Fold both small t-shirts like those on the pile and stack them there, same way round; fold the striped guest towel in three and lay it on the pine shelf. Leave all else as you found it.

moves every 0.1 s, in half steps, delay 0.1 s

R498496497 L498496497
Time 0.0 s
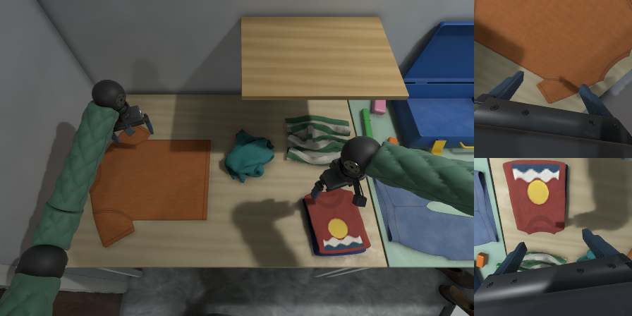C562 R570692320500600500406500467110e645578236 L408706376500600500406500467110e366698266

R498496497 L498498497
R501498497
R501498497e504512517 Le507488503
Re506510520 Le506482501
Re505508523 L499498498e507478500
Re505508523 Le509480499
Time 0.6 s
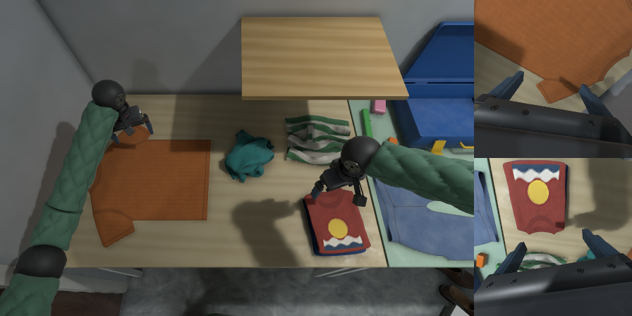C562 R570692320500600500406500467110e645577237 L408706376500600500406500467110e365696265

Re506506525 Le511476498
R498498497e506506525 Le510474496
Re506506525 Le510470496
Re506508525 Le510470496
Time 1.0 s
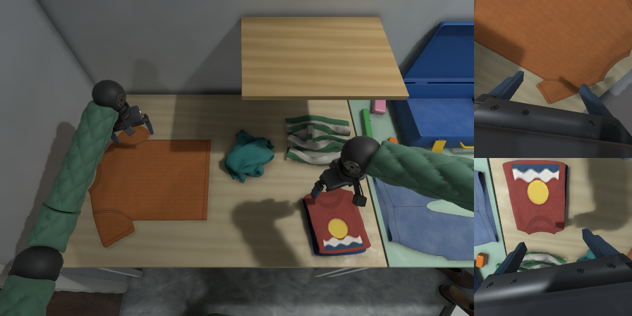C562 R570692320500600500406500467110e646575239 L408706376500600500406500467110e366692264

Re506506525 Le510468496
Re506508525 Le511468498
Re507508522 Le511468498
Re506510520 Le511468498
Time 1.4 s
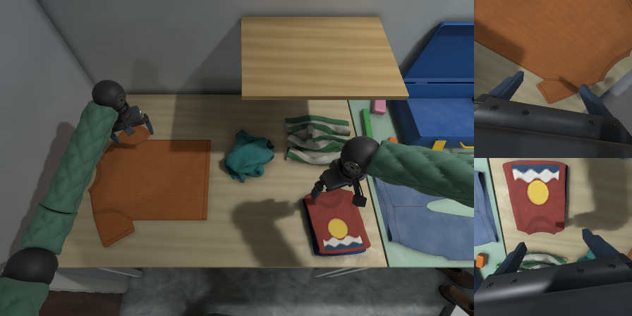C562 R570693320500600500406500467110e646572242 L408706376500600500406500467110e366687262

Re506510520 Le512468500
Re506512517 Le513468499
Re506512517 Le513466499
Re506512517 Le513464499
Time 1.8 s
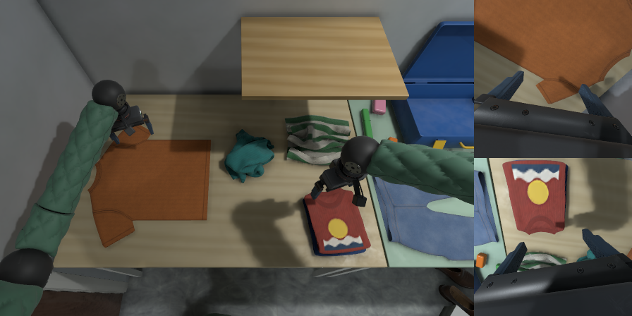C562 R570693320500600500406500467110e647570245 L408706376500600500406500467110e367681260

Re505514516 Le513464501
Re504514514 Le513466501
Re503514512 L500496496e514472503
R498494497 Le512478504
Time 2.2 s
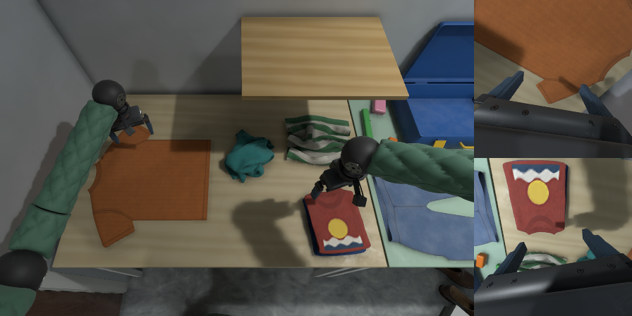C562 R570693320500600500406500467110e648568247 L408706376500600500406500467110e367675258

L499494498
L499494498
hold
hold
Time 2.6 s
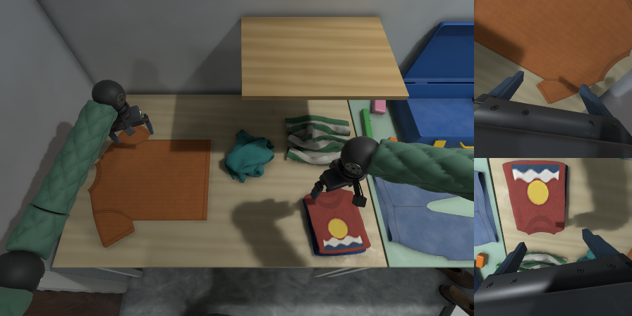C562 R570693320500600500406500467110e648568248 L408706376500600500406500467110e368673257

hold
L498496497
R494496499 L492496495 B500499499
R490496499 L486496492 B500498498
R483496499500498500500 L480496491500498500500 B501497496
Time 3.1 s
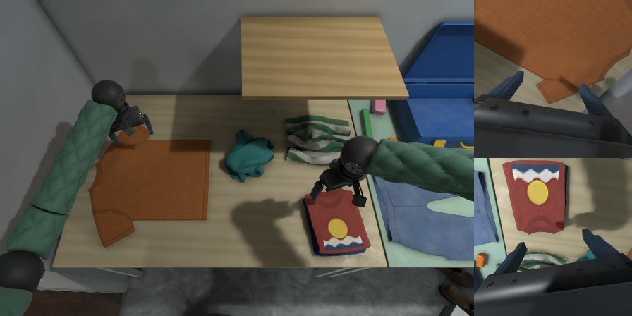C562 R569692320500600500406500467110e648568248 L408706375500600500406500467110e367673257

R478496500 L475496487 B501495495
R472498501500496500500 L467496485500496500500 B501493493
R468498502 L460498483 B501492492
R462496500502496499500 L457496480500496500500 B501491491
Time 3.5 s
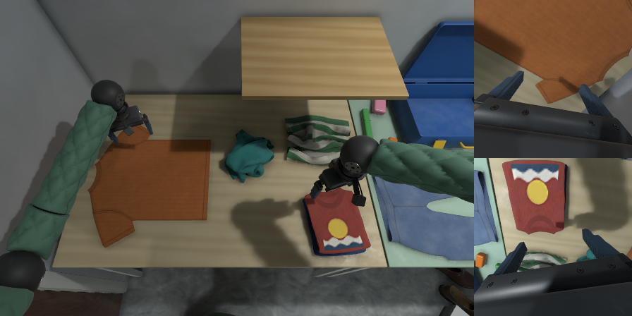C562 R569692320500600499406500467110e651573248 L407706376500600500406500467110e367674257

R456496502502496499500 L447498477500496500500 B501490489
R452496502500494500500 L442496475500494500500 B501489488
R447498503500494500500 L437498471500494500500 B502488487
R446498504500494500500 L432496472500494500500e463498476 B502487486
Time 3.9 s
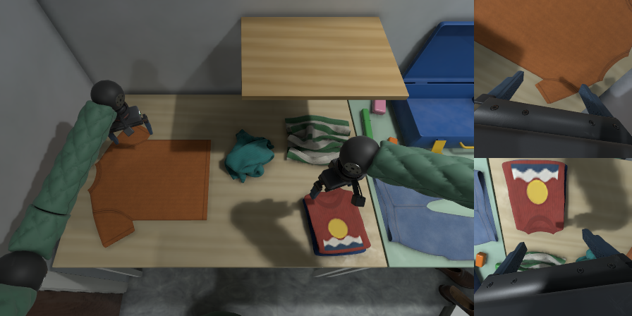C562 R569692320500600500406500466110e658585246 L407706375500600500406500466110e367676258

R439498505500494500500 L429498470500494500500e461496475 B502486485
R437498505500494500500 L426496469500494500500 B502485484
R434498504500494500500 L424498466500494500500 B502484483
R432496505500494500500 L419496466500494500500 B502484483
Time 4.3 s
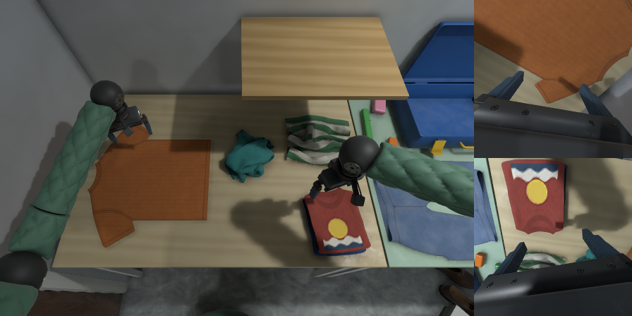C562 R569693320500600499406500466110e664604244 L407706375500600500406500467110e367677258

R429496505502492499500 L415498464500492500500 B502483483
R428496506502492499500 L413498463500492500500 B502483482
R428496506500492500500 L413496463500492500500 B502483482
R426498507500492500500 L413496463500492500500 B502483481
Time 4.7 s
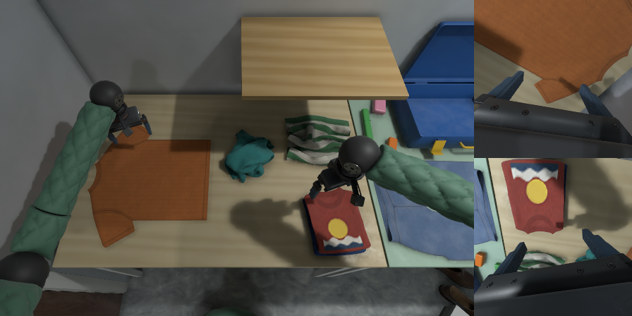C562 R568692320500600500406500466110e668624244 L406706375500600500406500466110e367679258

R425498505500492500500 L413498463500492500500 B502482481
R427498504500494500500 L414498462500492500500 B502482482
R429498505500494500500 L417498463500494500500 B502483482
R429498505500492500500 L415496464500494500500e454492468 B502483482
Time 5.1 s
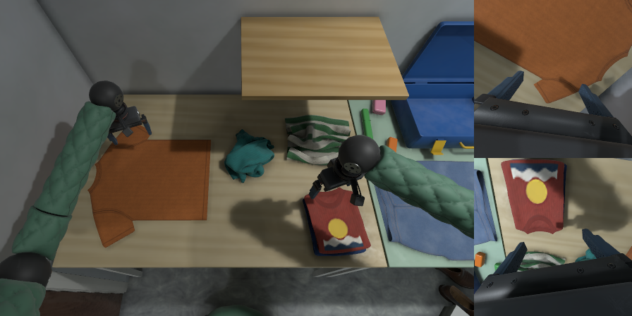C562 R568692320500600500406500466110e670641245 L406706375500600500406500466110e368680257

R432496505502492499500 L419496466500492500500e455490470 B502484483
R434496504500494500500 L419498466500492500500 B502485484
R437496505500494500500 L426498469500494500500 B502485484
R438498504500494500500 L429498470499494498500 B502485485
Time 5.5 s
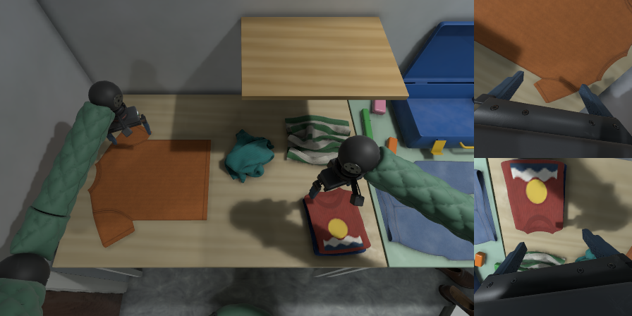C562 R568692320500600500406500466110e670652248 L406706375500600500406500466110e368678257

R444498505500494500500 L434496471500494500500 B502487486
R448498504500494500500 L438496473500494500500 B501488487
R452496502 L442498475 B501489488
R456496502501496502500 L450498477500496500500 B501490489
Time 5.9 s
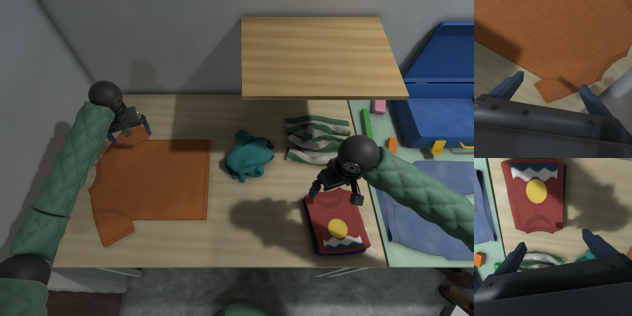C562 R568692320500600499406500466110e670660250 L406706375500600500406500466110e369678256

R462496500500496500500 L456498479500496500500 B502491490
R468498502500496500500 L462498481500496500500 B501492492
R473498503 L468496487 B501494494
R481498500502498499500 L476498489500498500500 B501495495
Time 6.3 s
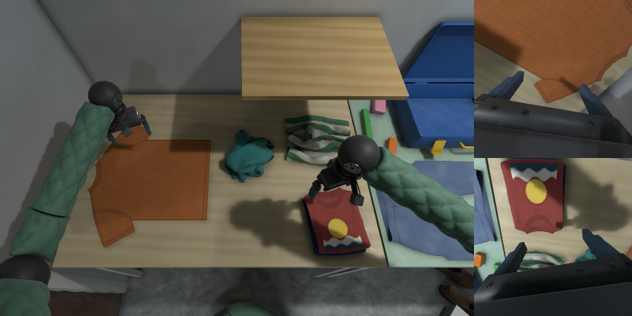C562 R568692320500600500406500466110e670664251 L406706375500600500406500466110e370677256

R486496500 L483498492 B500496496
R490498499 L488498493
hold
hold
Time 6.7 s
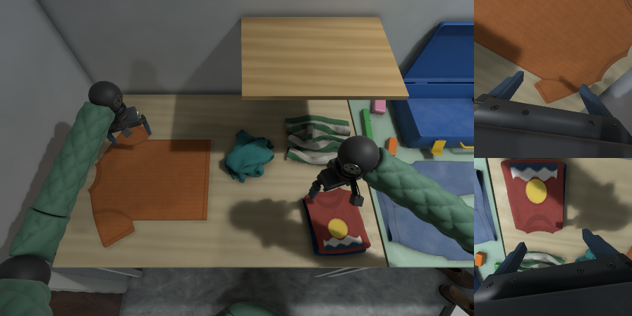C562 R568692320500600500406500466110e670666252 L406706374500600500406500466110e370676255

hold
hold
hold
R501498497500500500496 L501496497500500500496
R496498498e496496512 L500496493
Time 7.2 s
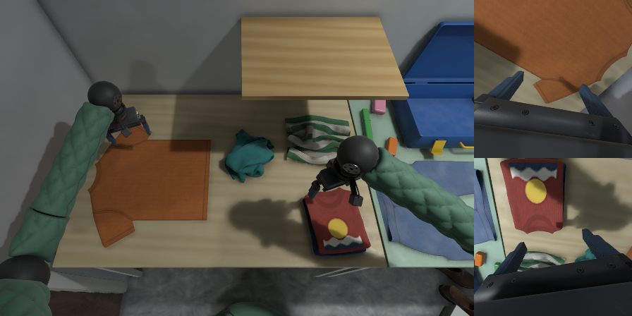C562 R568692320500600500406500466110e670666252 L405706374500600500406500466110e370676255

R489500498500502500491e497490518 L500498488500502500495
R479504497e495484529 L497502481
R468510494500502500496e491486534 L494504473500502500496
R458510494500504500500e478500536 L494504464500504500500
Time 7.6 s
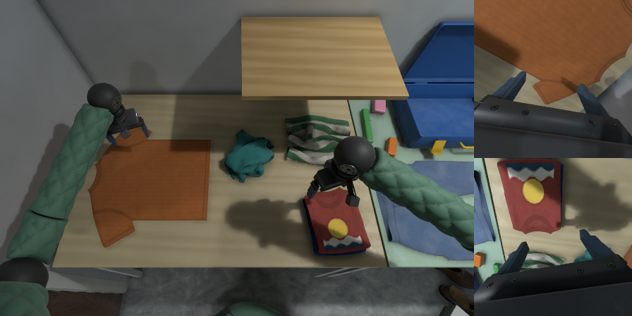C562 R565693320500600500406500467101e670664255 L405706372500600500406500467101e369676253

R448512493500506500496e467508538 L494506457500506500495
R440516491500506500500e455520538 L492508450500506500500
R434518492501506502495e450520541 L491510444500506500496
R425520491501506502500e444524543 L481512434500506500500
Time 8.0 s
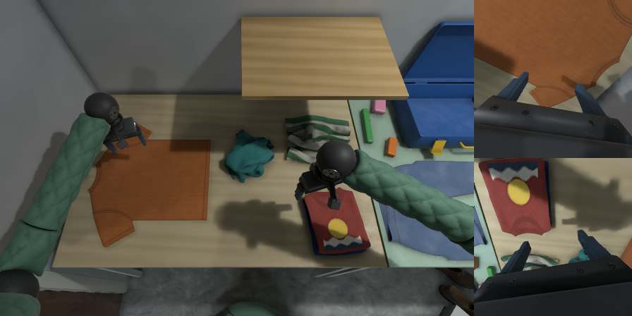C562 R555697319501600500404501471093e664665261 L405708365500600500404500471092e365677247

R508488490502498499500e501500497 L497492492502500499500 B500500500
Re523492481
hold
hold
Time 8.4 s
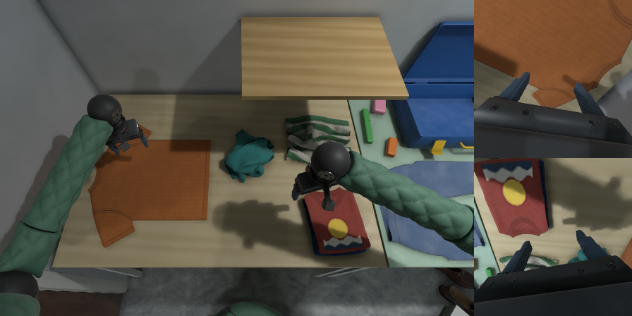C562 R555697319501600500404501472088e664665262 L407708364500600501404501472088e365677245

hold
L499496498
L502492503
L505492508
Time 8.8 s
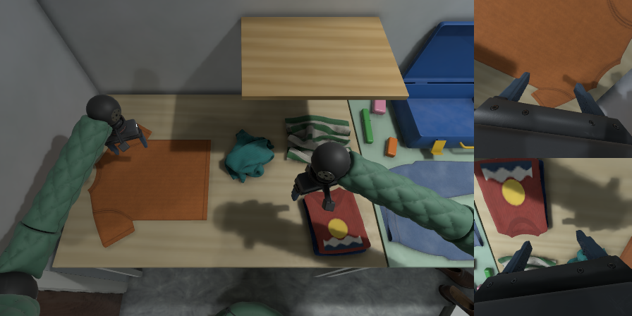C562 R554697319500600500404500471088e663666262 L406708364500600501404500472088e365677245

L506496510
hold
hold
hold
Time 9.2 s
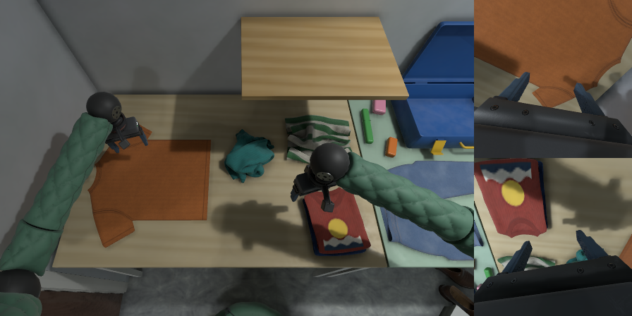C562 R553697318501600500404501471088e663666262 L407706365500600501404500472088e366677248

hold
B500500500
R499498498 L501496497 B500499500
R495498496 L497496495 B501498500
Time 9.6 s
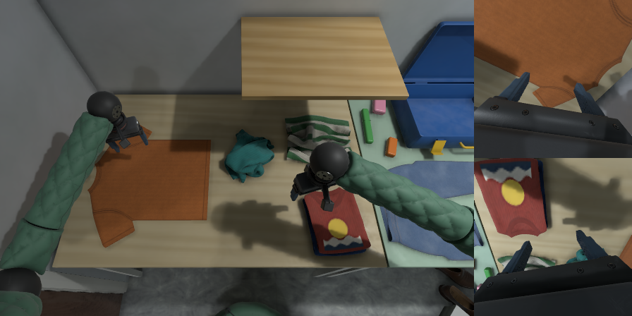C562 R553697319501600500404501471088e663666262 L407707366500600500404500472088e367677248

R492498495 L492496495 B501496500
R490498495 L490498495 B501494500
R488498493 L488498493 B502493500
R486498492 L486496492 B503491500
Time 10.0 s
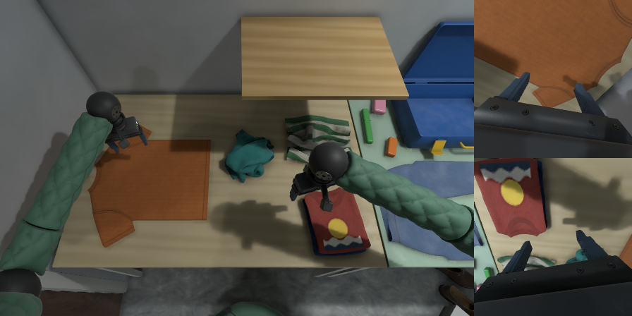C562 R553697319501600500404501471088e663666263 L407707366500600500404500472088e367677248

R481498493 L481496493 B503490499
R479498492 L477496491 B503489499
R476498492 L475496490 B503488500
R472498489 L472496489 B504486500
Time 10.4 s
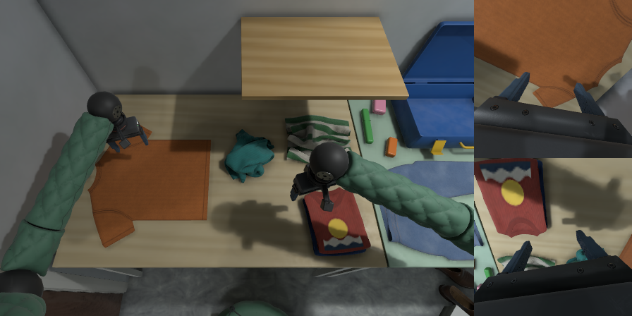C562 R553697319501600500404501471088e664668266 L407707366500600500404501472088e369676247

R472498489 L472496489 B504485500
R475498490 L472496489 B504485499
R472498489 L471496488 B504484499
R466498488 L468496487 B505483500
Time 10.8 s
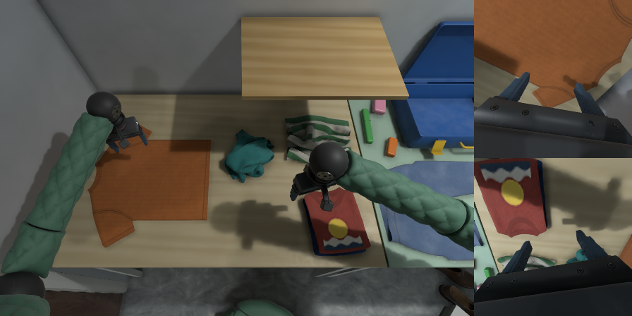C562 R553697319501600500404501471088e665671270 L407707366500600500404501472088e372674246

R469498489 L469496489 B505484500
R467498490 L466498488 B505484499
R469498489 L469498489 B504484499
R469498489 L468496487 B504484500
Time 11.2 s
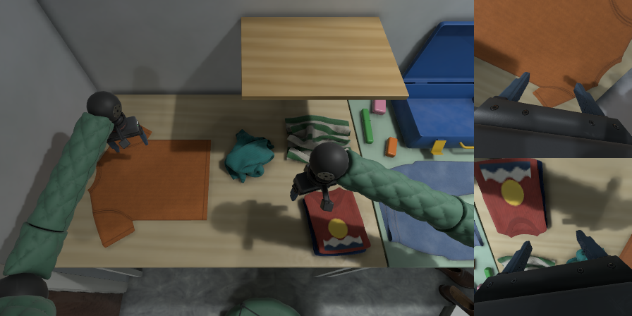C562 R553697319501600500404501472088e666674275 L407707366500600500404501472088e375672245

R471498488 L473494487 B504484500
R475498490 L474494488 B504485499
R476496492 L475496490 B504487499
R477496491 L476498492 B504488500
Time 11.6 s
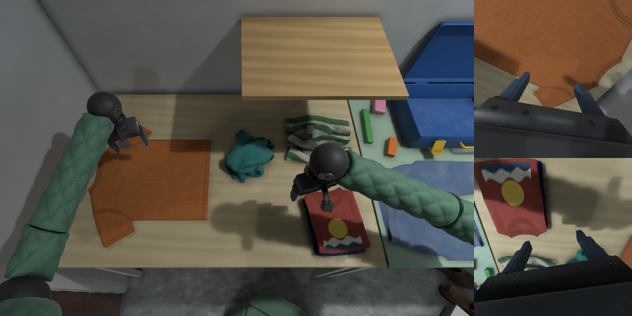C562 R553697319501600500404501472088e667677279 L407707366500600500404501472088e379670243

R477498491 L479498492 B503488500
R481498493 L483496492 B503490500
R486498492 L485494491 B502491500
R487498494 L486496492 B502492500
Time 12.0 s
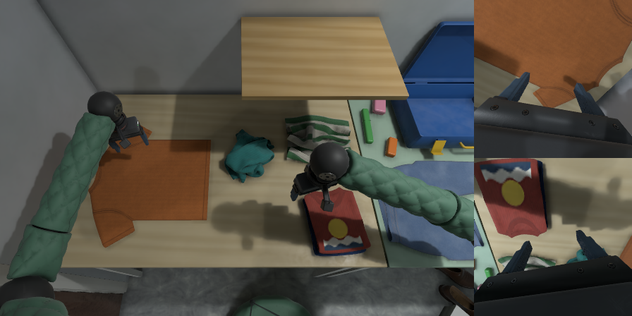C562 R553697319501600500404501472088e668678282 L407707366501600500404501472088e382669243

R490498495 L491496494 B502494500
R495498496 L495496496 B501496500
R496498498 L496498498
hold
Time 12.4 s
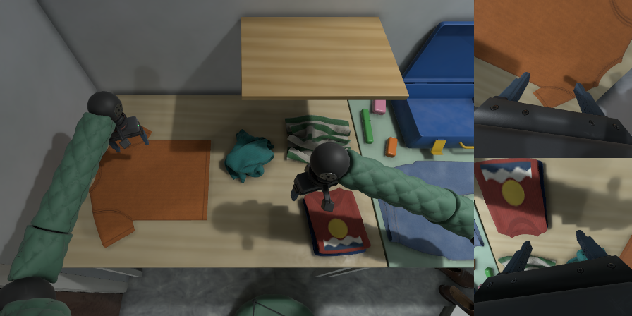C562 R553697319501600500404501472088e668679283 L408707366500600500404501472088e383668242

hold
hold
hold
hold
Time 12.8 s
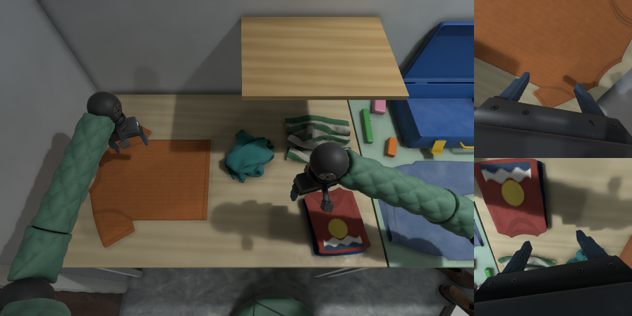C562 R553697319501600500404501472088e668679283 L407707366500600500404501472088e383668242

Le519518512
Le535538511
Le546548513
Le549550514
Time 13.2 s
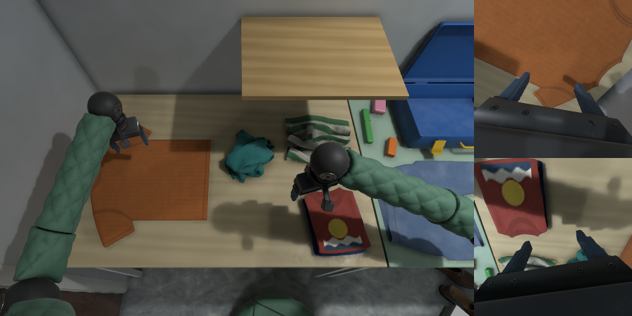C562 R553697319501600500404501472088e668679283 L407707366501600500404501472088e386671242

Le546542516
hold
hold
R501498497500500500497 L501496497501500502497
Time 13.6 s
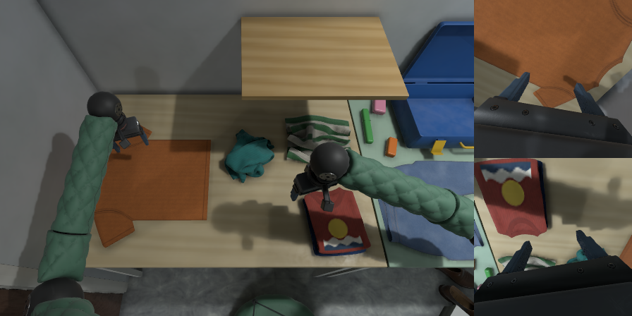C562 R553697319501600500404501472088e668679283 L407707366501600500404501472088e394679243

R496498498e496492512 L500498493
R491500496500500500495e496484519 L500498488500502500497e487486501
R481504496500502500500e492476531 L497500481e469470492
R471508495500504500497e487472539 L494500473500502500497e459464484
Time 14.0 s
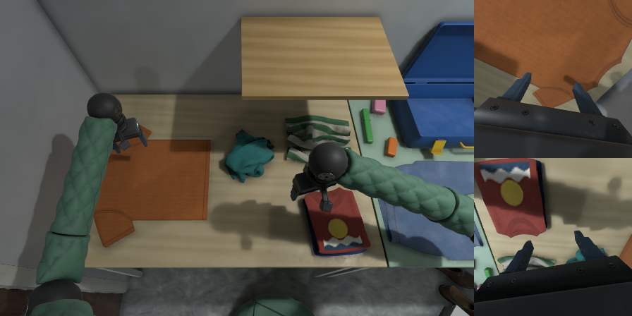C562 R552697319501600500404501472082e668678285 L407707365500600501404500473083e392678242

R459510495e477472546 L492506462500504500500e469476474
R451512493501504502497e469472548 L491506456500504500496e481488470
R444516493501506502500e462466555 L491508449500506500500
R436518493500506500497e453462561 L490510443500506500497
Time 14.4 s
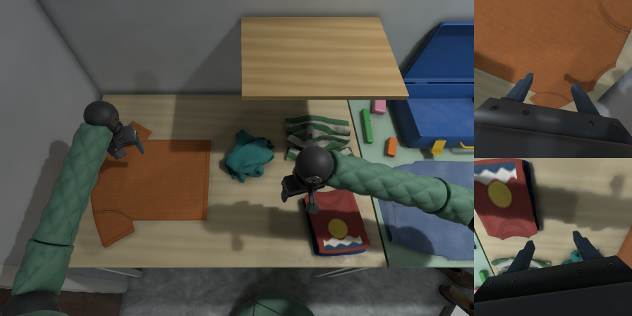C562 R544700318501600500403501474076e664672294 L405709358500600500403500475076e384672234

R431520492498506501500e441484545 L487512439500506500500
R425520491499508503497 L487512435500506500497
R420524489501508502500 L485512429500508500500
R418524490500506500497 L485512429500508500497
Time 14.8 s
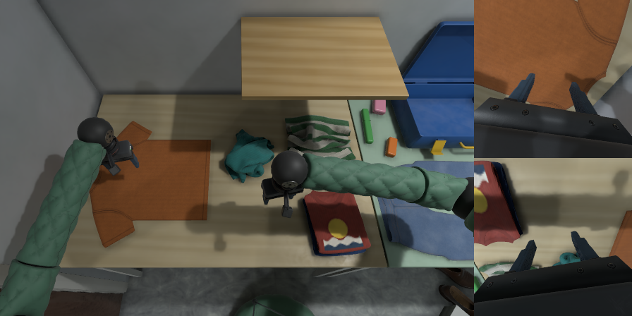C562 R529705317501600500402501479070e652669303 L402712346500600501402500479070e379670222

R414526491500508500500 L483516425500508500500
R412526492501508502497 L484516423500508500497
R413526489501508502500e410520508 L484516423498508501500
R415524490501508502497e412514506 L486514426498508501497
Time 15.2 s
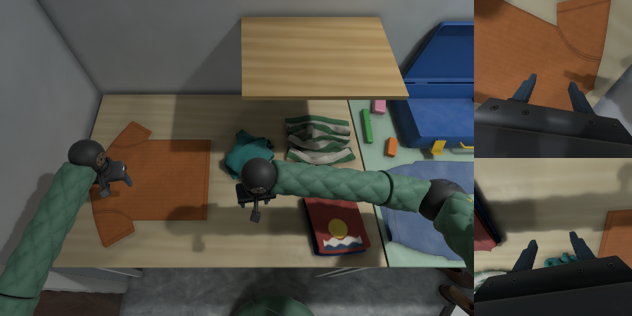C562 R510711315501600500401501485064e634675304 L399716331500600501401500485064e374664206

R415524493501508502500 L486514426500508500500
R415524493501508502497 L485514424500508500497
R418524490501508502500 L484514427500506500500
R423522490500508500496 L486512433500506500497
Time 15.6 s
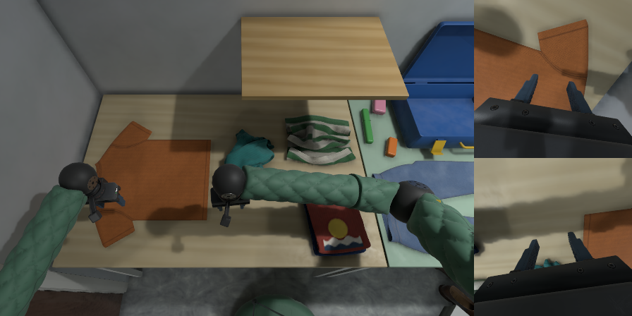C562 R492717314501600500400501491058e616679304 L395719315500600501400500491058e371658191

R428520491500506500500e421504496 L488512436498506501500e502492451
R434518492501506502497 L490512443498506501497
R439516494501506502500 L490510447500506500500
R446514494501504502497 L490508452500506500497
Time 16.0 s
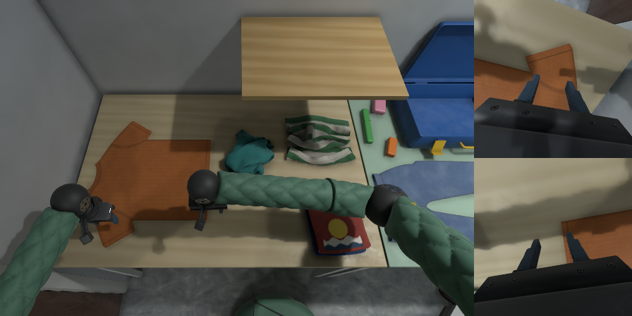C562 R476722312501600500400501496051e601681303 L392723302500600500400500496052e371655178

R459510495501504502500 L494504461
R466508495501504502497 L494504468498502501497
R476504496 L496502479500502500500
R486502497 L499502484500502500500
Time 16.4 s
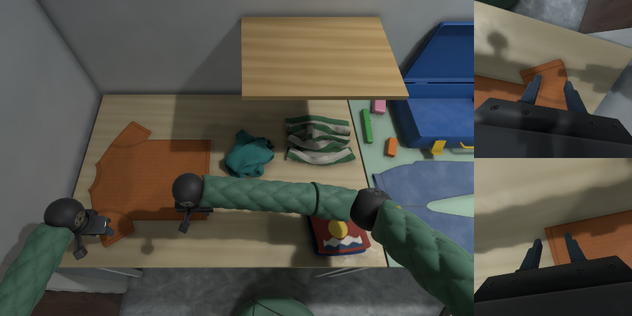C562 R466725312500600500400500499045e592682300 L390725294500600500400500499046e372653170

R496500498
R499498498
hold
L501496497
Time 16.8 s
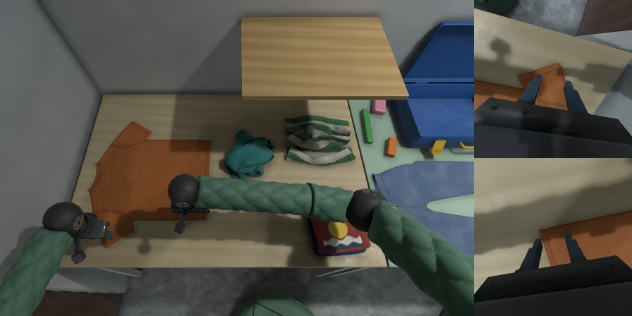C562 R464726311500600500400500499045e590682300 L390725292500600500400500499046e372653168

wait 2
R502496496 L503494498
R504494495 L505494497
R505494497
L502496496
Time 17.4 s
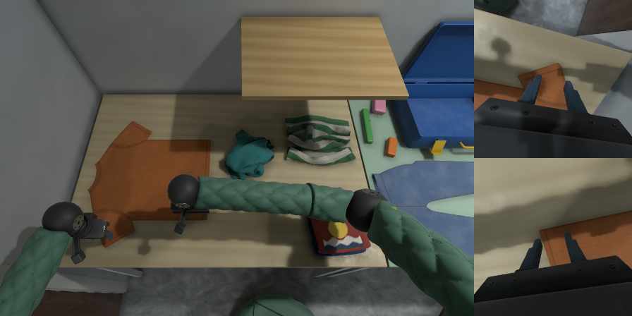C562 R464725311500600500400500499045e590682300 L390725292500600500400500499046e372653168

hold
hold
R502502499 L502502499
R502510499 L503508501
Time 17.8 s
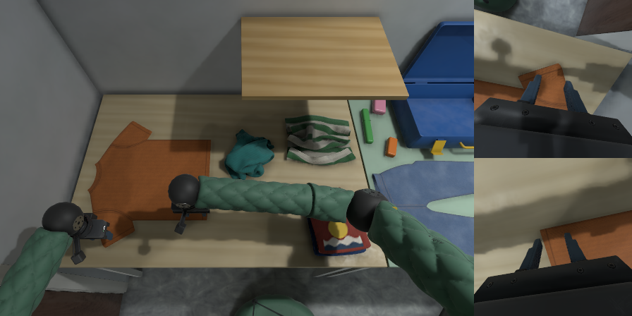C562 R464725311500600500400500499045e590682300 L390725292500600500400500499046e372653168

R502520499 L503518501
R503526501e492500498 L503524501
R503530501 L503530501
R503528501 L504528502
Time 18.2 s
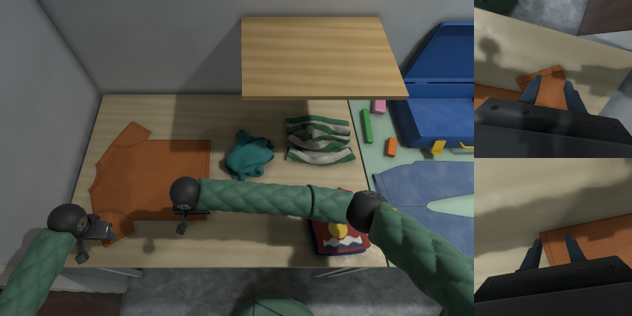C562 R464730312500600500400500499045e590683299 L390730292500600500400500499046e373654169

R503524498 L503524501
R503520501 L502520499
R502514499 L502514499
R502510499 L503510498
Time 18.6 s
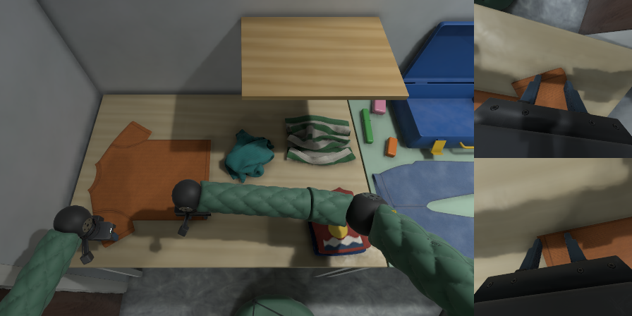C562 R465736312500600500400500499045e590684298 L390735293500600500400500499046e374657170

R501506497 L502506499
R501504497 L502502499
R503504498 L502502499
R503504498
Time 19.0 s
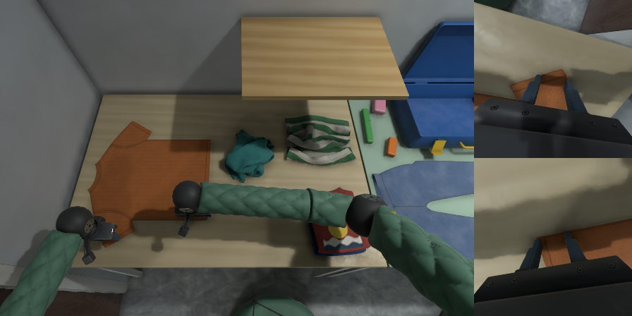C562 R464737312500600500400500499045e590685297 L390737293500600500400500499046e374657170

hold
hold
R502504499500500500492 L501500497500500500490
L501500497500500500490
L501500497500500500490
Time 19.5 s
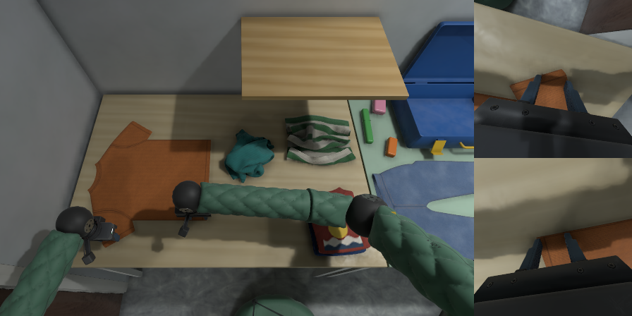C562 R464737312500600500400500499043e590685297 L390737293500600500400500500037e374658170

L501500497501500502504
hold
hold
hold
R502504496500502500495 L502500499498500501491
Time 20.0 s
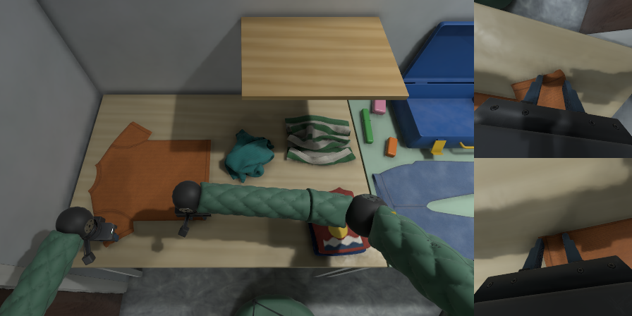C562 R464737312500600500400500499037e590685297 L390737293500600500400500500040e374658170

hold
L501500497500500500500
L502500496500500500503
R503504498498500501494 L502500496500500500496
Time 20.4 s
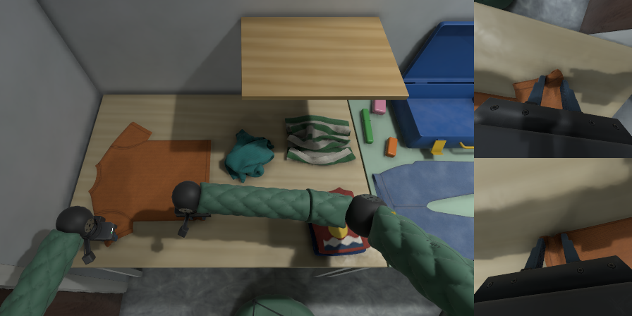C562 R464737312500600500400500500032e590685297 L390737293500600500400500500031e374658170

hold
hold
hold
R502504499500500500494 L501500497501500502494
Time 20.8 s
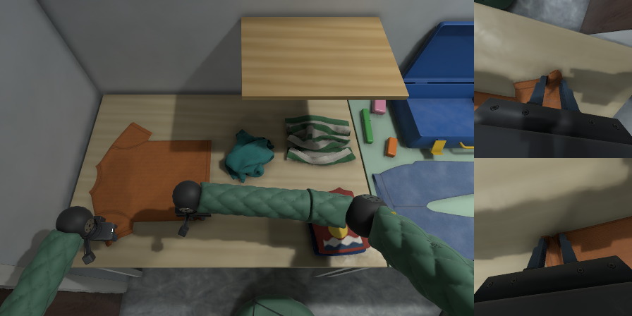C562 R464737312500600500400500500027e590685297 L391737293500600500400500500027e374658170

hold
hold
hold
R503504498500500500494 L501500497498500501494
hold
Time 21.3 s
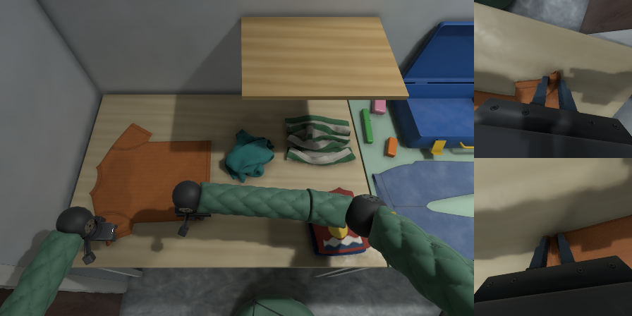C562 R464737312500600500400500500021e590685297 L391737293500600500400500500021e374658170

hold
hold
R503504498500500500494 L500500496500500500494
hold
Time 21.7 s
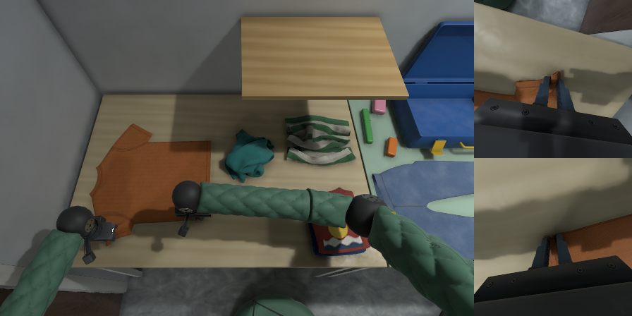C562 R464737312500600500400500500015e590685297 L391737293500600500400500500015e374658170

hold
hold
R502504499500500500497 L501500497501500502497
hold
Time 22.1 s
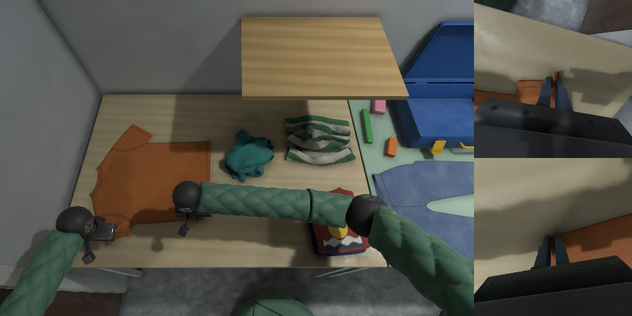C562 R465737312500600500400500500005e590685297 L390737293500600500400500500005e374657170

R501504497500500500503 L501500497500500500503
hold
R503504498500500500495 L501500497500500500495
R503504498
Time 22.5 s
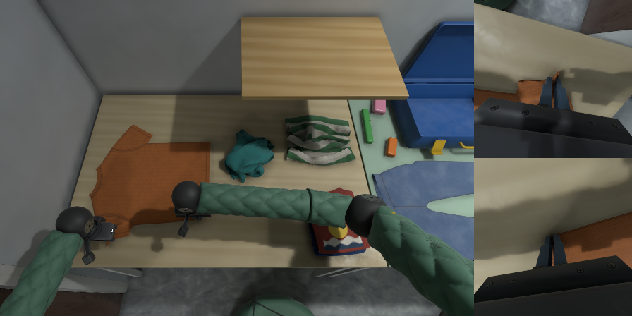C562 R464737312501600500400501500006e590685297 L390737293500600500400500500006e374658170

hold
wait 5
R503502498 L499498498
R503500498 L500492500
R503494501 L500484500
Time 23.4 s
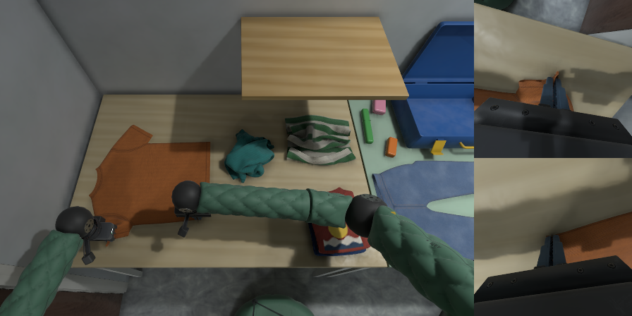C562 R464737312501600500400501500003e590685297 L390737293500600500400500500004e374657170

R503486501 L501474502
R503480501 L503466501
R503478501 L503464501
R503480501 L503470501
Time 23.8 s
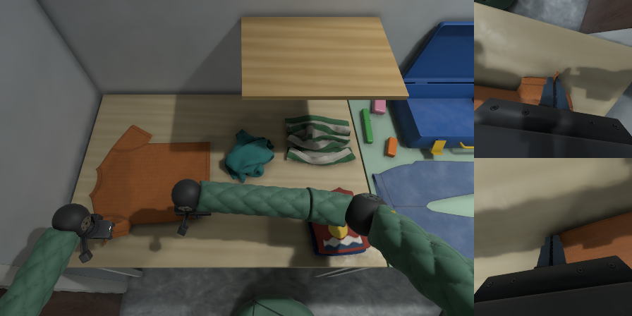C562 R464735312501600500400501500003e590684298 L390732294500600500400500500004e373656170

R503486501 L501478502
R503492501 L502486499
R502494499 L502492499
Re492492505
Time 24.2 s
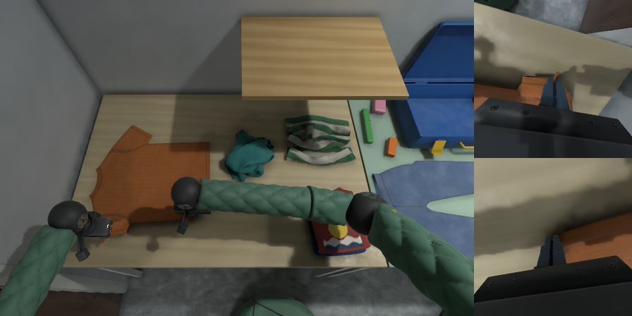C562 R465733313500600500400501500003e590684298 L390729294500600500400500500004e372654170

hold
R502498499 L501496497
hold
hold
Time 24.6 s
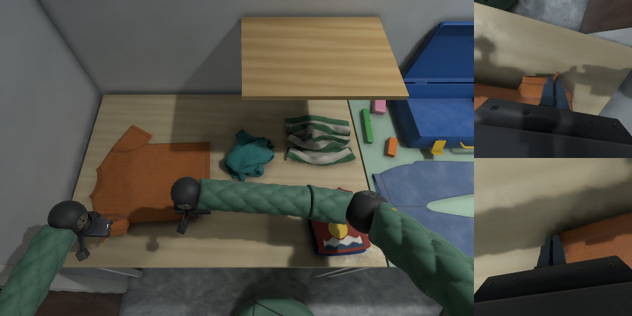C562 R464733313501600500400501500003e590683299 L390728294500600500400500500004e372654170

hold
Le503510508
Le518532503
Le535554499
Le544564498
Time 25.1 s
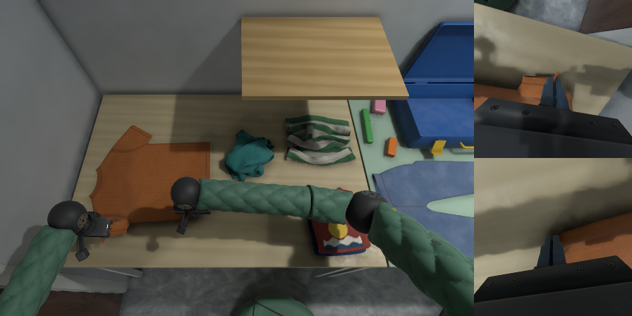C562 R464733313501600500400501500003e590683299 L390729294500600500400500500004e374657170

Le546564502
Le547564503
Le549562507
Le540550508
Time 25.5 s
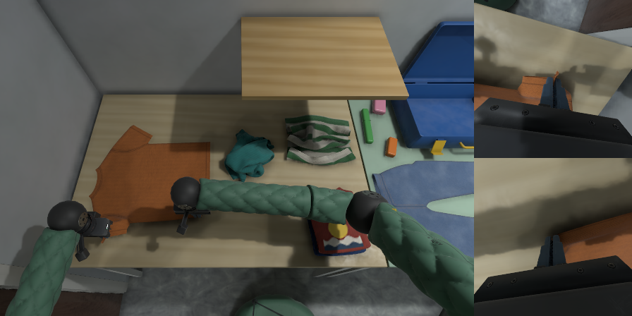C562 R464733313501600500400501500003e590683299 L390728294500600500400500500004e384670168

hold
hold
hold
hold
R502492503497500502500 L502486506
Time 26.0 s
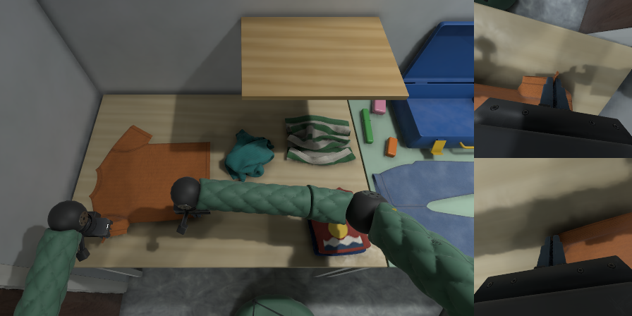C562 R464733313501600500400501500003e590683299 L390729294500600500400500500004e389676168

R502486506491500501500 L501472513
R503478512488500500500 L502456525
R502474515484500501500 L503448534
R502474518481500500500 L502444541
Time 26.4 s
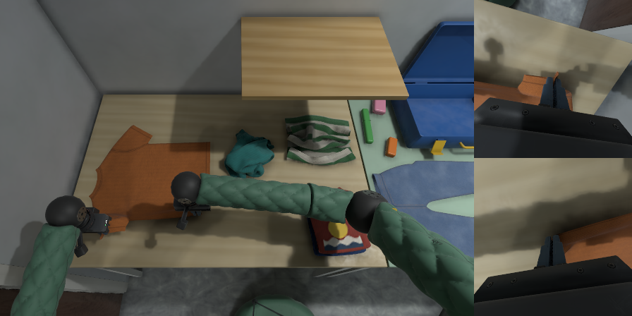C562 R464730314500600495400500500003e590682299 L390724297500600500400500500004e387675171

R502478518480500498500 L501450542
R501480521480500498500 L501456547
R502484522481500500500 L502466551498500501500e469480567
R502486522481500500500 L500470557e455460574
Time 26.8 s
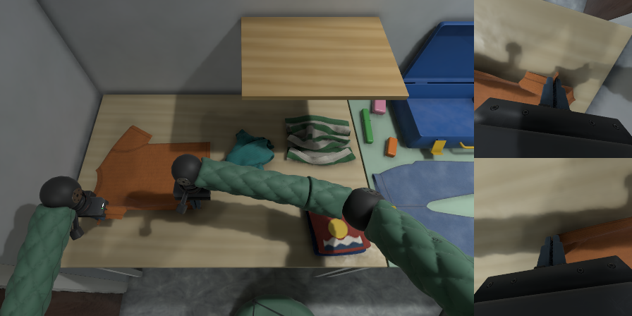C562 R464726319500598481400500500003e587681300 L390714307500600500400500500004e383674181

R503488524481500500500 L502474558497500499500e466468576
R503490524481500500500 L502478558497500499500
R502492522481500500500 L502484558496500500500e481480578
R501496521481500500500 L502494558494500502500e474466583
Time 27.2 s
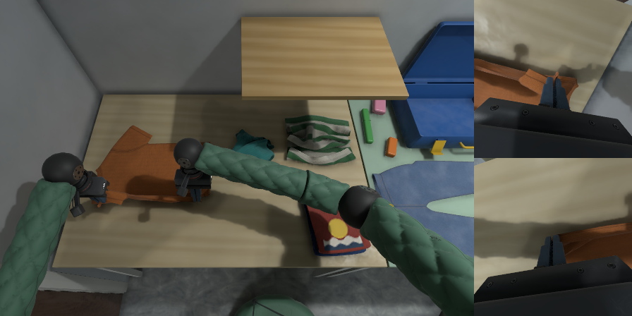C562 R464724324500594467400500500003e584679301 L390709319500600497400500500004e377668196

R502498522481500500500e474470519 L502504558491500501500e485476588
R502504522481500500500e475460528 L502514558487500499500e491480594
R502506525481500500500e469466522 L502522558483500499500e500486600
R502506522484500501500e461480506 L501522554483500499500e503484598
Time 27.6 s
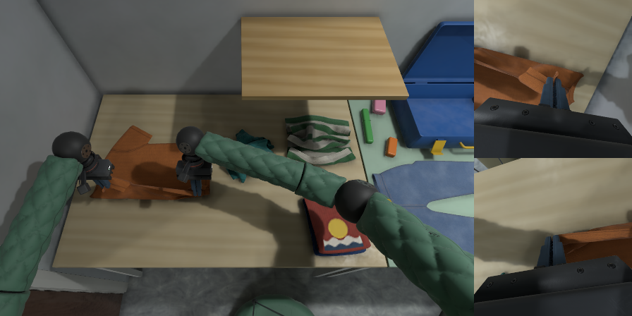C562 R464725329500589454400500500003e581675305 L390711332500599490400500500004e373662213

R502506518486500500500e461486501 L503522546484500501500e512494590
R503504512488500500500e467482504 L501514535488500500500e513498572
R503502505493500500500e474480507 L501512521491500501500e513504551
R503498501e478482507 L501502509e509502532
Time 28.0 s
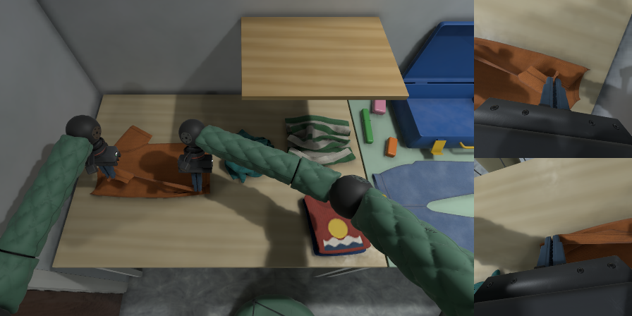C562 R464727334500583444400500500003e577672306 L390717342500597478400500500004e373659229

hold
hold
R502496499
hold
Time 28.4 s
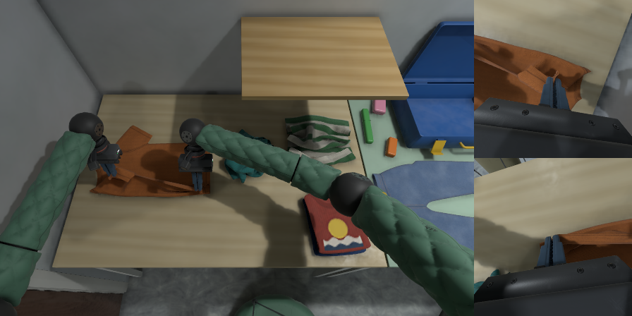C562 R464727334500582443400500500003e577671307 L390717344500597476400500500004e373658231

hold
hold
R502500496496500500500 L502502499497500499500e507504519
R503502493491500501500 L502510499493500500500e506498527
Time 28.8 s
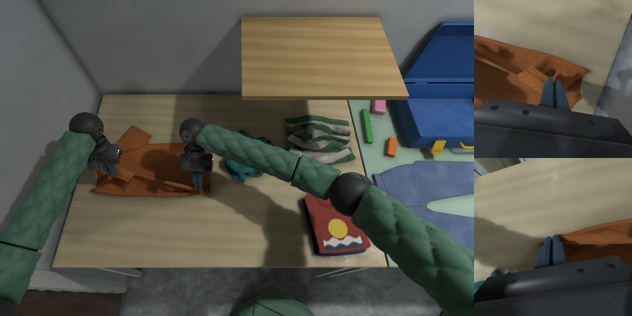C562 R464727334500582443400500500003e577671307 L390717344500597476400500500004e373658231

R502506492486500500500e468486502 L502520499491500501500e506496536
R503510493483500499500e465476508 L500526500488500500500e513504539
R504510495481500500500e462480503 L501528502486500500500e517504546
R503510493482500502500e458490494 L501528502484498501500e516500551
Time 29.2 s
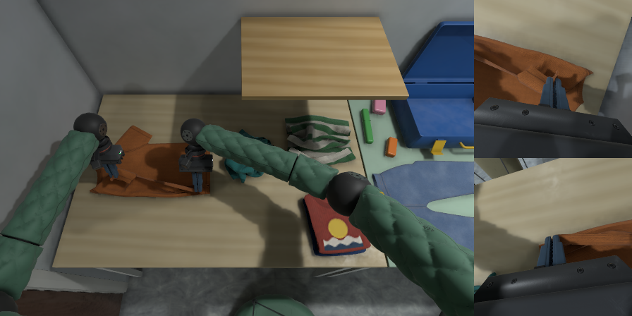C562 R464729333501576435400501500003e574669307 L390722344500595469400500500004e373656236

R502508492484500501500e455488493 L502524503485500502500e519502549
R503506493486500500500e456482497 L502522503486500500500e521506551
R504506495486500500500 L503522505486500500500e524506553
R503506498488500500500e454480498 L500518507487500501500e525506555
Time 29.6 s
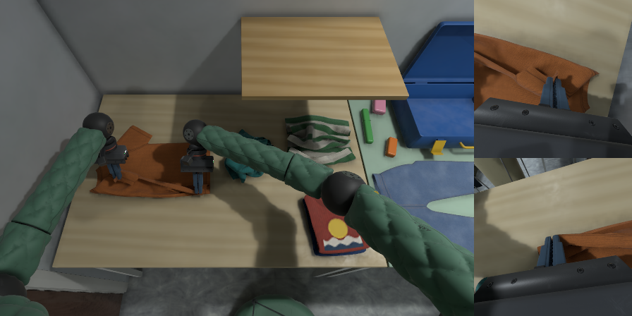C562 R464731332500568426400500500003e570668307 L390728345500591458400500500004e376656244

R502504496491500501500 L500512507489500502500e522504550
R502500499493500500500 L500508504491500501500e519502540
Le514504529
hold
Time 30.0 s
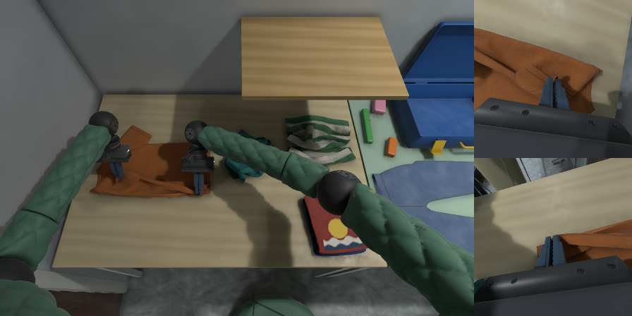C562 R464733333500562421400500500003e567667306 L390732347500587450400499500004e378655251

R505498497
hold
R502498496503498501500 L502496499
R502496496509498499500 L503494501507500500500
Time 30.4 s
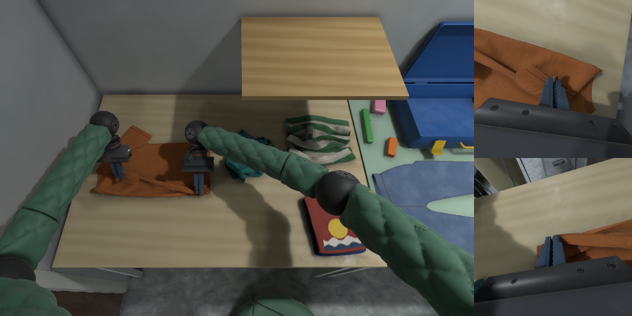C562 R464733333500561421400500500003e567667306 L390732347500587450400499500004e378655251

R503494493516500499500 L503492501517500501500
R504490491526500500500 L500488500529500501500
R504488491532500501500 L501486502533500500500
R503488493529500501500 L500484500531500500500
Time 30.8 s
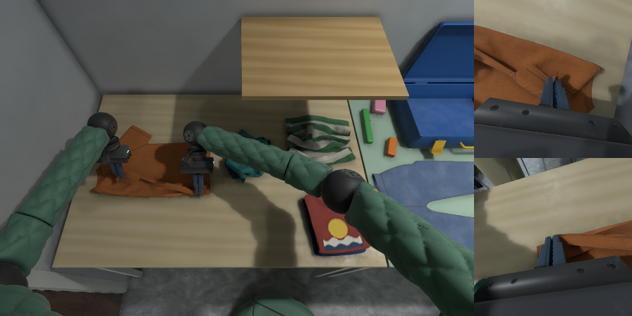C562 R464733332501570429400500500003e572668308 L390732348499592460400499500004e375653246

R501490494522500500500e508486512 L503488501523500499500
R501494494512500500500
hold
hold
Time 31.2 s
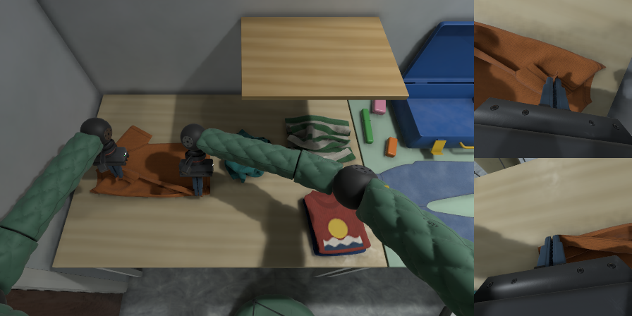C562 R464731331500581441400500500003e579666311 L390730348500597475400500500004e371650239

L501496497501500502500
L501494497
hold
hold
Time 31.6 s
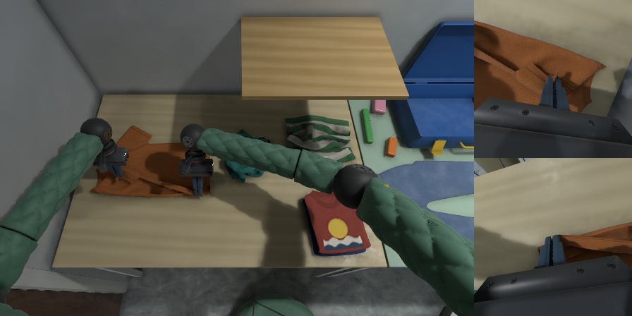C562 R464731331500581441400500500003e579667311 L390730348499597476400499500004e370650239

hold
Le520532506
Le532554501
Le539566499
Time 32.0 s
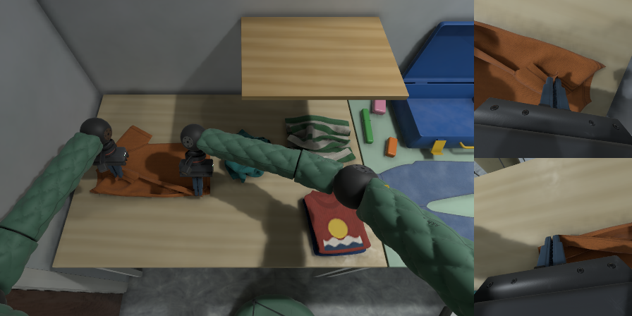C562 R464731331500581441400500500003e579667311 L390730348499597476400499500004e371651238

Le543568501
Le547568503
Le549566507
Le552566507
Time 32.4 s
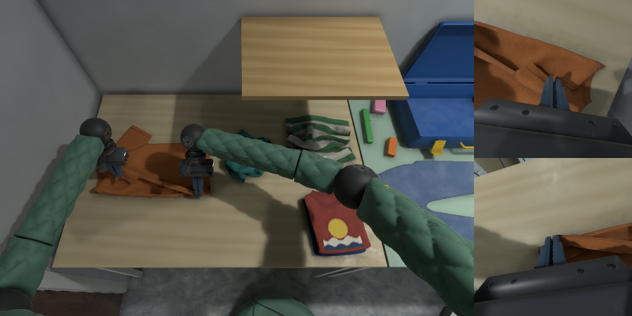C562 R464731331500581441400500500003e579667311 L390730348500597476400500500004e378664235

Le551562510
hold
L501498497
hold
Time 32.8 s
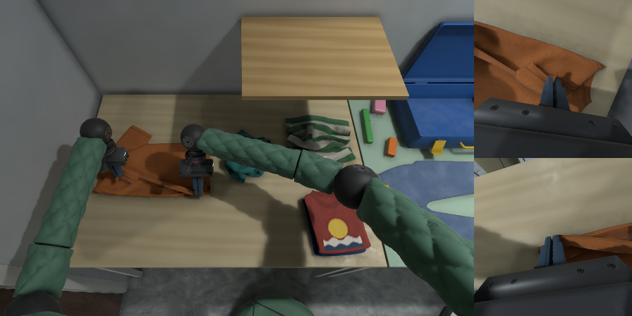C562 R464731331500581441400500500003e579667311 L390730348500597476400500500004e386674234

hold
hold
R501496494507500500500 L502492492507500500500
R502492489514500500500 L502486485516500499500
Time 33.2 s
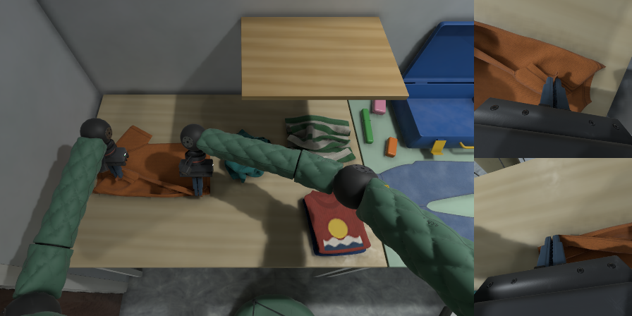C562 R464731331500581442400500500003e579667311 L390730348499597476400499500004e386674234

R504488483524500501500 L500480474523500499500e493504448
R503488479529500501500 L501476468529500501500
R503488482526500500500 L501480471527500502500
R501492487519500500500 L502484480519500500500
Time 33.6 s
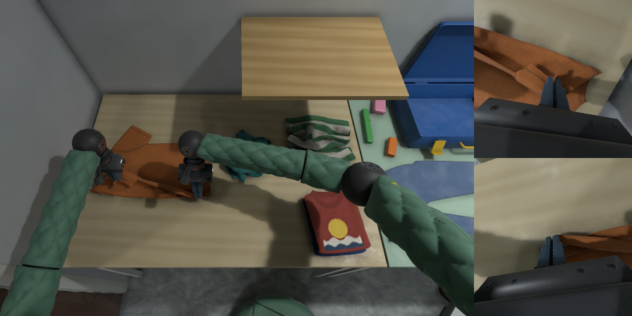C562 R465730328500590457400500500003e584666312 L390726343499600494400499500004e383674222

R500494493 L502492492511500498500
R502498496503498501500 L501496497504500500500
hold
R502498499500500500500
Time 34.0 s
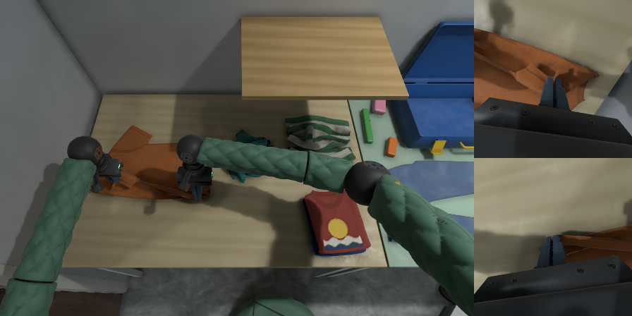C562 R464729327500593463400500499003e586665313 L390725341500600500400500500004e382674215

hold
R502496496
hold
L502496499e514516515
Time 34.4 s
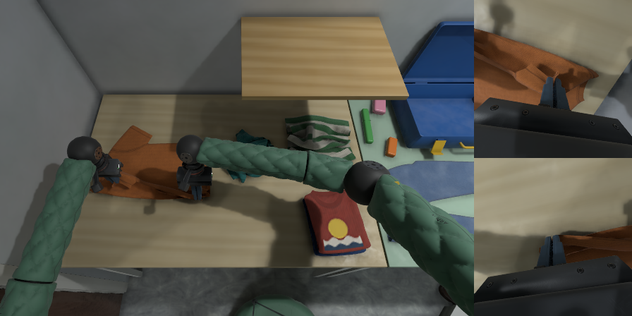C562 R464729327500593462400500500003e586666313 L390725341500600500400500500004e381673214

Le533538515
Le547552515
Le553556516
Le555554519
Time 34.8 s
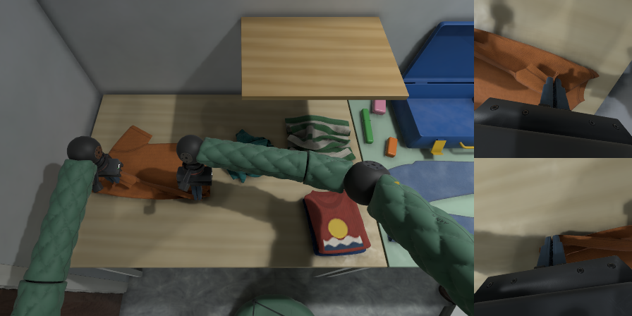C562 R464729327500593462400500500003e586666313 L390725341500600500400500500004e386679215

Le554550522
Le556546524
Le553542523
hold
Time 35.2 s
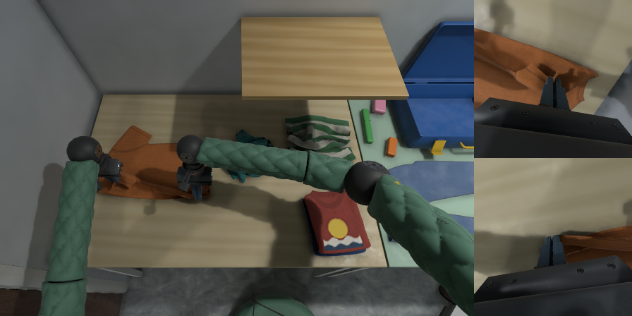C562 R464729327500593462400500500003e586666313 L390725341500600500400500500004e398690216

hold
hold
hold
R502496492507500500500 L502488485
R502494485512500500500 L501480468e479484482
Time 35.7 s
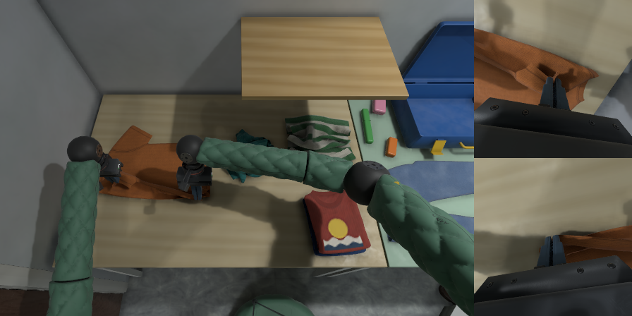C562 R464729327500593462400500500003e586666313 L390725341500600500400500500004e401693217

R504494476516500499500 L502476451e462470463
R504494473519500500500 L501476442e449460454
R502496473517500501500 L501482438e451456448
R501498476514500500500 L502488440e467468452
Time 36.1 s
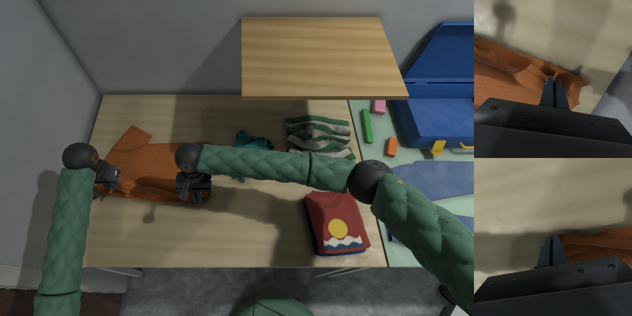C562 R464729323500596471400500500003e589665314 L390722334499600500400499500004e394688207

R502500477512500500500 L502492440
R502504477512500500500 L502496437
R502502477510500501500 L501494438
R503502479509500499500 L502494440
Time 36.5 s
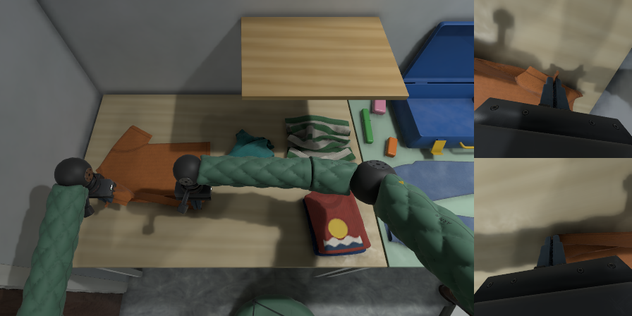C562 R464729318500598482400500500003e590666313 L390720320500600501400500500004e390683194

R502504480507500500500 L501498442
R502506480506500501500 L501504445
R503506482504500500500 L502510447
R503506482504500500500e490498499 L503514446
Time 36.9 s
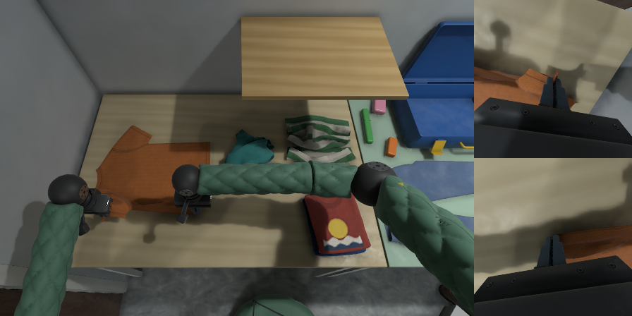C562 R464730314500599487400500500003e591667313 L390721309500600501400500500004e390682182

R501506483504500500500 L503516448
R503504486 L503516456
R502504489503498501500 L500510467
R503502493 L500506478
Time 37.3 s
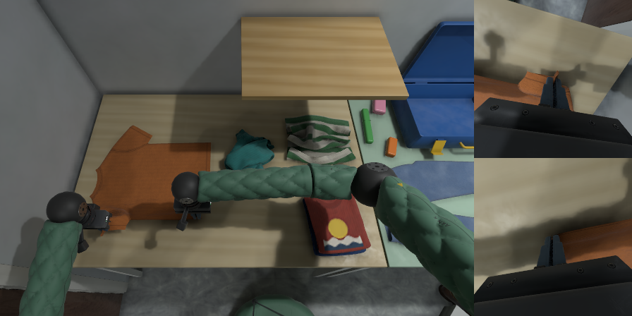C562 R464732311500600490400500500003e590667313 L390725298500600501400500500004e393681172

L502502489
hold
hold
L501496497
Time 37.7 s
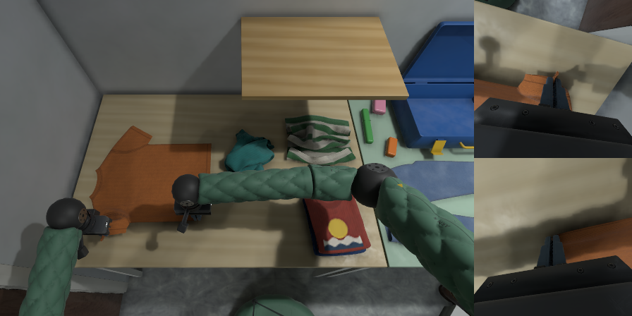C562 R465733310500600491400500499003e591667312 L390726295500600500400500500004e393681169

hold
L502496499
R501494502493500500500 L503492508498500501500
R502494506486500500500 L502486518
R502492511477502501500 L500480531497500499500
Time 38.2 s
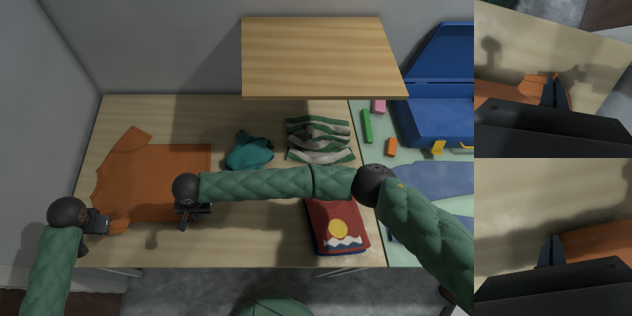C562 R464733310500599488400500499003e590667312 L390725296499600500400499500004e393681170

R501492513471500499500 L501476542497498499500
R502490518468500499500 L500476548496498500500
R502490518467500500500 L502482548496500500500e467484568
R502492518469500500500 L502486548496502500500e456468568
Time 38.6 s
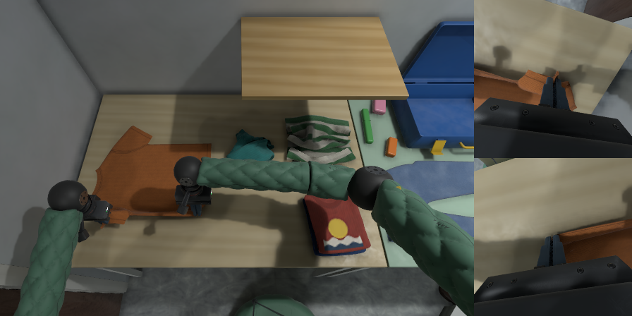C562 R464732313501595470400500500003e589669311 L390722304500600497400500499004e390681180

R501494516472500501500 L501490549496500500500e460468571
R502494518474500500500 L501490554493500500500e458460579
R504494521474500500500 L502492556493500500500e462462586
R502494522477500501500 L500492557490500499500e468464587
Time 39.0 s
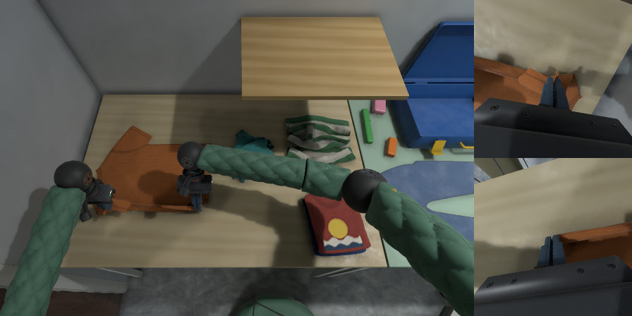C562 R464731318500586448400500500003e586670309 L390720317499600491400499500004e381674193

R503496519478500500500 L502498551490500499500e475468587
R503494519478500500500 L500498552488500500500e478466592
R503496519481500500500 L502502551486500500500e486470594
R500498519484500501500 L502506551483500499500e494472599
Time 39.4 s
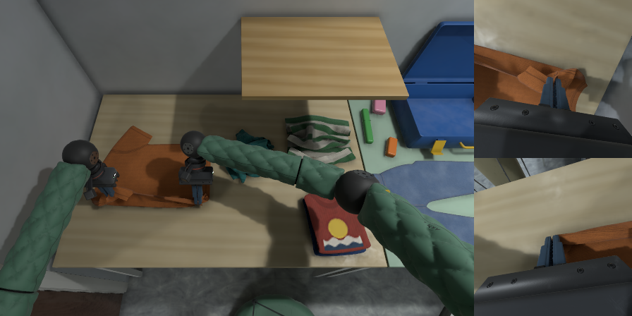C562 R465731323500576435400500500003e580670308 L390721328500598483400500500004e375665210

R502498518484500501500 L502512548481500500500e507488597
R504500517486500500500 L501514542481500500500e516498592
R503500512488500500500 L502514537479500501500e519498590
R503498512493500500500 L500512531477500501500e520492591
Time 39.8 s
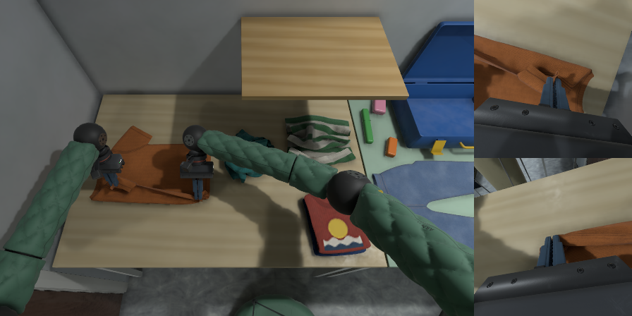C562 R464731327500568426400500500003e575669308 L390725339500595468400500500004e374661228

R502500511493500500500 L502512525474500500500e525494591
R501500509493500500500 L502512522469500500500e531496597
R503502508494500499500 L502512522468500502500e537494600
R503500508497500499500 L503510519469500500500e533484597
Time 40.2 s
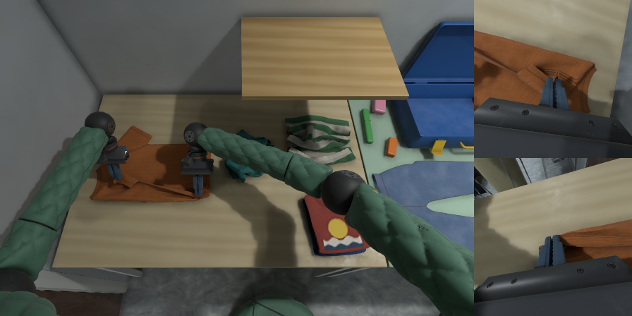C562 R464732330500563423400500500003e571668307 L390728344500586449400500500004e378658245

R502500506496500500500 L504508517472500501500e525466595
R503500505 L501506513472500501500e523452599
R502500503497500499500 L500504512474500500500e527448599
R504500502 L501502509481500500500e529460583
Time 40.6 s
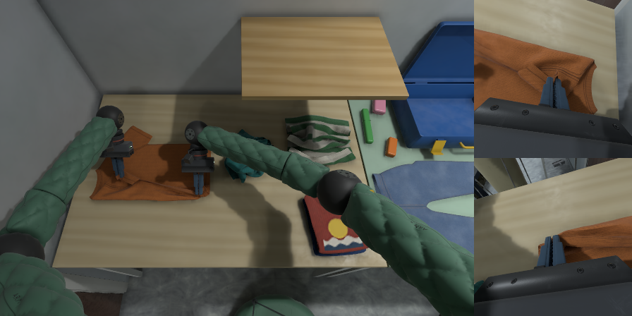C562 R464733332500561421400500500003e568667307 L390731348500573432400500500004e381651263

R503500501498498501500 L499500506487500501500e528476563
hold
hold
L502496496500500500500
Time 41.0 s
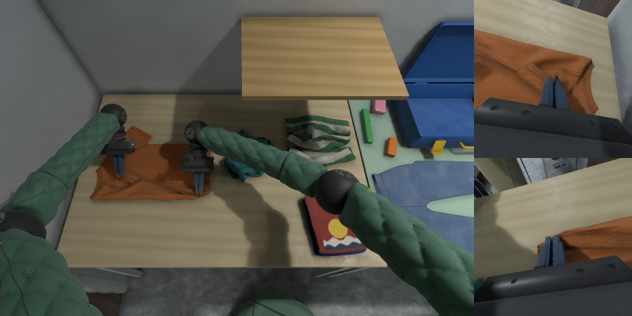C562 R464733333500560420400500499003e566666307 L390732349500567426400500500004e383644273

hold
hold
R503496498500500500510 L502498499500500500510
R502496496500500500507 L502498499500500500506e518500524
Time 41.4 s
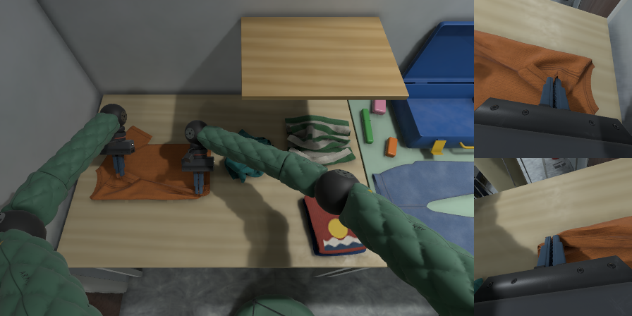C562 R464733333500560420400500500003e566666307 L390732349500567426400500500004e383644273

Le516496525
L502494499
hold
R503496498
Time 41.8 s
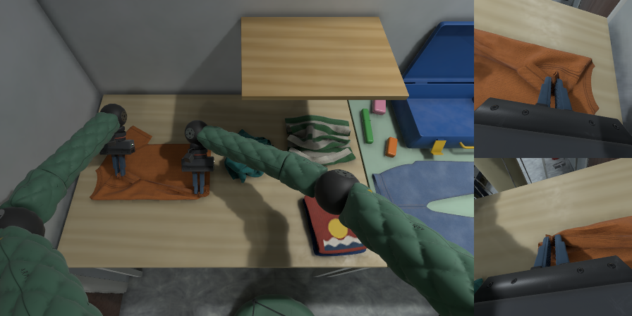C562 R464733333500560420400500500010e566666307 L390732350500567426400500500009e383642274

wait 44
R502496496500500500510 L502496499501500502511
R503496498 Le518502524
L502496499500500500500
hold
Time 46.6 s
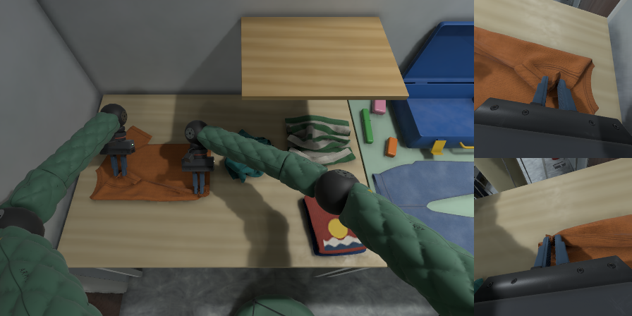C562 R464733333500560420400500500010e566666307 L390732350500567426400499500020e383641274

hold
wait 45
R501496497500500500510 L503496498500500500510
R502496499 Le518500524
R503494501503500501500 L501494502503500501500
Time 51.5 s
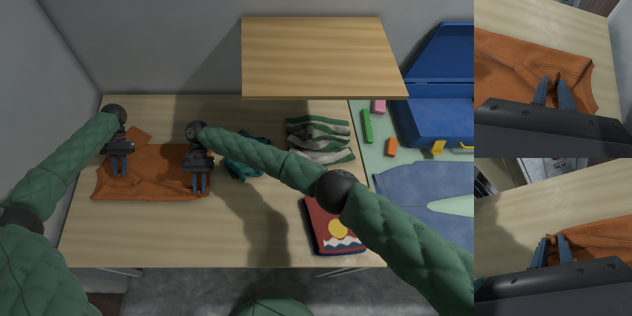C562 R464733333500560420400500500020e566666307 L390732350500567426400500500020e383641274

R503492505507500500500 L502488511506500501500e514492526
R502486511514500500500 L504484517510500501500e511492521
R502478518522500500500 L504476528516500499500e508490521
R503476524526500500500 L502474537522500500500
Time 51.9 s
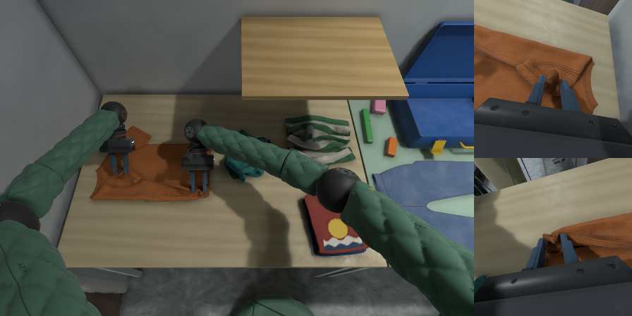C562 R464732334500563422400500500030e568665308 L390731352500569427400499500030e382637276

R502474525529500501500 L506474543524500501500
R502478529531500500500 L506476546526500500500
R500482533532500501500 L505480549528500499500
R501486539532500501500e497466521 L506484553529500501500
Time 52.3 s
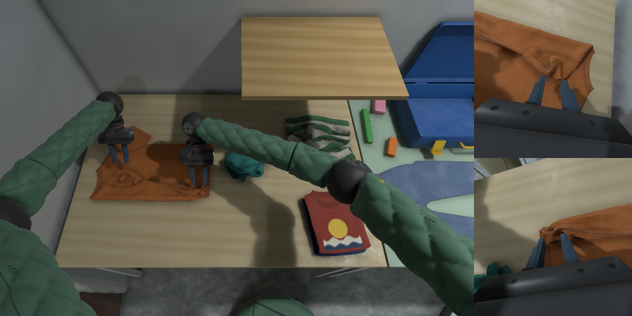C562 R464728340501578438400500500030e574662313 L391726361500581441400500500030e380634275

R503486546536500501500 L508484561533500500500
R503486550538500500500 L509484566536500501500
R501486554539500501500 L509484570538500500500
R502486556540500500500 L510482575538500500500e515500519
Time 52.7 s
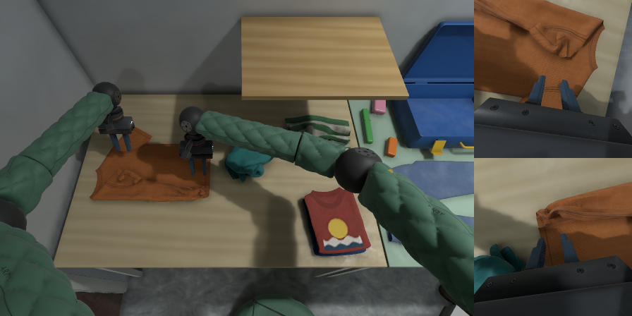C562 R464726350500591459400500499030e578656318 L392724374500592461400500500030e379632275

R503486553538500500500 L509484570536500501500
R502486551536500501500 L510484567536500501500
R501490542530500502500 L509488556531500500500
R501490535526500500500 L507488545526500500503
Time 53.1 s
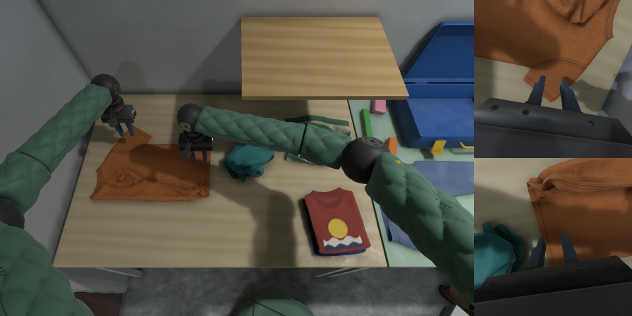C562 R464724361500598483400500500030e581650321 L393721388500598483400499500030e379631275

R501492523519500500500 L505490530517500501500
R501492513512500500500 L503492519512500500500
Re481494500
hold
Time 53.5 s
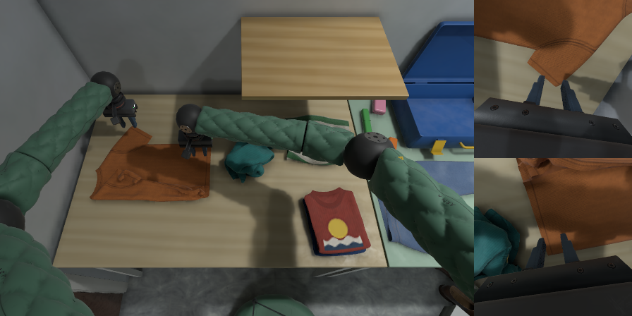C562 R464722368500600500400500499030e582647323 L394720397500600499400500500033e379631275

R502498499
R502496499
hold
hold
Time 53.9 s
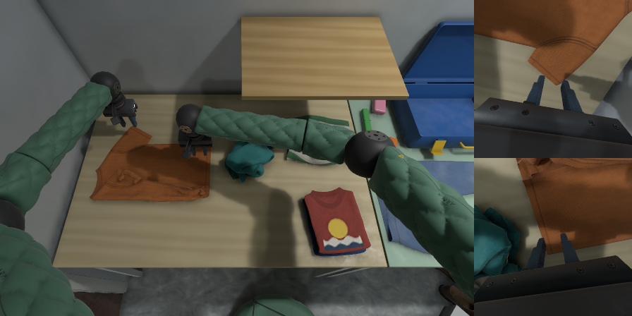C562 R464723368500600500400500499030e582647323 L394720398500600500400500500033e379632275

hold
Le520520516
Le525540510
L503496498e530556507
Le534562505
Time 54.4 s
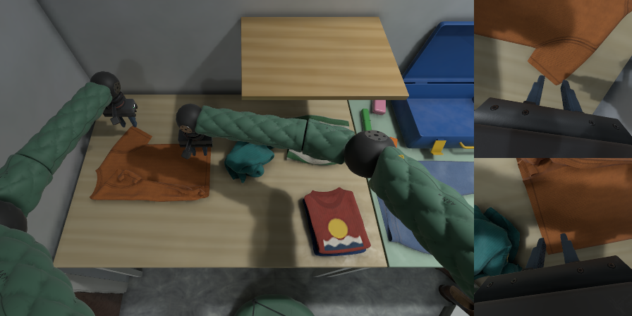C562 R464722368500600500400500499030e582646323 L394720398500600500400500500033e380634274

Le536560508
Le539560509
Le541558509
Le544560510
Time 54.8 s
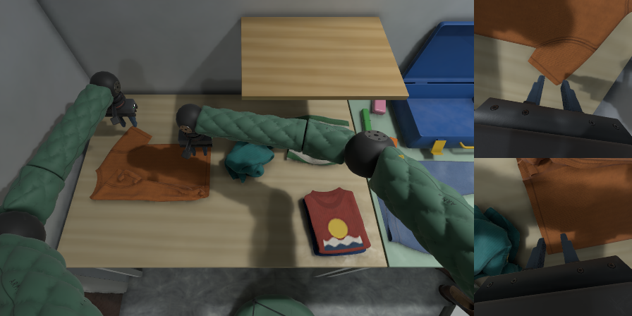C562 R464723368500600500400500499030e582646323 L394720398500600500400500500033e384645272

Le545558512
Le549558514
Le552554514
Le554552518
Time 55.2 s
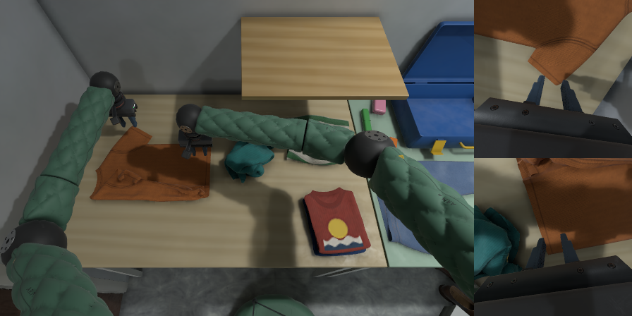C562 R464723368500600500400500499030e582647323 L394720398500600500400500500033e390657270

Le557552518
Le559550522
Le559544522
hold
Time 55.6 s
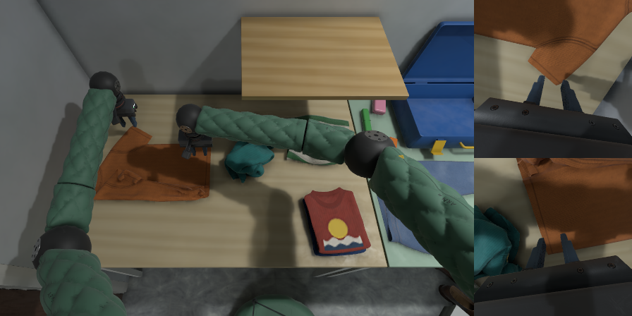C562 R464723368500600500400500499030e582647323 L394720398501600500400501500033e399668270

hold
L501496497
L501496497
hold
L502494499501500502497
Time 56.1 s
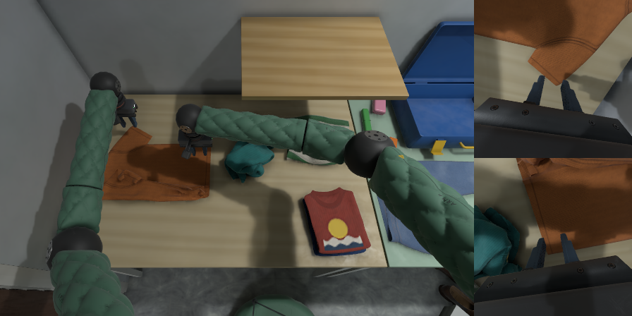C562 R464723368500600500400500499030e582646323 L394720398500600500400500500033e402671270

R502496496 L502496496501498502500
R504496495500496500500 L502496492500496500500
R502498492500492500500 L503496486500492500500
R502498489500488500500 L503496482500488500500
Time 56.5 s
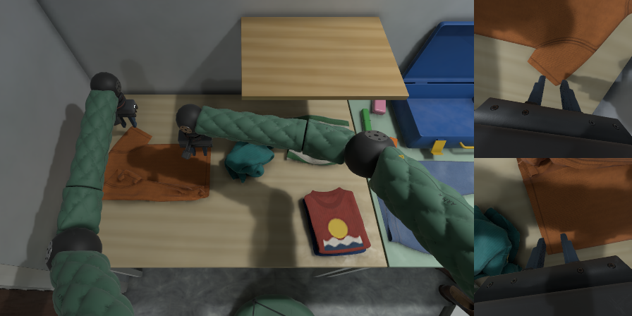C562 R464723368500600500400500498030e582647323 L394720397500600500400500498030e402671270

R502496485500484500500 L502498477500484500500
R504496483501480502500 L502498473500480500500
R503498479501476502500 L502500466500476500497
R503498479500474500500 L502498463500474500500
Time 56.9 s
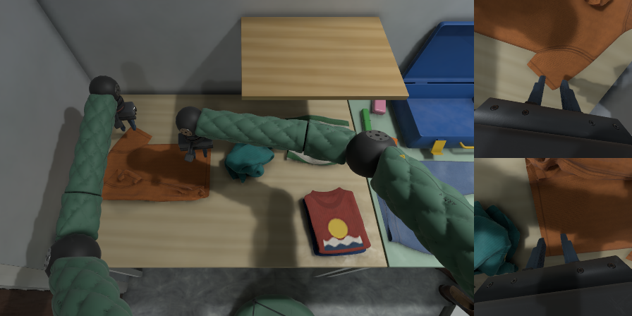C562 R464723365500600500401500487030e583647324 L394720393499600500401499487030e401673266

R501498476500472500500 L502500458500472500500
R502498473500470500500e488496500 L501500457500470500500
R503500472500466500500e491494501 L502500454500466500500
R502498470500464500500 L502500451500464500497
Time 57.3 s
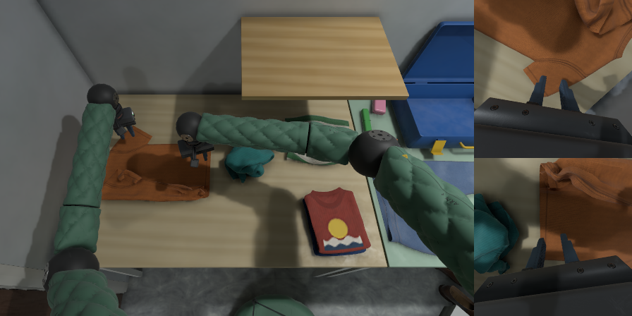C562 R465723361500600501405500468030e585646324 L394721385499600500405499467027e400678258

R504500469499464498500 L503502448500464500500e515528471
R503498467499462498500 L502502447500462500500
R504498469500460500500 L503502446500460500500
R506500468498460501500 L502500447500460500500
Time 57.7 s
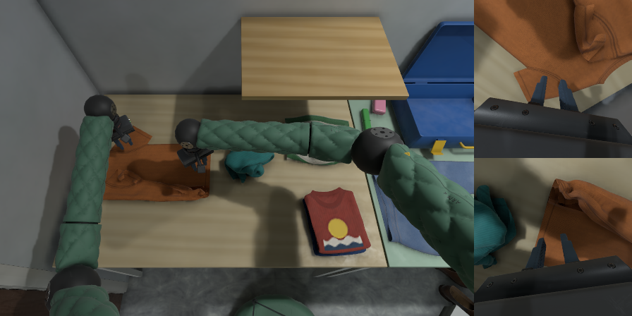C562 R465723355501600500418501443030e586645325 L395722375500600500418500443024e401684248

R505500466498460501500 L502500444500460500500
R503498467500460500500 L503500446500460500497
R503498467500462500500e489492502 L502502447500462500500
R504500469500462500500 L502502447499462498496
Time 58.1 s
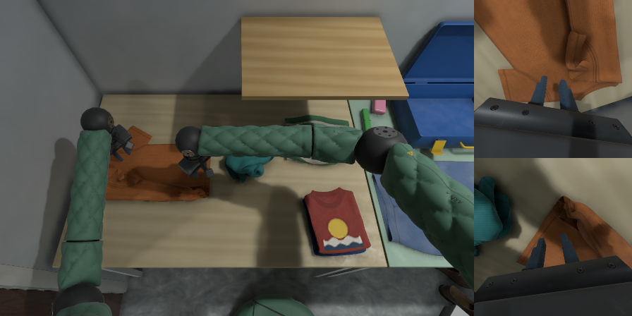C562 R465724348500600500438500422030e588644325 L395722364500600501438500422024e403690238

R502498470500464500500 L501502450500462500500
R504498469500464500500 L504502450498464501500
R502498470500464500500 L502500451498466501500
R503500472500466500500 L500500452500466500500
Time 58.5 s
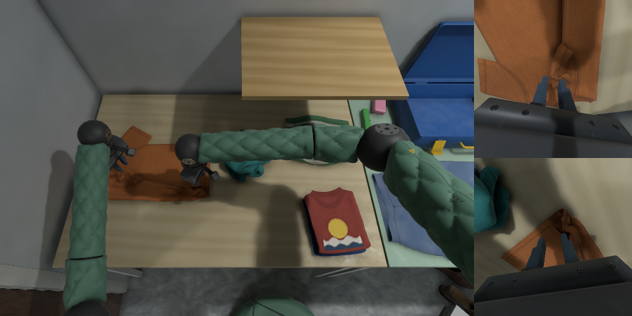C562 R466724342500600500461500408030e589643326 L395724353500600500461500408020e407695229

R503498475500470500500 L501500457500468500497
R504498476500472500500 L503500460500472500500
R503498479500474500500e489494502 L502498466500476500500
R503498482500478500500e487494501 L502500470498478501500e496502486
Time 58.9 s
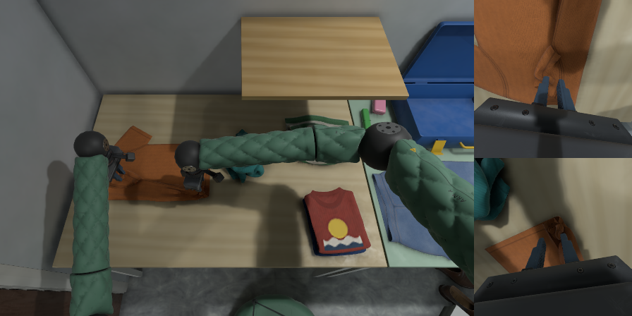C562 R466725337500600501483501401030e589642327 L395724344500600501484500401017e412700222

R502498485500482500500 L501498476498482501500e481490486
R501498487500486500500 L500498478500486500500e480488487
R502498489500490500500 L502498485500490500497e484490494
R503496493500494500500 L502498489500494500500e482488497
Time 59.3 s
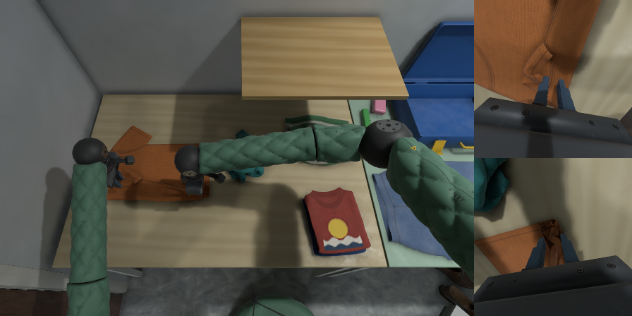C562 R466725334500600501497501400030e589640328 L395725339500600500497500400017e410700217

R502496496 Le486490504
L502496496
hold
hold
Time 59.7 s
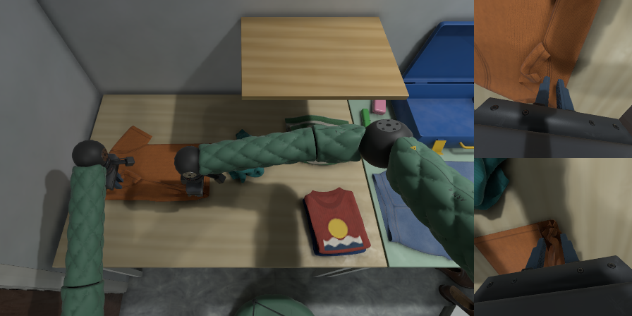C562 R466725333500600500500500400030e589640328 L395725338500600500500500400014e408698215

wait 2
R503500498 L502500499503498501500
R505504497 L500506500507498500500
R508510497 L501512502512500500500
R508512497 L501518502514500500500
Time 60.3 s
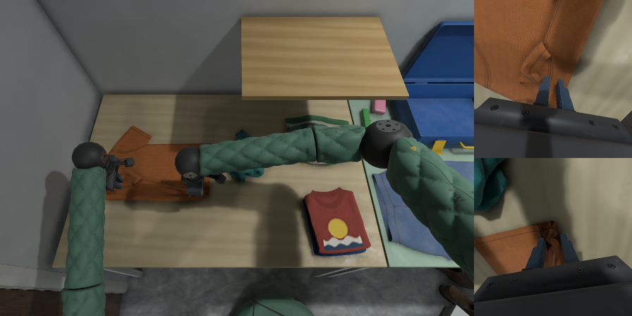C562 R467726333500600500500500400030e589640328 L394726338500600503501503400014e408699214

R508516497 L501524502514500500500
R508516497 L498524501514500500500
R506516498 L498522501513500501500
R506512498 L500520500510500501500
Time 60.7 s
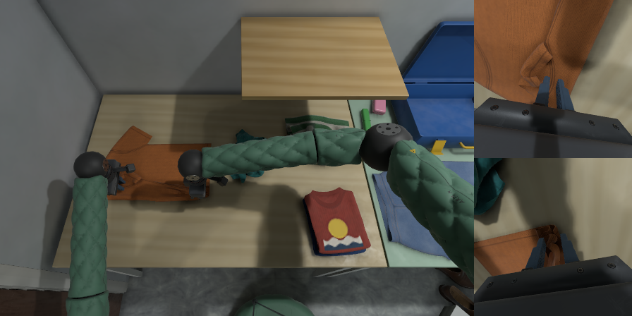C562 R468730333500600500500500400030e590642327 L394732339500599513501513401014e411701209

R503510498 L500516500
R503506498 L502514499
R502504499 L502510499
R502500499500498500494 L502506499500500500510
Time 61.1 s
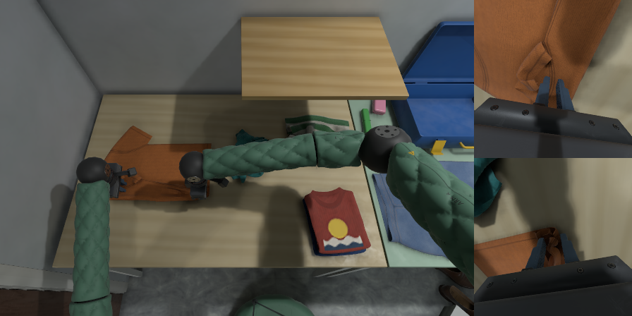C562 R468732333500600500500500400030e590644326 L394736339500599516501516401014e413703207

L503502501498500501500
R502496496500500500488 L502500503496500500520
L501500509493500500500
R502498499500500500491 L500502512490500499511
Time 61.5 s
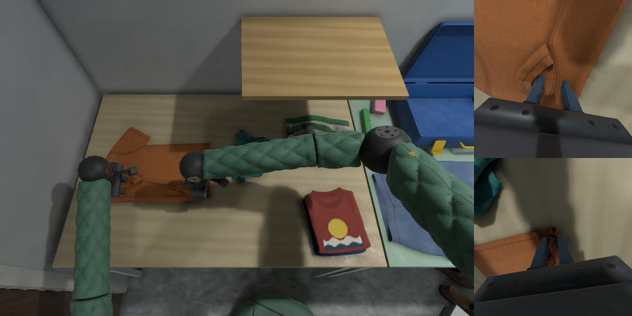C562 R468733333500600500500500400018e590644326 L394736340499599514500514401034e413702208

R500498500500500500491 L501502513490500499500
R502498499500500500497 L501500513491500501511
L501500513496500500500
L502500511497500499511
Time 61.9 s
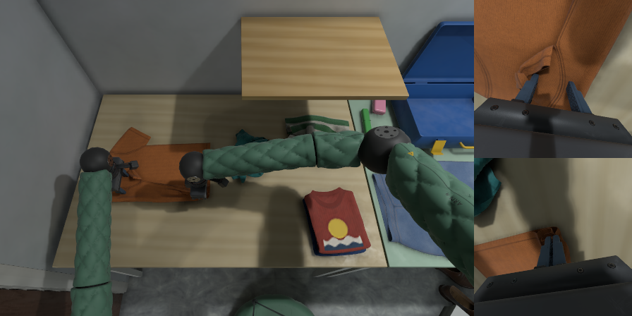C562 R468733333500600500500500400003e590644326 L394736343499600507501507400056e412701215

L503500512
L503500512498500501511
L503500512
L502500511500500500511
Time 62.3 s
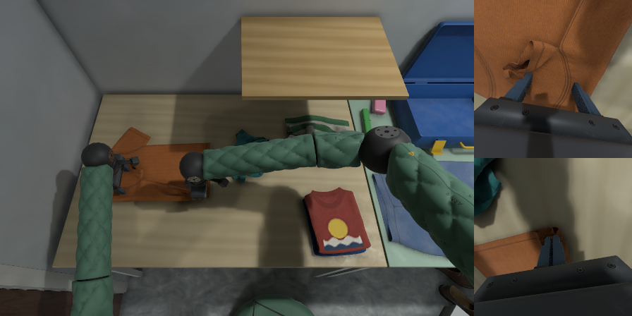C562 R468733333500600500500500400003e590644326 L394736346499600505501505400078e412701219

L503498512500500500500
R501494497 L503500512500500500510
R501490497498500501500 L502500515500500500500
R503484498 L501498513500500500511
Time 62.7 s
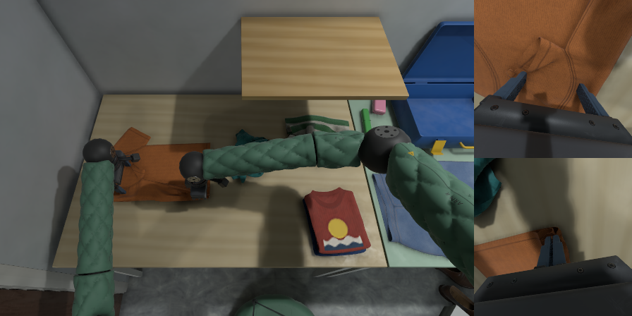C562 R468732333500600500500500400003e590644326 L394736348499600503501503400099e412700222

R506476498496500500500 L503498512
R505468497493500500500 L503500508
R503466498491500501500e496488505
R505466497491500501500
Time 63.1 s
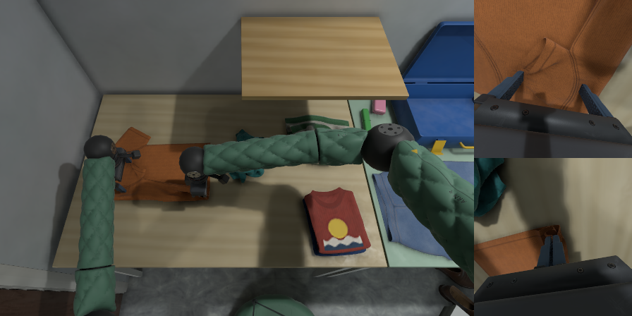C562 R469728332500600496501496400003e591643327 L394736351499600503501503400110e412700225

R504472500493500500500
R503480498
R502488499497500499500
hold
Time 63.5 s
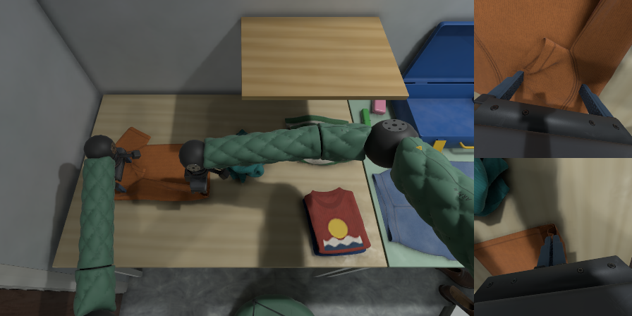C562 R469723332500600492501492400003e592641328 L394736351499600503501503400110e412700225

hold
hold
R501496490
R500496481
R496496472
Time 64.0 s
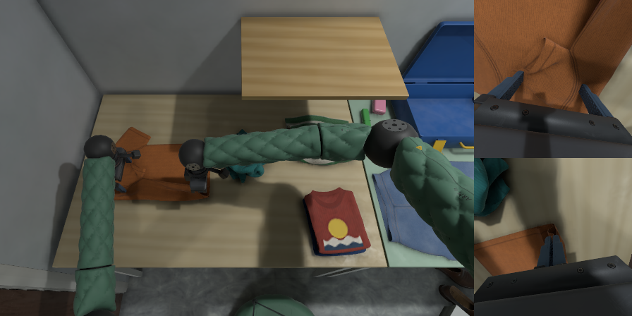C562 R469723332500600491501491400003e592641328 L394736351500600503501503400110e412700225

R494494468
R495494470
R499496479
R500498493493500500500
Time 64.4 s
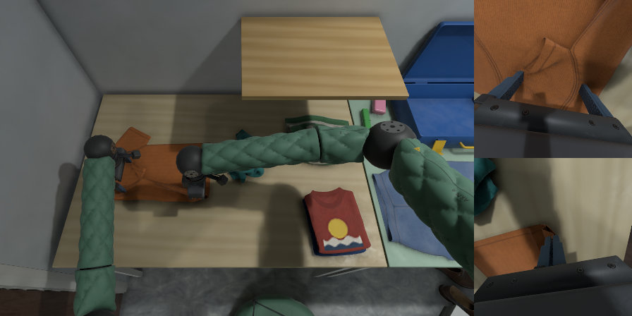C562 R468722326500600491501491400003e592642327 L394736351500600503501503400110e412700225

R502500506486500500500
R502504522477500501500
R504506528471500499500
R503506531469500500500
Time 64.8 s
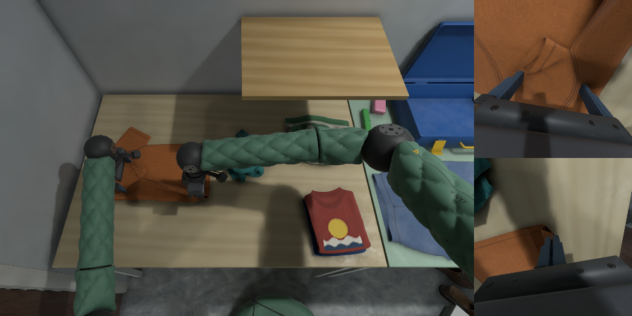C562 R468723328500598482501482402003e591644326 L394736351499600503501503400110e412700225

R501508528469500500500
R500512526471500499500 L502498499
R501514523474500500500e457516485
R502518522477502501500
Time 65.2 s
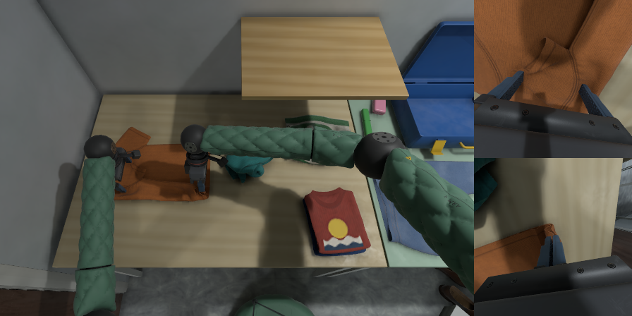C562 R468726334501592460501460408003e587649323 L394736351499600503501503400110e412700225

R502520522477500501500
R500520519477500501500
R502518518481500500500
R502516511488500500500
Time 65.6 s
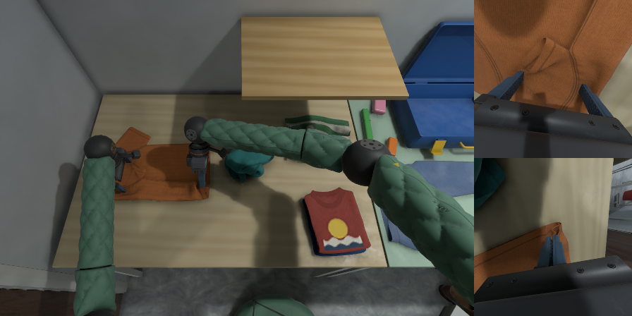C562 R467730339500583444500444417003e580652320 L394736351499600503501503400110e412700225

R503508508493500500500
R502502503496500500500
hold
R503496498500500500500
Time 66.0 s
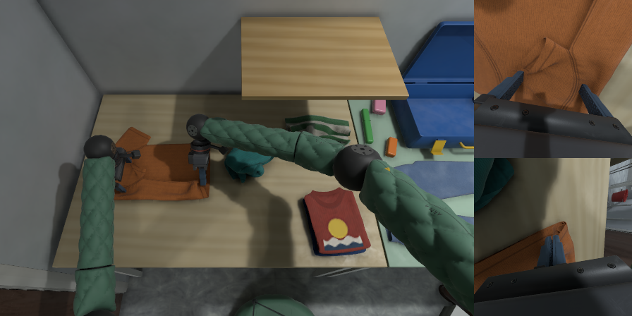C562 R468733341500579439500439421003e576654318 L394736351500600503501503400110e412700225

R503496498
hold
R502498499
R504498502
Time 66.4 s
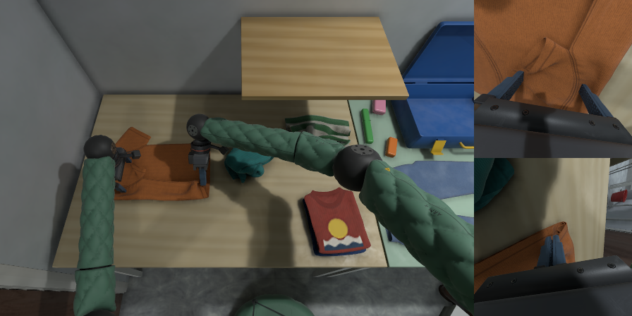C562 R468733341500579438500438421003e576654318 L394736351499600503501503400110e412700225

R507498503
R510496505
R512498507
R512498507
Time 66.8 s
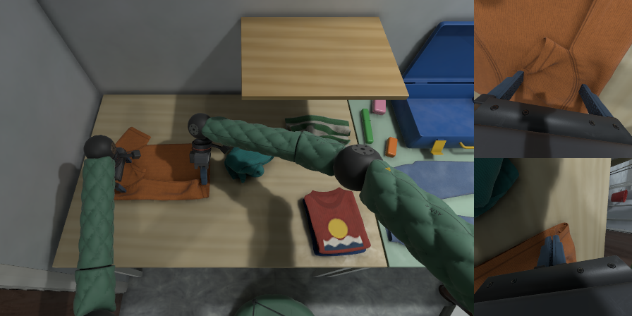C562 R469733343500579439500438421003e576654318 L394736351500600503501503400110e412700225

R512498507
R510498505
R508498505
R507496503
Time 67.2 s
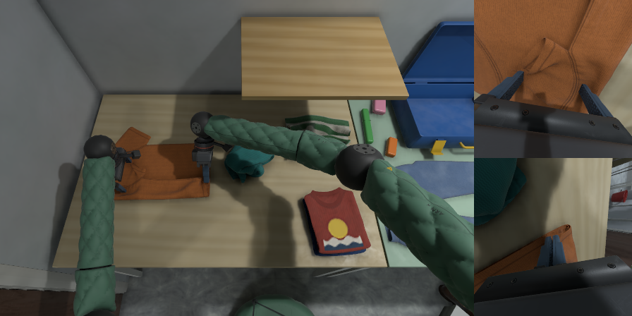C562 R471734344500579438500438421003e577654319 L394736351499600503501503400110e412700225

hold
hold
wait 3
Re477512486
Re475534471
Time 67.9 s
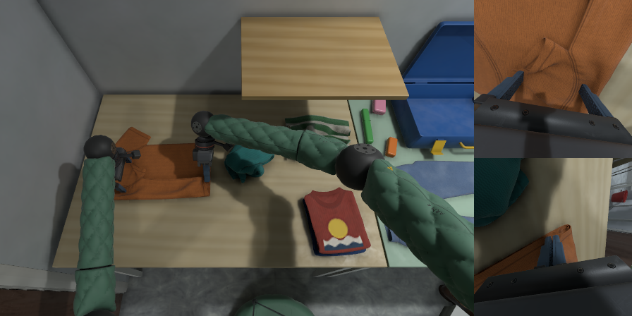C562 R471733345500579438500438421003e577654319 L394736351500600503501503400110e412700225

Re472548463
Re470548460
Re467546459
Re463540460
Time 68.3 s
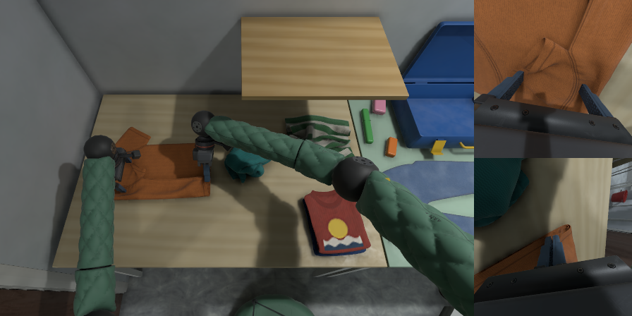C562 R471733345500579438500438421003e577663313 L394736351499600503501503400110e412700225

Re459538458
Re457534459
Re455530460
R500498496e454526461
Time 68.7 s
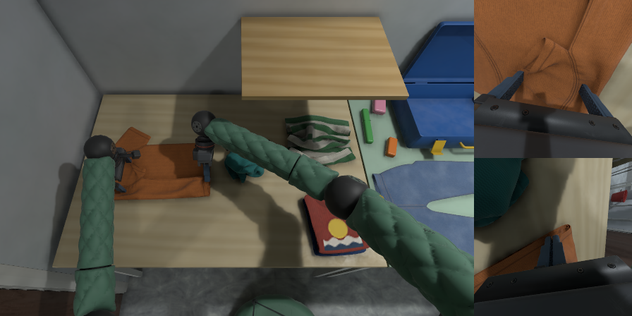C562 R471733345500579438500438421003e573673304 L394736351500600503501503400110e412700225

Re451522460
Re458510472
hold
hold
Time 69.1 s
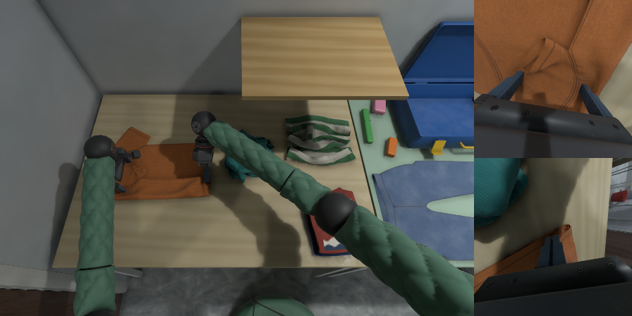C562 R471733345500579438500438421003e567679295 L394736351500600503501503400110e412700225

hold
R502492489
R500488478e500496504
R499486465e512498507
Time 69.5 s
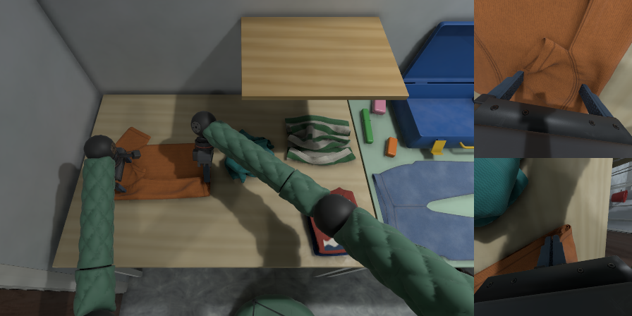C562 R471733344500579439500439421003e567680295 L394736351499600503501503400110e412700225

R499482461e516496511
R498484463e511496510
R500488474e504492510
R501498490e495484515
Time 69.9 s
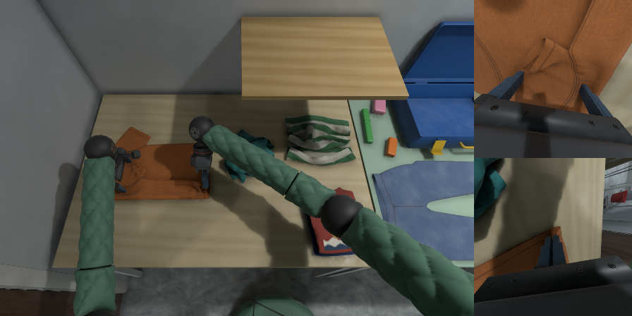C562 R470731337500579439500439421003e572682295 L394736351499600503501503400110e412700225

R500508507e487474520
R501514516e481470522
R502512518500500500507e480472520
R503504512e484474520
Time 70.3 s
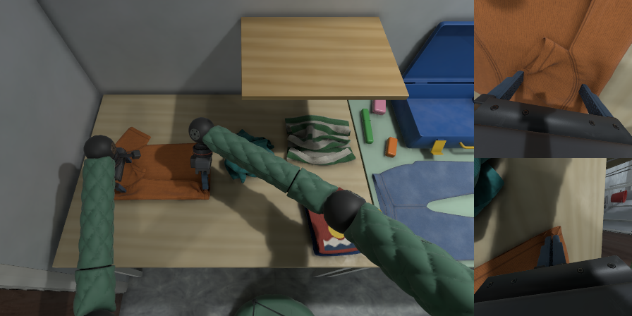C562 R470732338500579439500439421003e573679298 L394736351499600503501503400110e412700225

R502498503500500500517e489478516
R502494499e491478515
R501492502e491476515
R501488509506500501500e493476519 L502498503500500500500
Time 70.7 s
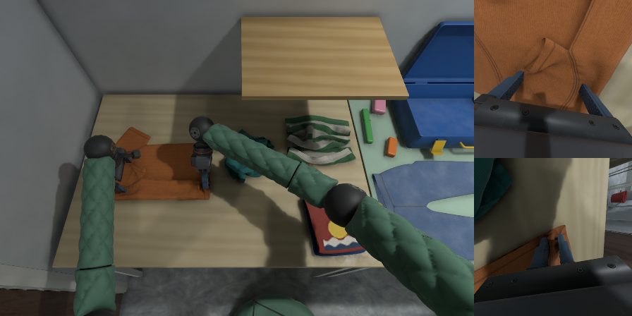C562 R470733340501579438500438421020e574676302 L394736351499600503501503400110e412700225

R501486513508500502503e496474519 L502498506
R502482522513500501500e496474519 L502494511498500501500
R502480529516500499500 L502492515497500499500
R502482532519500500500 L502492518
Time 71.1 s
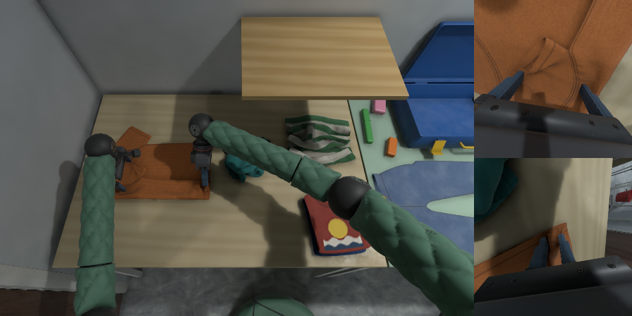C562 R470731343500582443501443418023e576672305 L394736352499600501501501400110e412699227

R502484532519500500500 L502490518498500501490
R503490531519500500500 L502480518500500500490
R503496531517500501503 L501472516500500500490
R503500534517500501500 L499464517500500500495e491484534
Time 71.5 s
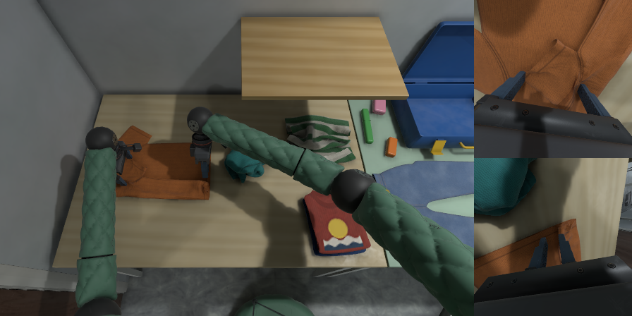C562 R470729350501589454500454411023e578669309 L394735356500600500501500400100e412698232

R501498535517500501500 L498460520500500500490
R499498536517500501500 L497464521
R500498538519500500500 L496472524500500500491
R501498539519500500500 L498482530
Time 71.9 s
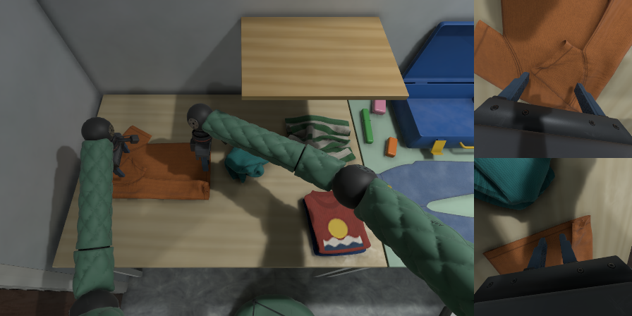C562 R470729358500594465501465406026e578666311 L393728361500600500501500400090e410695237

R500498540519500500500 L498490537501500502491
R500498540517500501500 L497496547
R500496538517500501500 L496496557500500500491
R500498538517500501500 L498498563
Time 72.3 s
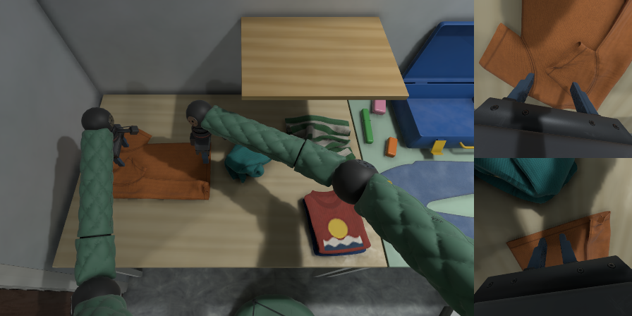C562 R470730367501598478501478402026e577663313 L392726369499600500501500400072e411693246

R499498536517500501500 L497498566503500501492
R500496533514500500500 L495498567
R500496531514500500500e477478508 L495496567501500502491
R501496528513500501500 L497496566500500500500
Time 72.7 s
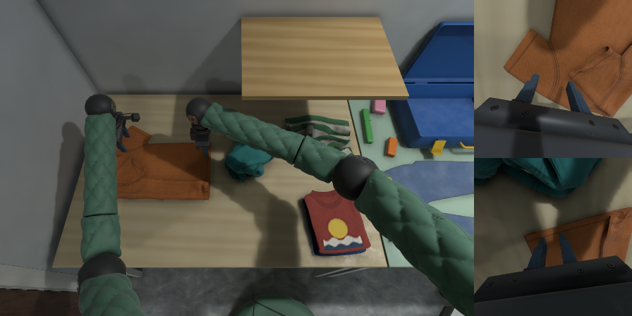C562 R469730375500599489501489401026e577661314 L391727383500600500501500400055e414689259

R502496525510500501503 L497498559500500500491
R501496521510500501500 L498496553
R500494514510500501500 L499496543501500502491
R501496509 L499496529
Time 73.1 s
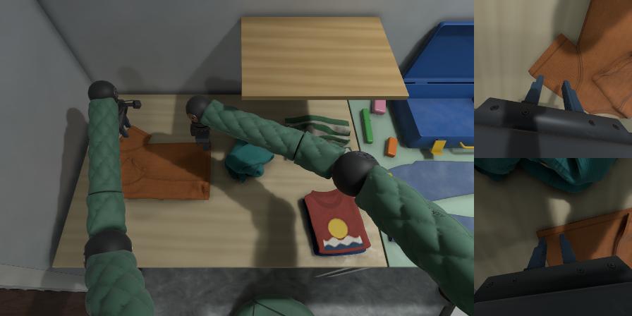C562 R469730381500600497501497400027e576658316 L390727397500600499501499400037e417682273

R502494506 L499494517
R501496502 L500494507
hold
hold
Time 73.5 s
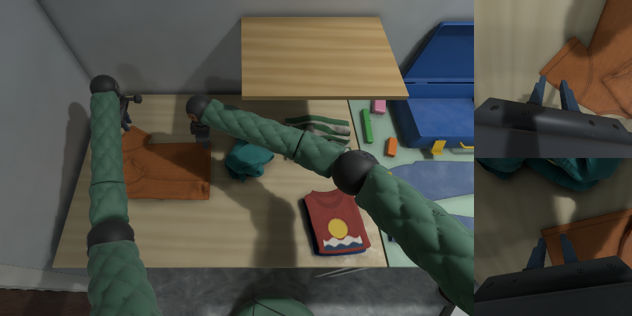C562 R469730383500600499501499400029e576657316 L389727402500600500501500400028e419679278

L503496498
hold
R503500498 L503502501
R503506501 L503510501
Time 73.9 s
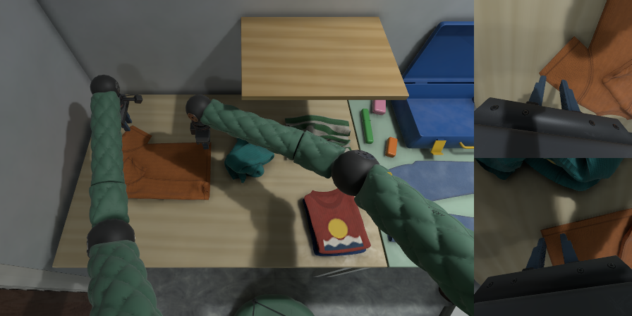C562 R469730383500600499501499400029e576658316 L389727402499600500501500400028e419679278

R504512502 L504520502
R504516502 L503526505
R504518502 L503528505
R504516502 L504522502
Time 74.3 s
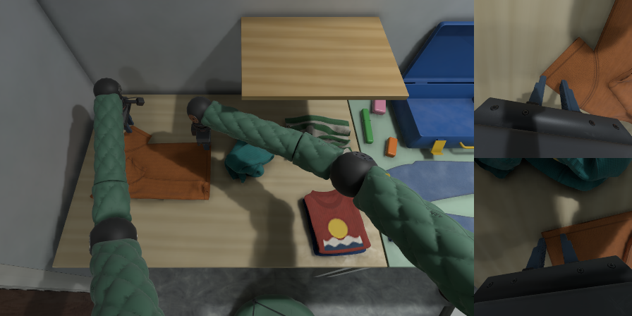C562 R469734384500600499501499400029e575658315 L390733403499600499501499400028e420679279

R504512500 L504516500
R503510498503500501500 L503510498
R502508496 L503506498
R501504497500500500497 L502502499
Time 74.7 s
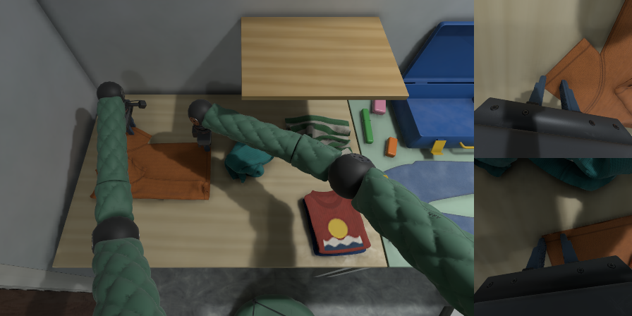C562 R469737384500600500501500400029e574659314 L390737403499600500501500400028e421680280

R501502497500500500496 L502500499
R501502497500500500508
R503502498500500500503
R503502498500500500497 L501500497500500500494
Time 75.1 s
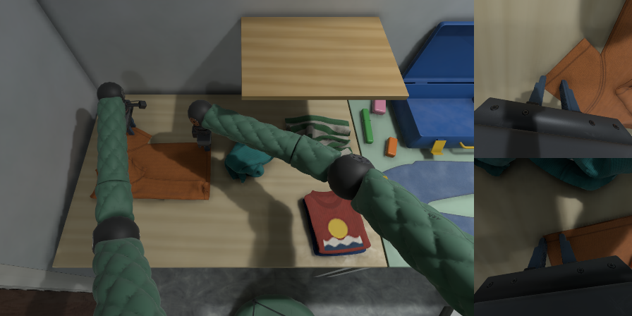C562 R469737384500600500501500400025e573659314 L390737403499600500501500400028e422680280

hold
L502500496500500500490
R501502494
L502500496500500500509
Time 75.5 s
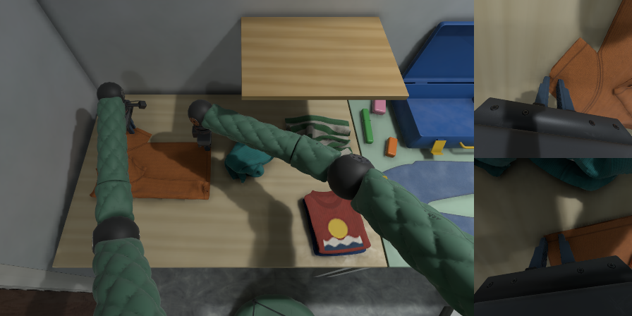C562 R469737384500600500501500400022e573659314 L390737403499600500501500400015e422680280

hold
hold
hold
R502502496500500500497 L501500497500500500495
L502500496
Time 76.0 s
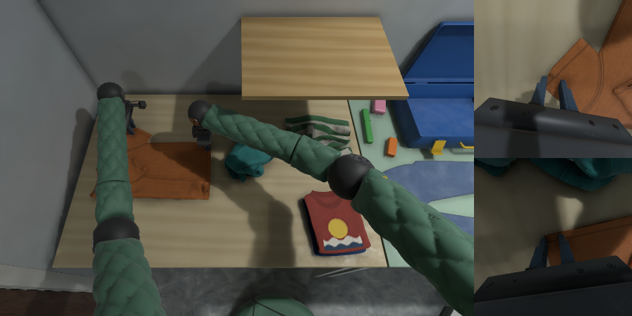C562 R469737384500600500501500400022e573659314 L390737403500600500501500400024e422680280

R501502494501500502490 L501500494500500500495
R502502492501500502495 L502500492
R502502492500500500494 L502500492500500500496
R502502489 L502500489
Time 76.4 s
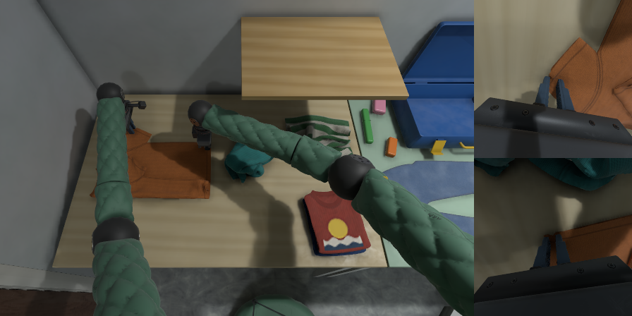C562 R469737384500600500501500400012e574660314 L390737403500600500501500400015e421680279

R502502489500500500493 L502500489500500500497
R504502491 L501500490
R502502492 L502500492500500500497
R504502491 L502500492
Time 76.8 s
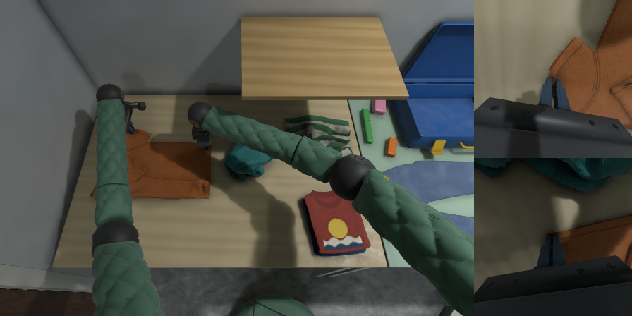C562 R469737382500600500501500400004e575660314 L390737402500600500501500400006e421681278

R504502491500500500497 L502500492500500500505
R503502493
hold
L502500496498500501495
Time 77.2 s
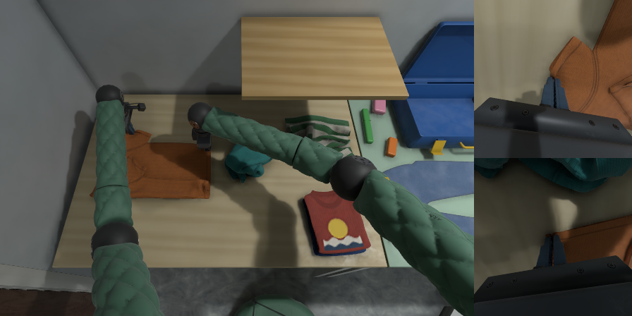C562 R469737382500600500501500400003e575661314 L390737401500600501501501400003e421682277

R502502496
L502500496500500500500
hold
hold
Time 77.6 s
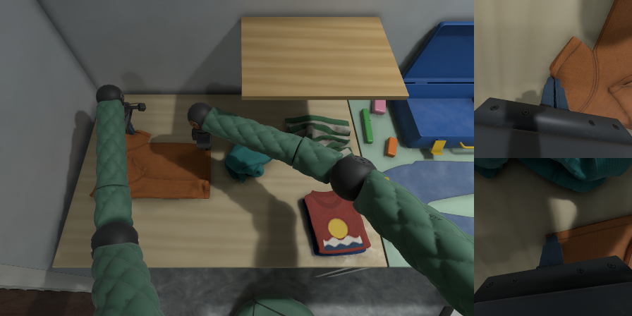C562 R469737381500600500501500400000e575661314 L390737401500600500500500400002e421682277

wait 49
L502498496
R503500493504500500500 L503496493504500500500
R502496492510500501500 L502490489510500501500e492504488
R501490487517500501500 L503480482517500501500
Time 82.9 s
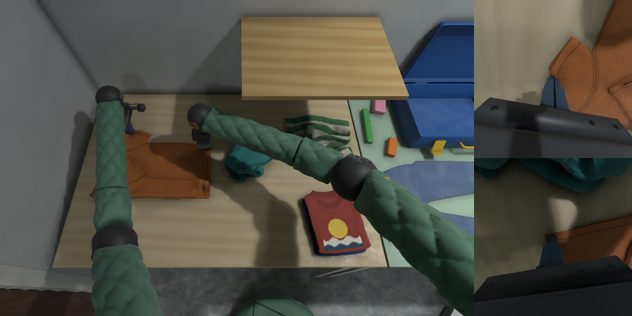C562 R469737381501600503501503400000e576661314 L390737400500600502500502400002e420682276

R502484485522500500500 L499472477522500500500
R503480486524500501500 L501470476523500499500
R502480489523500502500e509496506 L502470477523500499500
R502486492517500501500 L503478482519500500500
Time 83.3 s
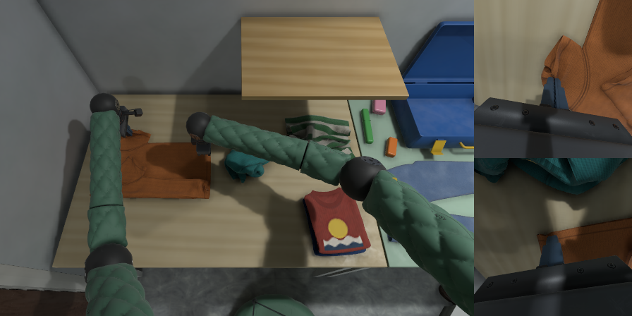C562 R469734379500598518501518402000e583663314 L390732396499598518500518402002e417688264

R501488494513500499500 L501484487514500500500
R501494494507500500500 L503490493
hold
hold
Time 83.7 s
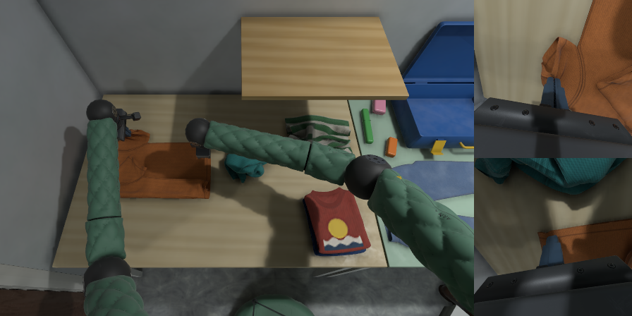C562 R469733378500597526501526403000e586662315 L390730394499597526500526403002e416692256

L501496497
R501496497500500500536
R501494502493500500500
R502492506486500500500
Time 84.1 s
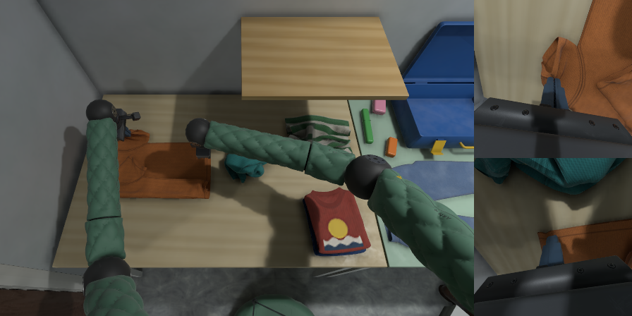C562 R469733378500597526501526403000e586662315 L390730394499597526500526403002e416692256

R502494511481500500500
R501498509479500501500
R503502508478500500500
R503502508478500500500
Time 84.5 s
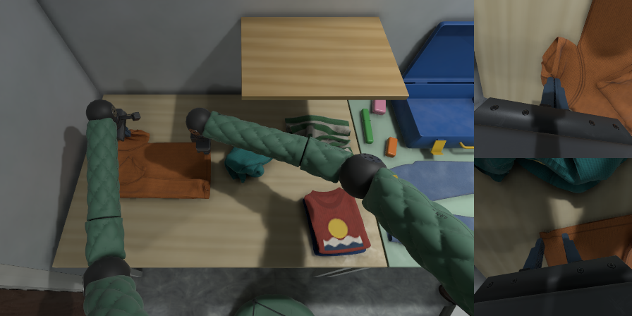C562 R469733380500599512501512401036e582661315 L390730394499597526500526403002e416692256

R501502509481500500500
R503502508484502501500
R502502503488500500500
R503504501491500501500
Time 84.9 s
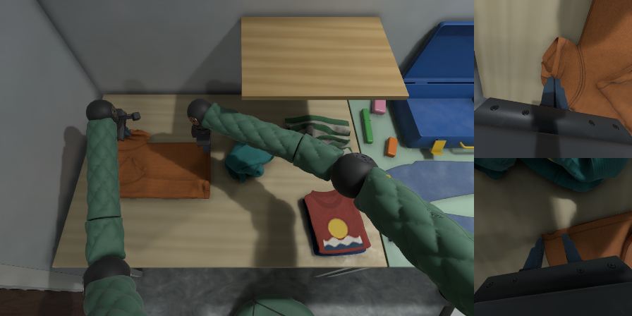C562 R469734382500600498500498400036e576659315 L390730394499597526500526403002e416692256

R503508501
R503510498
R501510497
R501508497
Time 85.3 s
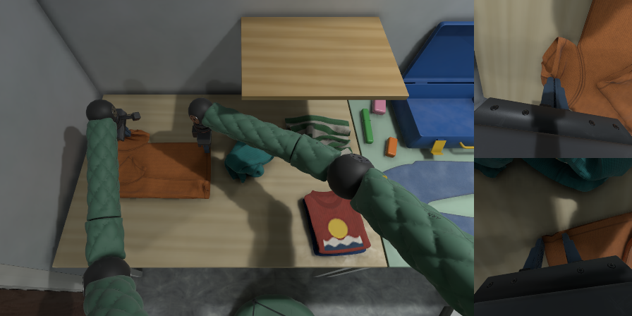C562 R469737383500600495500495400036e573659314 L390730394499597526500526403002e416692256

R501504497
R503504498499500498490
R502504496499500498490
R503504493498500501490
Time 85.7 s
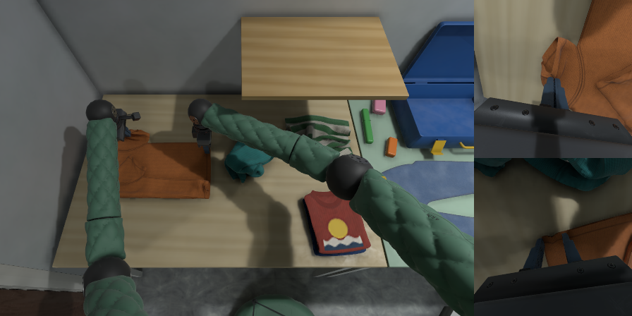C562 R469737383500600495500495400035e572659314 L390730394499597526500526403002e416692256

R504502491498500501494
R504502488497500499490
R502502485497500499500
R502502485497500499492
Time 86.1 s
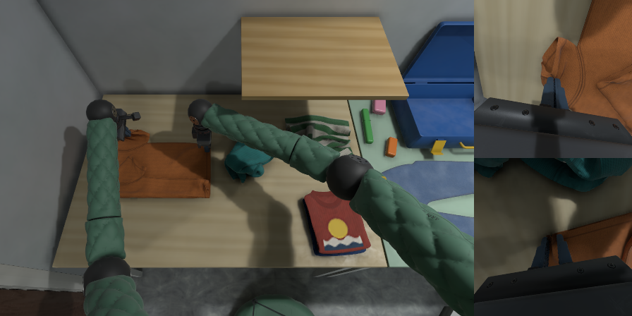C562 R469737382500600494500494400016e573659314 L390730394499597526500526403002e416692256

R504502483498500501492
R502502485500500500495
R502502489500500500500
R502502492
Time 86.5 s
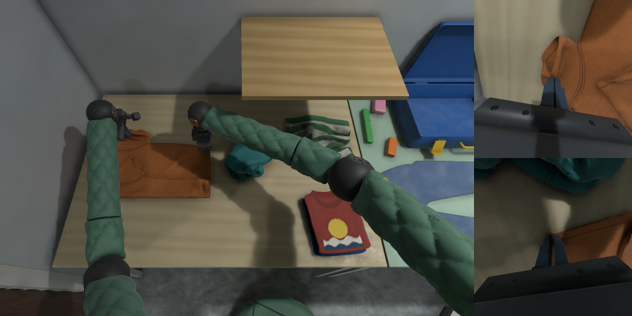C562 R469737379500600494500494400004e574661313 L390730394499597526500526403002e416692256

hold
hold
R504502495
hold
R503500493504500500500
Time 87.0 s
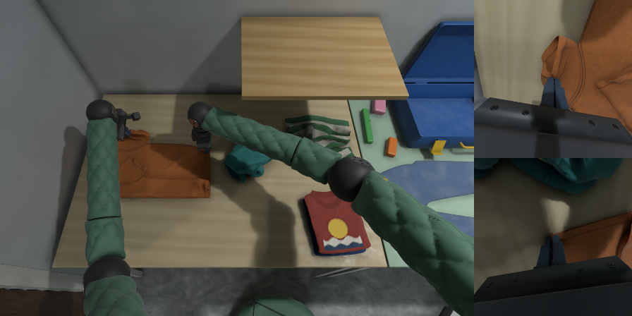C562 R469737379500600494500494400004e574661313 L390730394499597526500526403002e416692256

R504496491512500500500
R504490488522500500500
R502484489529500501500
R502480489532500501500e522500505
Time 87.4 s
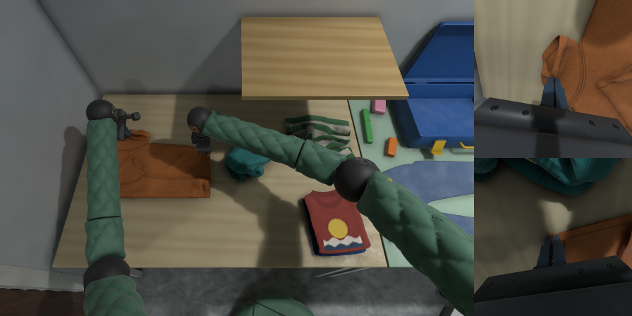C562 R469736377500600505500505400004e578662313 L390730394499597526500526403002e416692256

R502480489529500501500e516496506
R502484492523500499500
R500488493517500501500
hold
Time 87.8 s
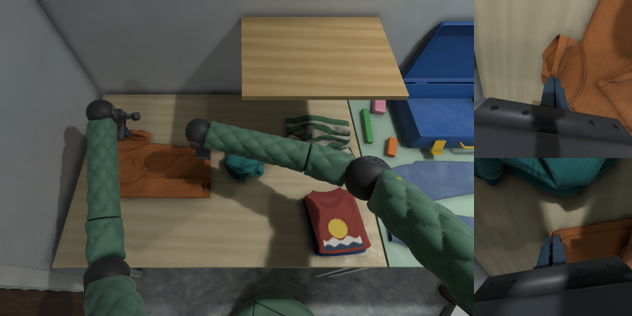C562 R469733376500597523500523403004e585663315 L390730394499597526500526403002e416692256

R502496496
hold
hold
R502494496506500498500 L502490489504500500500
R503494493512500500500 L503482479509500499500
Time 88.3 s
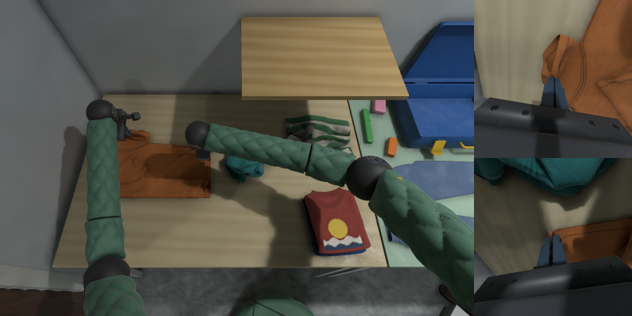C562 R469733375500597526500526403004e587663315 L390730394500597526500526403002e416692256

R502492492517500501500 L502474466514500500500
R504490491522500500500 L501468457517500501500
R501490487523500499500 L501470450519500500500
R501492487522500500500 L503472448519500500500
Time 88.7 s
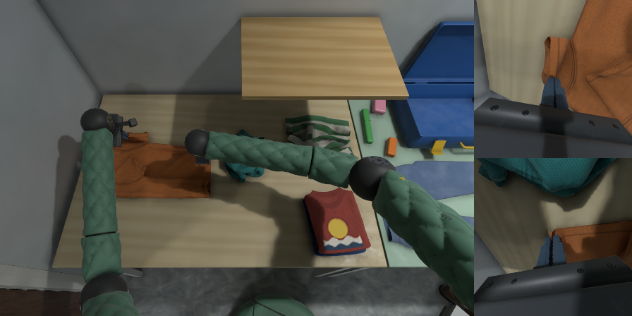C562 R469732374500592538500538408004e589664315 L390725386499593536500536407002e415695246

R502494489519500500500 L503480448517500501500
R502494489517500501500 L501486450514500500500
R502496489516500499500 L503490448512500500500
R502496489514500500500 L503490448512500500500
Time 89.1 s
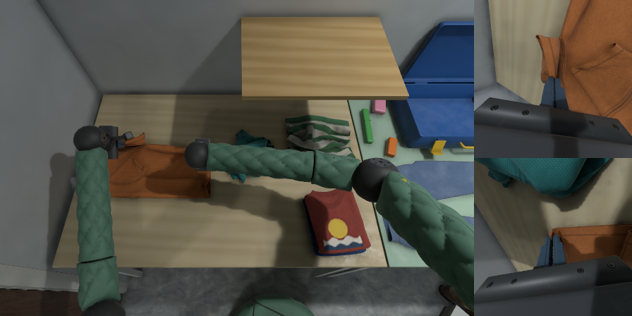C562 R469731372500586550500550414004e591665314 L390721376499588547500547412002e415700231

R501496490512500500500 L502492447512500500500
R501496487510500501500 L502494447510500501500e499508446
R500496486509500499500 L503498448507500500500e501506450
R502498489507500500500 L501502450507500500500
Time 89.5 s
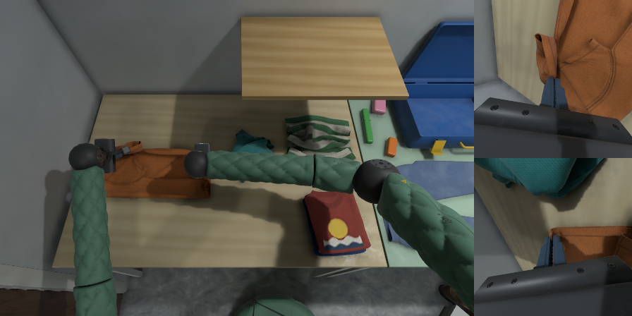C562 R469731370500583557500557417004e592666314 L390720366499585553500553415002e416703217

R501498487506500501500 L501510450507500500500
R503500486504500500500 L501514450507500500500
R501500487504500500500 L503516453
R501500490 L502514458504500500500
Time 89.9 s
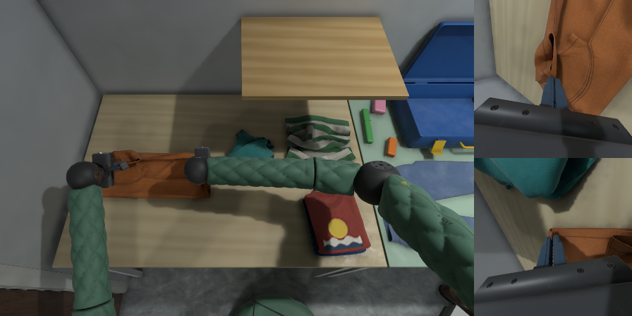C562 R469731367500580560500560420004e593666313 L390723355499582557500557418002e418705204

R502500492503500501500 L502512470
R503500493 L502506480503500501500
L502502489
R501498497
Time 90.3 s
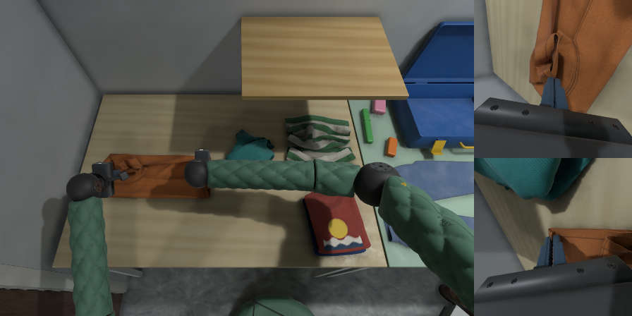C562 R469732366500579561500561421004e593667313 L390726349499581559500559419002e420706197

L502496499
hold
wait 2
R502496496 L501498494
L501502490
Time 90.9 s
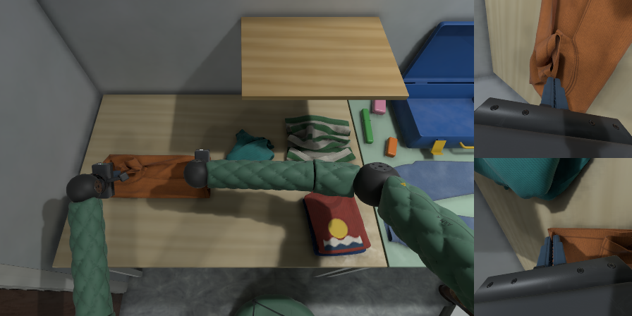C562 R469732366500579561500561421004e593667313 L390726349499581559500559419002e420706196

R502498492 L502506485
R502500489e491498501 L503508479
R503502486 L503512475
R501500487 L502514473
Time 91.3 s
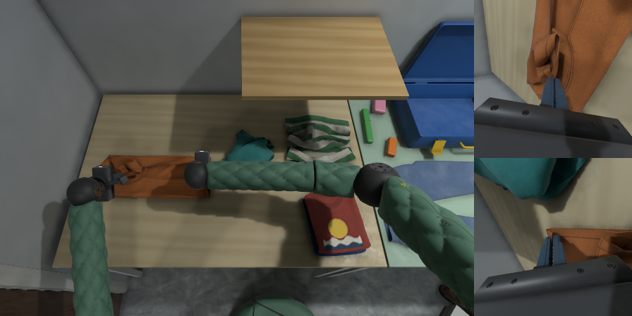C562 R469732364500579561500561421004e593667313 L390728346499581559500559419002e421707193

R501500487 L502512473
R501500487 L501510476
L501508483
R501498494 L502504489
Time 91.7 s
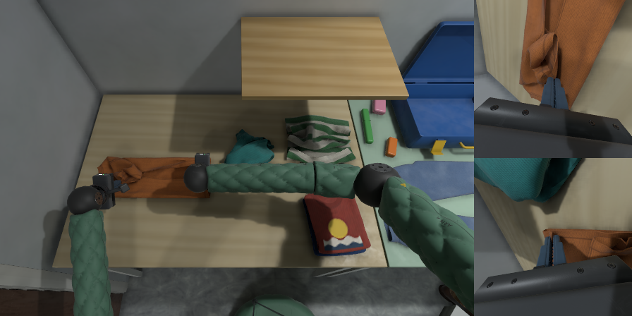C562 R469733362500579561500561421004e593668312 L390731341499581559500559419002e423707188

R502498496 L502500492
hold
hold
hold
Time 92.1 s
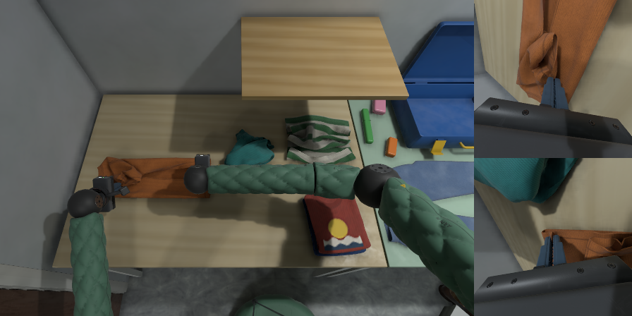C562 R469733362500579561500561421004e593668312 L390732340499581559500559419002e423707186

hold
R501494497502500499516 L502496499500500500519
L502494496
R501494494
L502494496
R502494496 L502494496
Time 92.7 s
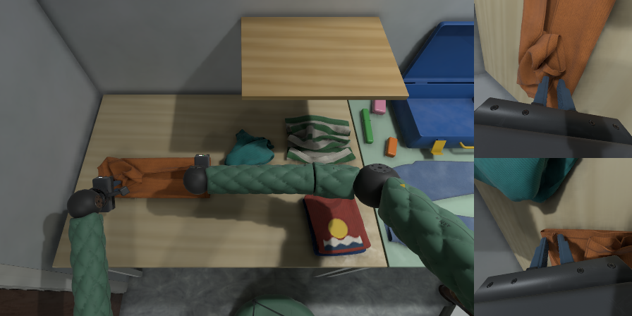C562 R469733361500579562500562421020e593668312 L390732339499581559500559419021e423707186

R502494496 L501492494
R502488492496500500500 L502488492498500501500
R501484487491500501500 L501482487494500502500
R501478483487500501500 L503474482488500500500
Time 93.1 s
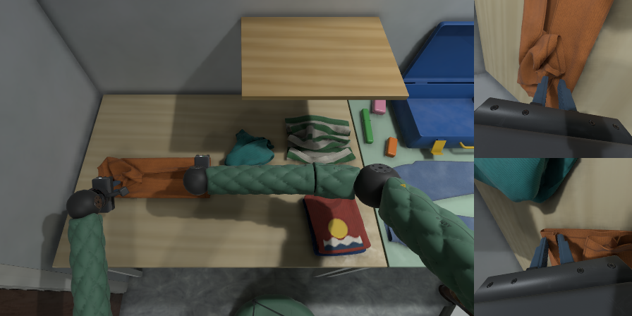C562 R469732360500579561500561421020e593668312 L390731338499581558500558419021e423707186

R502474480481500500500 L504470481486500500500
R502476480478500500500 L507472481483500499500e464482518
R502480485478500500500 L505478485481500500500
R502488492477500501500 L503484498478500500500
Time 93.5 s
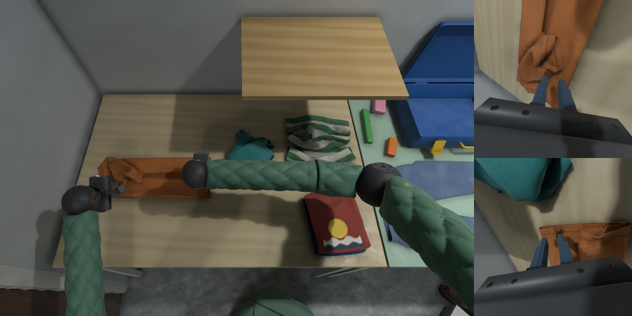C562 R469728357500586550500550414020e594668313 L391726335499587550500550413021e418704186

R499492498474500500497 L505488511476500499497
R499496506472500501500 L506494527474500500500
R496494509469500500500 L507496541469500500500
R497496514467500500500 L507494552467500500500
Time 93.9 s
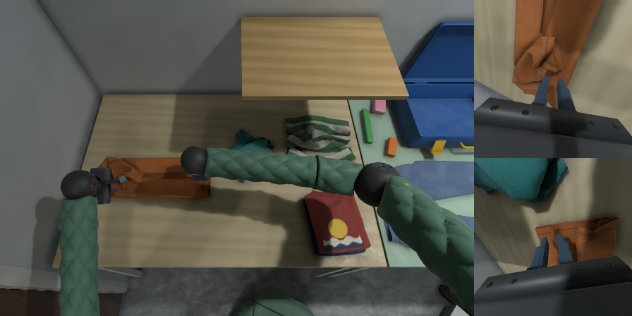C562 R469727356500593536500536407018e593667313 L391724336499593537501537407018e411701196

R494496516467500500500 L506490558467500500500
R495496518469500500500e457484504 L507492560467500500500
R494494516472500501500 L507492560469500500500
R496492517472500501497 L508490557473500498497
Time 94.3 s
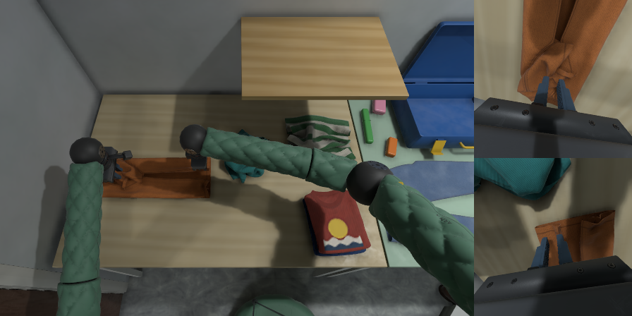C562 R467727360500599511500511401017e587666313 L392724349499599511501511401018e405696220

R498494511477500501500 L506492546478500500500
R498494508484500501500 L505492535484500501500
R499496506490500499500 L504494521488500500500
L503494508
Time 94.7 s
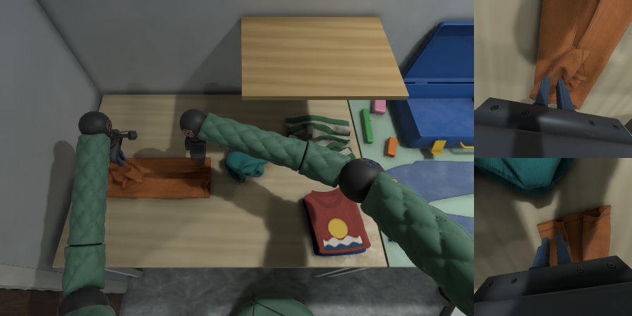C562 R466726364500600493500493400014e582663313 L393724360500600494501494400015e405691239

hold
L502496499
hold
hold
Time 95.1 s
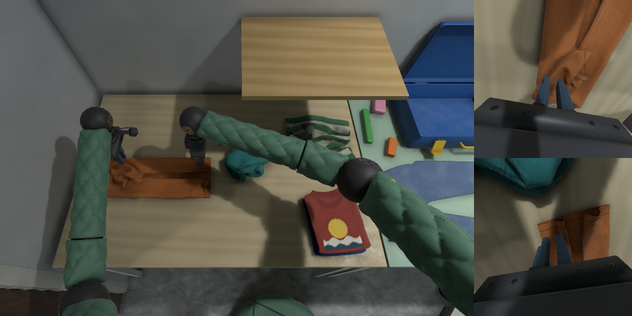C562 R466726364500600491500491400014e580663313 L393723361500600491501491400015e406690242

hold
R502502499498500501500 L499504498498500501500
R504508500496500500500 L496514500496500500500
R504518500493500500500 L492524503493500500500
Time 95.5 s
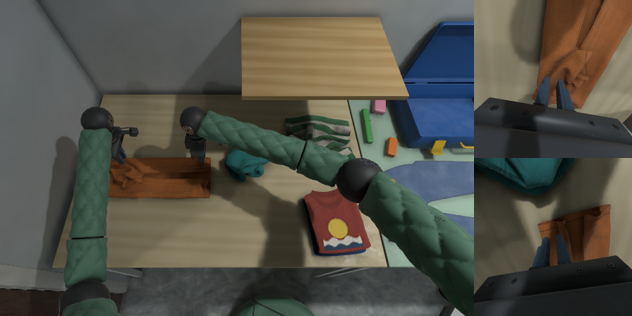C562 R466727364500600491500491400014e580663313 L393725362499600490501490400015e406690242

R503524501491500501500 L490530504491500501500
R503528501491500501500 L491534501493500500500
R506524501494500499500 L493530500494500499500
R503518498497500499500 L497522499
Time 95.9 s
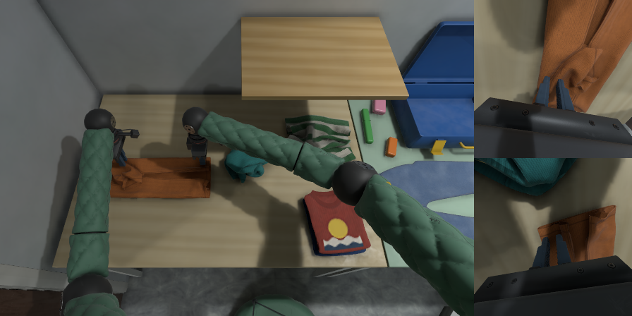C562 R466732365500599485500485401014e578664312 L391731362500599485501485401015e407690245

R501512497 L500514500
R503510498 L501510497
R502506499501500502507 L501506497501500502510
R502502496503500501500 L501502494
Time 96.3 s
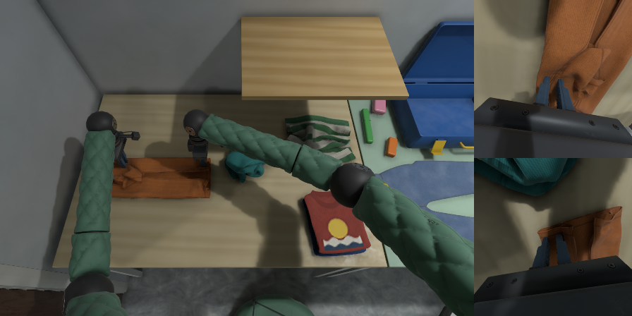C562 R467736365500599483500483401014e576665311 L390735363500599484501484401014e407690246

R501500494506500498514 L502500492503500501520
R502500492509500499500 L501500487506500501500
R502502489510500501507 L500502486507500500511
R501500487510500501500 L501500483507500500500
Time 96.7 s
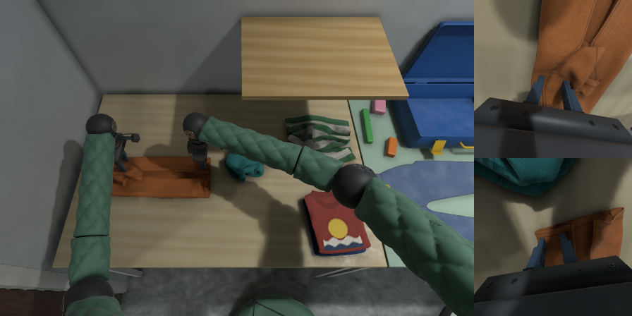C562 R467736364500599488500488401034e577666311 L390736361500599487501487401043e407691244

R502502489510500501507 L503500482507500500511
R501500487 L503500482506500501500e495502484
R504500488503500501507 L501500483504500500511
R503500486502500499500 L501500483
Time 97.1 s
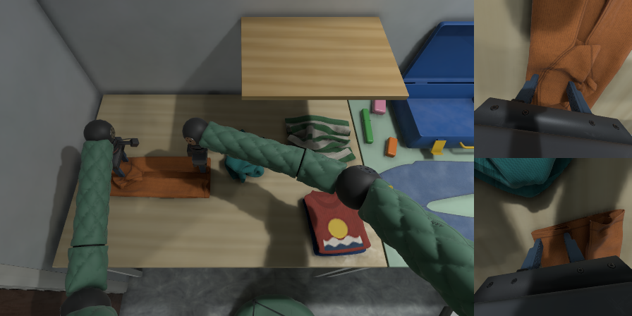C562 R466736362500600494500494400048e580667310 L390736358499600492500492400065e406692238

R502500489502500499507 L504500483503500501511
R502500489 L504500483
R502500489500500500507 L502500485500500500511
R502500489 L501500483500500500500
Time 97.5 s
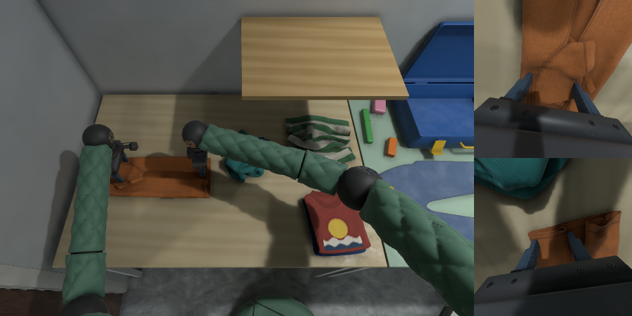C562 R467736360500600495500495400062e581668310 L390736355499600494500494400087e405693233

R502500489501500502506 L503500482502500499511
R501500487 L502500480
R502500489500500500506e488496500 L503500482500500500510
R504500491 L502500485
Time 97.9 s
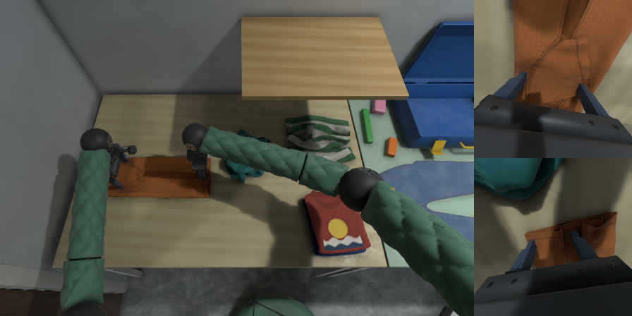C562 R466736358500600496501496400074e583669310 L390736352500600496500496400109e405694230

R503500493500500500500 L502500489
hold
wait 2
R502498496 L501498494
R503490493500500500500 L502488492500500500500
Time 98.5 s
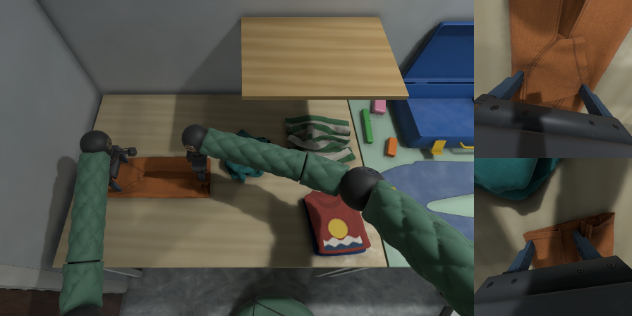C562 R466736357500600497501497400075e583669310 L390736351500600496500496400110e405694228

R503478493502500499500 L502478489503500501500
R503462493503500501500 L501464487503500501500
R501452490503500501500 L503456486503500501500
R504458491504500500500 L504458488504500500500
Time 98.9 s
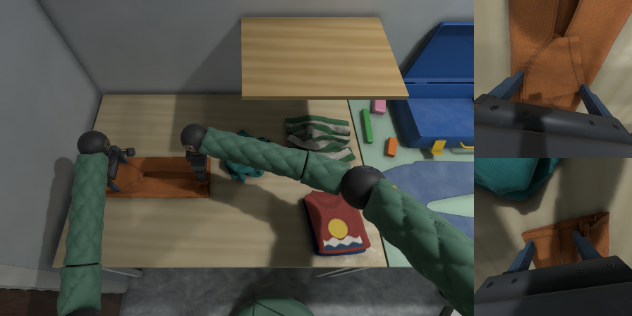C562 R466732357500600498501498400075e585668311 L390732349500600498500498400110e404694225

R502468492 L502468489
R501482494 L500482493
hold
L502498499501500502500
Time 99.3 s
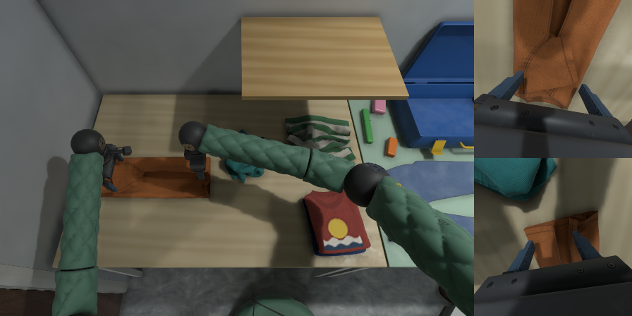C562 R467726355500600500501500400075e586667312 L390726347500600500500500400110e403693224

L502496499
hold
hold
hold
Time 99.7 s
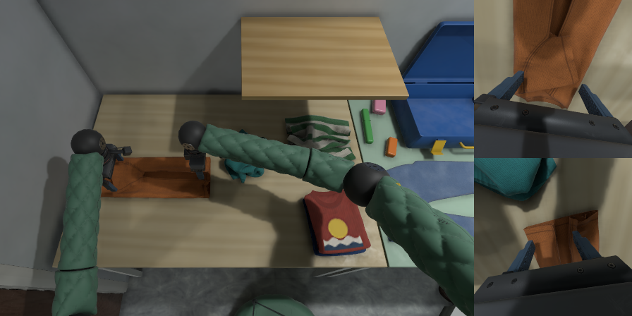C562 R467726355500600500501500400075e586667312 L390726348499600500500500400110e403693223

R501496497500502500504 L502498499500504500500
R498498497500506500507 L500498500500508500500
R493498493500510500500 L498498501500514500500
R491498489500512500504 L498498501500522500496
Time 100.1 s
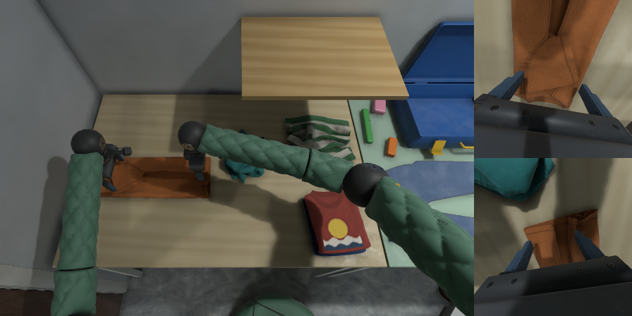C562 R466726355500600500498500400082e585667312 L390726348499600500496500400110e402693223

R487500487501514502500 L497498502500528500500
R484502486501518502504 L495498503500530500495
R484502486500518500500 L495500503500532500500
R484502486500520500503 L496502505500534500500
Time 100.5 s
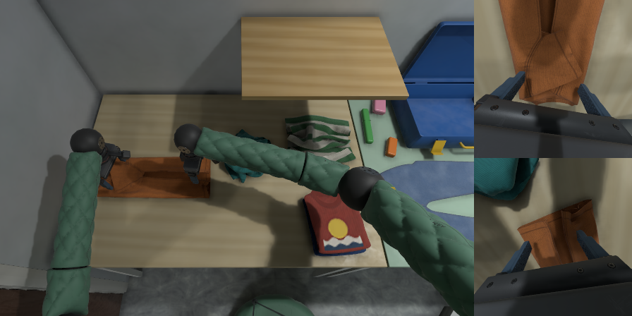C562 R463727353500600500486500401090e583669310 L389727349499600500476500403105e399690224

R484502486500520500500 L496502505500534500500
R486502485500518500504 L496502505500532500497
R487502487500516500500 L497502502500528500500
R491504489500514500503 L497502502500524500500
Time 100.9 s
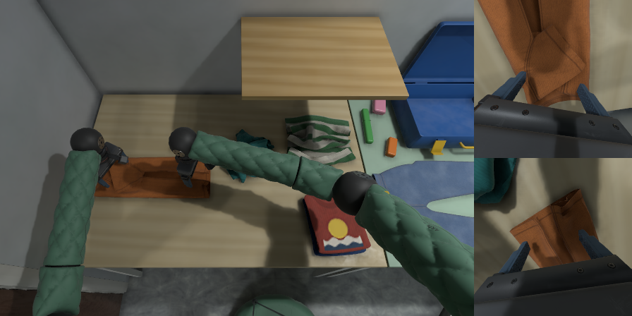C562 R459728350500600500473500404097e579670308 L388728350500600500454499411102e394686224

R493506493500510500500 L498504501502518499500
R497506495501506502500 L500504500502512499500
R498510497 L502510499
R501516497 L502514499
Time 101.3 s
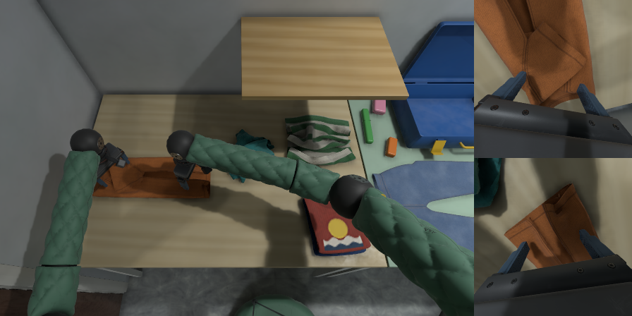C562 R458730349500600500466500406100e577672306 L387730351500600500443500418102e392684224

R501522497e482496497 L503520498
R501524497 L502524496
R502520499 L501520497
R502516496 L501514497500500500497
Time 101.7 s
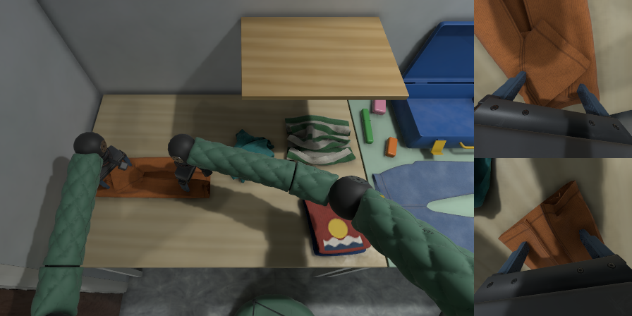C562 R457736349500600500466500406100e577673305 L387735351500600500443500418102e393685224

R503506498 L502504499
hold
R503502501500498500500 L501500494499498503500
R502502503499496498500 L501500490499496503500
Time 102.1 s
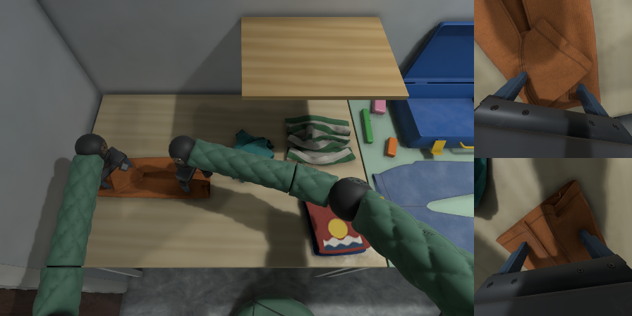C562 R457737349499600500467500406100e576673305 L387736351500600500443500418099e394685224

R501502509499492498500 L500498486500490500500
R501502513500488500500 L502498480500486500500
R502502518500484500500 L503500475498484501500e502504492
R501502521500482500500 L502498473498482501500
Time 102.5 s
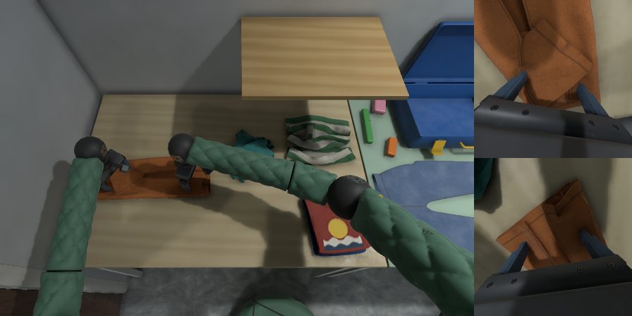C562 R457737351500600500473500404100e575672305 L387736348500600501449501414099e395686221

R501502521500480500500 L502498473498482501500
R500502519500480500500 L503500472500482500500
R498502520500478500500 L506498468500478500500
R498502523500478500500 L508500464498476501500
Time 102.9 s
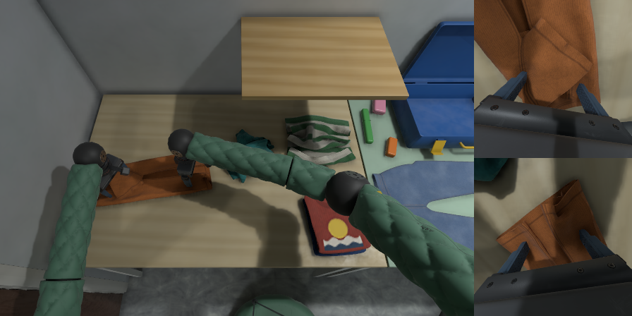C562 R456737355500600500485500401100e573669307 L388736343500600501459501409099e395688217

R493502523501474502500 L511500462497474499500
R492502524501472502500 L513498461497474499500
R492502524500474500500 L513498461498474501500
R493502523500476500500 L512500464498474501500
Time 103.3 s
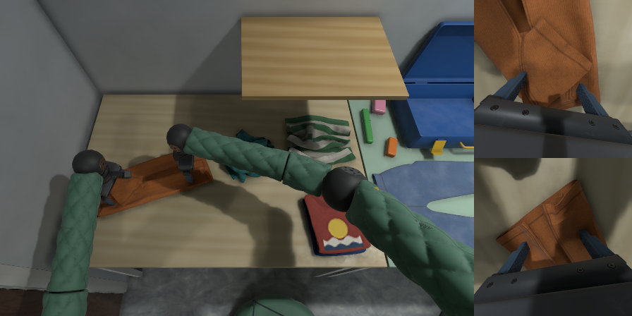C562 R454737361500600500505500400100e570665309 L389736336500600500479500402099e398691210

R494502516500480500500 L512500471500480500500
R496502509500486500500 L508500479500488500500
L504500488498494501500
hold
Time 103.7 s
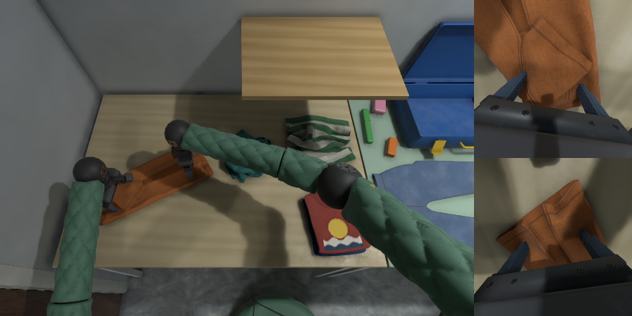C562 R453737364500600500517500401100e566662310 L391736331500600501491501400099e401694205

R504502500
L502498496
hold
R506502501 L503500498
R511502502 L508500502 B500500502
R522502505500502500500 L518498510500502500500 B500501505
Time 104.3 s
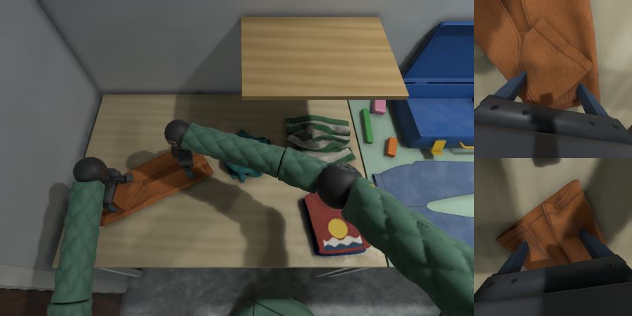C562 R453737364500600500517500402100e566662310 L391736330499600500491500400099e402694205

R533502510500504500500 L527498516 B500503508
R543502515500504500500 L534500523499504498500 B500504512
R551502517500506500500 L542500528497506499500 B501505515
R561502521500508500500e538502511 L549498535498508501500 B501506518
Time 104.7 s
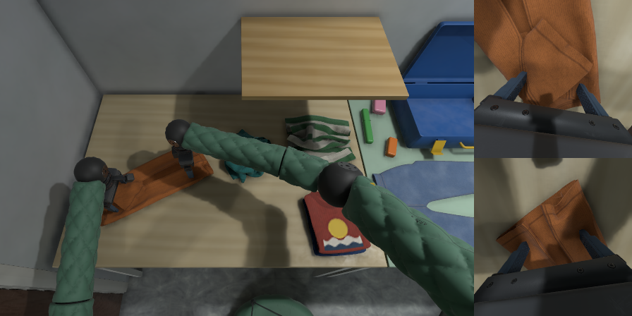C562 R453737364500600500518500402100e567663311 L392736331500600501492501400099e402695205

R566502522500508500500e542502514 L555500538500508500500 B500506520
R571502526500508500500e548504512 L558498543500508500500 B500507522
R574502524500510500500 L563498543500510500500 B501507523
R574502524500510500500 L561500544500510500500 B501507523
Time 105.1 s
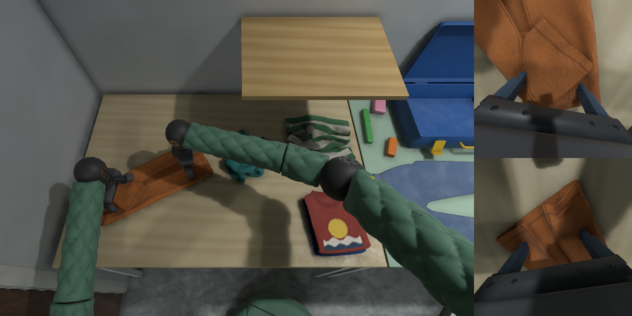C562 R453737364500600500518500402100e570664316 L392736331500600500492500400099e401697205

R573502525500508500500 L561498544500508500500 B500507522
R573502525500508500500 L560498542498508501500 B500507522
R569502523500508500500 L556498540498508501500 B500507521
R562502520500508500500 L551500536500508500500 B500506519
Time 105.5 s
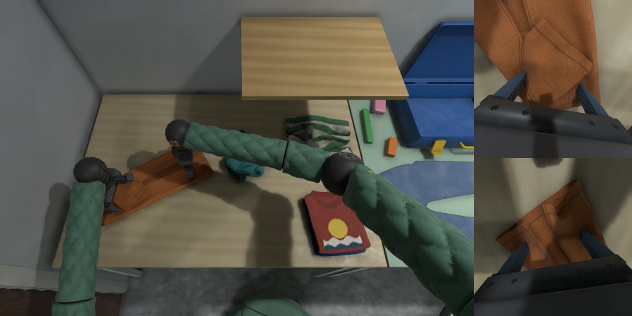C562 R453737364500600500518500402100e571666320 L391736330500600501492500400099e401700205

R553502516499506498500 L544500531500506500500 B500505516
R545502514500506500500 L538498526500506500500e509500540 B501504514
R535502511500504500500 L529498519 B501503511
R523502507500502500500 L519500512497502499500 B500502507
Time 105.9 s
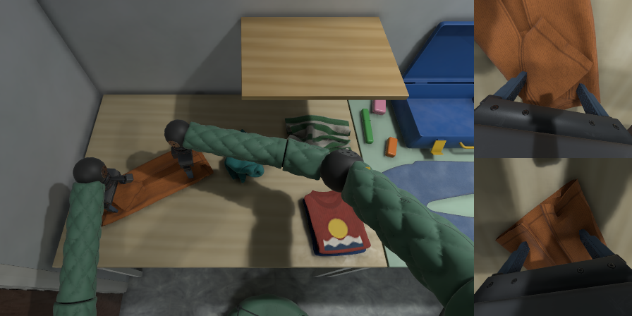C562 R453737364500600500518500402100e572667323 L391736330500600501492501400099e401701205

R514502503 B500502503
L504498500
L502500499500500500500
hold
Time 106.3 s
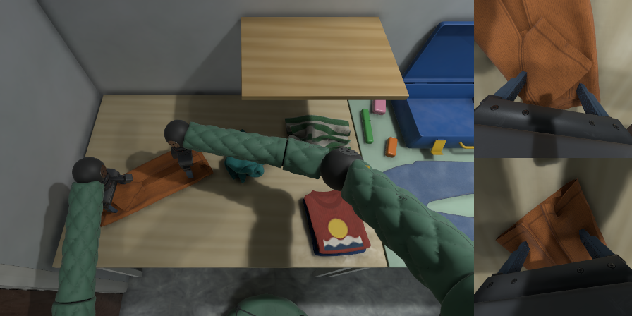C562 R452737364500600500518500402100e572667324 L391736330500600500492500400099e400701205

hold
R500496500500496500500 L505496492500496500500
R498496504500490500500 L511496484500490500500
R493498507500484500500 L518498472500484500500
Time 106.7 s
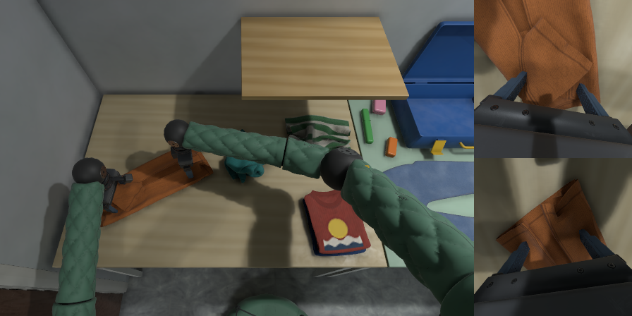C562 R452736364500600500520500402100e572667324 L391736329500600501494501400099e401701205

R491498508500478500500 L521498463500478500500
R489498509500474500500 L527498457498474501500
R488498510501470502500 L532498454498470501500
R486498511501470502500 L533498455500468500500
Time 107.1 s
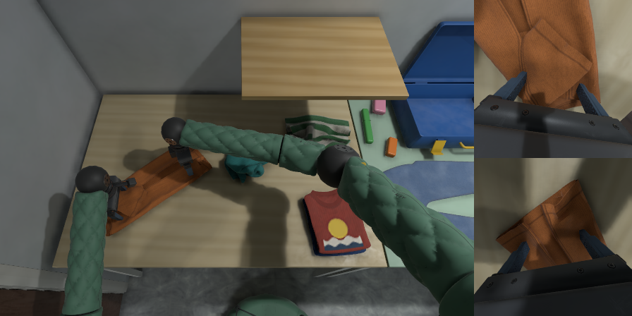C562 R450737366501600500536500407100e569665325 L396736322500600501510501401099e405705199

R486498511500470500500 L535500459500470500500
R488498510500472500500 L536498463499472498500
R489498509500474500500 L538498466497474499500
R488498508500474500500 L542498469498472501500
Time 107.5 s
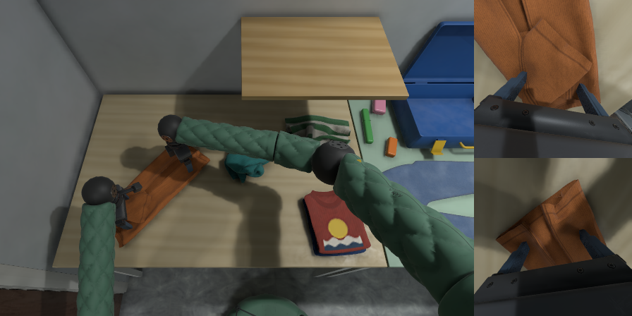C562 R447737369500600500555500416100e565662326 L403736314500600501531501405099e414710192

R488498508500472500500 L546498471500472500500e542518488
R490498506501472502500 L547500473500474500500
R490498506501472502500 L548500472498472501500
R489498505500474500500 L547498477500474500500
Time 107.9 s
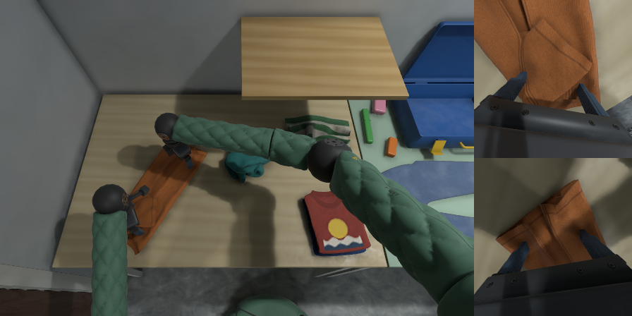C562 R444736371500600500571500429100e561659327 L412736309500600501549501413099e424714187

R489498502500476500500 L545498478499476498500
R490498499500478500500 L543498482499478498500
R492498498500478500500 L544500487498478501500
R492498498500478500500 L544500487498478501500
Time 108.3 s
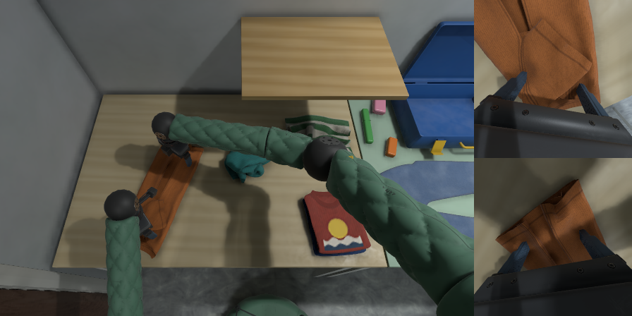C562 R441736371500600500582500443100e558658327 L421736305500600501564501423099e435717184

R492498498500478500500 L544498487500476500500
R491498496500478500500 L545498488500478500500e544512503
R491498496500478500500 L543498489499480498500e539510506
R491498496501482502500 L537500491499482498500e538508507
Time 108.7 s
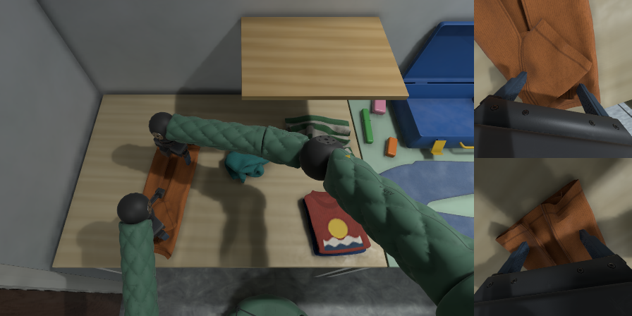C562 R439737371501600500590500456100e555656327 L430736302499600501575501434099e445720183

R493498497501486502500 L531500492500484500500e533506507
R496498498500488500500 L525498494500488500500
L518498495
R501498497500496500500 L510500496500498500500
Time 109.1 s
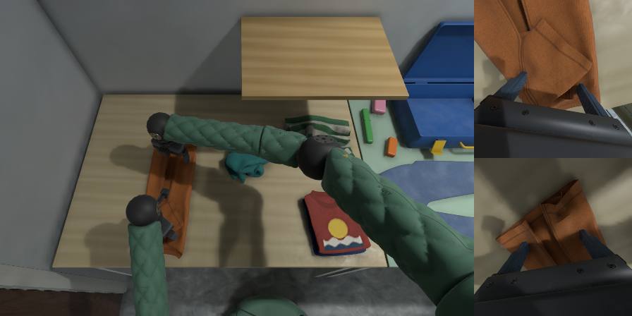C562 R438736371500600500594500466100e554655327 L435736301500600501582501443099e452722182

L503500498
hold
hold
R502490499 L502490499
R502480499 L502480499
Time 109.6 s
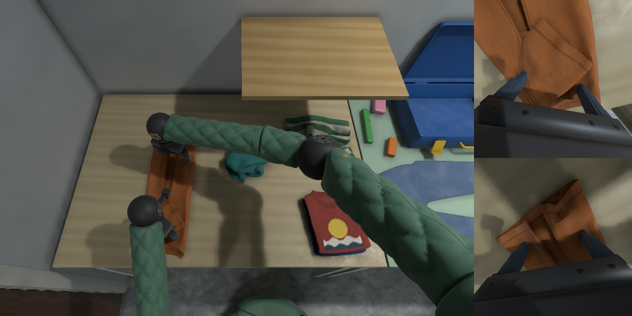C562 R437736371500600500594500467100e554655327 L436736301500600501582501443099e453722182

R502470499e493484507 L503468501e481498522
R503464498 L501458502e424486515
R502466499 L500460500e388474510
R501474497500500500496 L499470498499500498496e395472510
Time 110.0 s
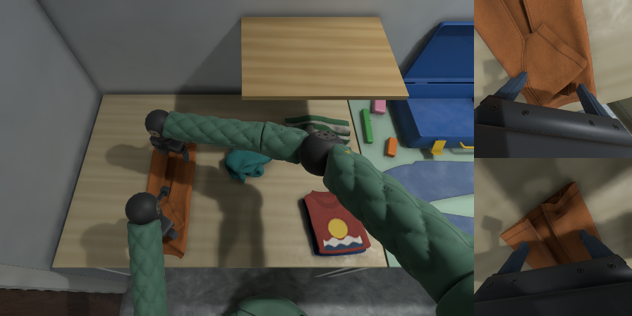C562 R438732371500600500594500467100e555653329 L436731302500600501582501443099e447721183

R501484497500502500500 L498480504499502498500e435482517
R504492500498506501491 L494486513501504497490e468492525
R508494502498508501500 L488490522502510496500
R509496504498512501495 L482492531501514494494
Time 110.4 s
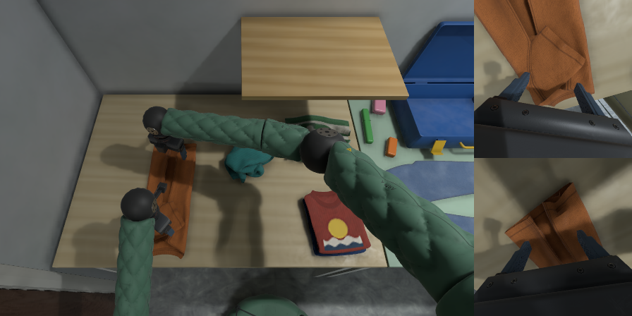C562 R437728371500600500594500465091e556652330 L435726303500600500581500442089e432717185

R509496504498516504500 L473492539501518494500
R509498504498520504496 L469492544503520493495
R512496507497524502500 L467492552503522493500e448478552
R512496507497526502495 L469492555502524492494e416460554
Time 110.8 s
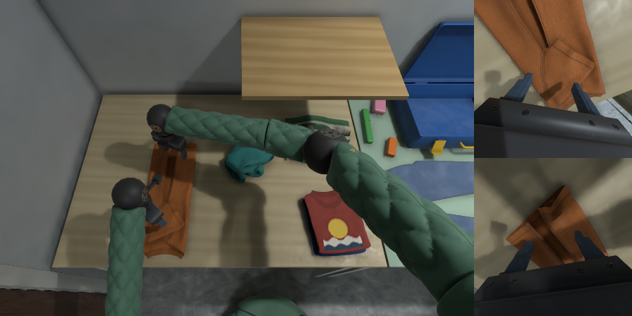C562 R439729372498600499589501455082e558653329 L429725311505600501573497432078e426715192

R514496508496528505500 L467492559504526491500e392446554
R514496508496530505496 L468492561504528491494e388438555
R515496509495532503500 L472494560504528491500e397434558
R516496511495532503495 L476492563504526491494e425444562
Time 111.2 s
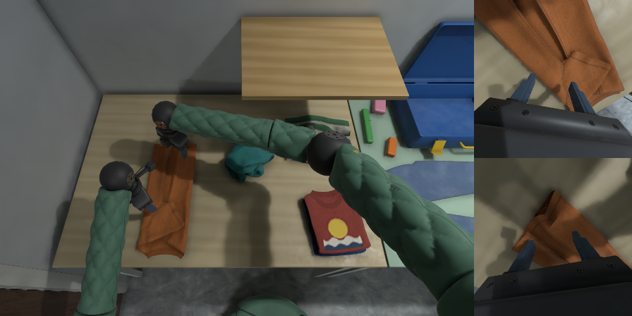C562 R441728374495600496578501438073e561655329 L422725323511599501559494420066e407705202

R516496511496534505500 L485494559503522493500e466466562
R518496510496534505496 L493494556503520493497
R515494509496534505500 L499496558503520493500
R515496509496536505495 L502496563504522495497
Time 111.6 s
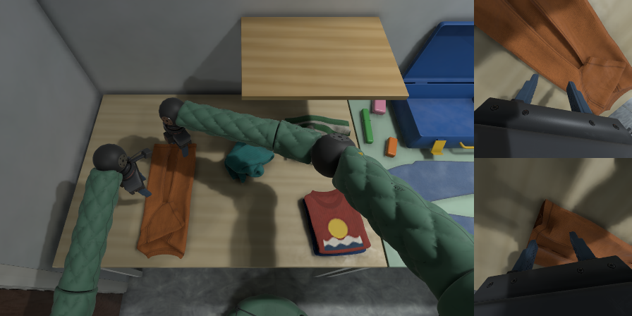C562 R444728377491599494560501420064e565657329 L418724336517599500544493411057e396697213

R515498509496534505500 L508498568504522495500
R515496512496534505496 L507498574504522495496
R515496512496532505500 L509500577502522496500
R514496510495532503495 L508500580502520496497
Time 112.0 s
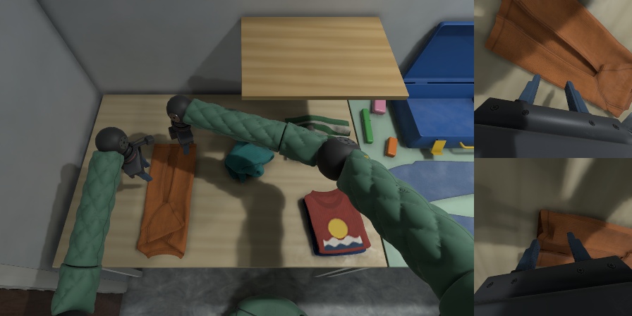C562 R447728379487599494538500408055e569660328 L419725351521598499529493405050e398694227

R514496508495528503500 L512500578504520495500
R513494509496526505495 L509498577504520495496
R512496507498524504500 L510500572503520498500
R510496505497522502496 L509500566503518498497
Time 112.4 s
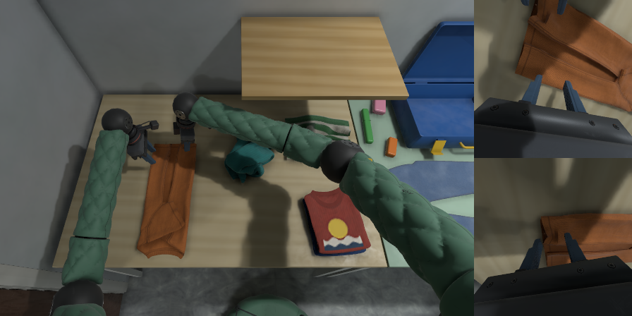C562 R449728382482598494518497402045e572663327 L421726368524597497514493401043e402689244

R508496505497518502500 L510500557503514498500
R508496505499514503495 L507498545503510498496
R506496501499510503500 L507498533502508499500
R504496500498506501500e487494501 L505498518502506499500
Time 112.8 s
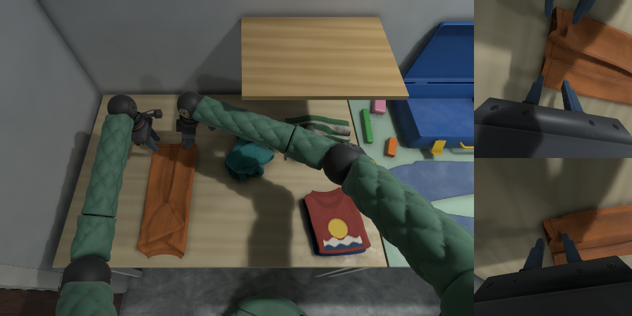C562 R451728383480598495504496400036e574665326 L422726381526597496503495400036e406685256

L503496508
L501496502
L502496499
hold
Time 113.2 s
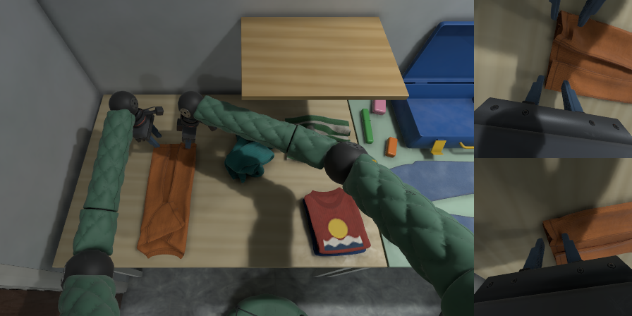C562 R451728383480598494502495400036e574664326 L422727384526596495500495400036e407684259

hold
hold
R503500498 L501500497498500501500
R502504496 L501504497
R501508497497500499500 L501508497497500499500
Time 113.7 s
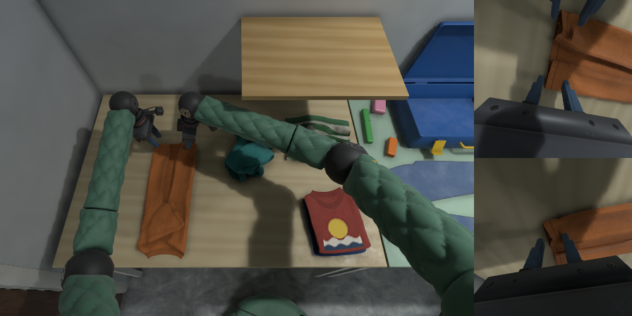C562 R451728383480598494502495400036e574664326 L422727383526596495500495400036e407684259

R501510497496500500500 L501512494497500499500e506490520
R501514497496500500500 L501516494496500500500
R501516494 L500518496
R502514496498500501500 L501518497498502501500
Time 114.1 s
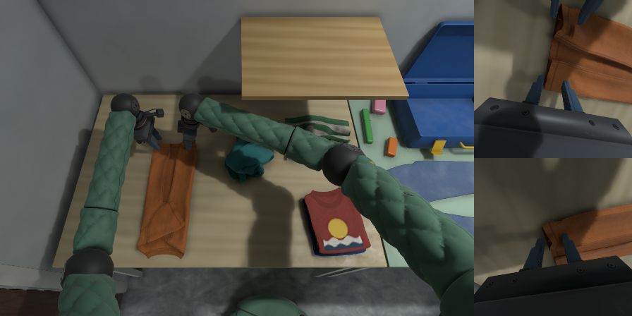C562 R451732383480598492502492400036e573665325 L422731383526596492500492400036e407683260

R503514498498500501500 L501516497498502501500
R502512499 L502514496
R501512497 L502514496
R502510499 L502512499
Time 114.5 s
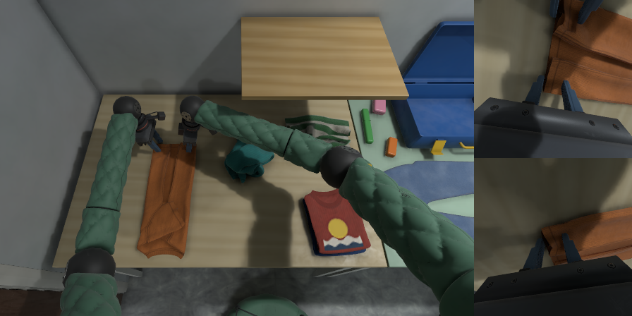C562 R451735383479597491502491400036e572666324 L422735382526596491499491400036e408683260

R502508499500500500500 L502506499
L502500499
R503504498500500500490 L502500499500500500490
R502504496497500499490 L503500498497500499490
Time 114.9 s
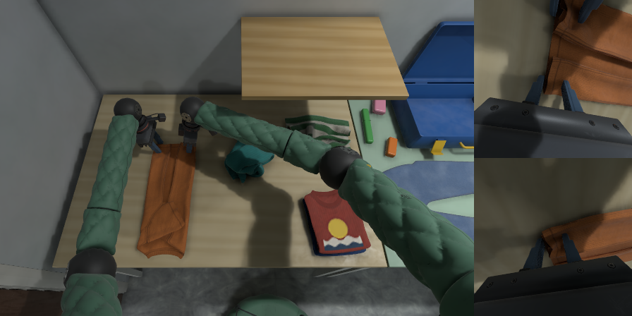C562 R451736383479597491502491400035e571667324 L422737382526596491499491400036e408684260

R503504493496500500490 L502498496497500499490
R502504492496500500494 L502500492496500500500
R502504489493500500490 L501500490496500500494
R503504486491498501500 L502498489493500500500
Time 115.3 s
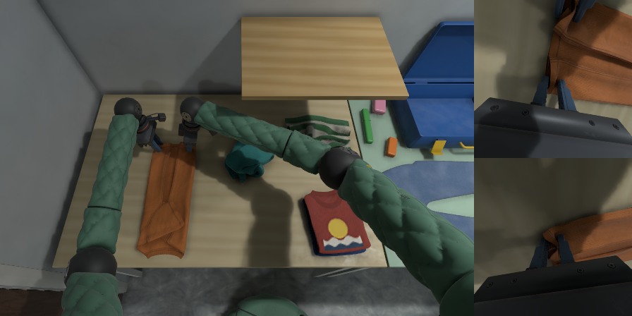C562 R451737382479597488502489401016e571667324 L422737382526596488499488401015e409683261

R503502486490498499492 L502500489490502499493
R503502486486498500492 L502500489486502500493
R502504489484498501500 L501500487484502501500
R504504491488500500500 L502500489488502500500
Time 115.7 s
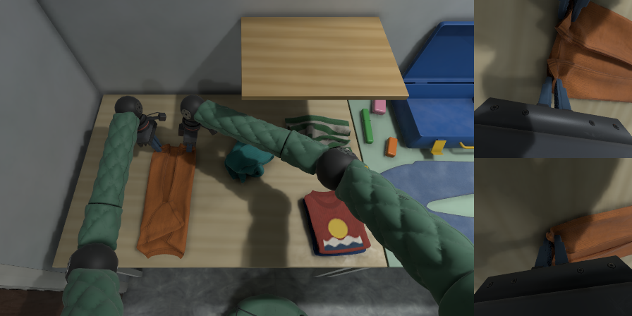C562 R451737380479596480503480402008e569667323 L422737380526594480498480402007e409682263

R504504491
hold
hold
hold
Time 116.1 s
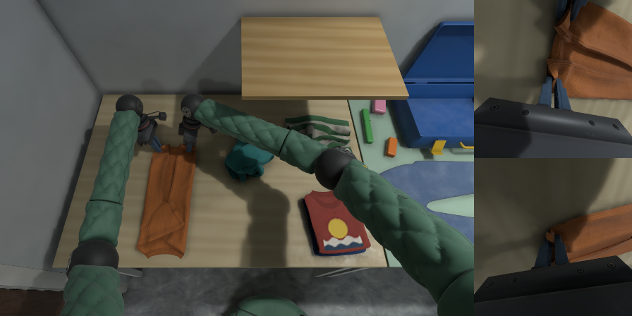C562 R451736380479595477503477403009e568667323 L422737379526594477497477403007e410681265

R504504491
R502500489504500500500 L502498492506498501500
R503496486512500500500 L501492487513498501500
R503486482523502499500 L501484483523496499500
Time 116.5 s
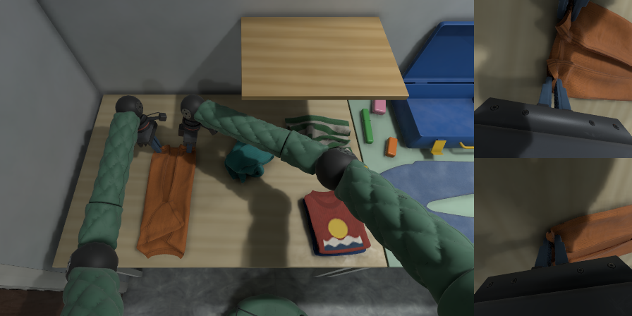C562 R451736379480596480503480402008e569667323 L422736379526595480498480402007e409682263

R502478480531504500500 L502476485531496500500
R503474482534504502495 L503474482536496501500
R502474485534502502500e525498506 L502472485536496501500
R503478486529502501500 L501478487528496499500
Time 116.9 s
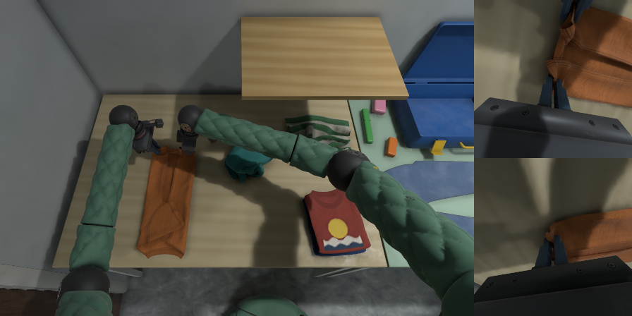C562 R451733376479598502501502400007e577669323 L422732375526597502501502400006e405688250

R501482490519502500500 L502484492519496500500e490508473
R502492496 L504494495510498501500e496502493
R502494499503500501500 L501496497
hold
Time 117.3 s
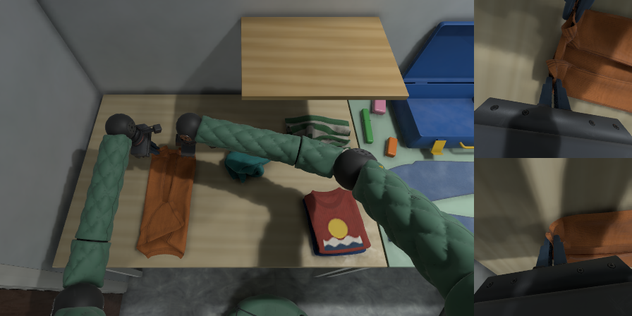C562 R451730374479597513499514401005e582669324 L422730374525596514503514401006e401691240

hold
hold
hold
hold
R502488489506502501500 L502486489504500500500
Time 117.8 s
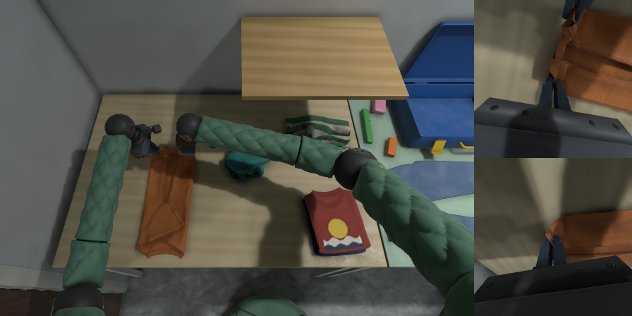C562 R451730374479597514500514401005e582669324 L422730374525596514503514401006e401691240

R502474477512502500500 L503472479509498499500
R501456461519502500500 L501456464516498499500
R500446452522502500500 L500444452522498500500
R502444447522502500500 L501444442522498500500
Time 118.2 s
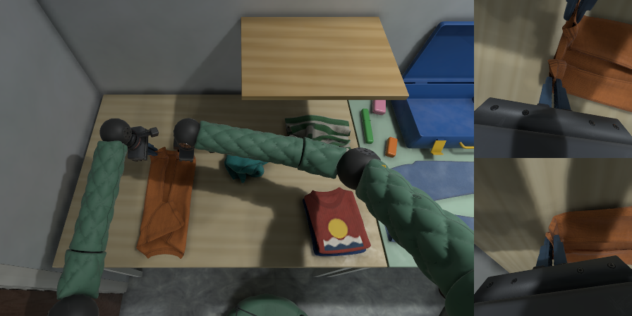C562 R451724369479595523498523403005e584669324 L422724369526594523504522403006e399693233

R501444445522502500500 L502444444522498500500
R501446442519502500500 L501448445519498500500
R501450442516502499500e495494503 L502450444516498499500
R501454442513502499500e493492504 L503452441513498499500
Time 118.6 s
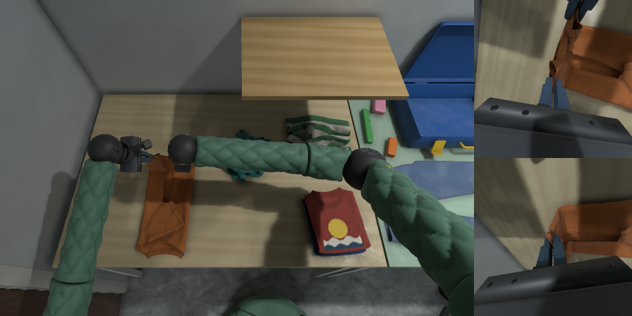C562 R451713357479591537497537407005e588669324 L422713357525590537505537407006e394695217

R502456440513502499500 L501454438513498499500
R502464440512502500500 L501466438512498500500
R502474440510500501500 L502476440510498501500
R502488440510500501500 L503488441510500501500
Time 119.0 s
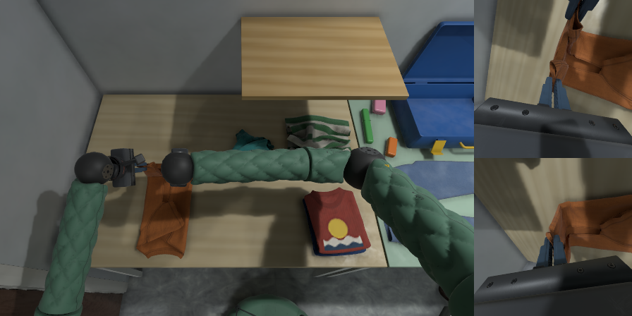C562 R451705344480587545496545411005e587668325 L421705344524586545507545411006e391694201

R502496440510502501500 L502496440509500499500
R501502438510502501500 L504502438509500499500
R502506440509500499500 L503504441507498500500
R502508440507500500500e485514488 L502510440507498500500
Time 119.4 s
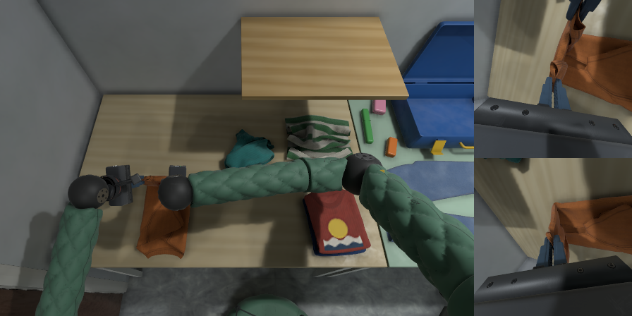C562 R451705332480584551495551414005e586671322 L421704332524582551507551414006e390694186

R502510444507502500500e485512488 L501512442507500500500
R502512447 L501512445506500501500
R502514447504500500500 L502514447504500500500
R501518450506500501500 L502518451504500500500e502492444
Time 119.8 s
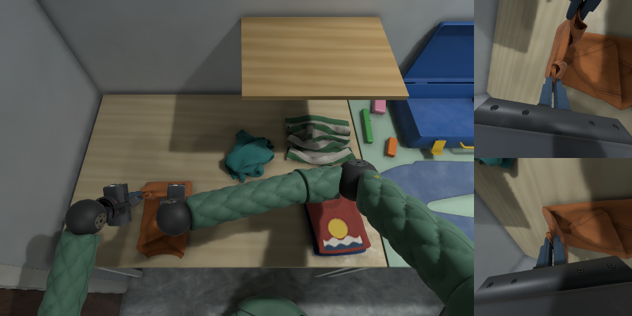C562 R451707320480581555495555416005e583675319 L421707320524580555508555417006e392693170

R501524450504500500500 L502524451
R501532450504500500500 L501532450503498501500
R502536451 L501536450503498501500
R503538453503500501500 L500538452503500501500
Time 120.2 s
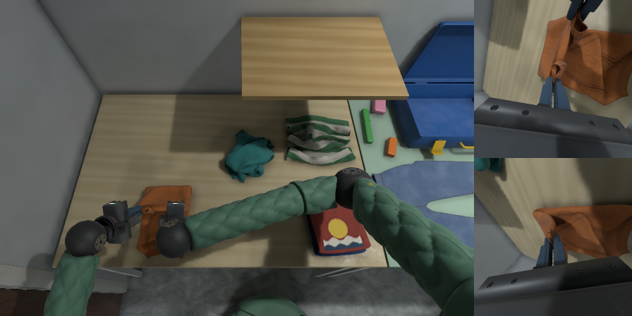C562 R450714310480580557495557418005e581679315 L421713310524579557508557418006e393691157

R502536458503500501500e488518481 L500534460503500501500
R501526471e490510488 L502528470
R502518480 L502520480
R502508489 L501506490
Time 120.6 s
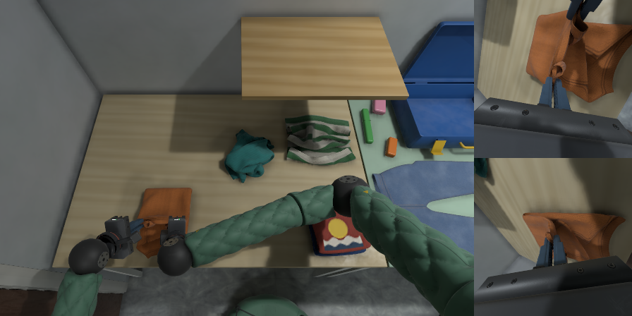C562 R450721302480579558495558419005e580684311 L421720302524578558508558419006e397690146

L502500496
R502496499
hold
hold
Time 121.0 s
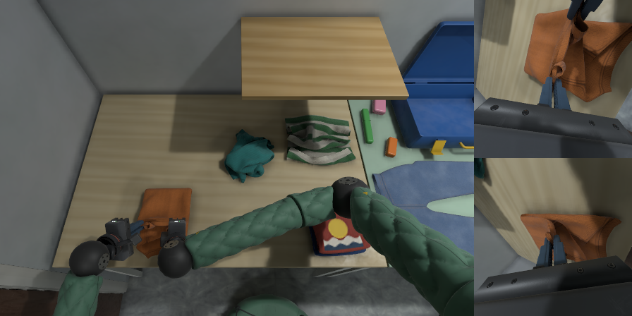C562 R450722302480579558495558419005e580684310 L421721301524578558508558419006e398690144

hold
R502500496 L501500494
R502504492 L502502492
R502508485 L503508486
R502510480 L502512480
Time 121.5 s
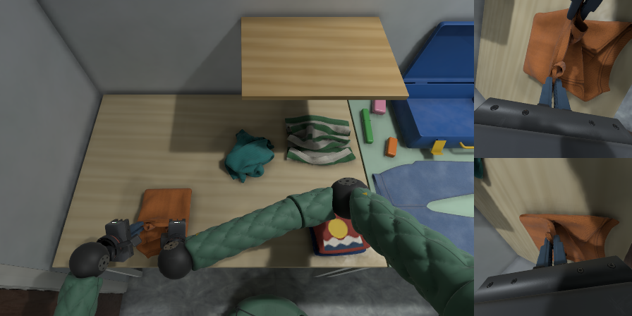C562 R450722300480579558495558419005e580685310 L421722300524578558508558419006e398690144

R501514476 L501516476
R502518473 L502516473
R501520471 L503518472
R502518473 L503518472
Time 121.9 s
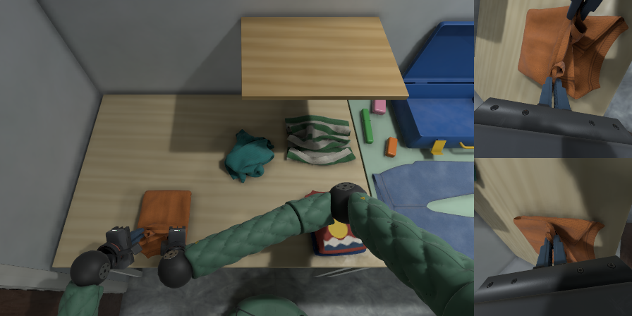C562 R450726296480579558495558419005e579687307 L421726296524578558508558419006e399688139

R503516475 L503518475
R502514477 L502514477
R501510483e490504495 L501510483
R501506490e490500499 L502504489
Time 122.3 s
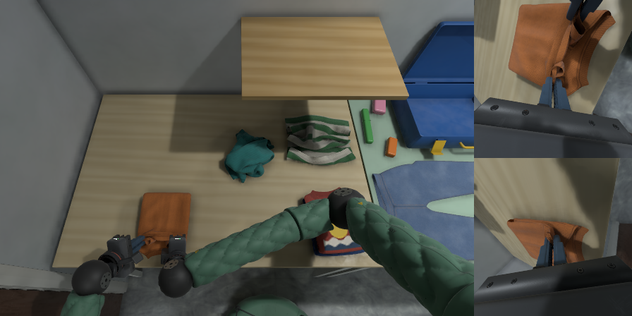C562 R450730291480579558495558419005e578690304 L421730290524578558508558419006e401687133

R501502494
L502498499
hold
hold
R501494497500500500519 L502494496500500500518
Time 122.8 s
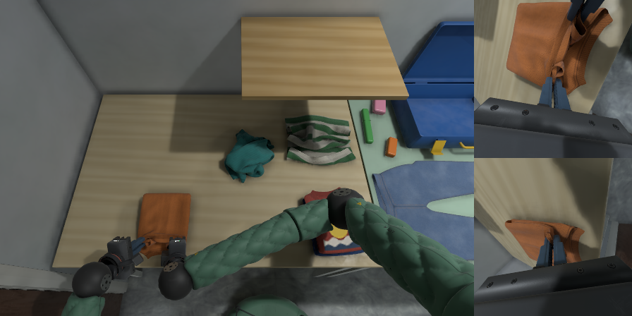C562 R450731290480579558495558419005e578690304 L421731290524578558508558419006e402687132

R498490497 L502492496
L502492496
R501494497 L502492496
R503494498
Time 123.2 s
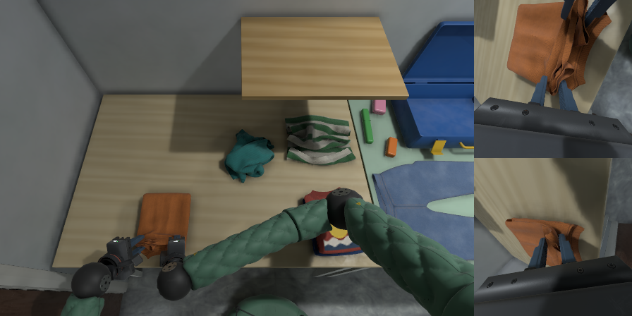C562 R449730289480579558495558419024e577690304 L421730289524578558508558419024e402686132

R502492496 L502494496
R503488493498500501500 L503488493
R501480487496500500500 L502478489496500500500
R503470482491500501500 L503470482491502501500
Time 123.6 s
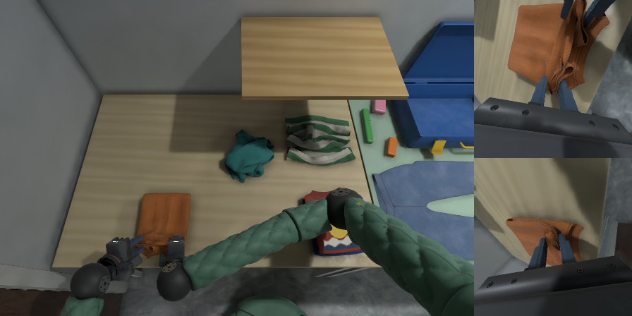C562 R449729289480579558495558419024e577690304 L421729289524578558508558419024e401686131

R502466480487498499500 L502466480487502501500
R503468482486498500500 L503468482484502501500
R502472485483498499500 L503472486483502499500
R503484493481498500500 L501482494481502500500
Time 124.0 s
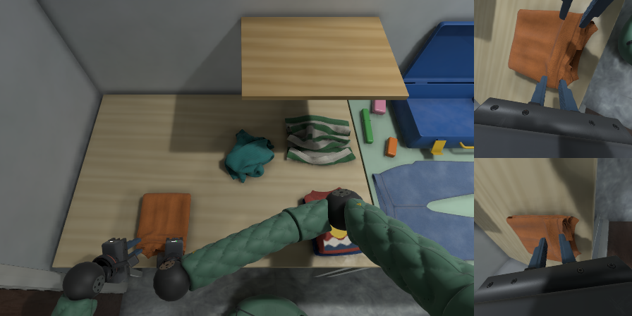C562 R449723285480584551496551414024e577690303 L421723285524583551507551414024e396682132

R500490504478498500497 L500488504478504500497
R501492516474498500500e510496505 L502492515474504500500
R501494523469498500500 L502494522469504500500
R503494531467496500500 L502494529465506501500
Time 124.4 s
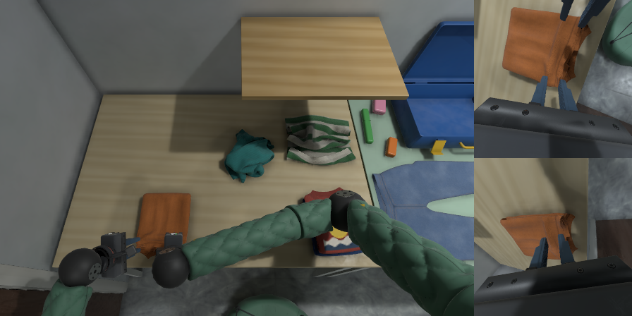C562 R449721286480591536497537407021e579691303 L421721286525589537506537407021e388681142

R504496533466496498496 L503494534465506501497
R503492534465496501500 L503492534465504501500
R502494532468496502500 L502492532467504500500
R502494529471498499500 L502492529471504499500
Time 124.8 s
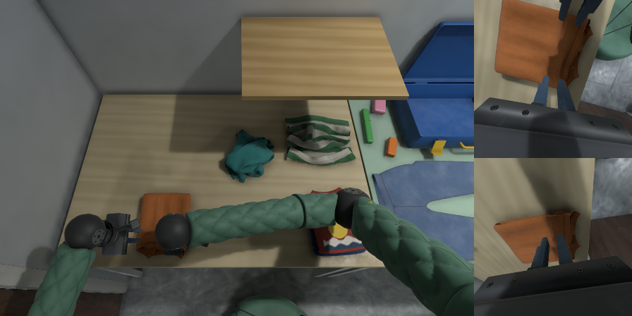C562 R449720293479597512500512401017e583690304 L421720293525596513502512401018e380682164

R503494527476498499497 L503492527476504499496
R502494518481498500500 L503494519483502499500
R503496512488498500500 L501494513488502500500
R500496504
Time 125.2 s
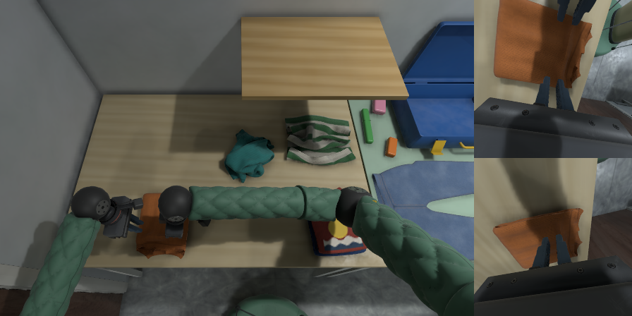C562 R449720299480598494502494400014e584690305 L421719299526596494500494400014e379684180

hold
R502498499
hold
hold
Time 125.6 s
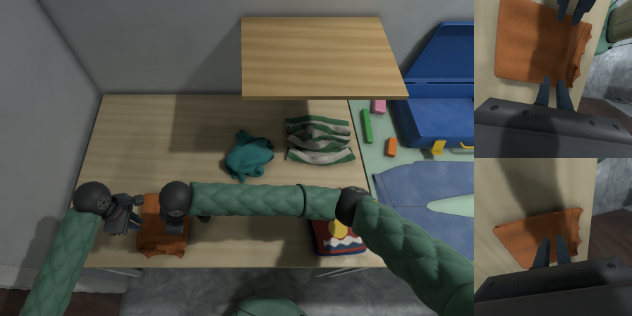C562 R449719300480598492502492400014e584690305 L421719300526596492499492400014e379684183

hold
R502498499
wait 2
R502498506498500501503 L503498505500500500504e489492516
R501500513498500501507 L502500515498500501507e484488527
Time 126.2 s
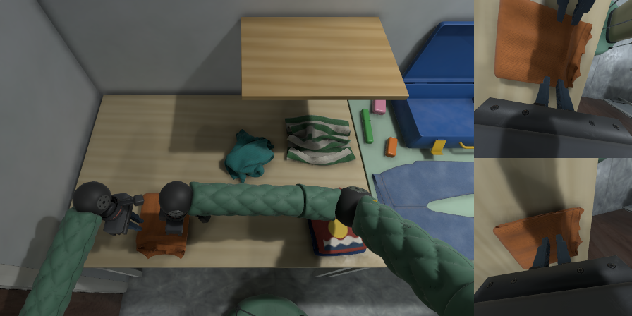C562 R449720300480598492502492400014e584690305 L421719300526596492499492400014e379684183

R503500527 L501500528e494496539
R500500538497500499506 L501500539497500499509e504504552
R502500548496500500500 L504500547497500499500e498498560
R501502554496500500504 L503502553496500500503e489486569
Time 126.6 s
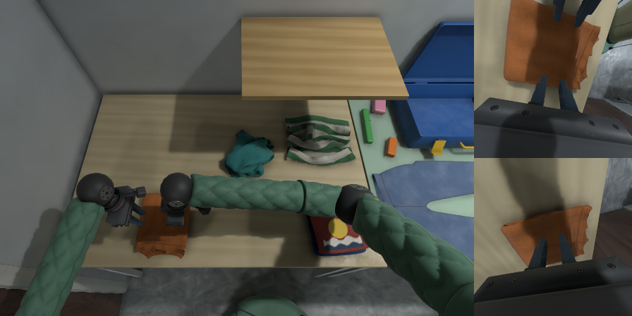C562 R449720306480597490502490401023e584689306 L421720307526596490499490401024e377683189

R502504556496500500500 L500502557496500500500e497492573
R500504557496500500503 L500504557496500500504e510502572
R502506551496500500500 L503506553496500500500e505498568
R501506547496500500503 L504506547496502500503e496484564
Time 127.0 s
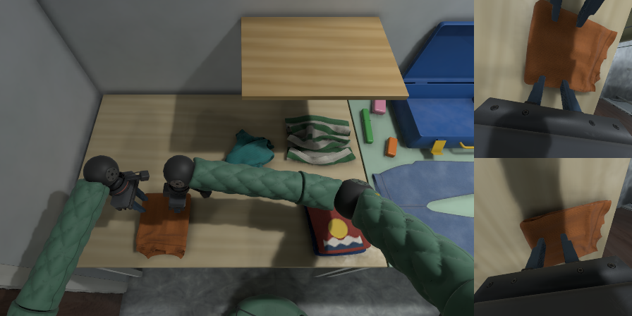C562 R449722319480597486502486401030e584686309 L421722319526596486499486401031e376681202

R501508539496500500500 L500506538e499488555
R500508531 L501508528497500499500e510500541
R503514519497500499500 L502514518496500500500
R503520512496498500500 L503518512496500500500
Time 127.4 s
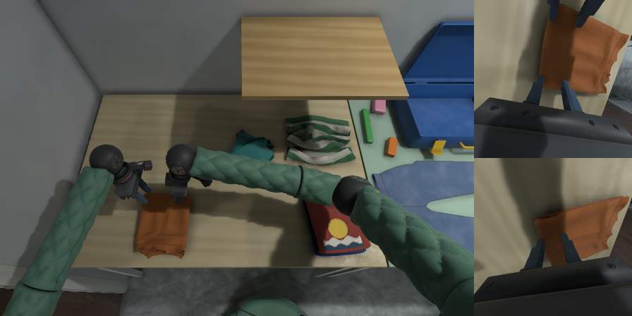C562 R448725327480596483502483401033e583684311 L421724327526595483498483401034e376679212

R503528508496500500500 L503526508
R502532506496500500500 L502530506497500499500
R502532506 L502532503
R502528503 L502528503498500501500
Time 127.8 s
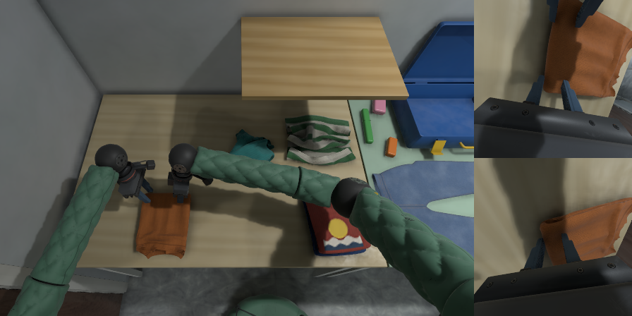C562 R449731329480596479503480402033e582685310 L421730328526594480498480402034e379681215

R503522501 L503522501
R502516499 L502516499
R502512499 L502512499
R502508496 L502506499
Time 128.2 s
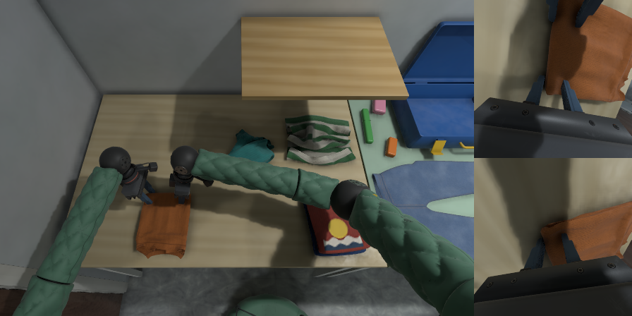C562 R449736329480596479503480402034e582686308 L421736329526594480498479402034e380682216

L502502499
R503506498500500500490 L502502499500500500490
R502506496497500499490 L501502497500500500490
R503506493497500499490 L501502494498500501490
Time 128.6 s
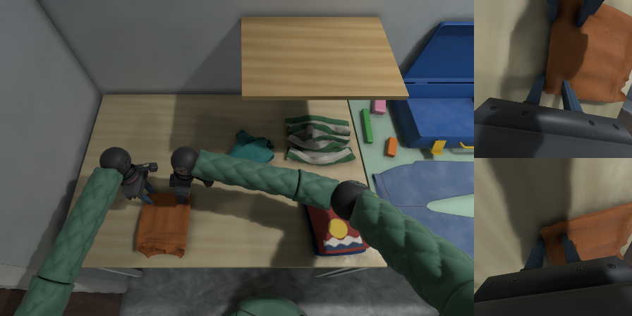C562 R449736329479596480503480402034e582686308 L421736329526594480498479402034e381682216

R504508491496500500500 L502502492497502499495
R502506489496500500490 L504502491497502499490
R503508486 L502504489497500499500
R501508487497498499492 L502506489498500501492
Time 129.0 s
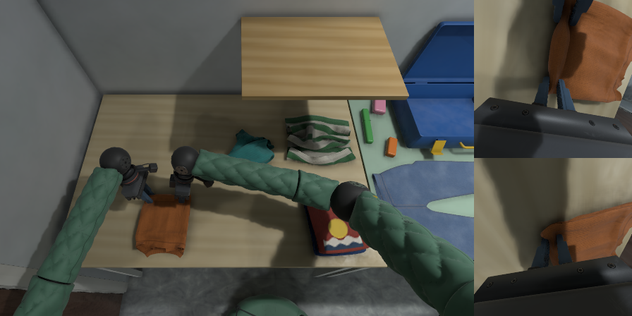C562 R449736328479595477503477403016e582687308 L421736328526594477497477403017e381682216

R503508486499498498492 L501506487498500501492
R503512486500500500495 L501508487498500501495
R502512489500500500495 L502508489500500500495
hold
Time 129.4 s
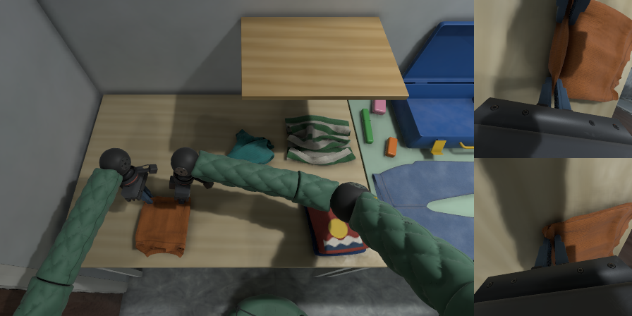C562 R449736327479595476503476403008e582687307 L421736326526594476497476403007e380682216

R503512493
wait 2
R504510491 L503508493
R502504489504500500500 L502502489504500502500
R503498486509502499500 L503494486508498502500
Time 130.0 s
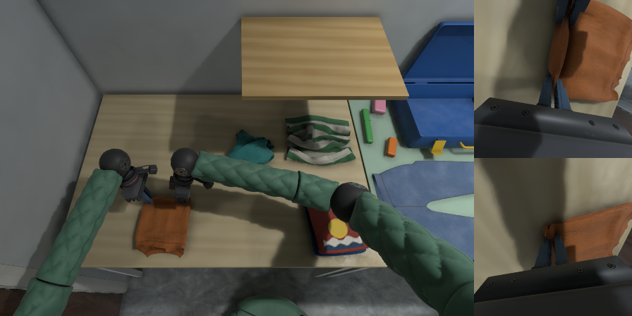C562 R449736326479595476503476403008e582687307 L421736326526594477497477403007e380682215

R503484482516502499500 L503482482514498500500
R503472479521502499500 L502468480522498500500
R503464479522502500500 L502460480524498501500
R503462479522502500500 L503460482522496500500
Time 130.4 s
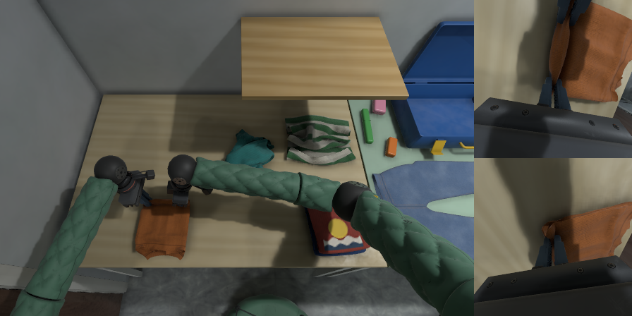C562 R448732323480597488502488401007e584687308 L421732323526596489499489401007e377681208

R504468483519502500500 L503468486517498501500
R502478489513502501500 L502478492512498500500
R502488496507500500500 L502488496507500500500
hold
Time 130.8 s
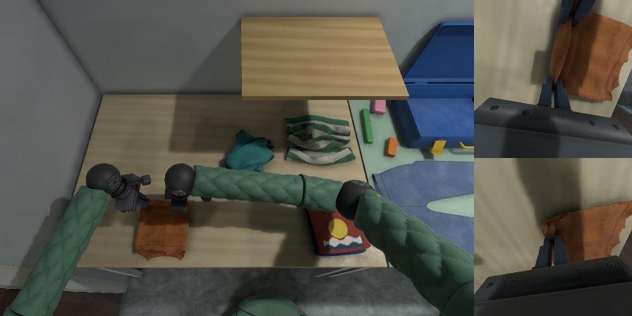C562 R449727320479598500500500400007e585686309 L421726320526597500501500400007e374679199

L502498499500500500500
hold
hold
L502496496
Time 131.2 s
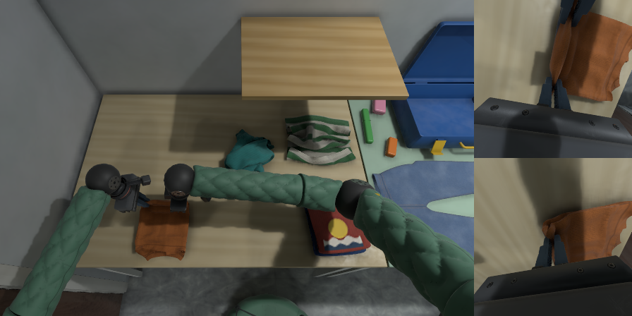C562 R449727320480598500501501400007e585686309 L421726321526597500500500400007e374679199

hold
R502496496 L500498496
hold
hold
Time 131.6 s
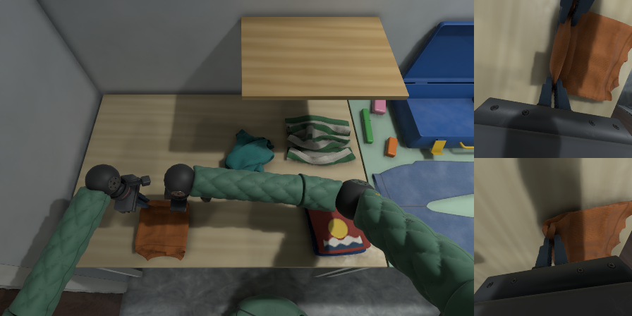C562 R449726320480598500501500400007e585686309 L421726320526597500500500400007e374678198

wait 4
Le523524502
L502496499e543546501
Le555556501
Le558556501
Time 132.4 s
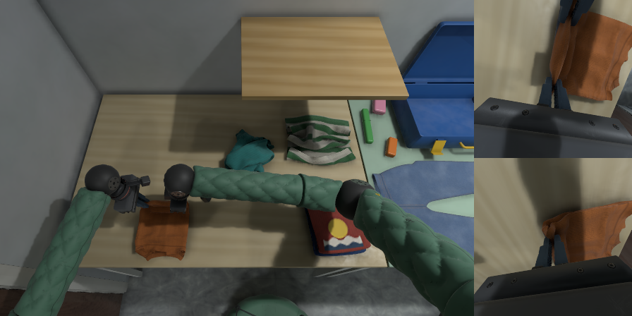C562 R449726320480598500501500400007e585686309 L421726320526597500500500400007e377683197

Le560554505
Le563552505
Le559546507
hold
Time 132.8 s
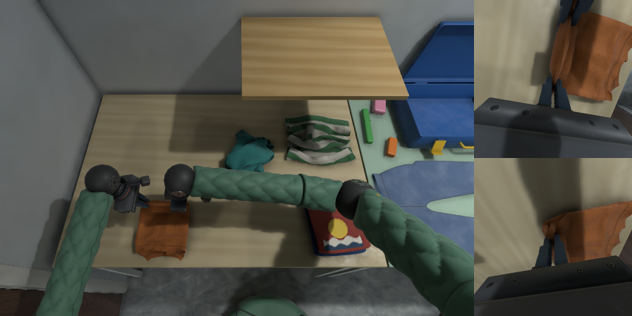C562 R449726320479598500501500400007e585686309 L421726320526597500501500400007e389694196

hold
hold
hold
hold
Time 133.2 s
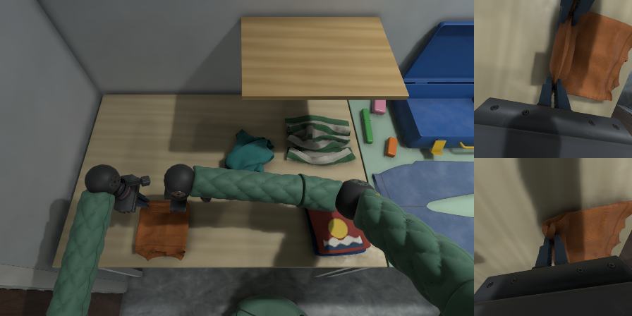C562 R449726320480598500501500400007e585686309 L421726320526597500501500400007e394697196

R504488495503500501500 L504488495503500501500
R505478492506500501500 L504476491507500500500
R504462488510502501500 L503462486510498501500
R504448483512502500500e492482517 L504448483513498501500
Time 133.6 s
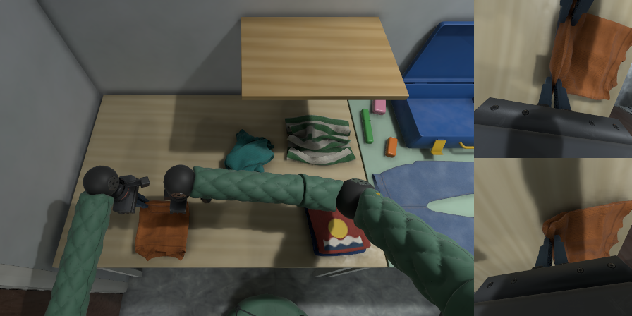C562 R449724319479598503501503400007e585686309 L421724319526597503501503400007e393697195

R504438481514502500500 L506438480514498500500e499500479
R507434481516502499500 L506434480516498499500
R509436480513500499500 L507436481514498500500
R508434483512500500500 L508436483512498500500
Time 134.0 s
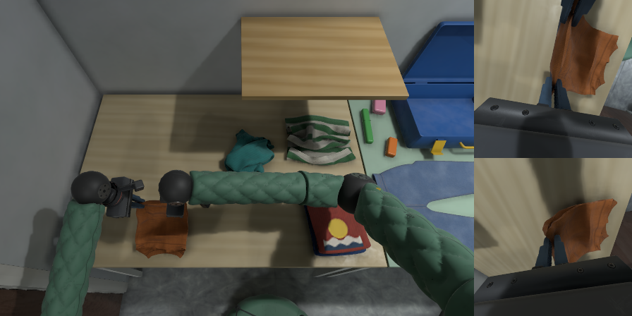C562 R450711315479597513499513401007e585683312 L422711315526596514502514401007e392696189

R509442485510502501500 L510440486509498499500
R512444485510502501500 L513444487509500499500
R517444487509500499500 L517444487508500502500e463470498
R523444488507500500500 L522444486507500500500e454462498
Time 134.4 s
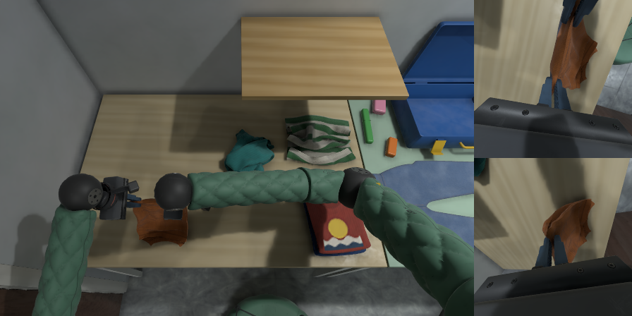C562 R451700313479596520498521402007e584680315 L424699312526594521503521402007e391695186

R529444489507500500500 L526442488507498500500e471476507
R531446490506502498500 L531446490506498498500
R533448493504502500500 L533448493504500500500
R535452495 L535452495e481484526
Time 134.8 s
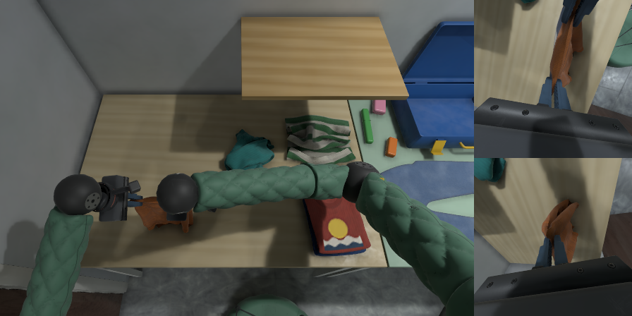C562 R457688310480595525498525403007e585676318 L429688310525593525504525403007e385690186

R538460497502500499500 L538456497503500501500e466468529
R543460501e529462531 L545458500e471474537
R552458503e546432554 L554458503e469470548
R561458506e556416559 L560460505e479476556
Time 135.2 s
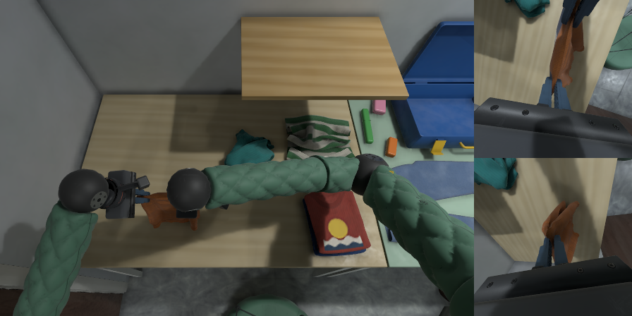C562 R465680311480594526498526404007e590672322 L438680310525593526504526404007e380686192

R565460506e559438541 L563460505e488482560
R565464506e558462520 L564462504e485478562
R559468503e555460519 L559466503e490480559
R552472503e551446524 L552470503e491480553
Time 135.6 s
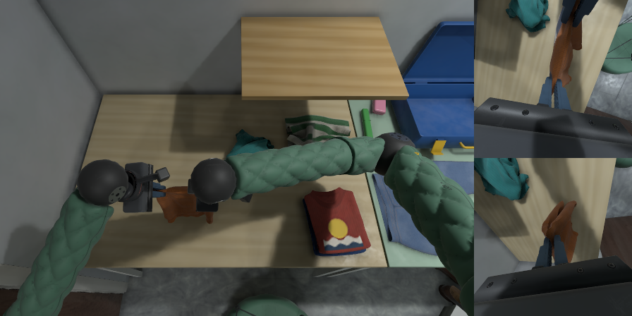C562 R478672312479594526498526403007e602659331 L450672312525593526504526404007e376681203

R537480502e540458517 L538480504e491482541
R527486502 L525486503e488482529
L513492499e494490516
hold
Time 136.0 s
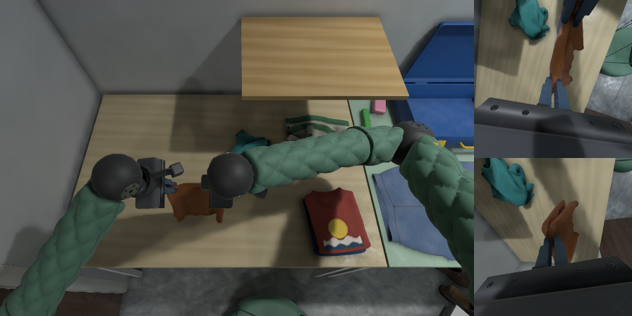C562 R485669313480594526498526403007e611651334 L457669312525593526504526404007e374677212

hold
hold
hold
hold
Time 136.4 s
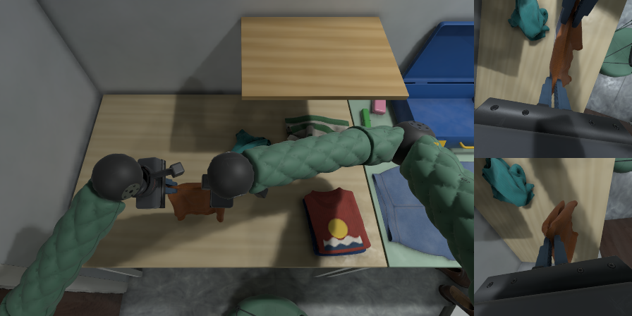C562 R485669313480594526498526403007e611651334 L457669312525593526504526404007e373676212

hold
hold
hold
hold
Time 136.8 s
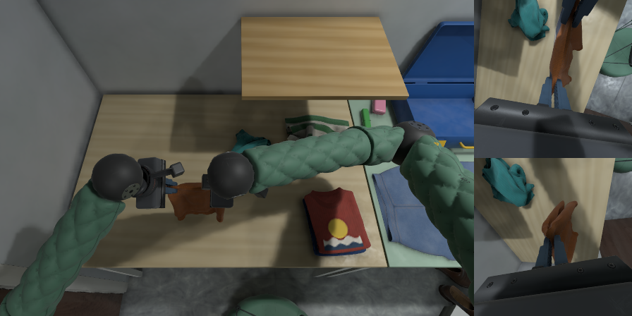C562 R485669313480594526498526403007e611651334 L457669312525593526504526404007e373676212

hold
R503496498 B497497499
B490489494
L505496497500500500500 B481479488
B473470483
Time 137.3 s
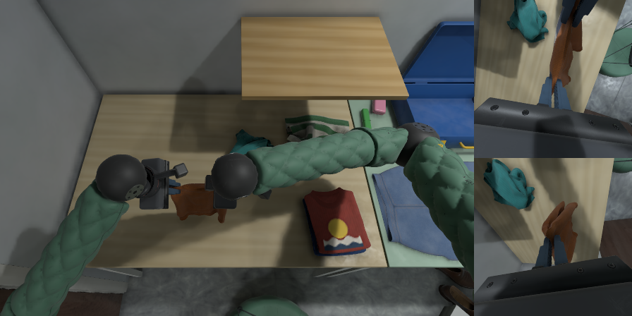C562 R489669312481595526497526403007e615651332 L461670312526593526503526403007e376676212

B466463479
B460457475
B457455474
B457453473
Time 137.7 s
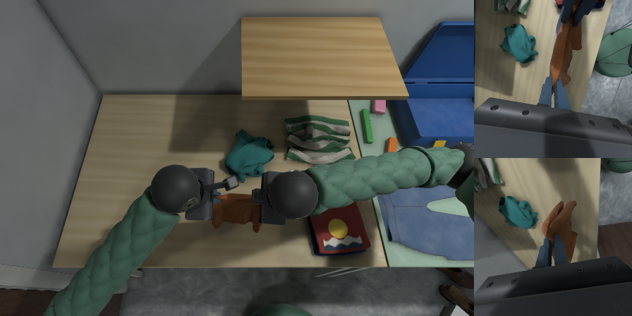C562 R518669302482594527491526404007e641651317 L490669304527593524496526404007e395676212

B461458476
B466463479
B474471483
L498498501 B483481488
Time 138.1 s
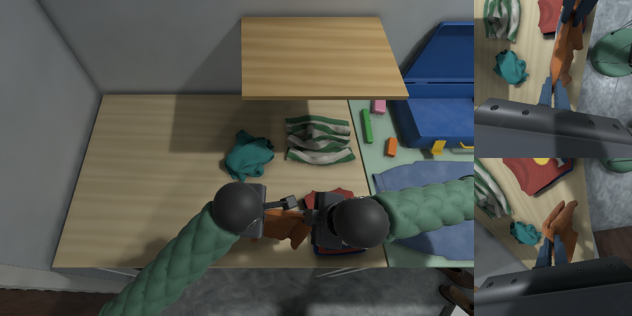C562 R545669291483594529484526405007e669651297 L517668295528593522490526404007e417676208

B491490494
hold
hold
hold
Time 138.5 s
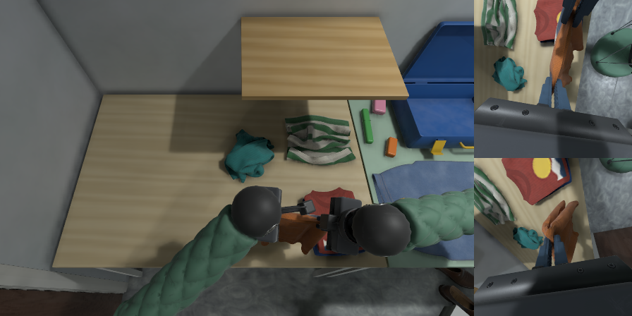C562 R550669290484594529483526405007e678651291 L523669294529593522489526404007e424676207

hold
hold
hold
R503498498
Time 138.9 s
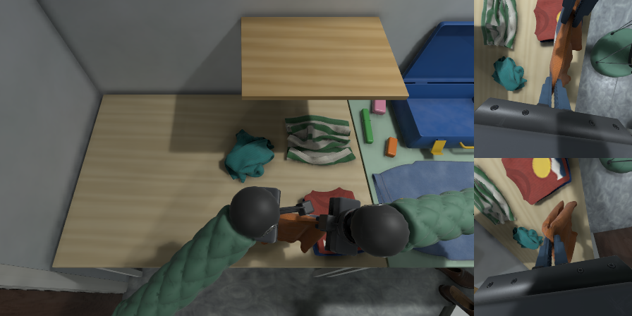C562 R550669289484594529483526405007e678651291 L523669293529593522489526404007e424676208

hold
hold
hold
hold
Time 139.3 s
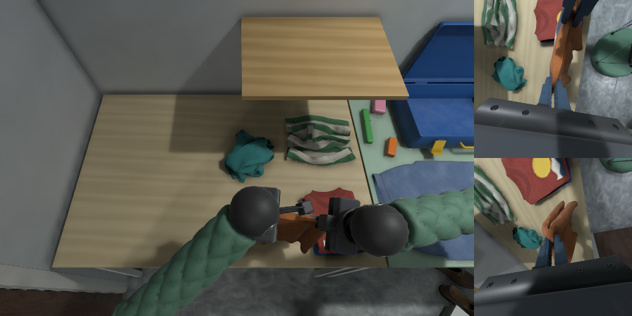C562 R550669289484594529483526405007e678651291 L522669293529593522489526404007e424676207

hold
hold
hold
hold
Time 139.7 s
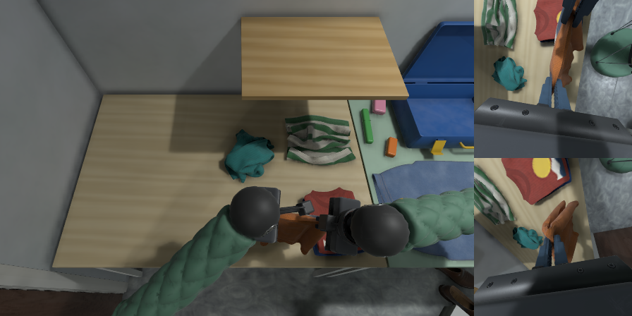C562 R550669289484594529483526405007e678651291 L523669293529593522489526404007e424676208

hold
hold
hold
hold
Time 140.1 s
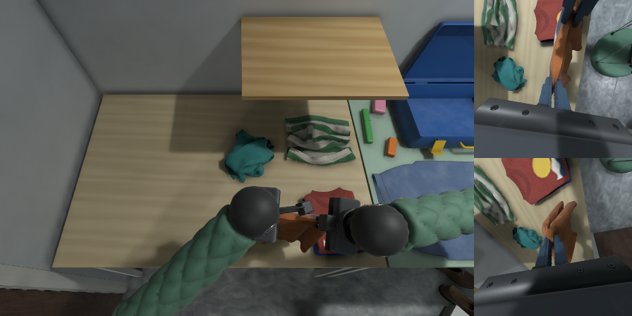C562 R550669289484594529483526405007e678651291 L523669293529593522489526404007e424676207

hold
hold
hold
hold
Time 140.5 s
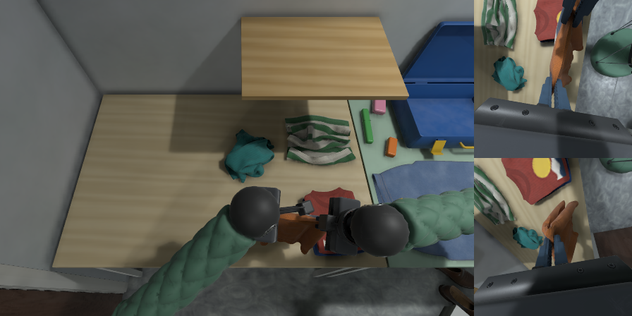C562 R550669289484594529483526405007e678651291 L523669293529593522489526404007e424676207

hold
hold
hold
hold
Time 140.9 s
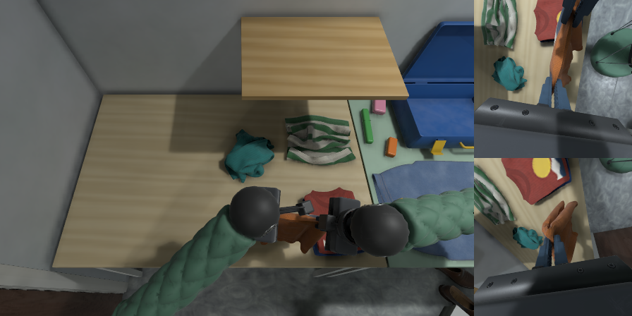C562 R550669289484594529483526405007e678651291 L523669293529593522489526404007e424676207

hold
hold
hold
hold
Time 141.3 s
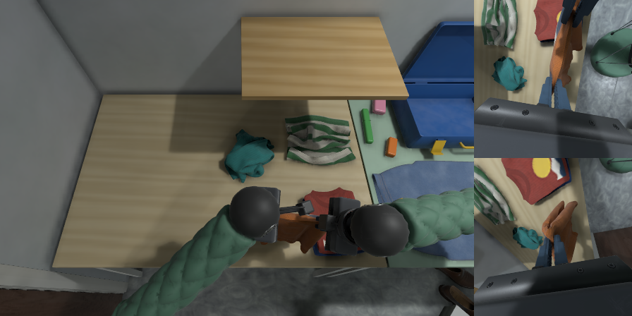C562 R550669289484594529483526405007e678651291 L523669293529593522489526404007e424676207

R507496503500498500500 L506496501500498500500
R511496510500496500500 L510494505500496500500
R515494519500492500500 L516492514500492500500
R520492528501488502500 L522492519501488502500
R525490536501486502500 L527492523501486502500
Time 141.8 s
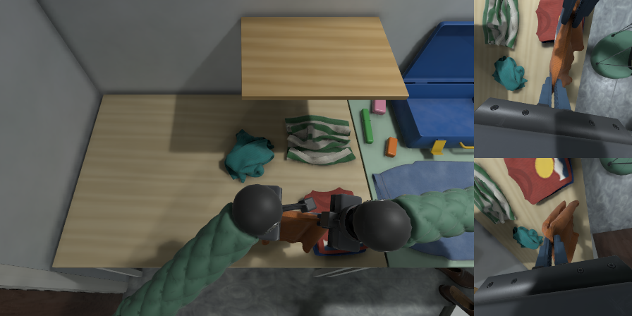C562 R551669292483595528486526404007e681650291 L524668295529593523492526404007e426677210

R531490542500484500500 L532490527500484500500
R533488545500484500500 L532488532500484500500
R535490547500484500500 L535490532500484500500
R536490548501484502500 L536490534502484499500
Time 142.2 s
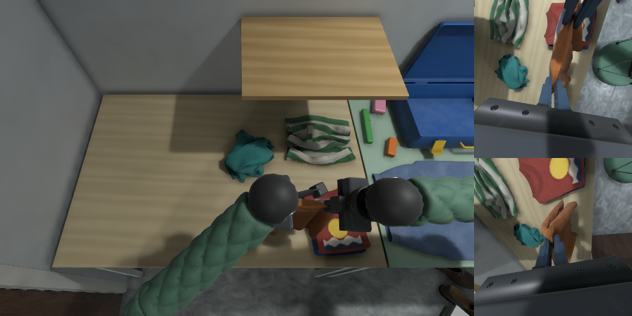C562 R557667301480595526497526403007e690645290 L530667301526593525503525403007e434681219

R538492549501486502500 L536492534503486501500
R537492547500490500500 L536492534501490502500
R535494544500494500500 L535494532500494500500
R536496541 L536496534500496500500
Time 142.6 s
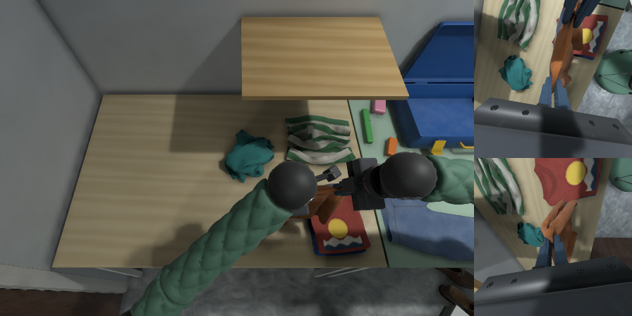C562 R564666311477594524507526404007e699641287 L537666309523593528512526404007e443683228

R536498539 L538500533
R540500541 L540500536
R543504541 L542502540
R547506544 L544502543
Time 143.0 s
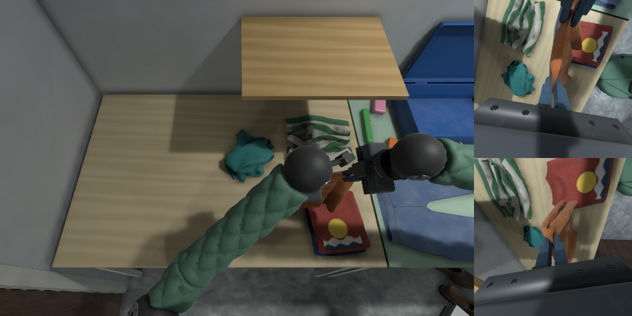C562 R572666320477594523508526404007e706639285 L545666317522593528514525404007e451684236

R547506544 L547506544e541496542
R544506543 L544506543
R544506543 L542506544
R540506536 L539506539
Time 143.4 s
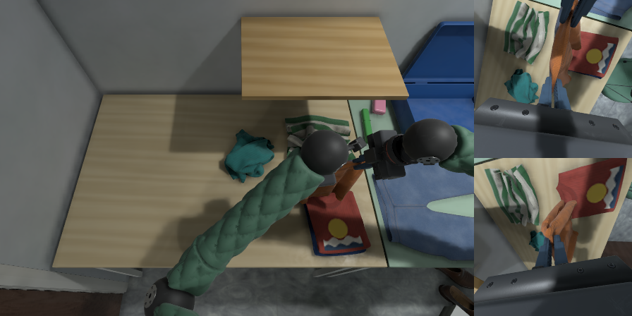C562 R582668330477594523508526404007e713637281 L554668327522593528513525404007e460684245

R538506533 L537506536
R530504528 L533504529
R527502523 L526502526
R518502517 L516500518
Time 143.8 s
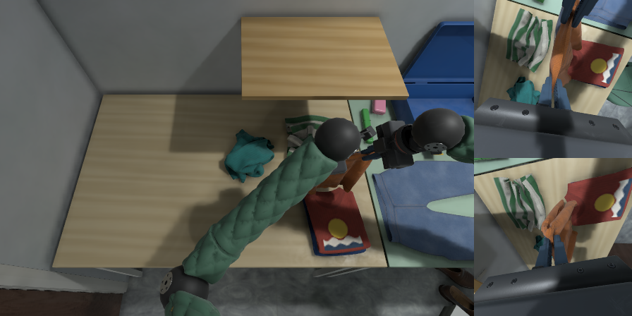C562 R590670338477594523508525404007e718636278 L562670335522594528514525404007e468684251

R511500510 L509502511
L504500502502500499500
L499498498
R498498497
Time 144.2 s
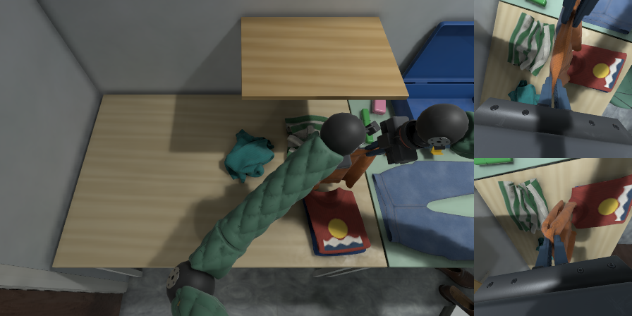C562 R593671341477594523508526404007e719635277 L566671338522593528514526404007e470684252

hold
hold
hold
hold
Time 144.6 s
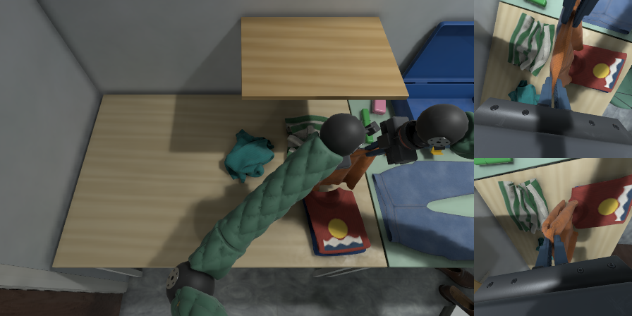C562 R593671341477594523508526404007e719635277 L565671338522593528514526404007e470684252

R496496498 L497496499
hold
hold
hold
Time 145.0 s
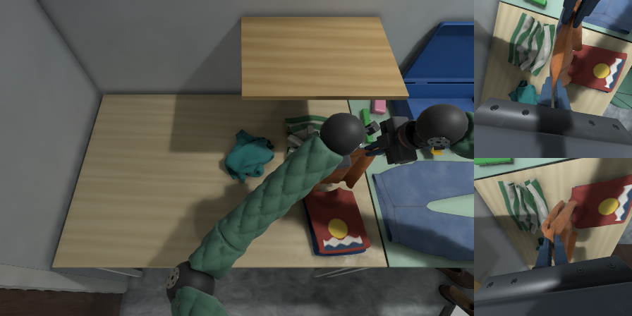C562 R593671341477594523508526404007e719635277 L565671338522593528514526404007e470684252

hold
hold
hold
hold
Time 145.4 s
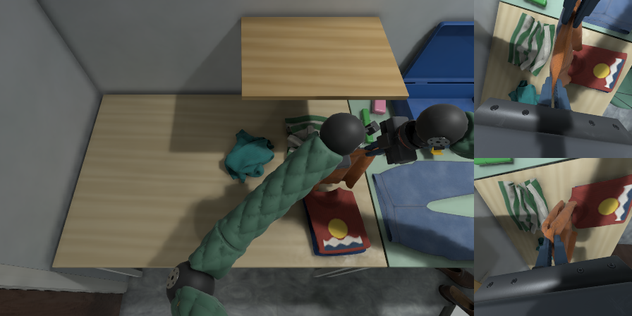C562 R593671341477594523508526404007e719635277 L565671338522593528514526404007e470684252

hold
hold
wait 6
R498504501 L497504499
R498510504 L498510504
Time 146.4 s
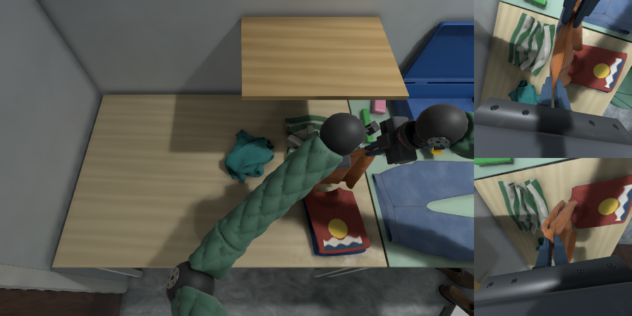C562 R593671341477594523508526404007e719635277 L565671338522593528514526404007e470684252

R499518506500498500500 L499520506500498500500
R500524507 L500526507
R500528507 L502528506e500504496
R499528503 L499526503
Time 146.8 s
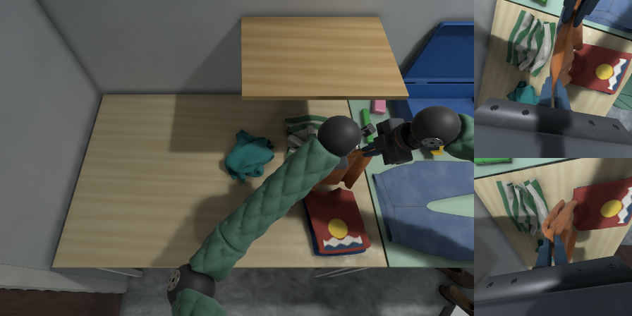C562 R593676343476594523508525404007e719637276 L566676340522593528514525404007e471685251

R501526497 L498524497502498499500
R501526490503500501500e500510496 L500524488504498500500
R500524481506500501500 L500524481506498501500
R500520474507500500500 L499522477506500501500
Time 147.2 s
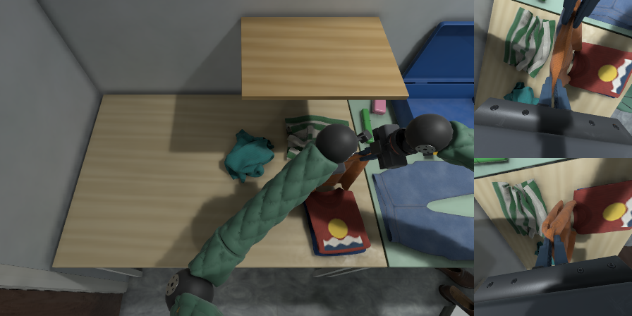C562 R593682342476594524508526404007e719639275 L566682339522593530515527405007e470687248

R501518468507500500500 L501518468507500500500
R502514463510502501500 L501514461510498501500
R504510455510502501500 L504512455510498501500
R504510447510500501500 L506510449512498500500e484512467
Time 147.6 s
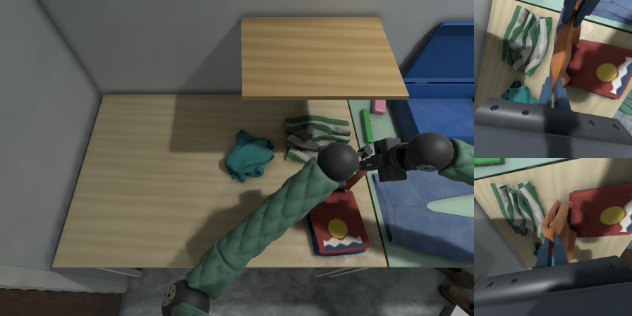C562 R594686335476592530507532406007e722642271 L566686332521591535515533407007e467690242

R504510447513500501500 L504510447512498500500
R503514446513502501500 L503514446513498501500
R504522443515502502500 L506522442515498502500
R506528439515502502500 L504528438515498502500
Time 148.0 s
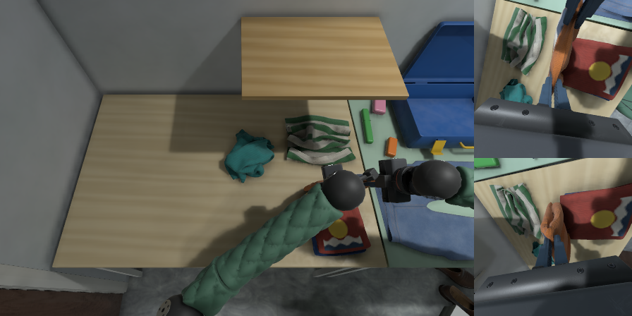C562 R595689326475590537506539408007e727645265 L568689323520588542516539410007e464694234

R507534436515500502500 L505534437515498502500e479520445
R504536438517500501500 L506536439517498501500e481520441
R504532450515502502500 L506532449514498500500e501530435
R501520464510502501500 L501522464510498501500e520536438
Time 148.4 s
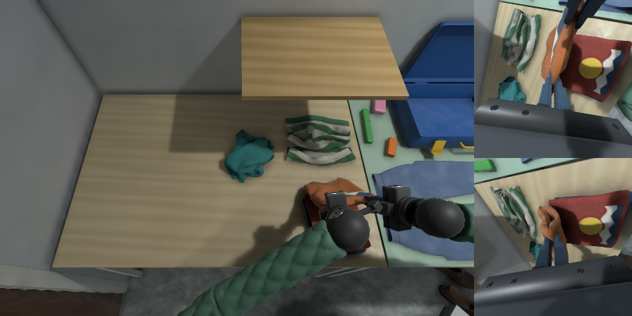C562 R597697312474584548505551414007e732650256 L569697309518582554517551416007e460698221

R502510480 L500510481e520526461
L498502494503500501500e509510487
hold
R497498499
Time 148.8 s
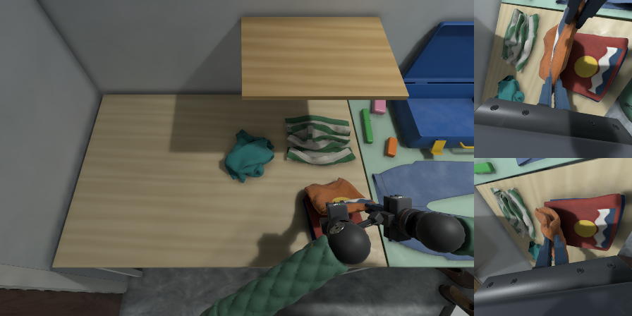C562 R597699309474582551504554416007e733653252 L570699306518581557517554418007e462703212

hold
hold
R498496497
hold
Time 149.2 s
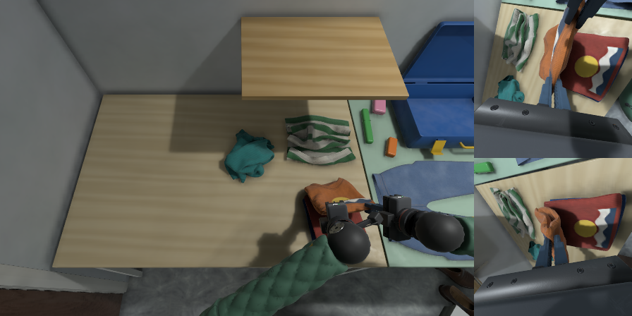C562 R597699309474582551504554416007e733653252 L570699306518581556517554418007e462703212

hold
hold
R500506488506500501500 L499508487504500500500
R501518476511500502500 L502520473510498501500
R503532456515502502500 L504532457515498502500e513530423
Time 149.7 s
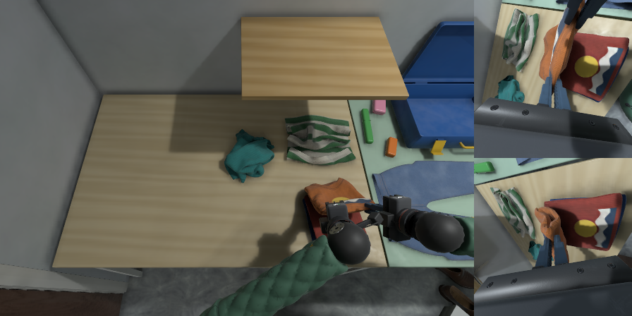C562 R597700308474581552504555416007e733653251 L570700305518580557517555418007e462704211

R504540447520502502500 L504540447520498502500e518534401
R506546446521502503500 L504546447522498500500e513530394
R505544452521502503500 L503544453520496502500e523528391
R501540461518502503500 L502540463518496503500e521520406
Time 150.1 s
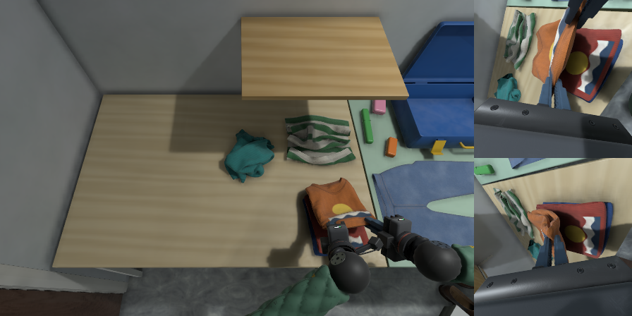C562 R598708299473574562502565424007e736660242 L571708296516572567517565426007e464710192

R501536471517502501500 L502538470518498503500e509510428
R499536477515502502500 L499536477517498501500e512510429
R499536477515502502500 L499534477516498499500e527514419
R502530477515502502500 L501530476514498500500e527510426
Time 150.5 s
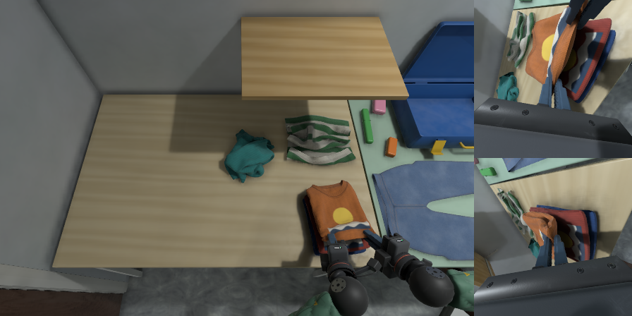C562 R599716292473565571500574432006e736666233 L572716289514564576518574435007e467713174

R502524480513502501500 L502526480513498501500e527508435
R500518486510500501500 L500520486510498501500e531508445
R499512491506500501500 L499512491507500500500e527508457
R500504496 L498504497
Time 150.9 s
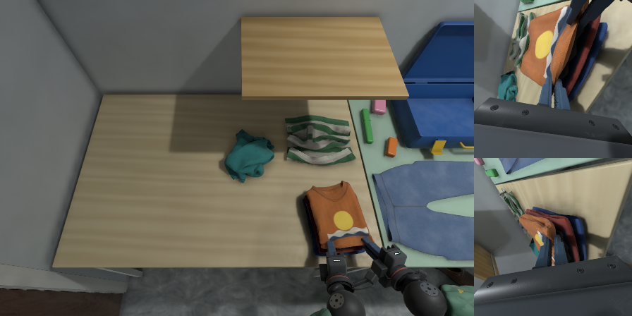C562 R599722288473558577498579439006e736671227 L572722285513557581518579441007e473715158

hold
hold
R499498498 L498498497
hold
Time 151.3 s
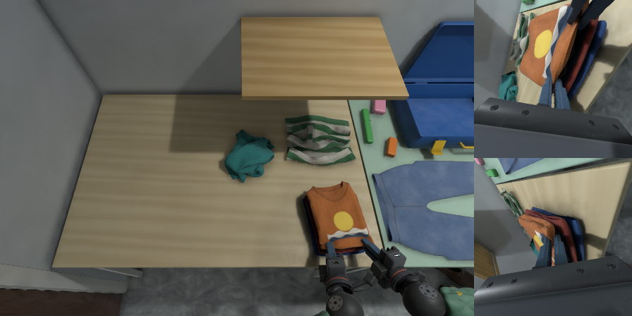C562 R599723288473557577498580440006e736671226 L572723285513556582518580443007e474715156

hold
R498496497502500499519 L498496497500498500519
R500496496
L498496497
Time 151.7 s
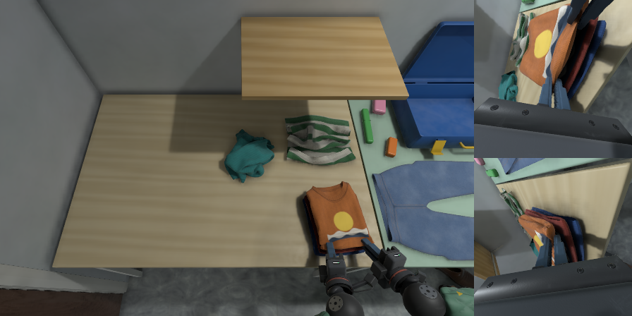C562 R599723288473557577498580440006e736671226 L572723285513556582518580443007e475715155

hold
R498498497 L500498496
R498496497 L500496496
R498494489 L501494490
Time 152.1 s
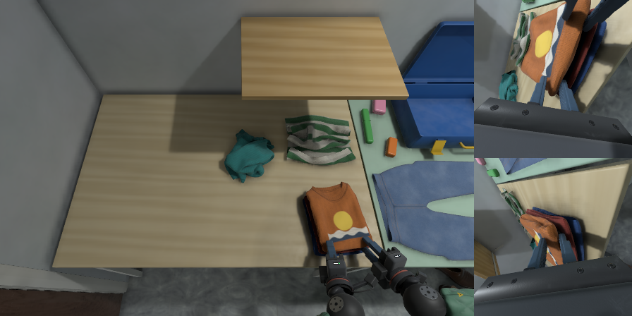C562 R599723288473557578498580440025e736671226 L572723285512556582518580443026e475715155

R501494483 L501494483
R502492473498500501500 L502492473
R502488466e507494493 L502488466500500500500e496496486
R502484463497500499500e507494496 L502486463497502499500e494494487
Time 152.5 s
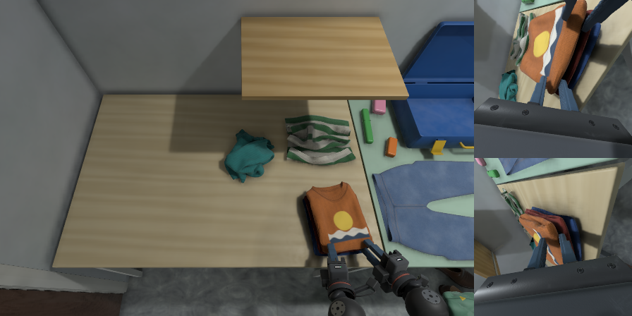C562 R600722285473557577498580440025e737671224 L572722281512556582518580443026e475715152

R502484466e506494494 L502486466e499496487
R501484471497500499500 L501484471497500499500e502498489
R502482480497500499500 L502482480496500500500
R501476487494500499500 L501478487493500500500
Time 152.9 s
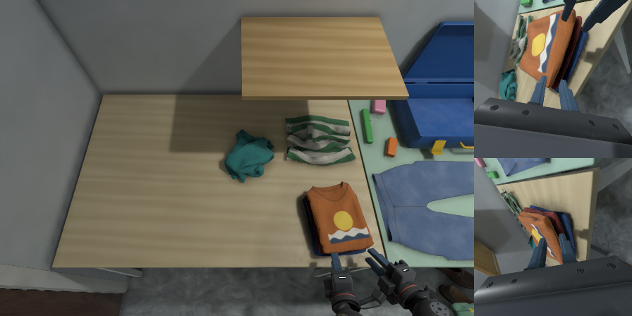C562 R600719278473559576498579438025e739670223 L573719275513557581518579441026e474714148

R498470494490498499500 L500470496490500499500
R498462497486498497500 L498462497487502499500e507508533
R499456498483498496500 L498456497483502499500e509510544
R498452497479498497500 L497452495479502497500e519512549
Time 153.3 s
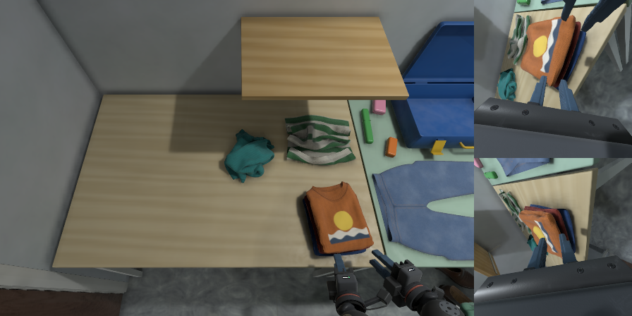C562 R601714276473564572499574433025e740667225 L574714273514563576518574436026e476715151

R498448494477498498500 L500448496477502498500e528514551
R498448494476498496500 L501448494477504498500e533514555
R500450496478498495505 L500450496477504498505e535514558
R497456499478498495500 L497456499477502498500e539514561
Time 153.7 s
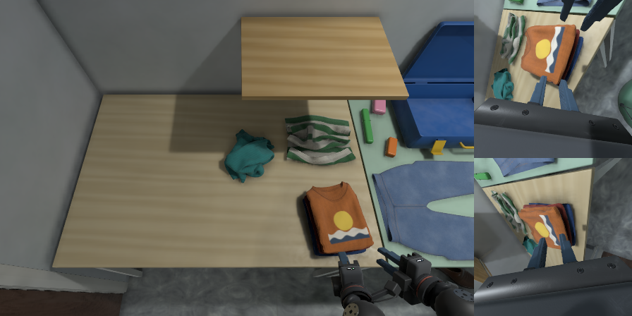C562 R601704275473575560502563422025e740662232 L574704273516574565517563424026e480717161

R495456508476498496510 L498456508477502498509e544514569
R495456518475496497500 L496456519475504497500e549512580
R494454528475496497505 L496454527473504498504e555510591
R495454534473498496500 L494454532473504498500e560506597
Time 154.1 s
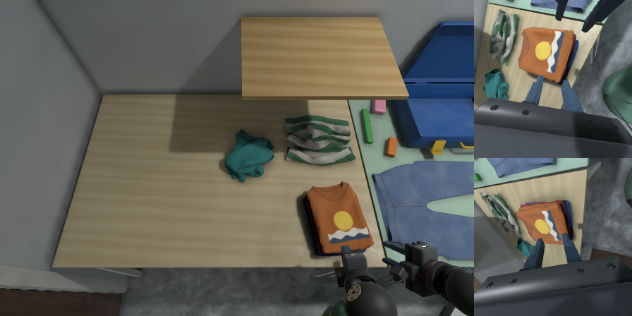C562 R601695277474585546505549413035e739656241 L573695274519584551517549414036e488720174

R494458535473498496505 L494458535475502497505e558500591
R493460533476498496500 L494460535476502496500e540494593
R493466530480498498504 L495466529480502498505e477474612
R495474522486498500500 L495474522486502500500e438464611
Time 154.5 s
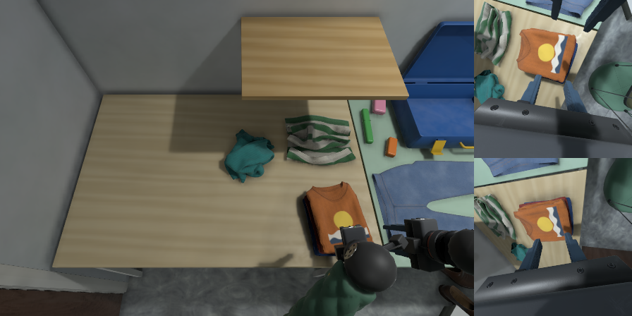C562 R600686285476593529508532405045e736650252 L573686282522591534515532406045e499720192

R495482515490498499500 L494482516490502499500e438464585
R496490505 L496490505e469480544
hold
hold
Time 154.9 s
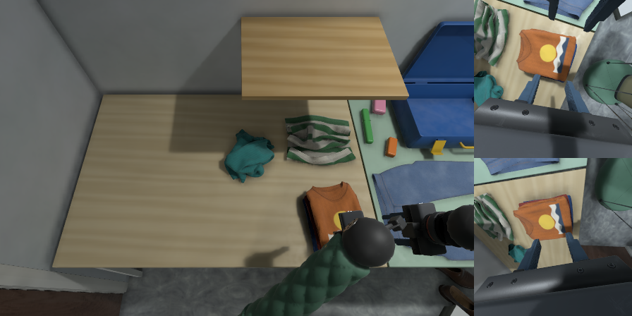C562 R599683289476595521509524403049e734647255 L572683286522594527514524404050e488714209

hold
hold
hold
L496500500
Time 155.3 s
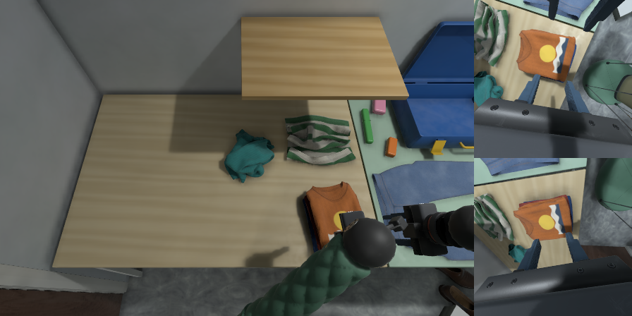C562 R600683289476595521509524403049e735647255 L572683286522594527514524404050e488714209

R497500499
hold
R496498498
hold
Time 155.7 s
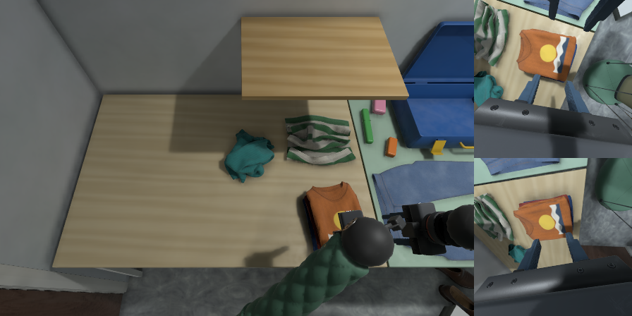C562 R599683289476595521509524403049e734647255 L572683286522594527514524404050e488714209

hold
B501503499
B504512498
B509526496
B514538493
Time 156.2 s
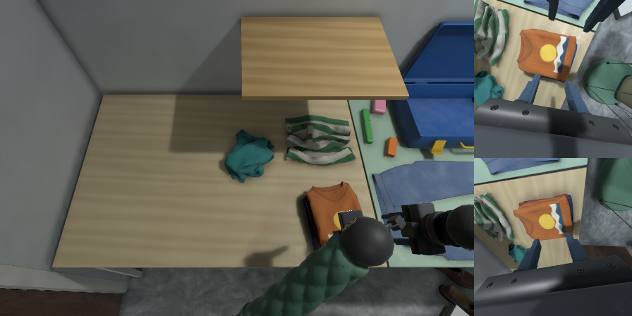C562 R598683289476595521509524403049e732647256 L571683286522594527514524404050e486714210

B517548491
L493500500 B520555491
B521557491
B521557491
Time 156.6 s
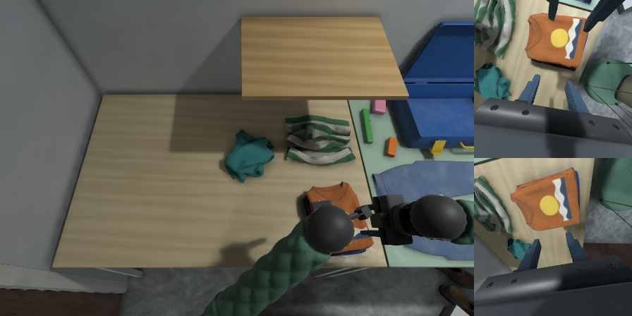C562 R580683295477595522507524403049e714648259 L553683293523594526512524404050e467714217

B518551492
B515542493
B511532495
B506518497
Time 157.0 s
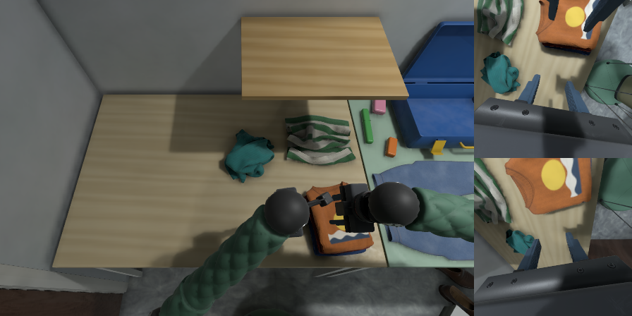C562 R562683302477595522504524403049e696647261 L535683300524594526509524403050e448714228

hold
hold
hold
hold
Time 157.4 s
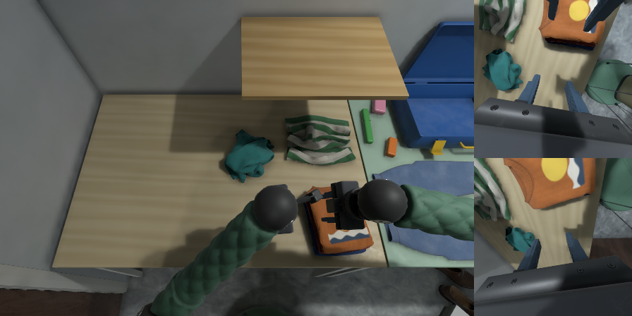C562 R559683303477595523504524403049e692647262 L532683301524594526509524403050e444714230

hold
hold
hold
hold
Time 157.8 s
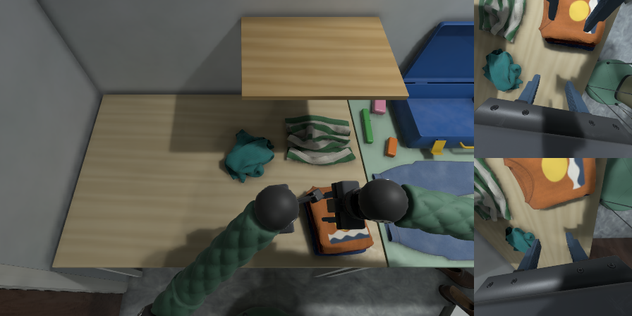C562 R559683303477595523504524403049e692647262 L531683302524594526509524403050e443714229

hold
R497500502 L494498499
R492502510 L487500501
R488506519503500501500 L478502502498500501500
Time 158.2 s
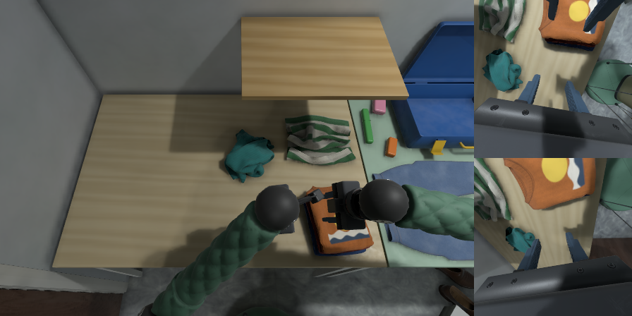C562 R559683303477595523504524403049e692647262 L532683302524594526509524403050e443714229

R486508526 L470504505
R483512537503502501500 L462506508499500503500
R481514545504502500500 L458508508499502503500
R480518551506502501500 L450508511498502504500e458488498
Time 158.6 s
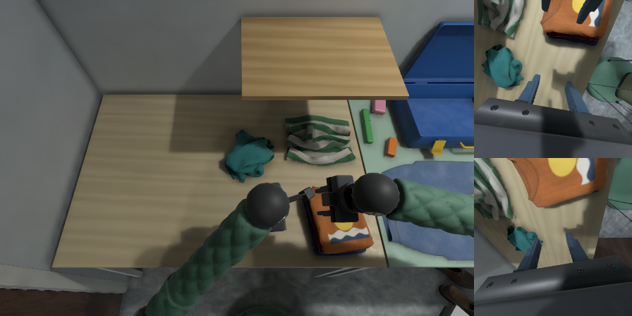C562 R556686309477594524503525403049e689649264 L526684303523594525508523403050e439713228

R477522557506502501500 L444510512499500506500e453486497
R474524564506502501500 L439510513499500506500e439480501
R472524568506502501500 L436512512498502504500e414466510
R470524571507502503500 L431512515498502504500e412462506
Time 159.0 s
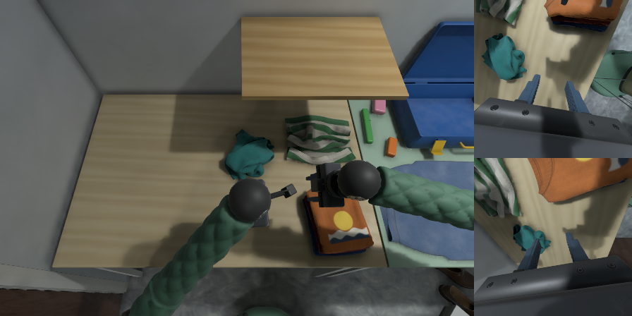C562 R552691322477593527502529404049e684652269 L515687306520595523507522403050e429710226

R471526573507502503500 L428512517499502506500e428466498
R472528575507502500500 L429512515499500506500e416456502
R470528576507504500500 L427514516499500506500e411450502
R470526576507504503500 L427514516498502504500e429458493
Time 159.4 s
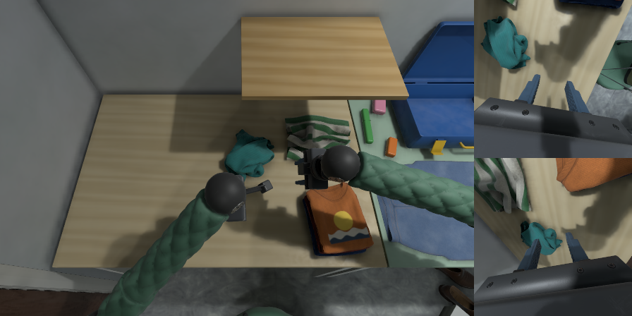C562 R546697338476592531500532405049e676655274 L500690309517596522505521402050e410702226

R472528575507502503500 L429514515496502505500e446470487
R474526571508502502500 L433512514e456474487
R473526569 L436510515499500506500e461476487
R475522565506502501500 L439510513499502506500e466476488
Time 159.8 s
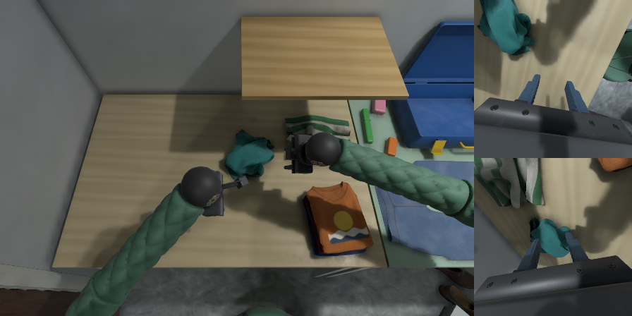C562 R540703354475590536498536407049e667658279 L485694313514597520503519402050e397694223

R479520561507502503500 L444510512499502506500e469478492
R482520554507502503500 L450510511e472480494
R485516547506502501500 L456506509498500504500e479484497
R485512540 L464504506
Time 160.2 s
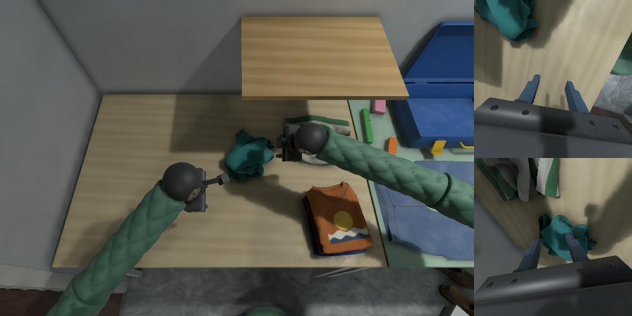C562 R535709367475589539496539408049e659660284 L473696316511598519502518402050e389690219

R490510533503502501500 L471504507499500503500
R494506520503502501500 L481502503
R498502511 L488500500
R500500504
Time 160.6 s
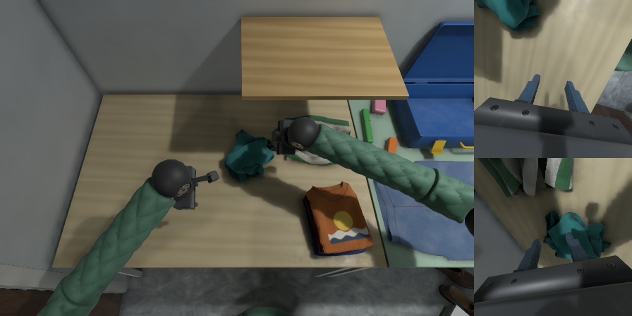C562 R532712375475588541495541409049e654661286 L466698318509598517501517402050e385687218

hold
hold
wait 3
R503494498 L503496498
L505494497
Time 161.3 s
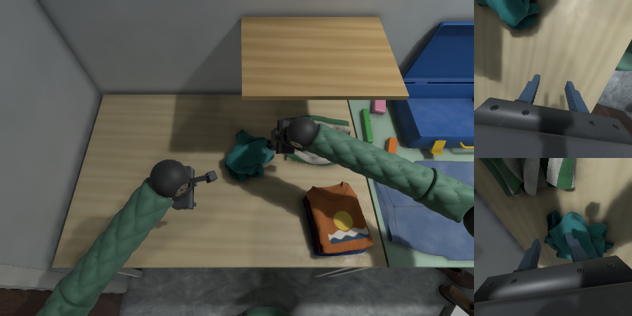C562 R532712376475588541495541409049e653661286 L466698318509598517501517402050e385687217

hold
R502498496
L502498499
R502498499501500502497
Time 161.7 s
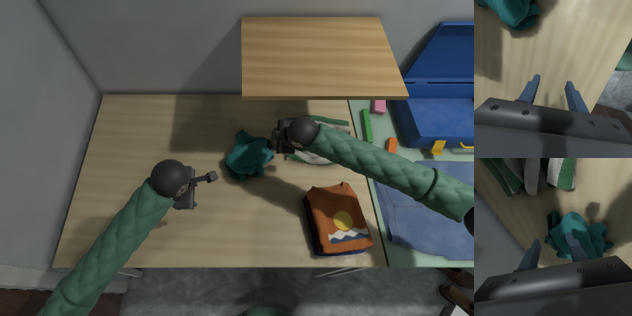C562 R532712376475588541495541409049e654661286 L466698318509598518501517402050e385687217

R498500501500500500500
R495504503497500499500
R487508509494498502496
R481516512491498501493
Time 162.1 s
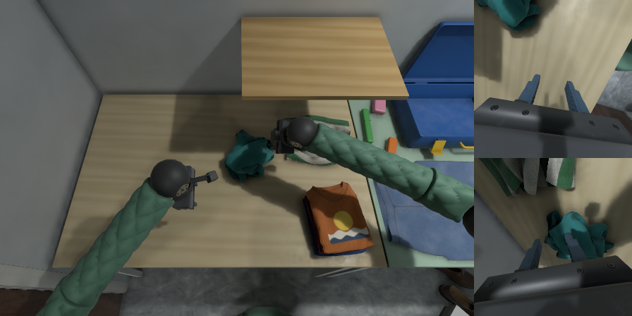C562 R532712376475588541495541409046e653661287 L466698318509598518501517402050e385687217

R478520514490498499500
R478522514490500499496
R480522513491500501500
R488522510493498500500
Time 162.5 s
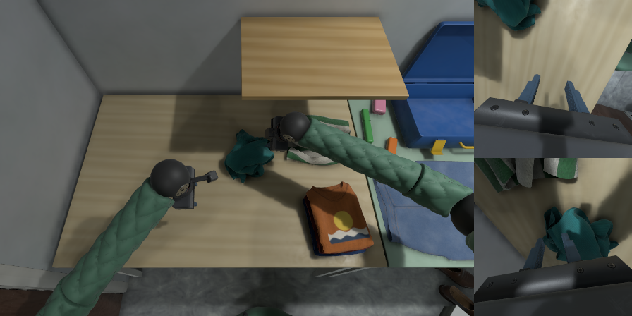C562 R527717379475590534496534406035e646662290 L466698318509598517501517402050e385687217

R492522505493498500500
R498524504493500500500
R499528503493500500500
R499528503
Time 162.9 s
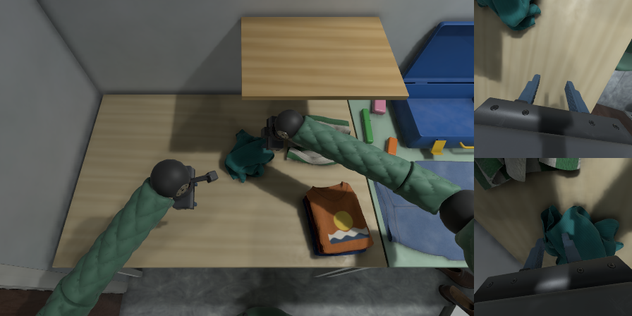C562 R525722381474592529496529404035e641663291 L466698318509598517501517402050e385687217

R498520501497500499500
R500514500497500499500
hold
hold
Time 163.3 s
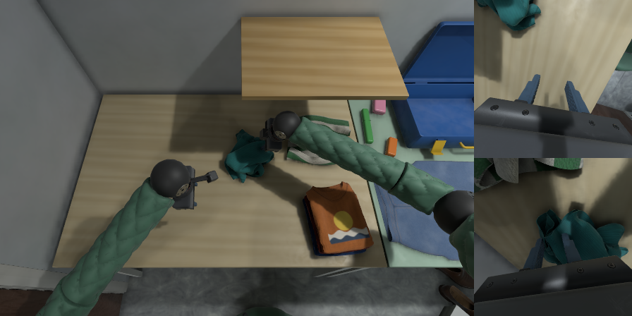C562 R524727382475593526497526404035e638665292 L466698318509598517501517402050e385687217

R503498498501500502490
hold
R502498499500500500500
hold
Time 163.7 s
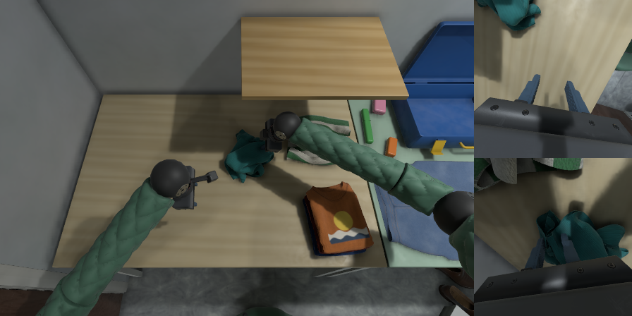C562 R524728382474593526497526403025e639665291 L466698318509598518501517402050e385687217

hold
R502496496500500500490
R502496496500500500490
hold
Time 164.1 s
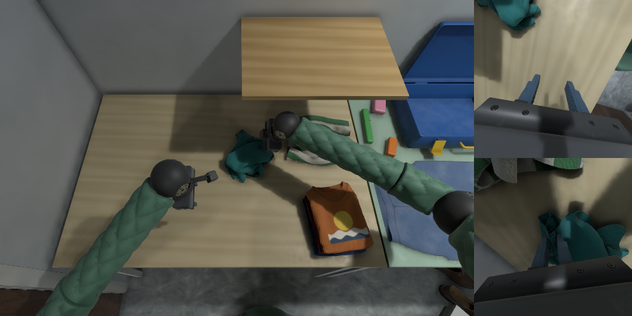C562 R524728382475593526497526403015e638665291 L466698318509598517501517402050e385687217

R502498499
R502498499500500500492
R502496499500500500492
hold
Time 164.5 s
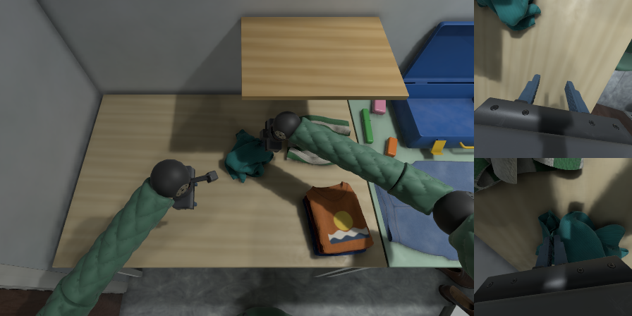C562 R524728382475593525497526403006e638665291 L466698318509598517501517402050e385687217

hold
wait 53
R499492491503500501500
R497486481506500501500
R494476468507500500500
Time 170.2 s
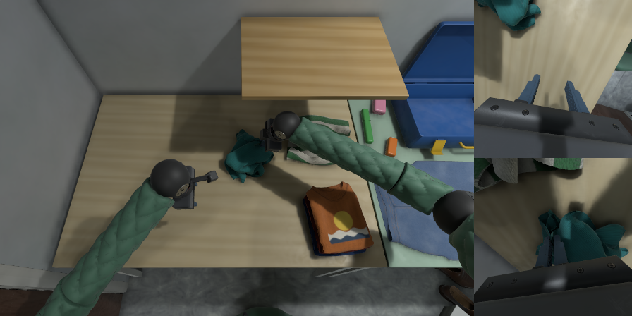C562 R524728382475593526497526404006e639665291 L466698318509598517501517402050e385687217

R491468460510502501500e511500495
R486462452513502501500e515500493
R485460446513502501500
R488460448512502500500
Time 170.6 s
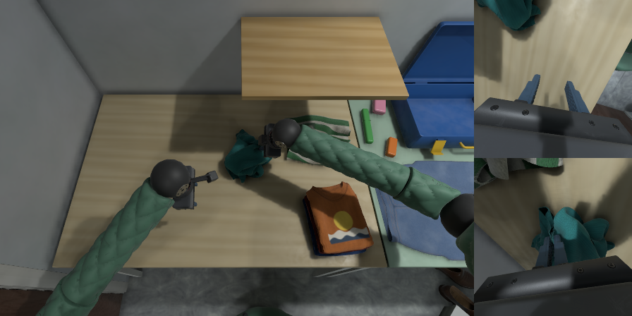C562 R522722374474591533496533406006e643665289 L466698318509598518501517402050e385687217

R489464453512500500500
R491472463510500501500
R494482473
R498490485503500501500
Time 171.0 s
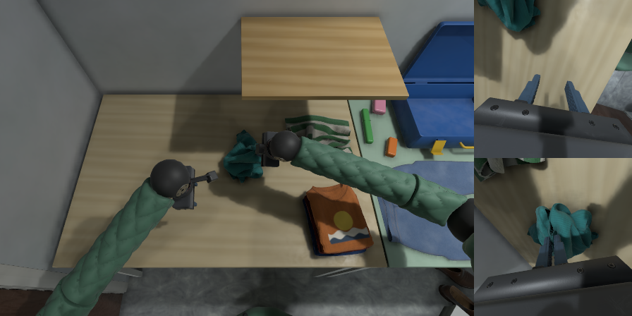C562 R519715365475588541495541409006e646666287 L466698318509598518501517402050e385687217

R500494493
hold
hold
R502496499
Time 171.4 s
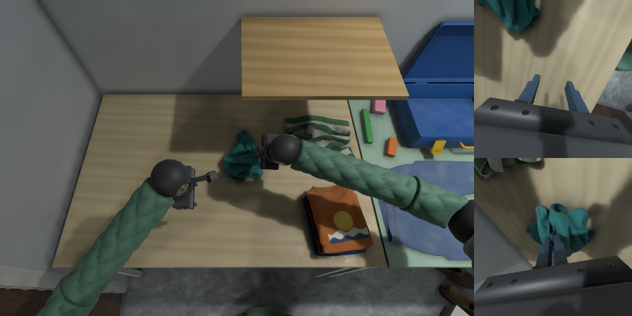C562 R519714363474587542495542409006e647666286 L466698318509598517501517402050e385687218

hold
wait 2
R496486490501500502500 L503498493501500502500
R490474480504500502500 L501502487
R482456469506500506500 L502506480502500503500
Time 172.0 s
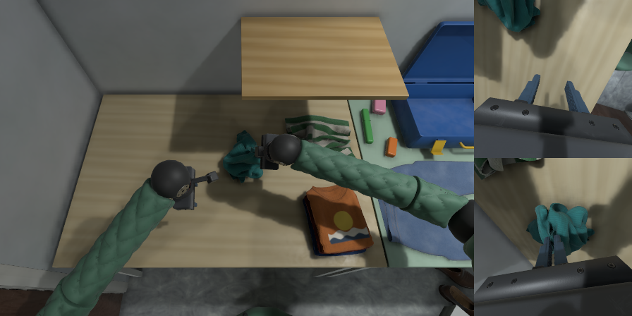C562 R518713362474587542495542409006e647666286 L466698318509598518501518402050e385687217

R474440460507500507500 L502508473504500502500
R468426454506500510500 L502510466507500503500
R465420453506498510500 L502514458507500503500
R466418458506498510500 L502518454507500503500
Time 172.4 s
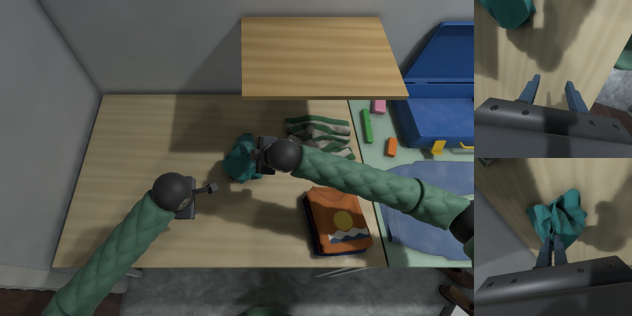C562 R512700353469583546492546411006e647667286 L466700312507598521501521402050e383687212

R466422465506498510500 L502520451507500503500
R463422471506498510500e481488519 L501522450508498505500e484492456
R464424478506498510500 L503522448508498505500e484490456
R464422480504498510500 L503520448508500505500
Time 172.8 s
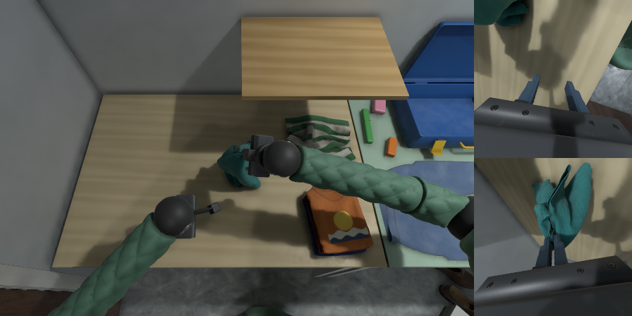C562 R504684347463579549490550414006e645665288 L466705302504596526501526403050e380685201

R462422481504498510500 L503518448508500505500
R460422483504498510500 L502518454507500503500
R460422483504498510500 L502518458507500503500
R461416487504498510500 L501514461505500504500
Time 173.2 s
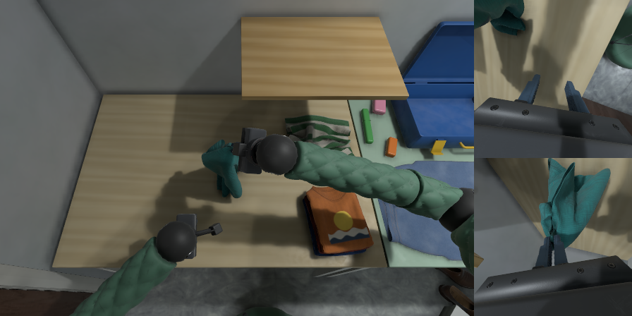C562 R496668343457575551488551415006e639663293 L466710292502595531500531405050e377683190

R463418490504498510500 L503510467504500502500
R467422493505498511500 L502508477503500501500
R470422493506498510500 L502504485503498501500
R473422496506500510500
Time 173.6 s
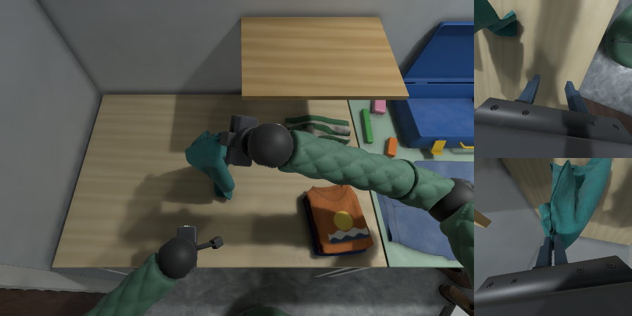C562 R488652342451570552485553416006e632659298 L466712286500594534500534406050e375681183

R474418500506500510500
R475416502506498510500
R473408503508498512500
R475410502508498512500
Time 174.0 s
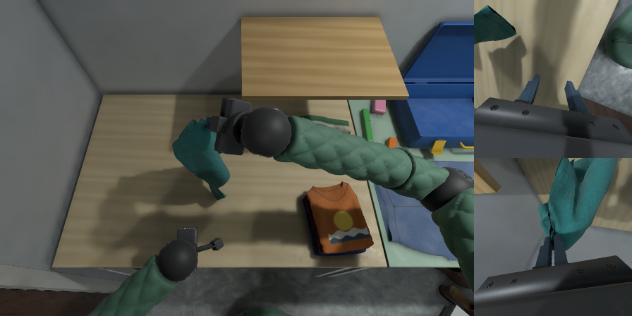C562 R482635342446564555482555418006e625654303 L466713286500594534501534406050e376681182

R476410503508498512500
R477410505508500512500
R479412504508500512500e472466523
R482418505508498512500 Le495496510
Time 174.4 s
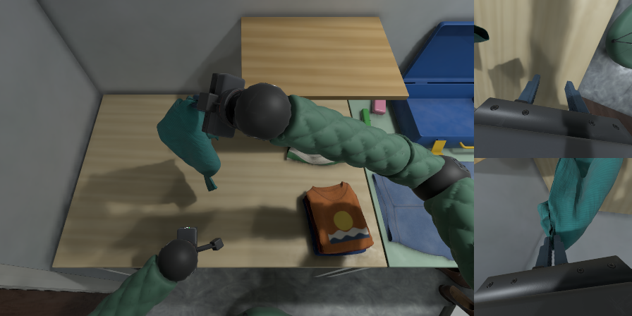C562 R476616343441556557478558421006e619648308 L466713286500594534501534406050e376681182

R483424504506498510500
R485436502505500508500
R489448502506500506500
R494462502505500504500
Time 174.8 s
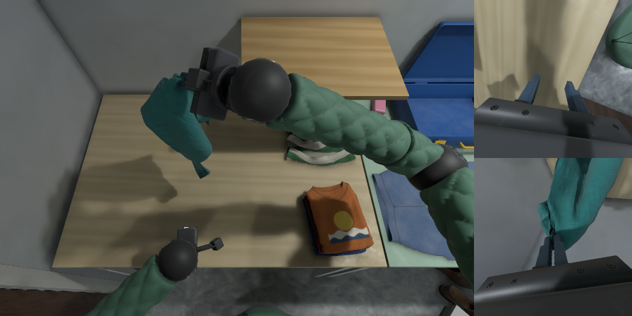C562 R472602345437550559475559423006e614641312 L466713286500594534501534406050e375681183

R497474499503500505500
R499486498
hold
hold
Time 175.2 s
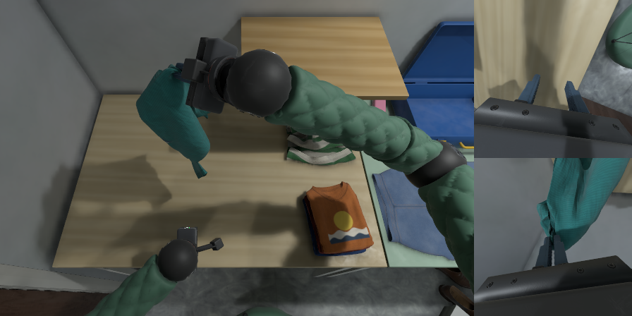C562 R471598345436547560474560424006e612640313 L466713286500594534501534406050e375681183

hold
hold
hold
hold
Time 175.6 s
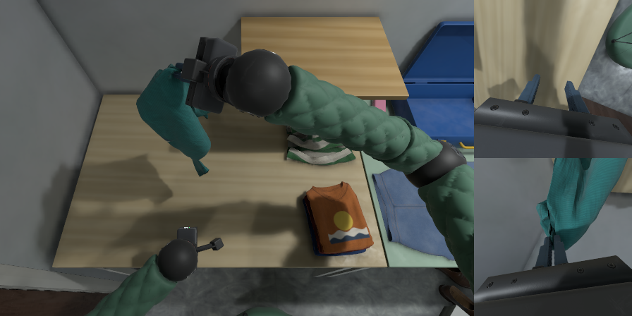C562 R471598345436547560474560424006e612640313 L466713286500594534501534406050e375681183

hold
hold
hold
hold
hold
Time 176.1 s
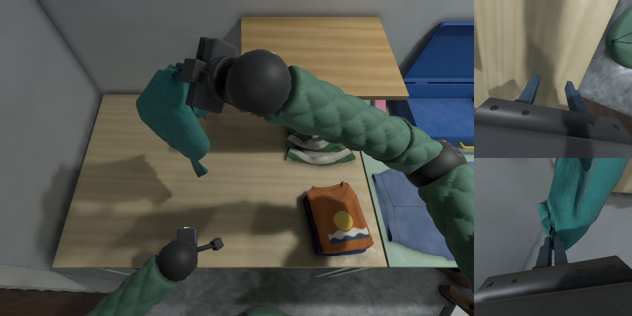C562 R471598345436547560474560424006e612640313 L466713286500594534501534406050e375681183

hold
hold
hold
hold
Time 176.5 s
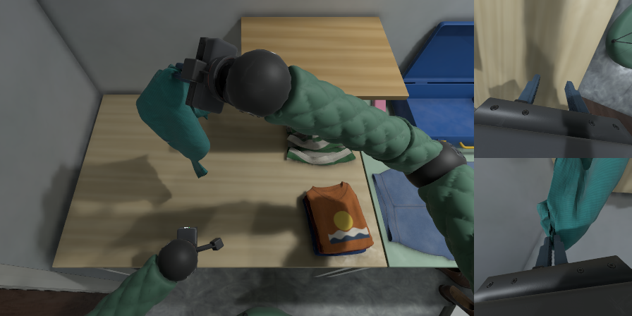C562 R471598345436547560474560424006e612640313 L466713286500594534501534406050e375681183

hold
hold
hold
hold
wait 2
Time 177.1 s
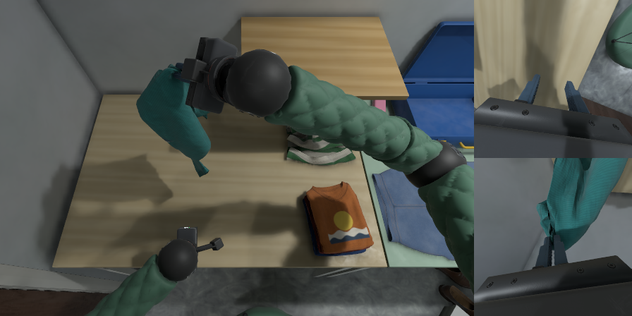C562 R471598345436547560474560424006e612640313 L466713286500594534501534406050e375681183

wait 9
R506496498 B500500501
R509496499 L503498501501502502500 B500499503
R511496502500502500500 L507498503501504502500 B500498505
R515496505500504500500 L509498506500504500500 B500496508
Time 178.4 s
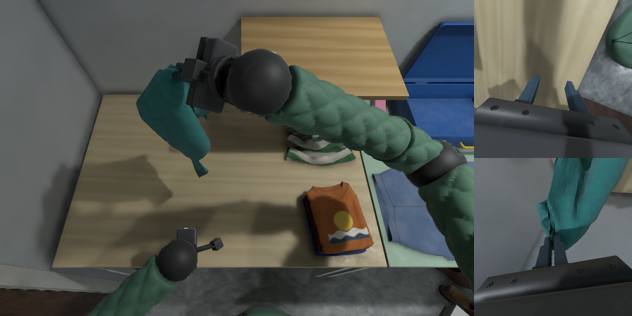C562 R471598345435547560474560424006e612640313 L466713286500594534501534406050e375681183

R520496506500504500500 L510498508500504500500 B500495511
R526496507500506500500 L511496510500506500500 B501494513
R528496511500506500500 L514496510500506500500 B501493515
R529498512500508500500 L514498515500506500500 B500492517
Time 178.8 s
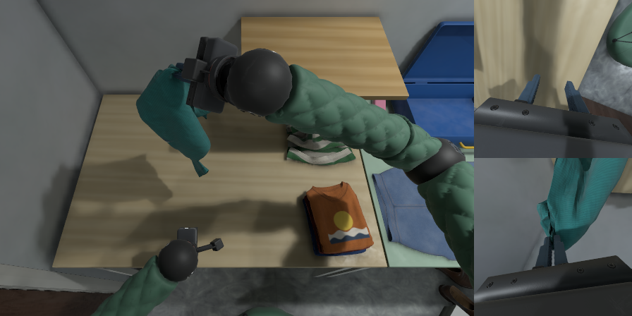C562 R471598345436548560474560424006e612640315 L466713286500594534500534406050e377682180

R532498513500508500500 L515498516500508500500 B500491519
R534494512501508502500 L515496516500508500500 B501491520
R536494515501508502500 L518496517500508500500 B501490522
R537498517500510500500 L519498519500510500500 B501489523
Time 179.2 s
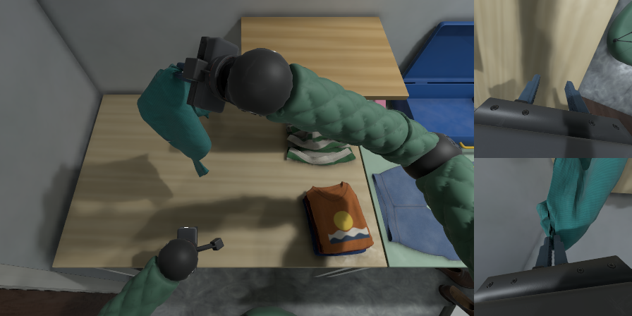C562 R472598345436547560474560424006e612640319 L466712286500594534500534406050e382684177

R539498516500510500500 L520498520500510500500 B501489524
R540496515500510500500 L519498519500510500500 B500489523
R540496517500510500500 L519498519500510500500 B500489524
R541496516500510500500 L519496519500510500500 B501489524
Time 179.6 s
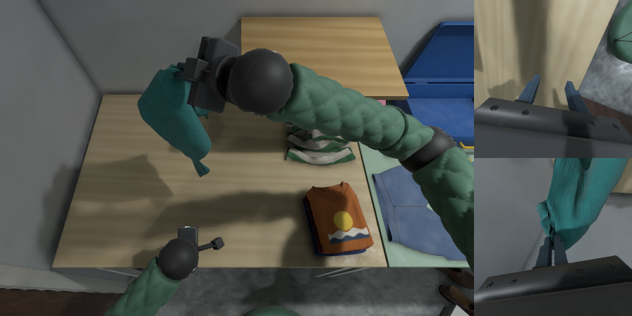C562 R472598346436548560474560424006e611640324 L466713286500594534500534406050e389686172

R539496516500510500500 L519496519500508500500 B501489524
R537496517500510500500 L517498520500508500500 B501489523
R536496515502508499500 L516498518501508502500 B501490522
R535496514502508499500 L515496516501508502500 B500491520
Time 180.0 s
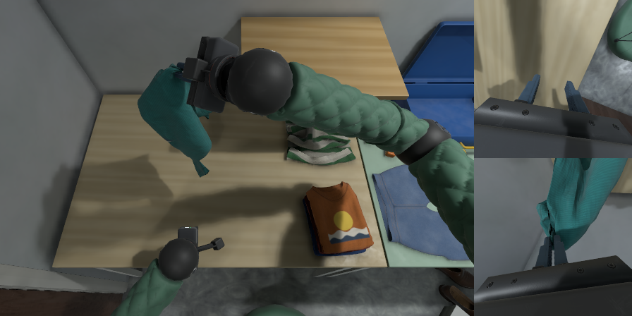C562 R472598345436548560474560424006e610640329 L467713286500594534500534406050e395688167

R531496511500508500500 L516496514500508500500e500502526 B500491518
R528496511500506500500 L515496512502508499500e500502526 B501492517
R525496510501506502500 L513496513500506500500 B501493515
R521498510 L511500510500504500500 B500494513
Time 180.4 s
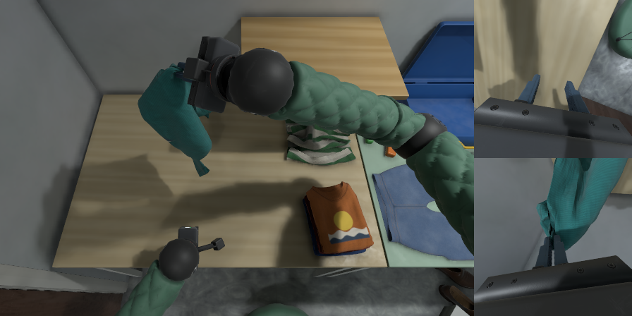C562 R472598345436548560474560424006e610640333 L467712286500594534500534406050e399689165

R518496505500504500500 L510498508500504500500 B500496510
R515496502500504500500 L508496505 B500497508
R510496501 L504496502500502500500 B500497505
hold
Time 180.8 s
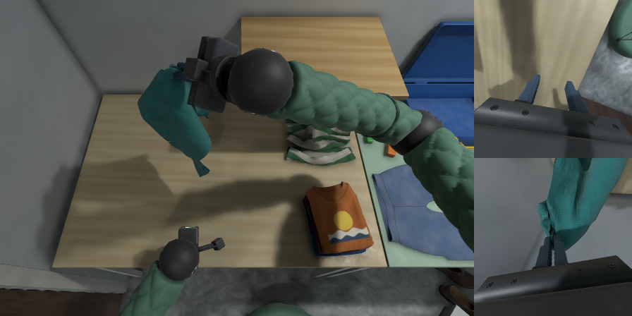C562 R472598345436548560474560424006e609641335 L467713286500594534500534406050e402690163

hold
hold
hold
hold
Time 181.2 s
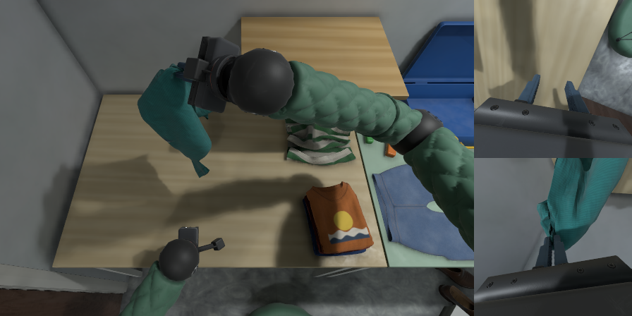C562 R472598345436548560474560424006e609641336 L467713286500594534500534406050e403690163

hold
R502498496 L496496500
R500500496 L487496501
R494502494 L472498501498500501500
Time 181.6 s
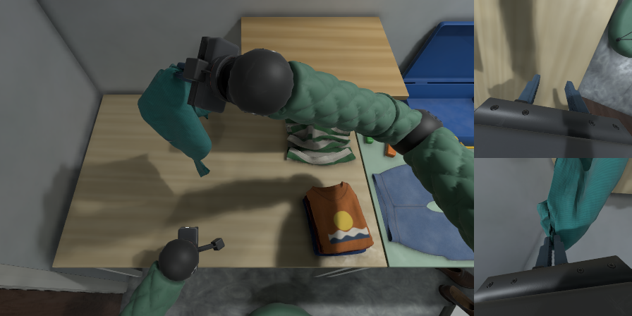C562 R472598345436548560474560424006e609641336 L466713286500594534500534406050e403690163

R490504492 L461498501497500499500
R485506488 L448496504497500499500
R483508487 L438496506497500499500
R480510487 L432498508496500500500
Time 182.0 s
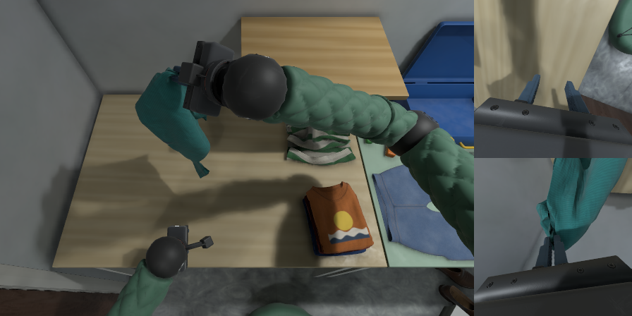C562 R469600344436548560474560424006e607642335 L458713287500595532500532405050e399686161

R480512487 L427496508496500500500e466464498
R479512485 L424496511496500500500e464462499
R476514485 L419496511496500500500
R475516483 L422498512496500500500
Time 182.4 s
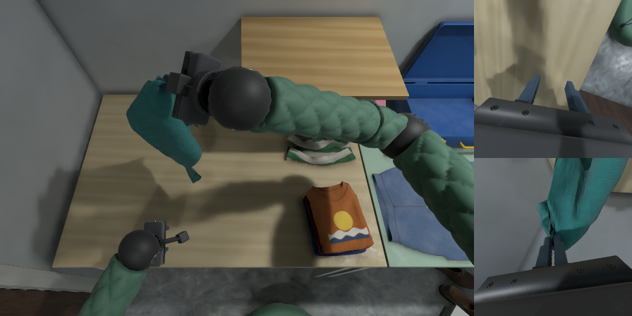C562 R464603342436548560474560424006e602643335 L442712289500596529500529404050e391678159

R476516485 L425496512
R476514485 L433496514497500502500
R479514485 L437496516
R479516485 L441496526497502502500
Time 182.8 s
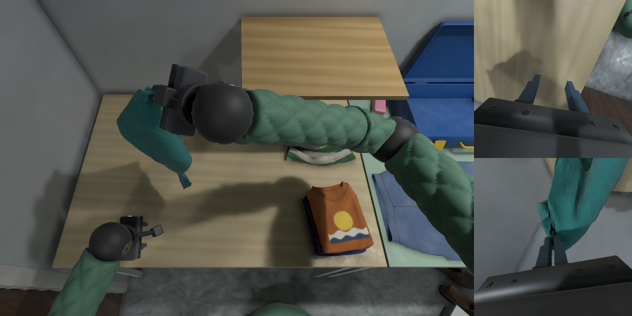C562 R458607339436548560474560424006e597645333 L426713292500596527500527404050e386672158

R476518485 L443496537497506502500
R473522484498500501500 L442498551498512504500
R470524483 L441500564496518505500
R469526482498498501500 L441500578496522505500
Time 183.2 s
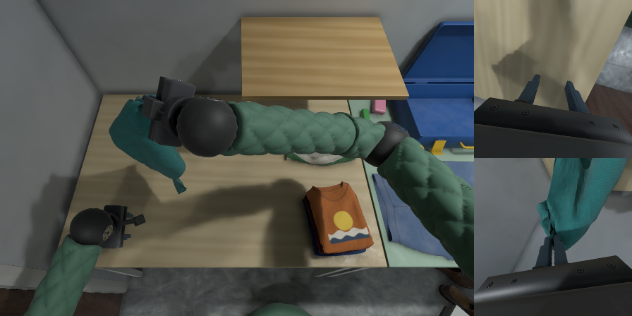C562 R452611336436548560474560424006e592648332 L413713300500597524495524403050e384670164

R468528480498498501500 L442498587497526507500
R470530479497498499500 L444500590497528507500
R470530479 L445500592497528507500e503494602
R470532479498498501500 L448500590497528507500
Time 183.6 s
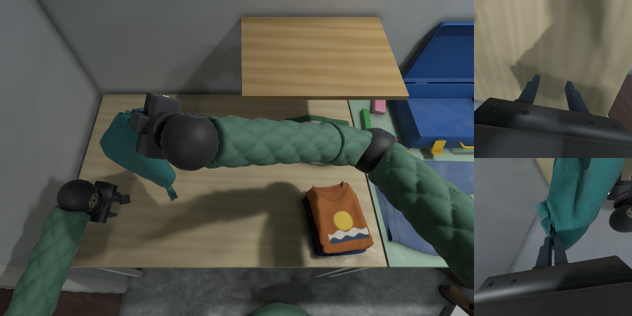C562 R445617333435549558475559423006e587652329 L401714315500598522479521404050e384670181

R474534481496500500500 L454498584497528507500
R479534485496500500500e485516488 L463498573497524507500
R484534486497498499500 L469498563497520507500
R489536490497498499500 L480498546499516506500
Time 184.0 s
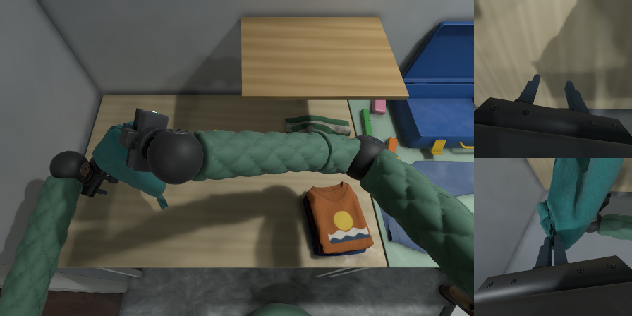C562 R438626329435550557475557421006e582655326 L390715336501598518458517411050e385668199

R495536492 L488496529499510503500
R503536493497498502500 L496496512501504502500
R511536495496498500500
R519536497496498500500
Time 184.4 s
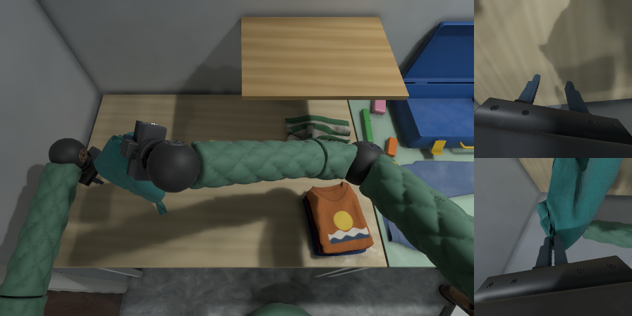C562 R436634328434552555476555420006e583660324 L386715343500599517450515415050e386666207

R527540497496498500500
R533542500497498499500
R536544501496498498500
R542546499494498499500
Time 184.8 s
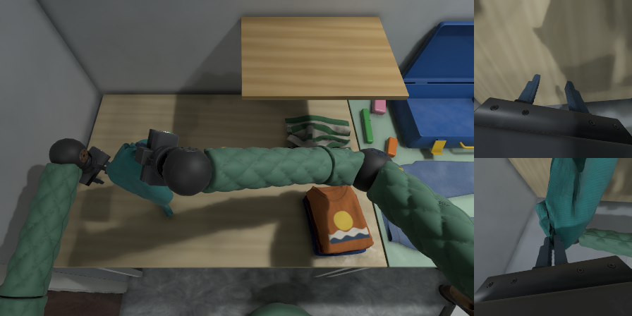C562 R441643328434553552478553418006e590665321 L386715343500598517450515415050e386666206

R549548499493498500500
R558550498492498498500e566518491
R568554499492498495500
R575556499492496495500
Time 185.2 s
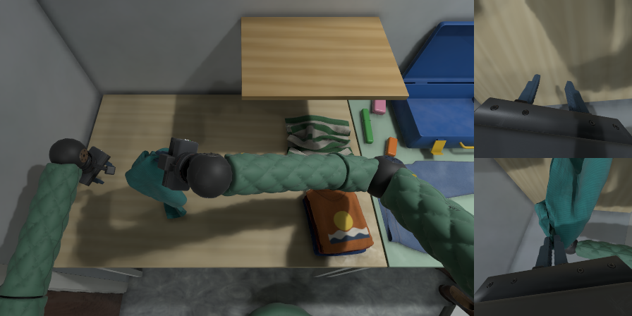C562 R451654328434557549479549415006e603670319 L386715343500598517450515415050e386666206

R580558499491496496500
R584560498489498498500
R584560498489498498500
R582560498491496496500
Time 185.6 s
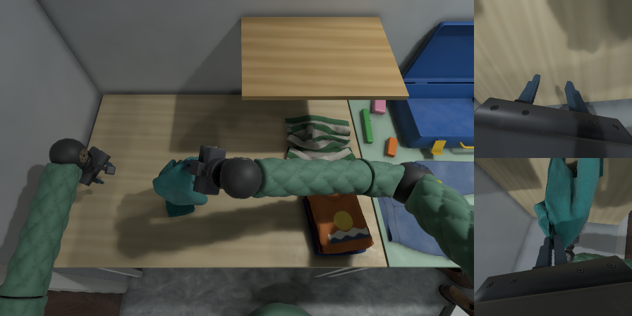C562 R467667328434562543483544412006e622674315 L386715343500598517450515415050e386666206

R578560500491496496500
R574558498491498496500
R573560499491498496500e575492481
R573562499490496495500
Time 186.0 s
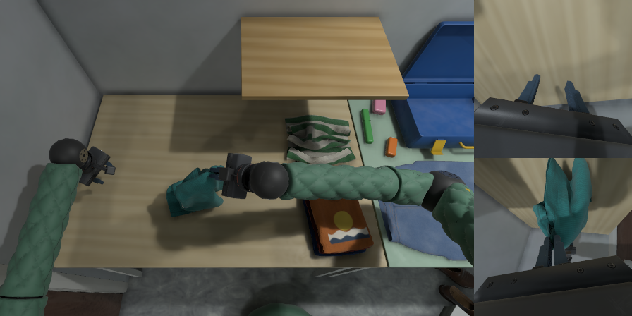C562 R483680328435566538486538409006e641675309 L386715343500598517450515415050e386666206

R574564500490496495500
R573562499491496496495
R573564499489496498500
R570562498489496498500
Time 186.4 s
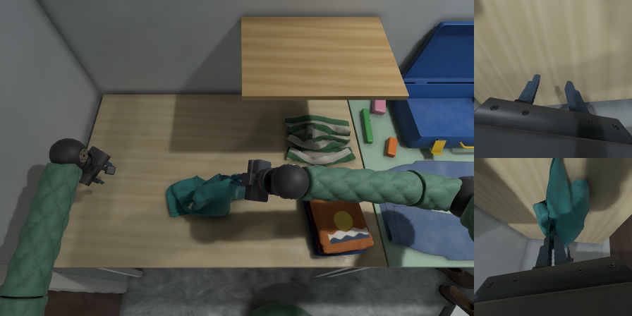C562 R498694328436571531489531406004e658673304 L386715343500598517450515415050e386667206

R570564498489496498500
R564560500491498496500
R559556500491498496500
R553550497491498496500
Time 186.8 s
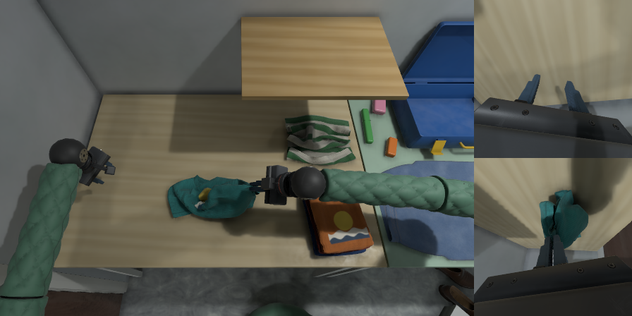C562 R512707328437574524492524403004e672669298 L386715343500598517450515415050e386667206

R549548499491498496500
R544546498492498495500
R539544499491498494500
R538544497491498494500
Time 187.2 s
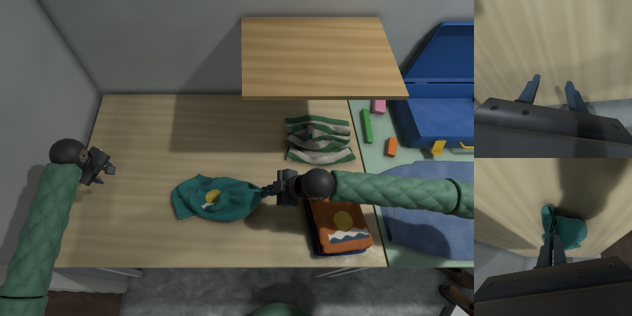C562 R522718328439577519494519402004e679666295 L386715343500598517450515415050e386667206

R533538500492498495500
R528530499494498494500
R518518498
R511510498
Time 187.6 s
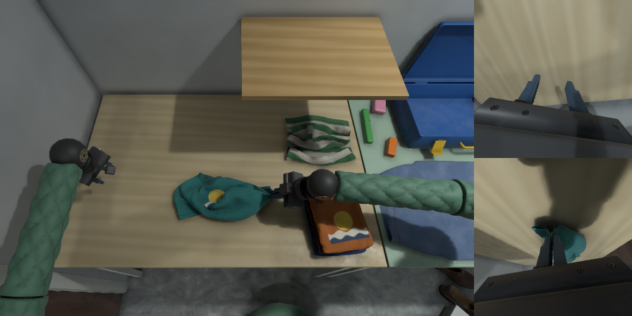C562 R528726328442580514495514401004e683664293 L386715343500598517450515415050e386667207

hold
hold
hold
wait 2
R502496499500500500530
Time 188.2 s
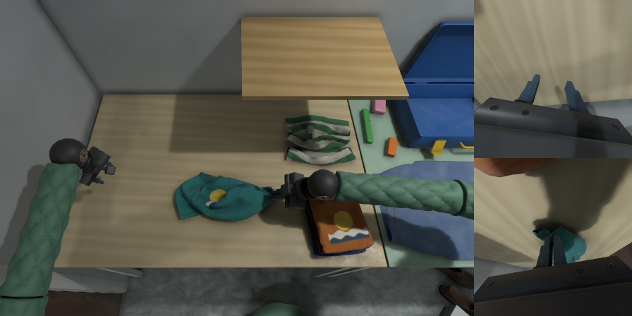C562 R530728328443581513496513401004e683664293 L386715343500598517450515415050e386667207

R503496498 L503496498500498500500
R503494498 L508496497
R505494497 L511496498500498500500
R506492498 L512496500500496500500
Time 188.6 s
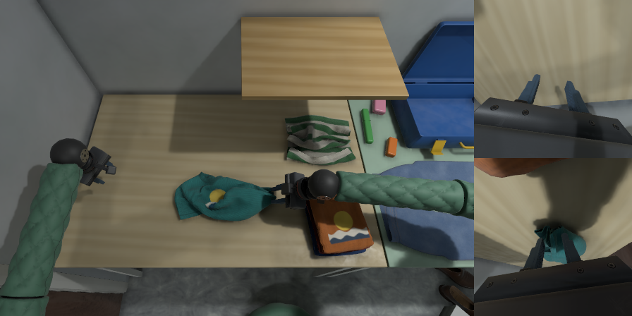C562 R530728328443581513496513401034e684664293 L387715343500598517451515414050e386667207

R509490499 L513496499499494498500
R512480500499500498500 L518496498499492498500
R516468499500500496500 L524498497499490498497
R522454498499502491500e506472520 L533500496499486498500
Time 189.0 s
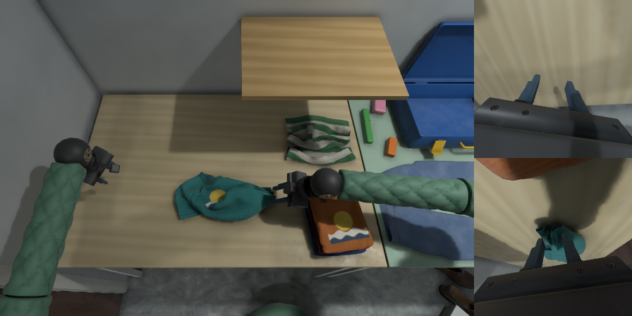C562 R532725328444582513496513401034e685662293 L390715343500599517455515412050e387668207

R527450497497504488500 L540500496497482499500
R523454499497504488500 L549498495496478498500
R516466499499504487500 L556498495495472496500
R504482500496506486500 L561502495493470497500
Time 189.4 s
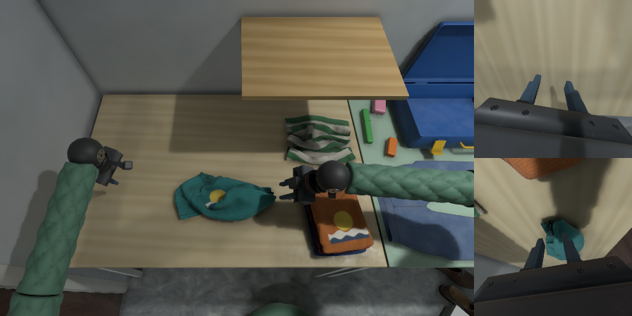C562 R537716328451586513494512401034e687656296 L398715342499599515469514406047e390671208

R496494500495506484500 L569502494493468497497
R484500505493508485500 L569502494493466497500e534524528
R475500506492508484500 L573502492492464495500
R467500507491510482500 L573502492492464495500
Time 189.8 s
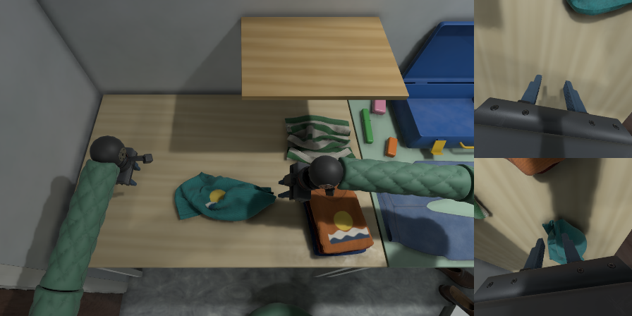C562 R535715329461591512490508401034e682657300 L413716341499600509493509401044e396677211

R461500510490512480500 L575504490492464495497
R455502512490512480500 L574500493493464497500
R454502513490512480500 L571500493492464498500
R453500511488512481500 L567502493492466495500
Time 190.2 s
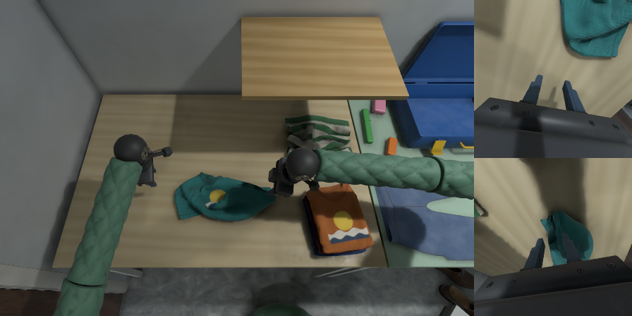C562 R526716332475596507483503401034e667661308 L428717340500600504520504402041e405684215

R453498511489512483500 L567502493493468497500
R454500510489510483500 L561500492493470497500e541522524
R458500508490510485500 L555500493493474497496
R462500508494510487500 L543500494496478498500
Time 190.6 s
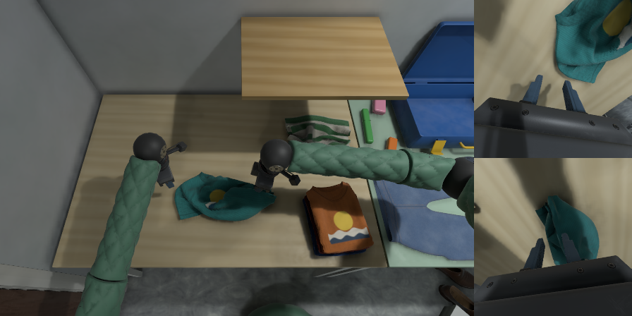C562 R518716334486599501476498403034e650664315 L440718339501600499540499408041e414690218

R471500507495508489500 L536500494496482498496
R477496505496504493500 L528498496497488499500
R486496504497502495500 L518498498497492499500
hold
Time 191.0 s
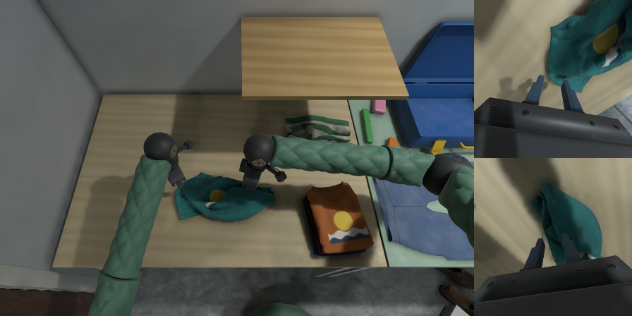C562 R510717336494600497470495405034e639665318 L448719338503600497552495415036e420693220

hold
L502496499
R501498497
R500500500
R496504505 L504500502500498500500
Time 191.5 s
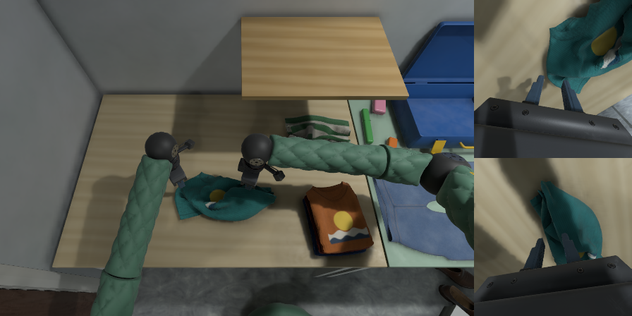C562 R510717336495600497470495405034e637665318 L449719338504600496553495415036e421694220

R493508512499498498500 L509504506500496500500
R488516519498496497500 L513510513501496502500
R486522523498496497500 L514516515501494502503
R487528520500498496500 L515518512498494501500
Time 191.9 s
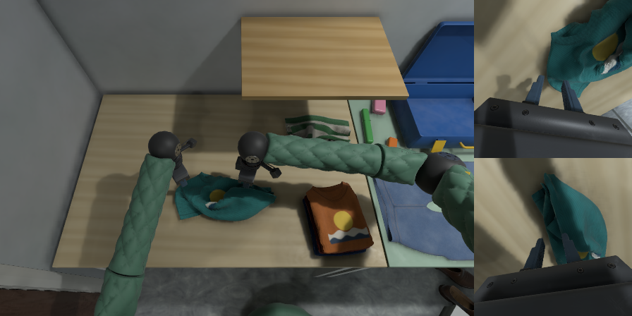C562 R508720339497600495472495404034e635665319 L450721340503600496555495417036e422694222

R488530515501498497500 L513520509
R490530504 L509524504500498500500
R497530495 L506528498
R498534489500500500500 L504532495
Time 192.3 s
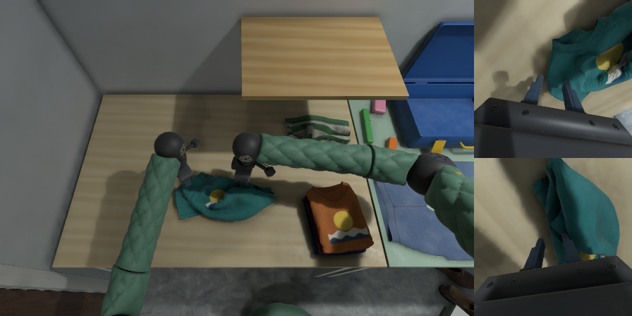C562 R505727342498600495473495404034e630666319 L453726342503600495558494418039e425695223

R500536488 L502534496
R500534488e488510496 L502534496e504502502
R499528491 L502528496
R497520492 L501522497
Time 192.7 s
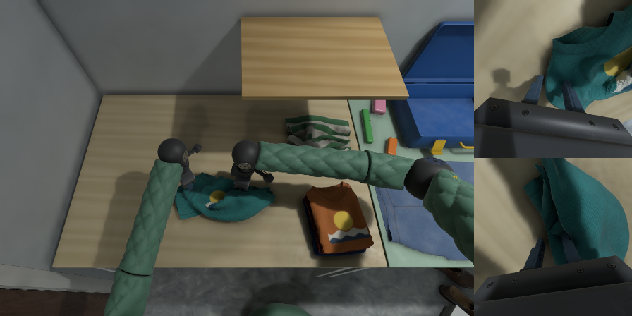C562 R505734340499600495473495404034e629669317 L453734342503600495557494418039e427697221

R500516493 L501518497
R501514494 L501512497
R501516494 L501506497
R501518494 L502502499
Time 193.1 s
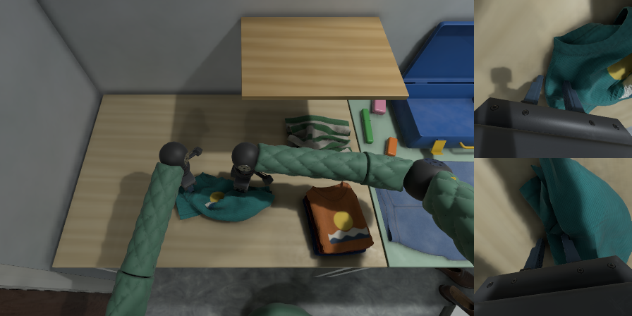C562 R505736340498600494473494404034e629670317 L453737341503600496557495418039e427698220

R501518494500500500495 L500502500500500500492
R500516493 L502502499
R501516490502500499489 L504502495500500500485
R500516488500500500500 L505502492497500499500
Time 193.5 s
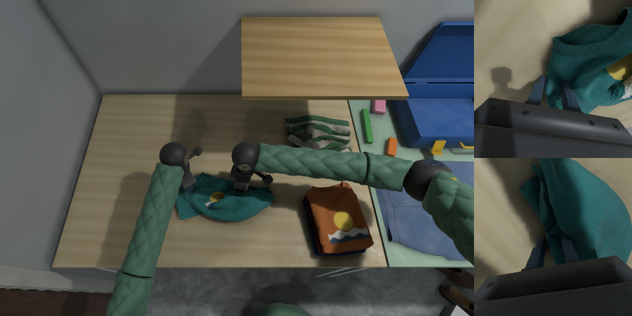C562 R504736339498600493473493404024e628670317 L453738341503600496558495418024e427698221

R501518490500500500490 L506502491496500498490
R500516488498500501490 L508502490496500498490
R500518488497500502493 L508502490495500496493
R500518486495500503493 L508502490494500494494
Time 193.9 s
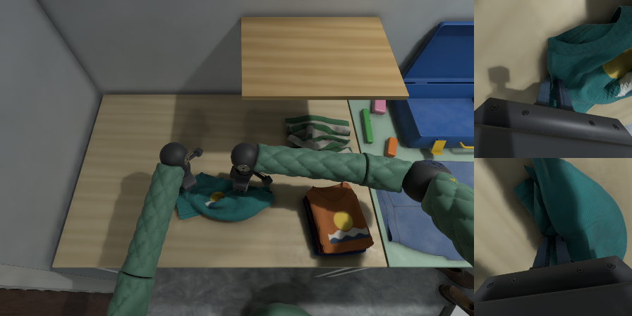C562 R504736337498600491473490404007e628671316 L454737340505600493557492419005e428698220

R501518487492500503500 L508502490491500494495
R501518487494500502500 L506502491492500495500
R501516487497500502500
R501516490497500502500 L503502493496500498500
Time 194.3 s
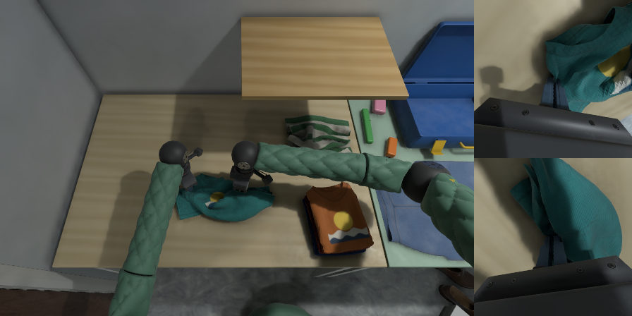C562 R504736337496599486473486405005e628671316 L455737339508599488557486419003e429698221

R501518490
hold
R501516490 L502502496499502498500
R502510489503500501500 L503496493502504499500
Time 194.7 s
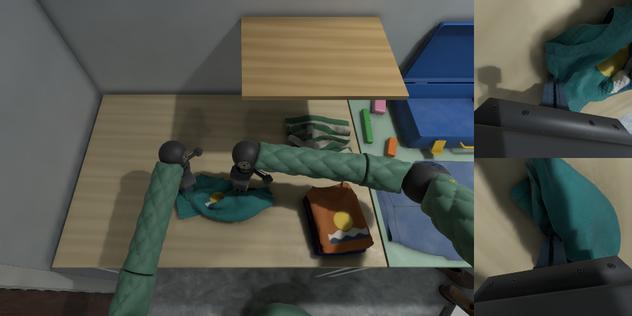C562 R504736336496599485473484405005e628672316 L455737338509599487557484419003e429698222

R504504488506498501500 L504488491506506501500
R506490487510496501500 L502476489508510502500
R505478485513494501500 L504466488511514502500
R506468487515494502500 L503460486514516503500
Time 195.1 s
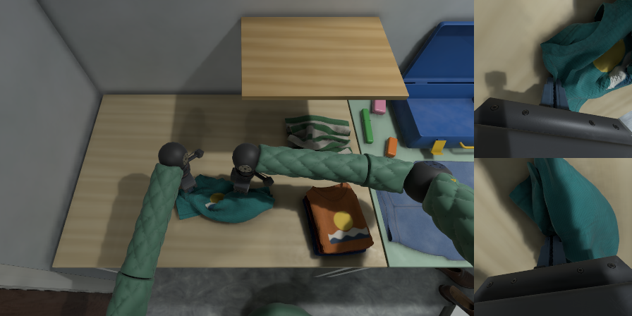C562 R504735335496599489475489404003e630671316 L455735337508599491552488416003e427699219

R505464490515494502495 L503462486514516503500e475488487
R505470492513496501500 L504470488511512502500
R503478493508496502500 L502480492508510502500
R501488497 L502490496
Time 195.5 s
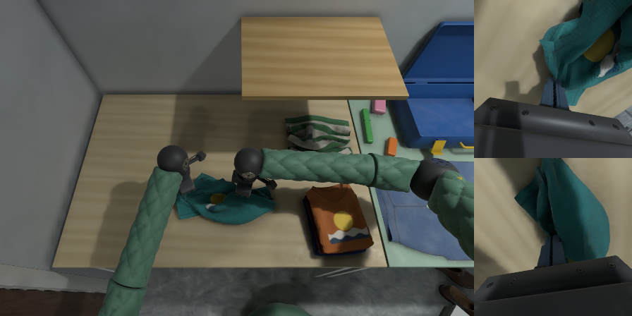C562 R505729333495600499479498402002e632669317 L456728334505600499544497410003e422697215

hold
hold
R502498499502500499500
hold
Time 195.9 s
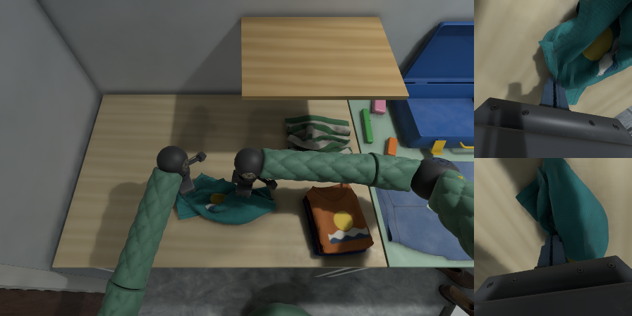C562 R505728333494600499480498402002e633669317 L456728334505600500542498409003e422697214

hold
hold
R501494497501498502500 L501494497502502499500
R501488497504498502500 L500488496504506500500
R502480496506496501500 L498480494507512500500
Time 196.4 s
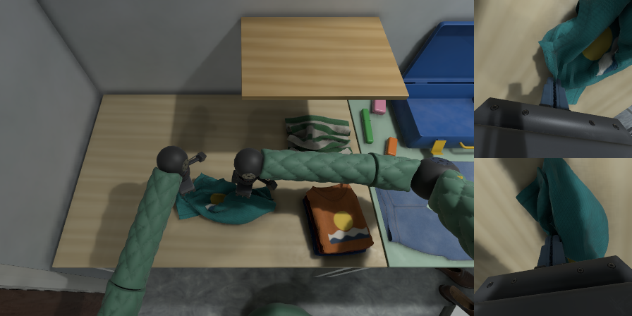C562 R505728333495600500480499402002e633669317 L456727334505600500542498409003e421697214

R501474494508492502500 L497474492509516499500
R500466493513490501500 L495466492512518497500
R500462493514490503500 L496460490515522498500
R500456493517488504500 L495454492518524498500
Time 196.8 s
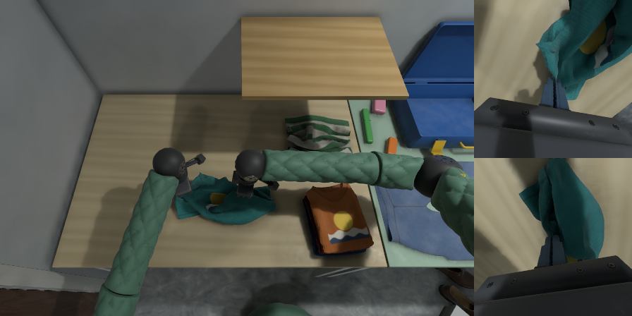C562 R505723332493600506485505401002e634667318 L455723333507600506532504405003e418695211

R500452493518488505500 L495450492518524498500
R500448493518488505500 L495448492519524497500
R498444494519488504500e504474517 L492444491519524497500e467480481
R498442494519488504500 L492444491519522497500e468480483
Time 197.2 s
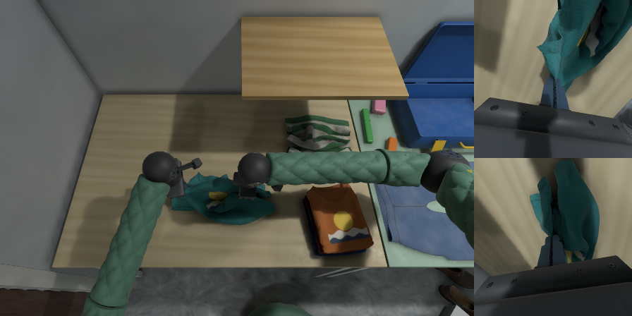C562 R504714331489598517493517402002e636663320 L454713332510598518516516403003e412693206

R498442497519490504500 L491442494519520497500
R501446497518492505500 L493444497519516497500
R500444500518494505500 L493444500519512497500
R498444501517494504500 L489444502518506495500
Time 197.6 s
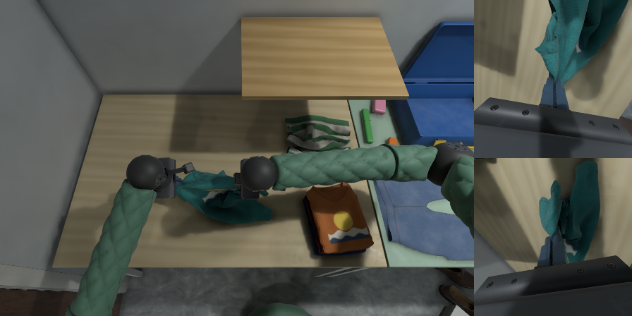C562 R504702330484594529499530405002e638658323 L452701330516594529502530404003e405689201

R495444503518496503500 L488442503518504495500
R490442504519498504500 L484440505518504495500
R487438506518498505500 L482438505517504496500
R483434506519498504500e480472520 L478434507518502495500
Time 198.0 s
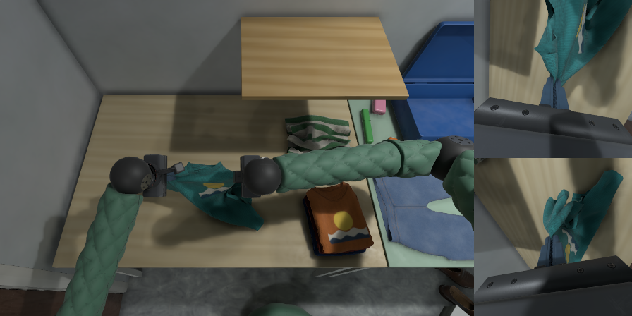C562 R502691331480589541501542409002e637654325 L449690331520589541499542409003e402687197

R483434506519498504500 L478434507518502495500
R481430507519498504500 L478432507518502495500
R479430508518498503500 L475430506519502497500
R477432508518498503500 L475430506519502497500
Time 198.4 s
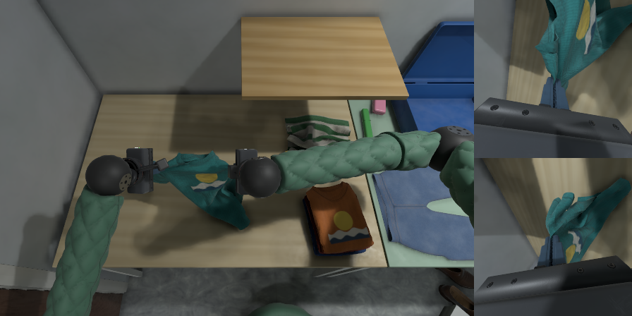C562 R499679333477583551501552415002e633648329 L444678333523583550499552414003e399685195

R477430508518498503500 L474428507519500497500e485486502
R478432507517498504500 L475432509518500498500
R481430507517500504500 L478432510516500499500
R480428510517500504500e468460520 L476428511516500499500
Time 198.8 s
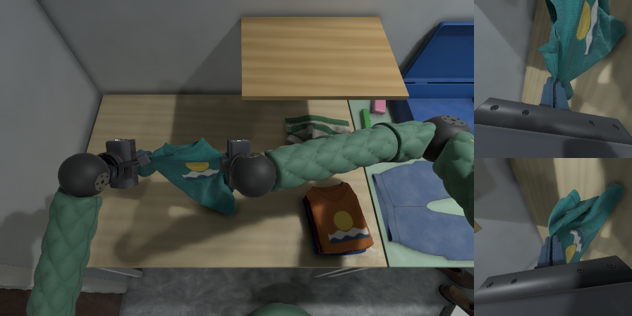C562 R493663335475575561501564423002e626643333 L438663335526574562500564423003e396682194

R479426511517500501500e466458521 L474424512516500499500
R478422514517500501500e462460519 L473420513517500501500
R475418516517500501500e462458519 L470418517517500501500
R474414519517500501500 L470414519517500501500
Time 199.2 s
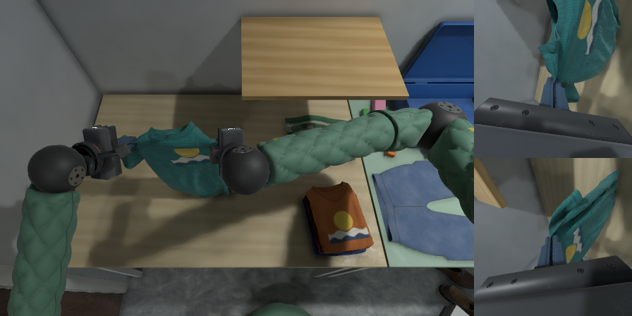C562 R488648337473567570500572431002e619635338 L432647338526567570500572431003e393679196

R474412519517500501500 L470412519517500501500
R476418518516500499500 L471416518517500501500
R477424517514500500500 L474424519516500499500
R479434516514500500500 L477432517513500499500
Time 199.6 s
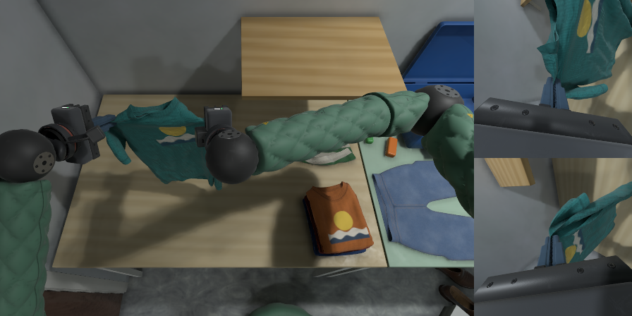C562 R482631342474558577500580440002e612625341 L425630342526558577500580440003e391674201

R485444514512500500500e479466508 L481444512510500501500
R491456508507500500500e483470506 L488456508508498502500
R496470505504500500500 L494472506506498501500
R499486503 L499484503
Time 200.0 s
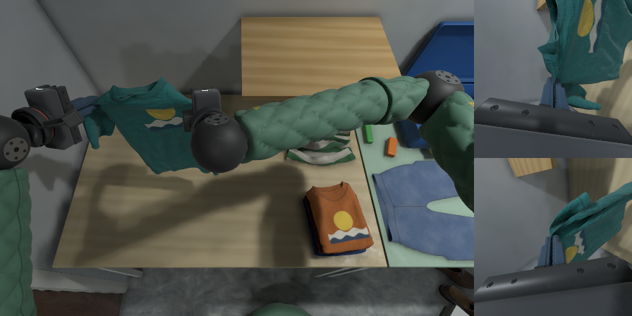C562 R477619345474552581500584446002e607617343 L420619345526552581500584446003e389671206

hold
R503496498
hold
hold
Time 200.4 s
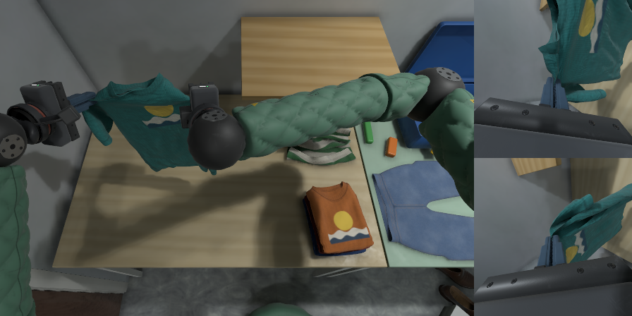C562 R477618346474551582501585447002e606616344 L420617346526551582500585447003e389671207

hold
hold
R506498498
hold
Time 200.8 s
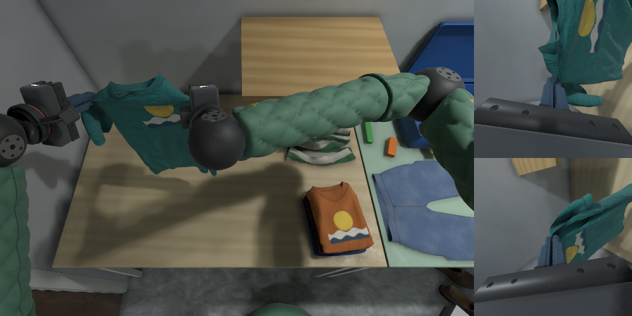C562 R477618345474551582501585447002e606616344 L420617346526551582500585447003e389671207

hold
hold
hold
hold
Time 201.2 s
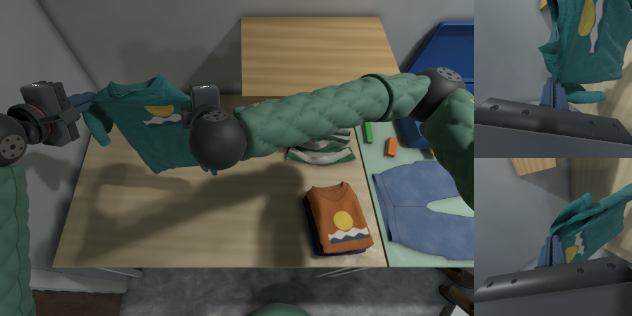C562 R477618345474551582501585447002e607616343 L420618346526551582500585447003e389671207

hold
R503496498
hold
hold
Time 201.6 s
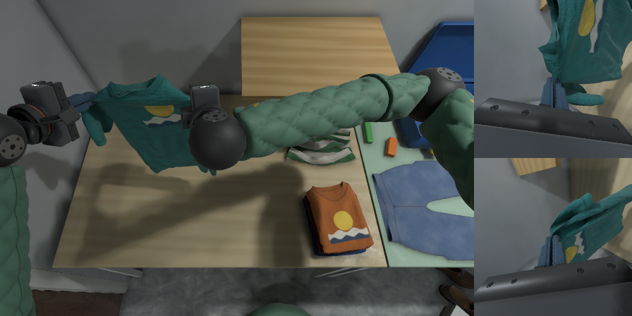C562 R477618345474551582501585447002e607616343 L420618346526551582500585447003e389671207

R498496508 L499496506
R492496524501496502500 L494496516501496502500
R484496546501492502500 L484496531501492502500
R478498566500490500500 L479498544500488500500
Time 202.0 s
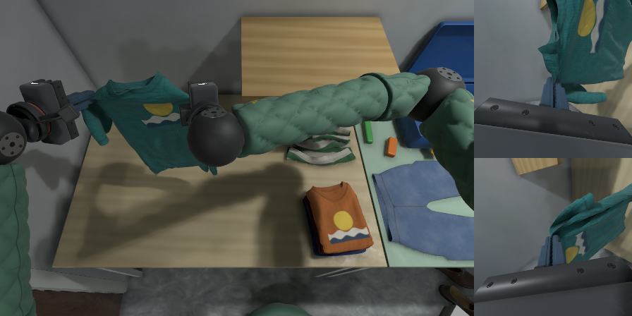C562 R476618348473551581501585447002e607616344 L419617347525551582501585447003e390671208

R471498585500488500500 L472498556500486500500
R466498592500486500500e506490501 L468498561501484502500
R471496578502486499500 L473496550501486502500
R478494562503488501500 L480494539501488502500
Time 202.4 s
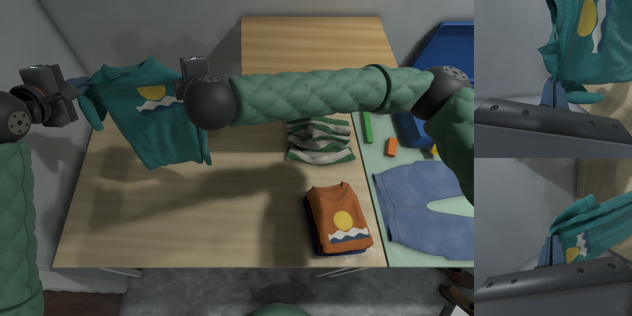C562 R469619365467552579506584447002e609614344 L413618359517552584505584447003e392669216

R479496553501490502500 L481494533501488502500
R481496555500492500500 L480494536501488502500
R472498572500488500500 L475498547501486502500
R466500588500486500500e479494501 L468498558501484502500
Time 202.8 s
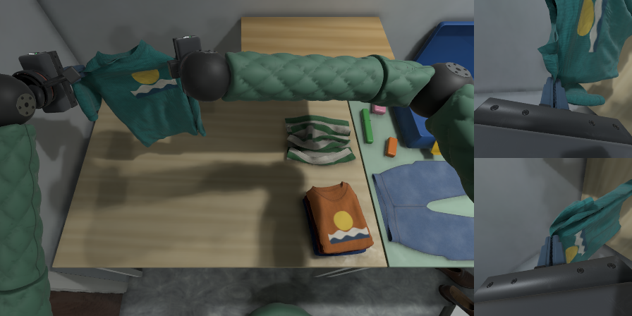C562 R464618378461552576510585448002e609613344 L408618367510552585509585448003e394668222

R466500588502486499500e475492502 L467500559500484500500
R468500577502488499500e472492501 L470498550501484502500
R477500553503490501500 L478498533501486502500
R484498534 L484496520501490502500
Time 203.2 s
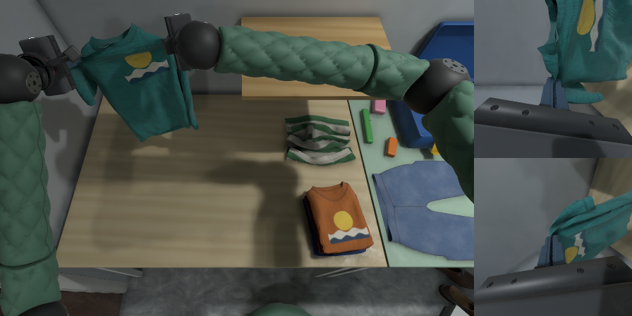C562 R456619396455552573515585449002e606610344 L401619380500552585514585449003e397666231

R492506514 L493506507501492502500
R496518500502500499500 L497518499
R498536497503502498500 L498534497502496503500
R499544498504502500500 L498544497504496502500e509520487
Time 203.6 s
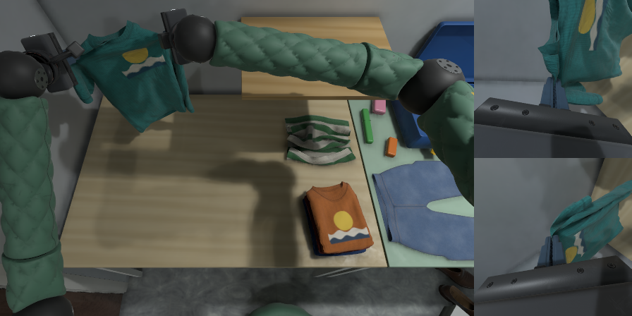C562 R453621400453551572516585450002e603611344 L398621382495551586517585450003e398666233

R499550498504504500500 L501548497505496504500
R501546494504504500500 L501546494
R507544481 L505542485502498503500
R514538470504502500500 L511538472502498503500
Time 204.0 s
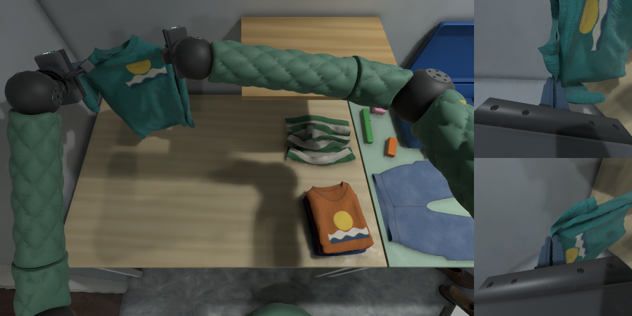C562 R452632400455549575516586452002e602617343 L397631382492549587516586452003e399671228

R519532452504502500500e506526494 L517532452504498502500
R523532436504502500500e510528494 L523532436504498502500
R527532423e513532491 L524530423
R529536420502504499500e512536490 L528532418501498502500
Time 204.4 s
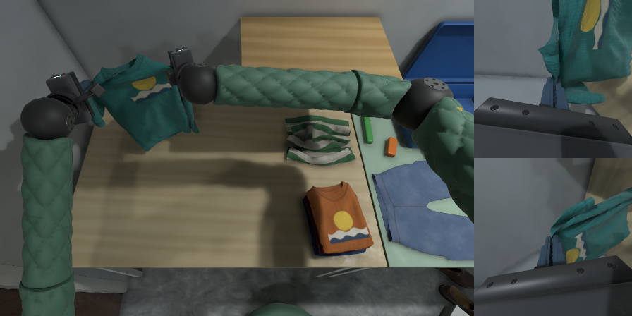C562 R455640391456547576515588454002e606623342 L400640373490547588515588454003e400679217

R529536422503504501500 L529536420501496502500
R528540425 L528542425
R528546428 L527548431e509528433
R526550436499502498500 L524548437e509522435
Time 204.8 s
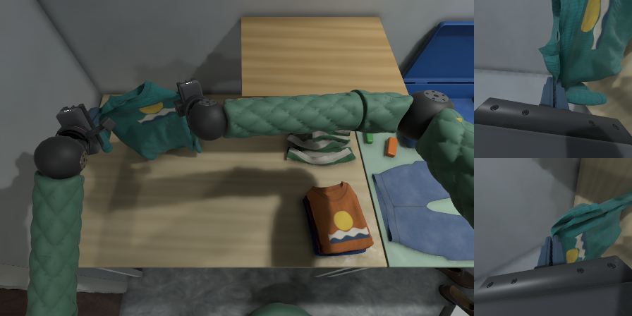C562 R461648374458546578514588455002e610630340 L406648356488546588515588455003e401686200

R525554439 L525554439498498501500e514524436
R526558441 L525558439
R528562440499502498500 L528562440498498501500
R527562438e508538483 L528562440497500499500
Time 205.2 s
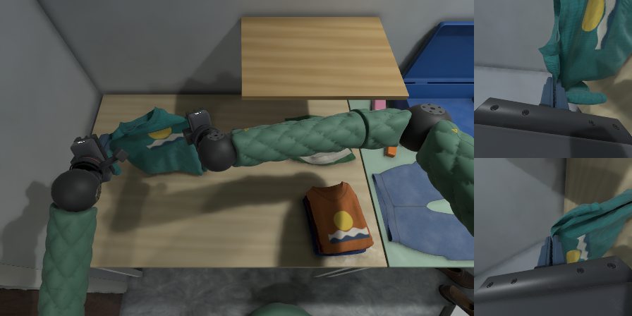C562 R466660361459547578515588455002e614639336 L411660343487547587515588455003e404691184

R527562438496500498500 L528564440496500500500
R528564440496500498500 L525564439496498500500
R528566440496502498500 L527564438497498499500e523516436
R528566440 L525564439497498499500
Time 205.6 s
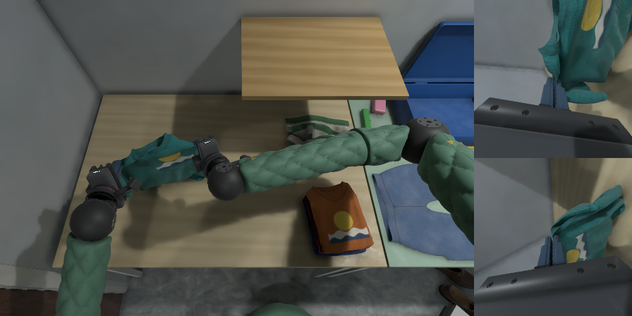C562 R471672350459549577515587453002e617647332 L415672332487549586515587453003e409696168

R527566438496502498500e505540478 L526566436496498500500
R527570435495502496500e507540477 L527570435496498500500
R529570437495502496500e506542475 L529570437494498499500
R529572437495502496500e506544472 L529570437494498499500
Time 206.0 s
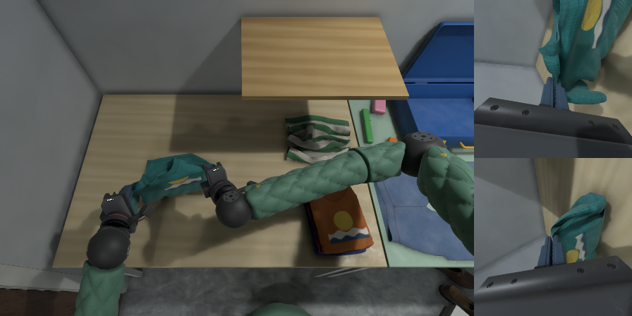C562 R476688335461552576516585450002e619656328 L421688317486552585516585451003e415698152

R526564441496502498500e504540473 L525566439493496500500
R526564441495502496500e504538473 L525564442493498500500
R525562442493502497500e504538473 L523562443493498500500
R522556446493502497500e504534476 L521556447492498498500
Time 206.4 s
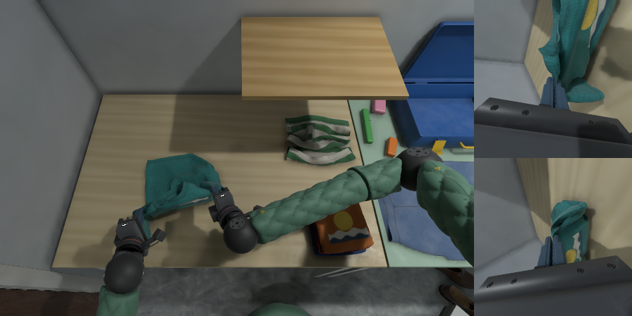C562 R482703322464556575518583447002e620665322 L426703305485556582518583447003e423699137

R521554447491502496500e502532477 L519554448490498499500
R520552449490500495500 L520550449489500498500
R521554447487500494500 L521554447486500497500
R519554445484502494500 L521554444483498496500e504488469
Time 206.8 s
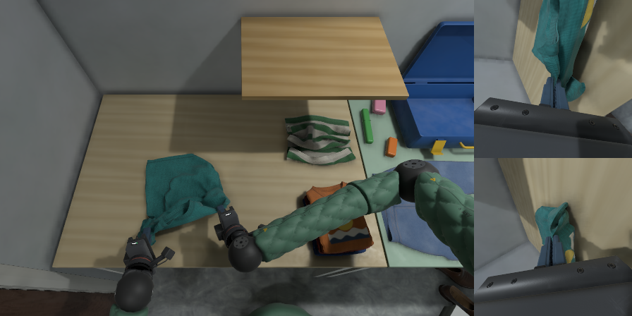C562 R486715311466561571519579442002e621672317 L430715293485561578519579442003e428698126

R519552445484502494500 L519552445482498495500e499486472
R518548450484500494500 L517548449482500495500
R517542456484500494500 L514542455483500496500
R514536463485500495500 L515536460486498497500
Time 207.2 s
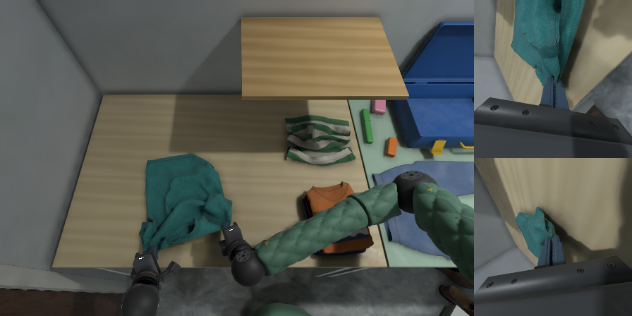C562 R489727300469570564522571433002e622678311 L434726282487570570522571433003e429695119

R511524472489500498500e499510491 L511524472489498498500
R507514481493500497500e496504498 L507514481492500498500
R505506490e496500500 L504506491
hold
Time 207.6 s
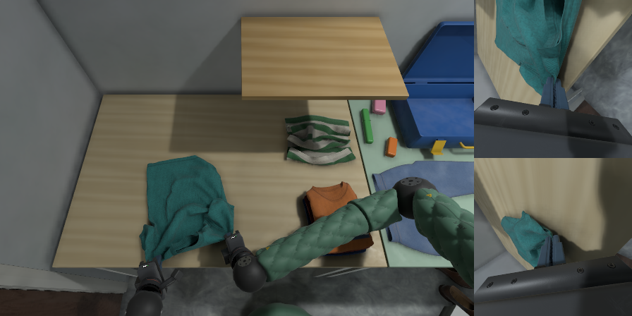C562 R491733294471576559524565428002e623681309 L436732276488576564524565428003e430694116

hold
R502496499
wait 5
L503496498500500500519
L502494496
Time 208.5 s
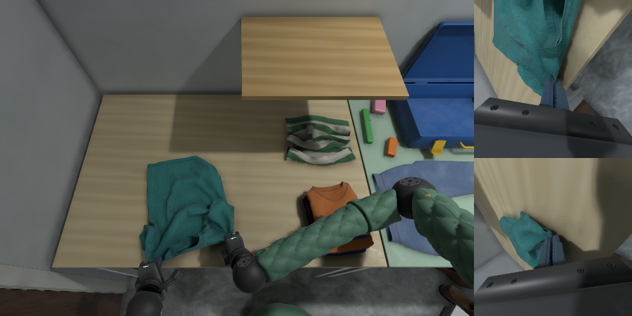C562 R491734294472576558524564428002e623681309 L436733276488576564524564427003e429694116

L502492496
L502492496
R500498500 L502494496
L504492495
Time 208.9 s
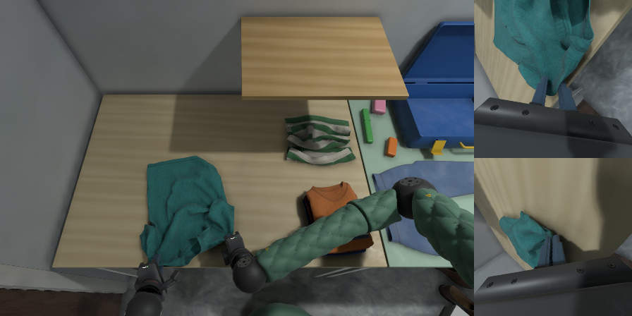C562 R491733294472576558524564428002e623681309 L436732275489576564524564427022e429694115

L505482492
L504472488
R503496498 L505462482e484486494
L506456480e481484493
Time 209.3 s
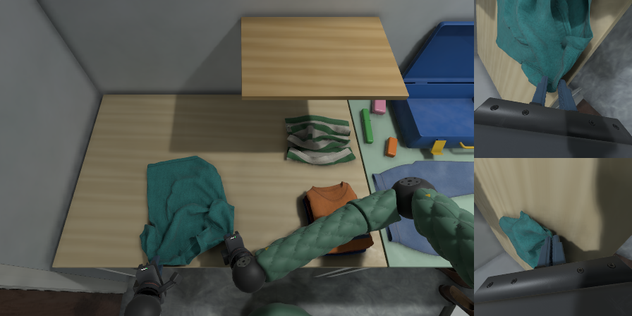C562 R491734294472576558524564428002e623681309 L436728273489576564524564427022e429693114

L505460482e485488495
L504470488e490492499
L503484493
L501492497
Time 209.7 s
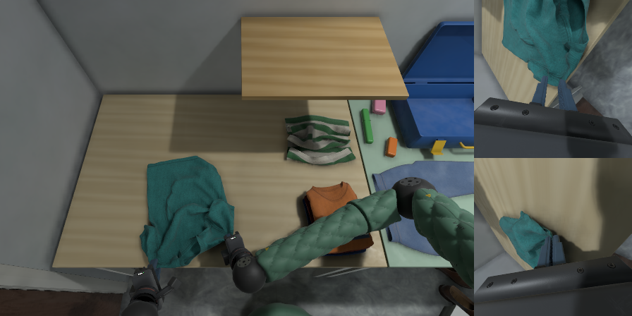C562 R491733294472576558524565428002e623681309 L437721270489576564524564427022e426690111

L502496499
hold
hold
L501496502498500501500
L499494510497500502500
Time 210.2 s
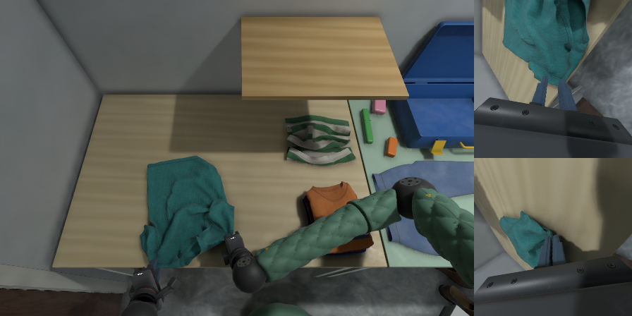C562 R491733294472576558524564428002e623681309 L437721270489576564524564427022e426689111

L497490521492502503500
R502498499498500501500 L494488532488504503500
L491484541484506505500
L489482550483506506500e454514598
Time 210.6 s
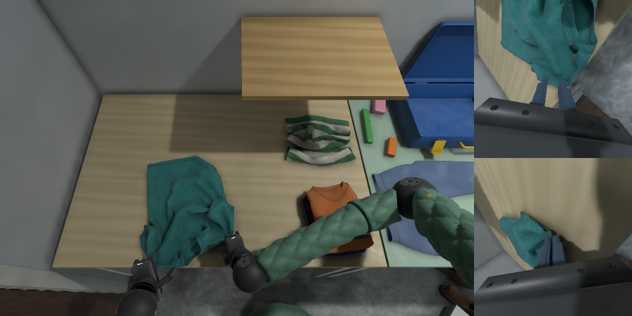C562 R491734294472576558524564427002e623681309 L436720276488580559521560423022e422691118

L489482557480506506500e454512610
L488484560478506507500e461512615
L489486561480508506500e468512613
L489490561481508503497e474510609
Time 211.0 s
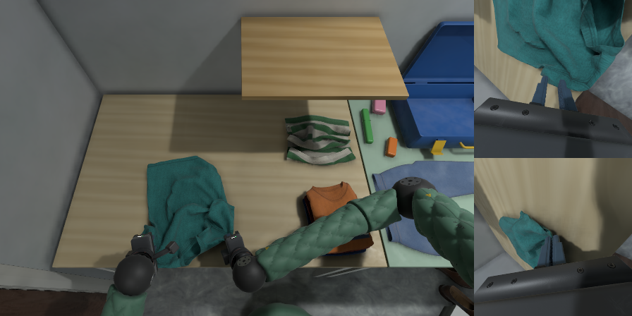C562 R491734294472576558524564427002e623681309 L433717288486587547515549414022e414694139

L489492564482508502500e481508607
R502496499 L486496568484508501500e488506607
L485502573483510499500e492504610
L485504581483510499500e495500615
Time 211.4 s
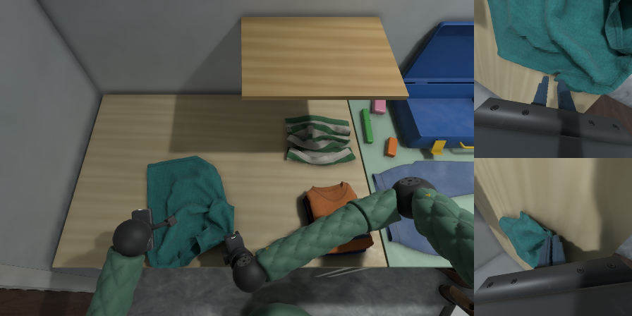C562 R491734294472576558524564427002e623681309 L429717302488593536509537408019e409695161

L485506588483512499500e498498620
L484508593483514499500e500494623
L483510592482514497500e504490621
L484510593483514496497e508486621
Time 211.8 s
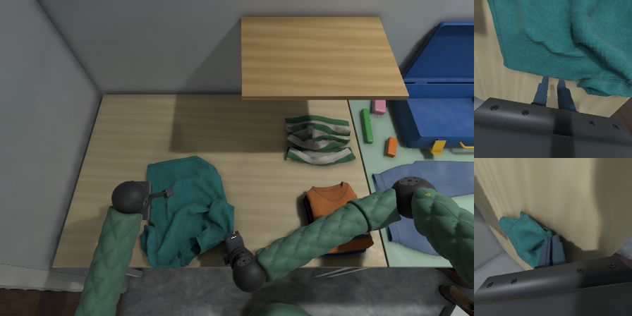C562 R491734294472576558524564427002e623681308 L426719321492597524500524403019e408695184

L485512588485512498497
L485512581486512497500
L488514574486512497500
L490514563489510498500
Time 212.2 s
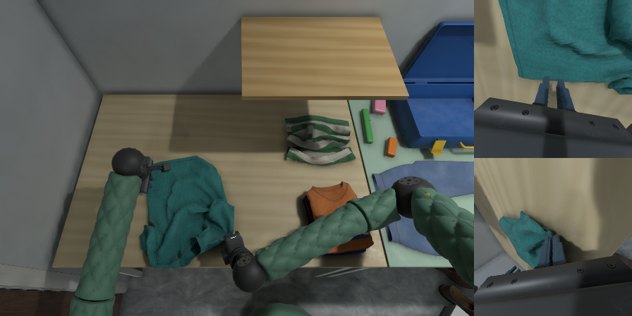C562 R491733294472576558524564427002e623681308 L422723340496599513492513401016e410692207

L493516556489508498500
L493518549490506499500
L496524543492506498500
L496528538492506498500
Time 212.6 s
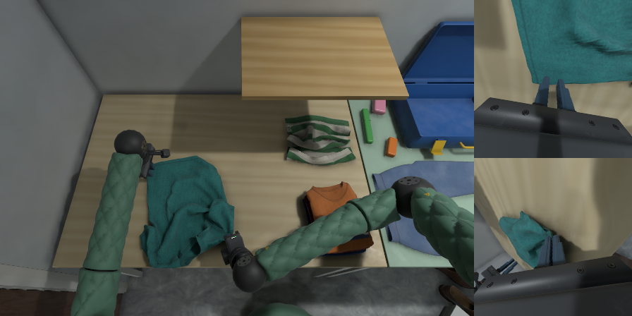C562 R491733294472576558524564427002e623681308 L420727352498600505486504401016e414688222

L497528533493504497500
L498526523496504500500
L499522513498502501500
L502520506
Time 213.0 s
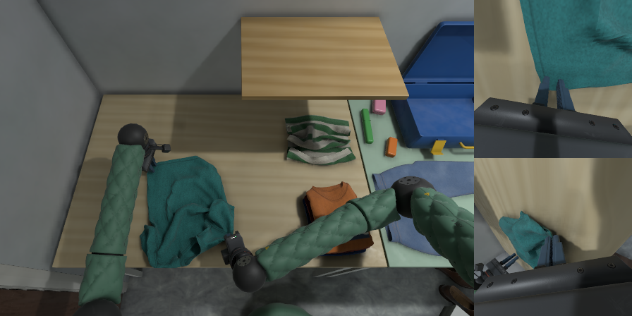C562 R491733294472576558524564427002e623681308 L419734358500600500483500402016e417686231

L501514502
L500510500
L500504500
L502502499
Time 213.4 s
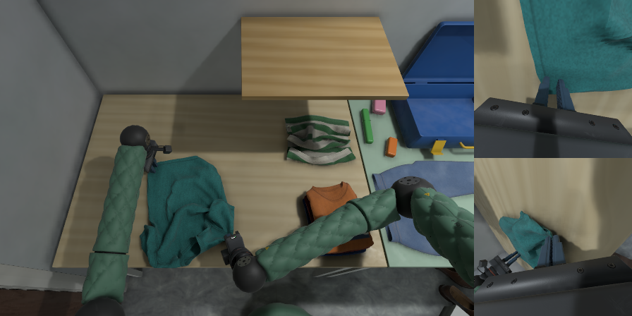C562 R491733294472576558524564427002e623681308 L419737359500600500483500401016e418686232

L499502498
L494502499
L488502500500498500500e497490514
L480502498500496500500
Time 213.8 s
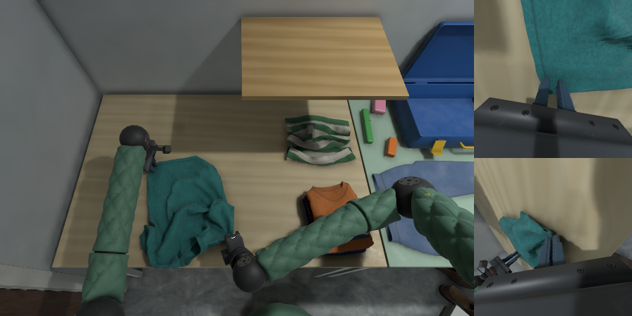C562 R491733294472576558524564427002e623681308 L418737359500600500483500401016e418686232

L473502498500496500500
L470502498500496500500
L468502499500496500500
L467502500498496501500
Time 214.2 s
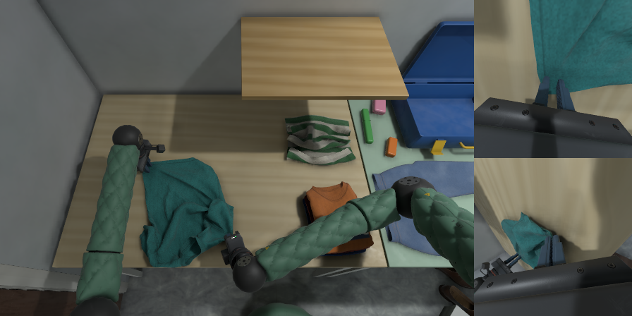C562 R491733294472576558524564427002e623681308 L412737359500600500486500401016e416684232

L468502499498494501500
L473502498
L479502497501496502500
L485502498
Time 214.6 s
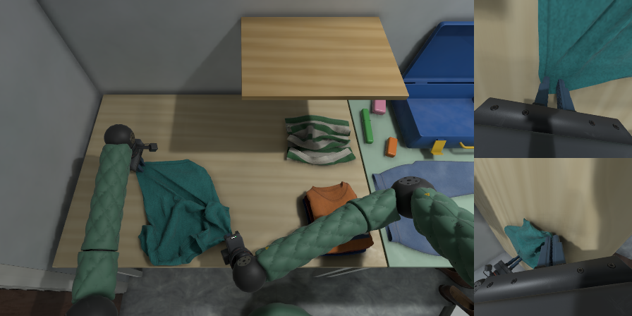C562 R491733294472576558524564427002e623681308 L406737360501600500489500401016e415683233

L492502498
L496502498
hold
hold
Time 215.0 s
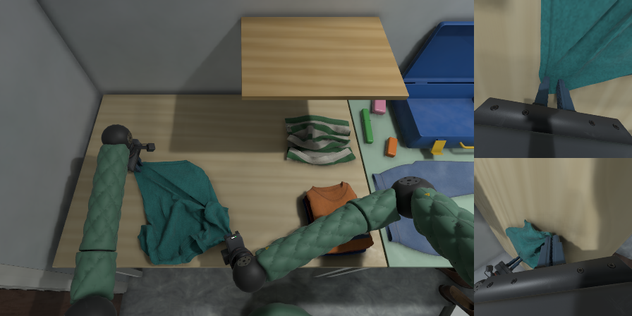C562 R491733294471576558524564427002e623681308 L405737360500600500489500401016e414682233

hold
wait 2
R503496498500500500520
R502494496
R504494495
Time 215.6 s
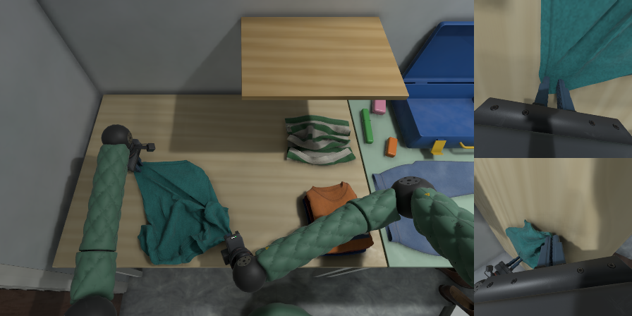C562 R491733294471576558524564427002e623681308 L405737360500600500489500401016e414682233

hold
R503494498
R504492495
R506482491
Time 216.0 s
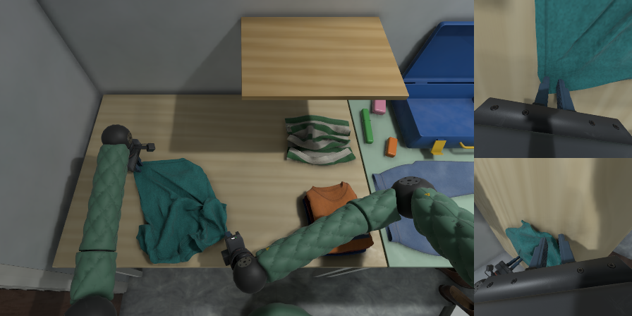C562 R491733293472576558524564427022e623681308 L405737360500600500489500401016e414682233

R507474488
R508462486
R510456482
R509460485
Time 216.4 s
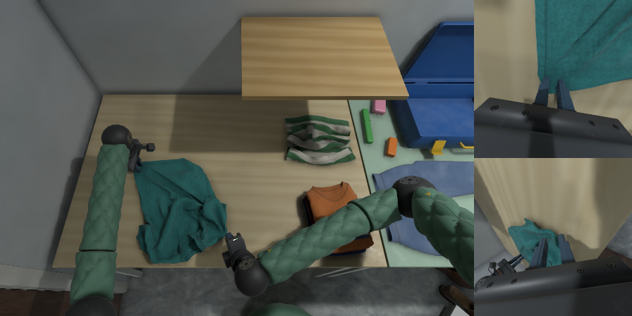C562 R493728291471577558524564427022e623681309 L405737360500600500489500401016e414682233

R507470488
R506484494
hold
R502498499
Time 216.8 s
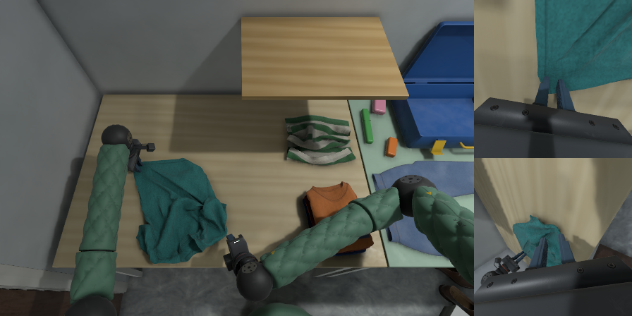C562 R494722289471576558524564427022e623680309 L405737360500600500489500401016e414682233

hold
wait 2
R500494504498502501500e495492508
R499492513496504500503
R495490522492508498500
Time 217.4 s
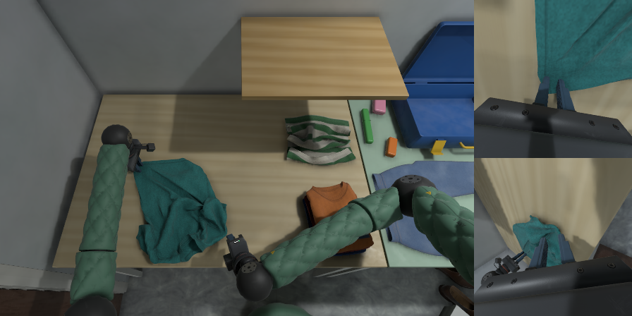C562 R494722289472577558523564427022e623680310 L405737360500600500489500401016e414683233

R493488530489512498504
R490484540485514498500
R488482548483516499500
R487484554481518500500
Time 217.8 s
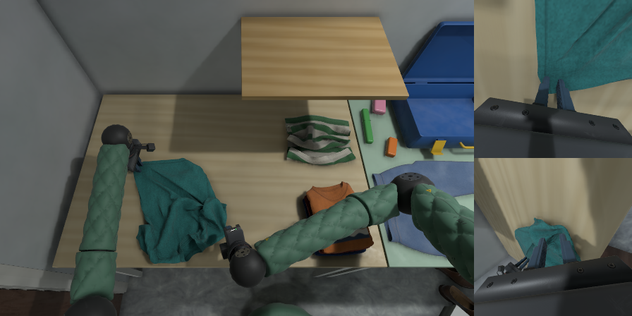C562 R492720296477581553519557420026e621679311 L405737360500600500489500401016e414683233

R484486553480520498504
R482488554480520498500e479492508
R481492552481518500500e478490510
R481496555482520502500
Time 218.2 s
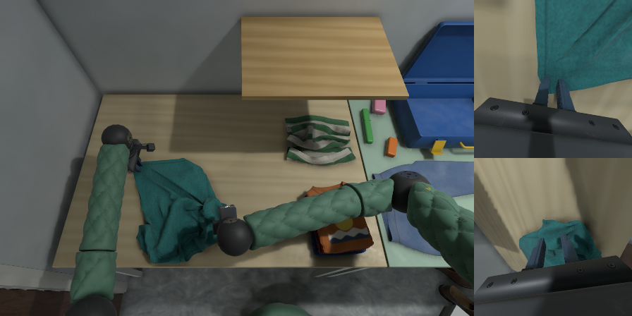C562 R488717307485589544507545411030e618678312 L404737360500600500489500401016e414682233

R476500556482522502500
R469502560482524502500
R464506563481526503500
R459508566479528504500
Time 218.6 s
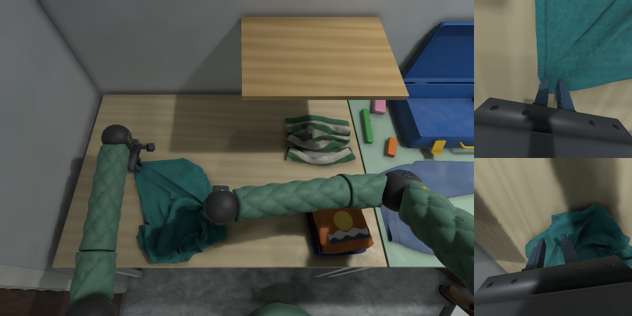C562 R482718320490594533492532406030e612678312 L404737360500600500489500401016e414682233

R457510570479530504503
R454512569480530506500
R455514564482528505500
R459514562482526505500
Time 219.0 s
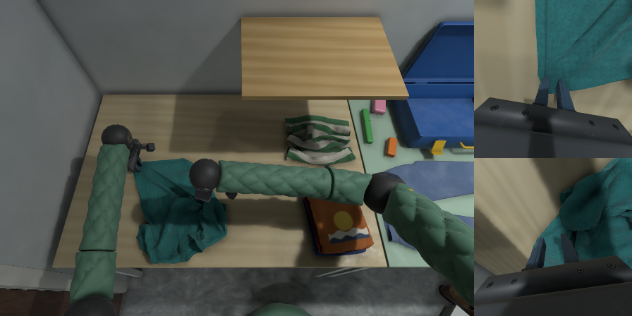C562 R473720334493598519471517406031e602680311 L404737360500600500489500401016e414682233

R460514561482524505500
R467514552483522504500e440488503
R470514545487518501500
R475518542487516501500
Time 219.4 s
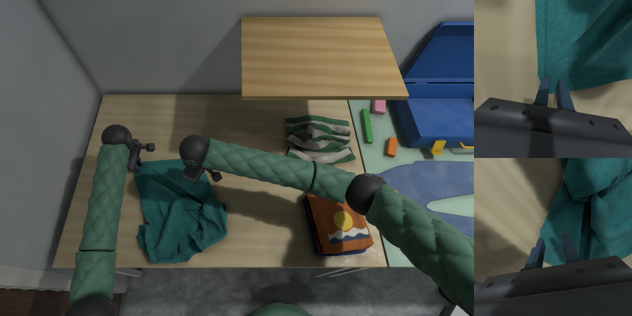C562 R464724347493600506454503411033e590679310 L404737360500600500489500401016e414683233

R479524537486514500500
R482530535487512499500
R483530530488510500500
R488530522491508501500
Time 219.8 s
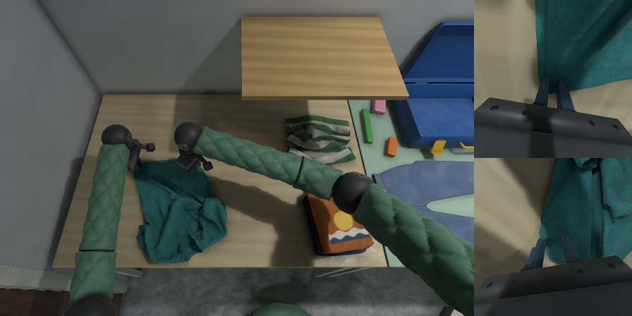C562 R459730356494600497445494417033e580677310 L404737360500600500489500401016e414683233

R494524516496504500500
R497518507497502499500
R500514500
R502512499
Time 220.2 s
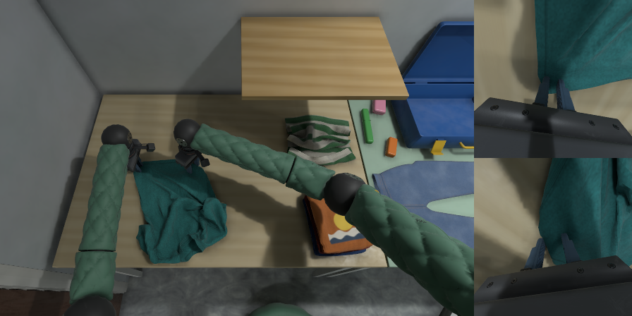C562 R457735359494599492442490419033e574676309 L404737360500600500489500401016e414683233

R502508499
R503508498
R503508498501500502492
hold
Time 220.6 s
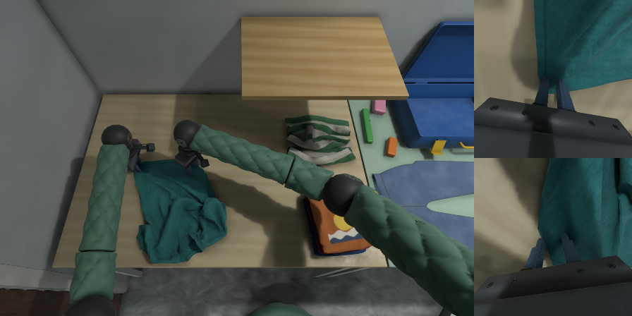C562 R456737359494599492442490419033e574676308 L404737360500600500489500401016e414683233

R501508497498500501490
R497508492495500503495
R498508489493500504490
R498508489493500504500
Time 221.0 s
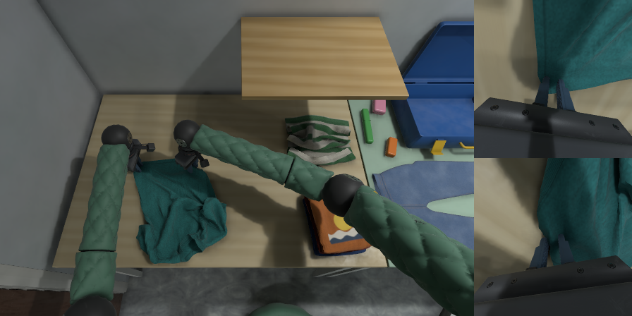C562 R456737359493599491442488420021e574676308 L404737360500600500489500401016e414683233

R498508489493500507493
R497508488489500509493
R501508490488500510500
R499508491490500506500
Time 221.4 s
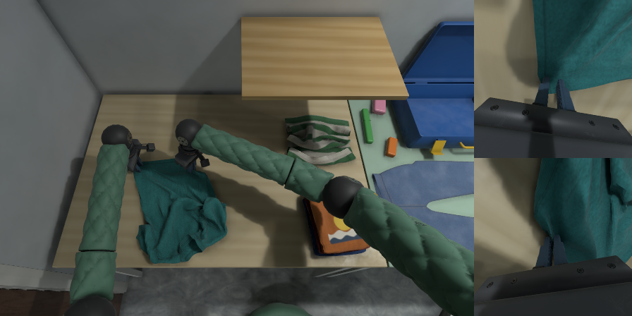C562 R455737358489598485443481420006e574678307 L404737360500600500489500401016e414683233

hold
hold
R499510491
hold
hold
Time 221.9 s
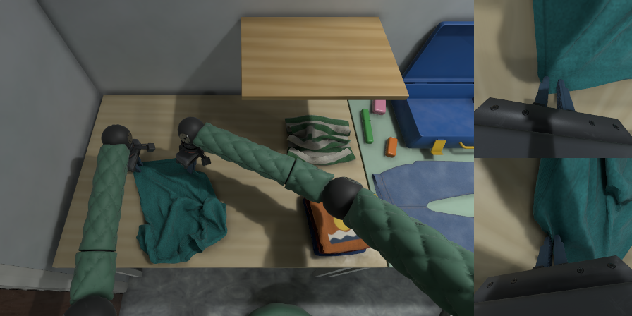C562 R455737357486597481443477421006e574678307 L404737360500600500489500401016e414683233

hold
R502500492500500500500
R503492493502500499500
R503476498505500497500
R507458503507500496500
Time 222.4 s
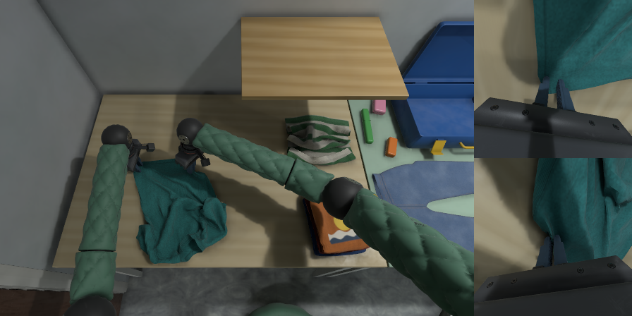C562 R455736357487598482443478421005e574678307 L404737360500600500490500401016e414683233

R508450505508500495500
R509454506510500494500
R507462507512500492500
R507474507511500491500
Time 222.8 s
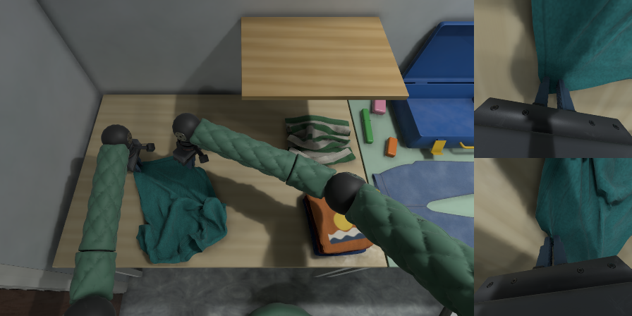C562 R456727358492599489442486420005e575676309 L404737360500600500490500401016e414683233

R507486507511500491500
R507494507512500492500
R509498506510500494500
R508500505508500495500
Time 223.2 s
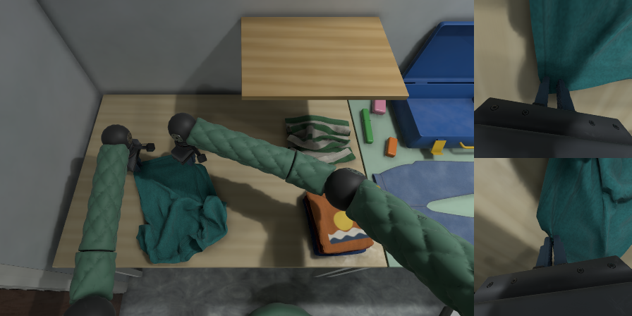C562 R457725360498600497441497419005e575673311 L404737360500600500489500401016e414683233

hold
hold
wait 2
R501498497505500497500
R498500494509500492500e479486504
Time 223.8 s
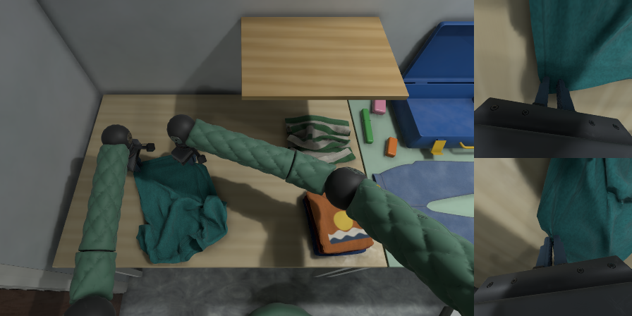C562 R457726361500600500441500419005e575673312 L404737360500600500490500401016e414683233

R495502489516500488500
R495504489521500484500
R493508485523500483500
R492508484524500482500
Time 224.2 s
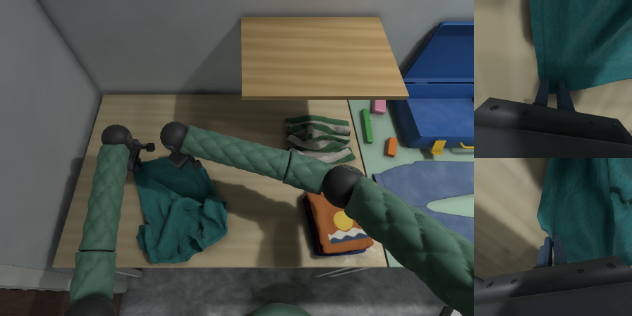C562 R456727359508599510442513420005e572671313 L404737360500600500490500401016e414683233

R492508484525500484500
R491508482525498484500
R490512480524498482500
R489514479526500481500
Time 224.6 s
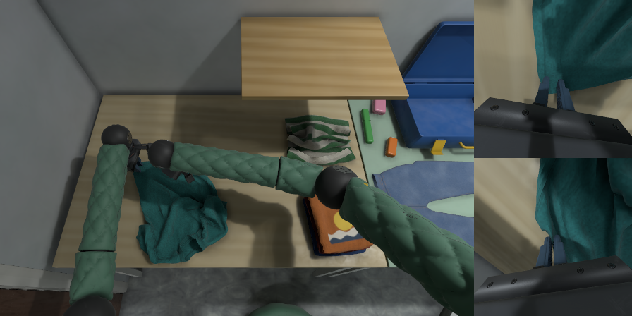C562 R454729356520594528445534424005e567670311 L404737360500600500490500401016e414683233

R486514478524500482495
R487510480523500483500
R492506484517500489500
R497504488512500492500
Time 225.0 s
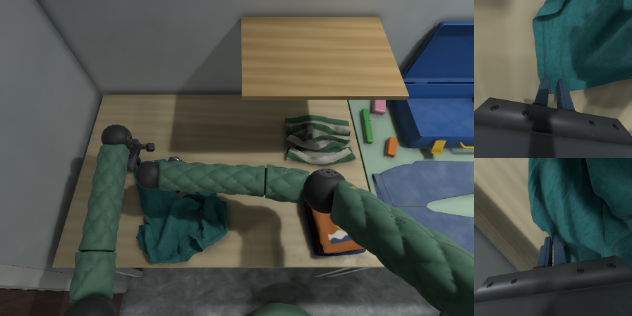C562 R451733352531584543451554431004e558669308 L404737360500600500489500401016e414683233

hold
R501498497
R502498499
hold
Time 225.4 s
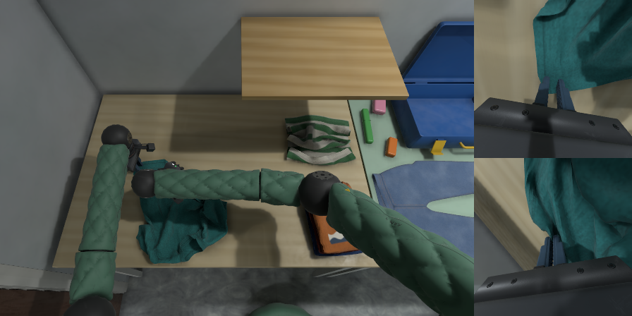C562 R450733350534581548453559434004e556669307 L404737360500600500490500401016e414683233

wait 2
R506496501498500504500 L501498497500494500505
R508494505493500507500 L501492497500488500510
R511492510484500512500 L500488500500482500500
R513488513479500516500 L498486501500478500503
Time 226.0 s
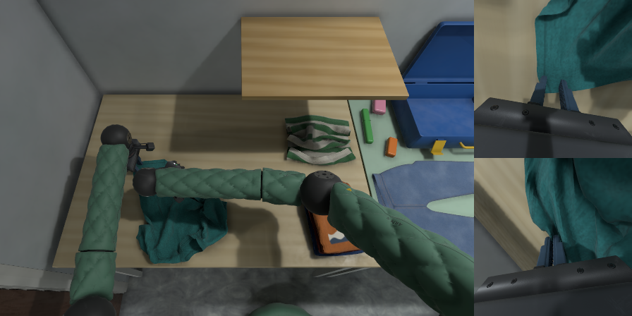C562 R451733351532583546451556433004e558669308 L404737360500600500494500400026e415683233

R515488512481500515500e518498510 L498488501498476501500
R511490510484500512500e512496507 L500492500496478500500
R510492508488500510500e507498503 L498494501497478499500
R508494509488500510500 L496494500497476499506
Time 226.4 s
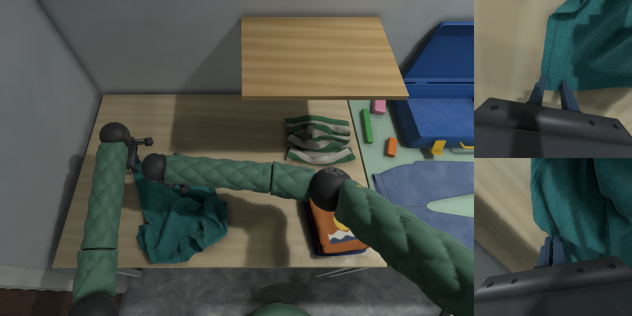C562 R453732354523591534447541426004e564670310 L403735360500600499510499401029e416683234

R509492511483500511500 L494496502494474499500
R510490512480500513500 L496496505493472500500
R511492514480496510500 L499500503496482500500
R509494513484492508500 L503506501
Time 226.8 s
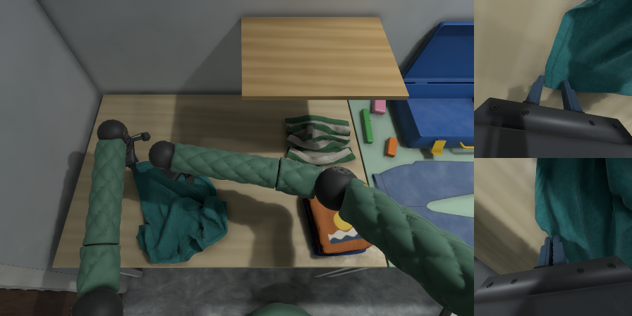C562 R454731356516596523444528422004e568671311 L402735361502600495528495404035e419683237

R506494513485486507500 L501510497
R504494514485482507500 L501508497
R505492516485478507500 L501504497
R505492516487474506500 L503500498500500500490
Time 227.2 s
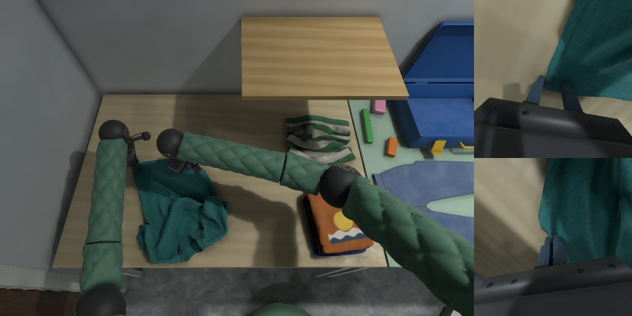C562 R455730359509599512451515414003e571670313 L402738361502600495531494405034e420683238

R505494516488472508500 L502500496500500500490
R505496511488474508500 L504500495499500498490
R505496511490476506500 L503500493497500499496
R503496508492478505500 L504500491497500499490
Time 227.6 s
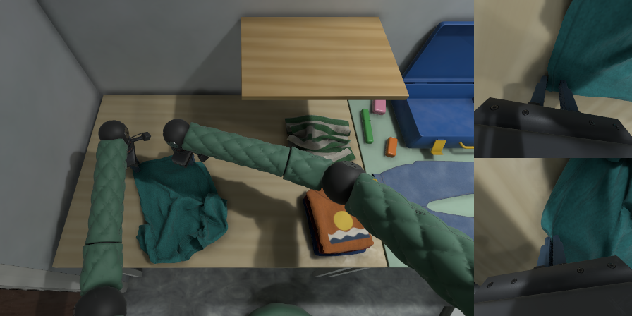C562 R456730363503600504467505406003e573669314 L402738361502600494531494405024e420683238

R503496505495484503500 L504500488496500500490
R504496502497490502500 L506500487494500499490
L505500490493500497493
R502496499 L505500490491500496493
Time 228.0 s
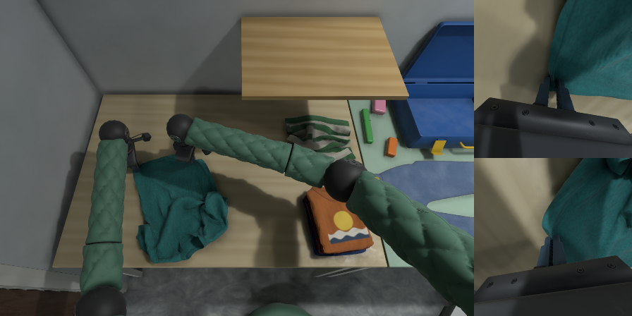C562 R456729364500600500479500402003e573668315 L403737359503600491531491405015e420683238

L505502490491500496493
L504502495494500499500
R502496499500498500500 L504502495
L504502495497500499500
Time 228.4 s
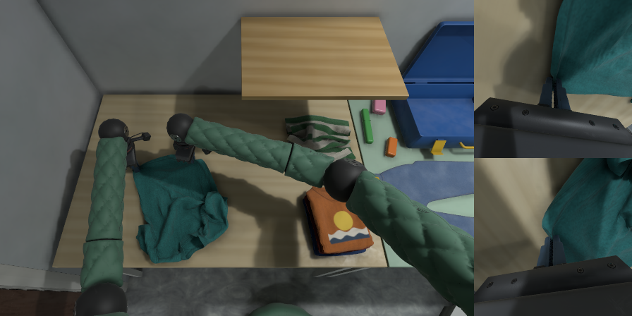C562 R456729364500600500479500402003e573668315 L403737358505599486531486406005e420682240

hold
L504502495497500499500
hold
hold
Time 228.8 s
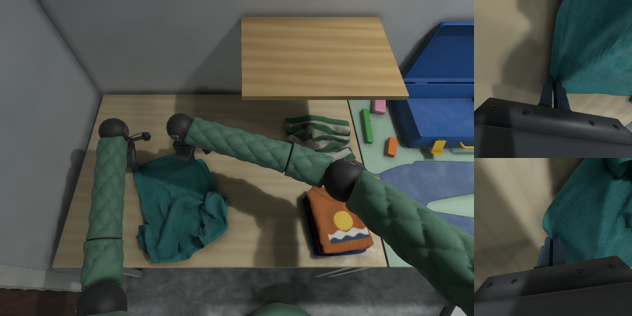C562 R456729364500600500480500402003e573667316 L403737358505599485531484406005e420682240

L504500495
R505490497502494503500 L505492492503500498500
R507484496505486504500 L507482488509500499500e493500493
R510472494506476506500 L509462480514500500500e486508474
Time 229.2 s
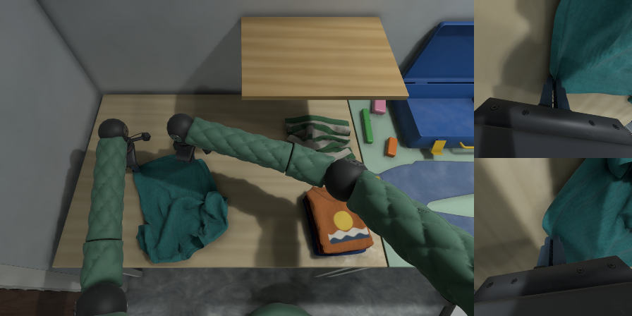C562 R456729364499600501482501402003e574668316 L403737357506599486531485406004e420682239

R509462492507470507500 L510446475519500500495e483512461
R511460491508470509500 L513442473519500497500
R511460491510470508500 L513444475518500498500
R511462491509472506500 L513448475518500498500
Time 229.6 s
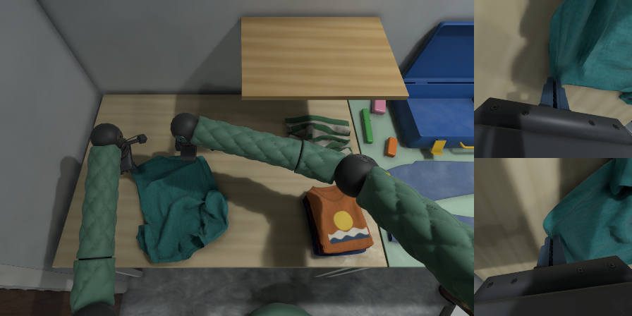C562 R458722363493600506503506400003e581667318 L405727352506600499531497405003e416686228

R512462492507474507500e522484517 L511446476518500498500
R511458491508474509500 L512442474519500500500
R513454487510474508500 L514438470519500500500
R514450481510478508500 L515434464521500499500
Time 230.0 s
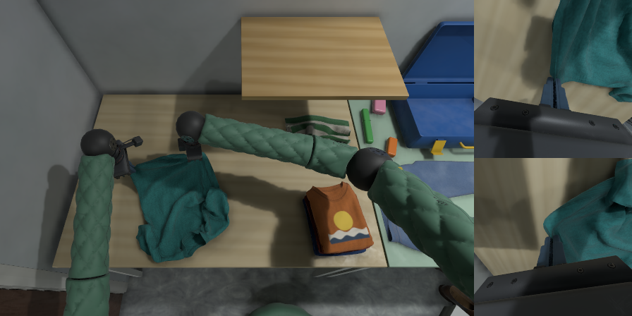C562 R460714361486598511521514403003e589664322 L407715347506599513531510405003e413689218

R517444482513482509500 L516428459521500499500
R518440477513490509500 L518430458519502500500
R519440471513494509500 L518432458517502501500e488504458
R520440461512498507500 L519436455517500501500e488502458
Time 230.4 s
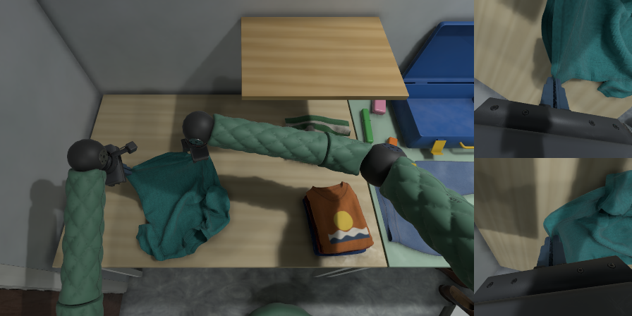C562 R463702356479596518530524408003e598662324 L410701339507596527530524408003e411692207

R523440454512498507500 L520438449514500500500
R523436447512498507500 L521438447514502500500
R524434444513498509500 L521436447514502500500
R522432441513500509500 L521436447513502501500
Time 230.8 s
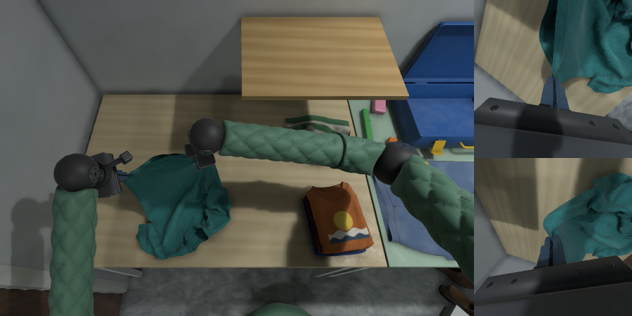C562 R467689347473593526530533411003e605661325 L414688328506592538529534411003e409693196

R523434443510500508500 L519436448510502501500
R522436446509498506500 L518436450512502500500
R521438451510498505500 L519438452512502500500
R518436453510498505500 L519436455510502501500
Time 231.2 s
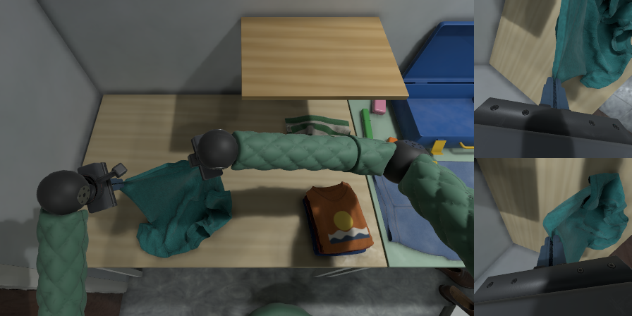C562 R472676335468589533529542414003e610660326 L418675318507589546528542414003e407694187

R519432455509498506500 L516432454510502501500
R519428455509498506500 L516428454512502500500
R520426454509498506500 L515424453512502500500
R519422452509498506500 L517424452510502501500e471478485
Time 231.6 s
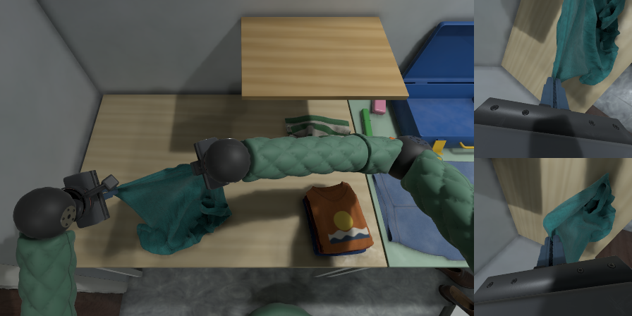C562 R475662325463585538527549417003e611657327 L421661308507585553527549417003e406693182

R519424455509498506500 L516424454510502501500e447454472
R515428457509498506500 L515428457509502499500e452458476
R515434460508498505500 L512432459509502499500e471474488
R515440464505498504500 L512440464509502499500e469470484
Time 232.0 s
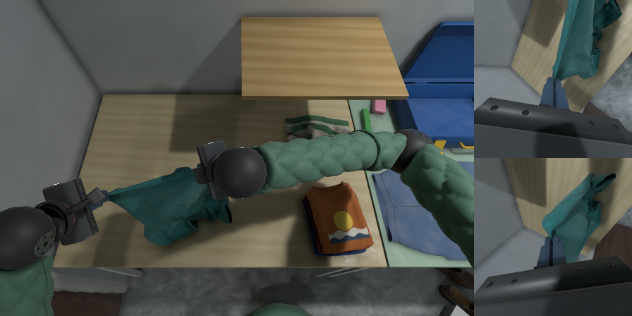C562 R478647316459580543526555421003e610653330 L424646298508581558526555421003e398686176

R513450473505500504500 L511450472507502500500e457456477
R510462479 L510462479e466464484
R508474486504500502500 L508474486
R506486494 L505486492502500499500
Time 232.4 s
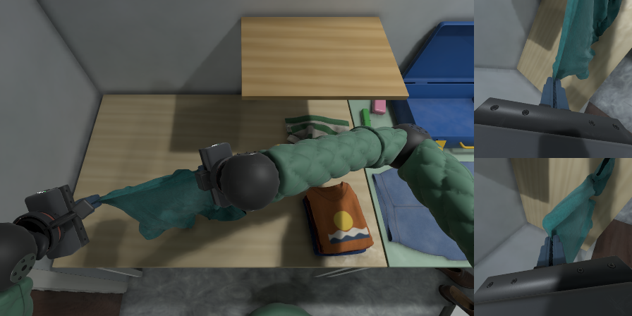C562 R480637311457578545525558423003e607650332 L425637293508578562525558423003e391679172

L503494498
hold
hold
hold
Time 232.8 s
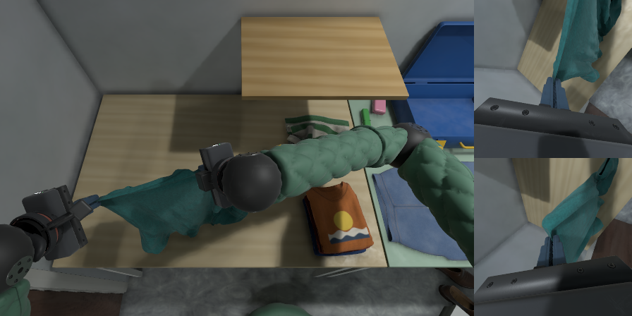C562 R480637311456578545525559423003e607649332 L425636293509578562526558423003e391679172

hold
hold
hold
hold
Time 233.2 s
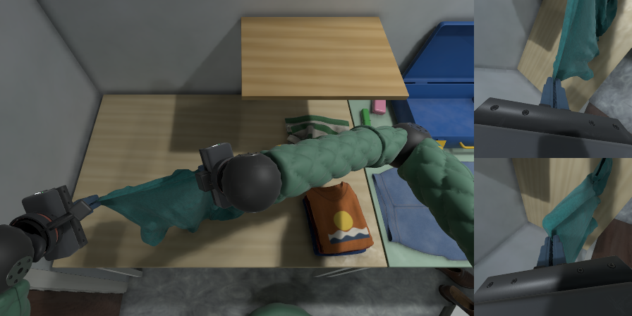C562 R480637310456578545525559423003e607649332 L425636293509578562526558423003e391679172

hold
hold
hold
hold
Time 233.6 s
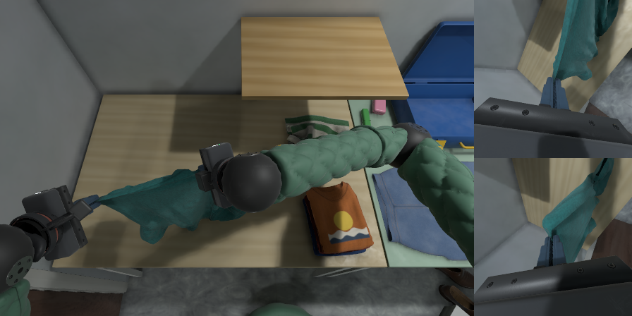C562 R480637311456578545525559423003e607649332 L425636293509578562526558423003e391679172

hold
R507500493498502501500 L506500494501500502500
R511504488496506505500 L512502490
R516508485495512508500 L516506485503500501500
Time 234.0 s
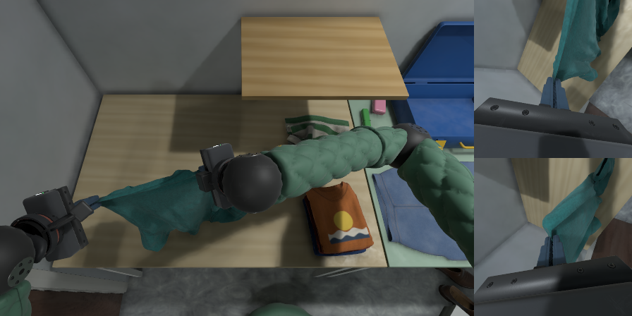C562 R481637310456578545524558422003e607650332 L426637292509578562525559423003e391679172

R520512483495516510500 L517512482503500501500
R518516484493518512500 L515516483
R514520489492520510500 L514518489501500502500
R508524495492520510500 L510524496
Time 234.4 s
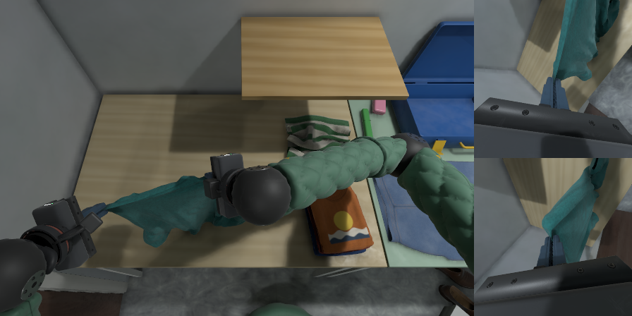C562 R484641307456577546510555417003e609656328 L429640289508577563525560424003e393681167

R502528503492518510500 L503528505
R502532511492518510500 L499532513499498503500
R502536515493518507500 L500536519
R503540519493518507500 L501538523499498503500
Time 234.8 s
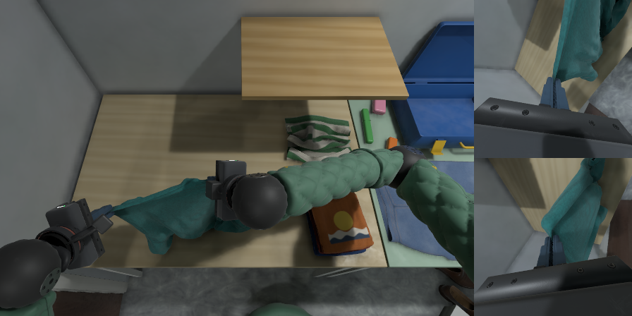C562 R484647308457577547495550414003e610663324 L429647291507577563525560424003e396684164

R501542521492518505500e514526481 L500540526500498504500
R500544526493518504500 L496542531500496504500
R496542531493516504500 L494542535499496503500
R492546540493516504500 L491546541498498504500
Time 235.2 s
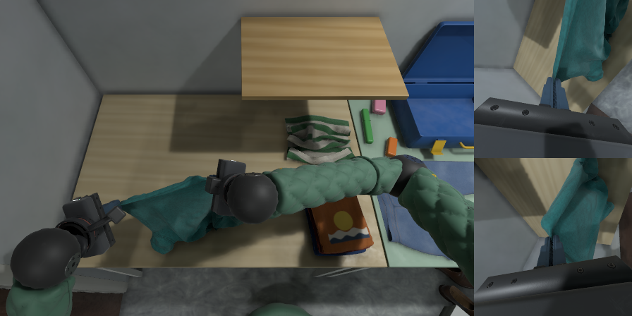C562 R483657314460578548483545413003e613669319 L428656297504578563525560424003e399686164

R490546547493516504500 L488546548498498504500
R485548555493516504500 L483548556498496504500
R482548557495514503500 L480548558497496502500
R483550558495514503500 L479548561495496503500
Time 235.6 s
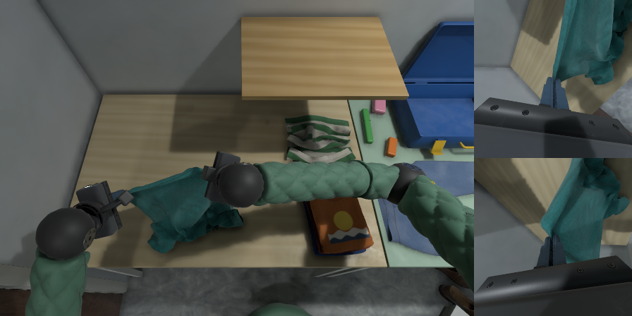C562 R480667324464580548471540413003e614673316 L425667309501579561525559423003e401689169

R481550560495514503500 L480550562
R481550560494512502500 L482552561496498505500e507506548
R480550558494512502500 L480550558495496503500e507504548
R483552556496510500500 L480550558495496503500
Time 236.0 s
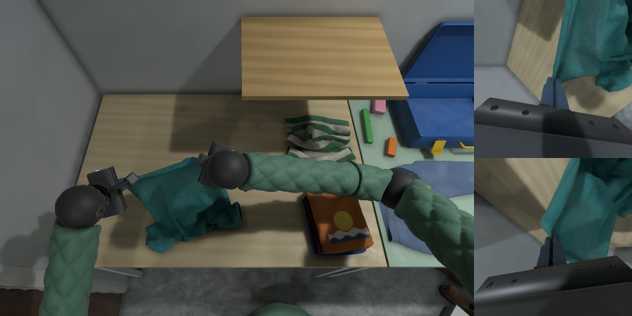C562 R475679337467582548463536414003e612677313 L420679322498582558525556421003e403691178

R483554556494510499500 L482554557495498503500
R482556554494508499500 L483554556495498503500
R482554554494508499500e472500501 L482552554495496503500
R482556557495508496500 L481556555495496503500
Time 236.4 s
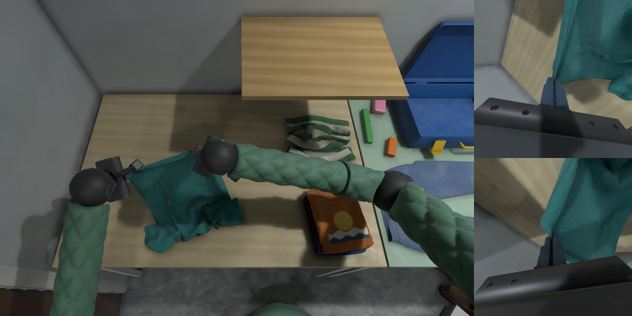C562 R471692349471584546458532415003e609678312 L416691334496584554526553419003e406692187

R482556557495508496500 L481558555493496504500
R481556555495506496500 L481556555492496503500
R482554554493504497500 L481554555492498503500e513496561
R482552554493504497500 L481552555492498503500e511492562
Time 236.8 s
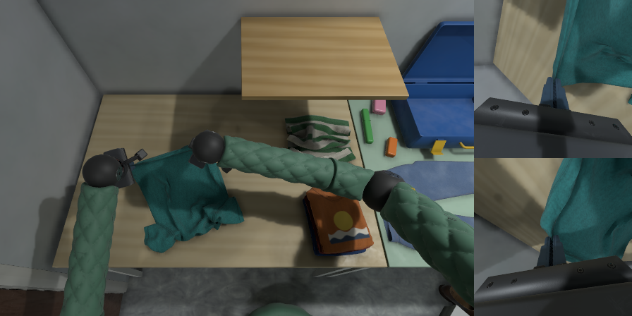C562 R467704362476587544455530416003e602678312 L411704347493587549527549417003e410693198

R479552553492504495500 L479550553491498501500
R477552557492504495500 L477552557490498499500
R475554561490502495500 L476556563487500499500
R473558562488502493500 L473556565486500500500
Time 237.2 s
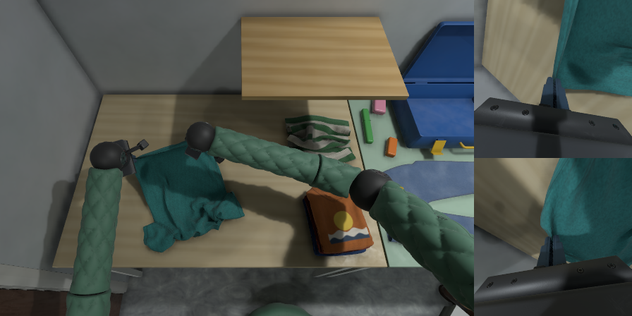C562 R462717374481590539453526416003e594677312 L406716359493590543528543414003e412692210

R471558563486502492500 L472556568485498498500
R474552559486500492500 L473554562485498498500
R477544553487500494500 L477544553486498500500
R484530539491500496500 L484530539488498500500
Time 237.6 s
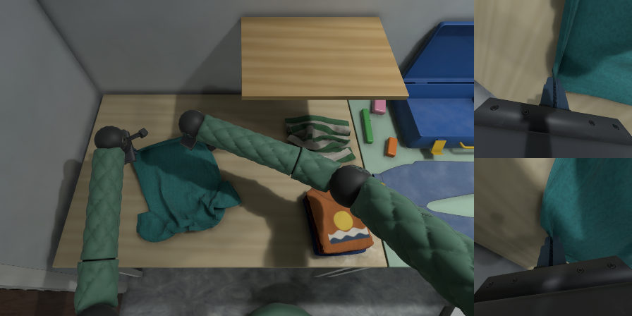C562 R456730387486595529454520413003e578672313 L400729373495595532529532410003e417687228

R490518525493500497500 L490518525493500500500
R496506509 L498506511
hold
R502494499
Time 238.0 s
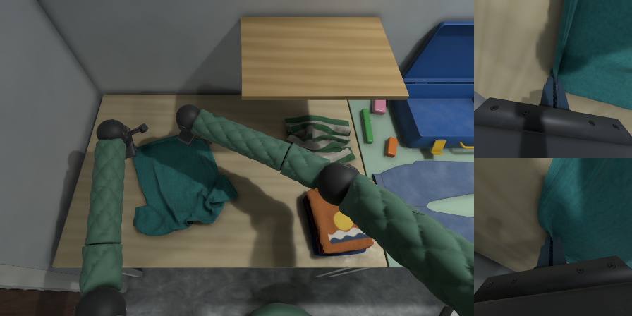C562 R453734392488596525454517413003e569669313 L398734378495596527530528409003e420684237

hold
hold
L500496500
R502496499500500500521 L500494500500500500521
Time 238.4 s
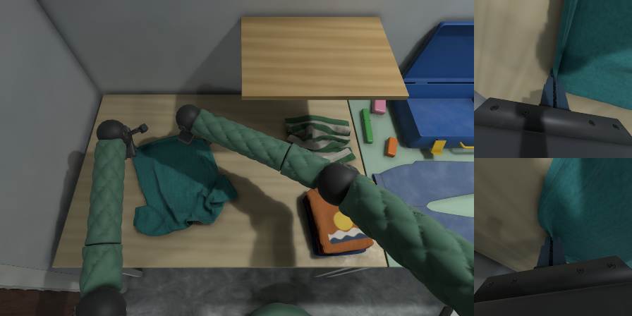C562 R453734392488596525454517413003e569668313 L398734378495596527530528409003e420684237

R503494498
hold
R503494498 L502494496
R502494499 L503492498
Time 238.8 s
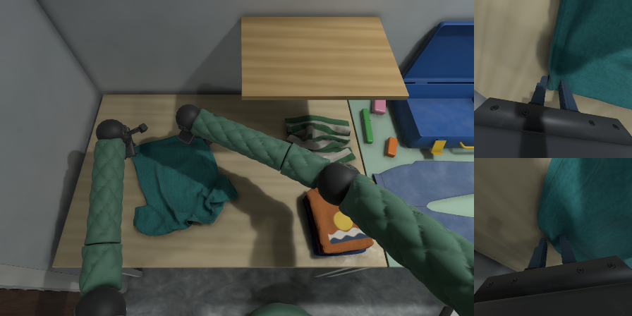C562 R453734392488596525454517413024e569668313 L397733378495596527530528409024e420684237

R502492499
R502488499 L500490500
R501482502 L499482503e498484523
R499474506 L499472506
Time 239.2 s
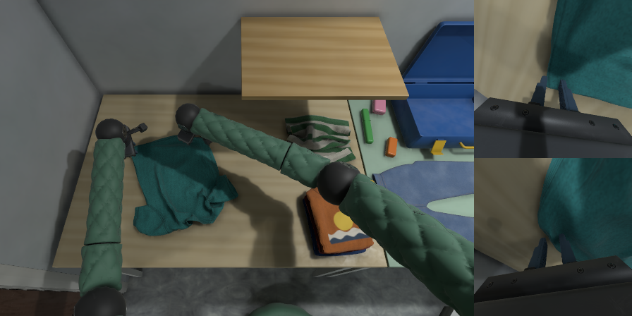C562 R453733393488596525454517413024e569668313 L397732379495596527530528409024e419683237

R499466510e474472512 L498464508
R499466510 L501466509
R501470509 L501470509
R499480503 L502482506
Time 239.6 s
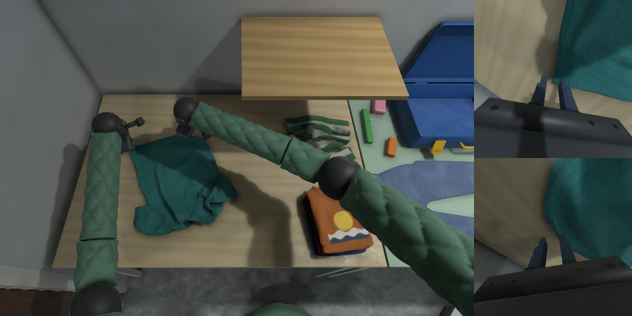C562 R453727395488596525454517413024e569665316 L397726381495596527530528409024e418681239

L501488502
hold
hold
hold
R509494492500502500500 L504494488499504503503
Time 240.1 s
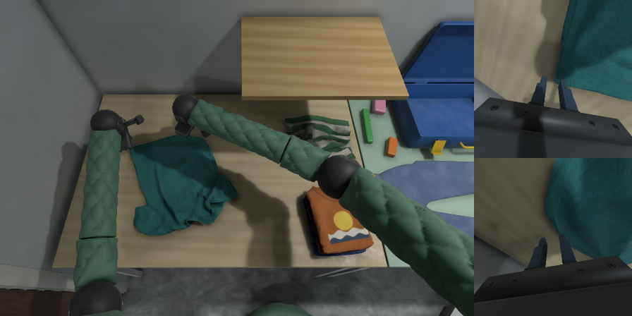C562 R452725395488596525454517413024e569664316 L396725381495596527530528409024e418680240

R517492482498506501503 L506492475498510504500
R527488468498510501500 L506488458497518507500
R535486459496512500504 L510486444495524508500
R538486455496514500500 L510486437495526508500
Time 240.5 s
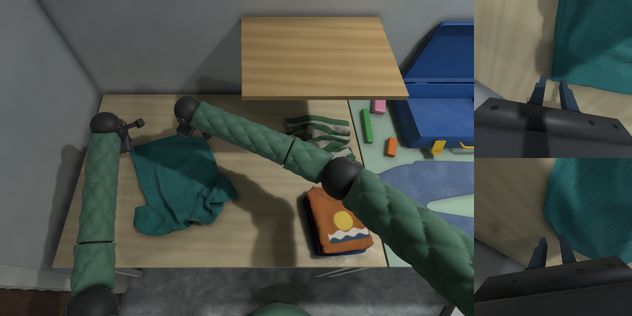C562 R455724392489596525451516414027e573667316 L397724377494596527522527406027e415681236

R535488454496514500500 L511486439495528508503
R536490456496514500500 L509488440496528509500
R535492454496514500500 L509490440495528508500e470494460
R536490456496514500500 L512490440495526508500
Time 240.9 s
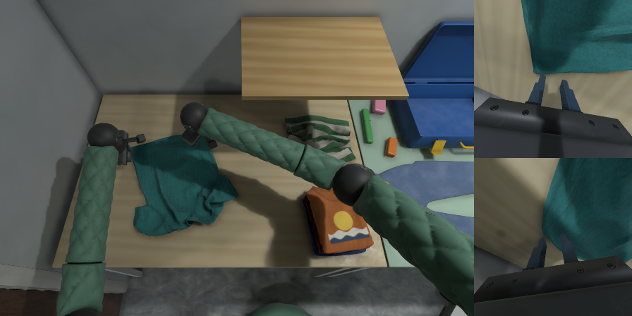C562 R462722382491597523443514419028e582673314 L399722364493597525501525403030e409683224

R535490451496514500504 L511488439495526508500
R543490444496516500500e530522488 L514492429495532508500
R546494438494518502500 L514492422495536508503
R544498439494516502500 L517498423495534508500
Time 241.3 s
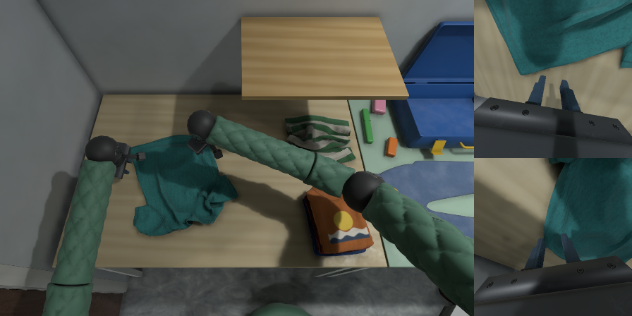C562 R470721372493597521434511426032e591678311 L401720351492597524480522405030e401682211

R542504440494516502500 L518504427494532506504
R541510441494516502500 L517508430496532505500
R541514441494514502503 L517510430496534505500e471484447
R540514439494514502500 L520512431496532505500e472482449
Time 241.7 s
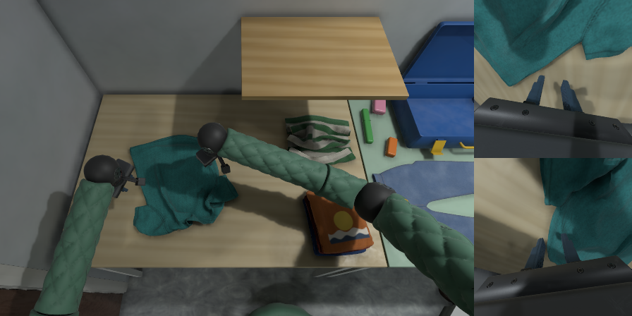C562 R479722359493598518425507434032e600686305 L404721335493597523456518412034e395680197

R540514439495514503500 L521514429495532503500
R540516439493514504500 L521516429497532502500
R538516440493514504500 L519516433498532504503
R530516450494512502500 L517514444498526504500
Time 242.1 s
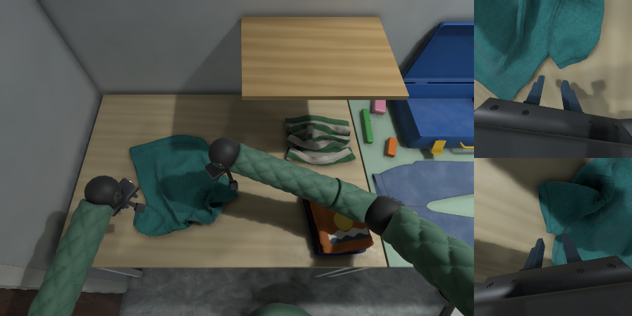C562 R486725347493599515419503442035e608693297 L408725321495597522436514424034e388676184

R524512463496508500503 L515510460497518502500
R513504483 L509504480497510499500
hold
L501498497500500500500
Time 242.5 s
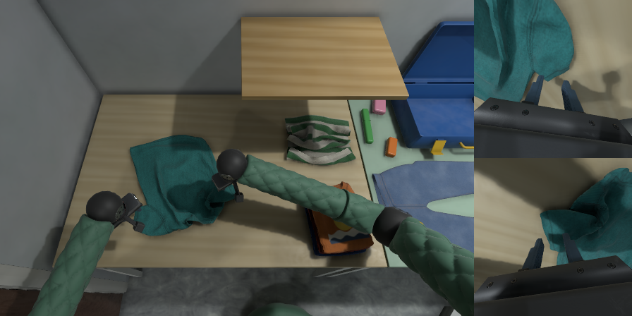C562 R491728339493599512415500447038e613697292 L411727312497598521426512434037e386673177

hold
hold
hold
hold
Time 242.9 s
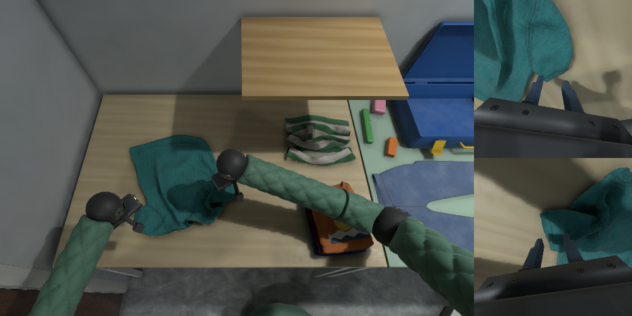C562 R491728339493599512415500447038e613697292 L410728312497598521426512434037e386673176

Re498492511
Re507476529
R502496499e514460548
Re517452556
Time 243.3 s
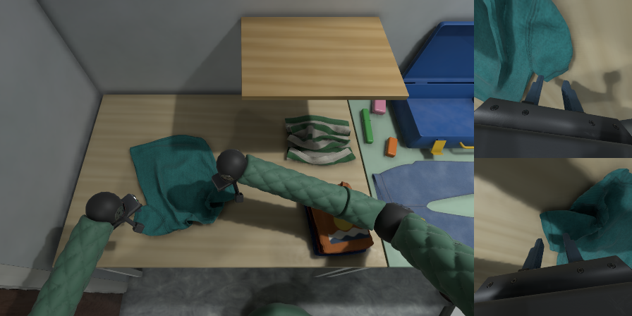C562 R491728339493599512416500447038e614695294 L410728312497598521426512434037e386673177

Re515450557
Re511448555
Re509446551
Re506444551
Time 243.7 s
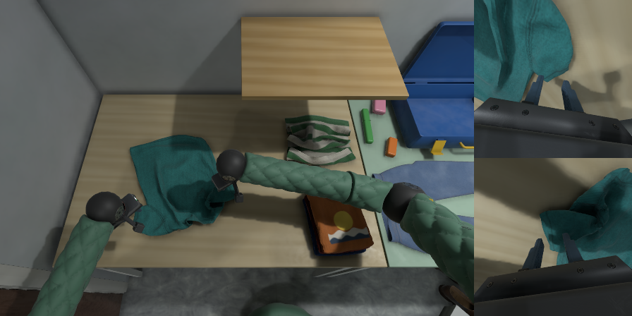C562 R491728339493599512415501447038e618685306 L411728312497598521426512434037e386673177

Re503450546
hold
hold
hold
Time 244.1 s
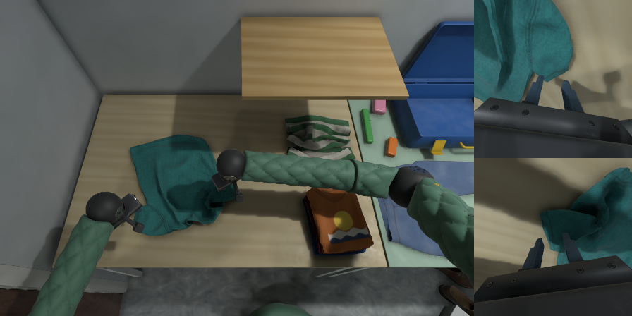C562 R491728339493599512415500447038e620675314 L410728312497598521426512434037e386673176

R507502493498502501500 L506500491501502502500
R512510485497504502500e504504495 L510508482500504504500
R515520476495506503500 L513518473499506506500
R518524472493508504500 L514522470499508506500
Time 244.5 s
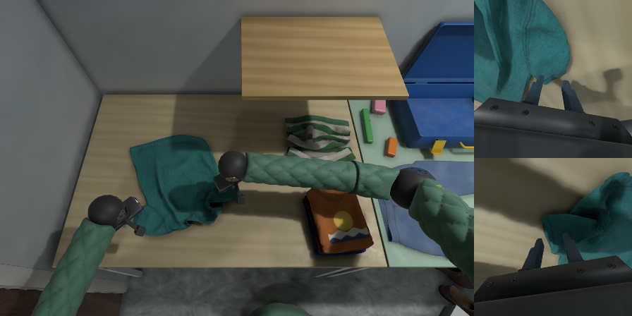C562 R492730337492599511414499448038e622676313 L412729309496598521424510436037e385672175

R517526475493508504500 L513524473500506504500
R514522481495506503500 L512522478500504504500
R509522487 L507518488
R504518495 L504516495
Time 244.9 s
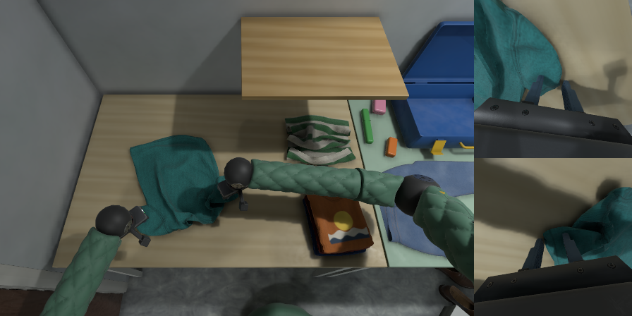C562 R495735332490599507412495453038e625679309 L414734304493598521421508439037e385672171

R502512499 L502512499
R502508499500500500497 L502508499
R502506499500500500509
R502506499500500500490 L503500498500500500493
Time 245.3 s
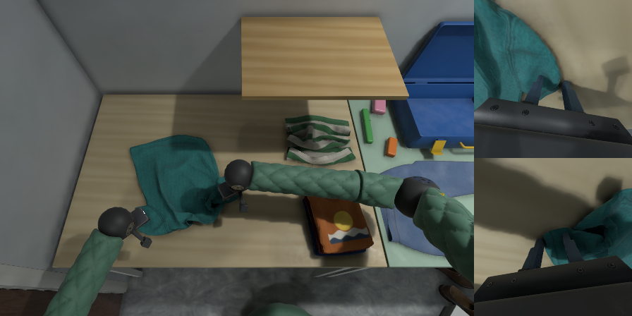C562 R495737332491599507412495453038e625680308 L414737304493598521421508439037e386673171

R499506498 L504500500
R498506497499500503490 L506500501502502499486
R497506495498500504492 L508500505
R493506493498500504490 L508502505502500496490
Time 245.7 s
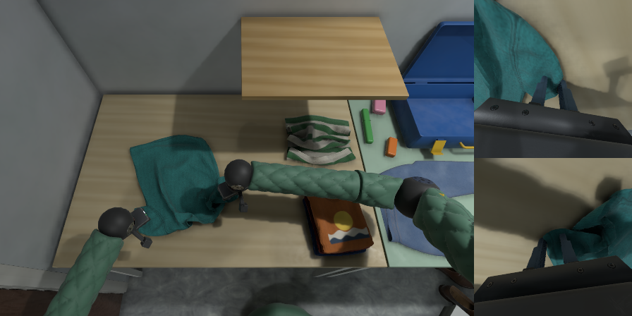C562 R495737332490599507412494453021e625680308 L414737304494597522421509440023e386674171

R490506492498500504492 L510502505504500495490
R490506492497498507491 L509502504506500494494
R493506493495498508494 L509502504506502491494
R493506493496500509500 L509502504508502490500
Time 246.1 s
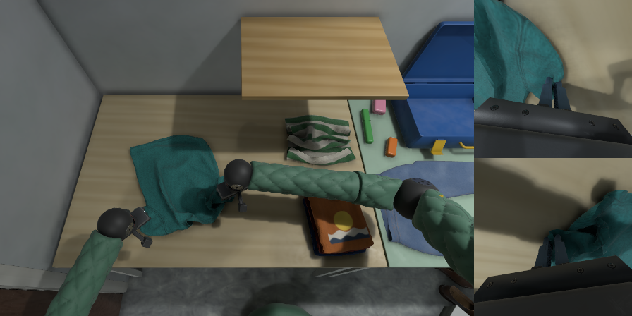C562 R493737331486599504413490452006e625681308 L416737306498597525421514440006e387674170

R496506493497500507500 L508502505506502491500
R497506495497500507500 L507502503506500494500
hold
R497508495498500504500 L504502500502500496500
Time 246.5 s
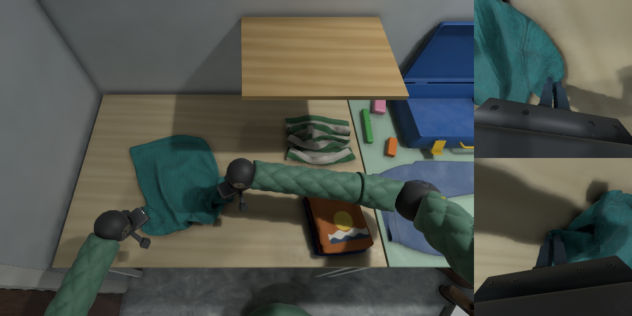C562 R492737331482598502413485453006e626682307 L417737307503596529422521441005e387674168

hold
hold
hold
R500502496501500502500 L502498499497504499500
R502498496503502501500 L499494498494506499500
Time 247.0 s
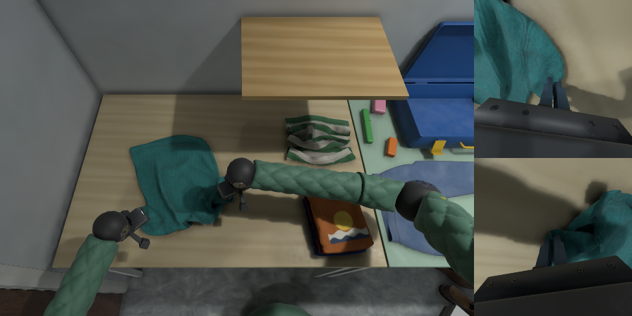C562 R492737331482598502413485453006e626682307 L417737307505595530422522442005e387674167

R506494498504502500500 L496490498493508500500
R513490501506504498500 L494488494494512502500
R518490503503504501500 L491488494496512500495
R518492503499504503500 L488490496500512500500
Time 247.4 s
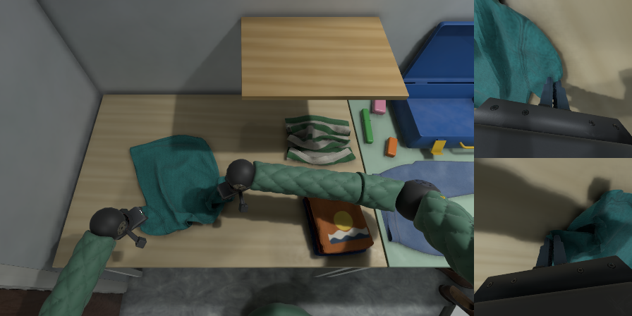C562 R493736331483598505412488454005e627682307 L415736306507597525419520446004e385672169

R519494504498506504500 L483494496502512499500
R519496504497508507500 L482496495503514498500
R522498505495508508500 L480496494504514495500
R522498505495506508500e523498495 L481494493504514495500
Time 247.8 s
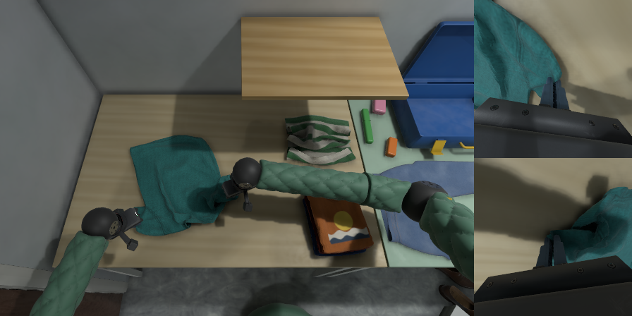C562 R497736332481598505411485458005e631682305 L412735305510596525414521453003e383669168

R520496506496506509500 L481496493505512497500
R519496507498506508500 L484496494505510497500
R514498503499504506500 L490498495503508498500
R509496499498502504500 L495496496502506499500
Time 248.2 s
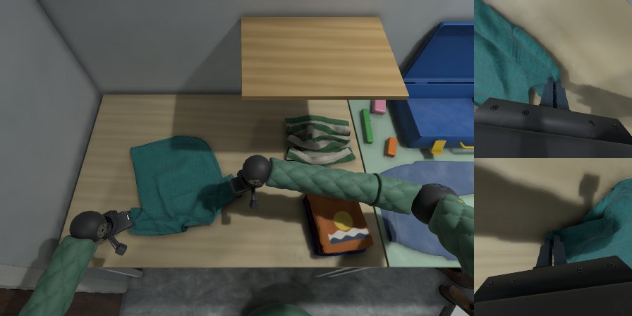C562 R501735334475597503410478462005e638682304 L408735304515595527411525462003e381666165

R506498498 L498498497
hold
hold
hold
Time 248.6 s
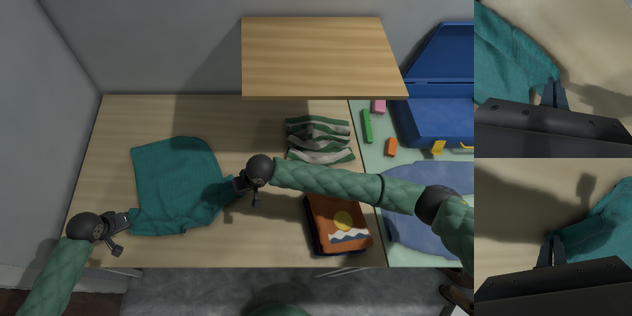C562 R502735334474596502410476463005e639682303 L407735304516595527410526464003e380665165

hold
hold
hold
hold
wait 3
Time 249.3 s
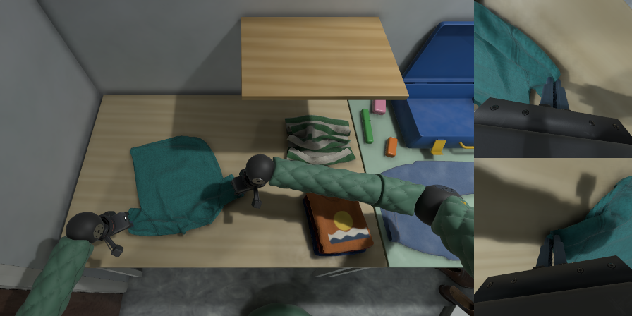C562 R502735334474597502410476463005e639682303 L407735304516595527410526464003e380665165

L502496499500500500521
L502494499
hold
hold
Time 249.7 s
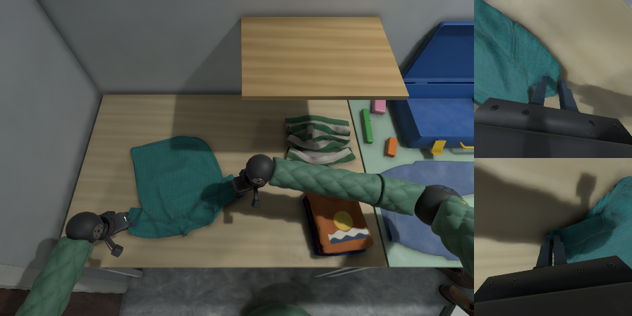C562 R502735334474597502410476463005e639682303 L407735304517595527410526464024e380665165

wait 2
L503494498
hold
L501490497
L497480499
L496470500
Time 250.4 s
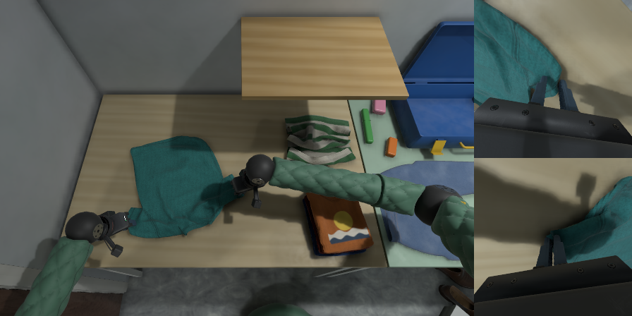C562 R502735334474597502410476463005e639682303 L407734304517595527410526464024e380665165

L494462502
L494462502
L494466502
L497476499
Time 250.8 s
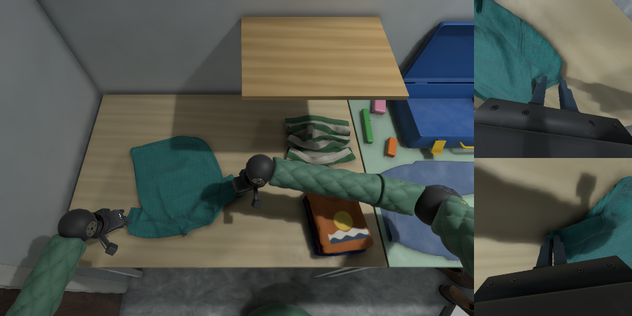C562 R502735334474597502410476463005e639682303 L405728304517595527410526464024e378662165

hold
L502494499
hold
hold
L507494507499500503500
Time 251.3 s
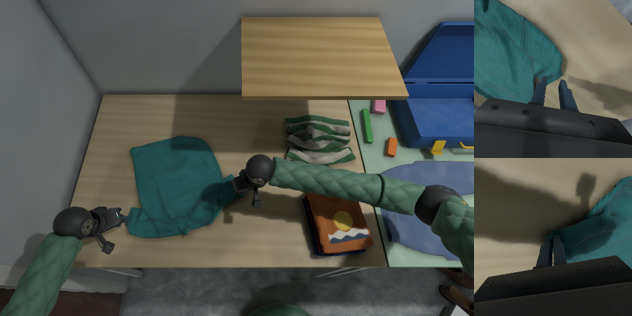C562 R502735334474597502410476463005e639682303 L404725304517595527410526464024e378661165

L516490521500500504503
L526486538499502506500
L534484554496502509504
L543482567498502511500
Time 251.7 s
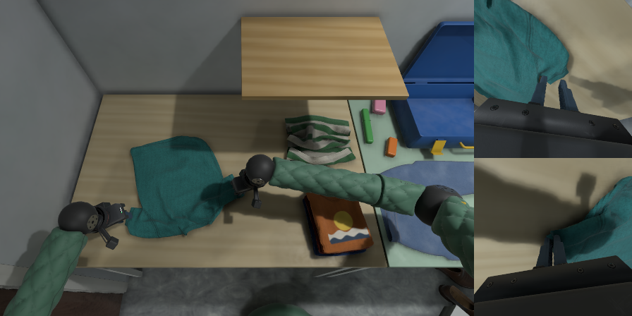C562 R502735334474597502410477463005e639682303 L407724309514595526409523465027e379663170

L551480577496502512500
L556478585497502514500
L558480584497502514500
L559486581498502511500
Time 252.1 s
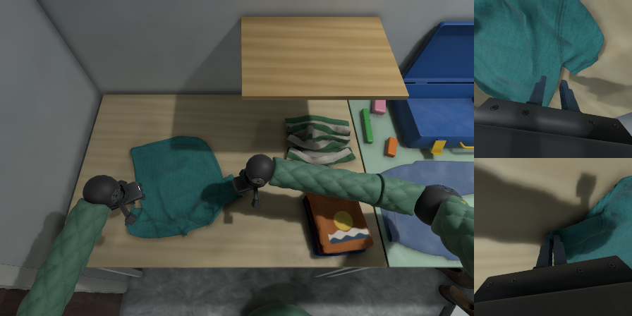C562 R502736334474597502410476463005e639682303 L417721325507597524407515465028e385671188

L561488577498502511503e543518605
L564494575498502508500e547516603
L569498575498502508503e553516602
L569504567498500508500
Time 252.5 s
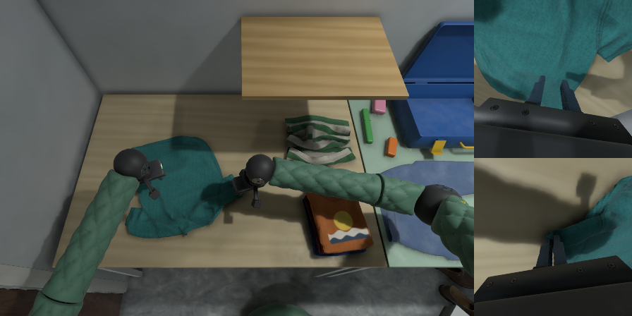C562 R502735334474597502410476463005e639682303 L429719342500598521406507467031e393675209

L564504559499500506500
L563506557499502506500
L562506556
L564508556500502504500
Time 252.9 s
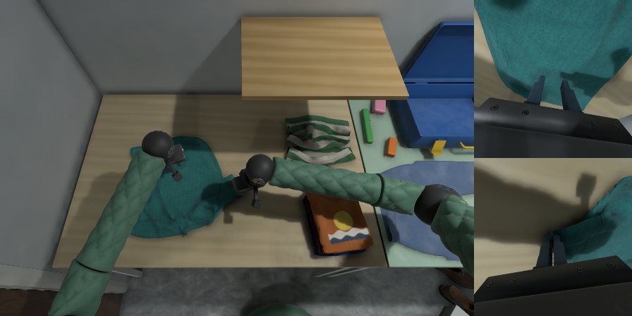C562 R502735334474596502410476463005e639682303 L443721356495598520405502467032e404678225

L564510556499500506503
L566508560499500506500
L568510559499500506504
L552508545500502504500
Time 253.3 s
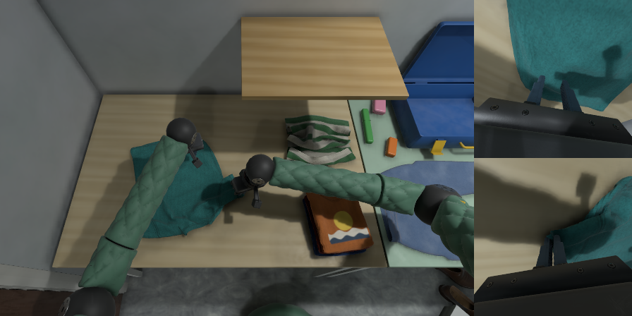C562 R502735334474596502410476463005e639682303 L456723368492598519405499468033e416679240

L537504529
L516500511501500502500e517492527
L507496503e509492518
hold
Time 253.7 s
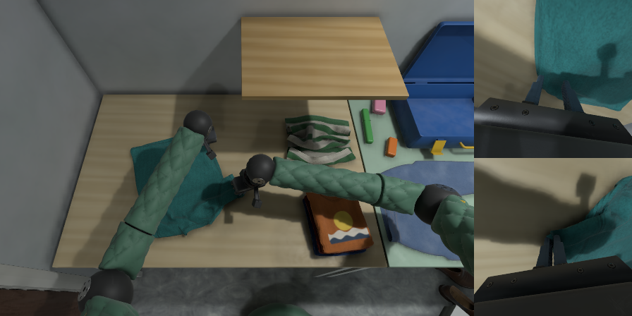C562 R502735334474596502410476463005e639682303 L464725375490598518405496469036e423678247

hold
hold
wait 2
L498496497
hold
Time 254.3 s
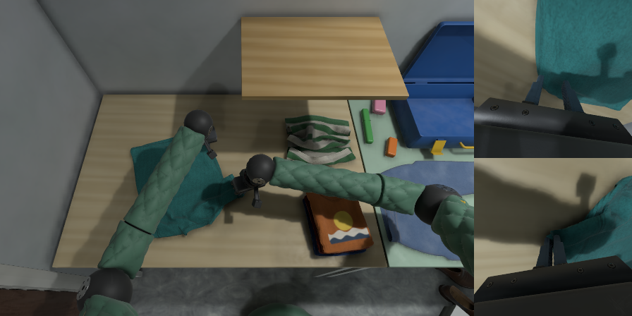C562 R502735334474596502410476464005e639682303 L464725375490598519405496469036e422678248

hold
hold
L507506503498500501500
L513514509497500502500
L519526514495500503500
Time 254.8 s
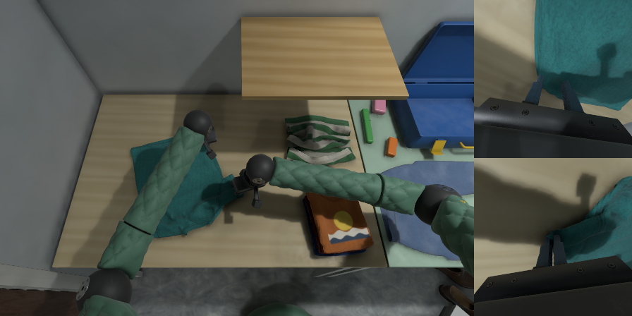C562 R502735334474596502410476463005e639682303 L464725376490598518405496469036e423678248

L520532516495500503500
L520534516497498502500
L515528512497498502500
L508522505
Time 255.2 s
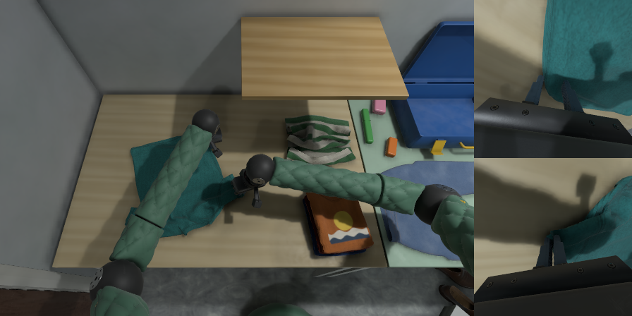C562 R502735334474596502410476463005e639682303 L468732379488598515405493468036e429678253

L502514499
L498510497
L499508498
hold
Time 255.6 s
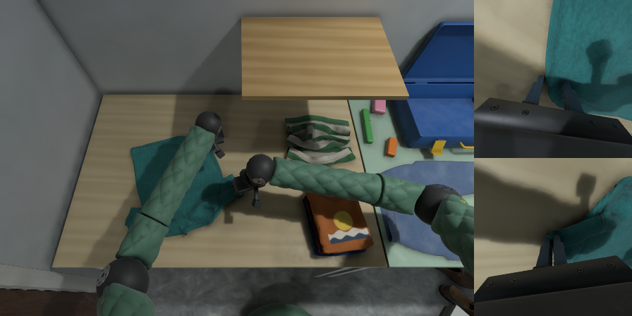C562 R502735334474596502410476463005e639682303 L469737380487598514406492468036e431679254

L501500497500500500493
L498500497
L496500498499500503487
L492500495
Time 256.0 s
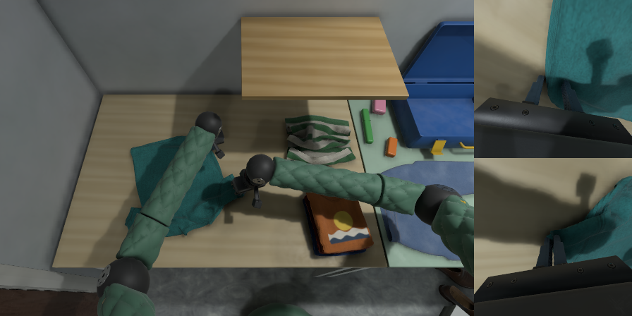C562 R502735334474596502410476463005e639682303 L469737380487598514406492468031e432679254

L490500495499500506490
L488500493498500508490
L490500495498500508493
L487500494498498511493
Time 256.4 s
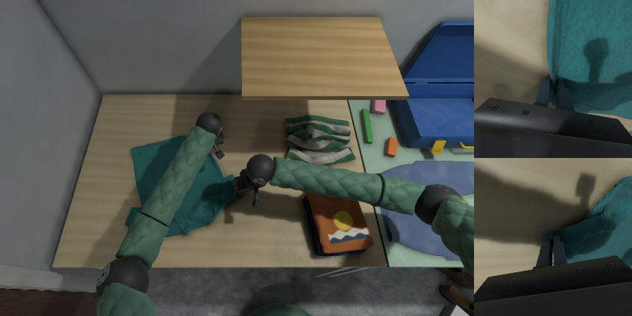C562 R502735334474596502410476464005e639682303 L468737380484598513406489468014e431679254

L484500494495498515493
L490500495496498512495
L493500497497500507500
L495502496499500506500
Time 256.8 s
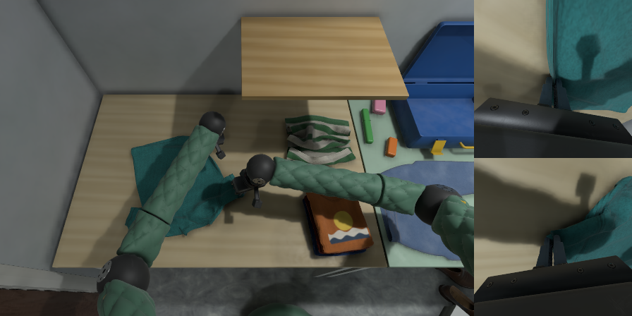C562 R502735334474596502410476463005e639682303 L466737379476597511407481468006e432678256

L496500498499500506500
hold
L496502498
hold
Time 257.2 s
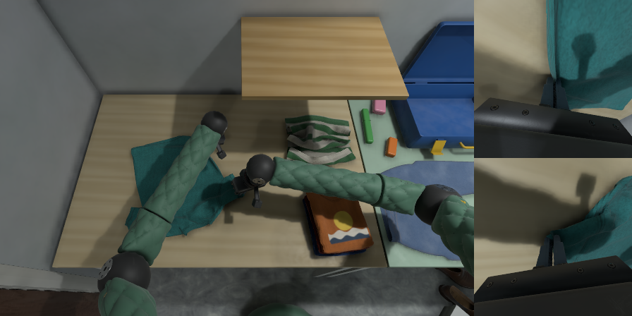C562 R502735334474596502410476463005e639682303 L466737379474596509408478468003e432677257

hold
Le498484515
Le483464525
Le474452531
Le474448531
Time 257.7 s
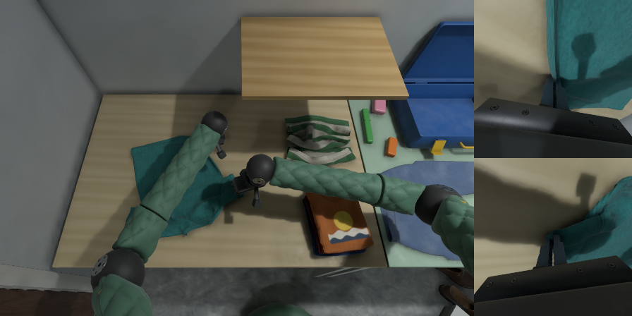C562 R502735334474596502410476463005e639682303 L466737379473596509408478468003e430674258

Le478446533
Le481446533
Le484444534
Le488446534
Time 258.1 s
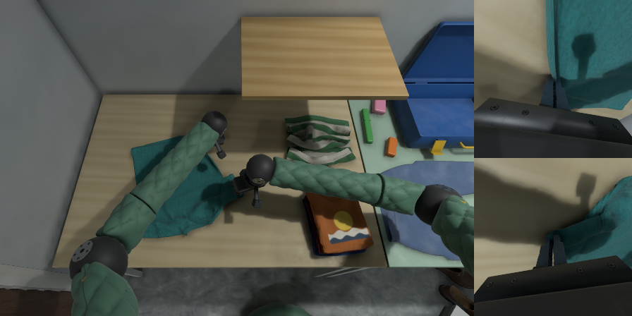C562 R502735334474596502410476463005e639682303 L466737379473596509408478468003e422662263

Le491444534
Le494444535
Le499446536
R499496498 L499500498e503452531
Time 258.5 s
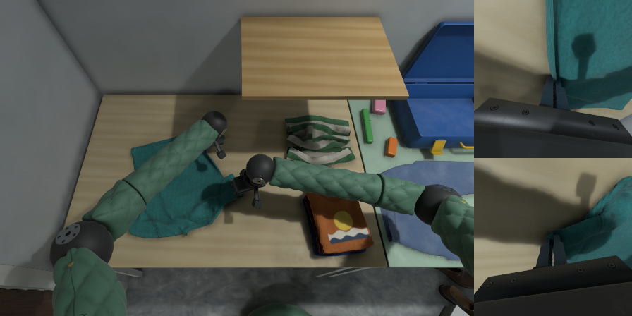C562 R502735334474596502410476463005e639682303 L466737379473596509408478468003e418650269

R493490497501500494500 L498496497501500494500e500472514
R487484494502502489500 L496492498504500488500e491492496
R476474489505502482500 L493486497507502481500
R468468487509502477500 L492478495510502475500
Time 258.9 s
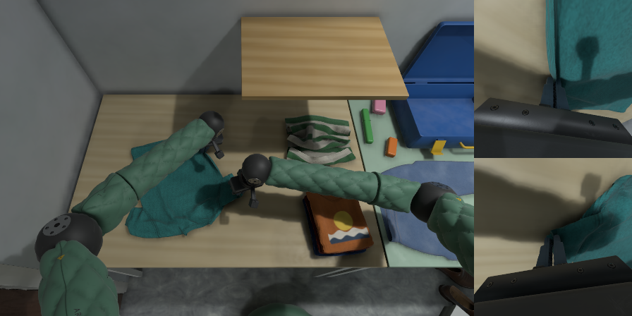C562 R500734334479598503409481464005e636682304 L465736379479597511407483468003e414643270

R463464486510504475500 L491476496510502470500
R460466483509504473500 L489476498510502470500
R459468484509504473500 L489478498510504475500
R457470485510504475500 L488482496509502477500
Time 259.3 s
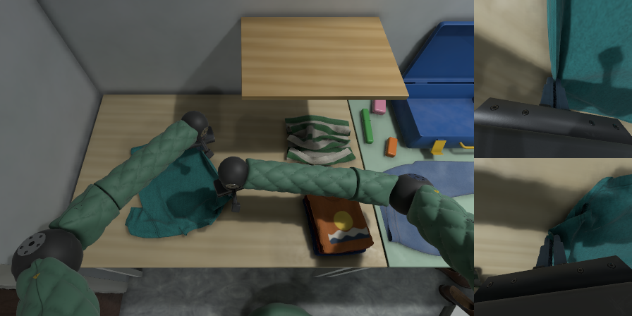C562 R492727331497599510406501466005e621680310 L463732379498598518405504469003e406644263

R452472481508506476500 L487482494507502477500
R448472481509506473500e392478517 L485482495507502477500
R444476479509504473500e386464523 L482486495509502477500
R446482478508504476500e393444533 L484490494509502477500
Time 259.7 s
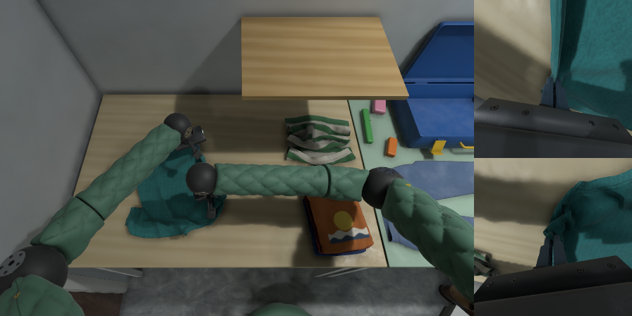C562 R481722327517597516407521470005e601677313 L459729378515596523407521471003e399645255

R449492480508502479500e398430537 L484492494508502479500
R450496482508502479500e396424533 L486494492508502479500
R452502481508502479500e394426523 L486498492508502479500
R451506479506500480500e389430511 L484500494508502479500
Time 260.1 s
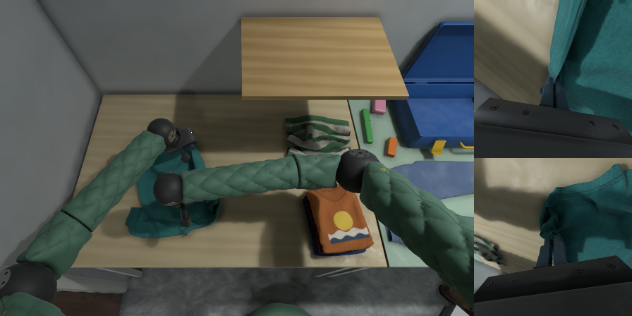C562 R470721323533592522411538473005e581663320 L455728377530591528411537474003e395648247

R455508481505500482500e399444498 L483502492507502481500
R460510485505502485500e413472482 L486502492506502484500
R463512486504502488500e425494472 L488504493506502487500
R467516485504500491500e432504467 L488504493505500490500
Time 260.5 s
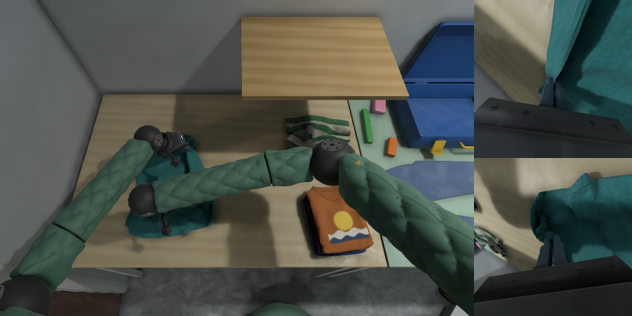C562 R460724320545586525417551476005e561652321 L452730376542585531416550477003e393652241

R467520485504500491500 L488506493504500491500e506508501
R467524485503500493500 L490506495502502492500e505500504
R470524486503500493500 L491506496503502493500e505500508
R476522489501500494495e446494471 L492506495503500493500e505502508
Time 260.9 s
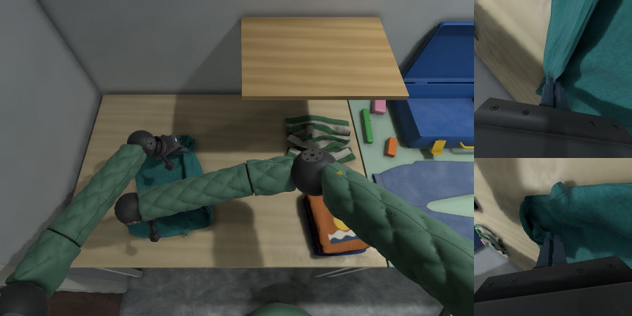C562 R453729317550582527420556477005e549653315 L449731375548581533420556479003e391652238

R485514491502500496500e456490479 L495504496e506500510
R492506495 L498500497501500497500e509500513
R498502497 Le511502514
hold
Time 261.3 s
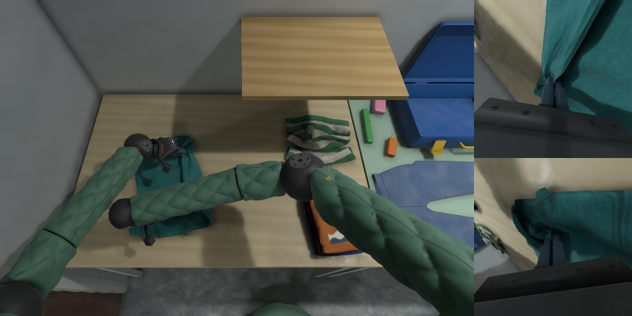C562 R449732316553580528422559478003e542652311 L447733374551579534422559480003e390651238

hold
hold
hold
hold
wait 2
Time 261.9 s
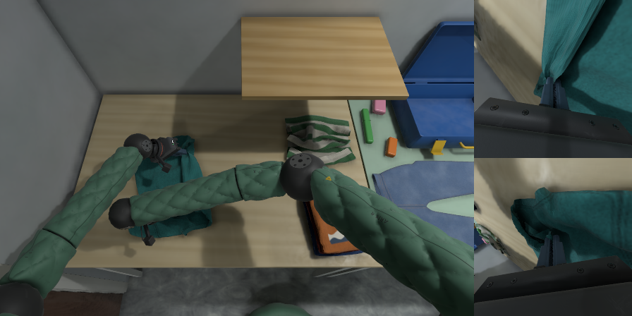C562 R449732316553580528422559478003e542652311 L447733374551579534422559480003e390650238

hold
hold
L504496500
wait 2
R502498499500500500518 L503494498500500500520
R501496497 L502494499
R501494497 L502492499
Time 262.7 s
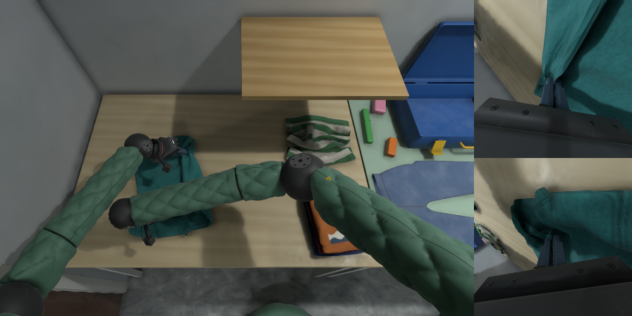C562 R449732316553580528422559478003e542652311 L448733374551579534422559480003e390650238

R501492497 L501492497
hold
R502494499 L501494497
R502492499 L502492499
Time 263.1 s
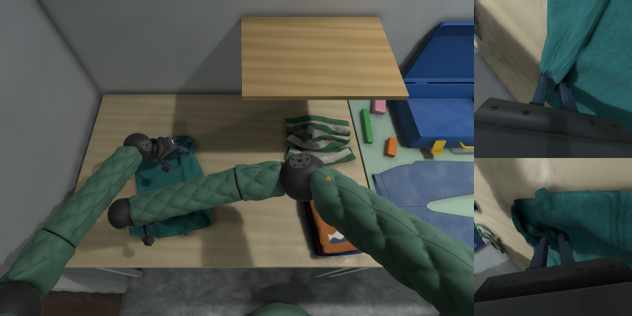C562 R449732316553580528422559478021e541652311 L447732374551579534422559480023e390650238

R500486496499500503500e487490499 L496486498499500503500
R495476492499500506500e487480506 L493478497499500506500
R490466492496500509500e489468512 L488470496496500509500
R488460489496498512500e496472512 L487466494496500512500
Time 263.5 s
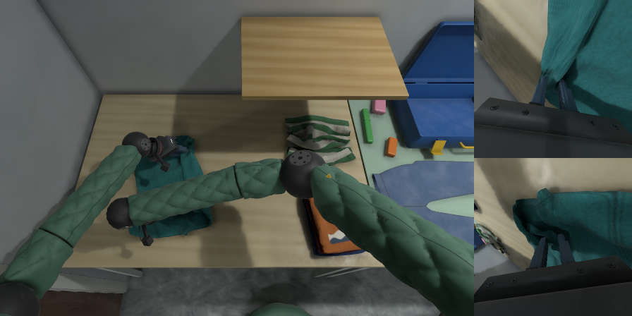C562 R448729315551581527421557478021e541649313 L446730374549580533421557479023e389648238

R489460490495498515500e503482512 L488466496495498515500
R494468490494500516503 L492472495495498518500
R507476496493500519500 L498478501491496520500
R521482499493500523500 L504482507491494523503
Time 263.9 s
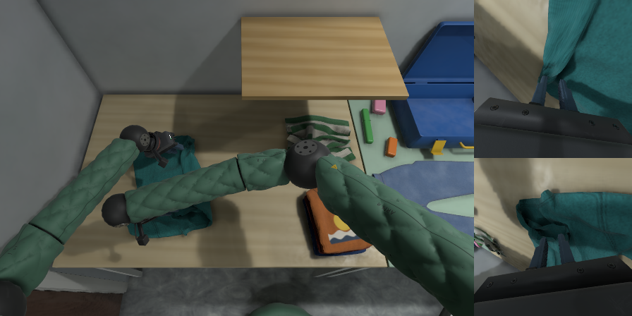C562 R445722313543587525416548475024e544645317 L444724373541586531416548477023e386642239

R542486502491498527500 L513488513490492525500
R556486502489498531500 L516490518488490529506
R571488504486498535500e626520538 L522488524488488534500
R578490503488498536503e634520531 L524488527488486534500e552474581
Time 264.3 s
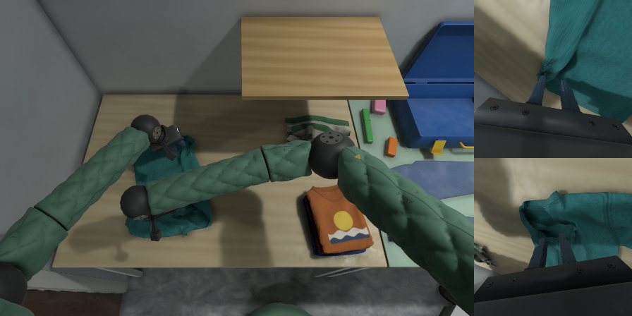C562 R453719314525595519409529472024e563647324 L445722376523594526410530469029e389636248

R583490504488498536500 L524490527486486535500
R582490502488498534504 L524488527488486534504
R573492503489498528500 L522490524489486528500
R562492504490500525500 L518490521492488524500
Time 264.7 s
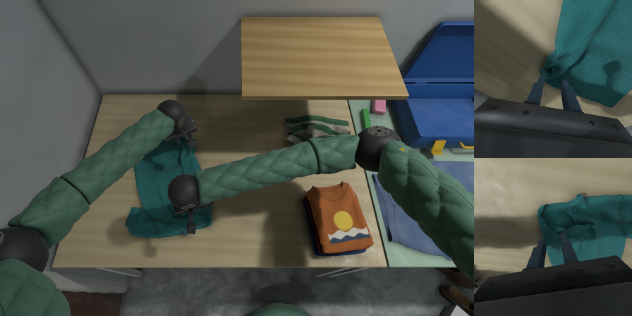C562 R469718315499599511405502469028e593651330 L450721382497598518409505458033e398630262

R548494500493500519500e582508498 L514494515493492519500
R533494500496500512500 L512496507494496513500
R516496499
R505498497499500503500 L502496499
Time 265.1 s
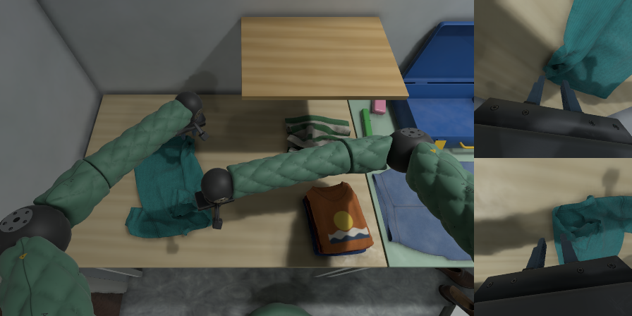C562 R479717316485599506406487468028e612653330 L453720386482598512413490453033e406628271

hold
R502498499
hold
hold
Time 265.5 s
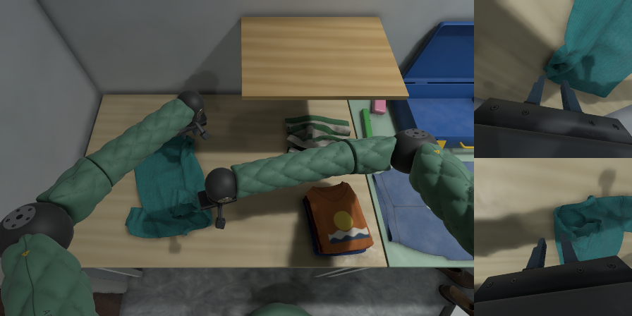C562 R480717316483598506406486469028e614654329 L453720386482598512413489453033e407628271

L502498499
L501498497
hold
hold
hold
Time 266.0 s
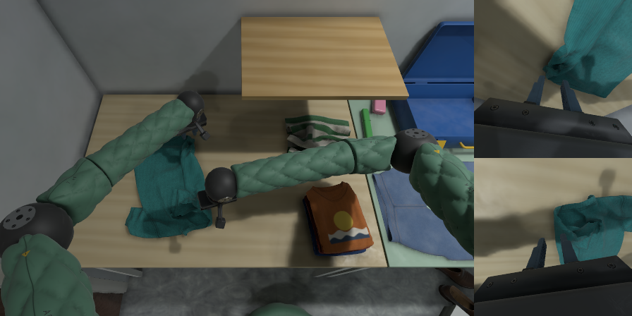C562 R480717316483598506406486469028e613654329 L453720386482598512413489453033e407628271

R501504497 L499500498499510498500
R499510498 L495504496499522498500
R497514499 L491506494497528499500
R496514498 L491504494496530498500e506500506
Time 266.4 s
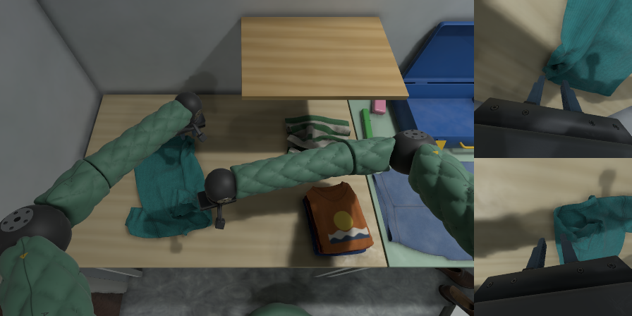C562 R480718316484598506406486469028e613654329 L452721386484598513408490462033e406628270

R496512498 L492504495496530498500e507504503
R496512498 L492504495498530497500e506508501
R497512499 L494508494498530497500
R496512498 L492506495499530498500
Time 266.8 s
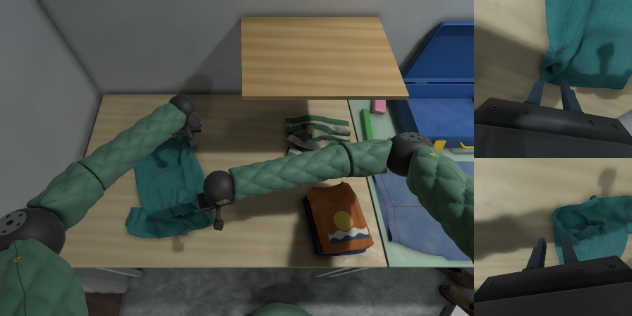C562 R478722315484598506406486469028e612656328 L450723385489598514402491483033e404628269

R496512498 L494508494497530499500
R496514498 L491508494496530498500
R493516497 L492512495496530498500
R488518496499500498500 L494516494498528497500
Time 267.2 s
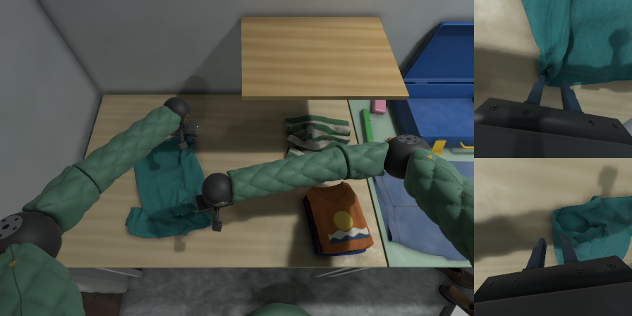C562 R477725315484598506406486469028e611657327 L448725384493599514400492503033e402628267

R484520494501500497500 L500520496499520498500
R480520491501500497500 L501522497500512500500
R479520490501500494500 L503522498e525516517
R480518491500500493500 L502520499499502503500
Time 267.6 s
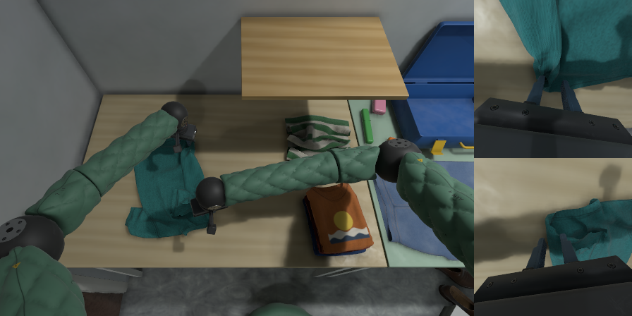C562 R473730314486599506406488469028e606660326 L447730384496599513402494519033e402631266

R483516492501500494500 L502516499501502502500
R487514491501500494500 L502512496500502500496
R491512494502500492500
R492510495501500490500e460496500 L503498498500500500490
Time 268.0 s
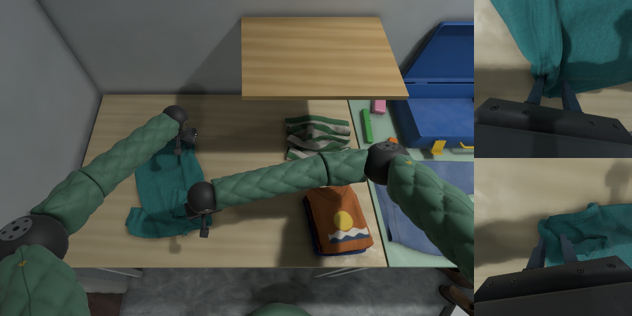C562 R469734313491599506405493468028e599661325 L447734384496599513402493520033e404632267

R497508499501500490500
R499506498500500493500
R501504497500500496500
hold
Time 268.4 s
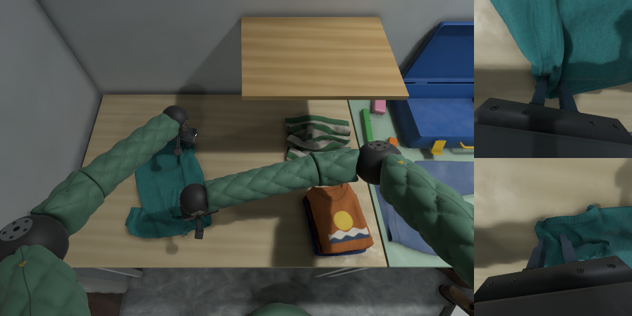C562 R468736312497600506405499468028e594660325 L447734383496599513402493520023e404632267

hold
L502496499500500500493
hold
L502496499
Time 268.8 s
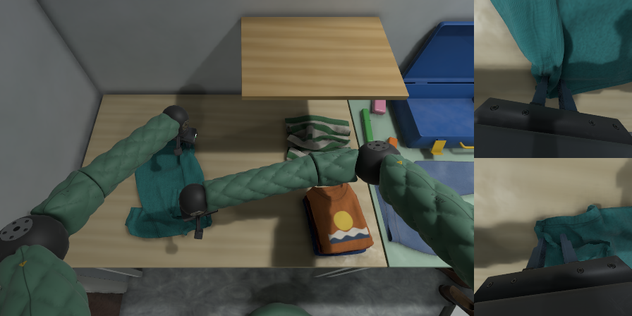C562 R468736313498600506405500468028e593660325 L447734384496599513402494520016e404632267

hold
R503496498 L502496499501500502492
R503490498501500502500 L502496499501500502492
R505480497500500504500 L503496498500500500495
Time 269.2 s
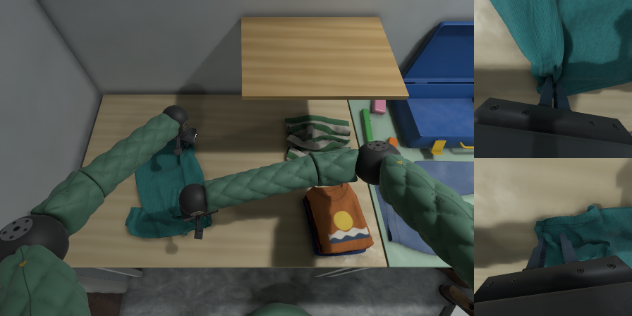C562 R468736312498600506405500468028e593660325 L447734384496599514402493520005e404632267

R507468496500500507500
R511458495501500509500
R511454495500500512500
R510456494499500510500
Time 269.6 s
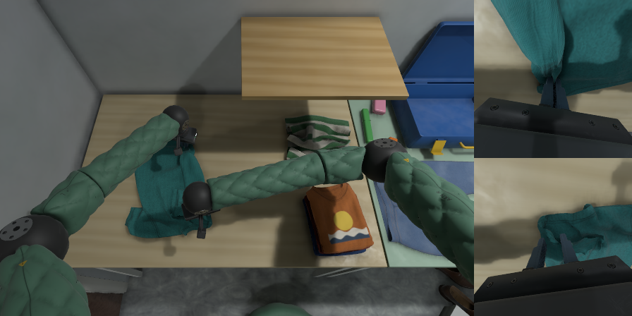C562 R470729312492599507405495468028e597659326 L447734384496599513402493520003e404632267

R508464495500500507500e514490508
R504474495500500504500e507490507
R503484498499500503500
hold
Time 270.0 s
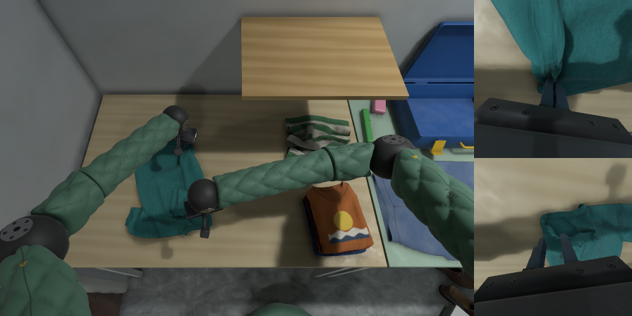C562 R471723311487599507406490469028e601657327 L447734384496599513402493520003e404632267

hold
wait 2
L497492499501498497500
L496490500502494492500
L491488501505490485500
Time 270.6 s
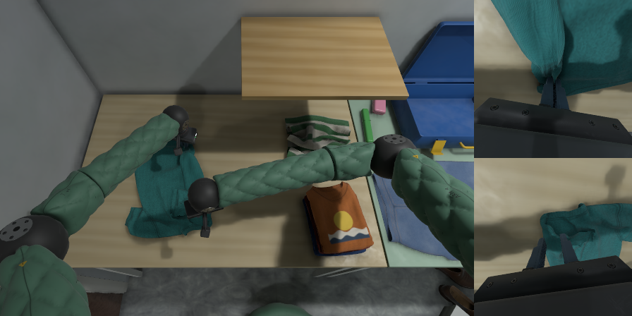C562 R471723311487599506406490469028e602657327 L447734384497599513402494520003e403632266

L488490500505486482500
L486492500506484480500
L486496500504482476500
L482498502503482475500
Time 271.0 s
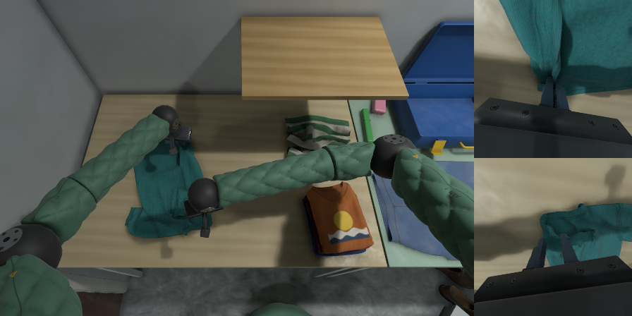C562 R471723311487599506406490469028e602657327 L444733384507598517401506510003e400635262

L481500500502480473500e504528488
L481500500501478471500e506528491
L478500500498478471500
L481502500498480475500
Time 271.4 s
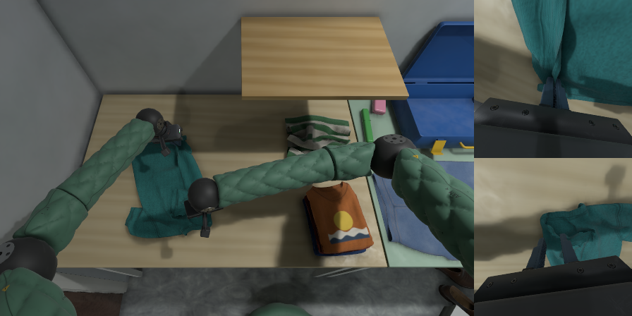C562 R471723311487599506406490469028e602657327 L440733385524595520403525496003e397638257

L486500500500484478500
L490498499501488483500
L494496499500492488500
L497496499
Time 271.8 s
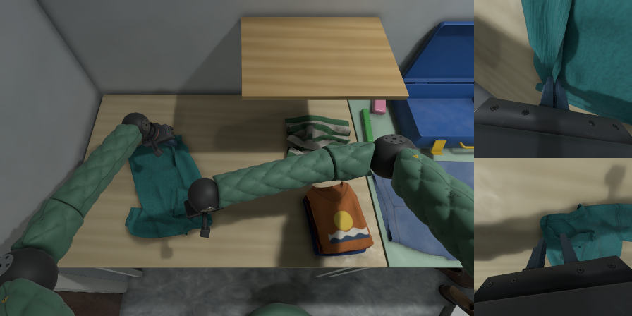C562 R471723311487599506406490469028e602657327 L436734385537590523410540485003e396643253

L501498497499498498500
hold
hold
L502496499
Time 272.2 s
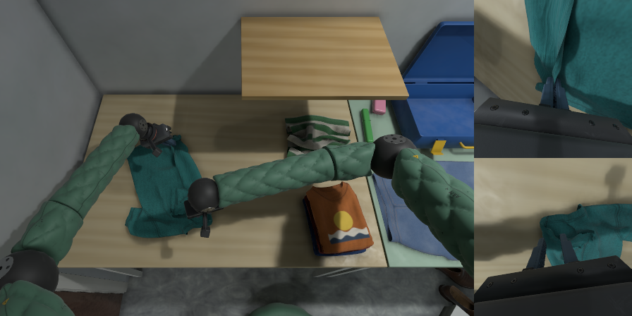C562 R471723311487599506406490469028e602657327 L435734385539589523411543482003e396644252

hold
L504496500501500502500
L510496501499500506500
L513498501498500508500
L515498502496498509500
L512498500498498508517
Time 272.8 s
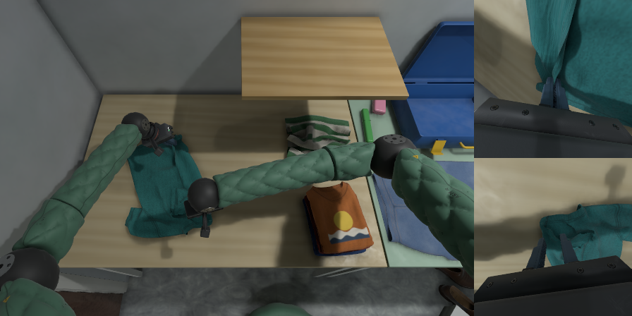C562 R471723311487599506406490469028e602657327 L437734385536591522410540482003e397643253

L507494500
hold
hold
hold
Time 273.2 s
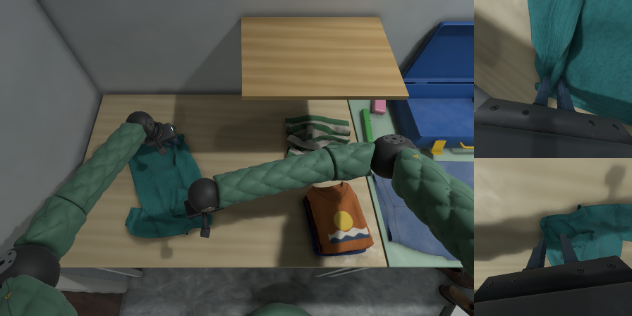C562 R471723311487599506406490469028e602657327 L438734385532592522409537481020e397642254

hold
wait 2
L502494499
L501492497
L500486496499500503500
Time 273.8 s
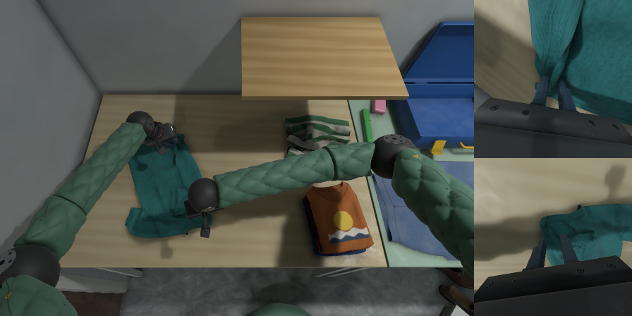C562 R471723311487599506406490469028e602657327 L438734385532592522409537481020e397642255

L497476495500496507500
L494464494502492511500
L489454490504488514500e486468504
L489454490504488517500e488468503
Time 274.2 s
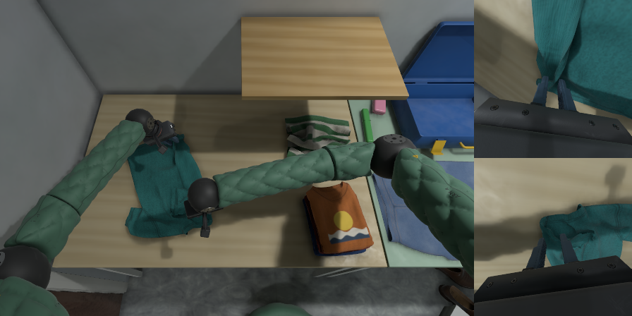C562 R471723311487599506406490469028e602657327 L436729385527593524408532478020e395639253

L491456494504490514500e494478506
L496476493501494509500e504492510
L498486497500496504500
hold
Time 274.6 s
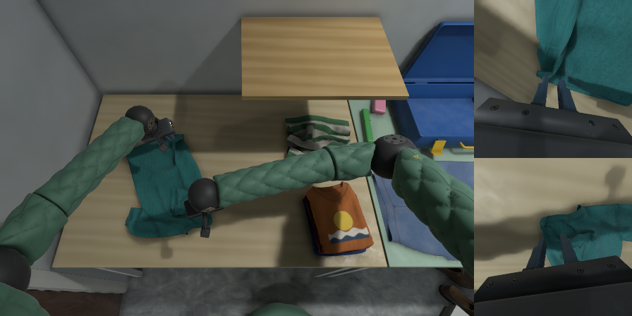C562 R471723311487599506406490469028e602657327 L434722383517595527407524472020e390632252

hold
hold
hold
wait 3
L504494500e518522510
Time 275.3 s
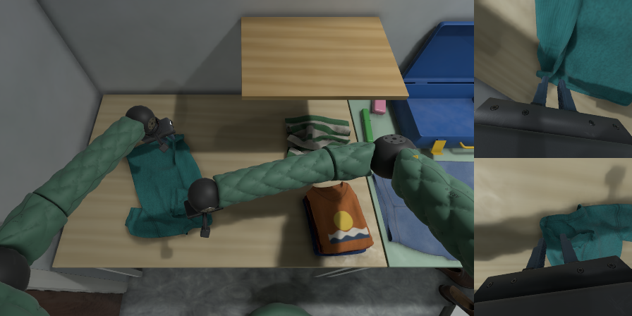C562 R471723311487599506406490469028e602657328 L434722383516595527407524472020e390632252

Le524546504
Le528566496
Le532572494
Le536572494
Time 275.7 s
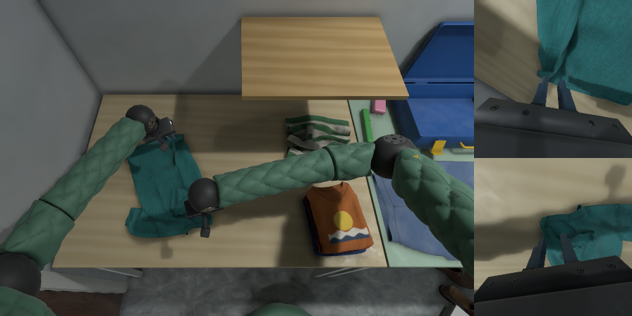C562 R471723311487599506406490469028e602657327 L435722384517595527407524472020e392639250

Le540570496
Le543570496
Le545568500
Le549566502
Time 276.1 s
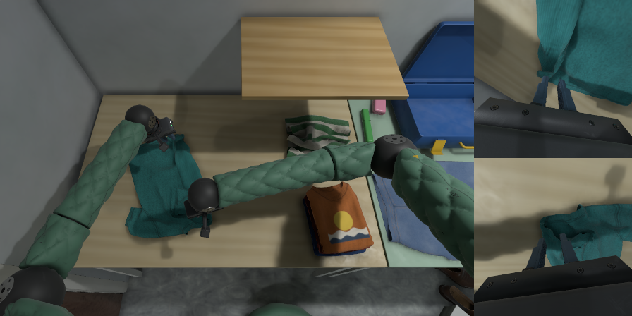C562 R471723311487599506406490469028e602657327 L435722383517595527407524472020e397653246

Le553564502
Le557562504
L502498499e558558506
Le560554509
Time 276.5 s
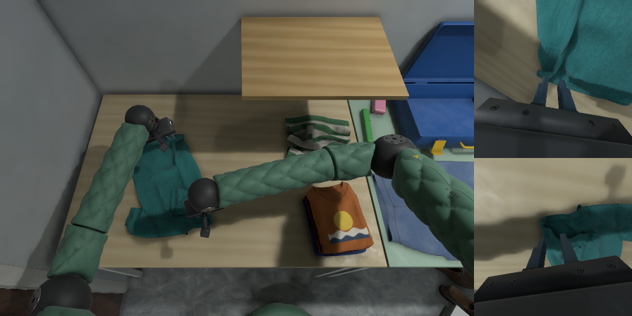C562 R471723311487599506406490469028e602657327 L435722383517595527407524472020e405666243

Le564552511
Le570552513
Le572548516
Le566538517
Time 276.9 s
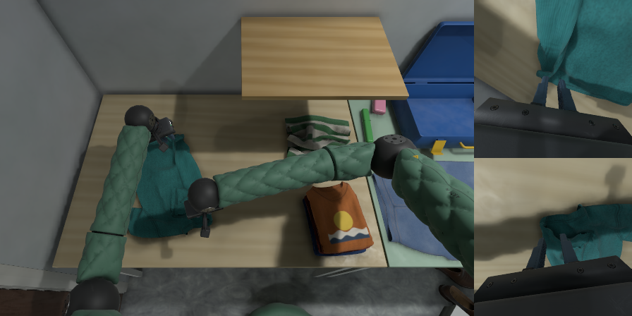C562 R471723311487599506406490469028e602657327 L434722383517595527407525472020e416678242

hold
hold
hold
hold
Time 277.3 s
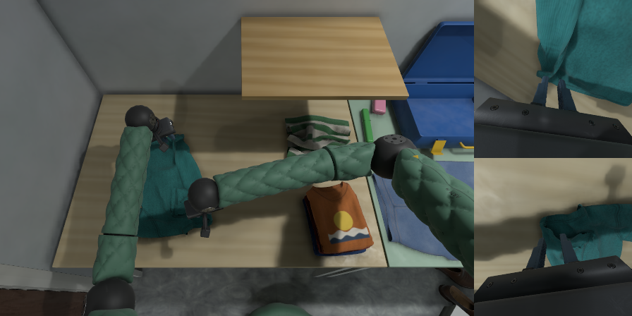C562 R471723311487599506406490469028e602657327 L435722383517595527407524472020e424683242

hold
hold
Re501530483
Re505554466
Re505562459
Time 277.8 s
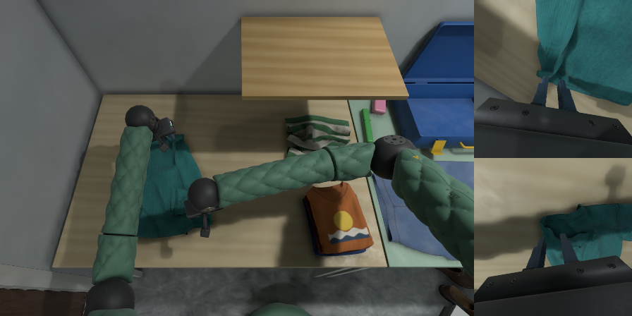C562 R471723311487599507406490468028e602659326 L435722384516595527407524472020e424683242

Re502558458
Re499558458
Re498558456
Re495554456
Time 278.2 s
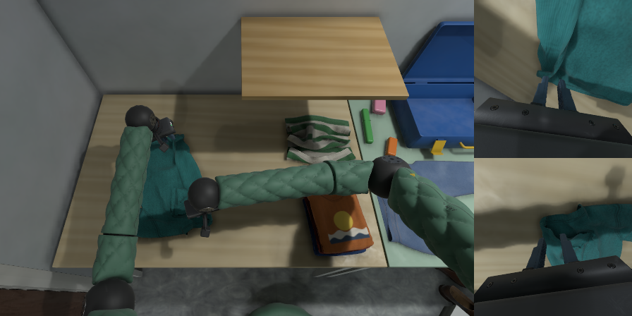C562 R471723311487599506406490469028e603671318 L435722383516595527407524472020e424683242

Re495540465
hold
hold
R509494504501502502500 L497494488501500502500
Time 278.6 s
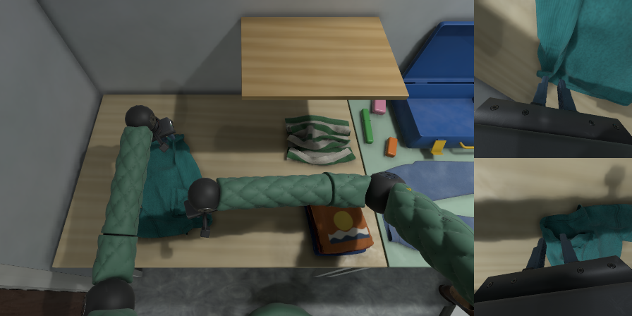C562 R471723311487599506406490469028e603679311 L435722383516595527407524472020e424683242

R520492506500502504500 L488490474502502503500
R531486511502504506500 L478486455504502507500
R537482514503506508500 L471480440506502510500
R543482520503506508500 L464478425508502512500
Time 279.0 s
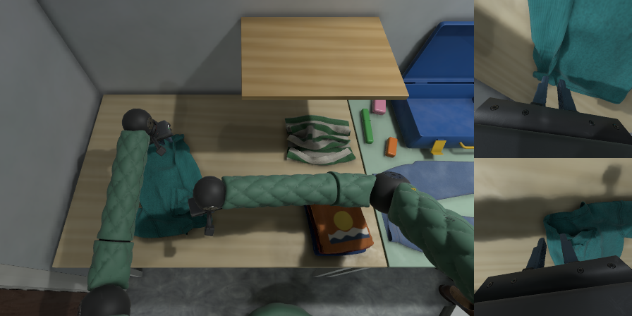C562 R474722313485599507405488470028e608679311 L432721379514595528406522473020e420685237

R542482525503506508500 L462476418508504512500
R534484531503508508500 L463478412506504513500
R524490534503508508500 L466480413505504511500
R506494543504506507500 L475486416505504508500
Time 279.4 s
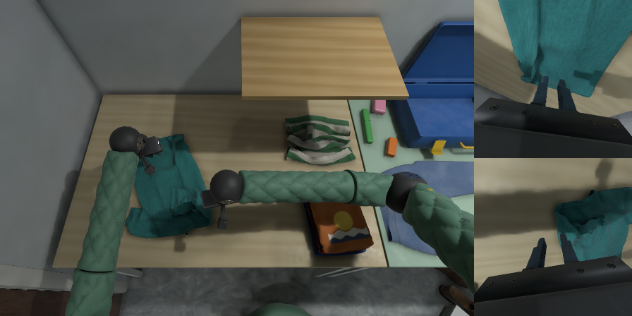C562 R482718318480597510405483475028e618679311 L424716362506594534404515476020e410687219

R493498559507506503500 L484488423504504507503
R478500578507506503500e476482518 L498494426503504505500
R471500589508506505503e468478520 L509498433503504505500
R470500590508504505500e464482518 L520502438502504503500
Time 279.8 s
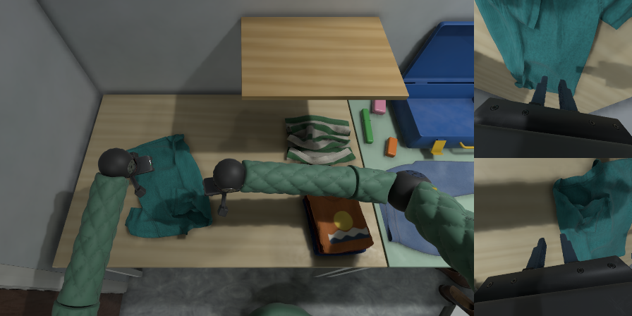C562 R481718330477596514404480478028e619677313 L420714345502593537403510479023e403687202

R471502580507504503500e461488513 L525500446501504502504
R473500577507504503500e459486514 L524500449501504502500
R472500575507504503500e458486512 L525500453501504502500
R471500573508504505500e455486512 L527502452501504502500
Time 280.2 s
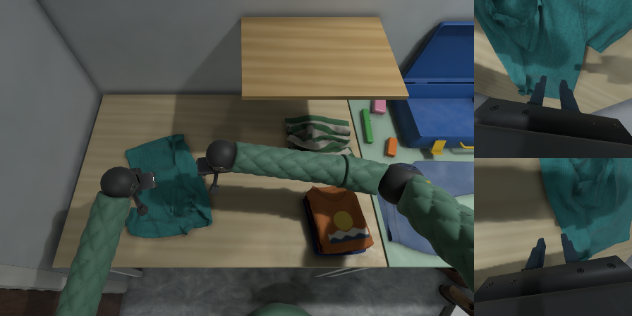C562 R474719348476595519404479480031e612673316 L424715334501592538402509482027e401687190

R470498576508504505500 L528502451501504502505
R469500579507504503500 L530502450501504502500
R469500574507502503503 L531502452501504502500
R476500563507502503500 L527502461501504502500
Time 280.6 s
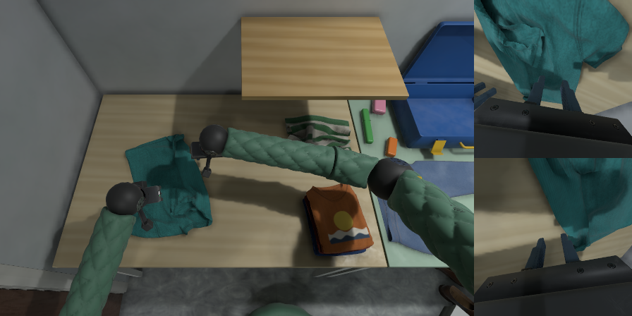C562 R467720365474594524404478482031e604671318 L429716324501592539401507485032e400688181

R485498540 L520500475
R494498520 L511498488
L506498494500500500503
hold
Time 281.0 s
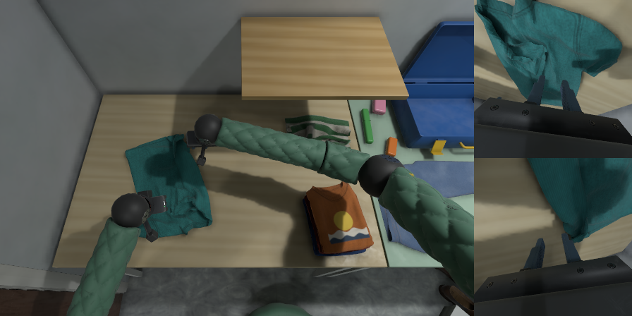C562 R463720375473593527404477482034e598669319 L433717318501592539401507487032e400688176

R502496496
hold
hold
hold
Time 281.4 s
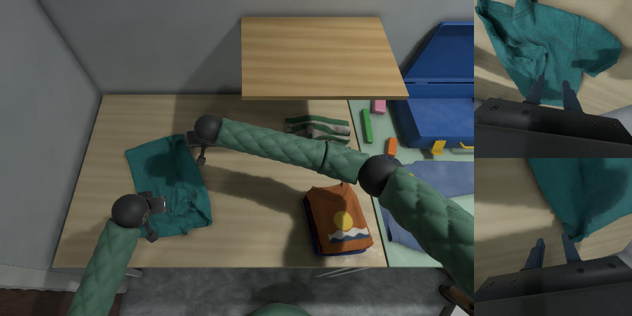C562 R463720374473593527404477482034e598669319 L433717318501592539401507487035e400688176

hold
B501500501
B505501509
B511504523
B518506536
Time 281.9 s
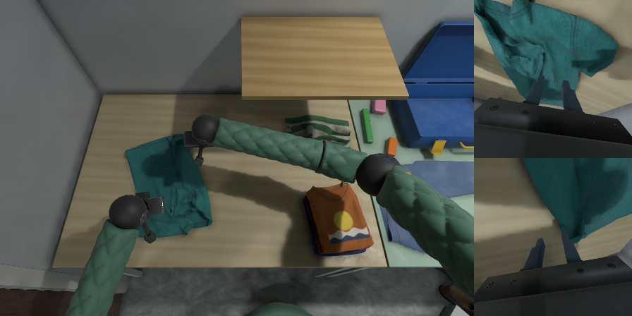C562 R459720374472592526405477480034e596669321 L430717316500592539401507485035e399688175

B523507542
B522507542
B519506536
B512504522
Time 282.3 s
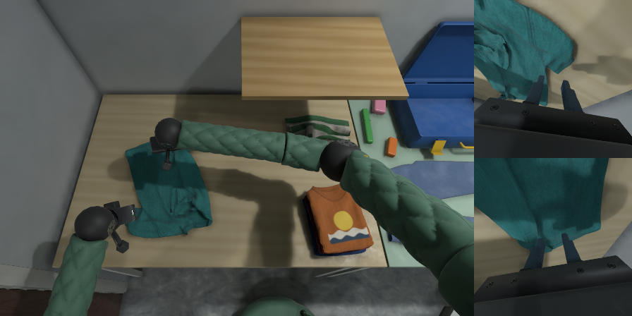C562 R429721369470593523408478469034e574669331 L407718309496592539404507473035e395688165

hold
hold
hold
hold
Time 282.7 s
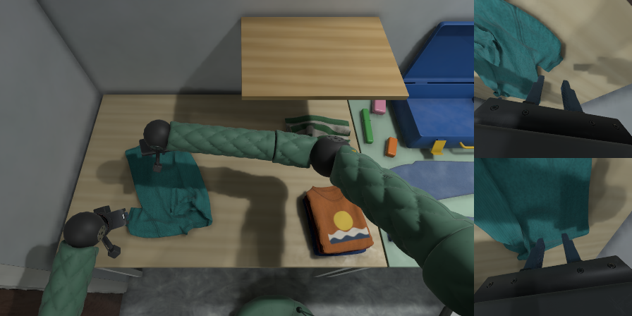C562 R425720367469592522408477467034e567669335 L404717306495592539404507471035e394688161

hold
hold
hold
hold
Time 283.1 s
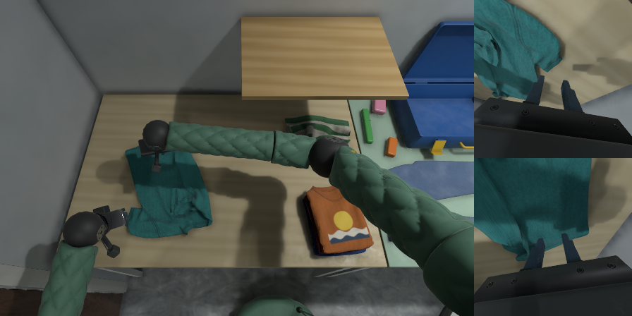C562 R424721367469593522408478467034e566669334 L403718306495592539405507471035e394688161

hold
hold
R485502502501500497500 L505504497497498499500
R463508505502500492500 L506512494494496499500
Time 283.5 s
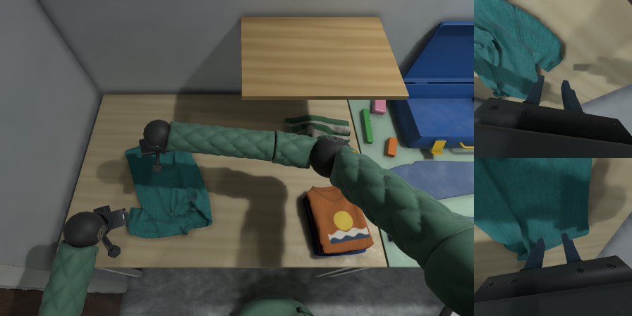C562 R424720367469593522408478467034e567669334 L404717306495592539405507471035e394688161

R437512509501498487500 L510520489491494496500
R419516514504498483500 L512526485487492494500
R411520514504498481500 L515530483487490494500
R413518513504500481500 L515528483487490494500
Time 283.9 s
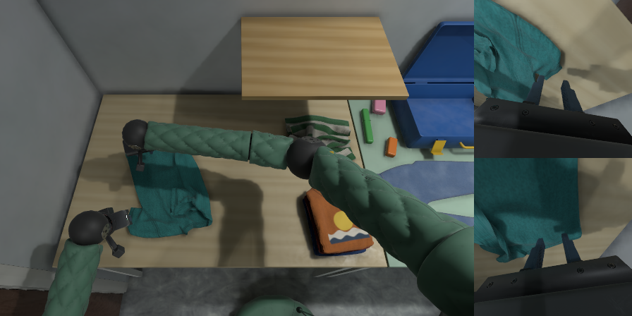C562 R409725370479595523407488466034e549665332 L406722304496595532406508466035e395689162

R433512510503500486500 L515520486490492495500
R452506507504500491500 L512512490492494498500
R482500505 L508506495
hold
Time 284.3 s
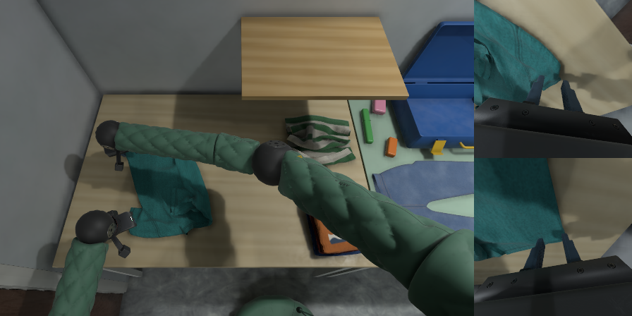C562 R396728372488596525406497466034e525657324 L408727301497597525409508460035e397691163

hold
hold
hold
hold
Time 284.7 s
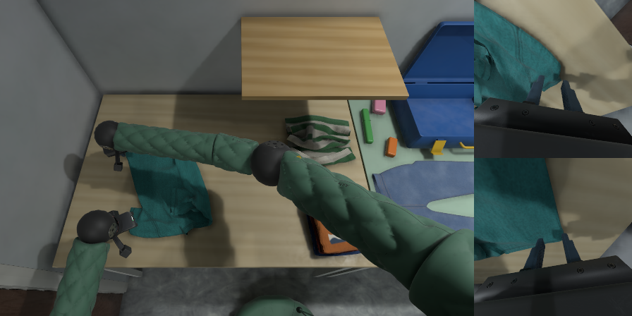C562 R396728372488596525406497466034e524657323 L408727301497597525409507460035e398691163

L499498498
R502496499
R502496499 L500496500
hold
hold
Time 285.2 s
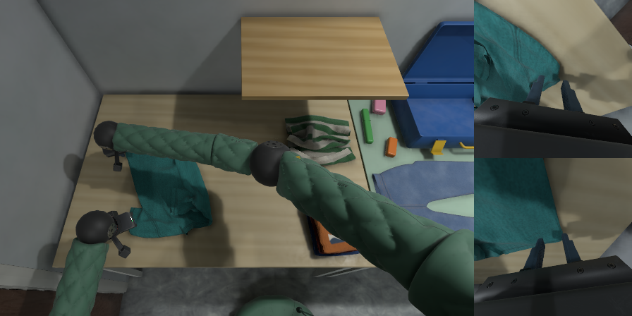C562 R395728372488596525406497466034e523656323 L407728301497597525409507460035e397691163

hold
R498508501500498496500 L505510497499498498500
R493520504499498491500 L507522496499496498500
R489528505500500488500 L506530494498494501500
R490530504500500488500 L506530494
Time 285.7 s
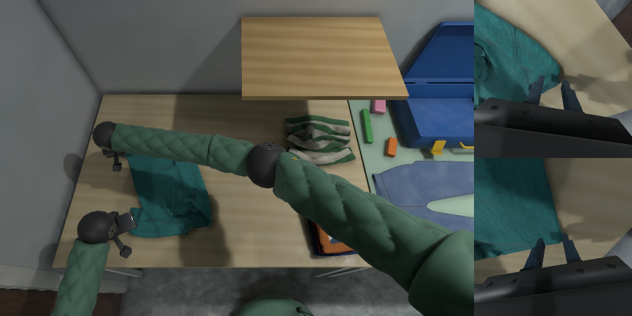C562 R394730372491596525406500465034e519655321 L408730301498597524409508459035e398692163

R497524502 L507526496500498500500
R504516500 L506518498
R507508500500500500500 L504510500
R506504498 L503506501
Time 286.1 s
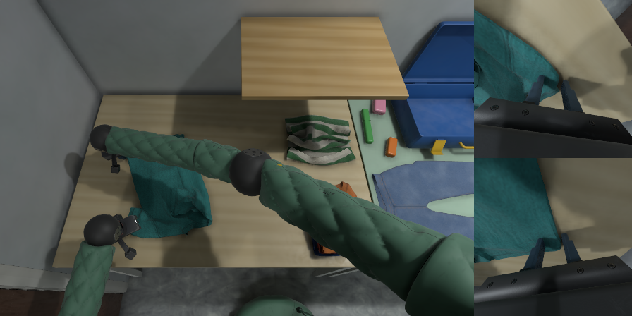C562 R393737373496597524407505465034e511653315 L408736300497597524410508457035e400694162

L502504499
R505504497500500500495 L502500499500500500495
R506504498 L504502500
R509504499501500497491 L506502501501500497488
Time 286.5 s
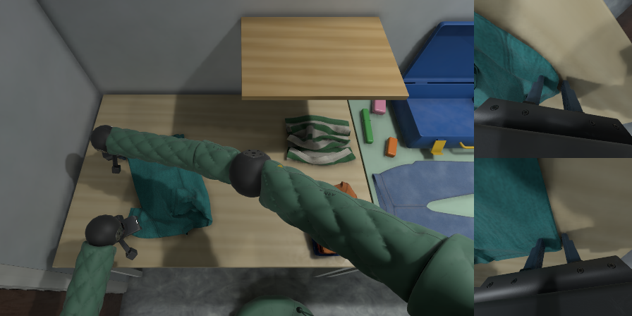C562 R393737373496597524407505465032e510653315 L408737301497597524410507457034e401694162

R512504500 L509502504
R513504501502500496490 L512500504501500494490
R515504502501500494490 L515500505503500493490
R514504503501500494494 L512500504505502492493
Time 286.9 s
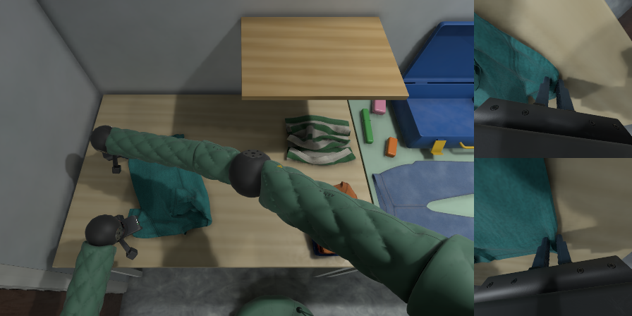C562 R394737374498597526407507465012e510653315 L409737301499597524410509457013e401694162

R515504502503502493493 L512500504505502490493
R518504503504502491493 L513500506506502487493
R518504503504502491500 L509500504505502490495
R517504504502502492500 L507502503505500492500
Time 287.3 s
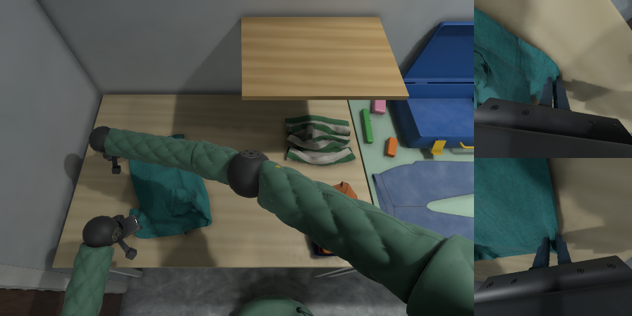C562 R394737374502596527407511465014e509652314 L411737302505596527411517458006e402695161

L506502501504500495500
R514504503501500494500 L506502501502500496500
R513504501
hold
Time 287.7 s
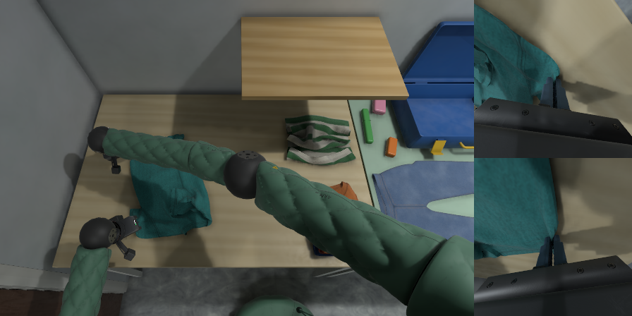C562 R395737374505596528407515466005e507651313 L411737302509595529411521459004e403695160

hold
R513502501500500500500 L508494502501502502500
R513498501499500506500e496494500 L514486503498502508500
R514490503496500512500e517502515 L517472504495502518500
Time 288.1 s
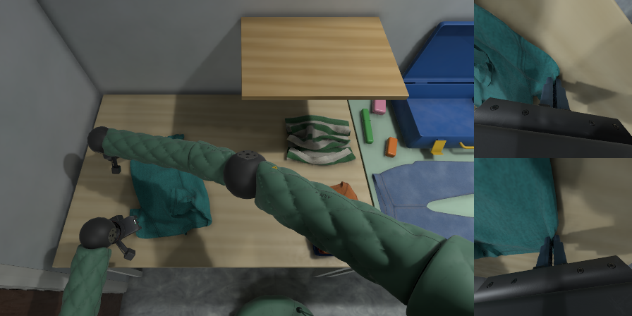C562 R396737374505596528407515466005e508651314 L412737302509595529411521459004e403695161

R514482503494498516500 L518460503494504525500
R513478501493496519500 L523456502493504526500
R512476500493498519500 L527460502493504526500
R513478501492498521495 L530464507493504526500
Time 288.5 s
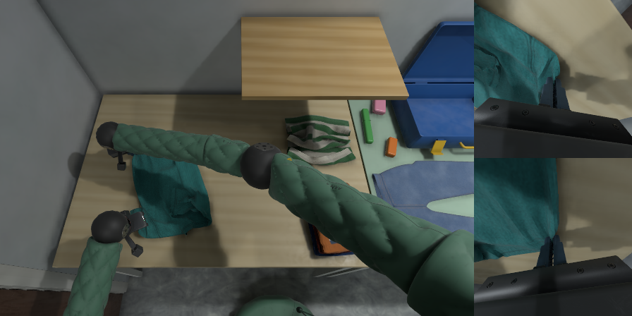C562 R398735375496597524407506465004e519655321 L415731303497596526408508461004e401694165

R514478503491496523500 L537468510493504523500
R520482506488496522500 L546470516495504522500
R523480509488498522500 L552474519495504522500
R525482510489498524500 L555476519495504522500
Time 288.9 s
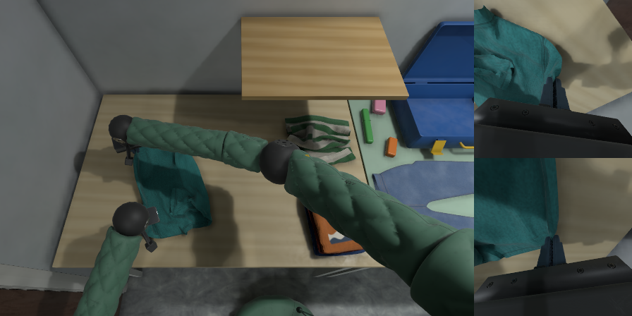C562 R400731376480596517408487462003e531660326 L423724305479595522408488464004e401695174

R524486508491496523500 L554482518495502522500
R521492508491496520500 L553492516497500521500
R521496508491498520500e528516503 L551498517497500518500
R522500505493498519500 L551504517497500518500
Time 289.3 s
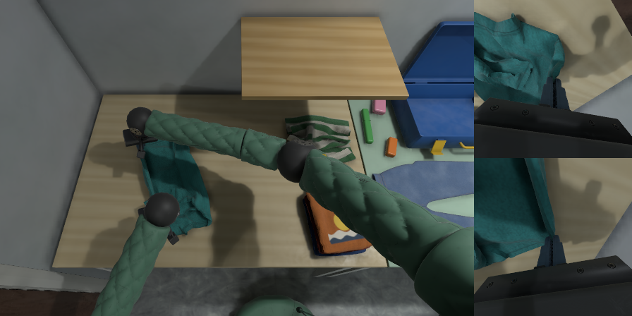C562 R405728378465593510412471462003e543665329 L434720309465592519410473466004e406697185

R521500508493498519500 L551506517497498518500
R520502506494498516500 L548508517498498515500
R520502506494498513500 L542510514499498513500
R518502505496498512500 L538512511500498512500
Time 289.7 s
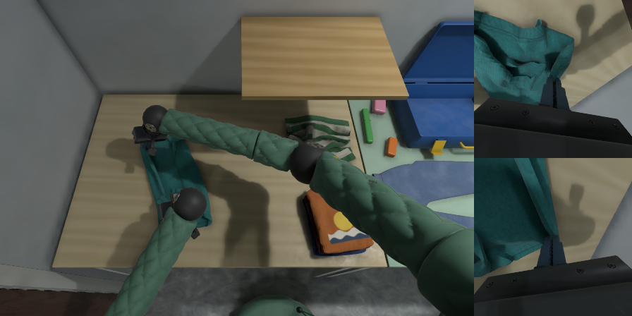C562 R409729380453588505417458463003e552669329 L444722313453587517415461465004e412700195

R519506504495498510500 L535514511499498510500e520506535
R518508505495500510500 L535518511500500507500
R516506506496500509500 L535522511500500507500
R515508505495498508500 L531524508500500507500
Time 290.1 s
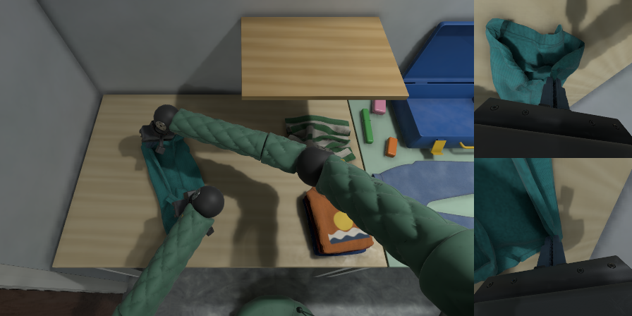C562 R412731381446584501421450464003e557673329 L451726316447583517418455465004e416702201

R514508503497498507500 L528520506499500506500
R513506501 L519514504499498506500
R508502502499500503500 L514510503
hold
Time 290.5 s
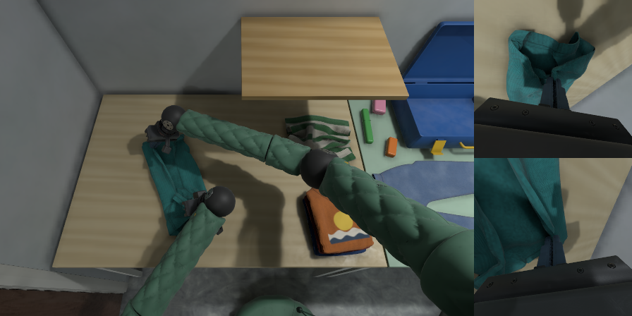C562 R415733382443582499424446464003e560675328 L456730317444581516420451465004e421704204

R502498499
hold
L502498499
hold
hold
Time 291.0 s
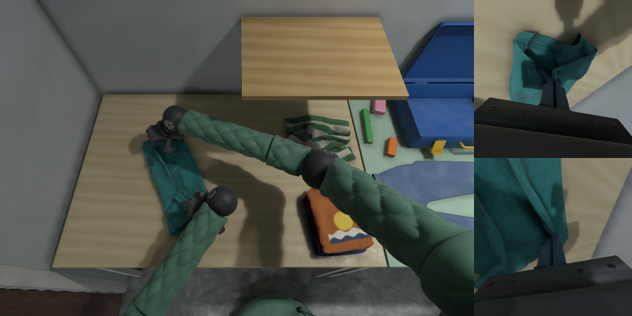C562 R415733383442582498424446464003e560675328 L457731318443581516420451464004e422704204

hold
L503498498
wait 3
L499500498502500499500
R502498499 L496504498501502497500
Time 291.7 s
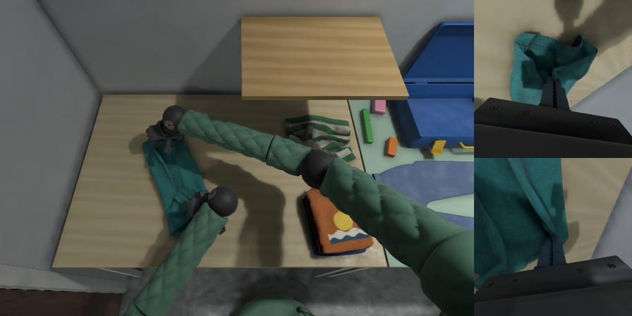C562 R415733383442582498424446464003e560675328 L458731318443581516420451464004e422704204

L493506497501502497500
R501498497498500501519 L495504496502500496519
R503496498
hold
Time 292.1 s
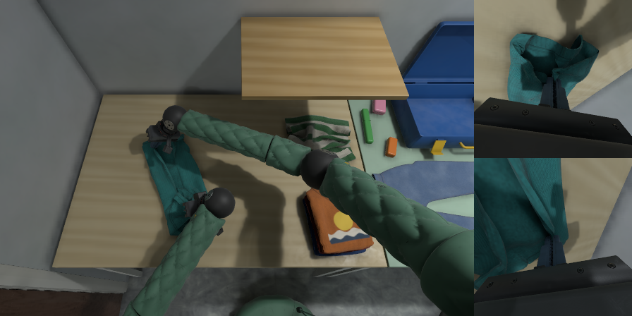C562 R415734383442582498424445465009e560675327 L456733317445582517419453464004e421704202

R504494500 L500496500
R503494498 L500494500
R504494500 L503494501
R504492500 L504492500
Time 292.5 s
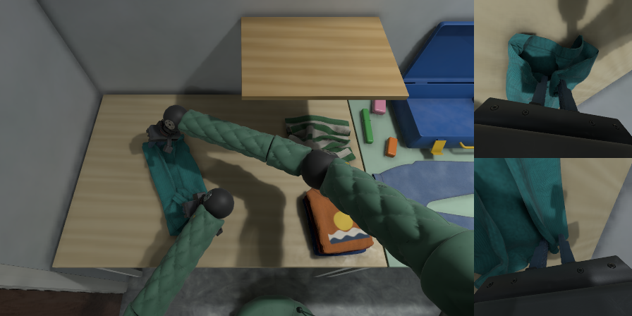C562 R416733383442582498424445465022e561675328 L456733317446582517419454464023e421704202

R507484500503500498500 L506486498501502497500
R510474501506502494500 L511476498501502494500
R514464503506502491500 L516464499504502491500
R518458505506502491500 L519458500504502488500e501496509
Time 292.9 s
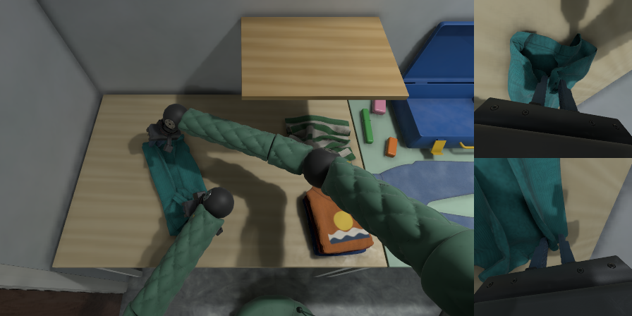C562 R417731383444583500423447464022e562674329 L457730317448583518418456465023e421704202

R516460506506502491500 L516462499502502489500
R514472503505502492500 L512470500502502492500
R506484498502500496500 L506484498
hold
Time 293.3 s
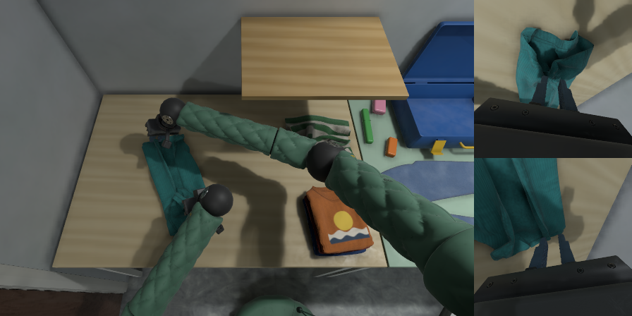C562 R420724384449586504419454463022e564671332 L460723317454587520414463465023e421704202

hold
hold
hold
Re475522476
Re467542455
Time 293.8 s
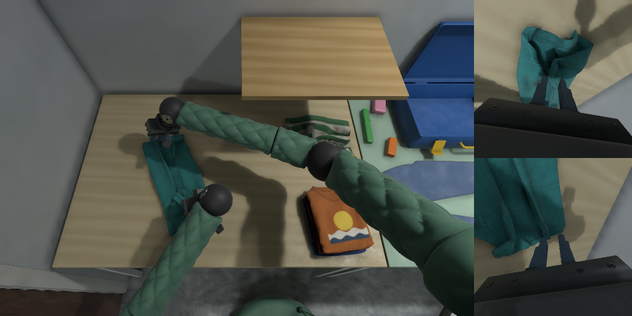C562 R420723384449586504419454463022e564671332 L460723317455587520414463465023e421704202

Re460546448
Re458540449
Re455536448
Re453532449
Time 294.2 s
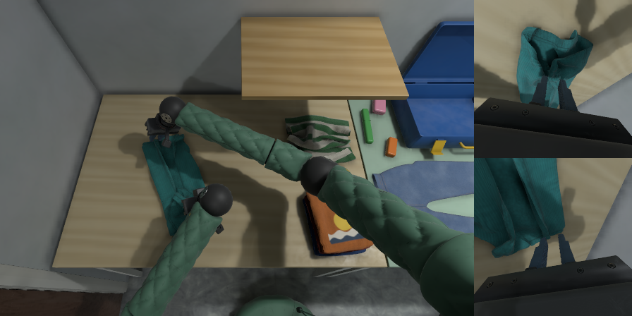C562 R420723384449586504419454463022e560680322 L460722317455587520414463465023e421704202

Re453528449
Re460518464
hold
hold
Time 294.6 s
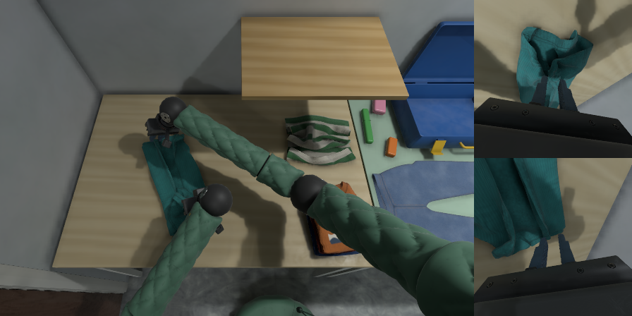C562 R420723384449586504419454463022e553687312 L460723317455587520414463465023e421704202

L502498499
R504496500502498499500 L494498494501500494500
R504496500503494498503 L484498489502500489500
R506496498505490497500 L469498482503502482500
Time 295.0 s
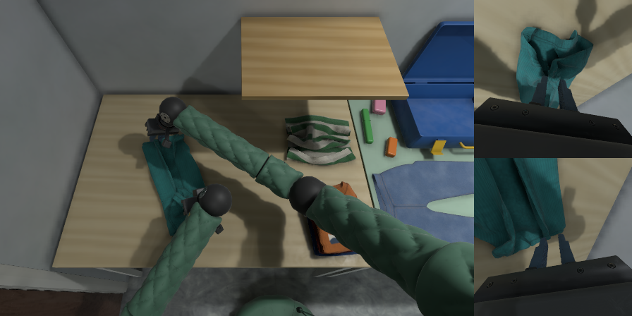C562 R420723384450586504419455462022e553688312 L460723317456587521413464465023e421704201

R509498499505486497500 L457498473504504476503
R512496500507482496500 L446496468503504472500
R513496501510478494500 L444498467503504467500
R515496502512474492500 L447496469503504467500e463482438
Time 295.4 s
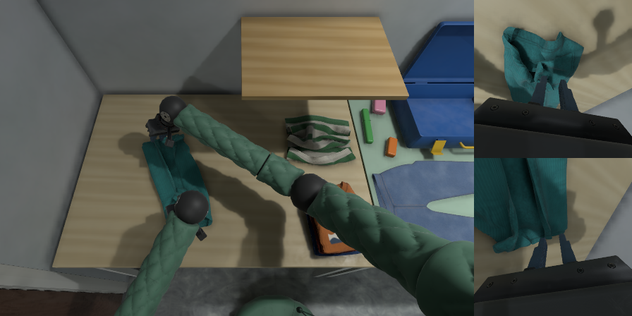C562 R421723384452587503422459453025e554686314 L451723312471593523408480466026e415703189

R517496504512470492500 L454498472502504473500
R518496503512468490503 L465496479500504478500
R519498500512468490500 L479498485498502485500
R518496503513468491500 L493504493496500493500
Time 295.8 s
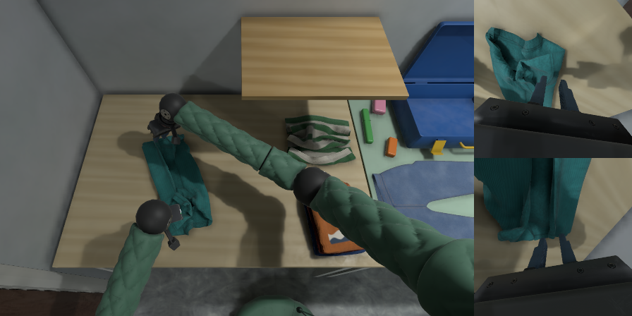C562 R424723385457590501432468434028e556683318 L441723307492597525405500469026e408700177

R519496504513466491500 L506512498493500497500
R518496503514466489500 L515520502493500500500
R517496501514466489500 L517526504494500502500
R517494501513468491500 L517528504494500502500
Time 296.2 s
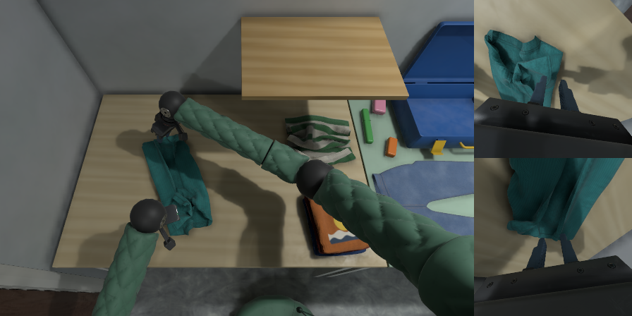C562 R427724386463593501448480417028e558680322 L441725306495598521405502469026e409700177

R518496503513468491503 L519528504494500502500
R518498503512468490500 L519524504
R518494503512466490500 L515520505498500501500
R518494503513468491500 L508516502
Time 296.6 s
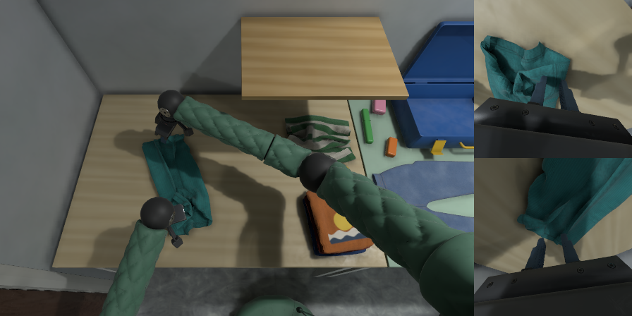C562 R430723386470595502469492405031e560676326 L444732307495598517405500469026e412702179

R518496503515468490500 L507512500
R518496503514468489500 L507508500
R517494504512466490500 L507504500
R517496504513466491503 L504502500
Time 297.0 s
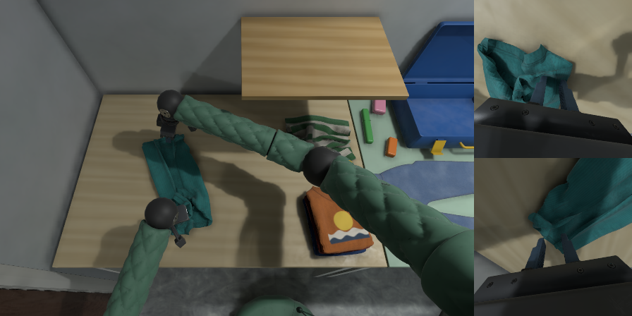C562 R434723387476597506492504400031e562673330 L445735308494598517405500469026e413703179

R517498504513470491500 L502496499
R517496504512474492500 L499484503502496499500
R514494503510476494500 L498470504505492497500
R511494502507478493500 L495456508508488497500
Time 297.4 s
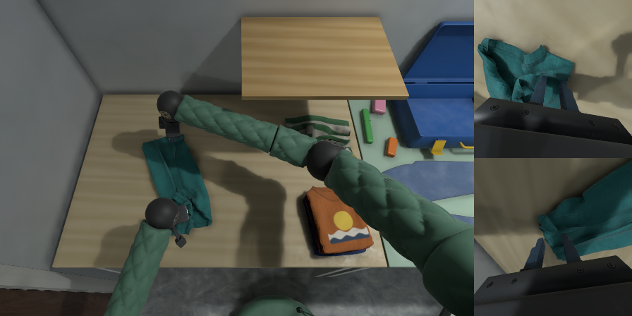C562 R437723388481598510515513402034e564670333 L445734308495598517405500468026e413703180

R510496501506482494500 L492446510510484496500
R507496500505488497503 L494450509510486496500
R506498498 L496462505508490497500
R504496500502498499500 L499478503503494498500
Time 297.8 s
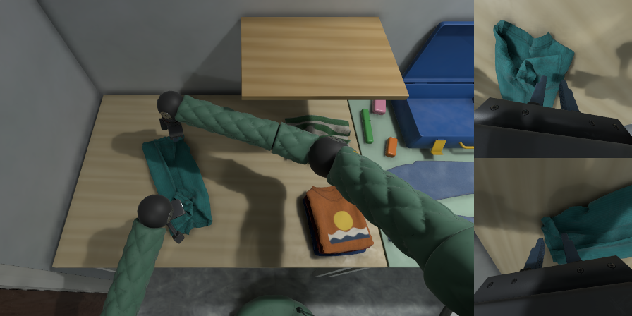C562 R438723389483598512529517406034e566669334 L443725310496597523409505459026e414704180

R504498500500498500500
hold
hold
L502496499
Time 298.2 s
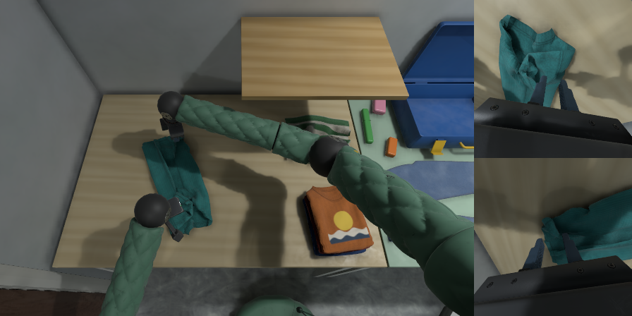C562 R439723389483598513530517406037e566669334 L443723310496597524410507457026e414704180

hold
R502496499
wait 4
R503496498
hold
R504496500
hold
hold
L509500506498498501500
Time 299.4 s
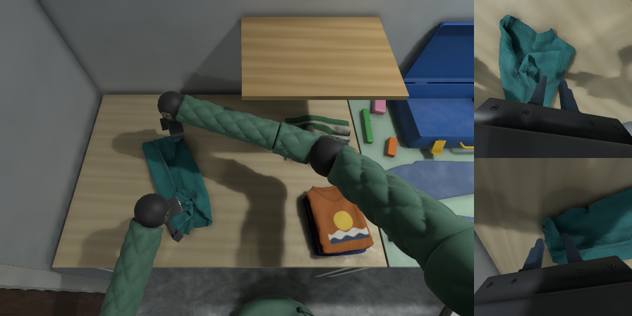C562 R439723389483598513530517406037e566669334 L443723310496597524410507457026e414704180

L519504514
L527510523497496502500
L532514527497496502500
L533516526497496502500
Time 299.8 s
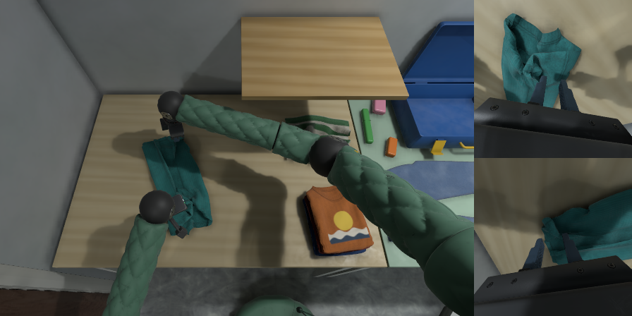C562 R439723389483598513530517406037e566669334 L446724313495597522411506455026e417705184

L528518522497496502500
L522522512496498500500
L515524505496500500500
L511528502497500499500
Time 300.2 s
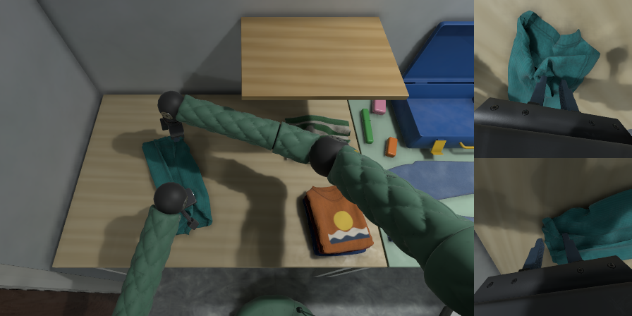C562 R439723389483598513530517406037e566669334 L452729318494598519412503453026e422707190

L510530501497500499500
L507526500497500499497
L506516498
L504508500
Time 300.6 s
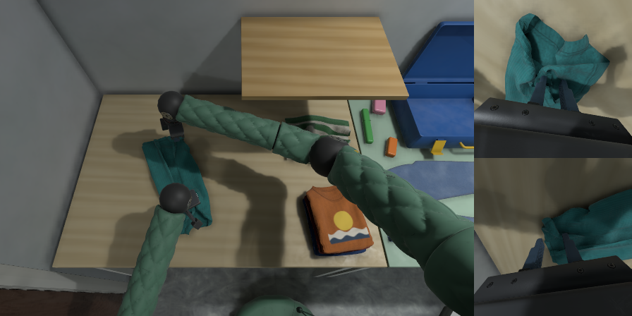C562 R439723389483598513530517406037e566669334 L453735319494598517412503453026e424708190

L503502498
L505500492
L506502487
L506502480
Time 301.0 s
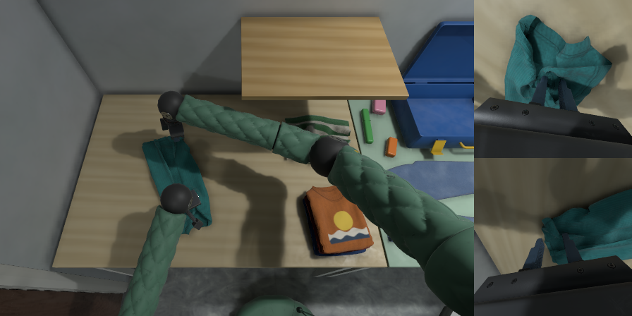C562 R439723389483598513530517406037e566669334 L454736318494598517412503453023e424708190

L506500475
L507500470
L508502469
L509502466
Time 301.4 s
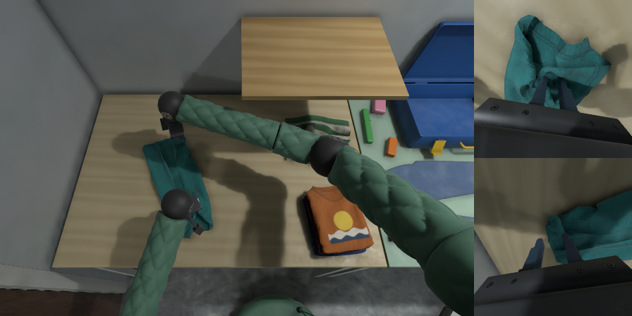C562 R439723389483598513530517406037e566669334 L455736314494598517412503453023e424709186

L507502467e492498484
L508500471
L507502474
L506502480
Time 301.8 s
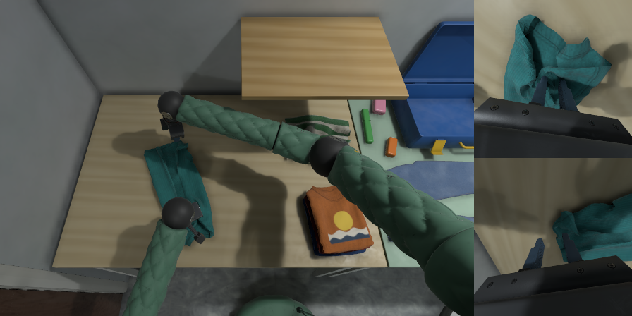C562 R439723389483598513530517406037e566669334 L456736308494598517412503453023e423709181

L505500485
hold
hold
hold
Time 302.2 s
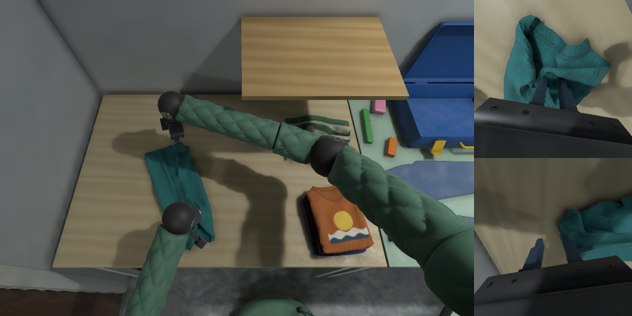C562 R439723389483598513530517406037e566669334 L456736305494598517412503453023e423709178

R502496496 L499490498501498497500
R503496493 L497478499504492495500
R505498492 L492462503509486492500
R507498488 L490450506511482488500
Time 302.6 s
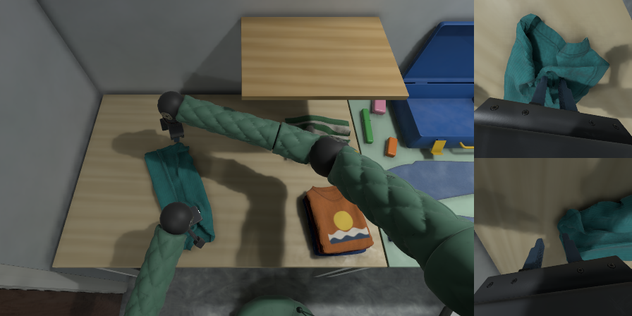C562 R439723388483598513530517406037e566669334 L456734305496598518413505451023e423709177

R508496486497500499500 L485450507510480486500
R506496484 L484458508508478486504
R508496483 L477468517508474486500
R508498483499498498500 L471478525505474485506
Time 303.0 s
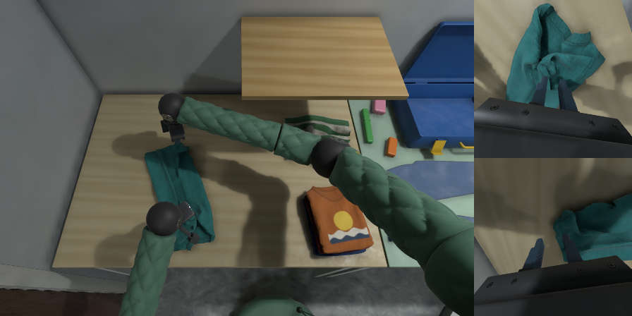C562 R440723386483598511530516406037e567670334 L453725307502597525422517439023e426710176

R508498483497498499500e496496500 L465484534503474482500
R506498484 L459488540501474483500
R508498486497500499500 L455488545501472483500
R508498486497500499503 L457488548499474484503
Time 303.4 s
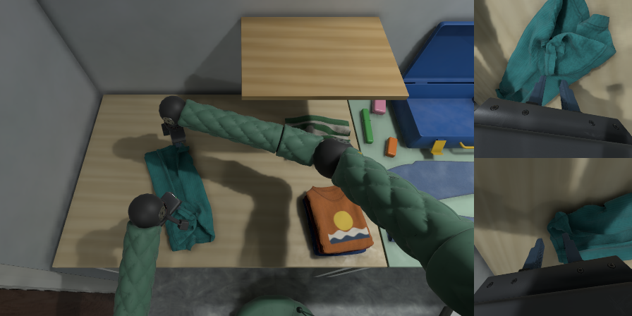C562 R441723382484598510531515406037e569670334 L445721314509596528438527426029e430712180

R507496488 L456488550499474484500
R507496488497500499500 L457490551498474485500
R507496488 L456490554498474485500
R505498490497498499500 L457492556496474486505
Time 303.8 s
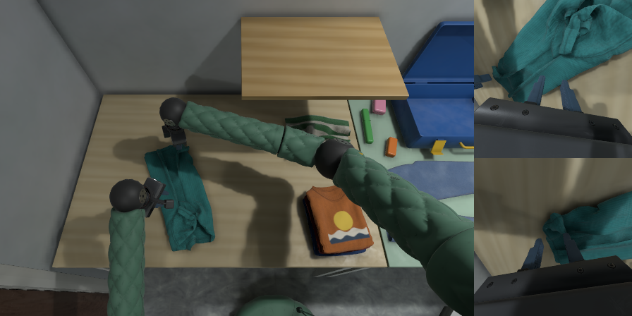C562 R442723380484598508531513406040e570671333 L435720324515594529457533416032e433712190

R505498492 L458492560493470485500
R503498493497498499500 L460494564491468487500
R504498495496500498500 L468498558488470489500
R502498496496500498500 L472500556486472490500
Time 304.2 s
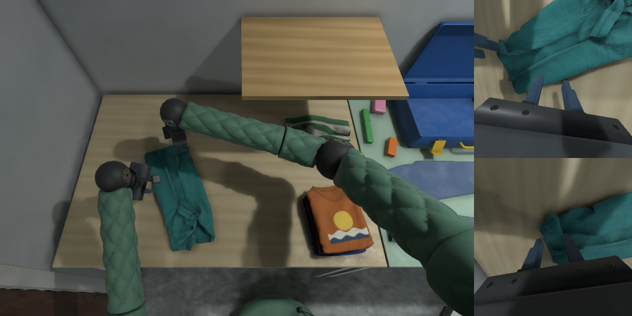C562 R442723378485599507532511406040e571671333 L426719337520594528480532407037e436711204

R501498497496498498500 L478502554485472491500
R501500497496498498500 L479504553485474491500
R501500497496498498500 L483506551485474491500
R501500497496498498500 L483506551484474489500e502468577
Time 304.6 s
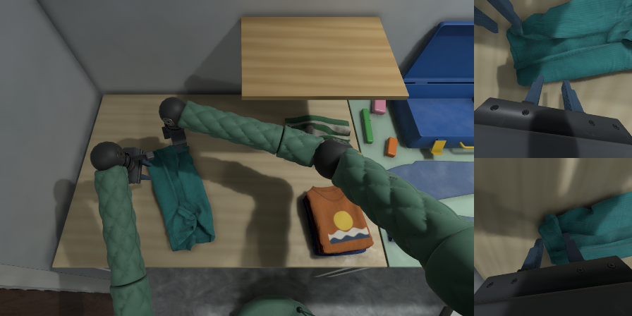C562 R442724378487599503533508406040e569671333 L420720349522595522501522402037e439706220

R499500498496498498500 L483508551485474488500e500464578
R499500498496498498500 L485508550485474488500e502460577
R499498498493498497500 L486508552484474489500
R499500498493498497503 L486508549484476489500
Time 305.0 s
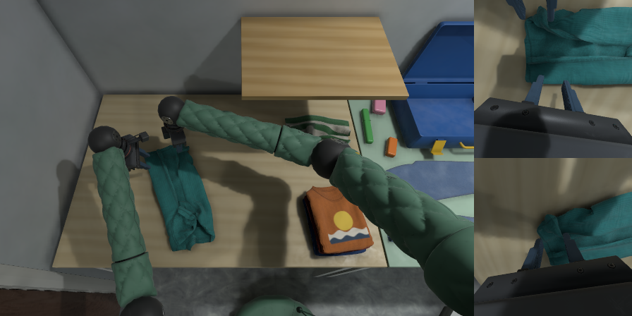C562 R442725378488599500535504406040e568670333 L417723360527595515521510403037e440700234

R499500498496498498500 L491506539489482490500
L494504525494486494500
L499500510
R502496496 L500496500500498500500
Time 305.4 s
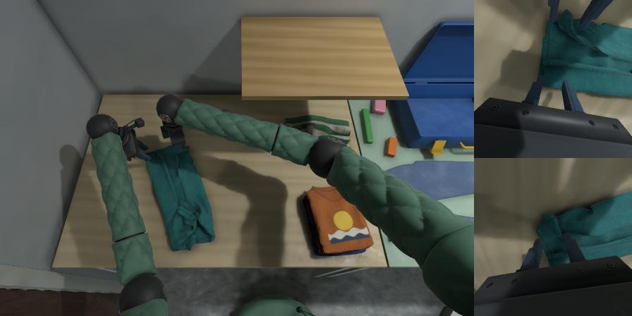C562 R441725378490599497536501407043e566670333 L414725369532594511535499406037e441694245

hold
hold
L502498499
hold
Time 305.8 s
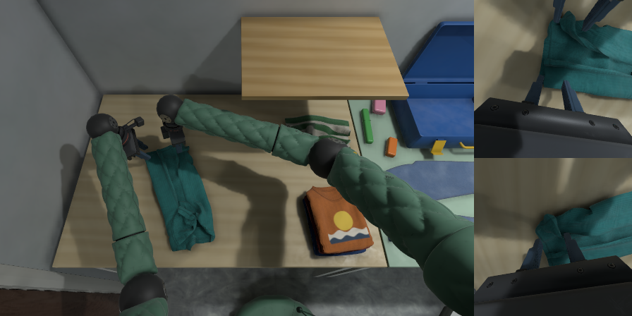C562 R442725378490599497536501407043e566670333 L414725369532594511536498407037e441694246

hold
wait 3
L499496498
hold
hold
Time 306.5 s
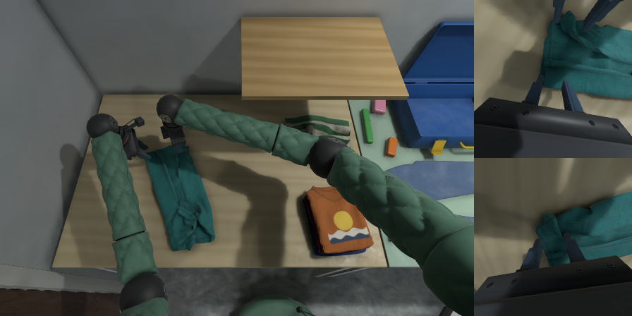C562 R442725378490599497536501407043e566670333 L414725369532594511536498407037e441694246

L501496497
hold
R502498499 L502498499498500501503
R501504502497500499500 L503504501
R500514507494500499500 L503512505494502502505
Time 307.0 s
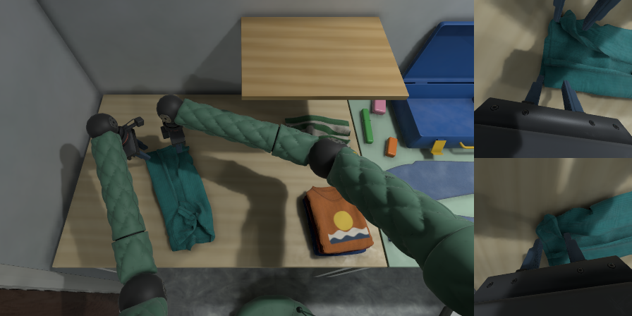C562 R442726378490599497536501407043e566670333 L414725369532594510536498407037e441693246

R499524513489500498500 L504524510491504501500
R497532514487500499503 L504530514489504502500
R498532511489502498500 L505532511489504502500
R500528507493502497500 L504526507492502503500
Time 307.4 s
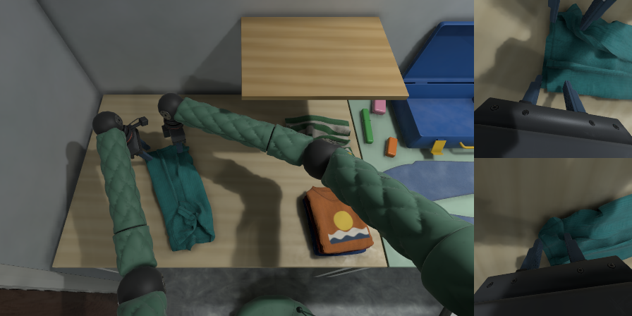C562 R441732381491599489536493407043e561669332 L414731372531595503534492406042e440690250

R500520504497500499500 L504518502
R502516499 L503514498500500500503
R502510496 L502510499
R502506499 L502506499
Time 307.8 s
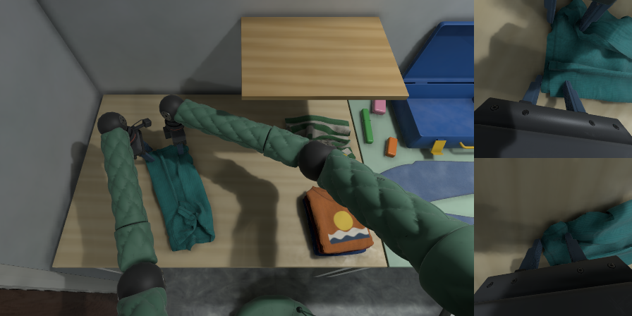C562 R441736382492599487535490407046e558670331 L415736373531595501533490406044e440689252

R502506499 L502504499
R502506499500500500490 L501502497500500500490
R502506499500500500490 L502500496498500501500
R502506496497500499490 L503500493496500500490
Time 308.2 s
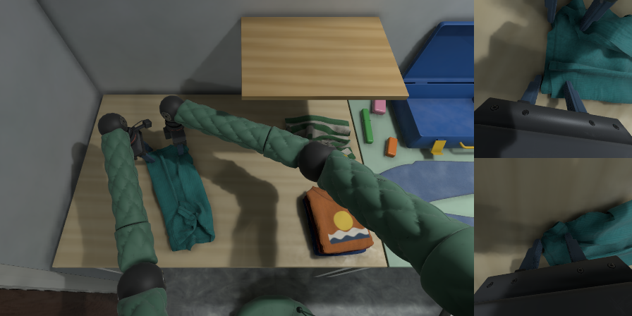C562 R441737382492599487535490407040e558670331 L415736373531595501533490406043e440689252

R505504492494500499492 L504500491493502497490
R505504490493500497490 L506500487490502495490
R506504487493500497492 L506500484488502496490
R506504487492500498490 L508500483488502496490
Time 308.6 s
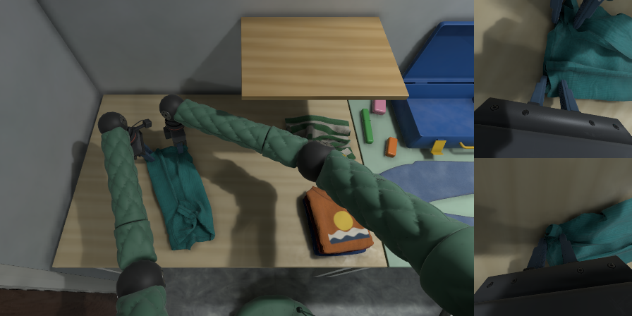C562 R441737381494598483535486407021e557669331 L415736371533594495532484407020e440688253

R506504487491500496493 L506500484490502495490
R508506486491500496492 L506502487491502496492
R506506487491498496493 L505502492494500499495
R506506487491498496495 L504502495497500499500
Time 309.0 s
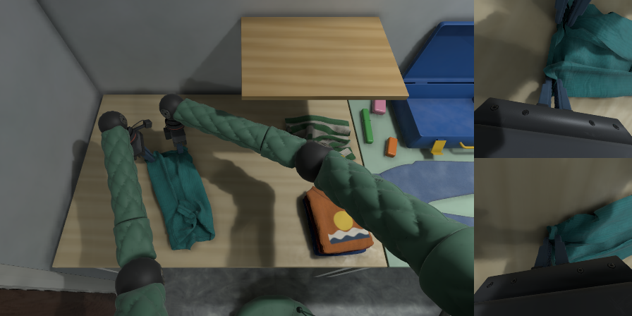C562 R442737379496597476535479409007e556669331 L416736369535593488530477407005e440686255

hold
R505508492 L504502495
R503508493
L502504496500500500490
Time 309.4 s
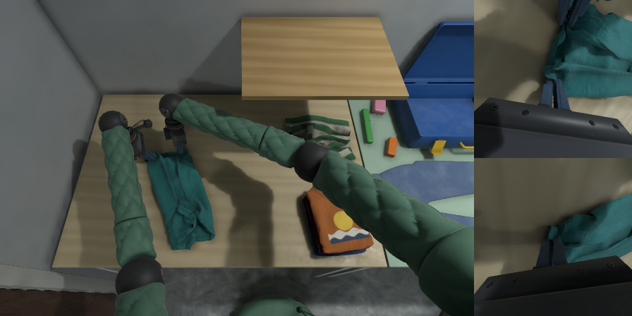C562 R442737378497596473535476410005e554669330 L416736368535593488530476408005e440686255

R503508493
L502502496
hold
hold
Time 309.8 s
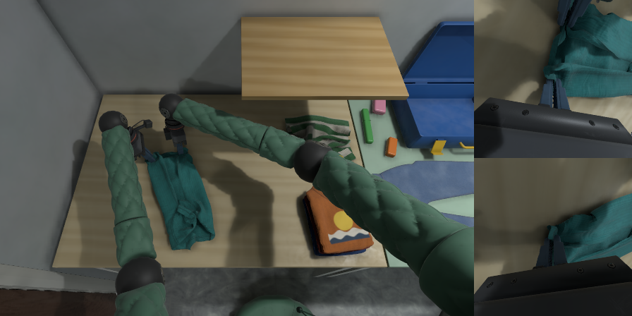C562 R442737377497596473535476410005e554669330 L416736368535593487530476408004e440686255

R508492486515502505500 L504488488515498505500
R510476475527504509500 L508472479527498509500
R512460466535506514500 L512458471534496512500
R512446466537506514500 L514448470536496512500
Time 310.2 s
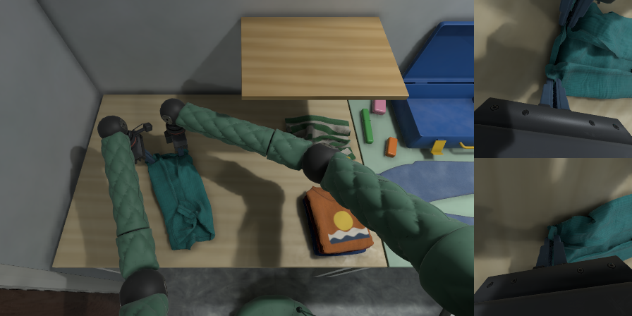C562 R443734374493599486534489407005e562672330 L417733366531595499532489406004e441692248

R514448465536504512500 L512448466536498512500e512546429
R512448464535504514500e550506504 L511448465536498512500e510542430
R515448460536504512500 L511446462538496511500e515542427
R515444457534504512500 L514444458535496511500
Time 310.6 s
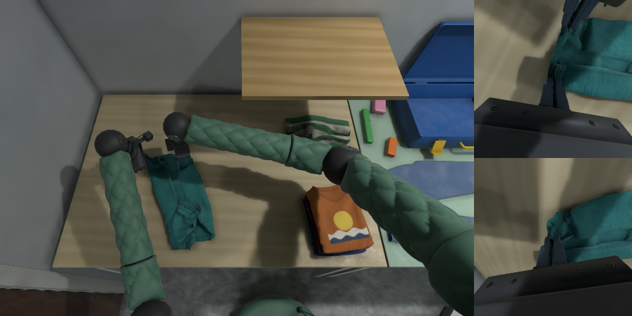C562 R446723367483598513530518406005e577676331 L420723359522594525534517407004e445704231

R517446452527502509500 L518446453530496510500
R522450448521502508500 L520448449521498508500
R522456448515502505500 L522454448515498505500
R522460448512502504500 L522458448512498504500
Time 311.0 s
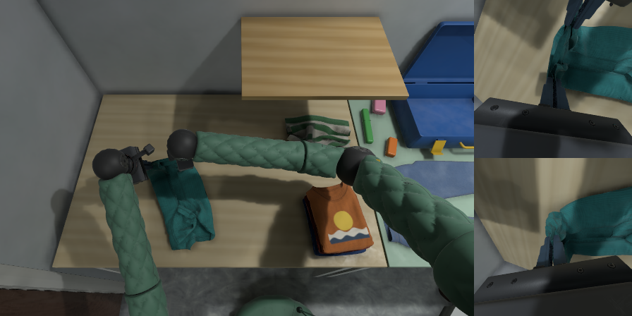C562 R450712357477592532527537411004e587677331 L423712349515589543534536413004e449712216

R521468447509500504500 L523468447511498502500
R522480448508500502500 L522478448511500502500
R522490448508500502500 L522490448508500502500
R522496448509500504500 L522498448508498502500
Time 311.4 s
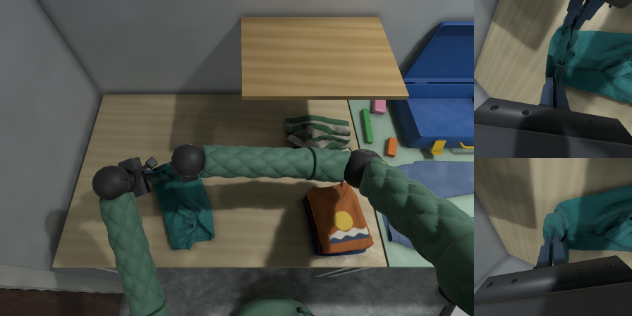C562 R454707346475589538526544414004e591679330 L428706338513586550534544417004e454716205

R522502448509500504500 L522502448508498502500
R522506448508500502500 L522504448508498502500e516514443
R523508450507502503500 L523506450507500503500e514510444
R521510451506502501500 L521510451507500503500
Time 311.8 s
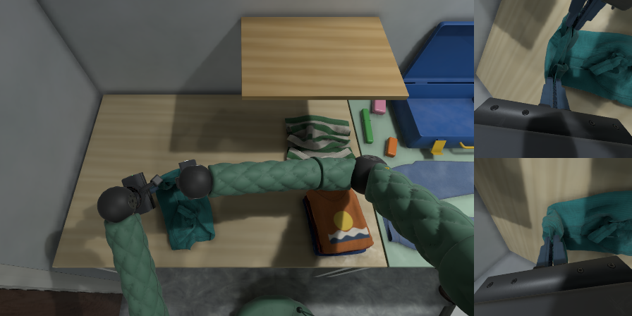C562 R459708336473586543524549417004e596682326 L432707328511583555535549420004e458720192

R519512452506500501500 L522512453506500501500
R519512455506500501500 L519512455506498501500
R519514459506500501500 L518516458
R517518460 L516518461504500502500
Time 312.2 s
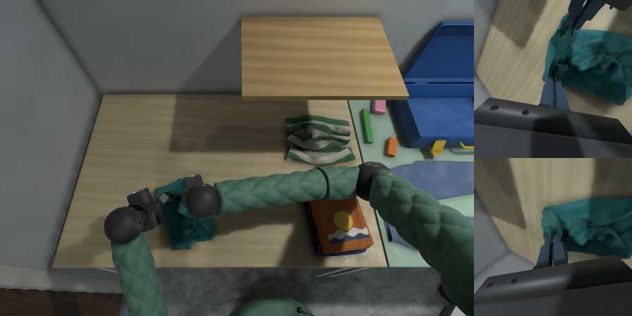C562 R463711326473584547523553418004e599685323 L436710318510581558534552422004e463722179

R515522464503500501500 L515522464
R514526465504500502500 L515526464503500501500
R514528465 L515528467504500500500
R515528467503500501500e510510489 L514528470
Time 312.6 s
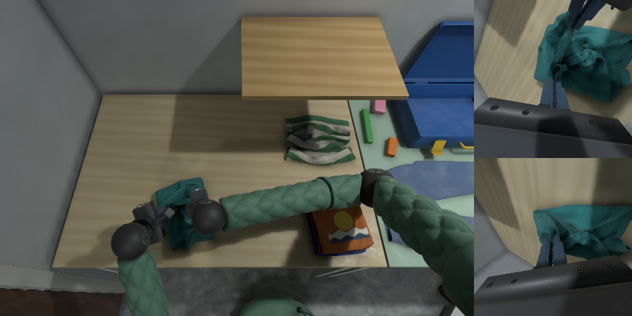C562 R466716319472583549523555420004e602689319 L440715311509580560534554423004e468722169

R514528470 L513528468
R514530470 L513528468
R515530464 L515530464501498502500
R516530459 L516530461e515496453
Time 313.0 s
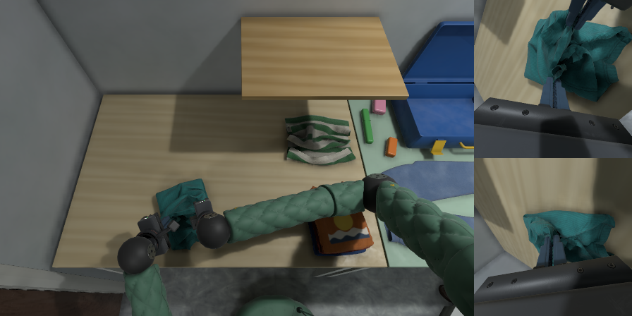C562 R469722312472582549523556420004e605691316 L442722304509579561534555423004e472722159

R516530459 L516530459
R516530461 L515530460
R511524469 L511524469
R508516479 L508516479
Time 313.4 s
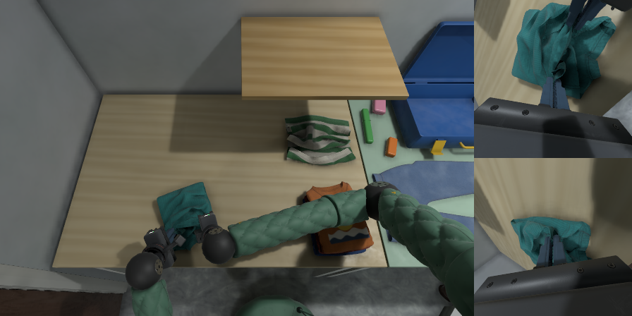C562 R472729304472582549523556420004e607695311 L445729296508579561534555424004e476721148

R505508490 L504508488
R502500496
hold
hold
hold
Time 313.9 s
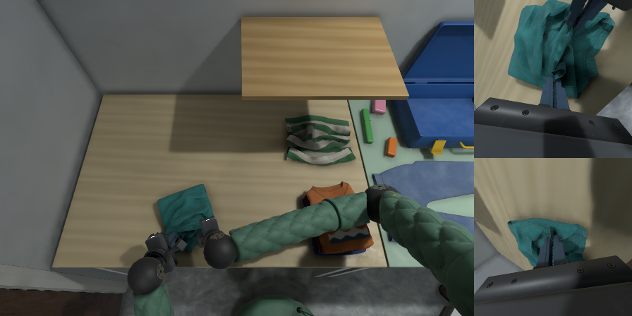C562 R472731302472582549523556420004e608696309 L446730294508579561534555424004e478721145

hold
R503498493 L503498493
R506498487 L506500487
R507498481 L506500480
R509500477 L508500476
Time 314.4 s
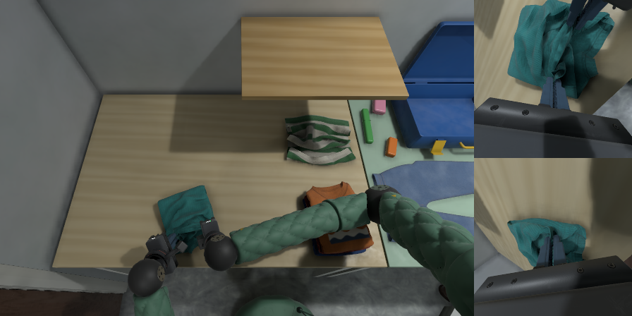C562 R473731301472582549523556420004e608696309 L447731293508579561534555424004e478720144

R508500479 L508500479
R506500484 L505498485
R504500491 L504498491
hold
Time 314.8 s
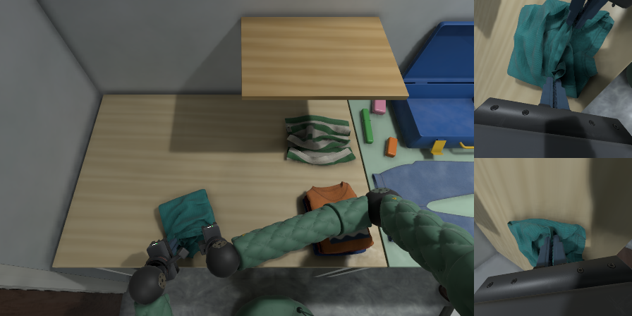C562 R474731297472582549523556420004e609697307 L448731289508579561534555424004e480719139

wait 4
R501498497
hold
hold
hold
R501494497500500500521 L501496497500500500522
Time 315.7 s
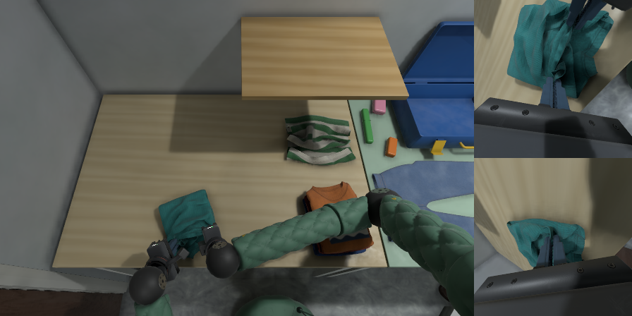C562 R474731297472582549523556420004e609698307 L448731289508579561534555424004e480719139

R502492496 L501492497
L501492497
R501496497
R501494497 L502496496
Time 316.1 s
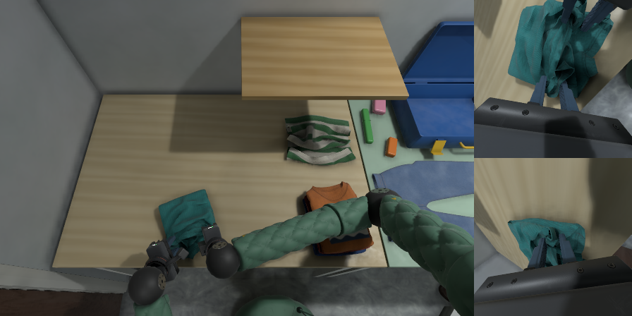C562 R474731297472582549523555420025e609698307 L448730288508579561534555424026e480719139

R502492496 L502494496
R503488493 L503486493499502498500
R505480490497500499500 L504478488496502498500
R506470484492500498500e493494507 L506470484492502498500
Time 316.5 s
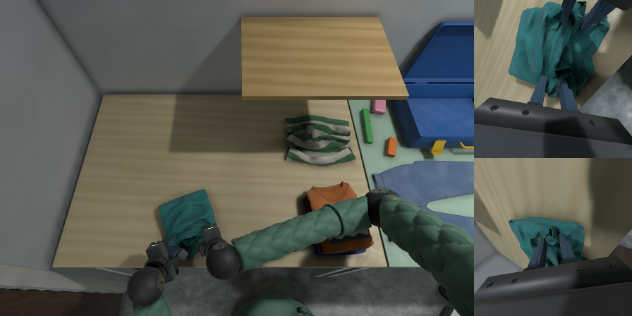C562 R475729296472583549523555420025e609698307 L448728288509579560534554423026e479719139

R506464480488500496500 L507466481489502498500
R505468482488500496500 L508470483488502496500
R505476485485498495500 L506476487485502495500
R502486499484498494500 L500484500485502495500
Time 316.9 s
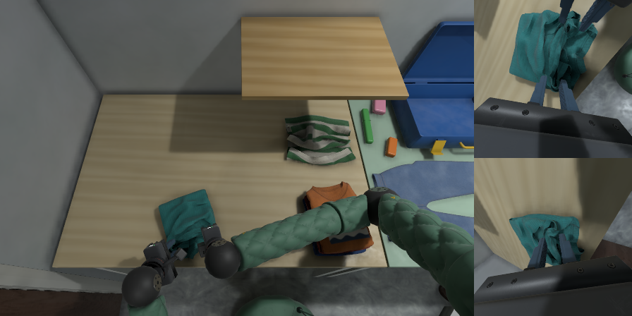C562 R476723293474586543524549416025e607697308 L449723284511583555534548419026e477719141

R495492515484500494503 L494492513482502495503
R488496534482498495500 L489498531480502494500
R483498548480498494504 L485498547479502492500
R479498561477498493500 L481496560479502492500
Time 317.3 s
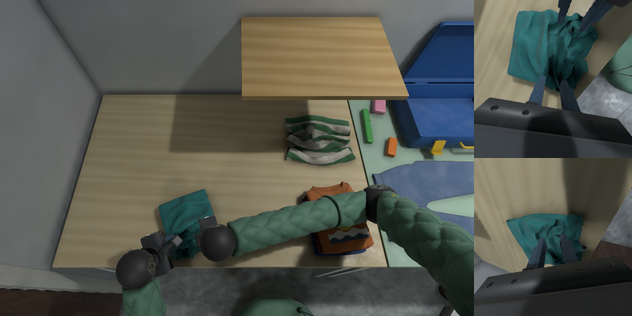C562 R474722297477593530528536411029e606696310 L448722289516589542535535413029e471721152

R477496569474496493500 L479496568476502492500
R475496575474496493500 L475496573476502492500
R473496581476496492500 L474494578476502492503e444488628
R473496577477496493500 L475494575477502493500e418476609
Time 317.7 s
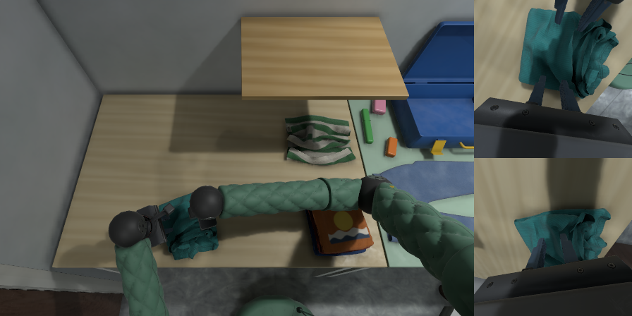C562 R468722312482598512531517407029e602692315 L443722303522594526535517408029e463722176

R475494573480496494503 L474494571480502494504e395464593
R479494563482498495500 L476496563482502495500e392458576
R482496554485498495500 L481496552485500495500e402458562
R487496539489498498500 L488496536491500496500e427464546
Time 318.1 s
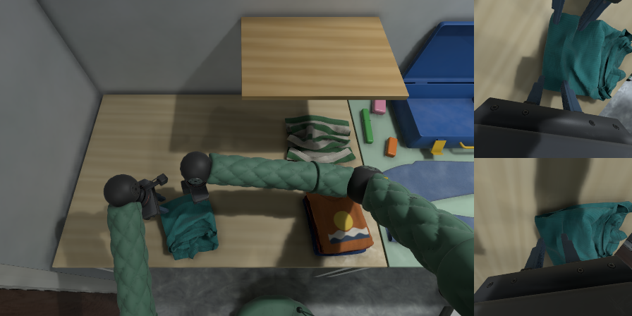C562 R463722327487599497534501406032e595688321 L437721319527596511534501406033e444716195

R493496526493500500500 L493496523495500496500e457476532
R498496511497500499500 L498496511e481488522
L501496502500500500500
L502496499
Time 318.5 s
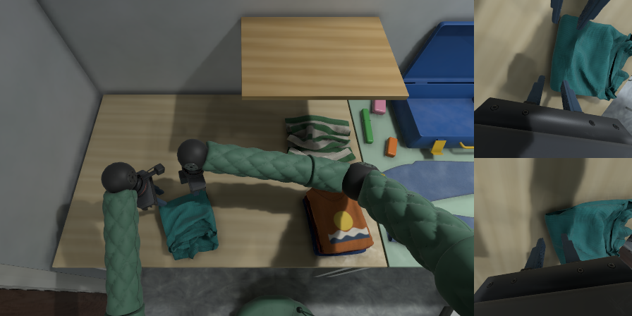C562 R462722332488599492535496406032e592686323 L436721323529596507534496406033e433711201

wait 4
L502498499
hold
hold
hold
R503504498497500499500 L503504498497500499500e489492509
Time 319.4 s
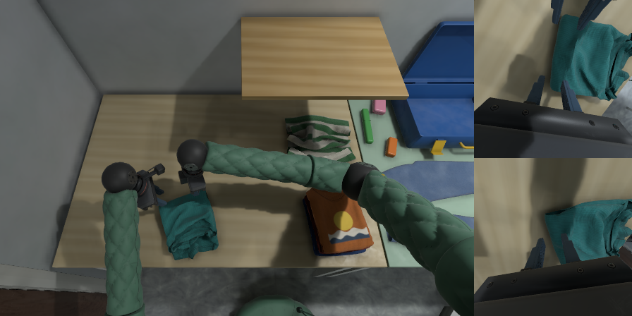C562 R462722332488599492535497406032e592686323 L436721323528596507534497406033e433711201

R503512498494498499500 L505510497493498497500e479488508
R505522497489498498500 L506520494489498498500e468484509
R507528496486498497500 L507528493486498497500e461480510
R507534496483498496500 L509534492485498495500e459478510
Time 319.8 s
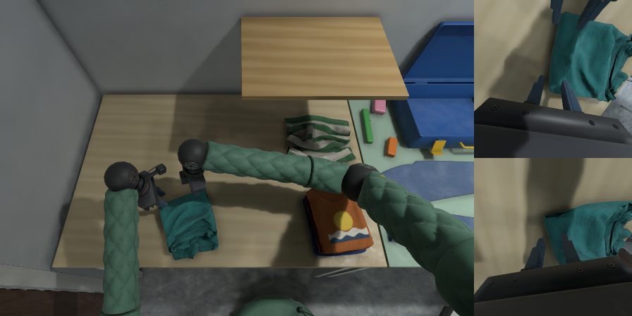C562 R462725332490599486536491407032e592686322 L437725323530595502535491407033e430709201

R507536496485498495500 L506534491485498495500e463478512
R507534496488498496500 L506532491488498496500e470482512
R505526497492498498500 L506526494491498496500e479486511
R504520500 L505520497e480486510
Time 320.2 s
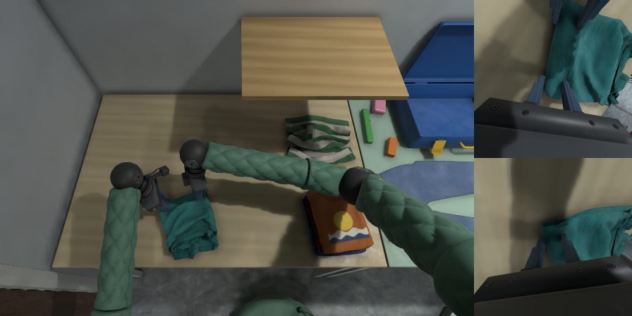C562 R463733331493597476537480409032e591688320 L438733321533594493536480409033e422705201

R503514498 L502514499e481486507
R502512499500500500500 L502510499e480488506
R502510499 L502508499e480488506
R502506499500500500503 Le481486507
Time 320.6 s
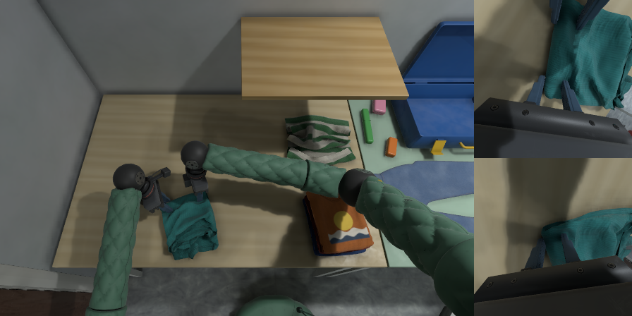C562 R463736331493597475537479409032e591689319 L438736321533594491536479409033e417702201

R503508498500500500494 L501504497500500500493e481486507
hold
R502508496497500499490 L502504496497500499490
R505508492496500498500 L503504493497500499493e494494509
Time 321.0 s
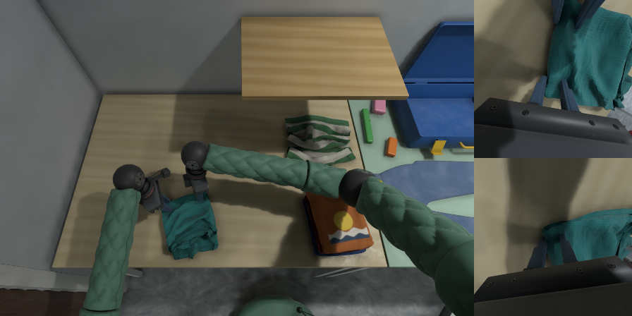C562 R463736331493597475537479409026e591689319 L438736321533594492536479409027e413700201

R505506490496500498490 L505504492497500499490e485490507
R508508486496500498490 L505504490497500499500e489492505
R506508487497500499493 L507506488497500499492
R506508487498500501493 L507508488500500500492
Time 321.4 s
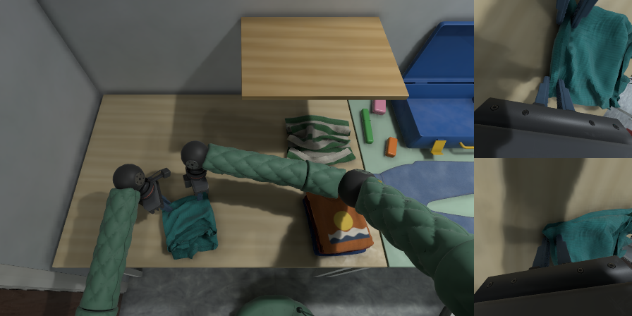C562 R464736330494596472536476410014e590689319 L438736320534593489536476410010e411698201

R506510487500500500494 L507510488500502500495
R505512490500500500495 L507510488
R504512491
R505512492 L505510492
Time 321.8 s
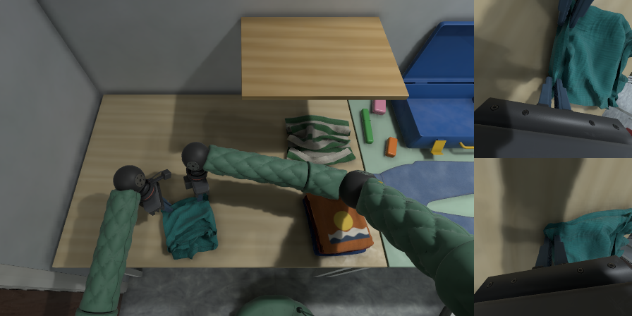C562 R464736329494596472537476410007e591690318 L439736319534593489535476409007e411699200

hold
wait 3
R504504491506500501500 L504502491505498504500
R506494487512500504500 L504492488510498505500
R505476482520500509500 L505476485518498510500
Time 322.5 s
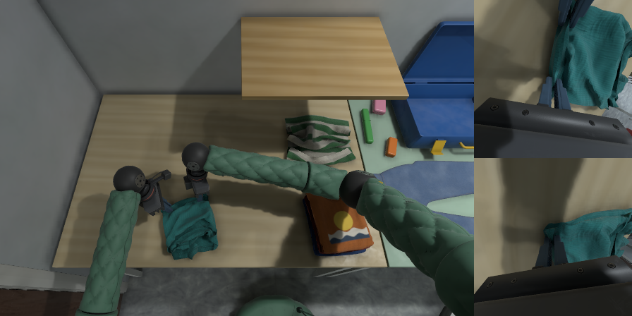C562 R464736328493596473537477410007e591690318 L439736318534594490536478409007e411699198

R505458482526500514500 L505458482526498514500
R506444480530502517500 L506444480531498516500
R508436479531502516500 L507436477530498514500
R507436477527500513500 L507436477527498513500
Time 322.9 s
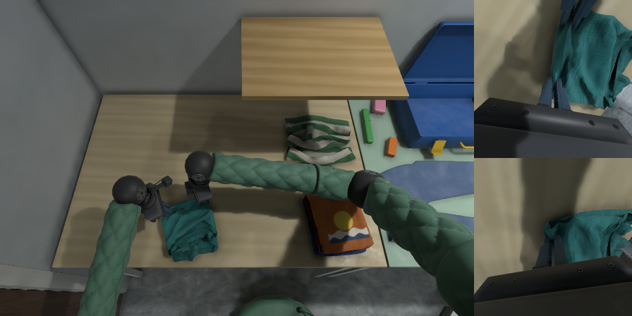C562 R465729325485598490537496407006e598690318 L440729315526596507538496408006e408699188

R507440477522500512500 L505440478523498509500
R508444476517502508500 L507446477516498506500
R508446471512502504500 L509446473510498505500
R507446467507500503500 L510446467508500505500e484490479
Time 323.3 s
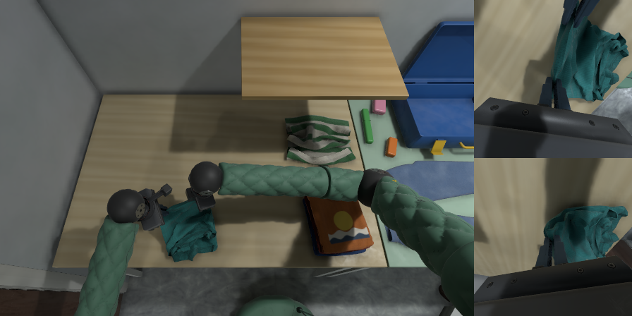C562 R466716320477597507536515408006e602689319 L441716310518595523539515409006e406698179

R510446463507500503500 L510446463507500503500e483488477
R511444465507500503500 L510444463507500503500e487490483
R512444466507500503500 L512444466507498503500e490492488
R513444475506500501500 L514444477506498501500
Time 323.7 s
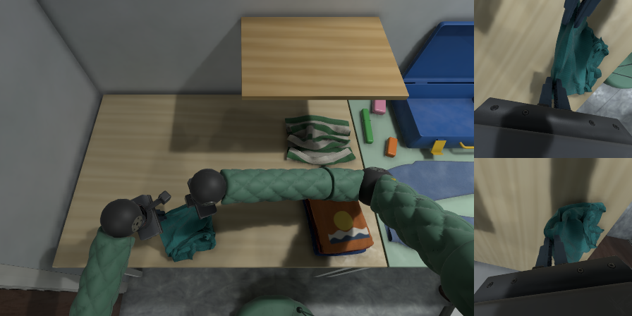C562 R468705313475596512535521409006e602688320 L442705303516594529539521410006e403696173

R514446484504500502500 L515444486504500502500
R518442498504500502500 L519442497504498502500
R525436510504500502500 L525438510
R531428523504498502500 L532430520504496502500
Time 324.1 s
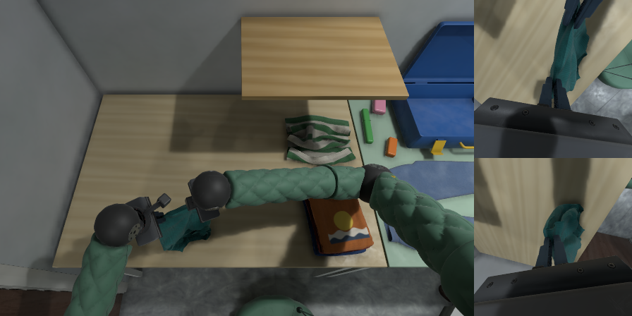C562 R470694309473595516535525410006e601686322 L445693300514594532540525412006e401695174

R537426531504496502500 L539424527504496502500
R541424538503496501500 L543422534504494502500
R541422542503494501500e532438551 L545422538504494502500e508490599
R540428544504494502500e541420561 L544426539504494502500e483466596
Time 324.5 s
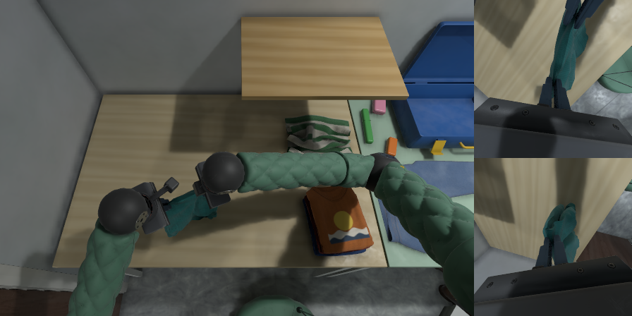C562 R477678316471594517536527411006e605679328 L452678305512593535542527414006e404696190

R540430544504496502500e542428551 L542428540503494501500e479460594
R535440537503496501500 L538440533503496501500e499474584
R531446535503496501500 L533448529503496501500e514486574
R523462525503496501500 L525462520503496501500
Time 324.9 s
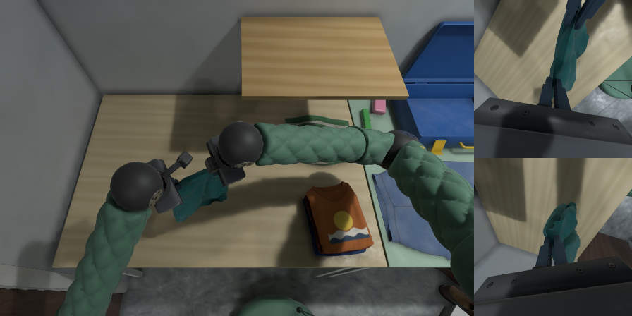C562 R485665325470594518539530413006e613665338 L460664314509592538545530416006e402690208

R513476513 L516474514
R506486506 L508486505
hold
hold
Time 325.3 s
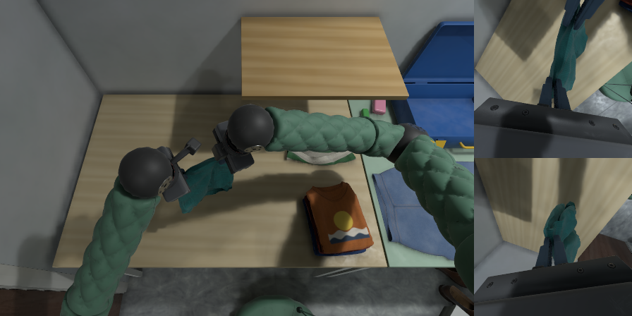C562 R489659329469593519541531414006e616662340 L464659317508592539547531417006e405688217

hold
hold
hold
L500498496
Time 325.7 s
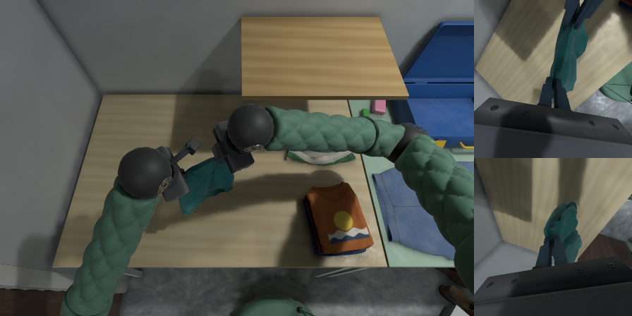C562 R488659329469593519541531414006e616662340 L464659317508592539547531417006e405688217

hold
hold
hold
hold
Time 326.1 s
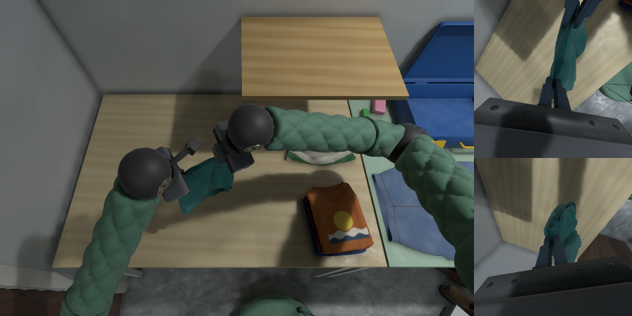C562 R488659329469593519541531414006e616662340 L464659317508592539547531417006e405688216

hold
hold
hold
hold
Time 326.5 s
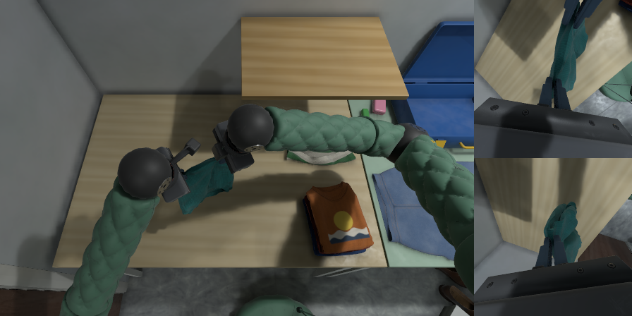C562 R488659329469593519541531414006e616662340 L464659317508592539547531417006e405688216

hold
B497498495
B489493483
B478486468
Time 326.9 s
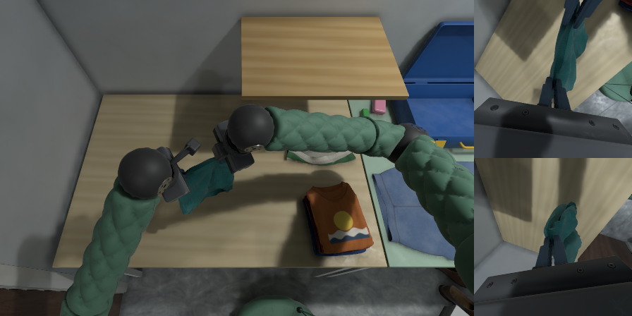C562 R489659329470593519540531414006e618662339 L465659317509592539546530417006e405688217

L511492495 B468479452
B461475441
B454473431
B451471428
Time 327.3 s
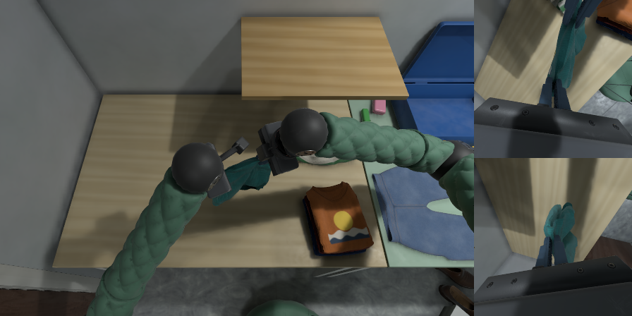C562 R521659328472593523529531409006e650661322 L495659319514592537535531412006e423688228

B454472431
B458474437
B465477448
B474483461
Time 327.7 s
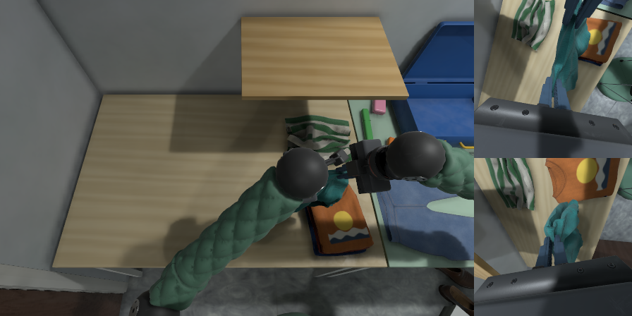C562 R569659317477593528510531405006e692662286 L542658313520592534517531406006e452688238

B486490477
hold
hold
hold
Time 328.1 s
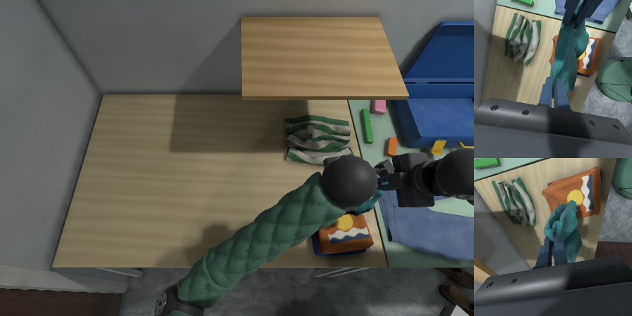C562 R586659311479593530503531405006e706662271 L559659310523592532510531405006e463688241

hold
hold
hold
hold
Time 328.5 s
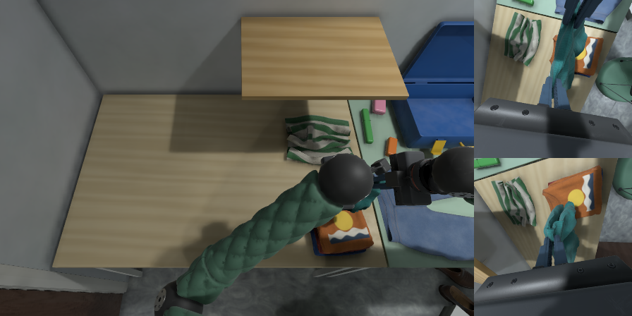C562 R585659312479593529503531405006e707662271 L558659310523592532510531405006e464688241

hold
hold
hold
hold
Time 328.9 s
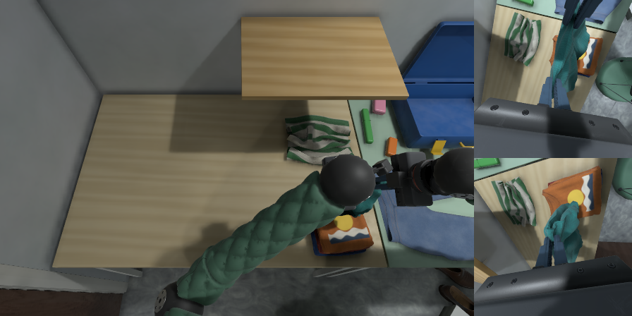C562 R585659312479593529503531405006e707662271 L558659310523592532510531405006e464688241

hold
hold
hold
hold
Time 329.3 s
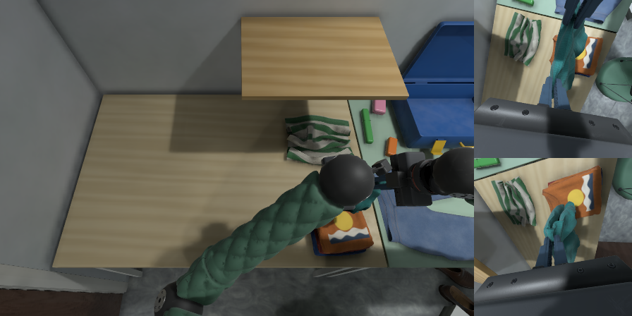C562 R585659312479593529503531405006e707662271 L558659310523592532510531405006e464688241

hold
hold
hold
hold
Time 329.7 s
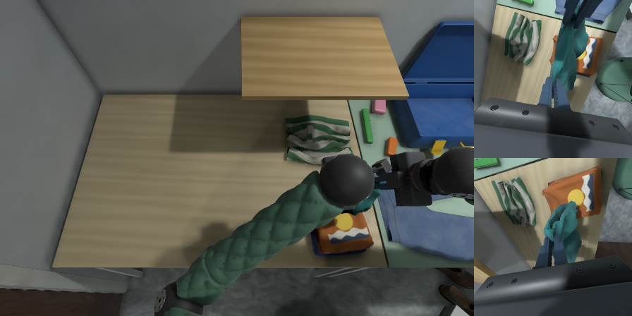C562 R585659312479593529503531405006e707662271 L558659310523592532510531405006e464688241

hold
R503498508500500500500 L503498508
R508498523498498501500 L507498522500498500500
R513498544 L511500540497498499500
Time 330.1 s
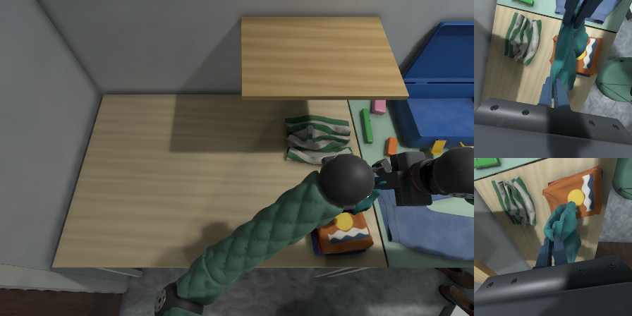C562 R585659312479593529504531405006e707661271 L558659311523592532510531405006e464688242

R517500560497496499500 L517500556497498499500
R519502571496496500500 L521502567497496499500
R521502577497496502500 L522502571497496499500
R520502573497496502500 L520502568497496499500e529480541
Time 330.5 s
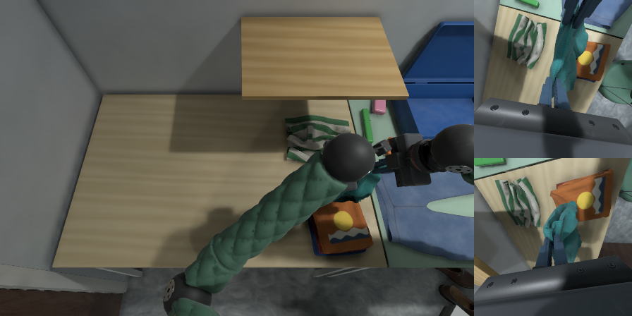C562 R589660324478594526506528404006e709659272 L562660322523592531513528405006e470687248

R519502566498496501500 L516502563497496499500
R513502554498496501500 L511502550
R507504541 L508504538499498498500
R503508524 L501508523
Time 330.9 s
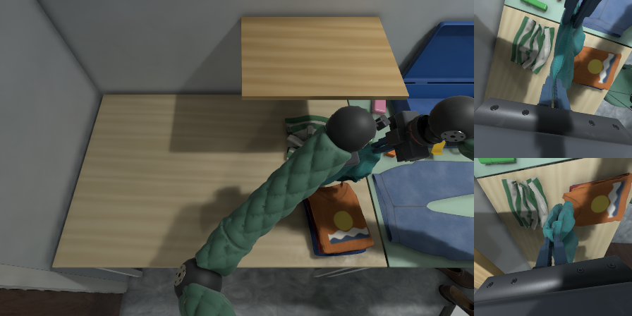C562 R593661339476594523509526404006e710656273 L566661336522593528515526404006e475684255

R499516513 L498516511
R496522505 L496524505
R497528502 L498528504
R497530502 L497528502
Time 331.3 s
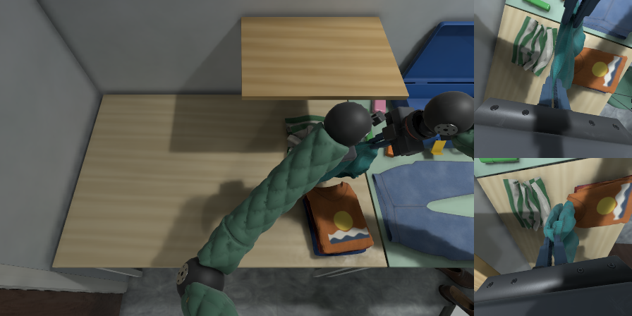C562 R593664343476594523509526404006e709657273 L566664340522593528516525405006e476684255

R498532501 L498530501
R500528496 L498530494503500501500
R500526488502500499500 L499528487e490508485
R500524481504500500500 L500524481504500500500
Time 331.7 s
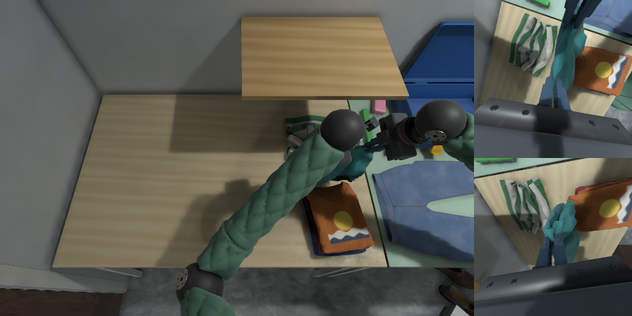C562 R593672344476594523509526404006e710659271 L566672340522593529516526405006e476687251

R501520476507500500500 L501520476507500500500
R503518467508502502500 L503518467507500500500
R501514461508502502500 L502514463508498502500
R503512456510502501500 L503512456510498501500
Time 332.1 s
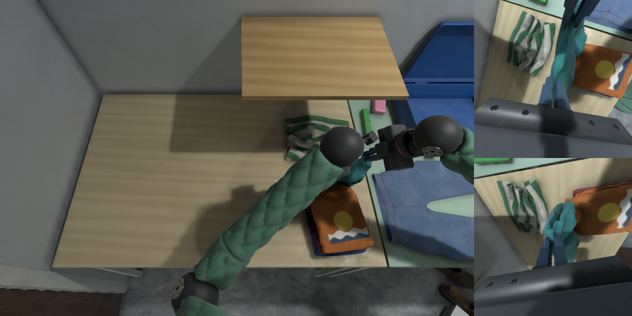C562 R594677339476593527509530405006e713662266 L567677336522592533516530406006e473690246

R506512449512502500500 L504512450510498501500
R506512446513502501500 L504512447513498501500e483516466
R505514445513500501500 L505514445513498501500e482514464
R506516446513500501500 L505518445513500501500e481516460
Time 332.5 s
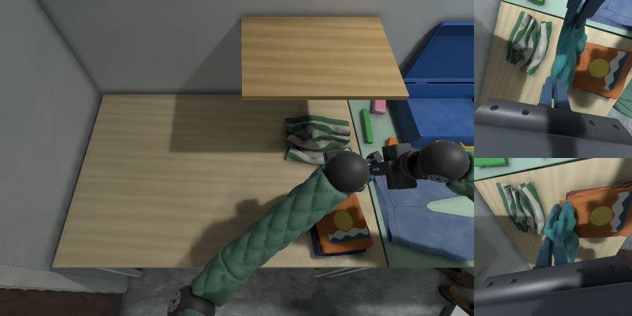C562 R595680329475591535508537408006e718665259 L568680326520589540517537409006e470694238

R503520448514502503500 L504522447513500501500e485516458
R503528446514502503500 L505528445513498501500e485520450
R505532445513502501500 L504530447515498502500e484518449
R504532447513502501500 L504534447515498502500e483518447
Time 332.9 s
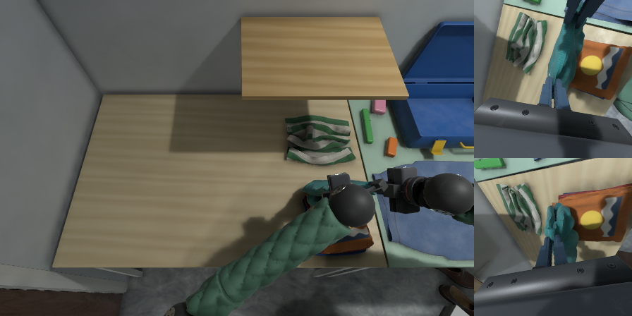C562 R596685318474586543506546412006e724668250 L569685315519585548517546413006e466698228

R504534450515502502500 L506534449514498500500e485516446
R504536450515502502500 L505536452515498502500e494524435
R505538452518502503500 L503538453518498503500e512538414
R506540454518502503500 L503542453518498503500e521546399
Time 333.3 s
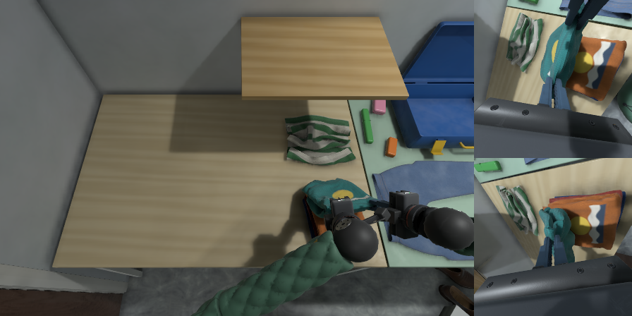C562 R598693308474581552504555417006e729671239 L571693305517580558518555418006e463702216

R504540455518502503500 L504540455519498500500e528544392
R502538463518502503500 L503536460517498501500e516530409
R502540466518502503500 L504540465518496503500e502516428
R502538470515502502500 L501538471518496503500e494506442
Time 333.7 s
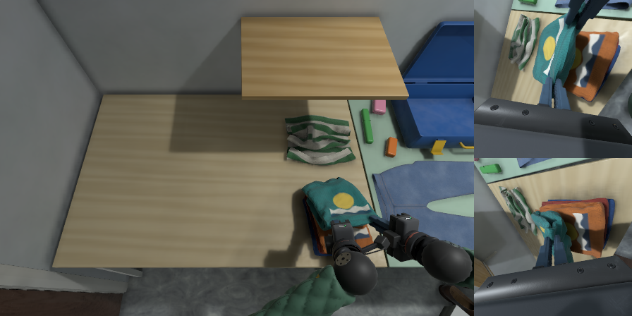C562 R599701299473573563502566425006e732676227 L572701295516572567518565426006e467710194

R502536473515502502500 L500536474515498502500e505512430
R500536474515502502500 L500536474514500500500e520516416
R501534476515500502500 L503534475516498499500e519514422
R500530478515500502500 L502532477514498500500e524512426
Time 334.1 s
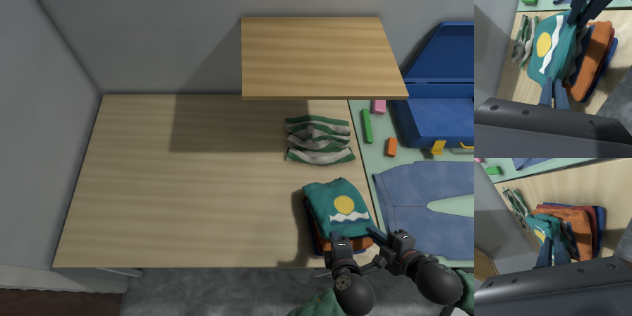C562 R599710293473565571500574432006e734679217 L572710290514564575518573434006e468713178

R501528483513502501500 L501528483513498501500e532512427
R501520487508502502500 L499520487510498501500e523508447
R499512491506500501500 L499512491507498500500
R498506494 L498504497
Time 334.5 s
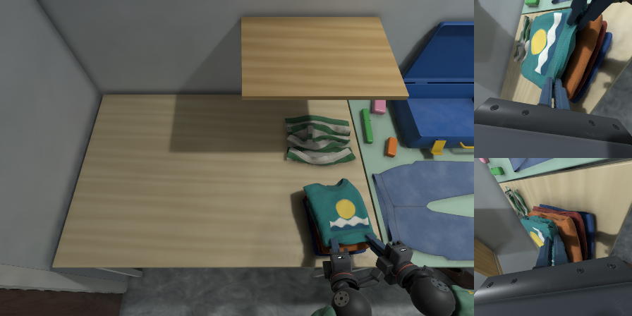C562 R600716290472558576499579439006e734681210 L573716286513557581519579441006e472715163

hold
hold
hold
hold
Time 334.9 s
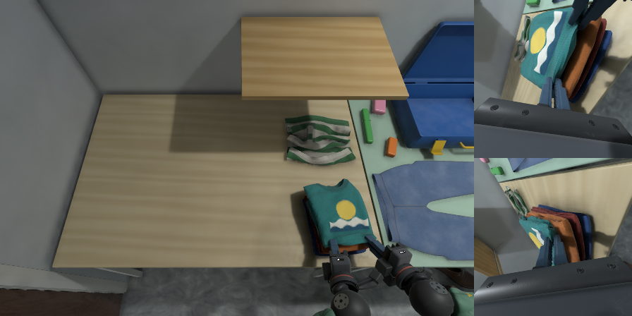C562 R600717289472557577499580440006e735682209 L573717286512556582519580443006e473715162

hold
hold
L501498497
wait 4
R498502497 L498502497
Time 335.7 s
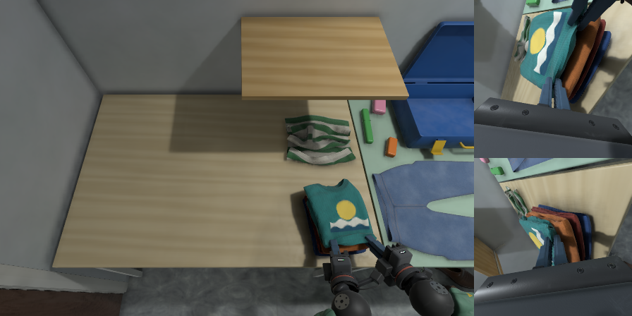C562 R600717289472557577499580440006e735682209 L573717286512556582519580443006e473715162

R500506496 L498508494
R498508494 L498510494
R500508493502502499520 L498508494501500502520
L498502494
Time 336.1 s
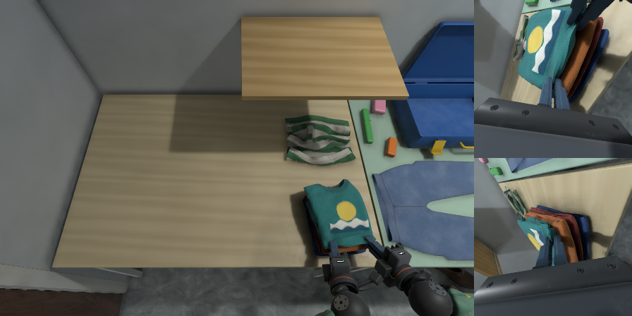C562 R600719289472557577499580440006e735682208 L573719285512556582519580443006e473715161

R500498496 L498496494
R500494496 L500494496
hold
R500496496 L500494496
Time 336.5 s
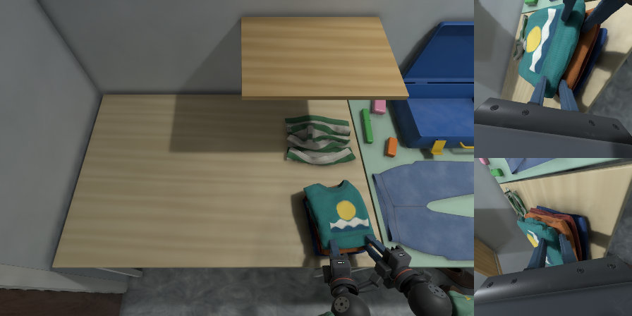C562 R600719288473557577498580440026e734682207 L573719285512556582518580443026e473715160

R498494494 L498494494
R499490484 L500492486
R500488474 L503488475e496496490
R502484463 L504484462e495496482
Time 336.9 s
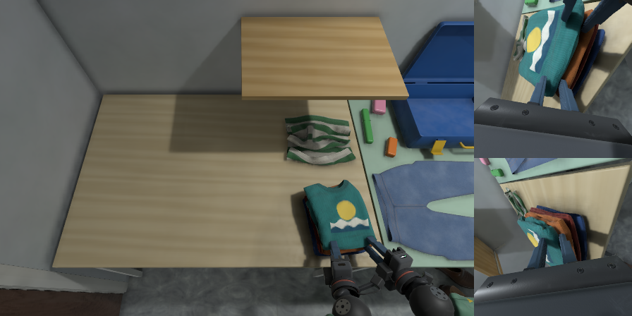C562 R600718286473557577498580440026e735682206 L573718283512556582518580443026e473715159

R504480457 L503480456e498496475
R503478460 L502478458e501500476
R502474470 L502474470e501500487
R502472485497500499500 L498474485497500499500
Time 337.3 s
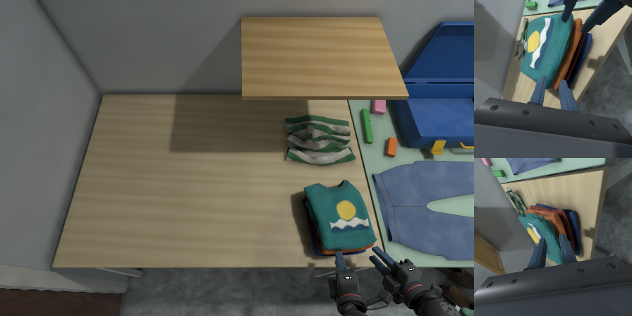C562 R601714278473557577498580440026e737681202 L574714275512556582518580443026e473714154

R500468496494500499500 L490470495494500499500
R499464503491500496500 L481464500491500501500
R499460503488500493500 L476462499485500502500e497504533
R500458500485500491500 L473456498482500502500e496504543
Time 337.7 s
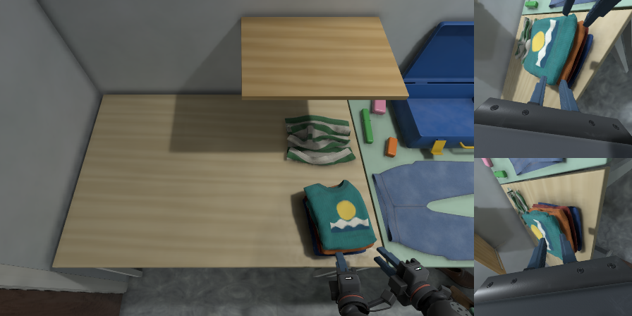C562 R602708277474561574500577436026e737680205 L572708274512560579518577439026e473714155

R500458500483500492500 L470458498482500502500e499504543
R500462504483502492500 L471462499482500502500e502504541
R498464508483502492500 L473464503482500502500
R496466517484502494500 L475468513482502502500
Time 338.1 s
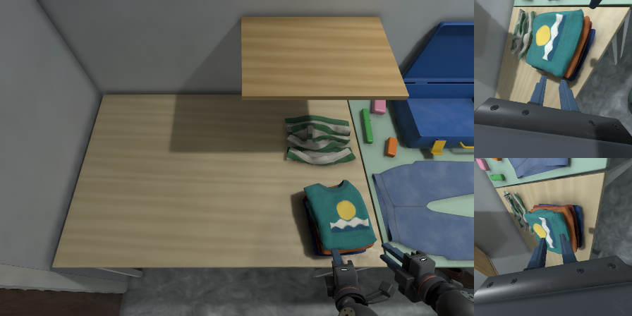C562 R602700278478571567504569428026e735679213 L566700274511570570517568429026e472715163

R492470529483502496500 L479470530484504501500
R488472548483504496500 L478472552484504501500e510502583
R483472566483504496500 L479472571483506499500e510498601
R479474575485506498500 L478474585485508498500e510494605
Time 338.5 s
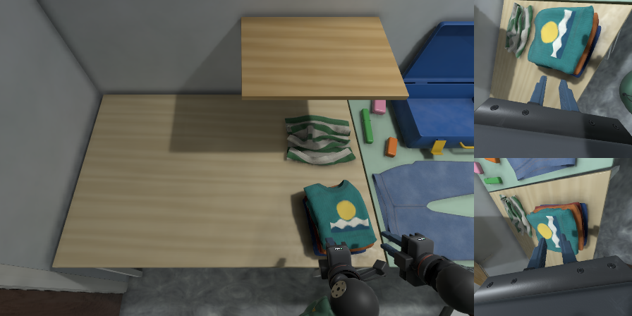C562 R601694284481578559504561421026e730680224 L563694280512577562515561422026e474715175

R478474578483506499500 L480476588485508498500e513490603
R478476573486504500500 L484476583485508498500e515486597
R481478567488504500500 L486478575487508499500e513484587
R485486547491504501500 L488484555492506498500e509488566
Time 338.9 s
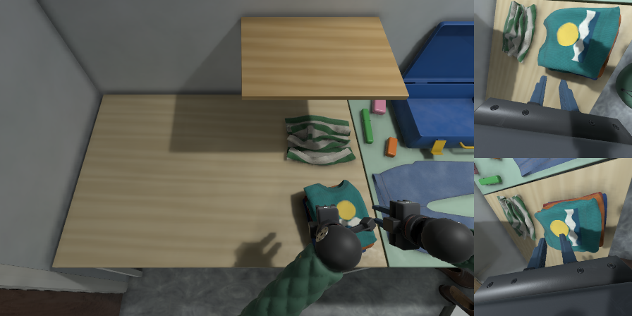C562 R596689303484586549502550413026e720680238 L559689301517585550510549414026e476713196

R490488533 L492488536
R492492514497502499500 L496492517497502499500
R497494502
hold
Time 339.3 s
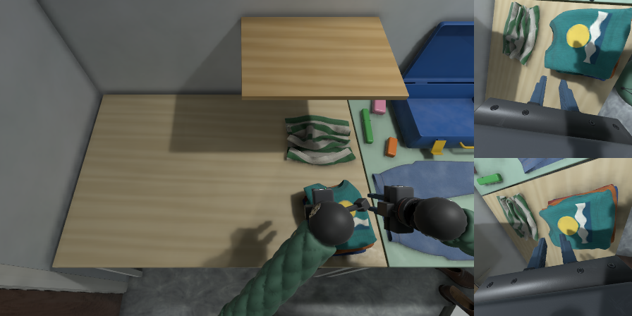C562 R595688309485588546500546411026e715680245 L557688308518586547508546412026e477712206

hold
R505504516502500499503 L496502517501500502503
R511508536501500497505 L494508539501502502505
R518514562498498497500 L491514567498502501500e502486544
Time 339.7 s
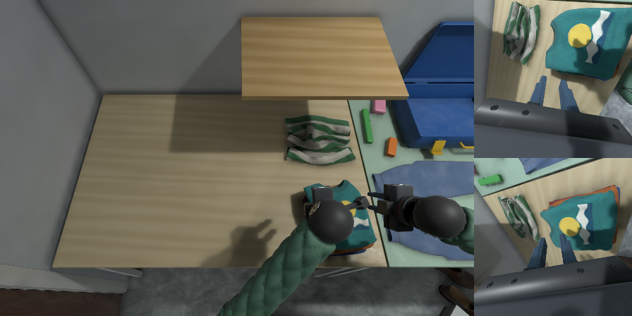C562 R595688310485587546500547412026e715680245 L557688309518586547508546412026e478712207

R523520580498498497500 L486520587497504502500
R522518576498500497500 L488518581
R519514559 L490516563499504503503
R515512550501500497500 L494512554499504503500
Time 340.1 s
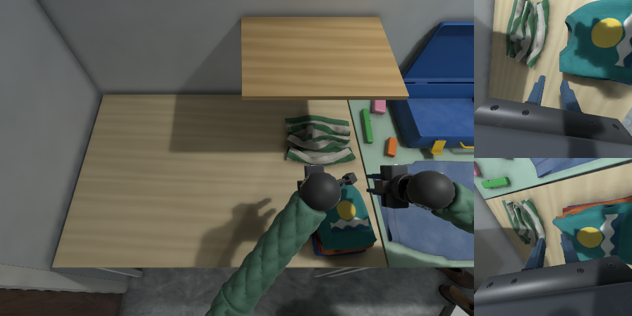C562 R600693327487589544502545410031e716677248 L555693327518588545505545411034e478709216

R515514550500500496505 L494512554e505484542
R515520561498500497500 L492520566497504502500e507480548
R515528571496500498500 L489530576495504503500e510478553
R512538568493498497500 L491538572495504503500
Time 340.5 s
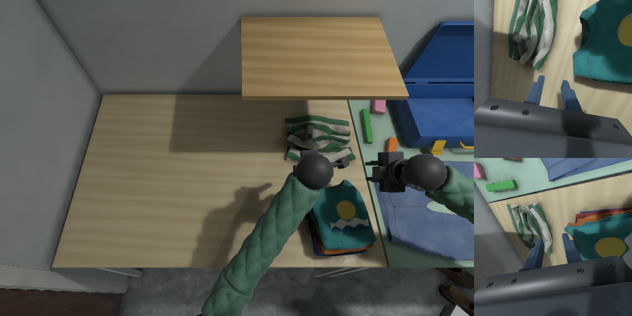C562 R604697339489590543503543410036e715675251 L554697341517589542501543410034e479706224

R508544557491498496500 L493544559493504504503
R504548547491498496500 L494548551490504504500
R505550544491498496500 L494552546490504504500
R505556542488498496500 L496558543488504503500
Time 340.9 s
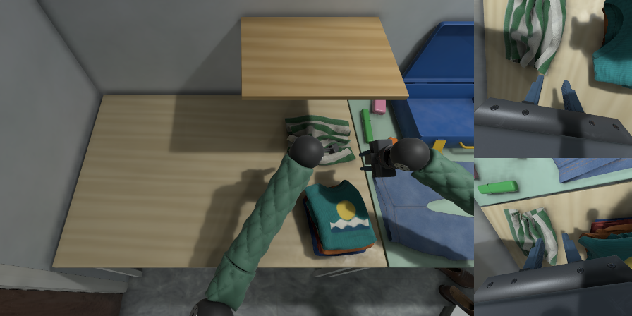C562 R606708352491593536505537407036e711675256 L553708354516592536498537407037e482702232

R503556538486498497500 L497554540488504503500e519482540
R503554534486498497500 L496552535488504503500
R503546527491498496500 L495546529490502504500
R499530517493498497500 L497532518494502502500
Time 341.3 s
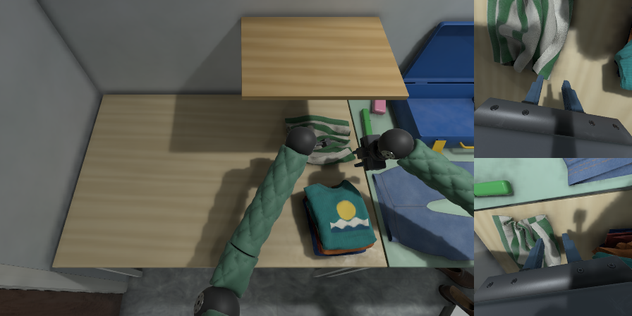C562 R607720361492596527507527404036e705675260 L552720363514595527494528404037e486699239

R499518510 L499518510496502500500
R500506504497500499500 L498506504
hold
hold
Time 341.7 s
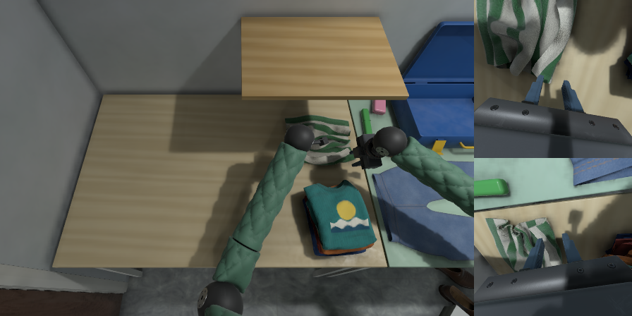C562 R607724363493597524508524403036e702676262 L552724365514596524493525403037e488698242

hold
R498500504500494500500 L498500504498506501500
R499502510499488498500 L498504508499512503500
R502506518498482497500 L500506514499520506500
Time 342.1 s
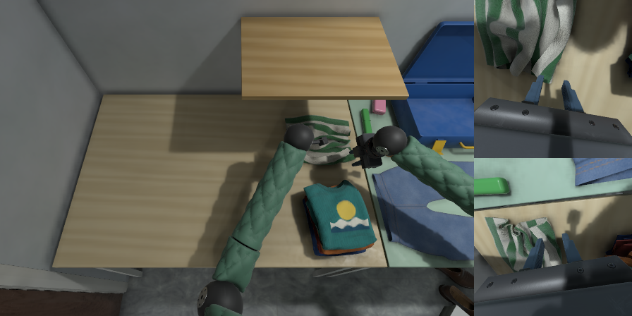C562 R607725364493597523511524404036e702676262 L552724366514596523490525404037e488698242

R501510523497476495500 L501512521496528509500
R501514528497474495500 L501512528495532510500
R502514529494474494500 L499514529495534510500
R504514528493478493500 L500514526496528512500
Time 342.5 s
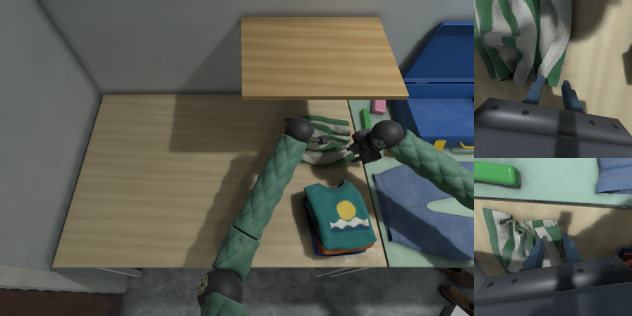C562 R608728369492598519528521406036e700673266 L553728371511598518469520407037e488694249

R502512525491486494500 L501514523494518513500
R497514518486492492500 L503512519487510513500
R495510518479498490500 L505512516480504513500
R494510513476500489500 L506512510479500511500e546458558
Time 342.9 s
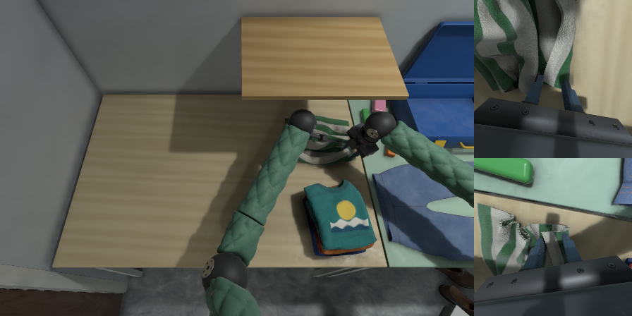C562 R608732375496599510538510408036e694670272 L553731376504599509456510411037e491687257

R493510507477500491500 L504512507479500508500
R496514500 L502512503487500506497
R497514499496500498500 L499514498495500503496
R500512496 L498512497500500500500
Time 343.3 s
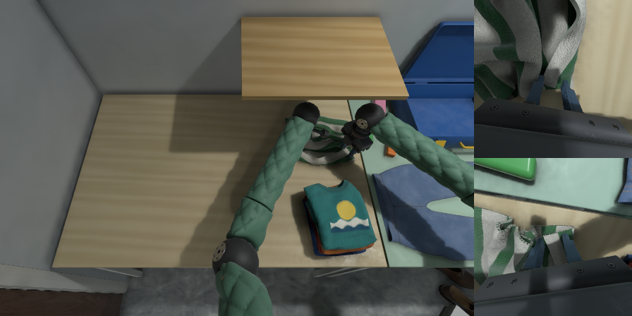C562 R607735377501600497538497407036e685668278 L554735378498600497456496410033e498682265

R498510497 L500510496502500499503
L499508498
R499508498500500500490 L499506498500500500495
R500508496500500500490 L498506497
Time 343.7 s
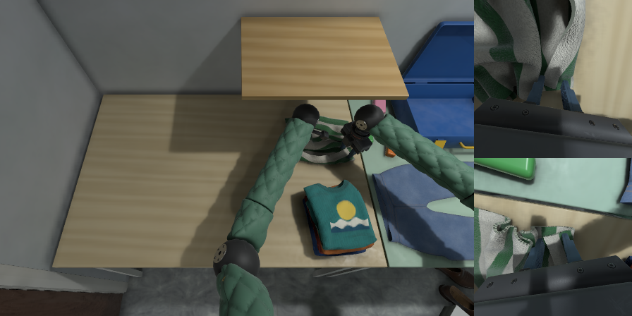C562 R607736376501600497538497407036e684668278 L554736378498600498456497410035e498682265

R500508493499500498490 L497506495497500499490
R502508492497500499500 L495506492
R502508489 L495506489498498501493
R503508486496500498500 L494504487
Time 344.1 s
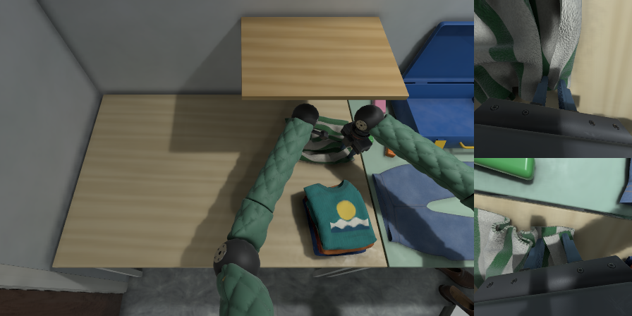C562 R607736376501600497538497408030e684669278 L554736377499600496456496410015e499682265

R505506485496500498490 L494506487497500502493
R505508485493500497490 L494506487494500502493
R503508486492500498491 L495506489494500502500
R502508489493500497492 L494506490495500503500
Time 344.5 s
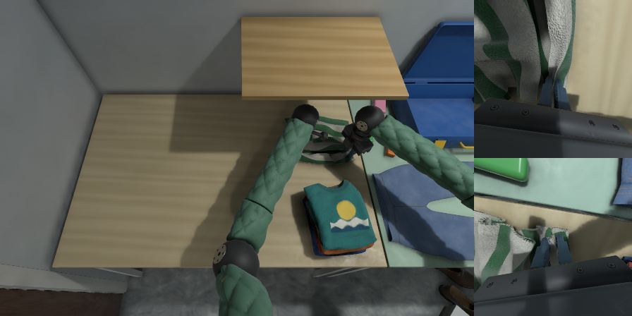C562 R608736374503600494538494408010e685669278 L553736375497600494457493410006e498682265

R501508490496502498495 L495506492
R502508492496502498495 L496506493497500502500
R502508492497500499495 L496506493
hold
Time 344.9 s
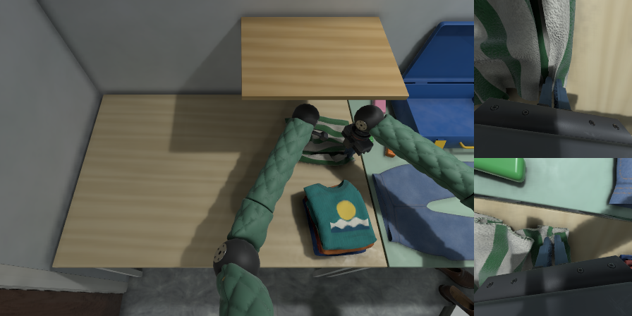C562 R608736373504600492537491408007e684668278 L553736375496600492457491410006e498682265

R501508494497500499500
hold
hold
hold
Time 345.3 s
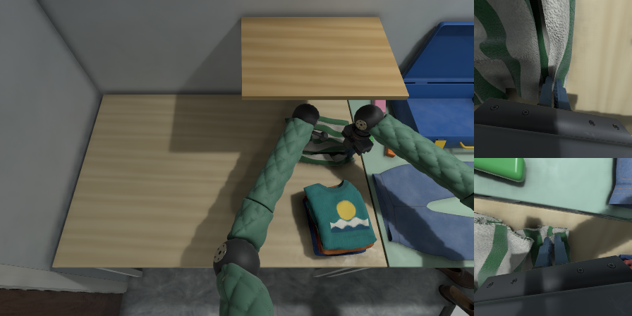C562 R608736373503600491538490408007e684668278 L553736375496600492457491410006e498682265

hold
R500504493506502501500 L497502495503498498500
R500498493511504502500 L497496492510496496500
R499488491518506505500 L499486491517492494500
R499478491521508508500 L499478491523490492500
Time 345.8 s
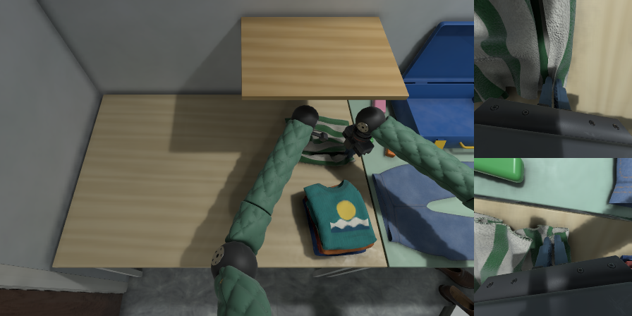C562 R608736373502600496536496407007e686669277 L553736374498600496458496409006e497683264

R501470490524510508500 L498470489525488491500
R499466487524510508500 L500466486525488491500
R500466481524512508500 L499464479522486490500
R498464475521514508500 L499466472521484489500e476524463
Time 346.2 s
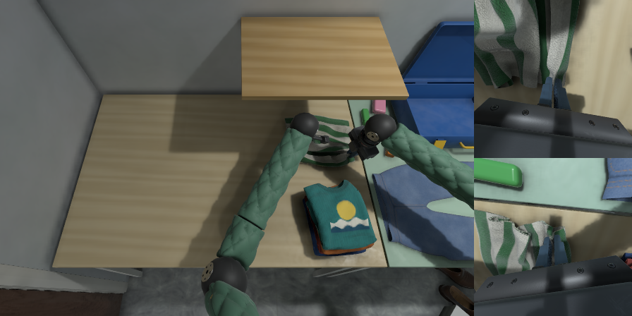C562 R609730371497599513529514405007e695671271 L553730372503599514467514407006e491689255

R500460467521514508500 L498462463521482489500
R500458460521516508500 L495460456520480490500
R500458455519516507500 L498458452519480488500
R499462458516514506500 L497462454517482489500
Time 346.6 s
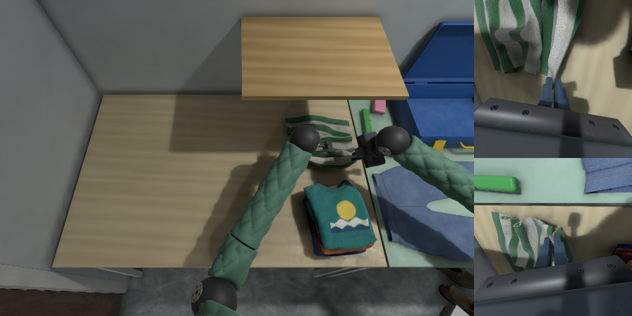C562 R609722364494595529517530406007e704673263 L553722364508595529481530407006e484696244

R500472467512512504500 L496470464511486491500
R500480478509508504500 L498482475506490494500
R498488489 L499490487503494498500
hold
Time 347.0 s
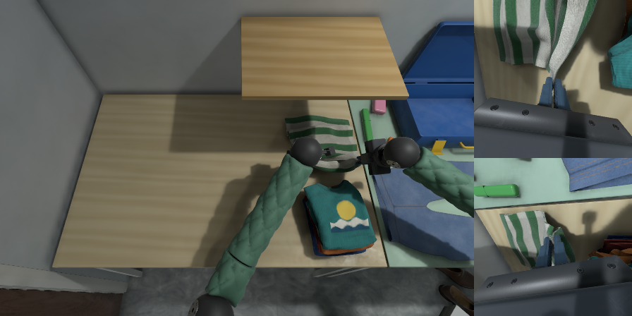C562 R609717358493593537510537408006e710675257 L553717358510592537491538408006e482701235

hold
R498498497
hold
hold
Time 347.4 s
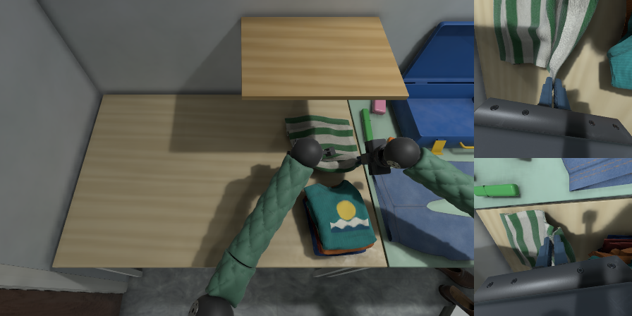C562 R609717358493593537510538408006e710675256 L553717357510592537492538408006e482701234

hold
R500496496
hold
R499496498
hold
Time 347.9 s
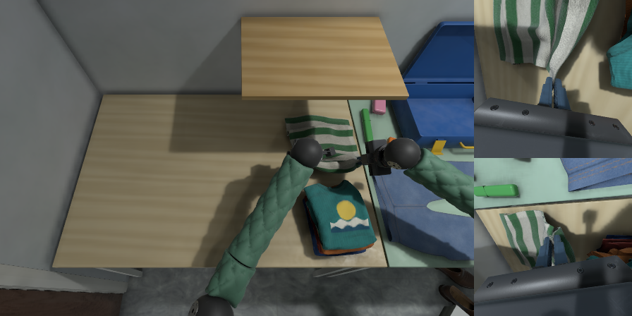C562 R609717357493593537510538408006e710675256 L553717357510592537492538408006e482701234

hold
R498508497494502499500 L498506497497500499500
R498518494487502499500 L497516495494500499500
R497532492481500496500 L497528492490500499500
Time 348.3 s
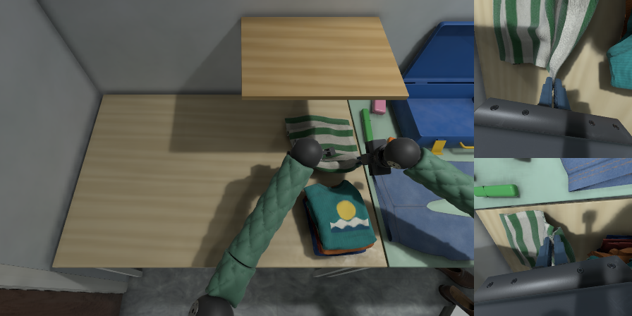C562 R609717357493593537510538408006e710675257 L553717357510592537492538408006e482701234

R499538491476500496500 L496532490488502500500e506496510
R498536489479500497500 L497528492488502500500e505494511
R499528491483500496513 L496520493493500500495
R498516494 L498510494
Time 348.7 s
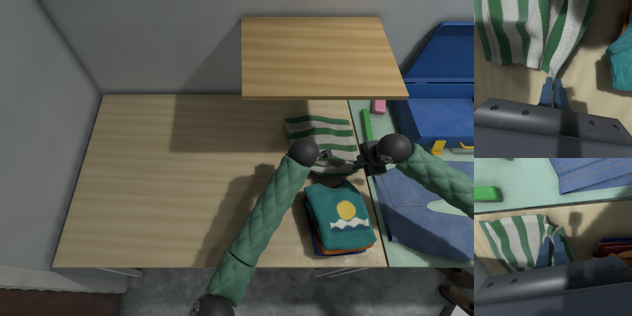C562 R609725356496598522510522403006e705676259 L552724356510595529491530405006e483701235

R498506497497500499500 L500502496497500499500
R501502497
R499502498
R498504497
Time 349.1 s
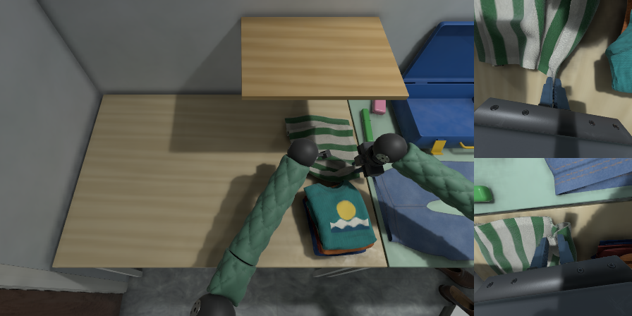C562 R609728355496598518510518402019e704676260 L552725356510596527491528404004e483701235

R498504497
R500502496
hold
hold
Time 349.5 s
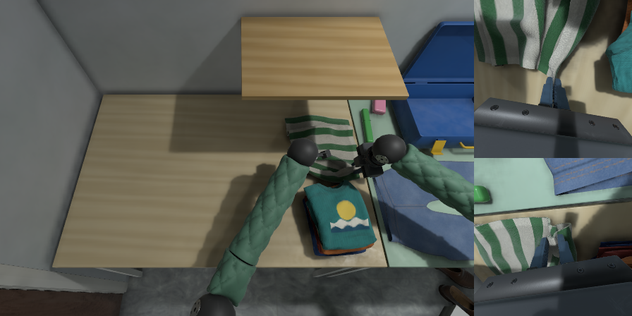C562 R609729355496598518510518402019e704677259 L552725356510596527491528404004e483701235

hold
R498500497496500500492
R498502497493500500490
R497500499494500499490
R499498498497500499495
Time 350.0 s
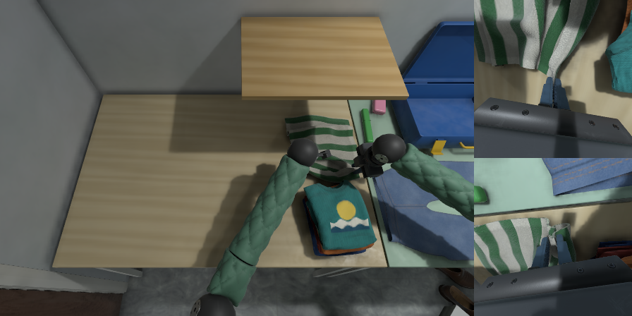C562 R609730355496599515510515402009e703677260 L552725356510596527491528404004e483701235

R499496498500500500495
hold
hold
hold
hold
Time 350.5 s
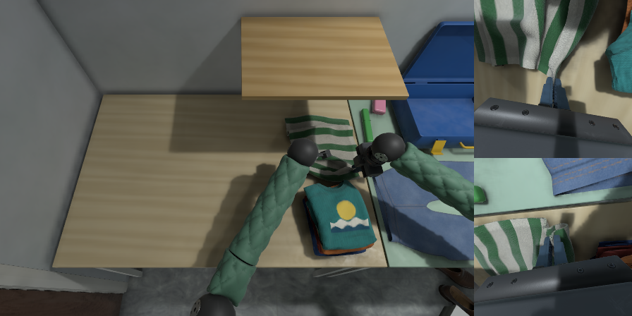C562 R609730355496599514510514402006e703677260 L552725356510596527491528404004e483701235

hold
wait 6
R500498500
hold
hold
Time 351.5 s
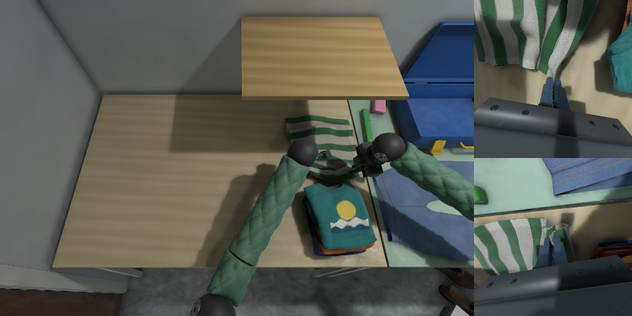C562 R609730355496599514510514402006e703677260 L552725356510596527491528404004e483701235

hold
R498486497503500501500 L498488497503498501500
R498474497508500502500 L498480497504498500500
R498458497515502502500 L498466494509498499500
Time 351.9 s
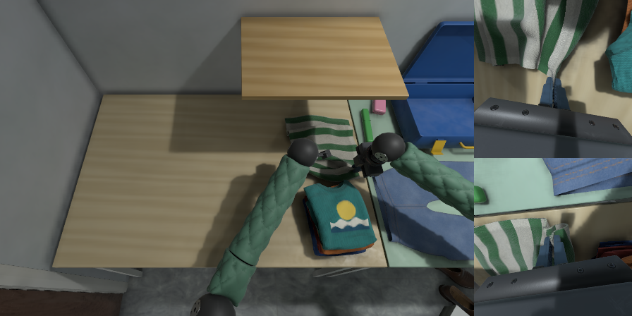C562 R609729355496599514510515402006e703676260 L552725356510595528492529405004e483701234

R497446495520502502500 L500454493511498498500
R497434492523502502500 L500446493512498500500
R498432494524502504500 L501444494513496499500e494494506
R500432496524504504500 L501446494513496499500
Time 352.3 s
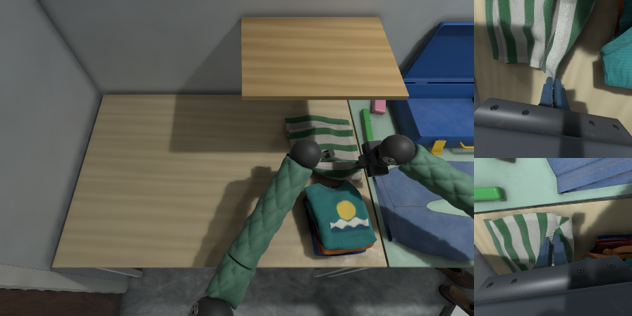C562 R609719354495596527509528404006e708675258 L552717355510593534493535407004e482702233

R497438495521502503500 L498450494512496500500
R497452495515502502500 L497462495509498499500
R498468497511502502500 L498474497506498498500
L498486497
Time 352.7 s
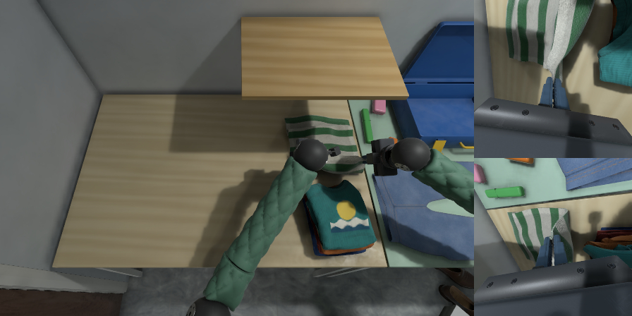C562 R609707354493591541506542409006e713673256 L553707354510590542495543410004e480701233

hold
R497496499 L499496498
hold
L499496498502500499500
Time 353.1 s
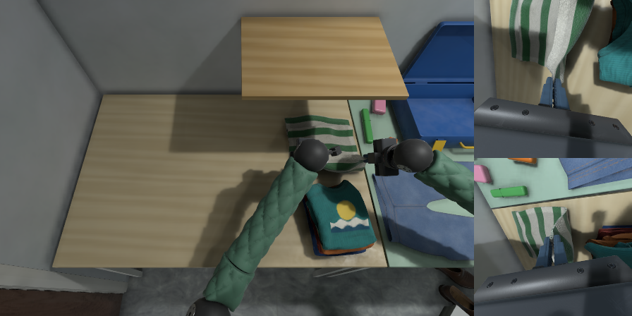C562 R609706354493590543505544410006e713673255 L553705354510590543496544410004e480701233

hold
R498494497502500499500 L498494497503500501500
R500488496503500501500 L498488497
R500476496506500501500 L497478495504498500500
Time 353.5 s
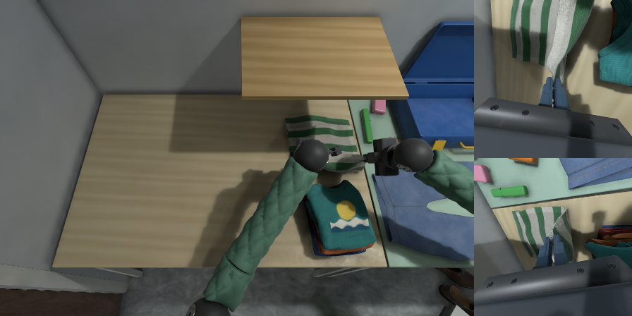C562 R609705354493590544505544410006e713673255 L553705354510589544496544410004e480701232

R500464496506500501500 L498466494506498498500
R500454496508498502500 L497454492508496497500e495496508
R501444494509498504500 L496444490511496498500
R501440494510500505500 L495438489512496497500
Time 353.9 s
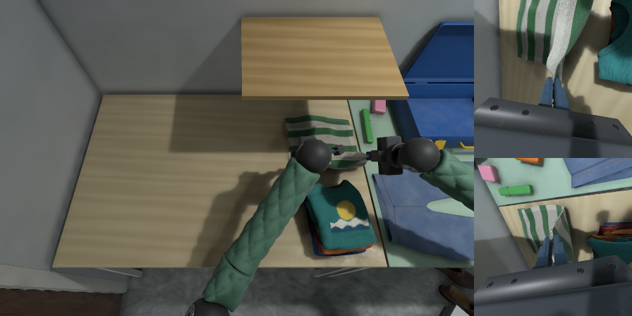C562 R609699353492588547505548412006e715672255 L552699353510588547498548412004e479701233

R500434496512500504500 L498432489512496497500
R498432494512498504500 L496430490512496497500
R500430493512498504500 L496432490512496497500e497490514
R501432494512500504500 L495434492512496497500e494488516
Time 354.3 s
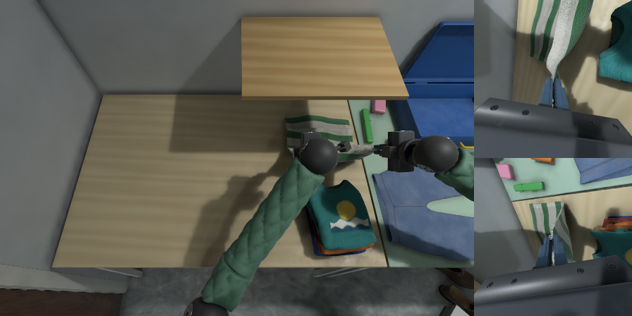C562 R610686352488583554504555417006e718669255 L552686351510583555501555416004e479701233

R498434497512500504500 L495436492512498500500
R495440496509498504500 L496442493511498498500
R496442498509498504500 L497442495511500498500
R498444497509498504500 L497442495511500498500
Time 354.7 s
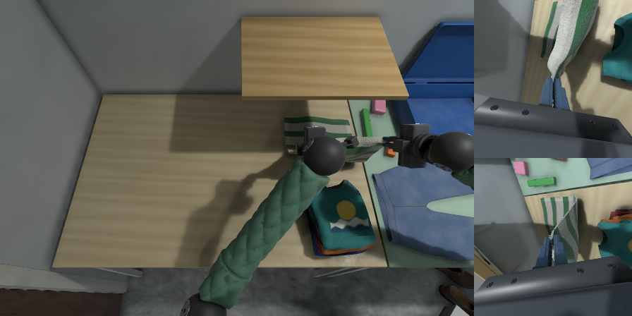C562 R610673352486578561503562421006e721666256 L551673350510578561503561421004e478699236

R498444497508498502500 L495442496509500499500e497486521
R498442497508498502500 L495444496509500499500e495484522
R496442498510498501500 L495444496509500499500e497484521
R496444498510498501500 L495444496509500499500
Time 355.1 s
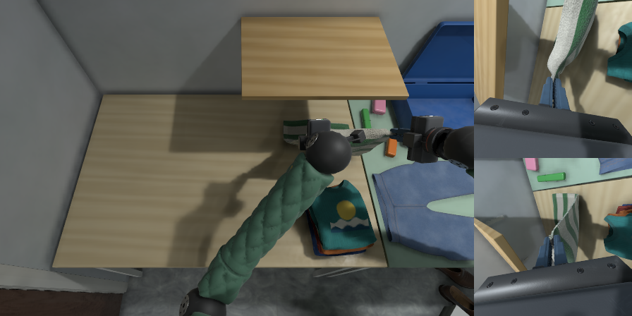C562 R610662352483574565503566425006e722663258 L551661349510574566503566425004e477696239

R496444498508498502500 L497444495509500499500
R496446498508498502500 L497446495509502499500
R496446498507498500500 L495446496509502499500
R496446498507498500500 L493446497509500499500e498484523
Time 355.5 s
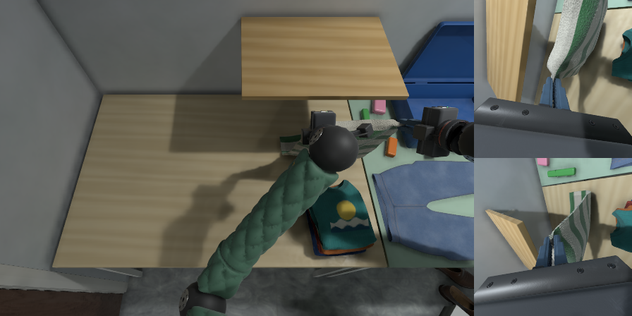C562 R609651352481570569503571430006e722660260 L550651349511570570503571429004e477694242

R493450497507498500500 L492450495509500499500e497484521
R493448497507498500500 L492450495507500500500e500484522
R493448497506498501500 L494450494507500500500e502484522
R495446496507498503500 L494446494508500497500e502482522
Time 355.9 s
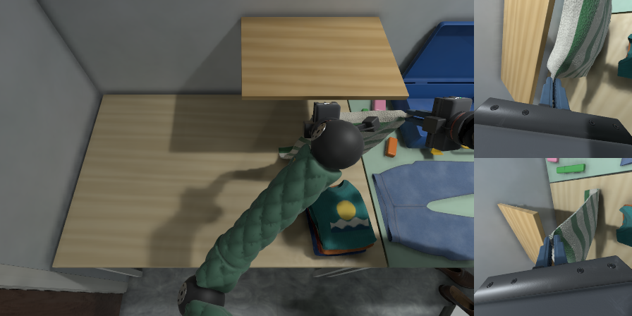C562 R609640352480566572504574433006e722656263 L549640348512566574503574433004e476691246

R493448497508498502500 L494448494508500497500e502480522
R493444497507498500500 L492444495507500500500
R491446496507498500500 L492444495507498500500
R491446496 L492446495507498500500
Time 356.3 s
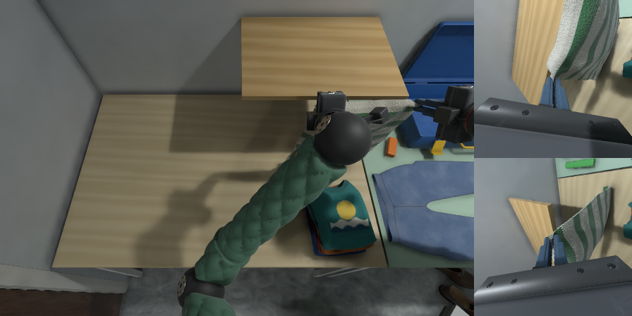C562 R608631352479563575504577436006e721653266 L549631348512563577504577436004e476687251

R491450496506498501500 L492450495507500500500
R492454498506498501500 L491456494e496482519
R493460497506500501500 L492462495504500500500e496484517
R493470497 L493468497e499488513
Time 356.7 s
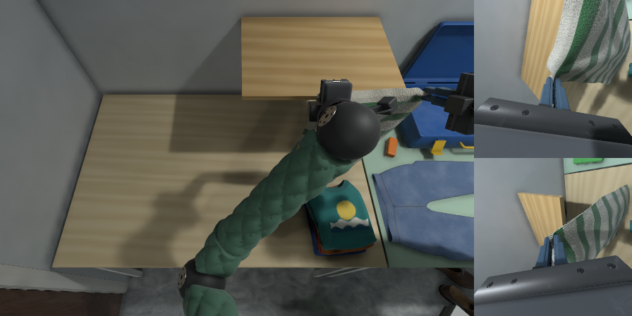C562 R606620352477559577504580440006e720650270 L547620347511560579504580440004e477684256

R493480497503500501500 L495478496503500498500e503492508
R495486496
L498494497
hold
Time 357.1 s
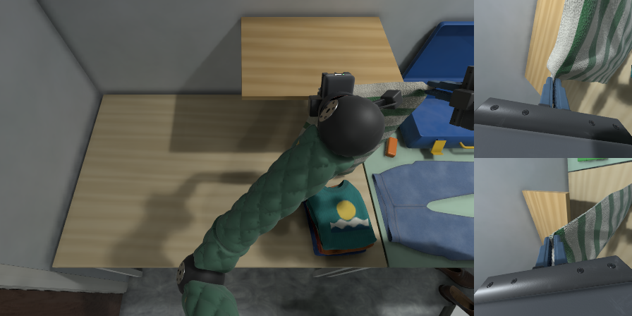C562 R606616351477558578504581441006e719648271 L546616347512558581505581441004e477682258

hold
hold
hold
hold
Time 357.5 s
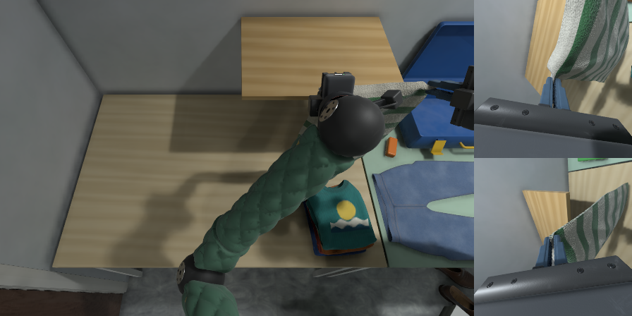C562 R606615351477558578504581441006e719648271 L547615347512558581505581441004e477682258

hold
hold
hold
hold
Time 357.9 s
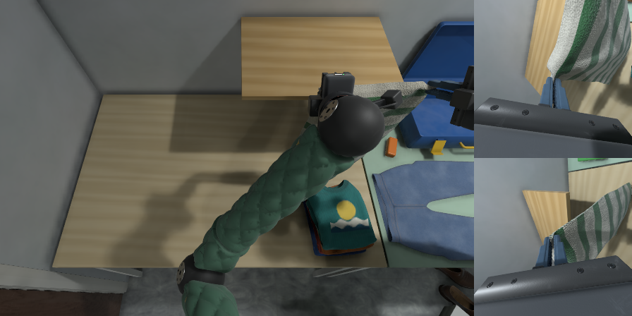C562 R606615351477558578504581441006e719648271 L546615347512558581505581441004e477682258

hold
hold
hold
Re512478504
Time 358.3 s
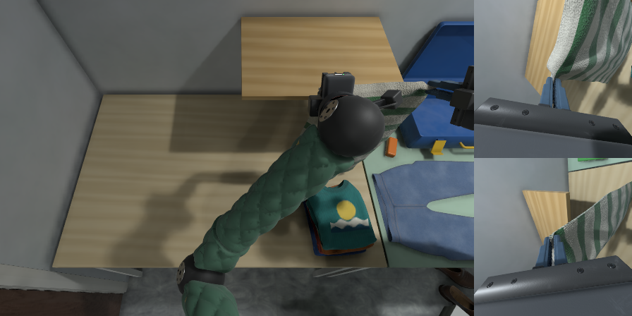C562 R606616351477558578504581441006e719648271 L546615347512558581505581441004e477682258

Re528452506
Re532440506
Re529440505
Re529438505 L498496497
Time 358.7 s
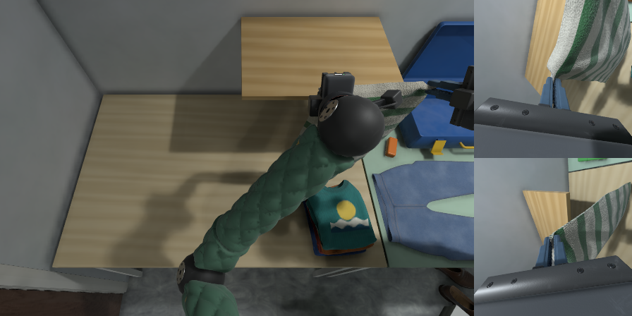C562 R606616351477558578504581441006e724640272 L547615347512558581505581441004e477682258

Re525442506
Re524442504
Re519442504
Re518442503
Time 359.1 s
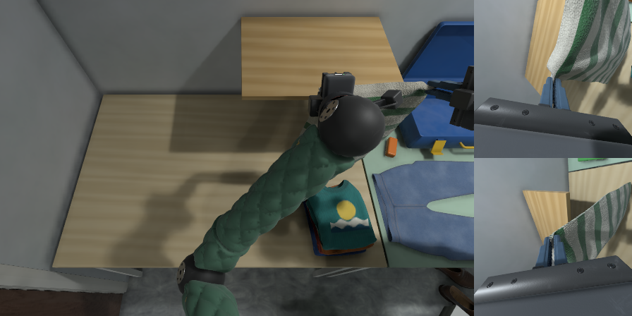C562 R606616351477558578504581441006e730627273 L547615347512558581505581441004e477682258

R498496497e518442503
Re511460502
hold
hold
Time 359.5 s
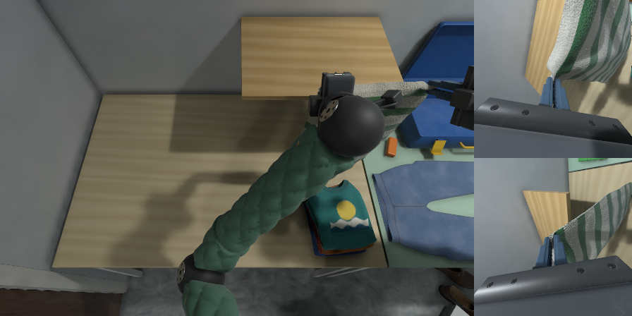C562 R606615351477558578504581442006e734615273 L547615347512558581505581441004e477682258

hold
hold
B503505508
B509516523
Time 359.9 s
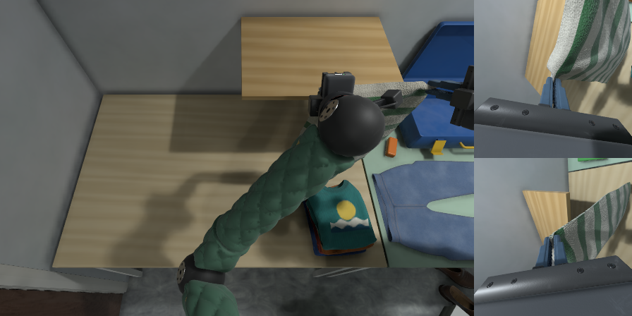C562 R606615351477558578504581441006e734615273 L546615347512558581505581441004e477682258

B516527539
B521536551
B524542559
B524543561
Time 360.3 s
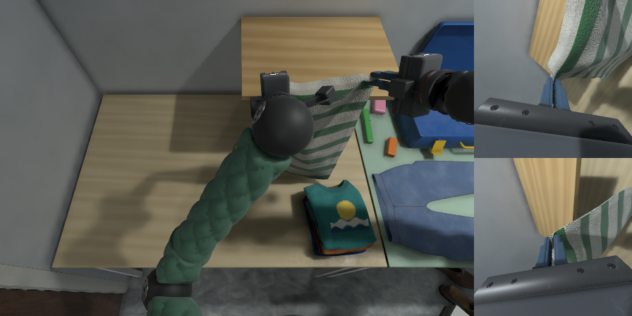C562 R568616359467558575511581442006e709615294 L510616347502558581512581442004e455682251

R506492491502500499500 B522538554
R519490488 B518531544
R519492493 B511520528
hold
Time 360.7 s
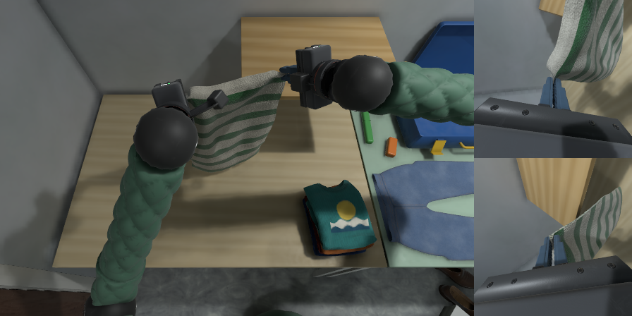C562 R523615361458558570520581445006e672614318 L467616342491558581520581445004e426682239

hold
hold
hold
hold
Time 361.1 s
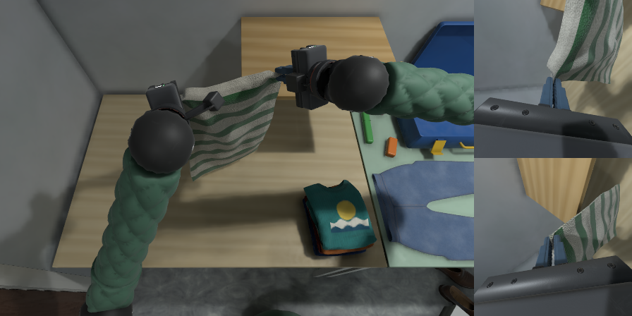C562 R523615361456557569520581445006e667614321 L467615341489558581520581445004e423681237

hold
hold
hold
hold
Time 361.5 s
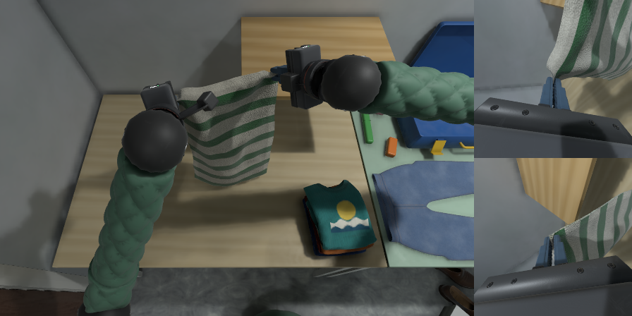C562 R520616361457558569520581445006e666615321 L465616341489558581520581445004e422682236

hold
hold
R485498498 L483498499
R468496499 L467498500
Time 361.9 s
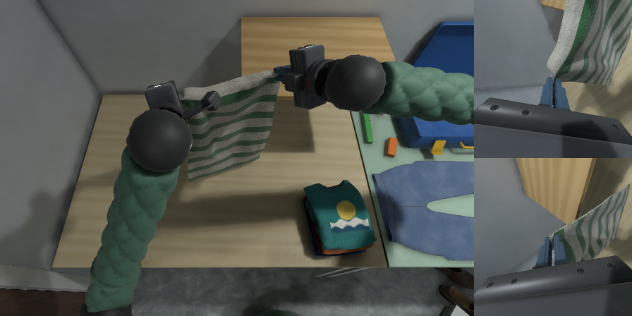C562 R522615362457558569520581445006e667615321 L466615341489558581520581445004e423682236

R448496500502502499500 L447498503502502499500
R433496502503504501500 L431498506503504501500
R419496504 L417498510503504501500e458492467
R413496505503504501500 L410496512503502501500
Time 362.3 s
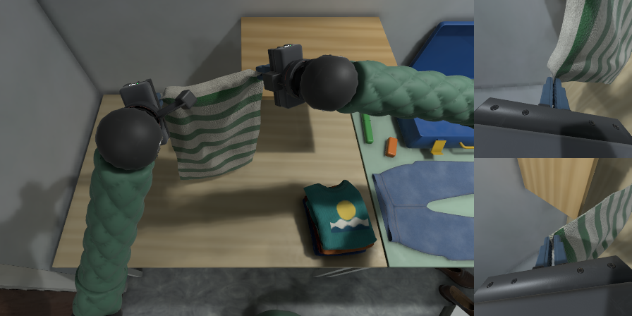C562 R510616363457557570519582445006e656616326 L454616343491557581519581445004e418682232

R410496508503504501500 L407494514503502501500
R413498508503504501500 L413496515503504501500
R427496511 L424496518504502502500
R442496513504502502500e436502515 L437496521506500501500e478488488
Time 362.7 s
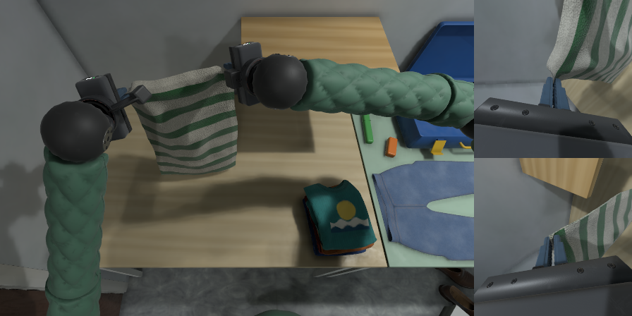C562 R492616365459556572517582446006e637618332 L435616347493556582517582445004e410679226

R456496523 L453496530e488488500
R464498537504502502500 L465498541503500501500
R471502554 L473500558504500502500
R474506567503500501500 L474504567
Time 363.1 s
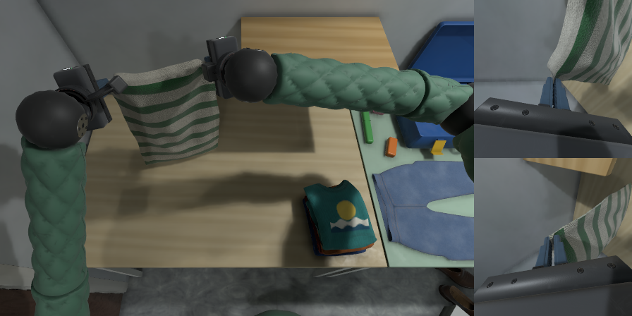C562 R482616372460554574516584447006e626618335 L425616355492555583516583447004e407677225

R477508569504500500500 L477508569504498502500
R481510567 L480508565e512486533
R487510551 L486510549
R492512531503502501500 L492512529503498501500
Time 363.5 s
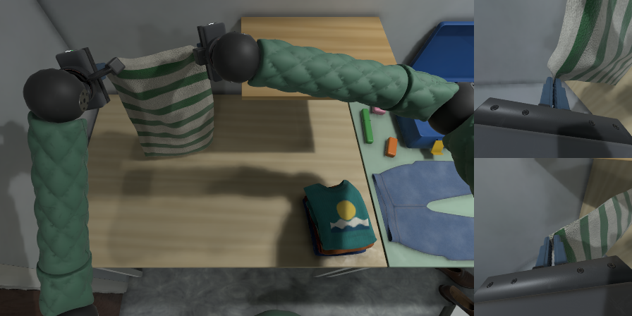C562 R476619387460553575516584449006e621618335 L419619369491553584516584448004e409674231

R498520511 L499520510
R502532499 L503530498501498502500
R506542494502502499500 L505542492501498502500
R505548490e498524494 L505550490501498502500
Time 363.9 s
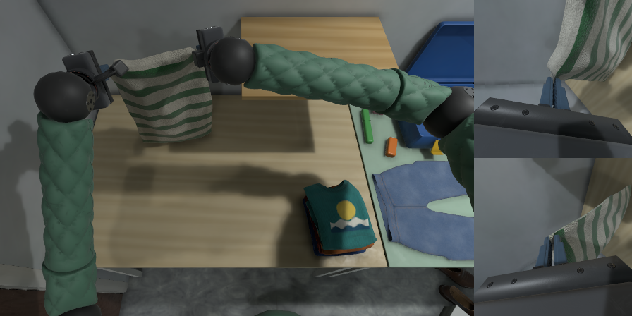C562 R476623389461552576516585449006e620621335 L419623372490553584516585449004e410676231

R508548479 L507548481501498502500
R511544469 L511542469e505526466
R517542452 L518540453e501530457
R521540437 L521540437e503534446
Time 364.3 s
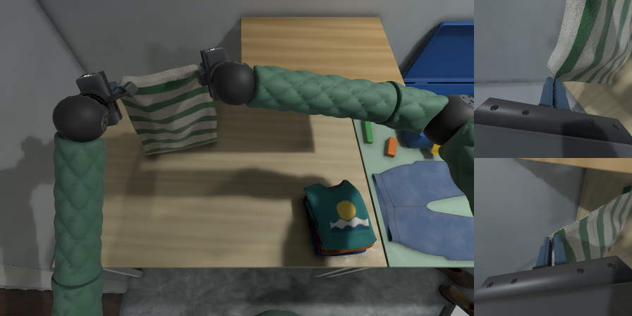C562 R477635385462552576516585450006e622626333 L421635367488552584515585449004e411682223

R527542423 L525542425e505538437
R528540421 L528540421e506538432
R527546419 L529546420e507538429
R526546422 L526548422e508534426
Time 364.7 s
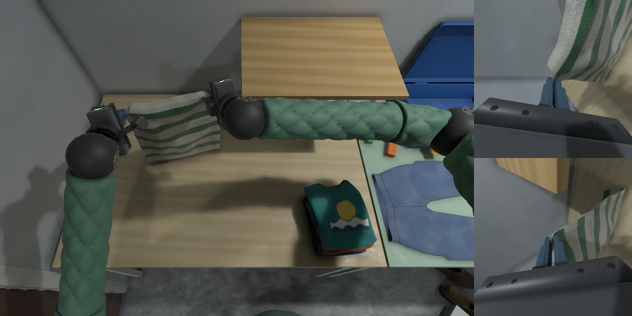C562 R482644369462552576516585450006e628632330 L426644351488552584516585450004e411690209

R527552426497500499500 L524550426499500498500
R525552427496502498500 L525552427497500499500
R525558425493502497500 L527558426494500499500
R524562423492502498500e512536481 L527560423492498498500e510520430
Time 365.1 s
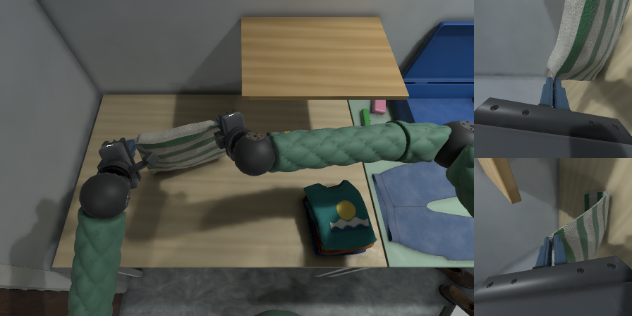C562 R488655353463554575516584448006e632640326 L431655336489554584516584448004e413697191

R527562423491500496500 L527562423489498498500
R525562425490500495500 L525564425489498498500
R527564426490502495500 L525562427488498496500
R524560430488502496500 L524560430486498497500e508508438
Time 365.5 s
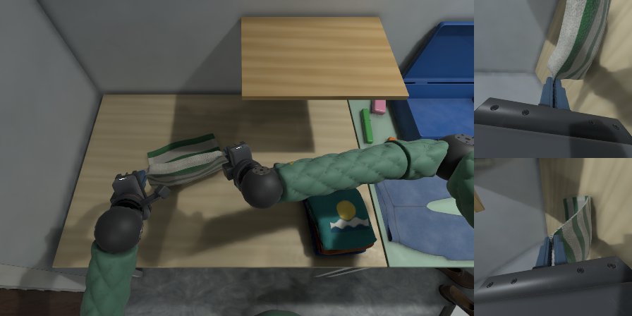C562 R493669337464560572518580442006e635648322 L436669320489560579518580443004e415702174

R523560431487502494500 L524560430486500497500e505504440
R523564428487500494500 L525564427486500497500e507504436
R525566427485500495500 L525566427485500495500e511504439
R528570425484502494500 L527570426483498496500e512502438
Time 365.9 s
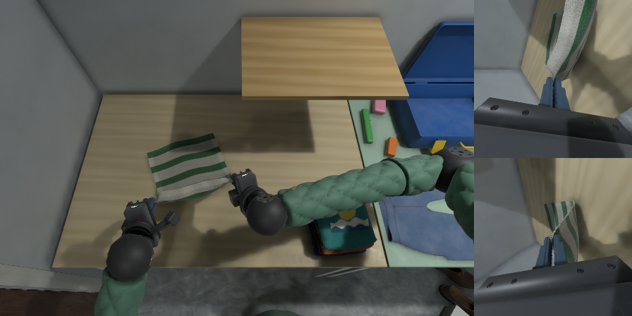C562 R497681325467567567520574436006e636656317 L440681307490566574520574436004e417703159

R527568426484502494500 L525568427482498495500
R523564431484500494500e507530477 L524564430482500495500
R522558438485500495500e508526479 L522558438483500496500
R519548448488500496500e507522481 L519550448485500498500
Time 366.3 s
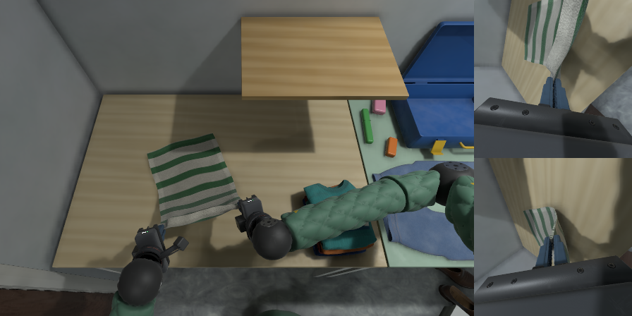C562 R502697308471576558523564427006e638664312 L446697290492576565523565427004e420703144

R514536463491500496500 L514536463489500498500
R508520476493500497500 L510520475493500497500
R506510487 L506510487
L502500496498500501500
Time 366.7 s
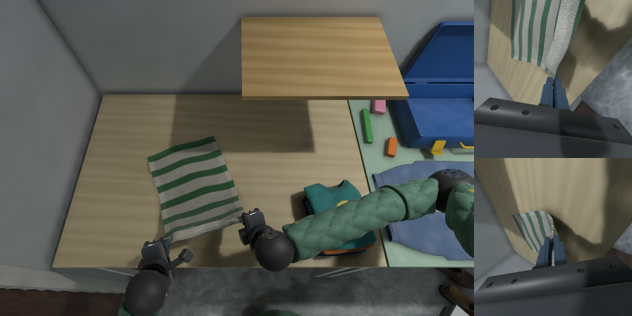C562 R505704301473580553524559423006e639668308 L448704283493580560524559423004e421703136

L502498499498500501500
R502498499
hold
hold
hold
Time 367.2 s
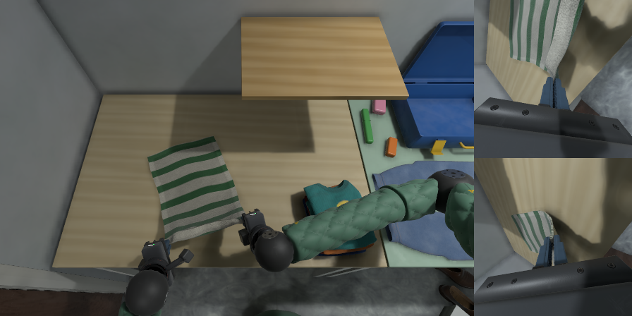C562 R505704301473580553524559423006e639668308 L448704283493580559524559423004e421703136

R500500507494500499500 L498500508494500499500
R495504518488500496500 L495502518488500496500
R491508534480500494500 L490506533480500494500
R487512544474500493500 L485510543474500493500
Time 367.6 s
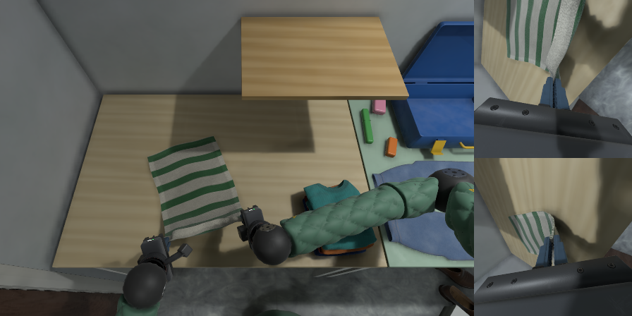C562 R504705303474584548525554420006e639667309 L447705286494584554525554420004e421703140

R486512549471500492500 L482514550470500490500
R485512550469500492500 L482514550467500490500e486500608
R483512548470500490500 L482512547470500490500e488496605
R486514545473500491500 L483512544473500491500e495494596
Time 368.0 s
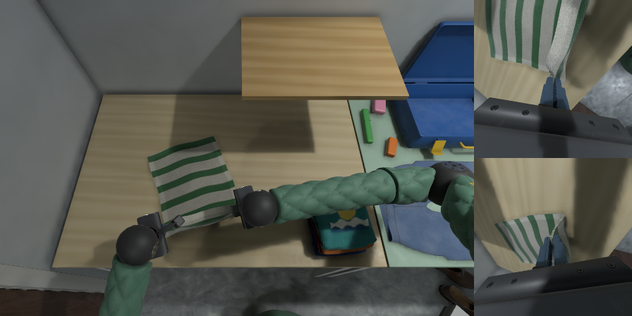C562 R500709314480594529528534410006e636664312 L443709296500594535528534410004e418704160

R487514546474500493500 L483514544473500491500
R486514549472500494500 L482514547471500492500
R485518547471500492500 L485518547471500492500e491482594
R486520545473500491500 L486520545474500493500e468464587
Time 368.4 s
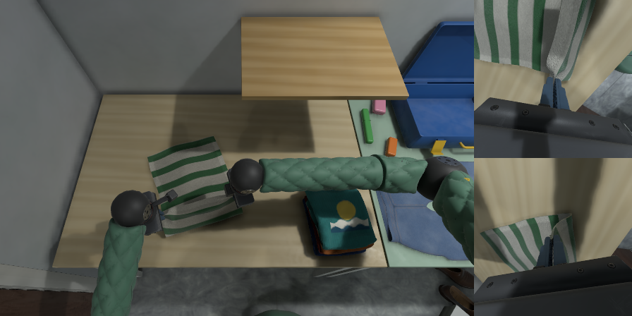C562 R497713324486599510529513405004e631662315 L439713306506599516529513405004e418703179

R486524542473500491500 L484522541474500493500e457454582
R489526538476500492500 L486526537474500493500e462452579
R490530537476500492490 L489528535474500493500e464450577
R491532534476500492500 L488530534474500493500e462444579
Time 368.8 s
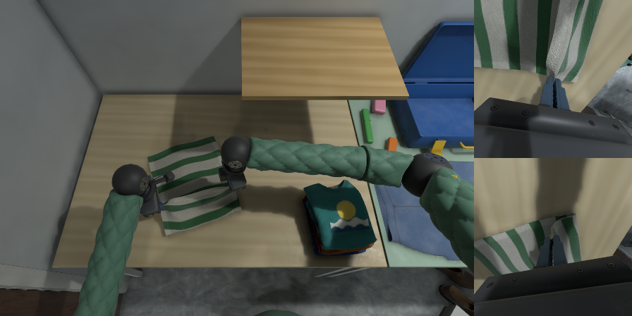C562 R494719334493599490530493405004e623662316 L436719315511599496529493405004e411695194

R492534531477500491500 L489532531475500494500e472448575
R492532529480500491500 L492530529478500495500e483454570
R494528525483500492500 L494528525482500495500e491462565
R495526522484500494500 L493526523483500496500e495462563
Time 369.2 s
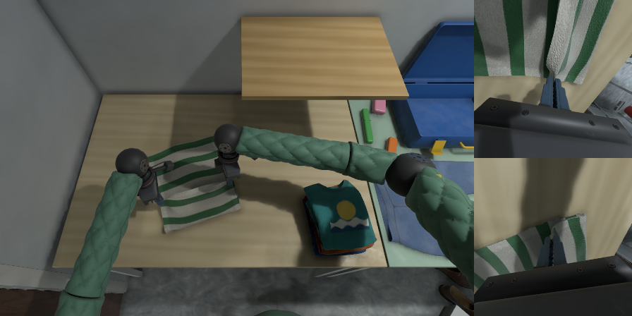C562 R491726340499597474529476407004e614663317 L433726322515597479529475407004e404684208

R497526521485500495500 L494524520485500498500e496462562
R497524518487500494500 L497522518486500497500e500464559
R499518513490498495500 L499516513489500498500e502472548
R498510508493498497500 L499510510493500500500e506480539
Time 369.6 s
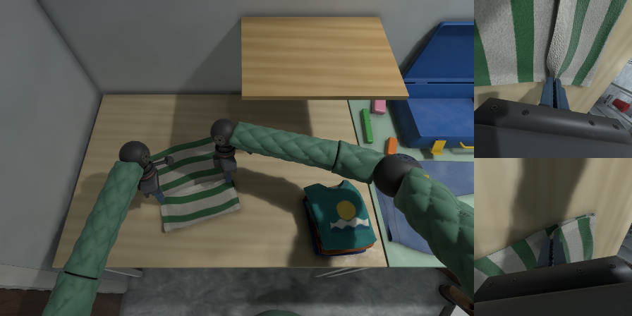C562 R490732345503593464527465411004e606664317 L432732327518593468528464411004e401676218

Le507490526
R503498501
hold
hold
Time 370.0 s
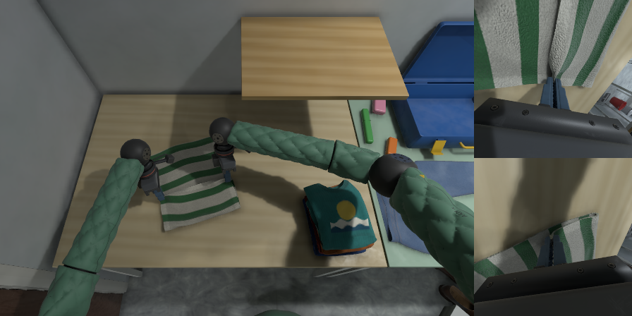C562 R490733346504593462528463411004e604664317 L431733328517593466528463411004e401674221

hold
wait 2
R500498500
hold
hold
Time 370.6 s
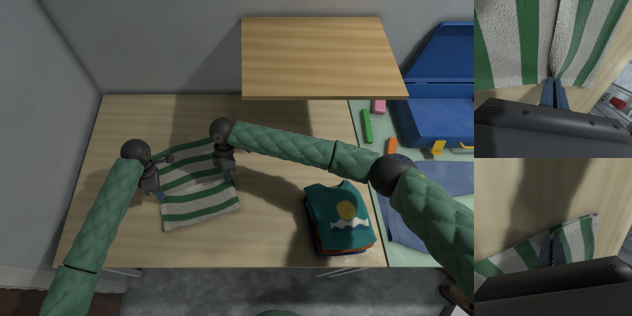C562 R490734346504593462528463411004e603664317 L431733328517593466528463411004e401674221

R503496498
hold
R503498501 L502498499
R500498504 L500498504
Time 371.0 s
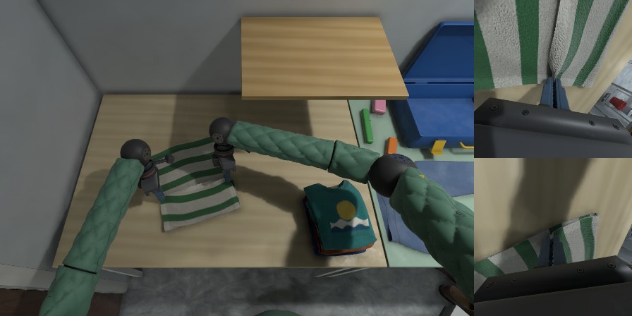C562 R490733346504593463528463411004e603664317 L431733328517593466528463411004e401674221

R499498506 L500498507
R498498508500498500500 L500498507
R500496507500498500522 L500498507500500500522
R500494504 L500494504
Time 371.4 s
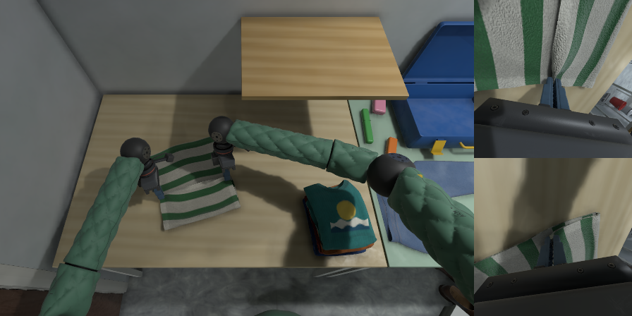C562 R489734348505593463528463412004e602664317 L431734329518592466528462412004e401674222

R503492501
L502492499
R502494499502500499500
R500496500503500498500 L503494501
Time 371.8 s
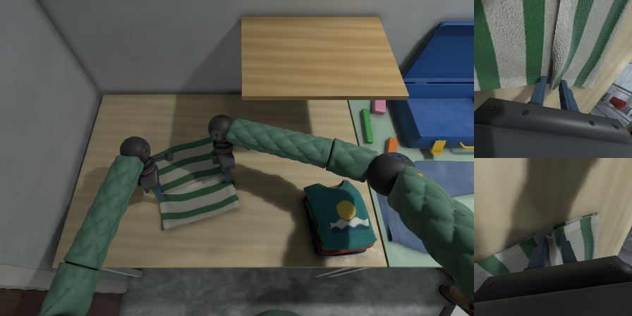C562 R489733348505593463528463412026e602663318 L431733330518592466528462412026e402673223

R499490503508498497500 L500490504503500501500
R498484508512498497500 L498480508506500501500
R495474515519498497500 L495470515511500502500
R493468519524498497500 L497464521515500505500
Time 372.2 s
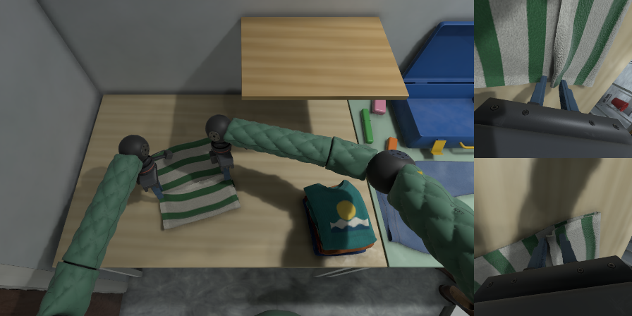C562 R488731350507595469528468410026e601662319 L430731331517593469528465411026e401673223

R492466521524500497500 L495464522515500505500
R495472518518500495500 L497470518512500504500
R498482511512500497500 L498478511509500504500
R498490504
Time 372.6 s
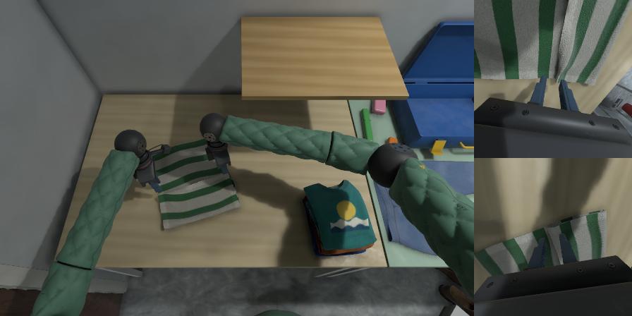C562 R487725354510598484528482406026e601657321 L429725336514597478529475408026e399671222

R502496499
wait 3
L502496499
hold
R503496498
hold
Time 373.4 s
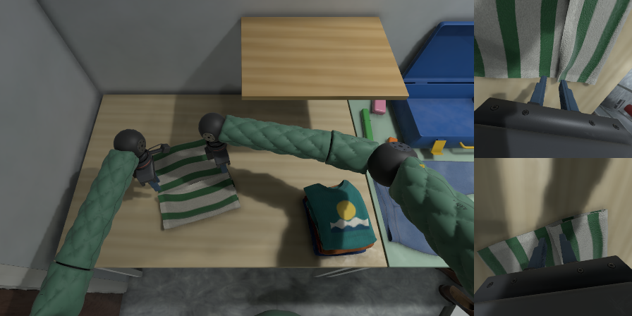C562 R487725354510598485528483406026e601657322 L429724336514597479529476407026e399671222

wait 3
Re481524486
Re478544473
Re476552466
Re476542470
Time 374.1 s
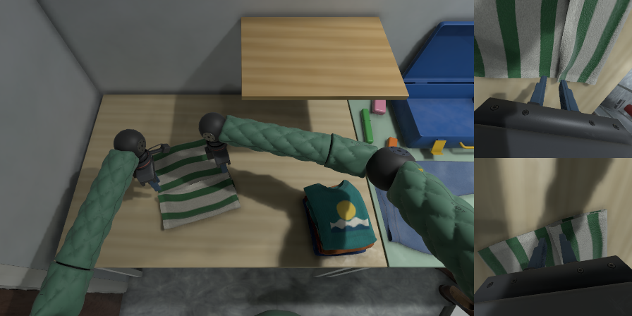C562 R487725354510598485528482406026e600661319 L429724336514597479529476407026e399671222

hold
hold
hold
R496498512504498500503 L499498513503500501503
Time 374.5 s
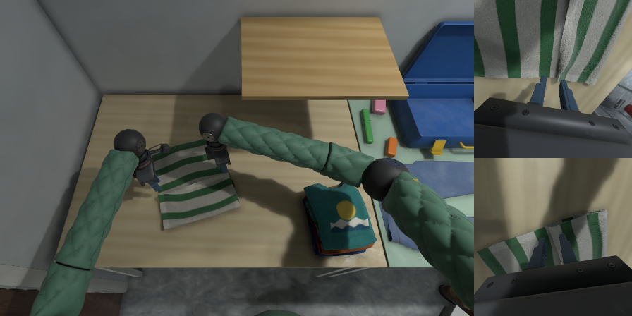C562 R487725354510598485528482406026e599666315 L429724336514597479529476407026e399671222

R489502531508498497504 L492502529507498500505
R479504553513500494500 L482504550513496501500
R472506572517500494500 L475508565515494502500e521488544
R464506589522498493500 L471508580520492502500e524484553
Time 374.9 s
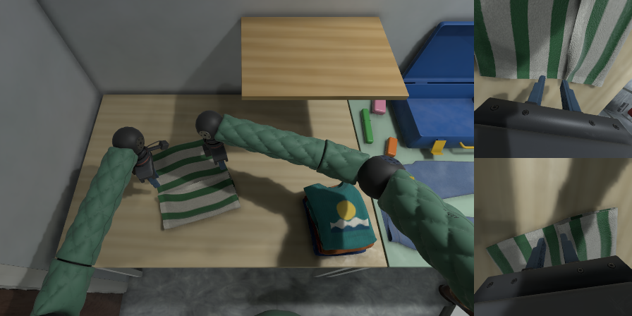C562 R484726360512599490528487405030e594664317 L426725342514598484530480407031e400670225

R464508596523498492504 L468508587523492502503
R465504594523498492500 L468508584524492504500
R468504584522498493500 L473506577521494503500
R478502562518498495500 L478502559517496504500
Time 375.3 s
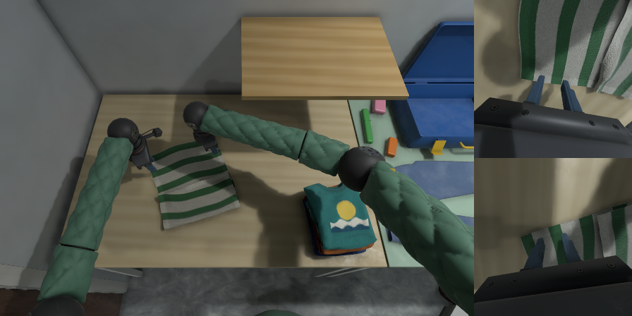C562 R477728377517598503529497404034e579657319 L421728357514599496535492407034e404668233

R485498540512498497500 L487500539511496502500
R496496519 L495498518
R499496506504500500503 L500496504503500501503
L503496501503500501500
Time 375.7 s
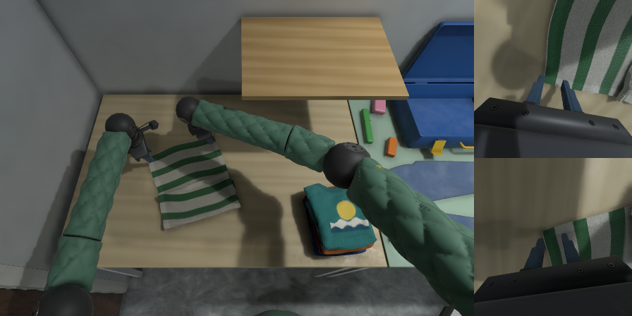C562 R472729389521597513530506405034e570653319 L416729369512599507538501408034e407667237

hold
L503496498
hold
hold
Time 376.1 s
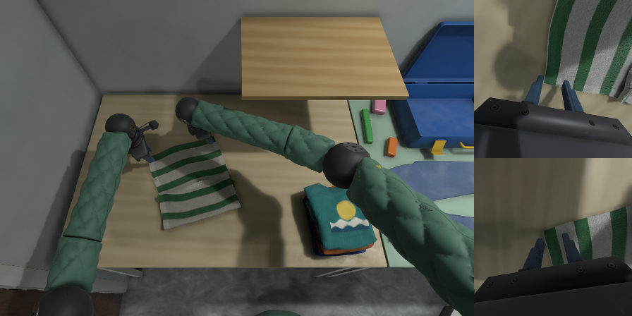C562 R472729390521597514530507405037e569653319 L416729369512599508538503408037e407667237

R503496498
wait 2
L502496499
hold
L503494501
hold
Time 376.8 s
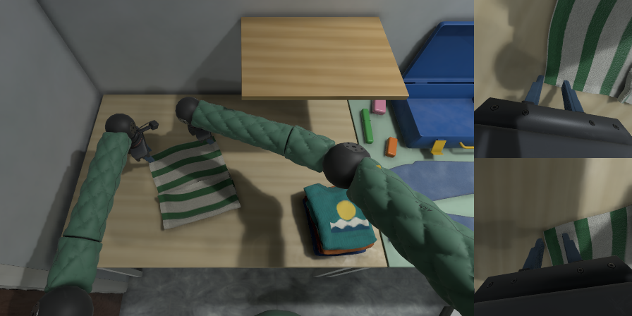C562 R472729390521597514530507405037e570653319 L416729369512599508538503408037e407667237

L502494499
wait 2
R500506504490500499496 L502506503494500499497
R499516510483502499494 L500516507489502498494
R497524514478502500500 L501524509485502498500
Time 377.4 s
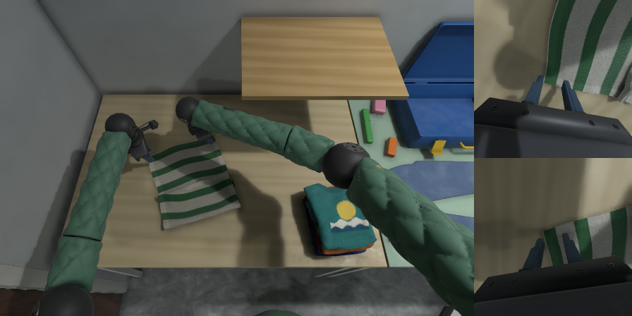C562 R472730390522597512530505405034e568653319 L416730369512599506538501408037e407667238

R499526510480502498500 L500528507485500498500
R501518502487502499500 L503522505492500498500
R505514497 L502514499
R507508496 L502508496
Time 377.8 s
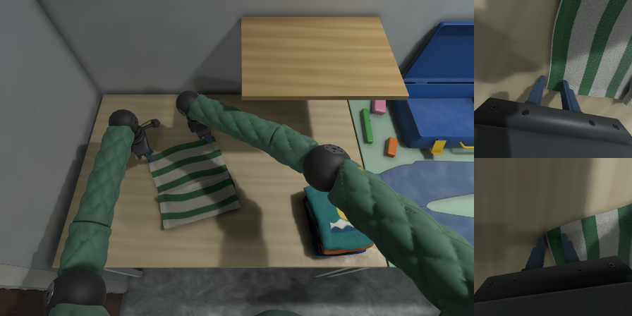C562 R471736393523597498529491405031e555650315 L416736371515599497537491408031e413665246

R504504495 L502504496
R504504495 L502502499
R504504495500500500495 L502502499500500500495
L503502498
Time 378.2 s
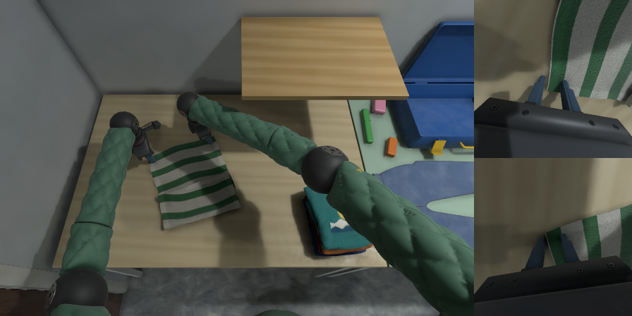C562 R471737393522597498528492404031e555650315 L416737371514599497537492407030e414665246

R505504492497500499490 L502502496497500499491
R505504490 L504502495497500499493
R507504488494500499492 L505502492496500498490
R508504486493500497490 L505502490494500499495
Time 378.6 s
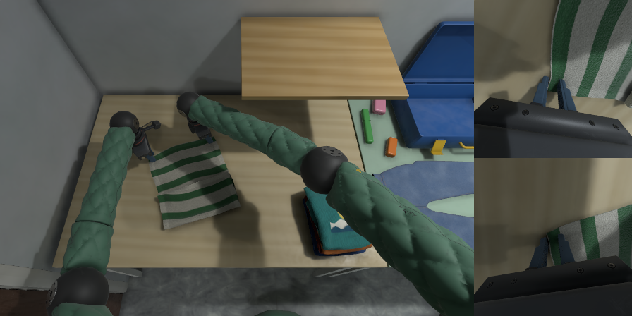C562 R471737392523597498528491405021e554650315 L416737371515599496537490408020e414665247

R507504488493502497493 L505502490493500497493
R509504487491502496494 L505502490491500496494
R509504485486502497500 L507502488487502494492
R509504485489502498500 L505502490490502495495
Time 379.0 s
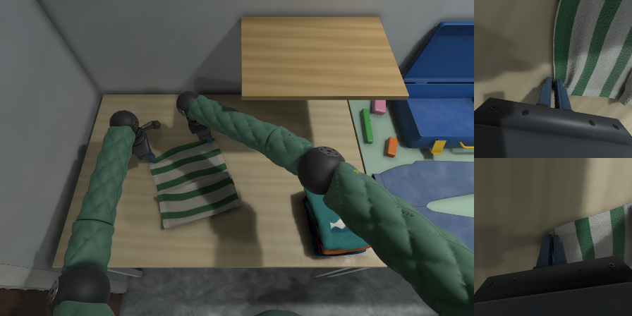C562 R472737391524597492528485405005e551649314 L416737369517598491537485408005e415664248

R509504487492500498500 L505502492493500497500
R510504486494500499500 L503502493494500499500
R510504486496500498500 L503502493
R510504486496500498490 L503502493497500499500
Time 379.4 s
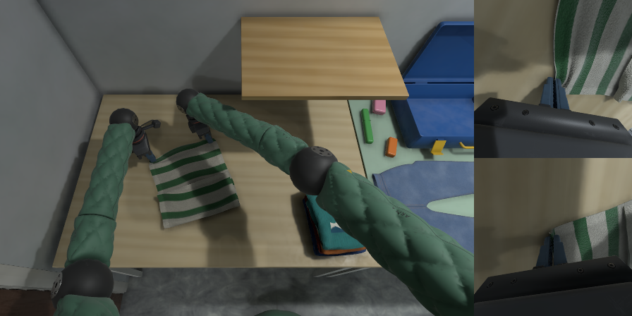C562 R472737390525596486527479406005e547647313 L417737369519597485536479409003e417663251

L503504493497500499500
hold
R510504486497500499500
hold
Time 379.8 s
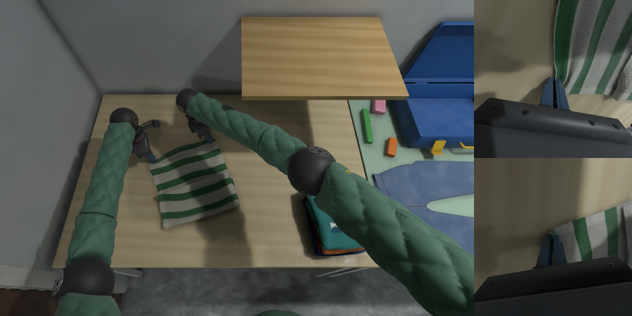C562 R472737390526595486527478406005e545647312 L417737369520597484536478409003e418662252

hold
hold
hold
hold
R507500488504500502500 L504498491504500502500e502496506
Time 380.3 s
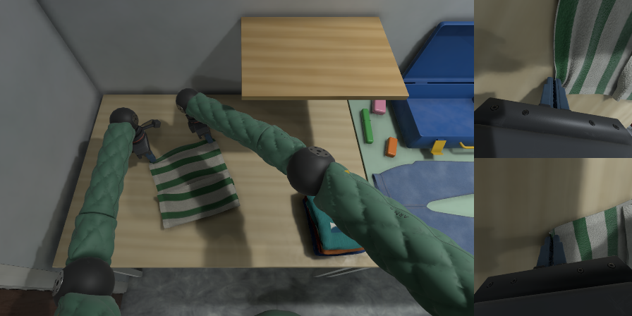C562 R472737390526595485527478406004e545646312 L417737369519597484536478409003e418662252

R509494485510500505500 L504492488510500505500e488504489
R510488482512498507500 L503486486513500506500
R511480484514498508500 L505478485517500508500
R509472480523498509500e562514512 L506470480523500509500
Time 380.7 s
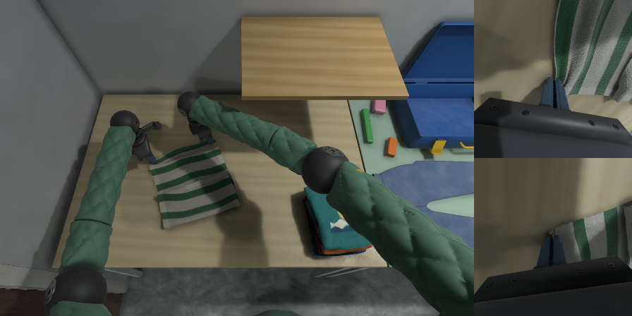C562 R473736388524597491528485405004e557652315 L417736367517598490536484408003e413665246

R512464474530498514500 L507464474529502512500
R514460470531496516500 L509460473530502514500
R516460469529496515500 L511458472530500514500
R515458467529498515500 L513456468531500511500
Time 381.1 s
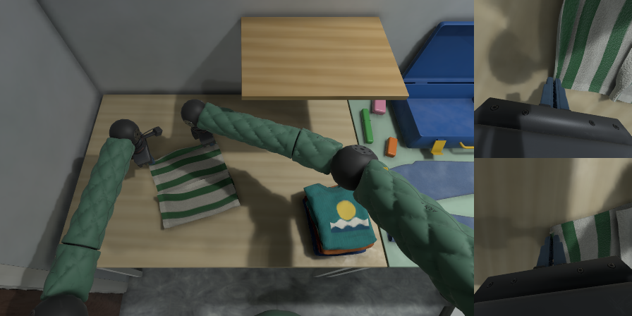C562 R474730383515598511530506405004e578657319 L418730362508599508536505407003e403669231

R517456460529498515500 L513454461529502512500
R519452452524498515500 L516452454525502510500e469504439
R522450446519498514500 L518450450521500508500
R525452442515498512500 L521450447518500505500
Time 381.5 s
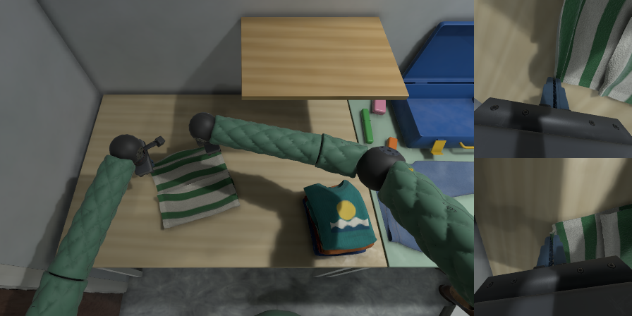C562 R477721375504595530530527409004e596659320 L421720355500596528534527410003e395671215

R525458442512498511500 L521458444513500506500
R523466443510498512500 L519466445512500504500
R524478444509498511500 L521478447512502504500
R522492448511498510500 L519490452512502504500e486502459
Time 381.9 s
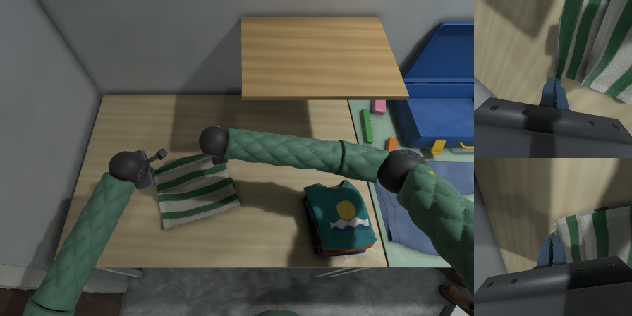C562 R482712363495592538528538412004e609661318 L425712343497592539533538413003e389672201

R519500452509498511500 L519500455510502505500
R520506454509498511500 L516506459510502505500
R518508458508498509500e529514486 L515508460510502505500
R518512458508498509500e526514486 L516510461509502504500
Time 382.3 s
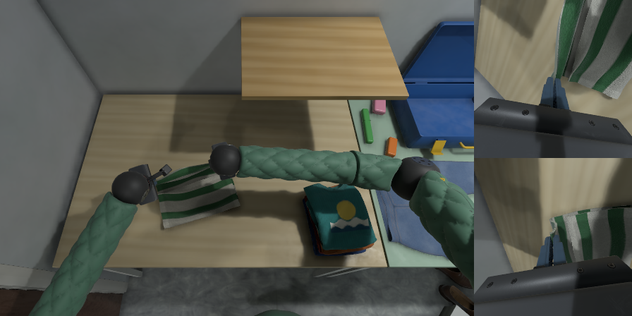C562 R485712354488589543527545415004e618665315 L429711335495589546530545416003e386672191

R516512459507498507500 L514512463508502505500
R517516460507500507500 L514514463508500505500
R519518462506500506500 L516518461507500503500
R517522460507500503500 L516522461507500503500
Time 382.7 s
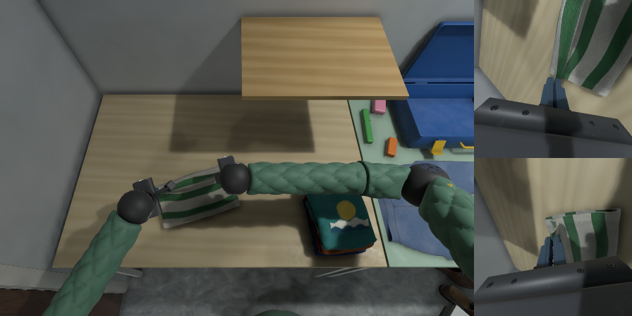C562 R489715344482586548525552418004e625668312 L432714326493585552528552419003e385674182

R517526460507500503500 L515526460507500503500e502508470
R516532459507500503500 L513532461507500503500e502508470
R516536461506500501500 L512534464e506510472
R515534467504500500500 L513534468504500502500e509512477
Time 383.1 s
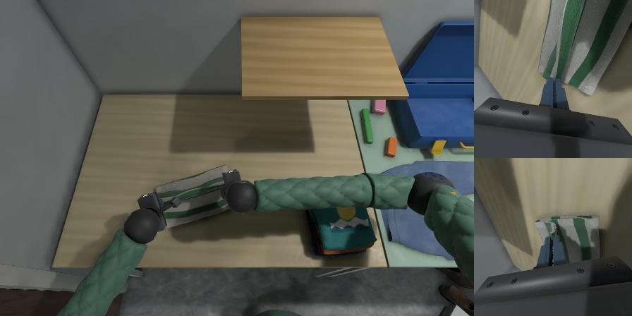C562 R492721336480583552524556420004e629673307 L435720318492583556527556421003e385675173

R513530473 L511532472
R511528476 L510530475
R509524477501502502500 L508524479
R507522481 L507522481
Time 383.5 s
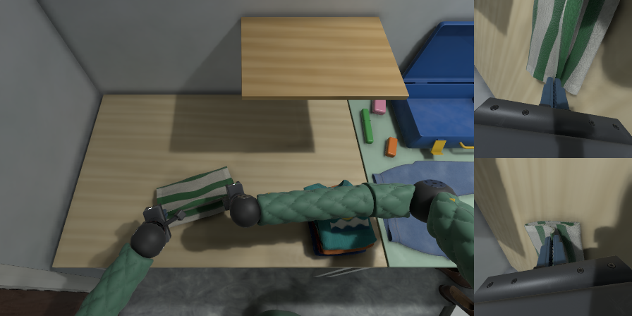C562 R494728330480582553524557421004e631677304 L437728312491582557527557422003e386677167

R508518486 L505518485
R505514490 L504512488
R505508492 L503508493
L502502496
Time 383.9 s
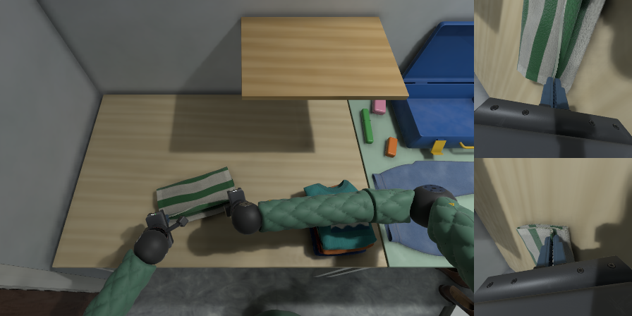C562 R495732327480582554523557421004e632679301 L438732309491582557527557422003e387678165

hold
hold
hold
Re491480520
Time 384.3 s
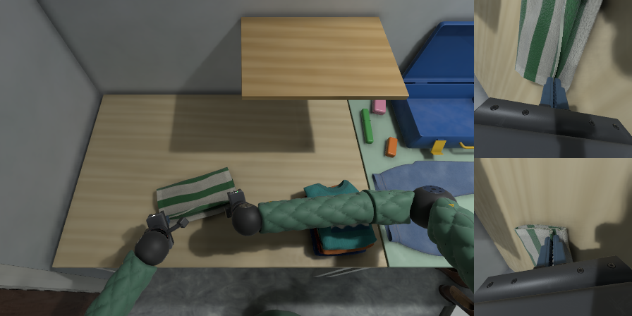C562 R495733326480582554523557421004e632679301 L438733309491582557526557422003e387678164

Re490462537
Re487454544
Re486454542
Re484452541
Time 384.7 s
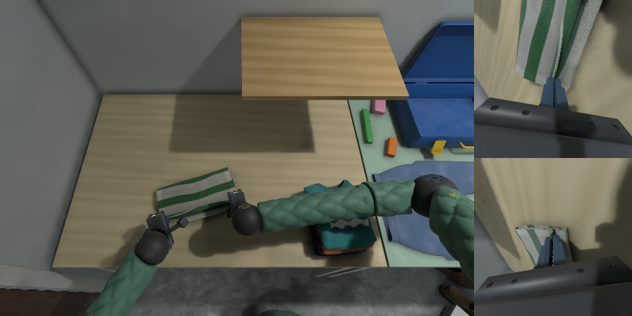C562 R495733326480582554523558421004e631673307 L438733309491582557526557422003e387678164

Re483450540
Re483458532
hold
hold
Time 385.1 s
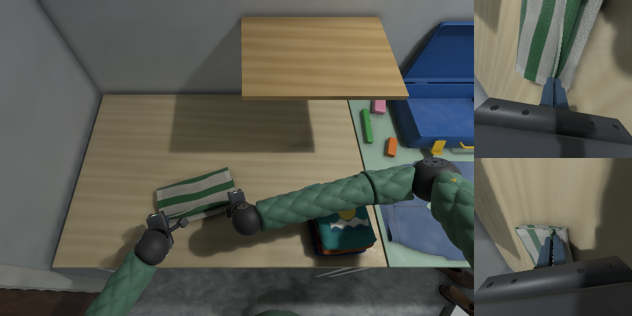C562 R495733326480582554523557421004e628663314 L438733309491582557526557422003e387678164

hold
R503496498508500502500 L502496496509498504500
R504494495518500505500 L501496494518498505500
R505494492529500508500 L504496491527498509500e514514465
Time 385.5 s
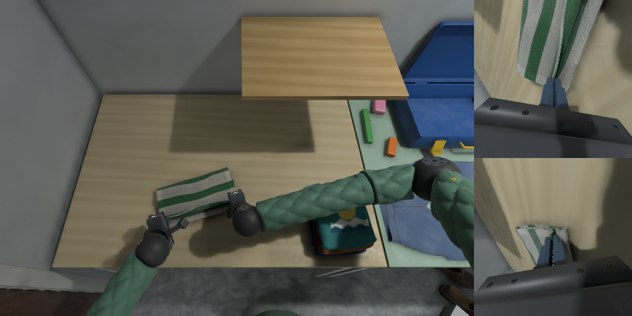C562 R495733326479580556522560423004e628663315 L438733308490579560526560425003e388678163

R506492491535500511500 L505492490534498512500
R505494492533500510500 L505494490531500511500
R505494492524502508500 L504494491524500508500e535534461
R502496496515502505500 L501496494515498505500e530528476
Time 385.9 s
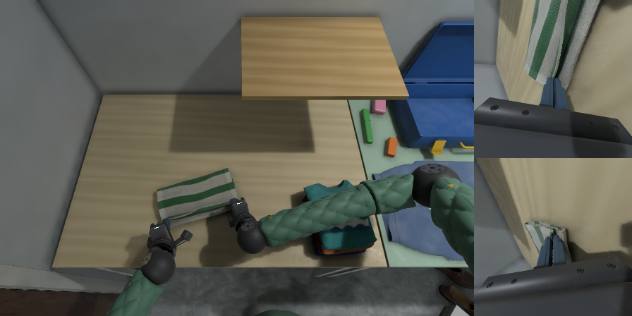C562 R496732325474565572518576438004e629667312 L438732307485565575522576439003e391682154

hold
hold
R504498500500500500500
R504498500500500500516 L502496499500500500517
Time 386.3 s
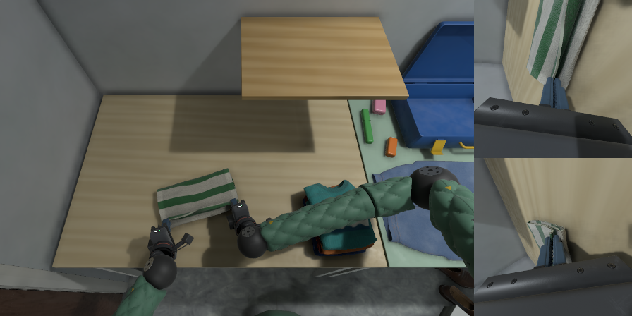C562 R495732324474561575517579441004e629668311 L439732306484561577522579442003e395685150

R503496498
R503494498 L501494497
R502494496 L502494496
hold
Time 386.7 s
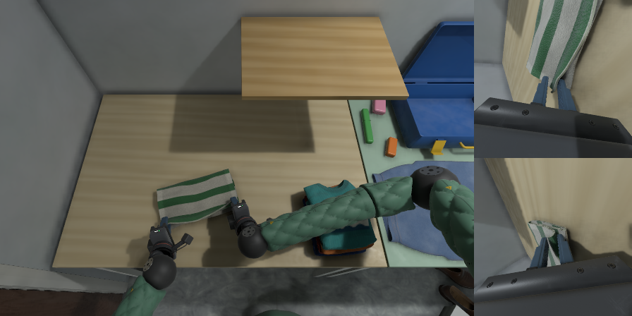C562 R496732324474561575517579441019e629668311 L438731306484561577522579442020e394685150

L503496498
R502498496 L502496496
R504496491 L504496491
R507494481e497498502 L506494484
R509492473497500499500 L511492476498500501500
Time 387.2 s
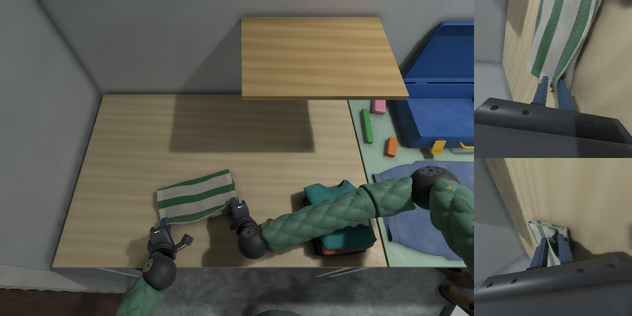C562 R496732324474561575517579441019e629668311 L438731306484561577522579442020e394684149

R510490467 L513488468497500499500
R510490467497500499500 L513488468496500498500
R509488473496500498503 L514488474494500499504
R504488483492500498500 L513488487492500498500
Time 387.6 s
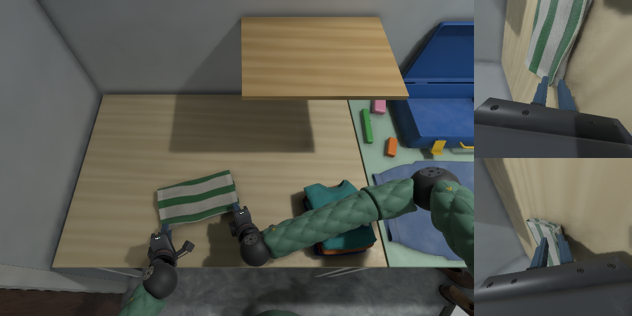C562 R498730317474563574517578440020e630669310 L440730300485563576522578441020e394683145

R498488494488500496504 L512486497489500498507
R493486497480500494500 L514484503482502495500e481488545
R490484499474500493503 L515486505474502493510e478486559
R487482499469498492500 L513484509467502490500e482488568
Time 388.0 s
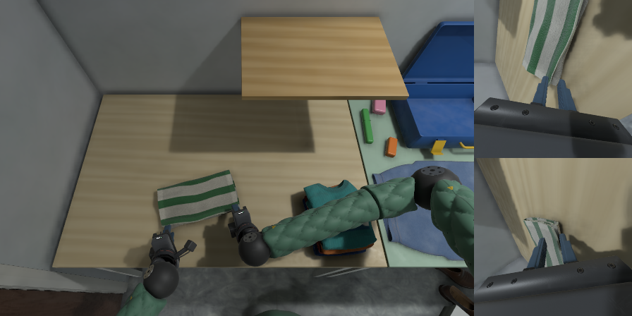C562 R497728315476570567519571433027e629668311 L443727298486569571524572434020e391681149

R485482498465498489503 L515482509465502489509e486490575
R485484498465500489500 L514482508465502489500
R485484498467500490503e472480520 L514482508466502491504
R490484499474500493500 L512486504471502492500
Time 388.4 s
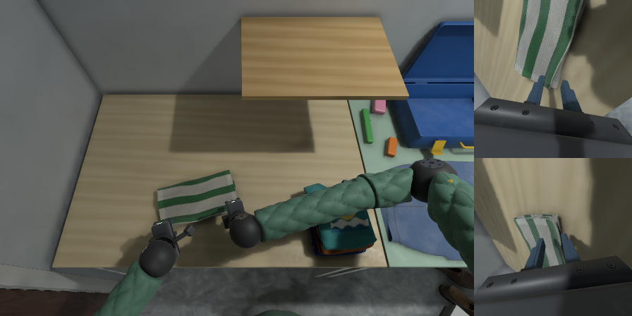C562 R494725315482586548524552418033e626664315 L445725300493585552527552419033e388679162

R493488497482500495500 L509488504481500493500
R498492497489500498500 L507490500489500498500
hold
R502496499
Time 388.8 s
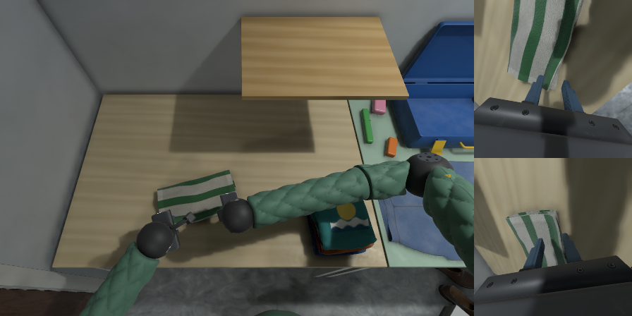C562 R491723315485592535526538411036e623662317 L447723301497592539529538412037e388679170

hold
hold
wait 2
R503498501 L501500502
hold
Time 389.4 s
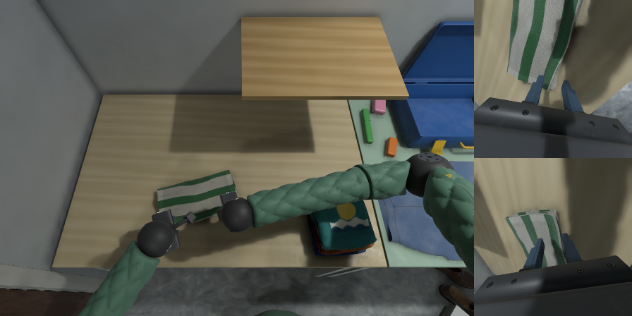C562 R491723315485592535526538411036e623662317 L447723301497592538529538412037e388679170

R503498501 L502498499
hold
R502498499
R502500499499500498500 L502498499499500498500
R501504502496500498500 L501502502496500498500
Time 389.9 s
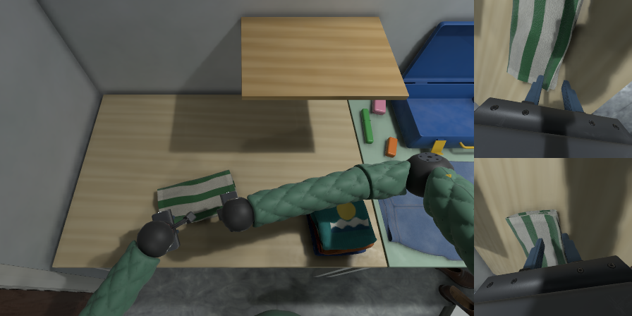C562 R491723315485592535526538411036e623662317 L447723301497592538529538412037e388679170

R499508506493500497503 L500508507493500500503
R498516508490500495500 L499516513487500499500
R496522512486500492500 L499522517483500499500
R496528512483500492500 L497526518482500497500
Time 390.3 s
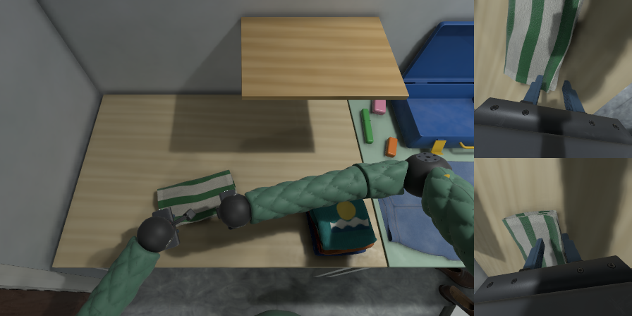C562 R491725316488594531527533410038e622662317 L446725303498594533529532410040e389680173

R498530511483500492500 L496530517482500497500
R500528507487500494500 L498528511486500500500
R499524506492500495500 L500524504490500499500e511504529
R501520502 L501520502
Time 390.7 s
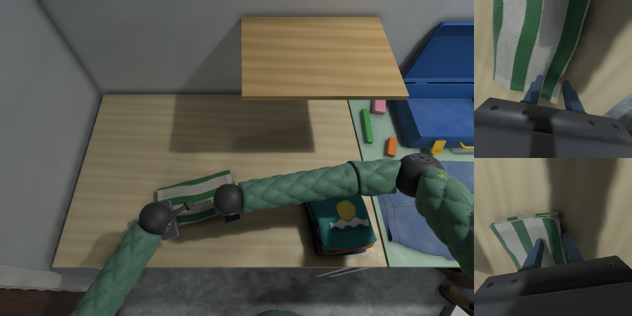C562 R490732319493598520529521407039e618663317 L445732307499598521529520407040e392682181

R502518499 L501518502
R503518498 L502516499
R502512499 L502510499
R503510498 L502506499
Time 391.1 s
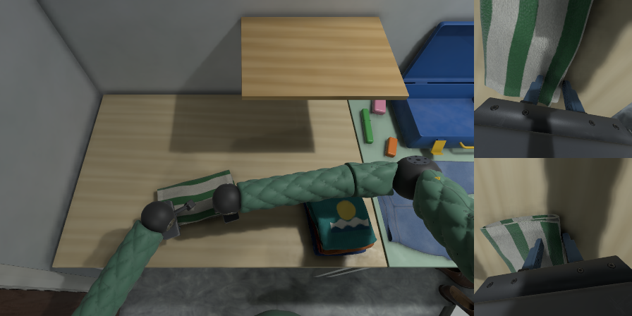C562 R489736319495598518529519406039e617664316 L445736307500598519530518406040e393682182

R502510499500500500490 L503506501500500500490
R501510502500500500490 L501508502501500502490
R502510506503500501490 L500508504503500501490
R501510509506500501490 L499508510506500501490
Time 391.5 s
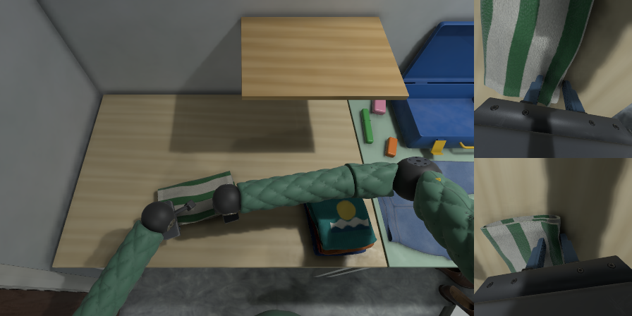C562 R489737319494598518529519406030e617664316 L445736307499598519529519406034e393682182

R499510510507500503490 L499508513508500502490
R499510510506500501492 L497508514508500502490
R500512512503500501490 L498508511506500501490
R502514511500500500492 L498508511503500501492
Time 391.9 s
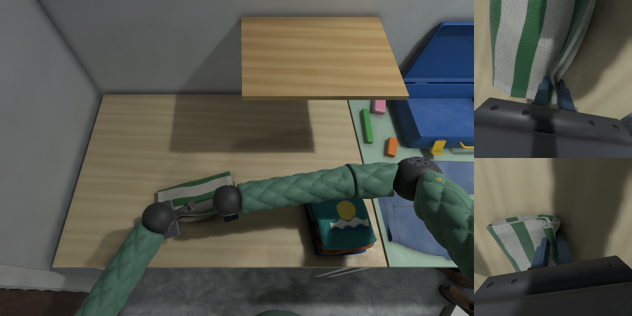C562 R489736321493597523529524407016e617664316 L445737309498597524529523407017e393683181

R502514511500500500493 L498510508500500500493
R504514510500500500493 L499510506498500501493
R504516507500502500493 L499510503498500501494
R503516505500502500494 L499510503500500500494
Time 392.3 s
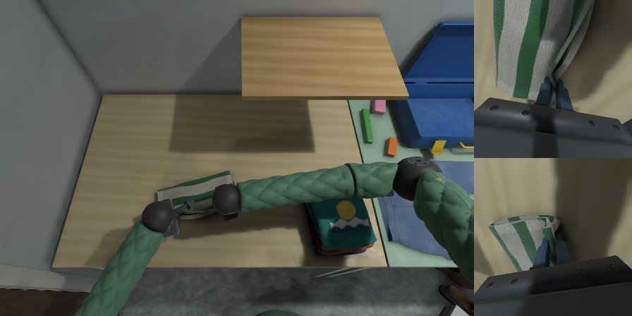C562 R488736323492597523529524407013e617664316 L444737311498597525529525408012e394683182

R503516505499500498494 L499510503
hold
hold
hold
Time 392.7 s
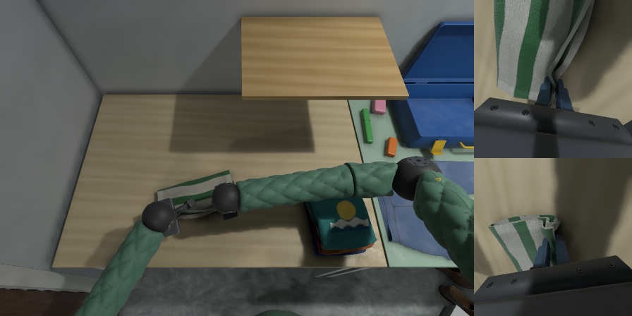C562 R488736323493597523529524407012e616664316 L444737311498597526529525408012e394683182

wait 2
R504504507501500502500 L498498501499500498500
R502490511500500504500 L498484504498500497500
R500472514499500506500e506484510 L497466507500500496500e490488511
R499452517 L495448508502500496500
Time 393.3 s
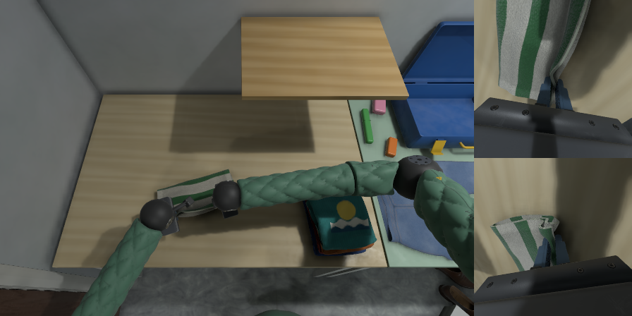C562 R488735325491597523529524407011e617664316 L444735312500597525529524407011e394683183

R498438523499500503500 L491438513
R496436527501500502500 L491438520
R490436537504500502500 L488434534503500501500
R488436545 L486434545
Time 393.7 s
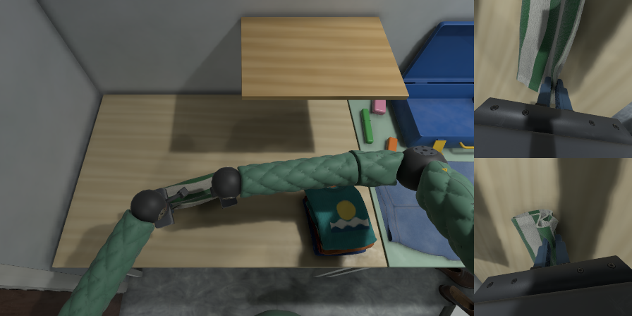C562 R486723330489597522528525407011e618658320 L442723316501596526529525408010e391679185

R490432544504500500500 L487432546504498502500e498482553
R492428540506500501500 L489428542505498504500
R499426532506500501500 L494424532507500503500
R503422524507502503500 L501422523507500503500
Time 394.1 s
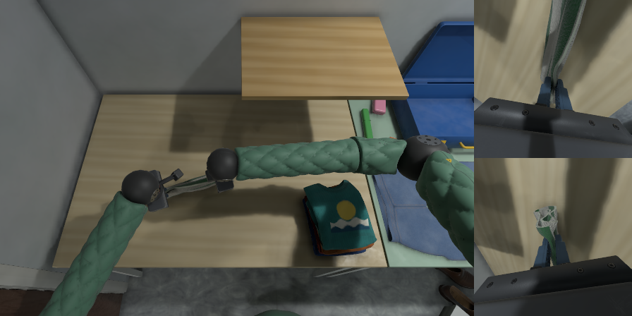C562 R484709339488596525528528408011e616652324 L439709325500596529529528408010e390676194

R505420518508502502500e497462518 L504418517507498503500
R505418516508500502500 L504416514507498503500
R507414515508500502500 L504414514507500503500e494478535
R510410512508500502500 L508410512509500504500e492476536
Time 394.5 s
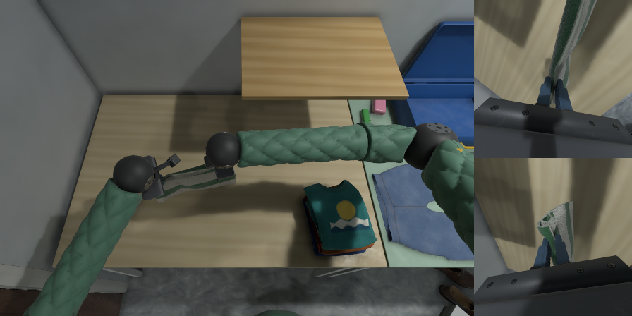C562 R484693343487595530527532409011e617644327 L440693329499594533529532410010e389672199

R514402510508500502500 L509400511509500504500e496476538
R515396509508500502500 L513394509508500502500e499476543
R518388510508502502500 L517386508508498502500e501472549
R521386508509502504500 L520384509509498504500e502470556
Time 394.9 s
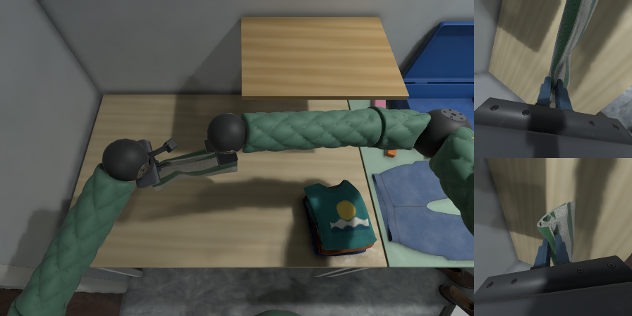C562 R486672345485592535527538411011e620635331 L442672331498592539529538412010e387667205

R524386508509500504500 L523384509508500505500e504468559
R524382508510500501500 L523380509508500505500e506464562
R524380508510500501500 L524378508509498504500e506462562
R526382507508502502500 L523382507509498504500
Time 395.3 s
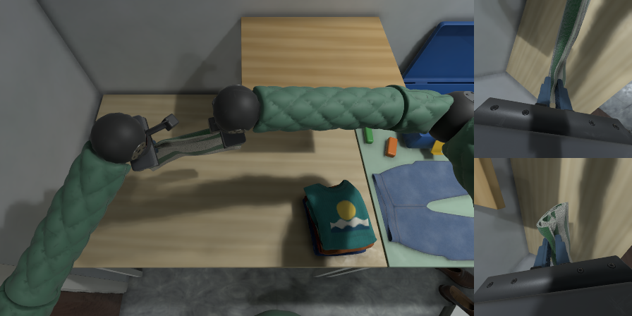C562 R490648347484590541526544414011e623623334 L446648334495590544528543414010e387660216

R526390507508502502500 L525388506509500504500
R526390507509500504500 L525388506509500504500e508452561
R525398506508500502500 L525396506507500503500e487426551
R524406504508500502500 L522402505507500503500e487424546
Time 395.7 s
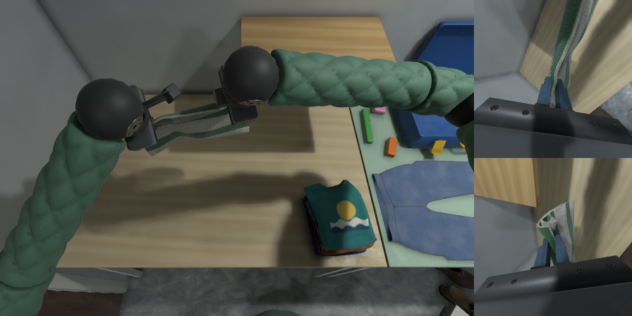C562 R495626349482587546525549416011e625612336 L451626335494587549528549417010e388651228

R521416503508500502500 L518412503507500503500e491434539
R518424503 L518422503506498501500e485430529
R515434502506500501500 L515432502506498501500e489438524
R514448500 L512446500e501464523
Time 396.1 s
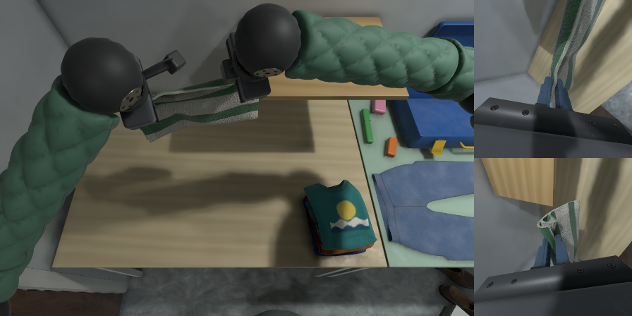C562 R499609350481585549524553419010e627603337 L455608336492585553527553420010e384635236

R512462500 L512464500503500501500
R507474500503502501500 L507474500503500501500
R504486500
hold
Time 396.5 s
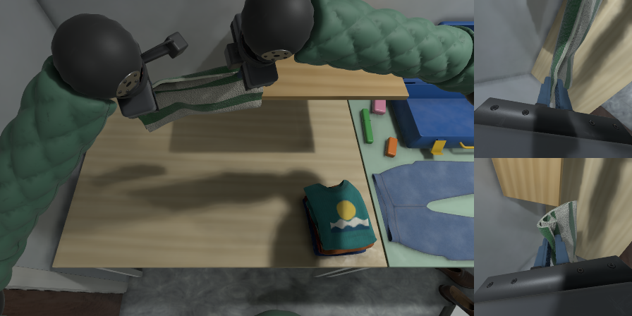C562 R501602350481584551524554419010e628598337 L456602337492584554527554420010e384629240

hold
L501496497
hold
hold
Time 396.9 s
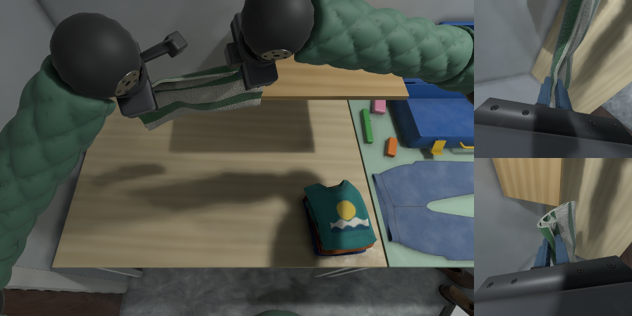C562 R501602350481584551524554419010e628598337 L456602337492584554527554420010e385629240

hold
hold
hold
hold
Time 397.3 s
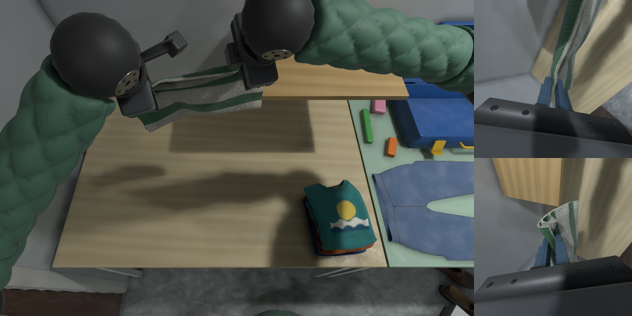C562 R501602350481584551524554419010e628598337 L456602337492584554527554420010e385629240

hold
hold
hold
hold
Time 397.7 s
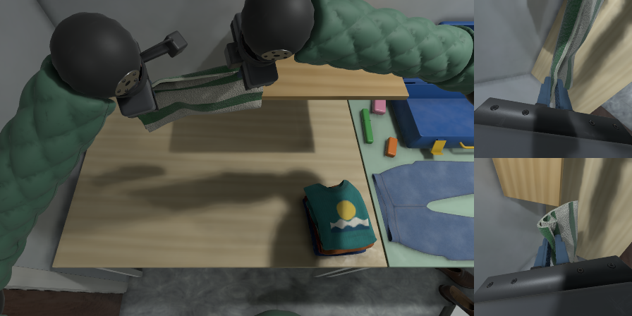C562 R501602350481584551524554419010e628598337 L456602337492584554527554420010e385629240

hold
hold
hold
hold
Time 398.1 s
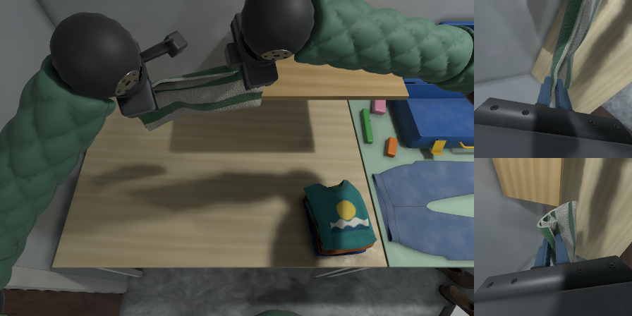C562 R501602350481584551524554419010e628598337 L456602337492584554527554420010e385629240

B500496493
B501487478
B501476461
B501468446
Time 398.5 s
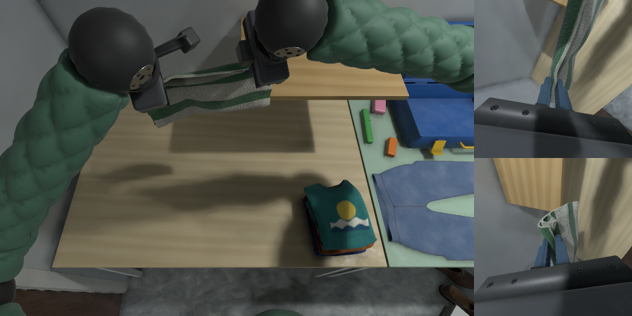C562 R510602353484584552521554419010e635598336 L465602341495584555524554419010e389629246

B500463439
B501461437
B501464441
R483494492502500499500 B500470449
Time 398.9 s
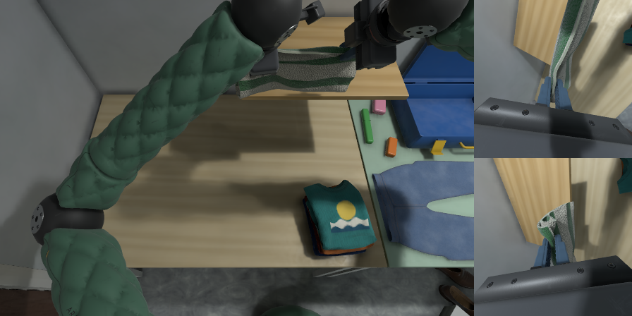C562 R562602363492584554506554416010e677598324 L516602360503584555509554416010e419628277

B500480466
hold
hold
hold
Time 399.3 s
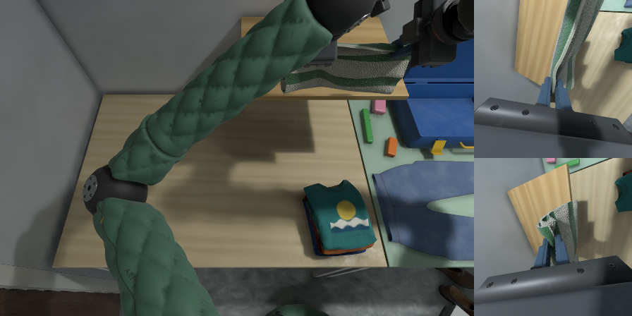C562 R582602364496584555500555416010e698598315 L536601363508584554503554416010e437629292

hold
hold
hold
hold
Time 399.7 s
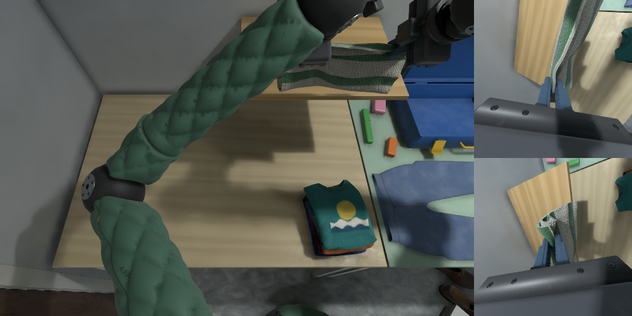C562 R581602364497584554500554416010e700598314 L535602364509584554503554416010e438629293

hold
hold
hold
R499498498500500500500 L498498497
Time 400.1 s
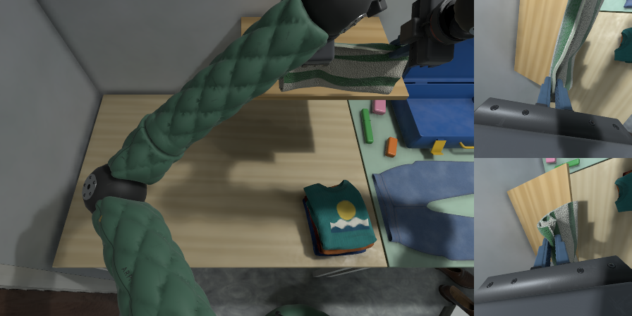C562 R582602364497584555500555416010e700598314 L535602364508584554503554416010e438629292

hold
R503498505 L503496505
R504496517 L504496517
R502498537 L502498537
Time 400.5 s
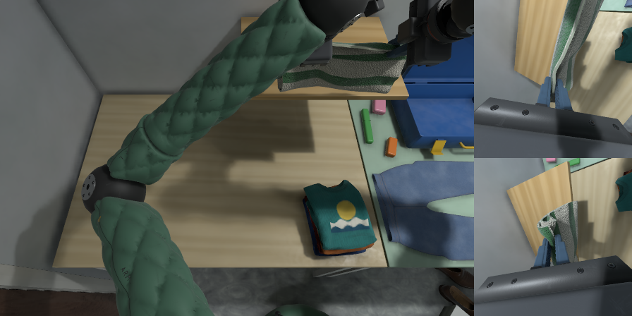C562 R581602365497584554500554416010e699598314 L535602365508584554503554416010e438629292

R502498556 L502500558500500500500
R502500577 L500500578
R501500592 L500500590e529488524
R503502602500502500500 L501500602e534484528
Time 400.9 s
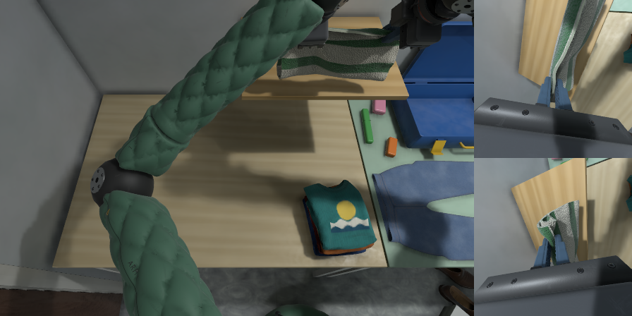C562 R581603379497584554500554416010e697598315 L535602379508584554503553416010e442628296

R502500608 L499500607500500500500e542482533
R502500610501500502500 L499500610e549482535
R502500610501500502500 L499500610e551482536
R502502603 L500502604e553482535
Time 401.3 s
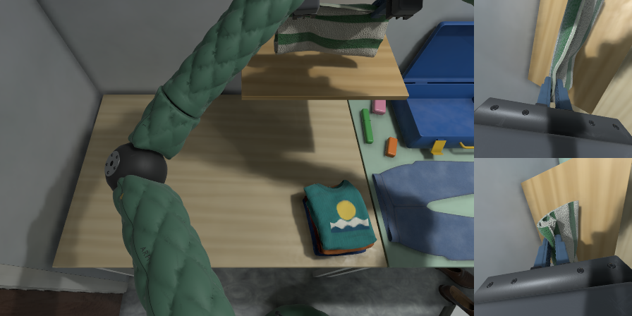C562 R581604402496585553500553415010e691597318 L535604402509585552503552415010e449624301

R502502593 L501504594e552480533
R503502579 L500502578
R502502563500502500500 L498504560
R501506547 L500508548
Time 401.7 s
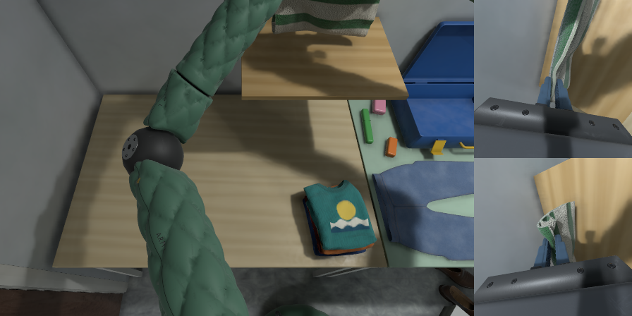C562 R581605422496585553500553415010e683596321 L535605421509585553503553415010e457619307

R501512535 L499512536501500502500
R502520525 L499518524
R501524516 L501522516
R502526503503500501500 L500526504
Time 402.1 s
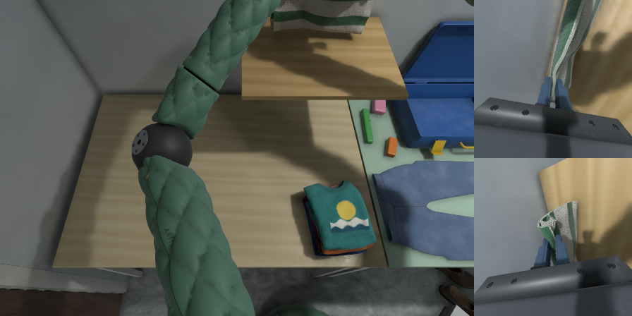C562 R581609429497585553500553415010e678597323 L535609429508585553503553415010e462619309

R502526492 L500524493503500501500
R502524480506502501500e502516499 L502524480504500500500
R502520473506502501500e507518496 L501522471507500500500e490526488
R501518468507500500500 L498518468507500500500e486524485
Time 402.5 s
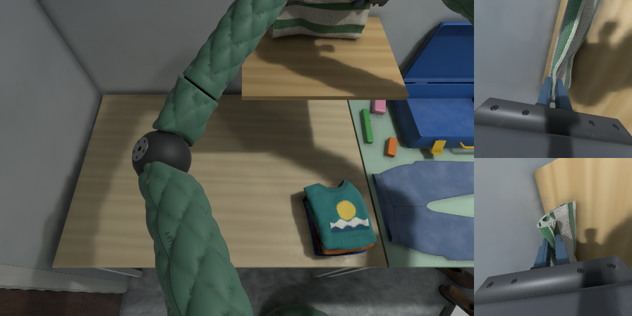C562 R581615428497583555499555417010e680600322 L535615428508583555503555416010e461623308

R500516467507500500500 L497516466507500500500e486524485
R501516464507502500500 L501516464507500500500e488528484
R500514460510502501500 L500514460510498501500e484528482
R502514458510500501500 L500514460510500501500
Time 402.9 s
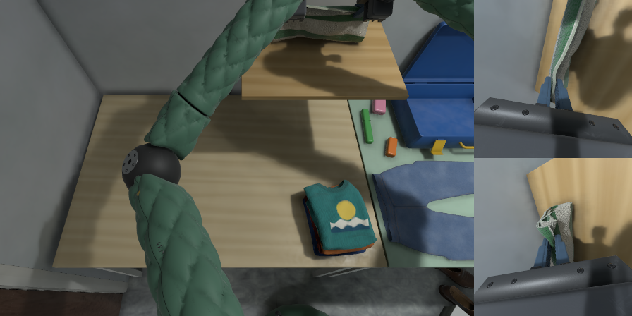C562 R581619421497581559499559419010e685604320 L535619421508580559503559420010e455628303

R503516456510500501500 L501514457512500500500
R502516458510500501500 L499516458512500500500
R500520460512500500500 L500520460510498501500
R500526460512502500500 L499526461510498501500
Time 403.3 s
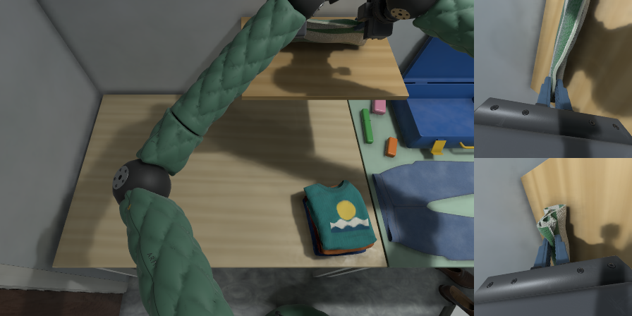C562 R582623412496576565499565424010e691608317 L535623412508575565503565424010e449635298

R501528461512502500500 L500528462510500501500
R502528463510500501500 L501530464510500501500e483530473
R501532464509500499500 L499530465509500499500e484526475
R500532467507500500500 L500530467509500499500e487528475
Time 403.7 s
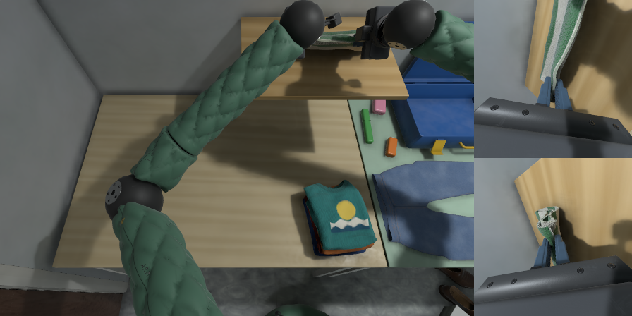C562 R582630405496571570499570429010e696613314 L535630405507571570503570429010e444641291

R501532468507500500500 L501534468507500500500e490530478
R502534470507500500500 L501534471507498500500
R502534473507500500500 L501534471507498500500
R500528478 L499528477
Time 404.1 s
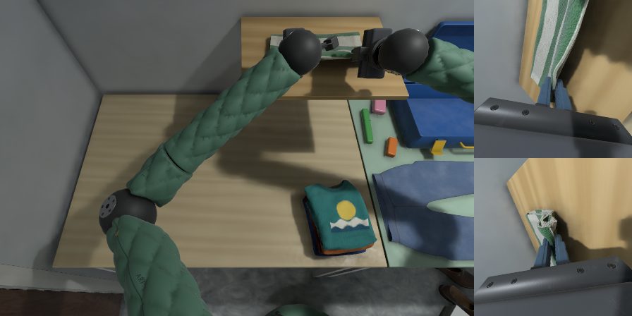C562 R582637399496567574499574433010e699618311 L535637398507567574504574433010e440646285

R501520483504500500500 L499520484503500501500
R502508489 L501510490503500501500
R501502494
hold
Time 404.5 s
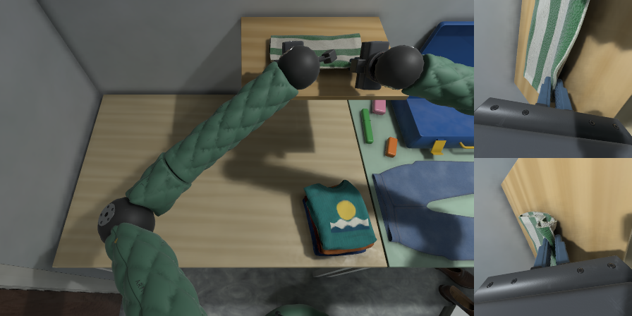C562 R582641396496566575499575434010e700621309 L535641396507565575504575434010e438650282

hold
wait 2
R502496496
R504494495 L502494496
hold
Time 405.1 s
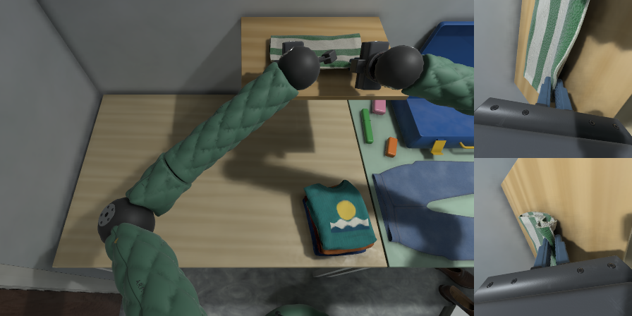C562 R582641396496566575499575434010e700621309 L535641396507565575504575434010e438650282

hold
hold
R501498490 L501498490
R501496483502502499511 L501498483500500500511
R503496482 L501496483
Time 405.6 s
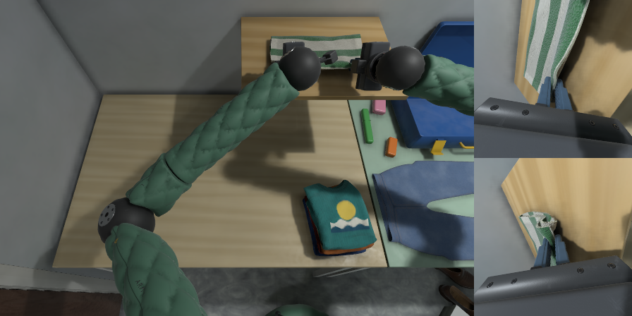C562 R582641395496566575499575434010e701621309 L536641395507565575504575434010e438650282

R500494486 L500494488
Re497500502 L502494492
R501496494500500500497 L500496493
R501498494 L501498494
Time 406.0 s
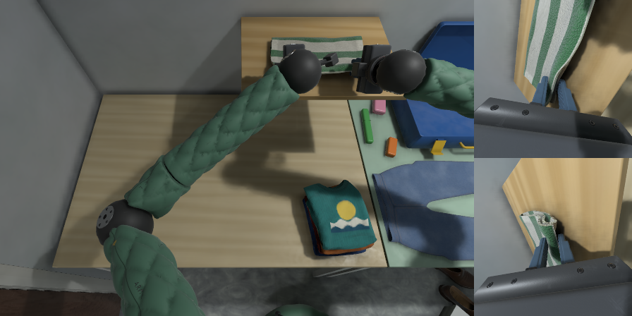C562 R582641393497565576499576435021e701621309 L535641393507565575504575434021e437651281

R500498493 L500498493
R501496490 L502496489e501498502
R501496483 L501496483e498498501
R501496476 L502494477e499502498
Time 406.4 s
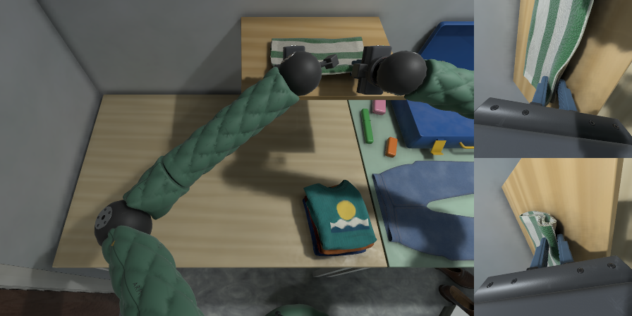C562 R582641392497566575499575434019e702621309 L535641391507565575504575434021e437650280

R501496471500500500503 L501496471e498506494
R501496468 L500494467e497506492
R501498464 L499498465e495506492
R501498464500500500497 L502496466
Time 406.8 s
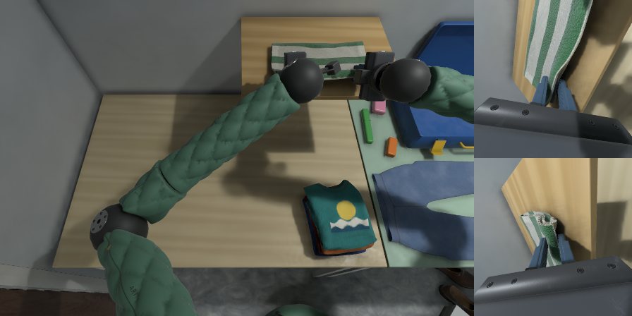C562 R582641386497565576499576434022e703621308 L535641385507565575504575434021e435651278

R500494467 L503494467
R500486467498500501490 L502486466
R501474464 L501476464498500501500
R502458463496500500507 L501458464496500500500e498482511
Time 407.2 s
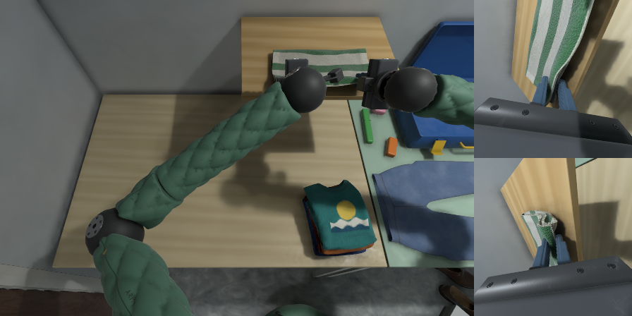C562 R582639379497566575499575434014e704622307 L535639379507565575504575434021e433651276

R502446463493500500500 L500446462493500500500e499474517
R501438464493500500500 L501438461493500500500e503474519
R500440467493500500500 L502440466493500500500e506476520
R500452474 L501452476
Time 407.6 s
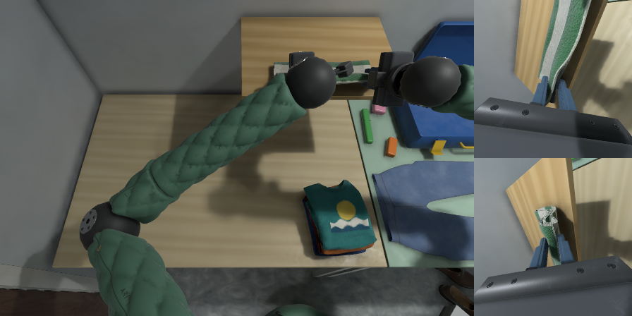C562 R582629371496569572499572431021e705617308 L535629371508569572504572431021e431646278

R501468483497500499500 L502466485497500499500
R502482492 L502484492
L501490497498500501500
L501496497
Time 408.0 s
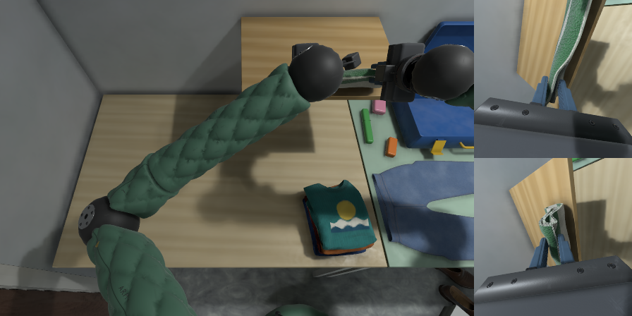C562 R582623369497570571499571430021e704613309 L535623368508570571504571429021e432643280

hold
hold
hold
hold
hold
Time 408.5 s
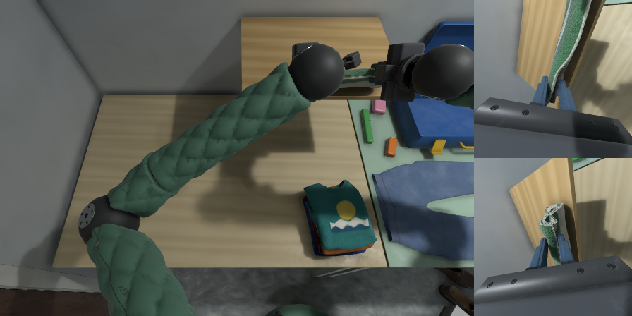C562 R582623369497570571499571430021e704613309 L535623368507571571504570429021e432643281

hold
R501498497500500500490 L501496497500500500490
R501496497500500500490 L501496497500500500490
R501496497500500500490 L501496497500500500490
R501496497500500500493 L501498497500500500493
R501498497500500500493 L501498497500500500493
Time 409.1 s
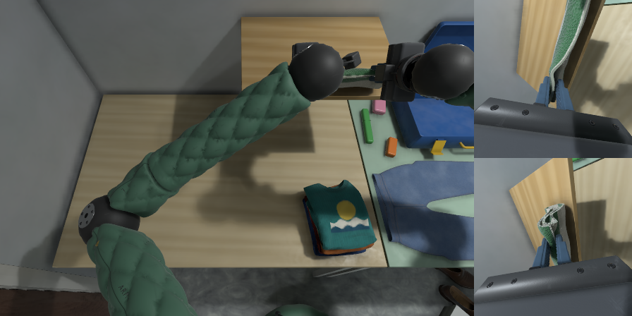C562 R582623369497571571499571429011e704613309 L535623368508571570504570429014e432643281

R501498497500500500494 L501496497502500499493
R501496497500500500494 L501496497502500499495
R501496497500500500495 L502496496500500500495
L502496496500500500495
R502498496
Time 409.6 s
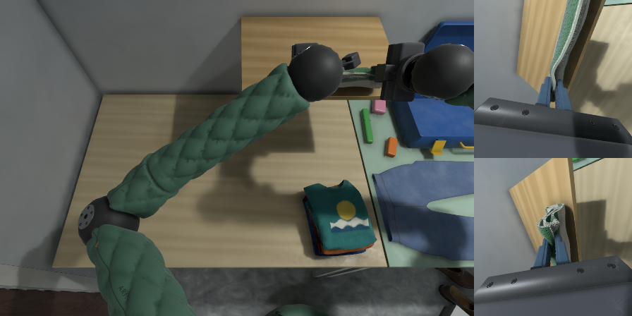C562 R582623369497570571499571429010e704613309 L535623368508570571504571429010e432643280

hold
hold
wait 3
R500482507497500499500 L500482507498500501500
R501466516496500500500 L502466518496500500500
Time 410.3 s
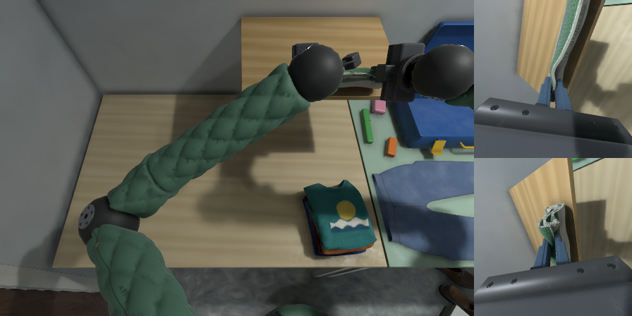C562 R582623369497571571499571429011e704613309 L535623368508570571504571429010e432643280

R500448531491500501500e484470515 L502448532491500501500
R501440542488500500500 L502442541488500500500
R500438552488500500500 L499438550488500500500e534456550
R501452554490500499500 L501452554490500499500e535462544
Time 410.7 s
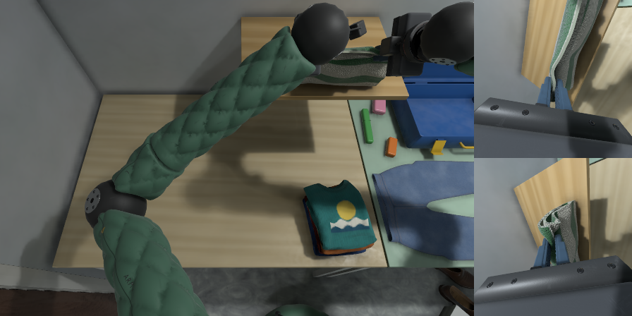C562 R582612377497575566499566425011e702607312 L536612376508575566503566425010e436637287

R502470558490500499500 L500468559490500499500e533472536
R501478565491498501500 L500480567493500500500
R501488575493498500500 L501488575493500500500
R502490584493500500500 L502488584493498500500
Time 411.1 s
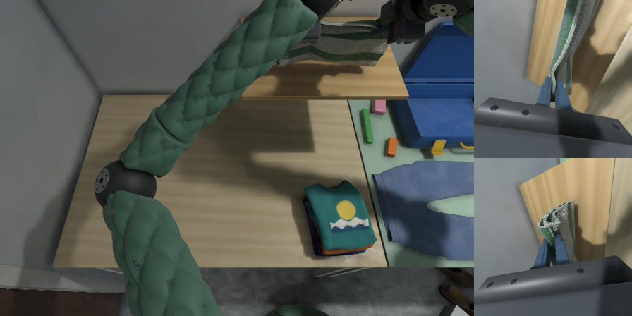C562 R582607391496580560500560420011e697602315 L535607391508579560503560420010e443630295

R500490590493500500500 L500490590493498500500e552474541
R500492593493500500500 L500492593493500500500e552468541
R499492588496500500500 L499492588493500500500e552470538
R501494580496500500500 L500492578496500500500e553474535
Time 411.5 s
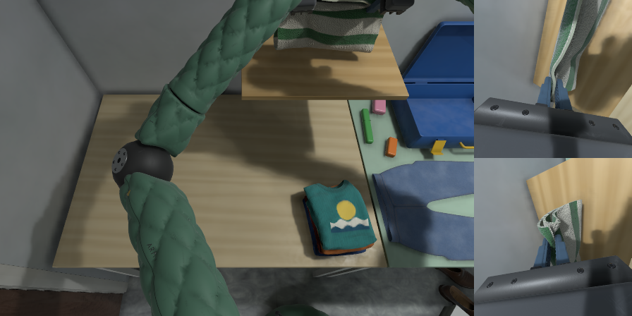C562 R582606411497584555500555416011e688600319 L535606410508583555503555416010e452624303

R501494568 L500492567e547478529
R501494554 L499494555500500500500
R500502540500500500500 L501502542
R500512531 L500510531
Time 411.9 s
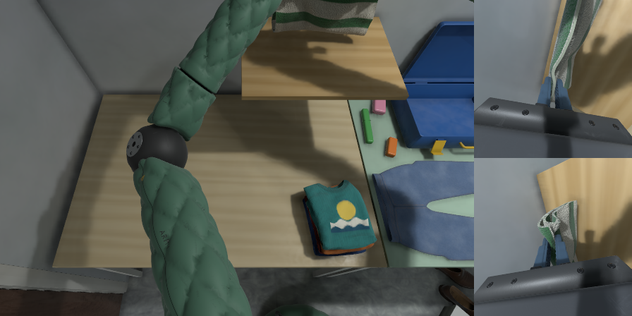C562 R582606425496585553500553415011e681597322 L535606425508584553503553415010e459619308

R500522522 L500520522
R500526514 L500526514
R500526500502500499500 L501526502
R501524487504500500500 L501526487503500501500
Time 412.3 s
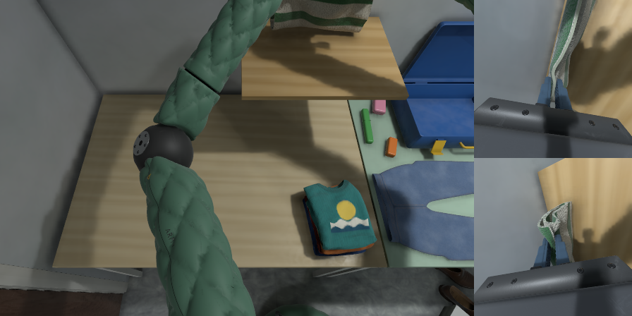C562 R582611430496585553500553415011e678599323 L535611430508584553503553415010e462620309

R502522477e507518496 L501524476504500500500
R501522471506500501500 L501522471504500500500e490524488
R500518467507500500500 L501516468506498498500
R501518464507502500500 L499516465507498500500
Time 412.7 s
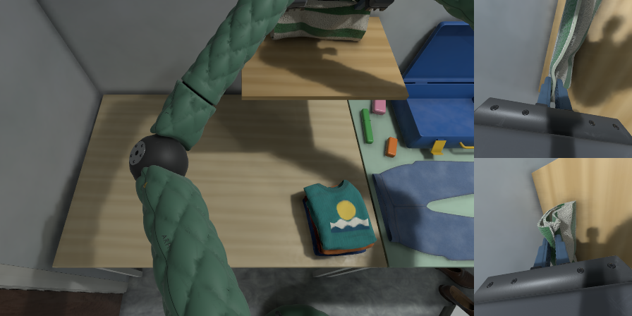C562 R582616425496583556500556417011e682602321 L535616425508582556503556417010e459625307

R500514462507500500500 L501518461507500500500
R500512462509500499500 L500512460510500501500
R502514458510500501500 L500514460510500501500
R501516457510500501500 L500516460509498499500
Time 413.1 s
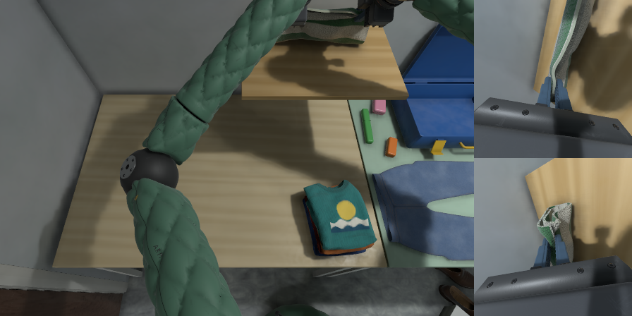C562 R582620418497579561499561421011e687606319 L535620417508578562503562421010e453631302

R501518457510500501500 L499518458511498498500
R500524460510500501500 L502522458512500500500e479528475
R501528461512500500500 L500528460510500501500
R502528463509500499500 L500528462509500499500
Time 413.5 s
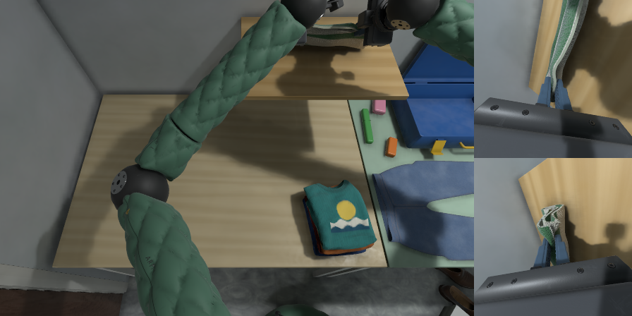C562 R582625409496574567499567426011e693610316 L535625409508574567503567426010e447637296

R501530464509500499500 L501530464509500499500
R499530465509500499500 L500530467510498501500
R500532467510500501500 L501530468510498501500
R502532470510500501500 L501532468512500500500
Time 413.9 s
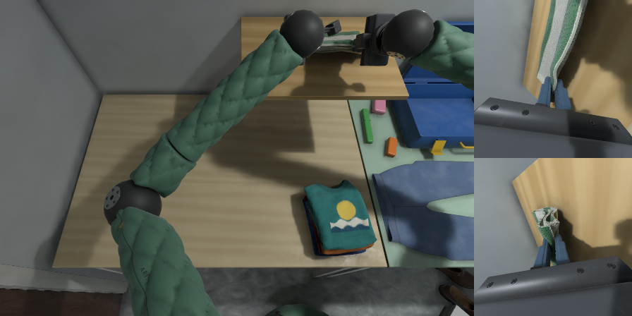C562 R582632402496569572499572430011e697615313 L535632402507569572504572430010e443643289

R502534470510500501500 L501534471512500500500e486528474
R499534472509500499500 L500534474510500501500
R500526478509500499500 L500524478507500500500
R500516486 L499518484506500501500
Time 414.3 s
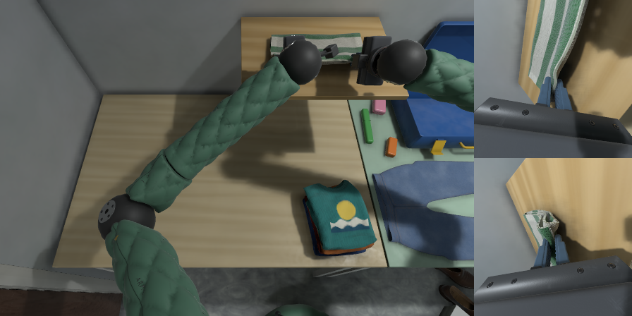C562 R582639397496564576499576435010e700621310 L535639397507564576504576435010e439648283

R502508492503500501500 L502506492504500500500
hold
hold
L501496497
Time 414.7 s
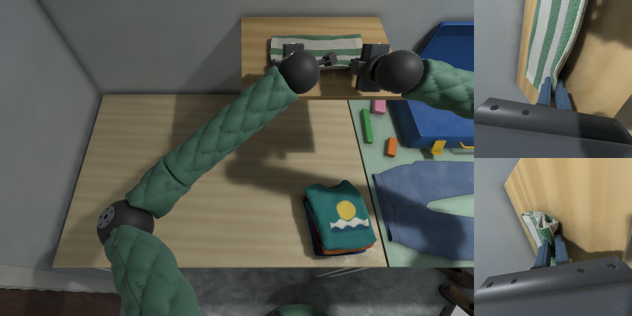C562 R582641396496563578499578437010e701623308 L535641396508563578504578437010e438651281

R501494497500500500514 L501496497500500500515
R501490497 L501490497
R501484497502500499540 L501484497500500500540
R501482494 L500480496
R501490490 L501482494
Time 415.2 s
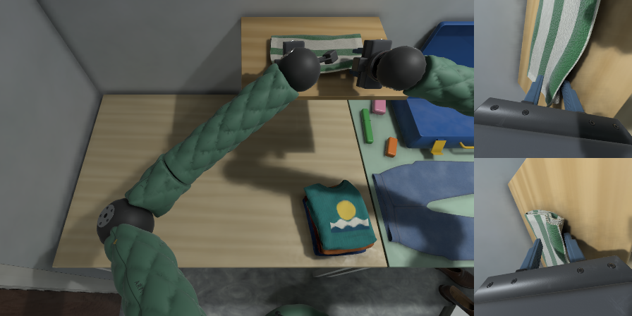C562 R582638396496562578499578438049e701622309 L535639396508562578504578437047e438650281

R501492490
L501490494
R500496496
R500496496 L501496494
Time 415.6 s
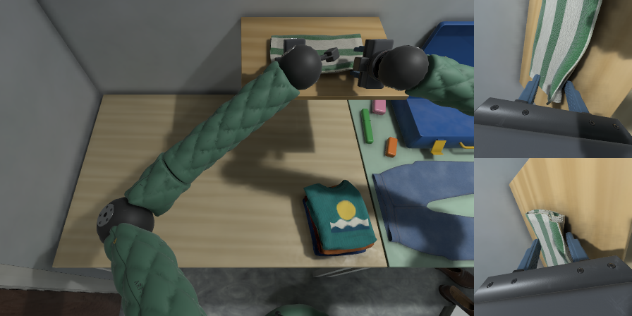C562 R582638395496562578499578437050e701622309 L535638395508563578504578437050e438650282

R501496490 L501496490
R502496485 L502496485
R500496478e498498501 L500496478e499500498
R501496476 L501496476e498500497
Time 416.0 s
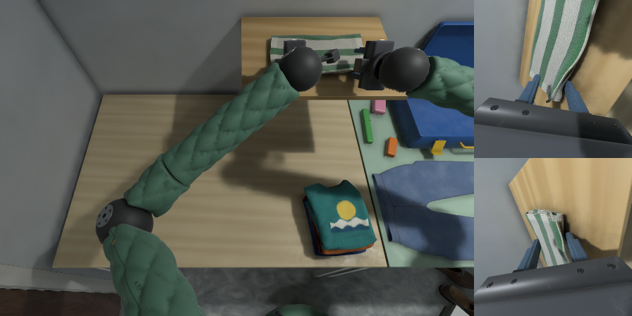C562 R582637393496563578499578437050e701622309 L535637393508563577504577437050e437650281

R500496478 L500496478e499502498
R501496483 L504496483e503504501
L501496490
hold
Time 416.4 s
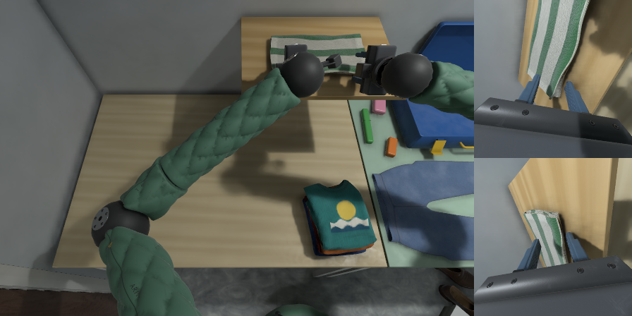C562 R582637389496563578499578437050e703621308 L536637389508563578504578437050e436650280

hold
hold
R500486486498500501500 L501486487
R500476474 L503476475
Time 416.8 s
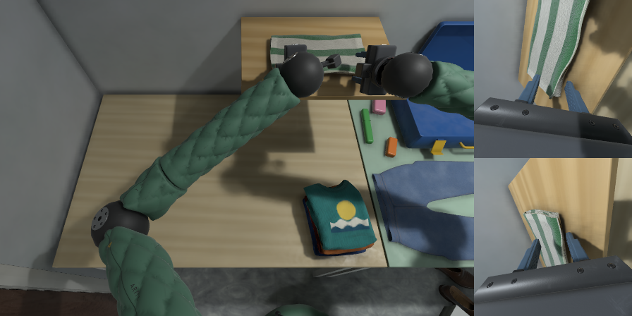C562 R582637389496563578499578437050e703621308 L535637389508563577504577437050e435650280

R501462461497500499500 L501464461498500501500
R502458454497500499512 L500456452496500500513
R500452448496500500500 L500452448496500500500e495482508
R501452445493500500517 L502452444493500500516e496478509
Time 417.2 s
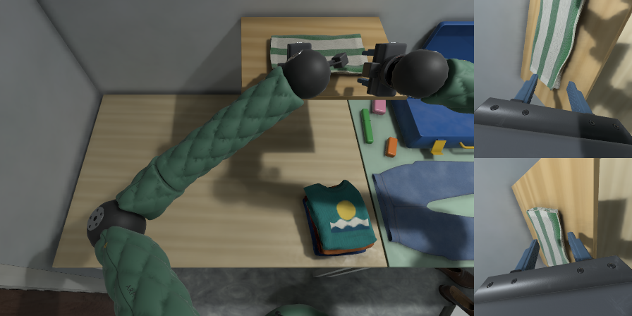C562 R582630381496564577499577436062e704618308 L535630381508564576504576436063e434648280

R502448440490500499500 L504448438490500499500e499476513
R500446433488500500512 L503444434488500500512e500476514
R502442428488500500500 L503444430488500500500e501476516
R503444430487502499512 L503442430487500501512
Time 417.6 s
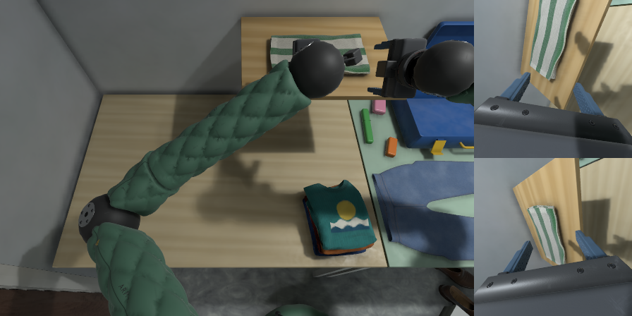C562 R582619369496569572499572431085e704613309 L535619368508569572504572431086e432642281

R501450435487502499500 L501450435487500501500
R501456445488500500512 L501454445488500500512
R500468460491500501500 L502468458490500499500
R501476471493500500500 L503476472
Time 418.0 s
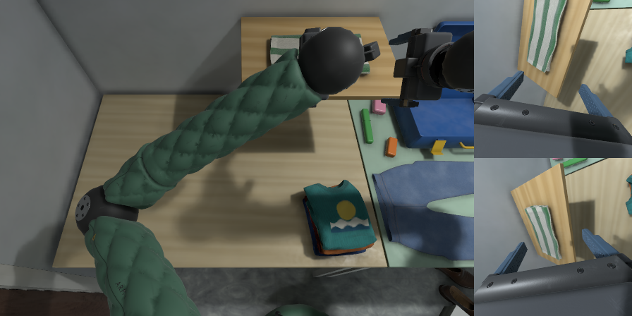C562 R582610356496575566499566425109e703608311 L535610356508575566503566425110e433637284

R500488486 L502488485497500499500
R500494493
hold
hold
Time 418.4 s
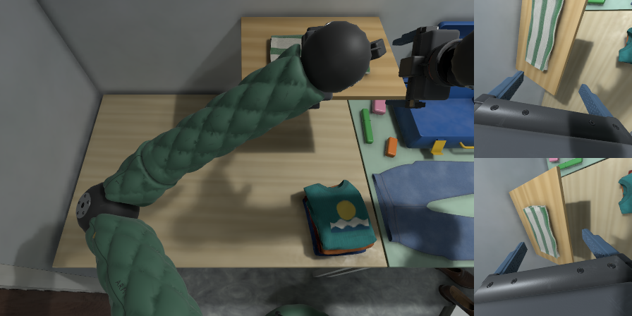C562 R582608354496577564499564423109e702607311 L535608353508576564504564424110e433636286

hold
hold
hold
hold
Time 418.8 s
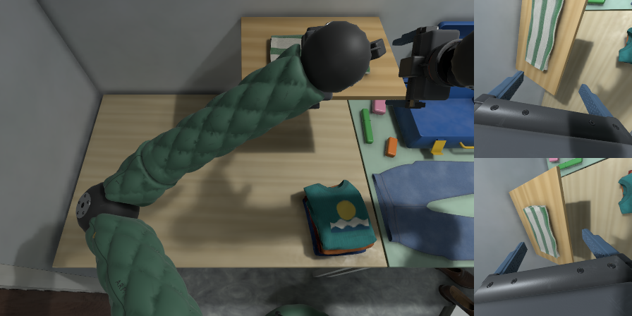C562 R582608354496577564499564423109e702607312 L535608353508576564504564423110e433636286

hold
hold
hold
hold
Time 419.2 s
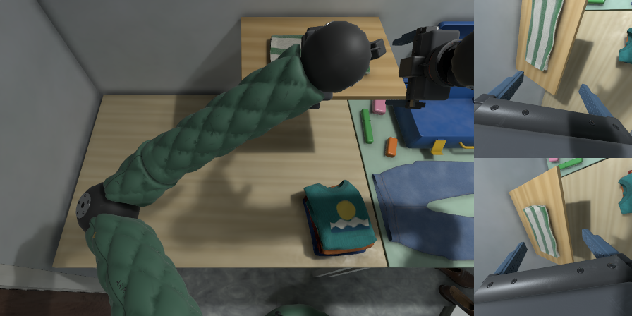C562 R582608354496577564499564423109e702607312 L535608353508576564504564423110e433636286

done
